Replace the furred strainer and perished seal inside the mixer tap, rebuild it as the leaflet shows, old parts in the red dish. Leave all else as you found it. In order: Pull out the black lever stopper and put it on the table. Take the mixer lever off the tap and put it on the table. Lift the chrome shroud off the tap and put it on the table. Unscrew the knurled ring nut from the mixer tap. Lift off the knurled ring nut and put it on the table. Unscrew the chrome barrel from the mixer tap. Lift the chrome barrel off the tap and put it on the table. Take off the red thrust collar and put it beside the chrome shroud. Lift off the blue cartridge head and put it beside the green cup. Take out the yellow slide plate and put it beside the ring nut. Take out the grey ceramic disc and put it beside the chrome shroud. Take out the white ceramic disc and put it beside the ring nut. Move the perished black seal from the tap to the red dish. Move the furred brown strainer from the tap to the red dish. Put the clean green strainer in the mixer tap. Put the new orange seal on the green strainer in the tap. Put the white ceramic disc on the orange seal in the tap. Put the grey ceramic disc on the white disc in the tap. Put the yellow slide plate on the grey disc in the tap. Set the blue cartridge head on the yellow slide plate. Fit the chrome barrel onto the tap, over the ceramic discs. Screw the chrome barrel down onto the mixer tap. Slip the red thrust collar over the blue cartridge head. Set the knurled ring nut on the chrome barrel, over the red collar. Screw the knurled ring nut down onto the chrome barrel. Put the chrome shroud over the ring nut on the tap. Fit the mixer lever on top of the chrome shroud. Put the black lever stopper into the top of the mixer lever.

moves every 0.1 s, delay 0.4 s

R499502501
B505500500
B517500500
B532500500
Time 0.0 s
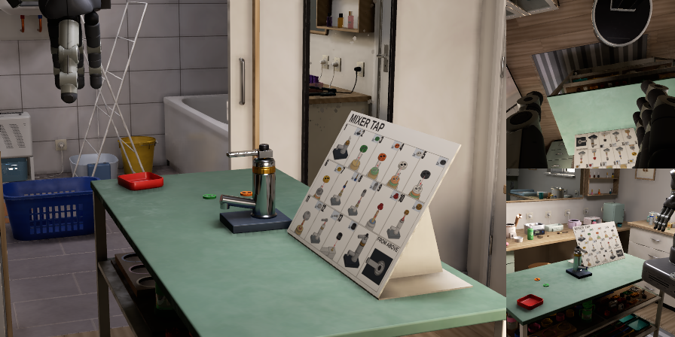C513 R424540590500600500488500599152t500408676i530590678m500590678r470590678e338436636

B545500503
B552500501
B552500500
B545500500
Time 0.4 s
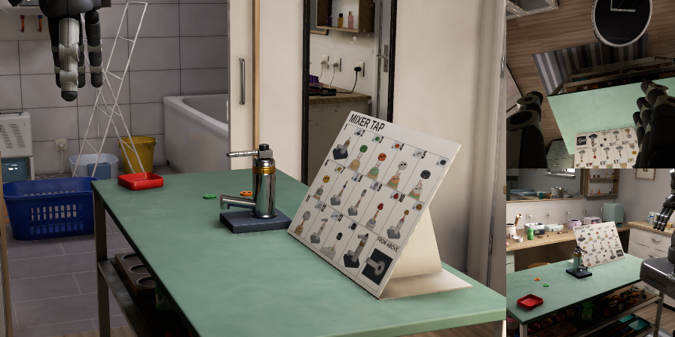C513 R425537595501600499489501599152t500408676i530590678m500590678r470590678e347437633

B532500499
B518500499
hold
hold
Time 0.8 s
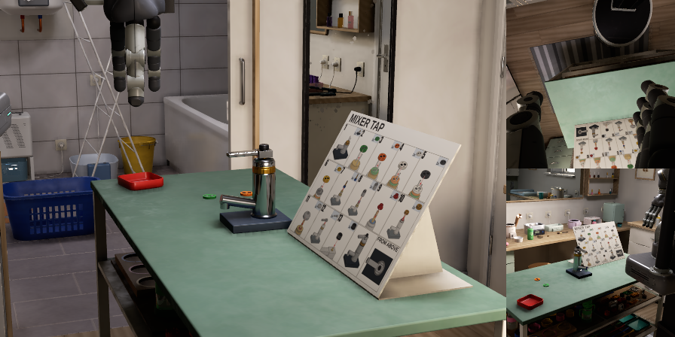C513 R454541591499600501488499599152t500408676i530590678m500590678r470590678e372440630

hold
hold
hold
hold
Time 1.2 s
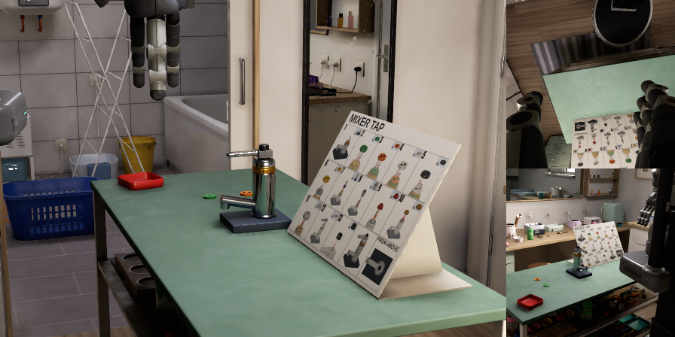C513 R457540595500600500488500599152t500408676i530590678m500590678r470590678e377439631

hold
hold
hold
R502501500
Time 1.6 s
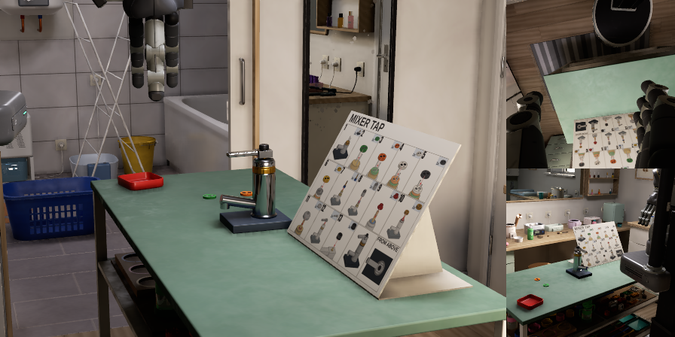C513 R457540595500600500488500599152t500408676i530590678m500590678r470590678e377439631

R502502499i500502499r500502499
Ri500511495r500511495
Ri500517491r500517491
Ri500523487r500523487
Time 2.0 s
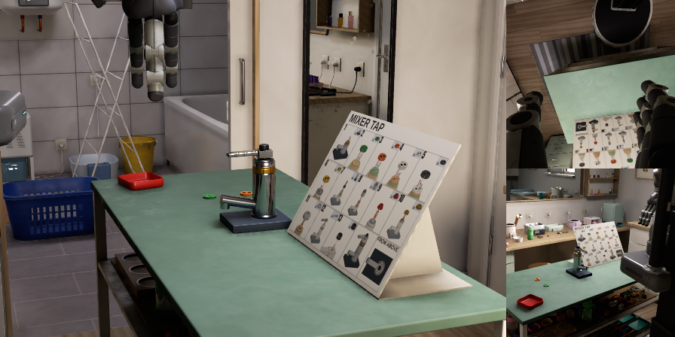C513 R457540595500600500488500599152t500408676i530590678m500590678r470590678e377439631

Ri500521487r500521487
Ri500518487r500518487
hold
hold
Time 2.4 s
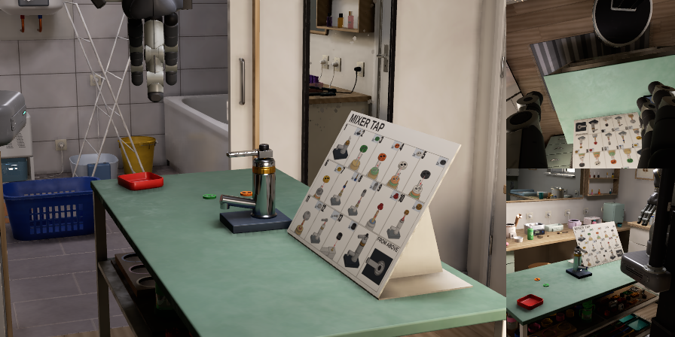C513 R457540595500600500488500599152t500407676i530607670m500590678r470607670e377439631

hold
R504494508t500508500m500492500
R506487518t500512500m500488500
R509481529t500511500m500489500
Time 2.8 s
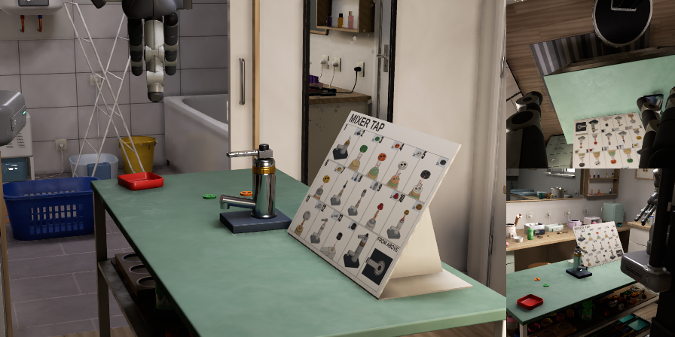C513 R457540595500600500488500599152t500407676i530624658m500590678r470624658e377439631

R511478536t500509499m500490499
R512477537500499501500t500507499m500489499
R511478536t500507500m500489500
R509485528501499500500t500507500m500488500
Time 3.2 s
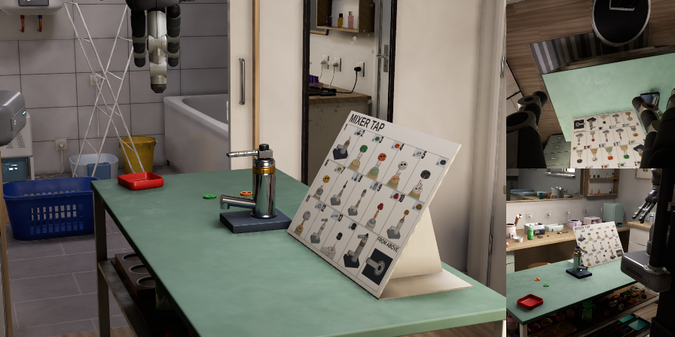C513 R459534603500600500488500599137t500418677i530625657m500579679r470625657e376438635

R507493519t500507500m500487500
R504498509t500508500m500488500
R503500502t500508499m500488500
Rt500509499m500488497
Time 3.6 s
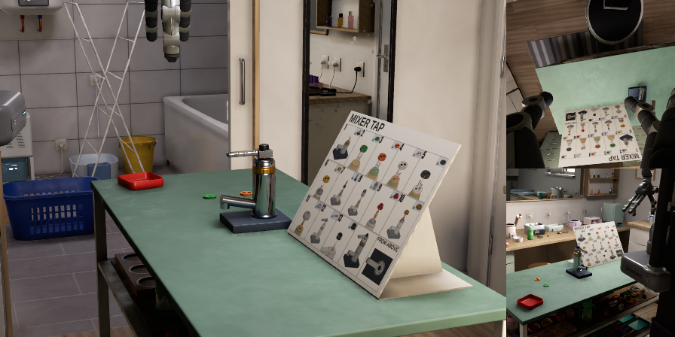C513 R463525618500600500487501599115t500426676i530625657m500565678r470625657e375437642

Rt500509500m500488493
Rt500509500m500494497
Rt500510500m500496494
R503502499t500510500
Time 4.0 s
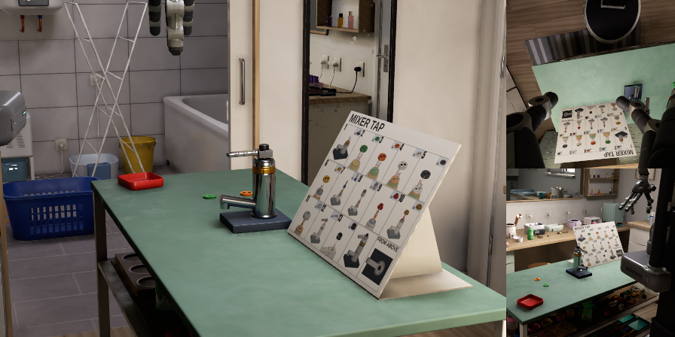C513 R463524621500600500487500599091t500435676i530625657m500550677r470625657e375436642

R504503499t500510498
R504502499t500511491
Rt500504500i500499501m500494499r500499501
Rt500498501i500500499m500500501r500500499
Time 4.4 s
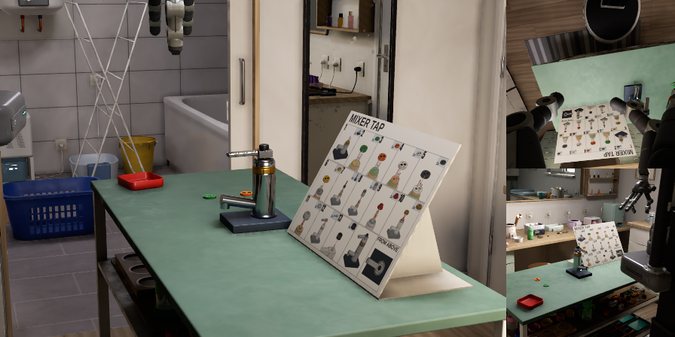C513 R463524620500600500487500599071t500446676i530625657m500541670r470625657e375437642

Rt500503496m500500501
R504502503500503501500t500509496i500499501m500493498r500499501
R509504511500511501500t500515495i500497502m500483494r500497502
R515507520500520500500t500500497i500505496m500503500r500505496
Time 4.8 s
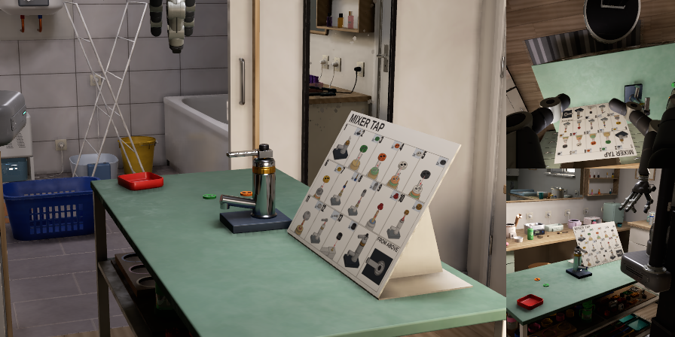C513 R464524620500600500487500599062t500453673i530624658m500538669r470624658e375437642

R519511527500527500500i500504496r500504496
R520514530500531500500
R521515531500533500500
R521515532500533500500t500498500
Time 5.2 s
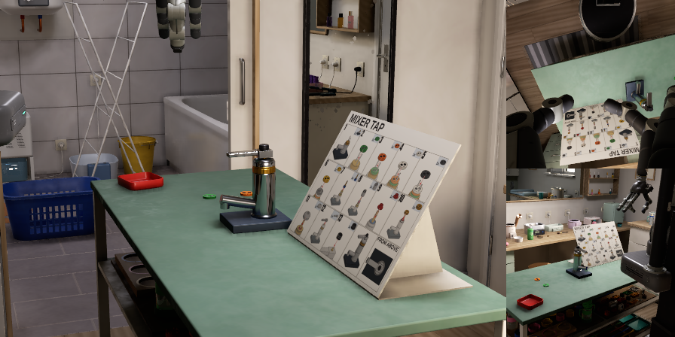C513 R467525625500600500504500600042t500463668i530620661m500529666r470620661e377437641

R521515533500532500500e500499507
R522515533500533499500e501499506
R522515533500533499500
R523515534501534499500
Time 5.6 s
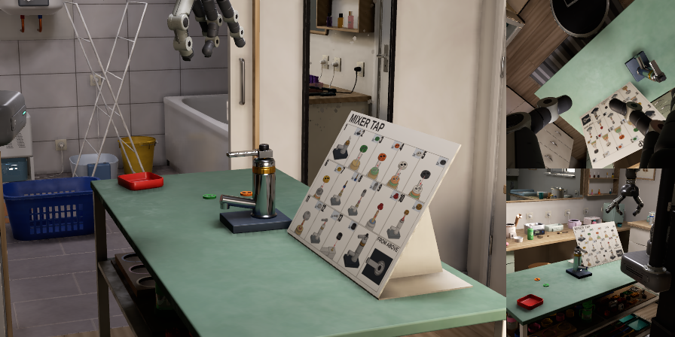C513 R475532639499600500552501586059t500458667i530624657m500540669r470624657e386440638

R523515535501535499500
R523515535500535499500
R524516536500536499500
R524516537501537499500
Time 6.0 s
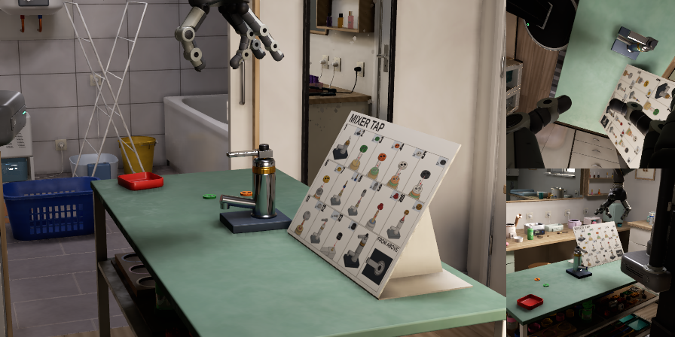C513 R484539654499600499588501548059t500458667i530624657m500540669r470624657e397444638

R525516538501537499500
R525517538500538499500
R525517539500539499500
R526518540500540499500e509505518
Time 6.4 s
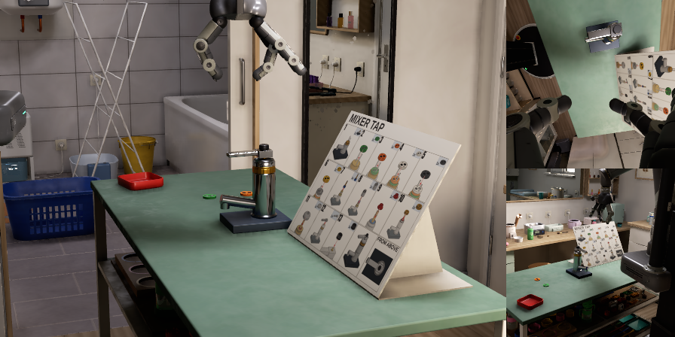C513 R494546670499600499600501493059t500458667i530624657m500540669r470624657e410450643

R527518541500540499500e509507519
R527518541501540498500
R524517536501535498500
R518514526500525499500
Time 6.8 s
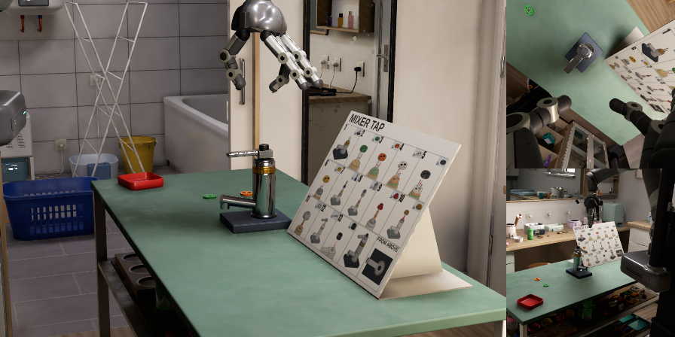C513 R504553687499600499577501436059t500458667i530624657m500540669r470624657e422458653

R512510514500515499500
R507505505501506499500
R503501502
hold
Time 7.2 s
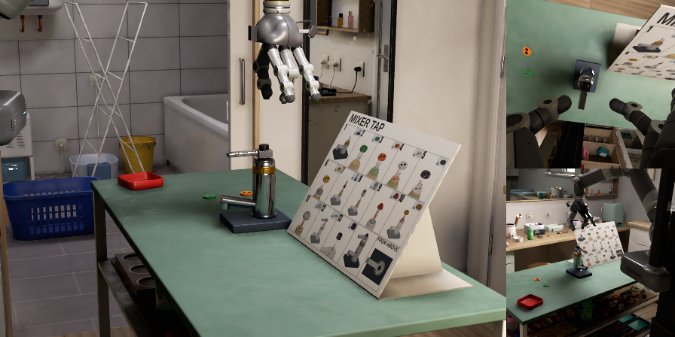C513 R513560702499600499535500406059t500458667i530624657m500540669r470624657e432468664

hold
hold
hold
R504500501
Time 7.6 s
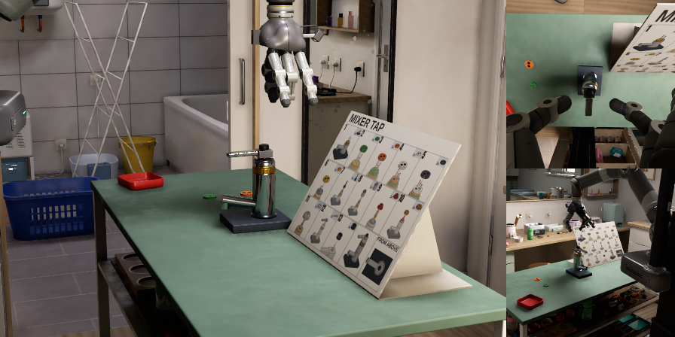C513 R514561704500600500530500405059t500458667i530624657m500540669r470624657e432469665

hold
hold
hold
R499502499t500502498m500496494
R494506497t500512491m500488491
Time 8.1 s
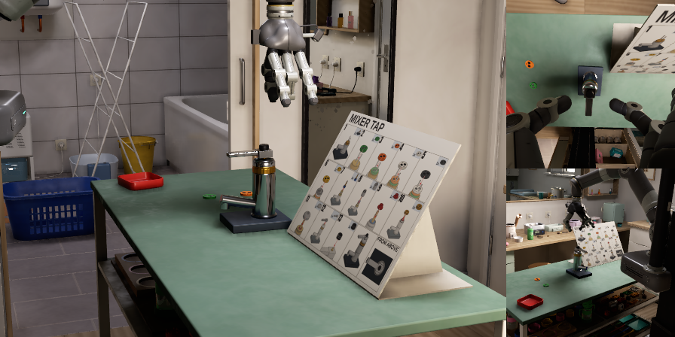C513 R514561704500600500530500405059t500458667i530624657m500540669r470624657e432469665

R490522495m500488492
R488538494m500491496
R489544494m500495499
R491540496t500502499e492490491
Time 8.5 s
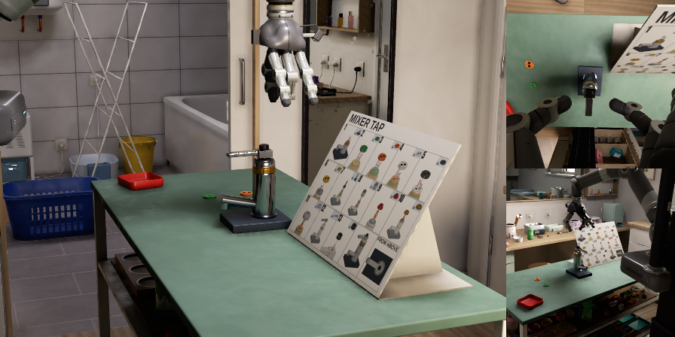C513 R513562703500600500530500405055t500459666i530624657m500537666r470624657e431468664

R495533498t500502500e493492492
R499525499t500493504m500497499
R502513500t500502501m500499500
R502505501m500501500
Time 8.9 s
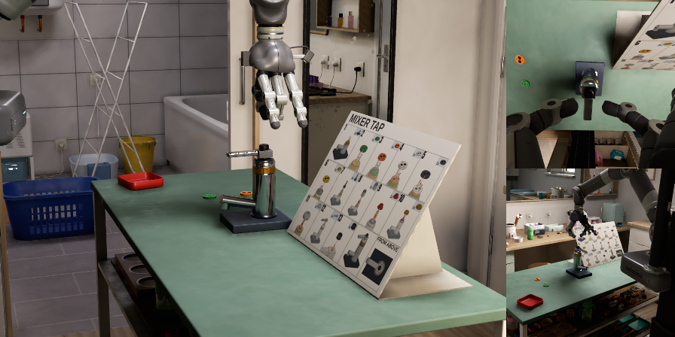C513 R507577701500600500530500405033t500470657i530624657m500526660r470624657e432469662

Rm500501501
hold
Rt500504500m500496500
R502505500501500501500t500504500m500495500
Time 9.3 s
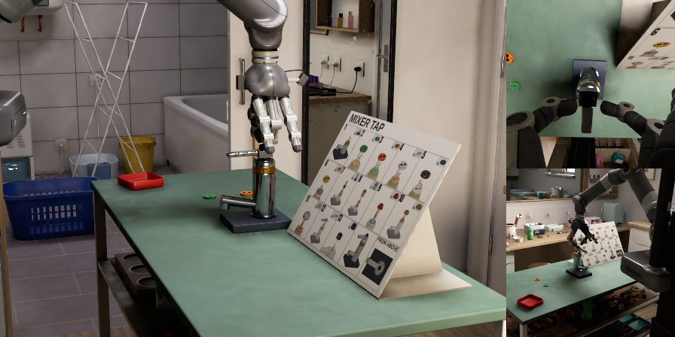C513 R506586700500600500530500405032t500469659i530624657m500524660r470624657e434471662

R502509500502500501500t500504500m500495500
R502509500t500504500m500495500
R502507501t500499500m500495500
Rm500495500
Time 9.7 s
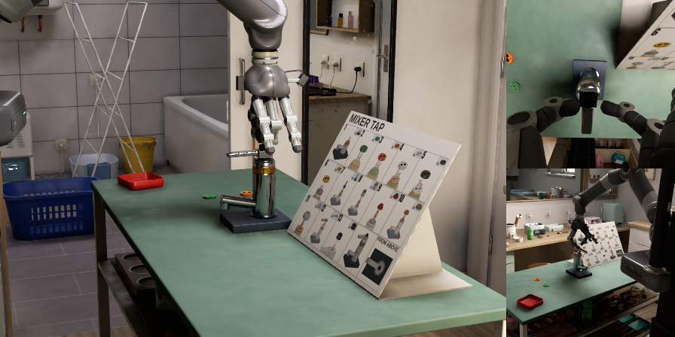C513 R505586700500600500530500405027t500473658i530624657m500524660r470624657e434471662

Rm500495500
Rt500502499i500499501m500498499r500499501
Rt500507497i500495505m500494496r500495505
Rt500510495i500493506m500489493r500493506
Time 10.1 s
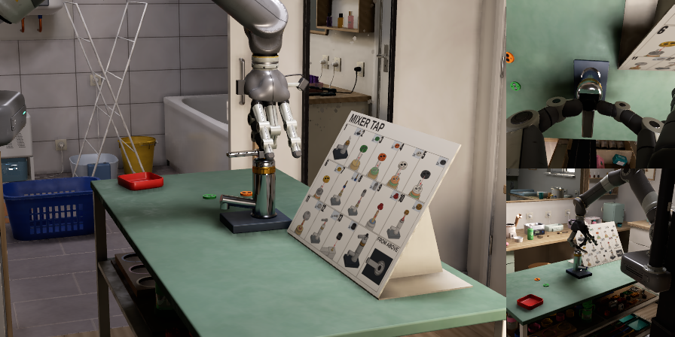C513 R505589700499600502530502405019t500475658i530624657m500518660r470624657e435472661

Ri500493506m500488493r500493506
Rt500510497i500492506m500487494r500492506
R503502500i500492506r500492506
Rt500509497i500492506r500492506
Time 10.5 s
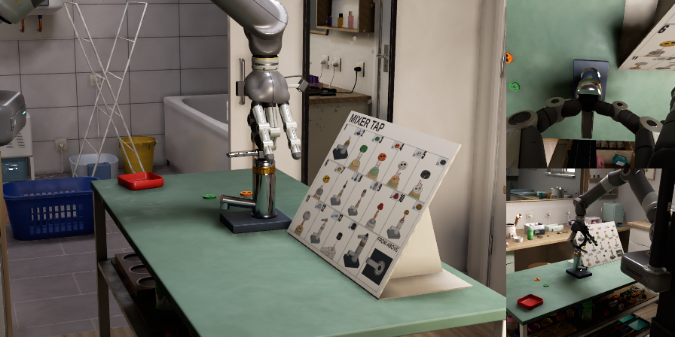C513 R505589700499600502530502405017t500475657i530622659m500516659r470622659e435472661

Ri500492505r500492505
Ri500493505r500493505
hold
R503502500i500496502r500496502
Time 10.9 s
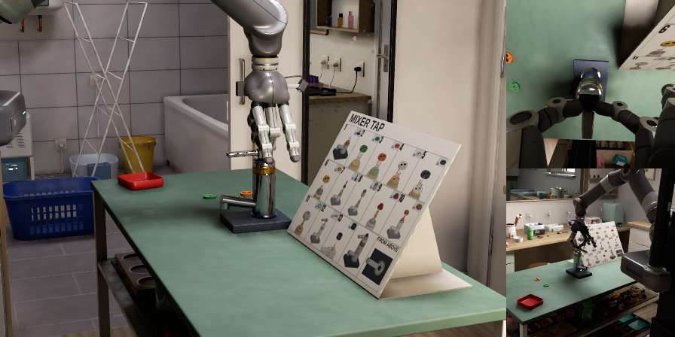C513 R505589700499600502530502405015t500477657i530612667m500516659r470612667e435472661

R503499500i500502499r500502499
R503497500i500502498r500502498
R503495500i500499500r500499500
R503493500t500510496i500498501m500486493r500498501
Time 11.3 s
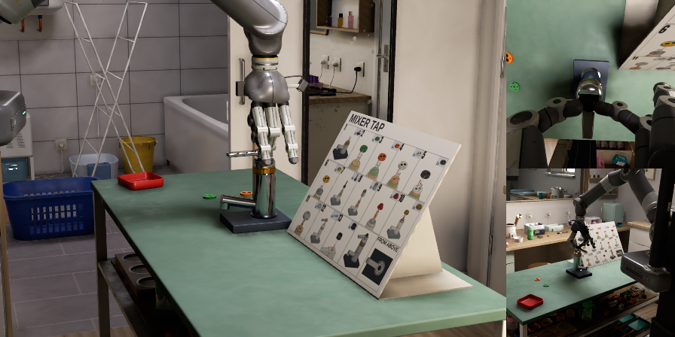C513 R505589700499600502530502405015t500477657i530606672m500515659r470606672e435472661

R503493500t500511495i500495502m500486493r500495502
R502494501
R502495501i500496502r500496502
R502496501i500494502m500485492r500494502
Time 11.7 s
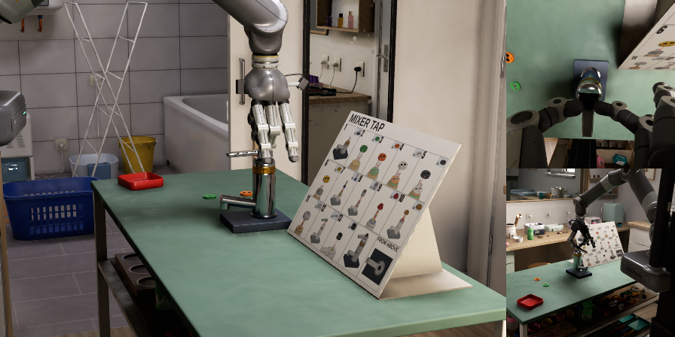C513 R505587700499600502530502405014t500477658i530604672m500514660r470604672e434471661

R502498501
hold
hold
hold
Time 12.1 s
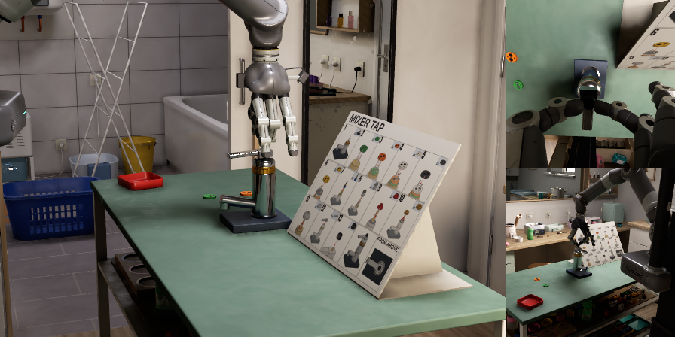C513 R505584700499600502530502405014t500478658i530600674m500515660r470600674e433470661

R502493497t500509495i500500501m500487493r500500501
R501486492t500508496m500489495
R499490477499500500500t500507496m500490495
R498500464498500500500m500491496
R499513459498500500500t500506497m500492496e483482479
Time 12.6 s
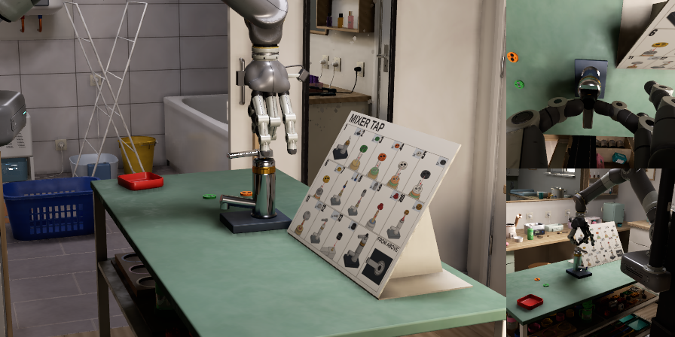C513 R505583700499600502530502405014t500478658i530594676m500515660r470594676e432469661

R498526462498500500500e488488480
R499536468498500500500m500493496e493493485
R499541472498500500500t500505497e497497488
R499542474m500493497
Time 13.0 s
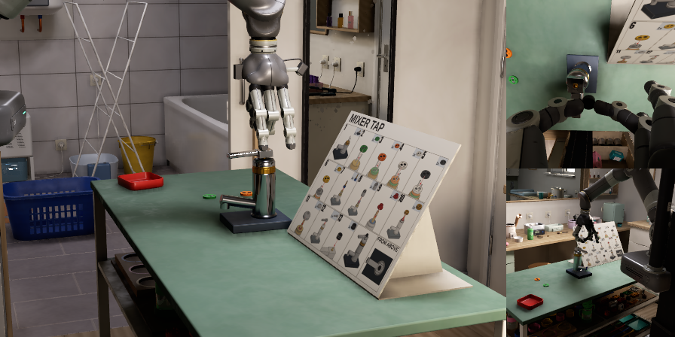C513 R504580688500600500530500405014t500478658i530595677m500515661r470595677e429465655

R499542474498500500500
R499542474498500499500
R499542475
R500541476499500499500
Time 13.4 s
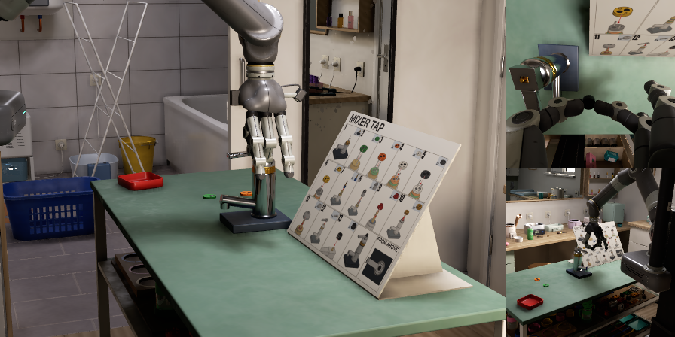C513 R502596674500600497530498405014t500478658i530595677m500515661r470595677e434470650

R500539480
R500534488499500500500e501504494
R501528495e500501497
R502520498e498496500
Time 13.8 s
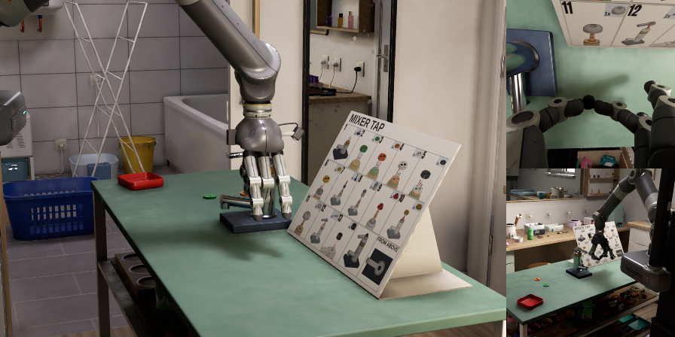C513 R501614662500600496530496405014t500478658i530595677m500515661r470595677e439479646

R502513499e496492500
R502508501e493488500
Re492486500
R502502500500500500500
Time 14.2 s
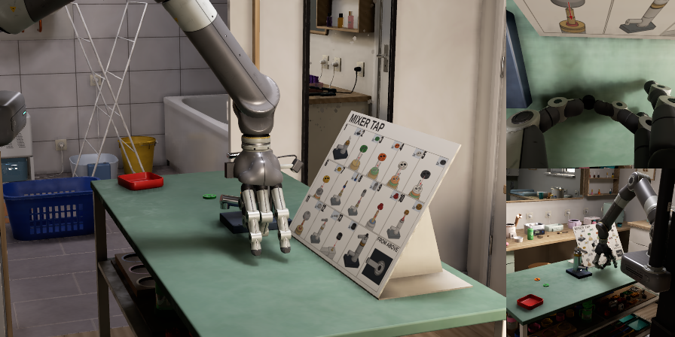C513 R500628657500600495530495405014t500478658i530595677m500515661r470595677e443486645

R502502500500500500500
hold
hold
hold
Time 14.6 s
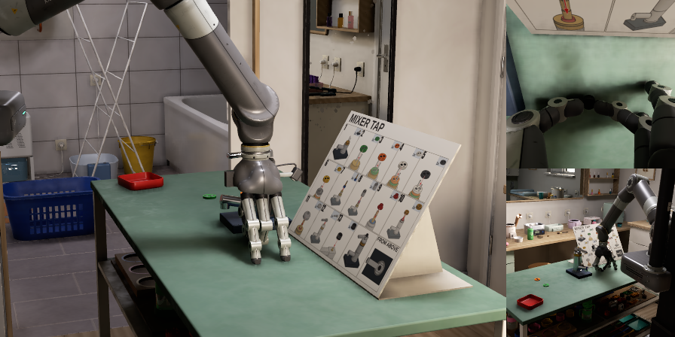C513 R500630657501600494530494405014t500478658i530595676m500515661r470595677e444487646

hold
R502503500
hold
hold
R502503500t500504498m500495497
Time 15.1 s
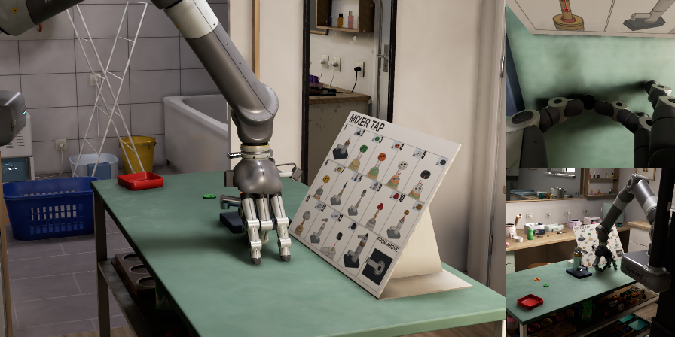C513 R500630657501600494530494405014t500478658i530595676m500515661r470595677e444487646

Rt500501499m500498499
Rt500499500m500501500
R502501500t500498500m500502500
R502494500t500496500m500504500
R502485501t500495500m500505500
R502474505t500489500i500515492m500513500r500515492
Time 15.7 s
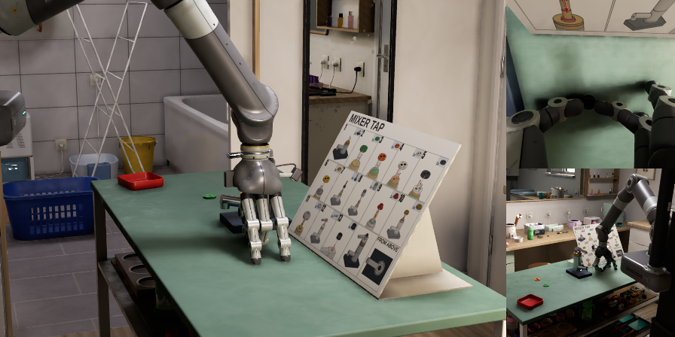C513 R500630657501600493530493405014t500478658i530595676m500515661r470595677e444487646

R502465511t500490501i500522487m500514500r500522487
R503461520501500501500t500493501i500522486m500511499r500522486e475463501
R503461526t500497500i500514490m500505499r500514490
R504461527501500501500i500509493r500509492
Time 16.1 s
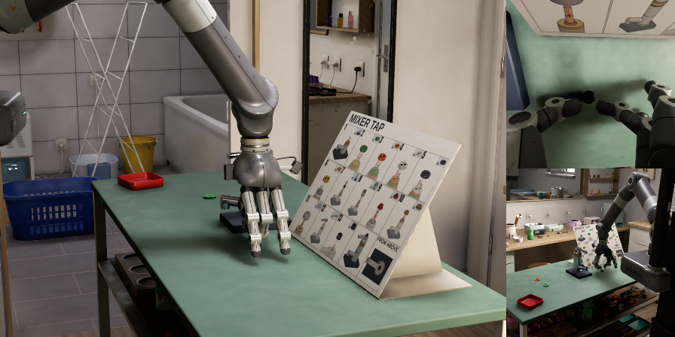C513 R500623658501600494530494405026t500472658i530598675m500522661r470598675e441482646

R504461529i500505495r500506495
R503461529501500501500i500503497
R504462529502500501500i500503497
R504463530
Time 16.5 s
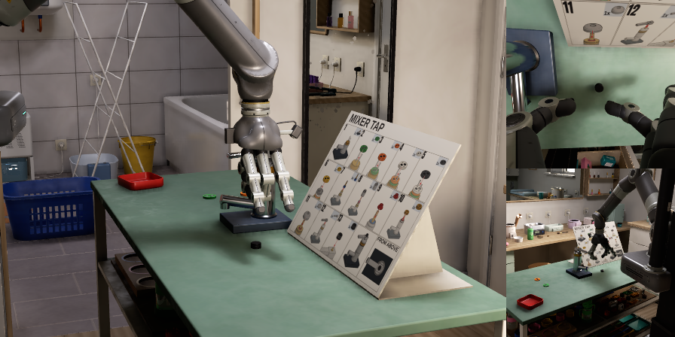C513 R501604668501600495530495405043t500466658i530621660m500532660r470621661e435472649

R504467534501500501500e479477507
R504480540502500501500i500505496
R505495542
R505510533i500503497
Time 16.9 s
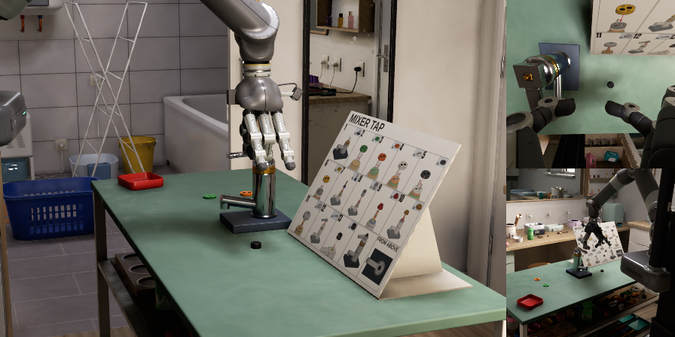C513 R501586681501600497530497405043t500465658i530621660m500532660r470625657e429465655

R504521521501500500500
R503525509
R502522502
R502513501
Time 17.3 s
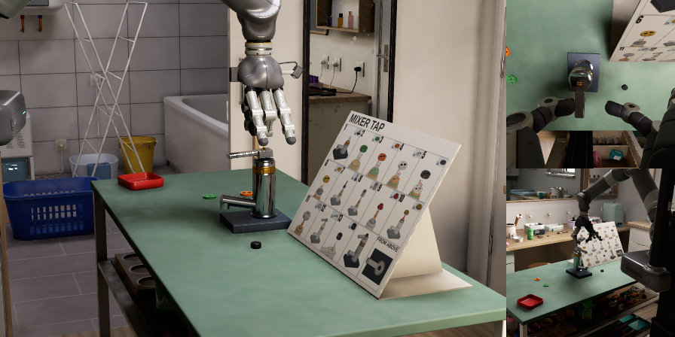C513 R502582698500600498530498404043t500465658i530625657m500532660r470625657e431467661

R502505501
hold
hold
hold
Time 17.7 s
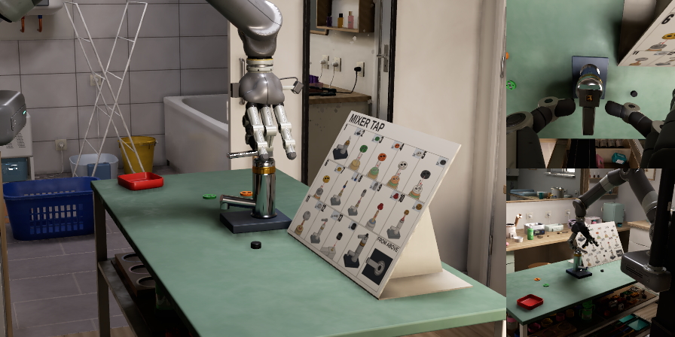C513 R503591700500600499529499404043t500465658i530625656m500532660r470625657e434471663

hold
hold
R502501501
hold
hold
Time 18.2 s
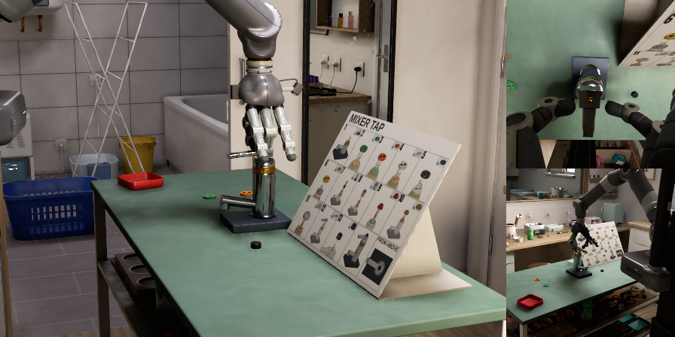C513 R502591700500600500530499404043t500465658i530625656m500532660r470625657e434471663

hold
R503504500t500507500m500495500
R504506500
R503506501m500495500
R503504501501500500500t500504500m500495500
R502503500t500498500m500495500
Rm500495500
Rt500499499m500499500
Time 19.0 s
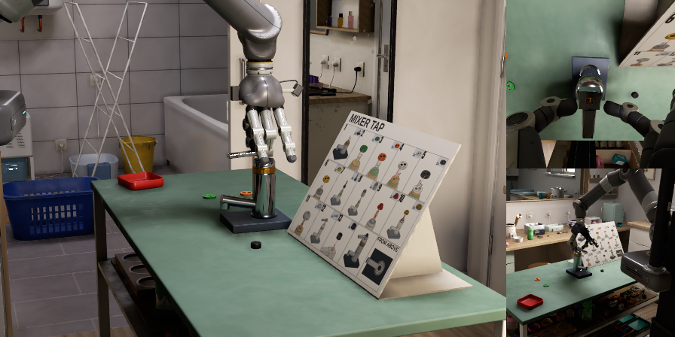C513 R503592700500600500530499404034t500470658i530625656m500528660r470625657e435471663

Rt500503498i500497503m500497498r500499501
Rt500506497i500493506m500493496r500495504
Rt500507497i500493506m500490495r500491508
Ri500492506
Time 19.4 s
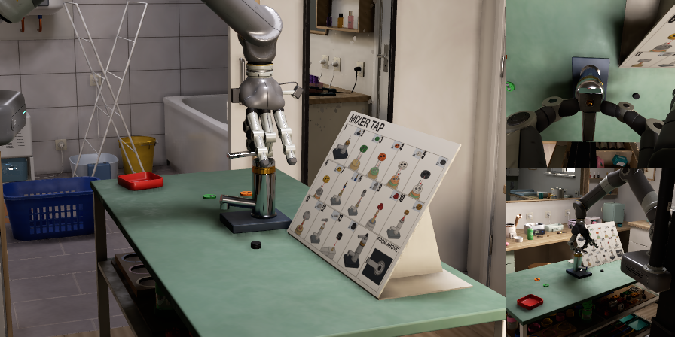C513 R503593700500600500529500404030t500470658i530625656m500523660r470625657e435472662

Rt500507498i500492506m500489496r500492506
Ri500492506r500492506
Rt500507498i500492505r500492505
R503500501i500492505r500493505
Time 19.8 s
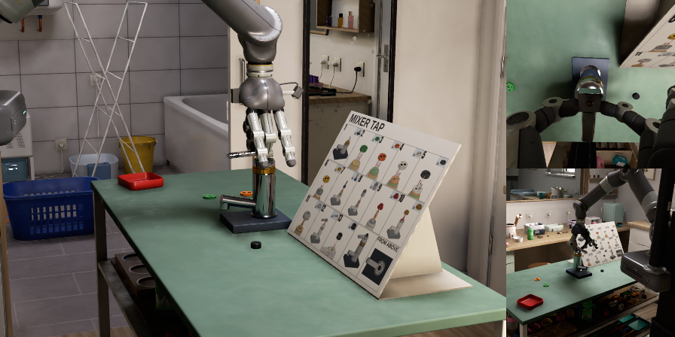C513 R503593700500600500529500404027t500472657i530619662m500522659r470618663e435472662

R503494501i500492505r500495503
R502486501i500492505r500496502
R499477501500499500500i500492504r500499500
R494473502499496500500i500495502r500497501
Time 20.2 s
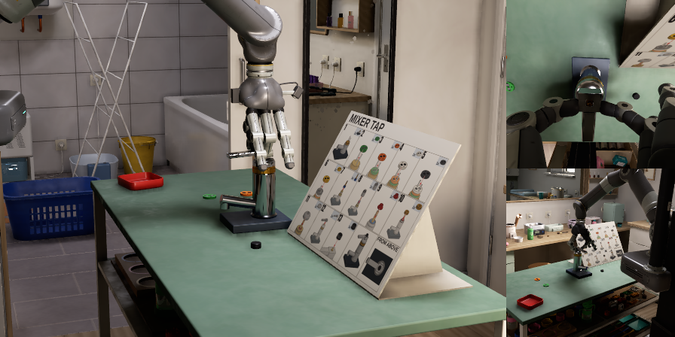C513 R503593700500600500529500404026t500472657i530609669m500522659r470609670e435472662

R477480505499488500500i500497501r500495502e466465492
R459490509499481499500i500496501r500494503e460462491
R451498511499478498500r500494503e458462494
R450504514499476499500
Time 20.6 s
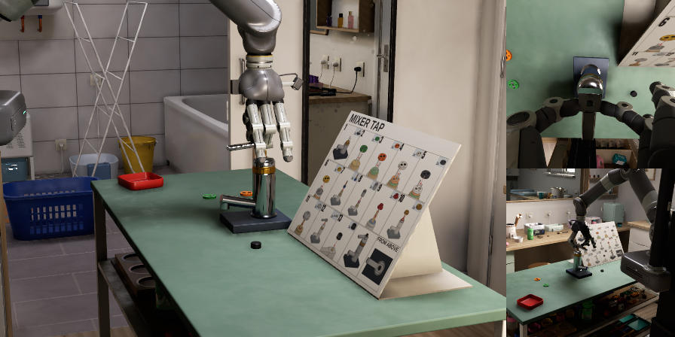C513 R502585700501600500531500405026t500472657i530599675m500522659r470604672e430466662

R453513518498475499500r500496502
R459520522499475499500
R468528528500477499500
R478535532500479499500
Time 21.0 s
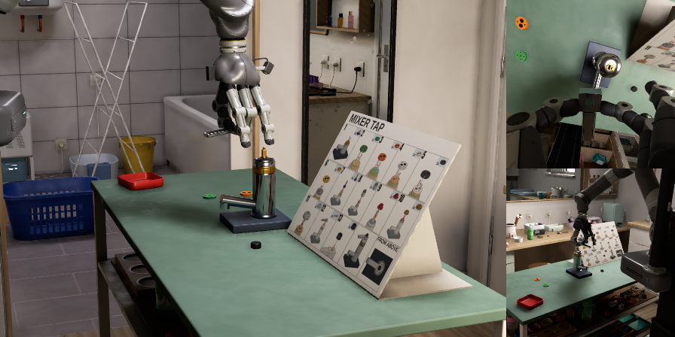C513 R483580704504600499557497418026t500472657i530594676m500522659r470598675e419455660

R489540534500482499500
R497542534500485499500e512515523
R502542534500488499500e513519525
R504543534501489498500e512520528
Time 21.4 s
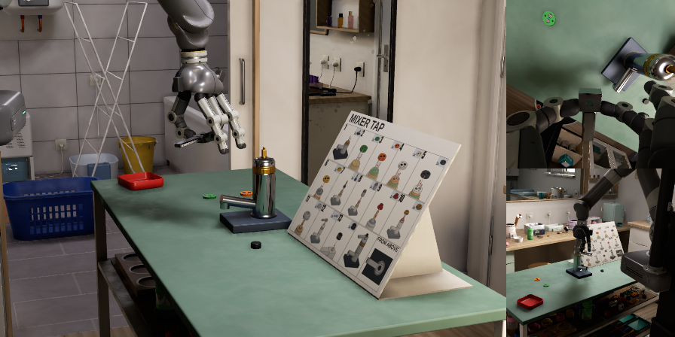C513 R466591715507600500583494445026t500472657i530594676m500522659r470595677e419456666

R505543532501489498500
R505542529501490499500
R505537520501493499500
R504531510
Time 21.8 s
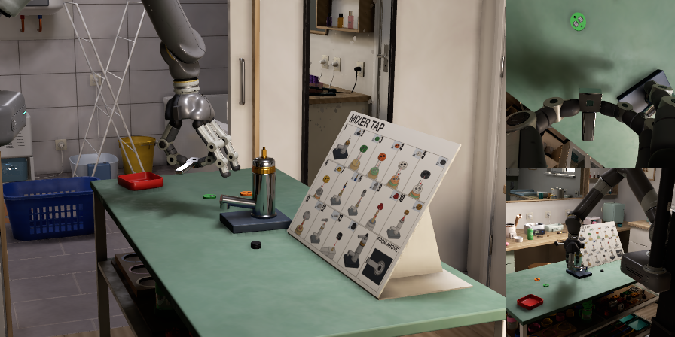C513 R464609730508600501594493465026t500472657i530594676m500522659r470595677e430469678

R503522504501499499500
R503515501
R503508501
R502505501500500500500
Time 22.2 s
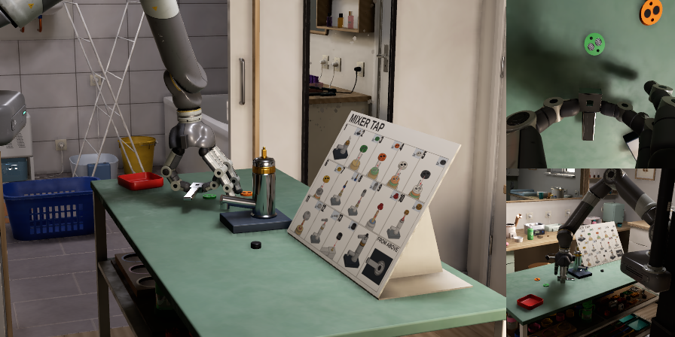C513 R465627740509600502597492478026t500472657i530594676m500522659r470595677e436482688

hold
R503504500
Rt500505498m500492497
Rt500502499m500497499r500499500
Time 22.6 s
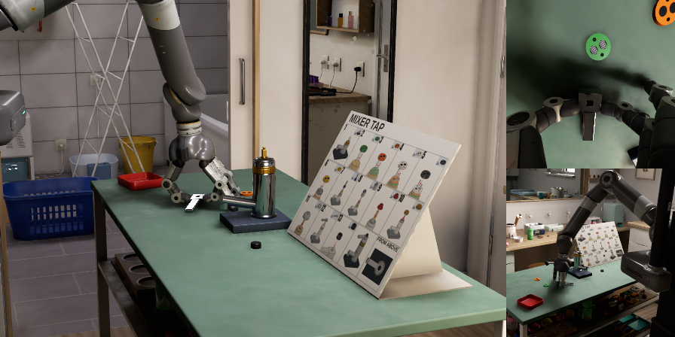C513 R465631741511599502597490478026t500472657i530594676m500522659r470596676e436484691

Rt500499500m500501500r500501500
Rt500498500m500502500r500501500
R503502500t500496500m500503500r500499500
R502494500t500495500m500503499r500498501
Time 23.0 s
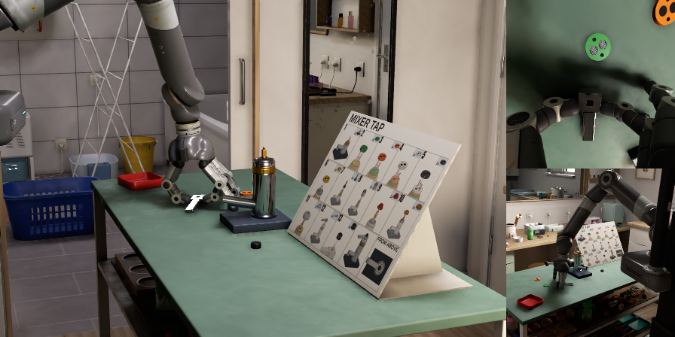C513 R465631741511599502597489478027t500472657i530594676m500522660r470596676e435484691

R503485499t500490503i500514493m500512504r500511494
R507474495500498502500t500491505i500517491m500512506r500517490
R513467489500496502500i500521488r500517490
R522466481500493502500i500514490r500515489
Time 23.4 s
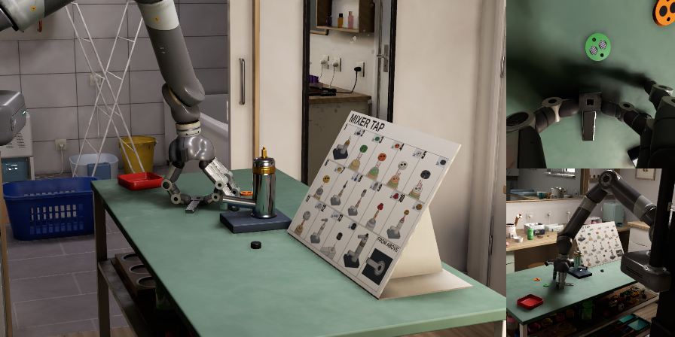C513 R465631741511599502597490478032t500470657i530594676m500525660r470598675e436483690

R528469475499490502500t500499501i500512491m500502501r500511491e495478461
R531471472499489503500i500508493r500505496e495482461
R532472472499489503500r500508493e492482465
R532472472499489502500t500500501i500503498r500505496e491483469
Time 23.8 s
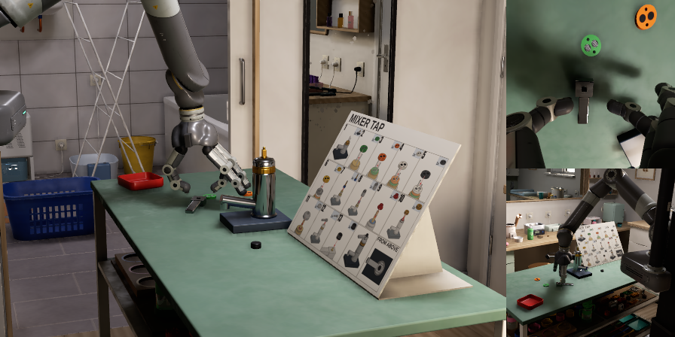C513 R469618737509600503598491483053t500460662i530614665m500537666r470615665e434475679

R531472472499490502500t500499501r500503497
R531472472499490502500
R532471472498489502500
R532471472498489502500
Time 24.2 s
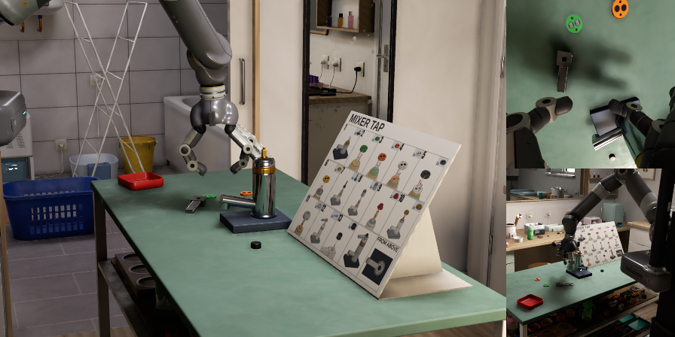C513 R482604725506600503600494500055t500460663i530623658m500538666r470623658e435473664

R531474473498490502500
R527485476498491502500
R523498481499492502500
R515514490
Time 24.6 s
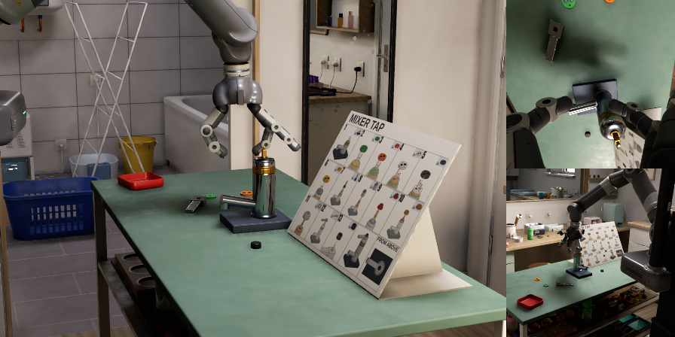C513 R495590712503600502598497517056t500459664i530625657m500538666r470625657e435472655

R507526497499499500500e499499494
R502529501
R501524501
R502514501
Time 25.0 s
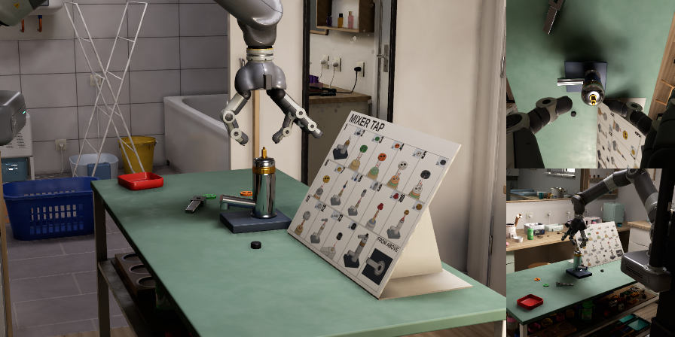C513 R505585701500600501595500530056t500459664i530625657m500538666r470625657e438476652

hold
hold
hold
R503504501t500502497m500496494
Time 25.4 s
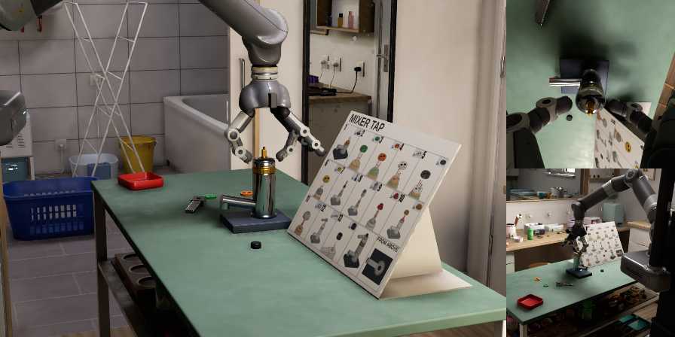C513 R505596701500600500595500530056t500459664i530625657m500538666r470625657e441480652

R503507501t500505494m500495494
R503507501m500495495
Rm500496498
R502502501t500501503m500496499r500499501
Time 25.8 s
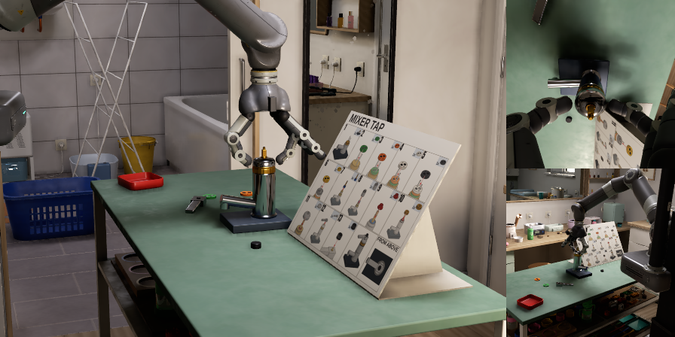C513 R505597701500600500595500530054t500460663i530625657m500537665r470625657e441481652

R502502501t500508502i500496503m500486496r500493506
Rt500515499i500493506m500477491
Rt500517496i500492506m500476490r500492506
Rt500517494i500492506m500474488r500492506
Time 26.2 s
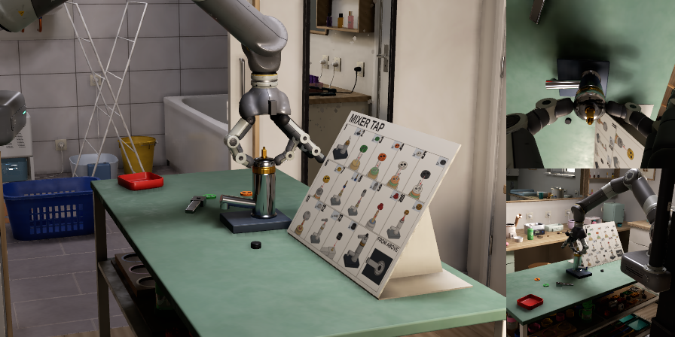C513 R505598701500600500595500530048t500462659i530625657m500533660r470625657e441481652

Rt500517490i500492506r500492506
Ri500492505r500492505
R503502500i500492505r500492505
Ri500492505r500492505
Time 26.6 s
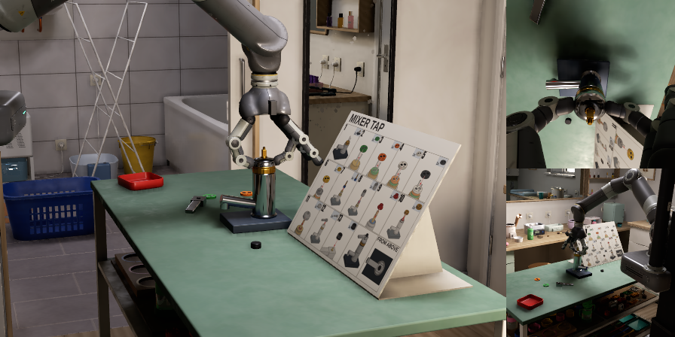C513 R505598701500600500595500530044t500464661i530616664m500532660r470615664e441481652

Ri500492505r500492505
Ri500492505r500492505
hold
hold
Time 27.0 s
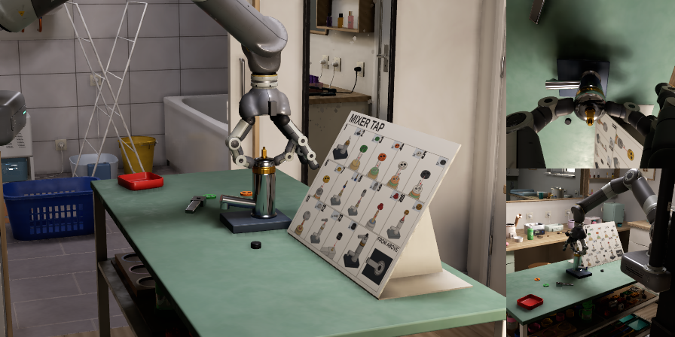C513 R505599701500600500595500530044t500464659i530606671m500532659r470606671e441481652

hold
R502498500
R502495500
R502493501
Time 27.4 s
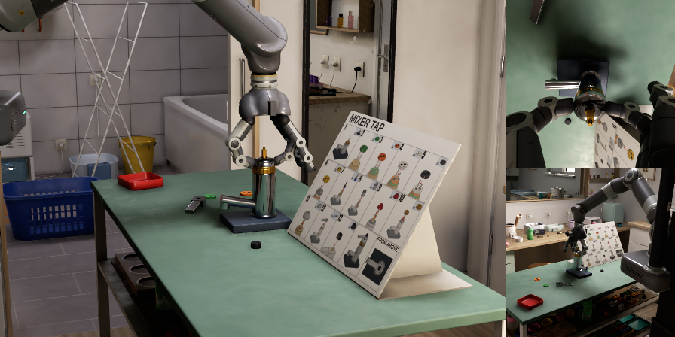C513 R505599701501600500595500530044t500464659i530599675m500532659r470598675e441481652

R503493501
R503494501
R502495501
R502497501
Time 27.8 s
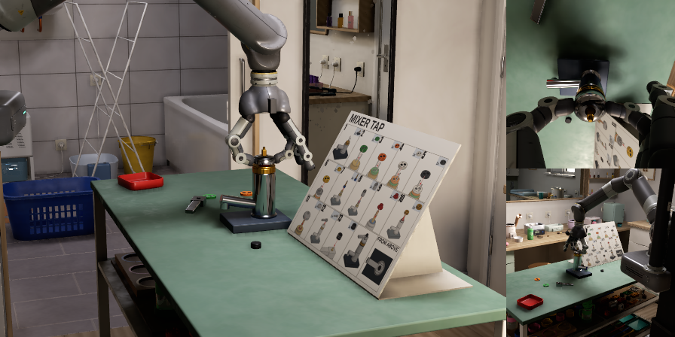C513 R505596701500600500595500530044t500465659i530598675m500532659r470598676e441480652

hold
hold
hold
R502495500t500513494m500478491r500500499
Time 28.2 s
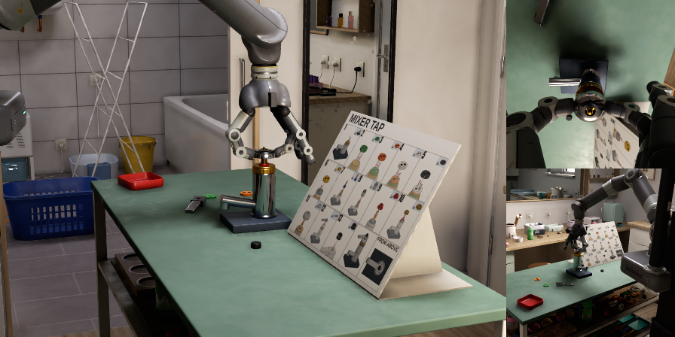C513 R505594701500600500595500530044t500465659i530598675m500532659r470598676e440479652

R502487501t500511495m500481493
R502477502t500510496i500500499m500484495r500499500
R501472506501500500500t500509496m500486495r500497501
R497483520502500498500t500508497i500499500m500487496
R494500533502500497500i500497501e487483506
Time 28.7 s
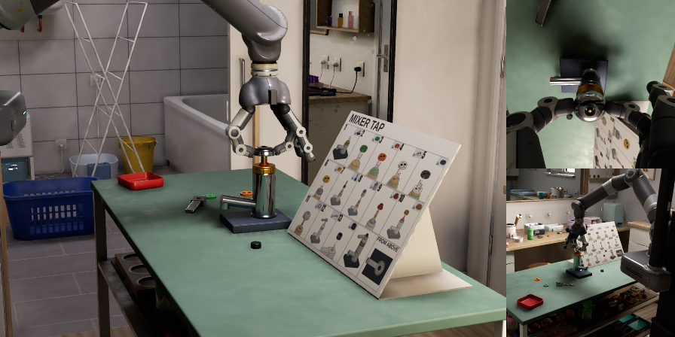C513 R505591701500600500595500530044t500464659i530598675m500532659r470597675e439477652

R495522534501500497500t500507497m500488496e495493508
R497539526501500498500m500489496e500500508
R497547520501500498500e503504508
R497547519502500498500
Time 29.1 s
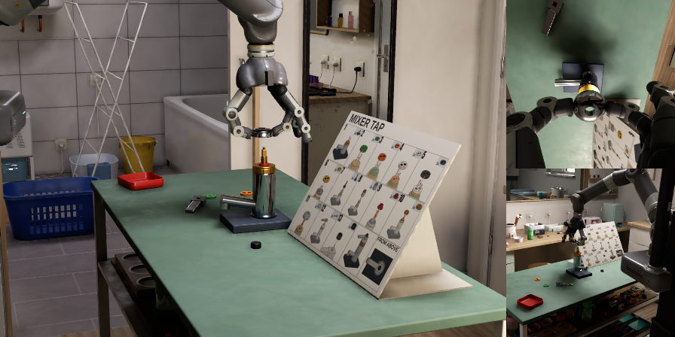C513 R503583709503600502595496530045t500463659i530597675m500532660r470595676e436473654

R497547521502500497500
R498547520
R498545518501500498500t500507498
R499542514501500498500
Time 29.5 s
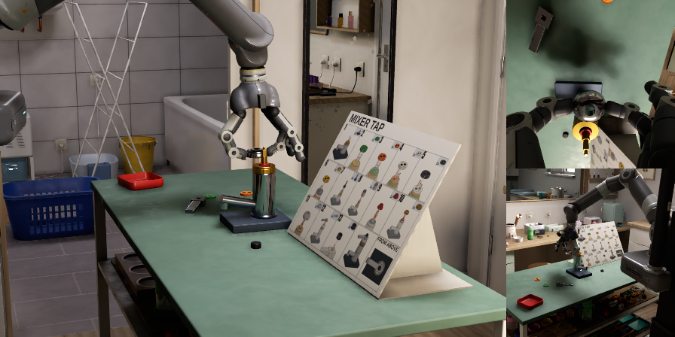C513 R501602720506600503595493530045t500463659i530595676m500532660r470594676e442482660

R500536509501500498500
R501530505e500502503
R502522502
R503514501
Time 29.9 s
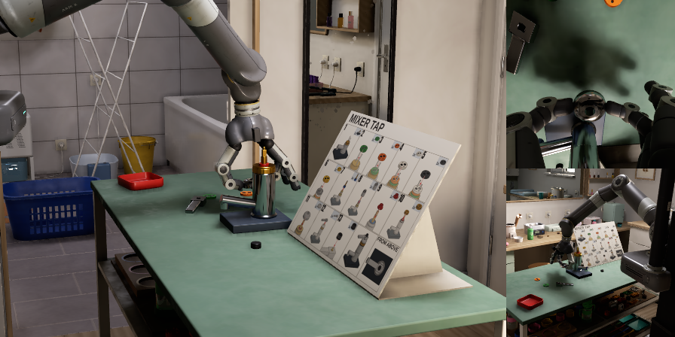C513 R499621727509600504595491530045t500463659i530595676m500532660r470594676e446492668

R503507501
hold
hold
hold
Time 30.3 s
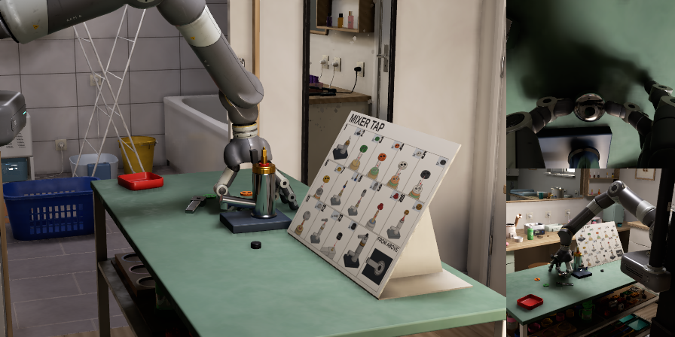C513 R499631728510599505595489529045t500463659i530595676m500532660r470594676e449499670

hold
Rt500505498m500492497
R502503501t500502499m500497499
Rt500499501m500501500
R502501501t500498504m500502500
R502494501t500497505m500502501
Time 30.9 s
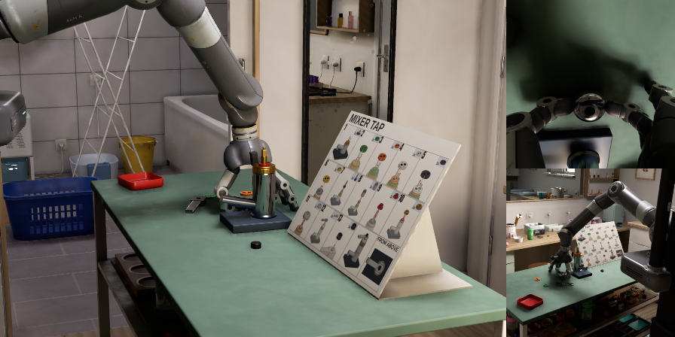C513 R499631728510599505595489530045t500463659i530595676m500532660r470595676e449499670

R502486500t500495508m500503504
R503474497i500514493m500505508r500514493
R504466493500501501500t500500501i500520489m500504506r500517491
R507462485500501502500t500500499i500520488r500517490
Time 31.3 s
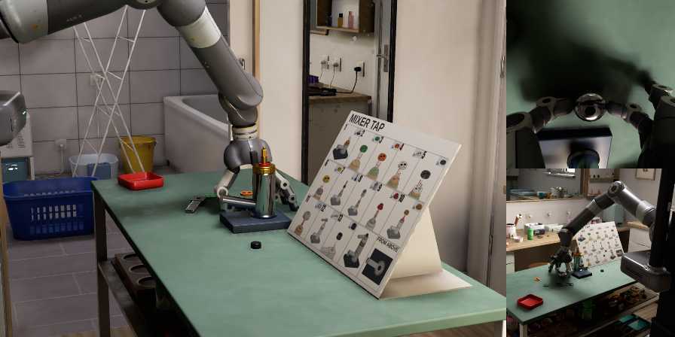C513 R499630729510599505595489530050t500461662i530595676m500535660r470595676e448498670

R508461478499502503500i500516489r500516489
R509461474498502504500t500501498i500511491r500514490
R509461475498502504500t500500499i500507494e481467476
R509461474499503504500r500504496
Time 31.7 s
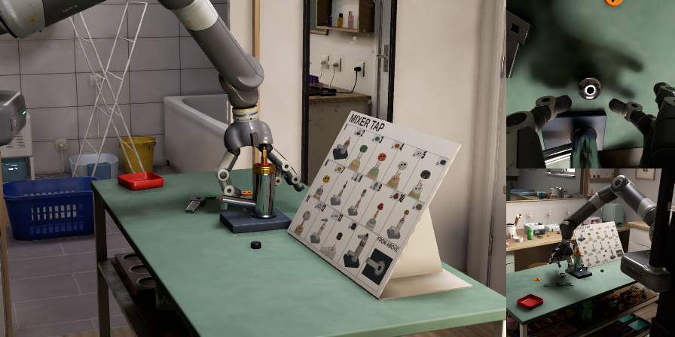C513 R500615725509599505595490529058t500458666i530613666m500540668r470610668e445488665

R509462474499503504500r500502498
R509463474498502504500i500501499r500504497
R509468477498502504500
R507491483499502503500r500502498
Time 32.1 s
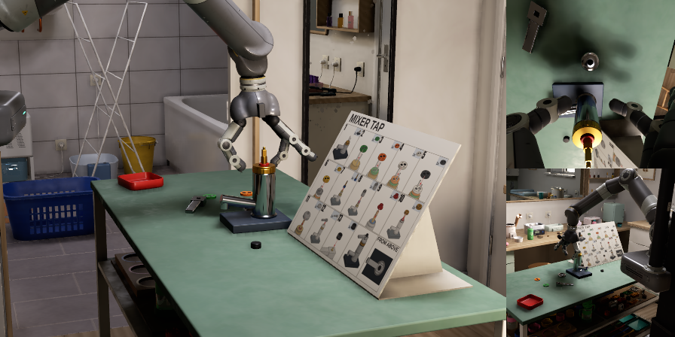C513 R503597713505600503597494525058t500458665i530623658m500540668r470622659e440479656

R505515490r500501499
R504527496
R503529500
R502527501
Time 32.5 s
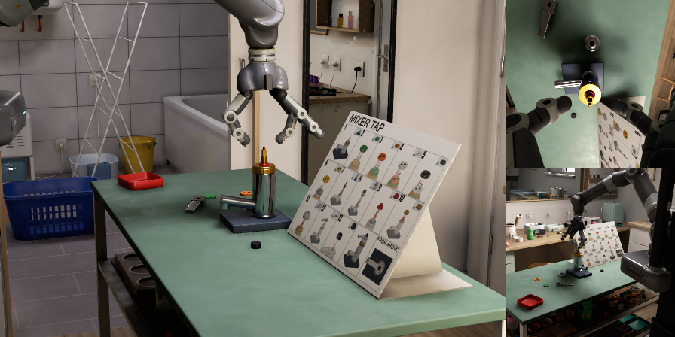C513 R505585702501600501598499522058t500458665i530624657m500540668r470625657e437474652

R502523501e498497495
R503514501
R503504501500500500500
hold
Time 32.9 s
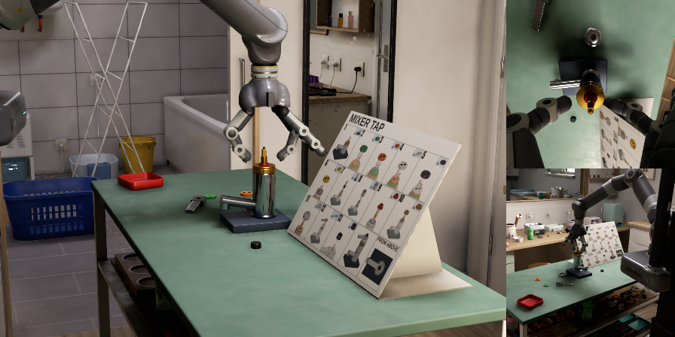C513 R505596701500600501598500522058t500458665i530624657m500540668r470625657e440480653

R502501501
R503502500t500502498m500496494
R503505500t500505493m500495493
R503507500m500495494
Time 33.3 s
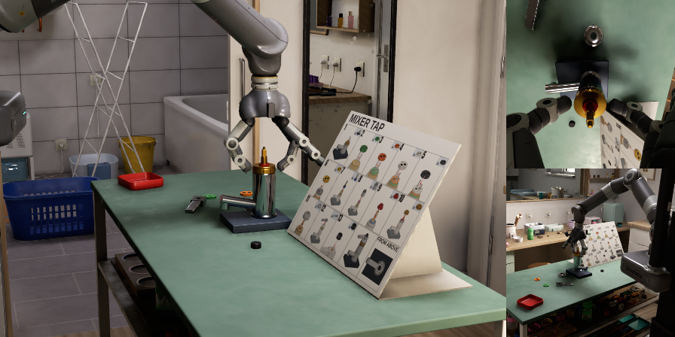C513 R505599701500600500598500522058t500458665i530624657m500540668r470625657e442482652

R503507501t500503495m500496497
R503505501t500500501m500500499
Rt500500505i500498502m500496499r500498502
Rt500505504i500493506m500490497r500493506
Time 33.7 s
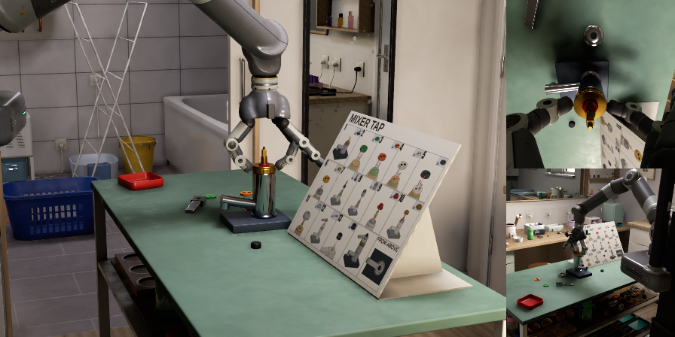C513 R505601701500600500598500522049t500462660i530624657m500535661r470625657e442483652

R502502500500501500500t500509501i500493506m500486495
R502502500t500509499i500492506m500487496r500492506
Rt500511494i500492506m500485494r500492506
Rt500510493i500492506r500492506
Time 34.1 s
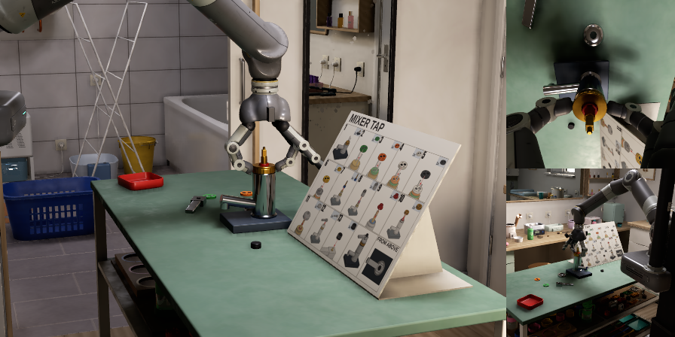C513 R505602701500600500598500522047t500462662i530622659m500533660r470623659e442483652

Ri500492505r500492505
Ri500492505m500485495r500492505
Ri500492505r500492505
Ri500492505r500492505
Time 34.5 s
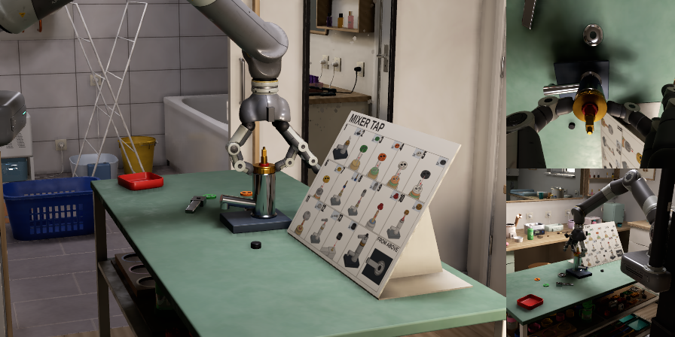C513 R505602701500600500598500521045t500464661i530612667m500532660r470613667e442483653

Ri500493504r500492504
hold
hold
R502500500i500498500r500497501
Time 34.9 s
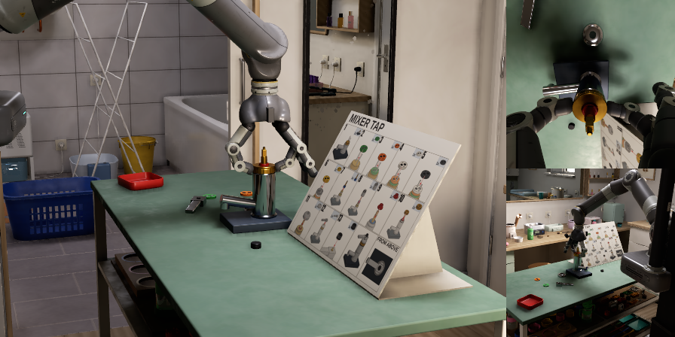C513 R505602701500600500598500521045t500463660i530603673m500532659r470603673e442483652

hold
Ri500498501r500498501
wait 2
R502500500500489500500
R502500500500476500500
R502500500500463500500
R502500500500453500500
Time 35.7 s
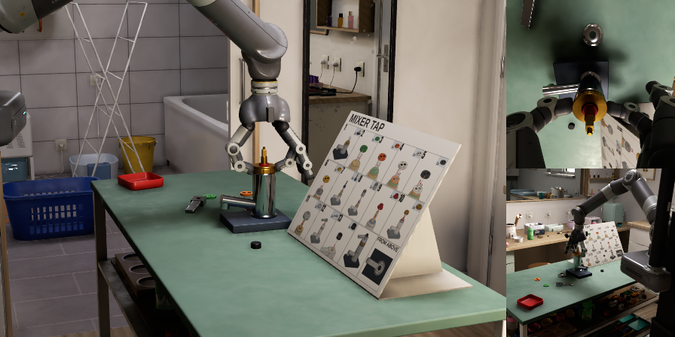C513 R505602701500600500598499521045t500463660i530596676m500532659r470595676e442483652

R502500500499450501500e494493484
R502500500499451501500
R502500500500451500500
R502500500500451500500
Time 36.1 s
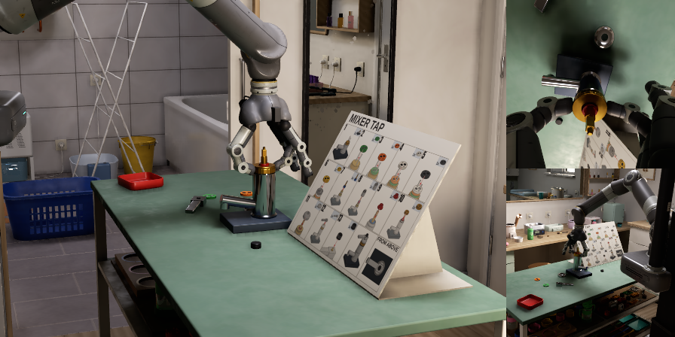C513 R505602701501600501580499560045t500463660i530596676m500532660r470595676e443484650

R502500500499451500500
R503500500499451500500e494492485
R503499500500451500500
R503500500500451500500
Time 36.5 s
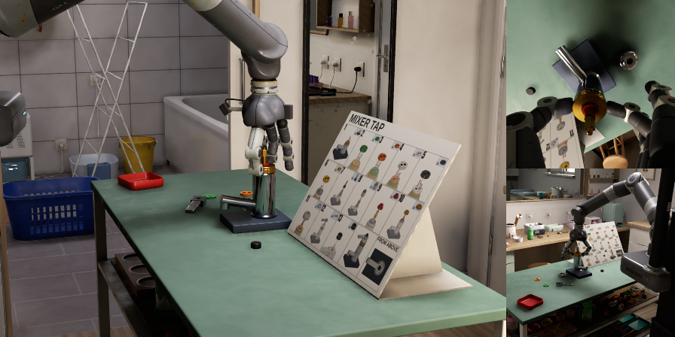C513 R505602702501600501515499599045t500463660i530596676m500532660r470595676e444487646

R503500500500452499500
R503499500499453499500t500510495i500499500m500486496e493493484
R503500499499456500500
R503500500500460500500
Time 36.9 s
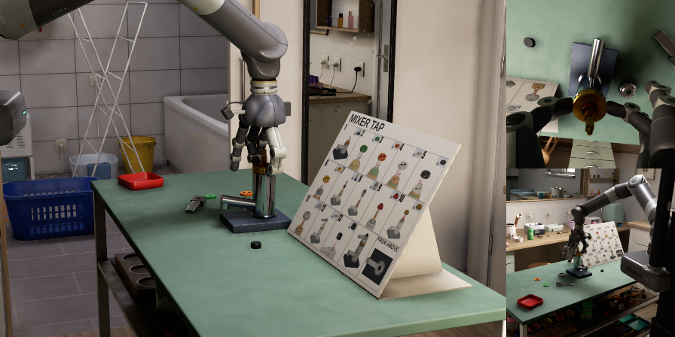C513 R505602701500600501442499581045t500463660i530596676m500532660r470595676e445490642

R503499500500471499500
R503500500500486499500
hold
hold
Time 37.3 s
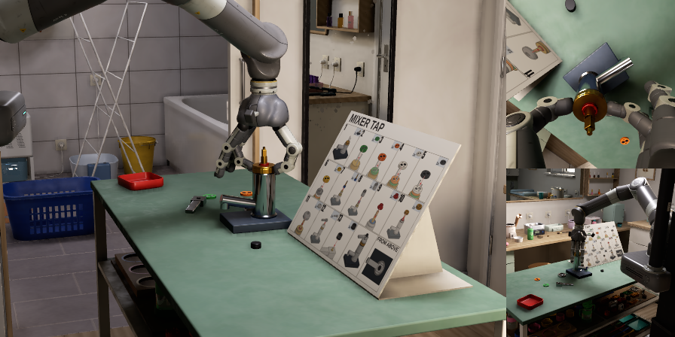C513 R505602701499600500403499524045t500464660i530595676m500532660r470595676e446493639

Rt500508496m500488497
R503501500500502500500t500503499m500495499
R503500500500511500500t500499501m500501500e492486491
R502500500500523499500t500498503m500502500
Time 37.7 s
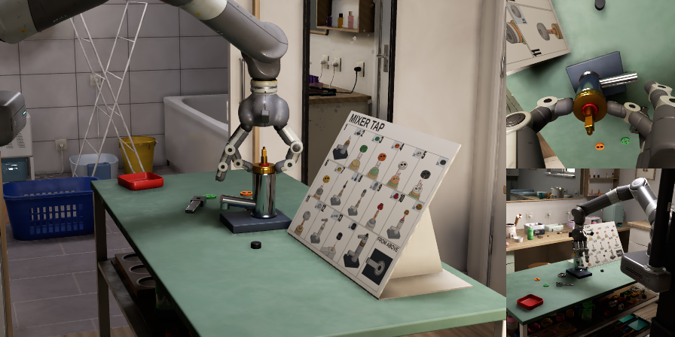C513 R505602701500600500400500504045t500464660i530595676m500532660r470595676e446493639

R502501501500535500500t500497506m500502502e488474503
R502502502500544500500t500496507m500503504
R503501502500548500500t500499504m500503505e486470511
R502501501501549500500t500501500i500505497m500503506r500505497
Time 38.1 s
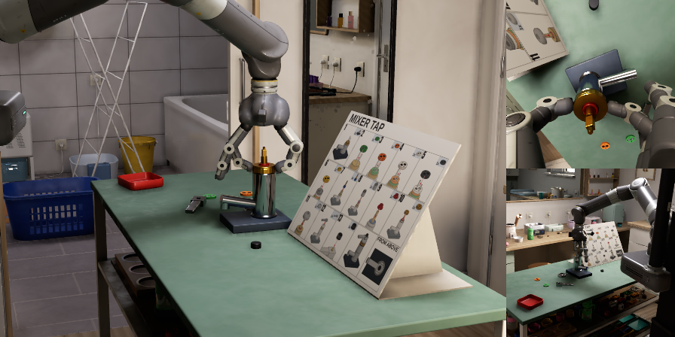C513 R505601701500600500403500522049t500462661i530595676m500535660r470595676e446493639

R502501501501549500500t500500499i500516491m500502504r500516491
R502502500500548501500t500500498i500517491m500501502r500517491
R503501501500548501500i500516490r500516490
R503501501500549500500t500499499i500514490r500514490
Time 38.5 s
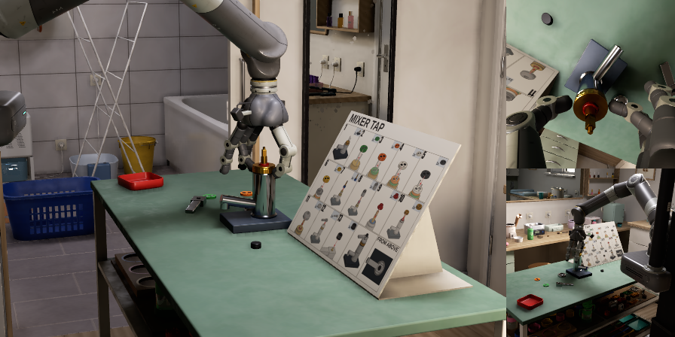C513 R505601701501600500442500581056t500460667i530596676m500539666r470596676e444487646

R503501500500549500500i500512491r500512491
R503501500500550501500
R503501501501551501500i500504497r500503497e488479504
R502501500500551500500r500501499
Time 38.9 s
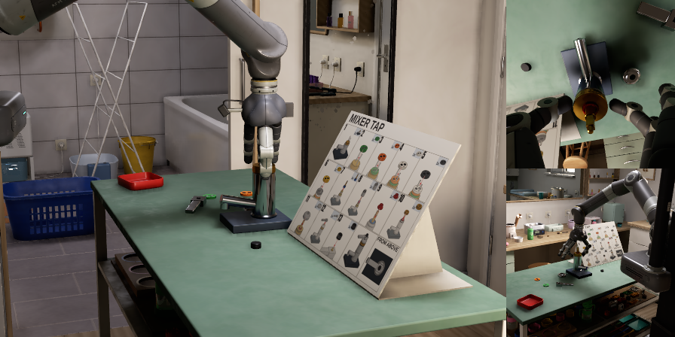C513 R505602701500600500515500599057t500459666i530616664m500540668r470616664e442484651

R502501500500547500500r500503497
R503501501500540500500i500501499
R503502501500526500500
R502502500500510500500
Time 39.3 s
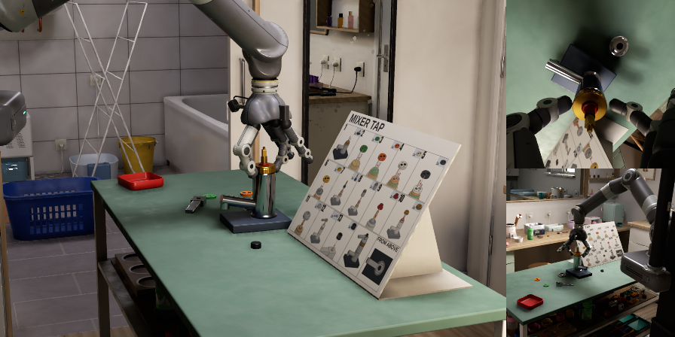C513 R505601701500600500581500559058t500459665i530624658m500540668r470622660e441481656

R502501500500502500500
Ri500502498
hold
hold
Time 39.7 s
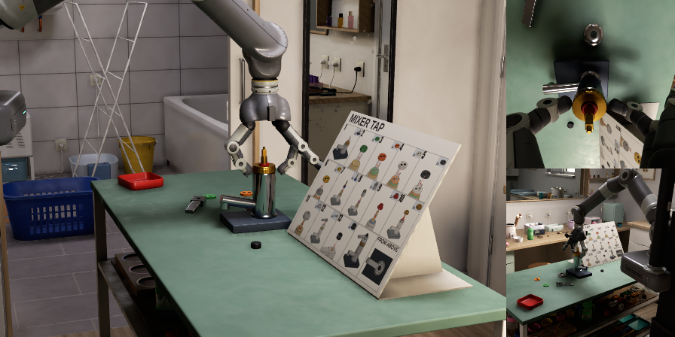C513 R505602701500600500598500521058t500459665i530623658m500540668r470622659e440479659

hold
R502502501
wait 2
Ri500502498m500499499r500503497
Rt500504494m500495493
Rt500505492m500495492
Rm500496494r500503497
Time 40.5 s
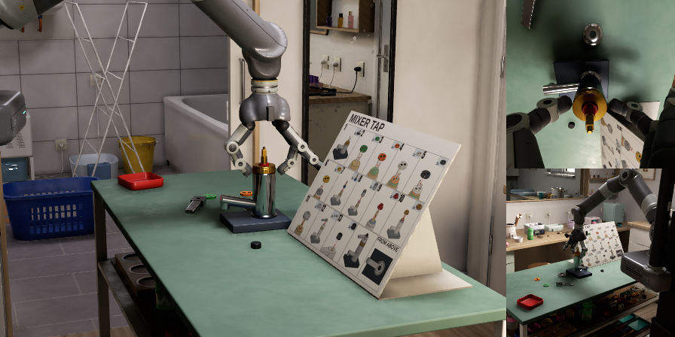C513 R505602701500600500598500521058t500459665i530623659m500540668r470622659e440479659

Rt500501500m500496498
Rt500496506m500499500
Rt500501505i500501499m500495499r500502498
Rt500507501i500498502m500490496r500499501
R502502501t500511498i500494505m500485494r500495504
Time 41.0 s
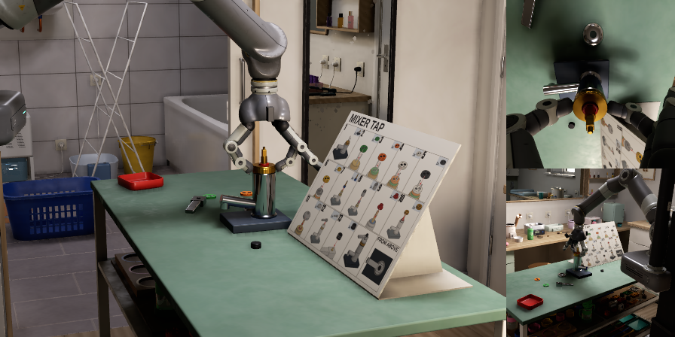C513 R505602701500600500598500521049t500462659i530622660m500534660r470621660e440479659

R502502501500493500500t500509498i500492506r500493506e491487490
R502501501500482500500t500510493i500491506m500484494r500492506
R502501501500469500500i500493505r500493505
R502501501500457500500i500492505
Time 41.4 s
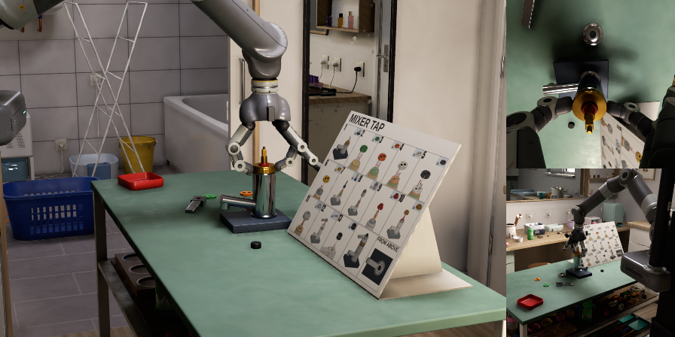C513 R505602701500600500598500521046t500463663i530619662m500532660r470619662e440480659

R502500501500451500500i500492505m500485495r500499501
R502500500500449500500
R501500500500450500500t500510496i500495503
R501500500500451500500
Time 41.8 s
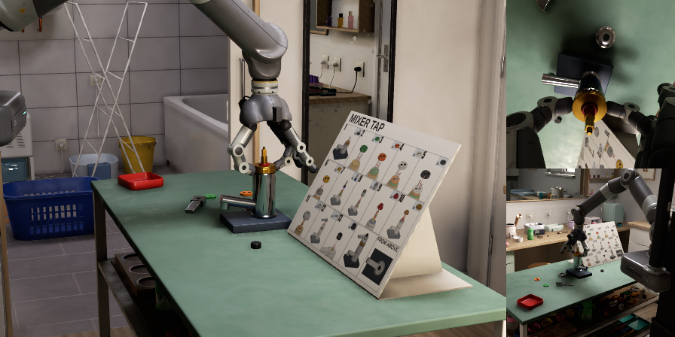C513 R505602701500600500578500563045t500463661i530609669m500531659r470607671e441482655

R502500500499451500500i500497502e494492484
R502500500499451500500
R502500499500451500500
R502500499500452500500i500500499
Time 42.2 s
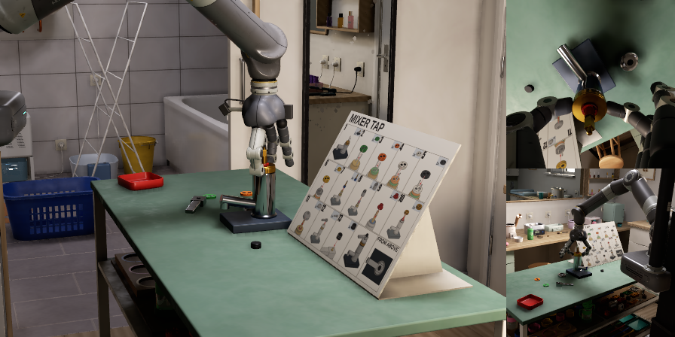C513 R505602702501600501511499599045t500463661i530602674m500532659r470608670e443484650

R502500499499452500500
R503500499499451499500i500500499
R503500499500453499500i500496502e493491484
R503500498500458499500
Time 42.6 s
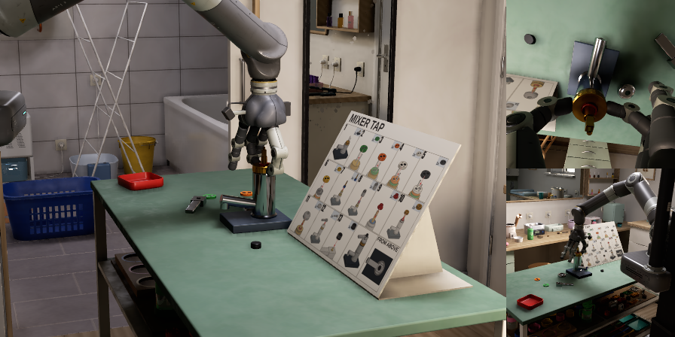C513 R505602702500600501439499579045t500463661i530600675m500532659r470608670e444487646

R503500499500467500500
R503500499500483500500
hold
hold
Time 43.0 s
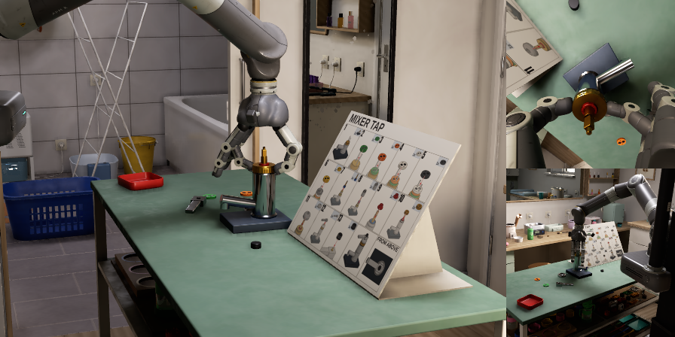C513 R505602701500600501402500520045t500463661i530597675m500532659r470608670e445490643

R504500499500501499500t500509497i500499500m500486495
R503501500500503499500t500504498m500493498
R503500500500512499500t500500501i500501500m500500501
R504500500500523500500t500499502i500501500m500502500
R503500500500535500500t500497505m500502501
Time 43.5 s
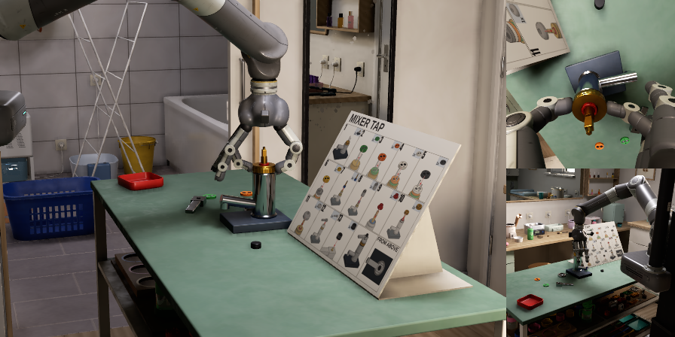C513 R505602701499600501400499504045t500463661i530596676m500531659r470608670e445490642

R503502501500545500500t500496506m500503503e490481499
R503502502500548500500t500498504i500510494m500505508r500506496
R503501501500549500500t500499500i500517490r500509494
R502500501501549500500t500499499i500520487r500512491
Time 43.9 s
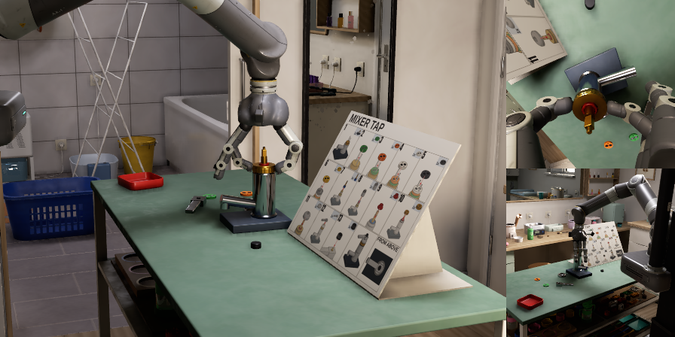C513 R505602701500600500404500529049t500461662i530596676m500534660r470608670e444488644

R502501501501549501500t500500498i500516489r500510491
R503502501500549501500i500512491r500508493e489481503
R503502501500549501500i500508494r500505496
R502501500500549500500m500500499r500505496
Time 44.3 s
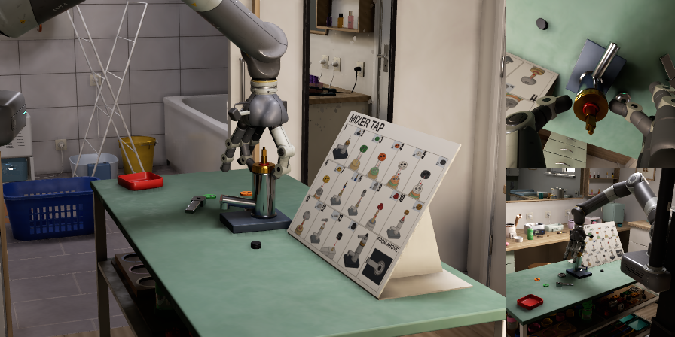C513 R505601701501600500450500587058t500458667i530608669m500540668r470615666e443486647

R503501500500550500500i500502498r500505496
R503501501500550500500
R503501500500551501500e487479505
R502501500501546500500i500503497
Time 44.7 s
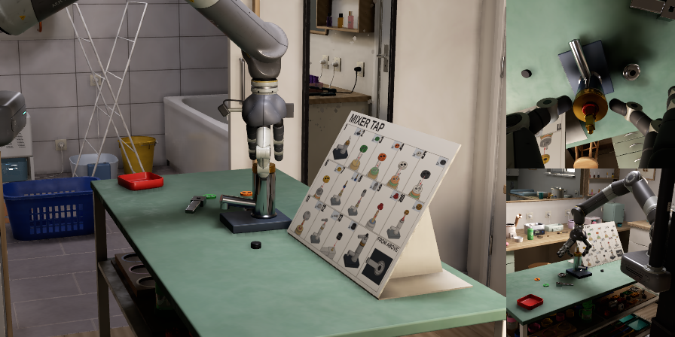C513 R505602701500600500524500597058t500458665i530624658m500540668r470621660e442483652

R502501500500539500500
R502501501500527500500
R503502501500511500500
hold
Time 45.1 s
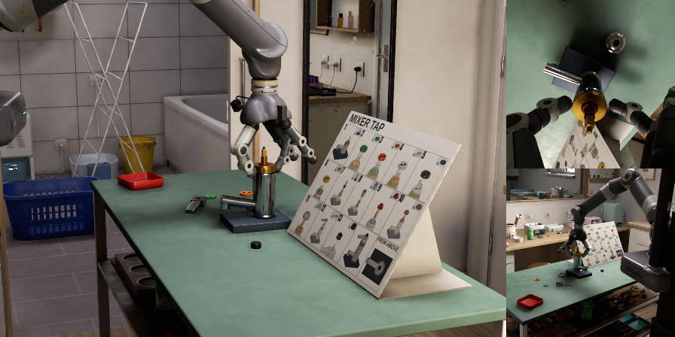C513 R505602701500600500586500551057t500459665i530622660m500540667r470625657e441481656

hold
Ri500503497m500499499
Rt500505494m500495493
Rt500505493m500495493
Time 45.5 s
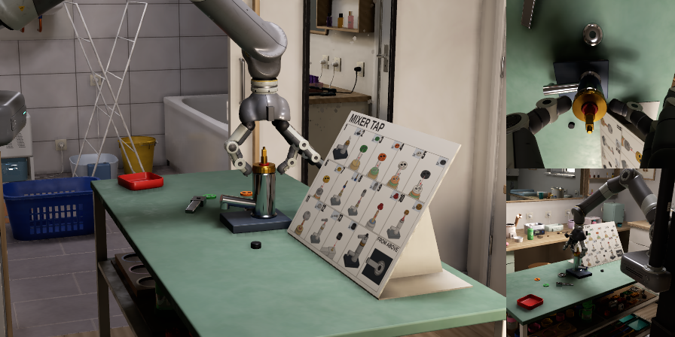C513 R505602701500600500598500521058t500458665i530622659m500540667r470625657e440480659

Rt500504494i500503497m500495495
Rt500500501m500496499
Rt500498505m500499500
Rt500502504i500502498m500494498r500497503
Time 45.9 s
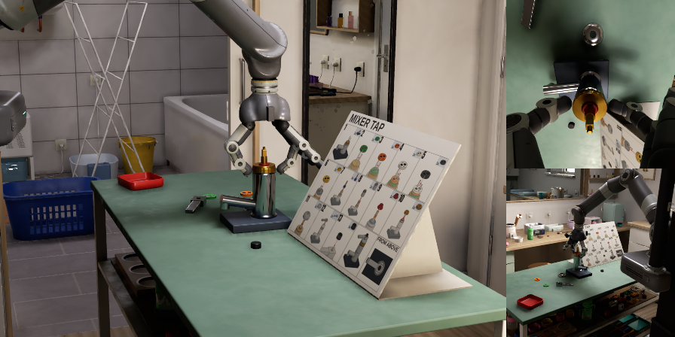C513 R505602701500600500598500521052t500461662i530622660m500536663r470625657e440480659

Rt500507501i500498502m500489496r500493506
Rt500510498i500494505m500486494r500493506
R502501501500493500500t500509498i500492506r500492506
R502501501500483500500t500510493i500492506m500484494r500492506
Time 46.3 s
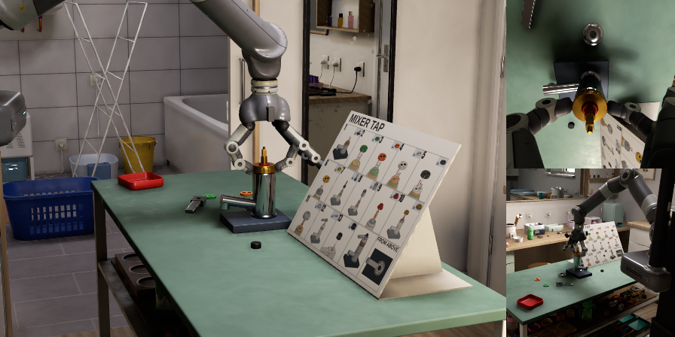C513 R505602701500600500598500522049t500461662i530621660m500534661r470625657e440480658

R502501501500470500500t500510493i500494504r500492506
R502501501500457500500i500494504r500492505
R502500501500451500500i500495503r500492505e494491481
R502499500500449500500i500495503r500493504
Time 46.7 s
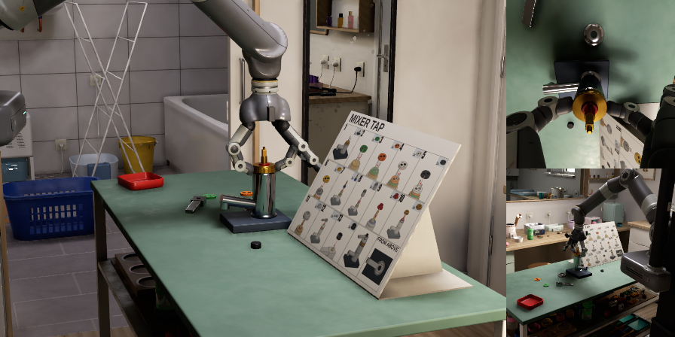C513 R505602701500600500596500529045t500463663i530614666m500532660r470616664e441480658

R502500500500449500500i500496502r500492504
R501500500500451500500i500496502
R501499500499451500500i500496502r500494503
R502499500499451500500i500495502r500494503
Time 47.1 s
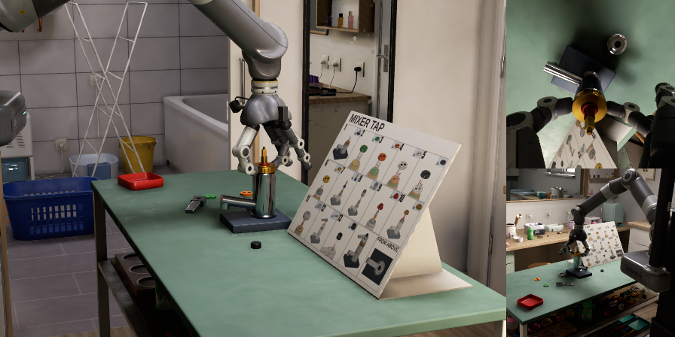C513 R505602701500600500557499582045t500463661i530607671m500532660r470606671e442483652

R502499499500451500500e493491484
R502499499500452500500i500496502
R502500499499452499500i500496502
R503500498499451499500
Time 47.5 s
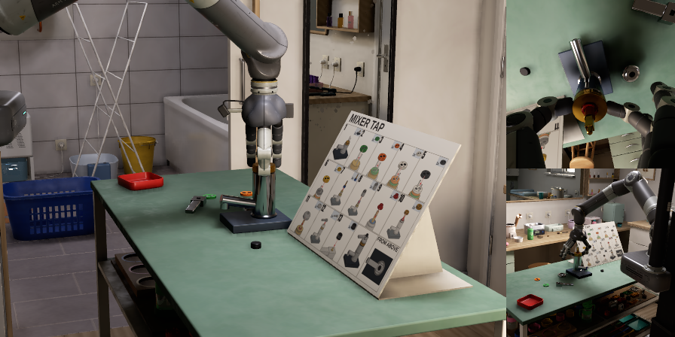C513 R505602702500600500482500598045t500463660i530602673m500532660r470598675e443485648

R503499498500453500500e493491484
R503499498500459500500
R503500499500468499500
R503500499500483499500
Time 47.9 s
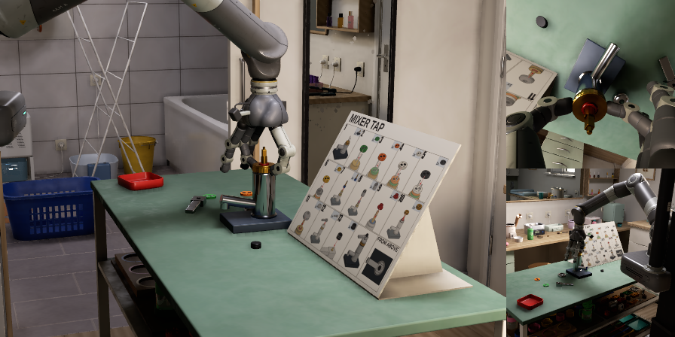C513 R505602701500600500419500559045t500463660i530596676m500532660r470595676e444488645

hold
hold
Rt500509496m500486495
R503500500500502499500t500504498m500493498
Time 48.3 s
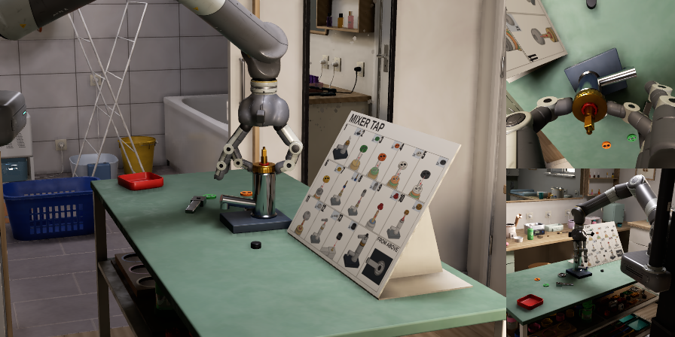C513 R505602701500600500400500506045t500463660i530595676m500532660r470595676e445490642

R503500500500511499500t500500501m500500501
R503500500500523500500t500498503m500501500
R503500500500536500500t500497505m500502501e490482497
R503501500500545500500t500495507m500503503
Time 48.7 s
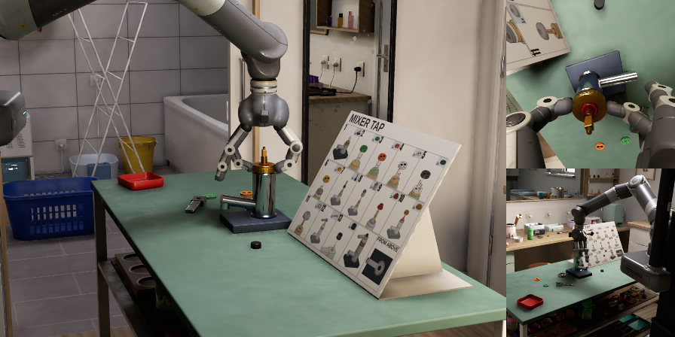C513 R505602701500600500400500505045t500463660i530595676m500532660r470595676e445490642

R503502501500548500500t500498505i500511494m500506508r500511494
R503501502500549500500t500499501i500517491m500506508r500517491
R503501502501549500500t500499500i500517490m500503504r500520488
R502501500501548501500t500500498i500516489r500516489e489480500
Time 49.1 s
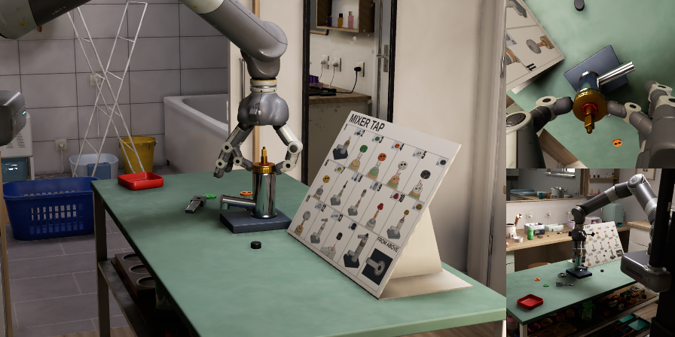C513 R505601701500600500411500546051t500460664i530595676m500535661r470595676e444488644

R502501500500548501500t500501498i500512491m500498499r500512490
R503501501500549500500i500510492m500499499r500509493
R503502501500550500500t500501498r500506495
R503502500500550501500e488480503
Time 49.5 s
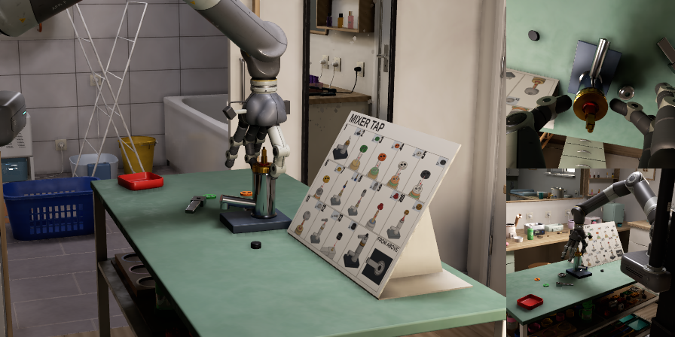C513 R505601701501600500467500595060t500457668i530612667m500541669r470613666e443485648

R503501500500550501500
R502501500500551500500i500501499r500502498
R502501501500547500500
R502501501501540500500
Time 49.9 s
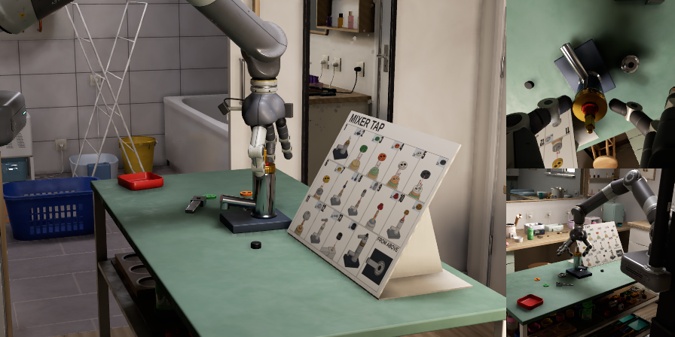C513 R505601701500600500543500590058t500459666i530624658m500540668r470624657e442483653

R503501500501526500500
R503502500500510500500i500502498
hold
R502501501
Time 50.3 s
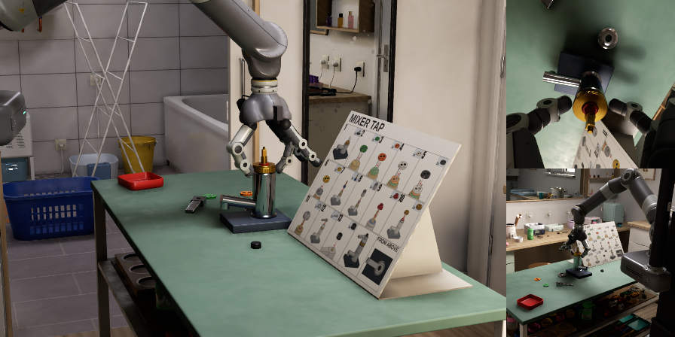C513 R505601701500600500593500537058t500458665i530623658m500540668r470622659e441480658

Ri500502498m500499499
R502501500500500500500t500505494m500495493
Rt500505493m500495493
Rm500496495
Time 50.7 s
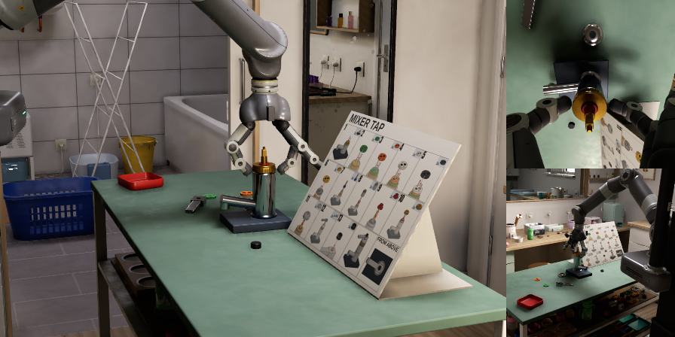C513 R505601701500600500598500521058t500458665i530623659m500540668r470622659e440480658

Rt500501500m500496498
Rt500497505m500499500r500502498
Rt500502504i500500499m500494498r500500499
Rt500507501i500497503m500489496r500497503
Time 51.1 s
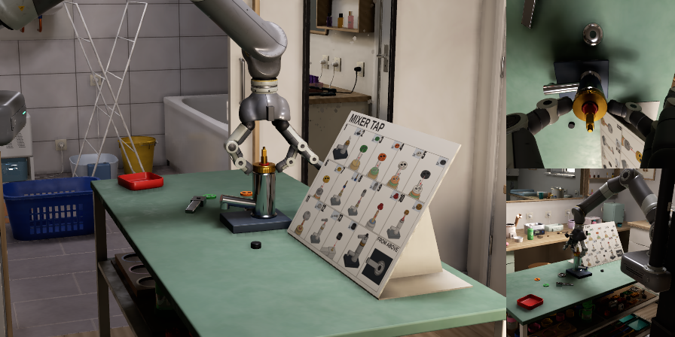C513 R505601701500600500598499521049t500462660i530622659m500535661r470622659e440480658

Rt500510499i500493505m500486495r500494505
R502501501500493500500i500493505r500493505
R502501501500482500500t500510493i500492506m500484493r500492506e492488489
R502502501500469500500i500492505r500493505
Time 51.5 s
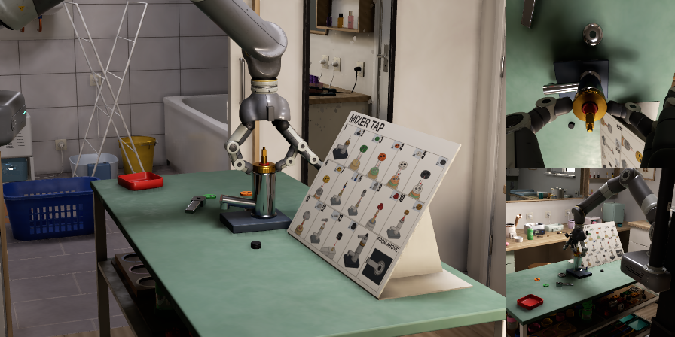C513 R505601701501600500598499521048t500461662i530620661m500533661r470620661e440480658

R502501501500458500500i500492505r500493505
R502500501500451500500i500493504r500496503
R502500501500449500500i500493504m500485495r500498501
R501500500500449500500i500493504r500500499
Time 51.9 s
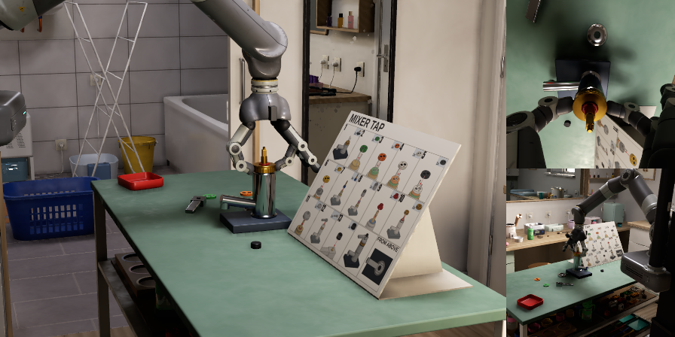C513 R505602701500600500592500540045t500463662i530612667m500532660r470612668e441481656

R501499500500451500500e493490483
R501499500499452500500
R502500499499451500500
R502500499500451500500
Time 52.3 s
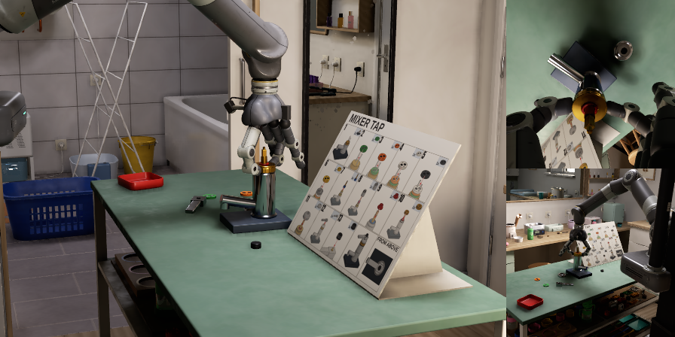C513 R505602701500600501539499592045t500463660i530602673m500532660r470606672e442484651

R502499499500452499500e493490483
R502500498499452499500
R502500498499451500500
R503499498500453500500
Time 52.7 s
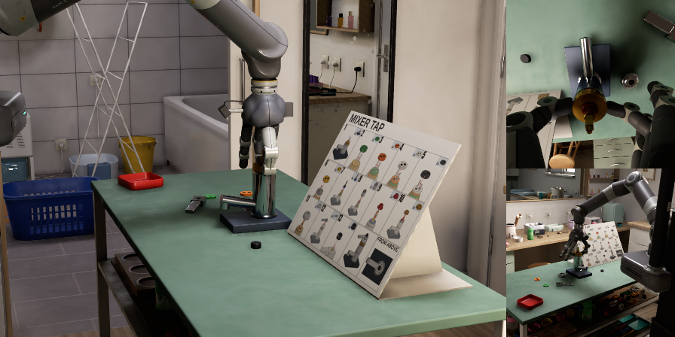C513 R505602702500600501464499593045t500463660i530599675m500532660r470602674e444486647

R503500498500459499500
R503500498500468499500
R503499498500483499500
hold
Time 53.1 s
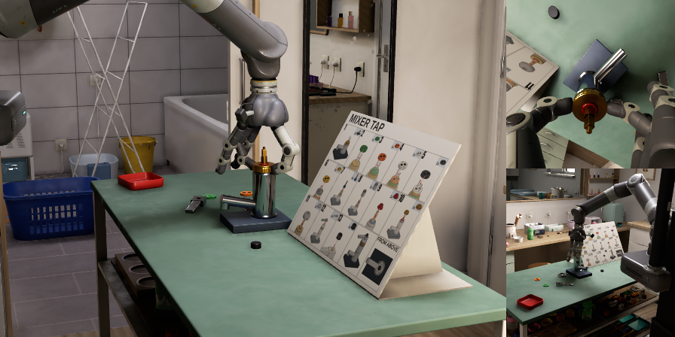C513 R505602701500600500409499542045t500463660i530599675m500532660r470602674e445489643

R503500499500500500500
hold
hold
R503500499500501499500t500506497i500499500m500489496r500504498
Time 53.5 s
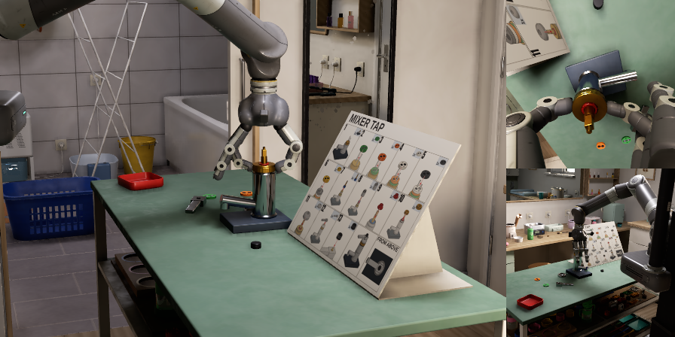C513 R505602701500600501400500504045t500463660i530599675m500532660r470602674e445489642

R503500499500503499500t500501499i500499500m500497499r500501499e491486490
R503500499500512500500t500499501i500501500m500501500r500499500
R504500499500523500500t500499503i500501500m500502500r500499501
R503500500500535500500t500497506m500503502
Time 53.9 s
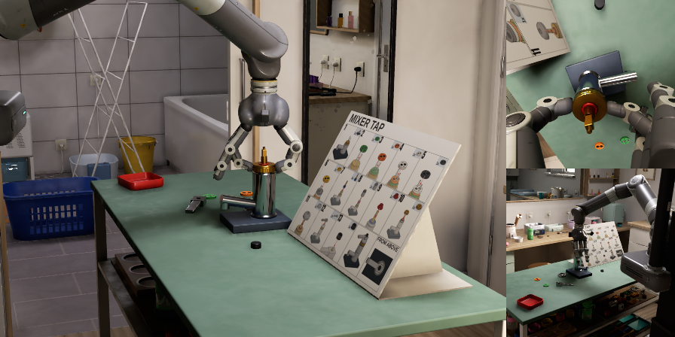C513 R505602701500600500400500504045t500463660i530599675m500532660r470602674e445490643

R503501502500545500500t500496507i500503498m500505507r500503498
R503502501500548500500t500499502i500513492m500506508r500512492
R503501501500549500500i500519487m500503505r500516489e489480500
R502501501500549500500t500500499i500518487r500516488
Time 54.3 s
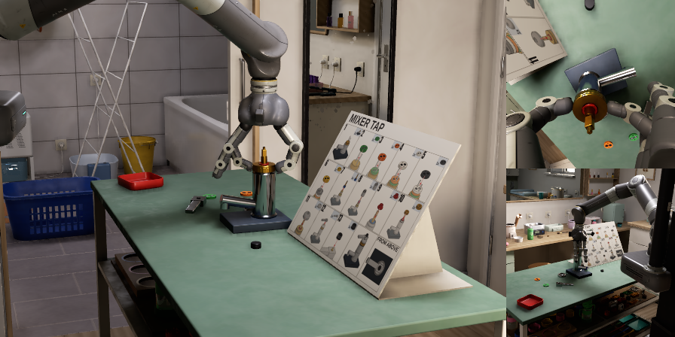C513 R505601701500600500404500529050t500461662i530599675m500535660r470602674e444489643

R502502500500548500500t500500499i500513490r500508493
R503501501500548501500i500508494r500505495
R503501501501549501500t500500499r500505496
R503501500501549500500r500504497e488479502
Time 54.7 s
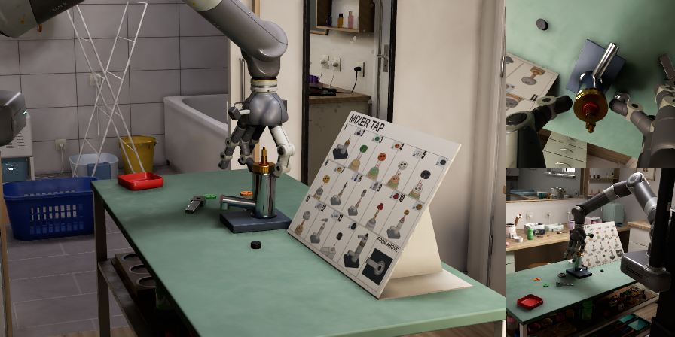C513 R505601701500600500450500587058t500459666i530613666m500540668r470615665e443486647

R502501500500550500500i500500499
R502501501500551500500r500505496
R502502501500551501500i500501498
R503502500500547501500i500503497e488480504
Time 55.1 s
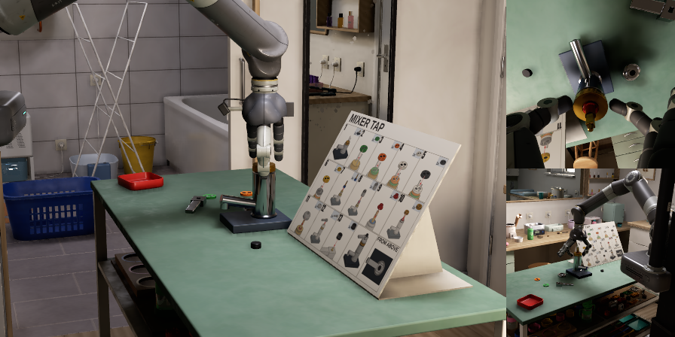C513 R505601701500600501524499597058t500459666i530624657m500540668r470619662e442483651

R503501500500540500500i500503497r500503497
R502501500500526500500r500503497
R502501501500510500500i500503497r500503497
Ri500503497r500504496
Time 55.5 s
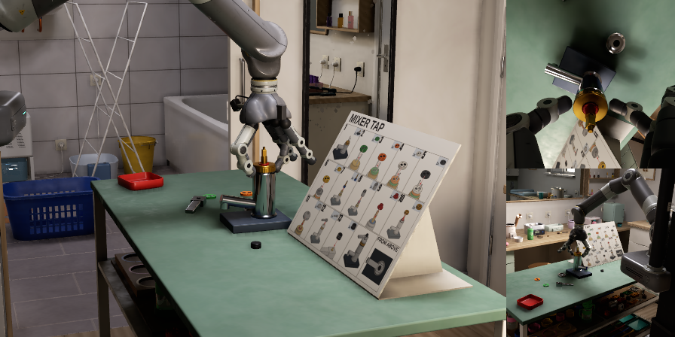C513 R505601701500600500586500551058t500459665i530620661m500540668r470622660e441481656

Ri500503497
Ri500507494m500499499r500503497
Rt500504494m500495493
Rt500504492m500495492
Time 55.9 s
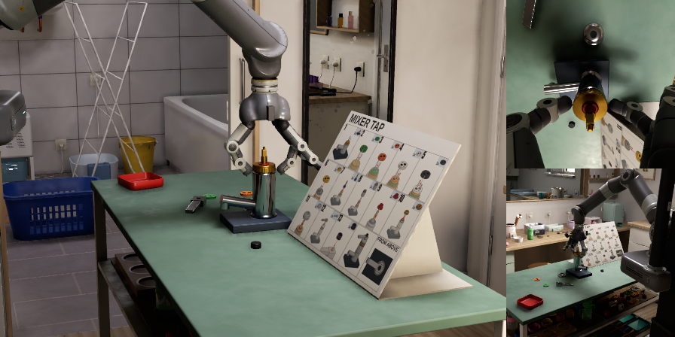C513 R505601701500600500598500521058t500459665i530618663m500540668r470622660e441480658

Rm500496494
Rt500501500m500496498
Rt500497506m500495500
Rt500500505m500496499r500503497
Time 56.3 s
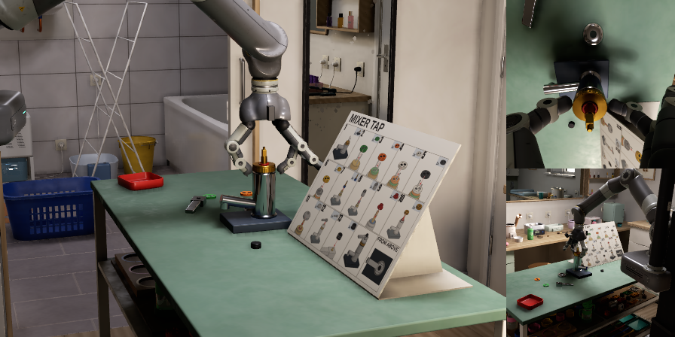C513 R505601701500600500598500522052t500461663i530623659m500536664r470621660e441480658

Rt500506502i500497503m500492497r500499500
Rt500510498i500492506m500486494r500496503
R502501501500494500500i500491508r500494505
R502501501500483500500t500510495i500492506m500484494r500495504
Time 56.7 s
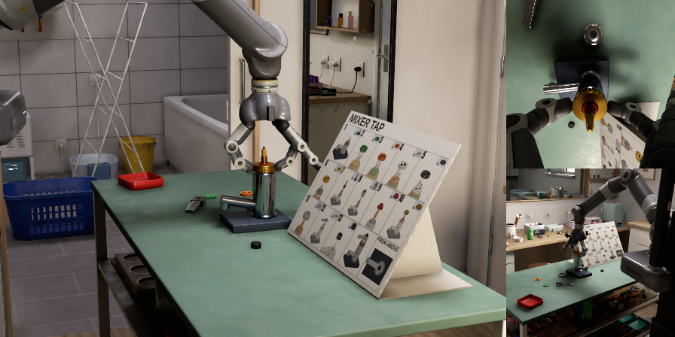C513 R506601701500600500598500522049t500461662i530624658m500533661r470621660e441480658

R502501501500469500500t500510493i500492506r500496502
R502501501500457500500i500492505r500497502
R502500501500451500500i500492505r500497502
R501500501500449500500i500492505r500494504e493491481
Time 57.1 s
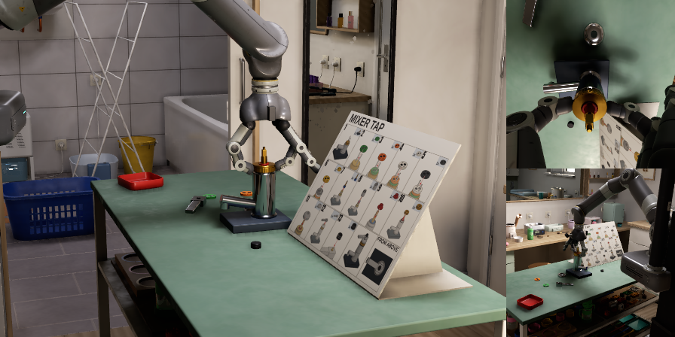C513 R506601701500600500596500529045t500463663i530616664m500532660r470613667e441481657

R501500500500449500500i500492505r500496503
R501499500500451500500
R501499500500452500500
R501499499500452500500t500509496r500502498
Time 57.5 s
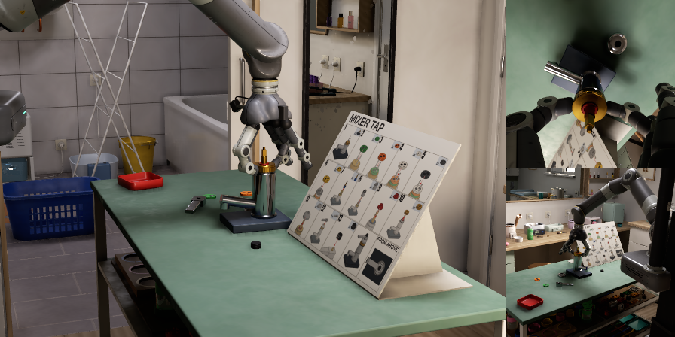C513 R505602701500600500556500583045t500463661i530607670m500532660r470609670e442483652

R502499499499452500500
R502499498499451499500e493491485
R502499498500451499500r500496502
R502499498500452500500r500493504
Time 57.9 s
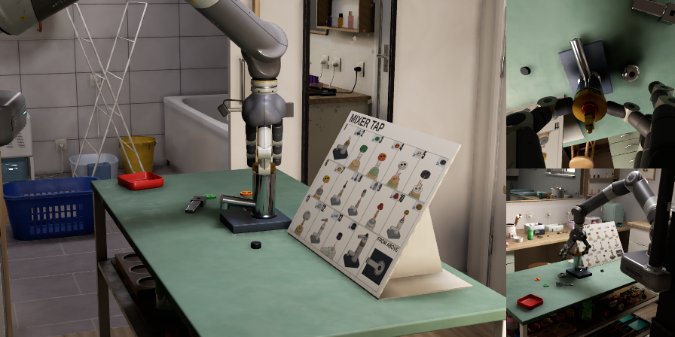C513 R505602702500600501482499598045t500463660i530600675m500532660r470606672e443486647

R503500498499453500500
R503499498499458499500r500495503
R503499498500468499500
R503500498500484500500
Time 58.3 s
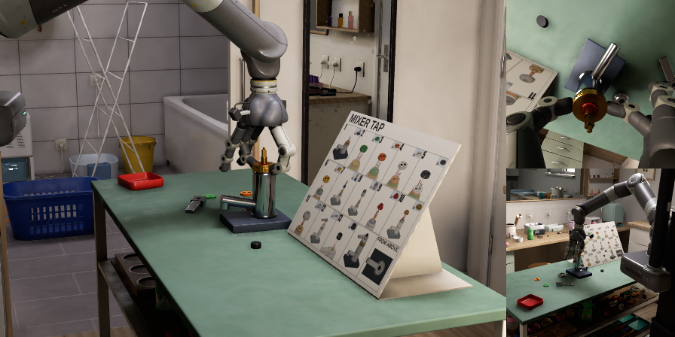C513 R505601702500600501419499559045t500463661i530600675m500532660r470605672e444489644

R504499498500496500500
hold
R504499498500501499500
hold
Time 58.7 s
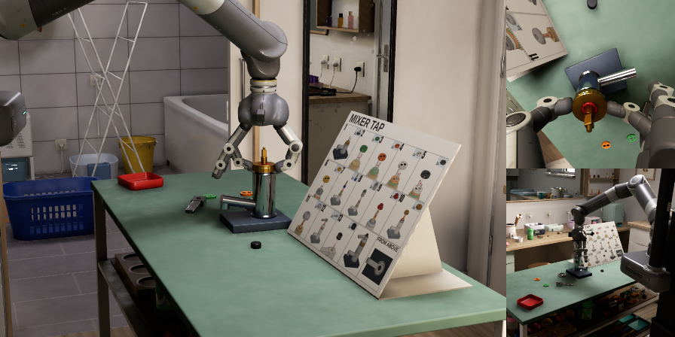C513 R505601701500600500400500506045t500463661i530600675m500531660r470599675e445490643

R504500498t500506498m500489497
R503500499t500501499m500497499
R503500499500504500500t500499500m500501500e492487490
R504500499500514500500t500498504m500502500
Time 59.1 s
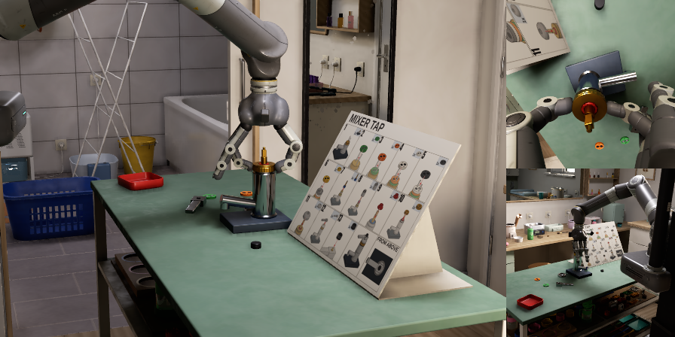C513 R505601701500600500400500504045t500463661i530600675m500531660r470599675e445490643

R504500499500526500500t500498505m500503502
R503501501500537500500t500495508i500503498m500505507r500503498
R503501502500545500500t500500501i500513492m500505508r500514491
R503502501500548500500t500500499i500515491r500519487
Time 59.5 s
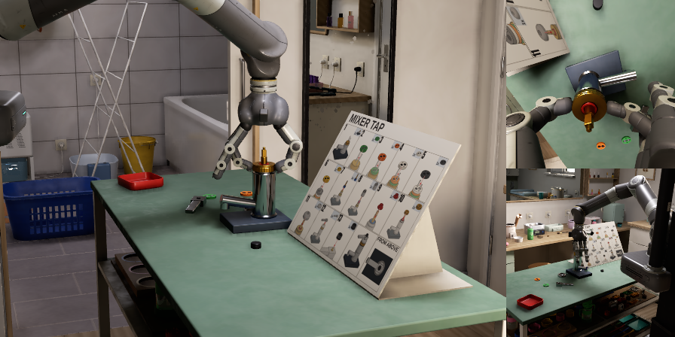C513 R505601701500600500401500514049t500461662i530600675m500534660r470599675e445490642

R502501501501549500500t500500498i500515490m500501501r500516489e489479499
R502501501500549500500t500500498i500511492r500513491
R503502500500549500500t500500499i500508494r500509493
R503501501500549500500i500505495
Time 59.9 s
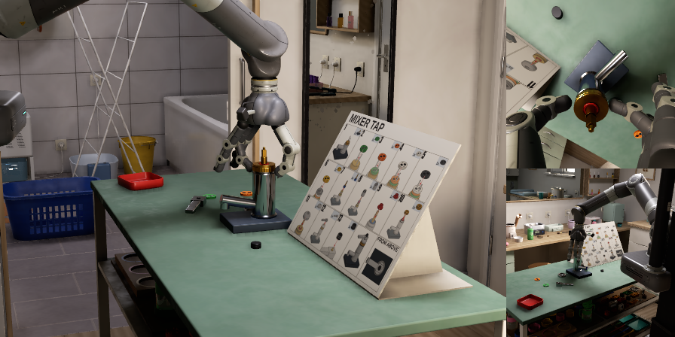C513 R505601701500600500430500571058t500459666i530610668m500540668r470610668e444487645

R502501500500548501500i500505496e488480502
R502501500501548501500
R503501500501549500500r500501499
R503501501500549500500
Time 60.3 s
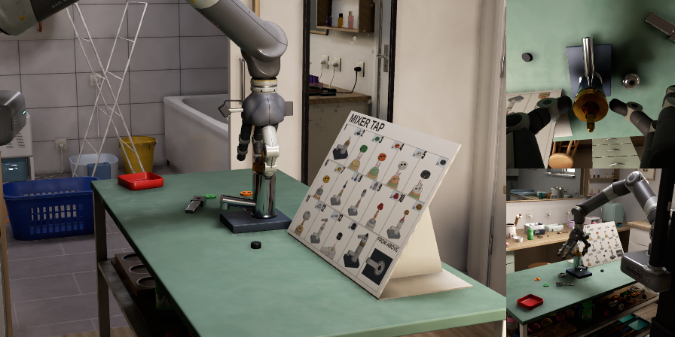C513 R505601701501600500499500600058t500459666i530621660m500540667r470623658e443484649

R502501501500550501500
R502501500500546500500e487479504
R503501500500539500500
R502501500500525500500
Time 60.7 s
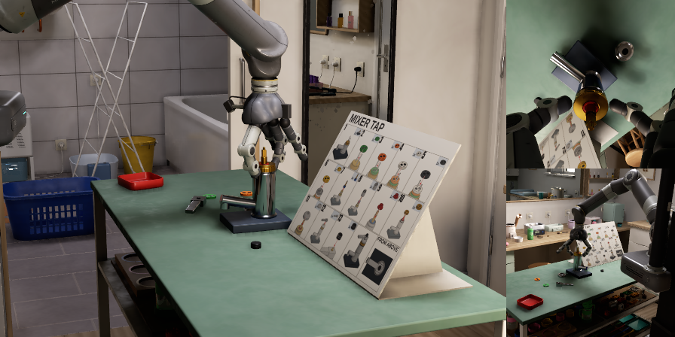C513 R505601701500600500569500572058t500459665i530625657m500540667r470624657e442482654

R502501502500509500500
R502502501
hold
Rt500501499m500498497
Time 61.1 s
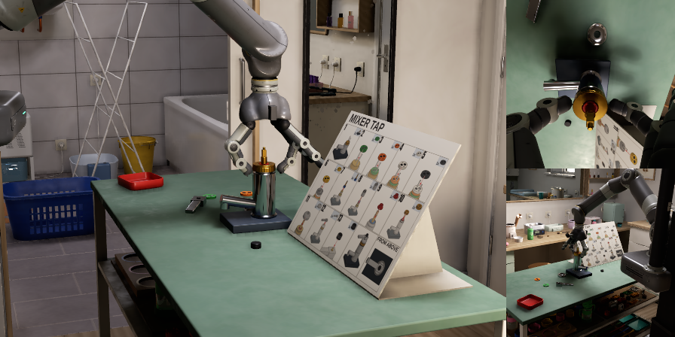C513 R505601701500600500598500522058t500459665i530625657m500540667r470625657e441480657

Rt500505493m500494493
hold
Rt500503494m500495496
Rt500500502m500499500
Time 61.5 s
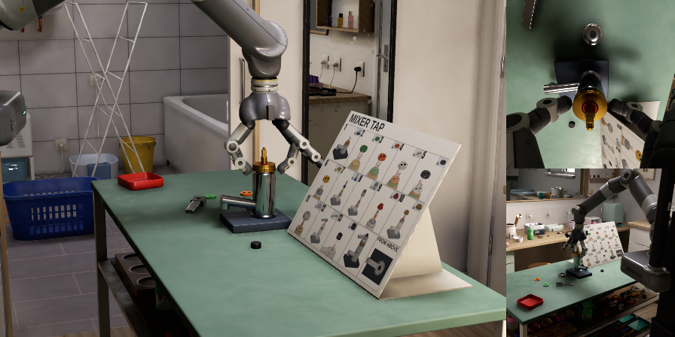C513 R505601701500600500598500521057t500459665i530625657m500539667r470625657e441480657

Rt500501504i500497503m500494499r500496503
Rt500506504i500493506m500488497r500493506
Rt500509501i500493506m500485495r500492506
Rt500509499i500492506m500487495r500492506
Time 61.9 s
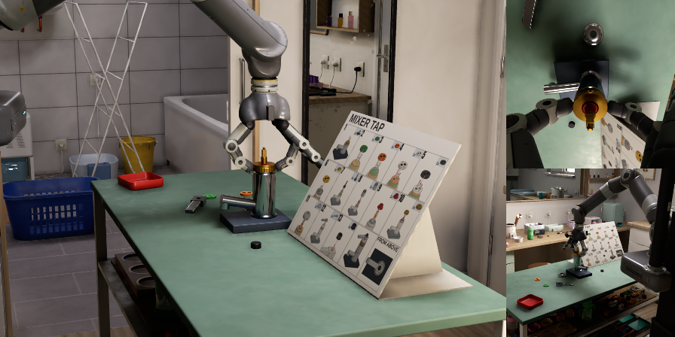C513 R505601701500600500598500521049t500462659i530625657m500535661r470625657e441480657

R502502501500492500500t500511492i500492506m500484492r500492506
R502502501500481500500i500492506m500484493r500492505
R502501501500468500500i500492505r500492505
R502500501500456500500i500492505r500492505
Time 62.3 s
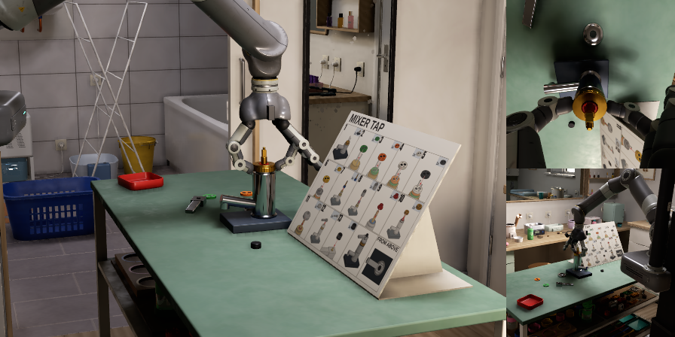C513 R505601701500600500598500522046t500463663i530617663m500533661r470616664e441480657

R502500501500451500500i500493504r500492505
R502500501500449500500t500510495i500493504r500492505e493491481
R501500500500450500500i500494503r500491504
R501499500500451500500
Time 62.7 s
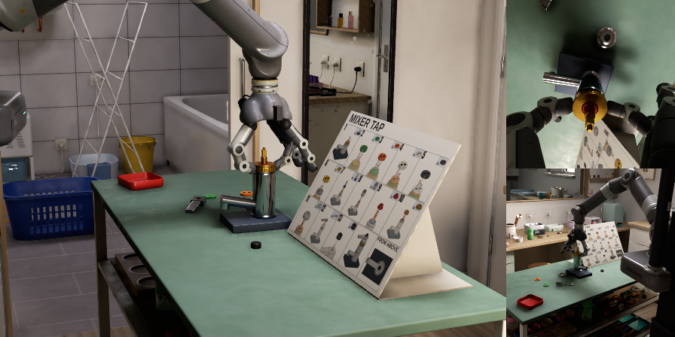C513 R505601701500600500577500564045t500464660i530607670m500532660r470607670e442482654

R501500500500451500500i500496502r500496502
R501500500499451500500
R502499499499452500500i500496501
R502499499500452500500e493491484
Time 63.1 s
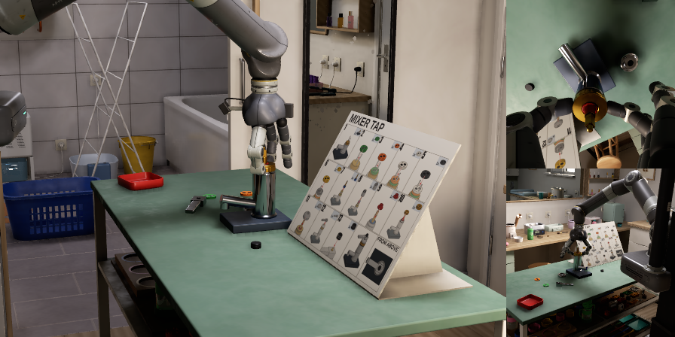C513 R505601701500600501509499600045t500464659i530600674m500533660r470596675e443484649

R502499498500451499500
R502500498499451499500
R502500498499454499500
R503499498500459500500e493490486
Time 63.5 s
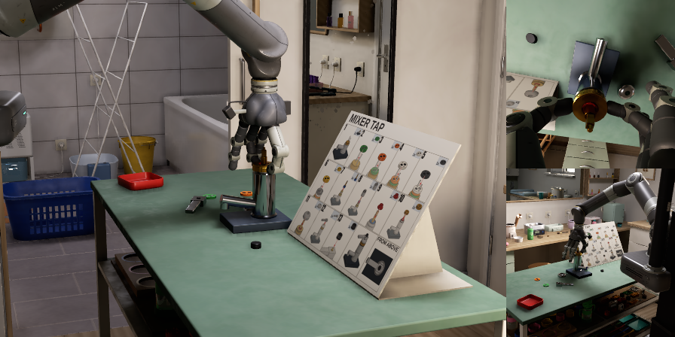C513 R505601702500600501438499578045t500463659i530595676m500532660r470595676e444487645

R503499498500469500500
R503499498500485499500
hold
hold
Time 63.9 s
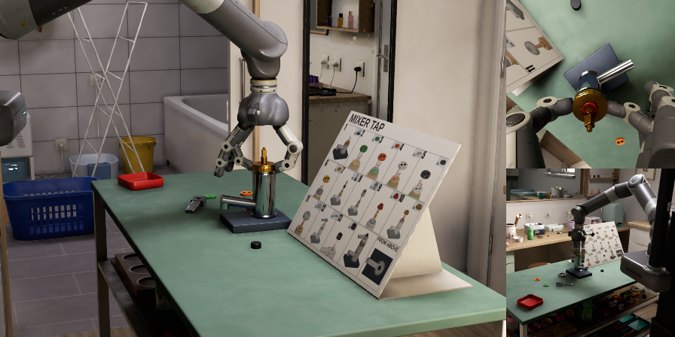C513 R505601701499600501402499518045t500463659i530595676m500532660r470595676e445490642

R503500498t500506497m500490497
R503500498500503500500t500501500m500498500
R503500498500512500500t500499502m500501500
R503500499500523499500t500498504m500502500
R503500500500535499500t500497506m500503502
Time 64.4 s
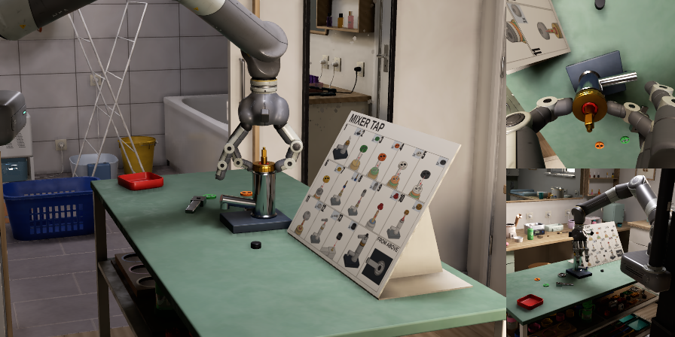C513 R505601701500600501400500504045t500463659i530595676m500532660r470595676e445490642

R503500501500545500500t500498506i500505498m500505508r500505497e490481499
R503501501500549501500t500500501i500515492m500505508r500517491
R503501501500549501500t500500499i500517491m500503504r500520489
R503501501500549500500i500516490r500518488
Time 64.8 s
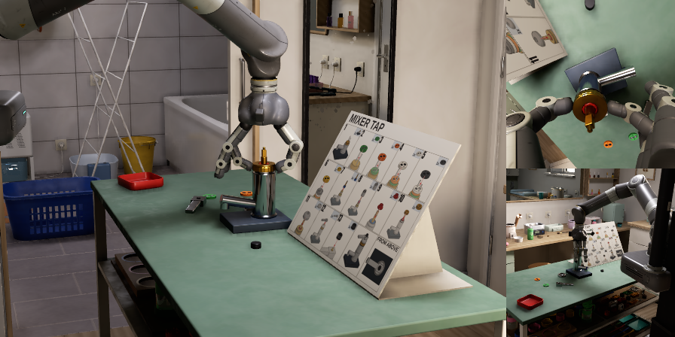C513 R505601701501600501404500529051t500461662i530595676m500535661r470595676e444488643

R502501501500549500500i500514490m500499499r500511491
R502501500500548501500t500499499i500512491r500509493e488480501
R503501500500548500500t500499500r500507494
R503501501500549500500i500504497
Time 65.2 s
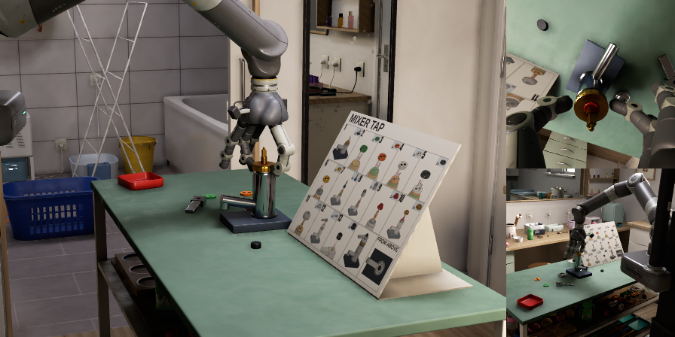C513 R505601701500600500450500587057t500459666i530610668m500540668r470613667e443486647

R503501501501549500500i500501499
R503501500501549500500e488479503
R502501500500549501500i500501499
R502501500500547501500i500502498
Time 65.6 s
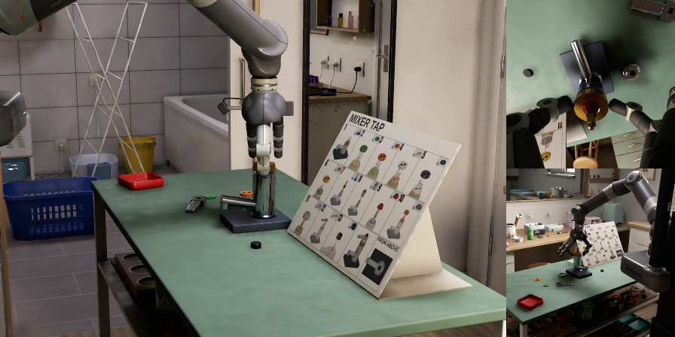C513 R505601701500600500524500597057t500458665i530624658m500539667r470623658e442483651

R503501501500541500500
R503500501500528500500
R502501501500512500500
R502502500
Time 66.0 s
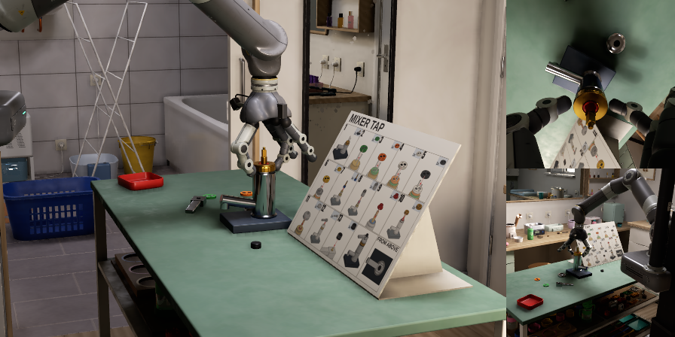C513 R505601701500600500585500553058t500458666i530623659m500539667r470624657e441481655

Ri500503497
hold
Rt500505494i500502498m500495492
Rt500506492
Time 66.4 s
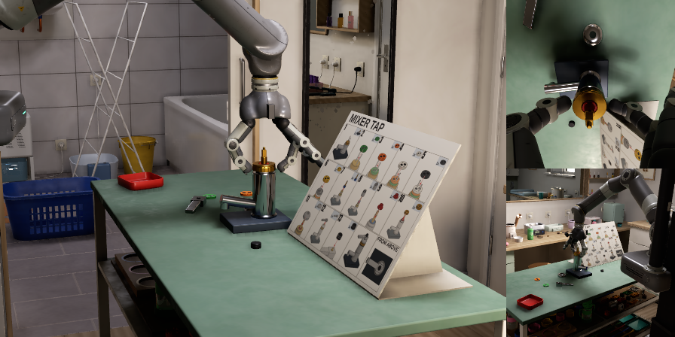C513 R505600701500600500598500520058t500458666i530623659m500539667r470624657e440480658

Rm500496494
Rt500501500m500496499
Rt500500505i500502498m500495500r500499501
Rt500504504i500498501m500490497r500493506
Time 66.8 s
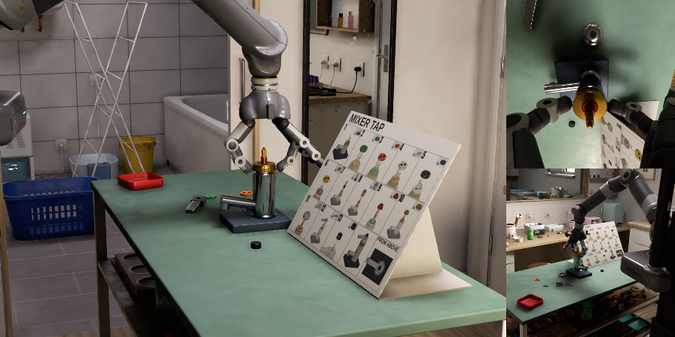C513 R505600701500600500598500521050t500461661i530622659m500535661r470624657e440480658

Rt500509501i500494505m500486495
Ri500493506r500492506
R502501501500494500500t500511495i500494504m500484494r500492506
R502501501500483500500t500511493i500495503r500492506e491487488
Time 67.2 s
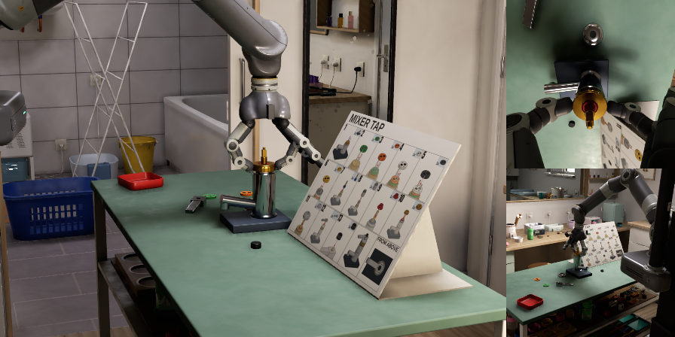C513 R505600701500600500598500521048t500462662i530620661m500533661r470623659e440479658

R502502501500471500500i500495503r500492505
R502501501500459500500t500510494i500493504r500492505
R502500501500451500500i500492505r500492505
R502500501500449500500i500493504r500492505
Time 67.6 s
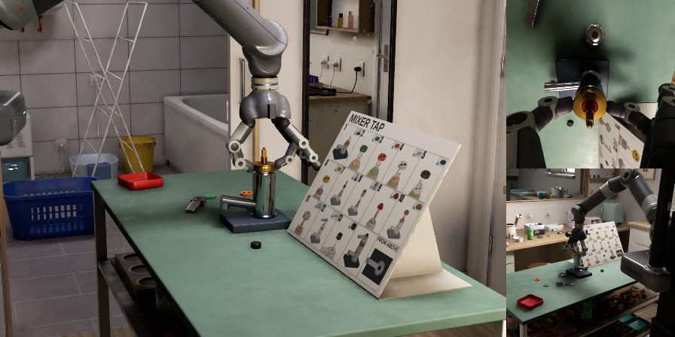C513 R505600701500600500594500533045t500463662i530610668m500532660r470613666e441480656

R501500500500449500500i500495503r500492504
R501500500500450500500e494491483
R501500500499451500500
R501500500499452500500i500499500r500497501
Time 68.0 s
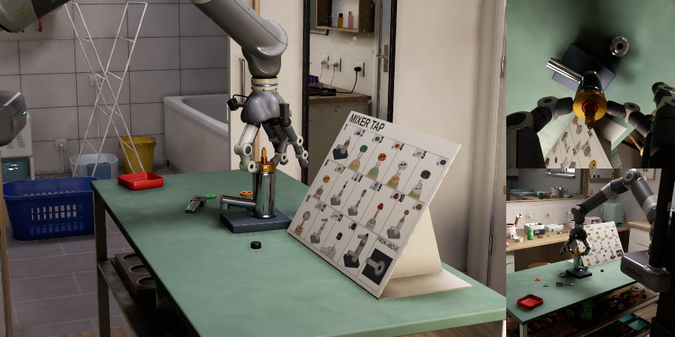C513 R505601701500600500550499587046t500463661i530602673m500532660r470603673e442483652

R501500499500452500500
R502500498500451500500i500499500r500498501e493492484
R502500498499451500500i500497501
R502500498499452499500
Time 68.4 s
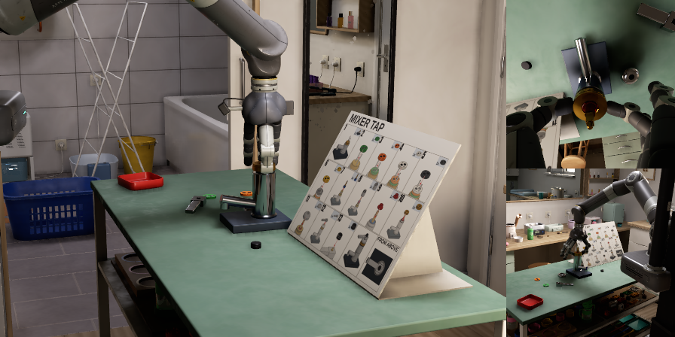C513 R505601702500600501475500597046t500463661i530599675m500532660r470597675e443485647

R502500498500453499500i500497501
R502500498500458499500e493490485
R503501498499467500500
R503500498500482500500
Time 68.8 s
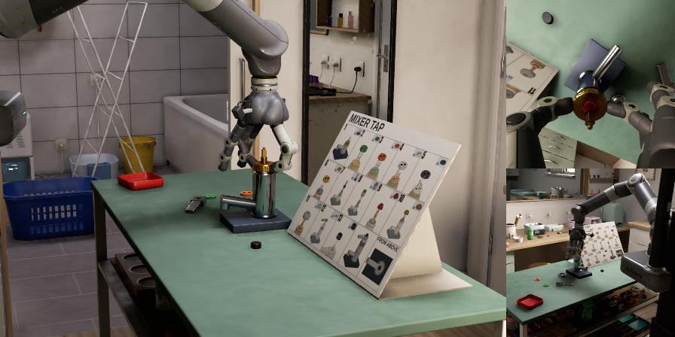C513 R505601702500600501415500552046t500463660i530597675m500532660r470595676e444488644

R503499498500495500500
R503498498
R503499499
hold
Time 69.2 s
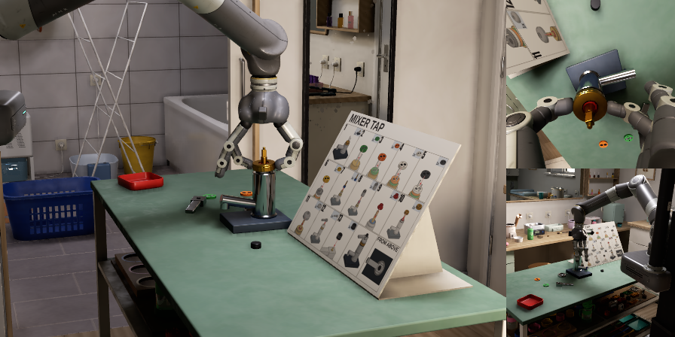C513 R505600701500600500400500505045t500463660i530595676m500532660r470595676e445490641

hold
R503491499
R503480499t500508497m500486495
R502469500t500507497
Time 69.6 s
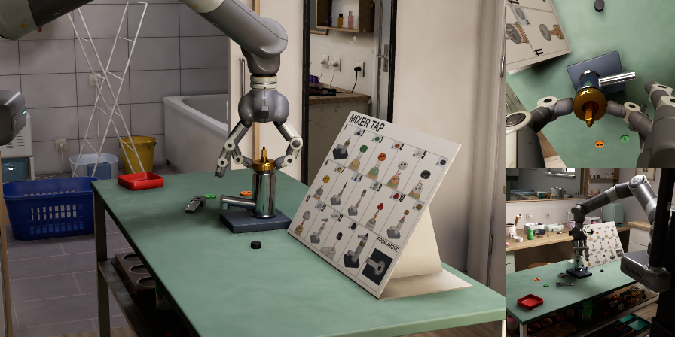C513 R505599701500600500400500504045t500464660i530595676m500532661r470595676e444489642

R501464498500501500500m500487495
R496468487500508501500
R490477473500517503500t500507498m500488496e471467475
R485491461501524504500e470471468
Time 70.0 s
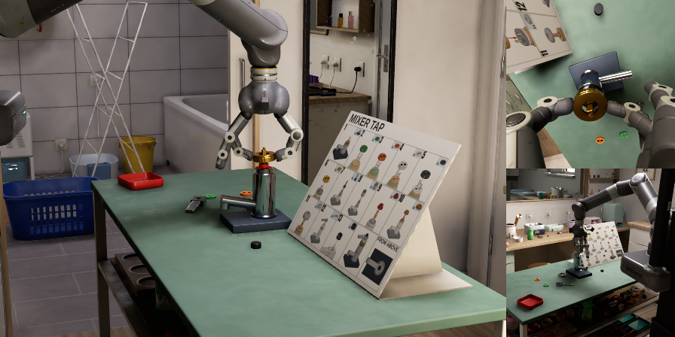C513 R505591701500600500400500505046t500463660i530595676m500532661r470595676e442485641

R483505455501527504500t500506498e469474466
R482518455501527504500e472479468
R484527459501525504500e476485470
R486533463501523503500m500489496e480491472
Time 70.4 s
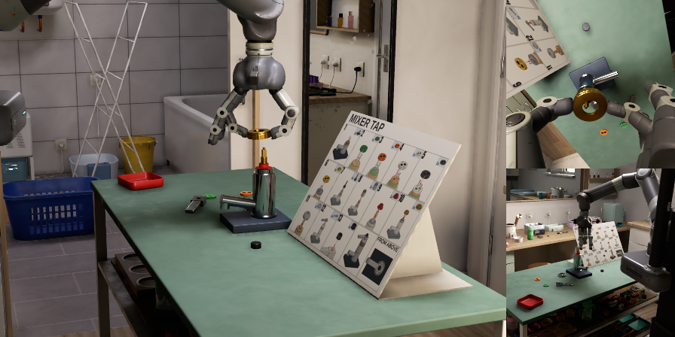C513 R500580690498600501404498528046t500463660i530595676m500532661r470595676e434476634

R487538465501521503500
R487539466502520502500
R487539466502520502500
R487539466502520502500
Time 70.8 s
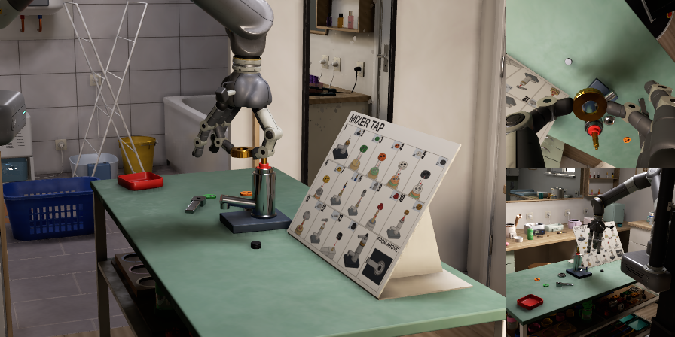C513 R491591671494600504422493563046t500463660i530595676m500532661r470595676e429475622

R487540466502520502500
R487539468502519501500
R489538472502517501500
R493535481501511501500
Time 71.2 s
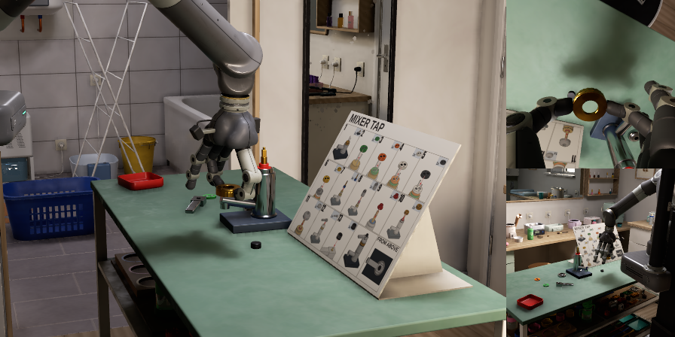C513 R485608656493599509446489584046t500463660i530595676m500532661r470595676e428480613

R498531490500505500500
R501523497
R501515499
R501508500500500500500e492493495
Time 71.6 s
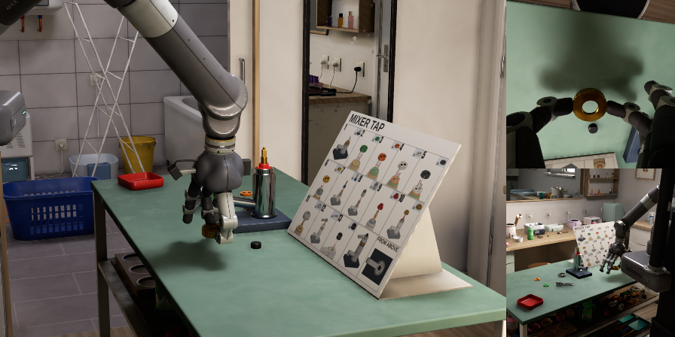C513 R479625644493599513469485594046t500463660i530595676m500532661r470595676e427487605

Re490492494
hold
hold
R501505500t500504500m500491496
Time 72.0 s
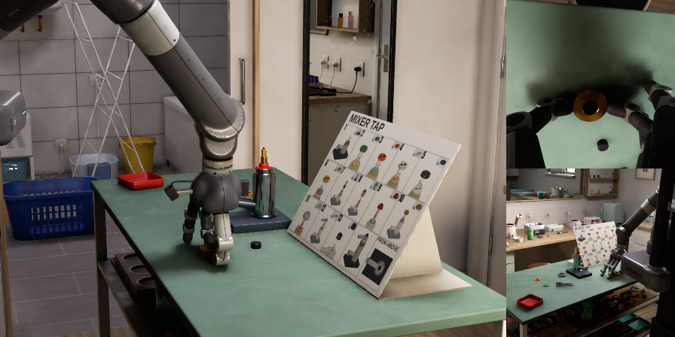C513 R479631643494599513470486594046t500464658i530595676m500533661r470595676e429491604

Rt500501500m500497499
Rt500499501m500501500
R501503501t500498504m500501500
R501494501t500497506m500502502
R502484501501501500500t500495509m500503504
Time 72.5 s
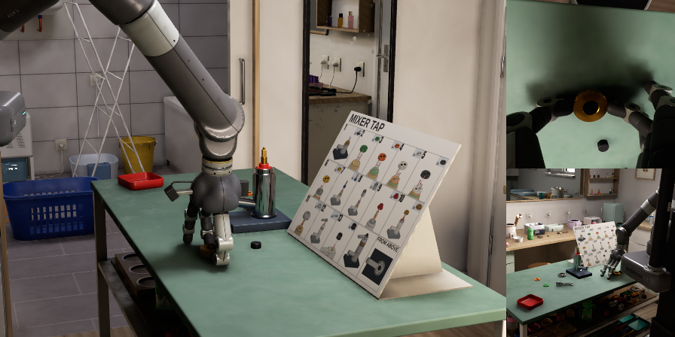C513 R479631643494599513470486595046t500464658i530595676m500533661r470595676e429491604

R504470505500505500500t500494507i500514493m500505508r500515492
R506460511500509500500t500497503i500520489r500517491
R510455519499514500500t500497502i500520488r500519488
R512455524498519501500t500499500i500515489r500516489
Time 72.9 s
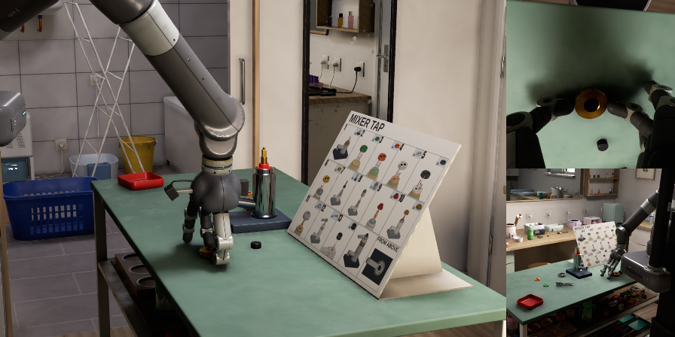C513 R479629643494599513471486595051t500462662i530595676m500536662r470595676e428489604

R514455527499521501500t500500499i500511491r500513490
R513456526499521500500e477462521
R514456526498521500500r500503497e477463523
R515458530498523501500i500502498r500503497
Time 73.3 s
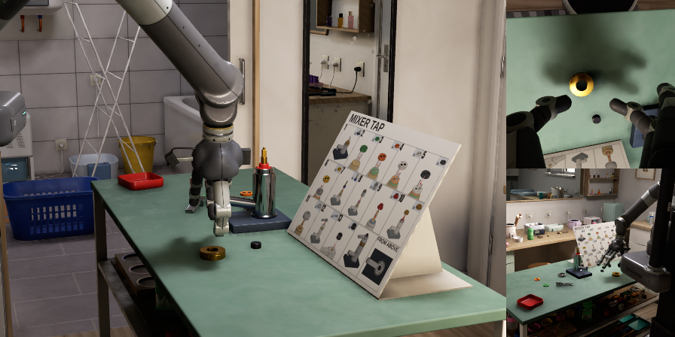C513 R481610649498599513488487598061t500456668i530615665m500541669r470613666e423474612

R518467536498528501500r500504496
R521476542498533501500
R523487547498537502500
R524495549497539502500
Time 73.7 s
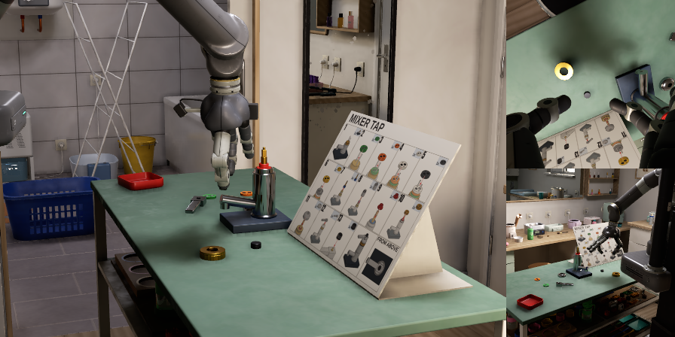C513 R487590661502600510522490597060t500457667i530623658m500541669r470622660e419463624

R525500551497540503500
R525502549498539503500
R520511539499531502500e507505527
R515520527499521501500e504505516
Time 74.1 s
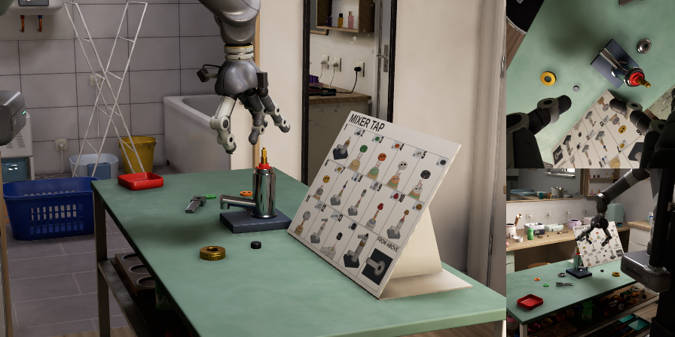C513 R496580680503600505569495572060t500457667i530624657m500541669r470622660e425462642

R509528513500511500500
R504532505
R502534501
R502534500
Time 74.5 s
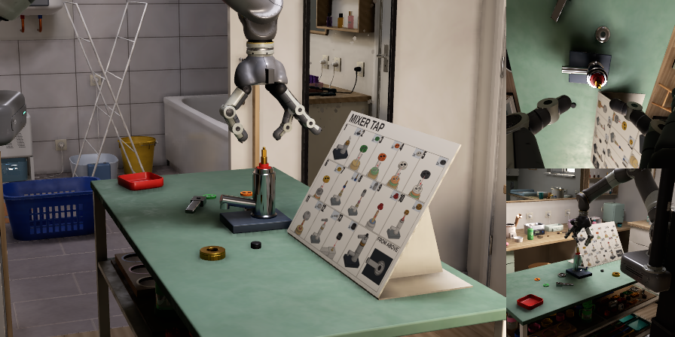C513 R504583699500600500596500527060t500457667i530624657m500541669r470622660e435471657

R502531501
R502526501
R502515500
hold
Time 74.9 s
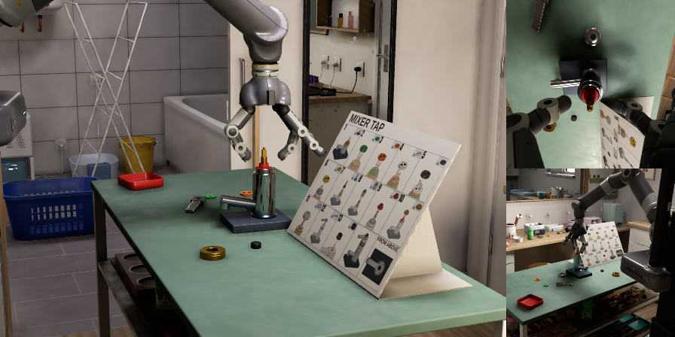C513 R505597701500600500598500521060t500457667i530624657m500541669r470622660e439478659

R503501500
hold
hold
hold
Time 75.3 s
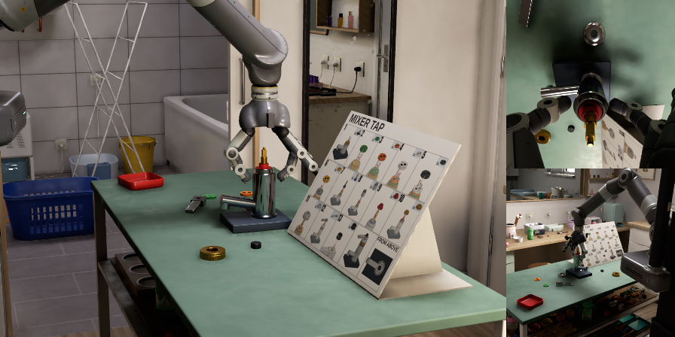C513 R505605701500600500598500521060t500457667i530624657m500541669r470622660e441481660

R502504501t500504495m500495493r500503497
R503507501t500505493
R503507501m500496493
R503505501t500502496m500496496
Rt500498504m500496498
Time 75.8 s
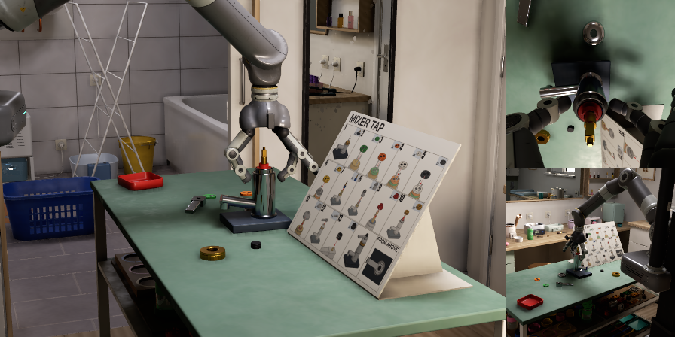C513 R505606701500600500598500522057t500458666i530624657m500539668r470621660e442482660

Rt500496506m500496499
Rt500501503i500500501m500497499
Rt500508499i500496504m500490496r500500499
Rt500514496i500493506m500484493r500497503
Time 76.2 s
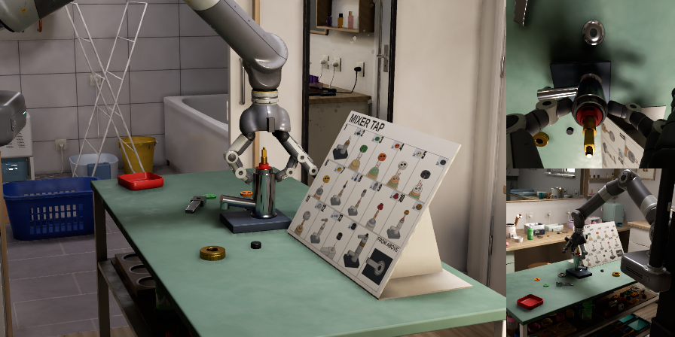C513 R505607701500600500598500521049t500461660i530624657m500534661r470621661e442483660

Rt500514496i500493506m500482493r500494505
Rt500514494i500492506m500480491r500494505
R502501501t500514491i500492506r500493505
Ri500492506m500480492r500494504
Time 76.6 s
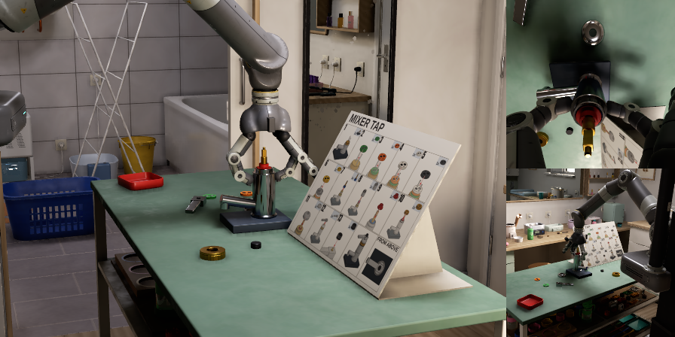C513 R506607701500600500598500521046t500462663i530621660m500531660r470618663e442483660

Ri500492505r500496503
Ri500492505r500495503
Ri500492504
Ri500492504r500499501
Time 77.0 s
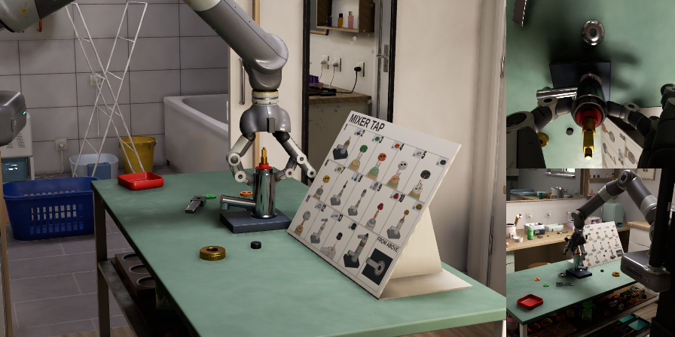C513 R506608701500600500598500521045t500463662i530612667m500531659r470610669e442483660

Ri500493503r500497501
R502499501i500493503r500498501
R501498501
Rr500496502
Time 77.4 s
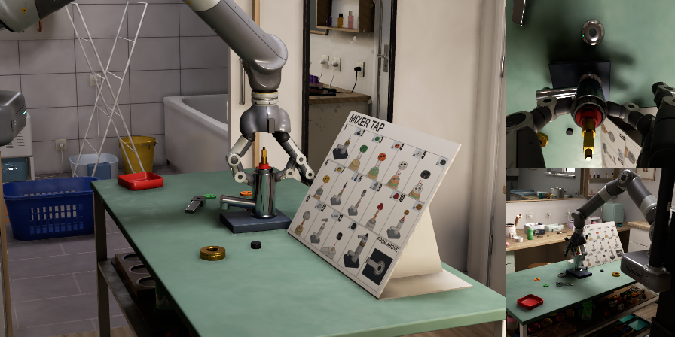C513 R506608701501600501598499521045t500463661i530602673m500531659r470606671e442483660

hold
hold
R501498501500489500500r500497501
R501498501500476500500
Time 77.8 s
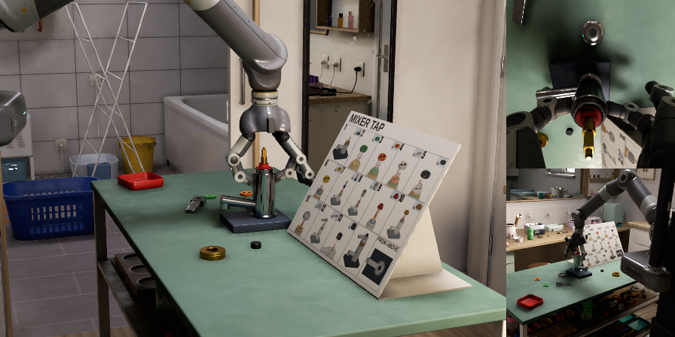C513 R506608701501600501598499521045t500463661i530595676m500531659r470603673e442483660

R501498501499463501500r500497501
R501498502499453501500t500513494m500480492r500496501e494490483
R501498501500448500500
R501498501500448500500
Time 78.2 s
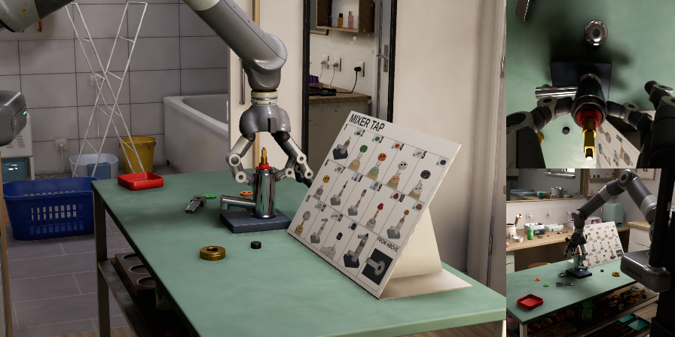C513 R506608701501600501593499538045t500463661i530595676m500531659r470598675e442483658

R501498501499449500500
R501498500499450500500
R501498500499451500500
R501498500499452500500e493491484
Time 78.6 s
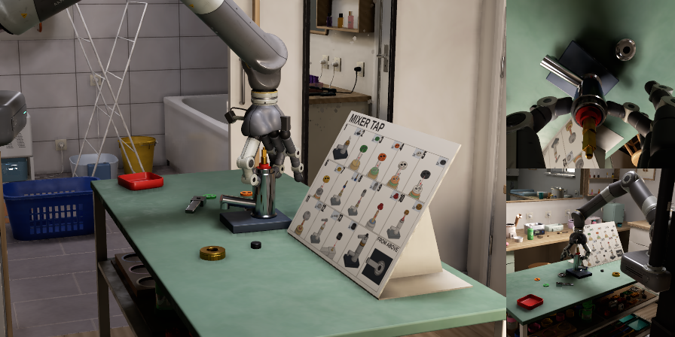C513 R505608702501600501541499591045t500463661i530595676m500531659r470594676e444486653

R501498499500451500500
R502498499500451500500
R502498499499451499500
R502498499499451499500
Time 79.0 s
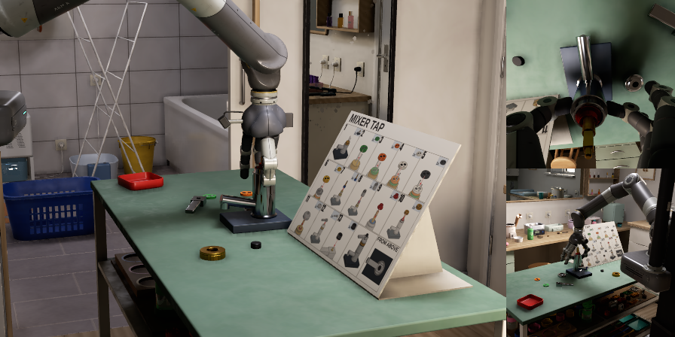C513 R505608702500600501466500594045t500463661i530595676m500531659r470594676e445489648

R503498499500455499500
R503498499500461499500
R503498499500474499500e493488488
R503498499500489500500
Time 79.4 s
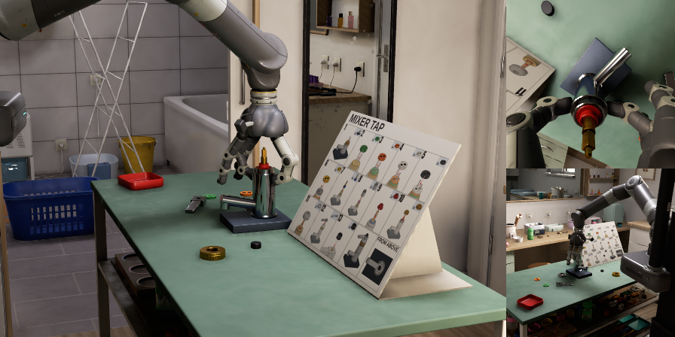C513 R505608702500600500410500544045t500462661i530595676m500531659r470594676e446491645

hold
R503498500500501499500
hold
hold
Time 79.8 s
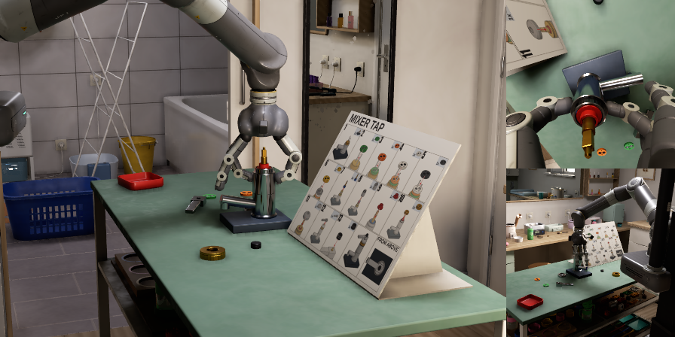C513 R504608701499600501400499504045t500462661i530595676m500531659r470594676e446493643

R503499500t500506498m500490497
Rt500500501m500499500
R503499500500507499500t500499501m500501500
R503500500500518500500t500497504m500502499
R503501501500530500500t500497506m500503502
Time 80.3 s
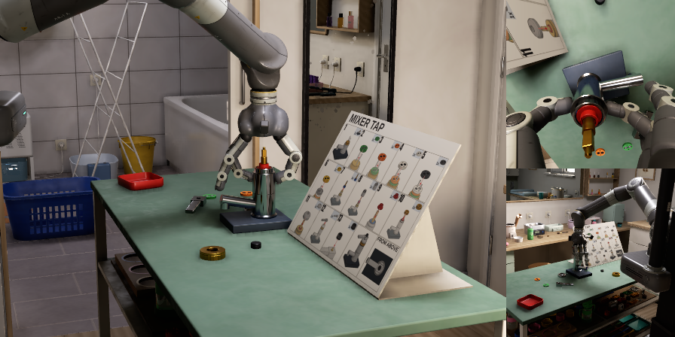C513 R504608701500600500400500504045t500462661i530595676m500531660r470594676e446493643

R503501502500541500500t500494508i500510495m500507509r500510495
R502501501500547501500t500499501i500516491m500507510r500516491
R502501501500549501500t500500499i500517490r500521488e490481500
R502502501500549500500t500499498i500515490m500500501r500516490
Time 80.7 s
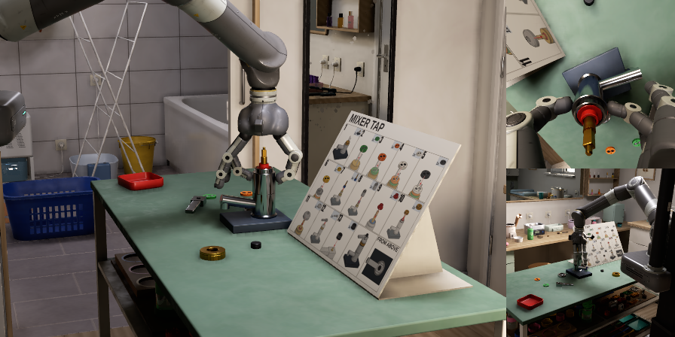C513 R505607701501600500405500531052t500459665i530595676m500535660r470594676e446491644

R502502501500549500500t500500498i500511492r500511493
R502501501500548500500t500502498i500509493r500509493
R503501500501548500500t500501499i500506495r500507495
R503502500501549501500i500505497
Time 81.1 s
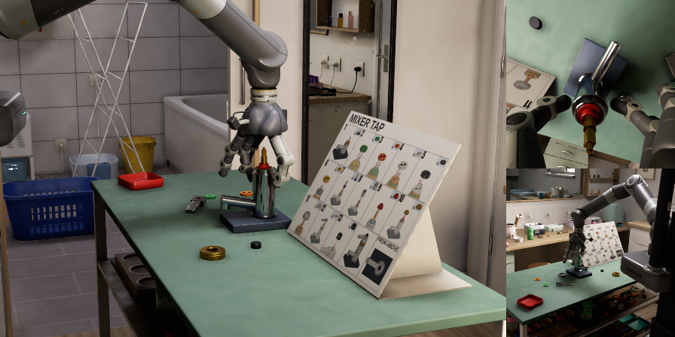C513 R505607701500600500452500588062t500457668i530613666m500542670r470615665e445489648

R503501500500550501500i500503498r500502498e489480504
R503501501500551500500i500502499
R502501501500551500500
R502501501500548500500
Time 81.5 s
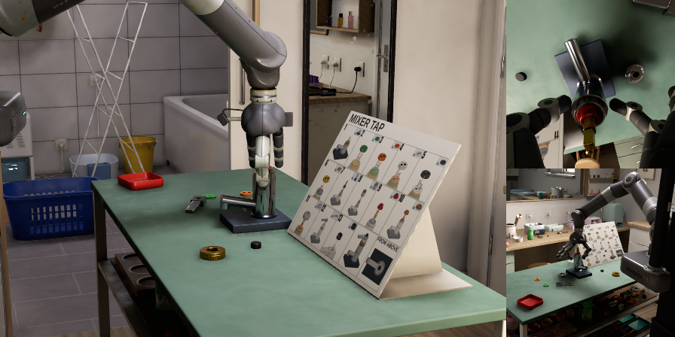C513 R505607701500600500526500597060t500457667i530623658m500541669r470624658e444486652

R503501500500542500500
R502502500500533500500
R502502500500517500500
hold
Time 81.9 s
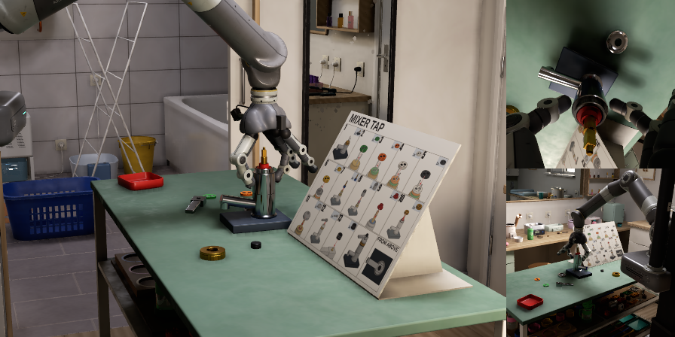C513 R505607701500600500587500550060t500457667i530625657m500541669r470624657e442483658

hold
hold
hold
hold
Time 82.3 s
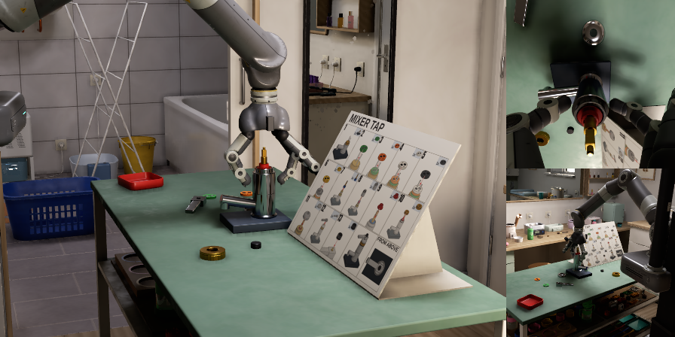C513 R505607701500600500598500521060t500457667i530625657m500541669r470624657e442482660

R503503501
hold
hold
hold
Rt500503496m500495492
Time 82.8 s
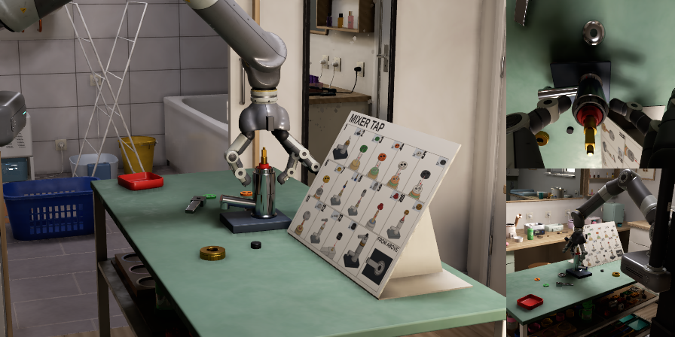C513 R505607701501600500598500522060t500457667i530625657m500541669r470624657e442482660

Rt500505492
Rm500496493
Rm500496497
Rt500499503m500495499
Rt500496507
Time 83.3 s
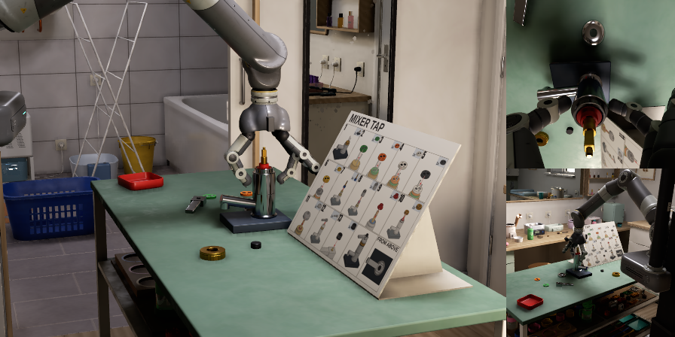C513 R505607701501600500598500522052t500460664i530625657m500536663r470624657e442483660

Rt500502504i500499501m500496499r500499501
Rt500509499i500496504m500489495r500494505
Rt500515496i500492507m500482492r500493506
Ri500491507m500482492r500492506
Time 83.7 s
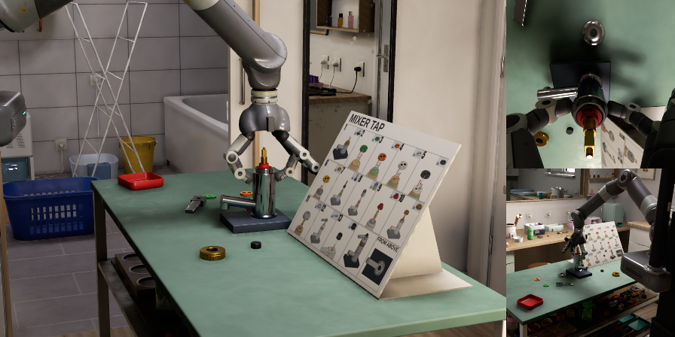C513 R506607701501600500598499522049t500460662i530625657m500533661r470624657e442483660

R502501500501497500500t500513493i500492507m500480491r500492506
R502501500501487500500t500513491i500492506r500492506
R502500501500475500500i500492505m500480492r500492505e493487487
R502500501499462500500i500492505r500492505
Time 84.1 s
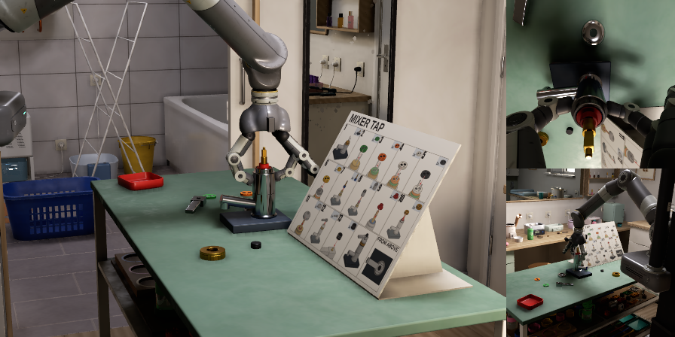C513 R505607701500600500598500522045t500463663i530618663m500532660r470618662e442483660

R502499500500453500500i500494504r500492505
R502499500500450500500t500513494i500493504r500492505
R502499500500449500500i500495503r500492504
R502499500500450500500i500497501r500493504
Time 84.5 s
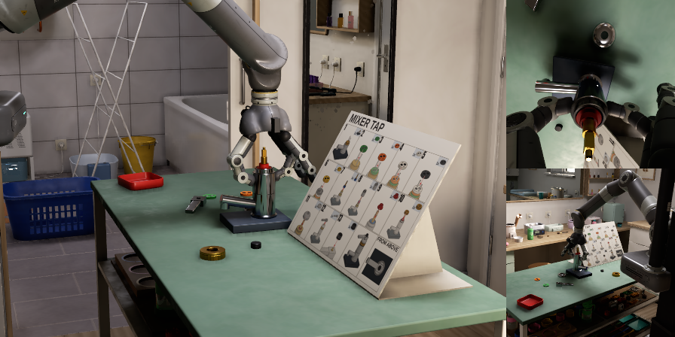C513 R505608701500600500583500556045t500463661i530607670m500531659r470608669e443484657

R502499500499451500500i500498501r500494503e494491484
R502499499499452500500
R502499499499452500500i500496502
R503499499499451500500
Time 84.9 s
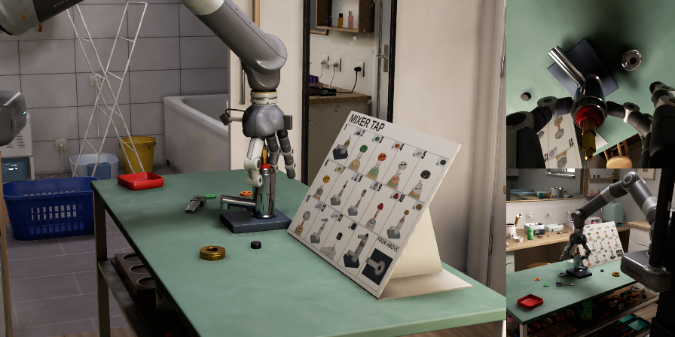C513 R505608702501600501518499598045t500463661i530601674m500531659r470598675e444487652

R503499499500451500500
R503499499500452500500
R503499499499452499500e493490486
R503499500499456499500
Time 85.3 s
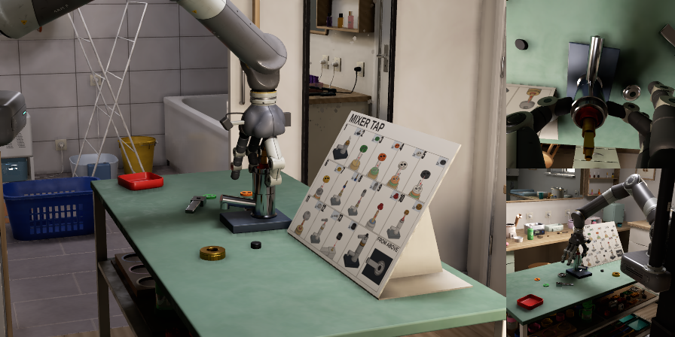C513 R505608702500600500445500584045t500463661i530598675m500531659r470595676e445490647

R503499500500462499500
R504499500500477499500
R503499501500492499500
hold
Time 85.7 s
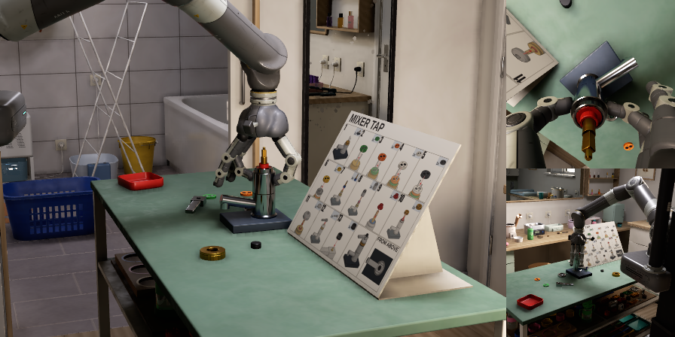C513 R505608701500600500403500526045t500463661i530597676m500531659r470595676e446492644

hold
Rt500508497i500499500m500488496
R504500501500502500500t500501500i500499500m500497500
R504499501500511500500t500499501i500501500m500501500
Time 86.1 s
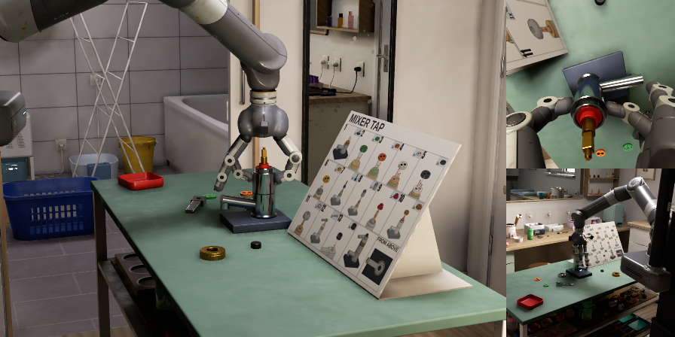C513 R505608701500600500400500505045t500463661i530597676m500531659r470595676e446493643

R503499501500522499500t500497504i500501500m500502500
R503501501500535500500t500496506m500502502
R502502501500545501500t500495508i500505497m500505509r500505497e491482499
R502502501500548500500t500498502i500515491m500506510r500517491
R502502500500548500500t500497501i500516490r500520488
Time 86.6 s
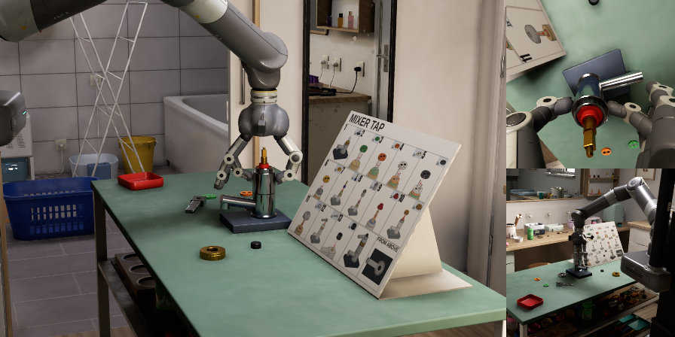C513 R505607701501600500402501522050t500461663i530598676m500534660r470595676e446492644

R502501501500549500500t500500498i500516489m500501501r500516490
R503501501500549501500t500500499i500514490r500513490
R503501501500549501500t500502497i500510492r500510492e490481501
R502501501500548500500t500501498i500506495r500507494
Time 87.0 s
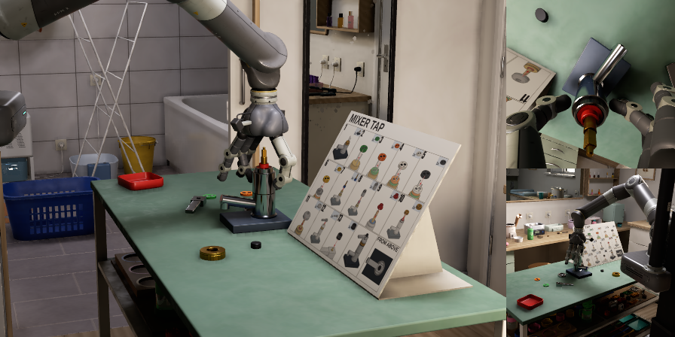C513 R505607701501600500441500581061t500457669i530609669m500541670r470609669e445489647

R502502500500549500500
R503502501501550500500
R503501501501551500500i500501499r500501499
R502501499500551500500
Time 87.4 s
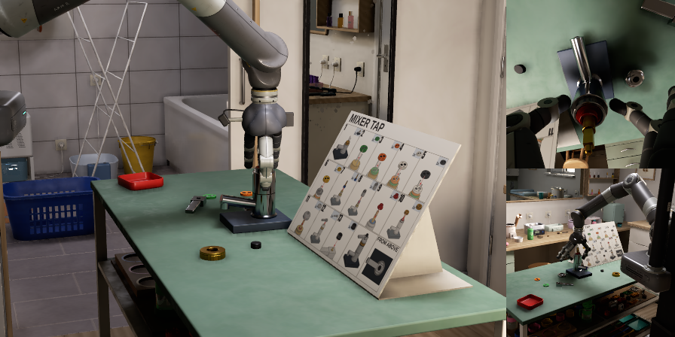C513 R505607701500600500514500599060t500457667i530623658m500540669r470623659e444487651

R502501500500547500500
R503501501500540500500e489481503
R503501500500526501500
R502502500501510501500
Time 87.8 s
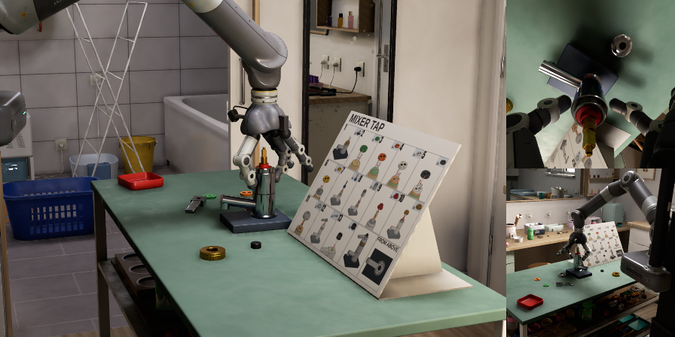C513 R505607701501600500581500559060t500457667i530624657m500540669r470624657e443484657

hold
hold
Rt500501500m500499499
Rt500505494m500495492
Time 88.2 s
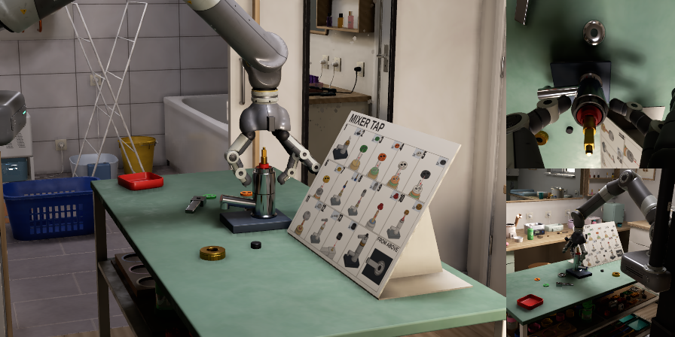C513 R505607701500600500598500521060t500457667i530624657m500540669r470625657e442483658

Rt500505493
Rm500496494
Rt500502496m500496497
Rt500497504m500495499
Rt500499505m500497499
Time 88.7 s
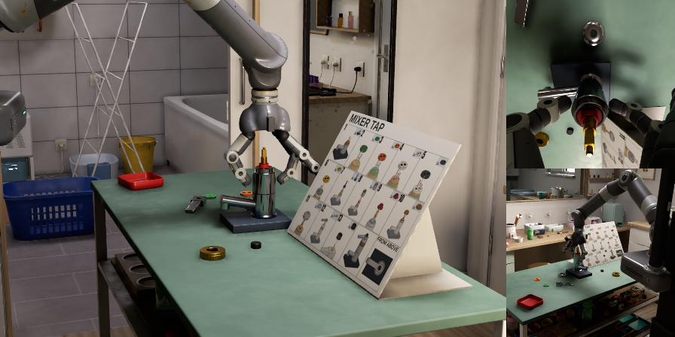C513 R505607701500600501598500522053t500460664i530624657m500537664r470625657e442483658

Rt500506503i500494505m500490497r500494505
Rt500513499i500493506m500483493r500493506
R502501500499494500500t500513497i500492506m500481492r500492506
R502501501500483499500t500512496i500492506m500479491r500492506
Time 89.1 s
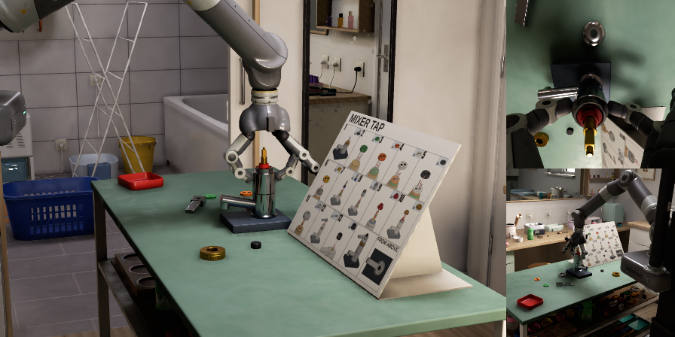C513 R505607701500600501598500522049t500461661i530624657m500533661r470625657e442483658

R502501501500469499500t500513491i500492506r500492506
R502501501500457500500i500492505r500492505
R502501501500451500500i500492505r500492505
R502500500500449500500i500492505r500492505
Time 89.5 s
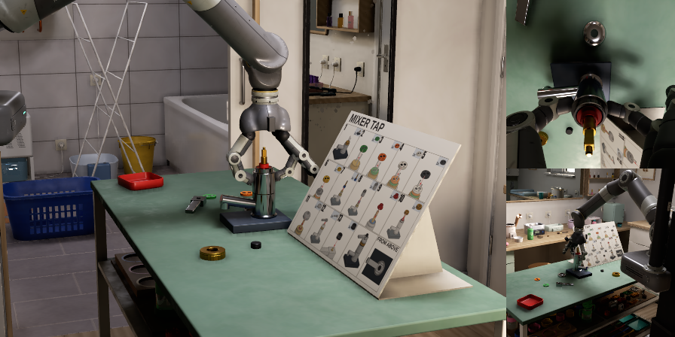C513 R505607701500600500596500529045t500463664i530617663m500532660r470617663e443483658

R502499500500449500500i500492505r500492505
R502499500500451500500i500492505r500492505
R502499500499452500500i500493504r500492504e494491484
R502499500499451500500
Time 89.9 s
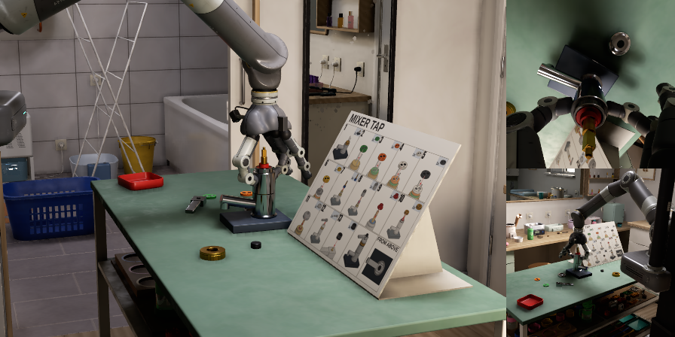C513 R505608702500600500556500583045t500463661i530607670m500531659r470607670e444486653

R502499500500451500500
R503499499500451499500
R503499499500452499500
R503499499499452500500
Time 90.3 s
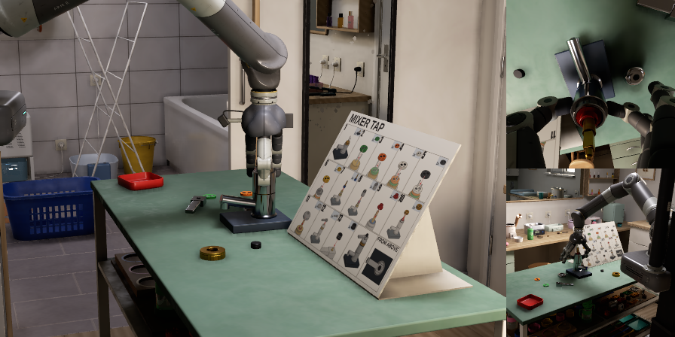C513 R505608702500600500483500598045t500463661i530598675m500531659r470597675e445489648

R503499499499453500500e493491487
R503499499500458499500
R503499499500467499500
R503499500500483499500
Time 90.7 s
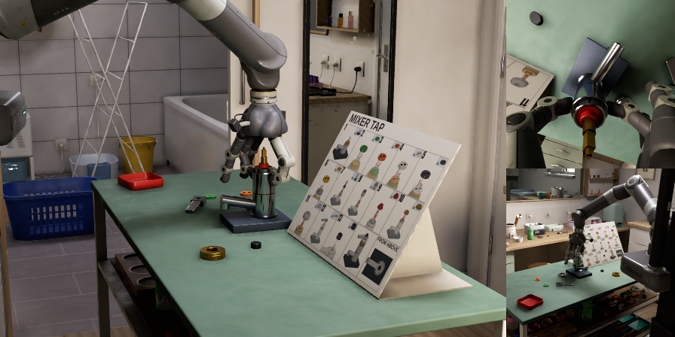C513 R505607701500600501419499559045t500463661i530597676m500531659r470596676e446491645

hold
hold
R503500500t500509496m500486495r500499500
R503500500500502500500t500502499m500496499r500499500
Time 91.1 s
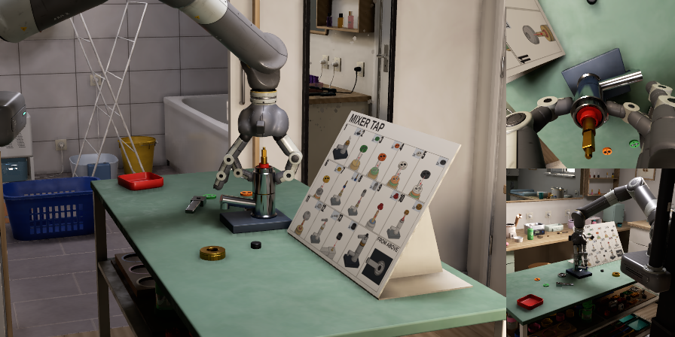C513 R505607701500600500400500506045t500463661i530597676m500531659r470596676e446493643

R503500500500511500500t500499500m500501500r500501500
R503500501500523499500t500498504m500502500r500501500
R503500501500535499500t500497505m500502501
R502501501500544500500t500495508i500504498m500505507r500503498e491481499
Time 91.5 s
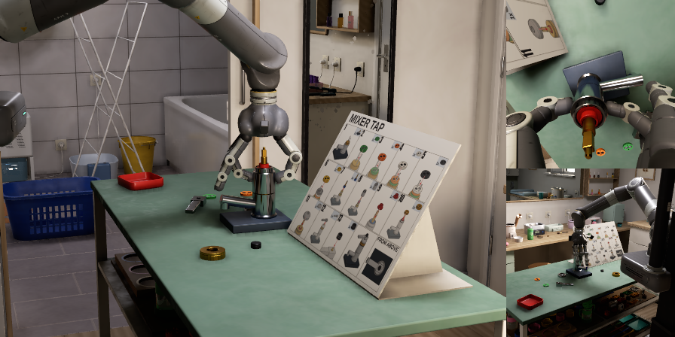C513 R505607701500600501400500505046t500462661i530597676m500531660r470595676e446493643

R503502501500548501500t500497505i500515491m500506510r500516491
R503502501500549501500t500499501i500517490m500505508r500519489
R502501501500549500500t500497500i500516489m500502503r500519488
R502501502500549500500t500500498i500514490r500514490
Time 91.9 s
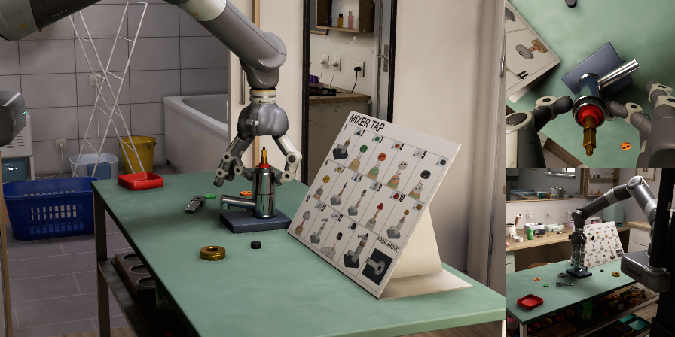C513 R505607701501600500415501553054t500459666i530597676m500536662r470596676e445491645

R503501501500549500500i500510492m500499499r500509493e490480502
R503501500500548500500i500507494r500505495
R502502500501549501500
R502502501501550500500i500502498r500502498
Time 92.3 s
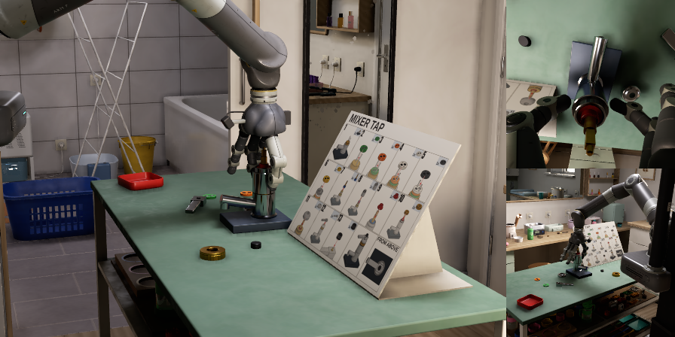C513 R505607701500600500477500597062t500455669i530617663m500541670r470619662e445488649

R503501501500551500500
R503501500500551501500
R502501500500547500500
R502501500500540500500e488479503
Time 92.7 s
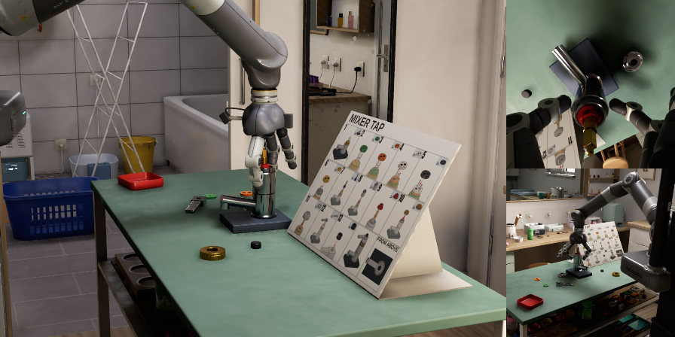C513 R505607701501600500551499586059t500457667i530624657m500540669r470624657e444486653

R502501500501526500500
R503502500500510500500
hold
R502501501500500500500
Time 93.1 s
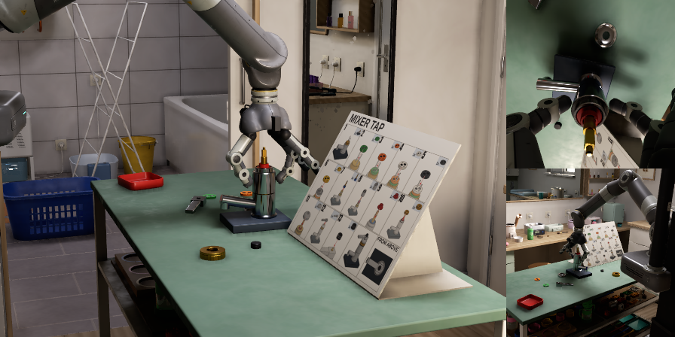C513 R505607701500600500595500530059t500457667i530624657m500540669r470625657e442483658

hold
hold
R502502501
hold
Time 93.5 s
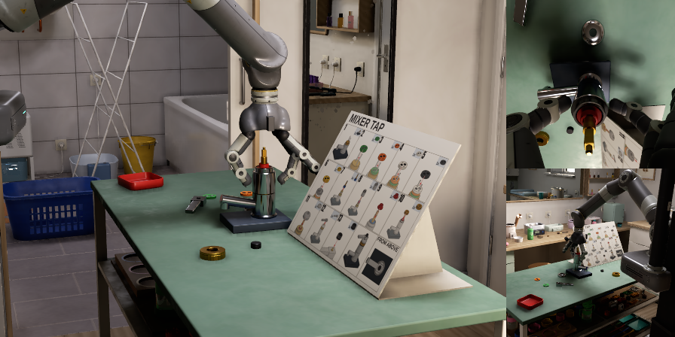C513 R505607701501600500598500521059t500457667i530624657m500540669r470625657e442483658

R502502501
hold
R503502501
hold
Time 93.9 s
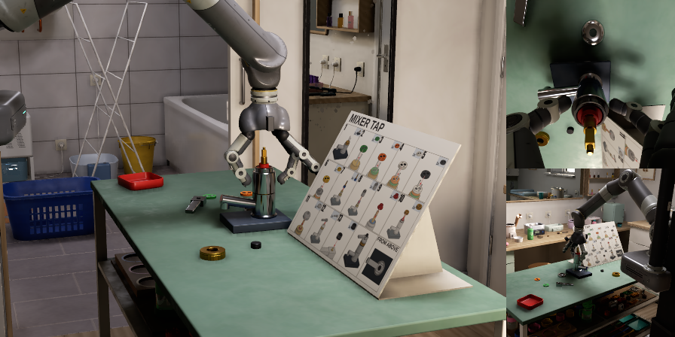C513 R505607701501600500598499521059t500457667i530624657m500540669r470625657e442483658

hold
Rt500502497m500495493
Rt500505493
Rt500504493m500496493
Rt500503495m500496497
Rt500500501m500496498
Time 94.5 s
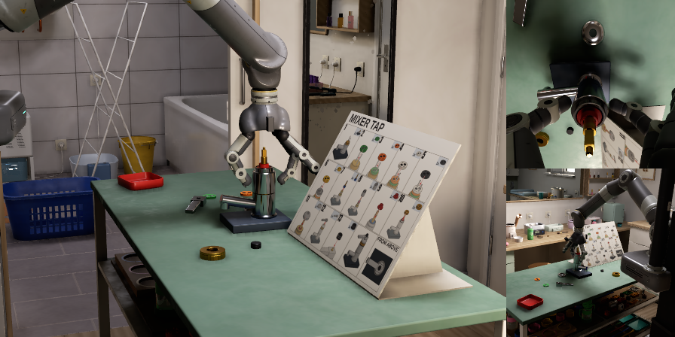C513 R505607701501600500598499521057t500458667i530624657m500539667r470625657e442483659

Rt500497505m500501500
Rt500503504i500497503m500493498r500497503
Rt500510500i500493506m500485494r500493506
R502501501500497500500t500514497i500493506m500481492r500493506
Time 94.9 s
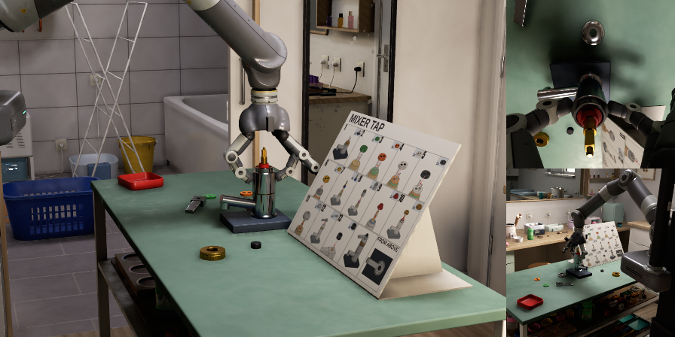C513 R505607701501600500598499521049t500462660i530624657m500534661r470625657e442483659

R502501501500488500500i500492506r500492506
R502501501500476500500t500514492i500492506m500479491r500492506
R502501501500463500500t500513490i500492506r500492506
R502501501500453500500t500513491i500492505r500492505
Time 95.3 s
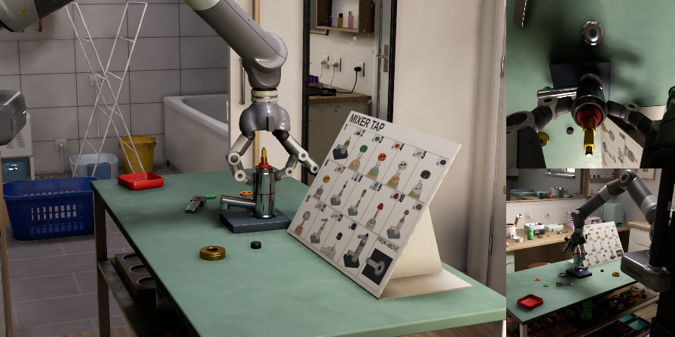C513 R505607701500600500597500523045t500463664i530619662m500532660r470619662e442483658

R502500501500450500500i500492505m500480492r500492505
R501499500500449500500i500492505r500492505
R501499500500450500500i500492505r500492505e494491482
R502499500499451500500
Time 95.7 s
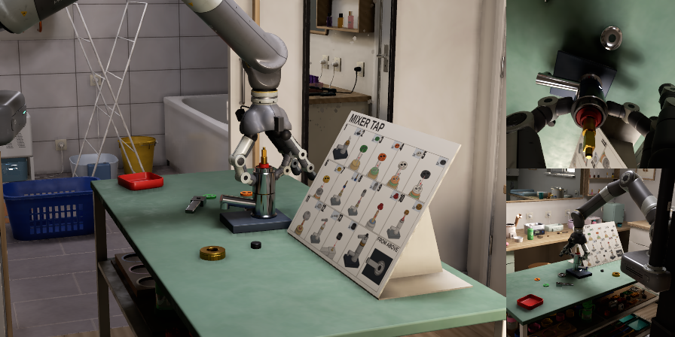C513 R505608702500600500572500570045t500463661i530610669m500531659r470610669e443485655

R502499500499451500500
R502499500499451500500
R502499499499452500500
R503499499499452500500e493491485
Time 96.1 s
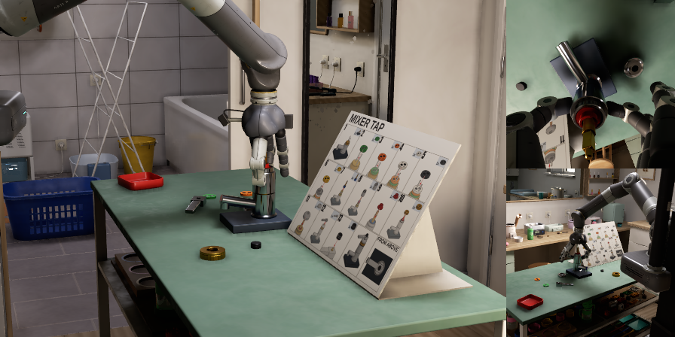C513 R505608702500600501501499600045t500463661i530600674m500531659r470601674e445488650

R503499499500451499500
R503499499500452499500
R503499499499456499500
R503499500499461499500
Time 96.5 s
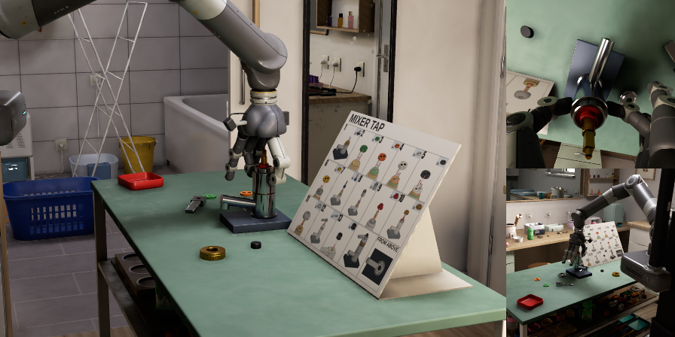C513 R505608702500600500432500573045t500463661i530599675m500531659r470599675e446491646

R503499500500475499500
R503499500500490500500
hold
hold
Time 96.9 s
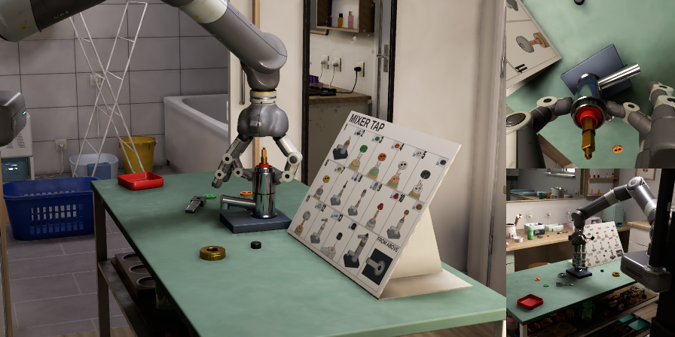C513 R504608701500600500401500513045t500463661i530599675m500531659r470599675e446492643

Rt500512495m500482493
R503500501500502499500t500505498m500491498
R503499501500511499500t500500501m500500501
R503499501500523499500t500499502m500501500e491482494
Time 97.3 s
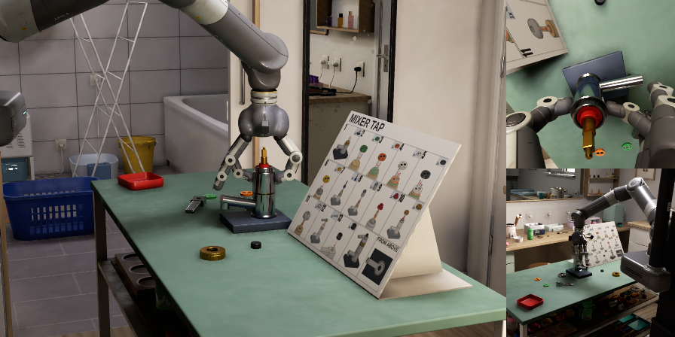C513 R504608701499600500400499504045t500463661i530599675m500531659r470599675e446493643

R503500501500535500500t500497505m500502500
R503502501500545500500t500496506m500502501
R503502501500548500500t500494508i500509494m500507509r500509494
R502502501500549500500t500499502i500514491m500507511r500514491
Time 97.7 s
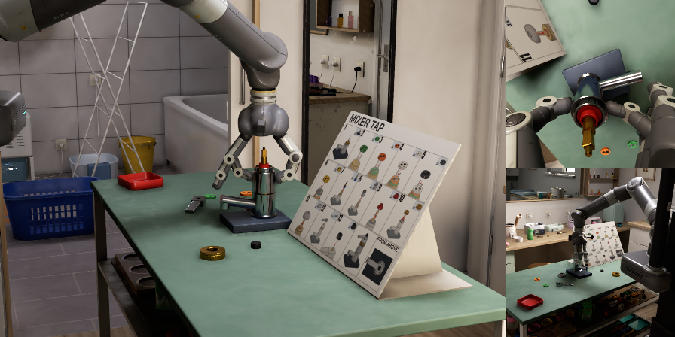C513 R505607701500600500402500522048t500461662i530599675m500533661r470599675e446492643

R502501501500549500500t500500499i500516490m500504507r500515490e490480501
R502501501500548501500t500499498i500516489m500500501r500516489
R503502500501549501500t500500498i500511491r500512491
R503502501501549500500t500502498i500507494r500508493
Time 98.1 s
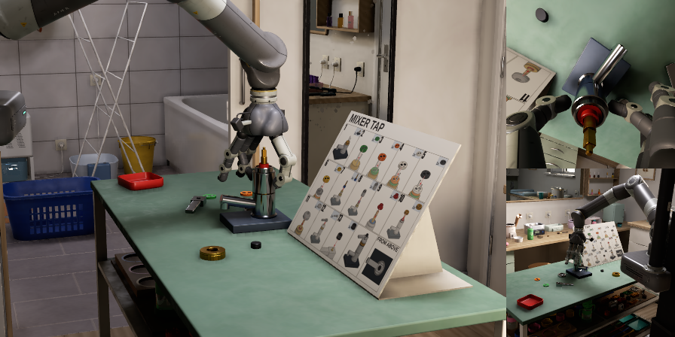C513 R505607701501600500442500581061t500456670i530606671m500541668r470606671e445489647

R502501501500549500500t500502498i500505496
R502501500500550500500t500501499r500502498
R503501500500551500500r500503497e488479505
R503501500500551501500r500503497
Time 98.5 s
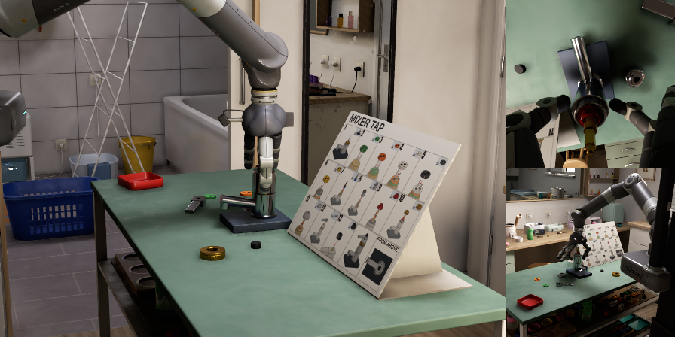C513 R505607701500600501515499599061t500456668i530620661m500541670r470623659e444487651

R502502500501546501500r500505496
R502501501500539500500r500503497
R502501501500527500500
R503501501500511500500r500505496
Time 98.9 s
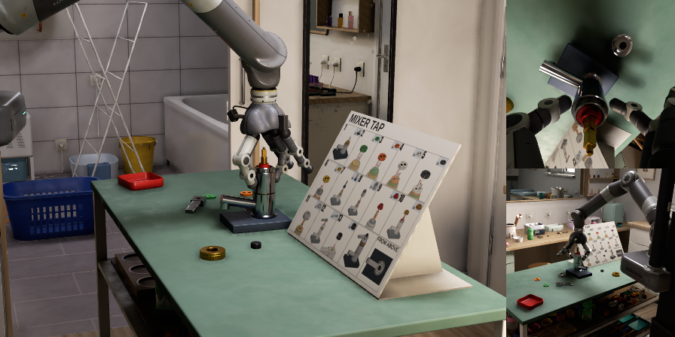C513 R505607701500600500581500559059t500458667i530623659m500541669r470620661e443485656

Rr500505496
hold
Rm500499499r500503497
Rt500504494m500495493
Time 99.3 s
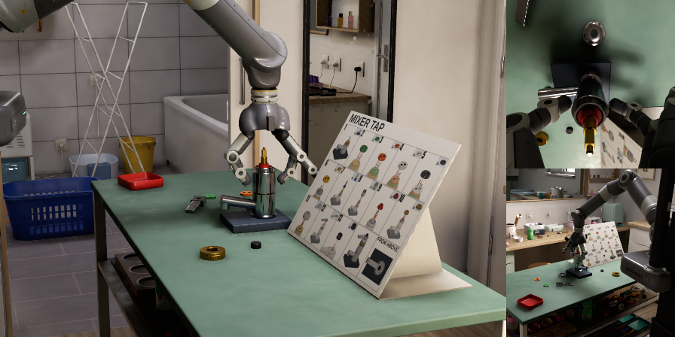C513 R505607701500600500598500521059t500458667i530623659m500541669r470620662e442483659

Rt500505493m500495493
Rm500496493
Rt500502496m500496496
Rt500498504m500496498
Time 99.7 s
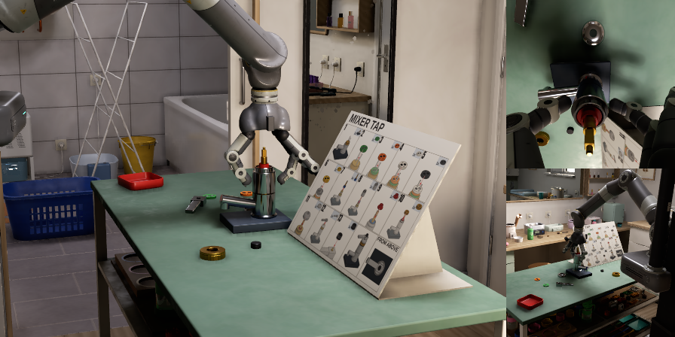C513 R505607701500600500598500521056t500459666i530623659m500538667r470624657e442483659

Rt500499505r500499501
Rt500506503i500499501m500490497r500494505
Rt500512499i500495504m500483494r500493506
R502501500500493500500t500513497i500491507m500482492r500492506
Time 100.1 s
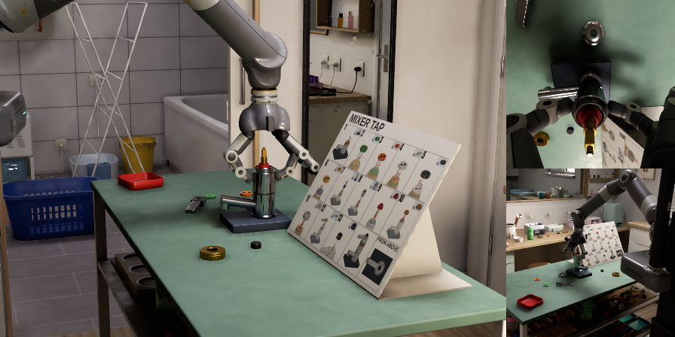C513 R505607701500600500598500521049t500462660i530623659m500534661r470625657e442483659

R502501500500482500500t500512496i500491507m500479491r500492506
R502501501500470500500t500514490i500492506r500492506
R502501501500458500500i500492505r500492505e494489483
R502501500500450500500t500513491i500493505r500492505
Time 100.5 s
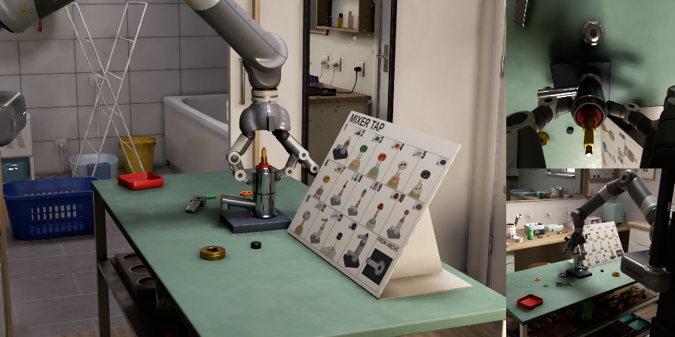C513 R505607701500600500597500526045t500463664i530618663m500532661r470618662e442483659

R502500500500449500500i500494504r500492505
R502499500500450500500i500495503r500492505
R502499500500451500500i500499500r500492505
R502499500500451500500i500500499r500493503
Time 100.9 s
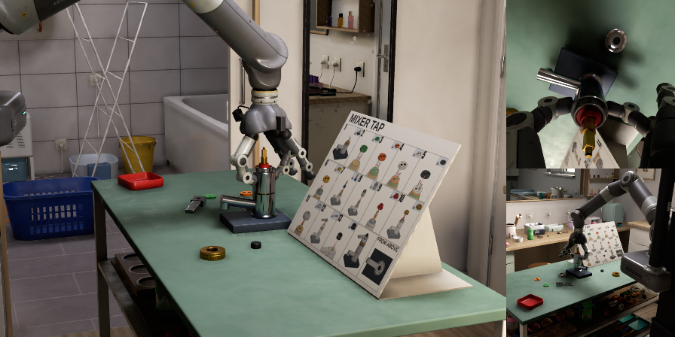C513 R505607702500600500564500577044t500463661i530608670m500531660r470608669e444485654

R502499499499451500500i500498501e494491484
R502499499499451500500i500495503r500497501
R503499499499452500500i500494503r500498501
R503499499499452499500
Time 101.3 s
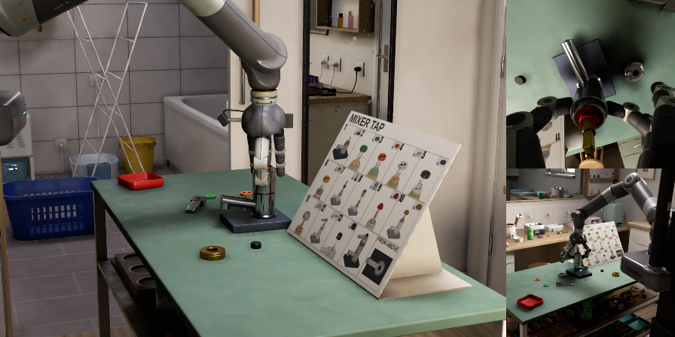C513 R505607702500600501492499600045t500463661i530604672m500531659r470599675e445488649

R503499499500451499500
R503499499500453499500i500498501e493490486
R503499499499459499500
R503499500499467499500
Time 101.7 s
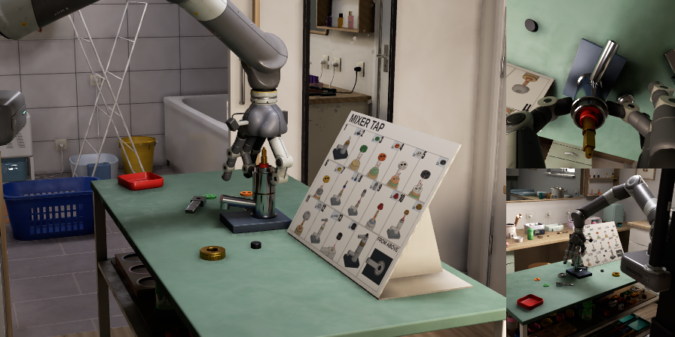C513 R505607701500600500425500566044t500463661i530598675m500531659r470595676e446491645

R504499500500483499500
hold
R503499500500500499500
hold
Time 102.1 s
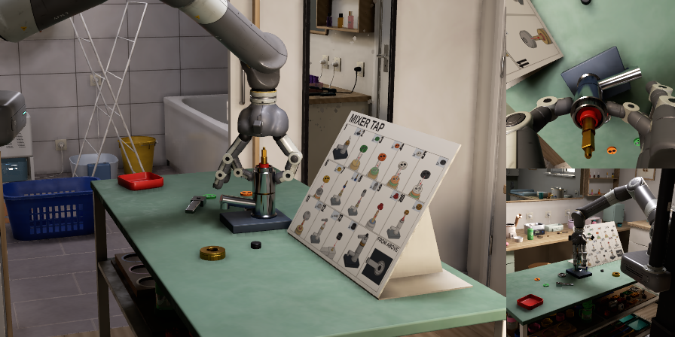C513 R504607701500600500400500508044t500463661i530596676m500531659r470595676e446493643

Rt500509496i500499500m500487495
Rt500502499i500499500m500496499
R504500501500504499500t500499500i500501500m500501500
R503500501500514500500t500498504i500501500m500502500
R503500501500525500500t500497505m500502501
R503501501500537500500t500495508i500503498m500505507r500504498e491482497
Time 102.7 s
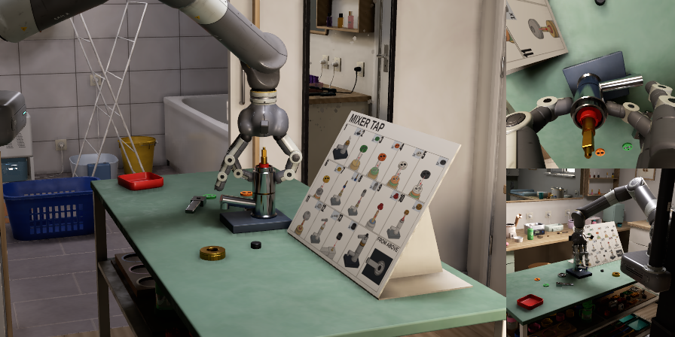C513 R504607701500600500400500504045t500462661i530595676m500531659r470595676e446493643

R502501502500545500500t500496505i500515491m500506510r500516492
R502502501500548501500t500496502i500520487m500505508r500517491
R502502501500549501500t500500499m500502503r500516490
R503501500500549500500t500499499i500513490r500512491e490479501
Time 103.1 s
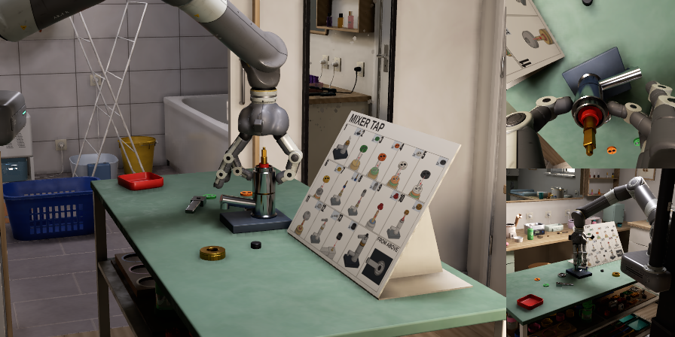C513 R505607701500600500405500532052t500460665i530596676m500535661r470595676e446491644

R502501501500549500500t500502497i500509494r500512491
R502502501500548500500t500502498i500506495r500509493
R503501501500548500500i500504497
R503501501501550500500r500502498e488479503
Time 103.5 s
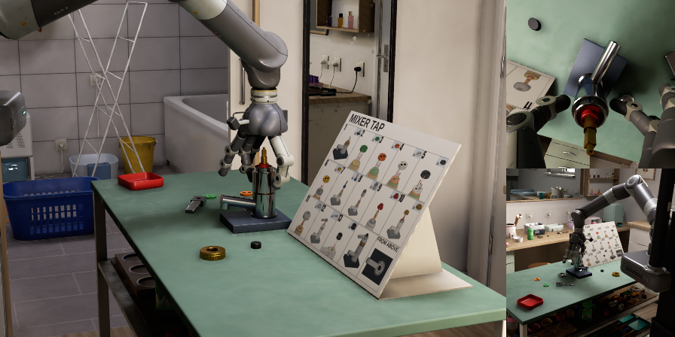C513 R505607701500600500453500588062t500456669i530615664m500541670r470613666e445489648

R503501500501551500500
R502501500500551501500r500502498
R502501500500550501500
R502502501500545500500e488479504
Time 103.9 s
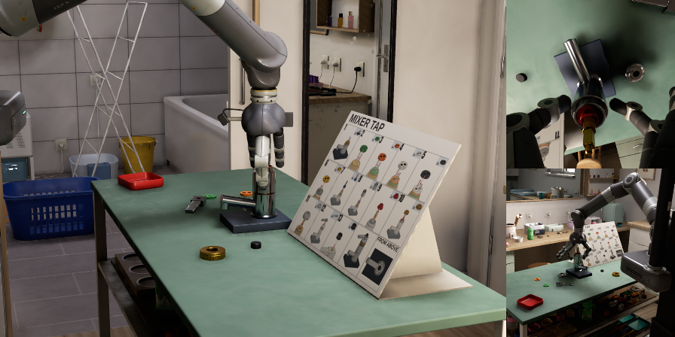C513 R505607701500600500527500596060t500457667i530624658m500541670r470624658e444486652

R503501500500538500500
R503501500500523500500r500503497
R503501500500508500500
R502502501
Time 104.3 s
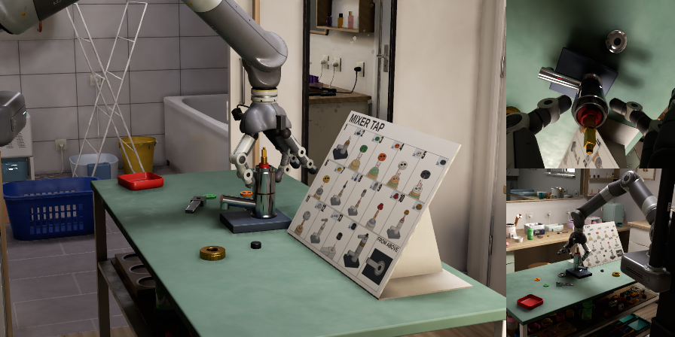C513 R505607701500600500588500548060t500458667i530625657m500541670r470622659e443484657

hold
Rt500501498m500497496r500502498
Rt500505493m500495493
R502501501m500495493
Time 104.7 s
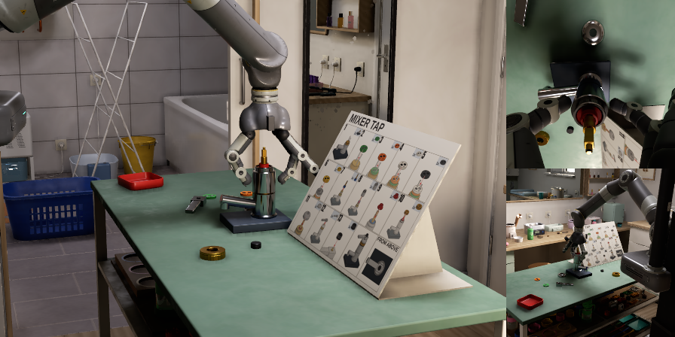C513 R505607701500600500598500521060t500457667i530625657m500541670r470622659e442483658

Rm500496494r500503497
Rm500496497
Rt500496505m500501500
Rt500501505i500498501m500495499r500502498
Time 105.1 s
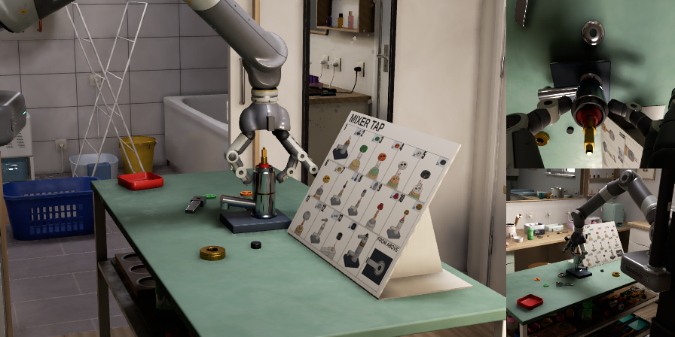C513 R505607701500600500598500521051t500461662i530625657m500536663r470621660e442483658

Rt500508502i500495505m500487496r500499501
Rt500515495i500493506m500479490r500496504
Ri500492506m500481491r500493505
R502501500500499500500t500514491i500492506m500479491r500492506
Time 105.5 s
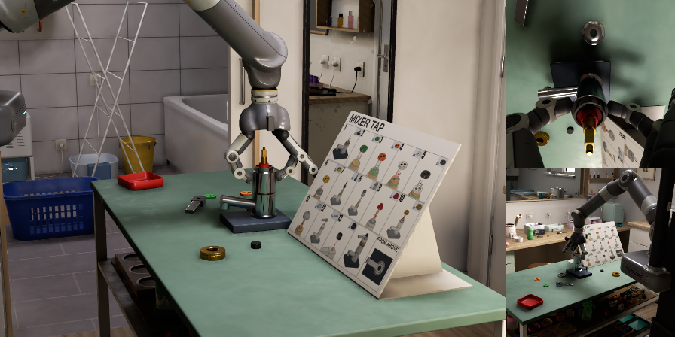C513 R505607701500600500598500521051t500460663i530624658m500534661r470620661e442483658

R502501501500491500500t500513491i500492506r500492505
R502500501500480500500i500492505r500492505
R502499501500467500500t500513493i500492505m500480492r500493504
R501499501500456500500i500492505r500492504
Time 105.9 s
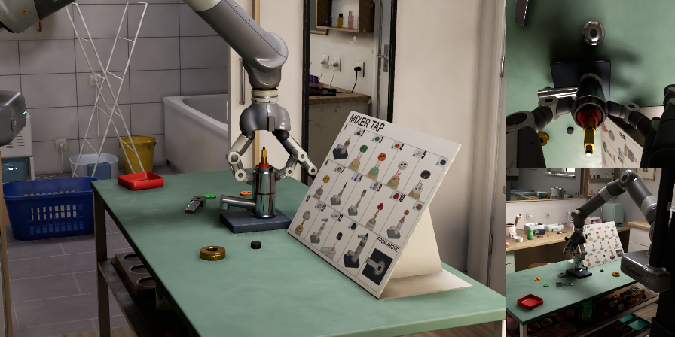C513 R505607701500600500598500522045t500463662i530615665m500532660r470613666e443483658

R501499500500450500500i500492505r500493504
R501499500500449500500i500492504r500493503e494491482
R501499500499450500500i500496502r500494503
R502499500499451500500i500497501
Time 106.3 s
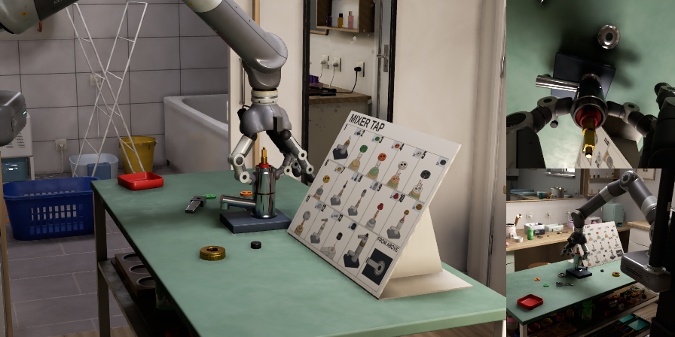C513 R505607701501600500576499565045t500463661i530605671m500531659r470604672e443485655

R502499500499451501500i500497501r500497501
R502499500499451500500
R502499499500451500500e494490484
R502499499500452500500
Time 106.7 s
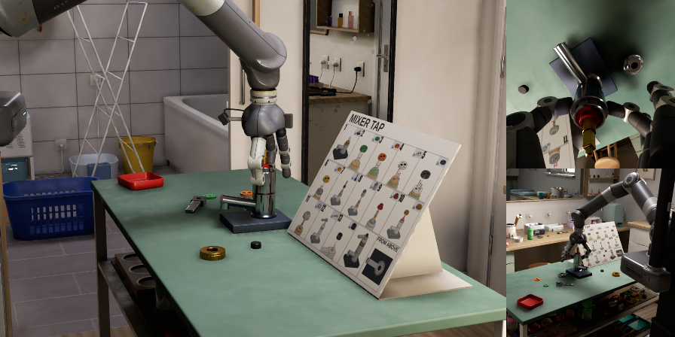C513 R505607702501600501507499600045t500463661i530598675m500531659r470596676e444487650

R503499499499452499500
R503499499499451499500e493490487
R503499499499454499500
R503499499500459499500
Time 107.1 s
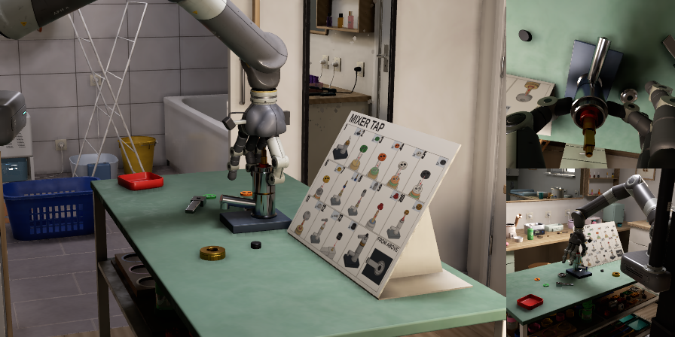C513 R505607702500600501436499577045t500463661i530595676m500531659r470594676e446490645

R503499499500470499500
R503499499499486499500
hold
hold
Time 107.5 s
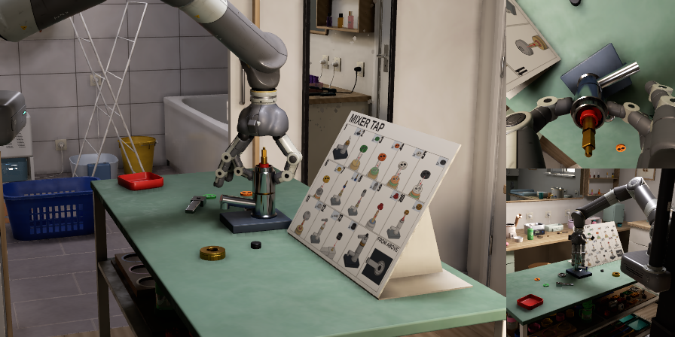C513 R505607701500600501401500517045t500463661i530595676m500531659r470594676e446493643

Rt500511495i500499500m500484494
R503500500500503500500t500504498m500493498
R503499500500512500500t500499501i500501500m500500501
R503499500500523499500t500498503i500501500m500502500
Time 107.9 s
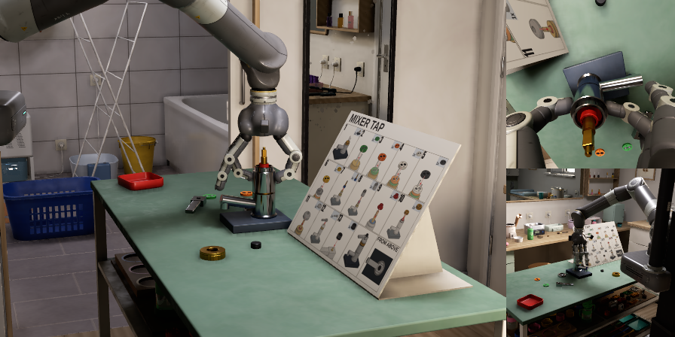C513 R505607701500600500400500504045t500463661i530595676m500531659r470594676e446493643

R503500500500535499500t500497505m500502501e490481495
R503501502501545500500t500495508m500502503
R503502502501548500500t500498505i500513493m500506510r500514493e488474509
R502502501500548500500t500498501i500517491m500507510r500520489
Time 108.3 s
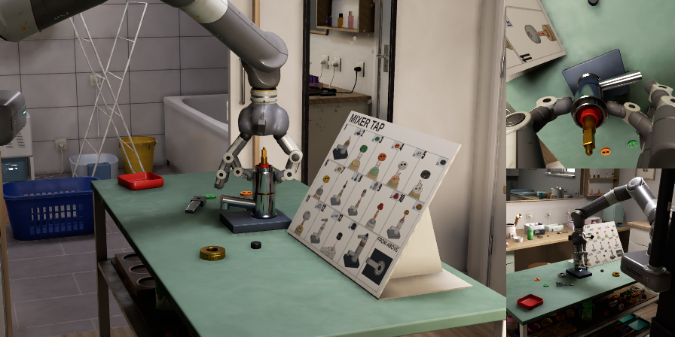C513 R505607701500600500402500522049t500461662i530596676m500534660r470594676e446492644

R502501501500549501500t500500498i500516490m500505506r500520488
R503501500500549501500t500499498i500515489m500501500r500517488
R503502500500549500500t500501498i500512490m500499499r500511491
R502502501500550500500t500501499i500510492m500499499r500507494
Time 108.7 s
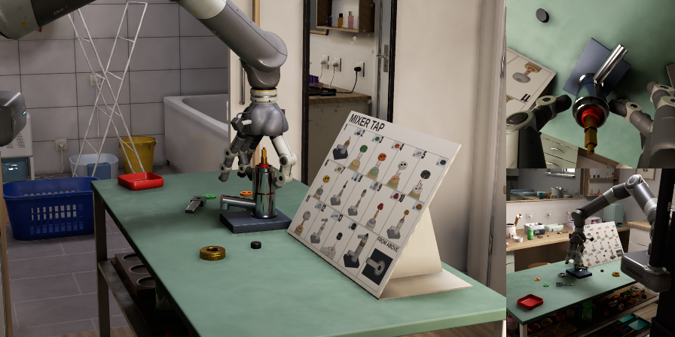C513 R505607701501600500441500581060t500457669i530606671m500540669r470606671e445488648

R502501502500551500500t500501499r500504497
R503501500500551500500
R503501500501551500500e488479504
R503501500501551500500
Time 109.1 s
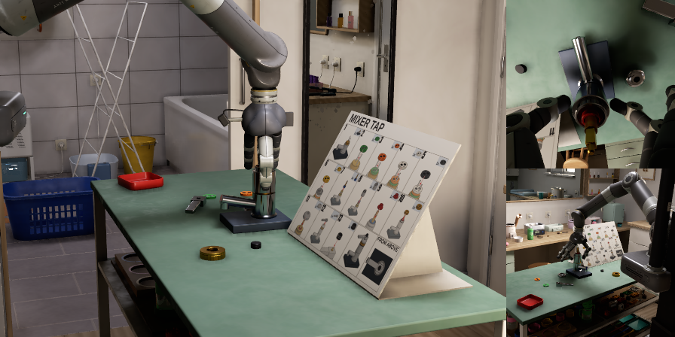C513 R505607701500600500515500599061t500457667i530622659m500541670r470622659e443485653

R502501500500546501500
R502501501500539501500
R503502501500525500500
hold
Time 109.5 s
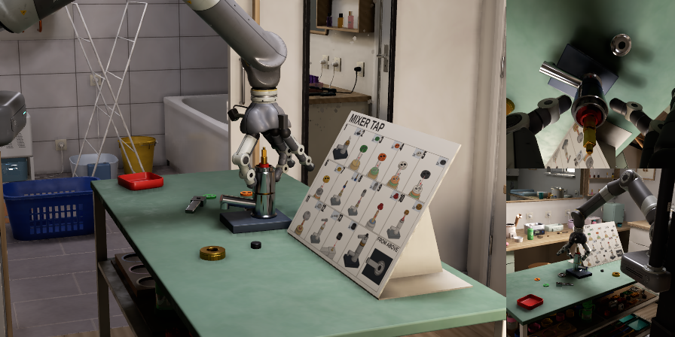C513 R505607701501600500582499557060t500457667i530624657m500541670r470625657e442483658

R502501500500501500500
hold
Rt500501499m500498498
Rt500504493m500495492
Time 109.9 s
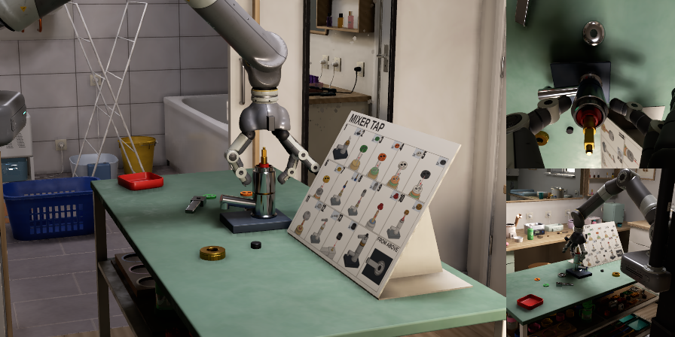C513 R505607701500600500598500521060t500457667i530624657m500541670r470625657e441482662

Rt500504493
Rt500503494m500496493
Rm500495497
Rt500499503m500495499
Rt500500505i500499501m500496499
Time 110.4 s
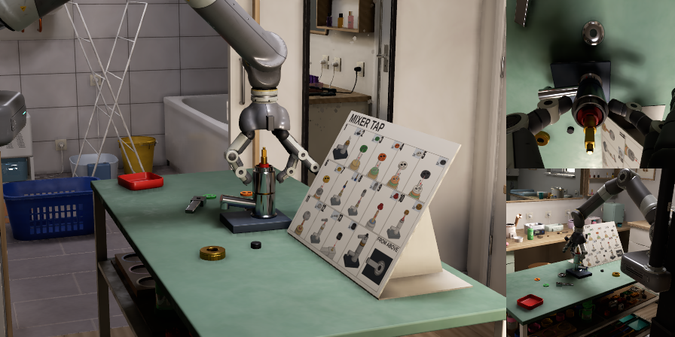C513 R505607701500600500598500521052t500461662i530624657m500536663r470625657e441481662

Rt500506503i500494505m500489496r500496503
Rt500513499i500493506m500483493r500492506
R502501500500492500500t500513497i500492506m500482492r500493506
R502501501500481500500t500513495i500492506m500479491r500492506
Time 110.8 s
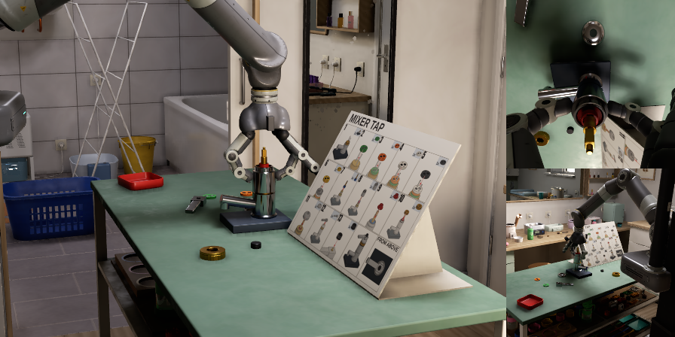C513 R505607701500600500598500521049t500461661i530624657m500533661r470625657e441481662

R502501501500468500500t500513491i500492506r500492506
R502501501500456500500i500492505m500480492r500492506
R502501501500450500500i500492505r500492505e494490480
R502500500500449500500i500492505r500492505
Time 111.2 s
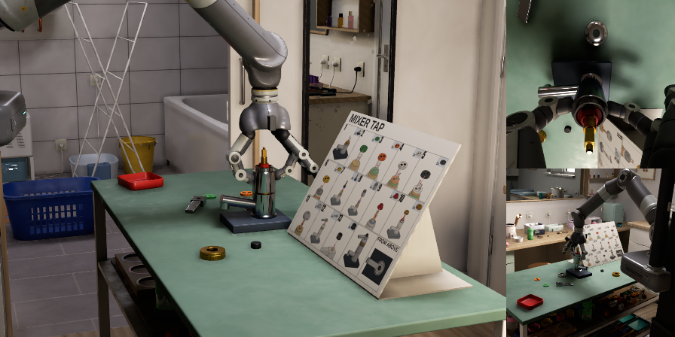C513 R505607701500600500594500535045t500464663i530615664m500532660r470617664e442482661

R502499500500449500500i500492505r500495503
R502499500500449500500i500492504r500495503
R502499500500450500500
R502499500499451500500i500495502m500481493
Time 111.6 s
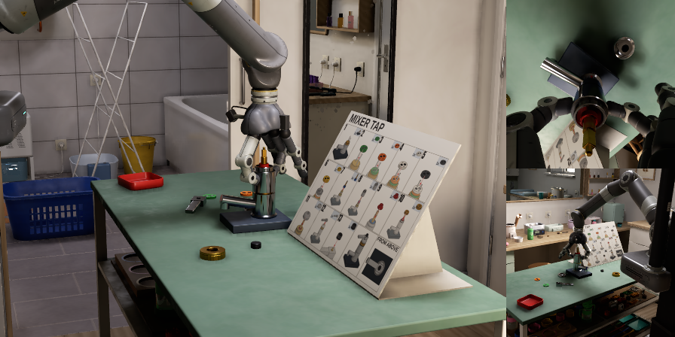C513 R505607701500600500546500589045t500463661i530606671m500532660r470606671e443485655

R502499500499451500500
R502499499500451500500e494491483
R502499499500452499500
R502499499499452499500
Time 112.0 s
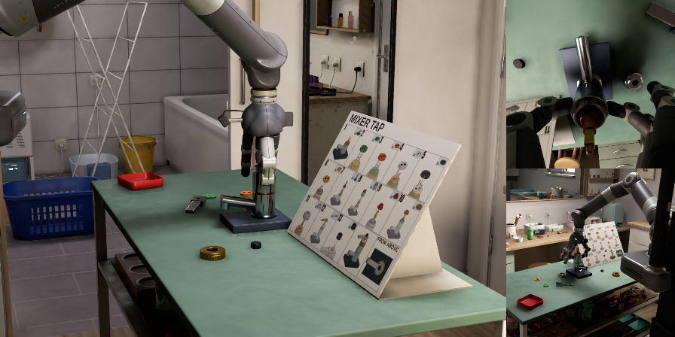C513 R505607702500600500469500595045t500463660i530597675m500532660r470601674e444487650

R502500499499454499500
R503502500500459500500
R503501500500470500500
R503499500500486500500
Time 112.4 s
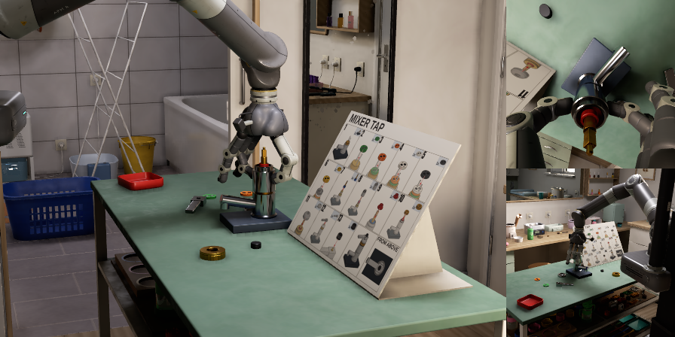C513 R505606701500600501412500548045t500464660i530596676m500532660r470601674e445489646

R503499501
R503499501
R503498501
hold
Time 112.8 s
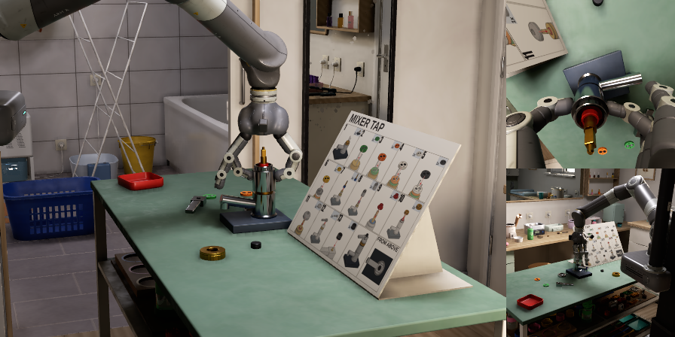C513 R505606701500600501400500504045t500464660i530596676m500532660r470601674e445491644

hold
hold
R503493500t500512494i500498501m500482494r500499500
R503484500t500510495m500484495e487477491
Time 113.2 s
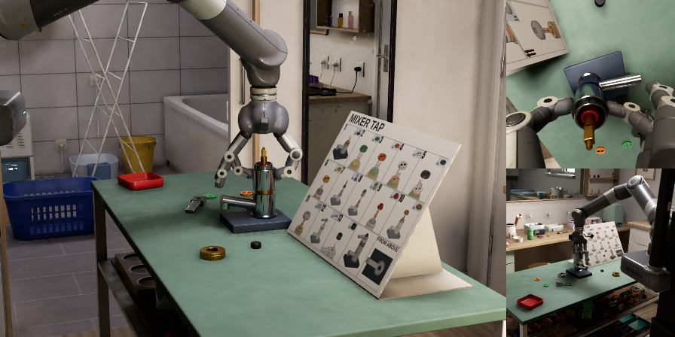C513 R505606701500600501400500505045t500464660i530596676m500532660r470601674e445490644

R502480501t500509496m500486496r500498501e486476491
R501479501t500508497m500487496r500497501e485475492
R502478501m500488496
R502476501t500507497r500497501
R502469501m500488496r500497501
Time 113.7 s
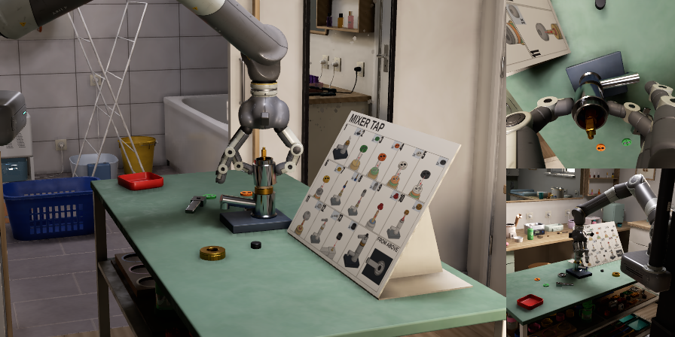C513 R505601701500600501400500505045t500464659i530595676m500532660r470600674e444487643

R500462500500501500500m500489497
R492464495500509500500
R481473488500519501500
R470491481500528502500t500507498
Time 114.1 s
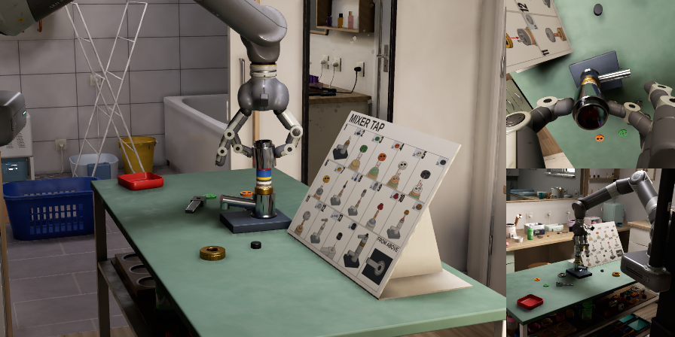C513 R505590701500600501400500505046t500463659i530594676m500532661r470596676e440481643

R463511477500534502500e465466479
R465528479501532502500e472476481
R471539482501528502500
R475544484501525502500
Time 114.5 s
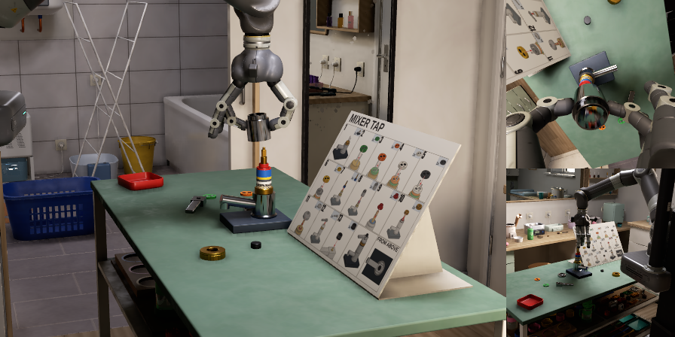C513 R498576697501600501403501525046t500464659i530594676m500533661r470594676e431469639

R476545485501523502500
R475544485501523501500
R475544485501523501500
R477544486501522501500
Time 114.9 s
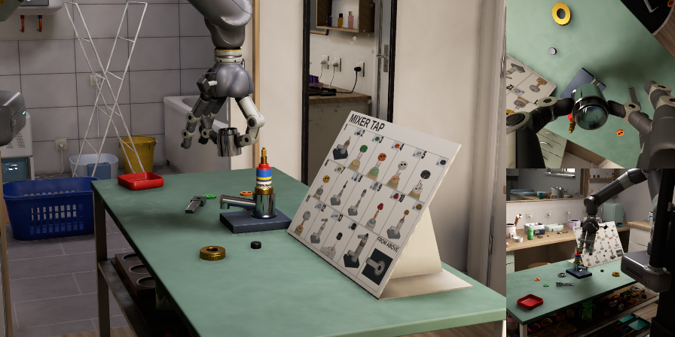C513 R482589688499600501426498567046t500464659i530594676m500533661r470594676e427466634

R480542488501519500500
R486538492501513500500
R494531496500507500500
R499522499
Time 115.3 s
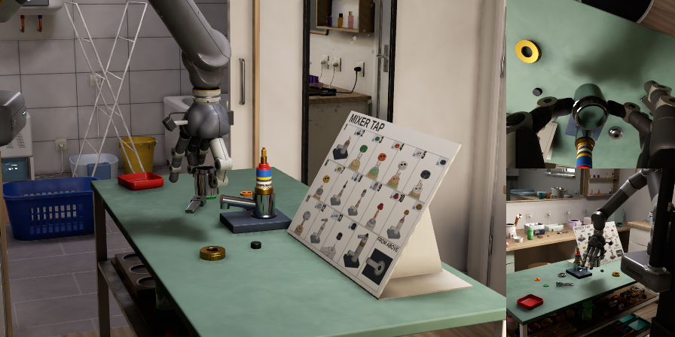C513 R471609681498600503454496589046t500464659i530594676m500533661r470594676e430469634

R501515500
R502508500
hold
hold
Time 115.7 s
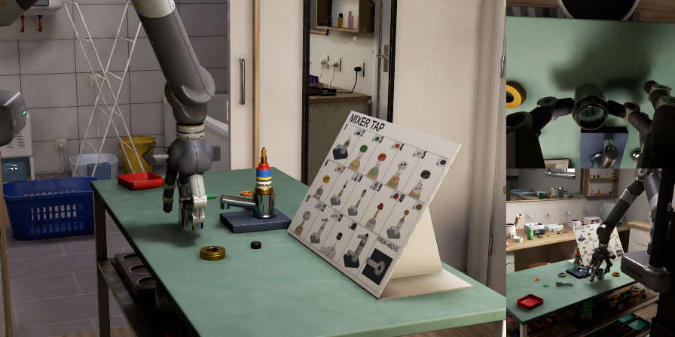C513 R465625678499600504471495596046t500464659i530594676m500533661r470594676e435475637

R502503500t500505499m500492498
Rt500502500m500497500
Rt500499501m500501500
R502500501t500498503m500502500
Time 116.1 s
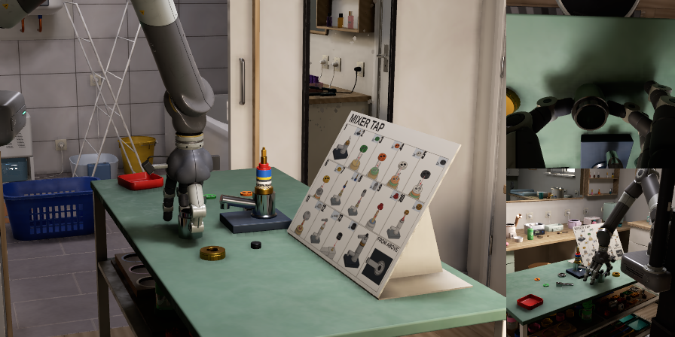C513 R465627678499600504471495595046t500463659i530594676m500532661r470594676e436476638

R502492501t500498505m500503502
R503482501t500495508m500504504
R505471501500501500500t500497505
R508464503500504500500t500500501i500513494m500503505r500513494e471468492
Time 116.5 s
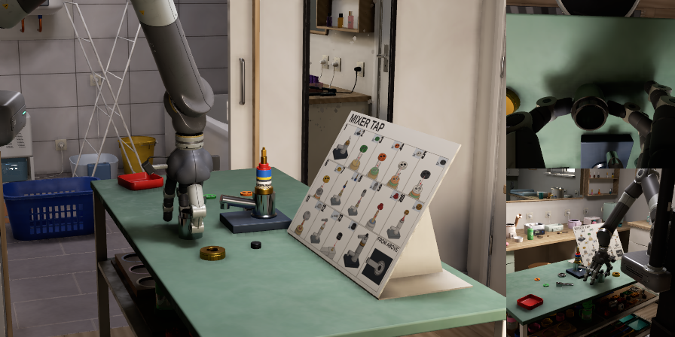C513 R465627678499600504471495595048t500462660i530594676m500533661r470594676e435476638

R520463511499510501500t500501498i500517491m500502503r500520489e476473499
R532467518499517501500t500502497i500520487r500522486e483480509
R538470523499520501500t500501498i500517487r500515490e488484514
R540470523499521500500i500513490r500511491e491486516
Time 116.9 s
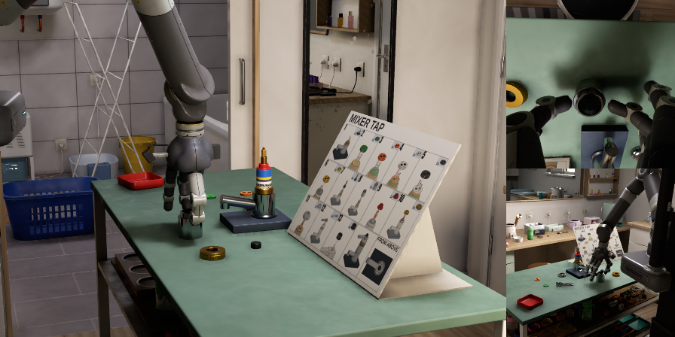C513 R466617679500600504472496596057t500457667i530595676m500538664r470595676e429468635

R540470523499521500500r500507494
R540471523499521500500i500504497
R541471524499521500500i500502498
R540473523499521500500t500499500
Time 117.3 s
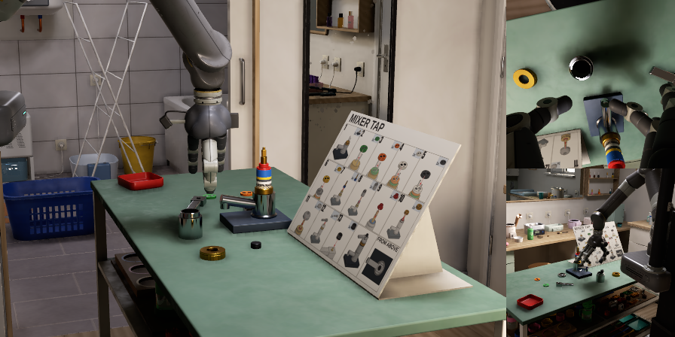C513 R479601686500600503498497600057t500459665i530618662m500540667r470619662e428466641

R534486520499518501500
R527501515499513500500
R517518509500507500500
R507528503
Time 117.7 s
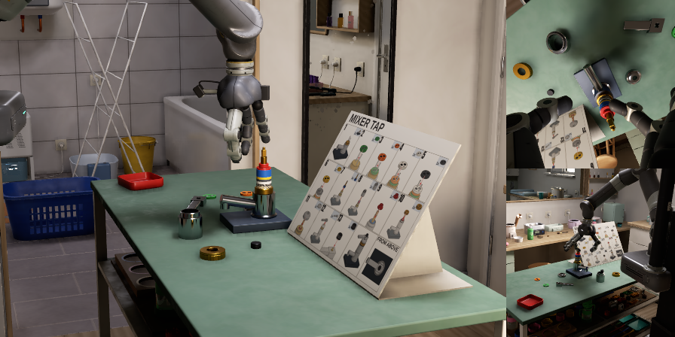C513 R496587696501600501531499595057t500459665i530624657m500540667r470624657e432468651

R502530500
R501525500
R502515501
R502506501500500499500
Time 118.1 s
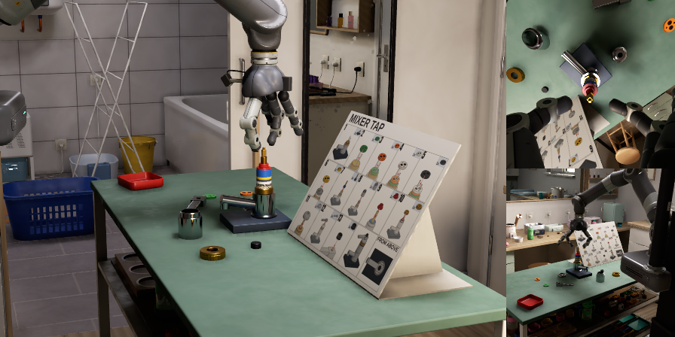C513 R505590702499600500547500588057t500459665i530624657m500540667r470624657e438476656

hold
R502501500
hold
hold
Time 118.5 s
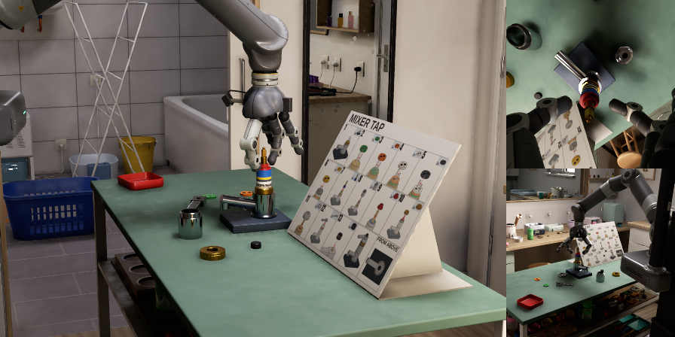C513 R505598702500600500547500588057t500459665i530624657m500540667r470624657e440479657

R503500500
hold
hold
hold
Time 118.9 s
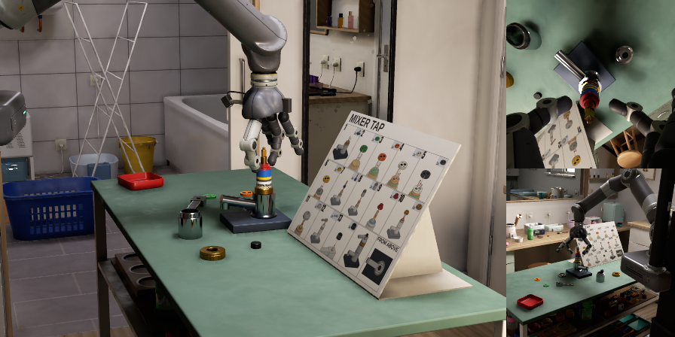C513 R505598701500600500547500588057t500459665i530624657m500540667r470624657e440479657

R503502501t500508493m500491493
Rt500512493m500488493
R502503501m500489495
Rm500492499
R502503500m500495499
Rt500502501
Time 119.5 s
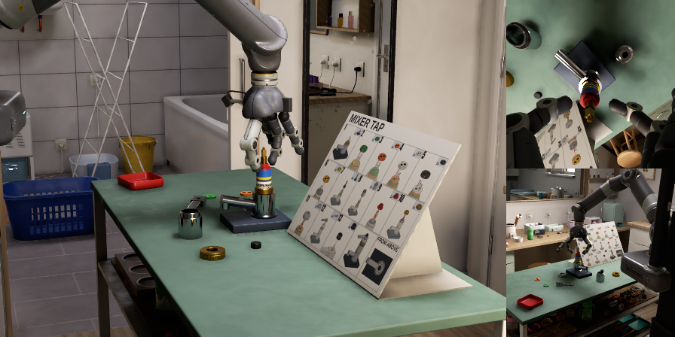C513 R505598701500600500547500588048t500463662i530624657m500534663r470624657e440479657

R502503500t500503501
hold
R502502501
R502503501
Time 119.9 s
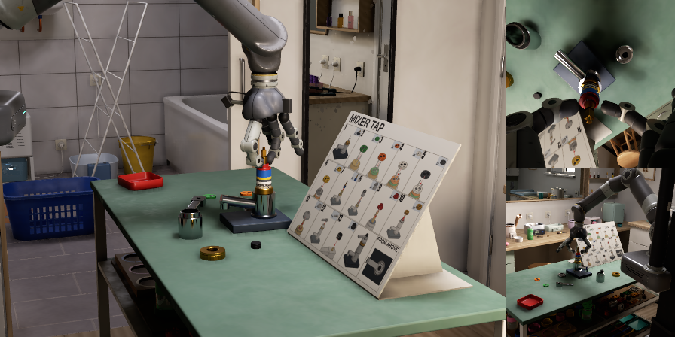C513 R505599701500600500547500588030t500471657i530624657m500525660r470624657e440479657

R502504501
R502504501
R503504501
hold
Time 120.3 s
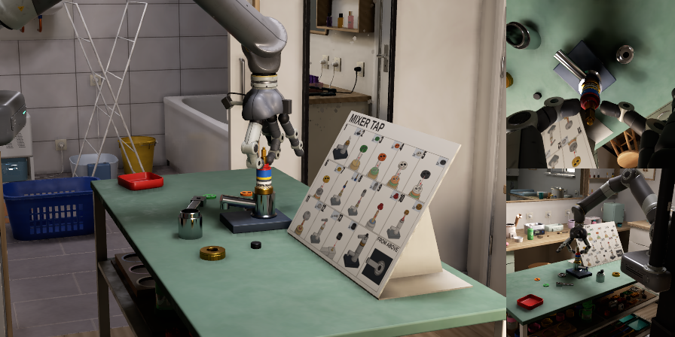C513 R505599701500600500547500588027t500473658i530624657m500524660r470624657e440479657

hold
R502503500
Rt500502501m500496500
Rt500503501m500495500
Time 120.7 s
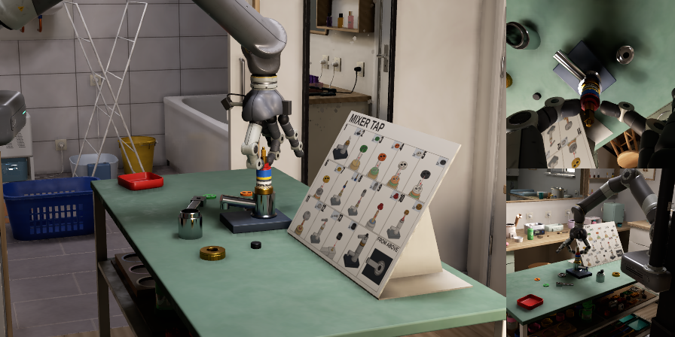C513 R505599701500600500547500588027t500474657i530624657m500524660r470624657e440479657

hold
Rt500503501m500501500
Rt500498501m500499500
Rt500499500i500498502m500496498r500499501
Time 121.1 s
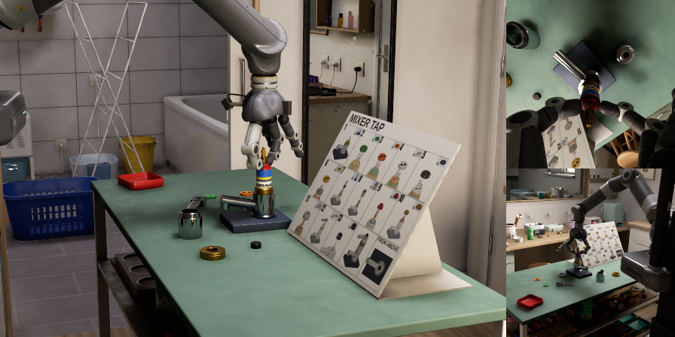C513 R505599701500600500547500588023t500476657i530624657m500522660r470624657e440479657

Rt500500499i500495504m500494497r500493506
Ri500493506
Ri500492506m500495498r500492506
Ri500492506r500492506
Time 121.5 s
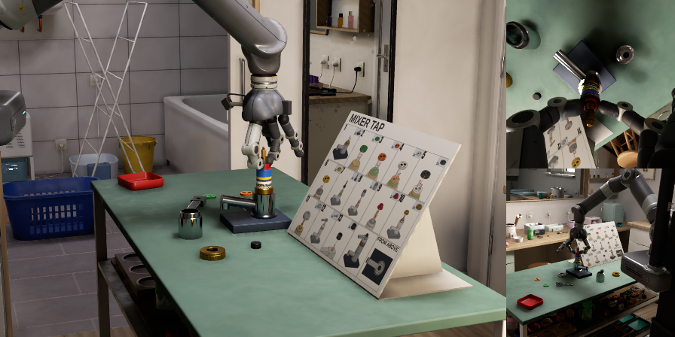C513 R505599701500600500547500588022t500477657i530624657m500522660r470624657e440479657

Ri500492506r500492506
Ri500492505r500492505
Ri500492505r500492505
Ri500495503m500496499r500496502
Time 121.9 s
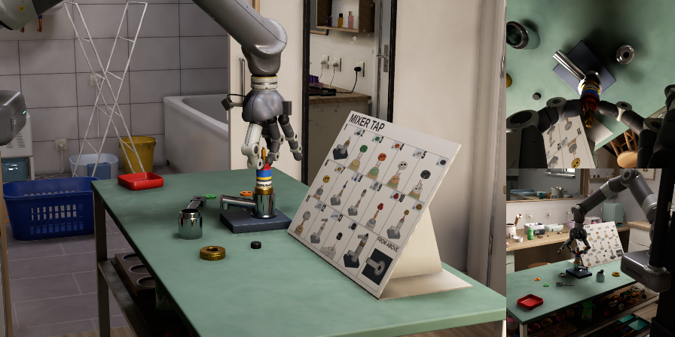C513 R505600701500600500547500588021t500477656i530615664m500521660r470615665e440479657

Ri500502499m500499500r500502499
R502501500t500499500i500505497m500501500r500505497
Rt500497500m500502500
Rt500496500m500504500
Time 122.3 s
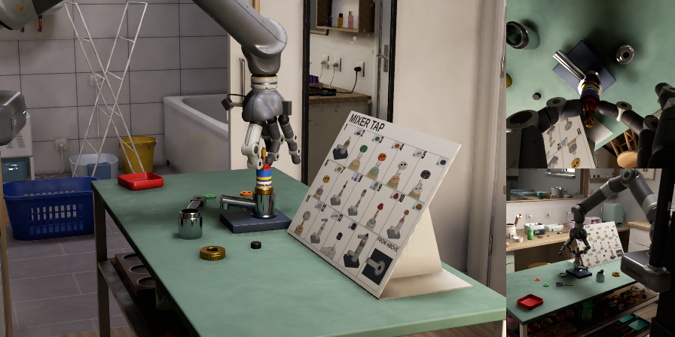C513 R505600701500600500547500588021t500477656i530606670m500521660r470606671e440479657

Rt500495500m500505500
Rt500488503i500507495m500510500r500507495
Rt500489502i500510493r500510492
Rt500494501i500510493r500511492
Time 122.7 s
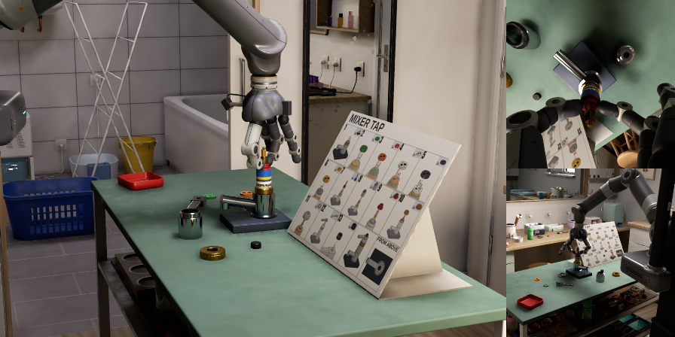C513 R505600701500600500547500588025t500475656i530611667m500523660r470610668e440479657

Ri500507494r500508494
Ri500504497r500504496
Rr500502498
Ri500502498r500502498
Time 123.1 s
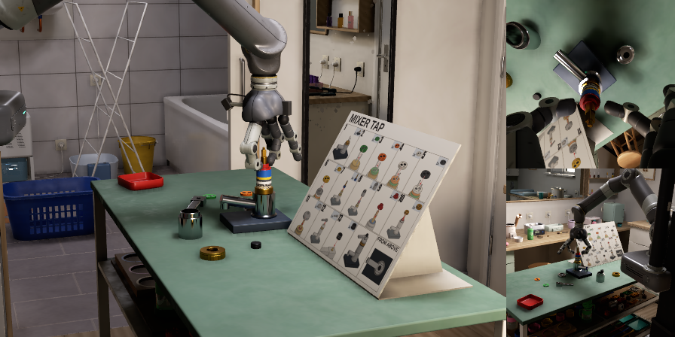C513 R505600701500600500547500588044t500465658i530620661m500532660r470620661e440479657

Rr500503497
Rr500504496
R503494501r500504496
R503484501
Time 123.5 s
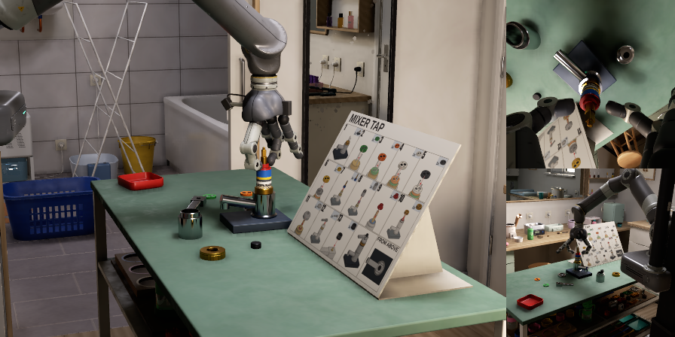C513 R505600701500600500547500588045t500464658i530624658m500533660r470621660e440479657

R502473501e481473492
R502466502
R502478501500499501500
R502499501
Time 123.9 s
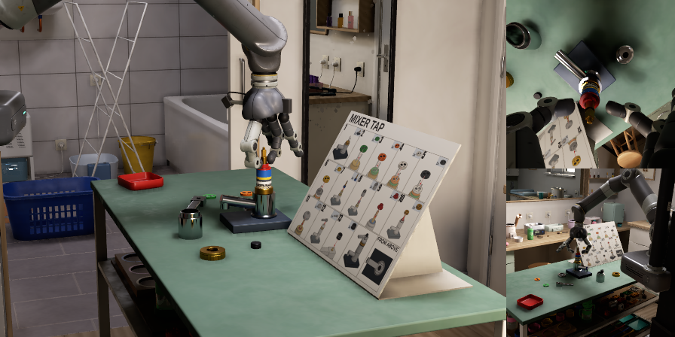C513 R505596701500600500547500588045t500464658i530625657m500533660r470621660e439477657

R503517501
R503525501
R502525501
R502522501
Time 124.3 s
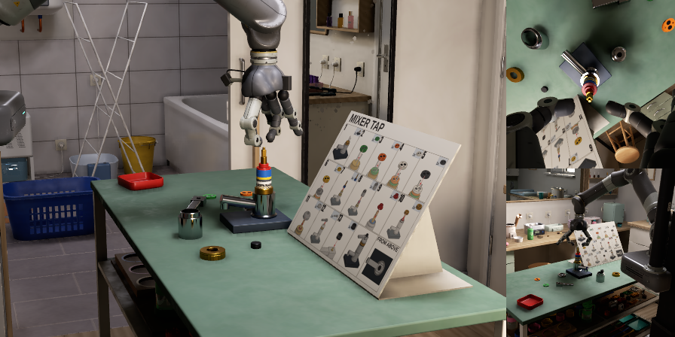C513 R505587701500600500546500589045t500464658i530625657m500533660r470621660e436474655

R502515501
hold
R502502500
hold
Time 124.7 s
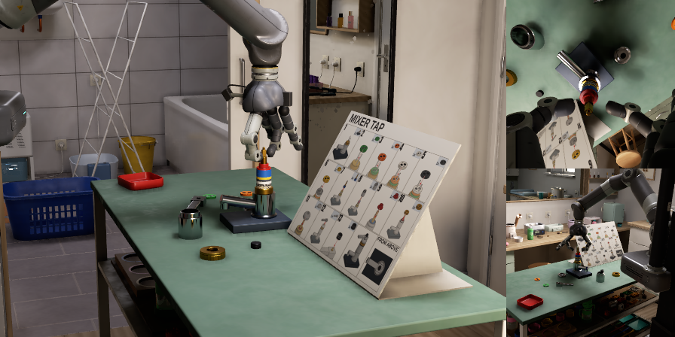C513 R505597702499600500546500589045t500464658i530625657m500533660r470621660e440479656

Rm500498500r500503497
Rt500508500m500495500
R502502501t500509500m500495500
Rt500506500m500495500
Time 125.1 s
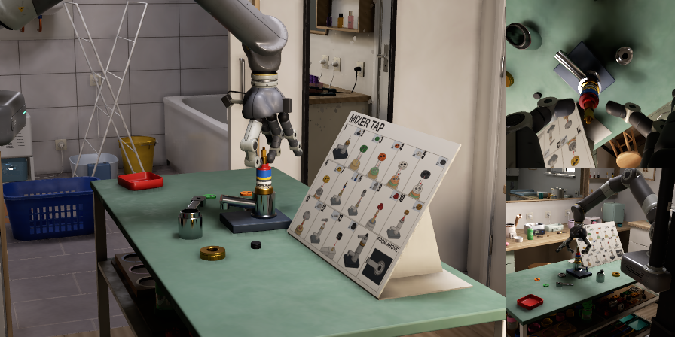C513 R505598701500600500546500589045t500464658i530625657m500533660r470621660e440479656

R502503500500501500500t500504500m500495500
Rt500498500i500500501m500499500
R503502500t500501499i500496504m500496498r500502499
R503502500t500502500i500500501m500498500r500504496
R502503500t500501499i500499501m500497499r500503497
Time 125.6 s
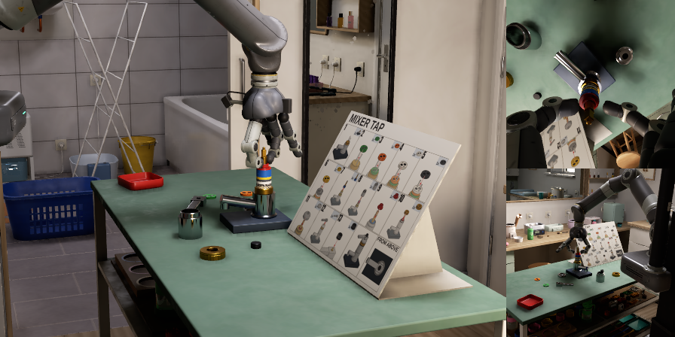C513 R505598702500600500546500589032t500472658i530625657m500527660r470620661e440479656

R502504501t500500501i500501499m500500501
R502504501t500501500i500501499r500502498
R503504501i500503497
Rr500501499
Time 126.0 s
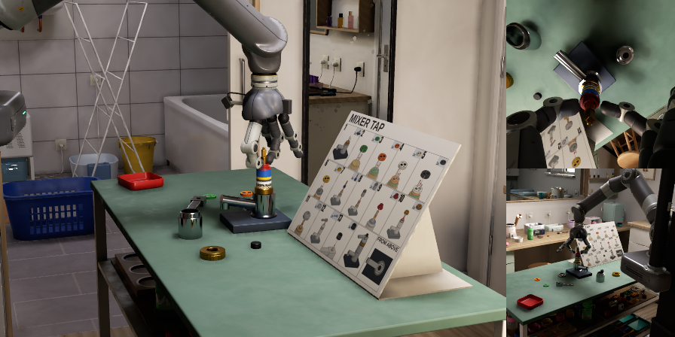C513 R505599701500600500547500588028t500473658i530624658m500524659r470622659e440479656

hold
hold
Rt500505500m500495500
hold
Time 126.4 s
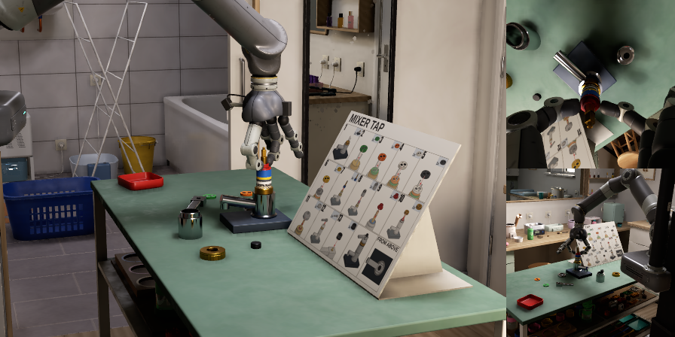C513 R505600701500600500547500588027t500473658i530622659m500524660r470624657e441480656

Rt500500499i500503498m500499500
Rt500501498i500501499m500496497r500497503
Rt500502498i500496503m500495497r500493506
Rt500503499i500493506m500495498r500493506
Ri500492506r500492506
Ri500492506r500492506
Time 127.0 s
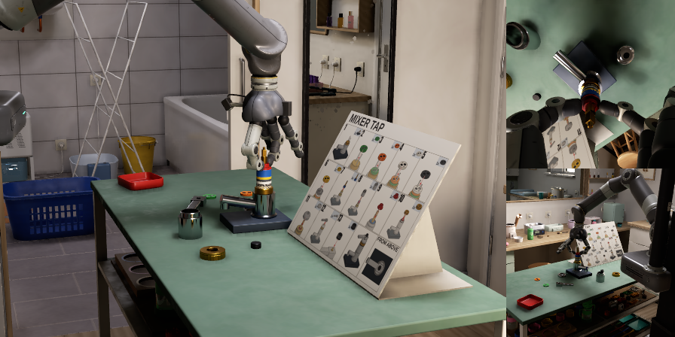C513 R505600701500600500547500588025t500474658i530623658m500523661r470625657e441480656

Ri500492506r500492506
Ri500492505r500492505
Ri500493505r500492505
R502499500i500495503r500493504
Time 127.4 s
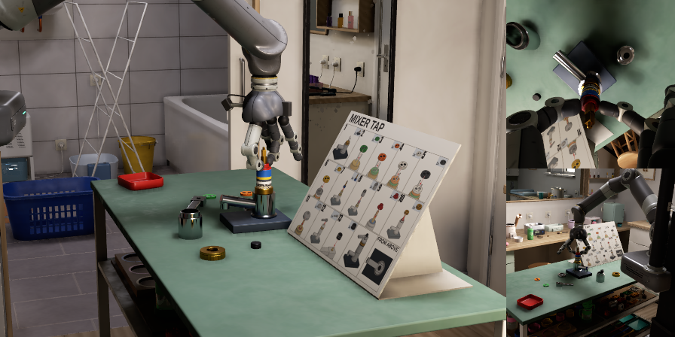C513 R505600701500600500547500588025t500474658i530616664m500522660r470616664e441480656

R502493500i500496502r500493504
R502487501
R502483501i500498501
R503479501i500497502
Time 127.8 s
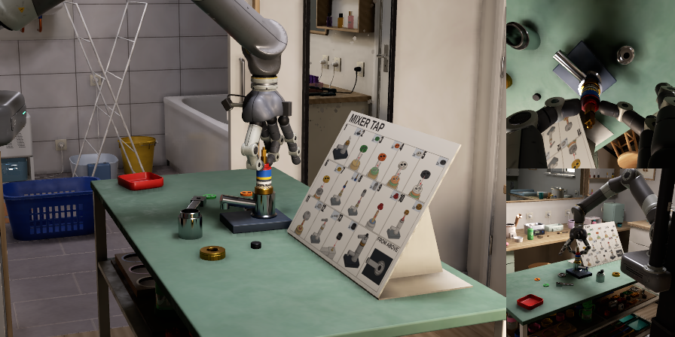C513 R505600701500600500547500588025t500474658i530607670m500522660r470606670e440480656

R503472501
R501469507500503500500
R496476522501511500500
R493489536501518500500
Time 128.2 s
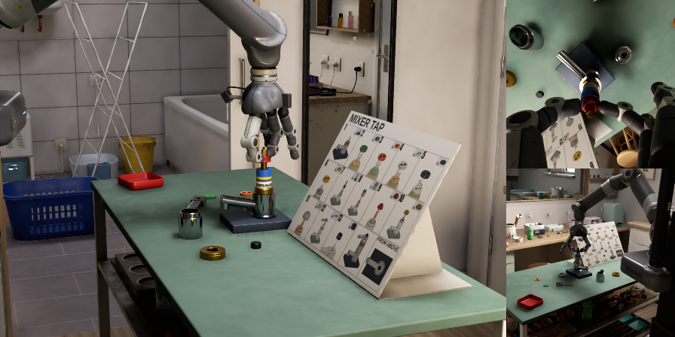C513 R505593701500600500547500589025t500474658i530603672m500522660r470601674e438476656

R491507543501521500500i500501499e488487517
R491522544501520499500
R493534538501517499500
R494540533502516499500i500499500
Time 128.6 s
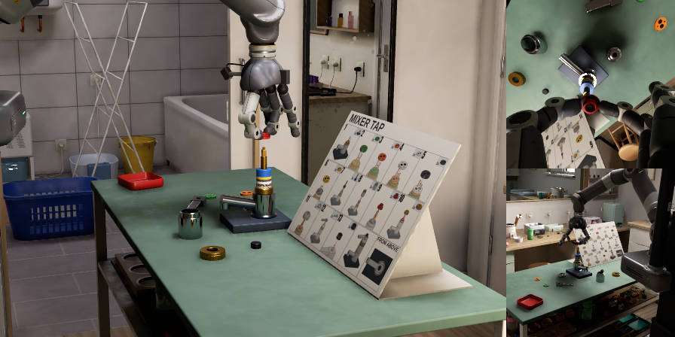C513 R503581708501600501557498582025t500474658i530601674m500522660r470601674e434471661

R494543530502515498500
R494544529501514498500
R494544530501514499500
R495544530501513499500
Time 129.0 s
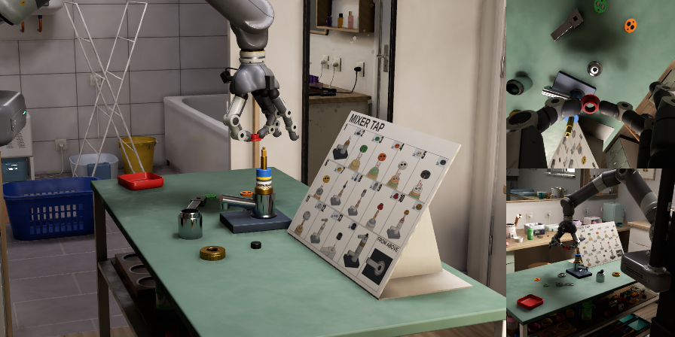C513 R499592725502600502578497562025t500474658i530601673m500522660r470601674e437477672

R496543527501512498500
R496540523501511498500
R498535514501507499500
R501529507501503499500e499502506
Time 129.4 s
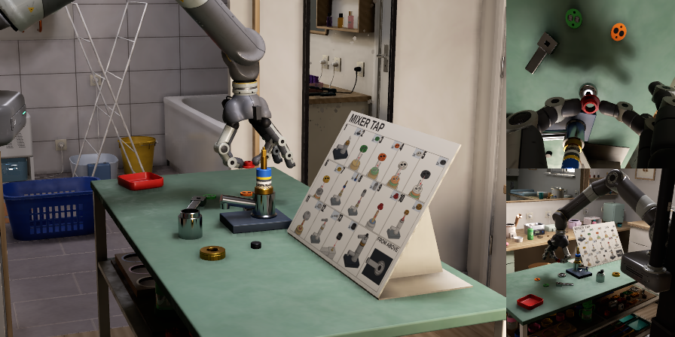C513 R495611739504600502590495543025t500474658i530600674m500522660r470601674e440487684

R502521503e498497501
R502514501
hold
R502504500
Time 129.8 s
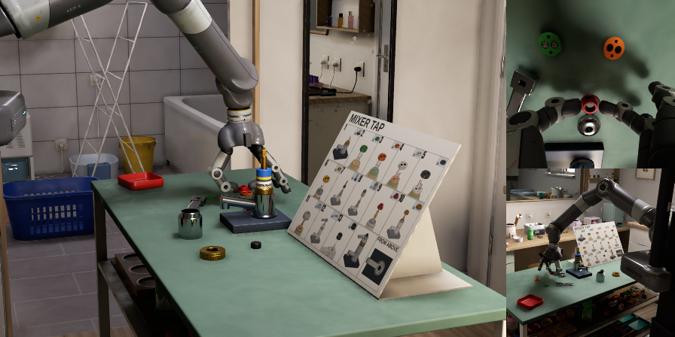C513 R493627747506600502595494530025t500474658i530600674m500522660r470601674e442498692

hold
hold
R502504501t500502499m500497499
R502503501t500501500m500499500
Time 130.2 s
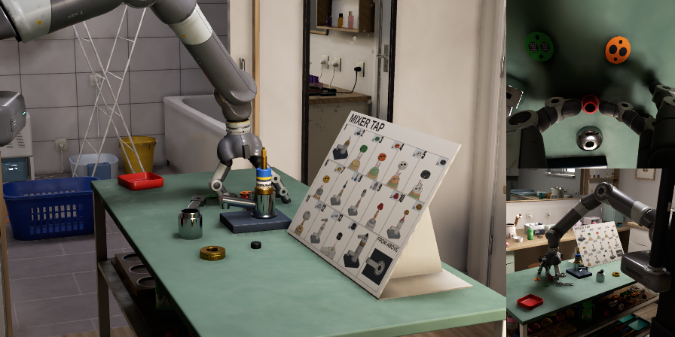C513 R493631747507600503595492529025t500474658i530600673m500522660r470601673e442499692

R502495500t500499500m500501500r500500501
R502485499t500497500m500503500r500501500
R504473493t500495500m500504500r500499500
R506465485t500491500i500510494m500510500r500509494
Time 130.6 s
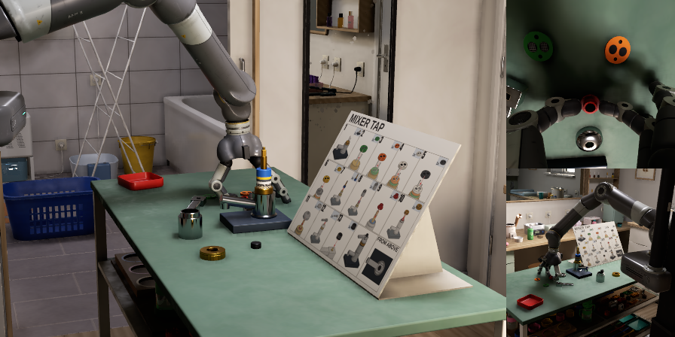C513 R493631747508600503595492529025t500474658i530600673m500523660r470601673e442499692

R509464475499500502500i500517490m500508500r500514491
R511467467i500519488r500516489
R512468464499500503500i500513490r500514490
R512467464i500507494r500510492
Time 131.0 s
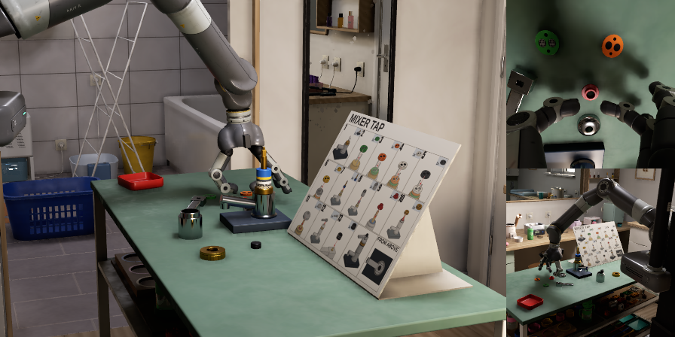C513 R494620744507600503595492529034t500470658i530602672m500527660r470602673e440491688

R512467464499500502500i500504496r500506495
R512468464499500503500r500502498
R513468463499500503500r500504496e483470471
R513468464499500502500
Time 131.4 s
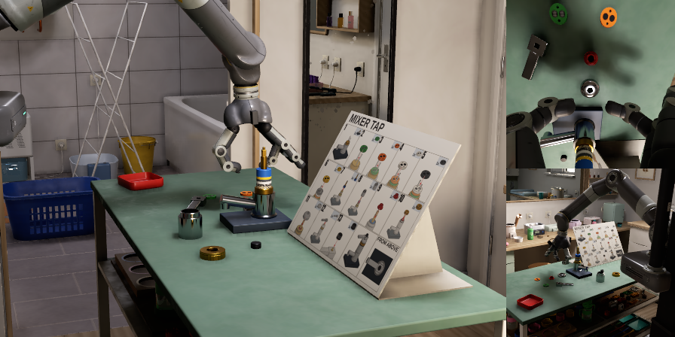C513 R498604728505600502595495529044t500465658i530619662m500533660r470622659e438480676

R512472465499500502500
R511481469499500502500r500503497
R509502480499500502500
R505523491
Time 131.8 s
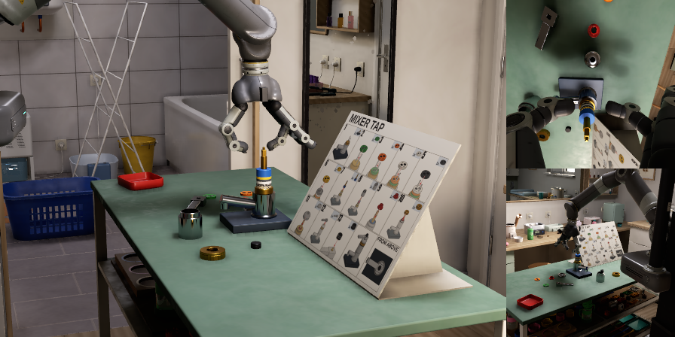C513 R503589711502600501595497530045t500464658i530620661m500533660r470621660e434472665

R503533498r500503497
R503532500
R502528500
R502524501r500503497
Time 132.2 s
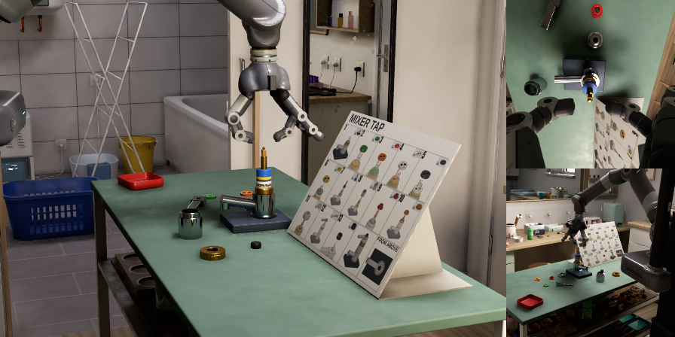C513 R505588701500600500595500530045t500464658i530620661m500533660r470620661e435472661

R502514502
R502505501r500503497
Rr500503497
Rr500503497
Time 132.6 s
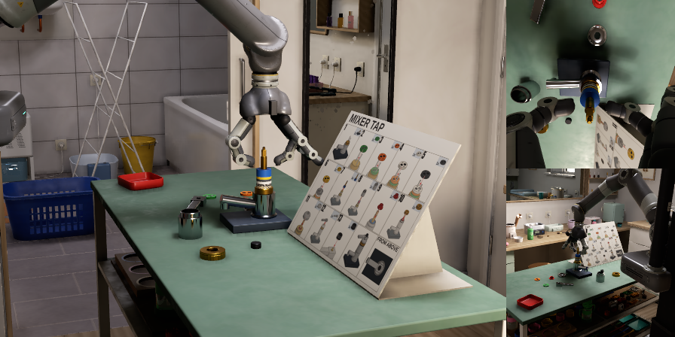C513 R505601701500600500596500530045t500464658i530620661m500533660r470619662e439478662

R503502501t500503500m500496500r500508493
R503504501m500495500
R503506501500499500500t500503500m500495500r500508493
R503506501t500506500m500495500
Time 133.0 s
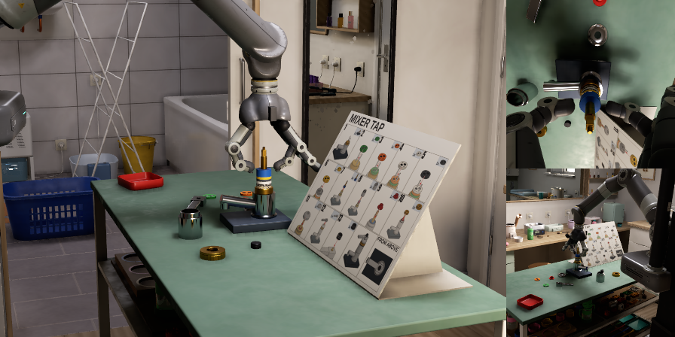C513 R505602701500600500596500530045t500464658i530620661m500533660r470616664e439478662

R503505501m500495500
Rm500495500
Rt500499500m500495500
Rt500500499m500497498r500502498
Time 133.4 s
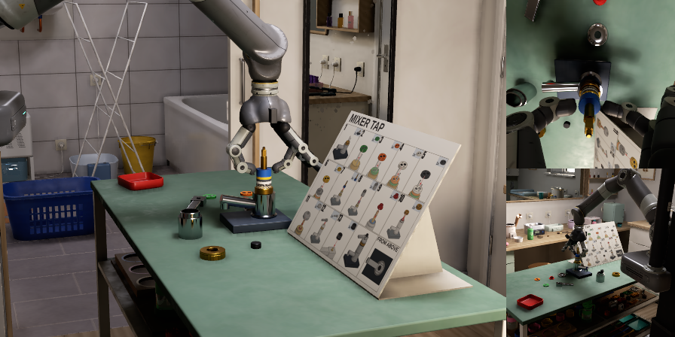C513 R506603701500600500595500530036t500468658i530620661m500527660r470622660e440479663

Rt500504498i500501499m500492496r500499501
Rt500508496i500497502m500488494r500495504
R502502500i500494505r500492506
Rt500510497i500494504m500487495r500491506
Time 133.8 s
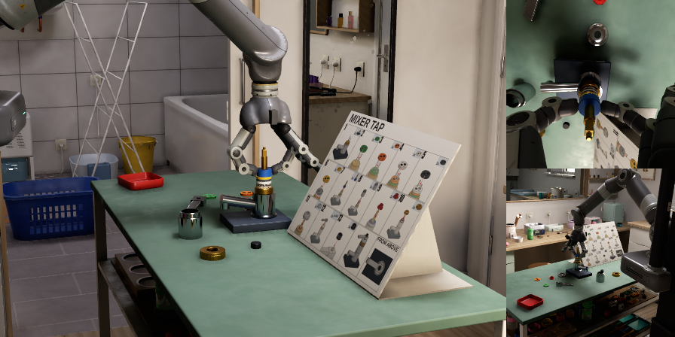C513 R506603701500600500595500530031t500469658i530620661m500524660r470622660e440480663

Ri500496503r500492506
Ri500497502r500492505
Rt500508497i500495503r500492505
R503502501i500497502m500486494
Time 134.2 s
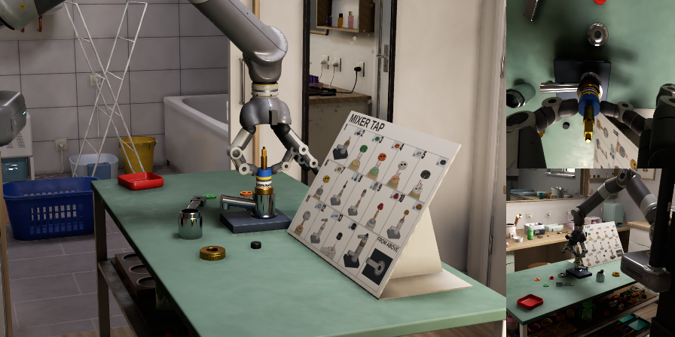C513 R506604701500600500595500530028t500471657i530612667m500523659r470614666e440480663

Ri500497502r500494503
Ri500496502r500494503
Ri500498501r500495503
Ri500498501r500495502
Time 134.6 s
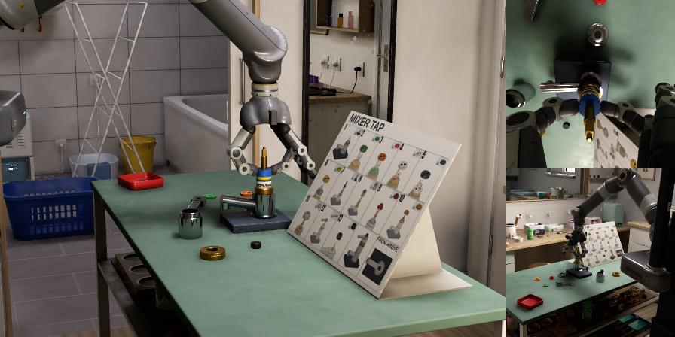C513 R506604701500600500595500530028t500472657i530607671m500523660r470604672e440480663

R502503501i500497501
hold
Ri500497502r500498501
Ri500495502
hold
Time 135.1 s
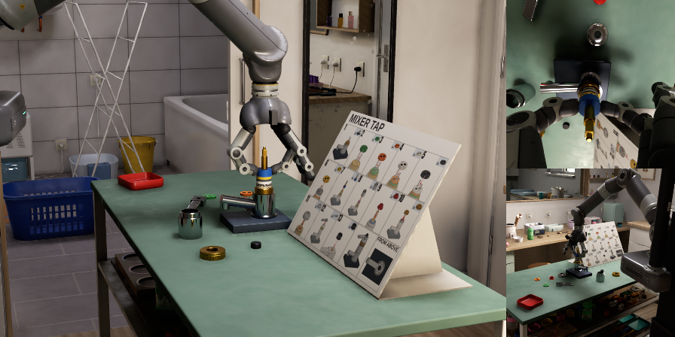C513 R506604701500600500595500530028t500472657i530603673m500523660r470596676e440480663

R502498500i500498501
R502489500i500498501
R493482501500497499500
R478480502501492498500
R465489502501488498500e467457485
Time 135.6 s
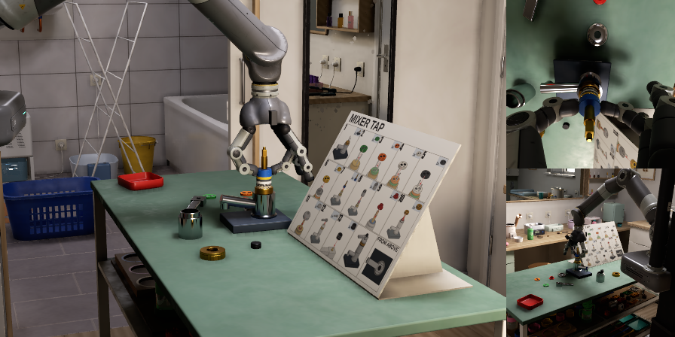C513 R505604701500600500595500530028t500472657i530596676m500523660r470594676e440479663

R457505501501486497500
R456520502502485498500
R458530503502486498500
R462535502502487498500
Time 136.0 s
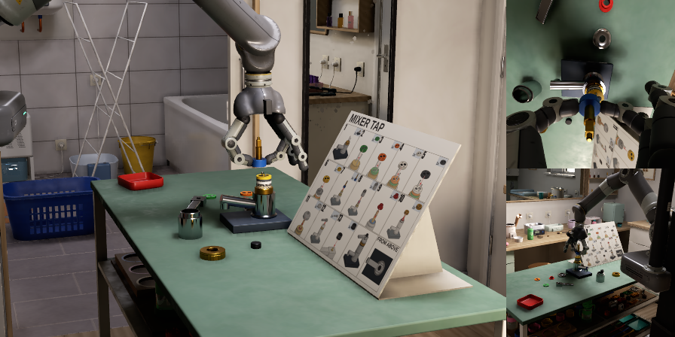C513 R499596702503600501592497538028t500472657i530595676m500523660r470594677e433469659

R463537501502488498500
R465537501502488498500
R467537502502489499500
R474535502501492499500
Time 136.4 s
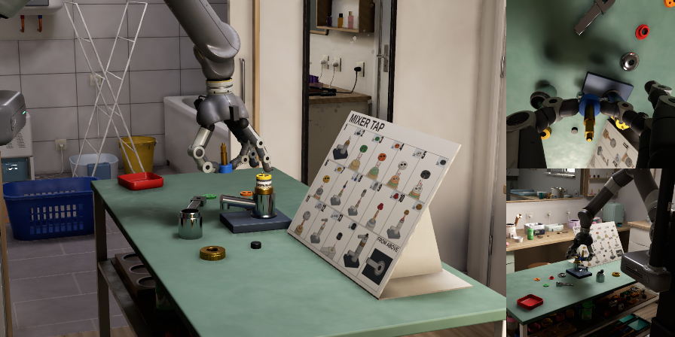C513 R479605703507600504581492558028t500472657i530595676m500523660r470594677e429465659

R486532501501495499500
R495526500
R501518499
R502510500
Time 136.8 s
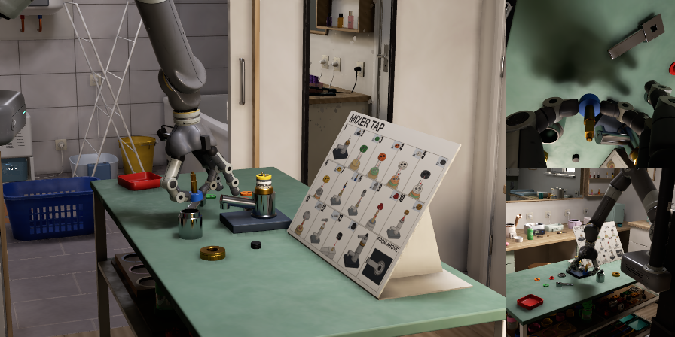C513 R463622703508599509570488571028t500472657i530595676m500523660r470594677e431468666

R502505500
R502502500
hold
hold
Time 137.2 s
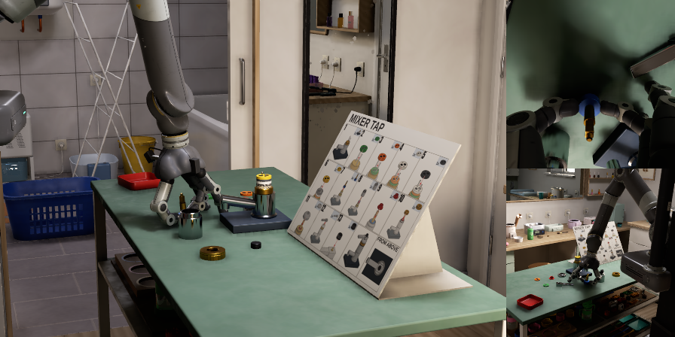C513 R460631703509599510568487572028t500472657i530595676m500523660r470594677e435473671

R502503500t500504499m500492497
Rt500499500m500499500
Rt500498500m500501500
R502501500t500497500m500502499
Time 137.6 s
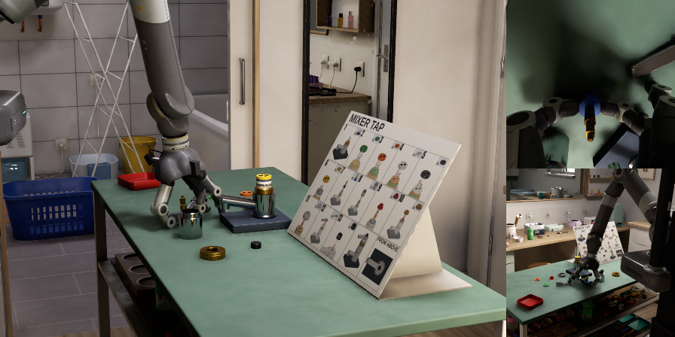C513 R460632703509599510568487572028t500472657i530595676m500523660r470594677e434473671

R502493500t500496500m500503499
R502483500t500492502i500508496m500508499r500509496
R502471500t500494501i500517491r500517491
R503463500t500498500i500522486m500505500r500522486
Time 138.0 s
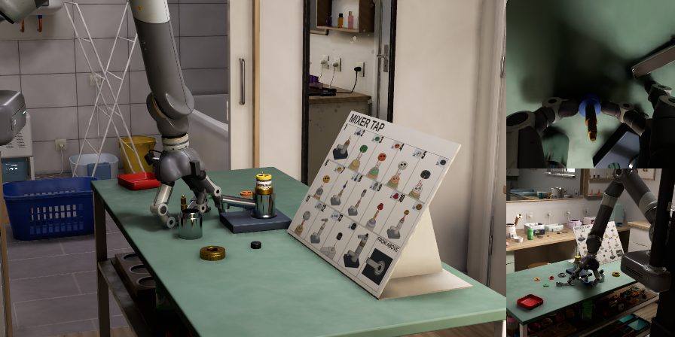C513 R460631703509599510568487572032t500470657i530595676m500525661r470594677e434473671

R507461500499501501500i500519487r500519487
R514463500499504502500t500501500r500513490
R530472500499509502500i500507494r500508494
R545481499498514503500i500503497r500503497e495496490
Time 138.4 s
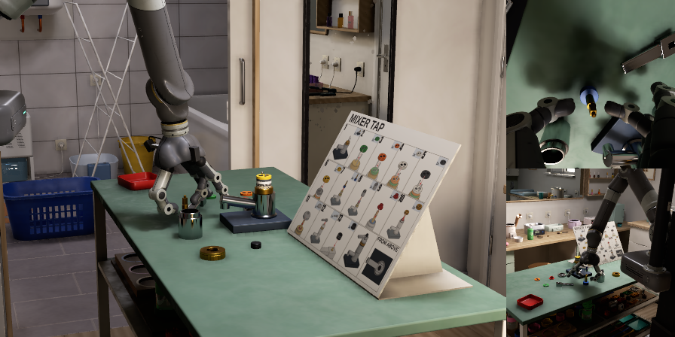C513 R460619703509599510568487572045t500464658i530611668m500533660r470610669e429465664

R552485500497516504500i500503497r500503497
R553486499498516504500i500505496
R552485500498516504500
R552487499498516503500i500503497
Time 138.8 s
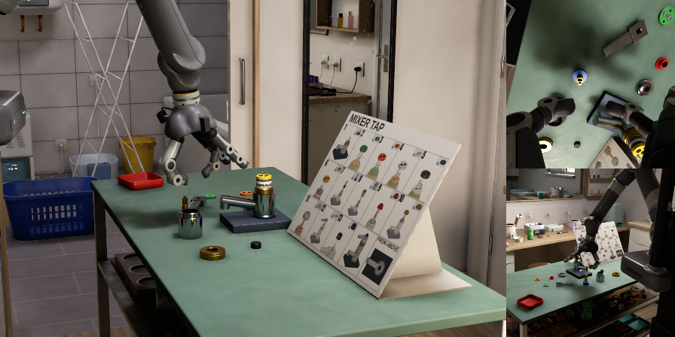C513 R472605703508599506577490563044t500465658i530621660m500533660r470623659e426462657

R549493500498515503500
R541501500499513502500
R526511500500507501500
R512519500500502500500
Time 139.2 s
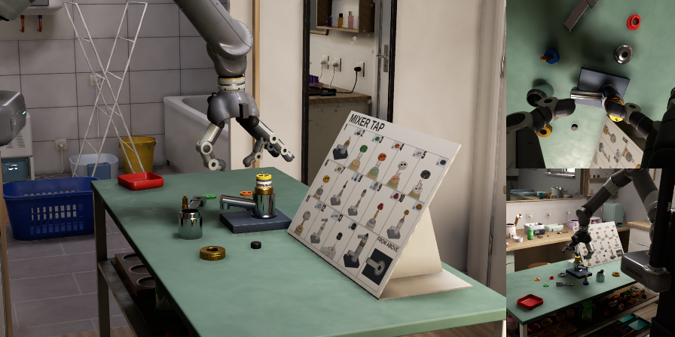C513 R494598702502600502591497542044t500465658i530625657m500533660r470624657e433470659

R505514501
R502505501500500499500
hold
hold
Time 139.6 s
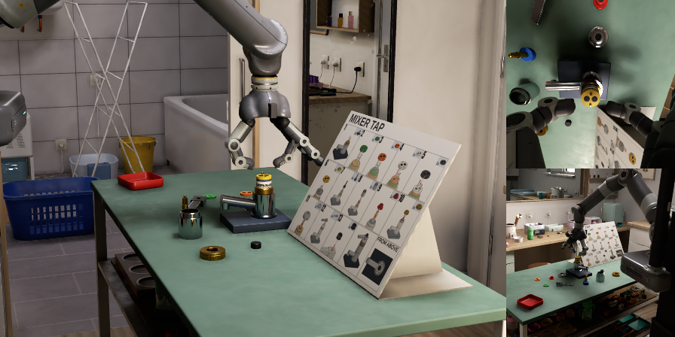C513 R505602701499600500595501530044t500465658i530625657m500533660r470624657e440479662

R503505500t500506500m500496500
R504507500t500507500
R503506500m500495500
R502505501t500504500m500495500
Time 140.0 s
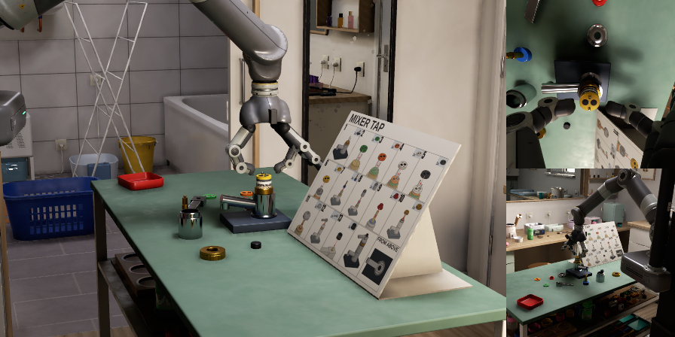C513 R505603701500600500595500530044t500465658i530625657m500533660r470624657e440480662

Rt500503500m500496500
Rm500496500
Rt500497500m500496500
R503502500m500496501
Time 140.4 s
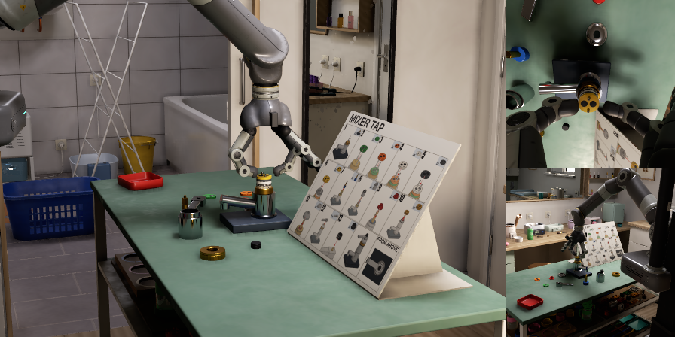C513 R506605701500600500595500530033t500471658i530625657m500528660r470624657e441481662

Rm500496500
Rm500495500
Rm500499500
Rt500504500i500499501m500498499r500499501
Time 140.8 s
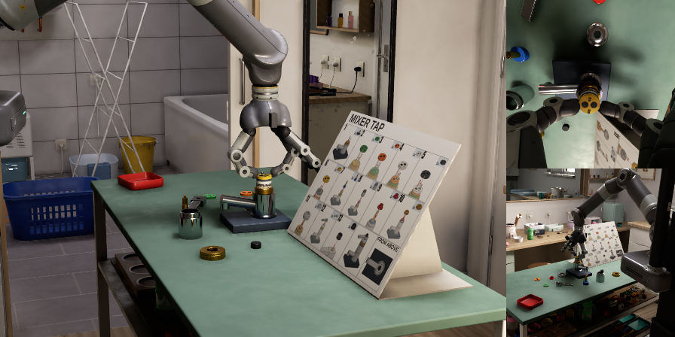C513 R506605701500600500595500530029t500470658i530625657m500523660r470624657e441481662

Rt500505499i500493506m500496498r500493506
hold
R502501501t500504499i500492506m500495498r500492506
R502496501t500504499i500492506m500495498r500492506
R502487501i500492506m500494498r500492506
R502476499t500505498i500492505m500493497r500492505e481471491
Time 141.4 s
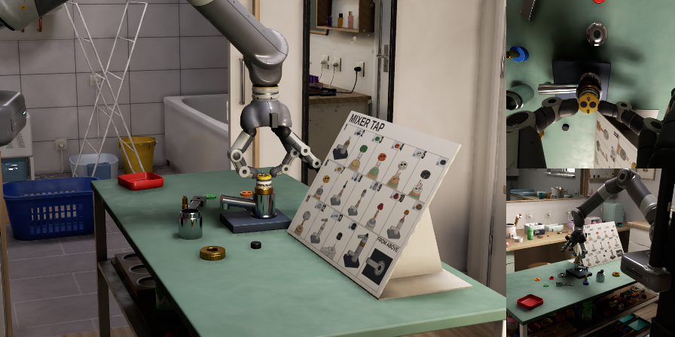C513 R506605701500600500595500530026t500471658i530621660m500521660r470621660e441481662

R500470496i500492505r500492505e477467489
R492474484500500499500i500492505r500492505e471461484
R484484472500500498500i500492505r500492505
R480499464501500498500i500492504r500492504
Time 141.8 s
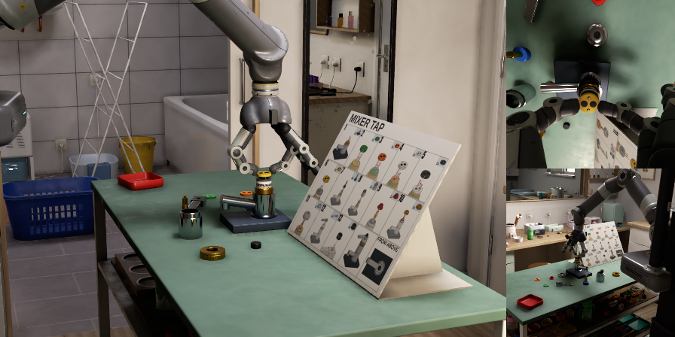C513 R506601701500600500595500530026t500472658i530612667m500521660r470612667e439477661

R479513462501500499500
R480526465501500499500i500496502r500496502
R482533469501500499500i500496502r500497501
R482535470500500499500
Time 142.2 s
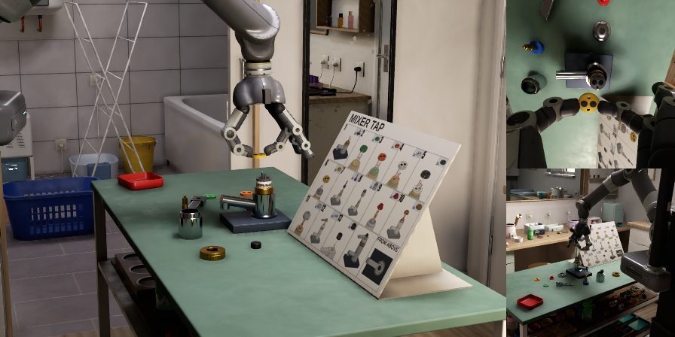C513 R500591692503600501595497530026t500472658i530602673m500521660r470602673e430466654

R483535469500500498500
R484535471501500498500
R485536473
R489534481500500499500
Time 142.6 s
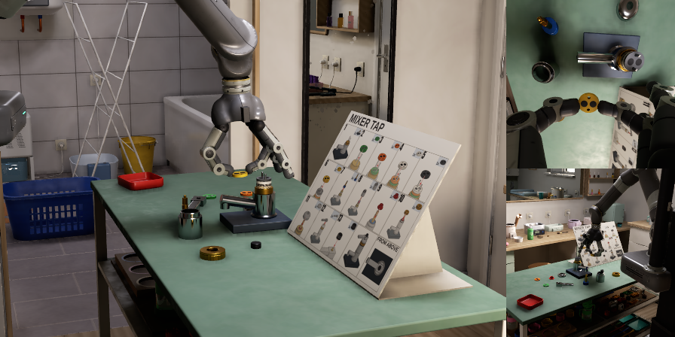C513 R490602677505600502595494530026t500472658i530596676m500521660r470596676e429465646

R495532489
R498530495
R500527498
R502521499
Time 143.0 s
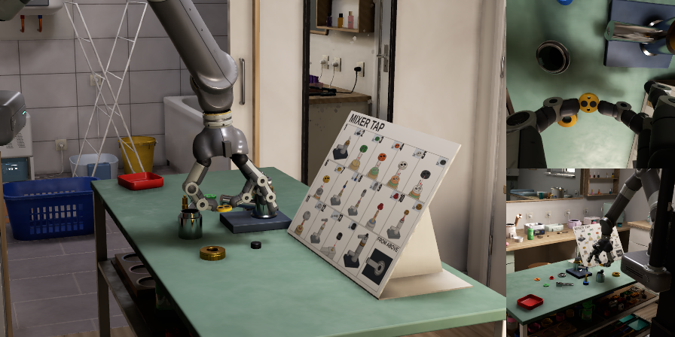C513 R483618664508600503595492530026t500472658i530595677m500521660r470595676e432470642

R502514500
hold
R502505500
hold
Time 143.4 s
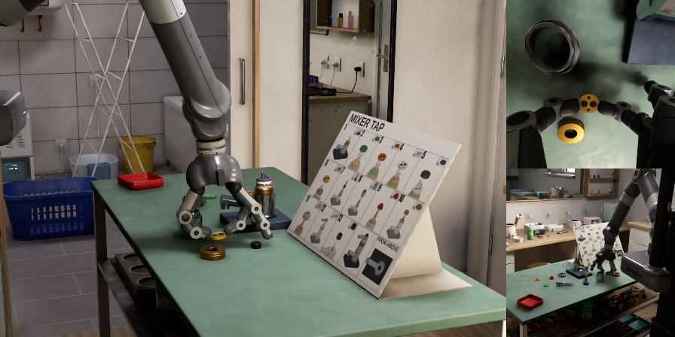C513 R481630662508600503595491530026t500472658i530595677m500521660r470595676e437477643

hold
Rt500503499i500499500m500497499
Rt500499500i500500501m500499500
R502496501t500498500i500500501m500501500
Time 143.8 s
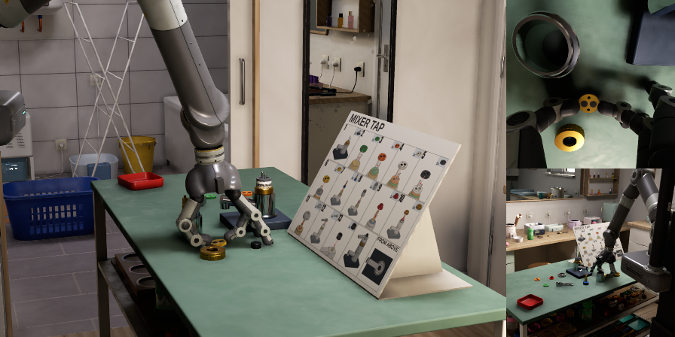C513 R481631662510599503595490530026t500472658i530595676m500521660r470596676e438477644

R503485502t500497500i500499500m500503500
R506472508t500494500i500504497m500508500r500505497
R509462513t500493500i500517490m500511500r500515492e473468496
R513458518500500502500t500495500i500523486r500517490e472469498
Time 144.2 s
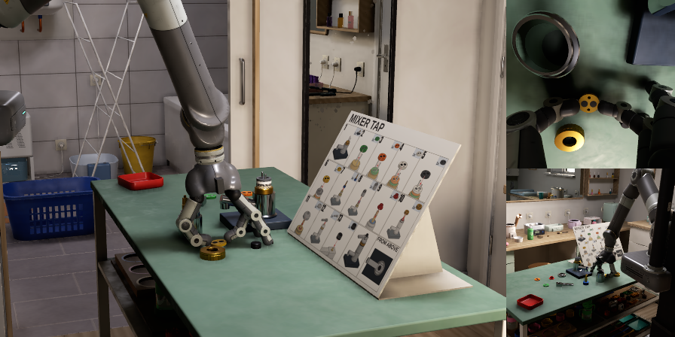C513 R481631662510599503595490530026t500471658i530596676m500521660r470596676e437476644

R516458522t500498500i500519488r500520487e475471504
R518460526499500502500i500513490r500515489e478475508
R519463530499500503500i500507494r500511492
R523471535499500503500i500503497
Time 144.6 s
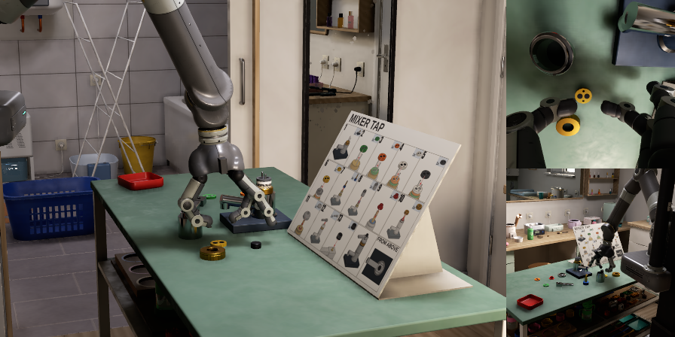C513 R484617666509600503595491530040t500466658i530606671m500529660r470605671e430468643

R527481539499500503500i500505496
R528492543499500503500r500501499
R528500543499500503500
R524509536
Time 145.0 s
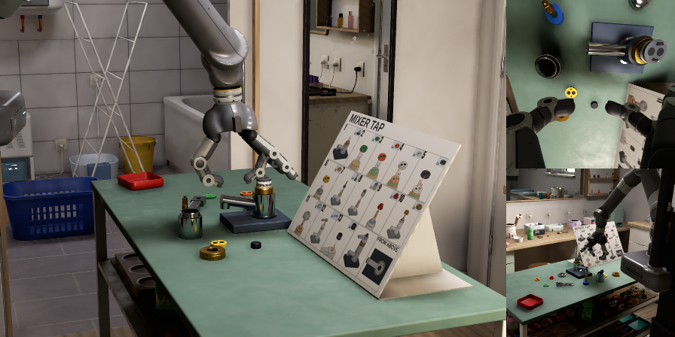C513 R491599678506600502595494530044t500465658i530620661m500532660r470623658e428464648

R519518526500500501500
R511522513
R505522504
R502514501
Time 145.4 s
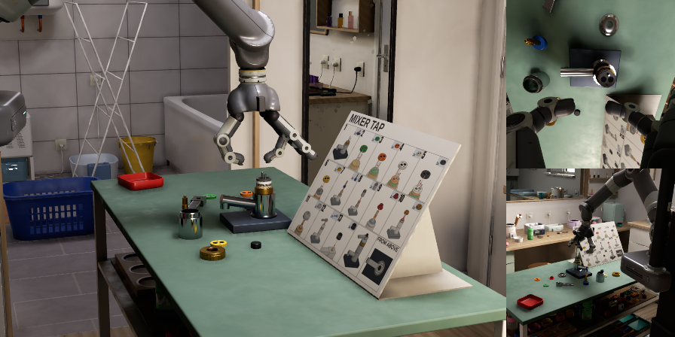C513 R502596696501600500595499530044t500465658i530625657m500533660r470625657e436474659

hold
hold
hold
R503504500t500503500m500495500
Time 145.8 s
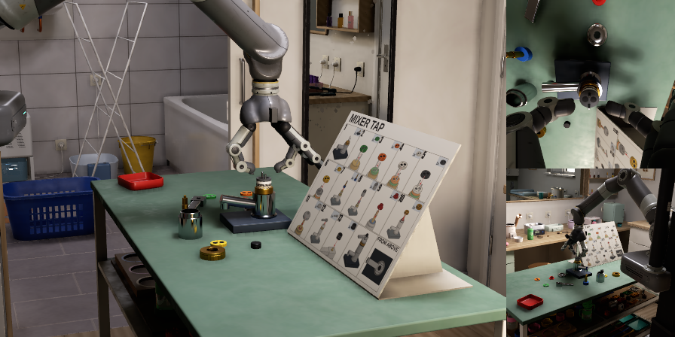C513 R505604701500600500596500530044t500465658i530625657m500533660r470625657e441480662

R504507500
R504507501t500505500m500495500
R503505501t500506500m500495500
Rm500495500
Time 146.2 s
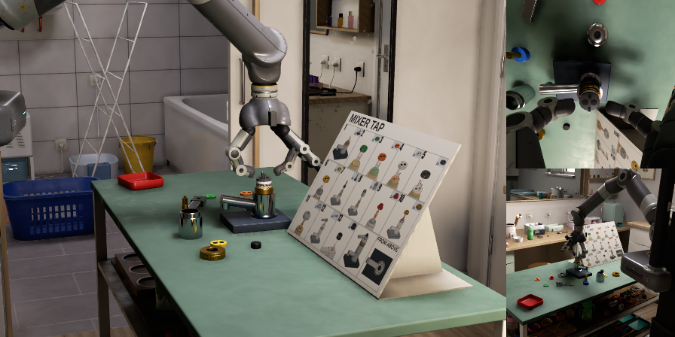C513 R505604701501600500595499530044t500465658i530625657m500532660r470625657e441480662

R502502500t500504500m500495500
Rt500498500m500495500
Rm500495500
Rt500500499m500499499
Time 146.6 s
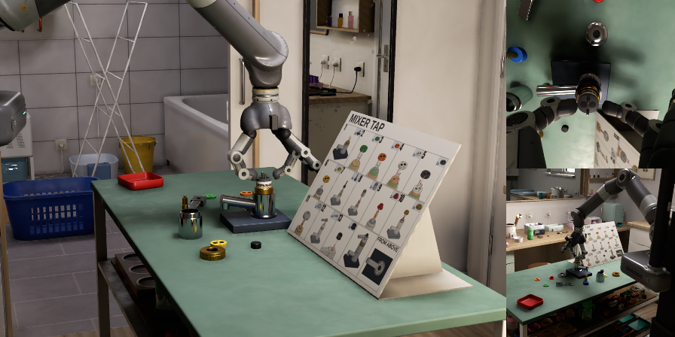C513 R506606702500600500596500530032t500470658i530625657m500526660r470625657e441482662

Rt500504498i500497503m500497498r500496503
Ri500493506r500493506
R502502501t500505499i500493506m500496498r500493506
Ri500493505m500496499r500492506
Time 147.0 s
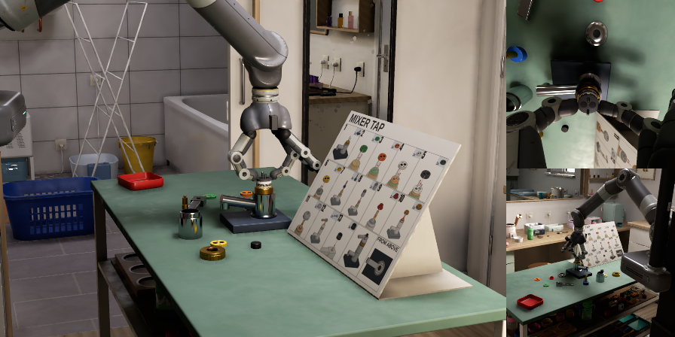C513 R506606701501600500596499530028t500469658i530625657m500521660r470625657e441482662

Ri500493505m500495499r500492506
R502501501t500504499i500492506m500494498r500492506
R502495501i500492505r500492505
R503487501t500505498i500492505m500493497r500492505
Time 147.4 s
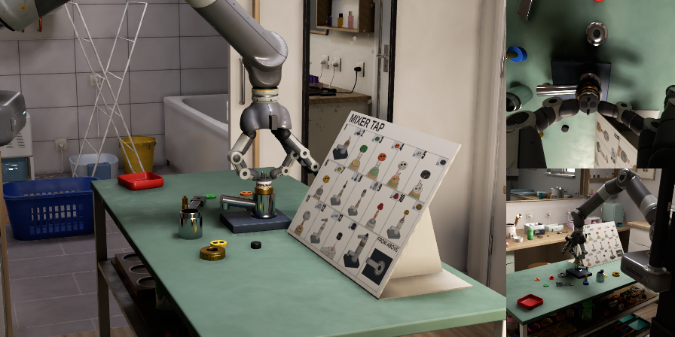C513 R506606701501600500596499530026t500471658i530617663m500521659r470617663e441481662

R503479504500501500500i500492505r500492505
R505476510500504500500i500492505r500492505
R508485526500511499500
R511500542501517497500
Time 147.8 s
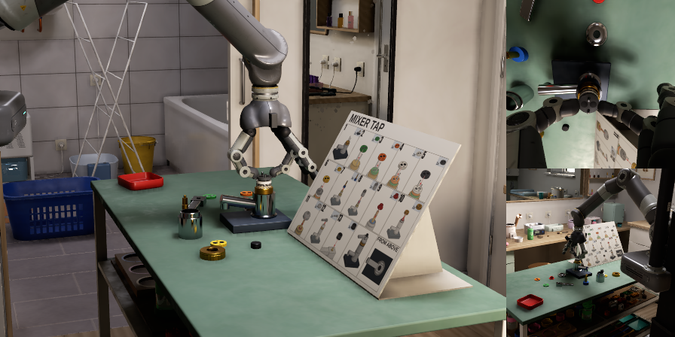C513 R506603701501600500595499530026t500472658i530607670m500521660r470607670e440480662

R513518545500517497500e498503525
R512533540500515497500
R511540536501515497500
R511542535501514497500
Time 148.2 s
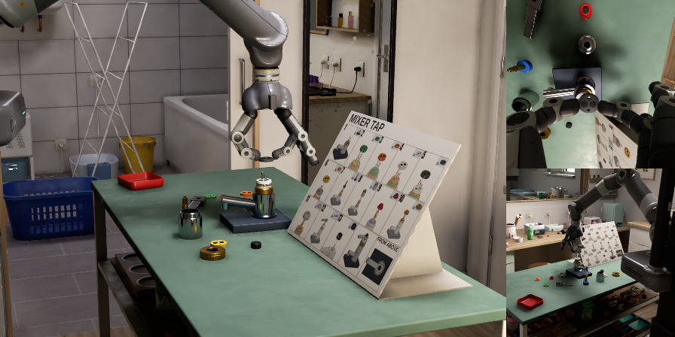C513 R508597712503600501599497514026t500472658i530600674m500521660r470599675e439479669

R510542533500513497500
R510541529500512497500
R508537520500508497500
R506532511500503498500
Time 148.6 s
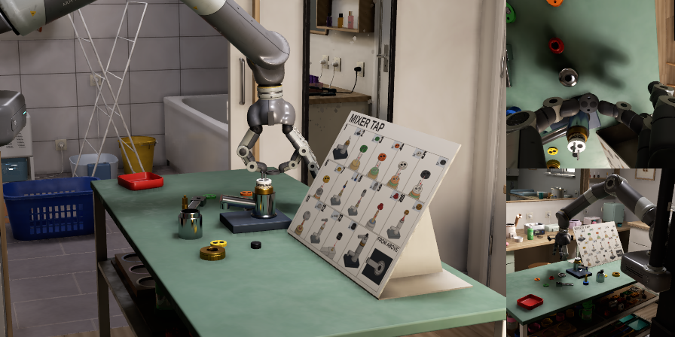C513 R512612729506600500599494491026t500472658i530600675m500521660r470599675e444493682

R505524504500501499500
R504517501
R503509501
hold
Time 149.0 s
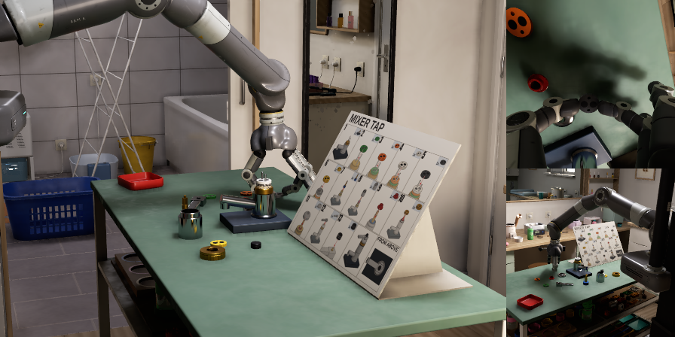C513 R515628738509600498597491478026t500472658i530600675m500521660r470599675e445507692

hold
hold
R503503501t500504499m500495498
R503502501t500501500m500498500
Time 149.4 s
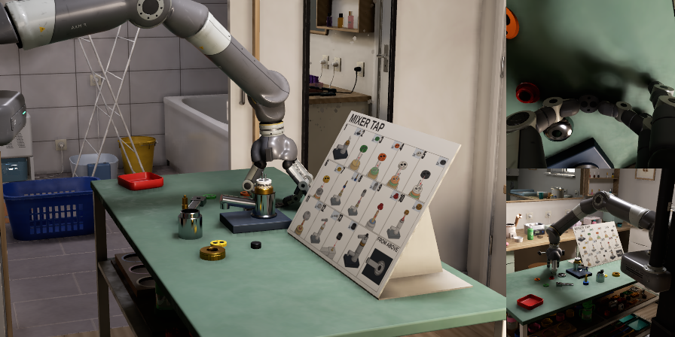C513 R515631738510599498597490478026t500472658i530600675m500521660r470600675e446510693

R503495501t500499500m500501500r500501500
R502485499500499501500t500497500m500502500r500501500
R500475489500495501500t500496500m500504500r500499500
R497469478501491502500t500491500i500510494m500511500r500509494
R495467469501487503500t500495500i500515491m500510500r500515490
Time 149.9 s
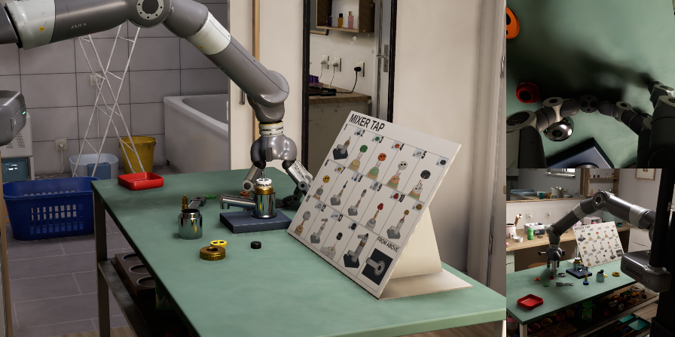C513 R515630738510600498597490478026t500472658i530600675m500521660r470600675e445509693

R493469464500485504500i500519487r500519487
R493471463499484504500i500514489r500514490e487453461
R493471462499484504500i500509492r500510492
R493471461499484504500i500508493r500506495
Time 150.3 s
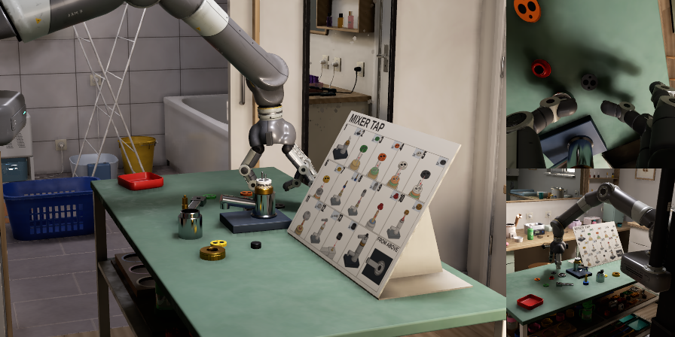C513 R513617729508600500599492491041t500465658i530608670m500530660r470608670e444495684

R493474463499485504500i500509492
R494488470499487504500i500505496r500503497
R497505478499490503500i500504496
R500517489500495502500i500502498
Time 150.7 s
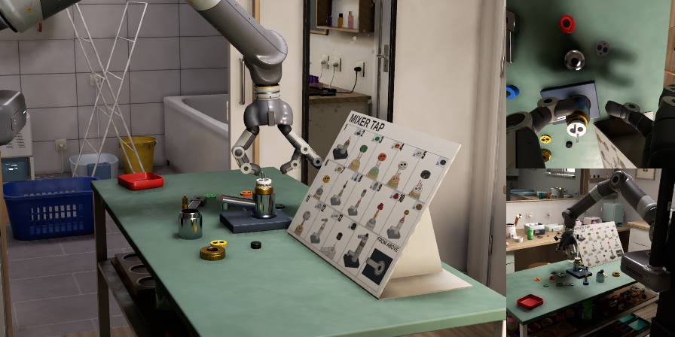C513 R508603711504600501599496515044t500465658i530619662m500533660r470622659e441481668

R502521497i500501499r500503497
R503514500
hold
hold
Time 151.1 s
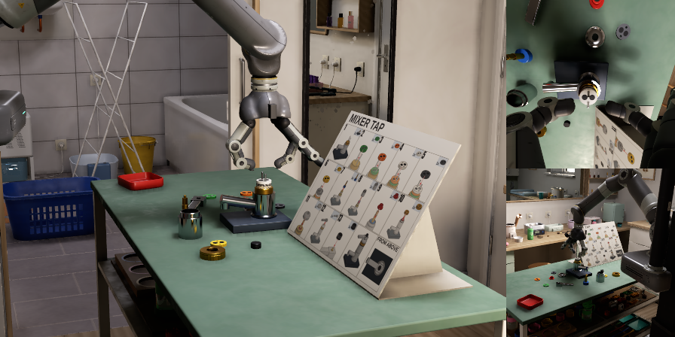C513 R505603702501600501595499530045t500465658i530624657m500533660r470622659e440479661

hold
R502504501t500502500m500495500r500503498
R503507501t500503500
R503507501m500495500
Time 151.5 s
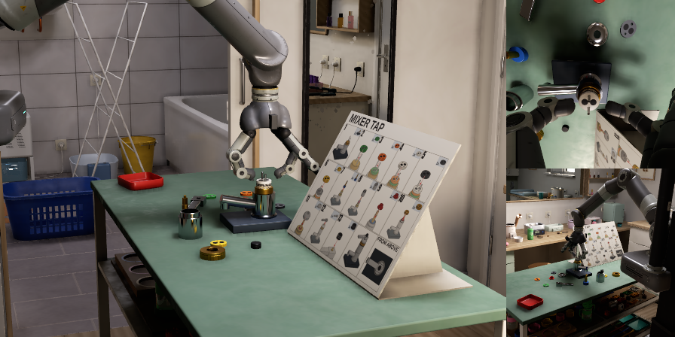C513 R506606701500600501595500530045t500465658i530625657m500533660r470622659e441481661

R503505501t500506500m500495500
Rm500495500
Rt500505500m500495500
Rt500504500m500495500
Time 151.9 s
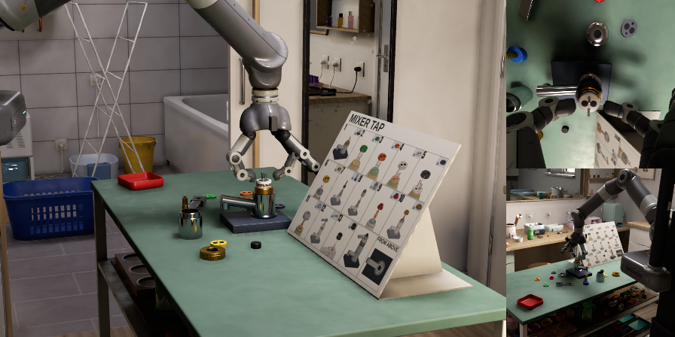C513 R506607701500600501595500530038t500467658i530625657m500528660r470624657e442482662

Rt500498500m500495500
Rt500500499m500499499
Rt500502498i500497503m500496497r500497503
Ri500493506r500493506
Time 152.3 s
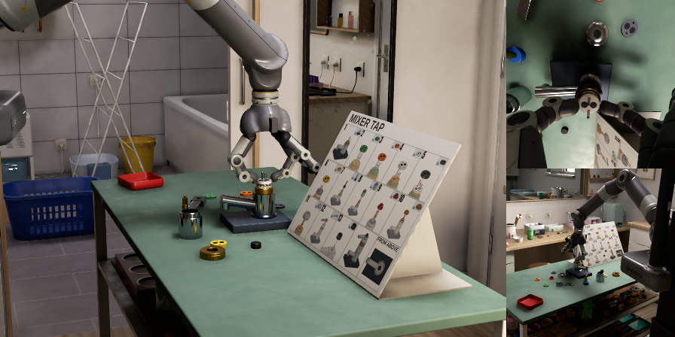C513 R506608701500600501595500530028t500471659i530625657m500522661r470625657e442482662

Rt500504499i500493506m500495499r500493506
Ri500493505r500492506
Rt500505499i500492506m500495499r500492506
R502502500i500492506m500494498r500492506
R502496500t500505498i500492505r500492505
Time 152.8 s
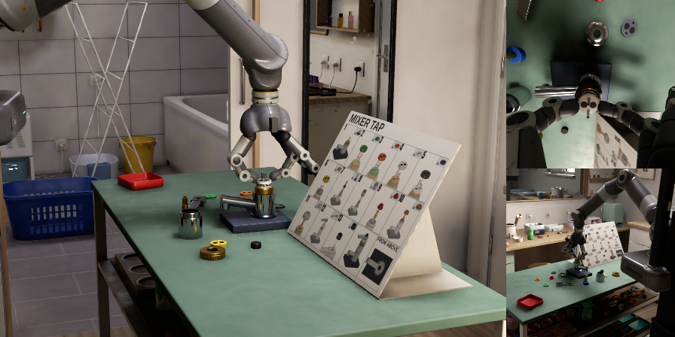C513 R506608702500600501595500530026t500471658i530619662m500521659r470619662e442482662

R502488501i500492505r500492505
R502479501i500493504m500493497r500492505
R501475499499501500500i500492504r500492505
R496471493500506500500
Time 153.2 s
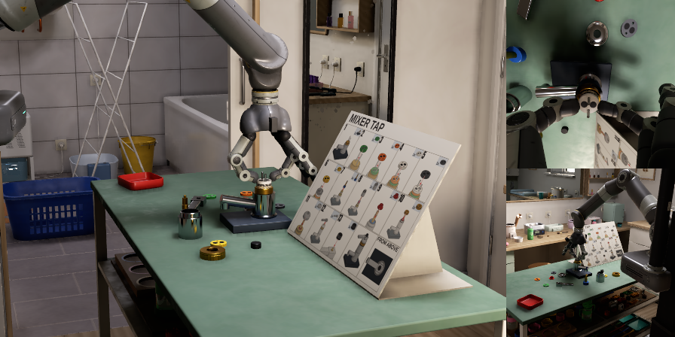C513 R506607701500600501595500530026t500472658i530610669m500521660r470610669e442482662

R488470485500513500500i500494503
R477480474500521499500i500494503
R468494465500529499500
R466501460500532499500e458460485
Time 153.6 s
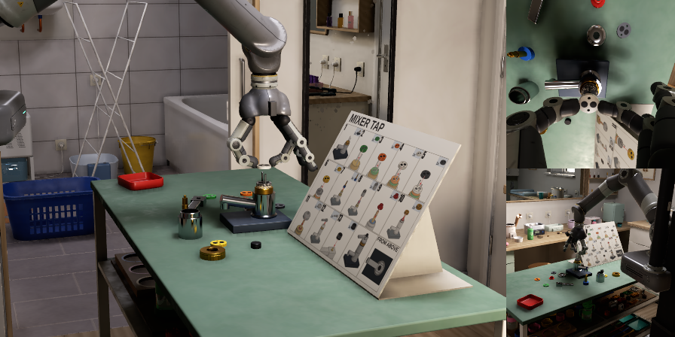C513 R505595700501600500597499526026t500472658i530600674m500521660r470600674e437474661

R468503460500533499500
R473508457500534499500
R480514455500535499500
R492522455499534499500
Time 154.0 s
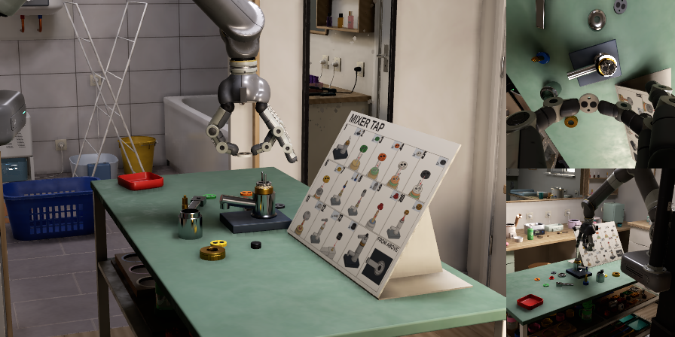C513 R491590686504600500599496485026t500472658i530595676m500521660r470599675e424460656

R504528456499531500500
R515532460499527500500
R522534463498524499500
R525534465498522499500
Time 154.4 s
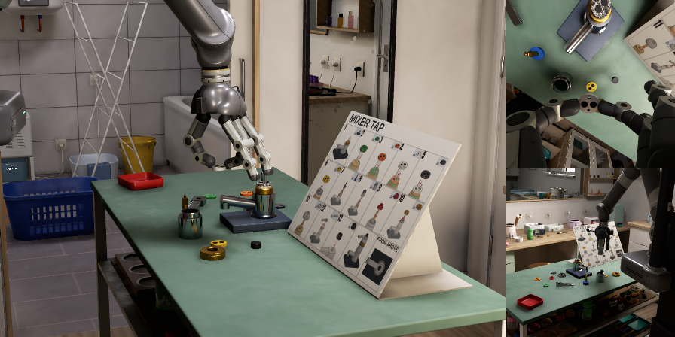C513 R481595665506600497577494437026t500472658i530595676m500521660r470599675e419455653

R525535468498520499500
R521535475499515499500
R515535484499510499500
R509533491499505499500
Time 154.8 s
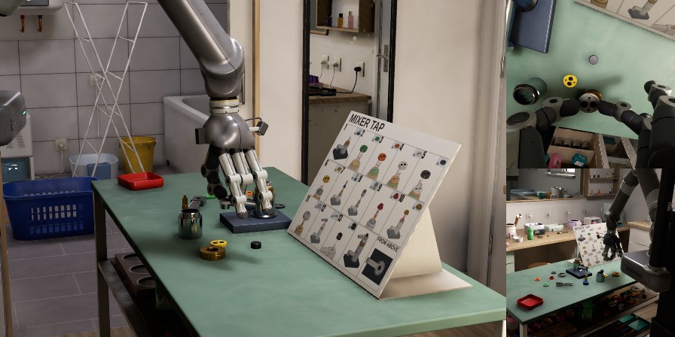C513 R489610648504600494547493412026t500472658i530595677m500521660r470599675e430466651

R505531497499502499500e504507497
R503524500
R502516501
hold
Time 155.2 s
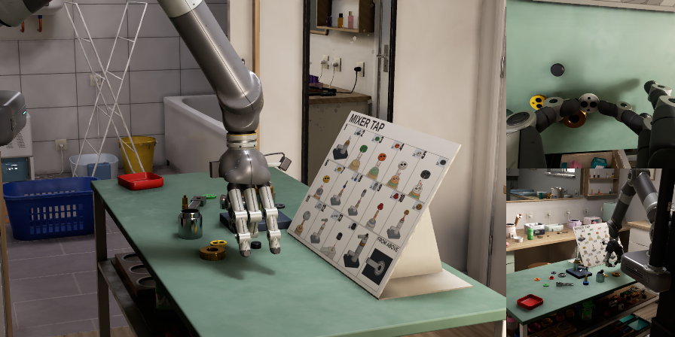C513 R495625640503600492530492405026t500472658i530595677m500521660r470599675e439479650

R501504500
hold
hold
R502504500t500503499i500499500m500495498
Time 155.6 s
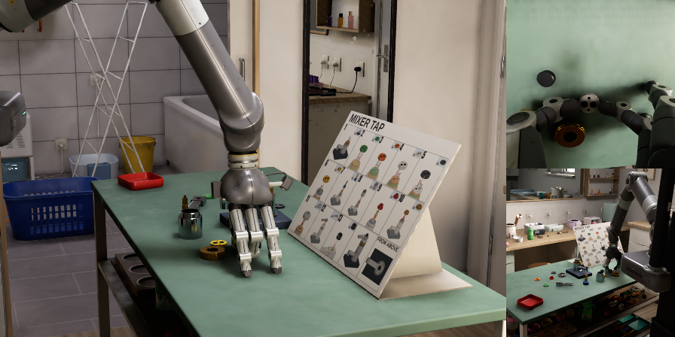C513 R495631640504599491529490405026t500472658i530596676m500521660r470599675e442483650

R502503500t500501499i500499500m500498499
R501494500t500499500i500501500m500501500
R501483501501499501500t500498500i500500501m500502500
R498471505501497501500t500496500m500504500
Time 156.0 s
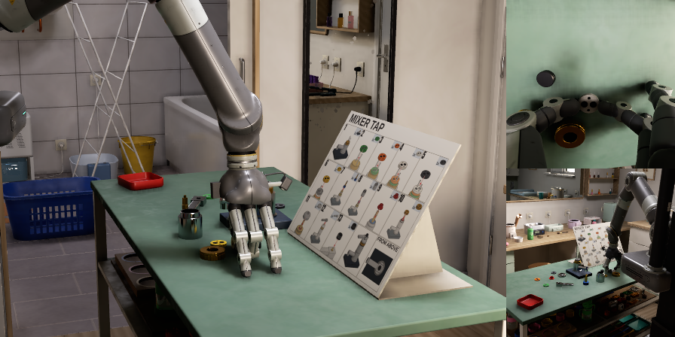C513 R495631640504599490529490405026t500472658i530596676m500521660r470599675e442483650

R493463511501493501500t500491501i500511494m500512500r500510494
R487462520501487501500t500494500i500515491r500515491
R481465529501482501500i500516490r500515490
R479467533501479501500i500516489r500512491
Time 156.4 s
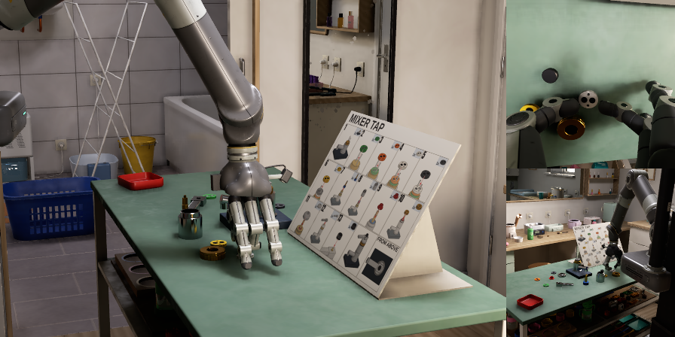C513 R495623641504600491531491406029t500470658i530596676m500523660r470599675e439477650

R479467535501478502500i500514489
R484469538501476502500i500510492
R491472541501472502500
R503477545501468503500t500501500i500503498r500506495
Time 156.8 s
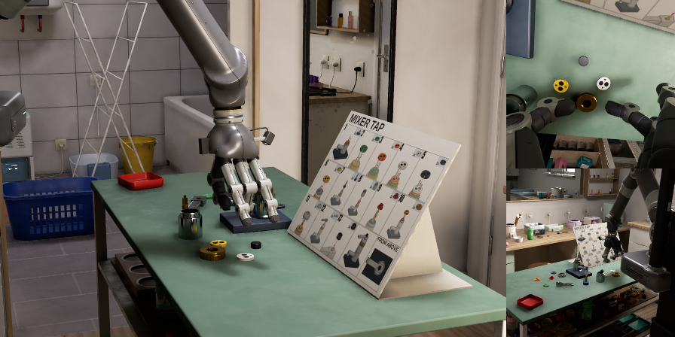C513 R486607652506600494555492417045t500465658i530614666m500533660r470614666e426462652

R515483547501465504500e491492498
R526490546501465504500
R533497543501467503500r500505496
R537500542501468502500i500501499r500505496
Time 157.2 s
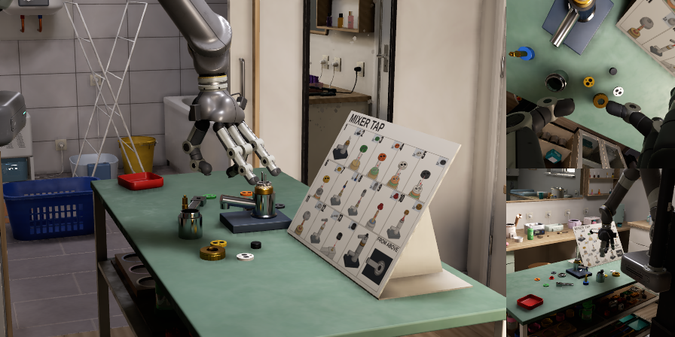C513 R482593670506600497585493447046t500464658i530625657m500533660r470616664e418455655

R538502539501469502500r500505496
R533510533500473501500r500504496
R526519526500480500500i500502498
R516526516500488500500r500503497
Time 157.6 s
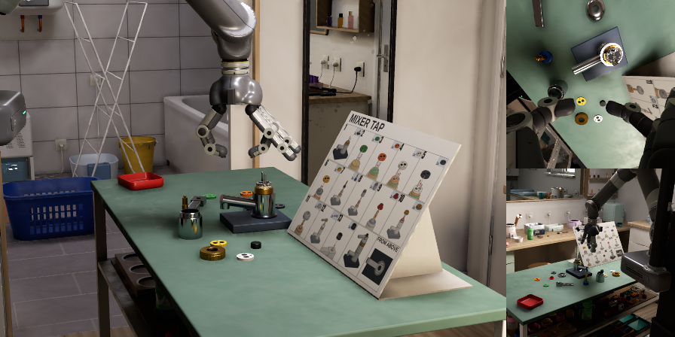C513 R495590690502600500600498497045t500465658i530623658m500533660r470621661e428463656

R508531506500495500500r500505496
R504530501
R502525500r500502498
R502515501
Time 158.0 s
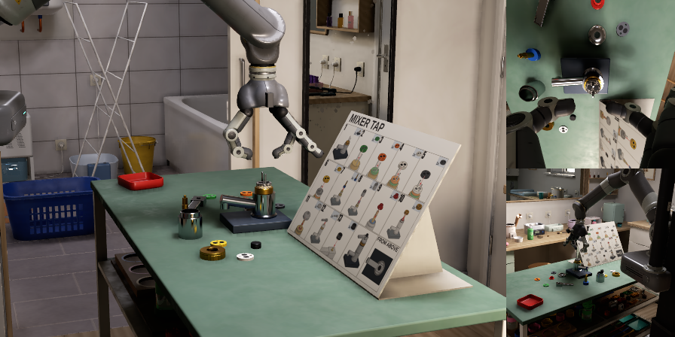C513 R505597701499600500596501529045t500465658i530623659m500533660r470621660e438477661

R502506501
hold
hold
R503504500t500506500i500502498m500495500
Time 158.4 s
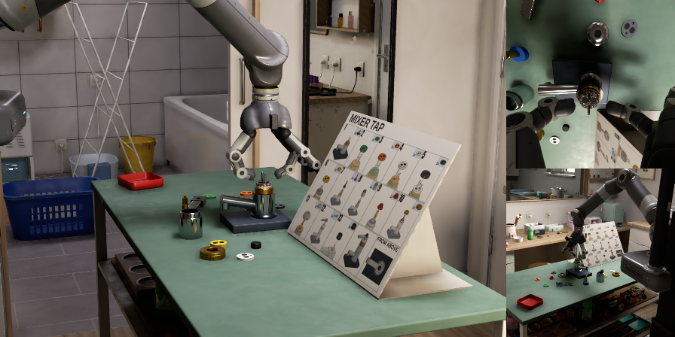C513 R506607701500600500595500530045t500465658i530623659m500533660r470625657e442482662

R503507500t500507500
R503507500m500495500
R503505501t500504500m500495500
Rt500503500m500495500
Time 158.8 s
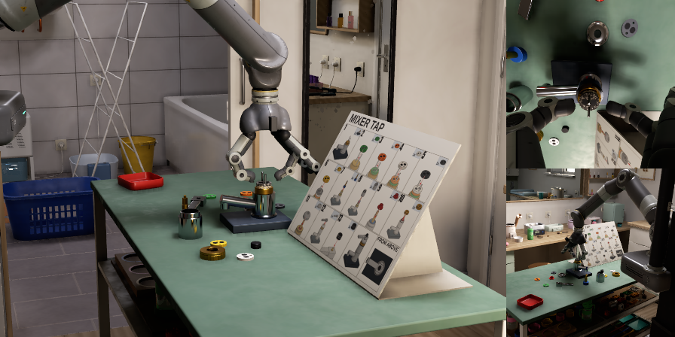C513 R506607701500600500595500530043t500466658i530623659m500533660r470625657e442482662

Rt500498500m500495500
Rm500495500
Rm500495500
Rm500495500
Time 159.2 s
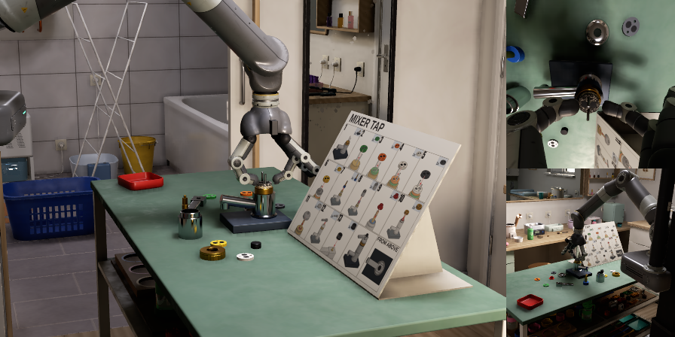C513 R506609701500600500595500530031t500471658i530622660m500526660r470625657e442483662

Rt500501500m500499500
Rt500504499i500502498m500497498r500498502
Ri500498501m500496497r500493506
Rt500504499i500496503r500493506
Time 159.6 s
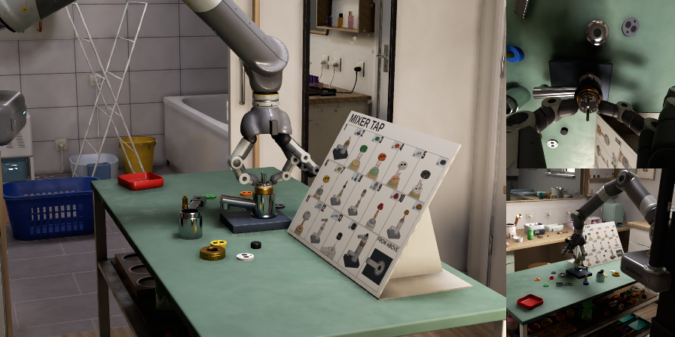C513 R506609701500600500595500530028t500469658i530622660m500521661r470625657e442483662

Rt500504499i500496503m500495499r500492506
R502501500t500505498i500498502m500495498r500492506
R502495500i500498501m500494498r500492506
R502488501t500505498i500498501m500493497r500492505
R502483501i500496503r500492505e484475491
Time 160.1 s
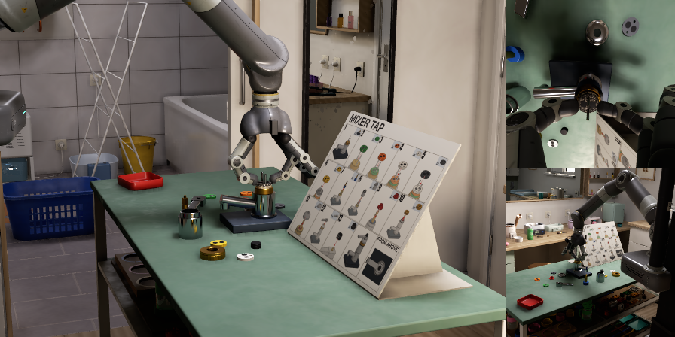C513 R506609701500600500595500530026t500471658i530615665m500520659r470619662e442483662

R501481502i500492505r500492505
R494480509501501500500t500505498i500494504r500492505
R485481519500503500500i500498501
R476492530500505500500i500498501
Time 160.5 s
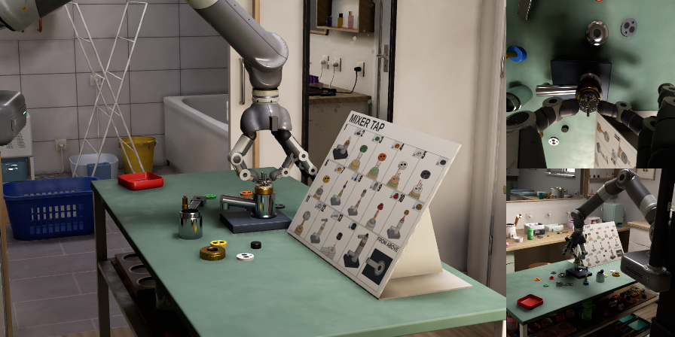C513 R506605701500600500595500530026t500471658i530611668m500520660r470608669e441480661

R470505537500506500500
R468511539500506500500i500497502
R468510540500506500500
R467510539500506500500
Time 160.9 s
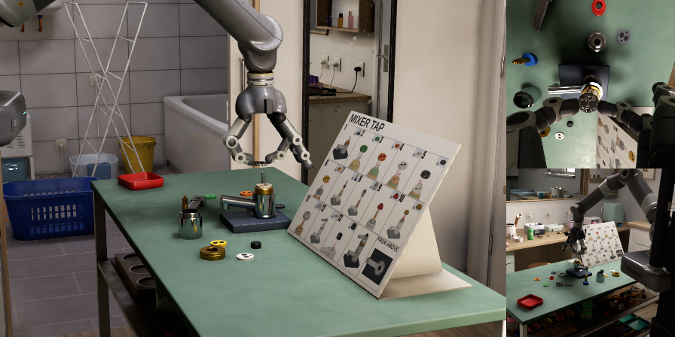C513 R501596707501600500596499527026t500471658i530606672m500520660r470600674e436473664

R467510538500506500500
R467510539501506500500i500501499
R467510540501506500500
R467510539500506500500e481489523
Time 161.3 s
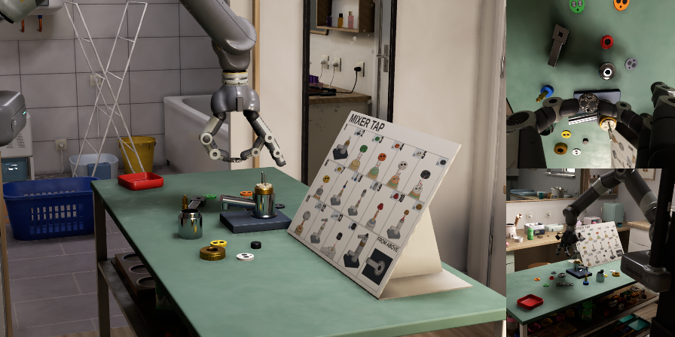C513 R485600725501600500599499517026t500471658i530603673m500520660r470600675e432471675

R467510539500506500500i500498501
R467511539500506500500
R466511540500506500500
R467510540501505500500i500497501
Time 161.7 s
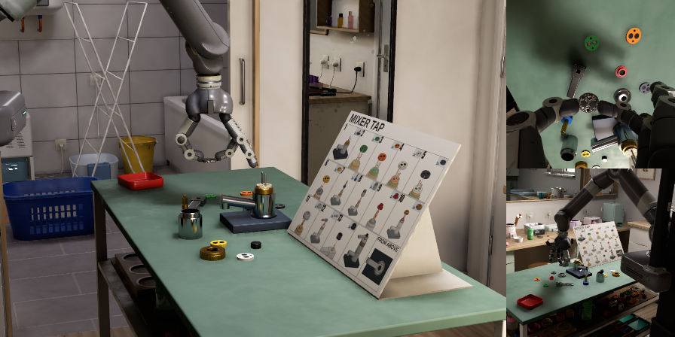C513 R470604742502600500600498507026t500471658i530603673m500520660r470600675e427470687

R467510539501505499500
R467510539500506499500
R466510540500506500500i500496501m500493498
R466510540500506500500
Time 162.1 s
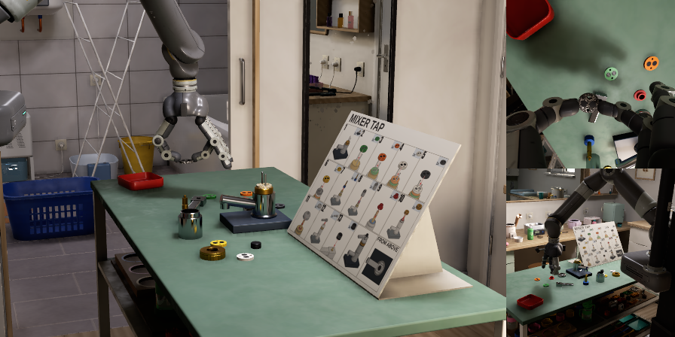C513 R454608759502600500600498498026t500471658i530601674m500520660r470600675e422472700

R467510538500506499500
R468511538501506499500e475503525
R470512535501505500500
R481517524500503500500
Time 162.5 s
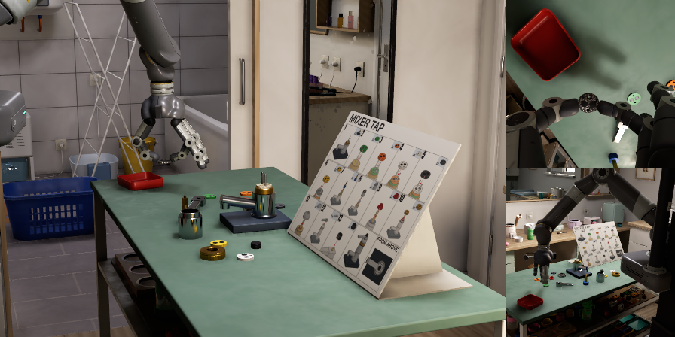C513 R439612777503600500599497488025t500471658i530596675m500520661r470600675e414477714

R491519512500502500500
R498513505
R501505501
hold
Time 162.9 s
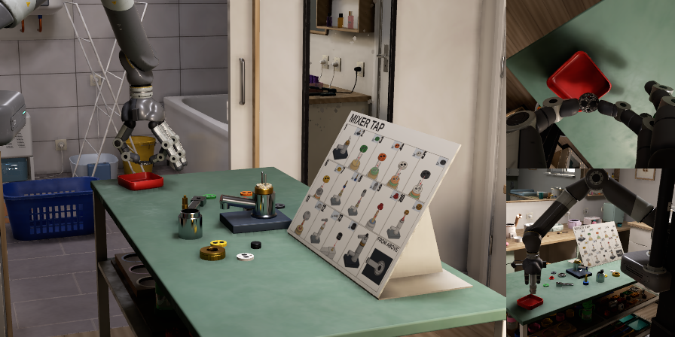C513 R425617792503600499598496480025t500471658i530595676m500520661r470599675e408483725

hold
hold
hold
R501501501
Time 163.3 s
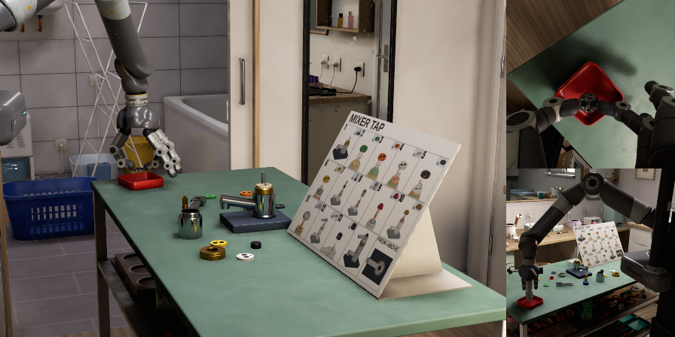C513 R423621794504600499598496478025t500471658i530595676m500520661r470599675e408485726

hold
R501501501
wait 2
R502509500
R503516499
R503519499
R503516499
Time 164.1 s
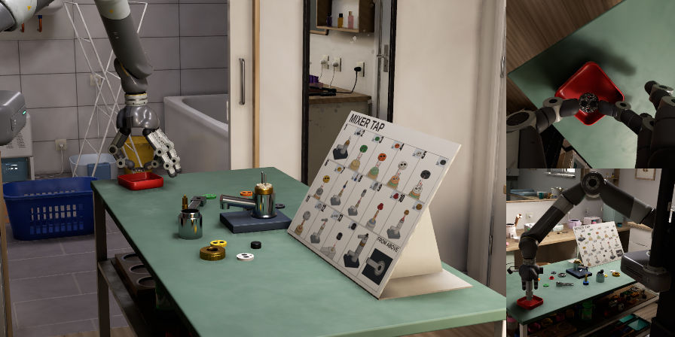C513 R423621794504600500598496479025t500471658i530595676m500520661r470599675e408485726

R502510500
hold
hold
hold
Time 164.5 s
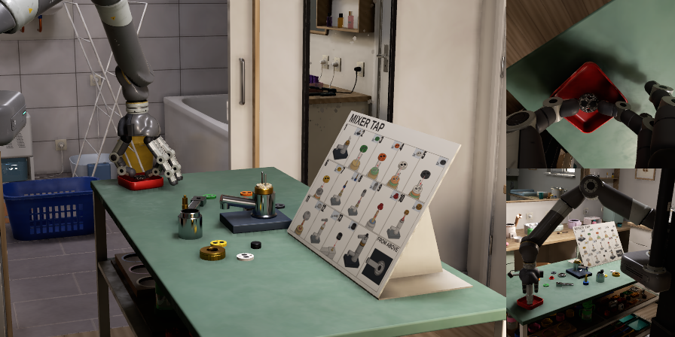C513 R424628793503600499598496479025t500471658i530595676m500520661r470599675e409490728

R502502500t500503499m500496498
R502501500t500501500m500499500
R501492500t500498500m500502500
R502482500t500497500m500503500
R508474493500499500500t500495500i500502499m500506500r500502499
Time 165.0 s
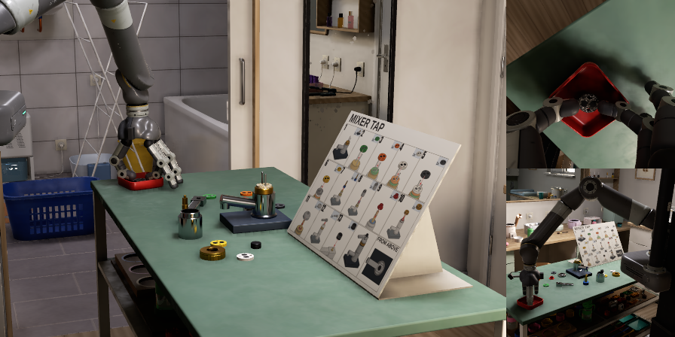C513 R424629794504600500598496479025t500471658i530595676m500520661r470599675e409490728

R515472484500497500500t500492501i500514493m500512500r500513492
R525478474500496501500t500495500i500517491m500510499r500514491
R533488465499495501500i500520488r500514491
R537493462499494501500t500500499i500516488r500513490
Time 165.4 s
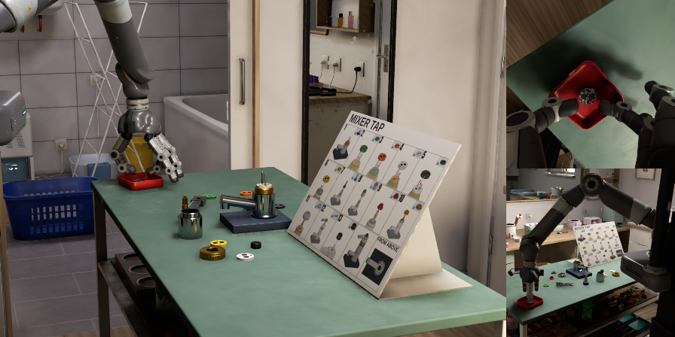C513 R425621792504600500598496479031t500469658i530595676m500523661r470600675e409484725

R536492462500493501500i500512491r500511491
R536491462500493501500i500507494e510480467
R536492462499494501500
R537493462499494501500r500502498
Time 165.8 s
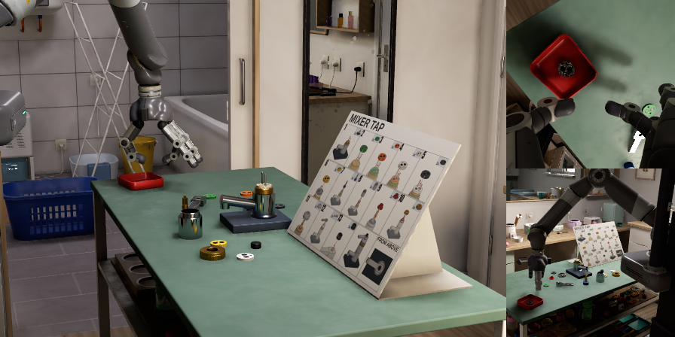C513 R438613778504600500599496487045t500464658i530617663m500533660r470617664e415476713

R536492462500494501500i500504496
R536492462500494501500i500505496
R537492462500494500500
R537492463499494500500
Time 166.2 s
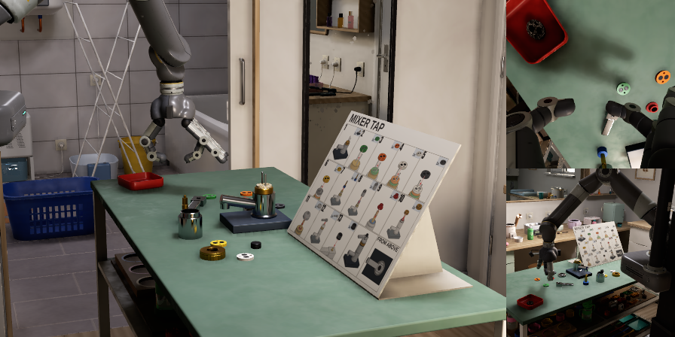C513 R454609760503600500600497498045t500465657i530620661m500533660r470624658e423472699

R536492462499494501500
R536492462500494501500
R536493462500494501500
R537492463499494500500e499490471
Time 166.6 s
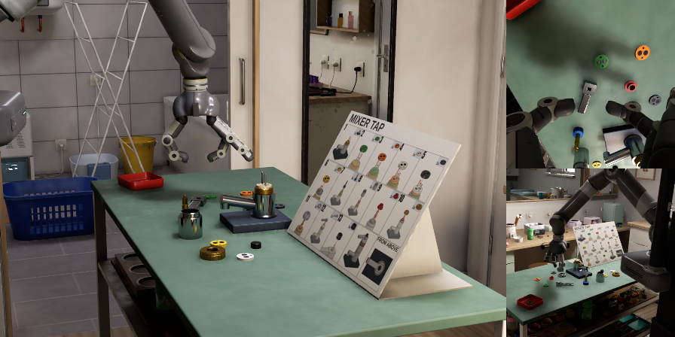C513 R469605743502600501600498507045t500465657i530624657m500533660r470625657e428470686

R536492463499494500500
R537492462500494500500
R537492462500494501500
R536495463499495501500
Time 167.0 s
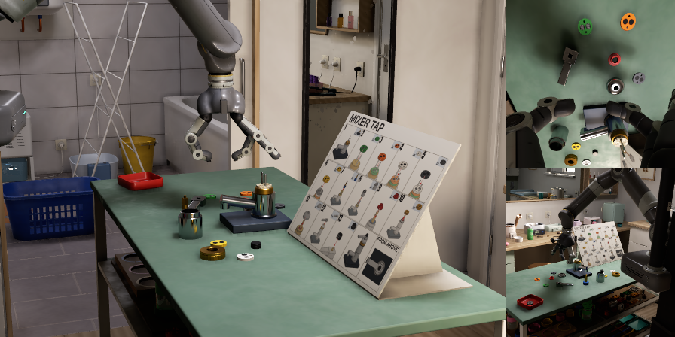C513 R484600725501600501598499517045t500465657i530625657m500533660r470625657e432471674

R532500467499495500500
R523512478500496500500
R512524490
R506528498
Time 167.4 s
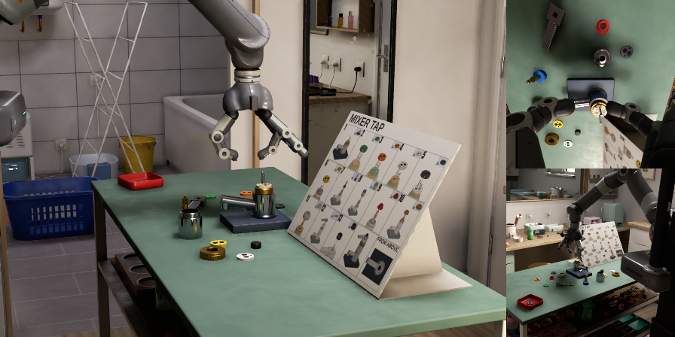C513 R500597708500600501596500526045t500465657i530625657m500533660r470625657e436474664

R503525501
R502515500
R502505500
hold
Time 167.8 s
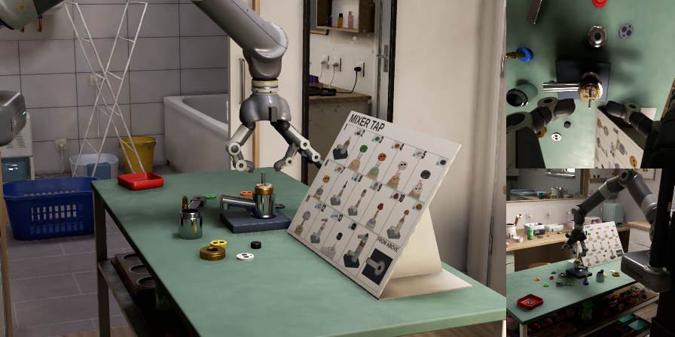C513 R506605702500600501595500530045t500465657i530625657m500533660r470625657e441481661

hold
R503505501t500506501m500496500
R504507500t500507501m500495500
R503507501t500506500m500495500
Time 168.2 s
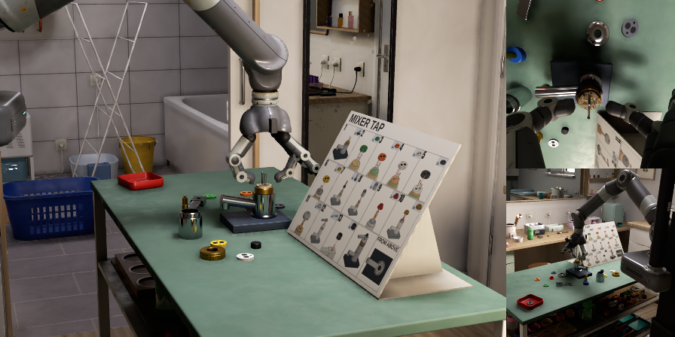C513 R505608701500600501595500530045t500465657i530625657m500533660r470625657e442483662

R502505501t500504500m500495500
Rt500503500m500495500
Rm500495500
R503502501t500497500m500495500
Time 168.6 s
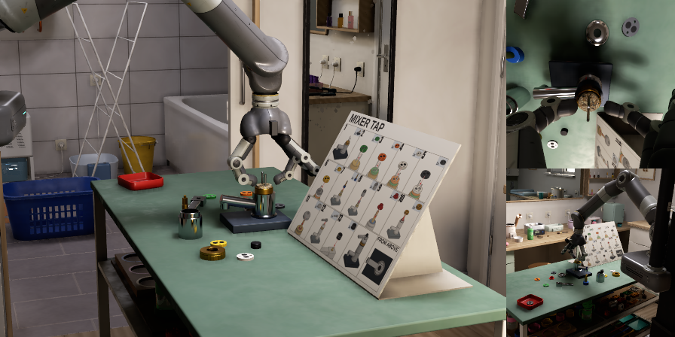C513 R506610702500600501595500530035t500470658i530625657m500529660r470625657e443484662

Rm500495500
Rm500495500
Rm500495500
R502502500t500504499i500499501m500498499r500499501
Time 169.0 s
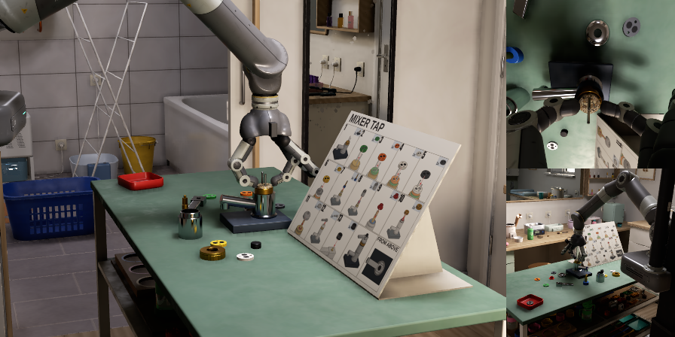C513 R506610702500600501595500530028t500472658i530625657m500523660r470625657e443484662

Rt500505498i500496504m500496497r500494505
Ri500493506r500493506
Rt500505499i500492506m500495498r500492506
R502501500i500493505r500492506
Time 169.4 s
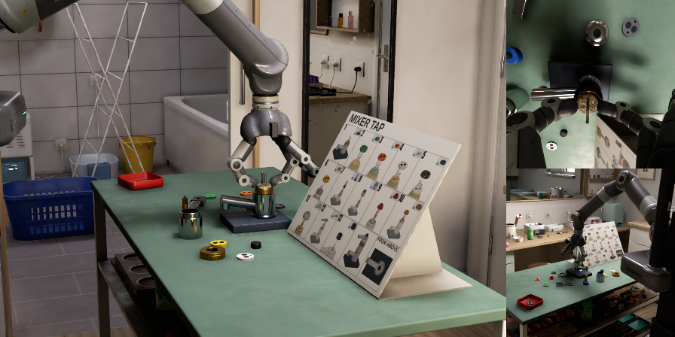C513 R506610702500600501595500530027t500469658i530625657m500520660r470624657e443484662

R502495500t500505499i500492506m500494498r500492506
R503487501t500505498i500492505m500493497r500492505
R503483501i500492505r500492505
R502481501i500492505r500492505
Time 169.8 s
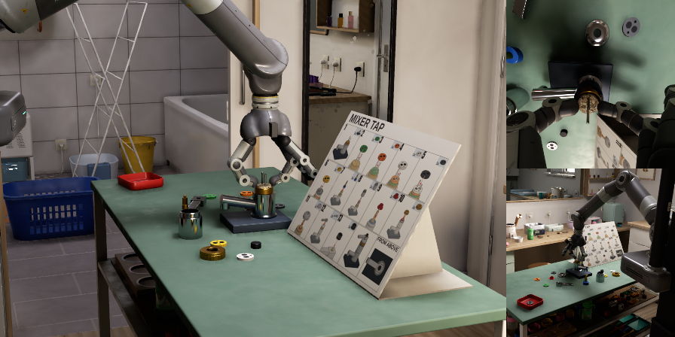C513 R506610702500600500595500530026t500471658i530616664m500520660r470616664e443484662

R498478505i500492505r500492505
R493477511500501500500i500492505r500492504e478468498
R482487524500504500500i500493503r500493503e478470505
R471502535499506500500i500496502r500494503e479474514
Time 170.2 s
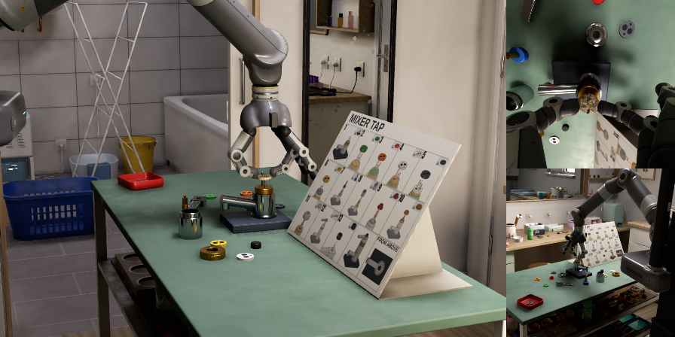C513 R506603702500600501596499530026t500472658i530607670m500521660r470606671e440480661

R467510540499506500500i500497501
R467510540500506500500i500497501
R466510539501506500500
R467510539500506500500
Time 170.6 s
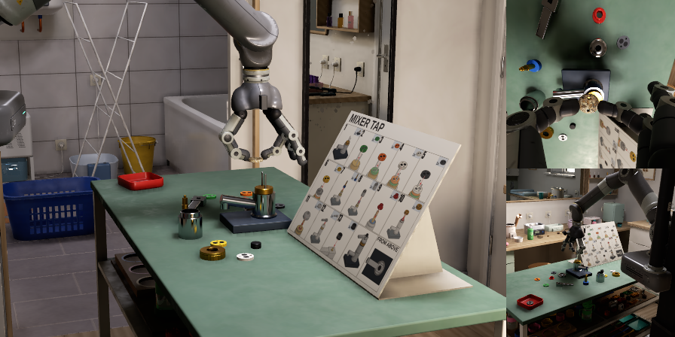C513 R497597711501600500597499524026t500472658i530598675m500521660r470597675e436473665

R467511540500507500500
R466511541501506500500
R466510540501506500500
R466510540500506500500
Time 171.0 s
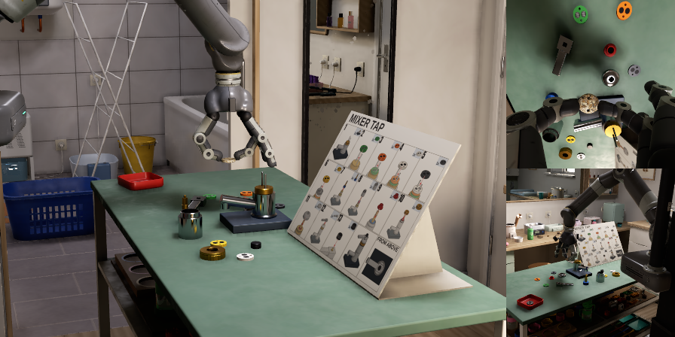C513 R481601729502600500599499515026t500472658i530595676m500521660r470595676e431471676

R466511540500506500500
R466511540500506500500
R466510540500506499500e478494527
R466510540500506499500
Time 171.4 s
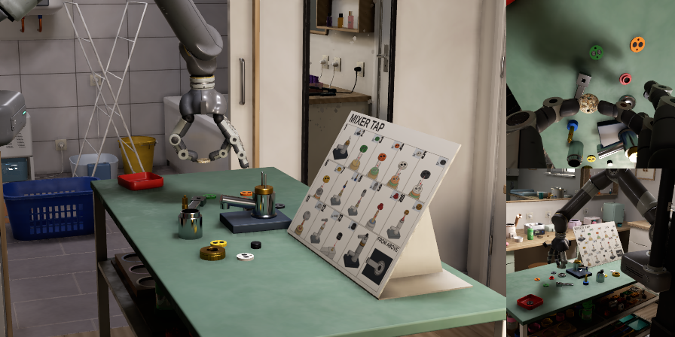C513 R466605747502600500600498505026t500472658i530594676m500521660r470595676e427471689

R466511540501506500500
R466511540501506500500
R466510540500506500500
R466510540500506500500
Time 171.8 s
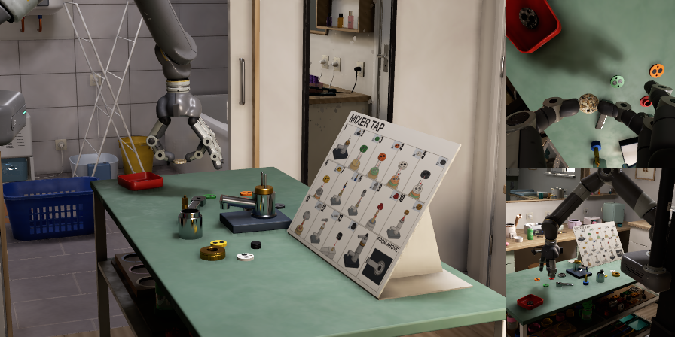C513 R450609764503600500600497495026t500472658i530594676m500521660r470595676e421473702

R468511538500506499500
R470513535501505499500
R479517525501503499500
R491519513500502500500
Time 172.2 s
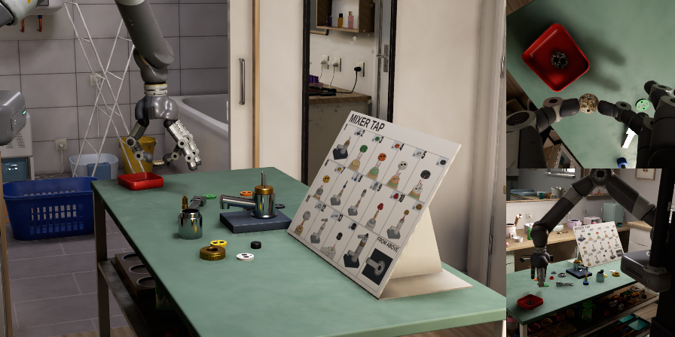C513 R434614782503600499599497485026t500472658i530594676m500521660r470595676e414478716

R498513505
R501505501
hold
hold
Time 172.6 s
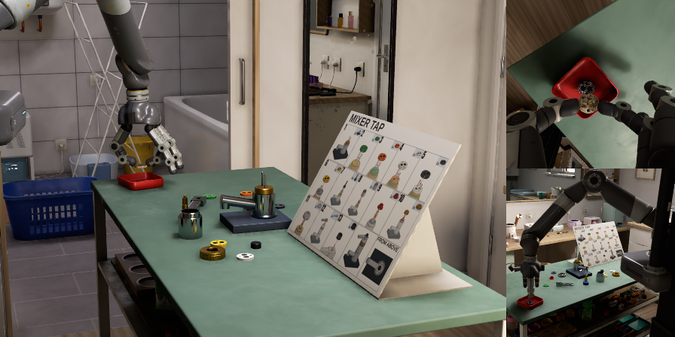C513 R424620793504600499598496479026t500472658i530594676m500521660r470595676e408485726

R501509502
R500517502
R500519502
R501516502
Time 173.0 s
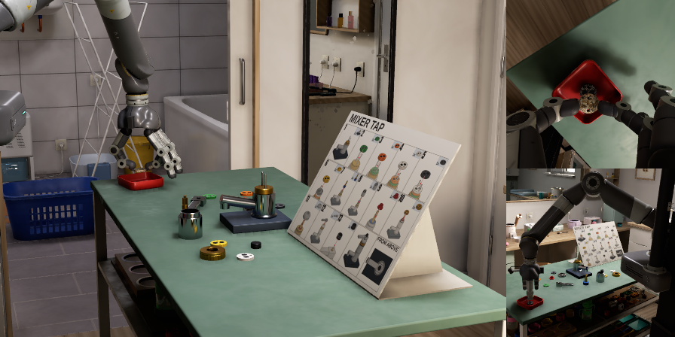C513 R424621793504600499598496479026t500472658i530594676m500521660r470595676e408485726

R501510501
hold
hold
Rt500504498m500495498
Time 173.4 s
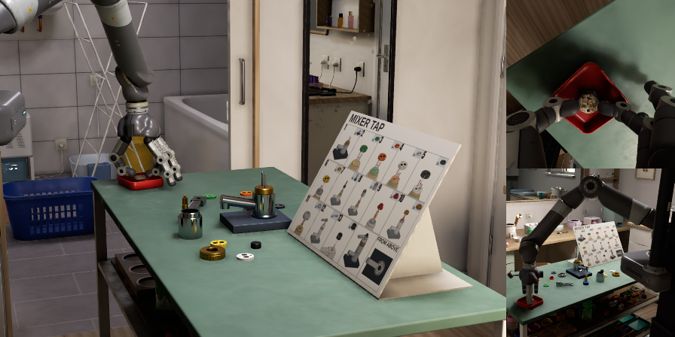C513 R424628794503600499598496479026t500472658i530594676m500521660r470595676e409490729

Rt500501499m500498499
R502494501t500499500m500501500
R503485500500501500500t500497500m500502500
R508477495500504500500t500496500m500504500e493474488
R516476490500509501500t500491500i500511494m500511500r500511494
R528487483500516501500t500492502i500520489m500513501r500517491
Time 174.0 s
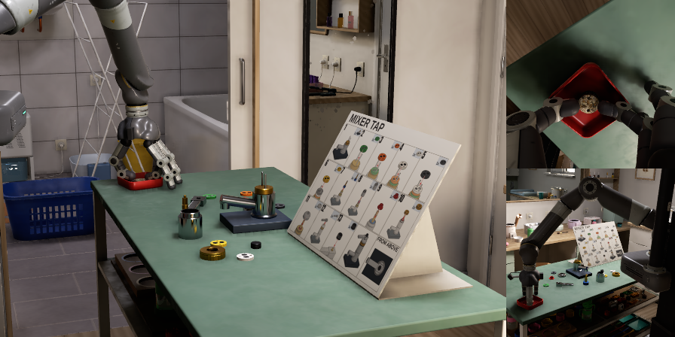C513 R424628794504600499598496479026t500471658i530594676m500521660r470595676e409489728

R538500476500522501500t500495501i500520488r500520488
R541507473500524501500t500498501i500518488r500516489
R542507473500524501500i500512491r500512490
R541506473501524501500r500509493
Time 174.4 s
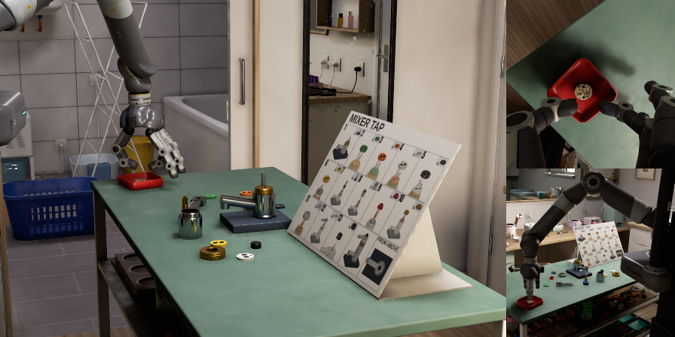C513 R429618791503600500595497469038t500466658i530600673m500528660r470600674e411483722

R541506473501524501500i500503497
R541507473500523501500i500502498r500503498
R541508474500523501500
R538510476501522500500
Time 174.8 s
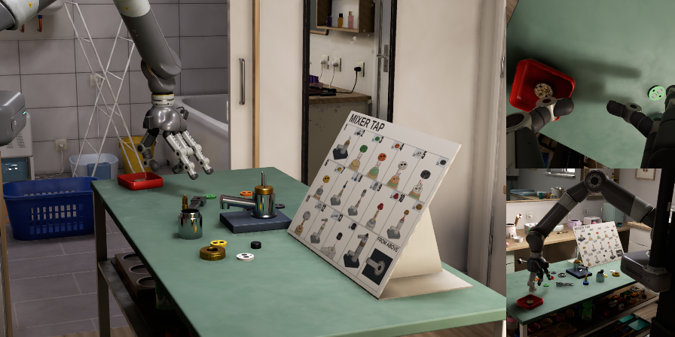C513 R446620778502600499577498436049t500462659i530622659m500535661r470620661e418484717

R533513479501518500500
R522517487500511500500e504499495
R511519495500505500500
R504513499500502499500
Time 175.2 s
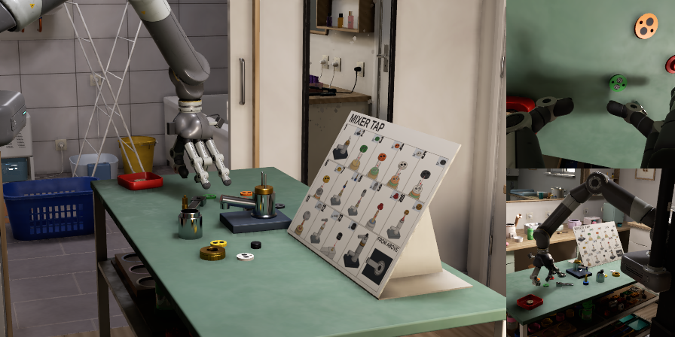C513 R464623766500600500549500413049t500462659i530624657m500535661r470624657e425487712

R502505501
hold
hold
R503505501t500504498m500496499
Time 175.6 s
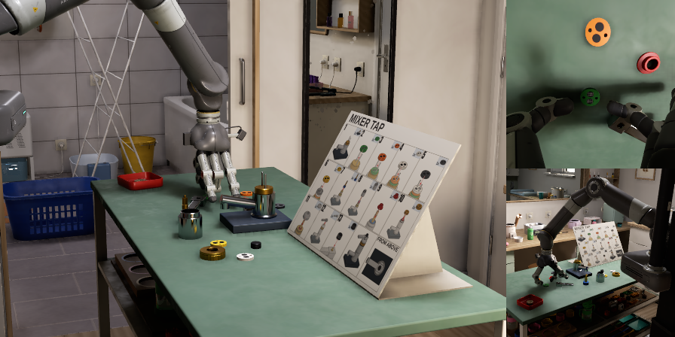C513 R471630760500600500535500406049t500462659i530624657m500535661r470625657e429492711

R503509500500499501500t500505498m500495499
R502509500
R502506501m500495500
Rt500505500m500495500
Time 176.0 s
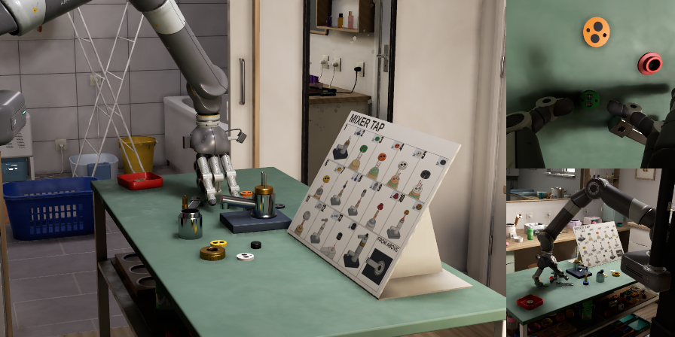C513 R471630761501600500534500406049t500462659i530624657m500535661r470625657e429492711

Rt500507500m500495500
Rt500505500m500495500
Rt500504500m500495500
Rm500495500
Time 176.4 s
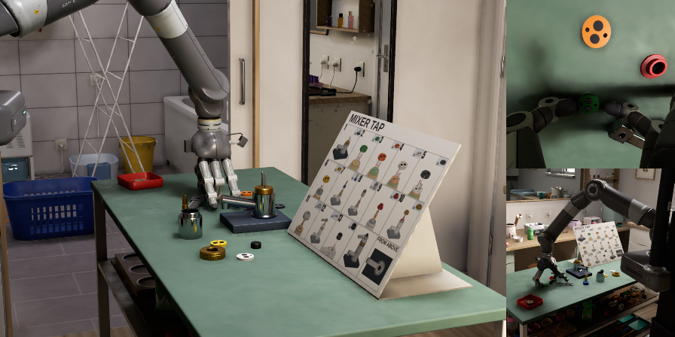C513 R472632761500600500535500406039t500467657i530624657m500529660r470625657e430494711

Rt500498500m500499500
Rt500500499i500498502m500497498r500498501
R502503501t500501499i500493506m500496498r500494505
Rr500493506
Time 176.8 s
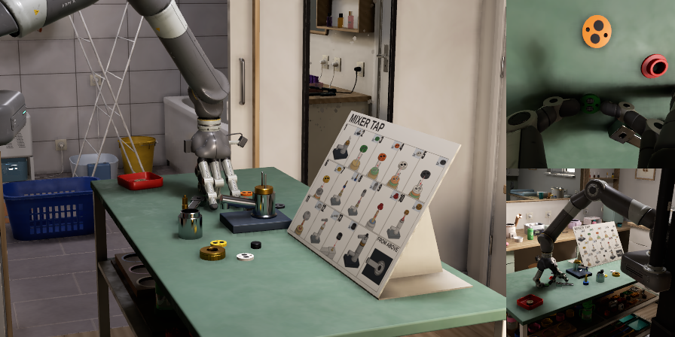C513 R472632761500600500535500406028t500472658i530624657m500524660r470625657e430494711

Rt500503499i500492506m500496499r500492506
Ri500492506r500492506
Ri500492506m500496499r500492506
R501502501t500503499i500492506r500492506
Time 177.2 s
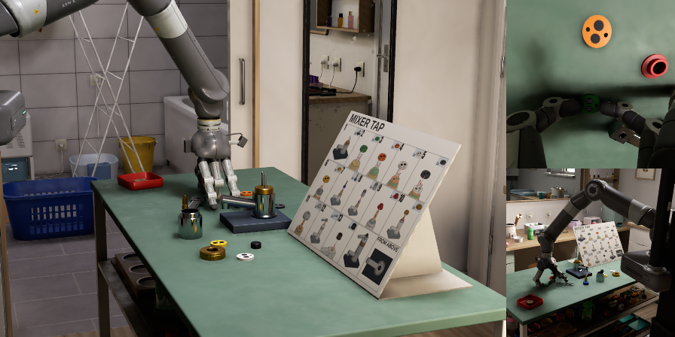C513 R472632761500600500535500406027t500472657i530621660m500522659r470621660e430494711

R501492501i500492506
R503481499t500504499i500492505r500492505
R509469490501500500500i500493505m500495499r500492505
R514462480i500494504r500493504
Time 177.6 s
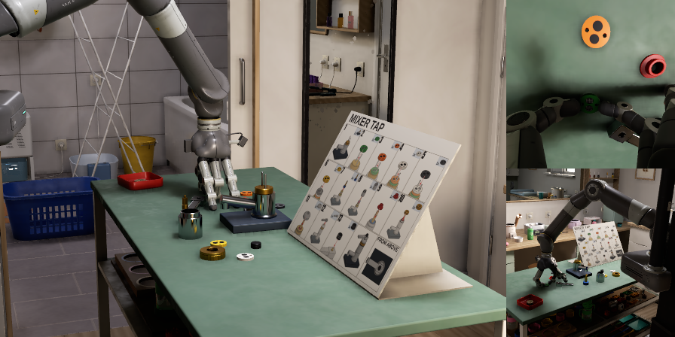C513 R472632760500600499535499406026t500472657i530617664m500522660r470617664e429494712

R517460473i500495503m500495498r500493504
R519462469500501501500i500499501
R521464468i500499500r500496502
R522465466499501501500e488466470
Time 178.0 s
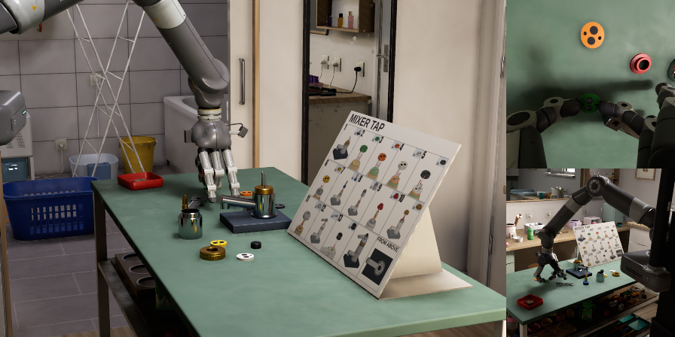C513 R474621757501600500535500406026t500473658i530607670m500522660r470607670e427484706

R524471463i500501499
R526480459499501500500i500498501
R528490455500502500500
R529497454500502501500
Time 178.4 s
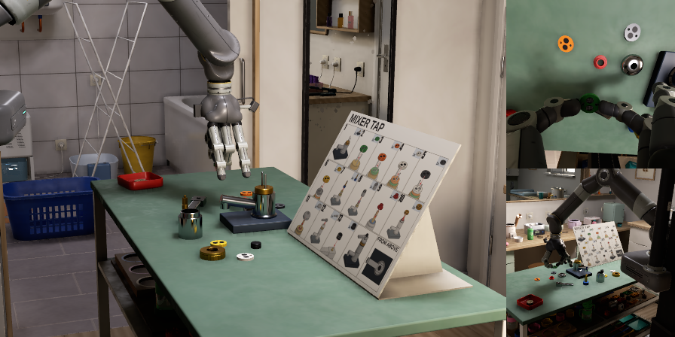C513 R481604743501600501534500406025t500473658i530604672m500522660r470601674e426473694

R529500454
R529502455499501500500
R527505458499502500500
R523509464
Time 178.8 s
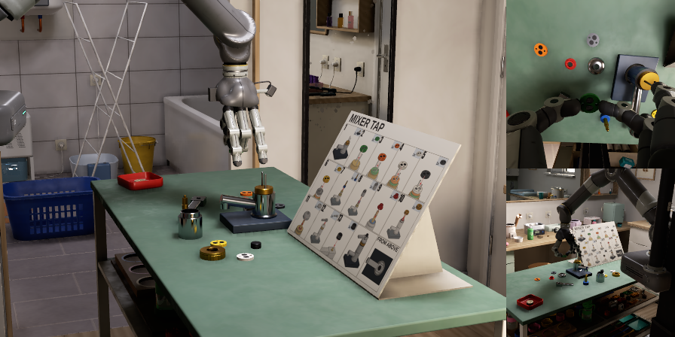C513 R492595724501600500532500405025t500473658i530602673m500522660r470600674e429470683

R515514479e498493485
R506516493
R502511500
hold
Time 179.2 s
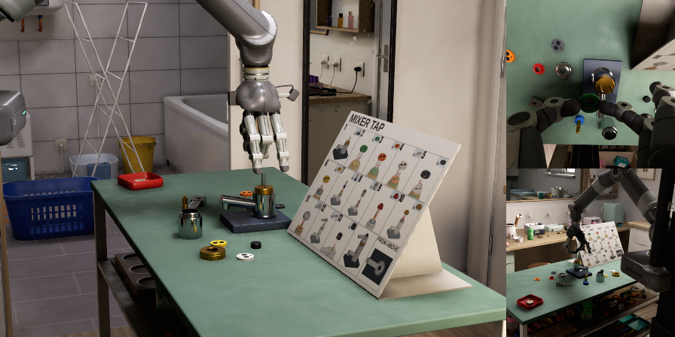C513 R503596704500600500530500405025t500473658i530602673m500522660r470600674e434473675

hold
hold
hold
hold
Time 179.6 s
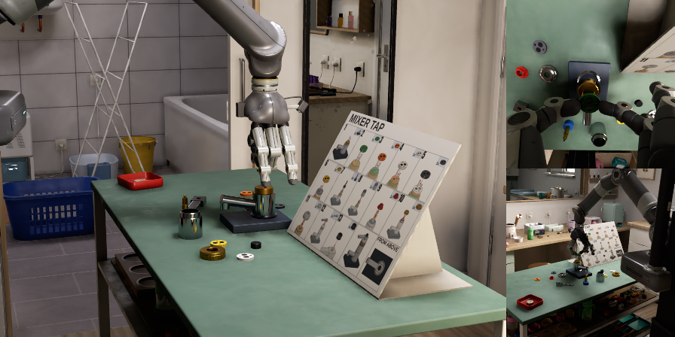C513 R505601700500600500530500405025t500473658i530602673m500522660r470600674e436475673

R502502501500501501500
R502503502500502501500
R502503502500503502500
hold
R502504501499501501500
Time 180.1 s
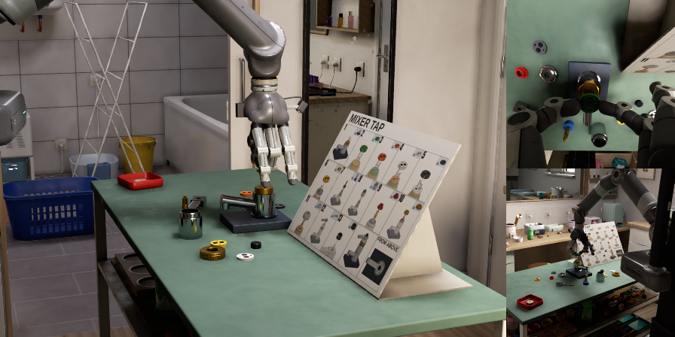C513 R505601700500600500529500404025t500473658i530602673m500522660r470600674e436476674

R502506501
R502507501
R502507500
R502507500
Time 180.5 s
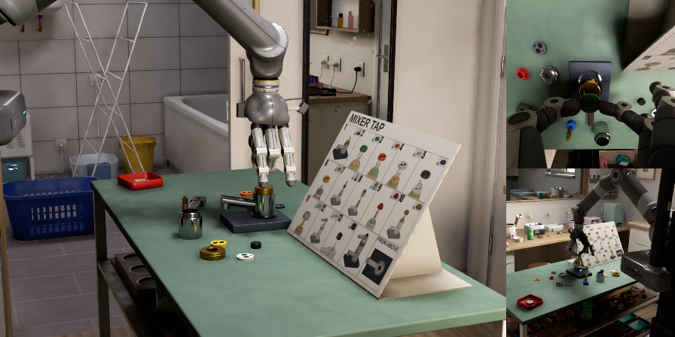C513 R505602701498600499526500404025t500473658i530602673m500522660r470600674e437477674

R502507501
R502507501
R502506500
R502506500
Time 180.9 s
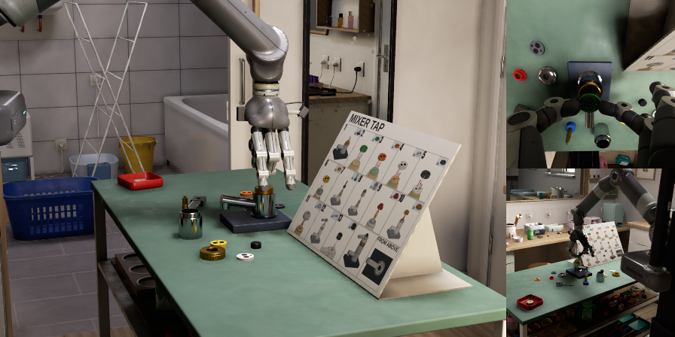C513 R505604701498600499526499404025t500473658i530602673m500522660r470600674e437478675

R502507500
R502507501
R502506501
R502506500
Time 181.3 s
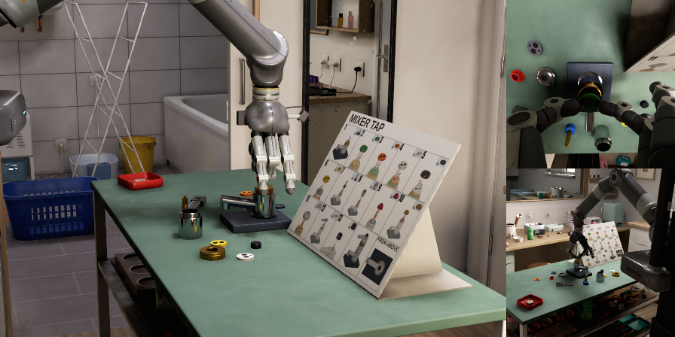C513 R505606701498600499526499404025t500473658i530602673m500522660r470600674e438479675

R502507500
R502507501
R502507501
hold
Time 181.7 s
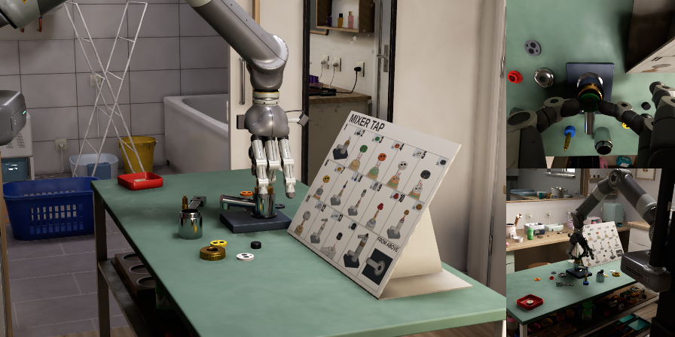C513 R505608701498600499526499404025t500473658i530602673m500522660r470600674e439480675

hold
Rt500502499i500499500m500496498
Rt500501500m500498500
R502494500t500499500i500501500m500501500
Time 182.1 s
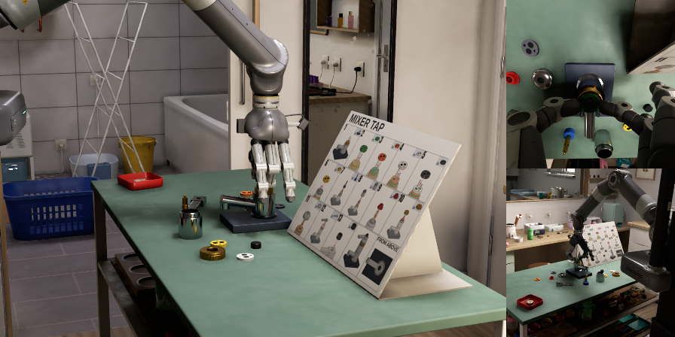C513 R505610701498600499526499404026t500473658i530601673m500522660r470600674e439482676

R502483501t500498500i500501500m500502500
R502471505500498500500t500496500m500504500
R501468512500493500500t500490500i500509494m500511500r500510494
R498487528500483500500t500491501i500514491m500512501r500516490
R496509543500474500500i500515489r500516490
R495521551500470500500i500513490m500504501r500513491
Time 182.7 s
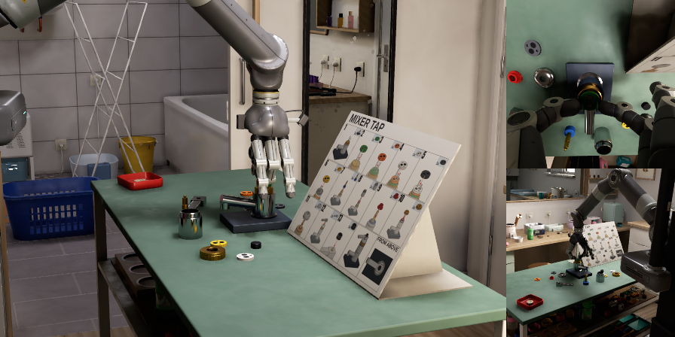C513 R505605701498600499527499404028t500472658i530602673m500523660r470600674e437477675

R495522551500470500500t500499501i500510492r500510492
R495522549501471500500e499506515
R496522550501470500500r500504496e499508515
R496523551501470499500e497509518
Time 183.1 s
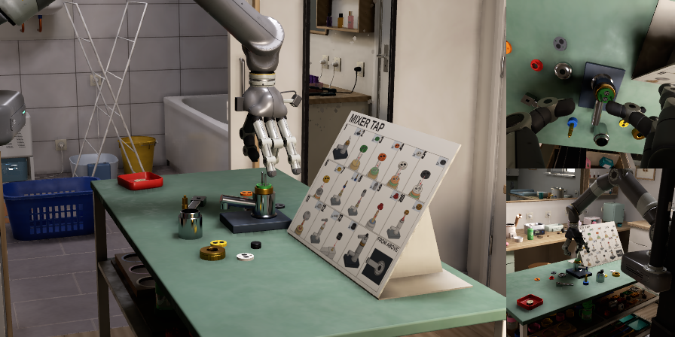C513 R503601715499600499554499416048t500463658i530616664m500535661r470616664e437479681

R495523551501471499500i500501499
R494522550501471500500
R495522550501471500500r500501500
R497524547501472499500
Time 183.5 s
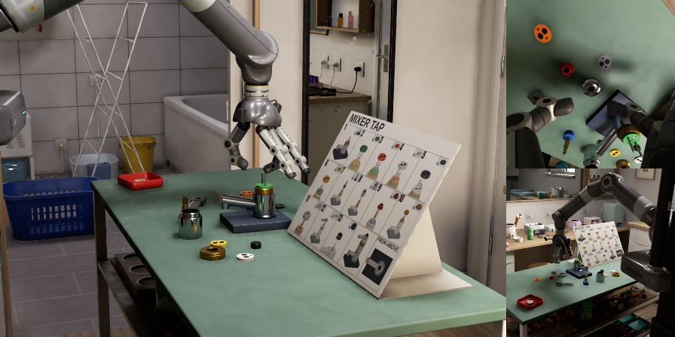C513 R500610737499600499587500450049t500463659i530624658m500535661r470623658e440491691

R498525541501476499500
R500525527501485500500
R502524513501494500500
R503515505501498499500
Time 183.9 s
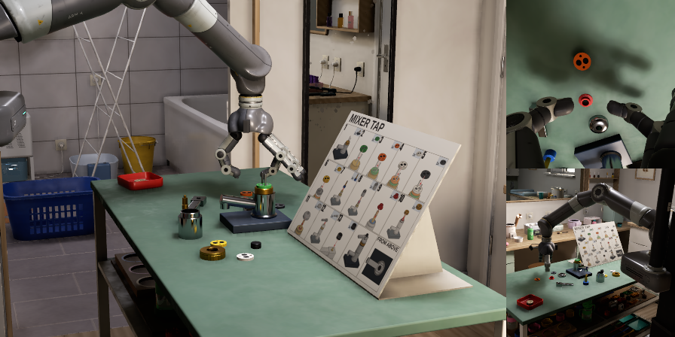C513 R497620759500600499600500494049t500463659i530625657m500535661r470625656e440506702

hold
hold
hold
hold
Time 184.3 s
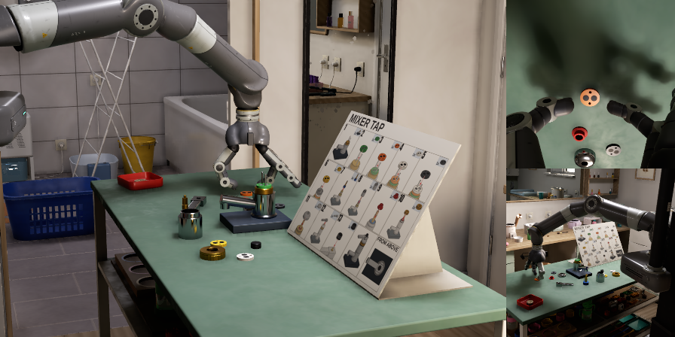C513 R495630769500600500599500514049t500463659i530625657m500535661r470625657e440516707

R503502502
hold
R503503502
hold
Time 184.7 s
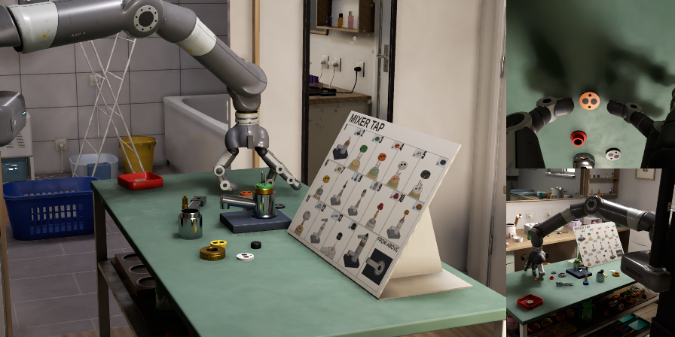C513 R496630769501600500599499514049t500463659i530625657m500535661r470625657e440516707

R503502502
hold
hold
R504505502t500505499m500495499
R504509502
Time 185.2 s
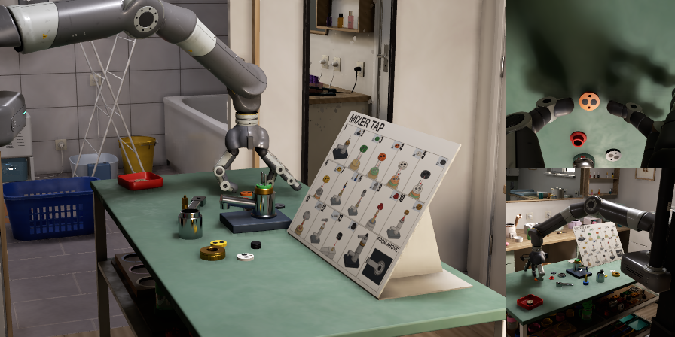C513 R496630769501600500599499514049t500463659i530625657m500535661r470625657e440516707

R504509502
R504506502t500502499m500494499
R503504502t500507499
Rm500495500
Rt500505500m500495500
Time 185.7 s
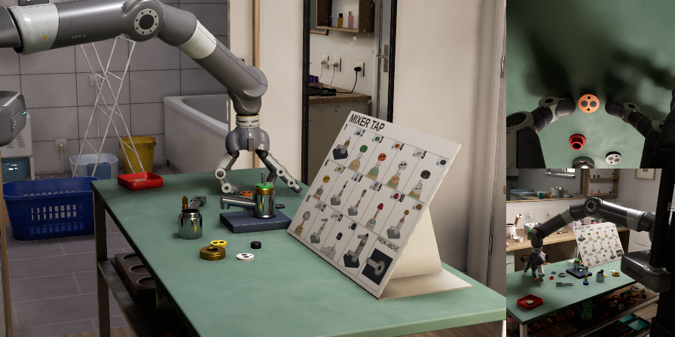C513 R496632769501600500599499514041t500467659i530625657m500531660r470625657e440518707

Rm500495500
Rt500502500m500495500
Rt500499499i500499501m500499499
Rt500500499i500494505m500496498r500496503
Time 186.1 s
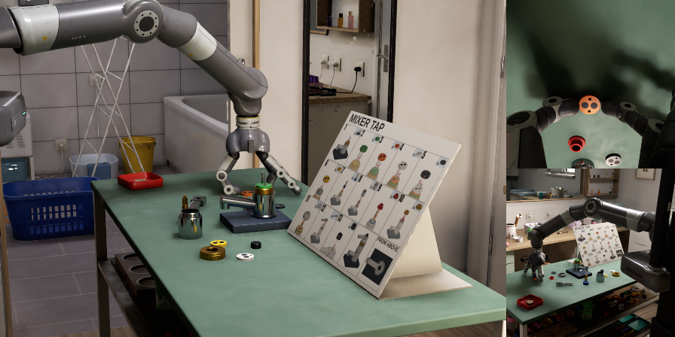C513 R496632769501600500599499514029t500472658i530625657m500525660r470625657e440518707

Rt500501499i500493506r500492507
Rt500503499i500492506m500495498
Ri500492506r500492506
Ri500492506r500492506
Ri500492505m500496499
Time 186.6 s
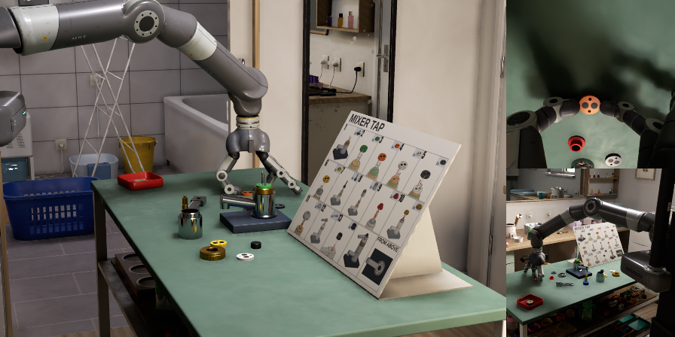C513 R496632769501600500599499514028t500472657i530622660m500523660r470622659e440518707

R502503501t500503499i500492505r500492506
R501494500i500492505
R501484498t500504499i500492505
R504476487500499502500i500493504r500498501
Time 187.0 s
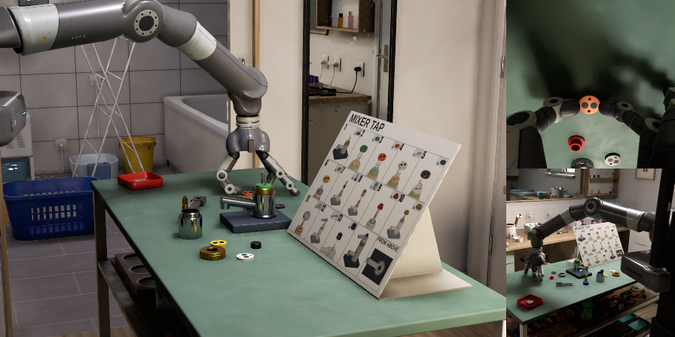C513 R496632769502600501599498514026t500472657i530615665m500522659r470616664e440518707

R507473473500498501500i500494504m500495499
R509476462500497501500i500495503r500499500e501448467
R509480457500497501500i500496502m500495498r500497502e501452462
R510482456500497501500r500495503
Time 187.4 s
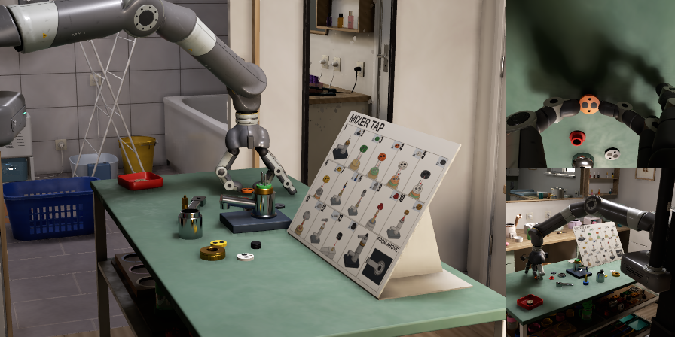C513 R496627768501600500599499514026t500473658i530607670m500522660r470609670e440511704

R510482455499497500500
R510481454499497500500
R509482455500497501500
R510482455500497501500r500498501
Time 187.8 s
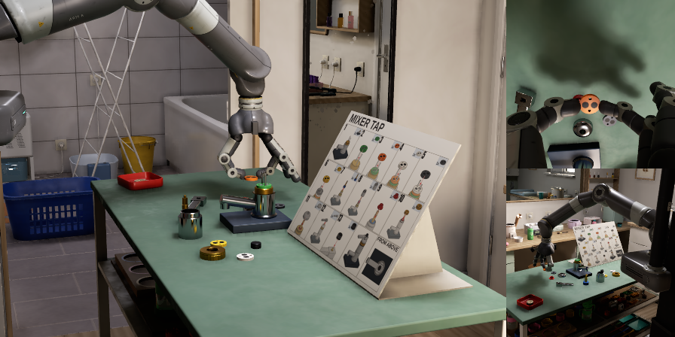C513 R499616750501600501598499518026t500473658i530600673m500522660r470607670e442496690

R510483455499497501500
R509482455499497501500
R509483456500497500500
R509487460500497500500
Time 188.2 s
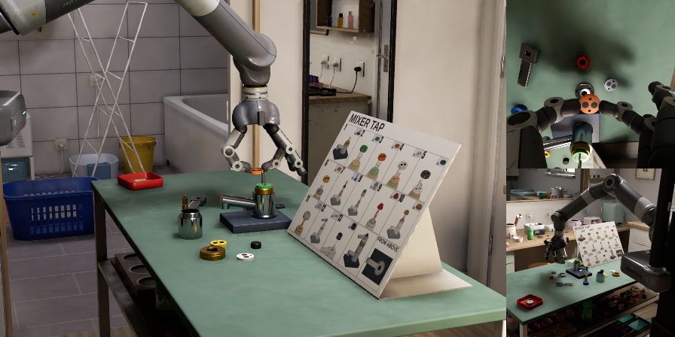C513 R502607729502600501597498523026t500473658i530600674m500522660r470604672e441485676

R508494466
R506506481499499501500t500503499r500498501
R504514494e495492492
R503511500
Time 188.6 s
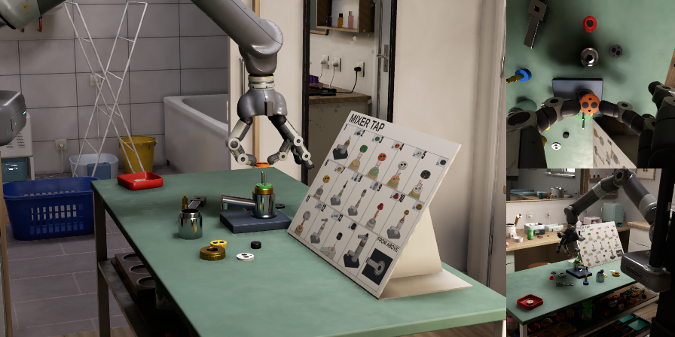C513 R505599709502600501596498528026t500473658i530600673m500522660r470603673e439477664

hold
hold
hold
hold
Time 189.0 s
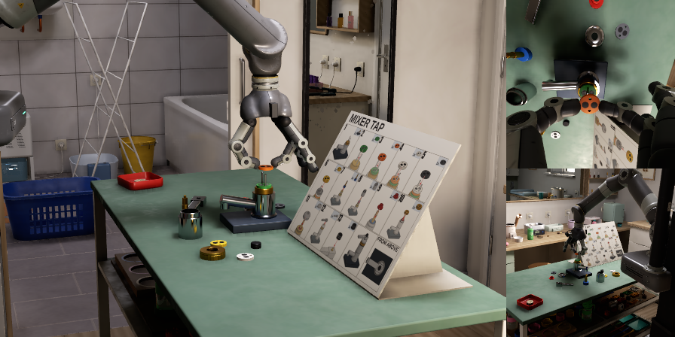C513 R506601702501600501596499529026t500473658i530600673m500522660r470601674e440479661

R501502501
R500503501499500499500
R500503500498500499500
R501503500498500499500
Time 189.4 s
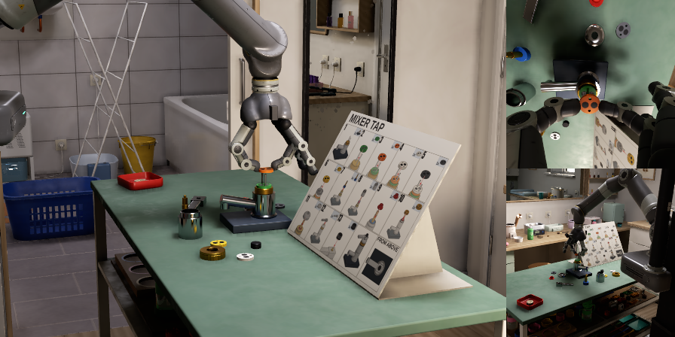C513 R506601702501600500596499529026t500473658i530600673m500522660r470601674e440479661

R501505500
R501506500
R502507501
R503506501
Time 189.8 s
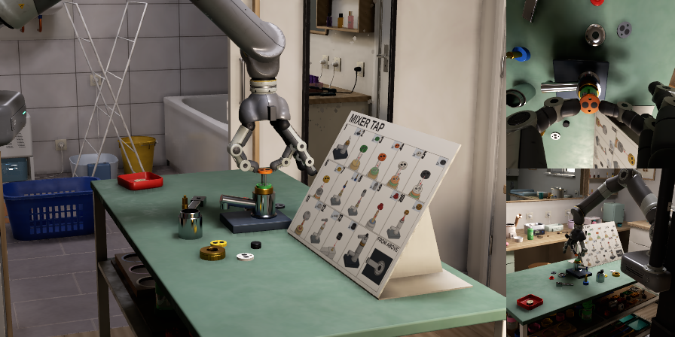C513 R506602702503600499596498529026t500473658i530600673m500522660r470601674e439478662

R503506501
R502506501
R502506500
R502506500
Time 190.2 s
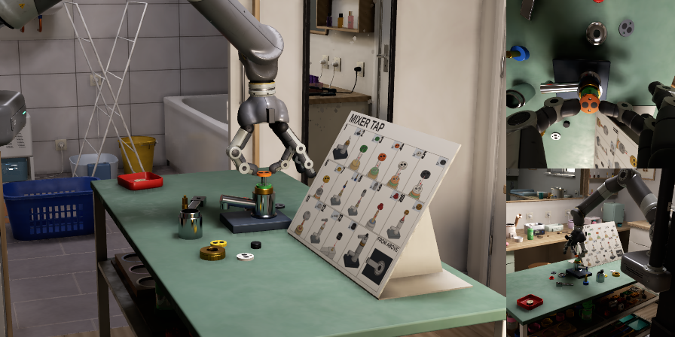C513 R505604702503600498596498530026t500473658i530600673m500522660r470601674e440479663

R502506501
R502507501
R502507500
R502506500
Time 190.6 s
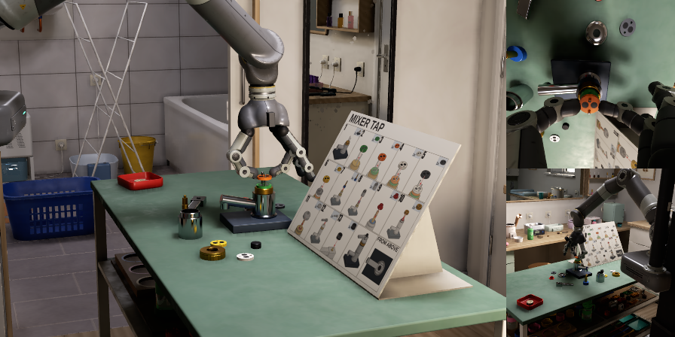C513 R505606701503600498595498530026t500473658i530600673m500522660r470601674e440480663

R503506501
R503506501
hold
hold
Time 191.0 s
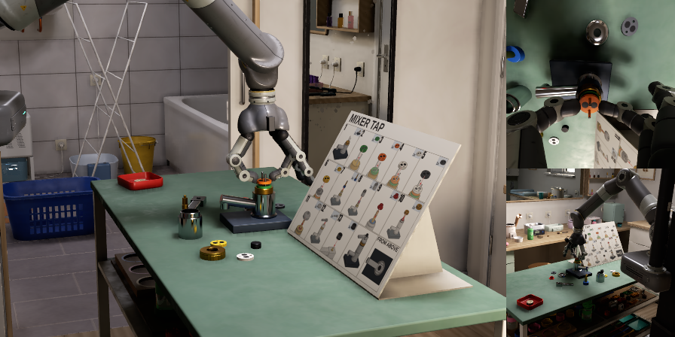C513 R505608701503600498596498530026t500473658i530600673m500522660r470601674e441481663

R502504500t500502500m500497499
R502503500t500501500m500499500
R502496500t500499500m500501500
R502485500t500497500m500503500
R502472500t500496500m500504500
R499466498500502501500t500490501i500511494m500512500r500511494
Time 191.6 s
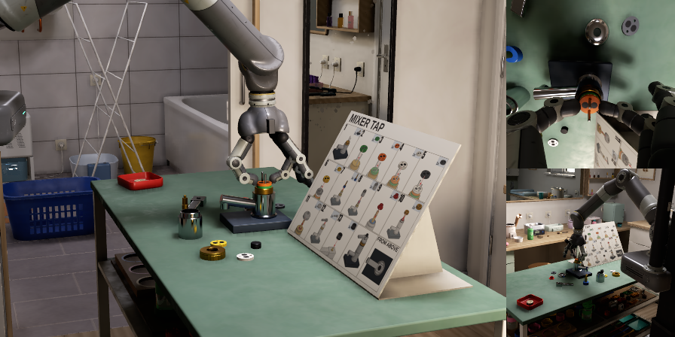C513 R505609702503600498595498530026t500473658i530600673m500522660r470601674e441482663

R490473490500509501500i500518489m500511501r500516490
R480485480500517501500i500519488r500514491
R472501473500523501500t500497501i500513491m500503501
R469513469500526501500i500507494r500505496
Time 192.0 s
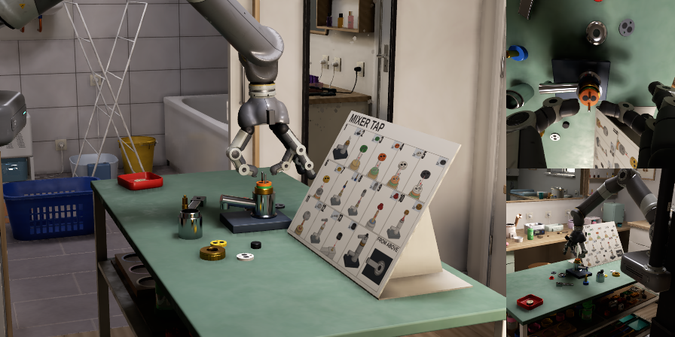C513 R505600701503600498596497529032t500470658i530600673m500525660r470601673e437475662

R469519467501527501500i500504497r500506494
R472520465501529501500i500503497r500507494
R479520461501531501500
R488521458501531501500i500502498e487488485
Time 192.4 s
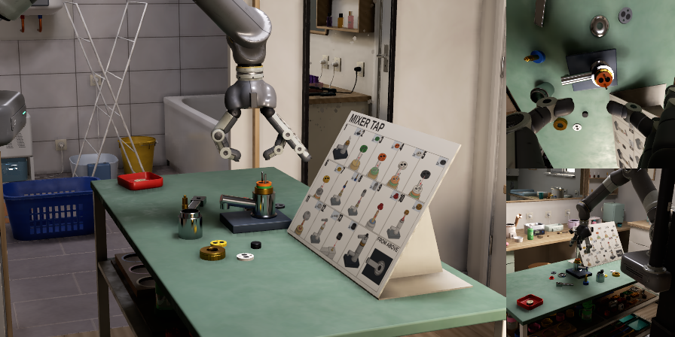C513 R494595692502600498600498501049t500463659i530622660m500535661r470617664e429465659

R500522456501531501500e494495483
R509522455501531501500e498499484
R517520456500529500500e501502484
R522519458500527500500
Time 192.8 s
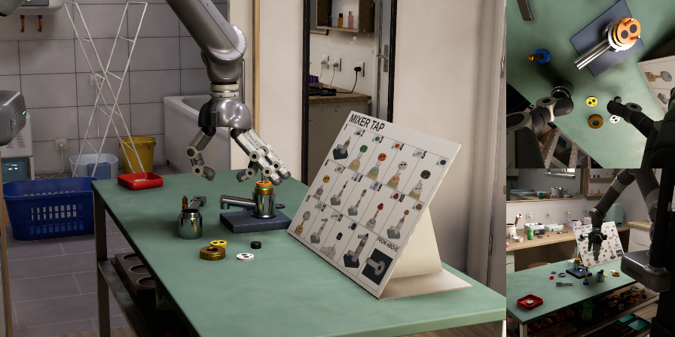C513 R483603675501600499590499456050t500462660i530624657m500535661r470624657e427462654

R524519461500525500500
R523522463500523499500
R517525473500517499500
R511527484500510499500
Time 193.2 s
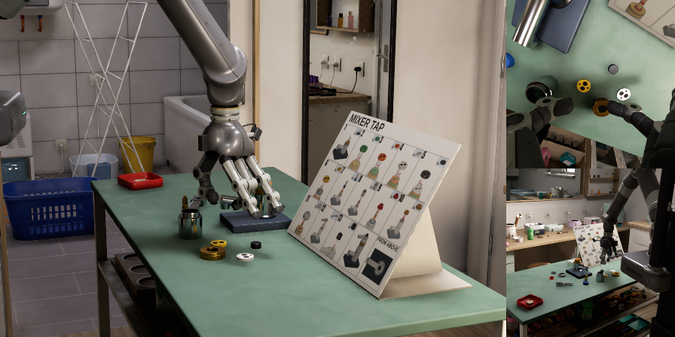C513 R487612655500600500560500420049t500462660i530625657m500535661r470625657e432469647

R506527493500505499500
R503524498
R502514500
hold
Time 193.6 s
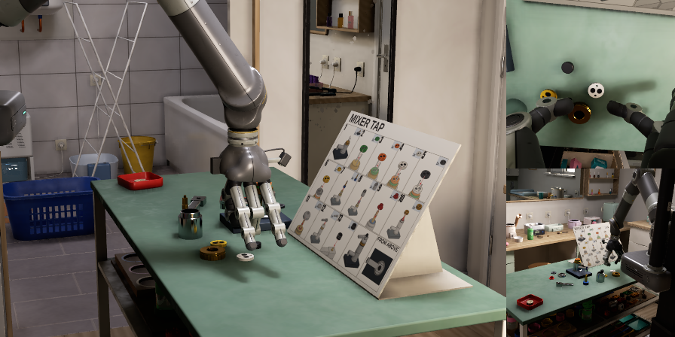C513 R495622641500600501532501405049t500462660i530625657m500535661r470625657e439479642

hold
hold
hold
hold
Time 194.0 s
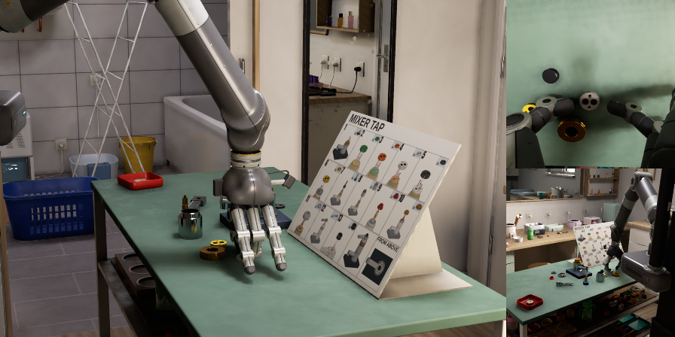C513 R495630640500600501530501405049t500462660i530625657m500535661r470625657e441483642

R501502499
hold
hold
hold
R501506500t500505498m500495499
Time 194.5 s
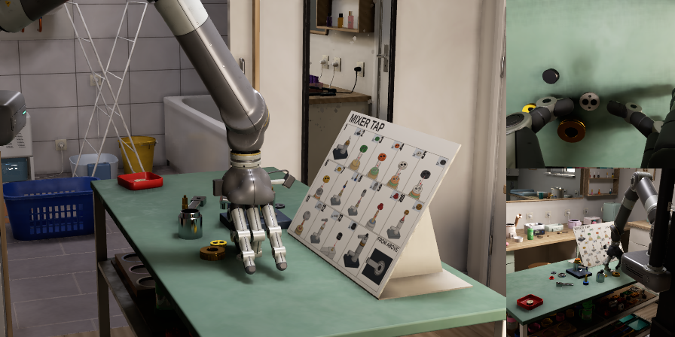C513 R495630640501600501530500405049t500462660i530625657m500535661r470625657e441483642

R501510499
R502510499
R502507500m500494500
R502504500t500506500m500495500
Rt500507500
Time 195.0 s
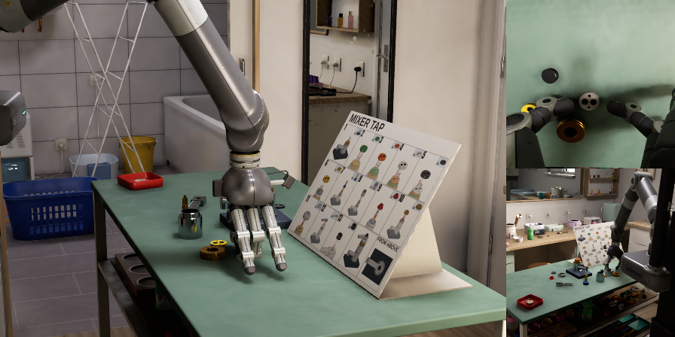C513 R495631640500600501530500405045t500464659i530625657m500533661r470625657e442484642

Rt500505500m500496500
Rm500496501
Rt500502501m500496501
Rt500498500m500500501
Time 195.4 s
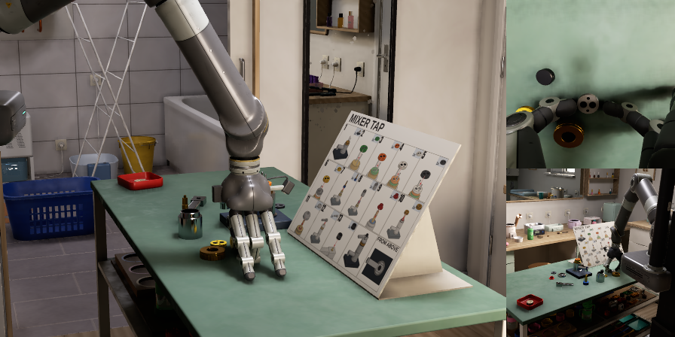C513 R495632639501600500530500405034t500469658i530625657m500527659r470625657e442485642

Rt500500499i500498502m500498499r500499501
Rt500501499i500493506m500496498r500494505
Rm500497499r500491507
Rt500503499i500492506m500496499r500492507
R502503501500500501500i500492506r500492506
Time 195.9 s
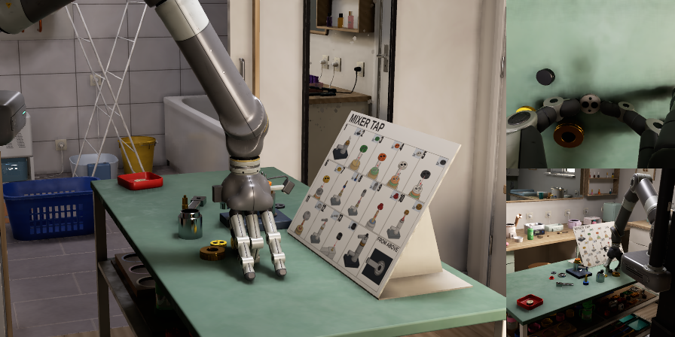C513 R495632639501600500530500405029t500472658i530625657m500524660r470625657e442485642

Ri500492506r500492506
Ri500492506m500496499r500492506
R501503502i500492506r500492506
R501493502t500503499
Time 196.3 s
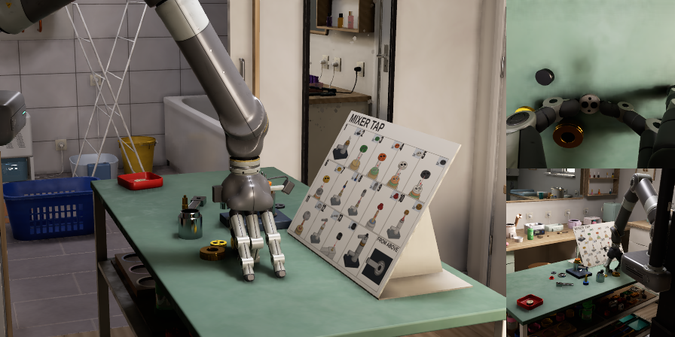C513 R495632639501600500530500405027t500472657i530619662m500523659r470619662e442485643

R501481502t500504499i500492505r500492506
R500469503501498500500i500493504
R497462506501496500500i500494503m500496499r500498501
R493462517501490501500i500494503r500501499
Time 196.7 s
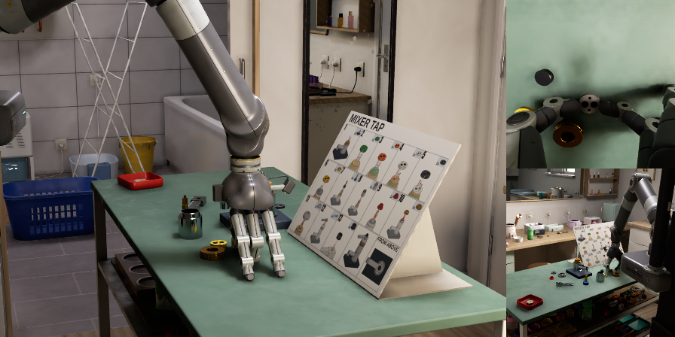C513 R495632639501600499530499404026t500472657i530614665m500522659r470615665e442484643

R488467527500483501500i500494503m500495498
R482475536500477501500t500503499r500498501e468463507
R479480543500473501500e469467508
R482482545500471501500e472471511
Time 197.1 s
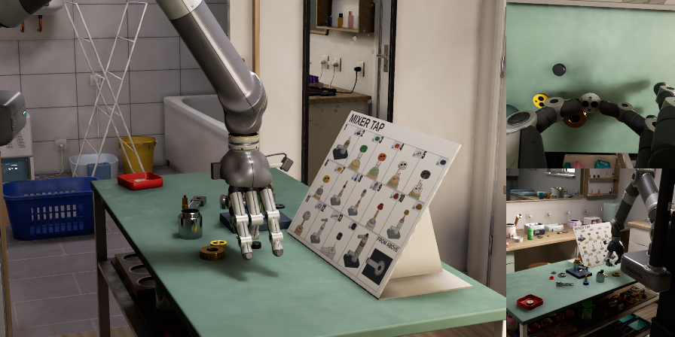C513 R494617642501600500534500406026t500473657i530605671m500523660r470608670e434472644

R487482547500469501500r500497502e474474511
R497482548500467501500e478480510
R507481548500466500500e484486509
R520481545500467500500
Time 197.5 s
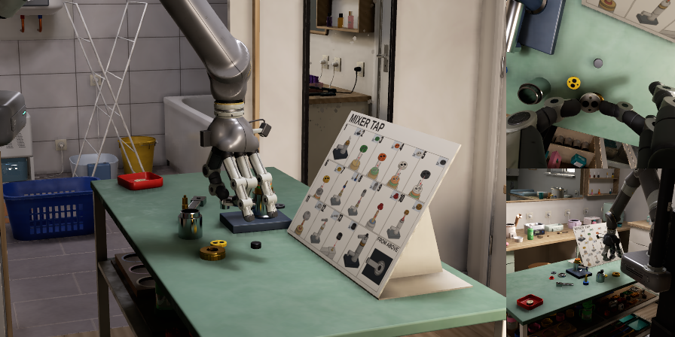C513 R485605658501600500566499425026t500473658i530600673m500523660r470607670e426462649

R529481541500469501500
R536483538500470501500
R538486535500472500500
R535495531501475500500
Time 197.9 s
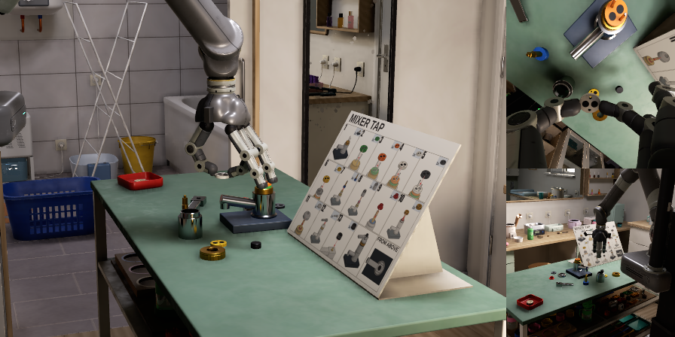C513 R485596679501600500595499468026t500473658i530600674m500523660r470605672e424460654

R530507525501479500500
R521521515500487499500
R511529508500495499500
R505527503
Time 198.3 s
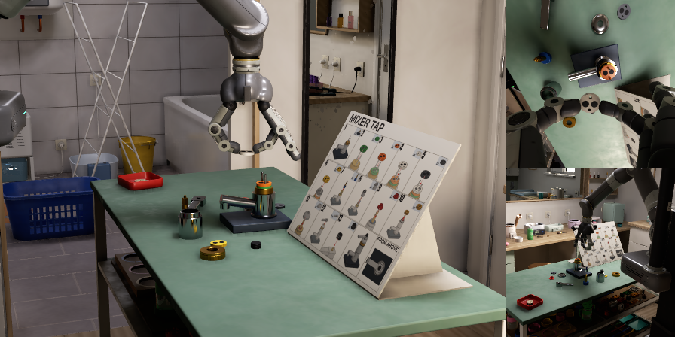C513 R499588696501600500599499513026t500473658i530600674m500523660r470604672e432469658

R502521501
R502512500
hold
R502501500500499500500
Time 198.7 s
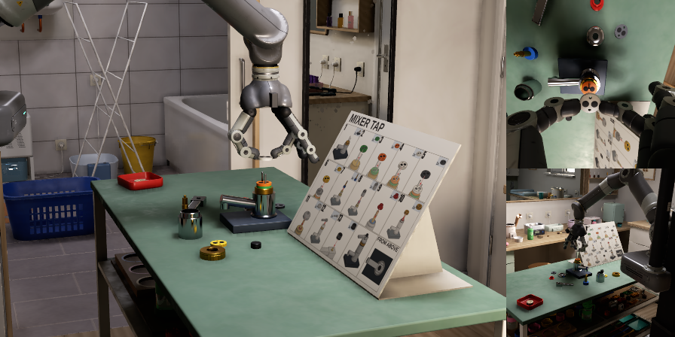C513 R506597702500600500596500530026t500473658i530600674m500523660r470604672e439478661

hold
hold
hold
hold
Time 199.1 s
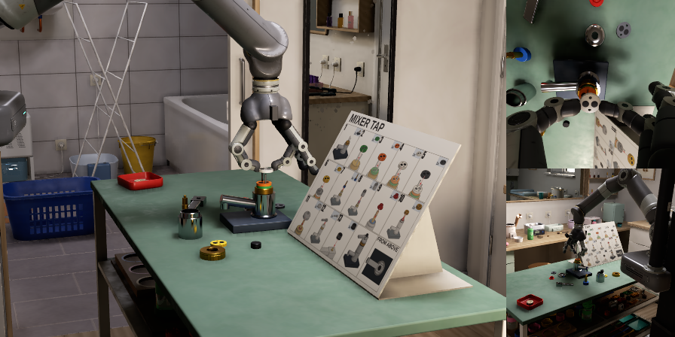C513 R506601702501600500596499529026t500473658i530600674m500523660r470604672e440479661

R503501500
hold
R503501501
hold
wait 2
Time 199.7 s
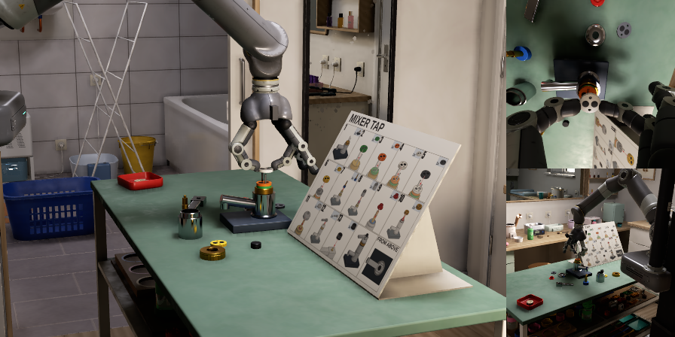C513 R506601701501600500595499530026t500473658i530600674m500523660r470604672e440479661

R501502500
R500502500501500499500
R500502500
R500502499501500499500
R500504500501500499500
R501506500
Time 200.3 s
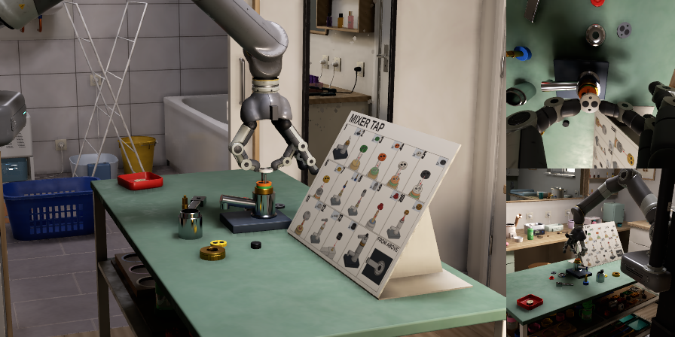C513 R506601701501600501595498530026t500473658i530600674m500523660r470604672e439478661

R502506500
R503507501
R503508501
R502507501
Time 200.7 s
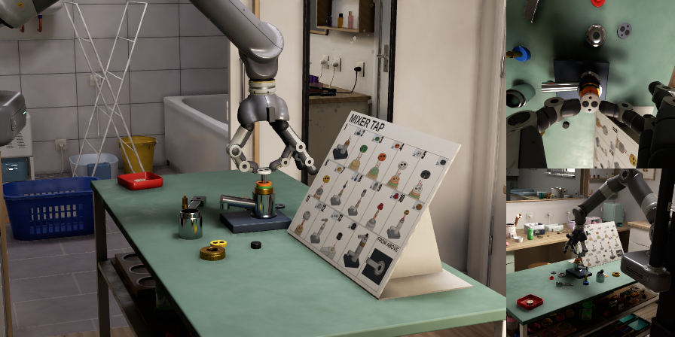C513 R505602701503600502595496530026t500473658i530600674m500523660r470604672e439478660

R502506501
R502506501
R502507501
R502507501
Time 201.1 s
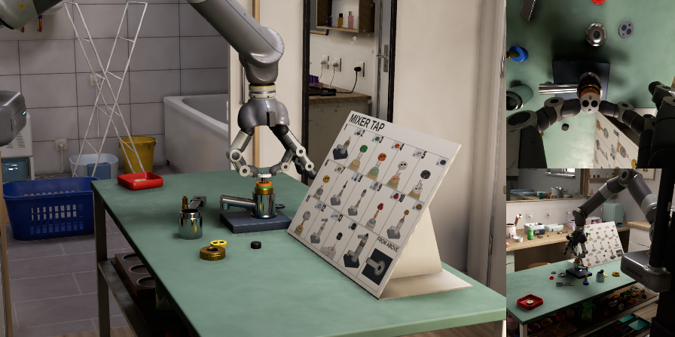C513 R505605701503600502595497530026t500473658i530600674m500523660r470604672e440479660

R502506501
hold
hold
Rt500502500
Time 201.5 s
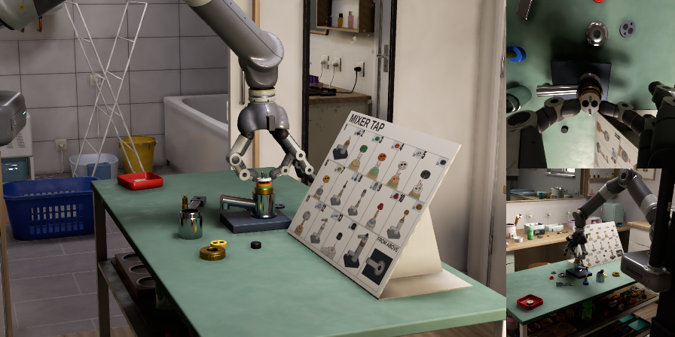C513 R505607701503600502595497530026t500473658i530600674m500523660r470604672e441480661

Rt500501500m500498499
R502494500t500499500m500501500e488481493
R503485502t500498500m500502500e485477493
R504479507500503500500t500496500m500504500
R506481516500506500500t500490501i500510494m500511500r500508495
R509501528499511501500i500515491m500511502r500513491
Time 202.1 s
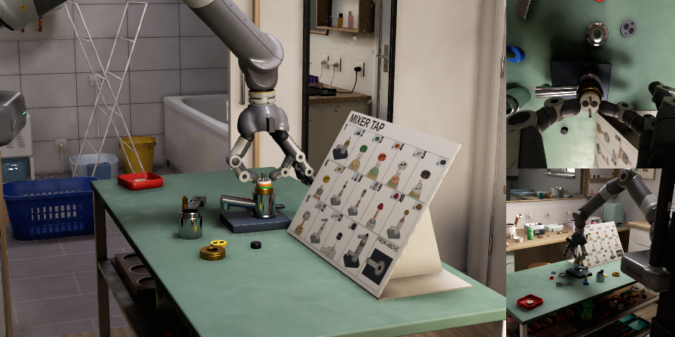C513 R505607701503600502595497530026t500473658i530600674m500523660r470604672e440480660

R511522536499515502500t500493501i500516490r500515489
R513532539500516501500i500512491m500504501
R513531539500516501500i500510492r500508493
R513530539500515501500t500499501i500507494
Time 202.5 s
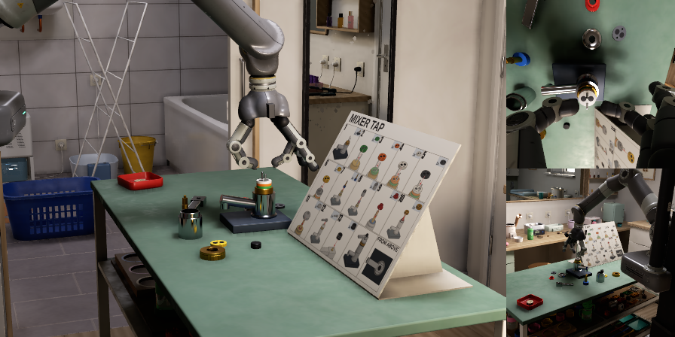C513 R506599706503600502597496523039t500467658i530605671m500530660r470609670e440479665

R513531539500515500500
R512533536500514500500i500503498r500502498
R510532529500511500500
R508528518500506499500
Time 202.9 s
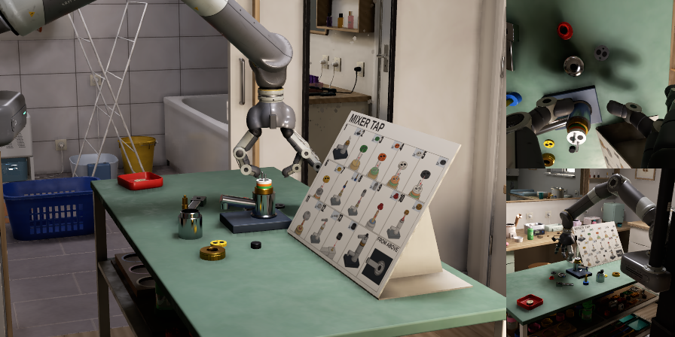C513 R511611723500600500600500499049t500463659i530621660m500535662r470622660e445495679

R507523509500503499500
R505514503501501499500
hold
hold
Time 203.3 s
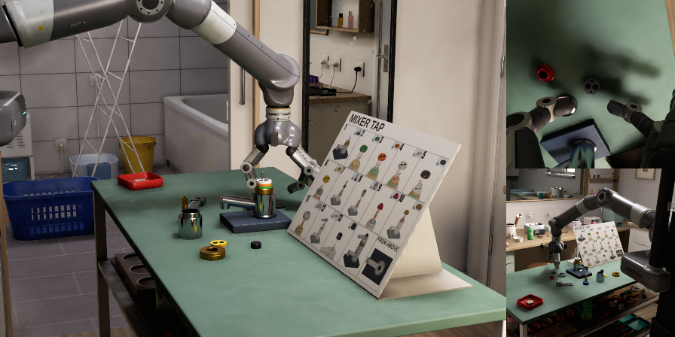C513 R514625737499600500598501480050t500462660i530625656m500536662r470624657e447512690

hold
R504506502500499500500t500505498m500496498
R505510501500498500500m500495498
R505511501m500495499
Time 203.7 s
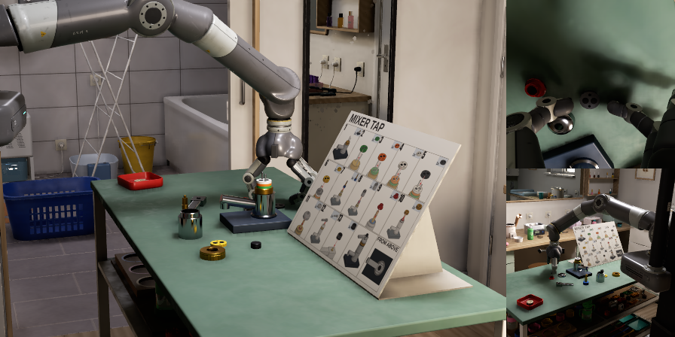C513 R515629738500600500598500478050t500462660i530625657m500536662r470624657e447514691

R505508501m500495500
Rt500502500m500495500
Rt500507500m500495500
Rt500506500m500495500
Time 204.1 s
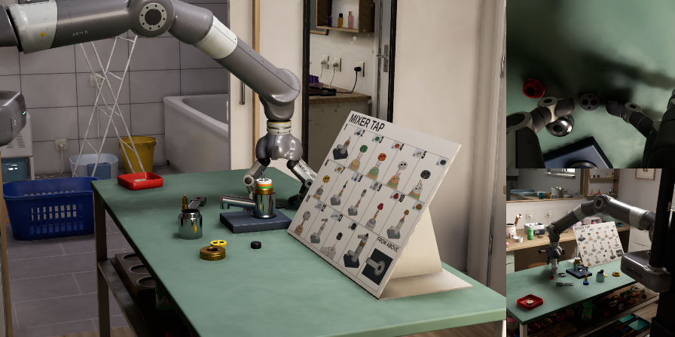C513 R515631738500600500598500480043t500466658i530625657m500532660r470624657e448516691

Rm500495500
Rt500503500m500495500
R503503502t500498500m500499500
Rt500500499i500498501m500498499r500498502
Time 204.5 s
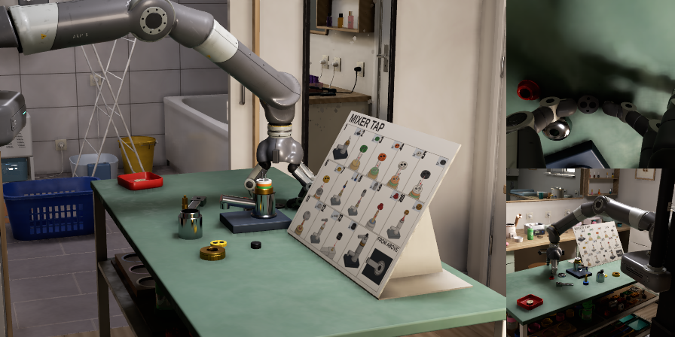C513 R515632738501600501598500480033t500470658i530625657m500526660r470624657e448517691

Rt500501499i500494505m500496498r500493506
Ri500493506r500493506
Rt500503499i500492506m500495498r500492506
Ri500492506r500492506
Ri500492506m500496499r500492506
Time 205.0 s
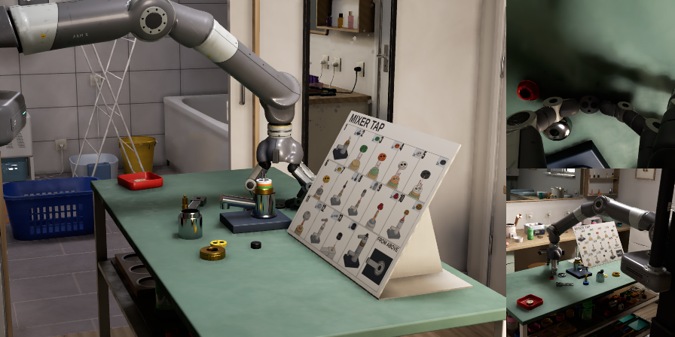C513 R515632738501600501598500480028t500471658i530623658m500523660r470624658e448517691

R502502501t500503499i500492505r500492505
R502494501t500504499i500492505m500496499r500492505
R501483499500499502500i500492505r500492505e496466490
R501471492500496501500i500492505m500495499r500492505e495454483
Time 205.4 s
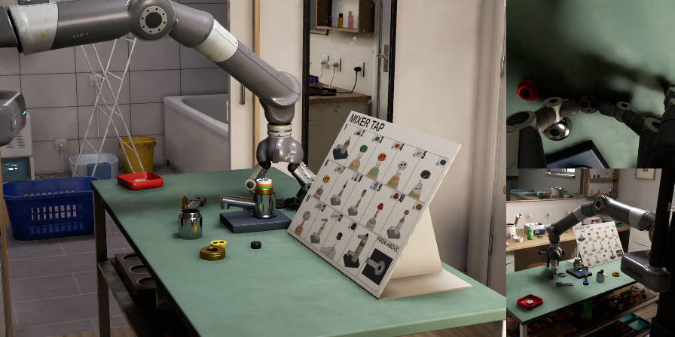C513 R516632738501600500598499480026t500472657i530616664m500522659r470616664e448516691

R499464483500493501500i500492504m500495498r500493504
R496461476500490501500i500494503r500493504
R495462471500489501500
R495463469500488501500
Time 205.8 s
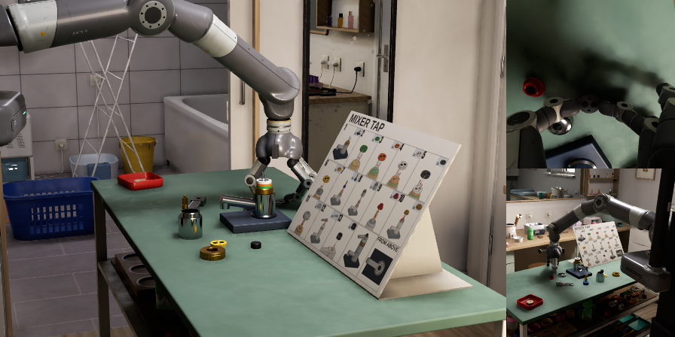C513 R515626737501600500598499482026t500473658i530607670m500522660r470608669e447509688

R494464468500487501500
R493469464500486501500
R493476461499484501500
R493491462499484501500
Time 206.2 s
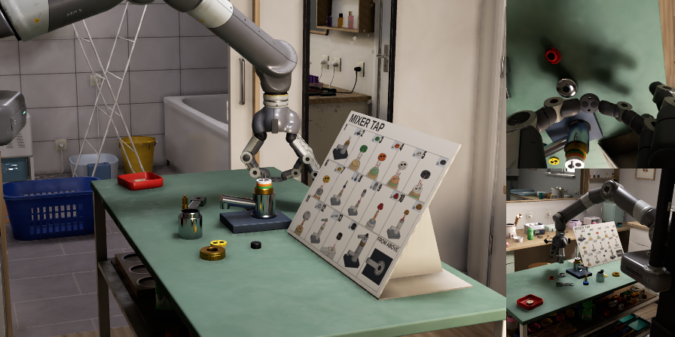C513 R512609725501600501600499497026t500473658i530601673m500522660r470600673e444491677

R494505467500487501500
R498514481500492501500
R501516493
R502511500
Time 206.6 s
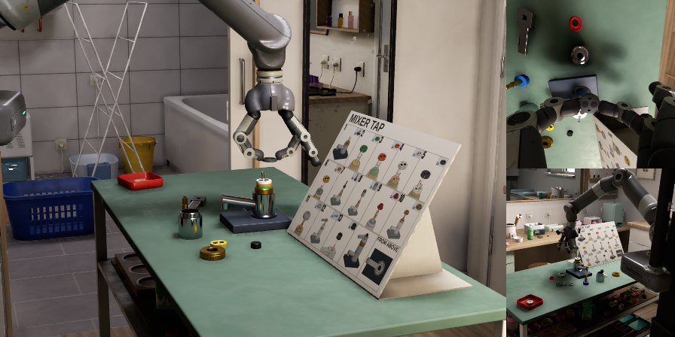C513 R508596709502600501598498520026t500473658i530600673m500522660r470600674e439478665

hold
R503501500
hold
hold
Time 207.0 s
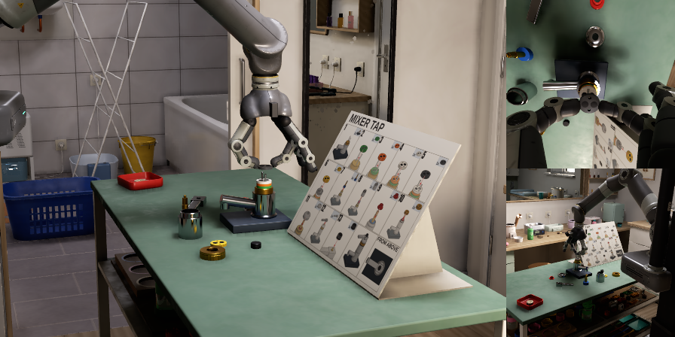C513 R506601702501600501595499530026t500473658i530600673m500522660r470600674e440479661

R501502501
R501502500499500499500
R501502499498500499500
hold
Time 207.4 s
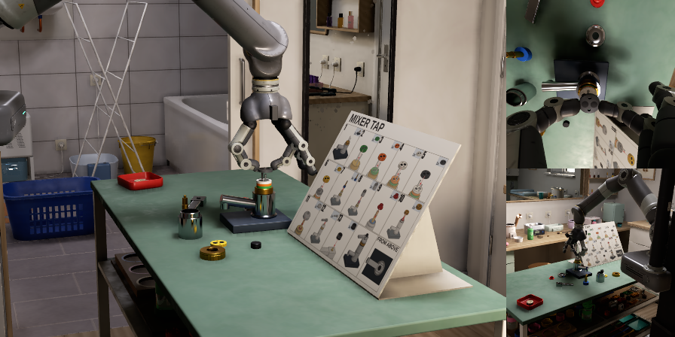C513 R506601702501600501595499530026t500473658i530600673m500522660r470600674e440479661

R502504500499500500500
R502506500
R502506501
R502507501e492488494
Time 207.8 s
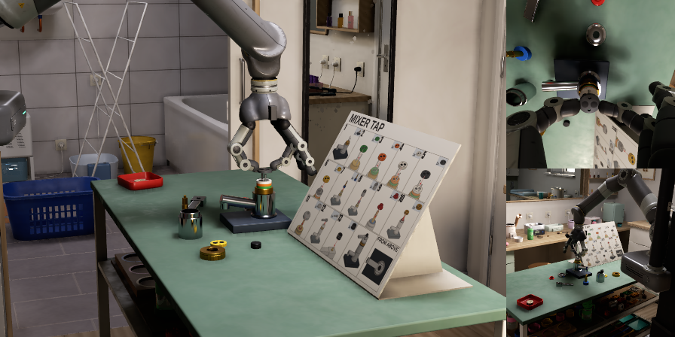C513 R506601701502600499595499530026t500473658i530600673m500522660r470600674e439478662

R502509501
R502502500
hold
hold
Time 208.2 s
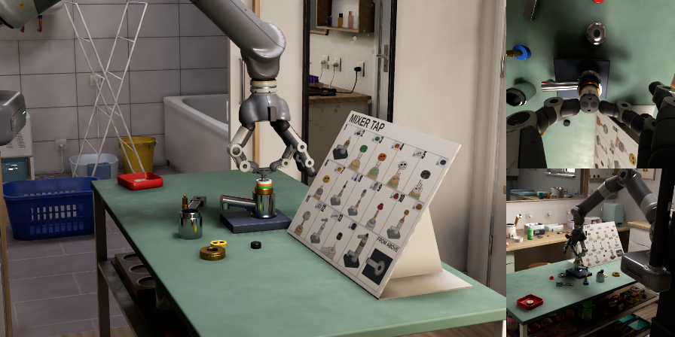C513 R506602701502600499595499530026t500473658i530600673m500522660r470600674e440479662

hold
hold
hold
R503500501
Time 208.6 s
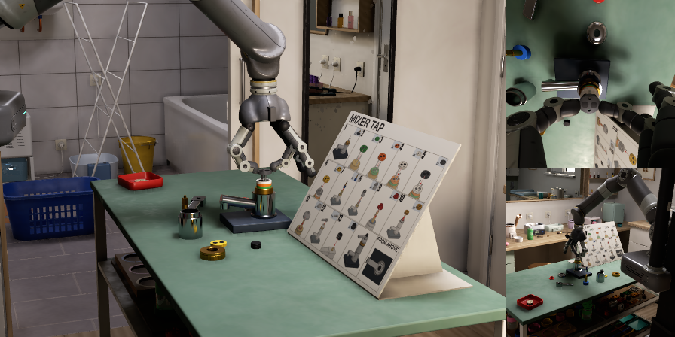C513 R506602701502600499595499530026t500473658i530600673m500522660r470600674e440479662

R503498501
R502497501
R502496500
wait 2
R502502501
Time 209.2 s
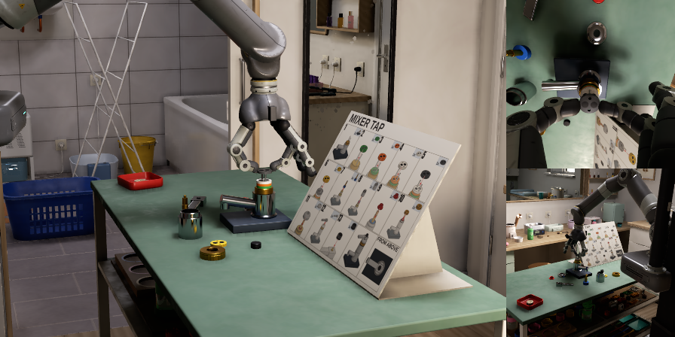C513 R506601701502600499595499530026t500473658i530600673m500522660r470600674e439478662

hold
hold
hold
R502503501
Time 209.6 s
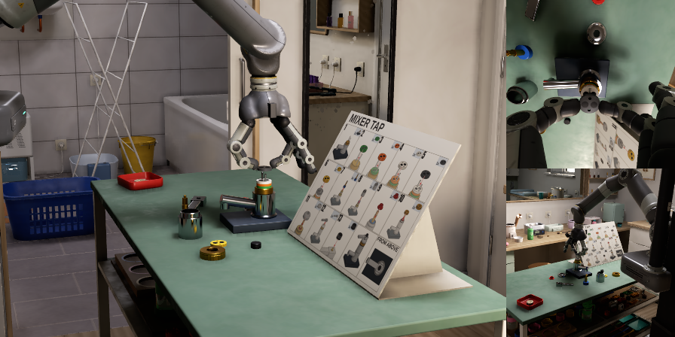C513 R506600701502600499595499530026t500473658i530600673m500522660r470600674e439478662

R502505501499499500500
R502505501498499499500
R502505502
hold
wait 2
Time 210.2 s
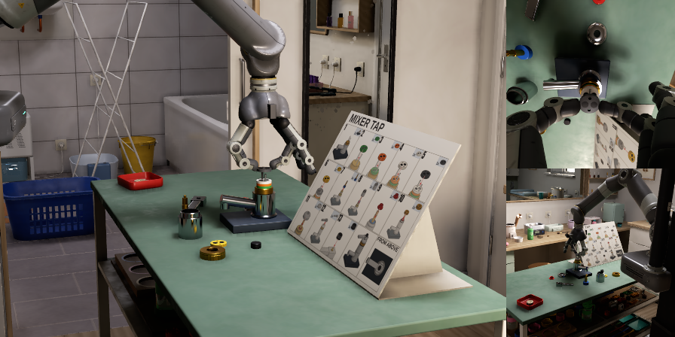C513 R505601701502600498595499530026t500473658i530600673m500522660r470600674e439478663

R503501500
hold
hold
hold
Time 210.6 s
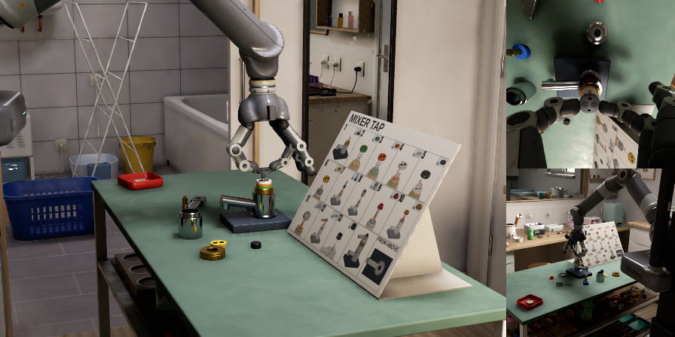C513 R505602701503600497595498531026t500473658i530600673m500522660r470600674e439478663

hold
hold
R502502501
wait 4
R502502501
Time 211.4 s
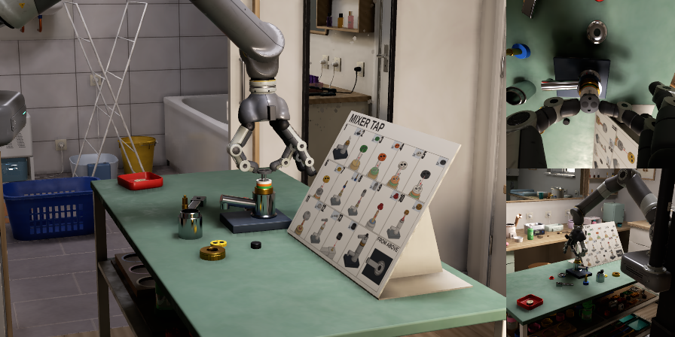C513 R506602701503600497595498531026t500473658i530600673m500522660r470600674e439478663

R502503501
R502505501
R502506500
R503506500
R503506501
R502506501
R502506500
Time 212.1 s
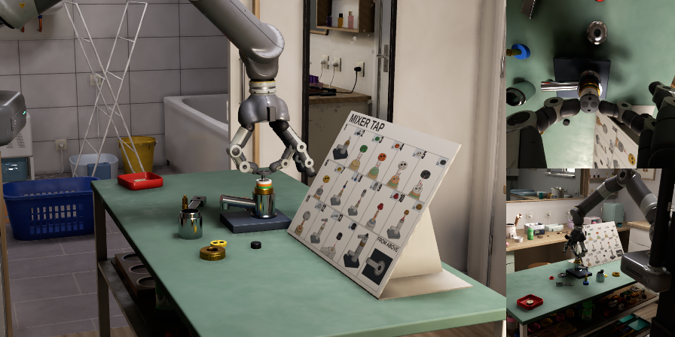C513 R505603701503600497595498531026t500473658i530600673m500522660r470600674e440479663

R502506500
hold
R503503501
hold
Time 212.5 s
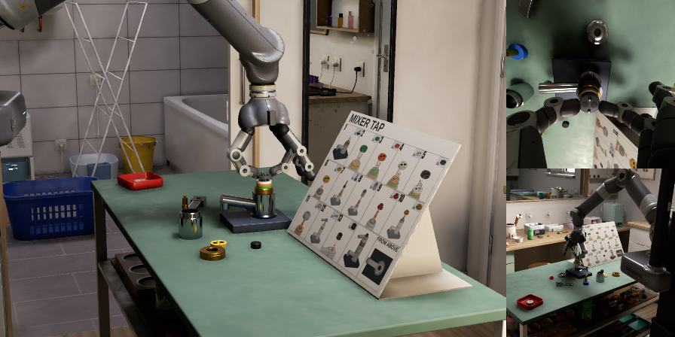C513 R505605701503600497595499531026t500473658i530600673m500522660r470600674e440480664

hold
R502502500t500502499m500496498
R502501500t500501500m500499500
R502494500t500499500m500501500
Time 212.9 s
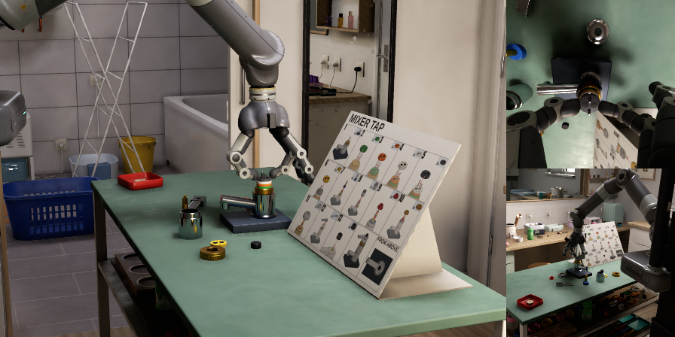C513 R506606701503600497595498531026t500473658i530600673m500522660r470600674e441481664

R502484499t500498500m500502500
R497476492t500496500m500504500
R491475483t500490501i500511494m500512500r500511494
R484485471501500501500i500515491m500512502r500516490
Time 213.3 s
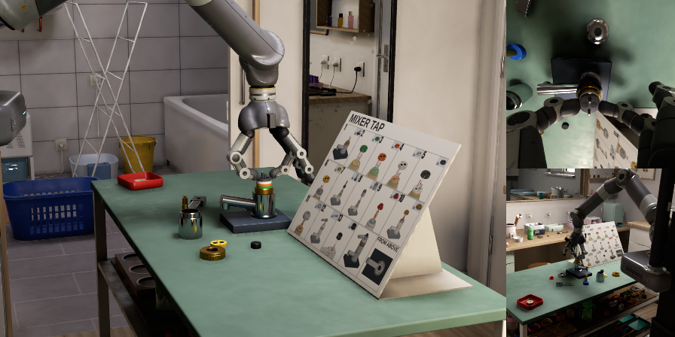C513 R506605701503600497595498531026t500473658i530600673m500522660r470600674e440480663

R478497461501500502500i500516490r500516489
R476507458501500502500t500497501i500513490r500514490
R477515460i500510492m500501500r500510492
R480526465501501501500r500506495
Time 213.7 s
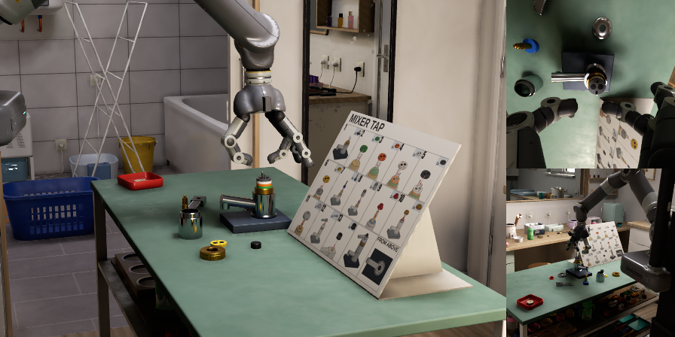C513 R501595693503600497595498531043t500465658i530609669m500532660r470609669e434470658

R483534470
R486540473501500501500r500505496
R487542476501500501500i500501499
R489541480r500503497
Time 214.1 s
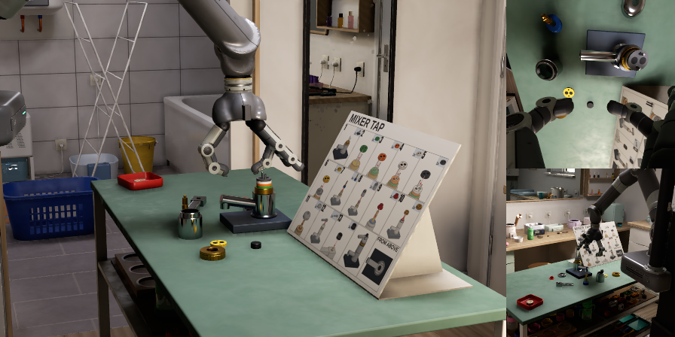C513 R490601676502600499595499530050t500462659i530623658m500535662r470621660e429466648

R492539485
R496532491500500500500
R499524496
R501514499
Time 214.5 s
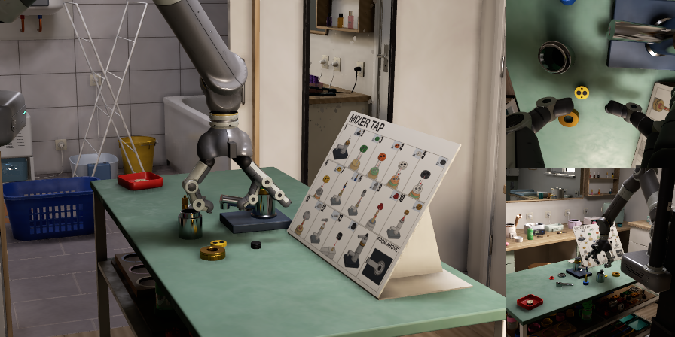C513 R483619665500600500595500530050t500462659i530624657m500535662r470625657e434472643

hold
hold
hold
hold
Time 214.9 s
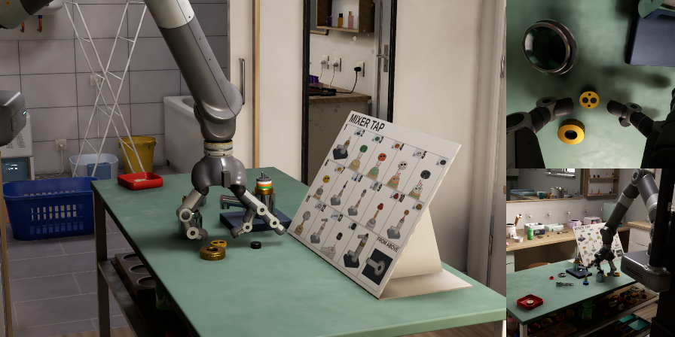C513 R481630662500600501595500530050t500462659i530624657m500535662r470625657e438478643

hold
R502506500t500505498m500495498
R503510500
R503510501m500496499
R503507501m500495500
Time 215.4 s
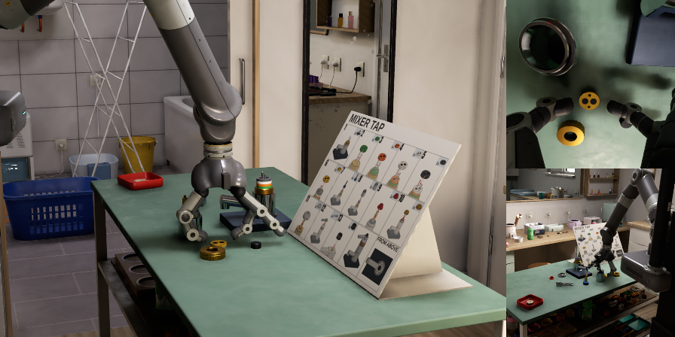C513 R481629662501600500595499530050t500462659i530625657m500535662r470625657e438478643

Rt500506500m500495500
hold
Rm500496501
Rt500503501m500496501
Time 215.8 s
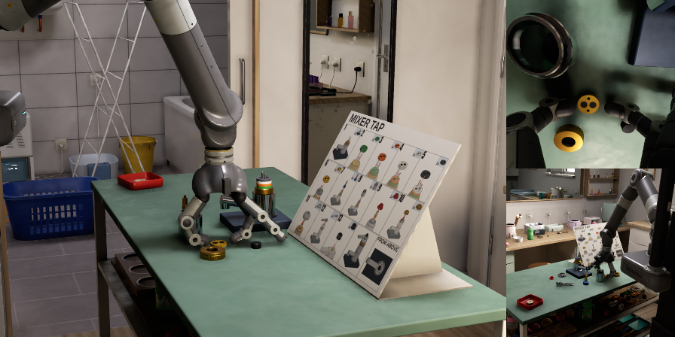C513 R482632662501600500595499530040t500467657i530625657m500530660r470625657e440481643

Rt500503500m500495500
Rt500503500m500495500
Rt500499499m500498499
Rt500501499i500495504m500496498r500495504
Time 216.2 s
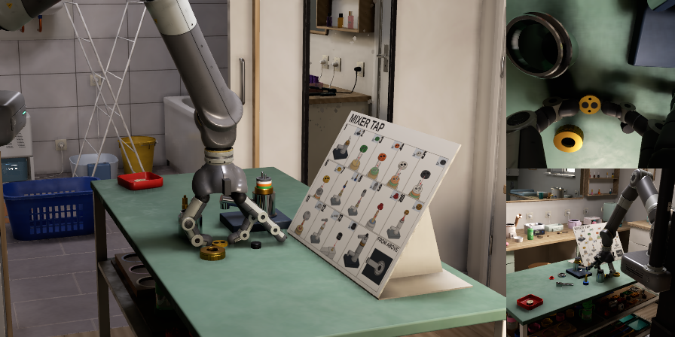C513 R482632662501600500595499530030t500472658i530625657m500525660r470625657e440481643

Ri500493506r500493506
Rt500503499i500492506m500495498r500492506
Ri500492506r500492506
Ri500492506r500492506
R501502500500500501500i500492505m500496499r500492505
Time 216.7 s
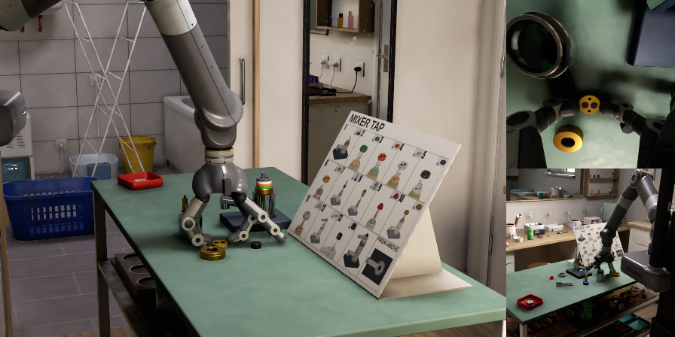C513 R482632662500600500595499530028t500472657i530621660m500523660r470621660e440481643

R500493500t500503499i500492505r500492505
R500481501i500492505r500492505
R505468505t500504499i500494504m500496499r500494504
R509461510i500495504r500494504
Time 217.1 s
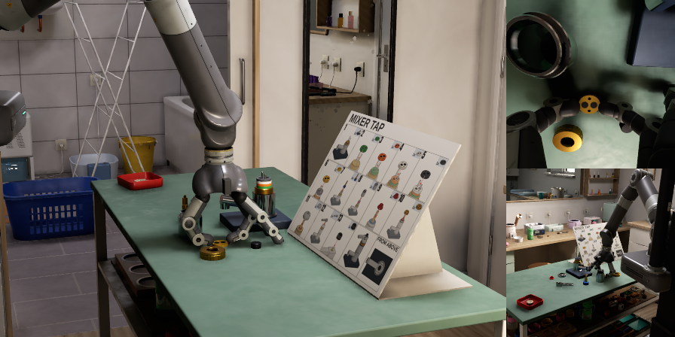C513 R482632662501600501595499530026t500472657i530615665m500522659r470615664e440480643

R515460520i500494503r500494504e476469503
R520461529i500494503m500495498r500494503e480474508
R522463533e482477512
R523464535e483480513
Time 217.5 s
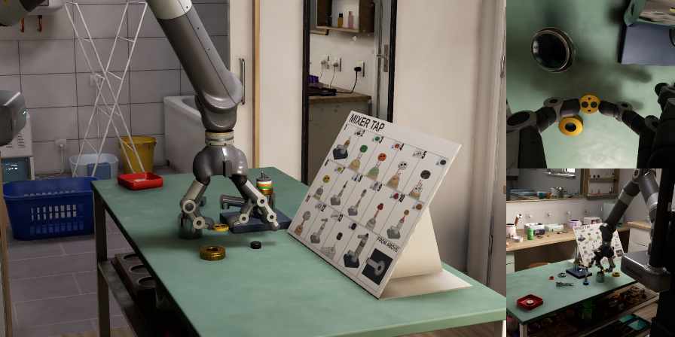C513 R483619665501600500595499530026t500473658i530606670m500522660r470606670e434472643

R524466536
R525469536500500500500
R528480540
R528494542
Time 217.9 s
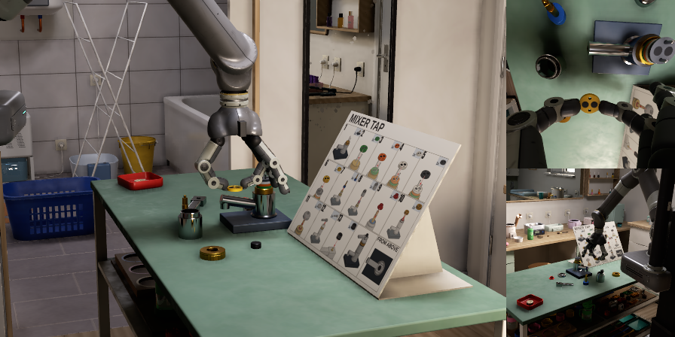C513 R492601678500600500595499530026t500473658i530600673m500522660r470600673e431467648

R523511534
R516522521
R509524509
R504521503
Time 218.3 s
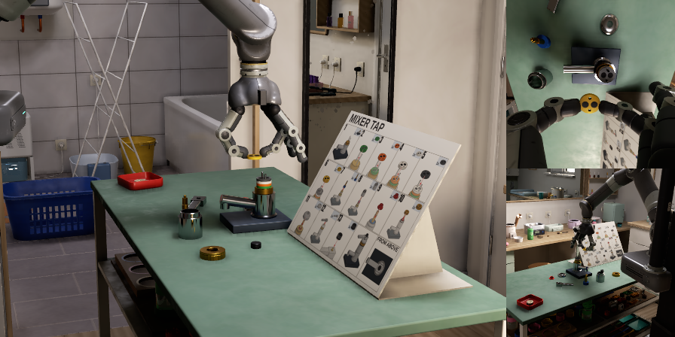C513 R502591696500600500596500530026t500473658i530600673m500522660r470600673e434471658

R502513501
hold
hold
hold
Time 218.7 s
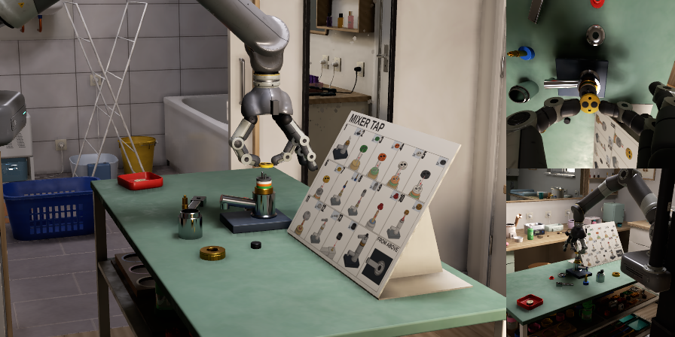C513 R506600701500600500596500530026t500473658i530600673m500522660r470600673e440479662

R502502500500501499500
R501503500499502499500
R500503500
R500503500499501499500
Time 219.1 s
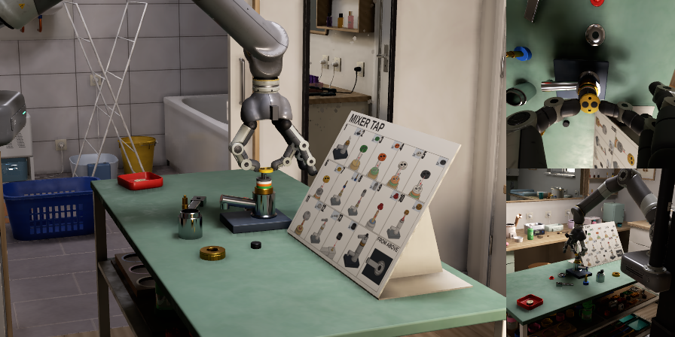C513 R506601701501600500595499530026t500473658i530600673m500522660r470600673e440479662

R501505500
R501506500499500500500
R502507500
R503508500
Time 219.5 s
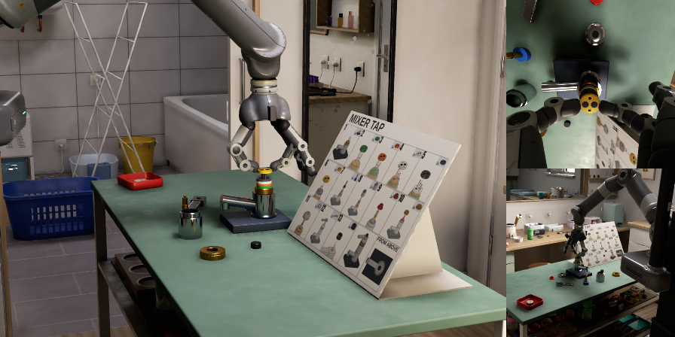C513 R506602701502600499596498528026t500473658i530600673m500522660r470600673e439478663

R503507500
R502506500
hold
R502502500
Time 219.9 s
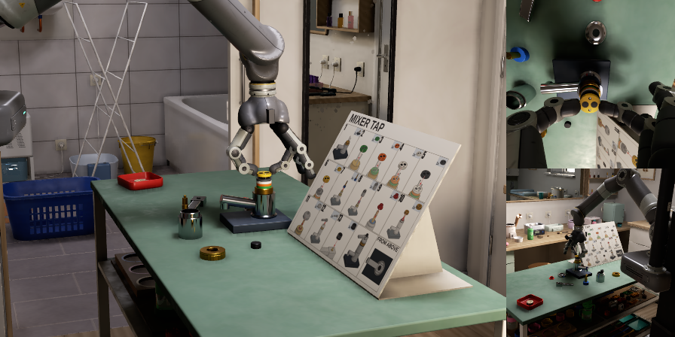C513 R505604701502600498596498528026t500473658i530600673m500522660r470600673e440479664

hold
hold
hold
hold
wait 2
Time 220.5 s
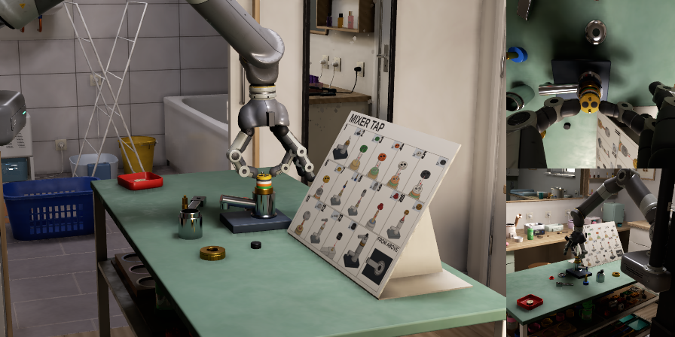C513 R505605701502600498596498528026t500473658i530600673m500522660r470600673e440479664

Rt500501500m500497499
Rt500499500m500501500
R503495500t500498500m500502500
R501487500t500497500m500503500
R491482501500496500500t500493500i500507496m500508500r500507496
R479484502500492501500t500491501i500515491m500511500r500513492
R468495503501488501500i500518489r500515491
R460509502501485501500t500496500i500515490m500505500r500512492
R456514502500484501500i500510493r500509494
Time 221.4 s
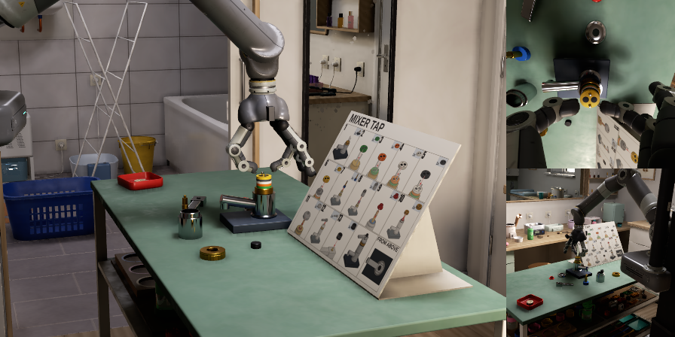C513 R503600701502600498595498530032t500470658i530602673m500526660r470601673e437475663

R456514502500484501500i500505495r500508494
R456514503500484502500r500507495
R457515502500485502500i500503497r500505496
R462517502501486501500i500503497
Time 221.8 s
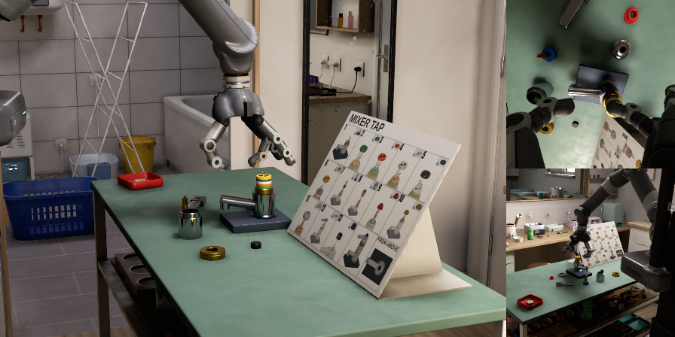C513 R486601702502600499587498550047t500464658i530622660m500535660r470617663e431467661

R467519502501488501500i500503497
R481520501500493501500i500503497e494494503
R493520501500497501500i500503497r500502498
R499513501i500506494
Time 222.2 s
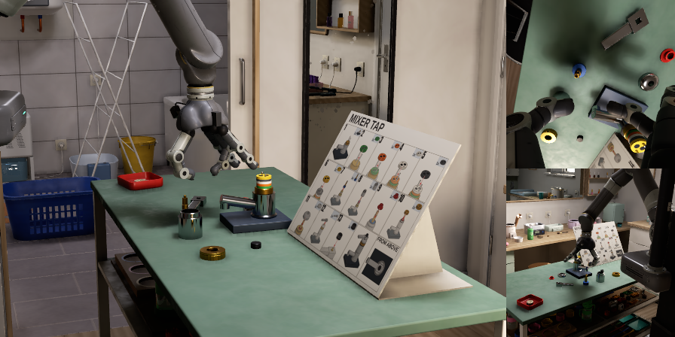C513 R466607703501600500573499569048t500463658i530620661m500535660r470624658e427462661

hold
hold
hold
R503512501
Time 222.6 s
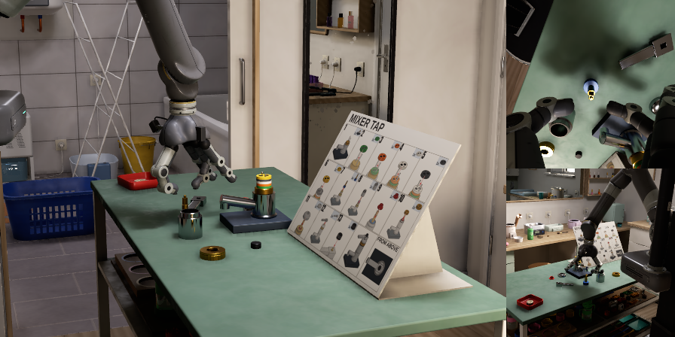C513 R460614703500600501567499574048t500463658i530618663m500535660r470623659e429465662

R503521502500501500500
R503526503
R503527502499501500500
R502525502
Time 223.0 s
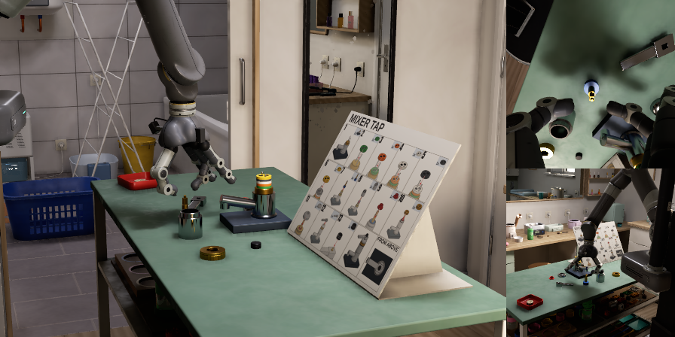C513 R460616703500600501568499574048t500463658i530619662m500535660r470623659e430466663

R503520502
R502512501500500500500
hold
hold
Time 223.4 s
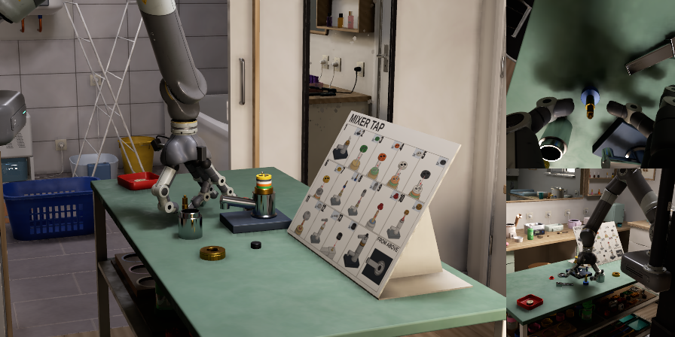C513 R461627704500600500569500573048t500463658i530619662m500535660r470623659e436473668

hold
hold
hold
hold
R501502501
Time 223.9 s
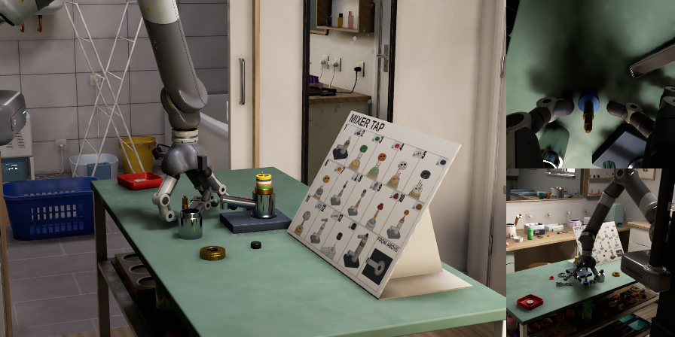C513 R461630704500600500569500572048t500463658i530619662m500535660r470623659e437475669

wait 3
R502505500t500504500m500495500r500502498
R502508500
R502508500m500495500
R502506500t500506500m500495500
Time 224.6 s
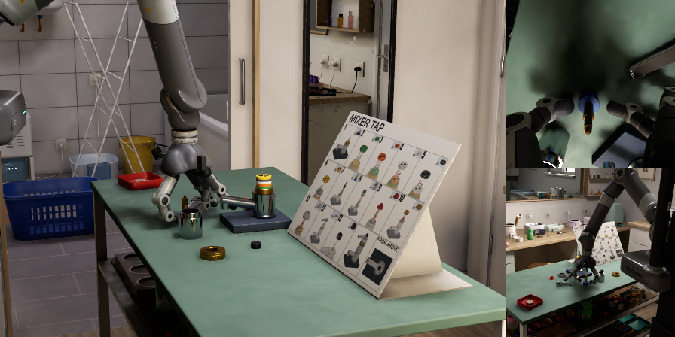C513 R460630704500600500569500572048t500463658i530619662m500535660r470623659e437475669

Rt500506500m500495500
Rm500495500
R502503501t500503500m500495500
Rt500499499m500498499
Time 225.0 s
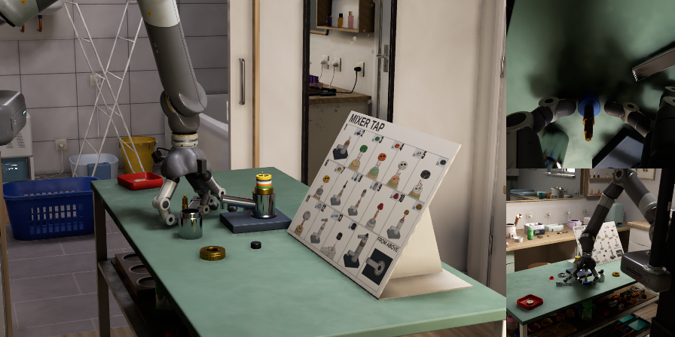C513 R460632704500600500569500573039t500467658i530619662m500530660r470622660e438477670

Rt500502498i500502498m500494497r500500499
Rt500506497i500498501m500489495r500496503
Rt500507497i500495504m500488495r500493506
Rt500508497i500493505m500488495r500493506
Rt500508498i500493505r500493505
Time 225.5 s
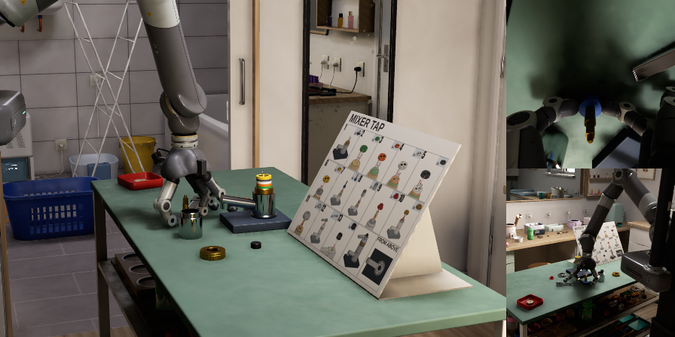C513 R461632704500600500569500573031t500471657i530619662m500525660r470622660e438477670

Ri500494505m500488496r500493505
Ri500495504r500494504
R499505498t500508497m500487495
hold
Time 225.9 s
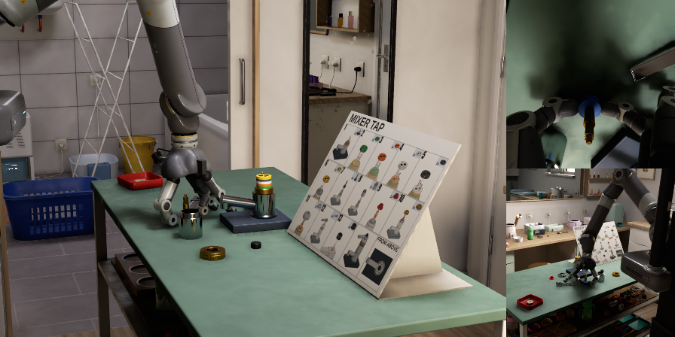C513 R461632705501600501569498573028t500472657i530615665m500523659r470616665e437477670

hold
R500494498
R502481498498502503500
R513469499499505502500
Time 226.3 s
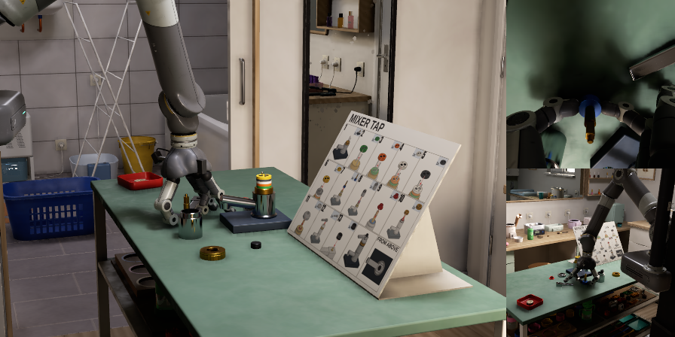C513 R461632705502600502569497573028t500472657i530613667m500524660r470612667e437476670

R525462499499507501500
R534462498500510501500
R539464498500512501500
R541463498500512500500
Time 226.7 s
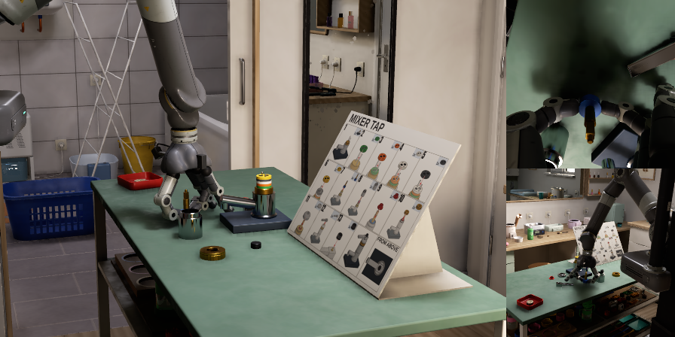C513 R462626704501600501570498571028t500472657i530609670m500524660r470605672e434471666

R542464499500513500500e485484490
R545470499500514499500
R549479497500515499500
R549492498501515499500
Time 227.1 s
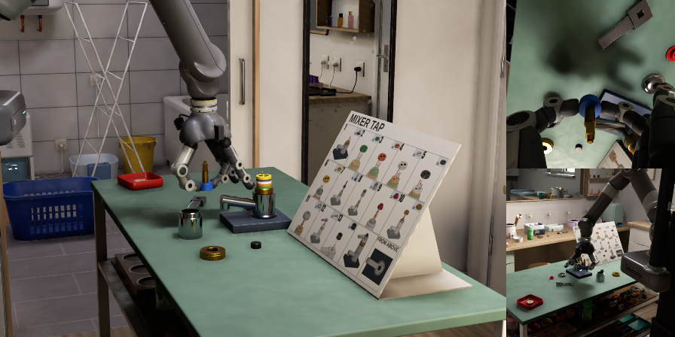C513 R476608703501600501581499559028t500472657i530609670m500524660r470604673e431467660

R543505498500513499500
R527514499500508499500
R511517501
R503511500
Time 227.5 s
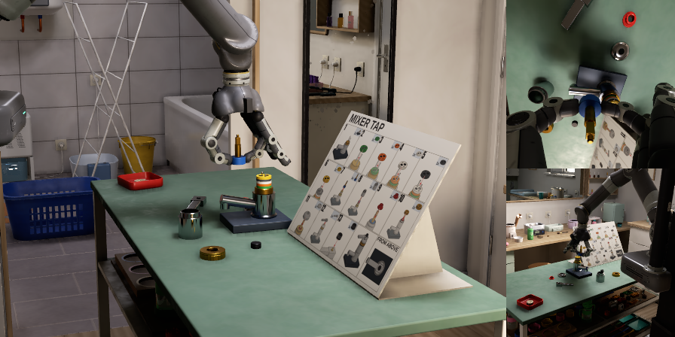C513 R496596702502600501592497539028t500472657i530609670m500524660r470604673e434471660

hold
hold
hold
R502502501
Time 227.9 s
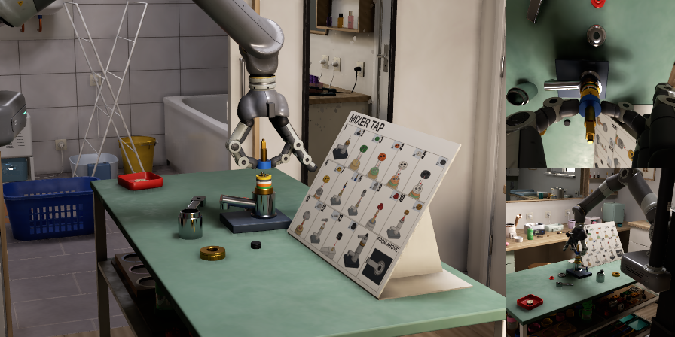C513 R505601701503600501595497530028t500472657i530609670m500524660r470604673e438477662

R502503502499499501500
R503504502498499501500
R503505502
R502505502
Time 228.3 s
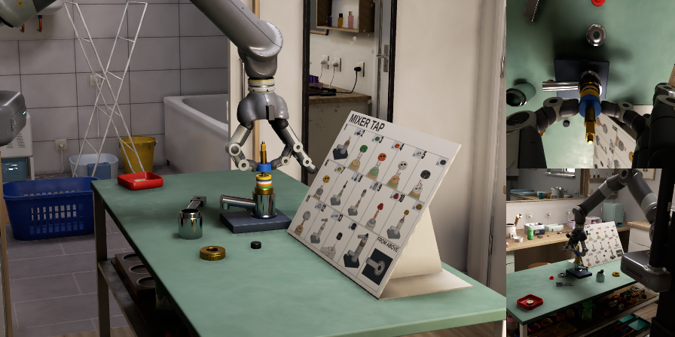C513 R505601701503600501595496530028t500472657i530609670m500524660r470604673e438476662

R502505501
R502506501
R502506501
R502505501
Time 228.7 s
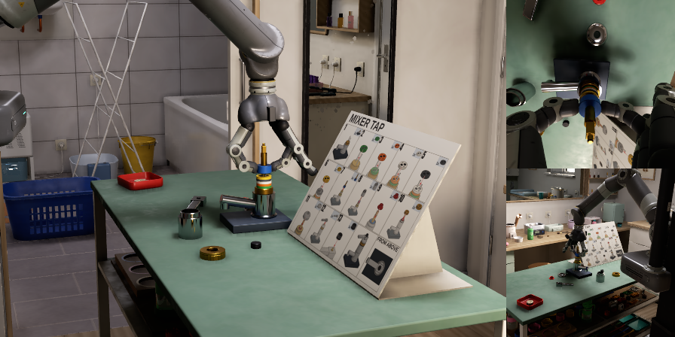C513 R505602702503600499595498531028t500472657i530609670m500524660r470604673e439478663

hold
hold
R502503501t500506498i500499500m500490495r500503498
Rt500502500i500499500m500496499r500501499
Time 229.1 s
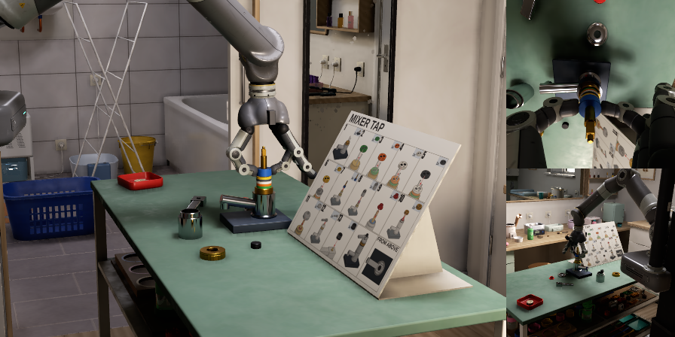C513 R505604702503600499595498531028t500472657i530609670m500524660r470604673e439479664

Rt500499500i500501499m500501500r500501500
R502501501t500498500m500502500
R502493501t500496500m500503500
R502484501t500495501m500504500r500501500
R502472500t500491504i500511493m500512505r500511493
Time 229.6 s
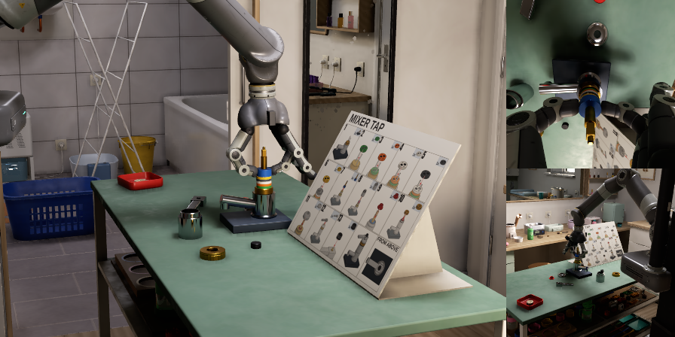C513 R505604702503600499595498531029t500472657i530603673m500524660r470602674e439479663

R502464500t500490509i500517487m500513509r500515489
R499461498500497501500i500515489r500511492
R494464495499492501500i500509493r500508493
R481478488500480501500r500508493e468464479
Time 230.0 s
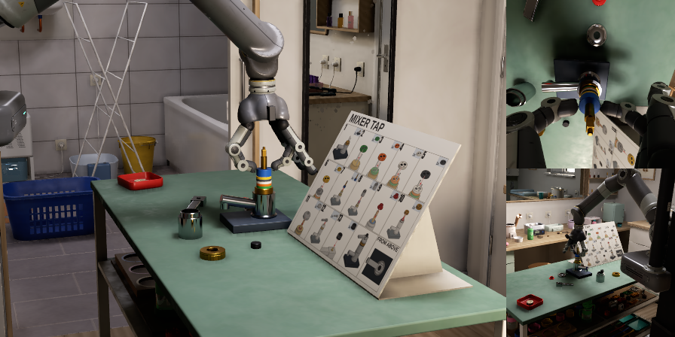C513 R505599702503600499595498531037t500468658i530604673m500528660r470605672e437475663

R467494480500467501500t500498501i500505496e466465470
R461510476500463501500t500500499r500505496
R462522477500464502500i500505496
R466531480499466502500t500500499i500505495
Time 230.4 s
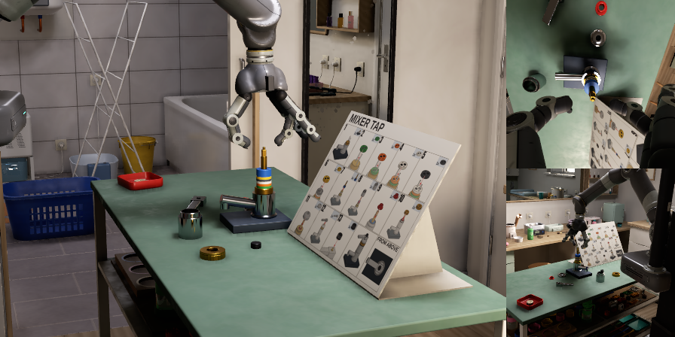C513 R502582700503600499591497541059t500459666i530616664m500541669r470618663e429465658

R469534481499469501500i500504496
R469536481500470501500i500504496
R470536482500471501500i500503497
R473536484500474501500
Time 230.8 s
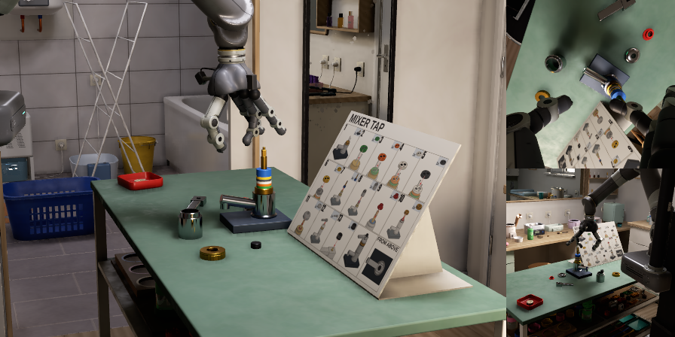C513 R485587690502600500556499583059t500458667i530621661m500541669r470625657e423459648

R478534488500479501500
R487529492499487501500i500503497
R495524496499494500500i500503497
R500514500i500506494
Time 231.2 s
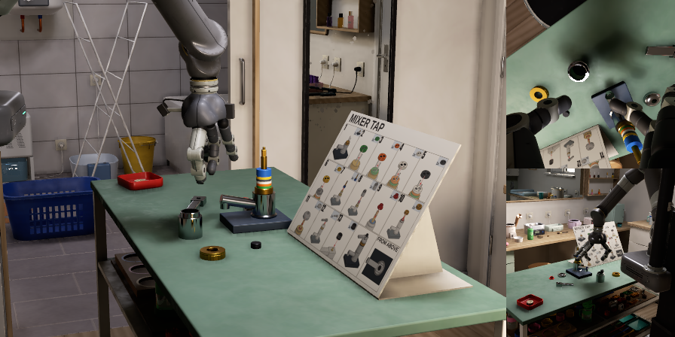C513 R470603681501600500512499599059t500458666i530620661m500541669r470625657e424462642

hold
hold
R502501500
R503503500t500502498m500496494
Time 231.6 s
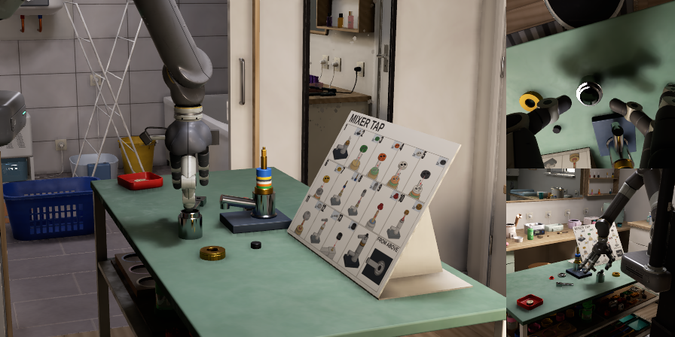C513 R464615678500600500494500600059t500458666i530617663m500541669r470625657e428466642

R503512500t500505493m500495493
R502521500m500495493
R502523500t500503495m500496496
R503520501t500501497m500496498
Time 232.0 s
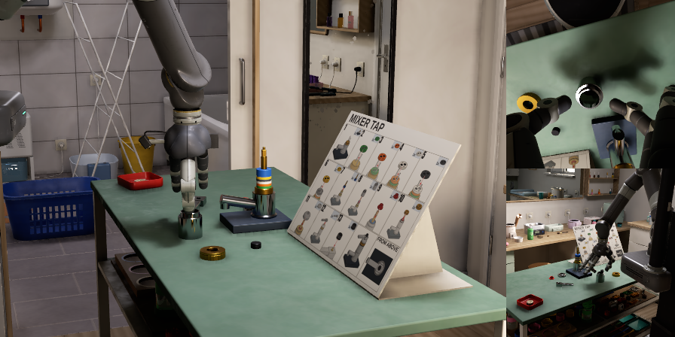C513 R465615678500600500495500600059t500458666i530619662m500540669r470625657e429466642

R502515500t500500501m500496499
R501511501t500500504i500505495m500497499
R502507500t500506502i500502498m500490496r500497503
Rt500512499i500499501m500483493r500493506
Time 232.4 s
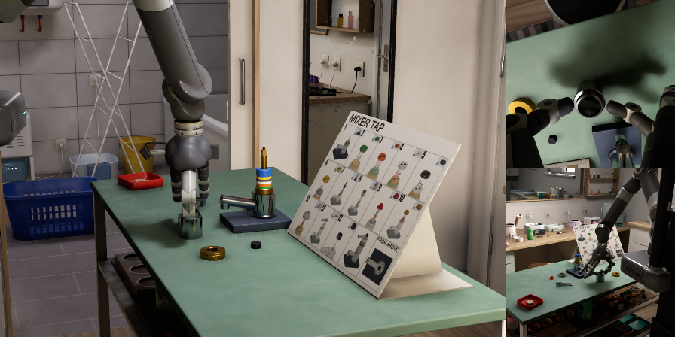C513 R465623678500600500495500600047t500463659i530619662m500534661r470625657e434472644

R502502500t500514497i500495504m500482493r500491508
Rt500513496i500494504m500481493r500492506
Rt500513493i500494504r500492506
Ri500494504r500494504
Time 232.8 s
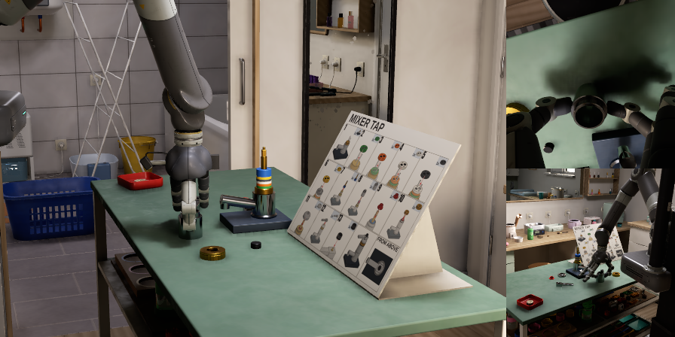C513 R465626678500600500495500600046t500462661i530618663m500532659r470623659e435473645

R502502500501500501500i500492505r500498501
hold
hold
Ri500496502r500504497
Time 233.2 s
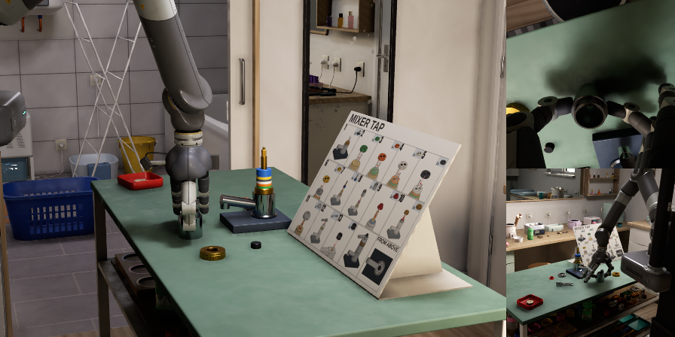C513 R465626678500600500495500600045t500464660i530611668m500532659r470609669e435473645

R502500500
R503490500499499500500i500497502r500505497
R504478501499497500500i500497501
R509467505500489500500e475473487
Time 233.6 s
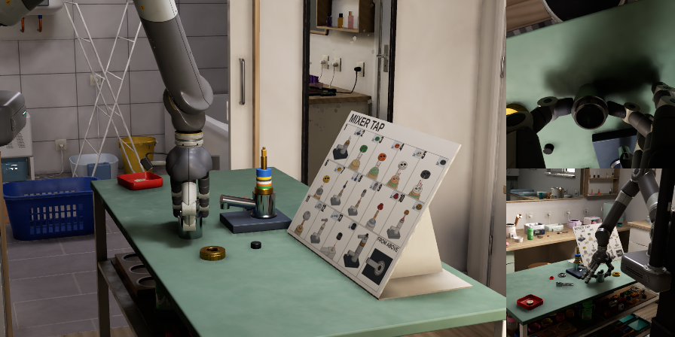C513 R465626678500600501495499600045t500464659i530604673m500532659r470603673e435474644

R517460509500479500500
R524457513500471500500i500497501
R528458516500466501500
R529458516500464501500
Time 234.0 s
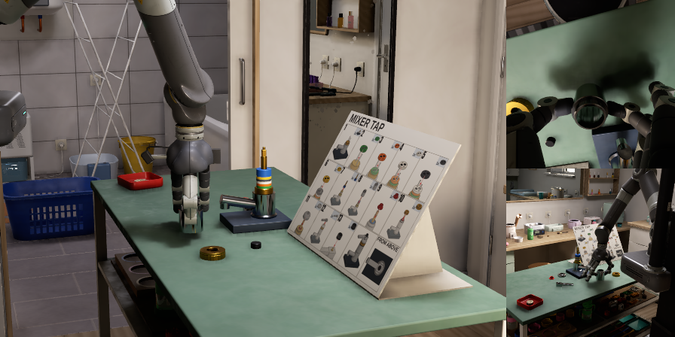C513 R465619679500600500490500600045t500464659i530599675m500532659r470606671e431469641

R529457516500464501500
R529457516500464500500
R530459518500463500500e490493494
R532466519500460501500e502508485
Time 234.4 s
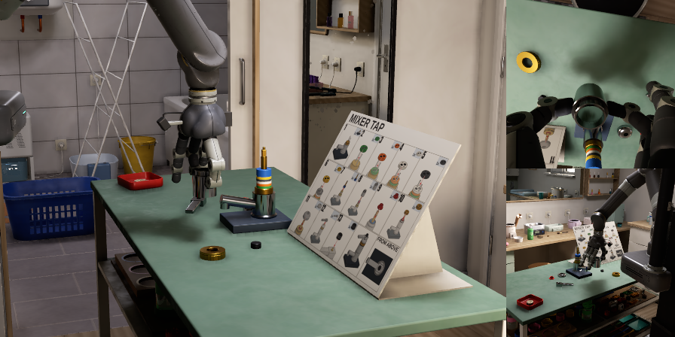C513 R475600684500600500447500585045t500464659i530596675m500532659r470608670e427465637

R535474519500458501500e512521480
R537486519500457500500e517528484
R535497519500458499500e520534488
R527511516500467499500e517532490
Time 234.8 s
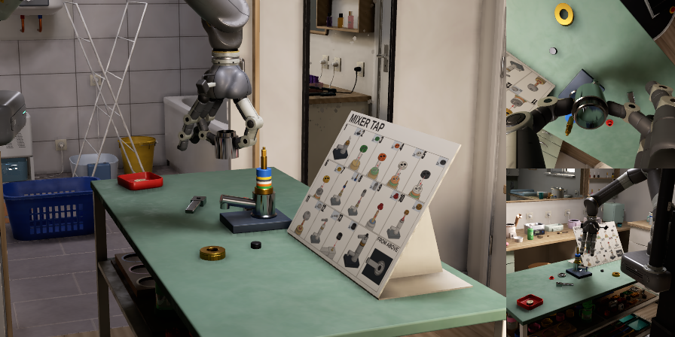C513 R487581692500600500409500541045t500464659i530596676m500532659r470608670e429469634

R519523510500479499500e510522492
R511530505500490499500e506519488
R505533503500497500500e502513488
R502530502
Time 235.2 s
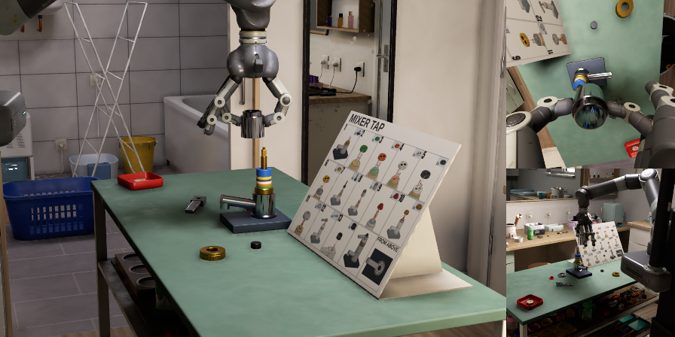C513 R501576699499600499403499478045t500464659i530596676m500532659r470608670e441488632

R502523501
R502513500
R502505500i500499501m500481494
hold
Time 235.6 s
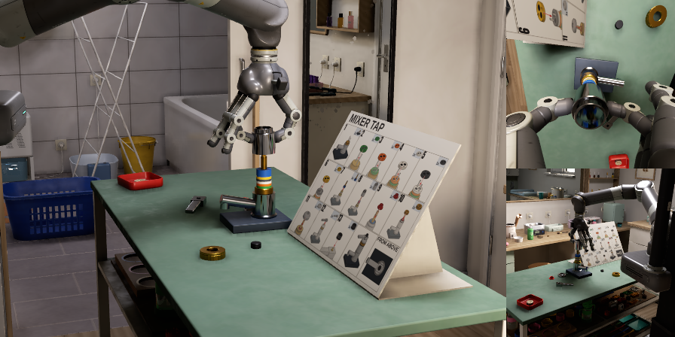C513 R505588701499600499407498464045t500464659i530596676m500532659r470608670e446498632

R502501501
hold
hold
Re493492487
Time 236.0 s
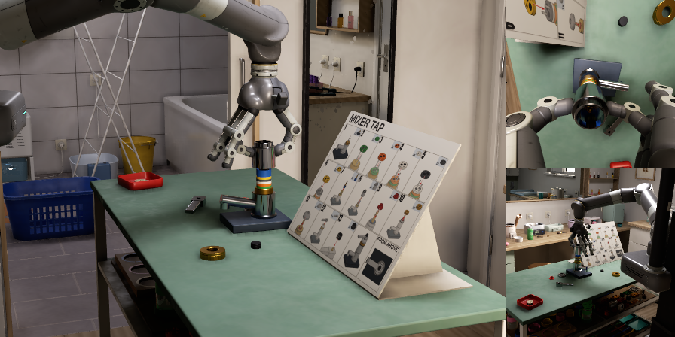C513 R504593701499600499407499464045t500464659i530596676m500532660r470608670e446500632

Re495501483
Re496508480
Re497511480
Re497512481
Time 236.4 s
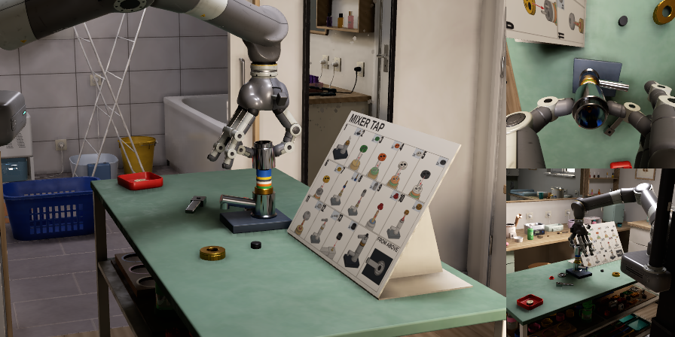C513 R504593701499600499407499464045t500464659i530595677m500532660r470608670e447500631

Re497513482
Re497512484
R502503501500500501500e496499489
R501504501500500503500e494473500
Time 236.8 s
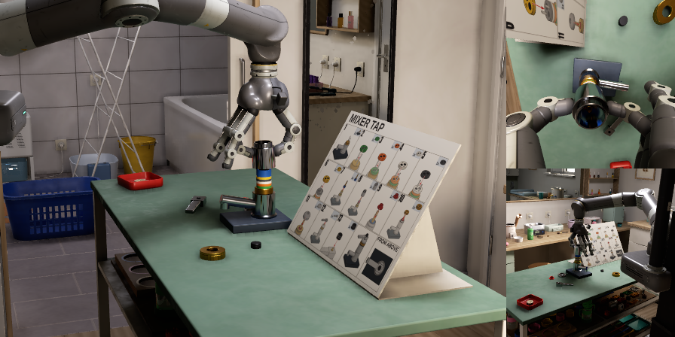C513 R505593701499600499407499464045t500464659i530595677m500532660r470608670e448509627

R502504501500501504500e492460506
R503505501e491467502
R503506500e491473499
R503506499e490470500
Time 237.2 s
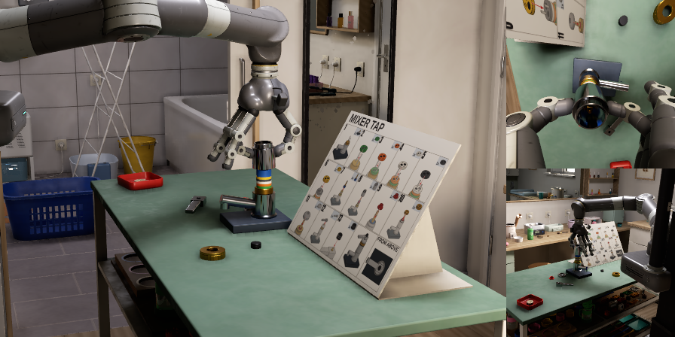C513 R504594701497600499407497464045t500464659i530595677m500532660r470608670e448510628

R503504500e490473498
R502505501e493488491
R502506501e495498486
Re495495487
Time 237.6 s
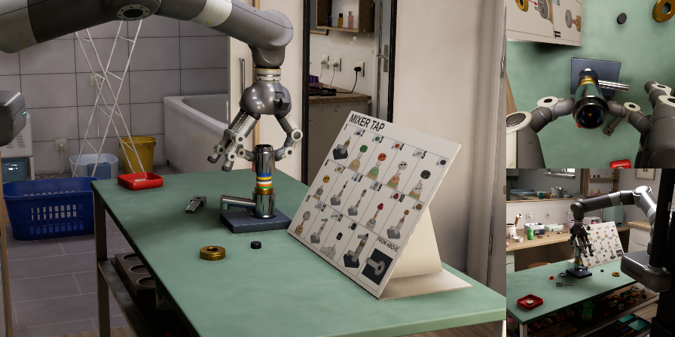C513 R505596701495600499406495465045t500464659i530595677m500532660r470608670e447501633

hold
hold
hold
hold
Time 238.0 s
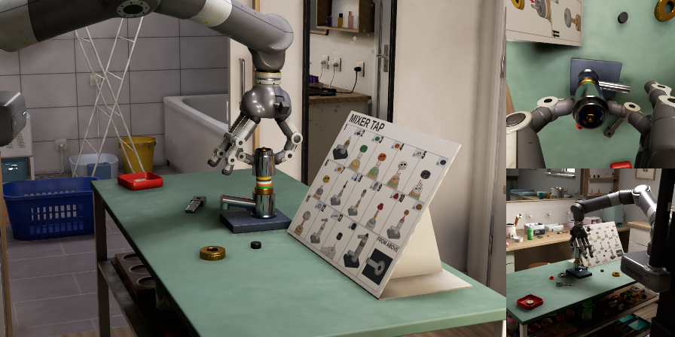C513 R505597701495600499406495465045t500464659i530595677m500532660r470608670e448502633

R502499501
R502497501
R503497500
R503498499
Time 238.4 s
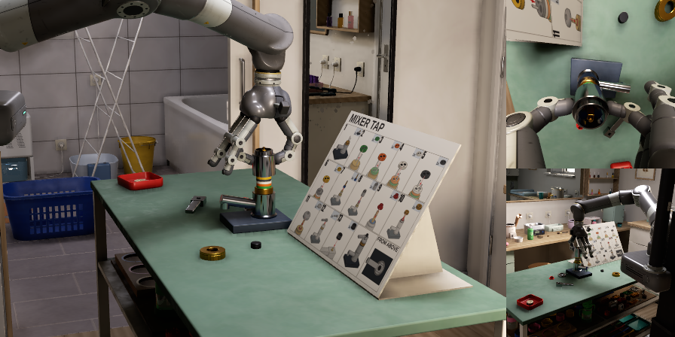C513 R505597701495600499406495465045t500464659i530595677m500532660r470608670e448502633

hold
hold
R503501501
hold
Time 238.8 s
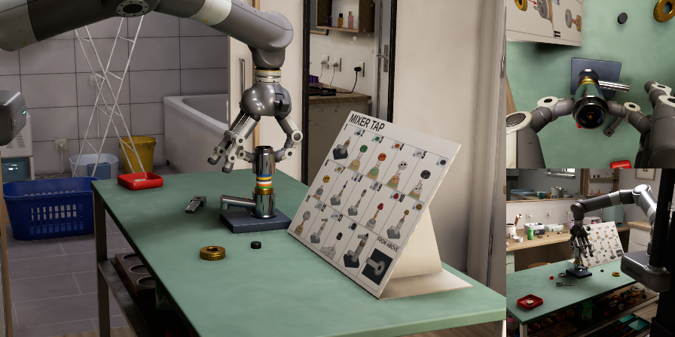C513 R505596701495600499406495465045t500464659i530595677m500532660r470608670e447501633

hold
hold
R503501500501501500500
R503502500
R503502500500501501500
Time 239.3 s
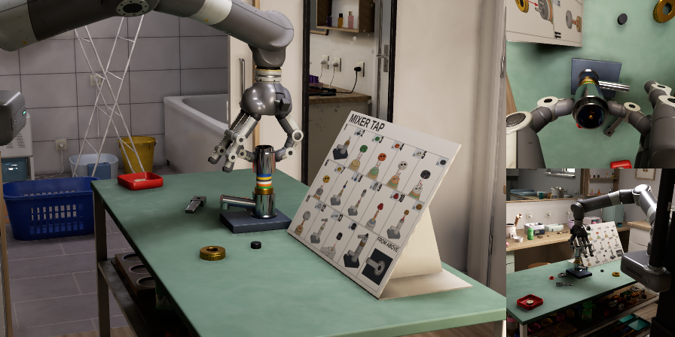C513 R505596701495600499406495465045t500464659i530595677m500532660r470608670e448501633

hold
hold
hold
hold
R501501501
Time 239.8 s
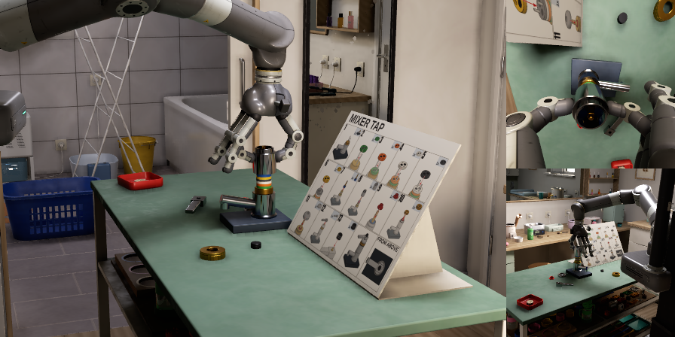C513 R505596701495600500406495466045t500464659i530595677m500532660r470608670e448502633

hold
hold
hold
hold
hold
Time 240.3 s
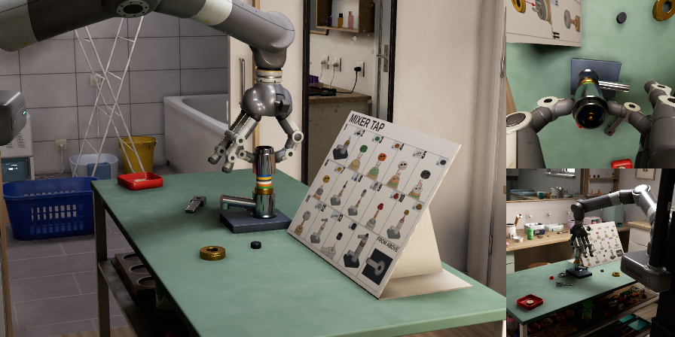C513 R505596701495600500406495467045t500464659i530595677m500532660r470608670e448502633

R503502501
R503504501
R502506501
R502506500
R502506500
R503506501
R503506501
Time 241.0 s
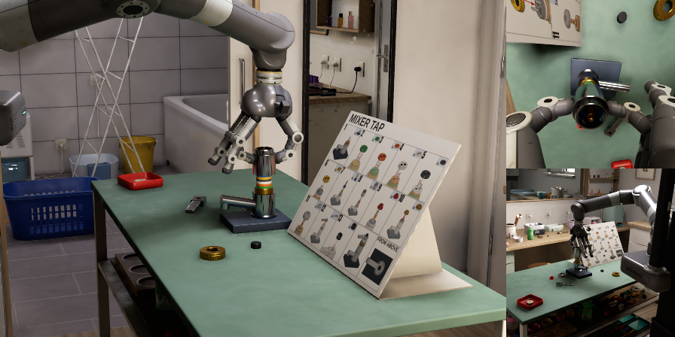C513 R505597701495600500406495467045t500464659i530595677m500532660r470608670e448502633

R502506501
R502506500
R502506500
R502506501
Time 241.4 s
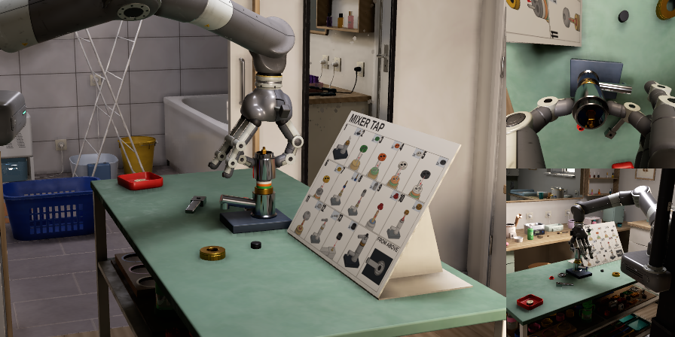C513 R505599701495600500406495466045t500464659i530595677m500532660r470608670e448504633

R502506501
R503506501
R503506500
R503506500
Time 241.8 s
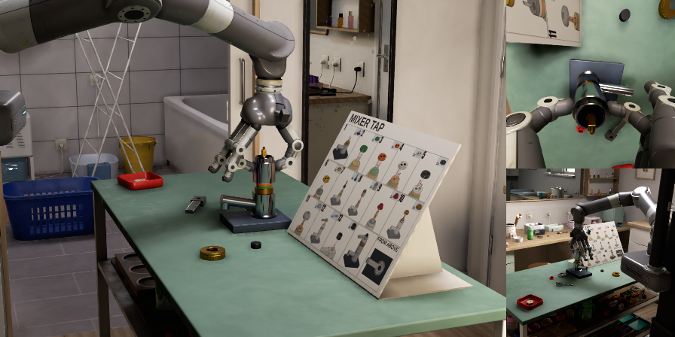C513 R505602701495600500406495466045t500464659i530595677m500532660r470608670e449505633

R502506501
R502506501
R502506501
R503505500
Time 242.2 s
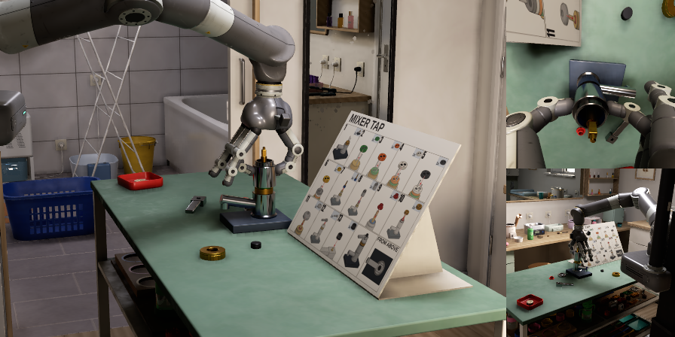C513 R505604701495600500406495466045t500464659i530595677m500532660r470608670e449506634

R503505500
hold
R502502500
hold
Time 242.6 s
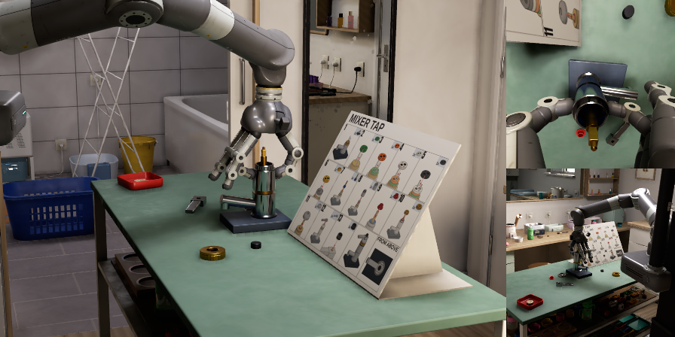C513 R505605701495600500406495467045t500465659i530595677m500533660r470608670e449507634

hold
hold
hold
hold
R503500501
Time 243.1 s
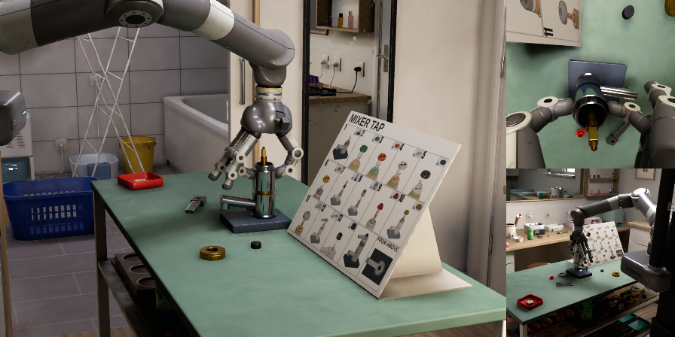C513 R505606701495600500406495466045t500464658i530595677m500533660r470608670e449507634

R503498501
R502496501
R502495501
hold
R503500500
hold
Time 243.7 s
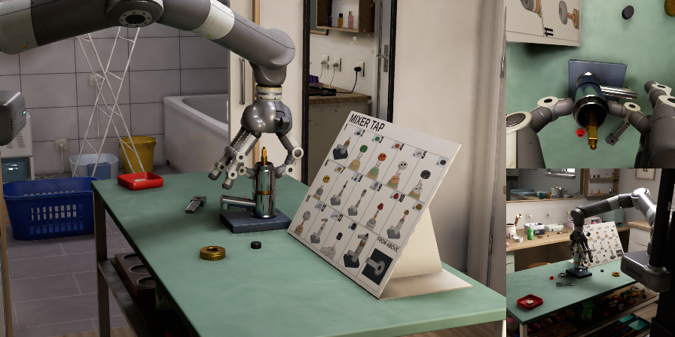C513 R505605701495600500406495466045t500464659i530595677m500533660r470608670e449506634

hold
R502502501
R502504502
R503505502499499501500
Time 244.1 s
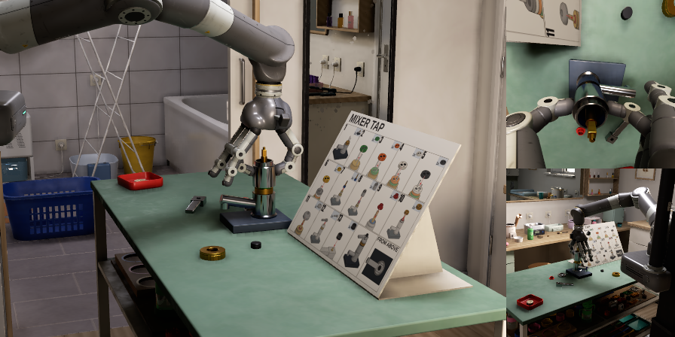C513 R505604701495600500406495466045t500464659i530595677m500533660r470608670e449505634

R503505501
R502503501500500501500
R502502500
hold
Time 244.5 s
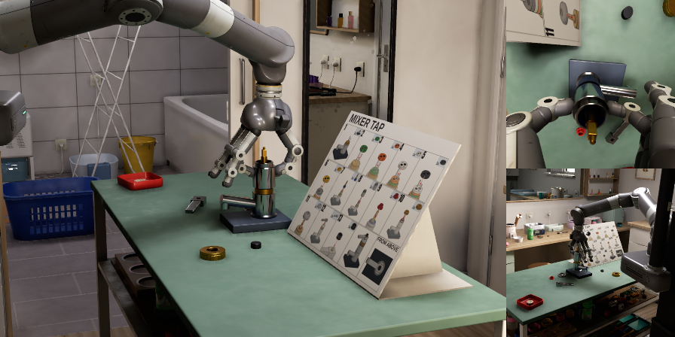C513 R505605701494600499406494466045t500464659i530595677m500533660r470608670e449506635

hold
hold
hold
hold
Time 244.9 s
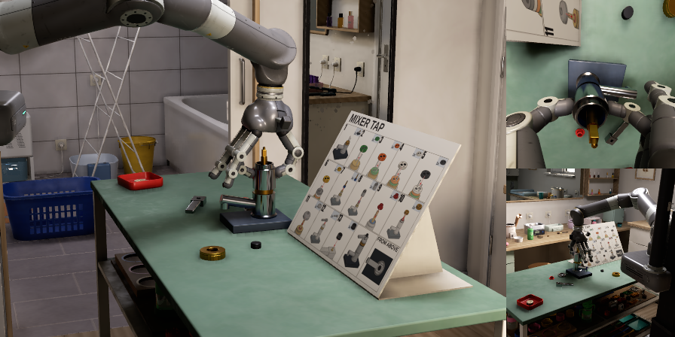C513 R505605701493600499406493466045t500464659i530595677m500533660r470608670e449506635

R503502501
hold
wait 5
R502501501
hold
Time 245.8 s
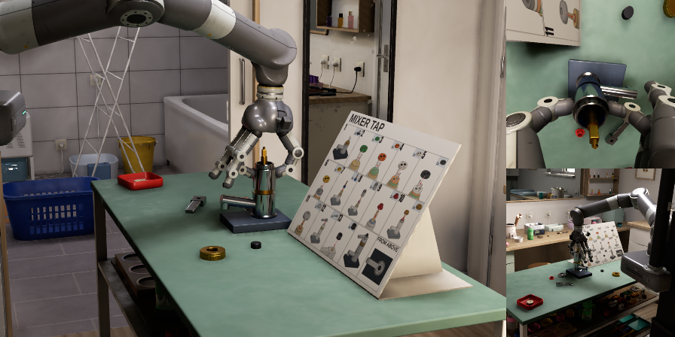C513 R505605701493600499406493466045t500465659i530595677m500533660r470608670e449506635

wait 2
R502502500
R502503500
R502505500
R502505501
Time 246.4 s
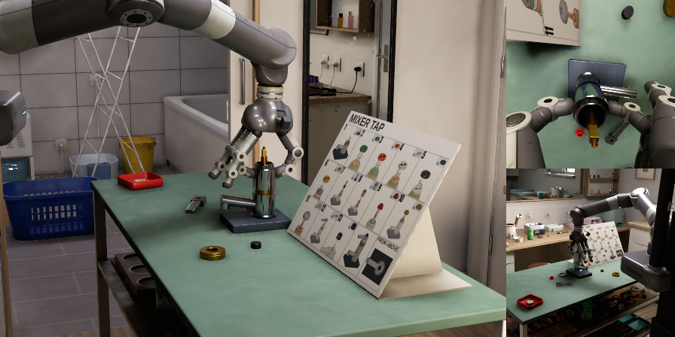C513 R505605701493600499406493466045t500464659i530595677m500533660r470608670e449506635

R503504501
hold
hold
R503501500500512499500
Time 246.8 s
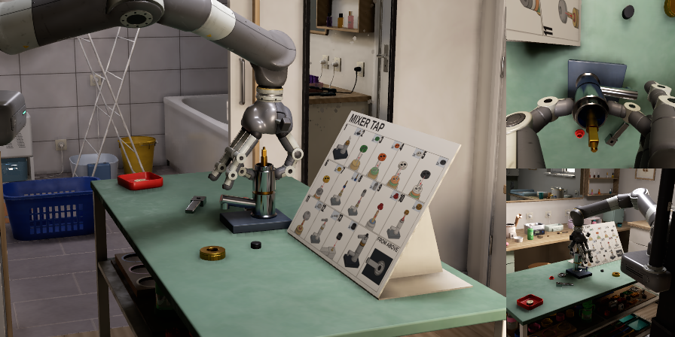C513 R505606701493600499406494466045t500464659i530595677m500533660r470608670e450507635

R503501500500524498500e492488482
R503501500500533497500
R503501500500539496500
R503501500500542497500e491485484
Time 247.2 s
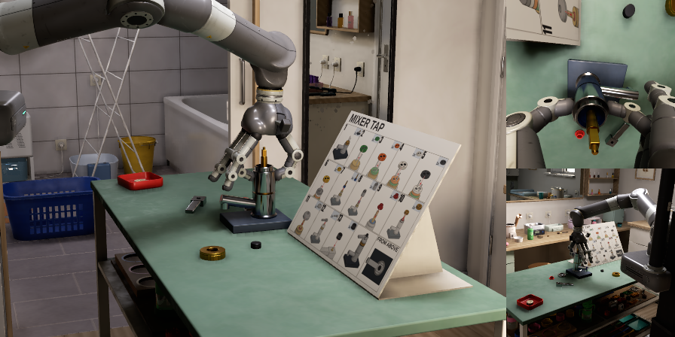C513 R505607701494600499404494473045t500464659i530595677m500533660r470608670e449507635

R503501501500543497500
R504501501499544498500e493486490
R504501501499546499500e494489491
R504501501500547499500
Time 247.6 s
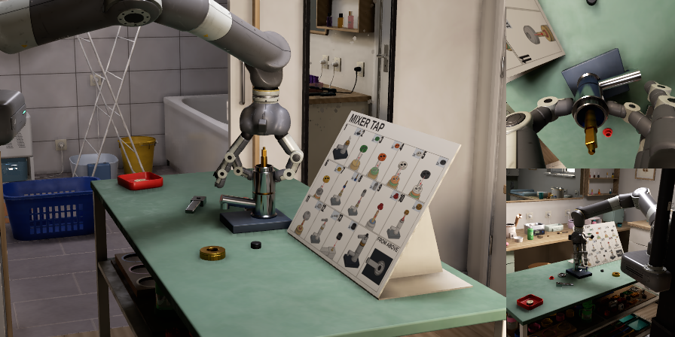C513 R505607701498600501404498529045t500464659i530595677m500532660r470608670e449506632

R504501500500547499500
R504501500500547500500e494488492
R504501500500548500500e495491491
R504501500500548500500
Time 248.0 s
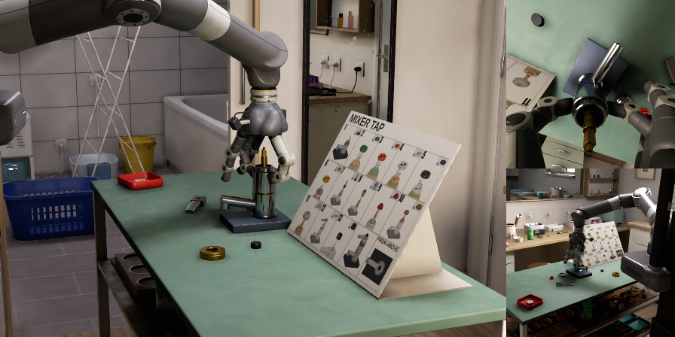C513 R505607701501600501447500585045t500464659i530595677m500532659r470608670e448506632

R504501500500547500500
R504501500500547500500e494487492
R504501500500548501500e495490492
R504501500500548501500t500513494m500482495e494489492
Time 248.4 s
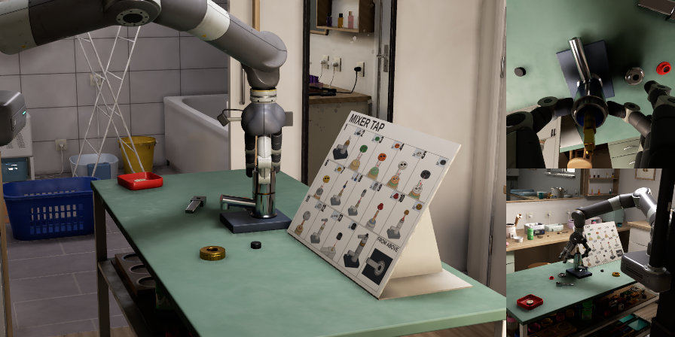C513 R505607701501600501518499598045t500464659i530595677m500532660r470608670e448506632

R504501500500546501500e494488492
R504501499500542501500e494488491
R504501499500535501500e494488491
R503501500500520500500
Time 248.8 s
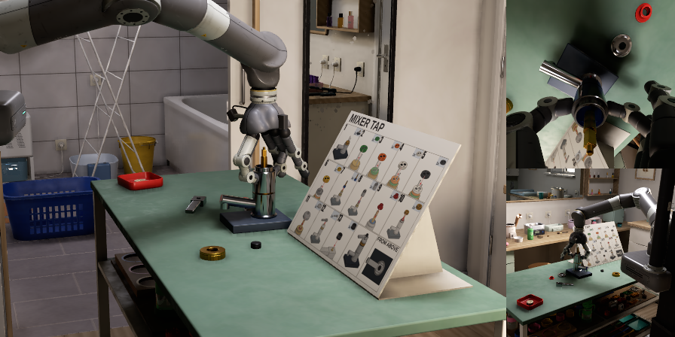C513 R505607701501600501580499560045t500464659i530595677m500532660r470608670e448506632

R503501500
hold
hold
Rt500510496m500487497
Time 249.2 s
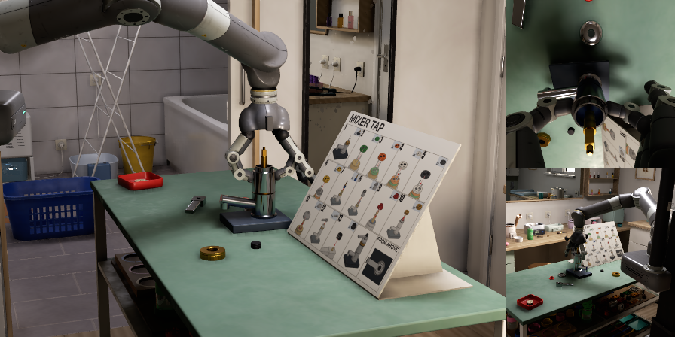C513 R505607701502600500599498514045t500463659i530595677m500531660r470608670e448505632

R503501500500498501500t500503499m500496499
R503501500500488501500t500499500m500501500
R503502500500476501500t500498504m500502500
R503502500500465501500t500498506m500503501e494490491
R503502500499456501500t500495509i500502499m500505505r500501499
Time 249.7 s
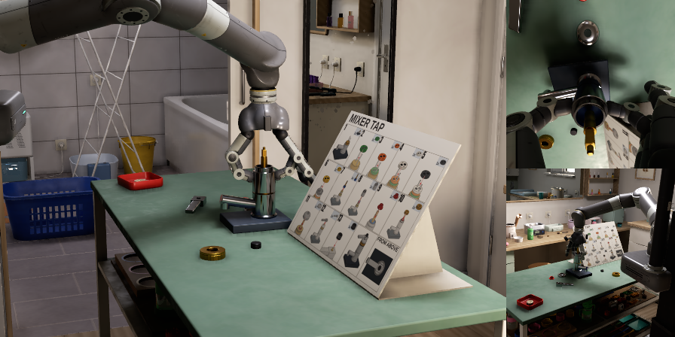C513 R505607701502600500599498514045t500463659i530595677m500532660r470608670e448505632

R502502501499453500500t500495507i500515491m500507508r500508494e494489491
R501501502500452500500t500499501i500521488m500504506r500507495
R501501501500453500500t500502497i500519488r500515489e494489490
R502501500499453500500t500500498i500515489r500511491
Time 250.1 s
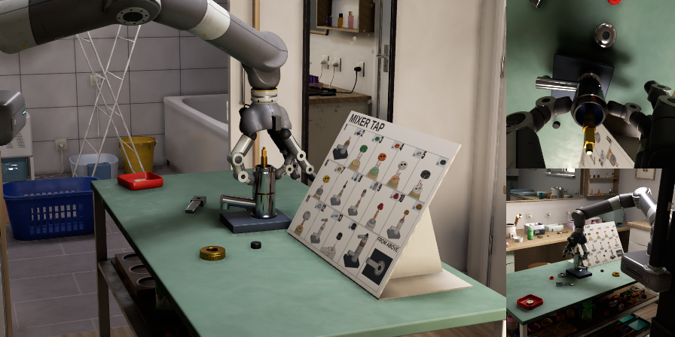C513 R506607701501600500579499561053t500459666i530595676m500536662r470608670e448505632

R502502501499453500500t500501498i500506495r500509493e494489491
R502501501500452500500t500501498i500510492
R502501500500453500500i500505496r500505496
R502501500499453499500i500504496r500504496e494488491
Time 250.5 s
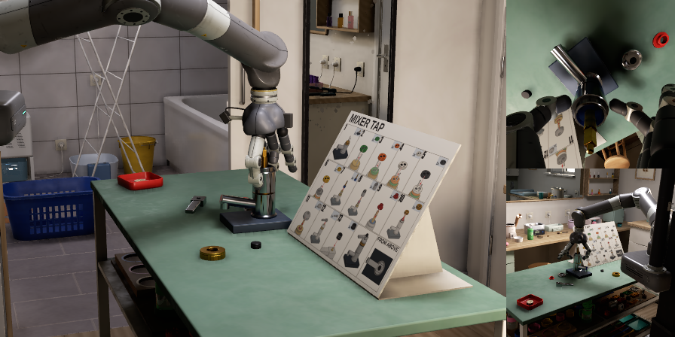C513 R505607701501600500517499599059t500457667i530616665m500540668r470618663e448505632

R502502501499453499500
R502502501499453500500e494489491
R502501500500453500500r500503497
R502502500500453500500r500503497
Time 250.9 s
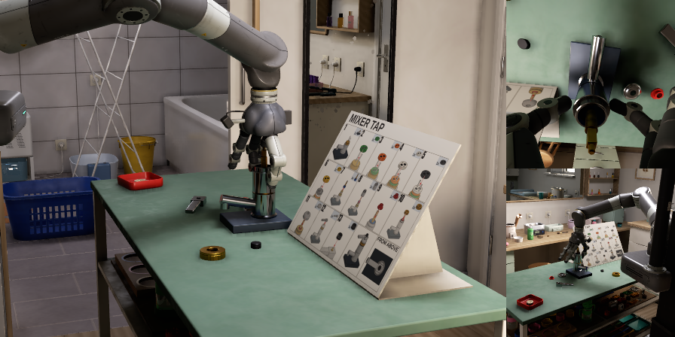C513 R505607701501600500446500584058t500458666i530623658m500540668r470623659e448505632

R503502500499453500500e494489491
R503502501499456500500
R503501500500460500500r500503497
R502501500500473500500e494489490
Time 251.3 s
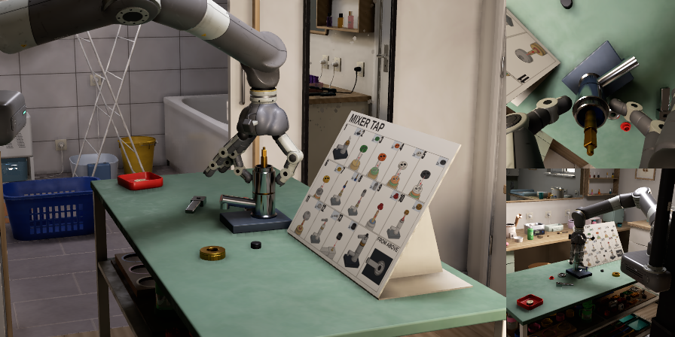C513 R505607701501600501403501525058t500459665i530624657m500540668r470621661e448505632

R502501500500489500500r500503497
Rr500503497
Rr500503497
R502502501m500499499r500507494
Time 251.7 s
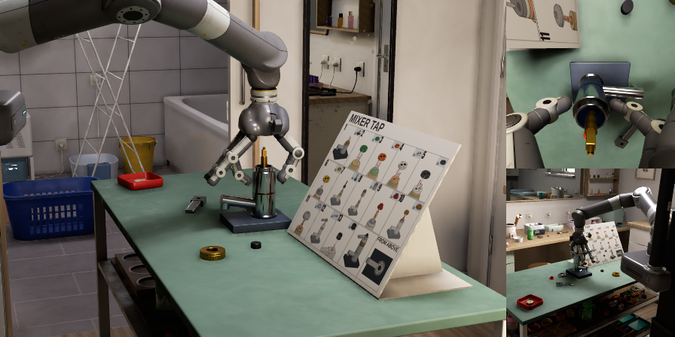C513 R505607701501600500405501468058t500458665i530624657m500540668r470619662e448505632

Rt500505494m500495493
Rt500505493m500495493
Rm500496495
Rm500501501
Rt500501503i500499501m500496499r500499500
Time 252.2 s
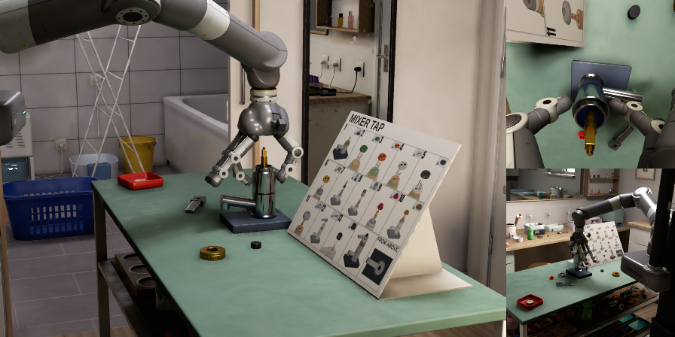C513 R505607701501600501406501466057t500458665i530624657m500539667r470620661e448505632

Rt500504504i500494505m500487496r500496503
Rt500510503i500493506m500480492r500493506
Rt500511500i500492506m500480492r500492506
R503501501500507500500t500511497i500492506m500480490r500492506
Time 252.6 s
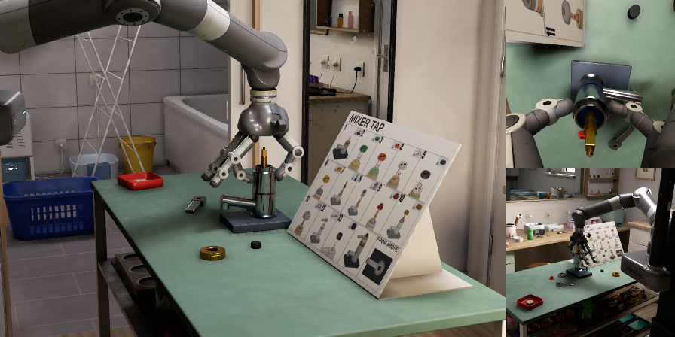C513 R505607701501600501406501466050t500463658i530624657m500536662r470625657e448505632

R502501501500518501500t500511495i500492506r500492506
R502501501500530501500i500492505r500492505e494490491
R503501501500541501500i500492505r500492505
R503501501500546501500i500492505r500492505
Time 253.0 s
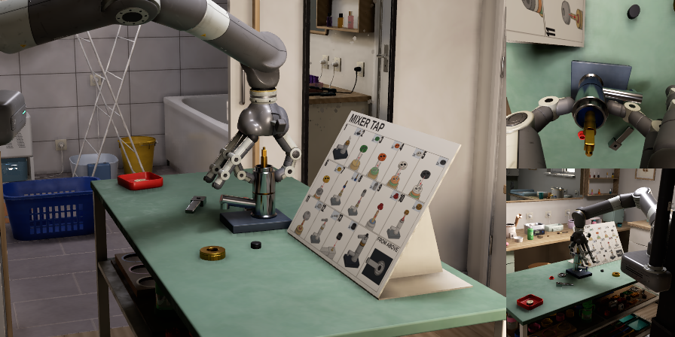C513 R505607701501600501405502468045t500465662i530616663m500533662r470616664e448505631

R503501502500547501500i500492505r500492505e494489492
R503501502501548501500i500492504r500492505
R504500501501548501500i500493503r500493504
R504500501500547501500i500494503e494489491
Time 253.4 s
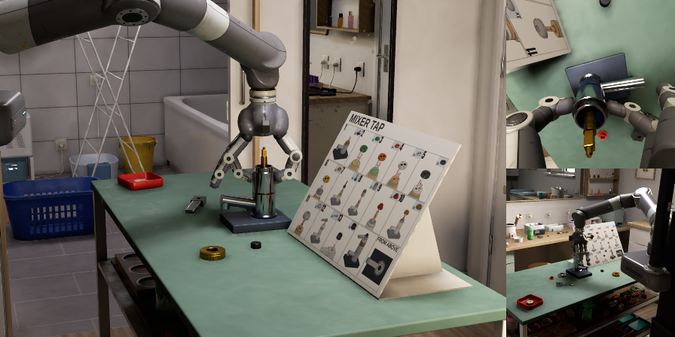C513 R505607701501600500402501519045t500465661i530607670m500533661r470607670e448505632

R504501501500547500500e494490490
R505500501501547500500e494488491
R505500501501547501500e494489491
R505501501501548501500e494489491
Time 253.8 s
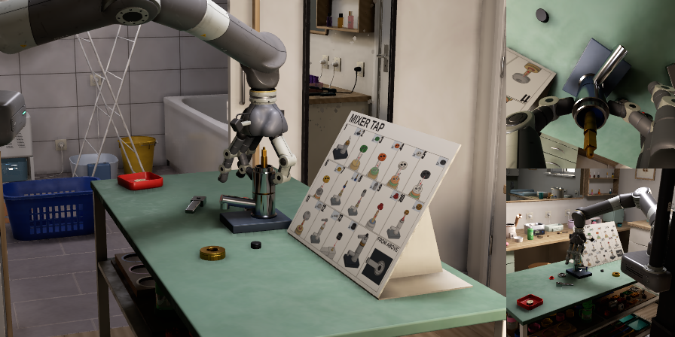C513 R505607701501600500441500581045t500465661i530597675m500533661r470598675e448505632

R505500501501548500500e494488491
R505500500501547500500e494489490
R505500500501547500500e494489490
R505500499501548500500e494489489
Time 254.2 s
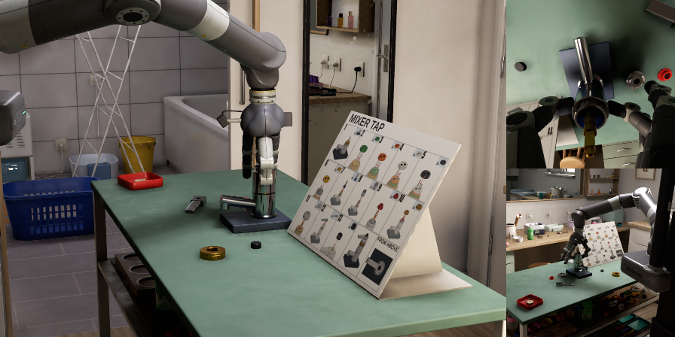C513 R505607701501600500511500599045t500465661i530595676m500533661r470597676e449506632

R505501499501547500500
R505500499501542500500
R505500499501533500500
R505500499501517499500m500481492
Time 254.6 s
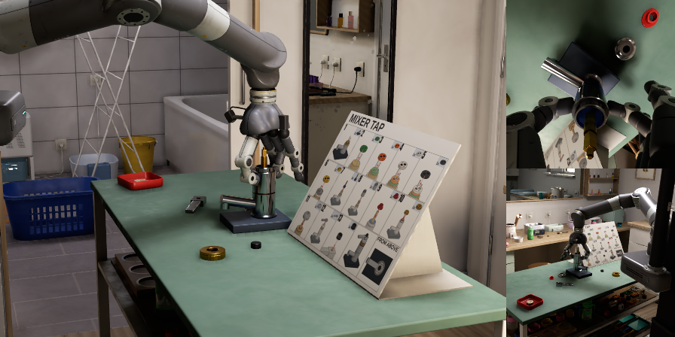C513 R505607702501600499575500566045t500464661i530595676m500533661r470597676e449506633

R504500499501505499500
hold
hold
Rt500508496m500488495
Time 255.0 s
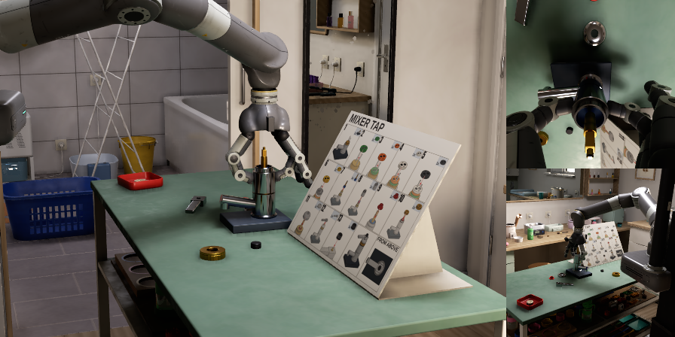C513 R505607702500600500599500515045t500464661i530595676m500533661r470597676e449505633

R504500499500497499500t500502499m500497499
R504500499500488499500t500499501m500501500e494490489
R504500499500477500500t500499503m500502500e494492488
R504501499500465500500t500497506m500503501e494490490
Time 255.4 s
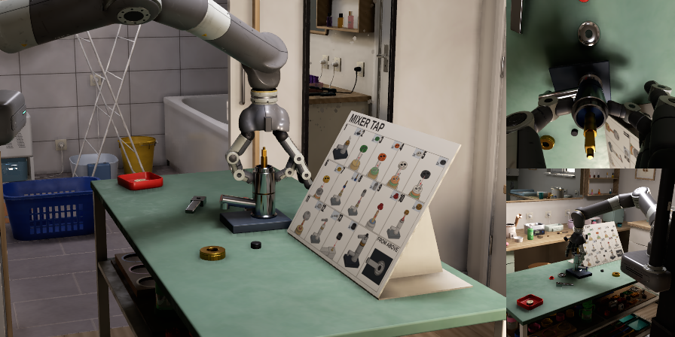C513 R505607702500600500599500513045t500464661i530595676m500533661r470597676e449505633

R503502500500456500500t500497507i500504498m500506506r500503498e494488491
R502502501499452500500t500497505i500516491r500515491
R502502501499452499500t500498501i500519489m500503504r500517490e494488491
R502501501500453500500t500499498i500519488m500500501r500518488
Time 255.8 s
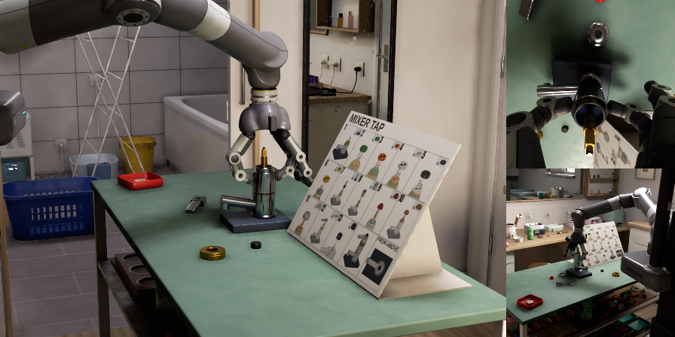C513 R506607701501600501589499545051t500461664i530595676m500535662r470597676e449506632

R502501500500453500500t500501496i500514489r500514489
R502501500499452500500t500501497i500510492r500510492e494489490
R502502501499452500500i500507494r500506495
R502502501500453500500
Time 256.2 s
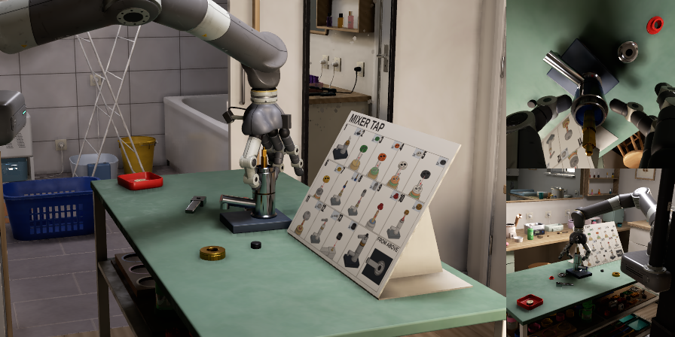C513 R505607701501600501535499594059t500457668i530613666m500540667r470614666e448506632

R502502500500453500500r500501499e494488491
R502501500499453499500r500501499
R502501500499453499500e494489490
R502501501499453500500
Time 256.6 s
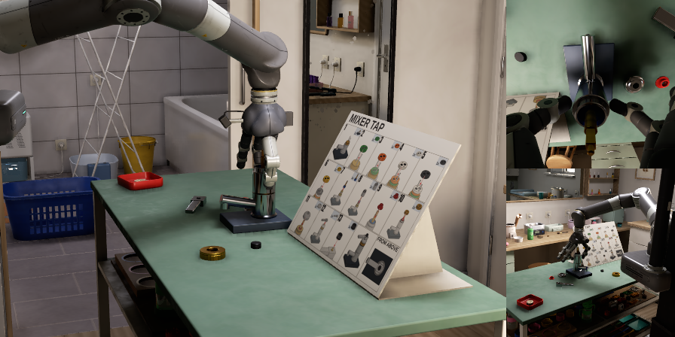C513 R505607701501600501462500593058t500459666i530624658m500540667r470624658e448505632

R502502500500453500500
R502502500500453500500e494489490
R502502500499456500500
R503501501499460500500e494490491
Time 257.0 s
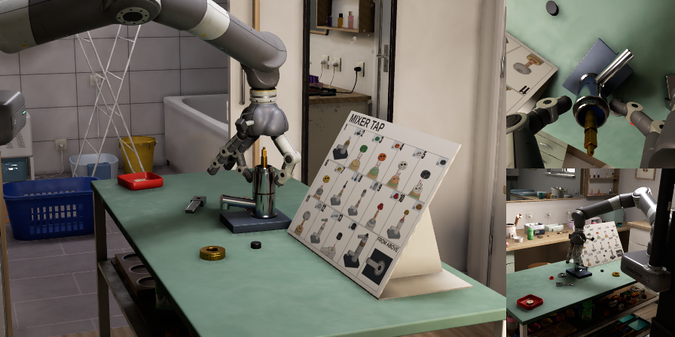C513 R505607701501600500409501543058t500458665i530624657m500540667r470624657e448505632

R503501501500473500500
R502502500500490500500
R502501500
hold
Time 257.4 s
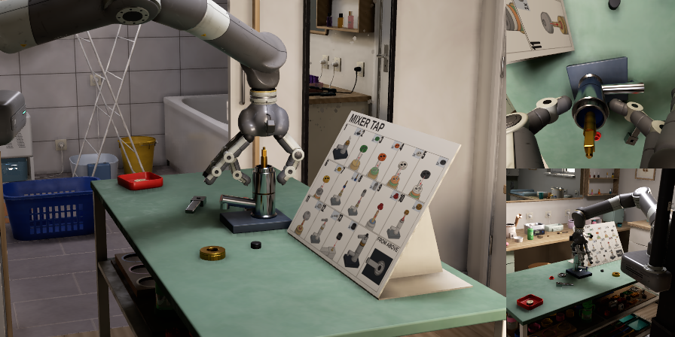C513 R505607701501600500403501475058t500458665i530624657m500540667r470625657e448505632

Rm500498499
Rt500504494m500494493
Rt500505492
Rm500496495
Rt500502497m500501501
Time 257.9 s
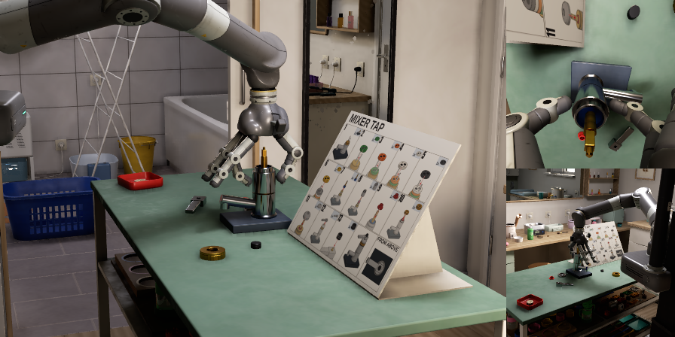C513 R505607701501600500406501466058t500458665i530624657m500540667r470625657e448505632

Rt500501504i500499501m500495499r500499501
Rt500505505i500494505m500487496r500493506
Rt500510503i500493506m500480492
Rt500511500i500492506m500480492r500492506
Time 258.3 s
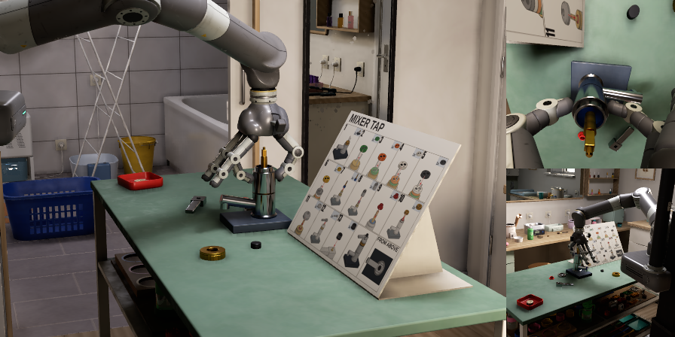C513 R505607701501600500406501466049t500463658i530624657m500535661r470625657e448506632

R503502501500506501500t500512495i500492506m500480490r500492506
R502502502500518501500i500492506r500492506
R502502502500530501500i500492505r500492505
R503501502501540501500i500492505r500492505e494490490
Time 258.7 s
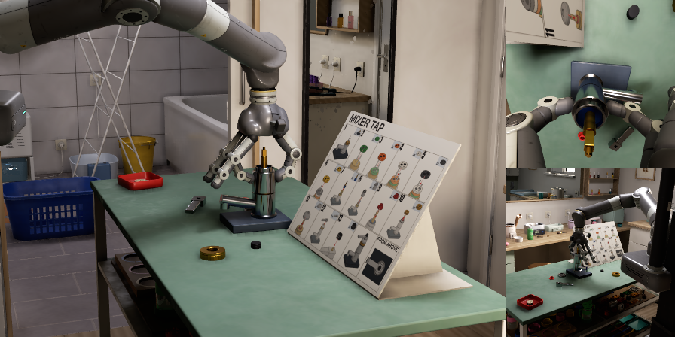C513 R505607701501600500406501467046t500464662i530619662m500533661r470619662e448505631

R503501502501546501500i500492505r500492505
R503501502500548501500i500492505m500480491r500492505e494489492
R504501502500548500500i500492504r500492504
R504501502500548500500e494489491
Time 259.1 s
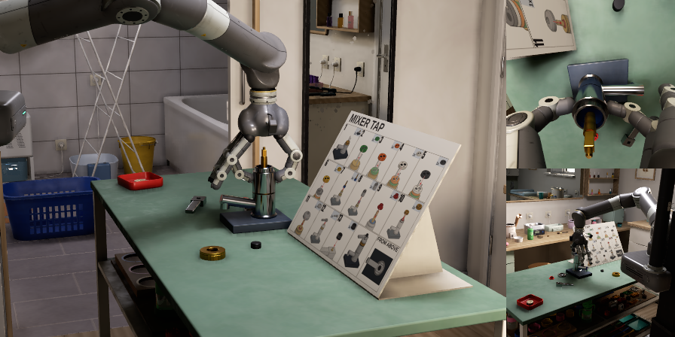C513 R505607701501600500400501500045t500465661i530609669m500533661r470609669e448505631

R505501502501548501500i500495502r500496502e495490492
R505501502501548501500i500496502r500496501e494488492
R505501501500547500500e494488492
R506501501500548500500e494489491
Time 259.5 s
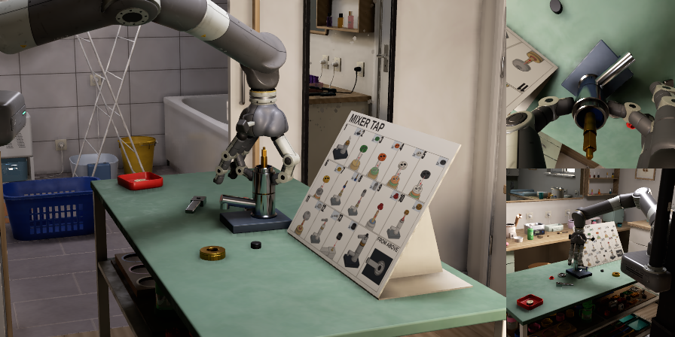C513 R505607701501600500426501568045t500465661i530599674m500533661r470599674e448506632

R506501501501548501500e494490491
R506501500501548501500e494489491
R506501500501548500500e494489490
R506501499501548500500e494489489
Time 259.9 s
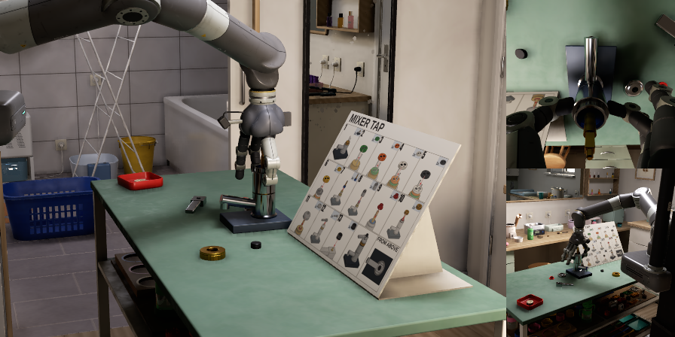C513 R505607701501600500492500600045t500465661i530595676m500533661r470594676e448506632

R506501499501548500500e494489490
R506501499501546500500e494488491
R505500498501542500500e493487489
R505501497501534500500e493489487
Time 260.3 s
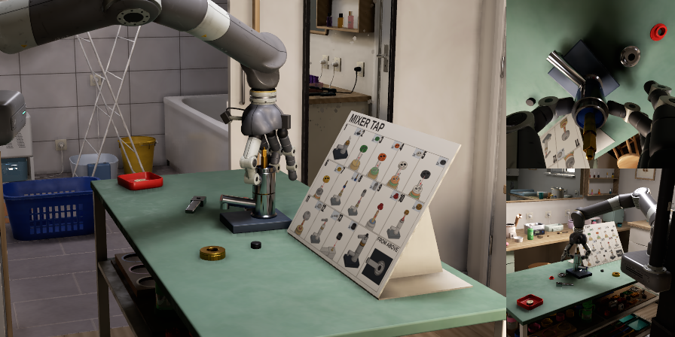C513 R505607702501600500561500579045t500464661i530594677m500533661r470594676e449506632

R505501497500518500500
R505500497500505499500
hold
hold
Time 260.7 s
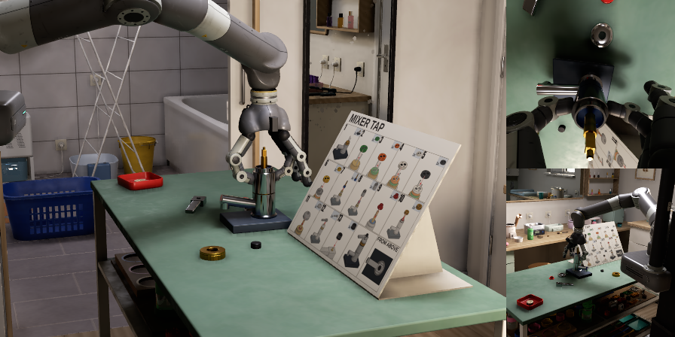C513 R505607702500600500597500524045t500464661i530594677m500533661r470594676e449506633

Rt500508496m500487495
R505500498500499500500t500502499m500497499
R504500498500489500500t500499501m500501500
R504501498500477499500t500499503m500502500
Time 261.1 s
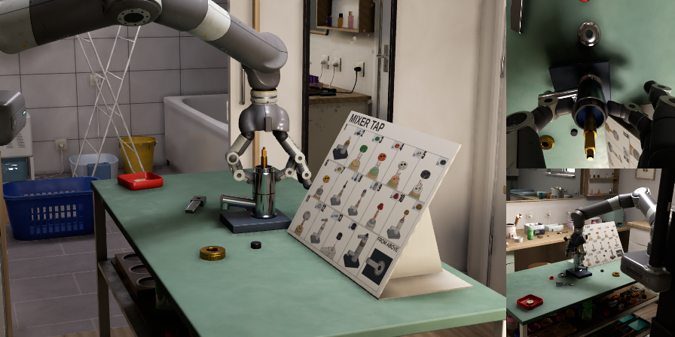C513 R505607702501600500599499514045t500464661i530594677m500533661r470594676e449506633

R504501498500465499500t500497506m500503502e493489487
R503502499500456500500t500497507i500504498m500506507r500504498e494491488
R503502501500453500500t500497505i500516491r500514493
R502501502499452500500t500500499i500520489r500522488e494488492
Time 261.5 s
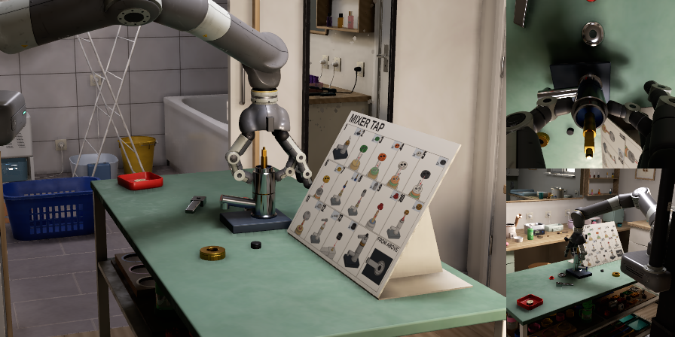C513 R505607701501600500595499531049t500461662i530594677m500534661r470594676e449505633

R501501501499452500500t500499498i500520488m500500501r500518489
R502502501500453500500t500500497i500515489r500513491
R502502501500453500500i500510492r500510492e494489490
R502501500499453500500r500508494
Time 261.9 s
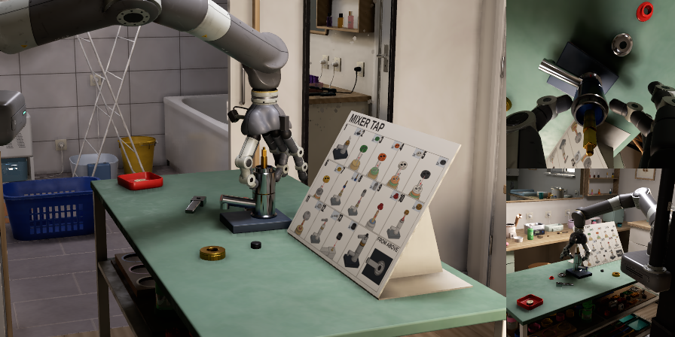C513 R506607701501600500552499586059t500458668i530608670m500540668r470607670e449506632

R502501500499453500500i500503497e494488491
R502502501500453500500
R502502500500453500500i500501499e494489490
R502501500499453499500i500504496
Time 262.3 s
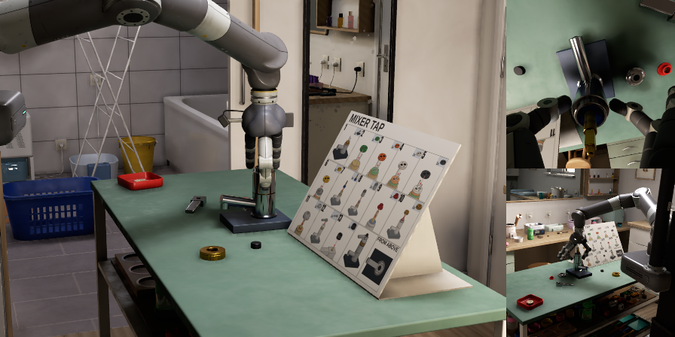C513 R505607701501600500480500598058t500458666i530624658m500540668r470623658e448505632

R502501501499453499500e494489491
R502501501500453500500
R503502500500453500500
R503502500500456500500e494488491
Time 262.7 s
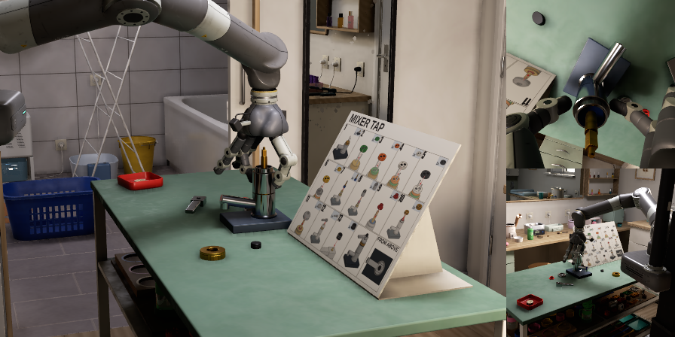C513 R505607701501600500419501559058t500459665i530622660m500540668r470625657e448505632

R502502501499460500500
R503501500499473500500
R502501500500489500500
hold
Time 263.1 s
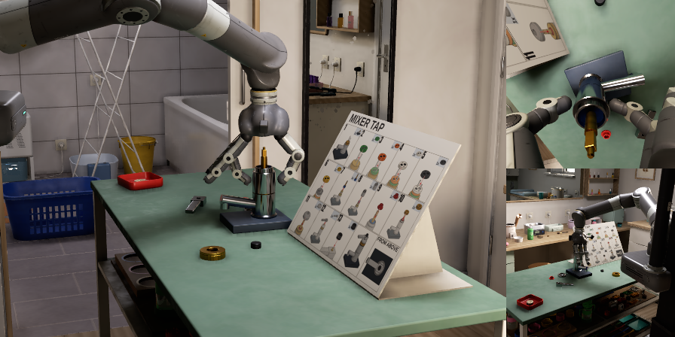C513 R505607701501600501400501490058t500458665i530622659m500540668r470624657e448505632

hold
Ri500503497m500499499
Rt500505494m500495493
Rt500505493m500495493
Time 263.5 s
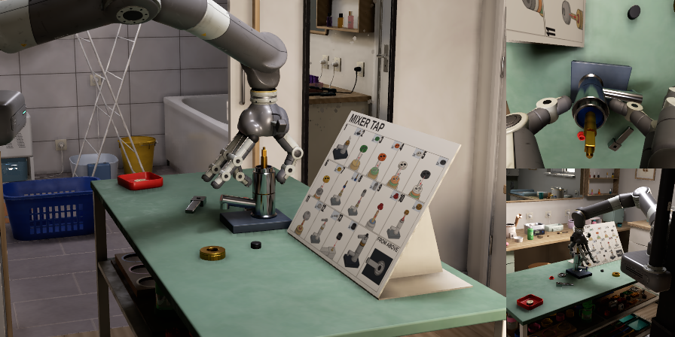C513 R505607701501600500406501466058t500458665i530622659m500540668r470624657e448505632

Rm500495494
Rt500501499m500496498
Rt500500505i500503497
Rt500505504i500499500m500488497r500496503
Rt500511501i500496503m500482494r500492506
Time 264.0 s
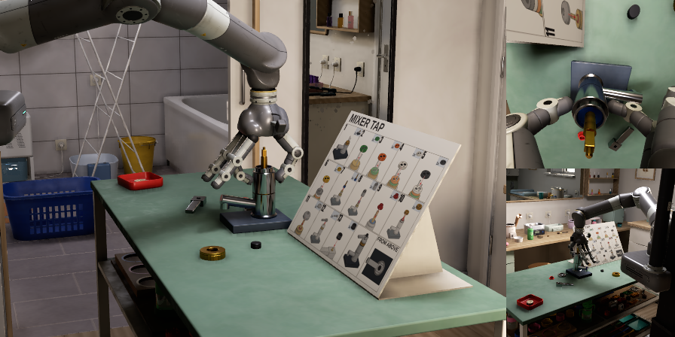C513 R505607701501600500406501466050t500462660i530621660m500535662r470624657e448505632

Rt500512498i500494505m500481493r500493506
R503501501500507500500t500513495i500495504m500479491r500492506e495492490
R503501501500518501500t500513490i500496503r500492506
R503501502500530501500r500492506
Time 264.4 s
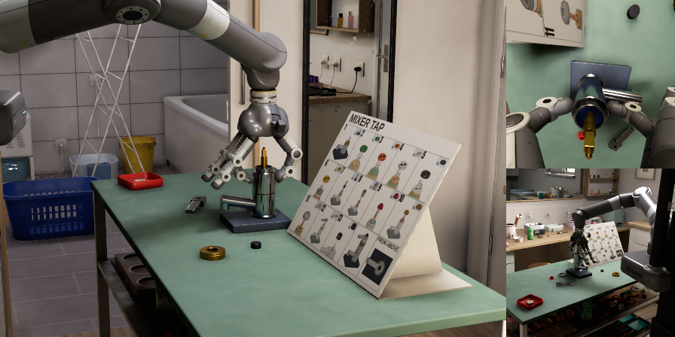C513 R505607701501600500406501466047t500463663i530618663m500533661r470622660e448505632

R503501502500541501500i500497502r500492505e494489492
R503500502501546500500t500512493r500492505
R504499502501548500500r500495503
R504499502500548500500i500499501r500495503e494487492
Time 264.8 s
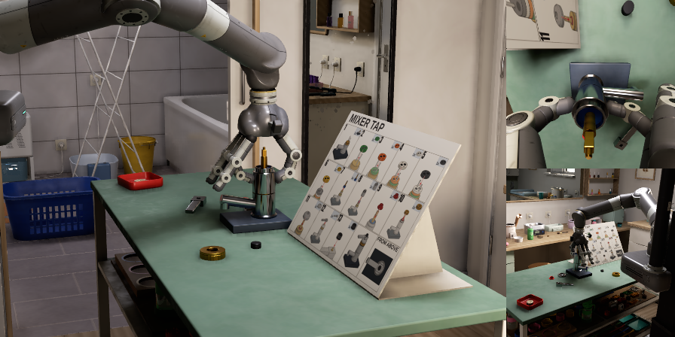C513 R505608701501600500401501485045t500464661i530611668m500533661r470612667e448505632

R505499502500548499500e494489490
R505499501500548499500e494488491
R505499501500547500500e494487493
R506499501500548500500e494487493
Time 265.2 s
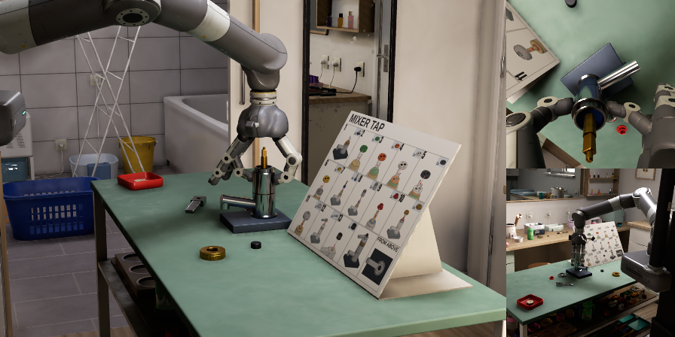C513 R505608701500600501415499553045t500464660i530608670m500532660r470604672e448506632

R506499500500548500500e494487492
R506499500500548500500e494487492
R506499500500548500500e494487492
R506499499500548500500e494487492
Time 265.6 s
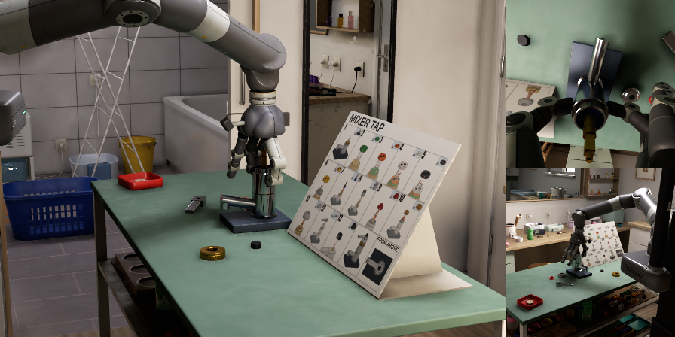C513 R504608701500600501473499596045t500464660i530606672m500532660r470601674e448506632

R506499499500548500500e494487492
R506499498500548501500e494487492
R505499497500546501500e494488491
R505499497500542500500e494488490
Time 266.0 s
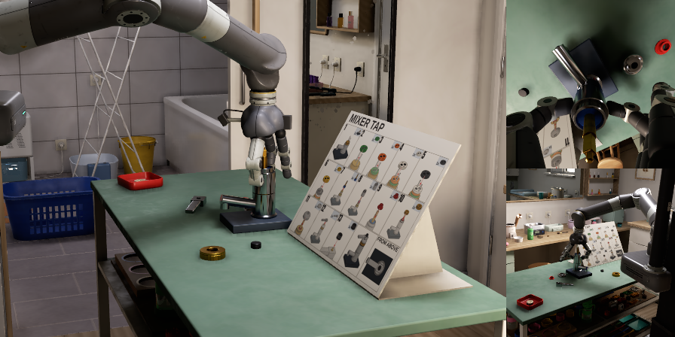C513 R505608702501600501546499589045t500463660i530606672m500532660r470601674e449506632

R505499497500534500500t500514494m500481493
R504499497500519501500
hold
hold
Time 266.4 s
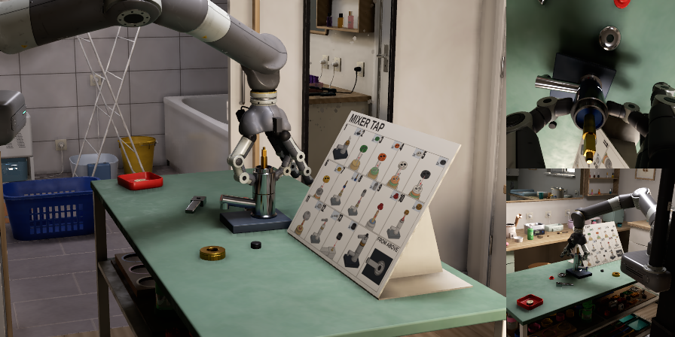C513 R505608702501600500593499537045t500463660i530606672m500532660r470601674e449506632

Rt500513495m500483494
R504498497500498500500t500506498m500492498
R504499497500489500500t500500501i500501500m500500501
R504500497500477501500t500498503m500501500
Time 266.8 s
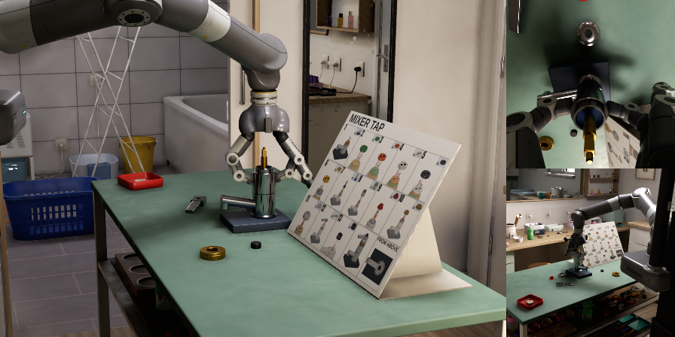C513 R505608702501600500599499514045t500463660i530606672m500532660r470601674e449506633

R503500498500465501500t500498504m500503499e494490489
R503501499500456500500t500495507i500500501m500503502
R502502501500453500500t500497506i500507496m500507507r500509495
R501502502499453500500t500498503i500510492m500505507r500514491e494489491
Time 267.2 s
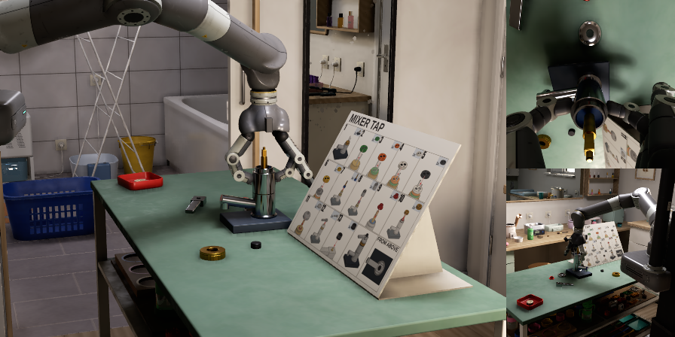C513 R505608702501600500597499526048t500461661i530606672m500533661r470601674e449505633

R502502502499452500500t500499499i500509494r500516489
R502501501500452500500i500514489m500500501r500510492e494489491
R502501501500453500500t500502497i500511491
R502501500499453500500i500509492r500505496e494489491
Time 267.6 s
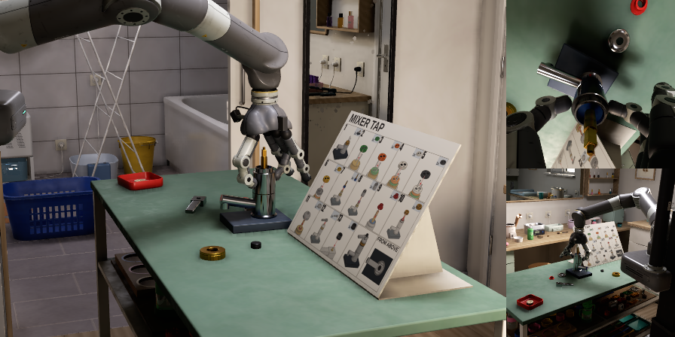C513 R506607701501600501560499580058t500457668i530607671m500539665r470607671e449506632

R502501500499453500500r500506495
R502502500499453500500i500503497r500505496
R502502501500453500500r500505496e494489490
R502501501500453500500r500504496
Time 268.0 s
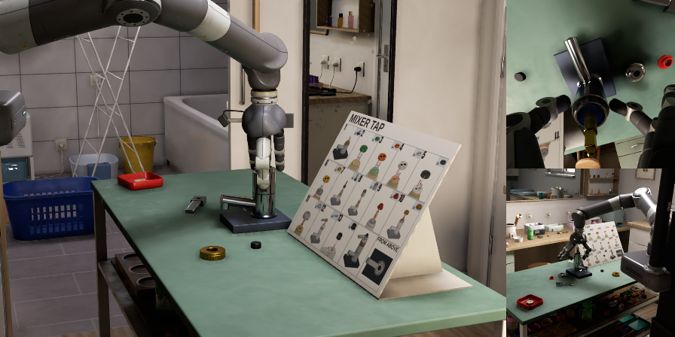C513 R505607701501600501489499599059t500457667i530621661m500540668r470616664e449506632

R502501500499453499500e494489490
R502502500499452499500r500504496
R502502500500453500500r500503497
R502501501500456500500e494489490
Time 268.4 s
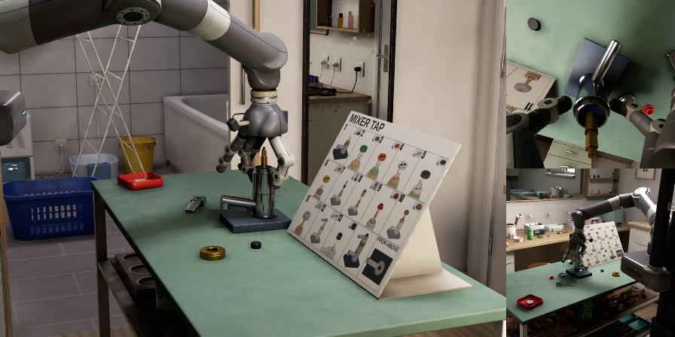C513 R505608701500600501425500566058t500459665i530624657m500540668r470621660e449506632

R503501500500460500500
R503501500500473500500r500503497
R502501501500489500500
R502502501r500503497
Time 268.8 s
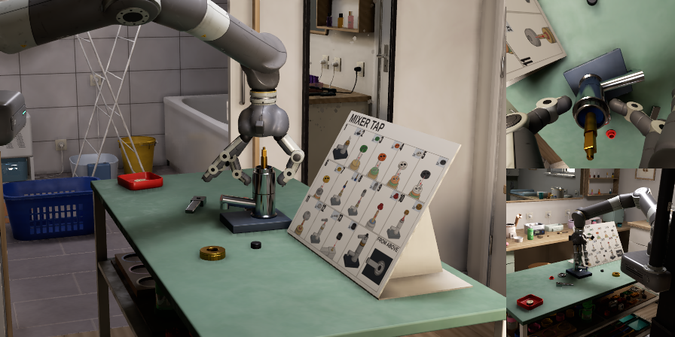C513 R505607701501600501400501498058t500459665i530624657m500540668r470620661e448506632

Rr500503497
Rm500499499r500507494
Rt500504494m500495493
Rt500505493m500495493
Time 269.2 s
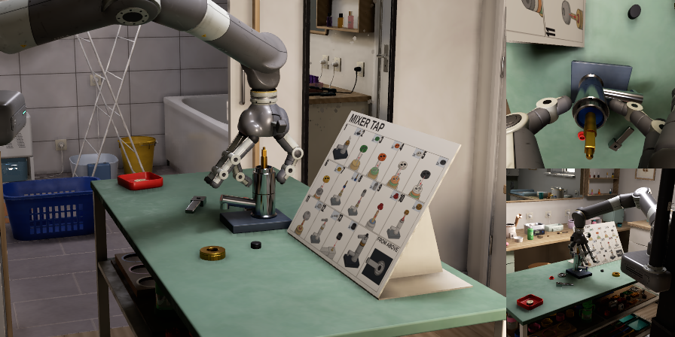C513 R505607701501600501406501465058t500459665i530624657m500540668r470618662e448505632

Rm500495495
Rt500502497m500501500
Rt500501503i500499501m500496499r500499500
Rt500504504i500495504m500488496r500496503
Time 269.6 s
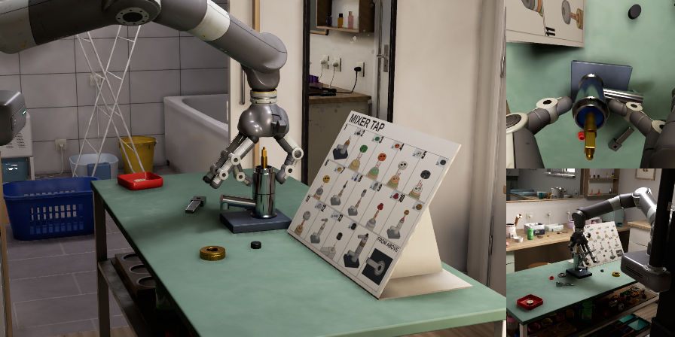C513 R505607701501600501406501466050t500462661i530624657m500535662r470624658e448505632

Rt500510502i500493506m500480492r500493506
Rt500511500i500492506m500480492r500492506
R503501501500507500500t500512497i500492506m500479490r500492506
R502502501500518501500t500513491i500492506r500492506
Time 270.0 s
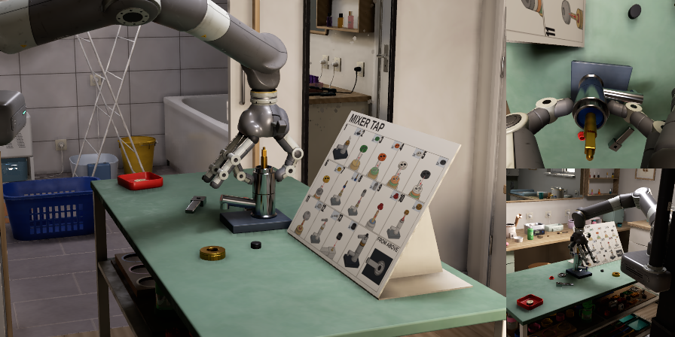C513 R505608701501600501406501466047t500463660i530623658m500534661r470623658e448505632

R502502501500531501500i500492505m500478490r500492505e495491492
R502501501500541501500i500492505r500492505
R503500501500546501500t500512494i500492505m500479491r500492505e494488492
R503500502500547500500i500492505r500492505
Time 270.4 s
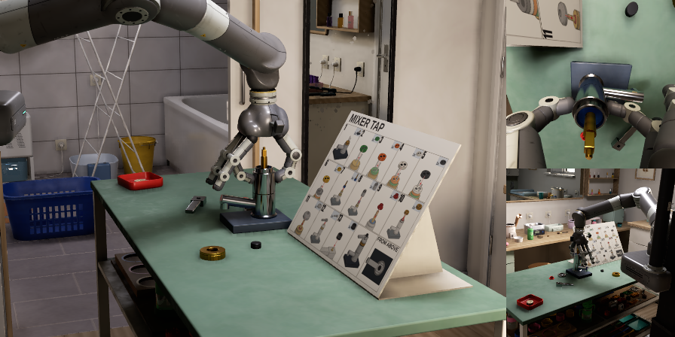C513 R505608701502600501402502478045t500465661i530613666m500533661r470614666e448505632

R504500502501547500500i500492504r500492505e494488491
R504500501501547500500i500491504m500479492r500493504e494490490
R505500501500548500500e494489491
R505500501500548500500e494488492
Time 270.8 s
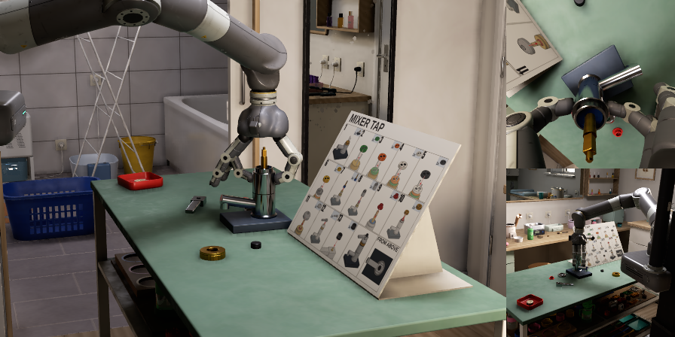C513 R505608701501600500411501545045t500464659i530604672m500533660r470604672e448505632

R505500501501547500500e494487492
R505500501501547500500e495489492
R506500500500548501500e494488492
R506500500500548501500e494488492
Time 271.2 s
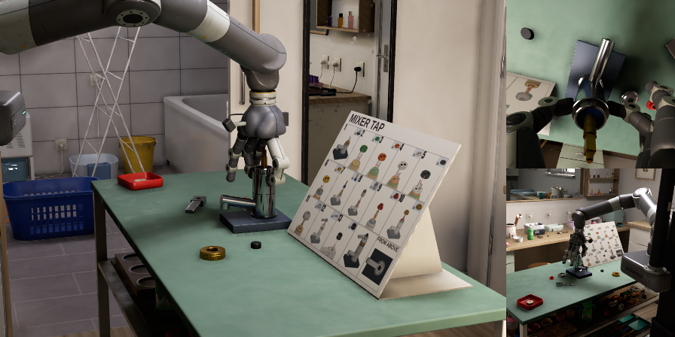C513 R505608701501600500465500594045t500464659i530595675m500533660r470597676e449506632

R506500500500547500500e494488491
R506500499501547500500e494487491
R505500498501548500500e493486490
R505500498500546500500e494488491
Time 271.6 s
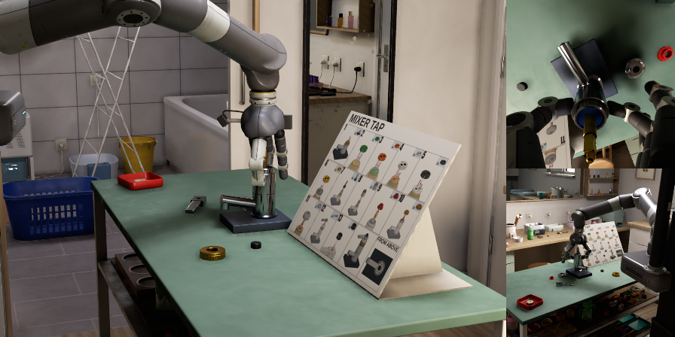C513 R505608702501600500538500593045t500464659i530595676m500532660r470597676e449506632

R505500498500542501500e494490490
R505500497501534501500
R505500497501518500500
hold
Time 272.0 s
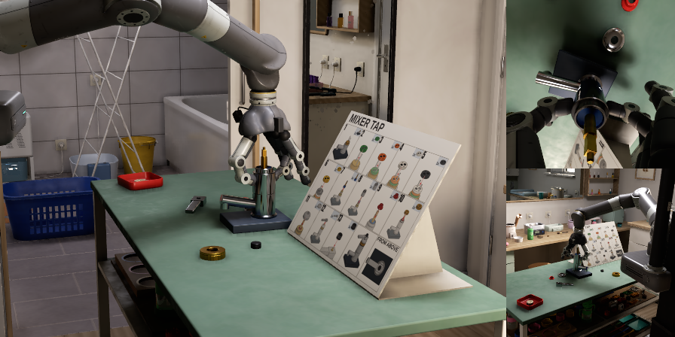C513 R505608702501600500590499544045t500464659i530595676m500532660r470597676e449506632

R504500497500500500500
hold
Rt500508497m500487495
R504499497t500502499m500497499
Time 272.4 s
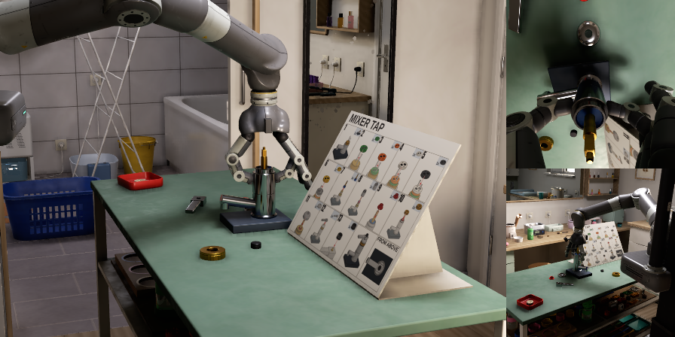C513 R505608702501600500599499513045t500464659i530595676m500532660r470597676e449506632

R504499498500496500500t500499501m500501500
R504500498500486500500t500499503m500502500
R503501498500475500500t500497506m500503501
R503502500500463500500t500494509i500504498m500506506r500503498e494490489
R502502501500455500500t500496507i500516491m500506507r500515491
R502501501499453500500t500499501i500520489r500520487e494489491
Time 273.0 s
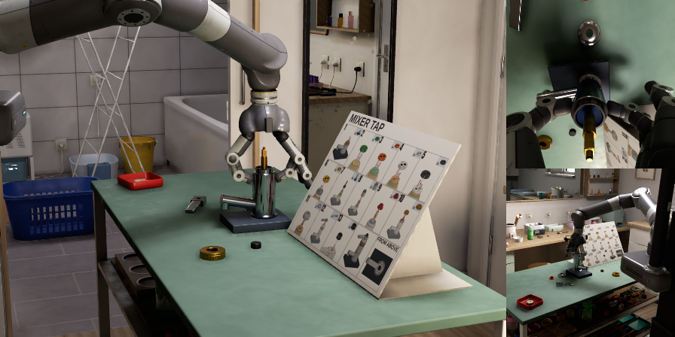C513 R506608701501600500597499523049t500461661i530595676m500533661r470597676e449506632

R501501502499452500500t500502497i500516490
R501502502499452500500i500514490r500513490
R502502501499453500500t500502497i500510493r500509493e494489491
R502501500500453500500i500507495r500507495
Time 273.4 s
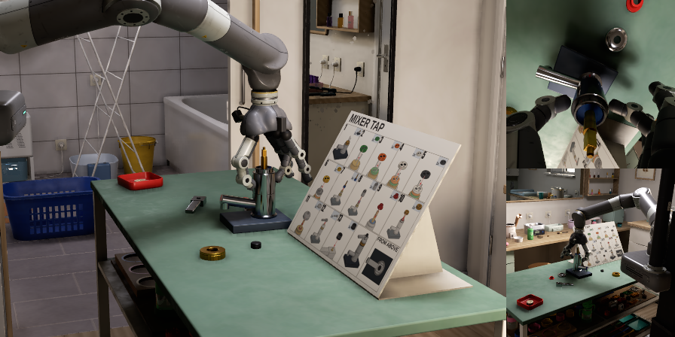C513 R506608701501600501564499577060t500456669i530608669m500540667r470609669e449506632

R502501500500453500500t500500499i500503497
R502501501499453500500i500501499r500501499e494489491
R502502501499453500500
R503502500499453500500i500501499
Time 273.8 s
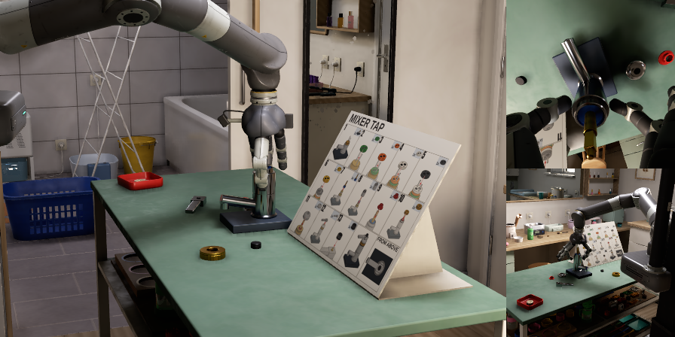C513 R505608701501600501495499600058t500459666i530623658m500540668r470623658e448506632

R502501500500453500500r500501499e494488490
R502501501500453500500
R502502500499453500500e494490490
R503502500499453499500
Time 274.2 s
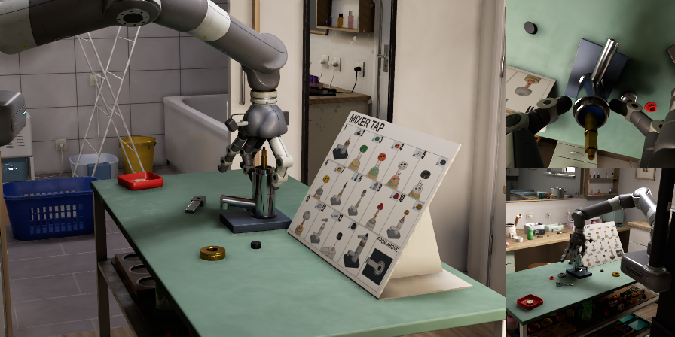C513 R505608701501600500429500570058t500458665i530624657m500540668r470624657e448505632

R502501501500456500500
R502501501500462500500e494488491
R503502500500477500500
R502502500500492500500
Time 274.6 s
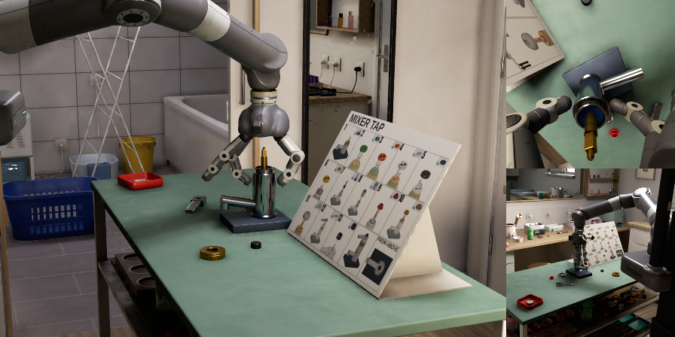C513 R505608701501600500400501503058t500458665i530624657m500540668r470624657e448506632

hold
hold
Rt500501498m500497496
Rt500505493m500495493
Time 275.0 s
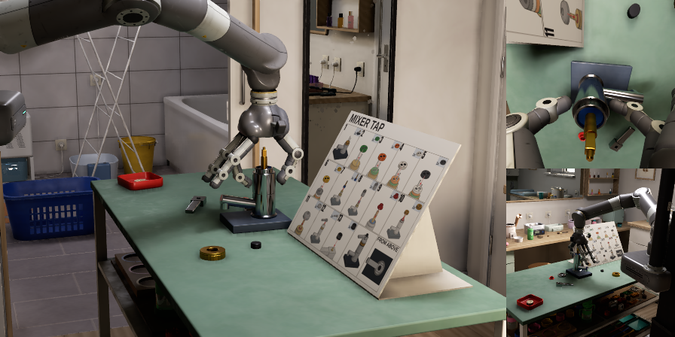C513 R505608701501600501406501466058t500458665i530624657m500540668r470624657e448506632

Rm500495493
Rm500495496
Rt500502500m500499500
Rt500503504i500496503m500491498r500496503
Rt500508503i500493506m500484495r500493506
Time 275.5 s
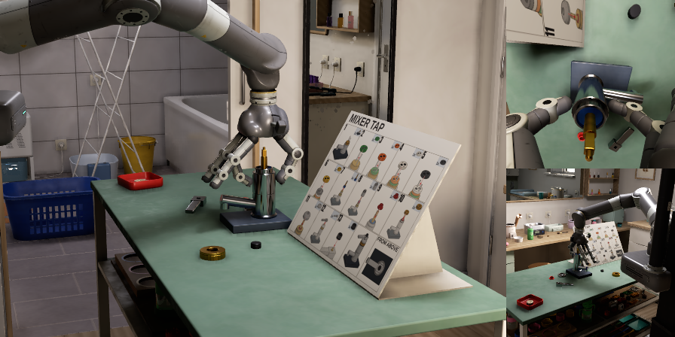C513 R505608701501600500406501466051t500461661i530624657m500536663r470624657e448506632

Rt500511501i500492506m500480493r500492506
R503501501500501500500t500511499i500492506r500492506
R503502501500510501500t500513492i500492506m500479490r500492506
R503502501500521501500t500513491i500492505m500478490r500492505
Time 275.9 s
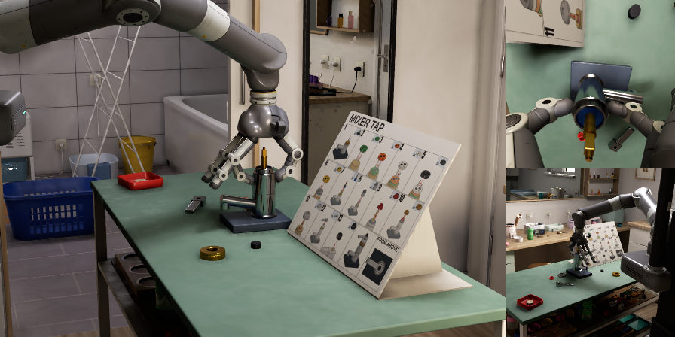C513 R505608701501600500406501466047t500463661i530622659m500534661r470622659e448506632

R503502501500533501500i500492505r500492505e494490491
R503501501500543501500t500512493i500492505r500492505
R503500501500547500500i500492504r500492505e494489491
R504500502500547500500i500492504m500479491r500492504
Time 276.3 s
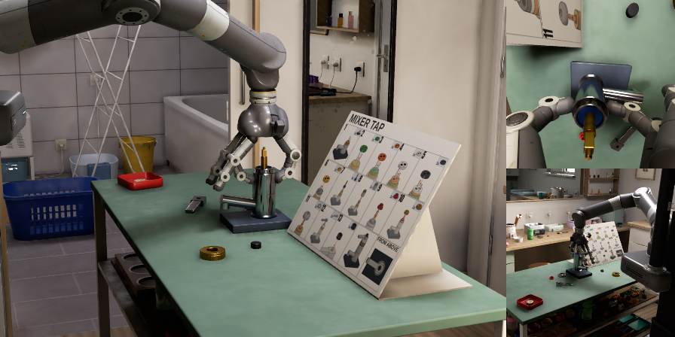C513 R505608701501600501403501477045t500465661i530612666m500533661r470613666e448505632

R504500501501547500500i500493504r500491504
R505500501501547500500e494488490
R505500501500546500500i500495503r500496502e494488491
R505500501500539500500e494488492
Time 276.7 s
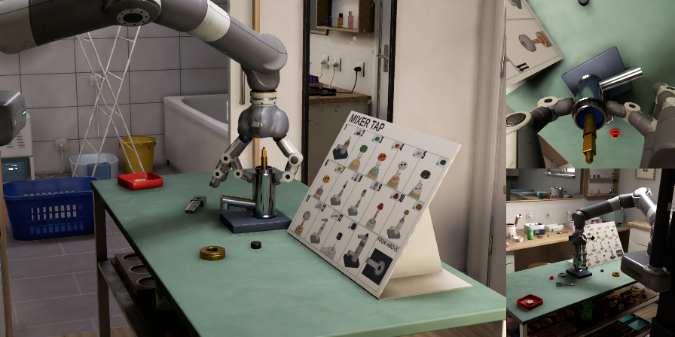C513 R505608701501600500409500541045t500464659i530602672m500533660r470603672e449506632

R505500501500530500500e494488491
R505500500500524500500e494488491
R506500500500521500500e494488492
R506499500500520500500e494488492
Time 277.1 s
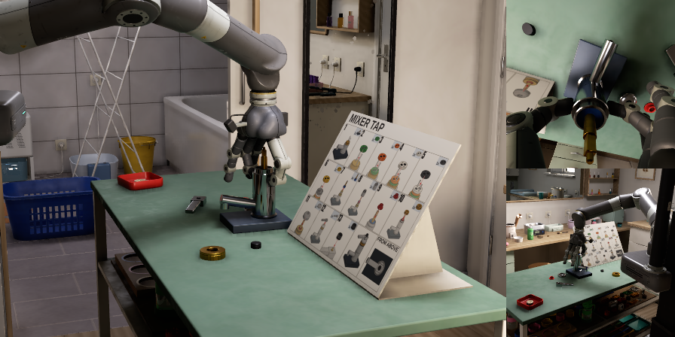C513 R505608701500600501457500590045t500464659i530596676m500533660r470595675e449506632

R506500500500519500500e494488491
R506500500500519500500e494488491
R506499500500519500500e494487492
R506500499500520500500e494487492
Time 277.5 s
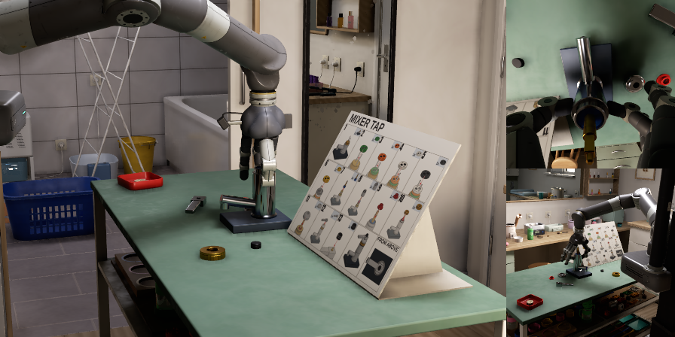C513 R505608701500600501493499600045t500464659i530595676m500532660r470595676e449506632

R506500499500520500500e494488491
R506499499500519500500e494488491
R506499498500519500500e494488491
R506500498500520500500e494488491
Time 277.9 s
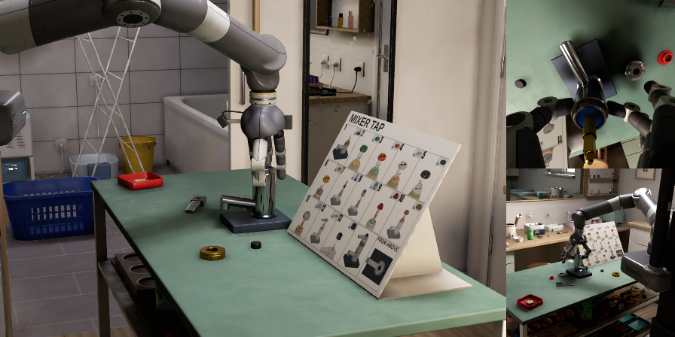C513 R505608702501600501523499597045t500464659i530595676m500532660r470595676e449506632

R506500498500520500500e494488491
R505499498500520500500e494488491
R505499499500520501500
R505500499500520501500
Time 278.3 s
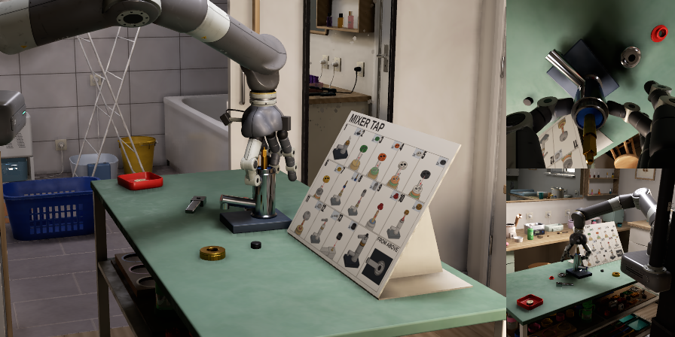C513 R505608702501600501550499586045t500464659i530595676m500532660r470595676e449506632

R504500499500520500500
R504499499500521500500
R504499499501521501500
R503500501501521501500e494490489
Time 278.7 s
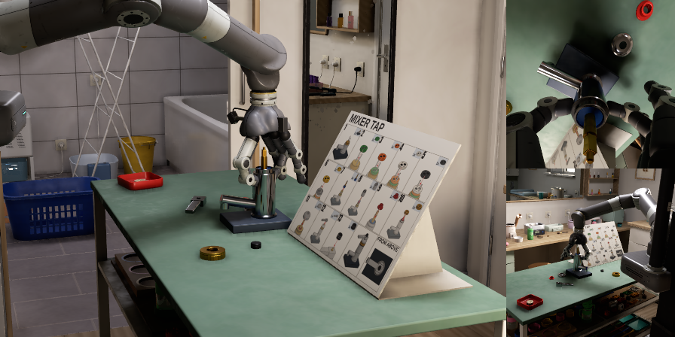C513 R505608701501600500574499568044t500464659i530595676m500532660r470595676e449506632

R502500503500520500500
R501499505500520500500m500482493
R500500506500519501500
R500500508500513501500
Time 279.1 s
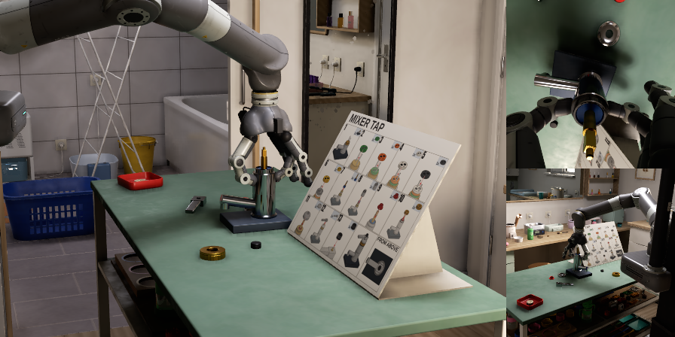C513 R506608700501600501591499542043t500464659i530595676m500531660r470595676e449506632

Re495490493
R502502502500499500500
hold
R502502502
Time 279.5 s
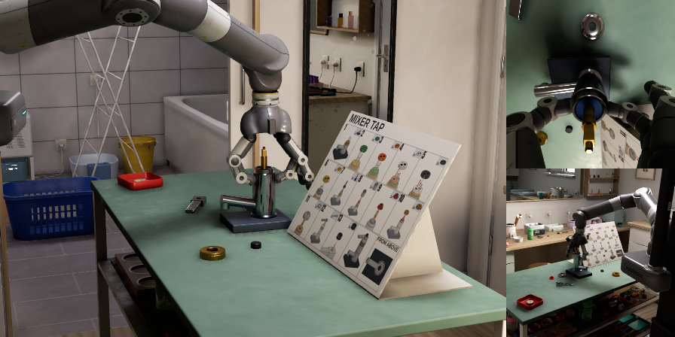C513 R506608698501600500599499516041t500464659i530595676m500528659r470595676e448506631

hold
R502502502
Rt500510496m500486494
Rt500504499m500494498
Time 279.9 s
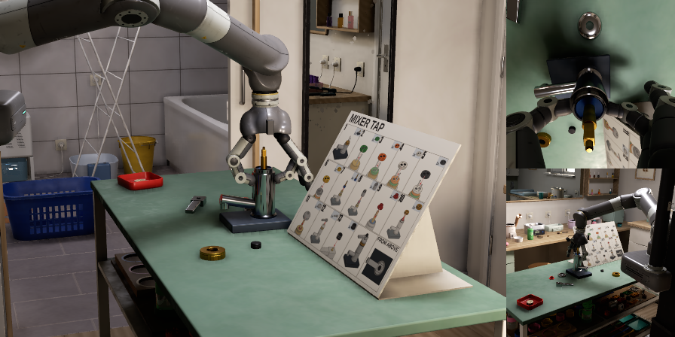C513 R506608698501600500599499516041t500464659i530595676m500528659r470595676e448506630

R502501502t500500501m500501500
R501501505499490501500t500498503m500502500
R500502509499478501500t500497506m500503500
R500502510500466501500t500496507m500503500
R499501508500457501500t500493509i500514493m500508509r500513493
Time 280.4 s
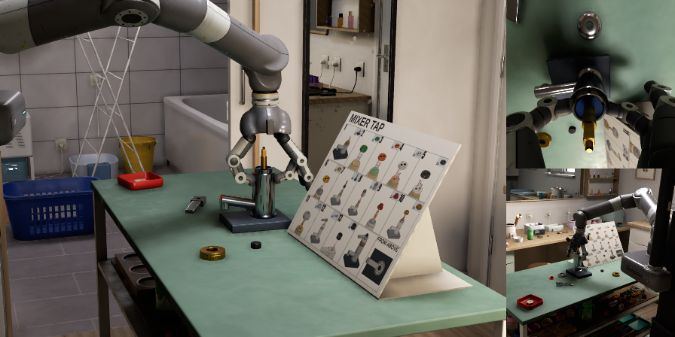C513 R506608698501600500599499516042t500464659i530595676m500529659r470595676e448506631

R500500505500453501500t500495506i500517491m500509510r500517491e495489494
R501500502500452500500t500499500i500517490r500521488e494490490
R502501501500455500500t500502496i500515490m500501501r500517488
R502501501500459500500i500513490m500498499r500512491
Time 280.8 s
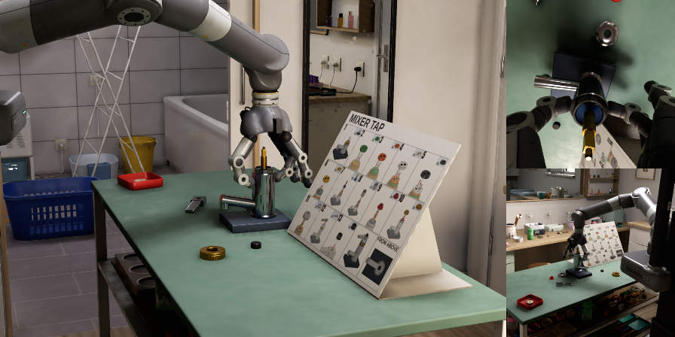C513 R505608701500600500580500560053t500458667i530598675m500535662r470597675e449505634

R502501501500471500500t500502497i500510492r500507494e494488490
R502501500500488501500m500499499
Rr500501499
R502501501500500500500i500501499r500503497
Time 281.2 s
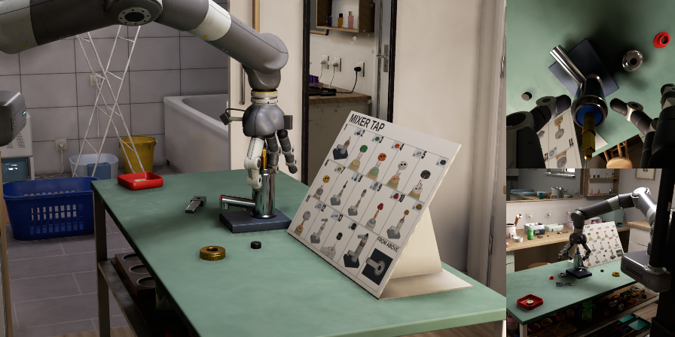C513 R505608702500600500522500598060t500457667i530619662m500541668r470621660e449505634

Rr500503497
hold
R503502500r500503497
Rt500502498m500496494r500503498
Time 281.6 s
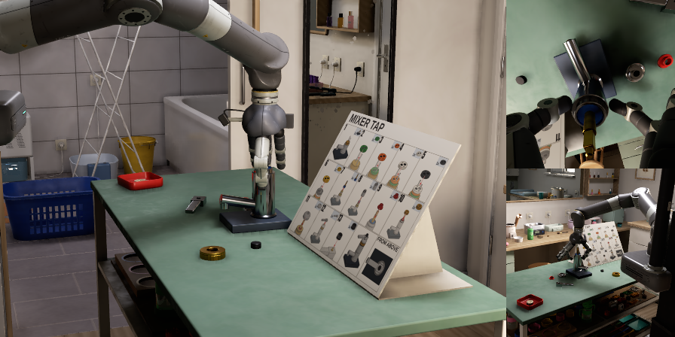C513 R505608702499600500510500599057t500459665i530624657m500539668r470622659e449506633

Rt500505493m500495493
Rm500495494
Rt500503495m500496498
Rt500498504m500501500
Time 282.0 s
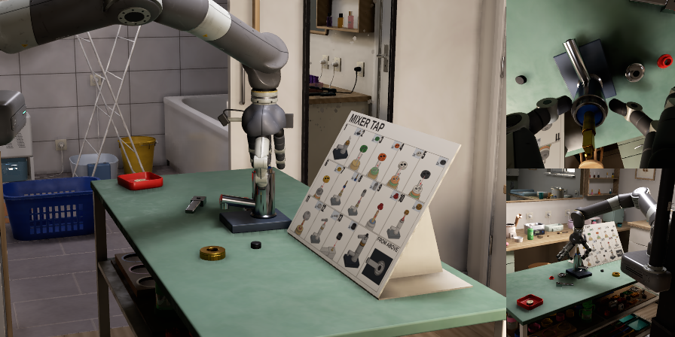C513 R505608702500600500510500599056t500459665i530623658m500538666r470623659e449506633

Rt500502504i500500499m500494498r500498502
Rt500508502i500497503m500486495r500493506
Rt500513498i500493506m500480492r500493506
R502501501500501500500i500492506m500482493r500492506
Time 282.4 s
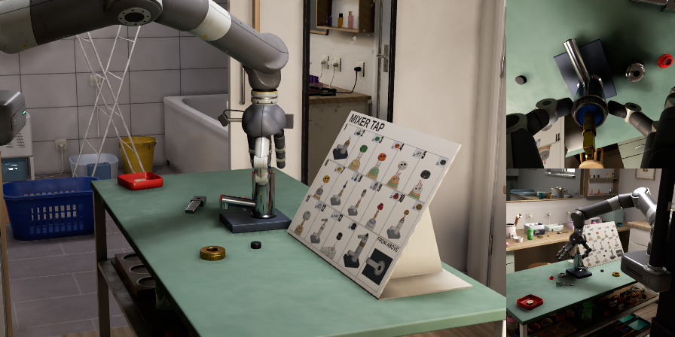C513 R505608702500600500510500599049t500462659i530623659m500534661r470624657e449506633

R502501501500503500500t500514492i500492506m500480491r500492506
R502501500500505500500t500514490i500493505r500492506
R502501500500506500500t500514491i500493505r500492505
R502500500500507500500t500513492i500494504m500480492r500492505
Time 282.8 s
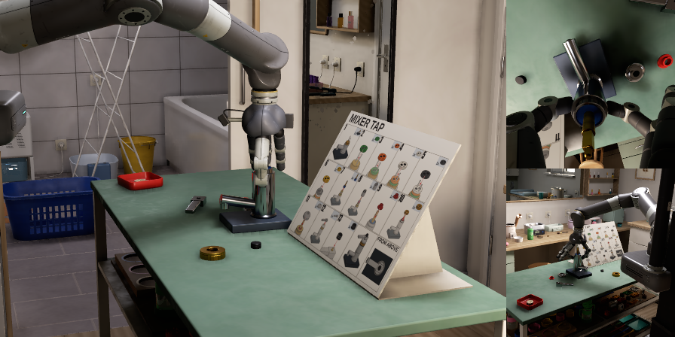C513 R505608702500600500511500599045t500463663i530616664m500531660r470617663e449505634

R501501500500498500500i500497502r500492505
Rr500492505
R502501500i500499500m500481493r500493504
hold
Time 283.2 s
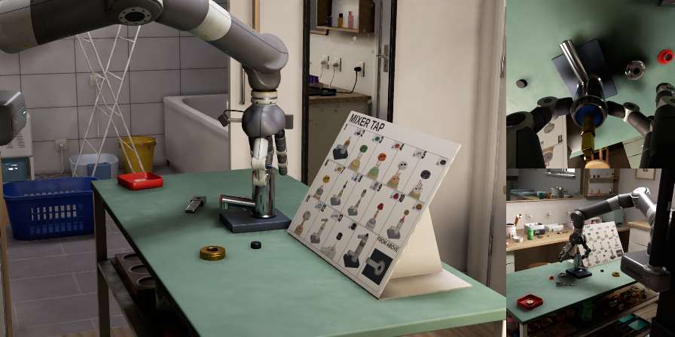C513 R505608702500600500518500598044t500463660i530608671m500531659r470607670e449505634

Rt500513494i500498501
Rt500507497m500489497
R502502500t500501500i500501500m500498500r500501499
Rt500499501m500501500
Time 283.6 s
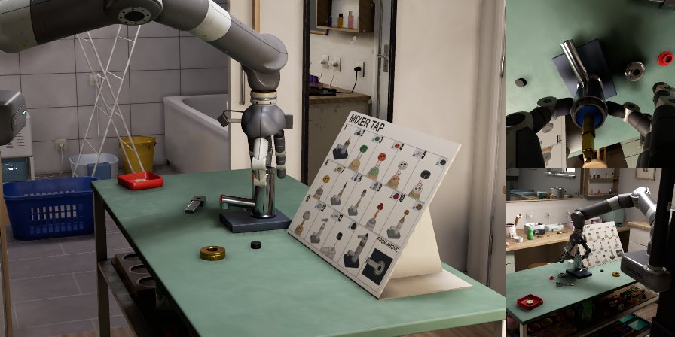C513 R505608702500600500514500599044t500463660i530605672m500531659r470599675e449505633

R502501500t500497504m500502500
R502497500t500497506m500502502r500501500
R502489501t500495508i500504497m500506508r500507497
R502478501t500498503i500507495m500506509r500514491
R502467501t500500499i500508494m500504505r500515490e487471490
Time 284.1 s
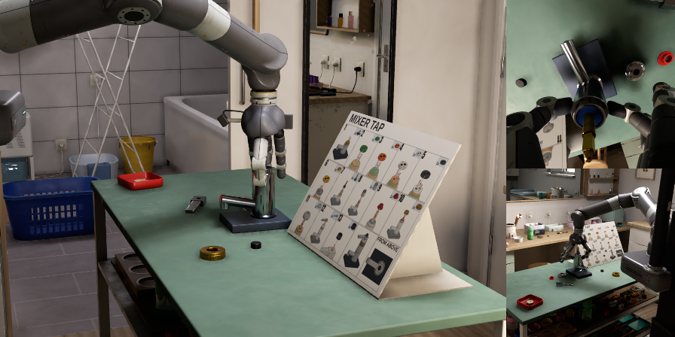C513 R505608702500600500514500599049t500461661i530606672m500534660r470599674e449505633

R503461501t500500498i500511492m500500501r500513490e485469489
R502459501500501501500t500501498i500511491r500512491e484467492
R500463509500506501500i500509492r500508493e486469498
R497474525500516500500t500501499i500505496r500505496e491475508
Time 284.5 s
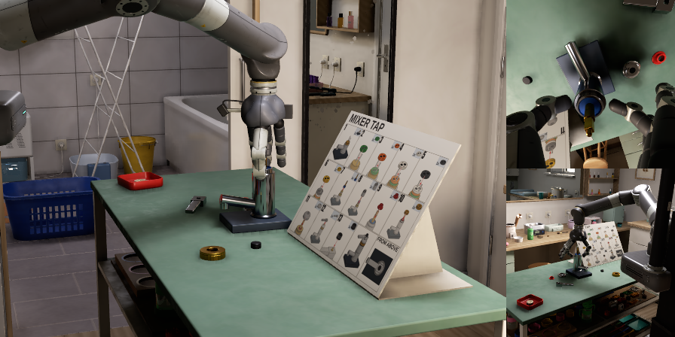C513 R505598702500600500514500599059t500458667i530612668m500540668r470611667e447499633

R493490538499526500500r500502498e496483516
R492508544499530501500
R492524543500530500500i500505496r500501499
R493536538501526500500
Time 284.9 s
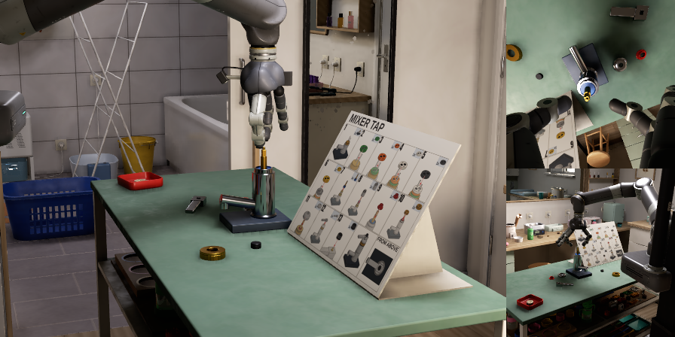C513 R504582706500600500526500596058t500459666i530619662m500540668r470623658e444491636

R494541534501523500500i500502498e506513513
R495543532501522500500e506515513
R495544531500521499500e505515514
R494545531500521499500e505517516
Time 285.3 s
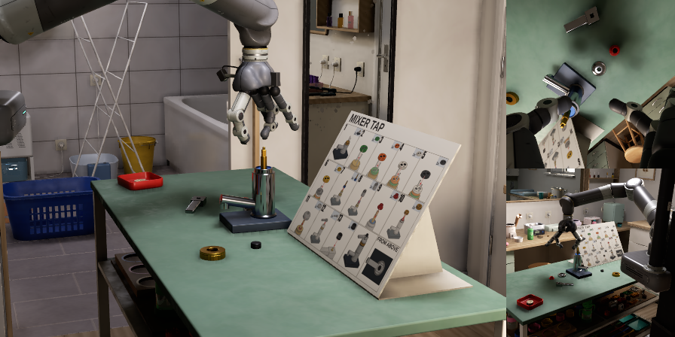C513 R499590725500600499566501575058t500459665i530624658m500540668r470624657e448496649

R494544530501520499500
R497542526501517499500
R498538519501513499500
R499531511501507500500
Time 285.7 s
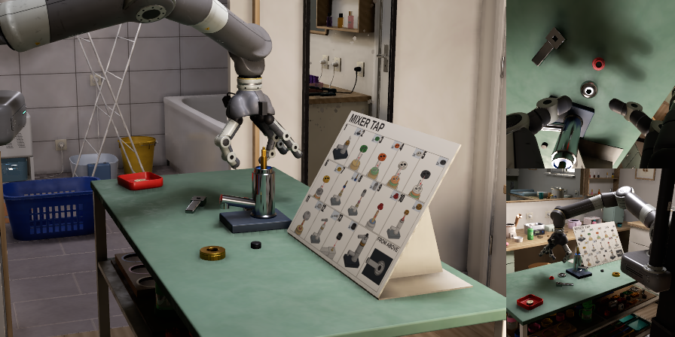C513 R495609738499600498587501549058t500459665i530625657m500540668r470625657e453509661

R501522504501502500500
R503511501
hold
hold
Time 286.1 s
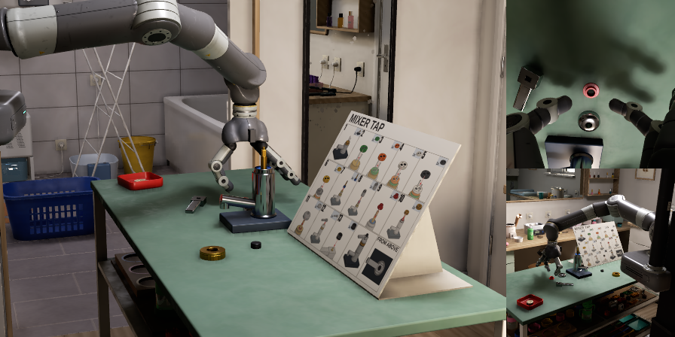C513 R493625747499600499595501530058t500459665i530625657m500540668r470625657e454519669

hold
R503506502t500504495m500495493e500494491
R504511502501500499500t500505492
R504512502m500496494
R503510501m500496497
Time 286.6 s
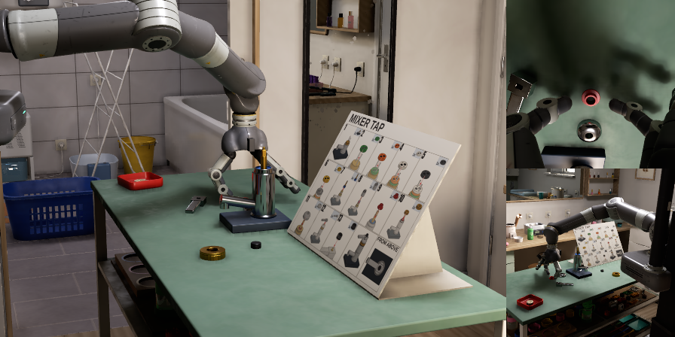C513 R493627747500600499595501530058t500459665i530625657m500540668r470625657e454520669

R502508501m500496499
R502505502t500501501m500495500
R502503501t500502501m500495500
R502502501t500503501m500495500
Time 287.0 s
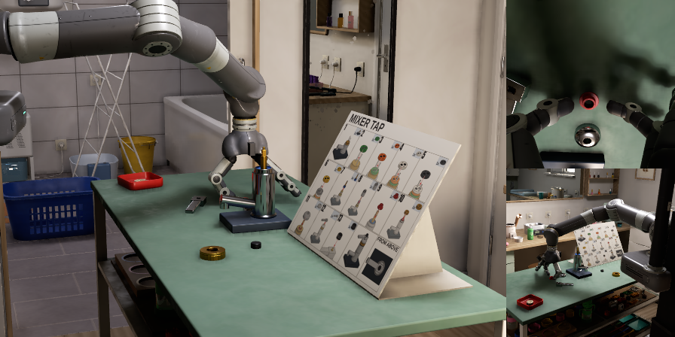C513 R494631747500600500595499530047t500464658i530625657m500534661r470625657e454524669

Rt500503501m500495500
Rt500506500m500495500
R503502501t500506500m500495500
Rt500505500m500495500
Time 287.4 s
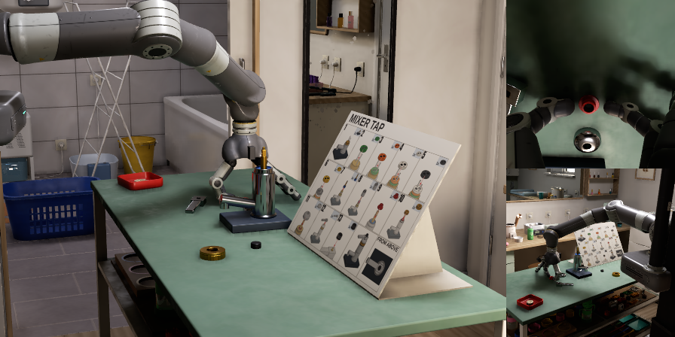C513 R494632747501600500595499530040t500465657i530625657m500528660r470625657e454524670

R502502501t500504500m500495500
Rt500504500m500495500
Rt500500499m500498499r500500501
Rt500501498i500495504m500496497r500495504
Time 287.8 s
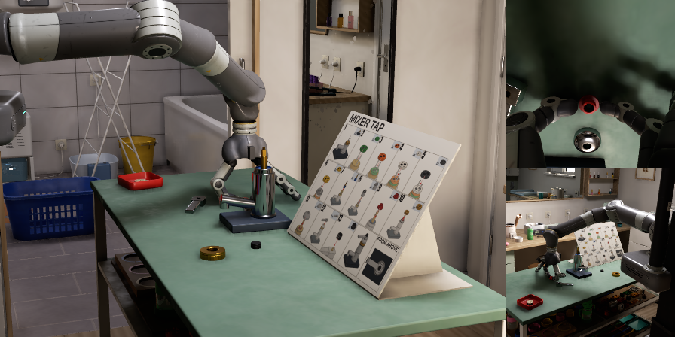C513 R494632747501600500595499530029t500470658i530625657m500522660r470625657e454524670

Ri500493506r500493506
Rt500504499i500493506m500494498r500491508
Ri500492506m500495499r500494504
Ri500492506r500495504
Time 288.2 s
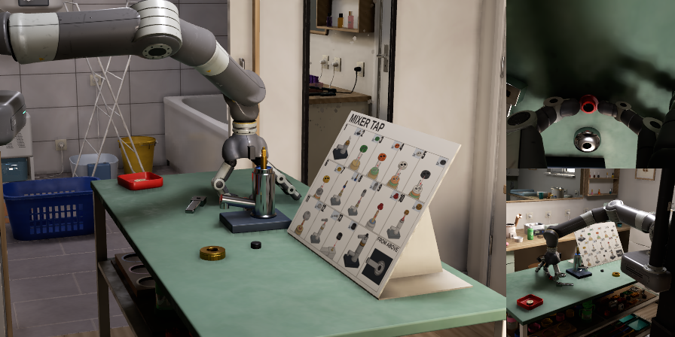C513 R494632747501600500595499530025t500472658i530624657m500520660r470625656e454524670

R502501501i500492506r500494504
R501494501i500492505r500492505
R502484499i500492505m500494497r500495504
R504472493i500494504r500494504
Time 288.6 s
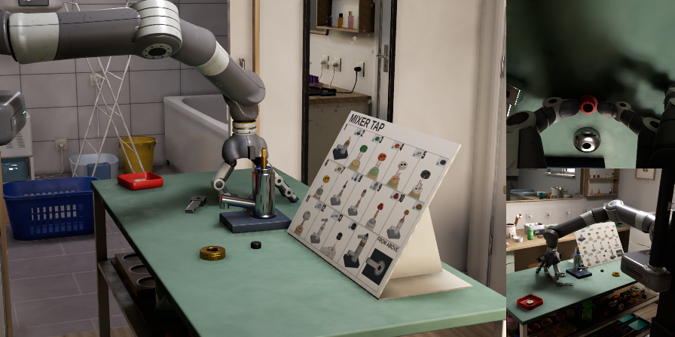C513 R494632747501600500595499530025t500472658i530616664m500520660r470616664e454524669

R505464487i500493504e497464476
R507461480r500500499e496464471
R509462475
R509462474
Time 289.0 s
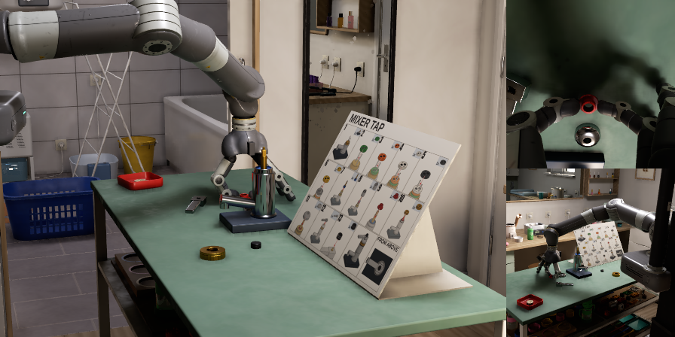C513 R494627747501600500595499530025t500472658i530607670m500520660r470611668e454518667

R509462474
R509461473500500500500e487463468
R509462473e486466468
R509463472
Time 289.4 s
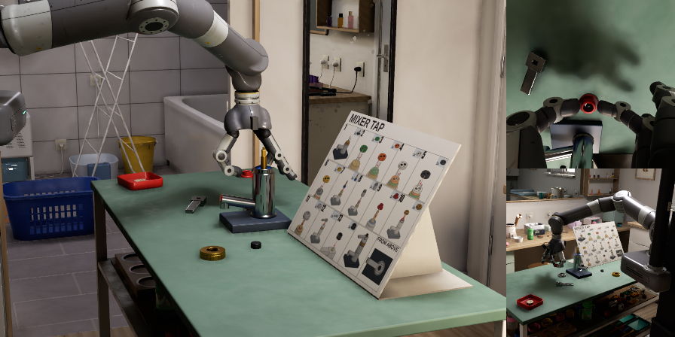C513 R497609737501600501595498530025t500472658i530601673m500520660r470604673e452506657

R510466471
R512475465
R513486460e483479466
R513499462e486487467
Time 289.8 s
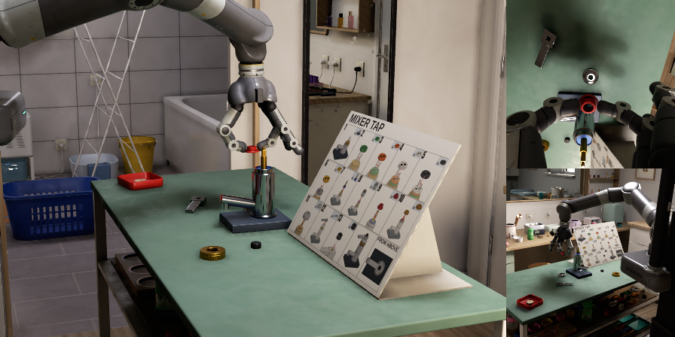C513 R500591724502600501595498530025t500472658i530601673m500520660r470604673e448495646

R511508469
R507514483
R504515496
R503510501
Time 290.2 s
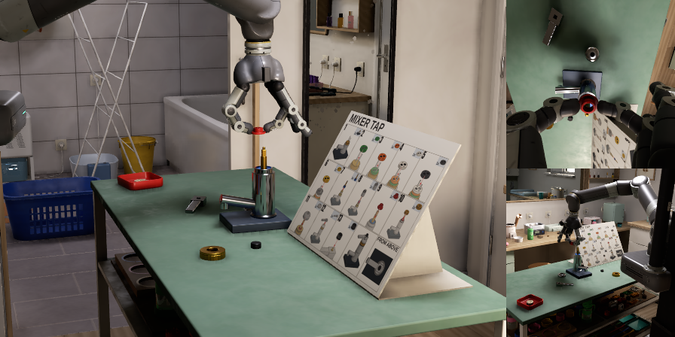C513 R504581708502600501595498530025t500472658i530601673m500520660r470604673e444490635

hold
R502502500
hold
hold
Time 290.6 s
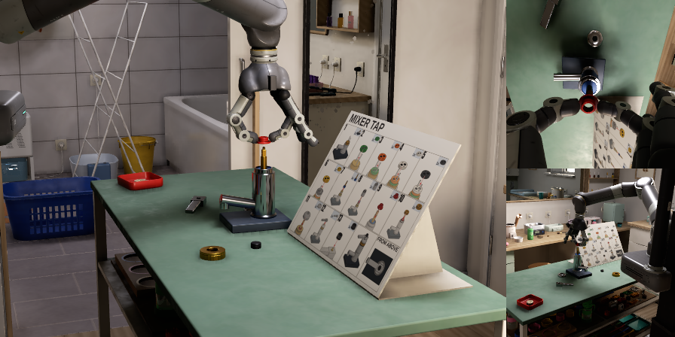C513 R505586701501600501595499530025t500472658i530601673m500520660r470604673e444492633

R503502502
R502503502499500499500
R502505501
R502506501
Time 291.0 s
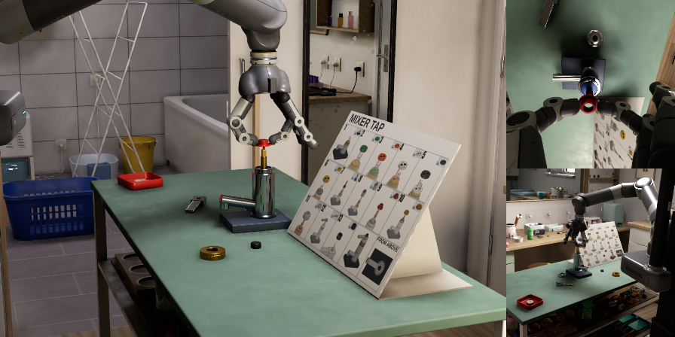C513 R505586701501600501595499530025t500472658i530601673m500520660r470604673e444492633

R503507501
R503506501
R502506501
R502506501
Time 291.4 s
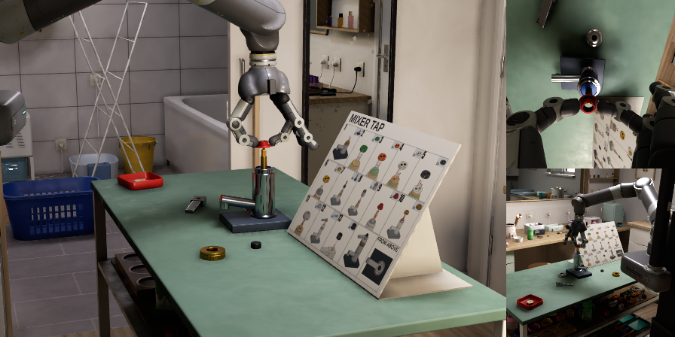C513 R505588702502600500595498530025t500472658i530601673m500520660r470604673e444492634

R502506501
R503506501
R503506501
R502506501
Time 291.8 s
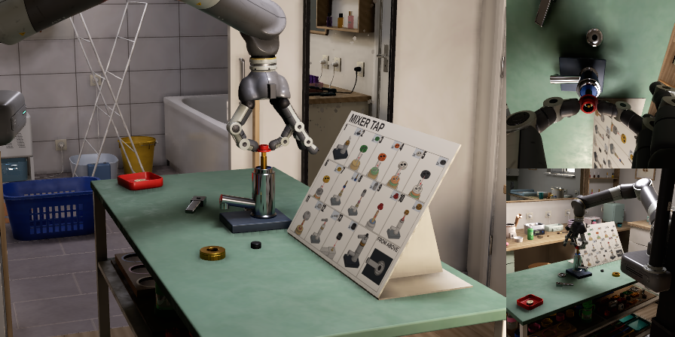C513 R505590702502600500595498530025t500472658i530601673m500520660r470604673e445494634

R502507500
R502507500e495494490
R502506501
R503506501
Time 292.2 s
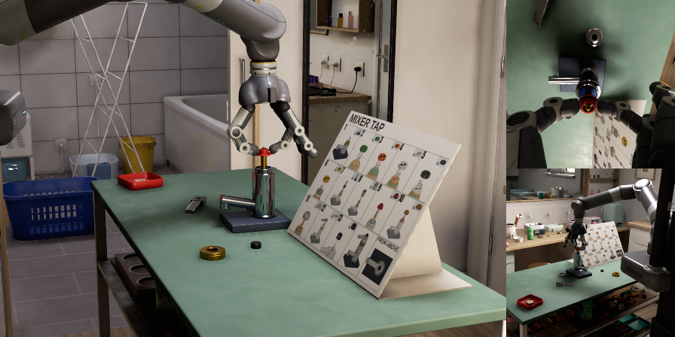C513 R506592702502600500595498530025t500472658i530601673m500520660r470604673e445495634

R503506501
R502507501
R502507500
R502506500
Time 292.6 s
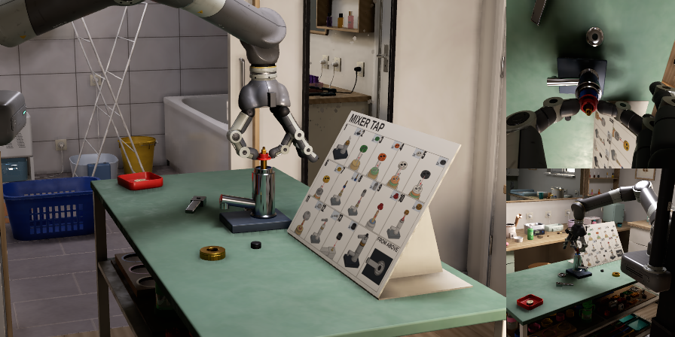C513 R506595702502600500595498530025t500472658i530601673m500520660r470604673e446497634

R503506501
R503507501
R502507501
R502506501
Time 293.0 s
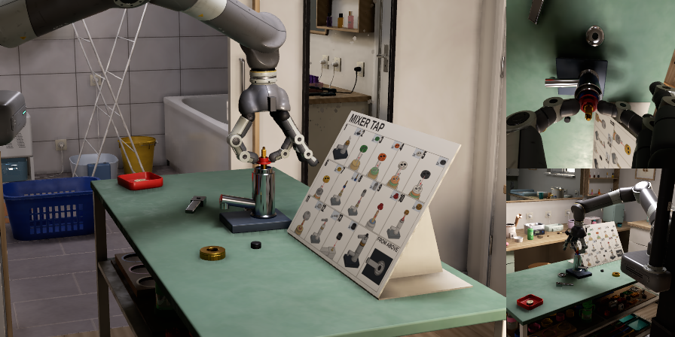C513 R506597702502600500595498530025t500472658i530601673m500520660r470604673e446498634

hold
hold
R502503501t500503499i500499500m500496498r500505497
R502502500t500501500m500499500r500502499
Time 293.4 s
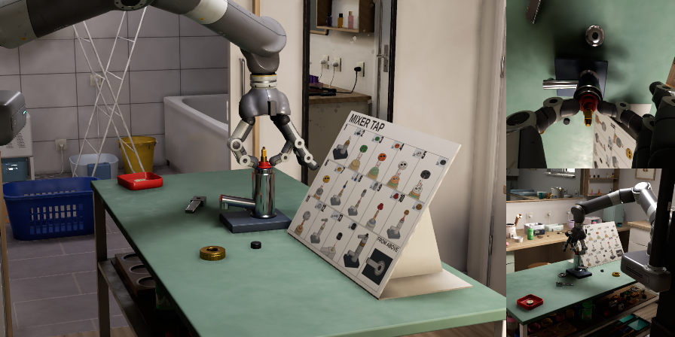C513 R506599702502600500595498530025t500472658i530601673m500520660r470604673e447499634

R502494500t500499500i500501500m500501500r500499500
R502484501t500497500i500501500m500502500r500498501
R502472501t500496500m500504500e487474491
R502465499t500491501i500509494m500512500r500508495e484471489
R497467489500494501500t500489507i500515490m500518507r500514490e479468481
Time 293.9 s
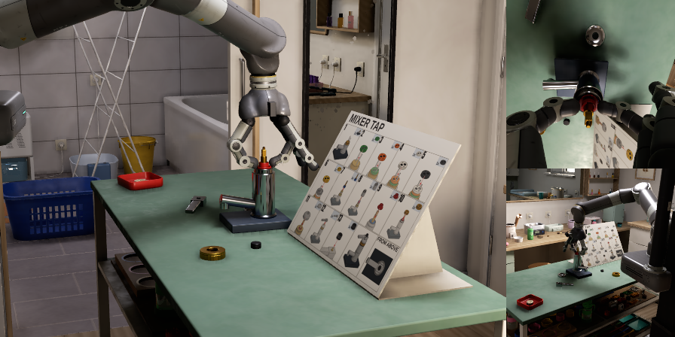C513 R506599702502600500595498530025t500472658i530600673m500520661r470606672e446498634

R491474477500488501500i500516489r500515488e475468472
R486486465500483501500t500494505i500513491m500508505r500512490e471472462
R483497457500478501500i500509493r500508493e468477456
R482502455500476501500r500505496e466481454
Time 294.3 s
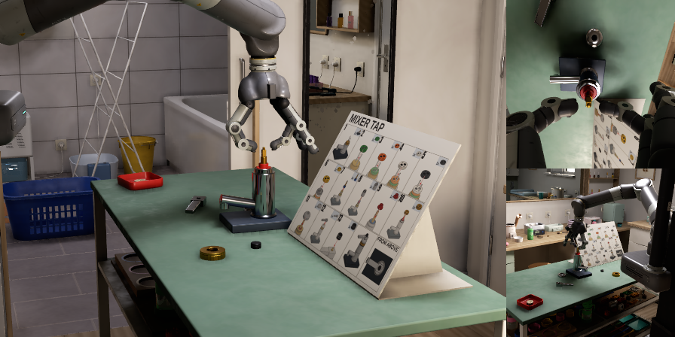C513 R505586701503600500595498531038t500466659i530606671m500528661r470608670e443490631

R481504455499477501500i500502498e464483457
R482510456499478501500i500504496
R483518458500479501500
R485529464500481501500
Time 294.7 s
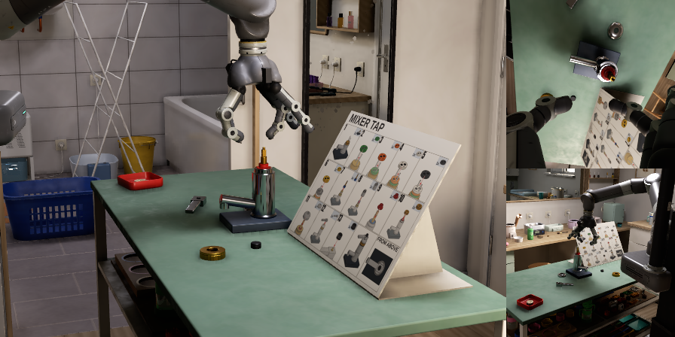C513 R498580684502600500582498558057t500458665i530622659m500539667r470622659e433484616

R488537469500484501500i500505496e479505471
R490542473499486501500e483509474
R490543475499488501500i500503497e485509477
R491543475500488500500e485509478
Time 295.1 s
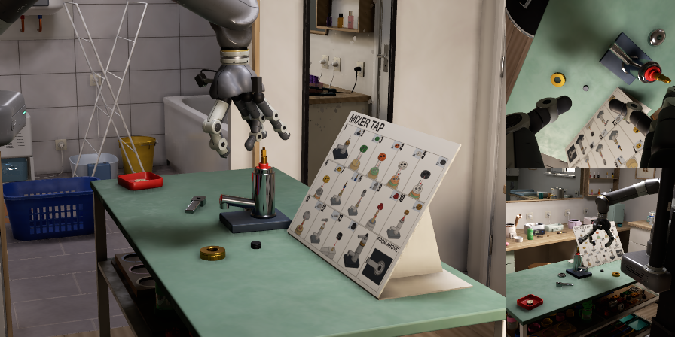C513 R489586665502600501557498582057t500458665i530621660m500539667r470624657e423484602

R491543476500488500500e485509479
R492542479500489500500e487511482
R494539484500491500500e488510484
R497532490500495500500
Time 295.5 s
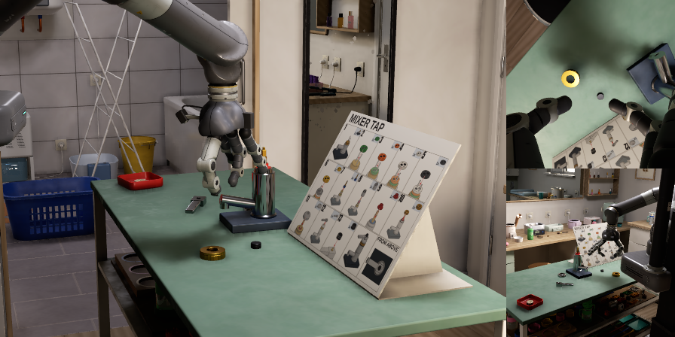C513 R483604653501600501538499593057t500459665i530625657m500539667r470624657e422493594

R500524495499498500500
R501514498
R502505500
hold
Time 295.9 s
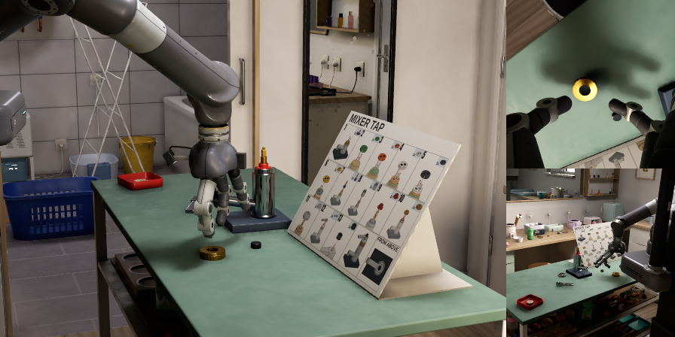C513 R479622644500600501523499597057t500459665i530625657m500539667r470624657e422502589

hold
hold
hold
R501501500
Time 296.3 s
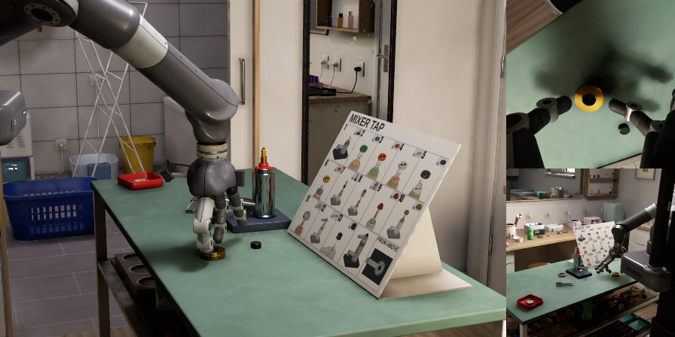C513 R479626644500600500522500598057t500459665i530625657m500539667r470624657e423503590

hold
hold
R502508500
R501514499
R501514499
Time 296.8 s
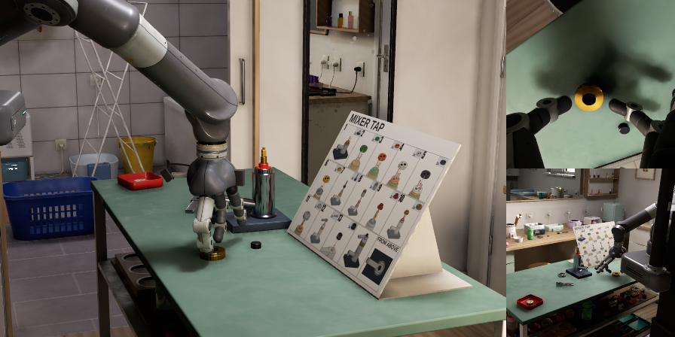C513 R478626644500600500522500598057t500459665i530625657m500539667r470624657e423503590

R502510500
R502506501
Rt500500501
R502505500501500500500
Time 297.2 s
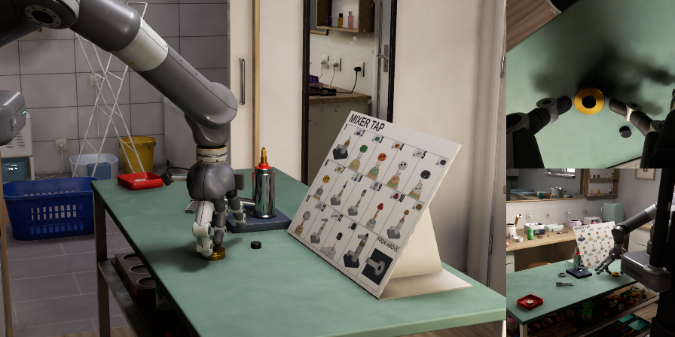C513 R478629643500600500522500598057t500459665i530625657m500539667r470624657e424505590

hold
Rt500502499m500496494
R502507501t500505494m500495493
R502508501m500496494e489498490
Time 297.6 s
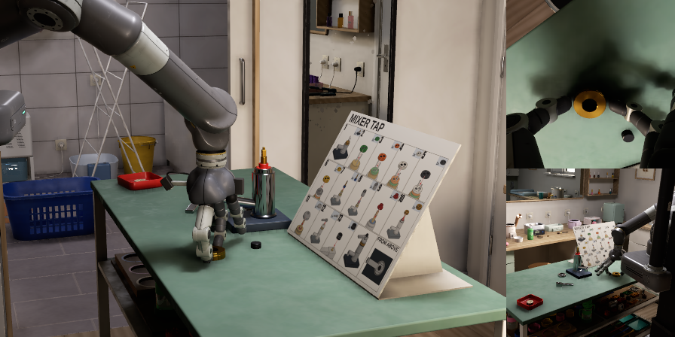C513 R478630643500600499522501597057t500458664i530625657m500539667r470624657e424505590

R502507501t500504495m500496498
R502506500t500501501m500496500
Rt500499505i500499501m500497499
R501504500t500503504i500494506m500492497r500494505
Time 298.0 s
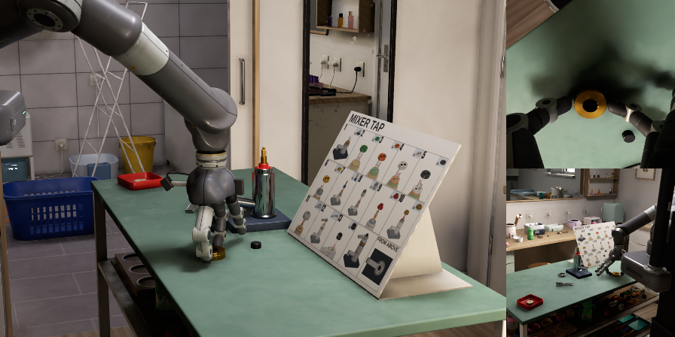C513 R478631643500600500522500597050t500461661i530625657m500534661r470624657e424507590

Rt500508502i500493506m500487495r500493506
Rt500509501i500493506m500487495r500492506
Rt500509498i500492506m500485495r500492506
Rt500510495i500492506r500492506
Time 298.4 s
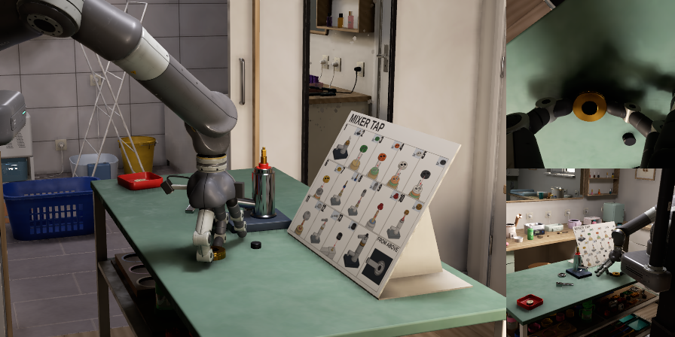C513 R478632643500600500522500597047t500462660i530624657m500533660r470624657e424507589

Ri500492506r500492505
Ri500492505r500492505
R501504500i500492505r500492505
R501494500i500492505r500492505
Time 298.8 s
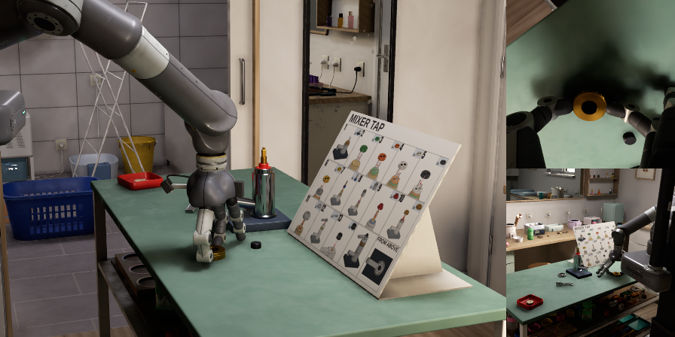C513 R478632643500600500522500597045t500463661i530616664m500531660r470615664e424507589

R502483502498497500500i500492505r500492505
R506471510499490500500i500492505r500492505
R510463519499483501500i500492505r500492505e492469506
R514461527499476501500i500492504r500491504e495471510
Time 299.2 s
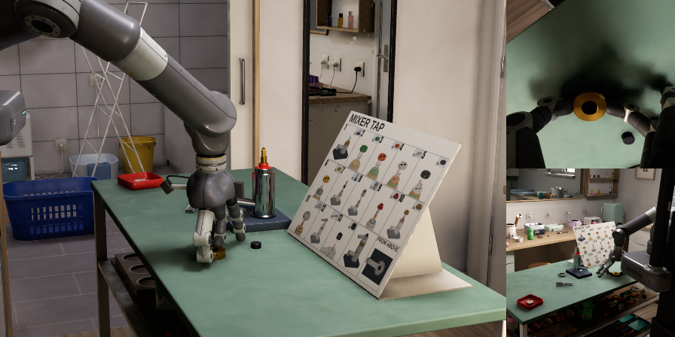C513 R478632644501600502522498597044t500464659i530612667m500531660r470611667e423507589

R516463531500471500500e498472514
R517463533500470500500e499473515
R517463533500470500500i500497501r500498501e499475515
R517464533500470500500e499476516
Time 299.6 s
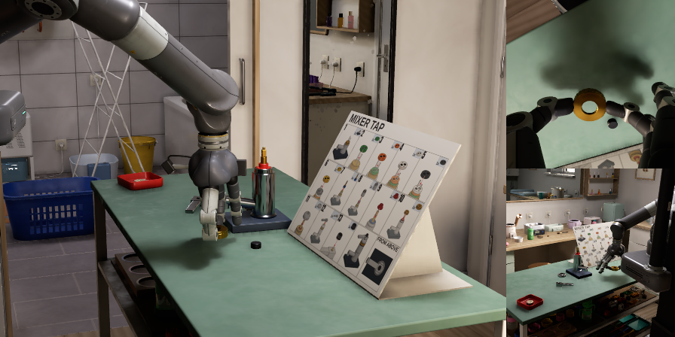C513 R481617649501600501503499600044t500464659i530602673m500531660r470601674e424498594

R516464534500470500500e499478516
R517464534500469500500e499479516
R518467535500468500500e501481518
R520474539500464500500e505487521
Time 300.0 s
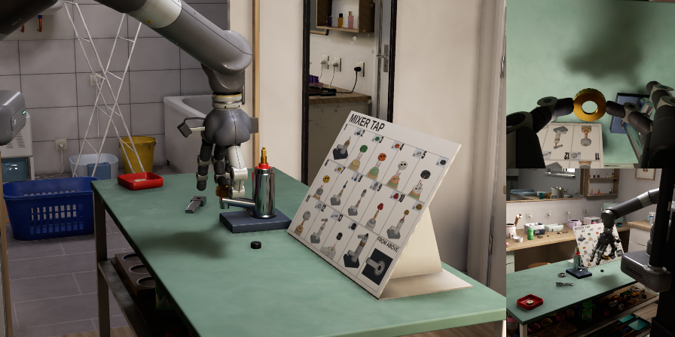C513 R488600664501600501457499590044t500464659i530596676m500531660r470595676e428490603

R521482543500461500500e509492525
R523492546500459500500e512497528
R522501544500460499500e512502527
R516514532500471499500
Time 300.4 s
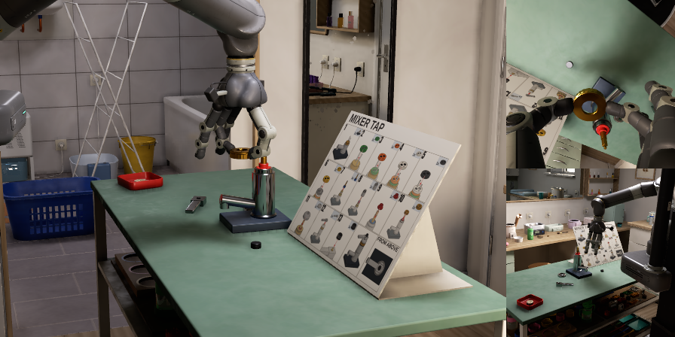C513 R495584679500600501419500558044t500464659i530595676m500531660r470594676e434487615

R511524518500483499500
R506530507
R504531502501499499500
R502526501e498504487
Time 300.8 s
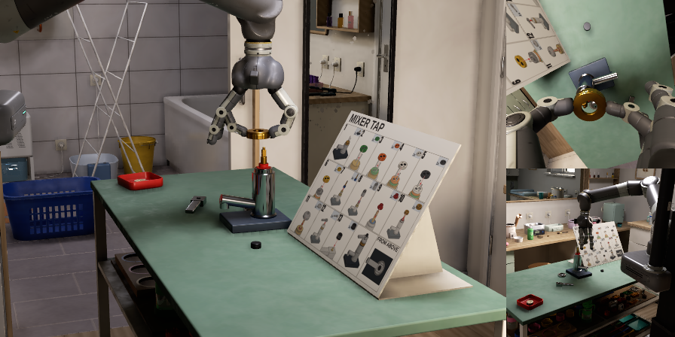C513 R503582698499600501400499502044t500464659i530595676m500531660r470594676e443493630

R502520500
R503511500
R502504501500500500500
hold
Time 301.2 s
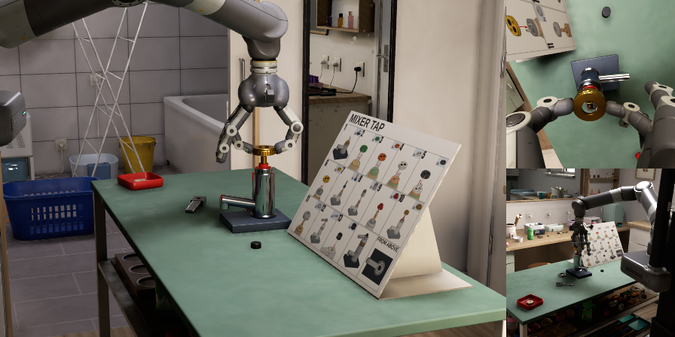C513 R505594701500600501400500492044t500464659i530595676m500531660r470594676e446500631

hold
R502503500501500501500
R501504500502500501500
R501503500502500500500
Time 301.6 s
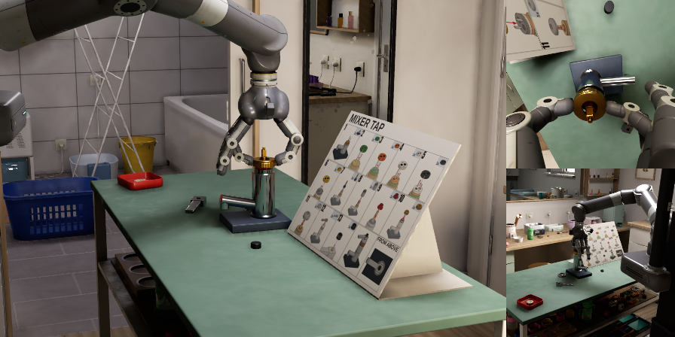C513 R505598701500600501400500492044t500464659i530595676m500531660r470594676e447501631

hold
hold
R503502501
hold
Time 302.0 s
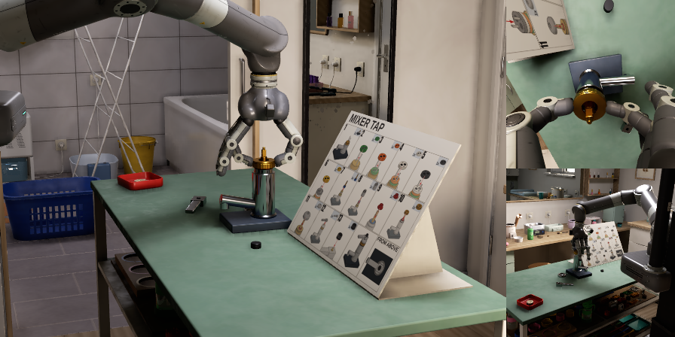C513 R504599701499600503400500492044t500464659i530595676m500531660r470594676e447502630

R502503500
R502504500
R502504500
R502504501
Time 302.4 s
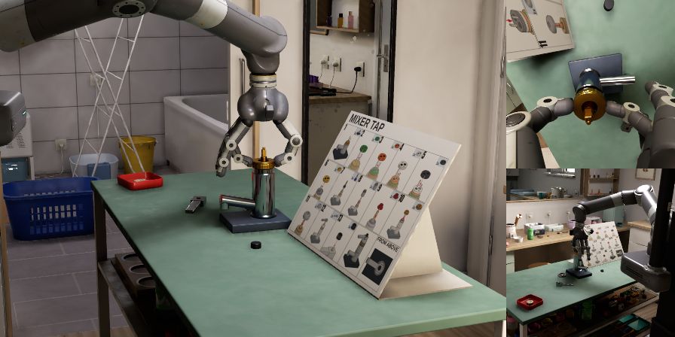C513 R504599701500600503400500491044t500464659i530595676m500531660r470594676e447502630

R502504501
hold
hold
R502502500500512500500
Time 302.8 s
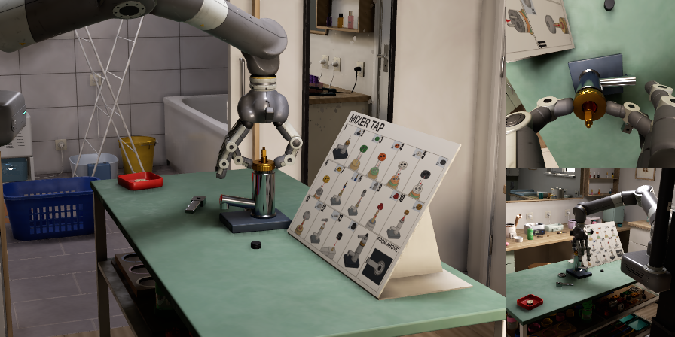C513 R504600701500600503400500491044t500464659i530595676m500531660r470594676e447502630

R502502500499525500500
R502502501499536501500e494488493
R502502501499544501500
R502502500499547501500e494488493
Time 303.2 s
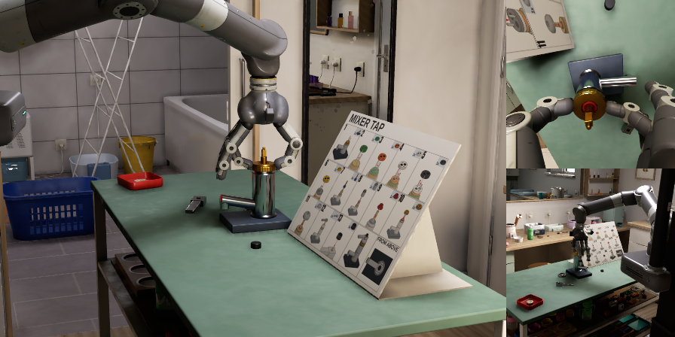C513 R504600701500600503400500494044t500463659i530595676m500531660r470594676e447502630

R502502500499547501500
R502502500500547501500e494489492
R502502500500547500500
R502502500500547500500e493489490
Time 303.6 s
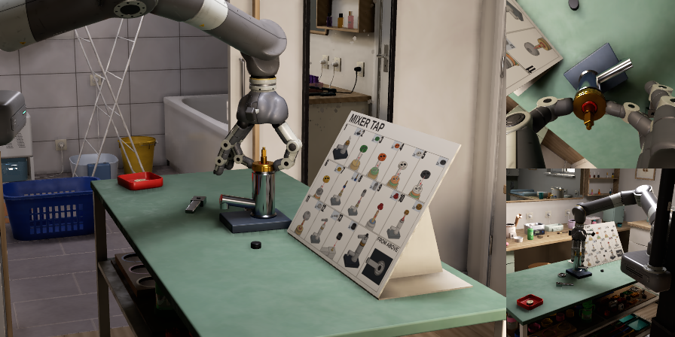C513 R504600702501600501414500551044t500463659i530595676m500531660r470594676e447502631

R502502500500547501500
R502502499500547501500e493489490
R502502499500547500500
R502502499501547500500e493488489
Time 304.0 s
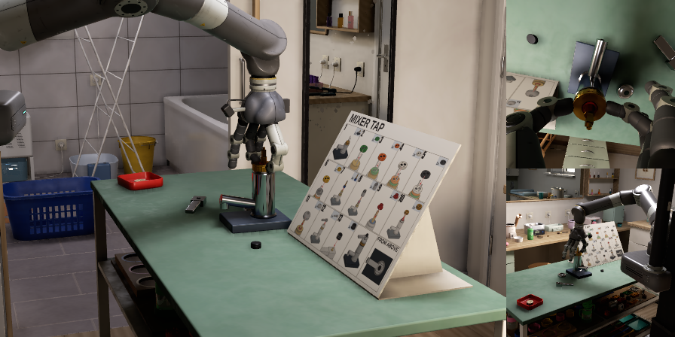C513 R505600702501600500470500596044t500464659i530595676m500531660r470594676e447502632

R502502499501547500500
R502502499500547501500e493489490
R502502499500546501500
R502502499500543500500e493489489
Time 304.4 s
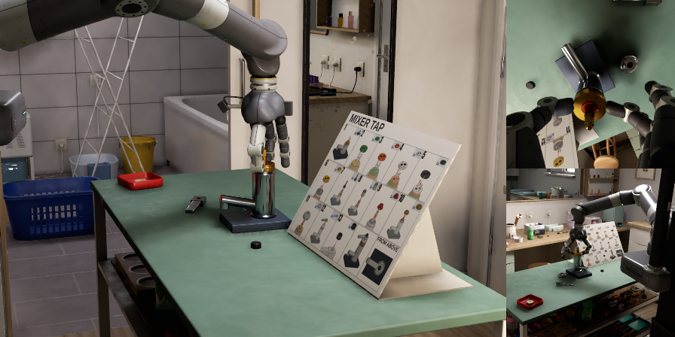C513 R505600702501600500542500591044t500464659i530595676m500532660r470594676e447501632

R502502500500535500500
R502502500501518500500
R502502500501505500500
hold
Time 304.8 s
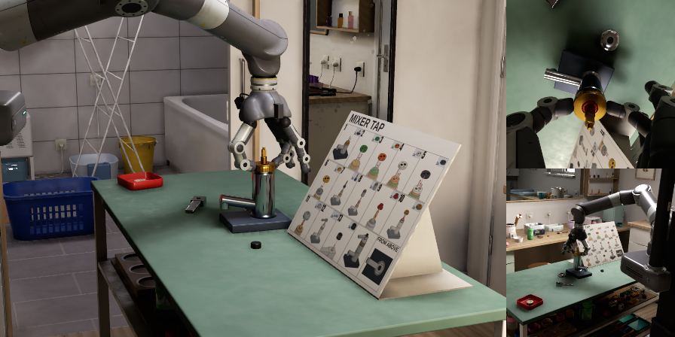C513 R505600701500600500591500540044t500464659i530595676m500532660r470594676e447501632

hold
R502501500t500506498m500490497
R502501500500498500500t500501500m500497500
R502502500500488500500t500499501m500501500
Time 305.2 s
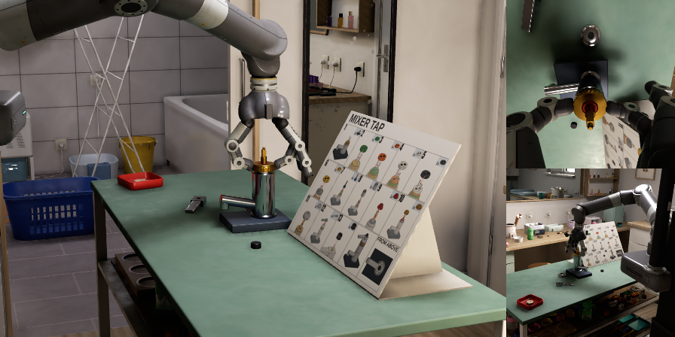C513 R505600701501600501599499517044t500464659i530595676m500532660r470594676e447501632

R502502500500475500500t500498503m500502500
R502502500500464500500t500497506m500503501e494490490
R502502501500457500500t500494509i500504498m500505507r500504498
R502502501499454500500t500497505i500515492m500505508r500515492e494490491
R502502501499453500500t500500499i500520488m500503505r500517491
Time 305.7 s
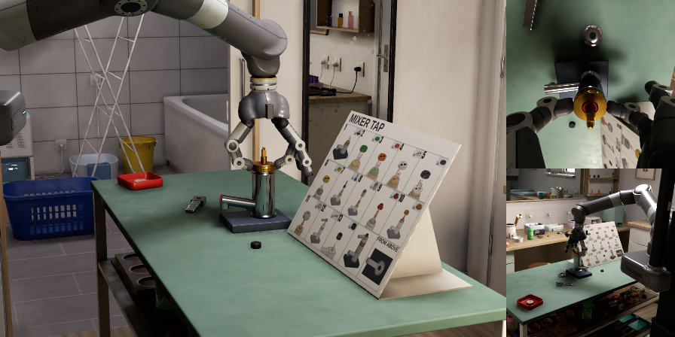C513 R505600701501600501595499530048t500463660i530595676m500534661r470594676e447501632

R502502501500453500500t500500498i500519488m500500501r500516490
R502501501500453500500t500501498i500515489r500514490e493489490
R502501501500453500500t500501498i500510493r500512491
R502502501500454500500t500500499i500506495e494490491
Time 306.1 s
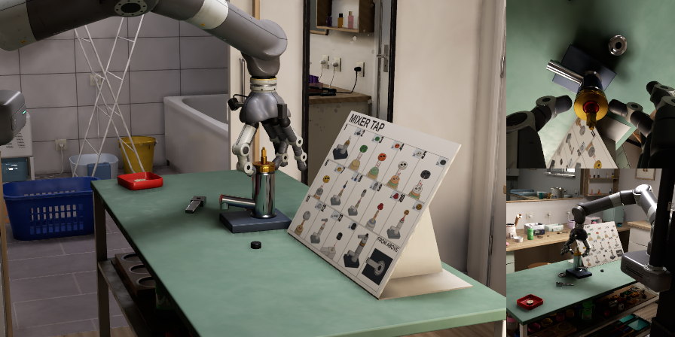C513 R505601701500600500556499583059t500458667i530604671m500540668r470603672e447502632

R502501501499454500500r500506496
R502501500499453500500e493489490
R502501500500453500500
R502502500500453500500
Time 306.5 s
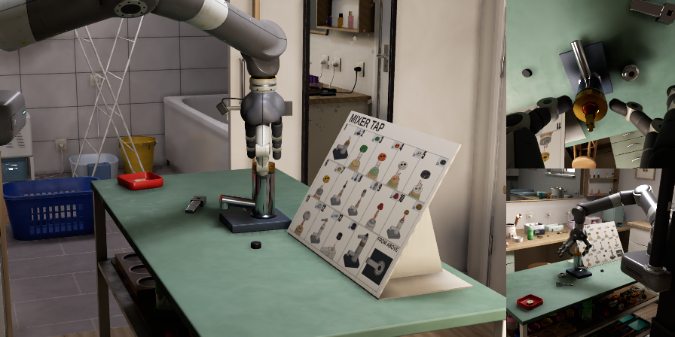C513 R505601701500600501485499599057t500459665i530623659m500540668r470620660e447502632

R503502501500453500500r500501499e493489490
R502502501500455500500
R502502500500458500500e493489489
R502501500500466500500r500502498
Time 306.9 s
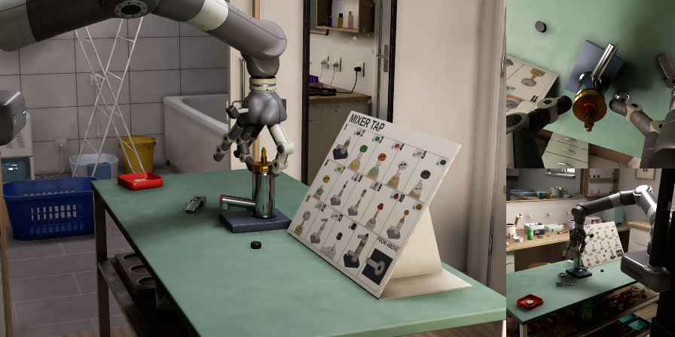C513 R504601701500600500423500563058t500459665i530624657m500540668r470624658e447502632

R502502501500482500500
R503502501
hold
hold
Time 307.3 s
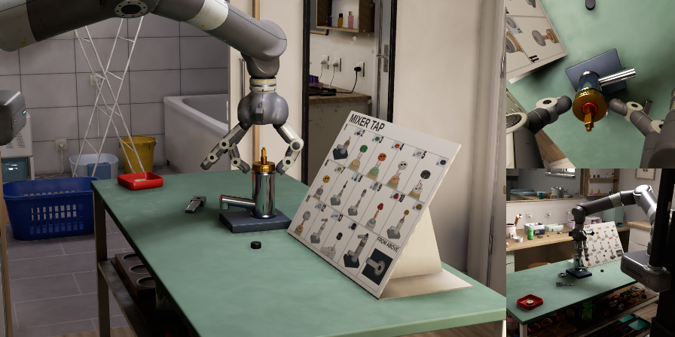C513 R504601701500600500400500501058t500458665i530624657m500540668r470623658e447502631

Rt500503496m500495492r500502498
R502501501t500505493
Rm500495494
Rt500502498m500495498
Rt500498504m500499500
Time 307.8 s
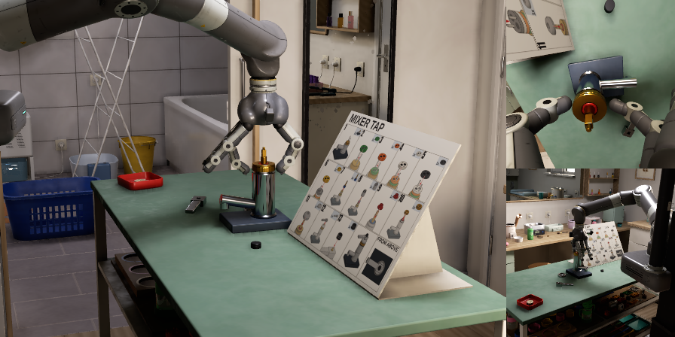C513 R504601701500600500400500491057t500458665i530624657m500539667r470623659e447502632

Rt500502504i500497502m500494498r500501499
Rt500507502i500493506m500489496r500497502
Rt500511499i500492506m500486495r500493505
R502501500500503500500i500492506r500492506
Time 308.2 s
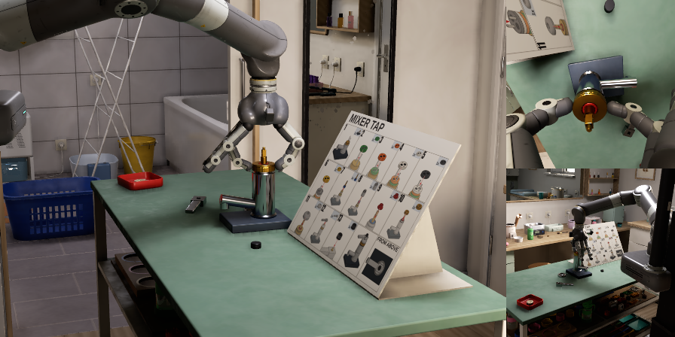C513 R504601701500600500400500492049t500461660i530624657m500534660r470622659e447502632

R502502501500514500500t500511493i500492506m500485494r500495503
R502502501500527500500i500492505r500498501e494491490
R502501501500538501500i500492505m500485495
R503500501500544501500i500492505r500503498
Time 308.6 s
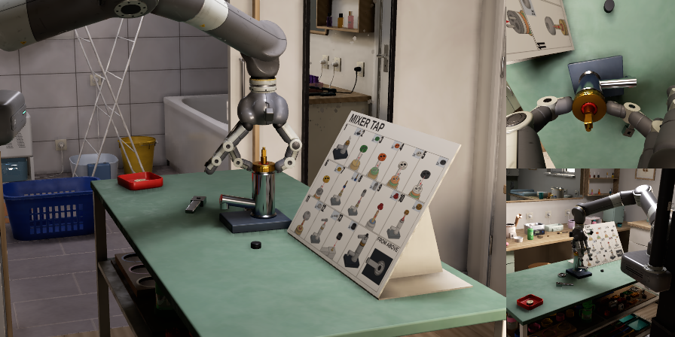C513 R504601701500600500400500492046t500463663i530617663m500532660r470613667e447502631

R503500501500546500500i500492505e493488491
R503500500500547500500i500492505r500504497
R503500500500547500500i500491504e493488490
R503500500500547500500
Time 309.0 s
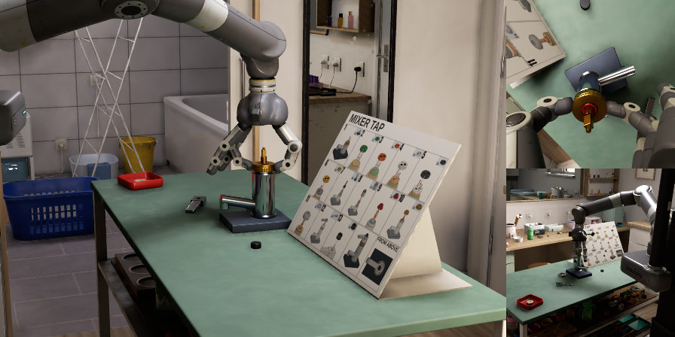C513 R504601701500600500408500538046t500463661i530608669m500532659r470604673e447502632

R503500500500547500500
R503500500500547500500e493488490
R503500500500547500500
R503500499500547500500
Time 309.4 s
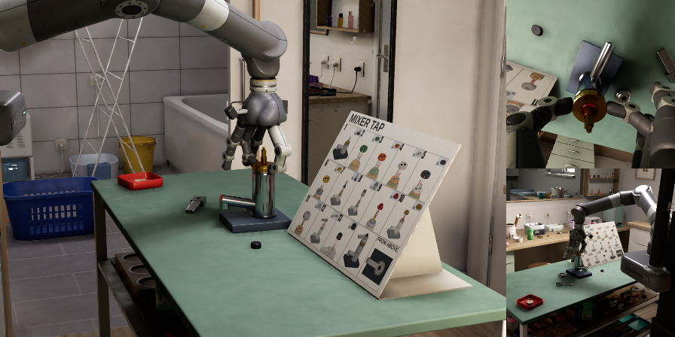C513 R504601702500600500457500590046t500463661i530597675m500532660r470602674e447502632

R503500499500547500500e493488490
R502500499500547500500
R502500499500547501500
R502501499500545501500e493488491
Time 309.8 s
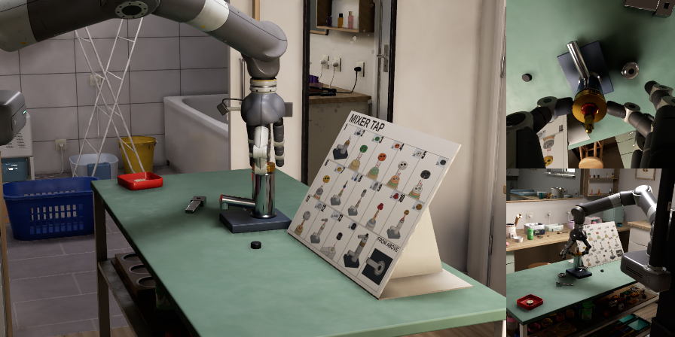C513 R505601702500600501529499596046t500463661i530595676m500532660r470602674e447502632

R502500499500541500500
R502500499500532500500
R502501500500515501500
hold
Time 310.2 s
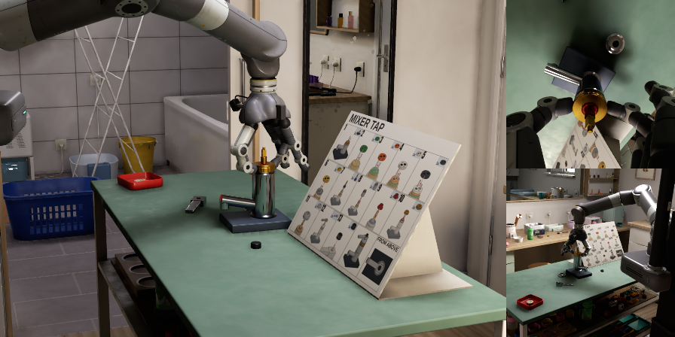C513 R505601702500600500585500552046t500463660i530595676m500532660r470602674e447502632

R501500499
R501500499500500500500
hold
hold
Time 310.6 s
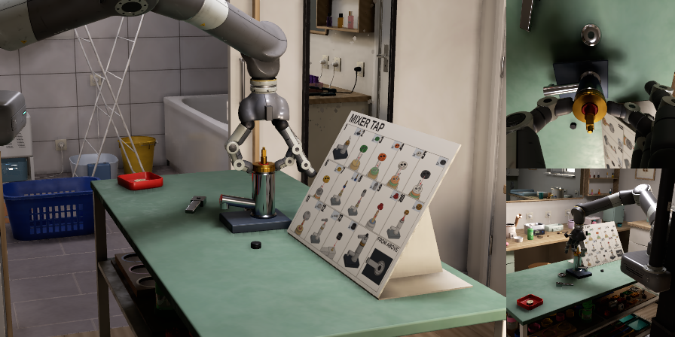C513 R505601702501600500599499517046t500463660i530595676m500532660r470602674e447501633

Rt500506498m500491498r500504498
R501500500500497501500t500501500m500499500r500501500
R502500500500487501500t500499501m500501500e493491488
R502501500500476501500t500497504m500502501
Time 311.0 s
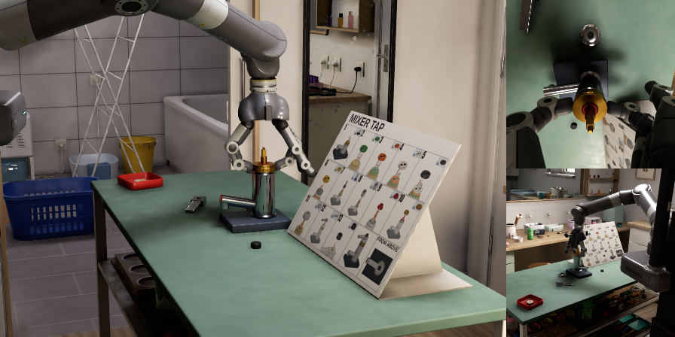C513 R505601701501600500599499517046t500463660i530595676m500532660r470602674e447501633

R502502500500464500500t500497505m500503503
R501502501500456500500t500496507m500503504e493490488
R501501501500454500500t500499502i500510495m500504506r500509494
R502502501500453500500t500499500i500519489r500511493
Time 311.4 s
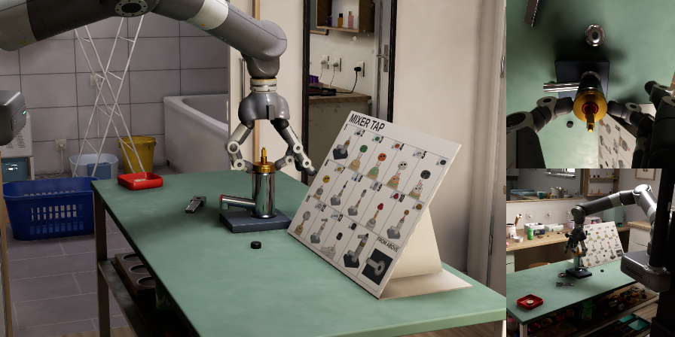C513 R505601701501600500594499535050t500461662i530595676m500535661r470601675e447502632

R502502501500453500500i500518490r500517488e494489492
R502501501499453500500t500500498i500514491r500512492
R502501500499453500500i500510493r500514489e494490491
R502501501500454500500i500509493r500509492
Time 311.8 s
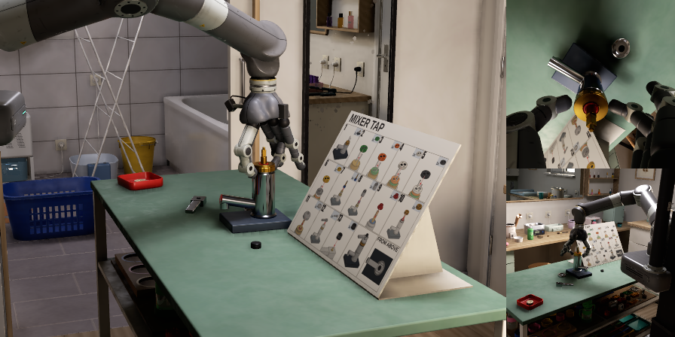C513 R505601701501600501548499588058t500458667i530604671m500540667r470604673e447502632

R502502501500454500500i500507494r500506495
R502502500499453500500r500504496e494489491
R502501501499453500500r500503497
R502501500500454500500e493489490
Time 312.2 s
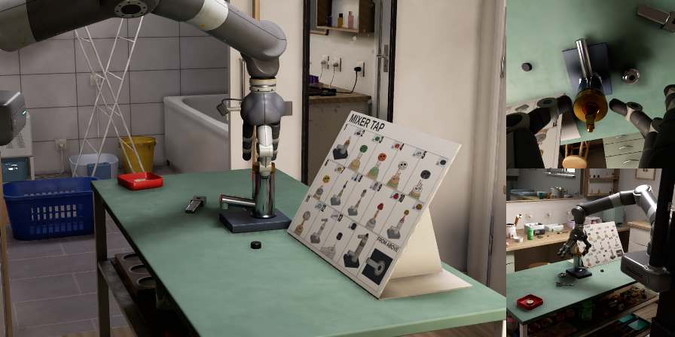C513 R505601701500600501477499597058t500458666i530620661m500540668r470620661e447502632

R502502500500453500500
R502502500500454500500r500503497e494490490
R502501501500458500500r500503497
R503501500500466500500r500503497
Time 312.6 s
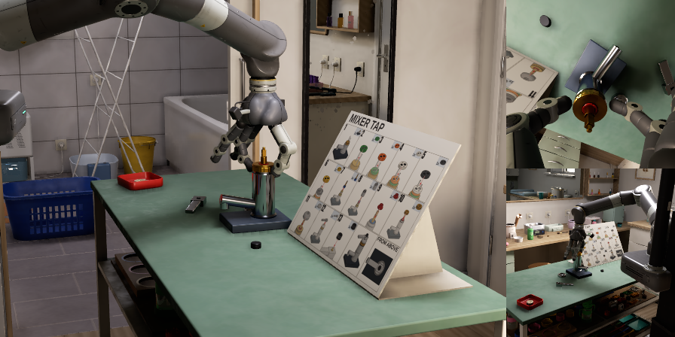C513 R504601701500600500417500556058t500459665i530624657m500540668r470621661e447502632

R503501501500482500500r500503497
Rr500503497
Rr500503497
Rr500503497
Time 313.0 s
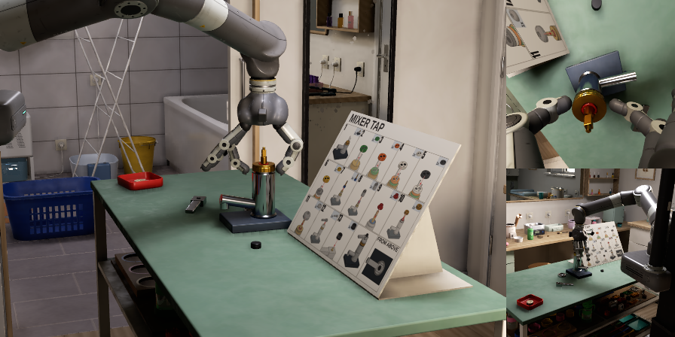C513 R504601701500600500400500495058t500458665i530624657m500540668r470619662e447502631

Rt500503496m500495492r500508493
R502501500500500500500t500505493
Rm500495494
Rt500502497m500495498
Rt500497505m500495500
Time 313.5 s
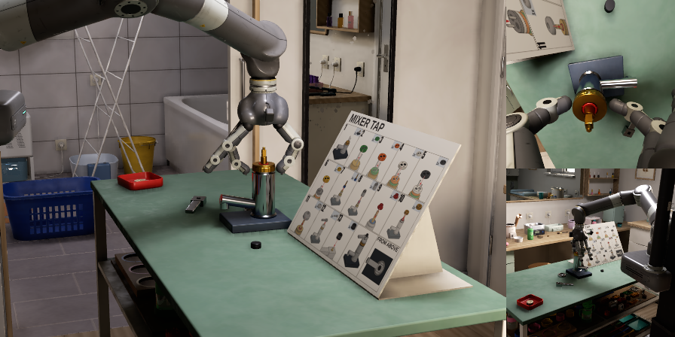C513 R505601701500600500400500492056t500459665i530624657m500538666r470617664e447502632

Rt500500505i500500501m500497499r500503498
Rt500505502i500496503m500492497r500499501
R503502501t500511498i500493506m500488495r500494504
R503502501500504500500i500493506m500487495r500492506
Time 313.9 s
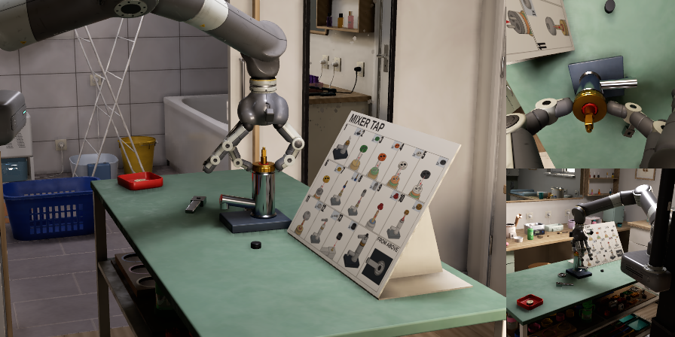C513 R504601701500600500400500491048t500461660i530624657m500533660r470622660e447502632

R502501501500514500500t500510495i500492506m500485495r500492506e494491490
R502501501500526501500t500510493i500492506r500492505
R502501501500538501500i500492505r500492505
R503501501500544500500i500492505r500492505e493488491
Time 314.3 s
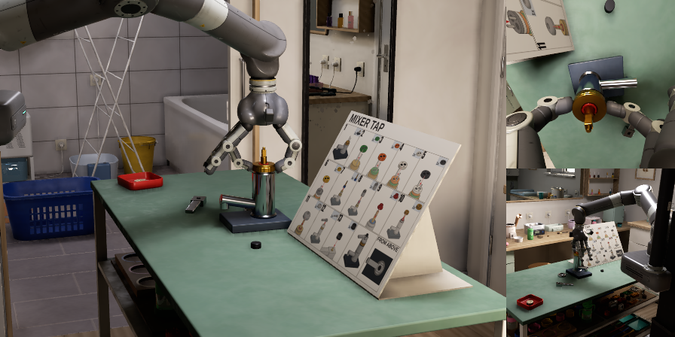C513 R505601701501600500400501494045t500463663i530619662m500532660r470617663e447502631

R503500501500546500500i500492505r500492505
R503500501500547500500i500492505r500492505e493488490
R503500501500547500500i500492505r500492504
R503500500500547500500i500491504r500493504e493488490
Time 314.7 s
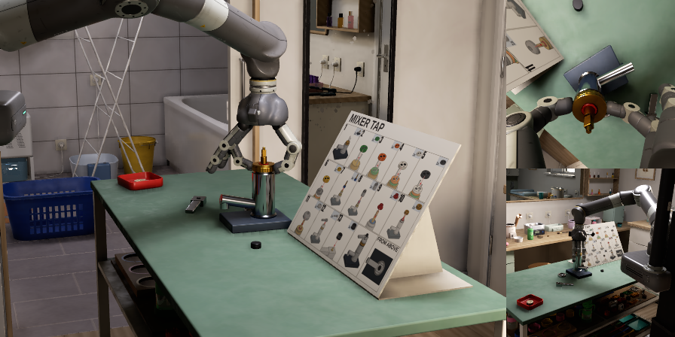C513 R504601701500600500411500546045t500463661i530609668m500532659r470608669e447502632

R503500500500547500500
R503500500500547500500i500495502r500496502
R503500499500547500500e493488490
R503500499500547500500
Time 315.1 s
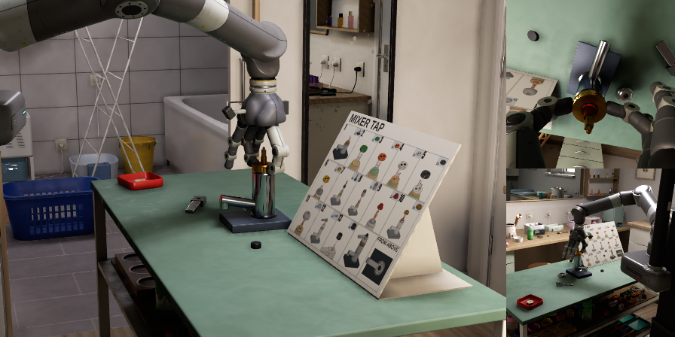C513 R504601702500600500465500594045t500463660i530599674m500532659r470598675e448503632

R503500499500547500500
R503500499500547501500e493488491
R503500499500547501500
R502500498500545501500e493488490
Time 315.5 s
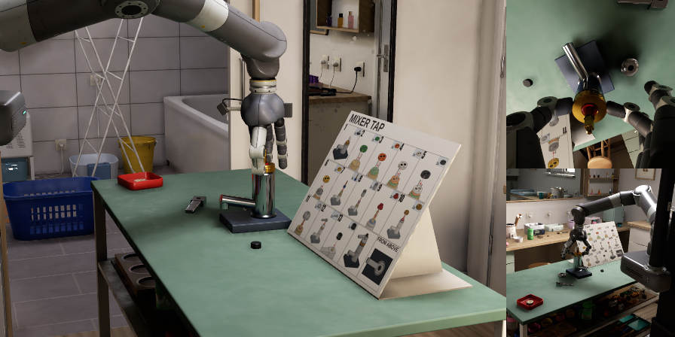C513 R505601702501600501537499593045t500463660i530594676m500532659r470594677e447502632

R502500498500542500500
R502500499500532500500
R501500499500515501500
hold
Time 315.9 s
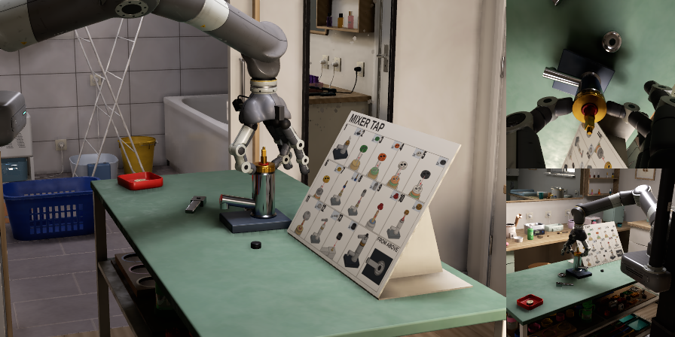C513 R505602702501600500589499545045t500463660i530594676m500532660r470594677e447502632

R501500499500500501500
hold
Rt500506498m500492498
Rt500501500m500499500
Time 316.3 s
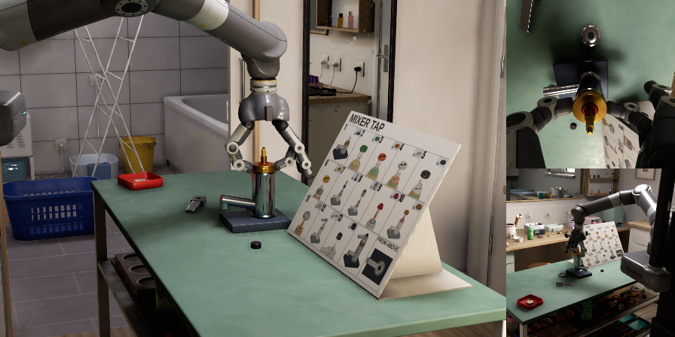C513 R505601702501600500599499517045t500463660i530594676m500532660r470594677e447501633

R501500499500494500500t500499501m500501500
R502501499500483500500t500497504m500502500e494491488
R502502500500471501500t500497506m500502503
R502502501500460501500t500495507i500507497m500505507r500507497
R501502501500454500500t500500501i500516491m500505508r500517491e493490489
R501501501500453500500t500499499i500517491m500503504r500523486
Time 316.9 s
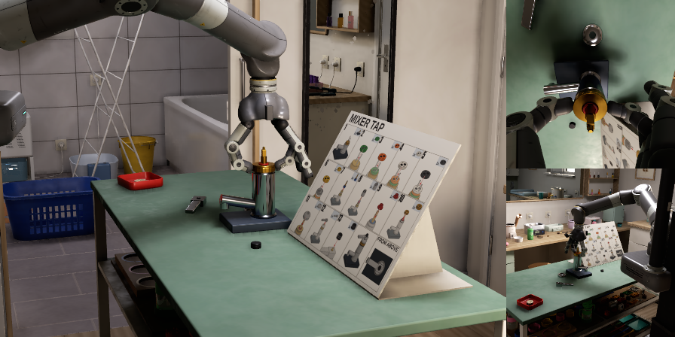C513 R505601701501600500596499529050t500462662i530594676m500535660r470594677e447502632

R502501501500454500500t500499499i500516490m500500501r500519487
R502501501500454500500t500500498i500514490r500512491e494489491
R502502501500453500500t500500499i500511491r500508493
R502502500500453500500i500508493e494490490
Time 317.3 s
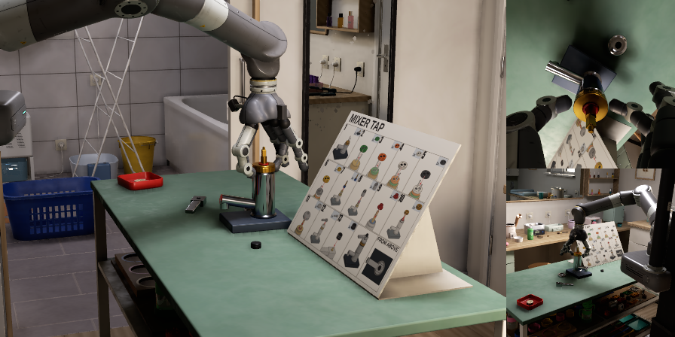C513 R505601701500600500557499582058t500459667i530608669m500540668r470610669e447502632

R502501500499453500500r500503497
R502501501499453499500e493489490
R502501501500453500500i500501499r500501499
R502502500500454500500
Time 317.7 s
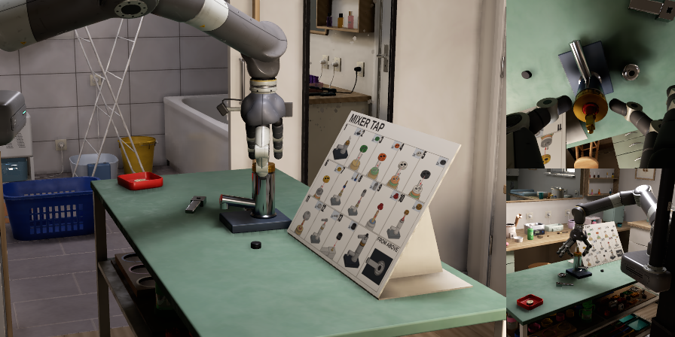C513 R505601701500600501487499599058t500458666i530622659m500540668r470623659e447502632

R503502500500454500500e493489490
R502502501500453500500
R502501500500455500500e494489490
R502501500500460500500
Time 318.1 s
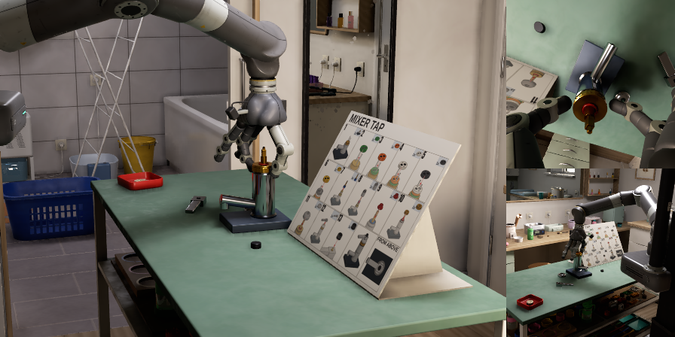C513 R505601701500600501424500565058t500458666i530624657m500540668r470624657e447502632

R502502501500472500500
hold
R502501501500498500500
hold
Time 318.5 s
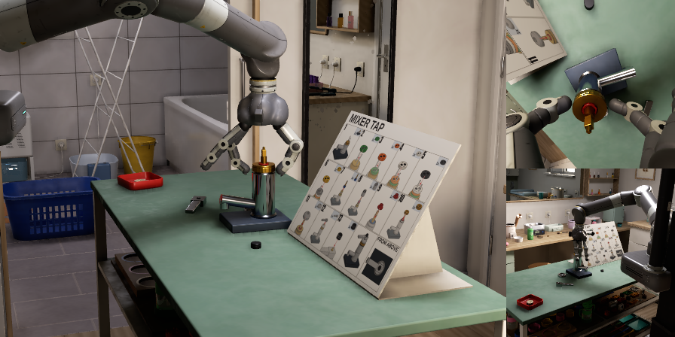C513 R504601701500600501400500502058t500458666i530624657m500540668r470624657e447502631

Rt500501499m500499499
Rt500505493m500495492
hold
Rt500503494m500496495
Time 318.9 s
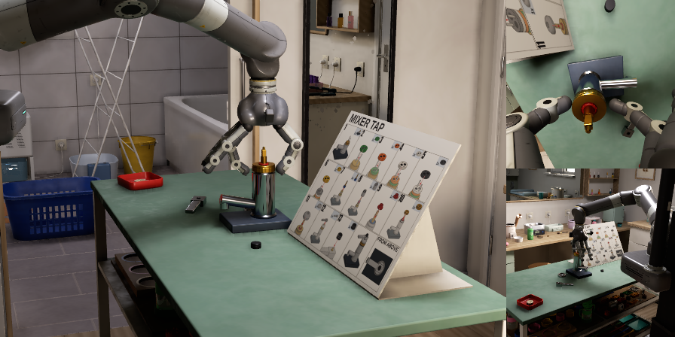C513 R504601701500600501400500491058t500458666i530624657m500540668r470624657e447502631

Rt500499503m500496499
Rt500497505m500495499
Rt500499504m500500499
Rt500506499i500498502m500496498r500497503
Rt500510497i500495504m500490496r500494505
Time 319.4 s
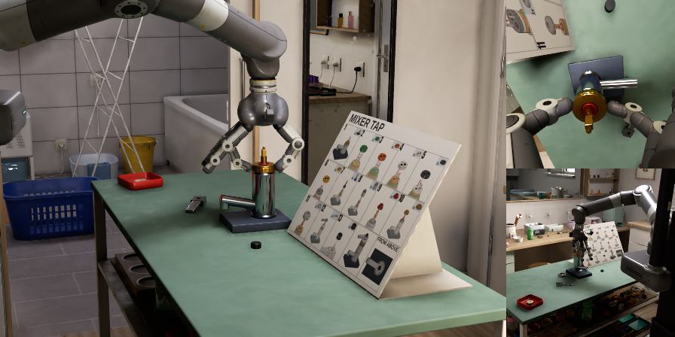C513 R504601701500600501400500491049t500462659i530624657m500534660r470624657e447502631

Rt500511496i500493506m500486495r500493506
Ri500492506r500492506
R502501500500508500500t500511494i500492506m500485495r500492506
R503501501500520500500i500492506r500492506e493490490
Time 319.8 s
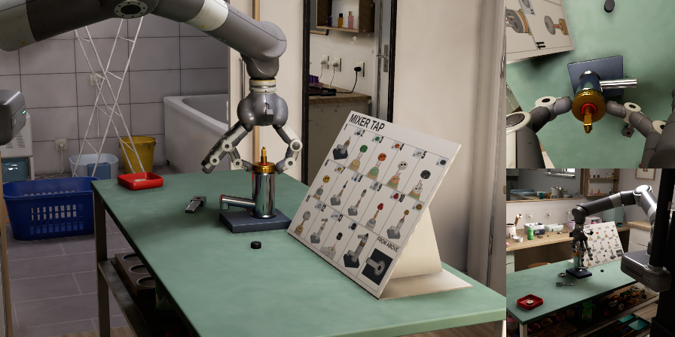C513 R504601701500600501400500491048t500461663i530623658m500532660r470623658e447502631

R503500501500531500500i500492505r500492505
R503500500500541500500t500510495i500492505r500492505e493488490
R503500501500546500500i500492505m500485494r500492505
R503500500500547500500i500492504r500492505e493488490
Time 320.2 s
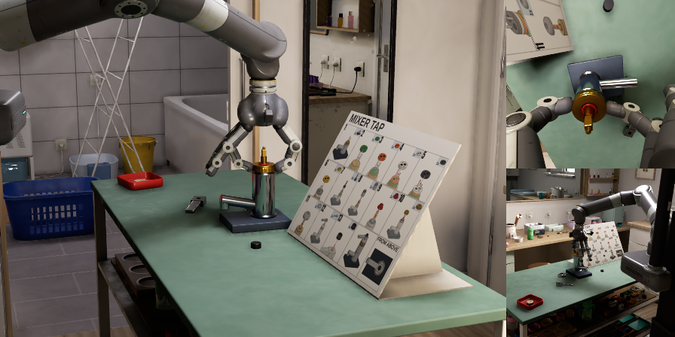C513 R504602701500600500400500501045t500463661i530614665m500531659r470614666e447503631

R503500500500547500500i500492504r500492504
R503500500500547500500i500493504
R503500500500547500500e493488490
R503500500500547500500i500496502r500497501
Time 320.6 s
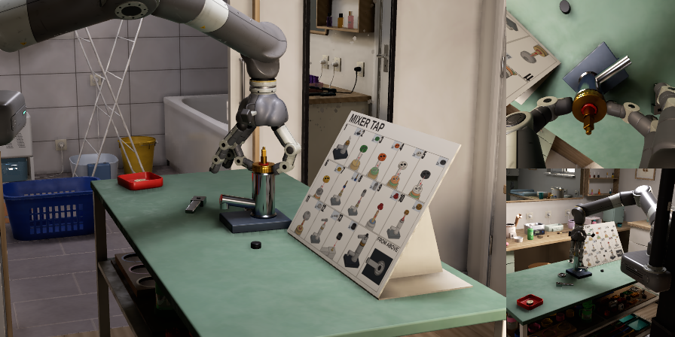C513 R504602701500600500420500560045t500463661i530604671m500531659r470604672e448503632

R503500499500547500500e493488490
R503500499500547500500
R503500499500547500500
R502500499500547501500e493488490
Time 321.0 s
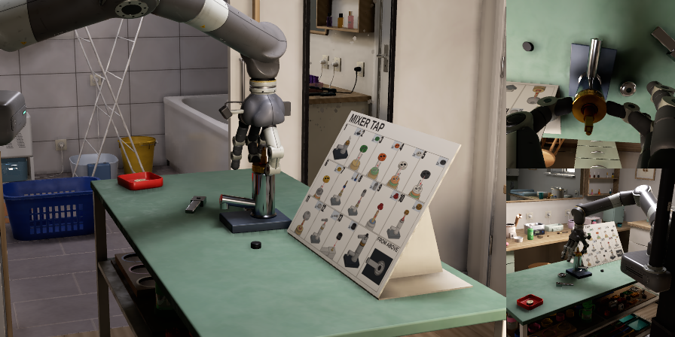C513 R504602702500600501481499598045t500463661i530597675m500531659r470597675e448502632

R502500499500547501500
R502500498500547500500e493488490
R502500498500544500500
R502500499501539501500
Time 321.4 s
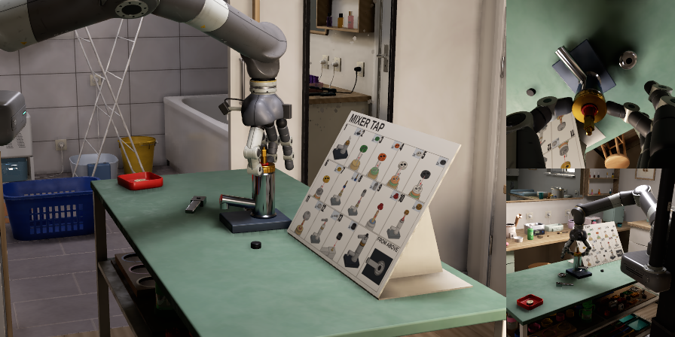C513 R505602702501600500552499585045t500463661i530595676m500531659r470595676e448502632

R501500499501525501500
R501500499500509500500
hold
R501500499500500501500
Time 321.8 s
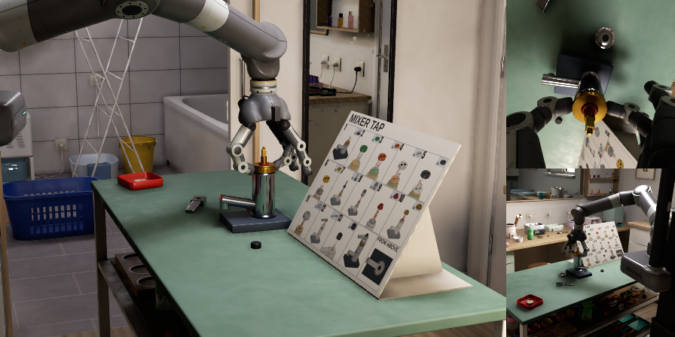C513 R505602702501600500595499532045t500463661i530595676m500532659r470595676e447502632

hold
Rt500508497m500487495
R501499499t500503499m500494499
R501499499500498500500t500499501m500500501
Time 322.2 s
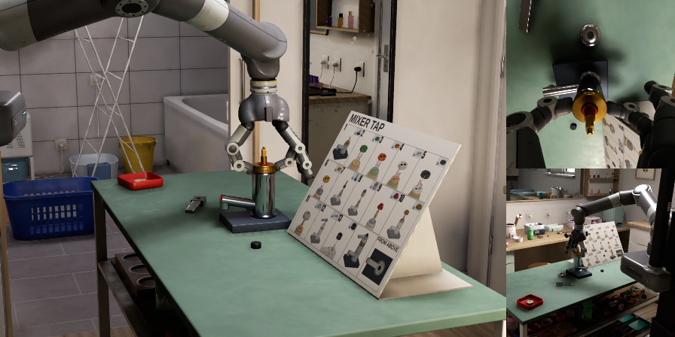C513 R505602702501600500599499517045t500463661i530595676m500532659r470595676e447502633

R501500499500489500500t500498503m500501500e493490487
R501501500500478500500t500498504m500502501
R502502501500467501500t500496507m500503503
R501502502500457501500t500499502m500503504e494490491
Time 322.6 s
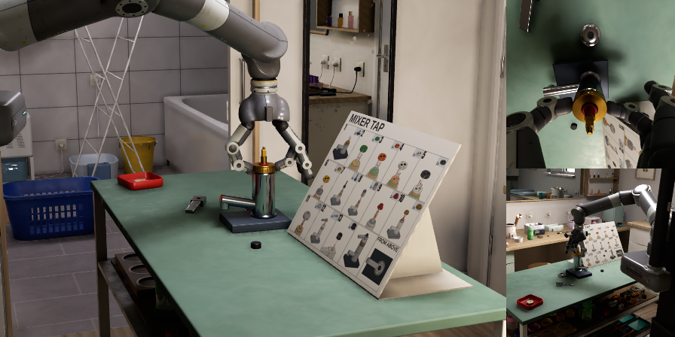C513 R505601701501600500598499517047t500462661i530595676m500533660r470595676e447501633

R501502501500453500500
R502501500500454500500t500500499i500512494m500502504r500512494e493489490
R502501500500454500500t500500498i500517491r500520489
R502502501500453500500i500517490m500501502r500520488e494489491
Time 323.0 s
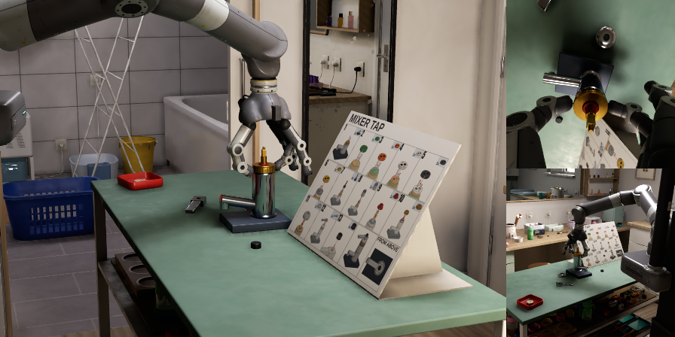C513 R505601701500600500578500562055t500459667i530595676m500537663r470595676e447502632

R502501501500453500500t500499499i500516489r500516489
R502501501500453499500t500499500i500513490r500511491e494489491
R502502501499453499500i500510492r500507494
R502502500499453500500i500506495e494490491
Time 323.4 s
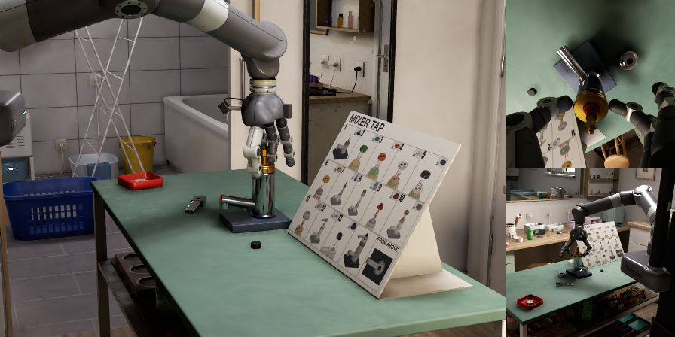C513 R505602701500600501517499599056t500459665i530610668m500539667r470612667e447502632

R502501500500453500500r500502498
R503501500500454500500
R502501500500454500500r500501499e494489491
R502502501500454500500
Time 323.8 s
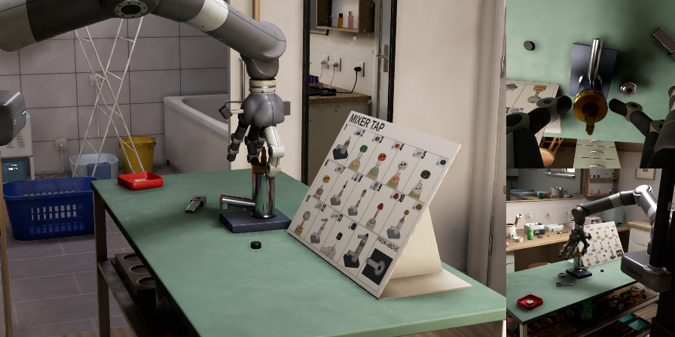C513 R504601701500600500446500584057t500458666i530623658m500539667r470623658e447502632

R502502500500457500500e494491490
R502501501500463500500
R503501501500478500500
hold
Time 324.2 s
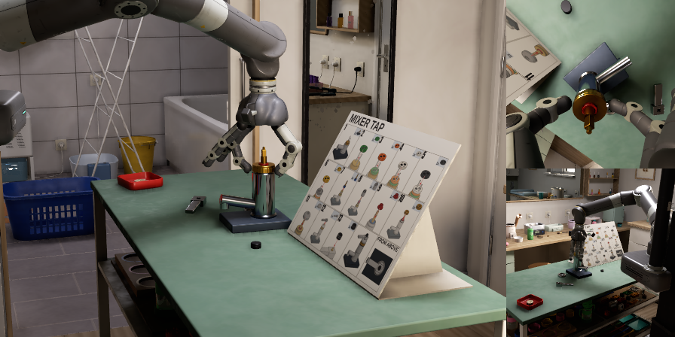C513 R504602701500600501404500527057t500458666i530624657m500539667r470624657e447502631

hold
hold
Rt500504494m500495493
Rt500505492
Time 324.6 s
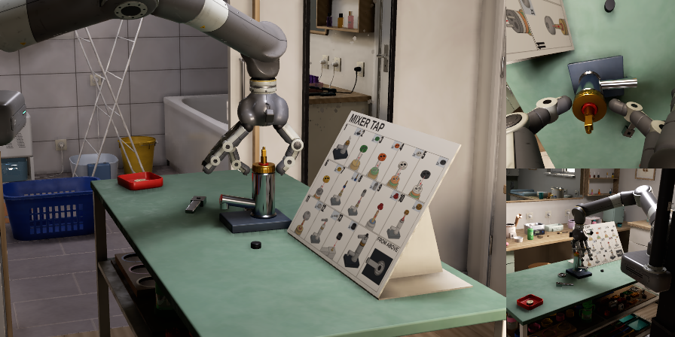C513 R504601701500600501400500491057t500458666i530624657m500539667r470624657e447503631

Rm500496495
Rt500500501m500496498
Rt500499505i500500501m500497500r500500501
Rt500504504i500495505m500492498r500495504
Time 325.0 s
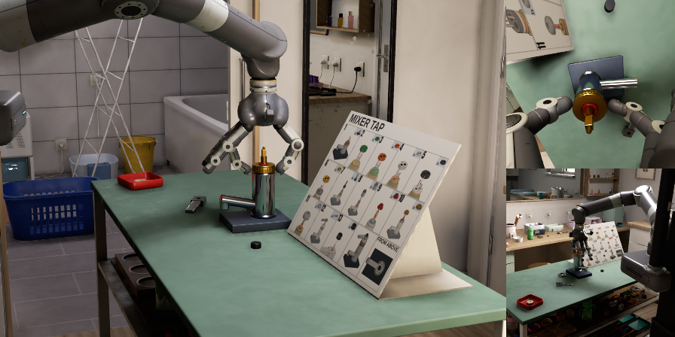C513 R505601701500600501400500491050t500461661i530624657m500535662r470624657e447503631

Rt500509501i500493506m500487496r500493506
Rt500510499i500491508m500487495r500492506
R502502500500506500500t500511496i500492506m500484493r500492506
R502502501500518500500t500511491i500492506r500492506
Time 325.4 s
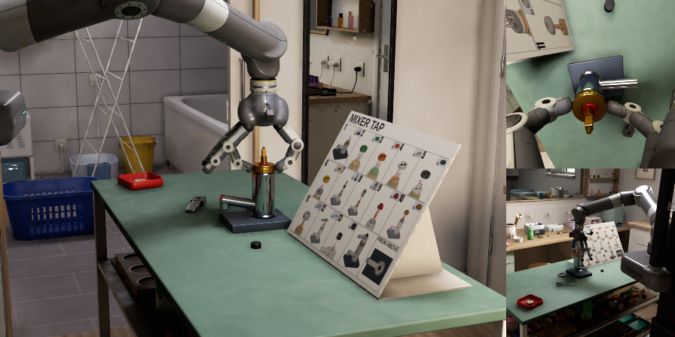C513 R504601701500600501400500492048t500461662i530624658m500533661r470623658e447503631

R502502501500530501500t500511492i500492506r500492505e494489492
R502501501500540501500i500492505r500492505
R502500501500545500500i500495503m500485495r500492505e493488490
R503500501500547500500i500498501r500492505
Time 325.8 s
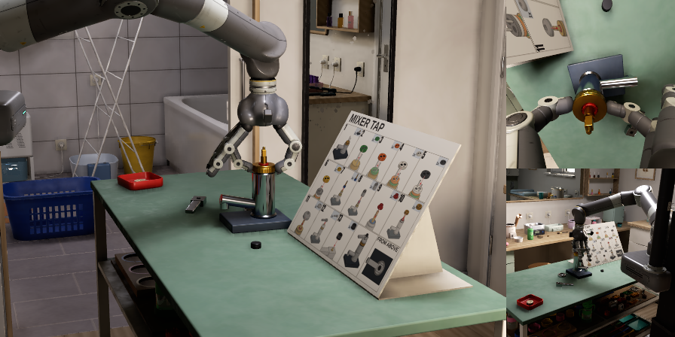C513 R505602701501600501400501505046t500463662i530613666m500532660r470613666e447502631

R503500500500547500500t500510495i500496502r500492504e493487491
R503500500500547500500r500492504
R503500500500547500500e493488490
R503500500500547500500i500496502r500496502
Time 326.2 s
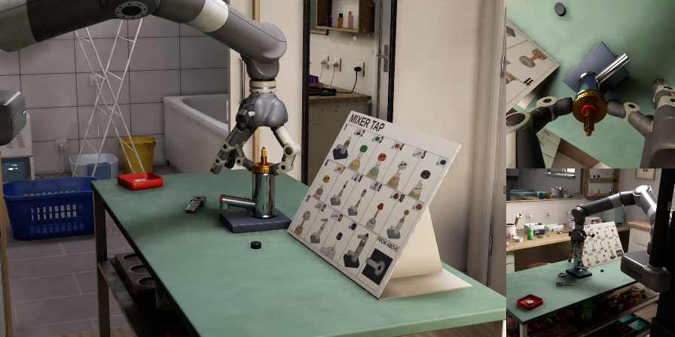C513 R504602701500600501425500566045t500463660i530606671m500532660r470604672e448503632

R503500500500547500500e493487491
R503500499500547500500i500496502
R503500499500547500500e493488490
R503500499500547501500
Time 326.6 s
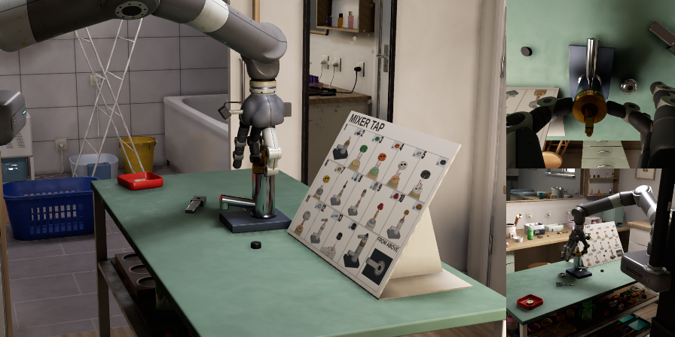C513 R504602702500600501488499599046t500463660i530602673m500532660r470596676e447503632

R503500499500547501500i500498501e494488492
R503500499499547501500
R502500498500544501500e493487491
R502500498500540500500
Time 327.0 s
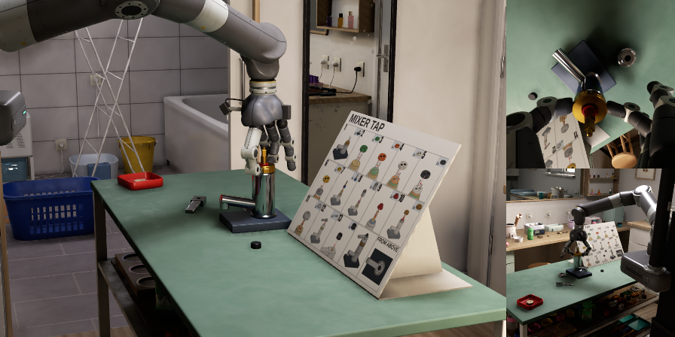C513 R505602702500600501558499582046t500463660i530598675m500532660r470595676e447503632

R502500498500527500500
R502500499500511501500
hold
hold
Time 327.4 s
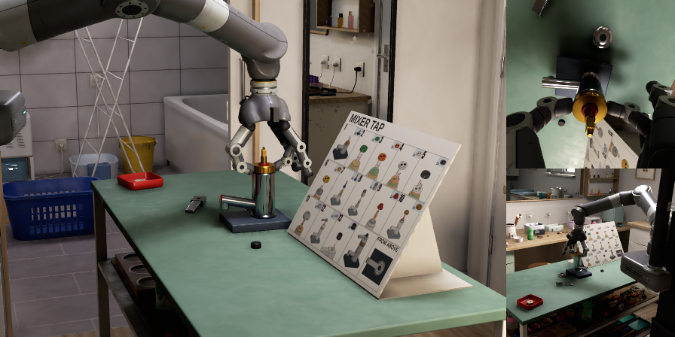C513 R505602702501600500596499527046t500463660i530597676m500532660r470595676e447502632

R501499499t500507497m500490497
R501499499500497500500t500502499m500497499
R502499499500487501500t500499501m500501500e493491488
R502500499500476501500t500498503m500502500
R502502501500465500500t500496507m500502502
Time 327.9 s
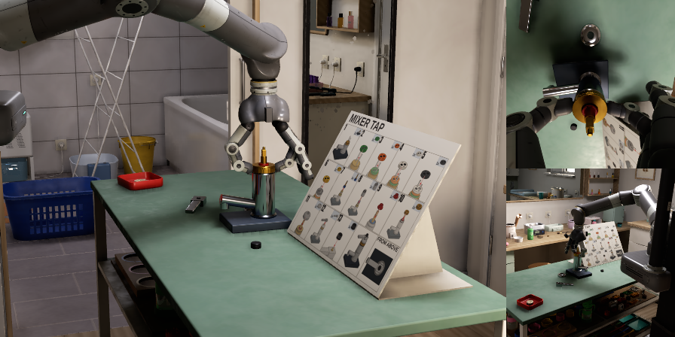C513 R505602702501600500599499517046t500463660i530597676m500532660r470595676e447502633

R501502501500456500500t500495508i500504498m500505507r500504498e494489490
R501502501500453500500t500498504i500515491m500506508r500515492
R502502501500453500500t500499500i500520487m500503505r500520488e494490491
R502501501499453500500t500499499i500519487m500500501r500519488
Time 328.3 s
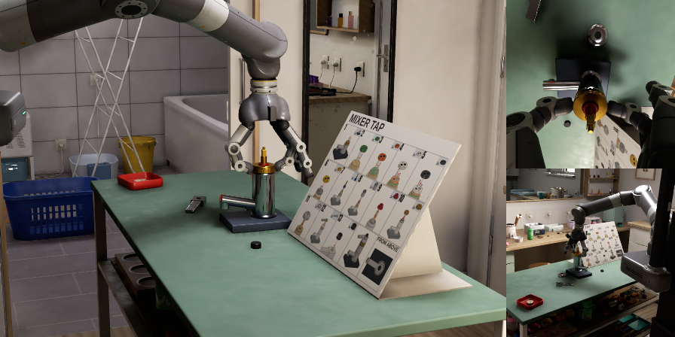C513 R505602701501600500591499542050t500461662i530597676m500535661r470595676e447502632

R502501501499453500500t500501498i500514490r500515489e494489492
R502501501500453500500t500501498i500508493m500499499r500510493
R502502500500453500500i500504496r500506495
R502502500500454500500i500502498e493489490
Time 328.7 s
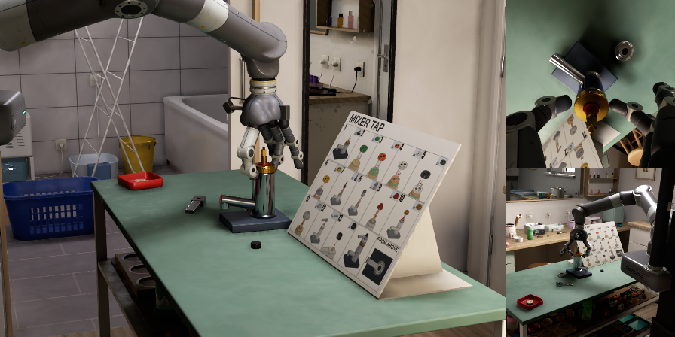C513 R505602701500600501540499592059t500458667i530613666m500541668r470611667e447502632

R502501501500454500500
R502501500500453500500i500501499r500501499e494490490
R502501500499453500500
R502502500499454500500e494489491
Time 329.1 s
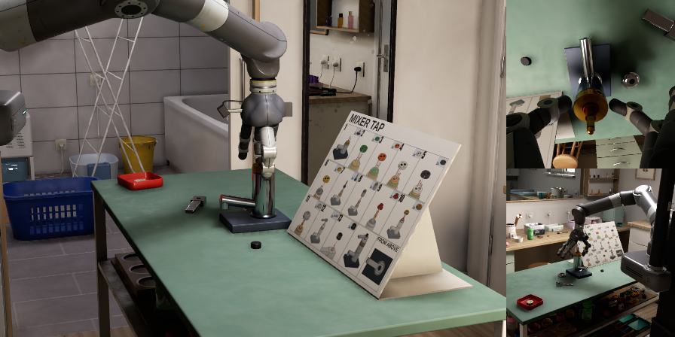C513 R505602701500600500467500595057t500458666i530623658m500539668r470623658e447502632

R502502501500455500500
R503502500500458500500
R502501500500465500500e493489490
R502501501500482500500
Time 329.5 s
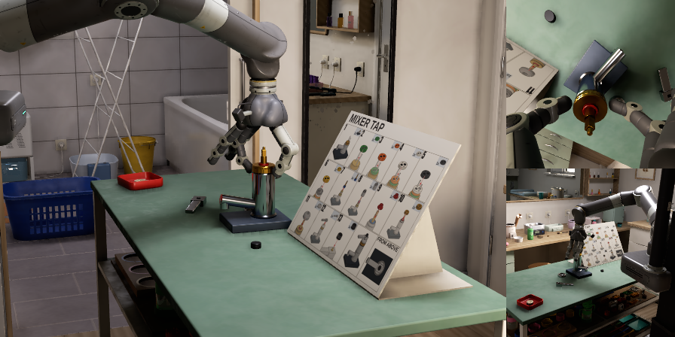C513 R504602701500600500412500548057t500458665i530624657m500539667r470624657e447503631

R503501501500496500500
R503501501
hold
R502502501500500500500t500503496m500495492
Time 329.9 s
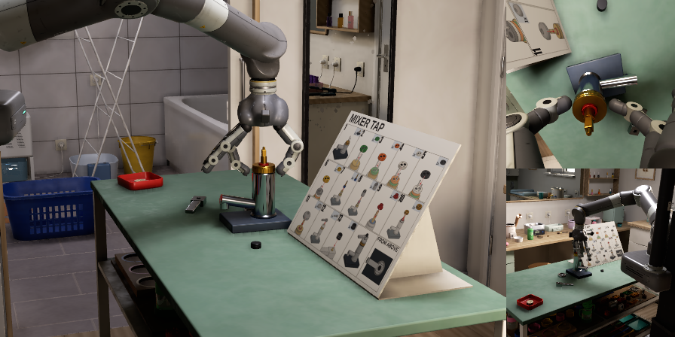C513 R504602701500600500400500492058t500458665i530624657m500539667r470625657e447503631

Rt500505493m500495493
Rm500496494
R502501500t500502498m500496499
Rt500498504m500499500
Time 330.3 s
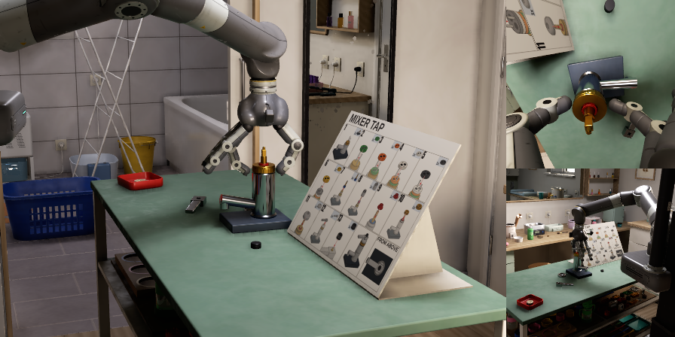C513 R504602701500600500400500491055t500459665i530624657m500538666r470625657e447503631

Rt500502504i500498503m500493498r500496503
Rt500508502i500495505m500488496r500493506
Rt500511499i500493506m500486495r500492506
R503502501500504500500i500492506r500492506
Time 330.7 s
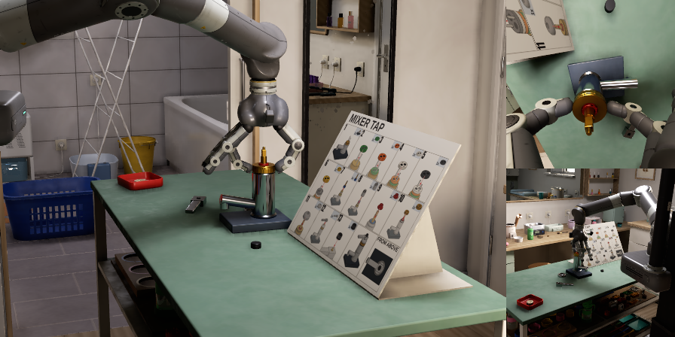C513 R504602701500600500400500491049t500461660i530624657m500534661r470625657e447503631

R502502501500514500500t500511492i500492506m500484494r500492506
R502502501500526501500i500492506r500492505
R502501501501538501500i500492505r500492505e494490490
R503500501501544500500i500492505r500492505
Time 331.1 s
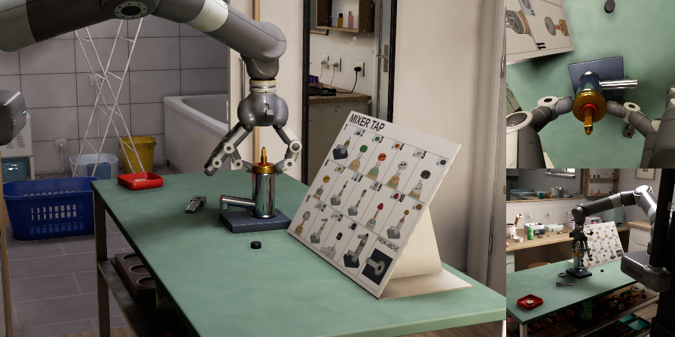C513 R504602701501600500400501494046t500463663i530617663m500532660r470616664e447503631

R503500501500546500500t500510495i500492505m500485495r500492505e494489491
R503500501500547500500i500492505r500492504
R503500500500547500500i500492504r500491504
R503500500500547500500e493488491
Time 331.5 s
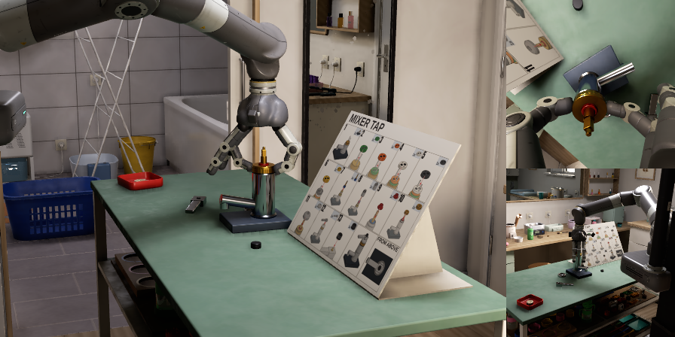C513 R504602701500600501411500546045t500463660i530608670m500532660r470606670e447503631

R504500500500547500500
R504500499500547500500i500496501r500498501e493487491
R503500499500547500500e494488491
R503500499500548500500
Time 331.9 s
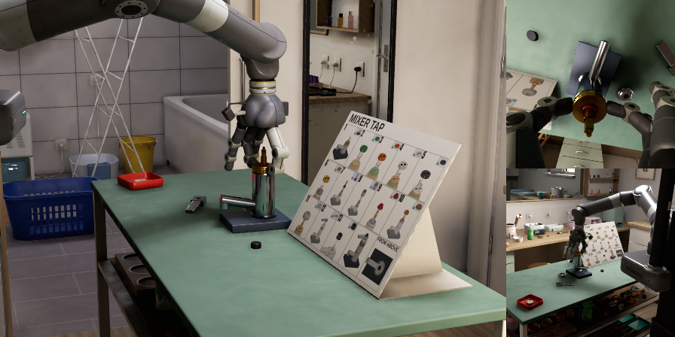C513 R504602702500600501465500594045t500463660i530598675m500532660r470596675e448503632

R503500499500547501500e493488491
R503500499500547501500
R503500498500547501500e493487491
R503500498500545500500
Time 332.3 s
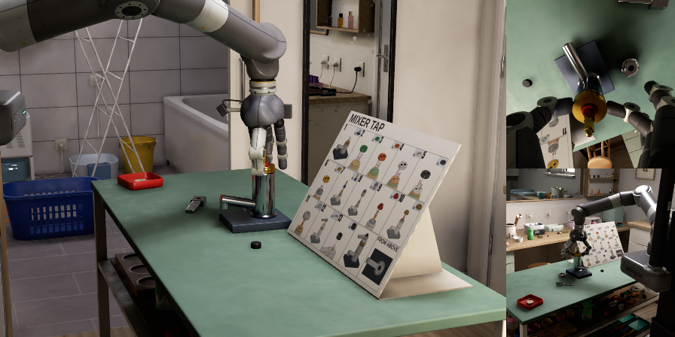C513 R505602702501600501537499593046t500463660i530594676m500532660r470595676e448502632

R502500498500542500500e493488490
R502500498500532501500
R502500498500515501500
hold
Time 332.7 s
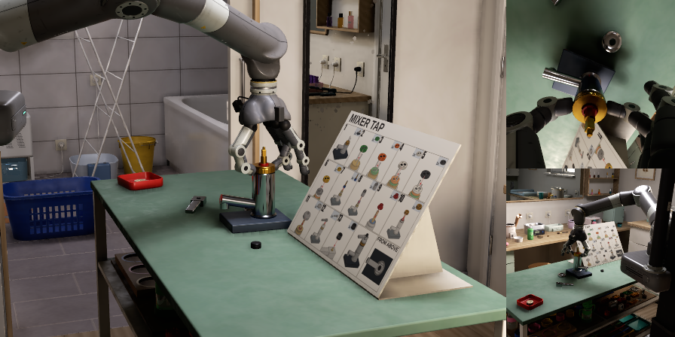C513 R505602702501600501589499545045t500463660i530594676m500532660r470595676e448502632

hold
Rt500508497m500487496
R501499499500498501500t500503499m500495499
R501500499500488501500t500499501m500501500
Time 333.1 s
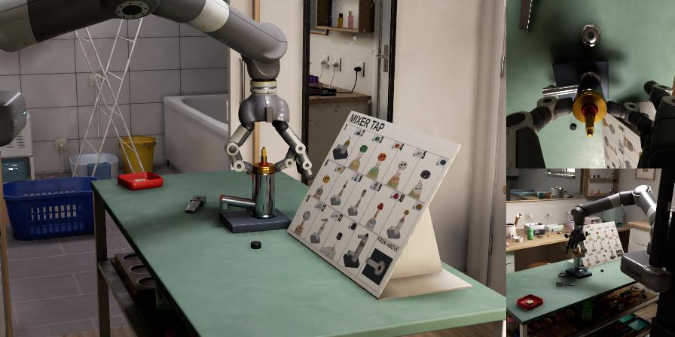C513 R505602702501600500599499517046t500463660i530594676m500532660r470595676e448502632

R502501499500475501500t500498503m500501500
R502501499500463500500t500497505m500502501e494490489
R501502501500455500500t500496507m500503504
R501502501500452500500t500499503i500513494m500506508r500513494e494490490
R502501501500452500500t500500499i500520489m500505507r500520489
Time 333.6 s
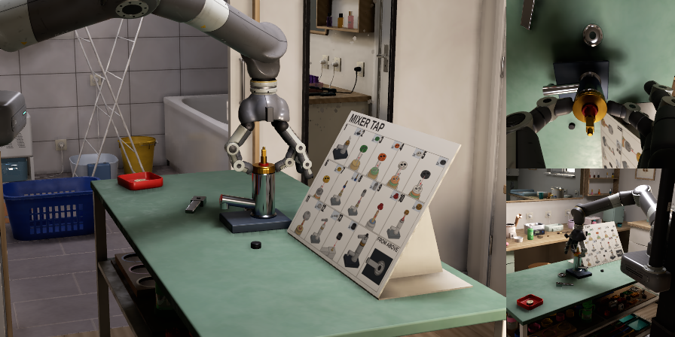C513 R505602701501600500595499530049t500462661i530594676m500534661r470595676e447502633

R502501500500453500500t500500498m500502503
R502502500499453500500t500500498i500515490m500499500r500515489e494489491
R502502501499452500500i500511492r500512491
R502501501500452500500t500500499i500509493m500499499e494490490
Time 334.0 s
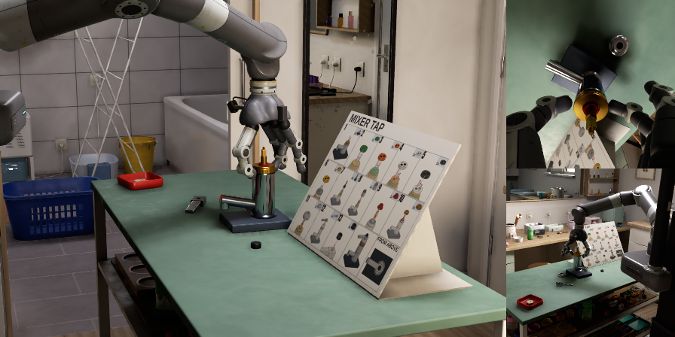C513 R505602701501600501554499584057t500459667i530601673m500540667r470602673e447502632

R502501501500453500500i500506495r500505496
R502502500500453500500
R502502501500452500500e493489490
R502501501500455500500r500501499
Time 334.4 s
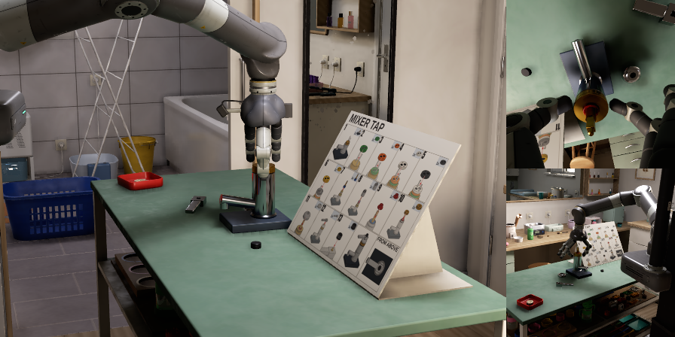C513 R505602701500600500483500598058t500459665i530620661m500540668r470621660e448503631

R502501500499458500500e493489490
R502501500499469500500
R502502501500487500500t500500501
hold
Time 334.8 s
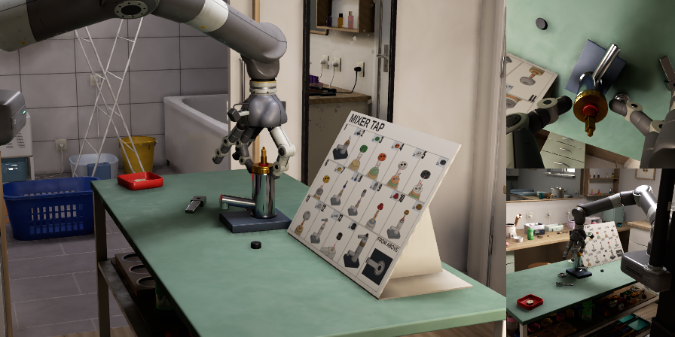C513 R504602701500600501421500561057t500459665i530624657m500539667r470624657e447503631

hold
hold
Rt500504494m500495492
Rt500505493m500495493
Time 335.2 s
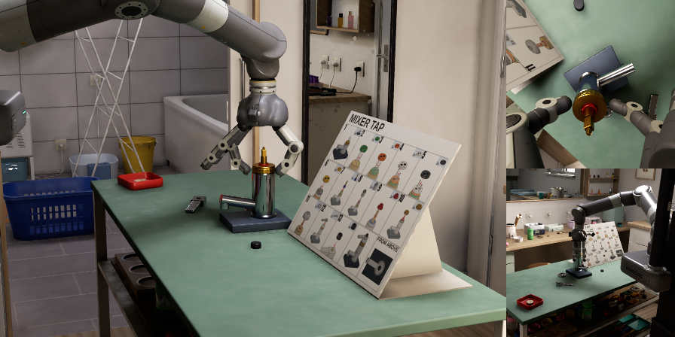C513 R504602701500600500404500528057t500458665i530624657m500539667r470625657e448503631

Rm500495495
Rt500501500m500496499
Rt500497504m500501500
Rt500501504i500498502m500495498r500498502
Rt500507501i500493506m500490496r500493506
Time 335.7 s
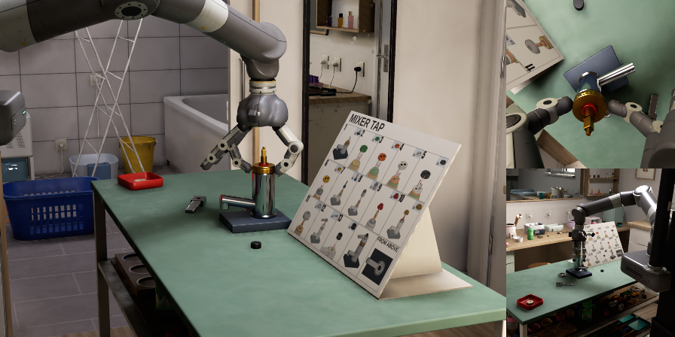C513 R504602701500600500404500529049t500462661i530624657m500535661r470625657e448503631

R503501500t500511497m500484494r500493506
R503501500500506500500i500492506m500486494r500492506
R503501500500518500500t500510493i500492506m500484494r500492506
R503501501500530500500i500492506r500492506e493489490
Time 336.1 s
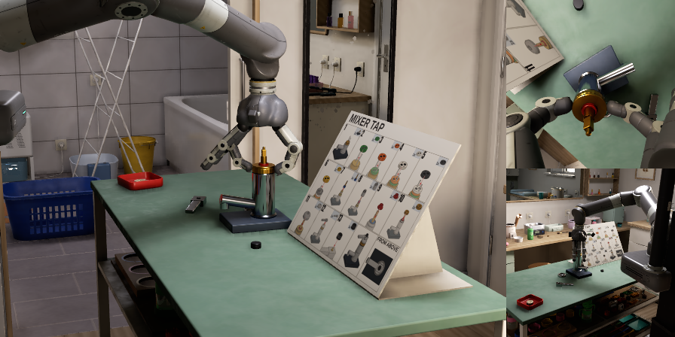C513 R504602701500600500404500529048t500461663i530624658m500533660r470624658e447503631

R503501501500540500500i500492505r500492505
R503500500501542500500i500492505r500492505
R503500500501535500500i500492505m500485495r500492505e493487490
R503500500500528500500i500492505r500492505
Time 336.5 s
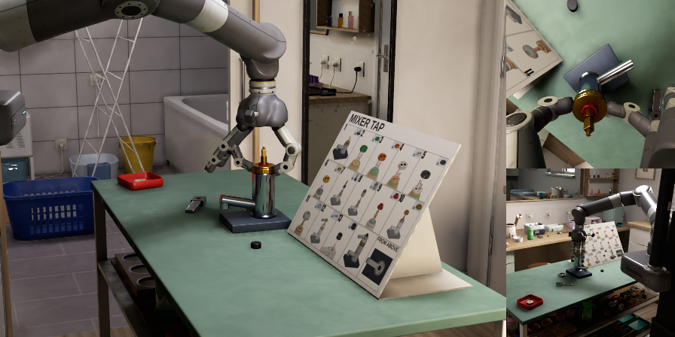C513 R504602701501600500412500547045t500463661i530614666m500532660r470614666e448503632

R503499500500523500500t500509496r500492504e494489491
R503499500500520500500
R503500499500519500500
R503500499500519500500r500497501
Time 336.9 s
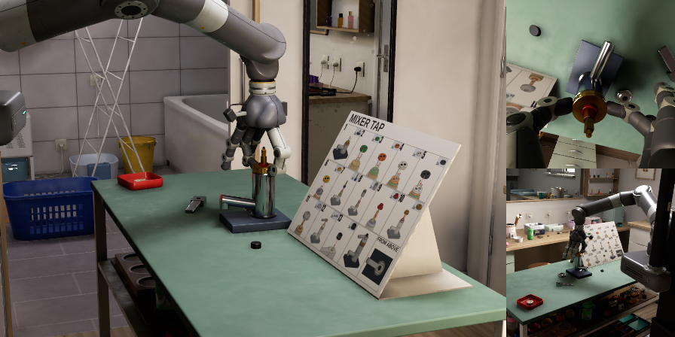C513 R504602702500600501452500588045t500463660i530604672m500532659r470604672e447503632

R503500500500520500500
R503500499500520500500e494488492
R503499499500519501500
R503500499500518501500
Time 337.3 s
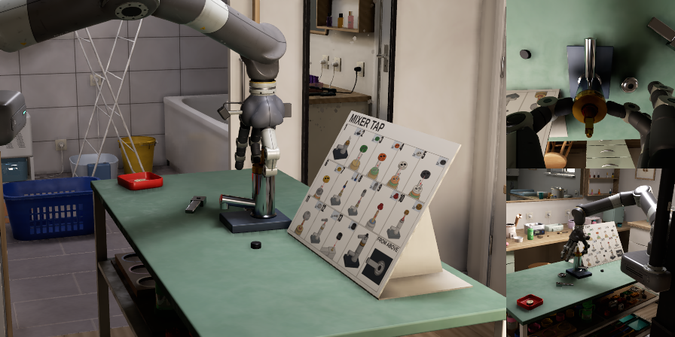C513 R504602702501600501482499598045t500463660i530599675m500532659r470597675e447503632

R503500499499513500500
R503499499499508500500
R503500499500507500500e493490488
R503500499500507500500
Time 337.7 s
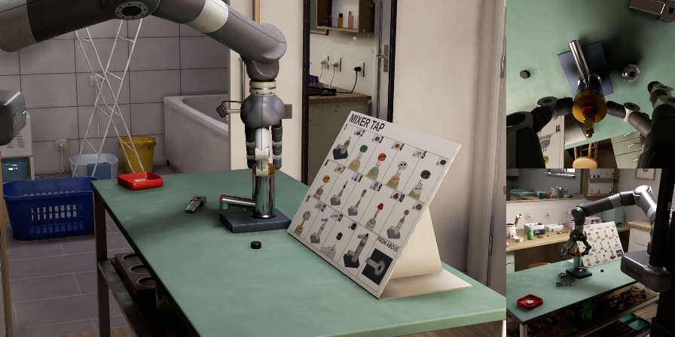C513 R505602702500600501512499599045t500463660i530599675m500532660r470595676e448503632

R503499499500507500500
R503500499500507500500
R503500499500507500500
R501502500500498500500 B500500500
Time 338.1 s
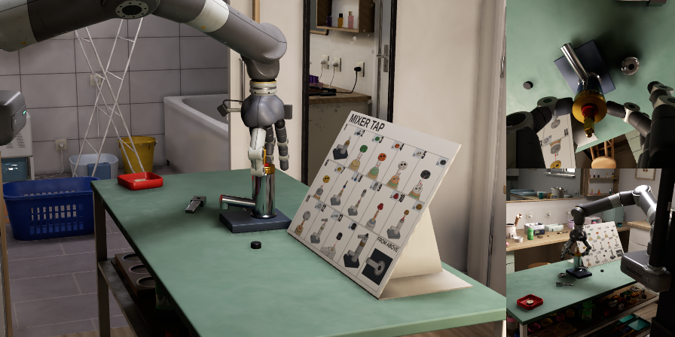C513 R505602702501600501525499597045t500463660i530599675m500532660r470595676e448503632

hold
hold
R502501500
hold
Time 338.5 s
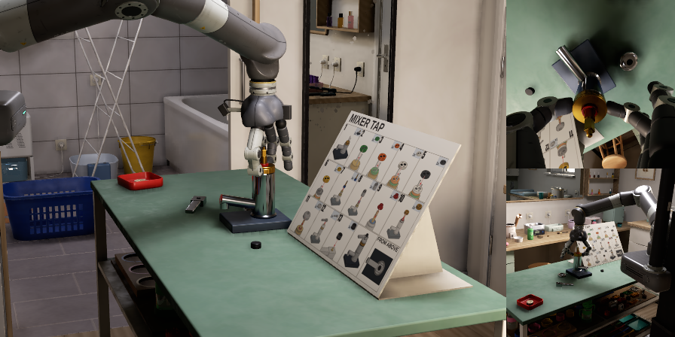C513 R505602702501600501534499594045t500463660i530599675m500532660r470595676e447503632

R502501500499502501500
R502501499499509501500
R502501499499516501500m500484494
R502501499499518501500
R501502500500495500500
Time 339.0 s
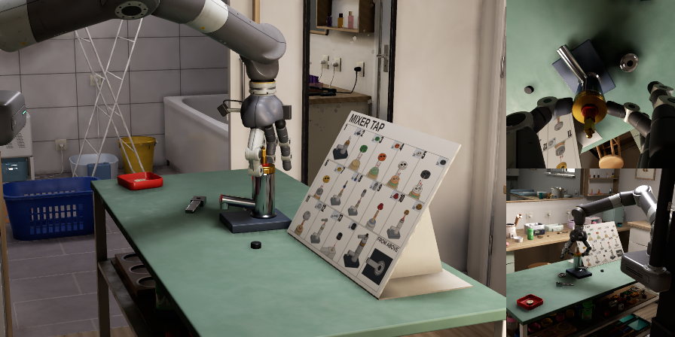C513 R505602702501600501531499595045t500463660i530599675m500532659r470595676e448503632

hold
hold
hold
hold
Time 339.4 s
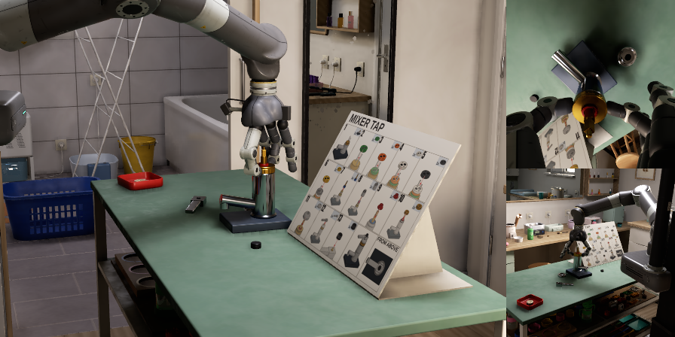C513 R505603702500600500546500589045t500463660i530599675m500532659r470595676e448502633

Rt500506498m500489497
Rt500501500m500497500
Rt500499501m500501500
R502500500t500498503m500502500
R502492500t500496506m500502503
R502482500t500495508m500502505e489480488
R501470501t500499503m500502504e487474488
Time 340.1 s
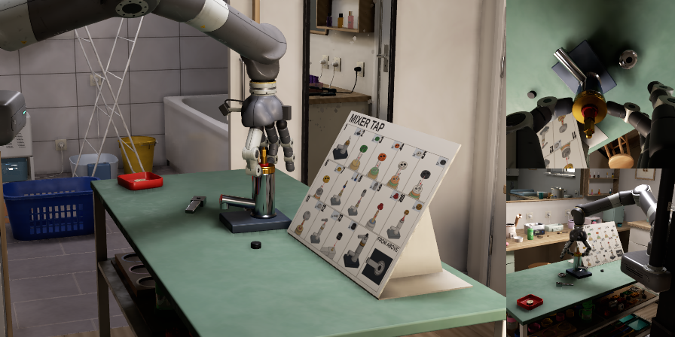C513 R505602702500600500539500592047t500463660i530599675m500533660r470595676e448502633

R502462502500501500500t500499500i500512492m500503505r500514493e485468492
R500461509500508500500t500501498i500518488r500520489e485467497
R498470518500516501500i500519487r500520488
R497496527500524501500i500514490r500515489
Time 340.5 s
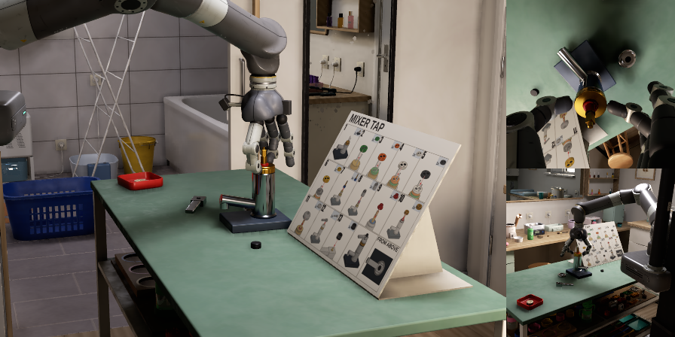C513 R504596701500600500538500592055t500458667i530599675m500536663r470595676e446498632

R496524533500531501500t500500499i500508493r500510492
R496542531500529501500i500504496r500507494e507511511
R497548526500523500500i500502498e508517507
R497551522501521500500i500503497e508519507
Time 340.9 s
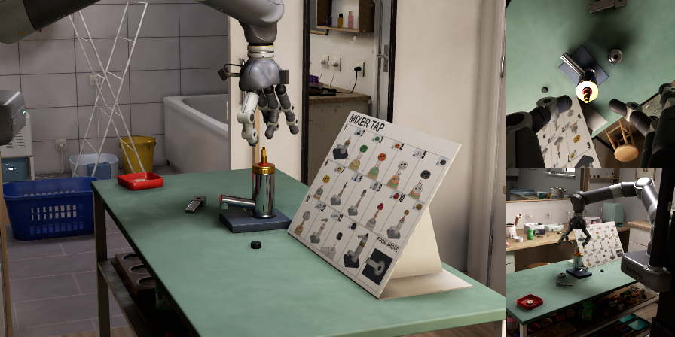C513 R503581707501600500554499584057t500459666i530618663m500539667r470615665e445492637

R497551522501520500500i500503497e506518507
R498549520501517499500i500505496r500501499e506517508
R499545517501515499500i500505496e504515504
R500537510501509499500e503511501
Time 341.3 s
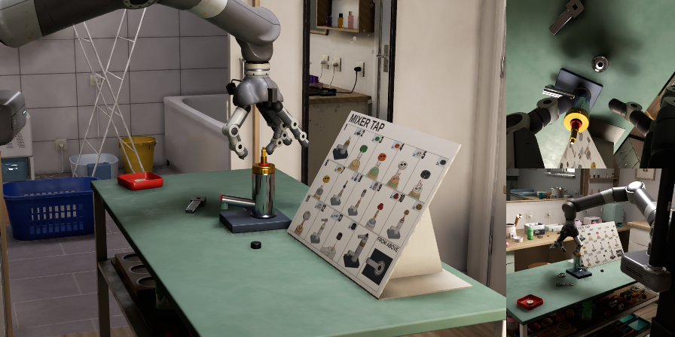C513 R500599719500600499584501555057t500459666i530620661m500539667r470624658e450503646

R501528505500504500500i500503497e501506497
R502515502e499497494
R502506501
hold
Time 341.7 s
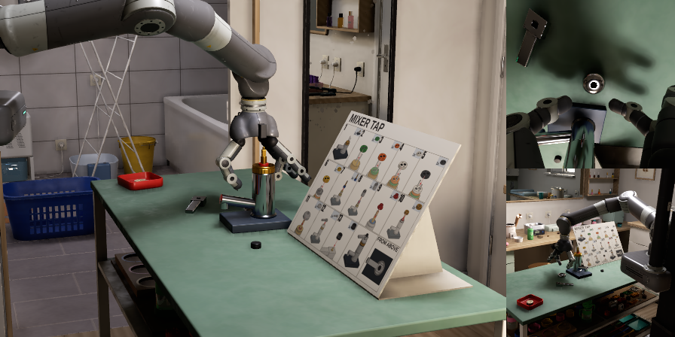C513 R499620727499600500595501532057t500459666i530623659m500539667r470624657e454515652

hold
R504509504501500499500
R506516506
R505516505
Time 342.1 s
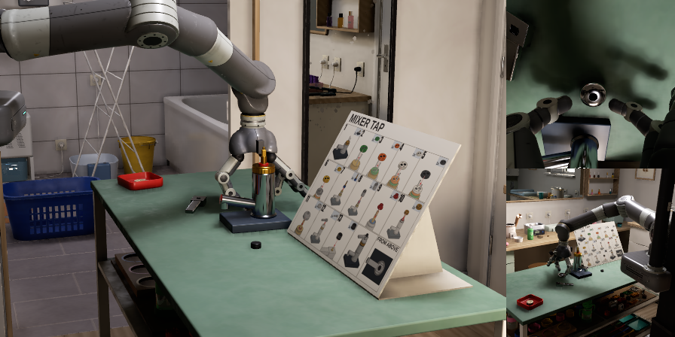C513 R498625728499600500595501530057t500459666i530624657m500539667r470625657e454517653

R503511502
R502506500
hold
hold
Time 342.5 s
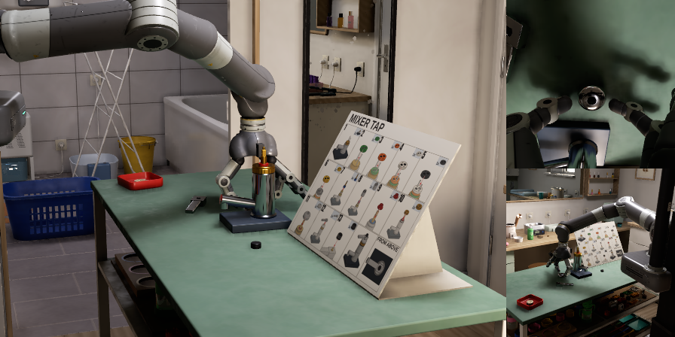C513 R499629729500600500595500530057t500459666i530624657m500539667r470625657e455521655

R502504501t500504495m500495493
R502505501t500504493
Rm500496494
R503502501t500502496m500496498
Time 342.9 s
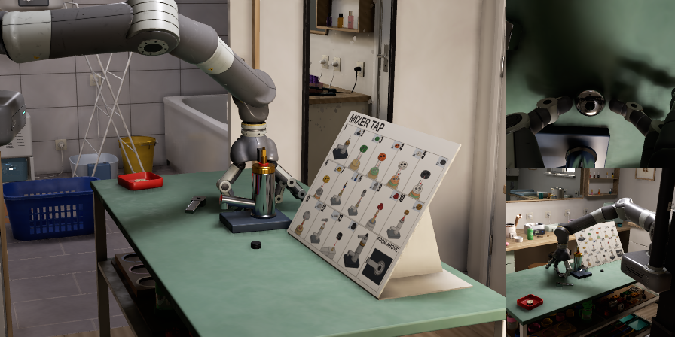C513 R499630729500600500595500530056t500459665i530624657m500539667r470625657e455521655

hold
R502502501t500502500m500495500
R502503501t500502501m500495500
Rt500500503m500498499r500499501
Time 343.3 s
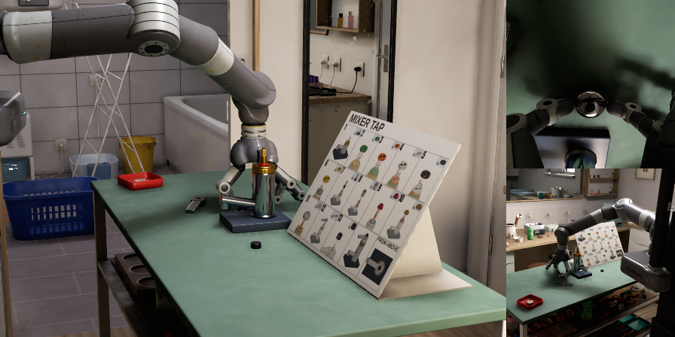C513 R500631729500600500595500530046t500464658i530624657m500533660r470625657e455522655

Rt500501502i500495504m500495498r500495504
Ri500493506r500493506
Ri500492506m500496498r500492506
Rt500502501i500493506m500497499r500493505
R502502501i500494505r500494505
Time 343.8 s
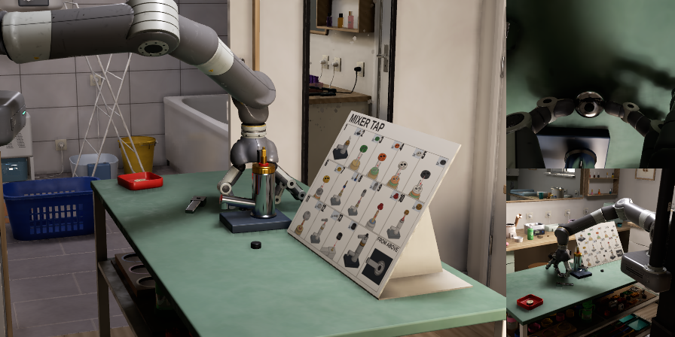C513 R500631729500600501595499530043t500464658i530624657m500531660r470624657e455522655

R502494500i500496503r500497503
R502484499t500502499i500499500
R503471496t500503497m500496499r500499500e495470482
R504463492t500504497i500499500r500500499
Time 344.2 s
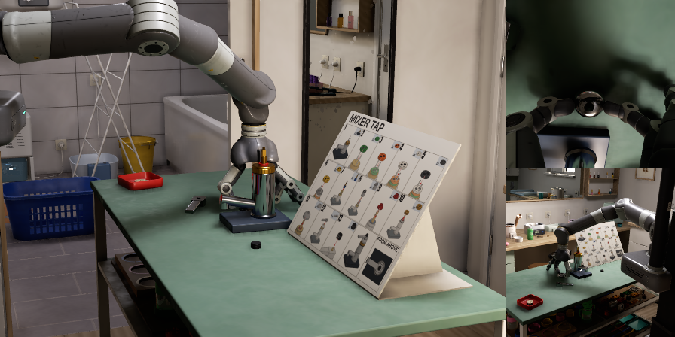C513 R500631729500600500595500530042t500464659i530616664m500530659r470615664e455521655

R506459487i500498502m500495499r500499500
R506458484i500496503m500493498r500497502
R505457483t500505498i500496503m500492498r500495503e486462474
R506457482t500505497i500496502m500491497r500495503e485464474
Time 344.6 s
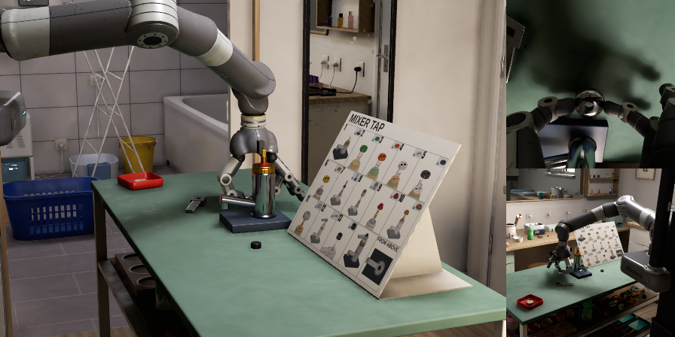C513 R500621728501600501595499530042t500464659i530613666m500529660r470612667e453513651

R506458482t500506497i500496502m500490497r500495503e484464477
R507458482t500507497i500495503r500496503
R507461479500500501500t500507497i500496503m500489496r500495503
R508467475t500508497i500495503m500488495r500495503
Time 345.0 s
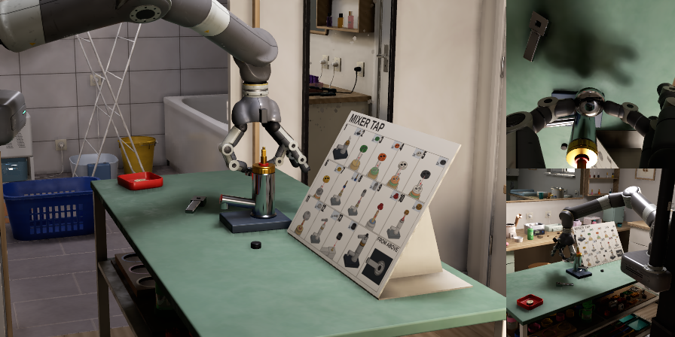C513 R501601720501600501595499530041t500465658i530609669m500530660r470609668e449501644

R509485472500500500500
R509504473t500509496i500497502m500486494r500496502e488490473
R506514484i500496502m500485494r500495502
R504515495
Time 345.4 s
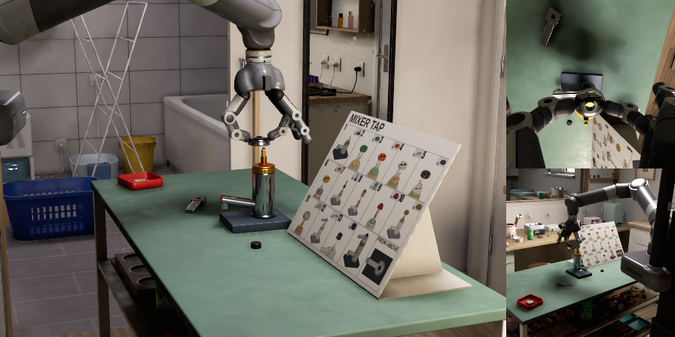C513 R503582711501600501595499530041t500465658i530604672m500530661r470604672e444490637

R503510501r500496502
Ri500497501
hold
hold
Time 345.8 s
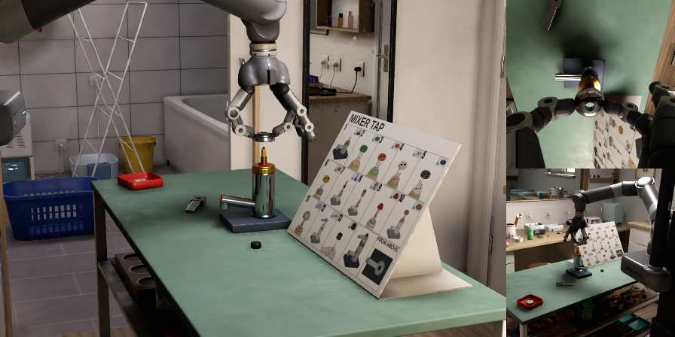C513 R505583701501600501595499530041t500465658i530599675m500530661r470598674e443492632

hold
R502502501501500500500
R501504501
R501505501501500500500
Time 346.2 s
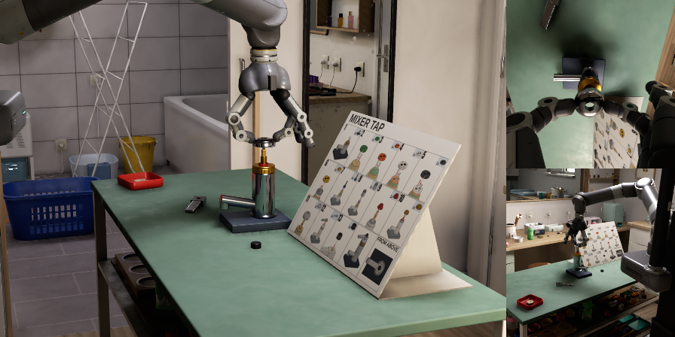C513 R505585701501600501595499530041t500465658i530596676m500530661r470595676e444492632

R502506501
R502506501
R502506501
R502506501
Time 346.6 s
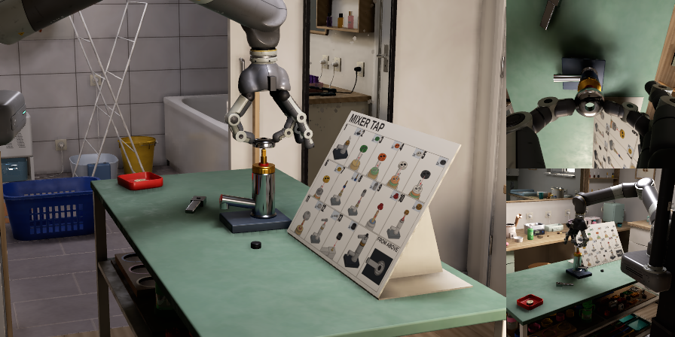C513 R505586701501600502595498530041t500465658i530595676m500530661r470595676e444493631

R503506500
R503506500
R502507501
R502507501
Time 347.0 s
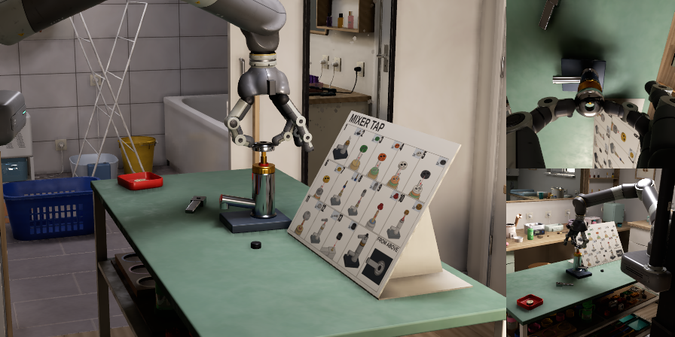C513 R505588702501600502595498530041t500465658i530595676m500530661r470595676e444494631

R502506501
R502506501
R502506501
R502506501
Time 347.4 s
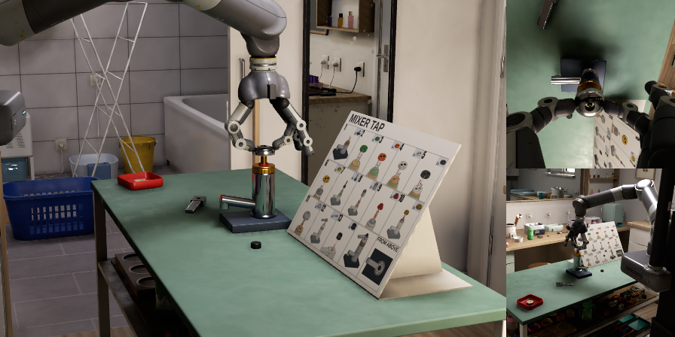C513 R505590701501600502595498530041t500465658i530595676m500530661r470595676e445495631

R502506500
R503506500
R503507500
R502507501
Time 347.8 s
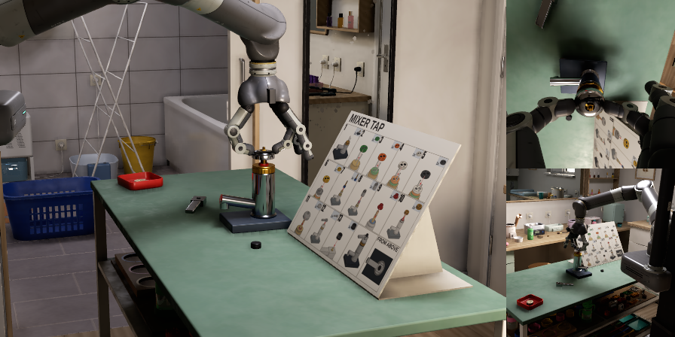C513 R505592702501600502595498530041t500465658i530595676m500530661r470595676e445496631

R502506501
hold
Rt500510497i500499500m500483493r500499500
hold
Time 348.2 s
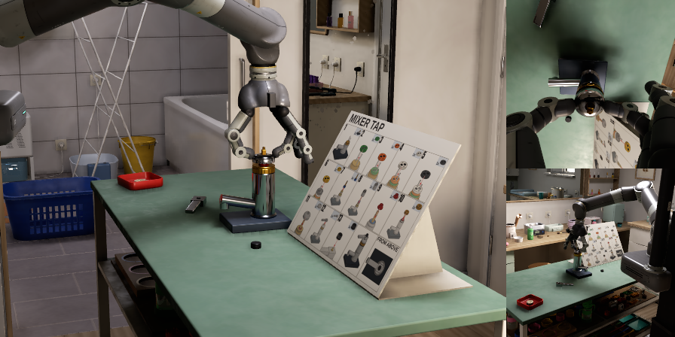C513 R505595701501600502595498530041t500465658i530595676m500530661r470595676e446497632

hold
R502505500t500511496m500481491
R502508500e494495488
R502510500
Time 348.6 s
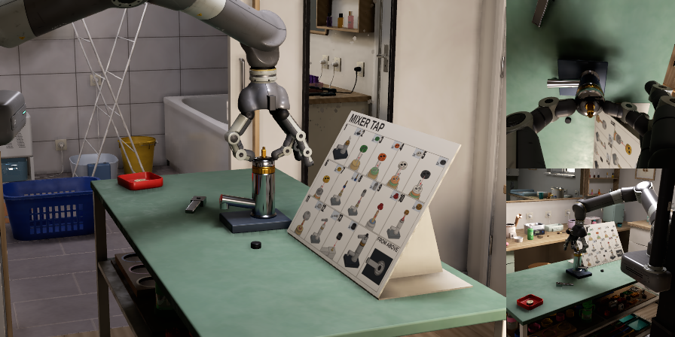C513 R505595702501600502595498530038t500466657i530595676m500528660r470594676e446497632

R502513500
R502515500
R502516500
hold
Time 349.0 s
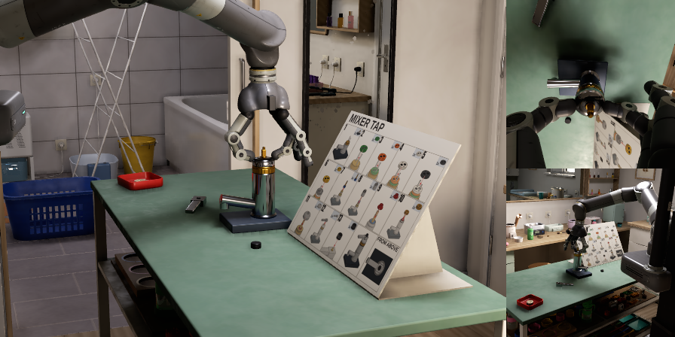C513 R505596702502600503595498530038t500466657i530594676m500528660r470594676e446498631

hold
hold
hold
R501511500
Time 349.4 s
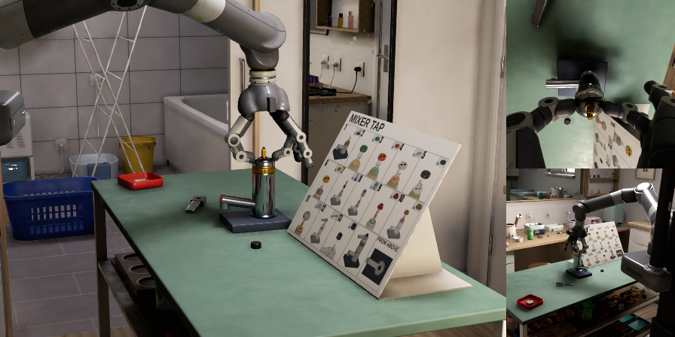C513 R505597702502600503595497530039t500466656i530594676m500529658r470594676e446499631

R501506500
R501503500
R501500500
R501500500
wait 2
Rt500506498m500490496
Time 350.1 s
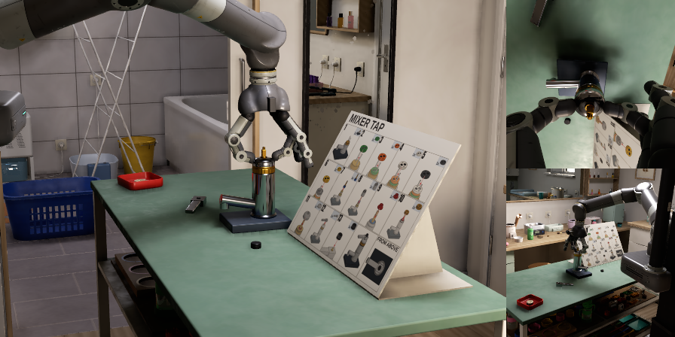C513 R505596702502600502595498530039t500466658i530594676m500528659r470594676e446498631

Rt500499500m500499500
Rt500498500m500501500
R502500500t500496500m500503500
R502493500t500495500m500504500
R502483501t500496501i500509496m500505501r500509496
R500473503i500516491m500504501r500516491
R497470506500502501500t500499501i500517491m500503501r500517491e485473491
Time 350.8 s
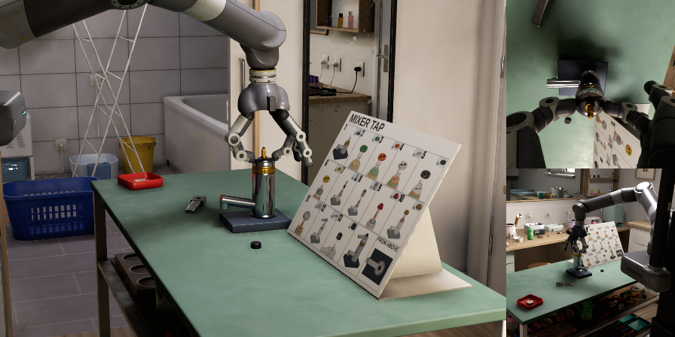C513 R505596701501600502595498530040t500466658i530594676m500529660r470594676e446498631

R487490516501506501500t500500501i500516490r500516490e490483492
R477515525501510501500i500513491r500512491e495492495
R473528530501511501500i500511491r500511491
R472530531502511501500r500508494
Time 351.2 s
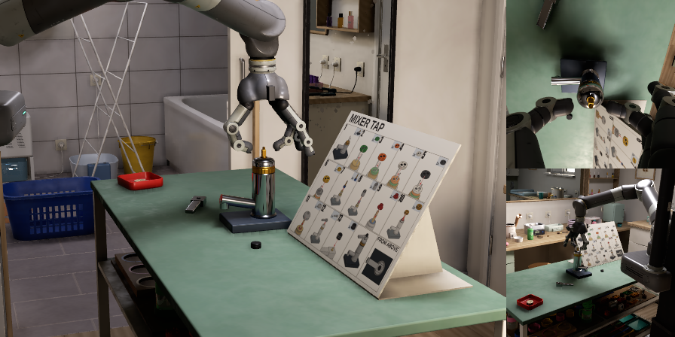C513 R504586702502600502596498530049t500462659i530605671m500534661r470605671e443492631

R472531530502511501500
R472531529502511501500i500502498r500502499
R472531530502511501500e503505506
R472531530502511500500e503506507
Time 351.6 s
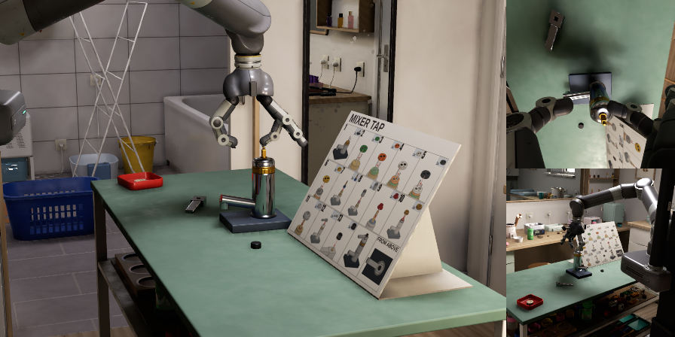C513 R493592713501600504599499515050t500462660i530622660m500535661r470621660e445494634

R472530529502511500500r500501499e503504510
R472530529502510500500e504505512
R475531527502509500500
R480531522502508500500r500502498
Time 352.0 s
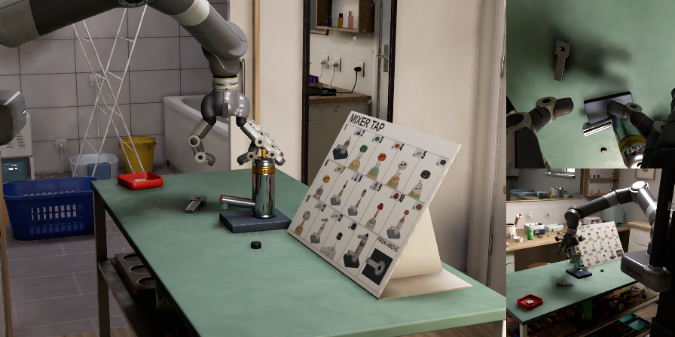C513 R480605726501600506600499497050t500462660i530624657m500535661r470624658e449500641

R489527513502505500500
R496523506501502500500
R500514502
hold
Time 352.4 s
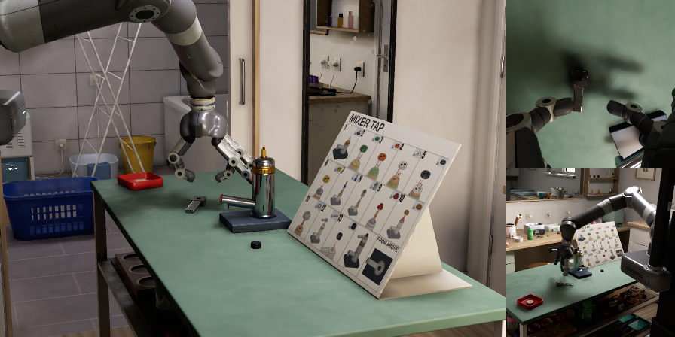C513 R468619738502600508598499482050t500462660i530624657m500535661r470623658e452507649

hold
hold
R502507502t500505498m500496499r500502498
R502512502m500495499
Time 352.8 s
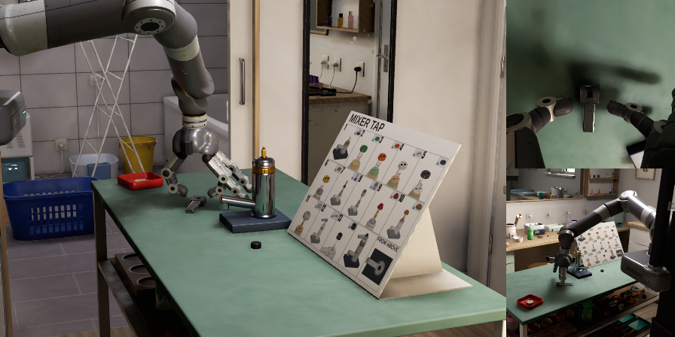C513 R465626741502600509598500479050t500462660i530624657m500535661r470623659e453511651

R502513502e500501498
R502511501m500494499
R502509501m500495500
R502506501500499500500t500507500m500495500
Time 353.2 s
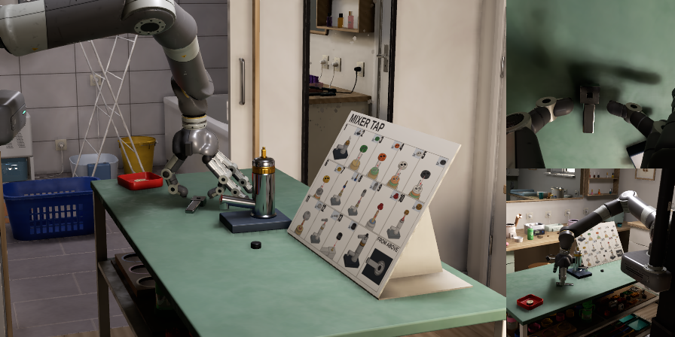C513 R465628741502600509598500479046t500464659i530624657m500534661r470622659e453512652

R502504501t500506500m500495500
Rm500495500
Rt500503500m500495500
Rt500499500i500500501m500498499
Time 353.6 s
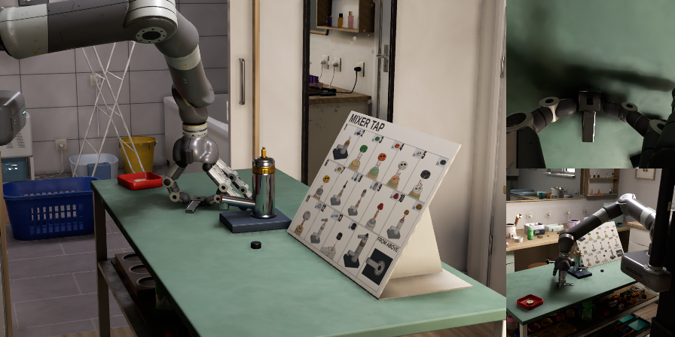C513 R465632741502600509598500479037t500467657i530624657m500527660r470622660e454515652

Rt500502498i500496503m500494496r500499500
Rt500505497i500493506m500490494r500495504
Rt500506497i500493506m500490495r500492506
Rt500507497i500492506m500489496r500492507
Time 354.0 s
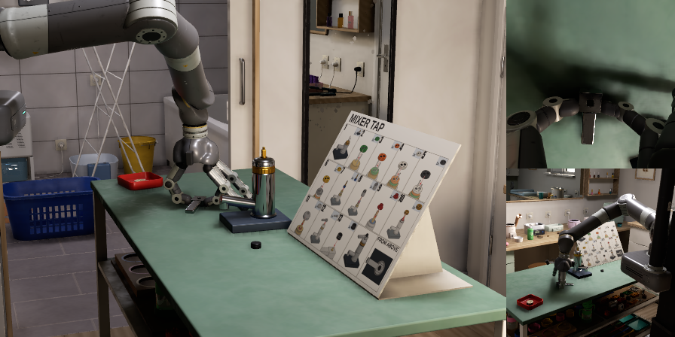C513 R465632741502600509598499480029t500472658i530625657m500524661r470622660e454515652

Rt500507498i500492506r500492506
Ri500492505r500492506
Ri500492505
Ri500492505
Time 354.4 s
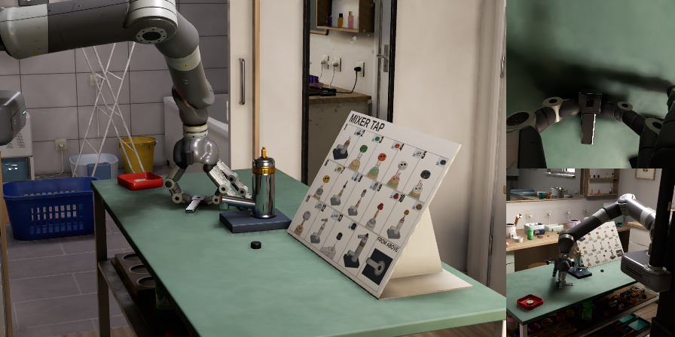C513 R466632741503600509598499479027t500472657i530618662m500522659r470617663e454515652

R500502501t500508497i500492505m500488495r500492506
R500492501i500492505m500486494
R500480500t500509497i500492505m500485494r500493505
R503468498501502502500i500492504
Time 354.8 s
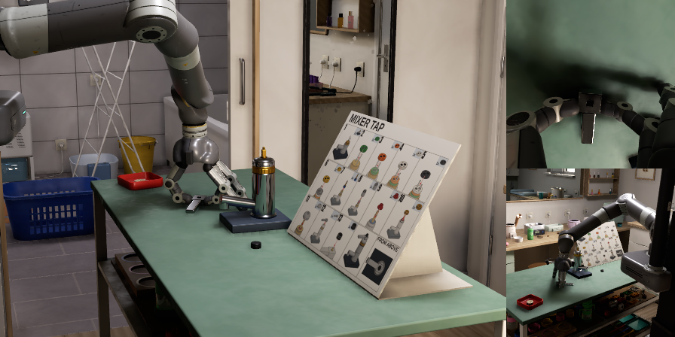C513 R466632741504600508598498479026t500472657i530609669m500522659r470616665e454515653

R507459495500505502500e491468484
R512455490499508501500e488465481
R515453485499511501500e485462479
R517453483499513501500e483461478
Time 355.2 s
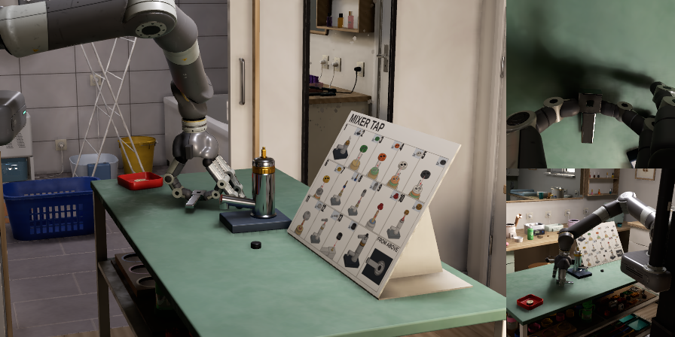C513 R465625741503600509598499479026t500472657i530600674m500522660r470609670e452509650

R519453482499514501500e482463481
R519453482498514502500e481464482
R520455481498514502500e480465483
R525460477499518501500e480469483
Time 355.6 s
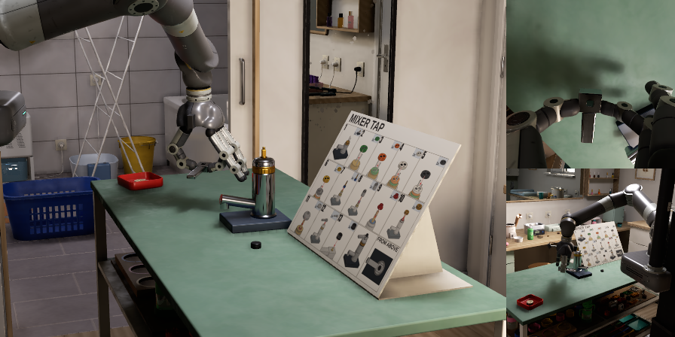C513 R470604736503600508594499465026t500473657i530596676m500522660r470608670e448497643

R529468471498523502500e481474483
R534481466498526502500e484481484
R538493463498528502500e488487484
R539500462498529503500e491492484
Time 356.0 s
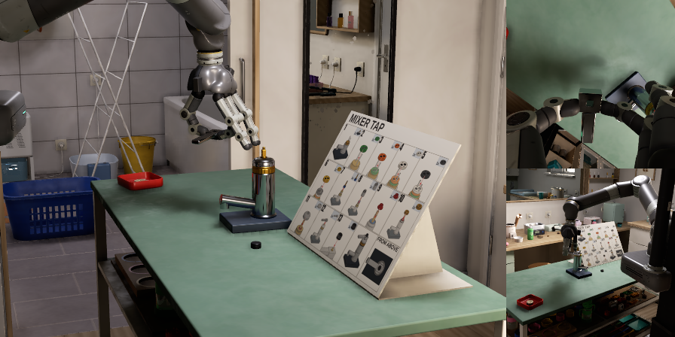C513 R478583727504600506583500445026t500473657i530596676m500522660r470608670e442486637

R537505463499528502500e493495486
R528515472499521501500e495499487
R518522484499513501500
R510524493499506500500
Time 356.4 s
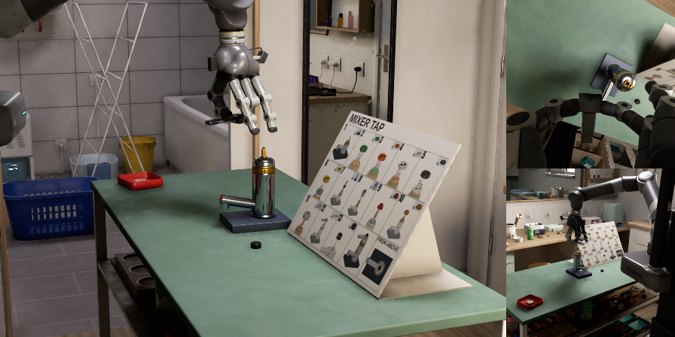C513 R493576711502600502554501416026t500473657i530596676m500522660r470608670e440485632

R505520499
R502511500
R502504500
hold
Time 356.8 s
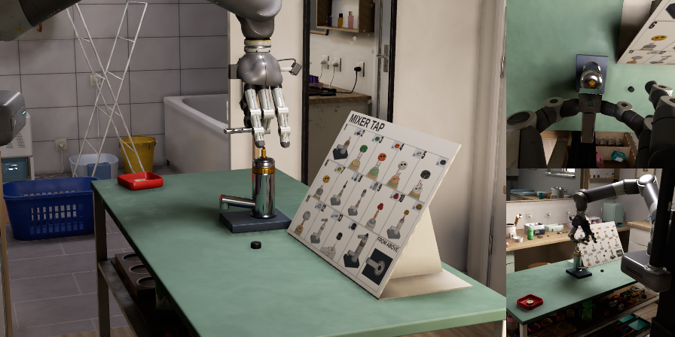C513 R502582700499600501528501404026t500473657i530596676m500522660r470608670e442490631

hold
hold
hold
hold
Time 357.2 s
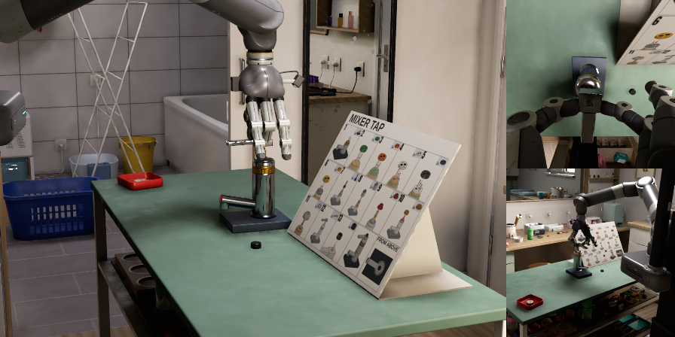C513 R503587699500600500528500404026t500473657i530596676m500522660r470608670e443491631

R502501502
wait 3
R503502501500500501500
R503503502499500502500
R503504502499499502500
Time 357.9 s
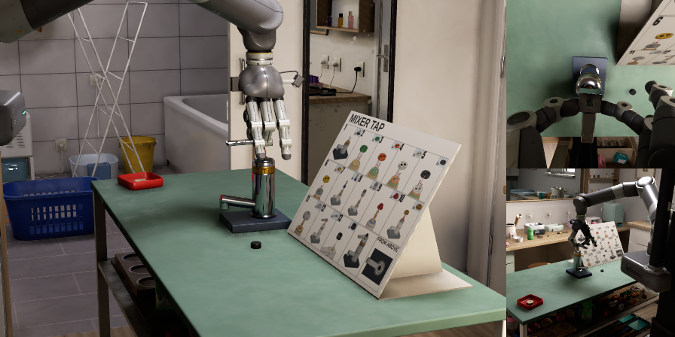C513 R503586700500600500528500404026t500473657i530596676m500522660r470608670e443491631

R503505502499499502500
R502505501498499502500
R503504502
hold
hold
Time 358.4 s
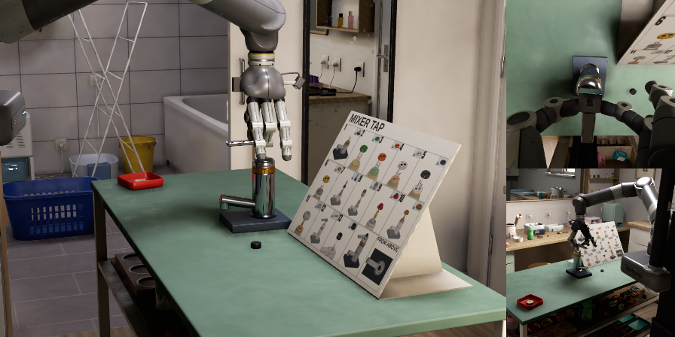C513 R503588700498600499529499404026t500473657i530596676m500522660r470608670e444492634

hold
R501501500
hold
hold
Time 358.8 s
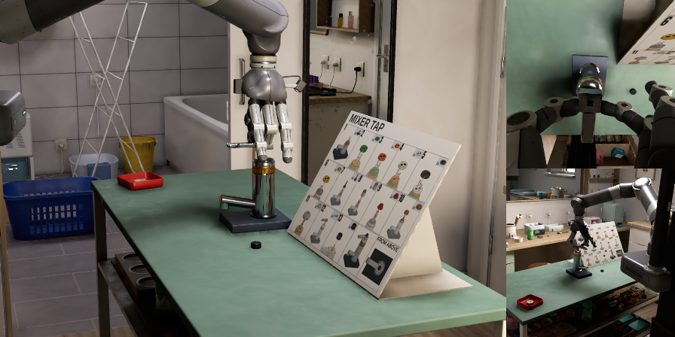C513 R503588700497600497529498404026t500473657i530596676m500522660r470608670e445492635

hold
hold
hold
hold
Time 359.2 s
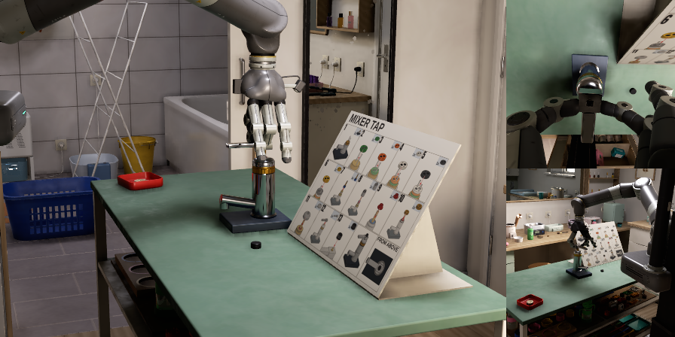C513 R503588700497600497529498404026t500473657i530596676m500522660r470608670e444492635

R503501501
hold
hold
R502502501
hold
R502501501
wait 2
R503502501
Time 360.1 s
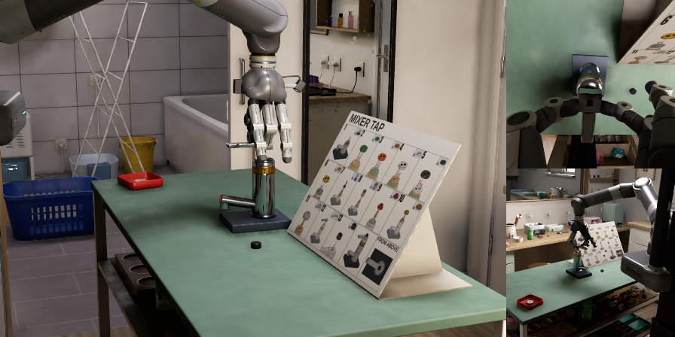C513 R503589700497600497529498404026t500473657i530596676m500522660r470608670e444492635

R503505501
R502506500
R502506500
R503507501
R503507501
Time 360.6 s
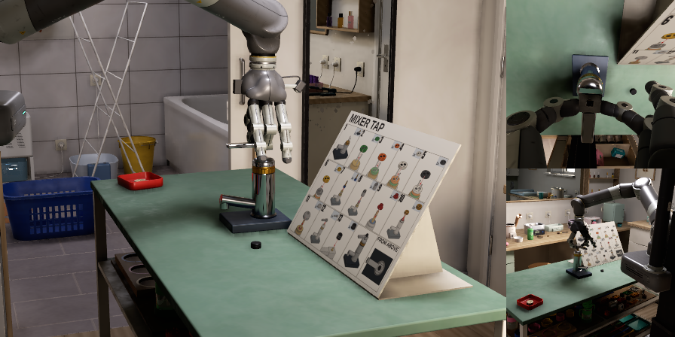C513 R503589700497600497529498404026t500473657i530596676m500522660r470608670e445493635

R502506501e495493490
hold
hold
hold
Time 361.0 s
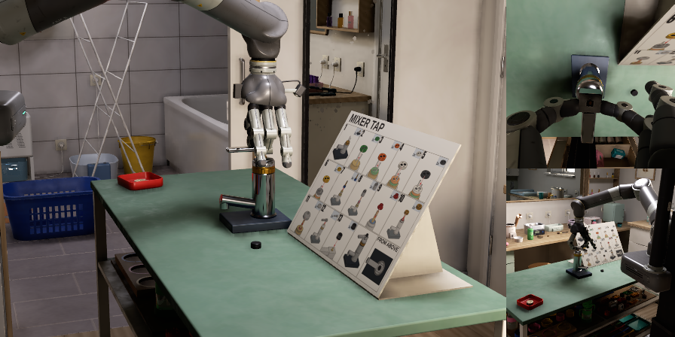C513 R503592700497600497529498404026t500473657i530596676m500522660r470608670e445494635

R502502501t500507498i500499500m500488495
Rt500502499m500496498
Rt500499500i500501500m500501500
R502499501t500498500i500501500m500502500
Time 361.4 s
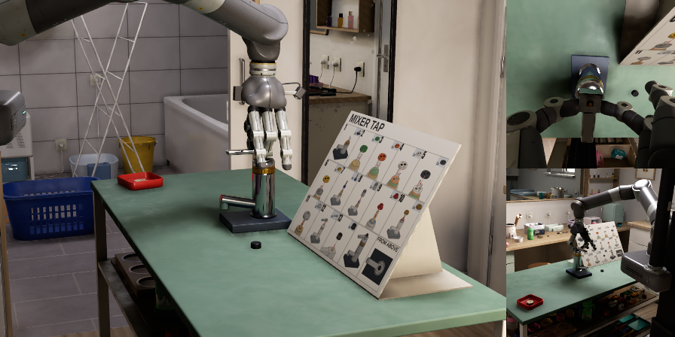C513 R503592700497600497529498404026t500473657i530596676m500522660r470608670e445495635

R503491500t500497500m500502500
R503482499t500495500m500503499
R502474490t500493500i500514492m500508499r500508494
R500474480t500496500i500519489r500511491
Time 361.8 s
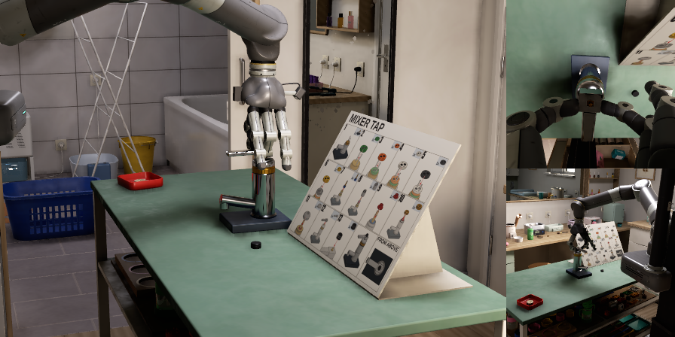C513 R503592700497600497529498404030t500471658i530596676m500524661r470608670e445495635

R500489465501500500500i500522486m500505500r500511491e477479464
R500510455i500515489m500501500r500510492e477489456
R501529457501500499500i500510492r500507494e481497459
R501539465501500499500e485503465
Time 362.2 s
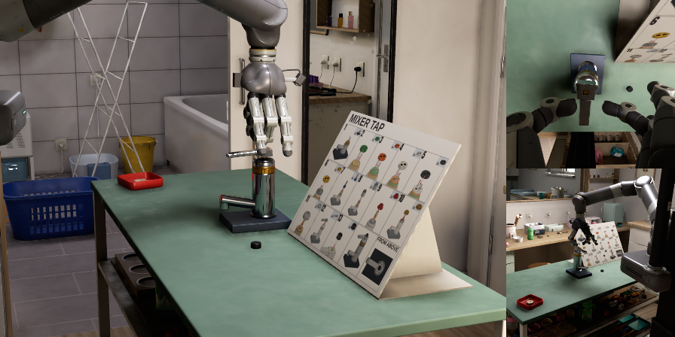C513 R502582696497600497529498404041t500466658i530607670m500531660r470613666e441488632

R501544469i500503497r500501499e488507469
R501546469501500500500r500505496e489510470
R501546469501500499500i500501499r500505496e488510471
R500546470r500502498e488511472
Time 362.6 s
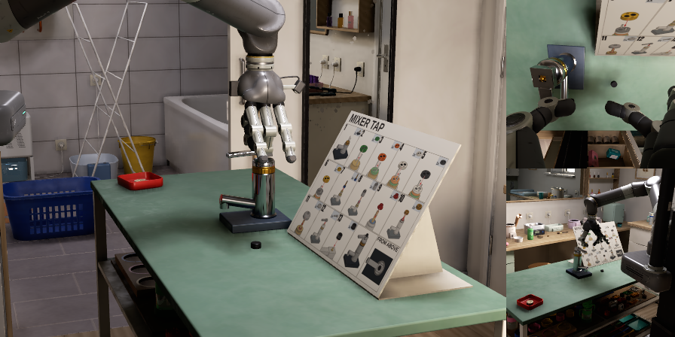C513 R501592677499600499530499404043t500465657i530623659m500532660r470622660e438491618

R500544474501500499500
R501541479r500501499
R502535486
R502527494
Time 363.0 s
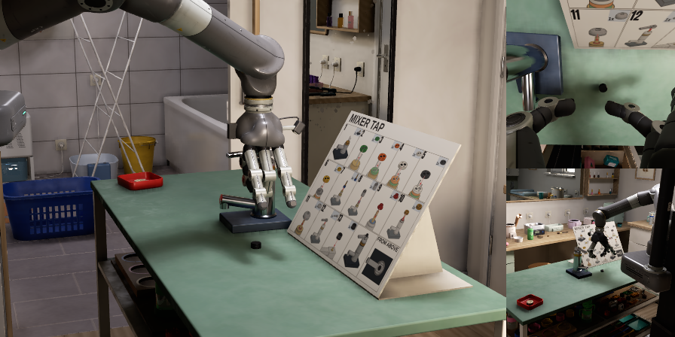C513 R501612664499600500530500405043t500465658i530624657m500532660r470625657e437501609

R502515499
R502505500
hold
hold
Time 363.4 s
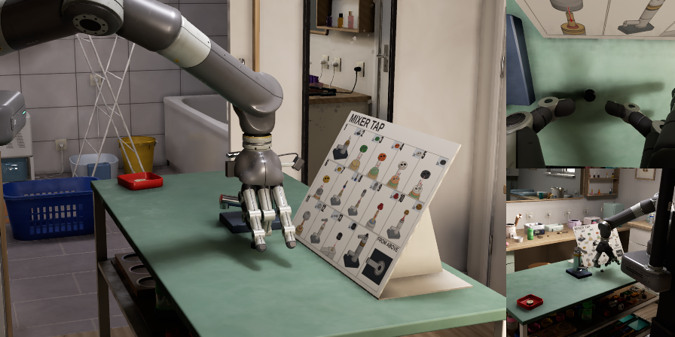C513 R500627657499600501530501405043t500465658i530624657m500532660r470623658e438510606

hold
hold
R503503500t500506500m500495500r500501499
R503505500e491492490
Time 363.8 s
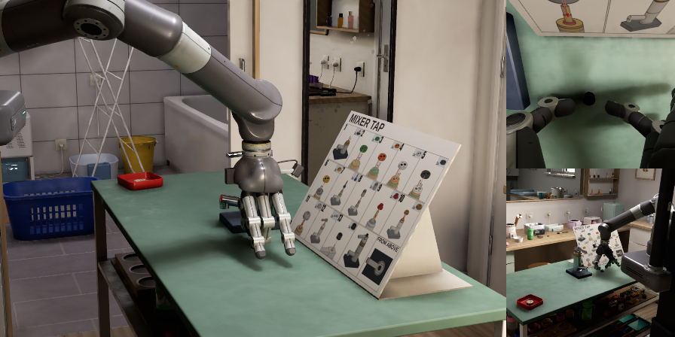C513 R500628657500600501530501405043t500465658i530624657m500532660r470624658e438510606

R503506500t500506500m500495500e492494490
R503506500m500495500
R503506500t500503500m500495500
R502506500m500495500
R502506500t500503500m500495500
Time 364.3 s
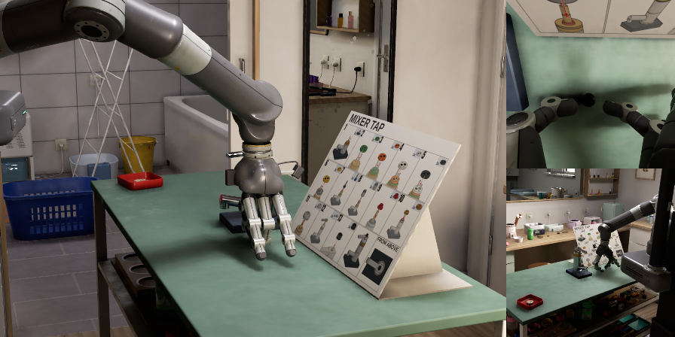C513 R501629657500600501530501405033t500471658i530624657m500527660r470623659e438511605

R502506500t500503500m500495500
Rt500504500m500495500
Rt500504500m500495500
Rt500504500m500495500
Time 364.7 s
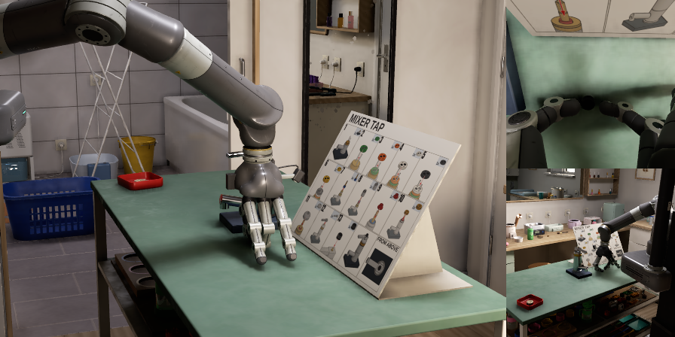C513 R501631657500600501530501405025t500473658i530624657m500522660r470623659e439513606

Rt500500499m500499499
Rt500501498i500497503m500497498r500500499
Rt500502498i500493506m500495497r500495504
Ri500493506r500492506
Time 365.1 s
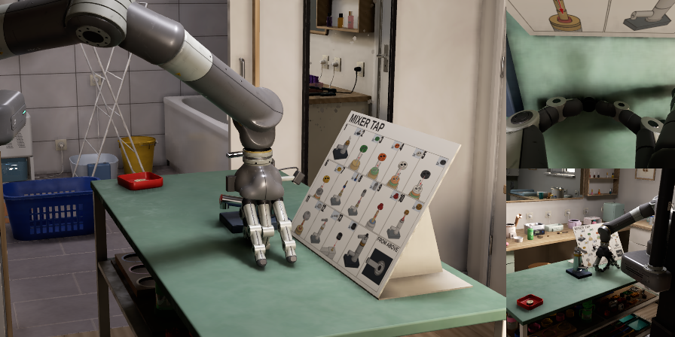C513 R501632657500600501530501405017t500477659i530624657m500517661r470623659e439513606

R502502500t500504499i500492506m500495498r500493505
Ri500492506
R502504501500500500500i500492506m500496499r500498501
R502504501i500492505
hold
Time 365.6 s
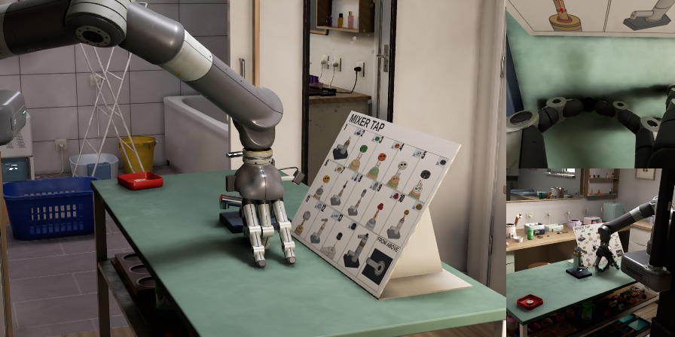C513 R501631657500600500530500405016t500476657i530618662m500516659r470615665e439513606

R502502501
R501493501i500494504r500502499
R502481503t500504499i500494504m500495498
R503468509i500494504m500494497r500503498e486471492
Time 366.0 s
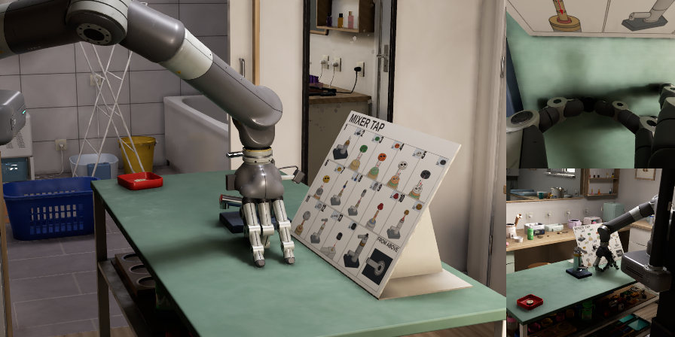C513 R501631657500600499530499404015t500477658i530611668m500515660r470611668e439512607

R503460517i500495503r500500499e487467497
R504457524t500504498i500496502r500498501e489465503
R506457529e491465508
R506457530i500497501e491466510
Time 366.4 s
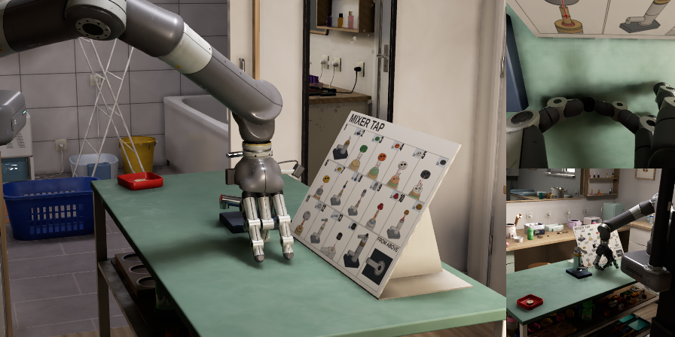C513 R501625658500600500530500405014t500478658i530604672m500515660r470610669e438507606

R505457529i500497501r500503498e490467510
R505457529i500496501e490468511
R505458531e491469513
R506464536500500500500e494474517
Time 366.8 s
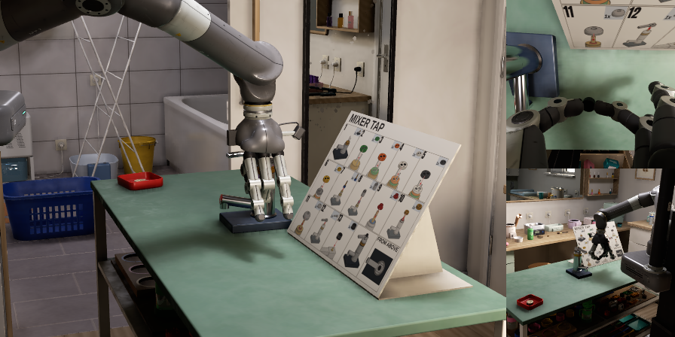C513 R502605669501600500530500404014t500478658i530600674m500515660r470604673e437496613

R507474542e498481520
R508489543e503489522
R507503539499500500500e504495519
R505514524
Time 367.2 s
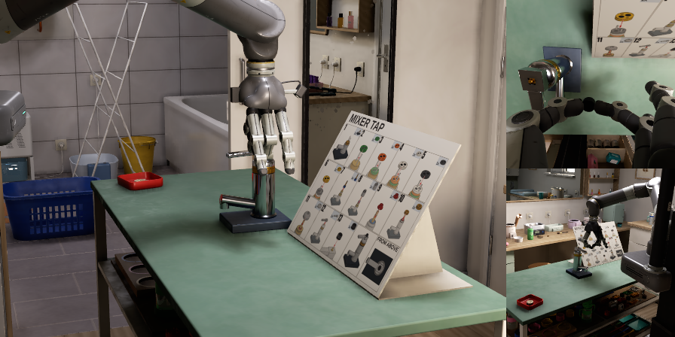C513 R503585682501600500529500404014t500478658i530595676m500515660r470604673e438488622

R504517509
R502511501501500500500
R502504499
hold
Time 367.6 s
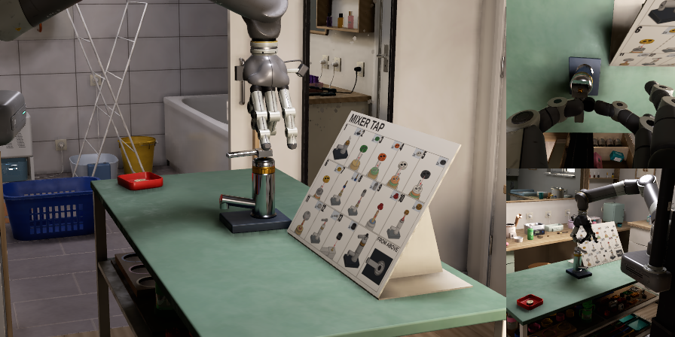C513 R505582700501600499530499405014t500478658i530595676m500515660r470604673e443490634

hold
R503502501
R503503502501500499500
R502503503501500498500
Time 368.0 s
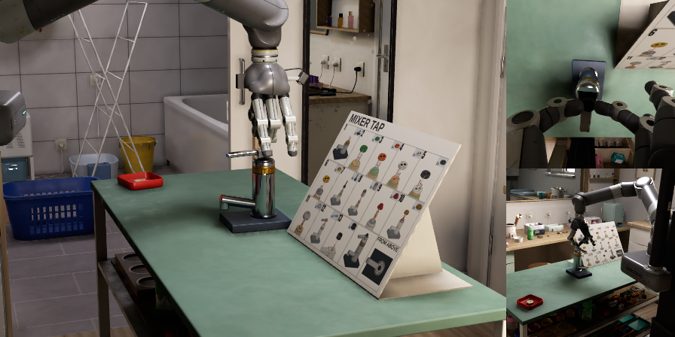C513 R505585700501600499530499405014t500478658i530595676m500515660r470604673e444491633

R502503502
hold
hold
hold
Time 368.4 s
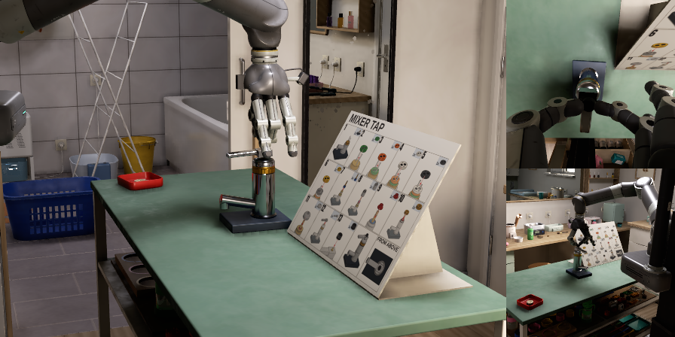C513 R506586701502600500530499405014t500478658i530595676m500515660r470604673e443491633

hold
hold
R502501501
hold
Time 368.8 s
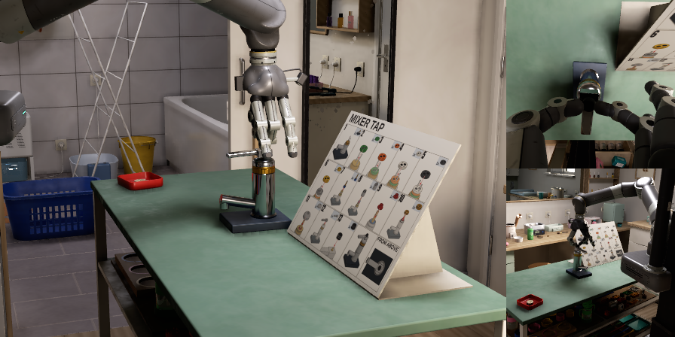C513 R506586701503600500530499405014t500478658i530595676m500515660r470604673e443491633

hold
R502502501
hold
hold
R502501501
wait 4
R502503500
R502504500
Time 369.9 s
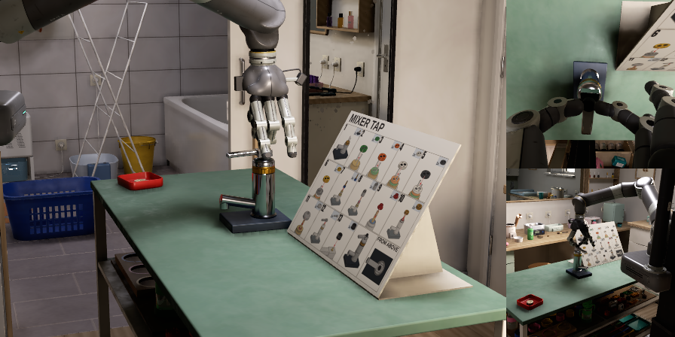C513 R505586701503600500530499405014t500478658i530595676m500515660r470604673e443491633

R503504501
hold
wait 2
R502506500t500506497m500491497r500504497
R502509501t500507496m500490496
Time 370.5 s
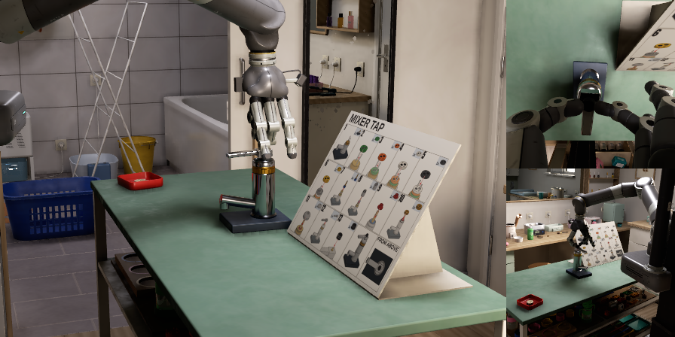C513 R505587701503600500530499405014t500478658i530595676m500515660r470604673e444492633

R502510501
R502513501i500500501
Rt500506498r500505497
R502511500m500488495
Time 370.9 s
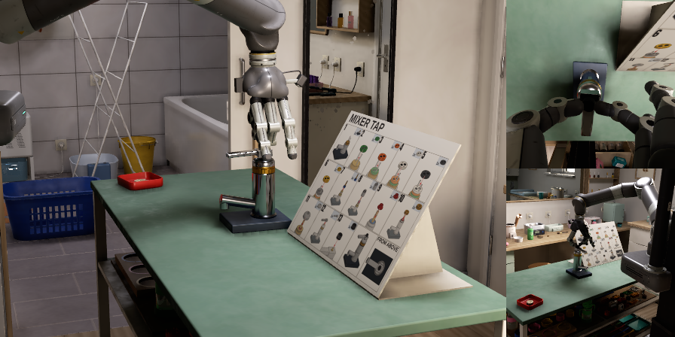C513 R505588701503600500530499405014t500478658i530595676m500516660r470604673e444492633

hold
R502510500
R502507500
R502503500
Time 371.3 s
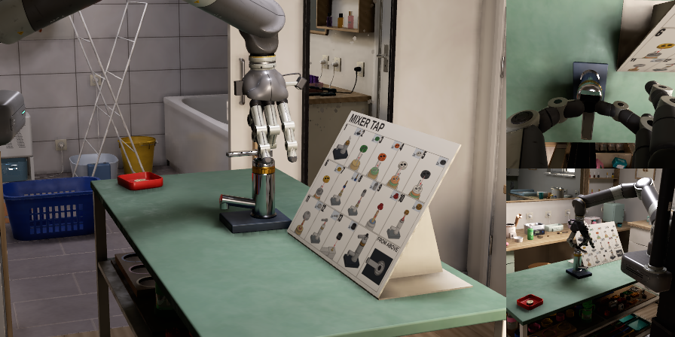C513 R505588701503600500530500405015t500479656i530596676m500517660r470604673e444492633

R502500500
R502497500
hold
R502499501i500499500
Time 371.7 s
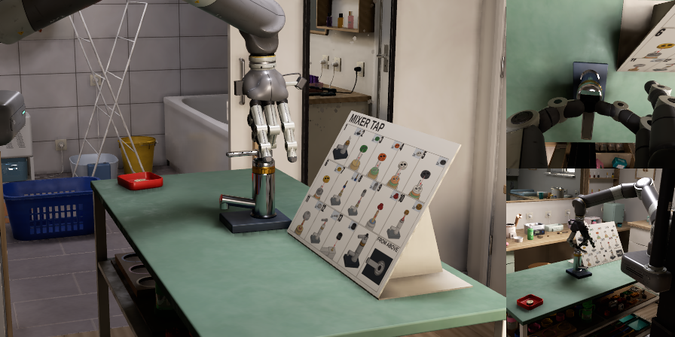C513 R505588701503600500530500405015t500478656i530595677m500517660r470608671e444492633

hold
Rt500507496
R502499501
R502498501
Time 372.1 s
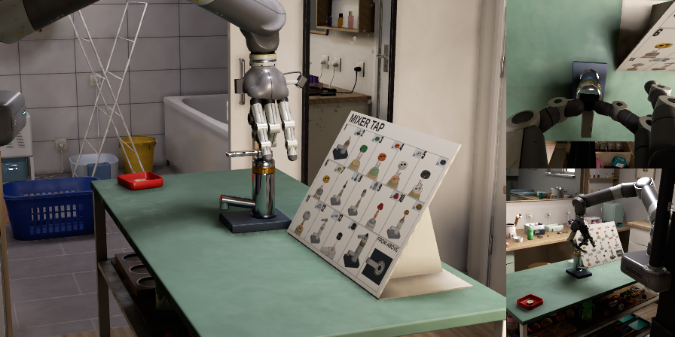C513 R506587701502600500530499404014t500478658i530594677m500515661r470608671e444492633

R502497501e491488489
hold
Rt500508496m500489494
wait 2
Rt500504498m500494497
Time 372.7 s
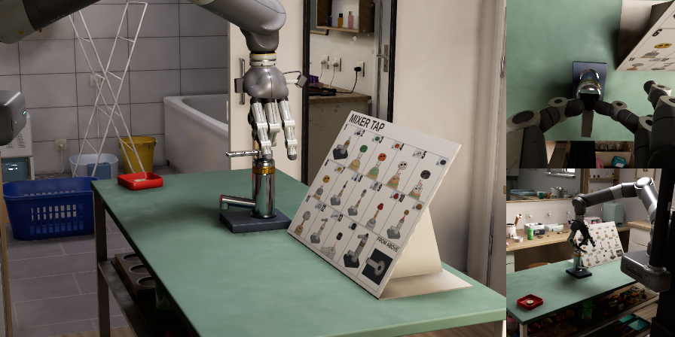C513 R505587701502600500530499405013t500478658i530594677m500515661r470608671e444492633

R502499501t500499500m500500499
Rt500498500m500501500
R502497501t500496499m500503499
R501493500t500495500m500504500
R499486499t500492499i500510495m500510499r500506496
R490478497t500486501i500517491m500517499r500507495
R479472494t500485508i500517491m500522511e474467477
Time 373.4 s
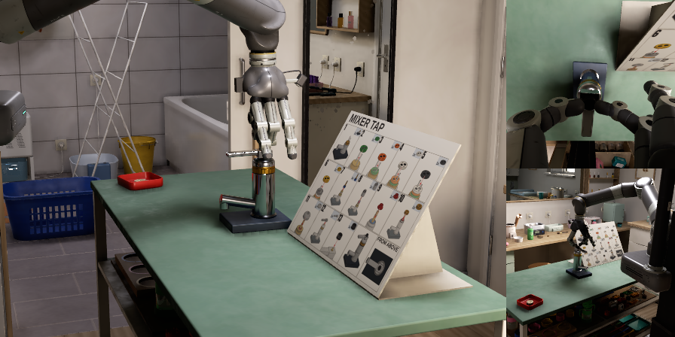C513 R505586701503600500530499405015t500478659i530594677m500516662r470608671e443491633

R470472490t500475517i500516489m500520515r500506496
R464476488500500501500t500476515i500514490m500522514r500505496
R462478488500500502500t500484509i500511491r500506495e462466473
R461477489m500508503r500509493e460468474
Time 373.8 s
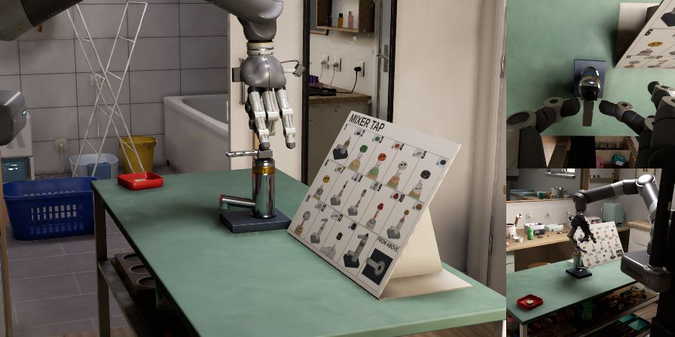C513 R502578700503600500530499405038t500468659i530606671m500529661r470612667e439484629

R462478489500500503500i500503497e459469476
R464480489e459471479
R473486492i500501499r500502498e465477483
R482493495
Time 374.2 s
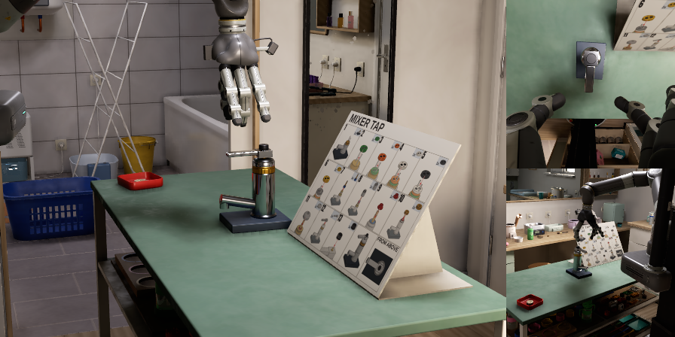C513 R485566695503600500530499405088t500442677i530622659m500554677r470618662e426472620

R493499498
R500501500
Rr500503497
hold
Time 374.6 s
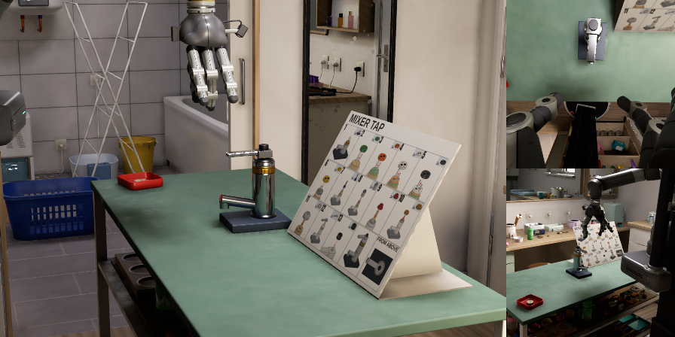C513 R470558691502600500530500405090t500442676i530624657m500555678r470623659e416465615

hold
hold
hold
hold
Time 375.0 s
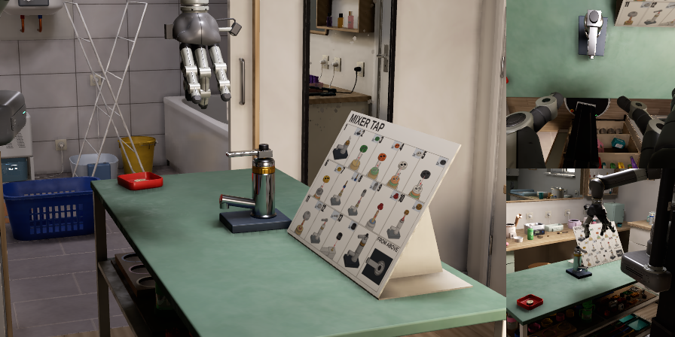C513 R469558690501600500530500405089t500442676i530625657m500555678r470623659e416465615

hold
hold
hold
hold
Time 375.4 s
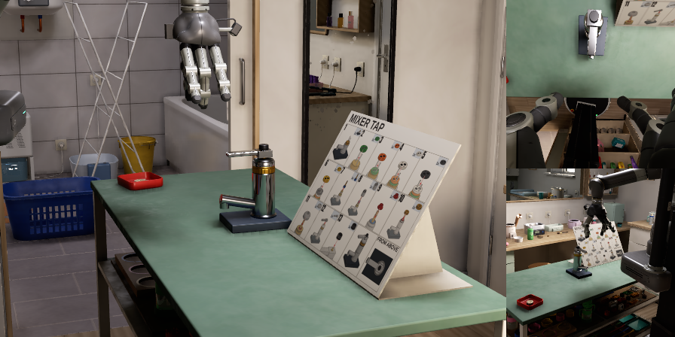C513 R469558690501600500530500405089t500443676i530625657m500555678r470623659e416465615

hold
hold
hold
hold
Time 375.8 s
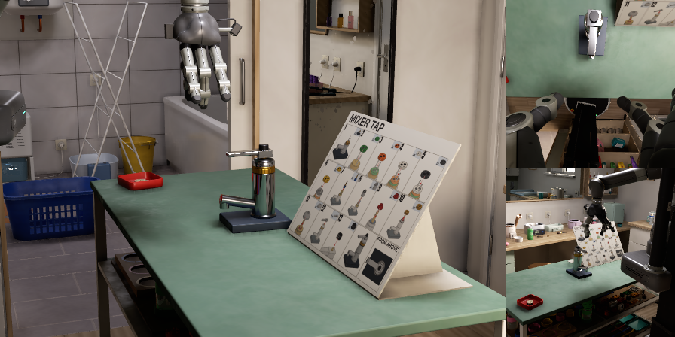C513 R469558690501600500530500405089t500443676i530625657m500555678r470623659e416465615

done
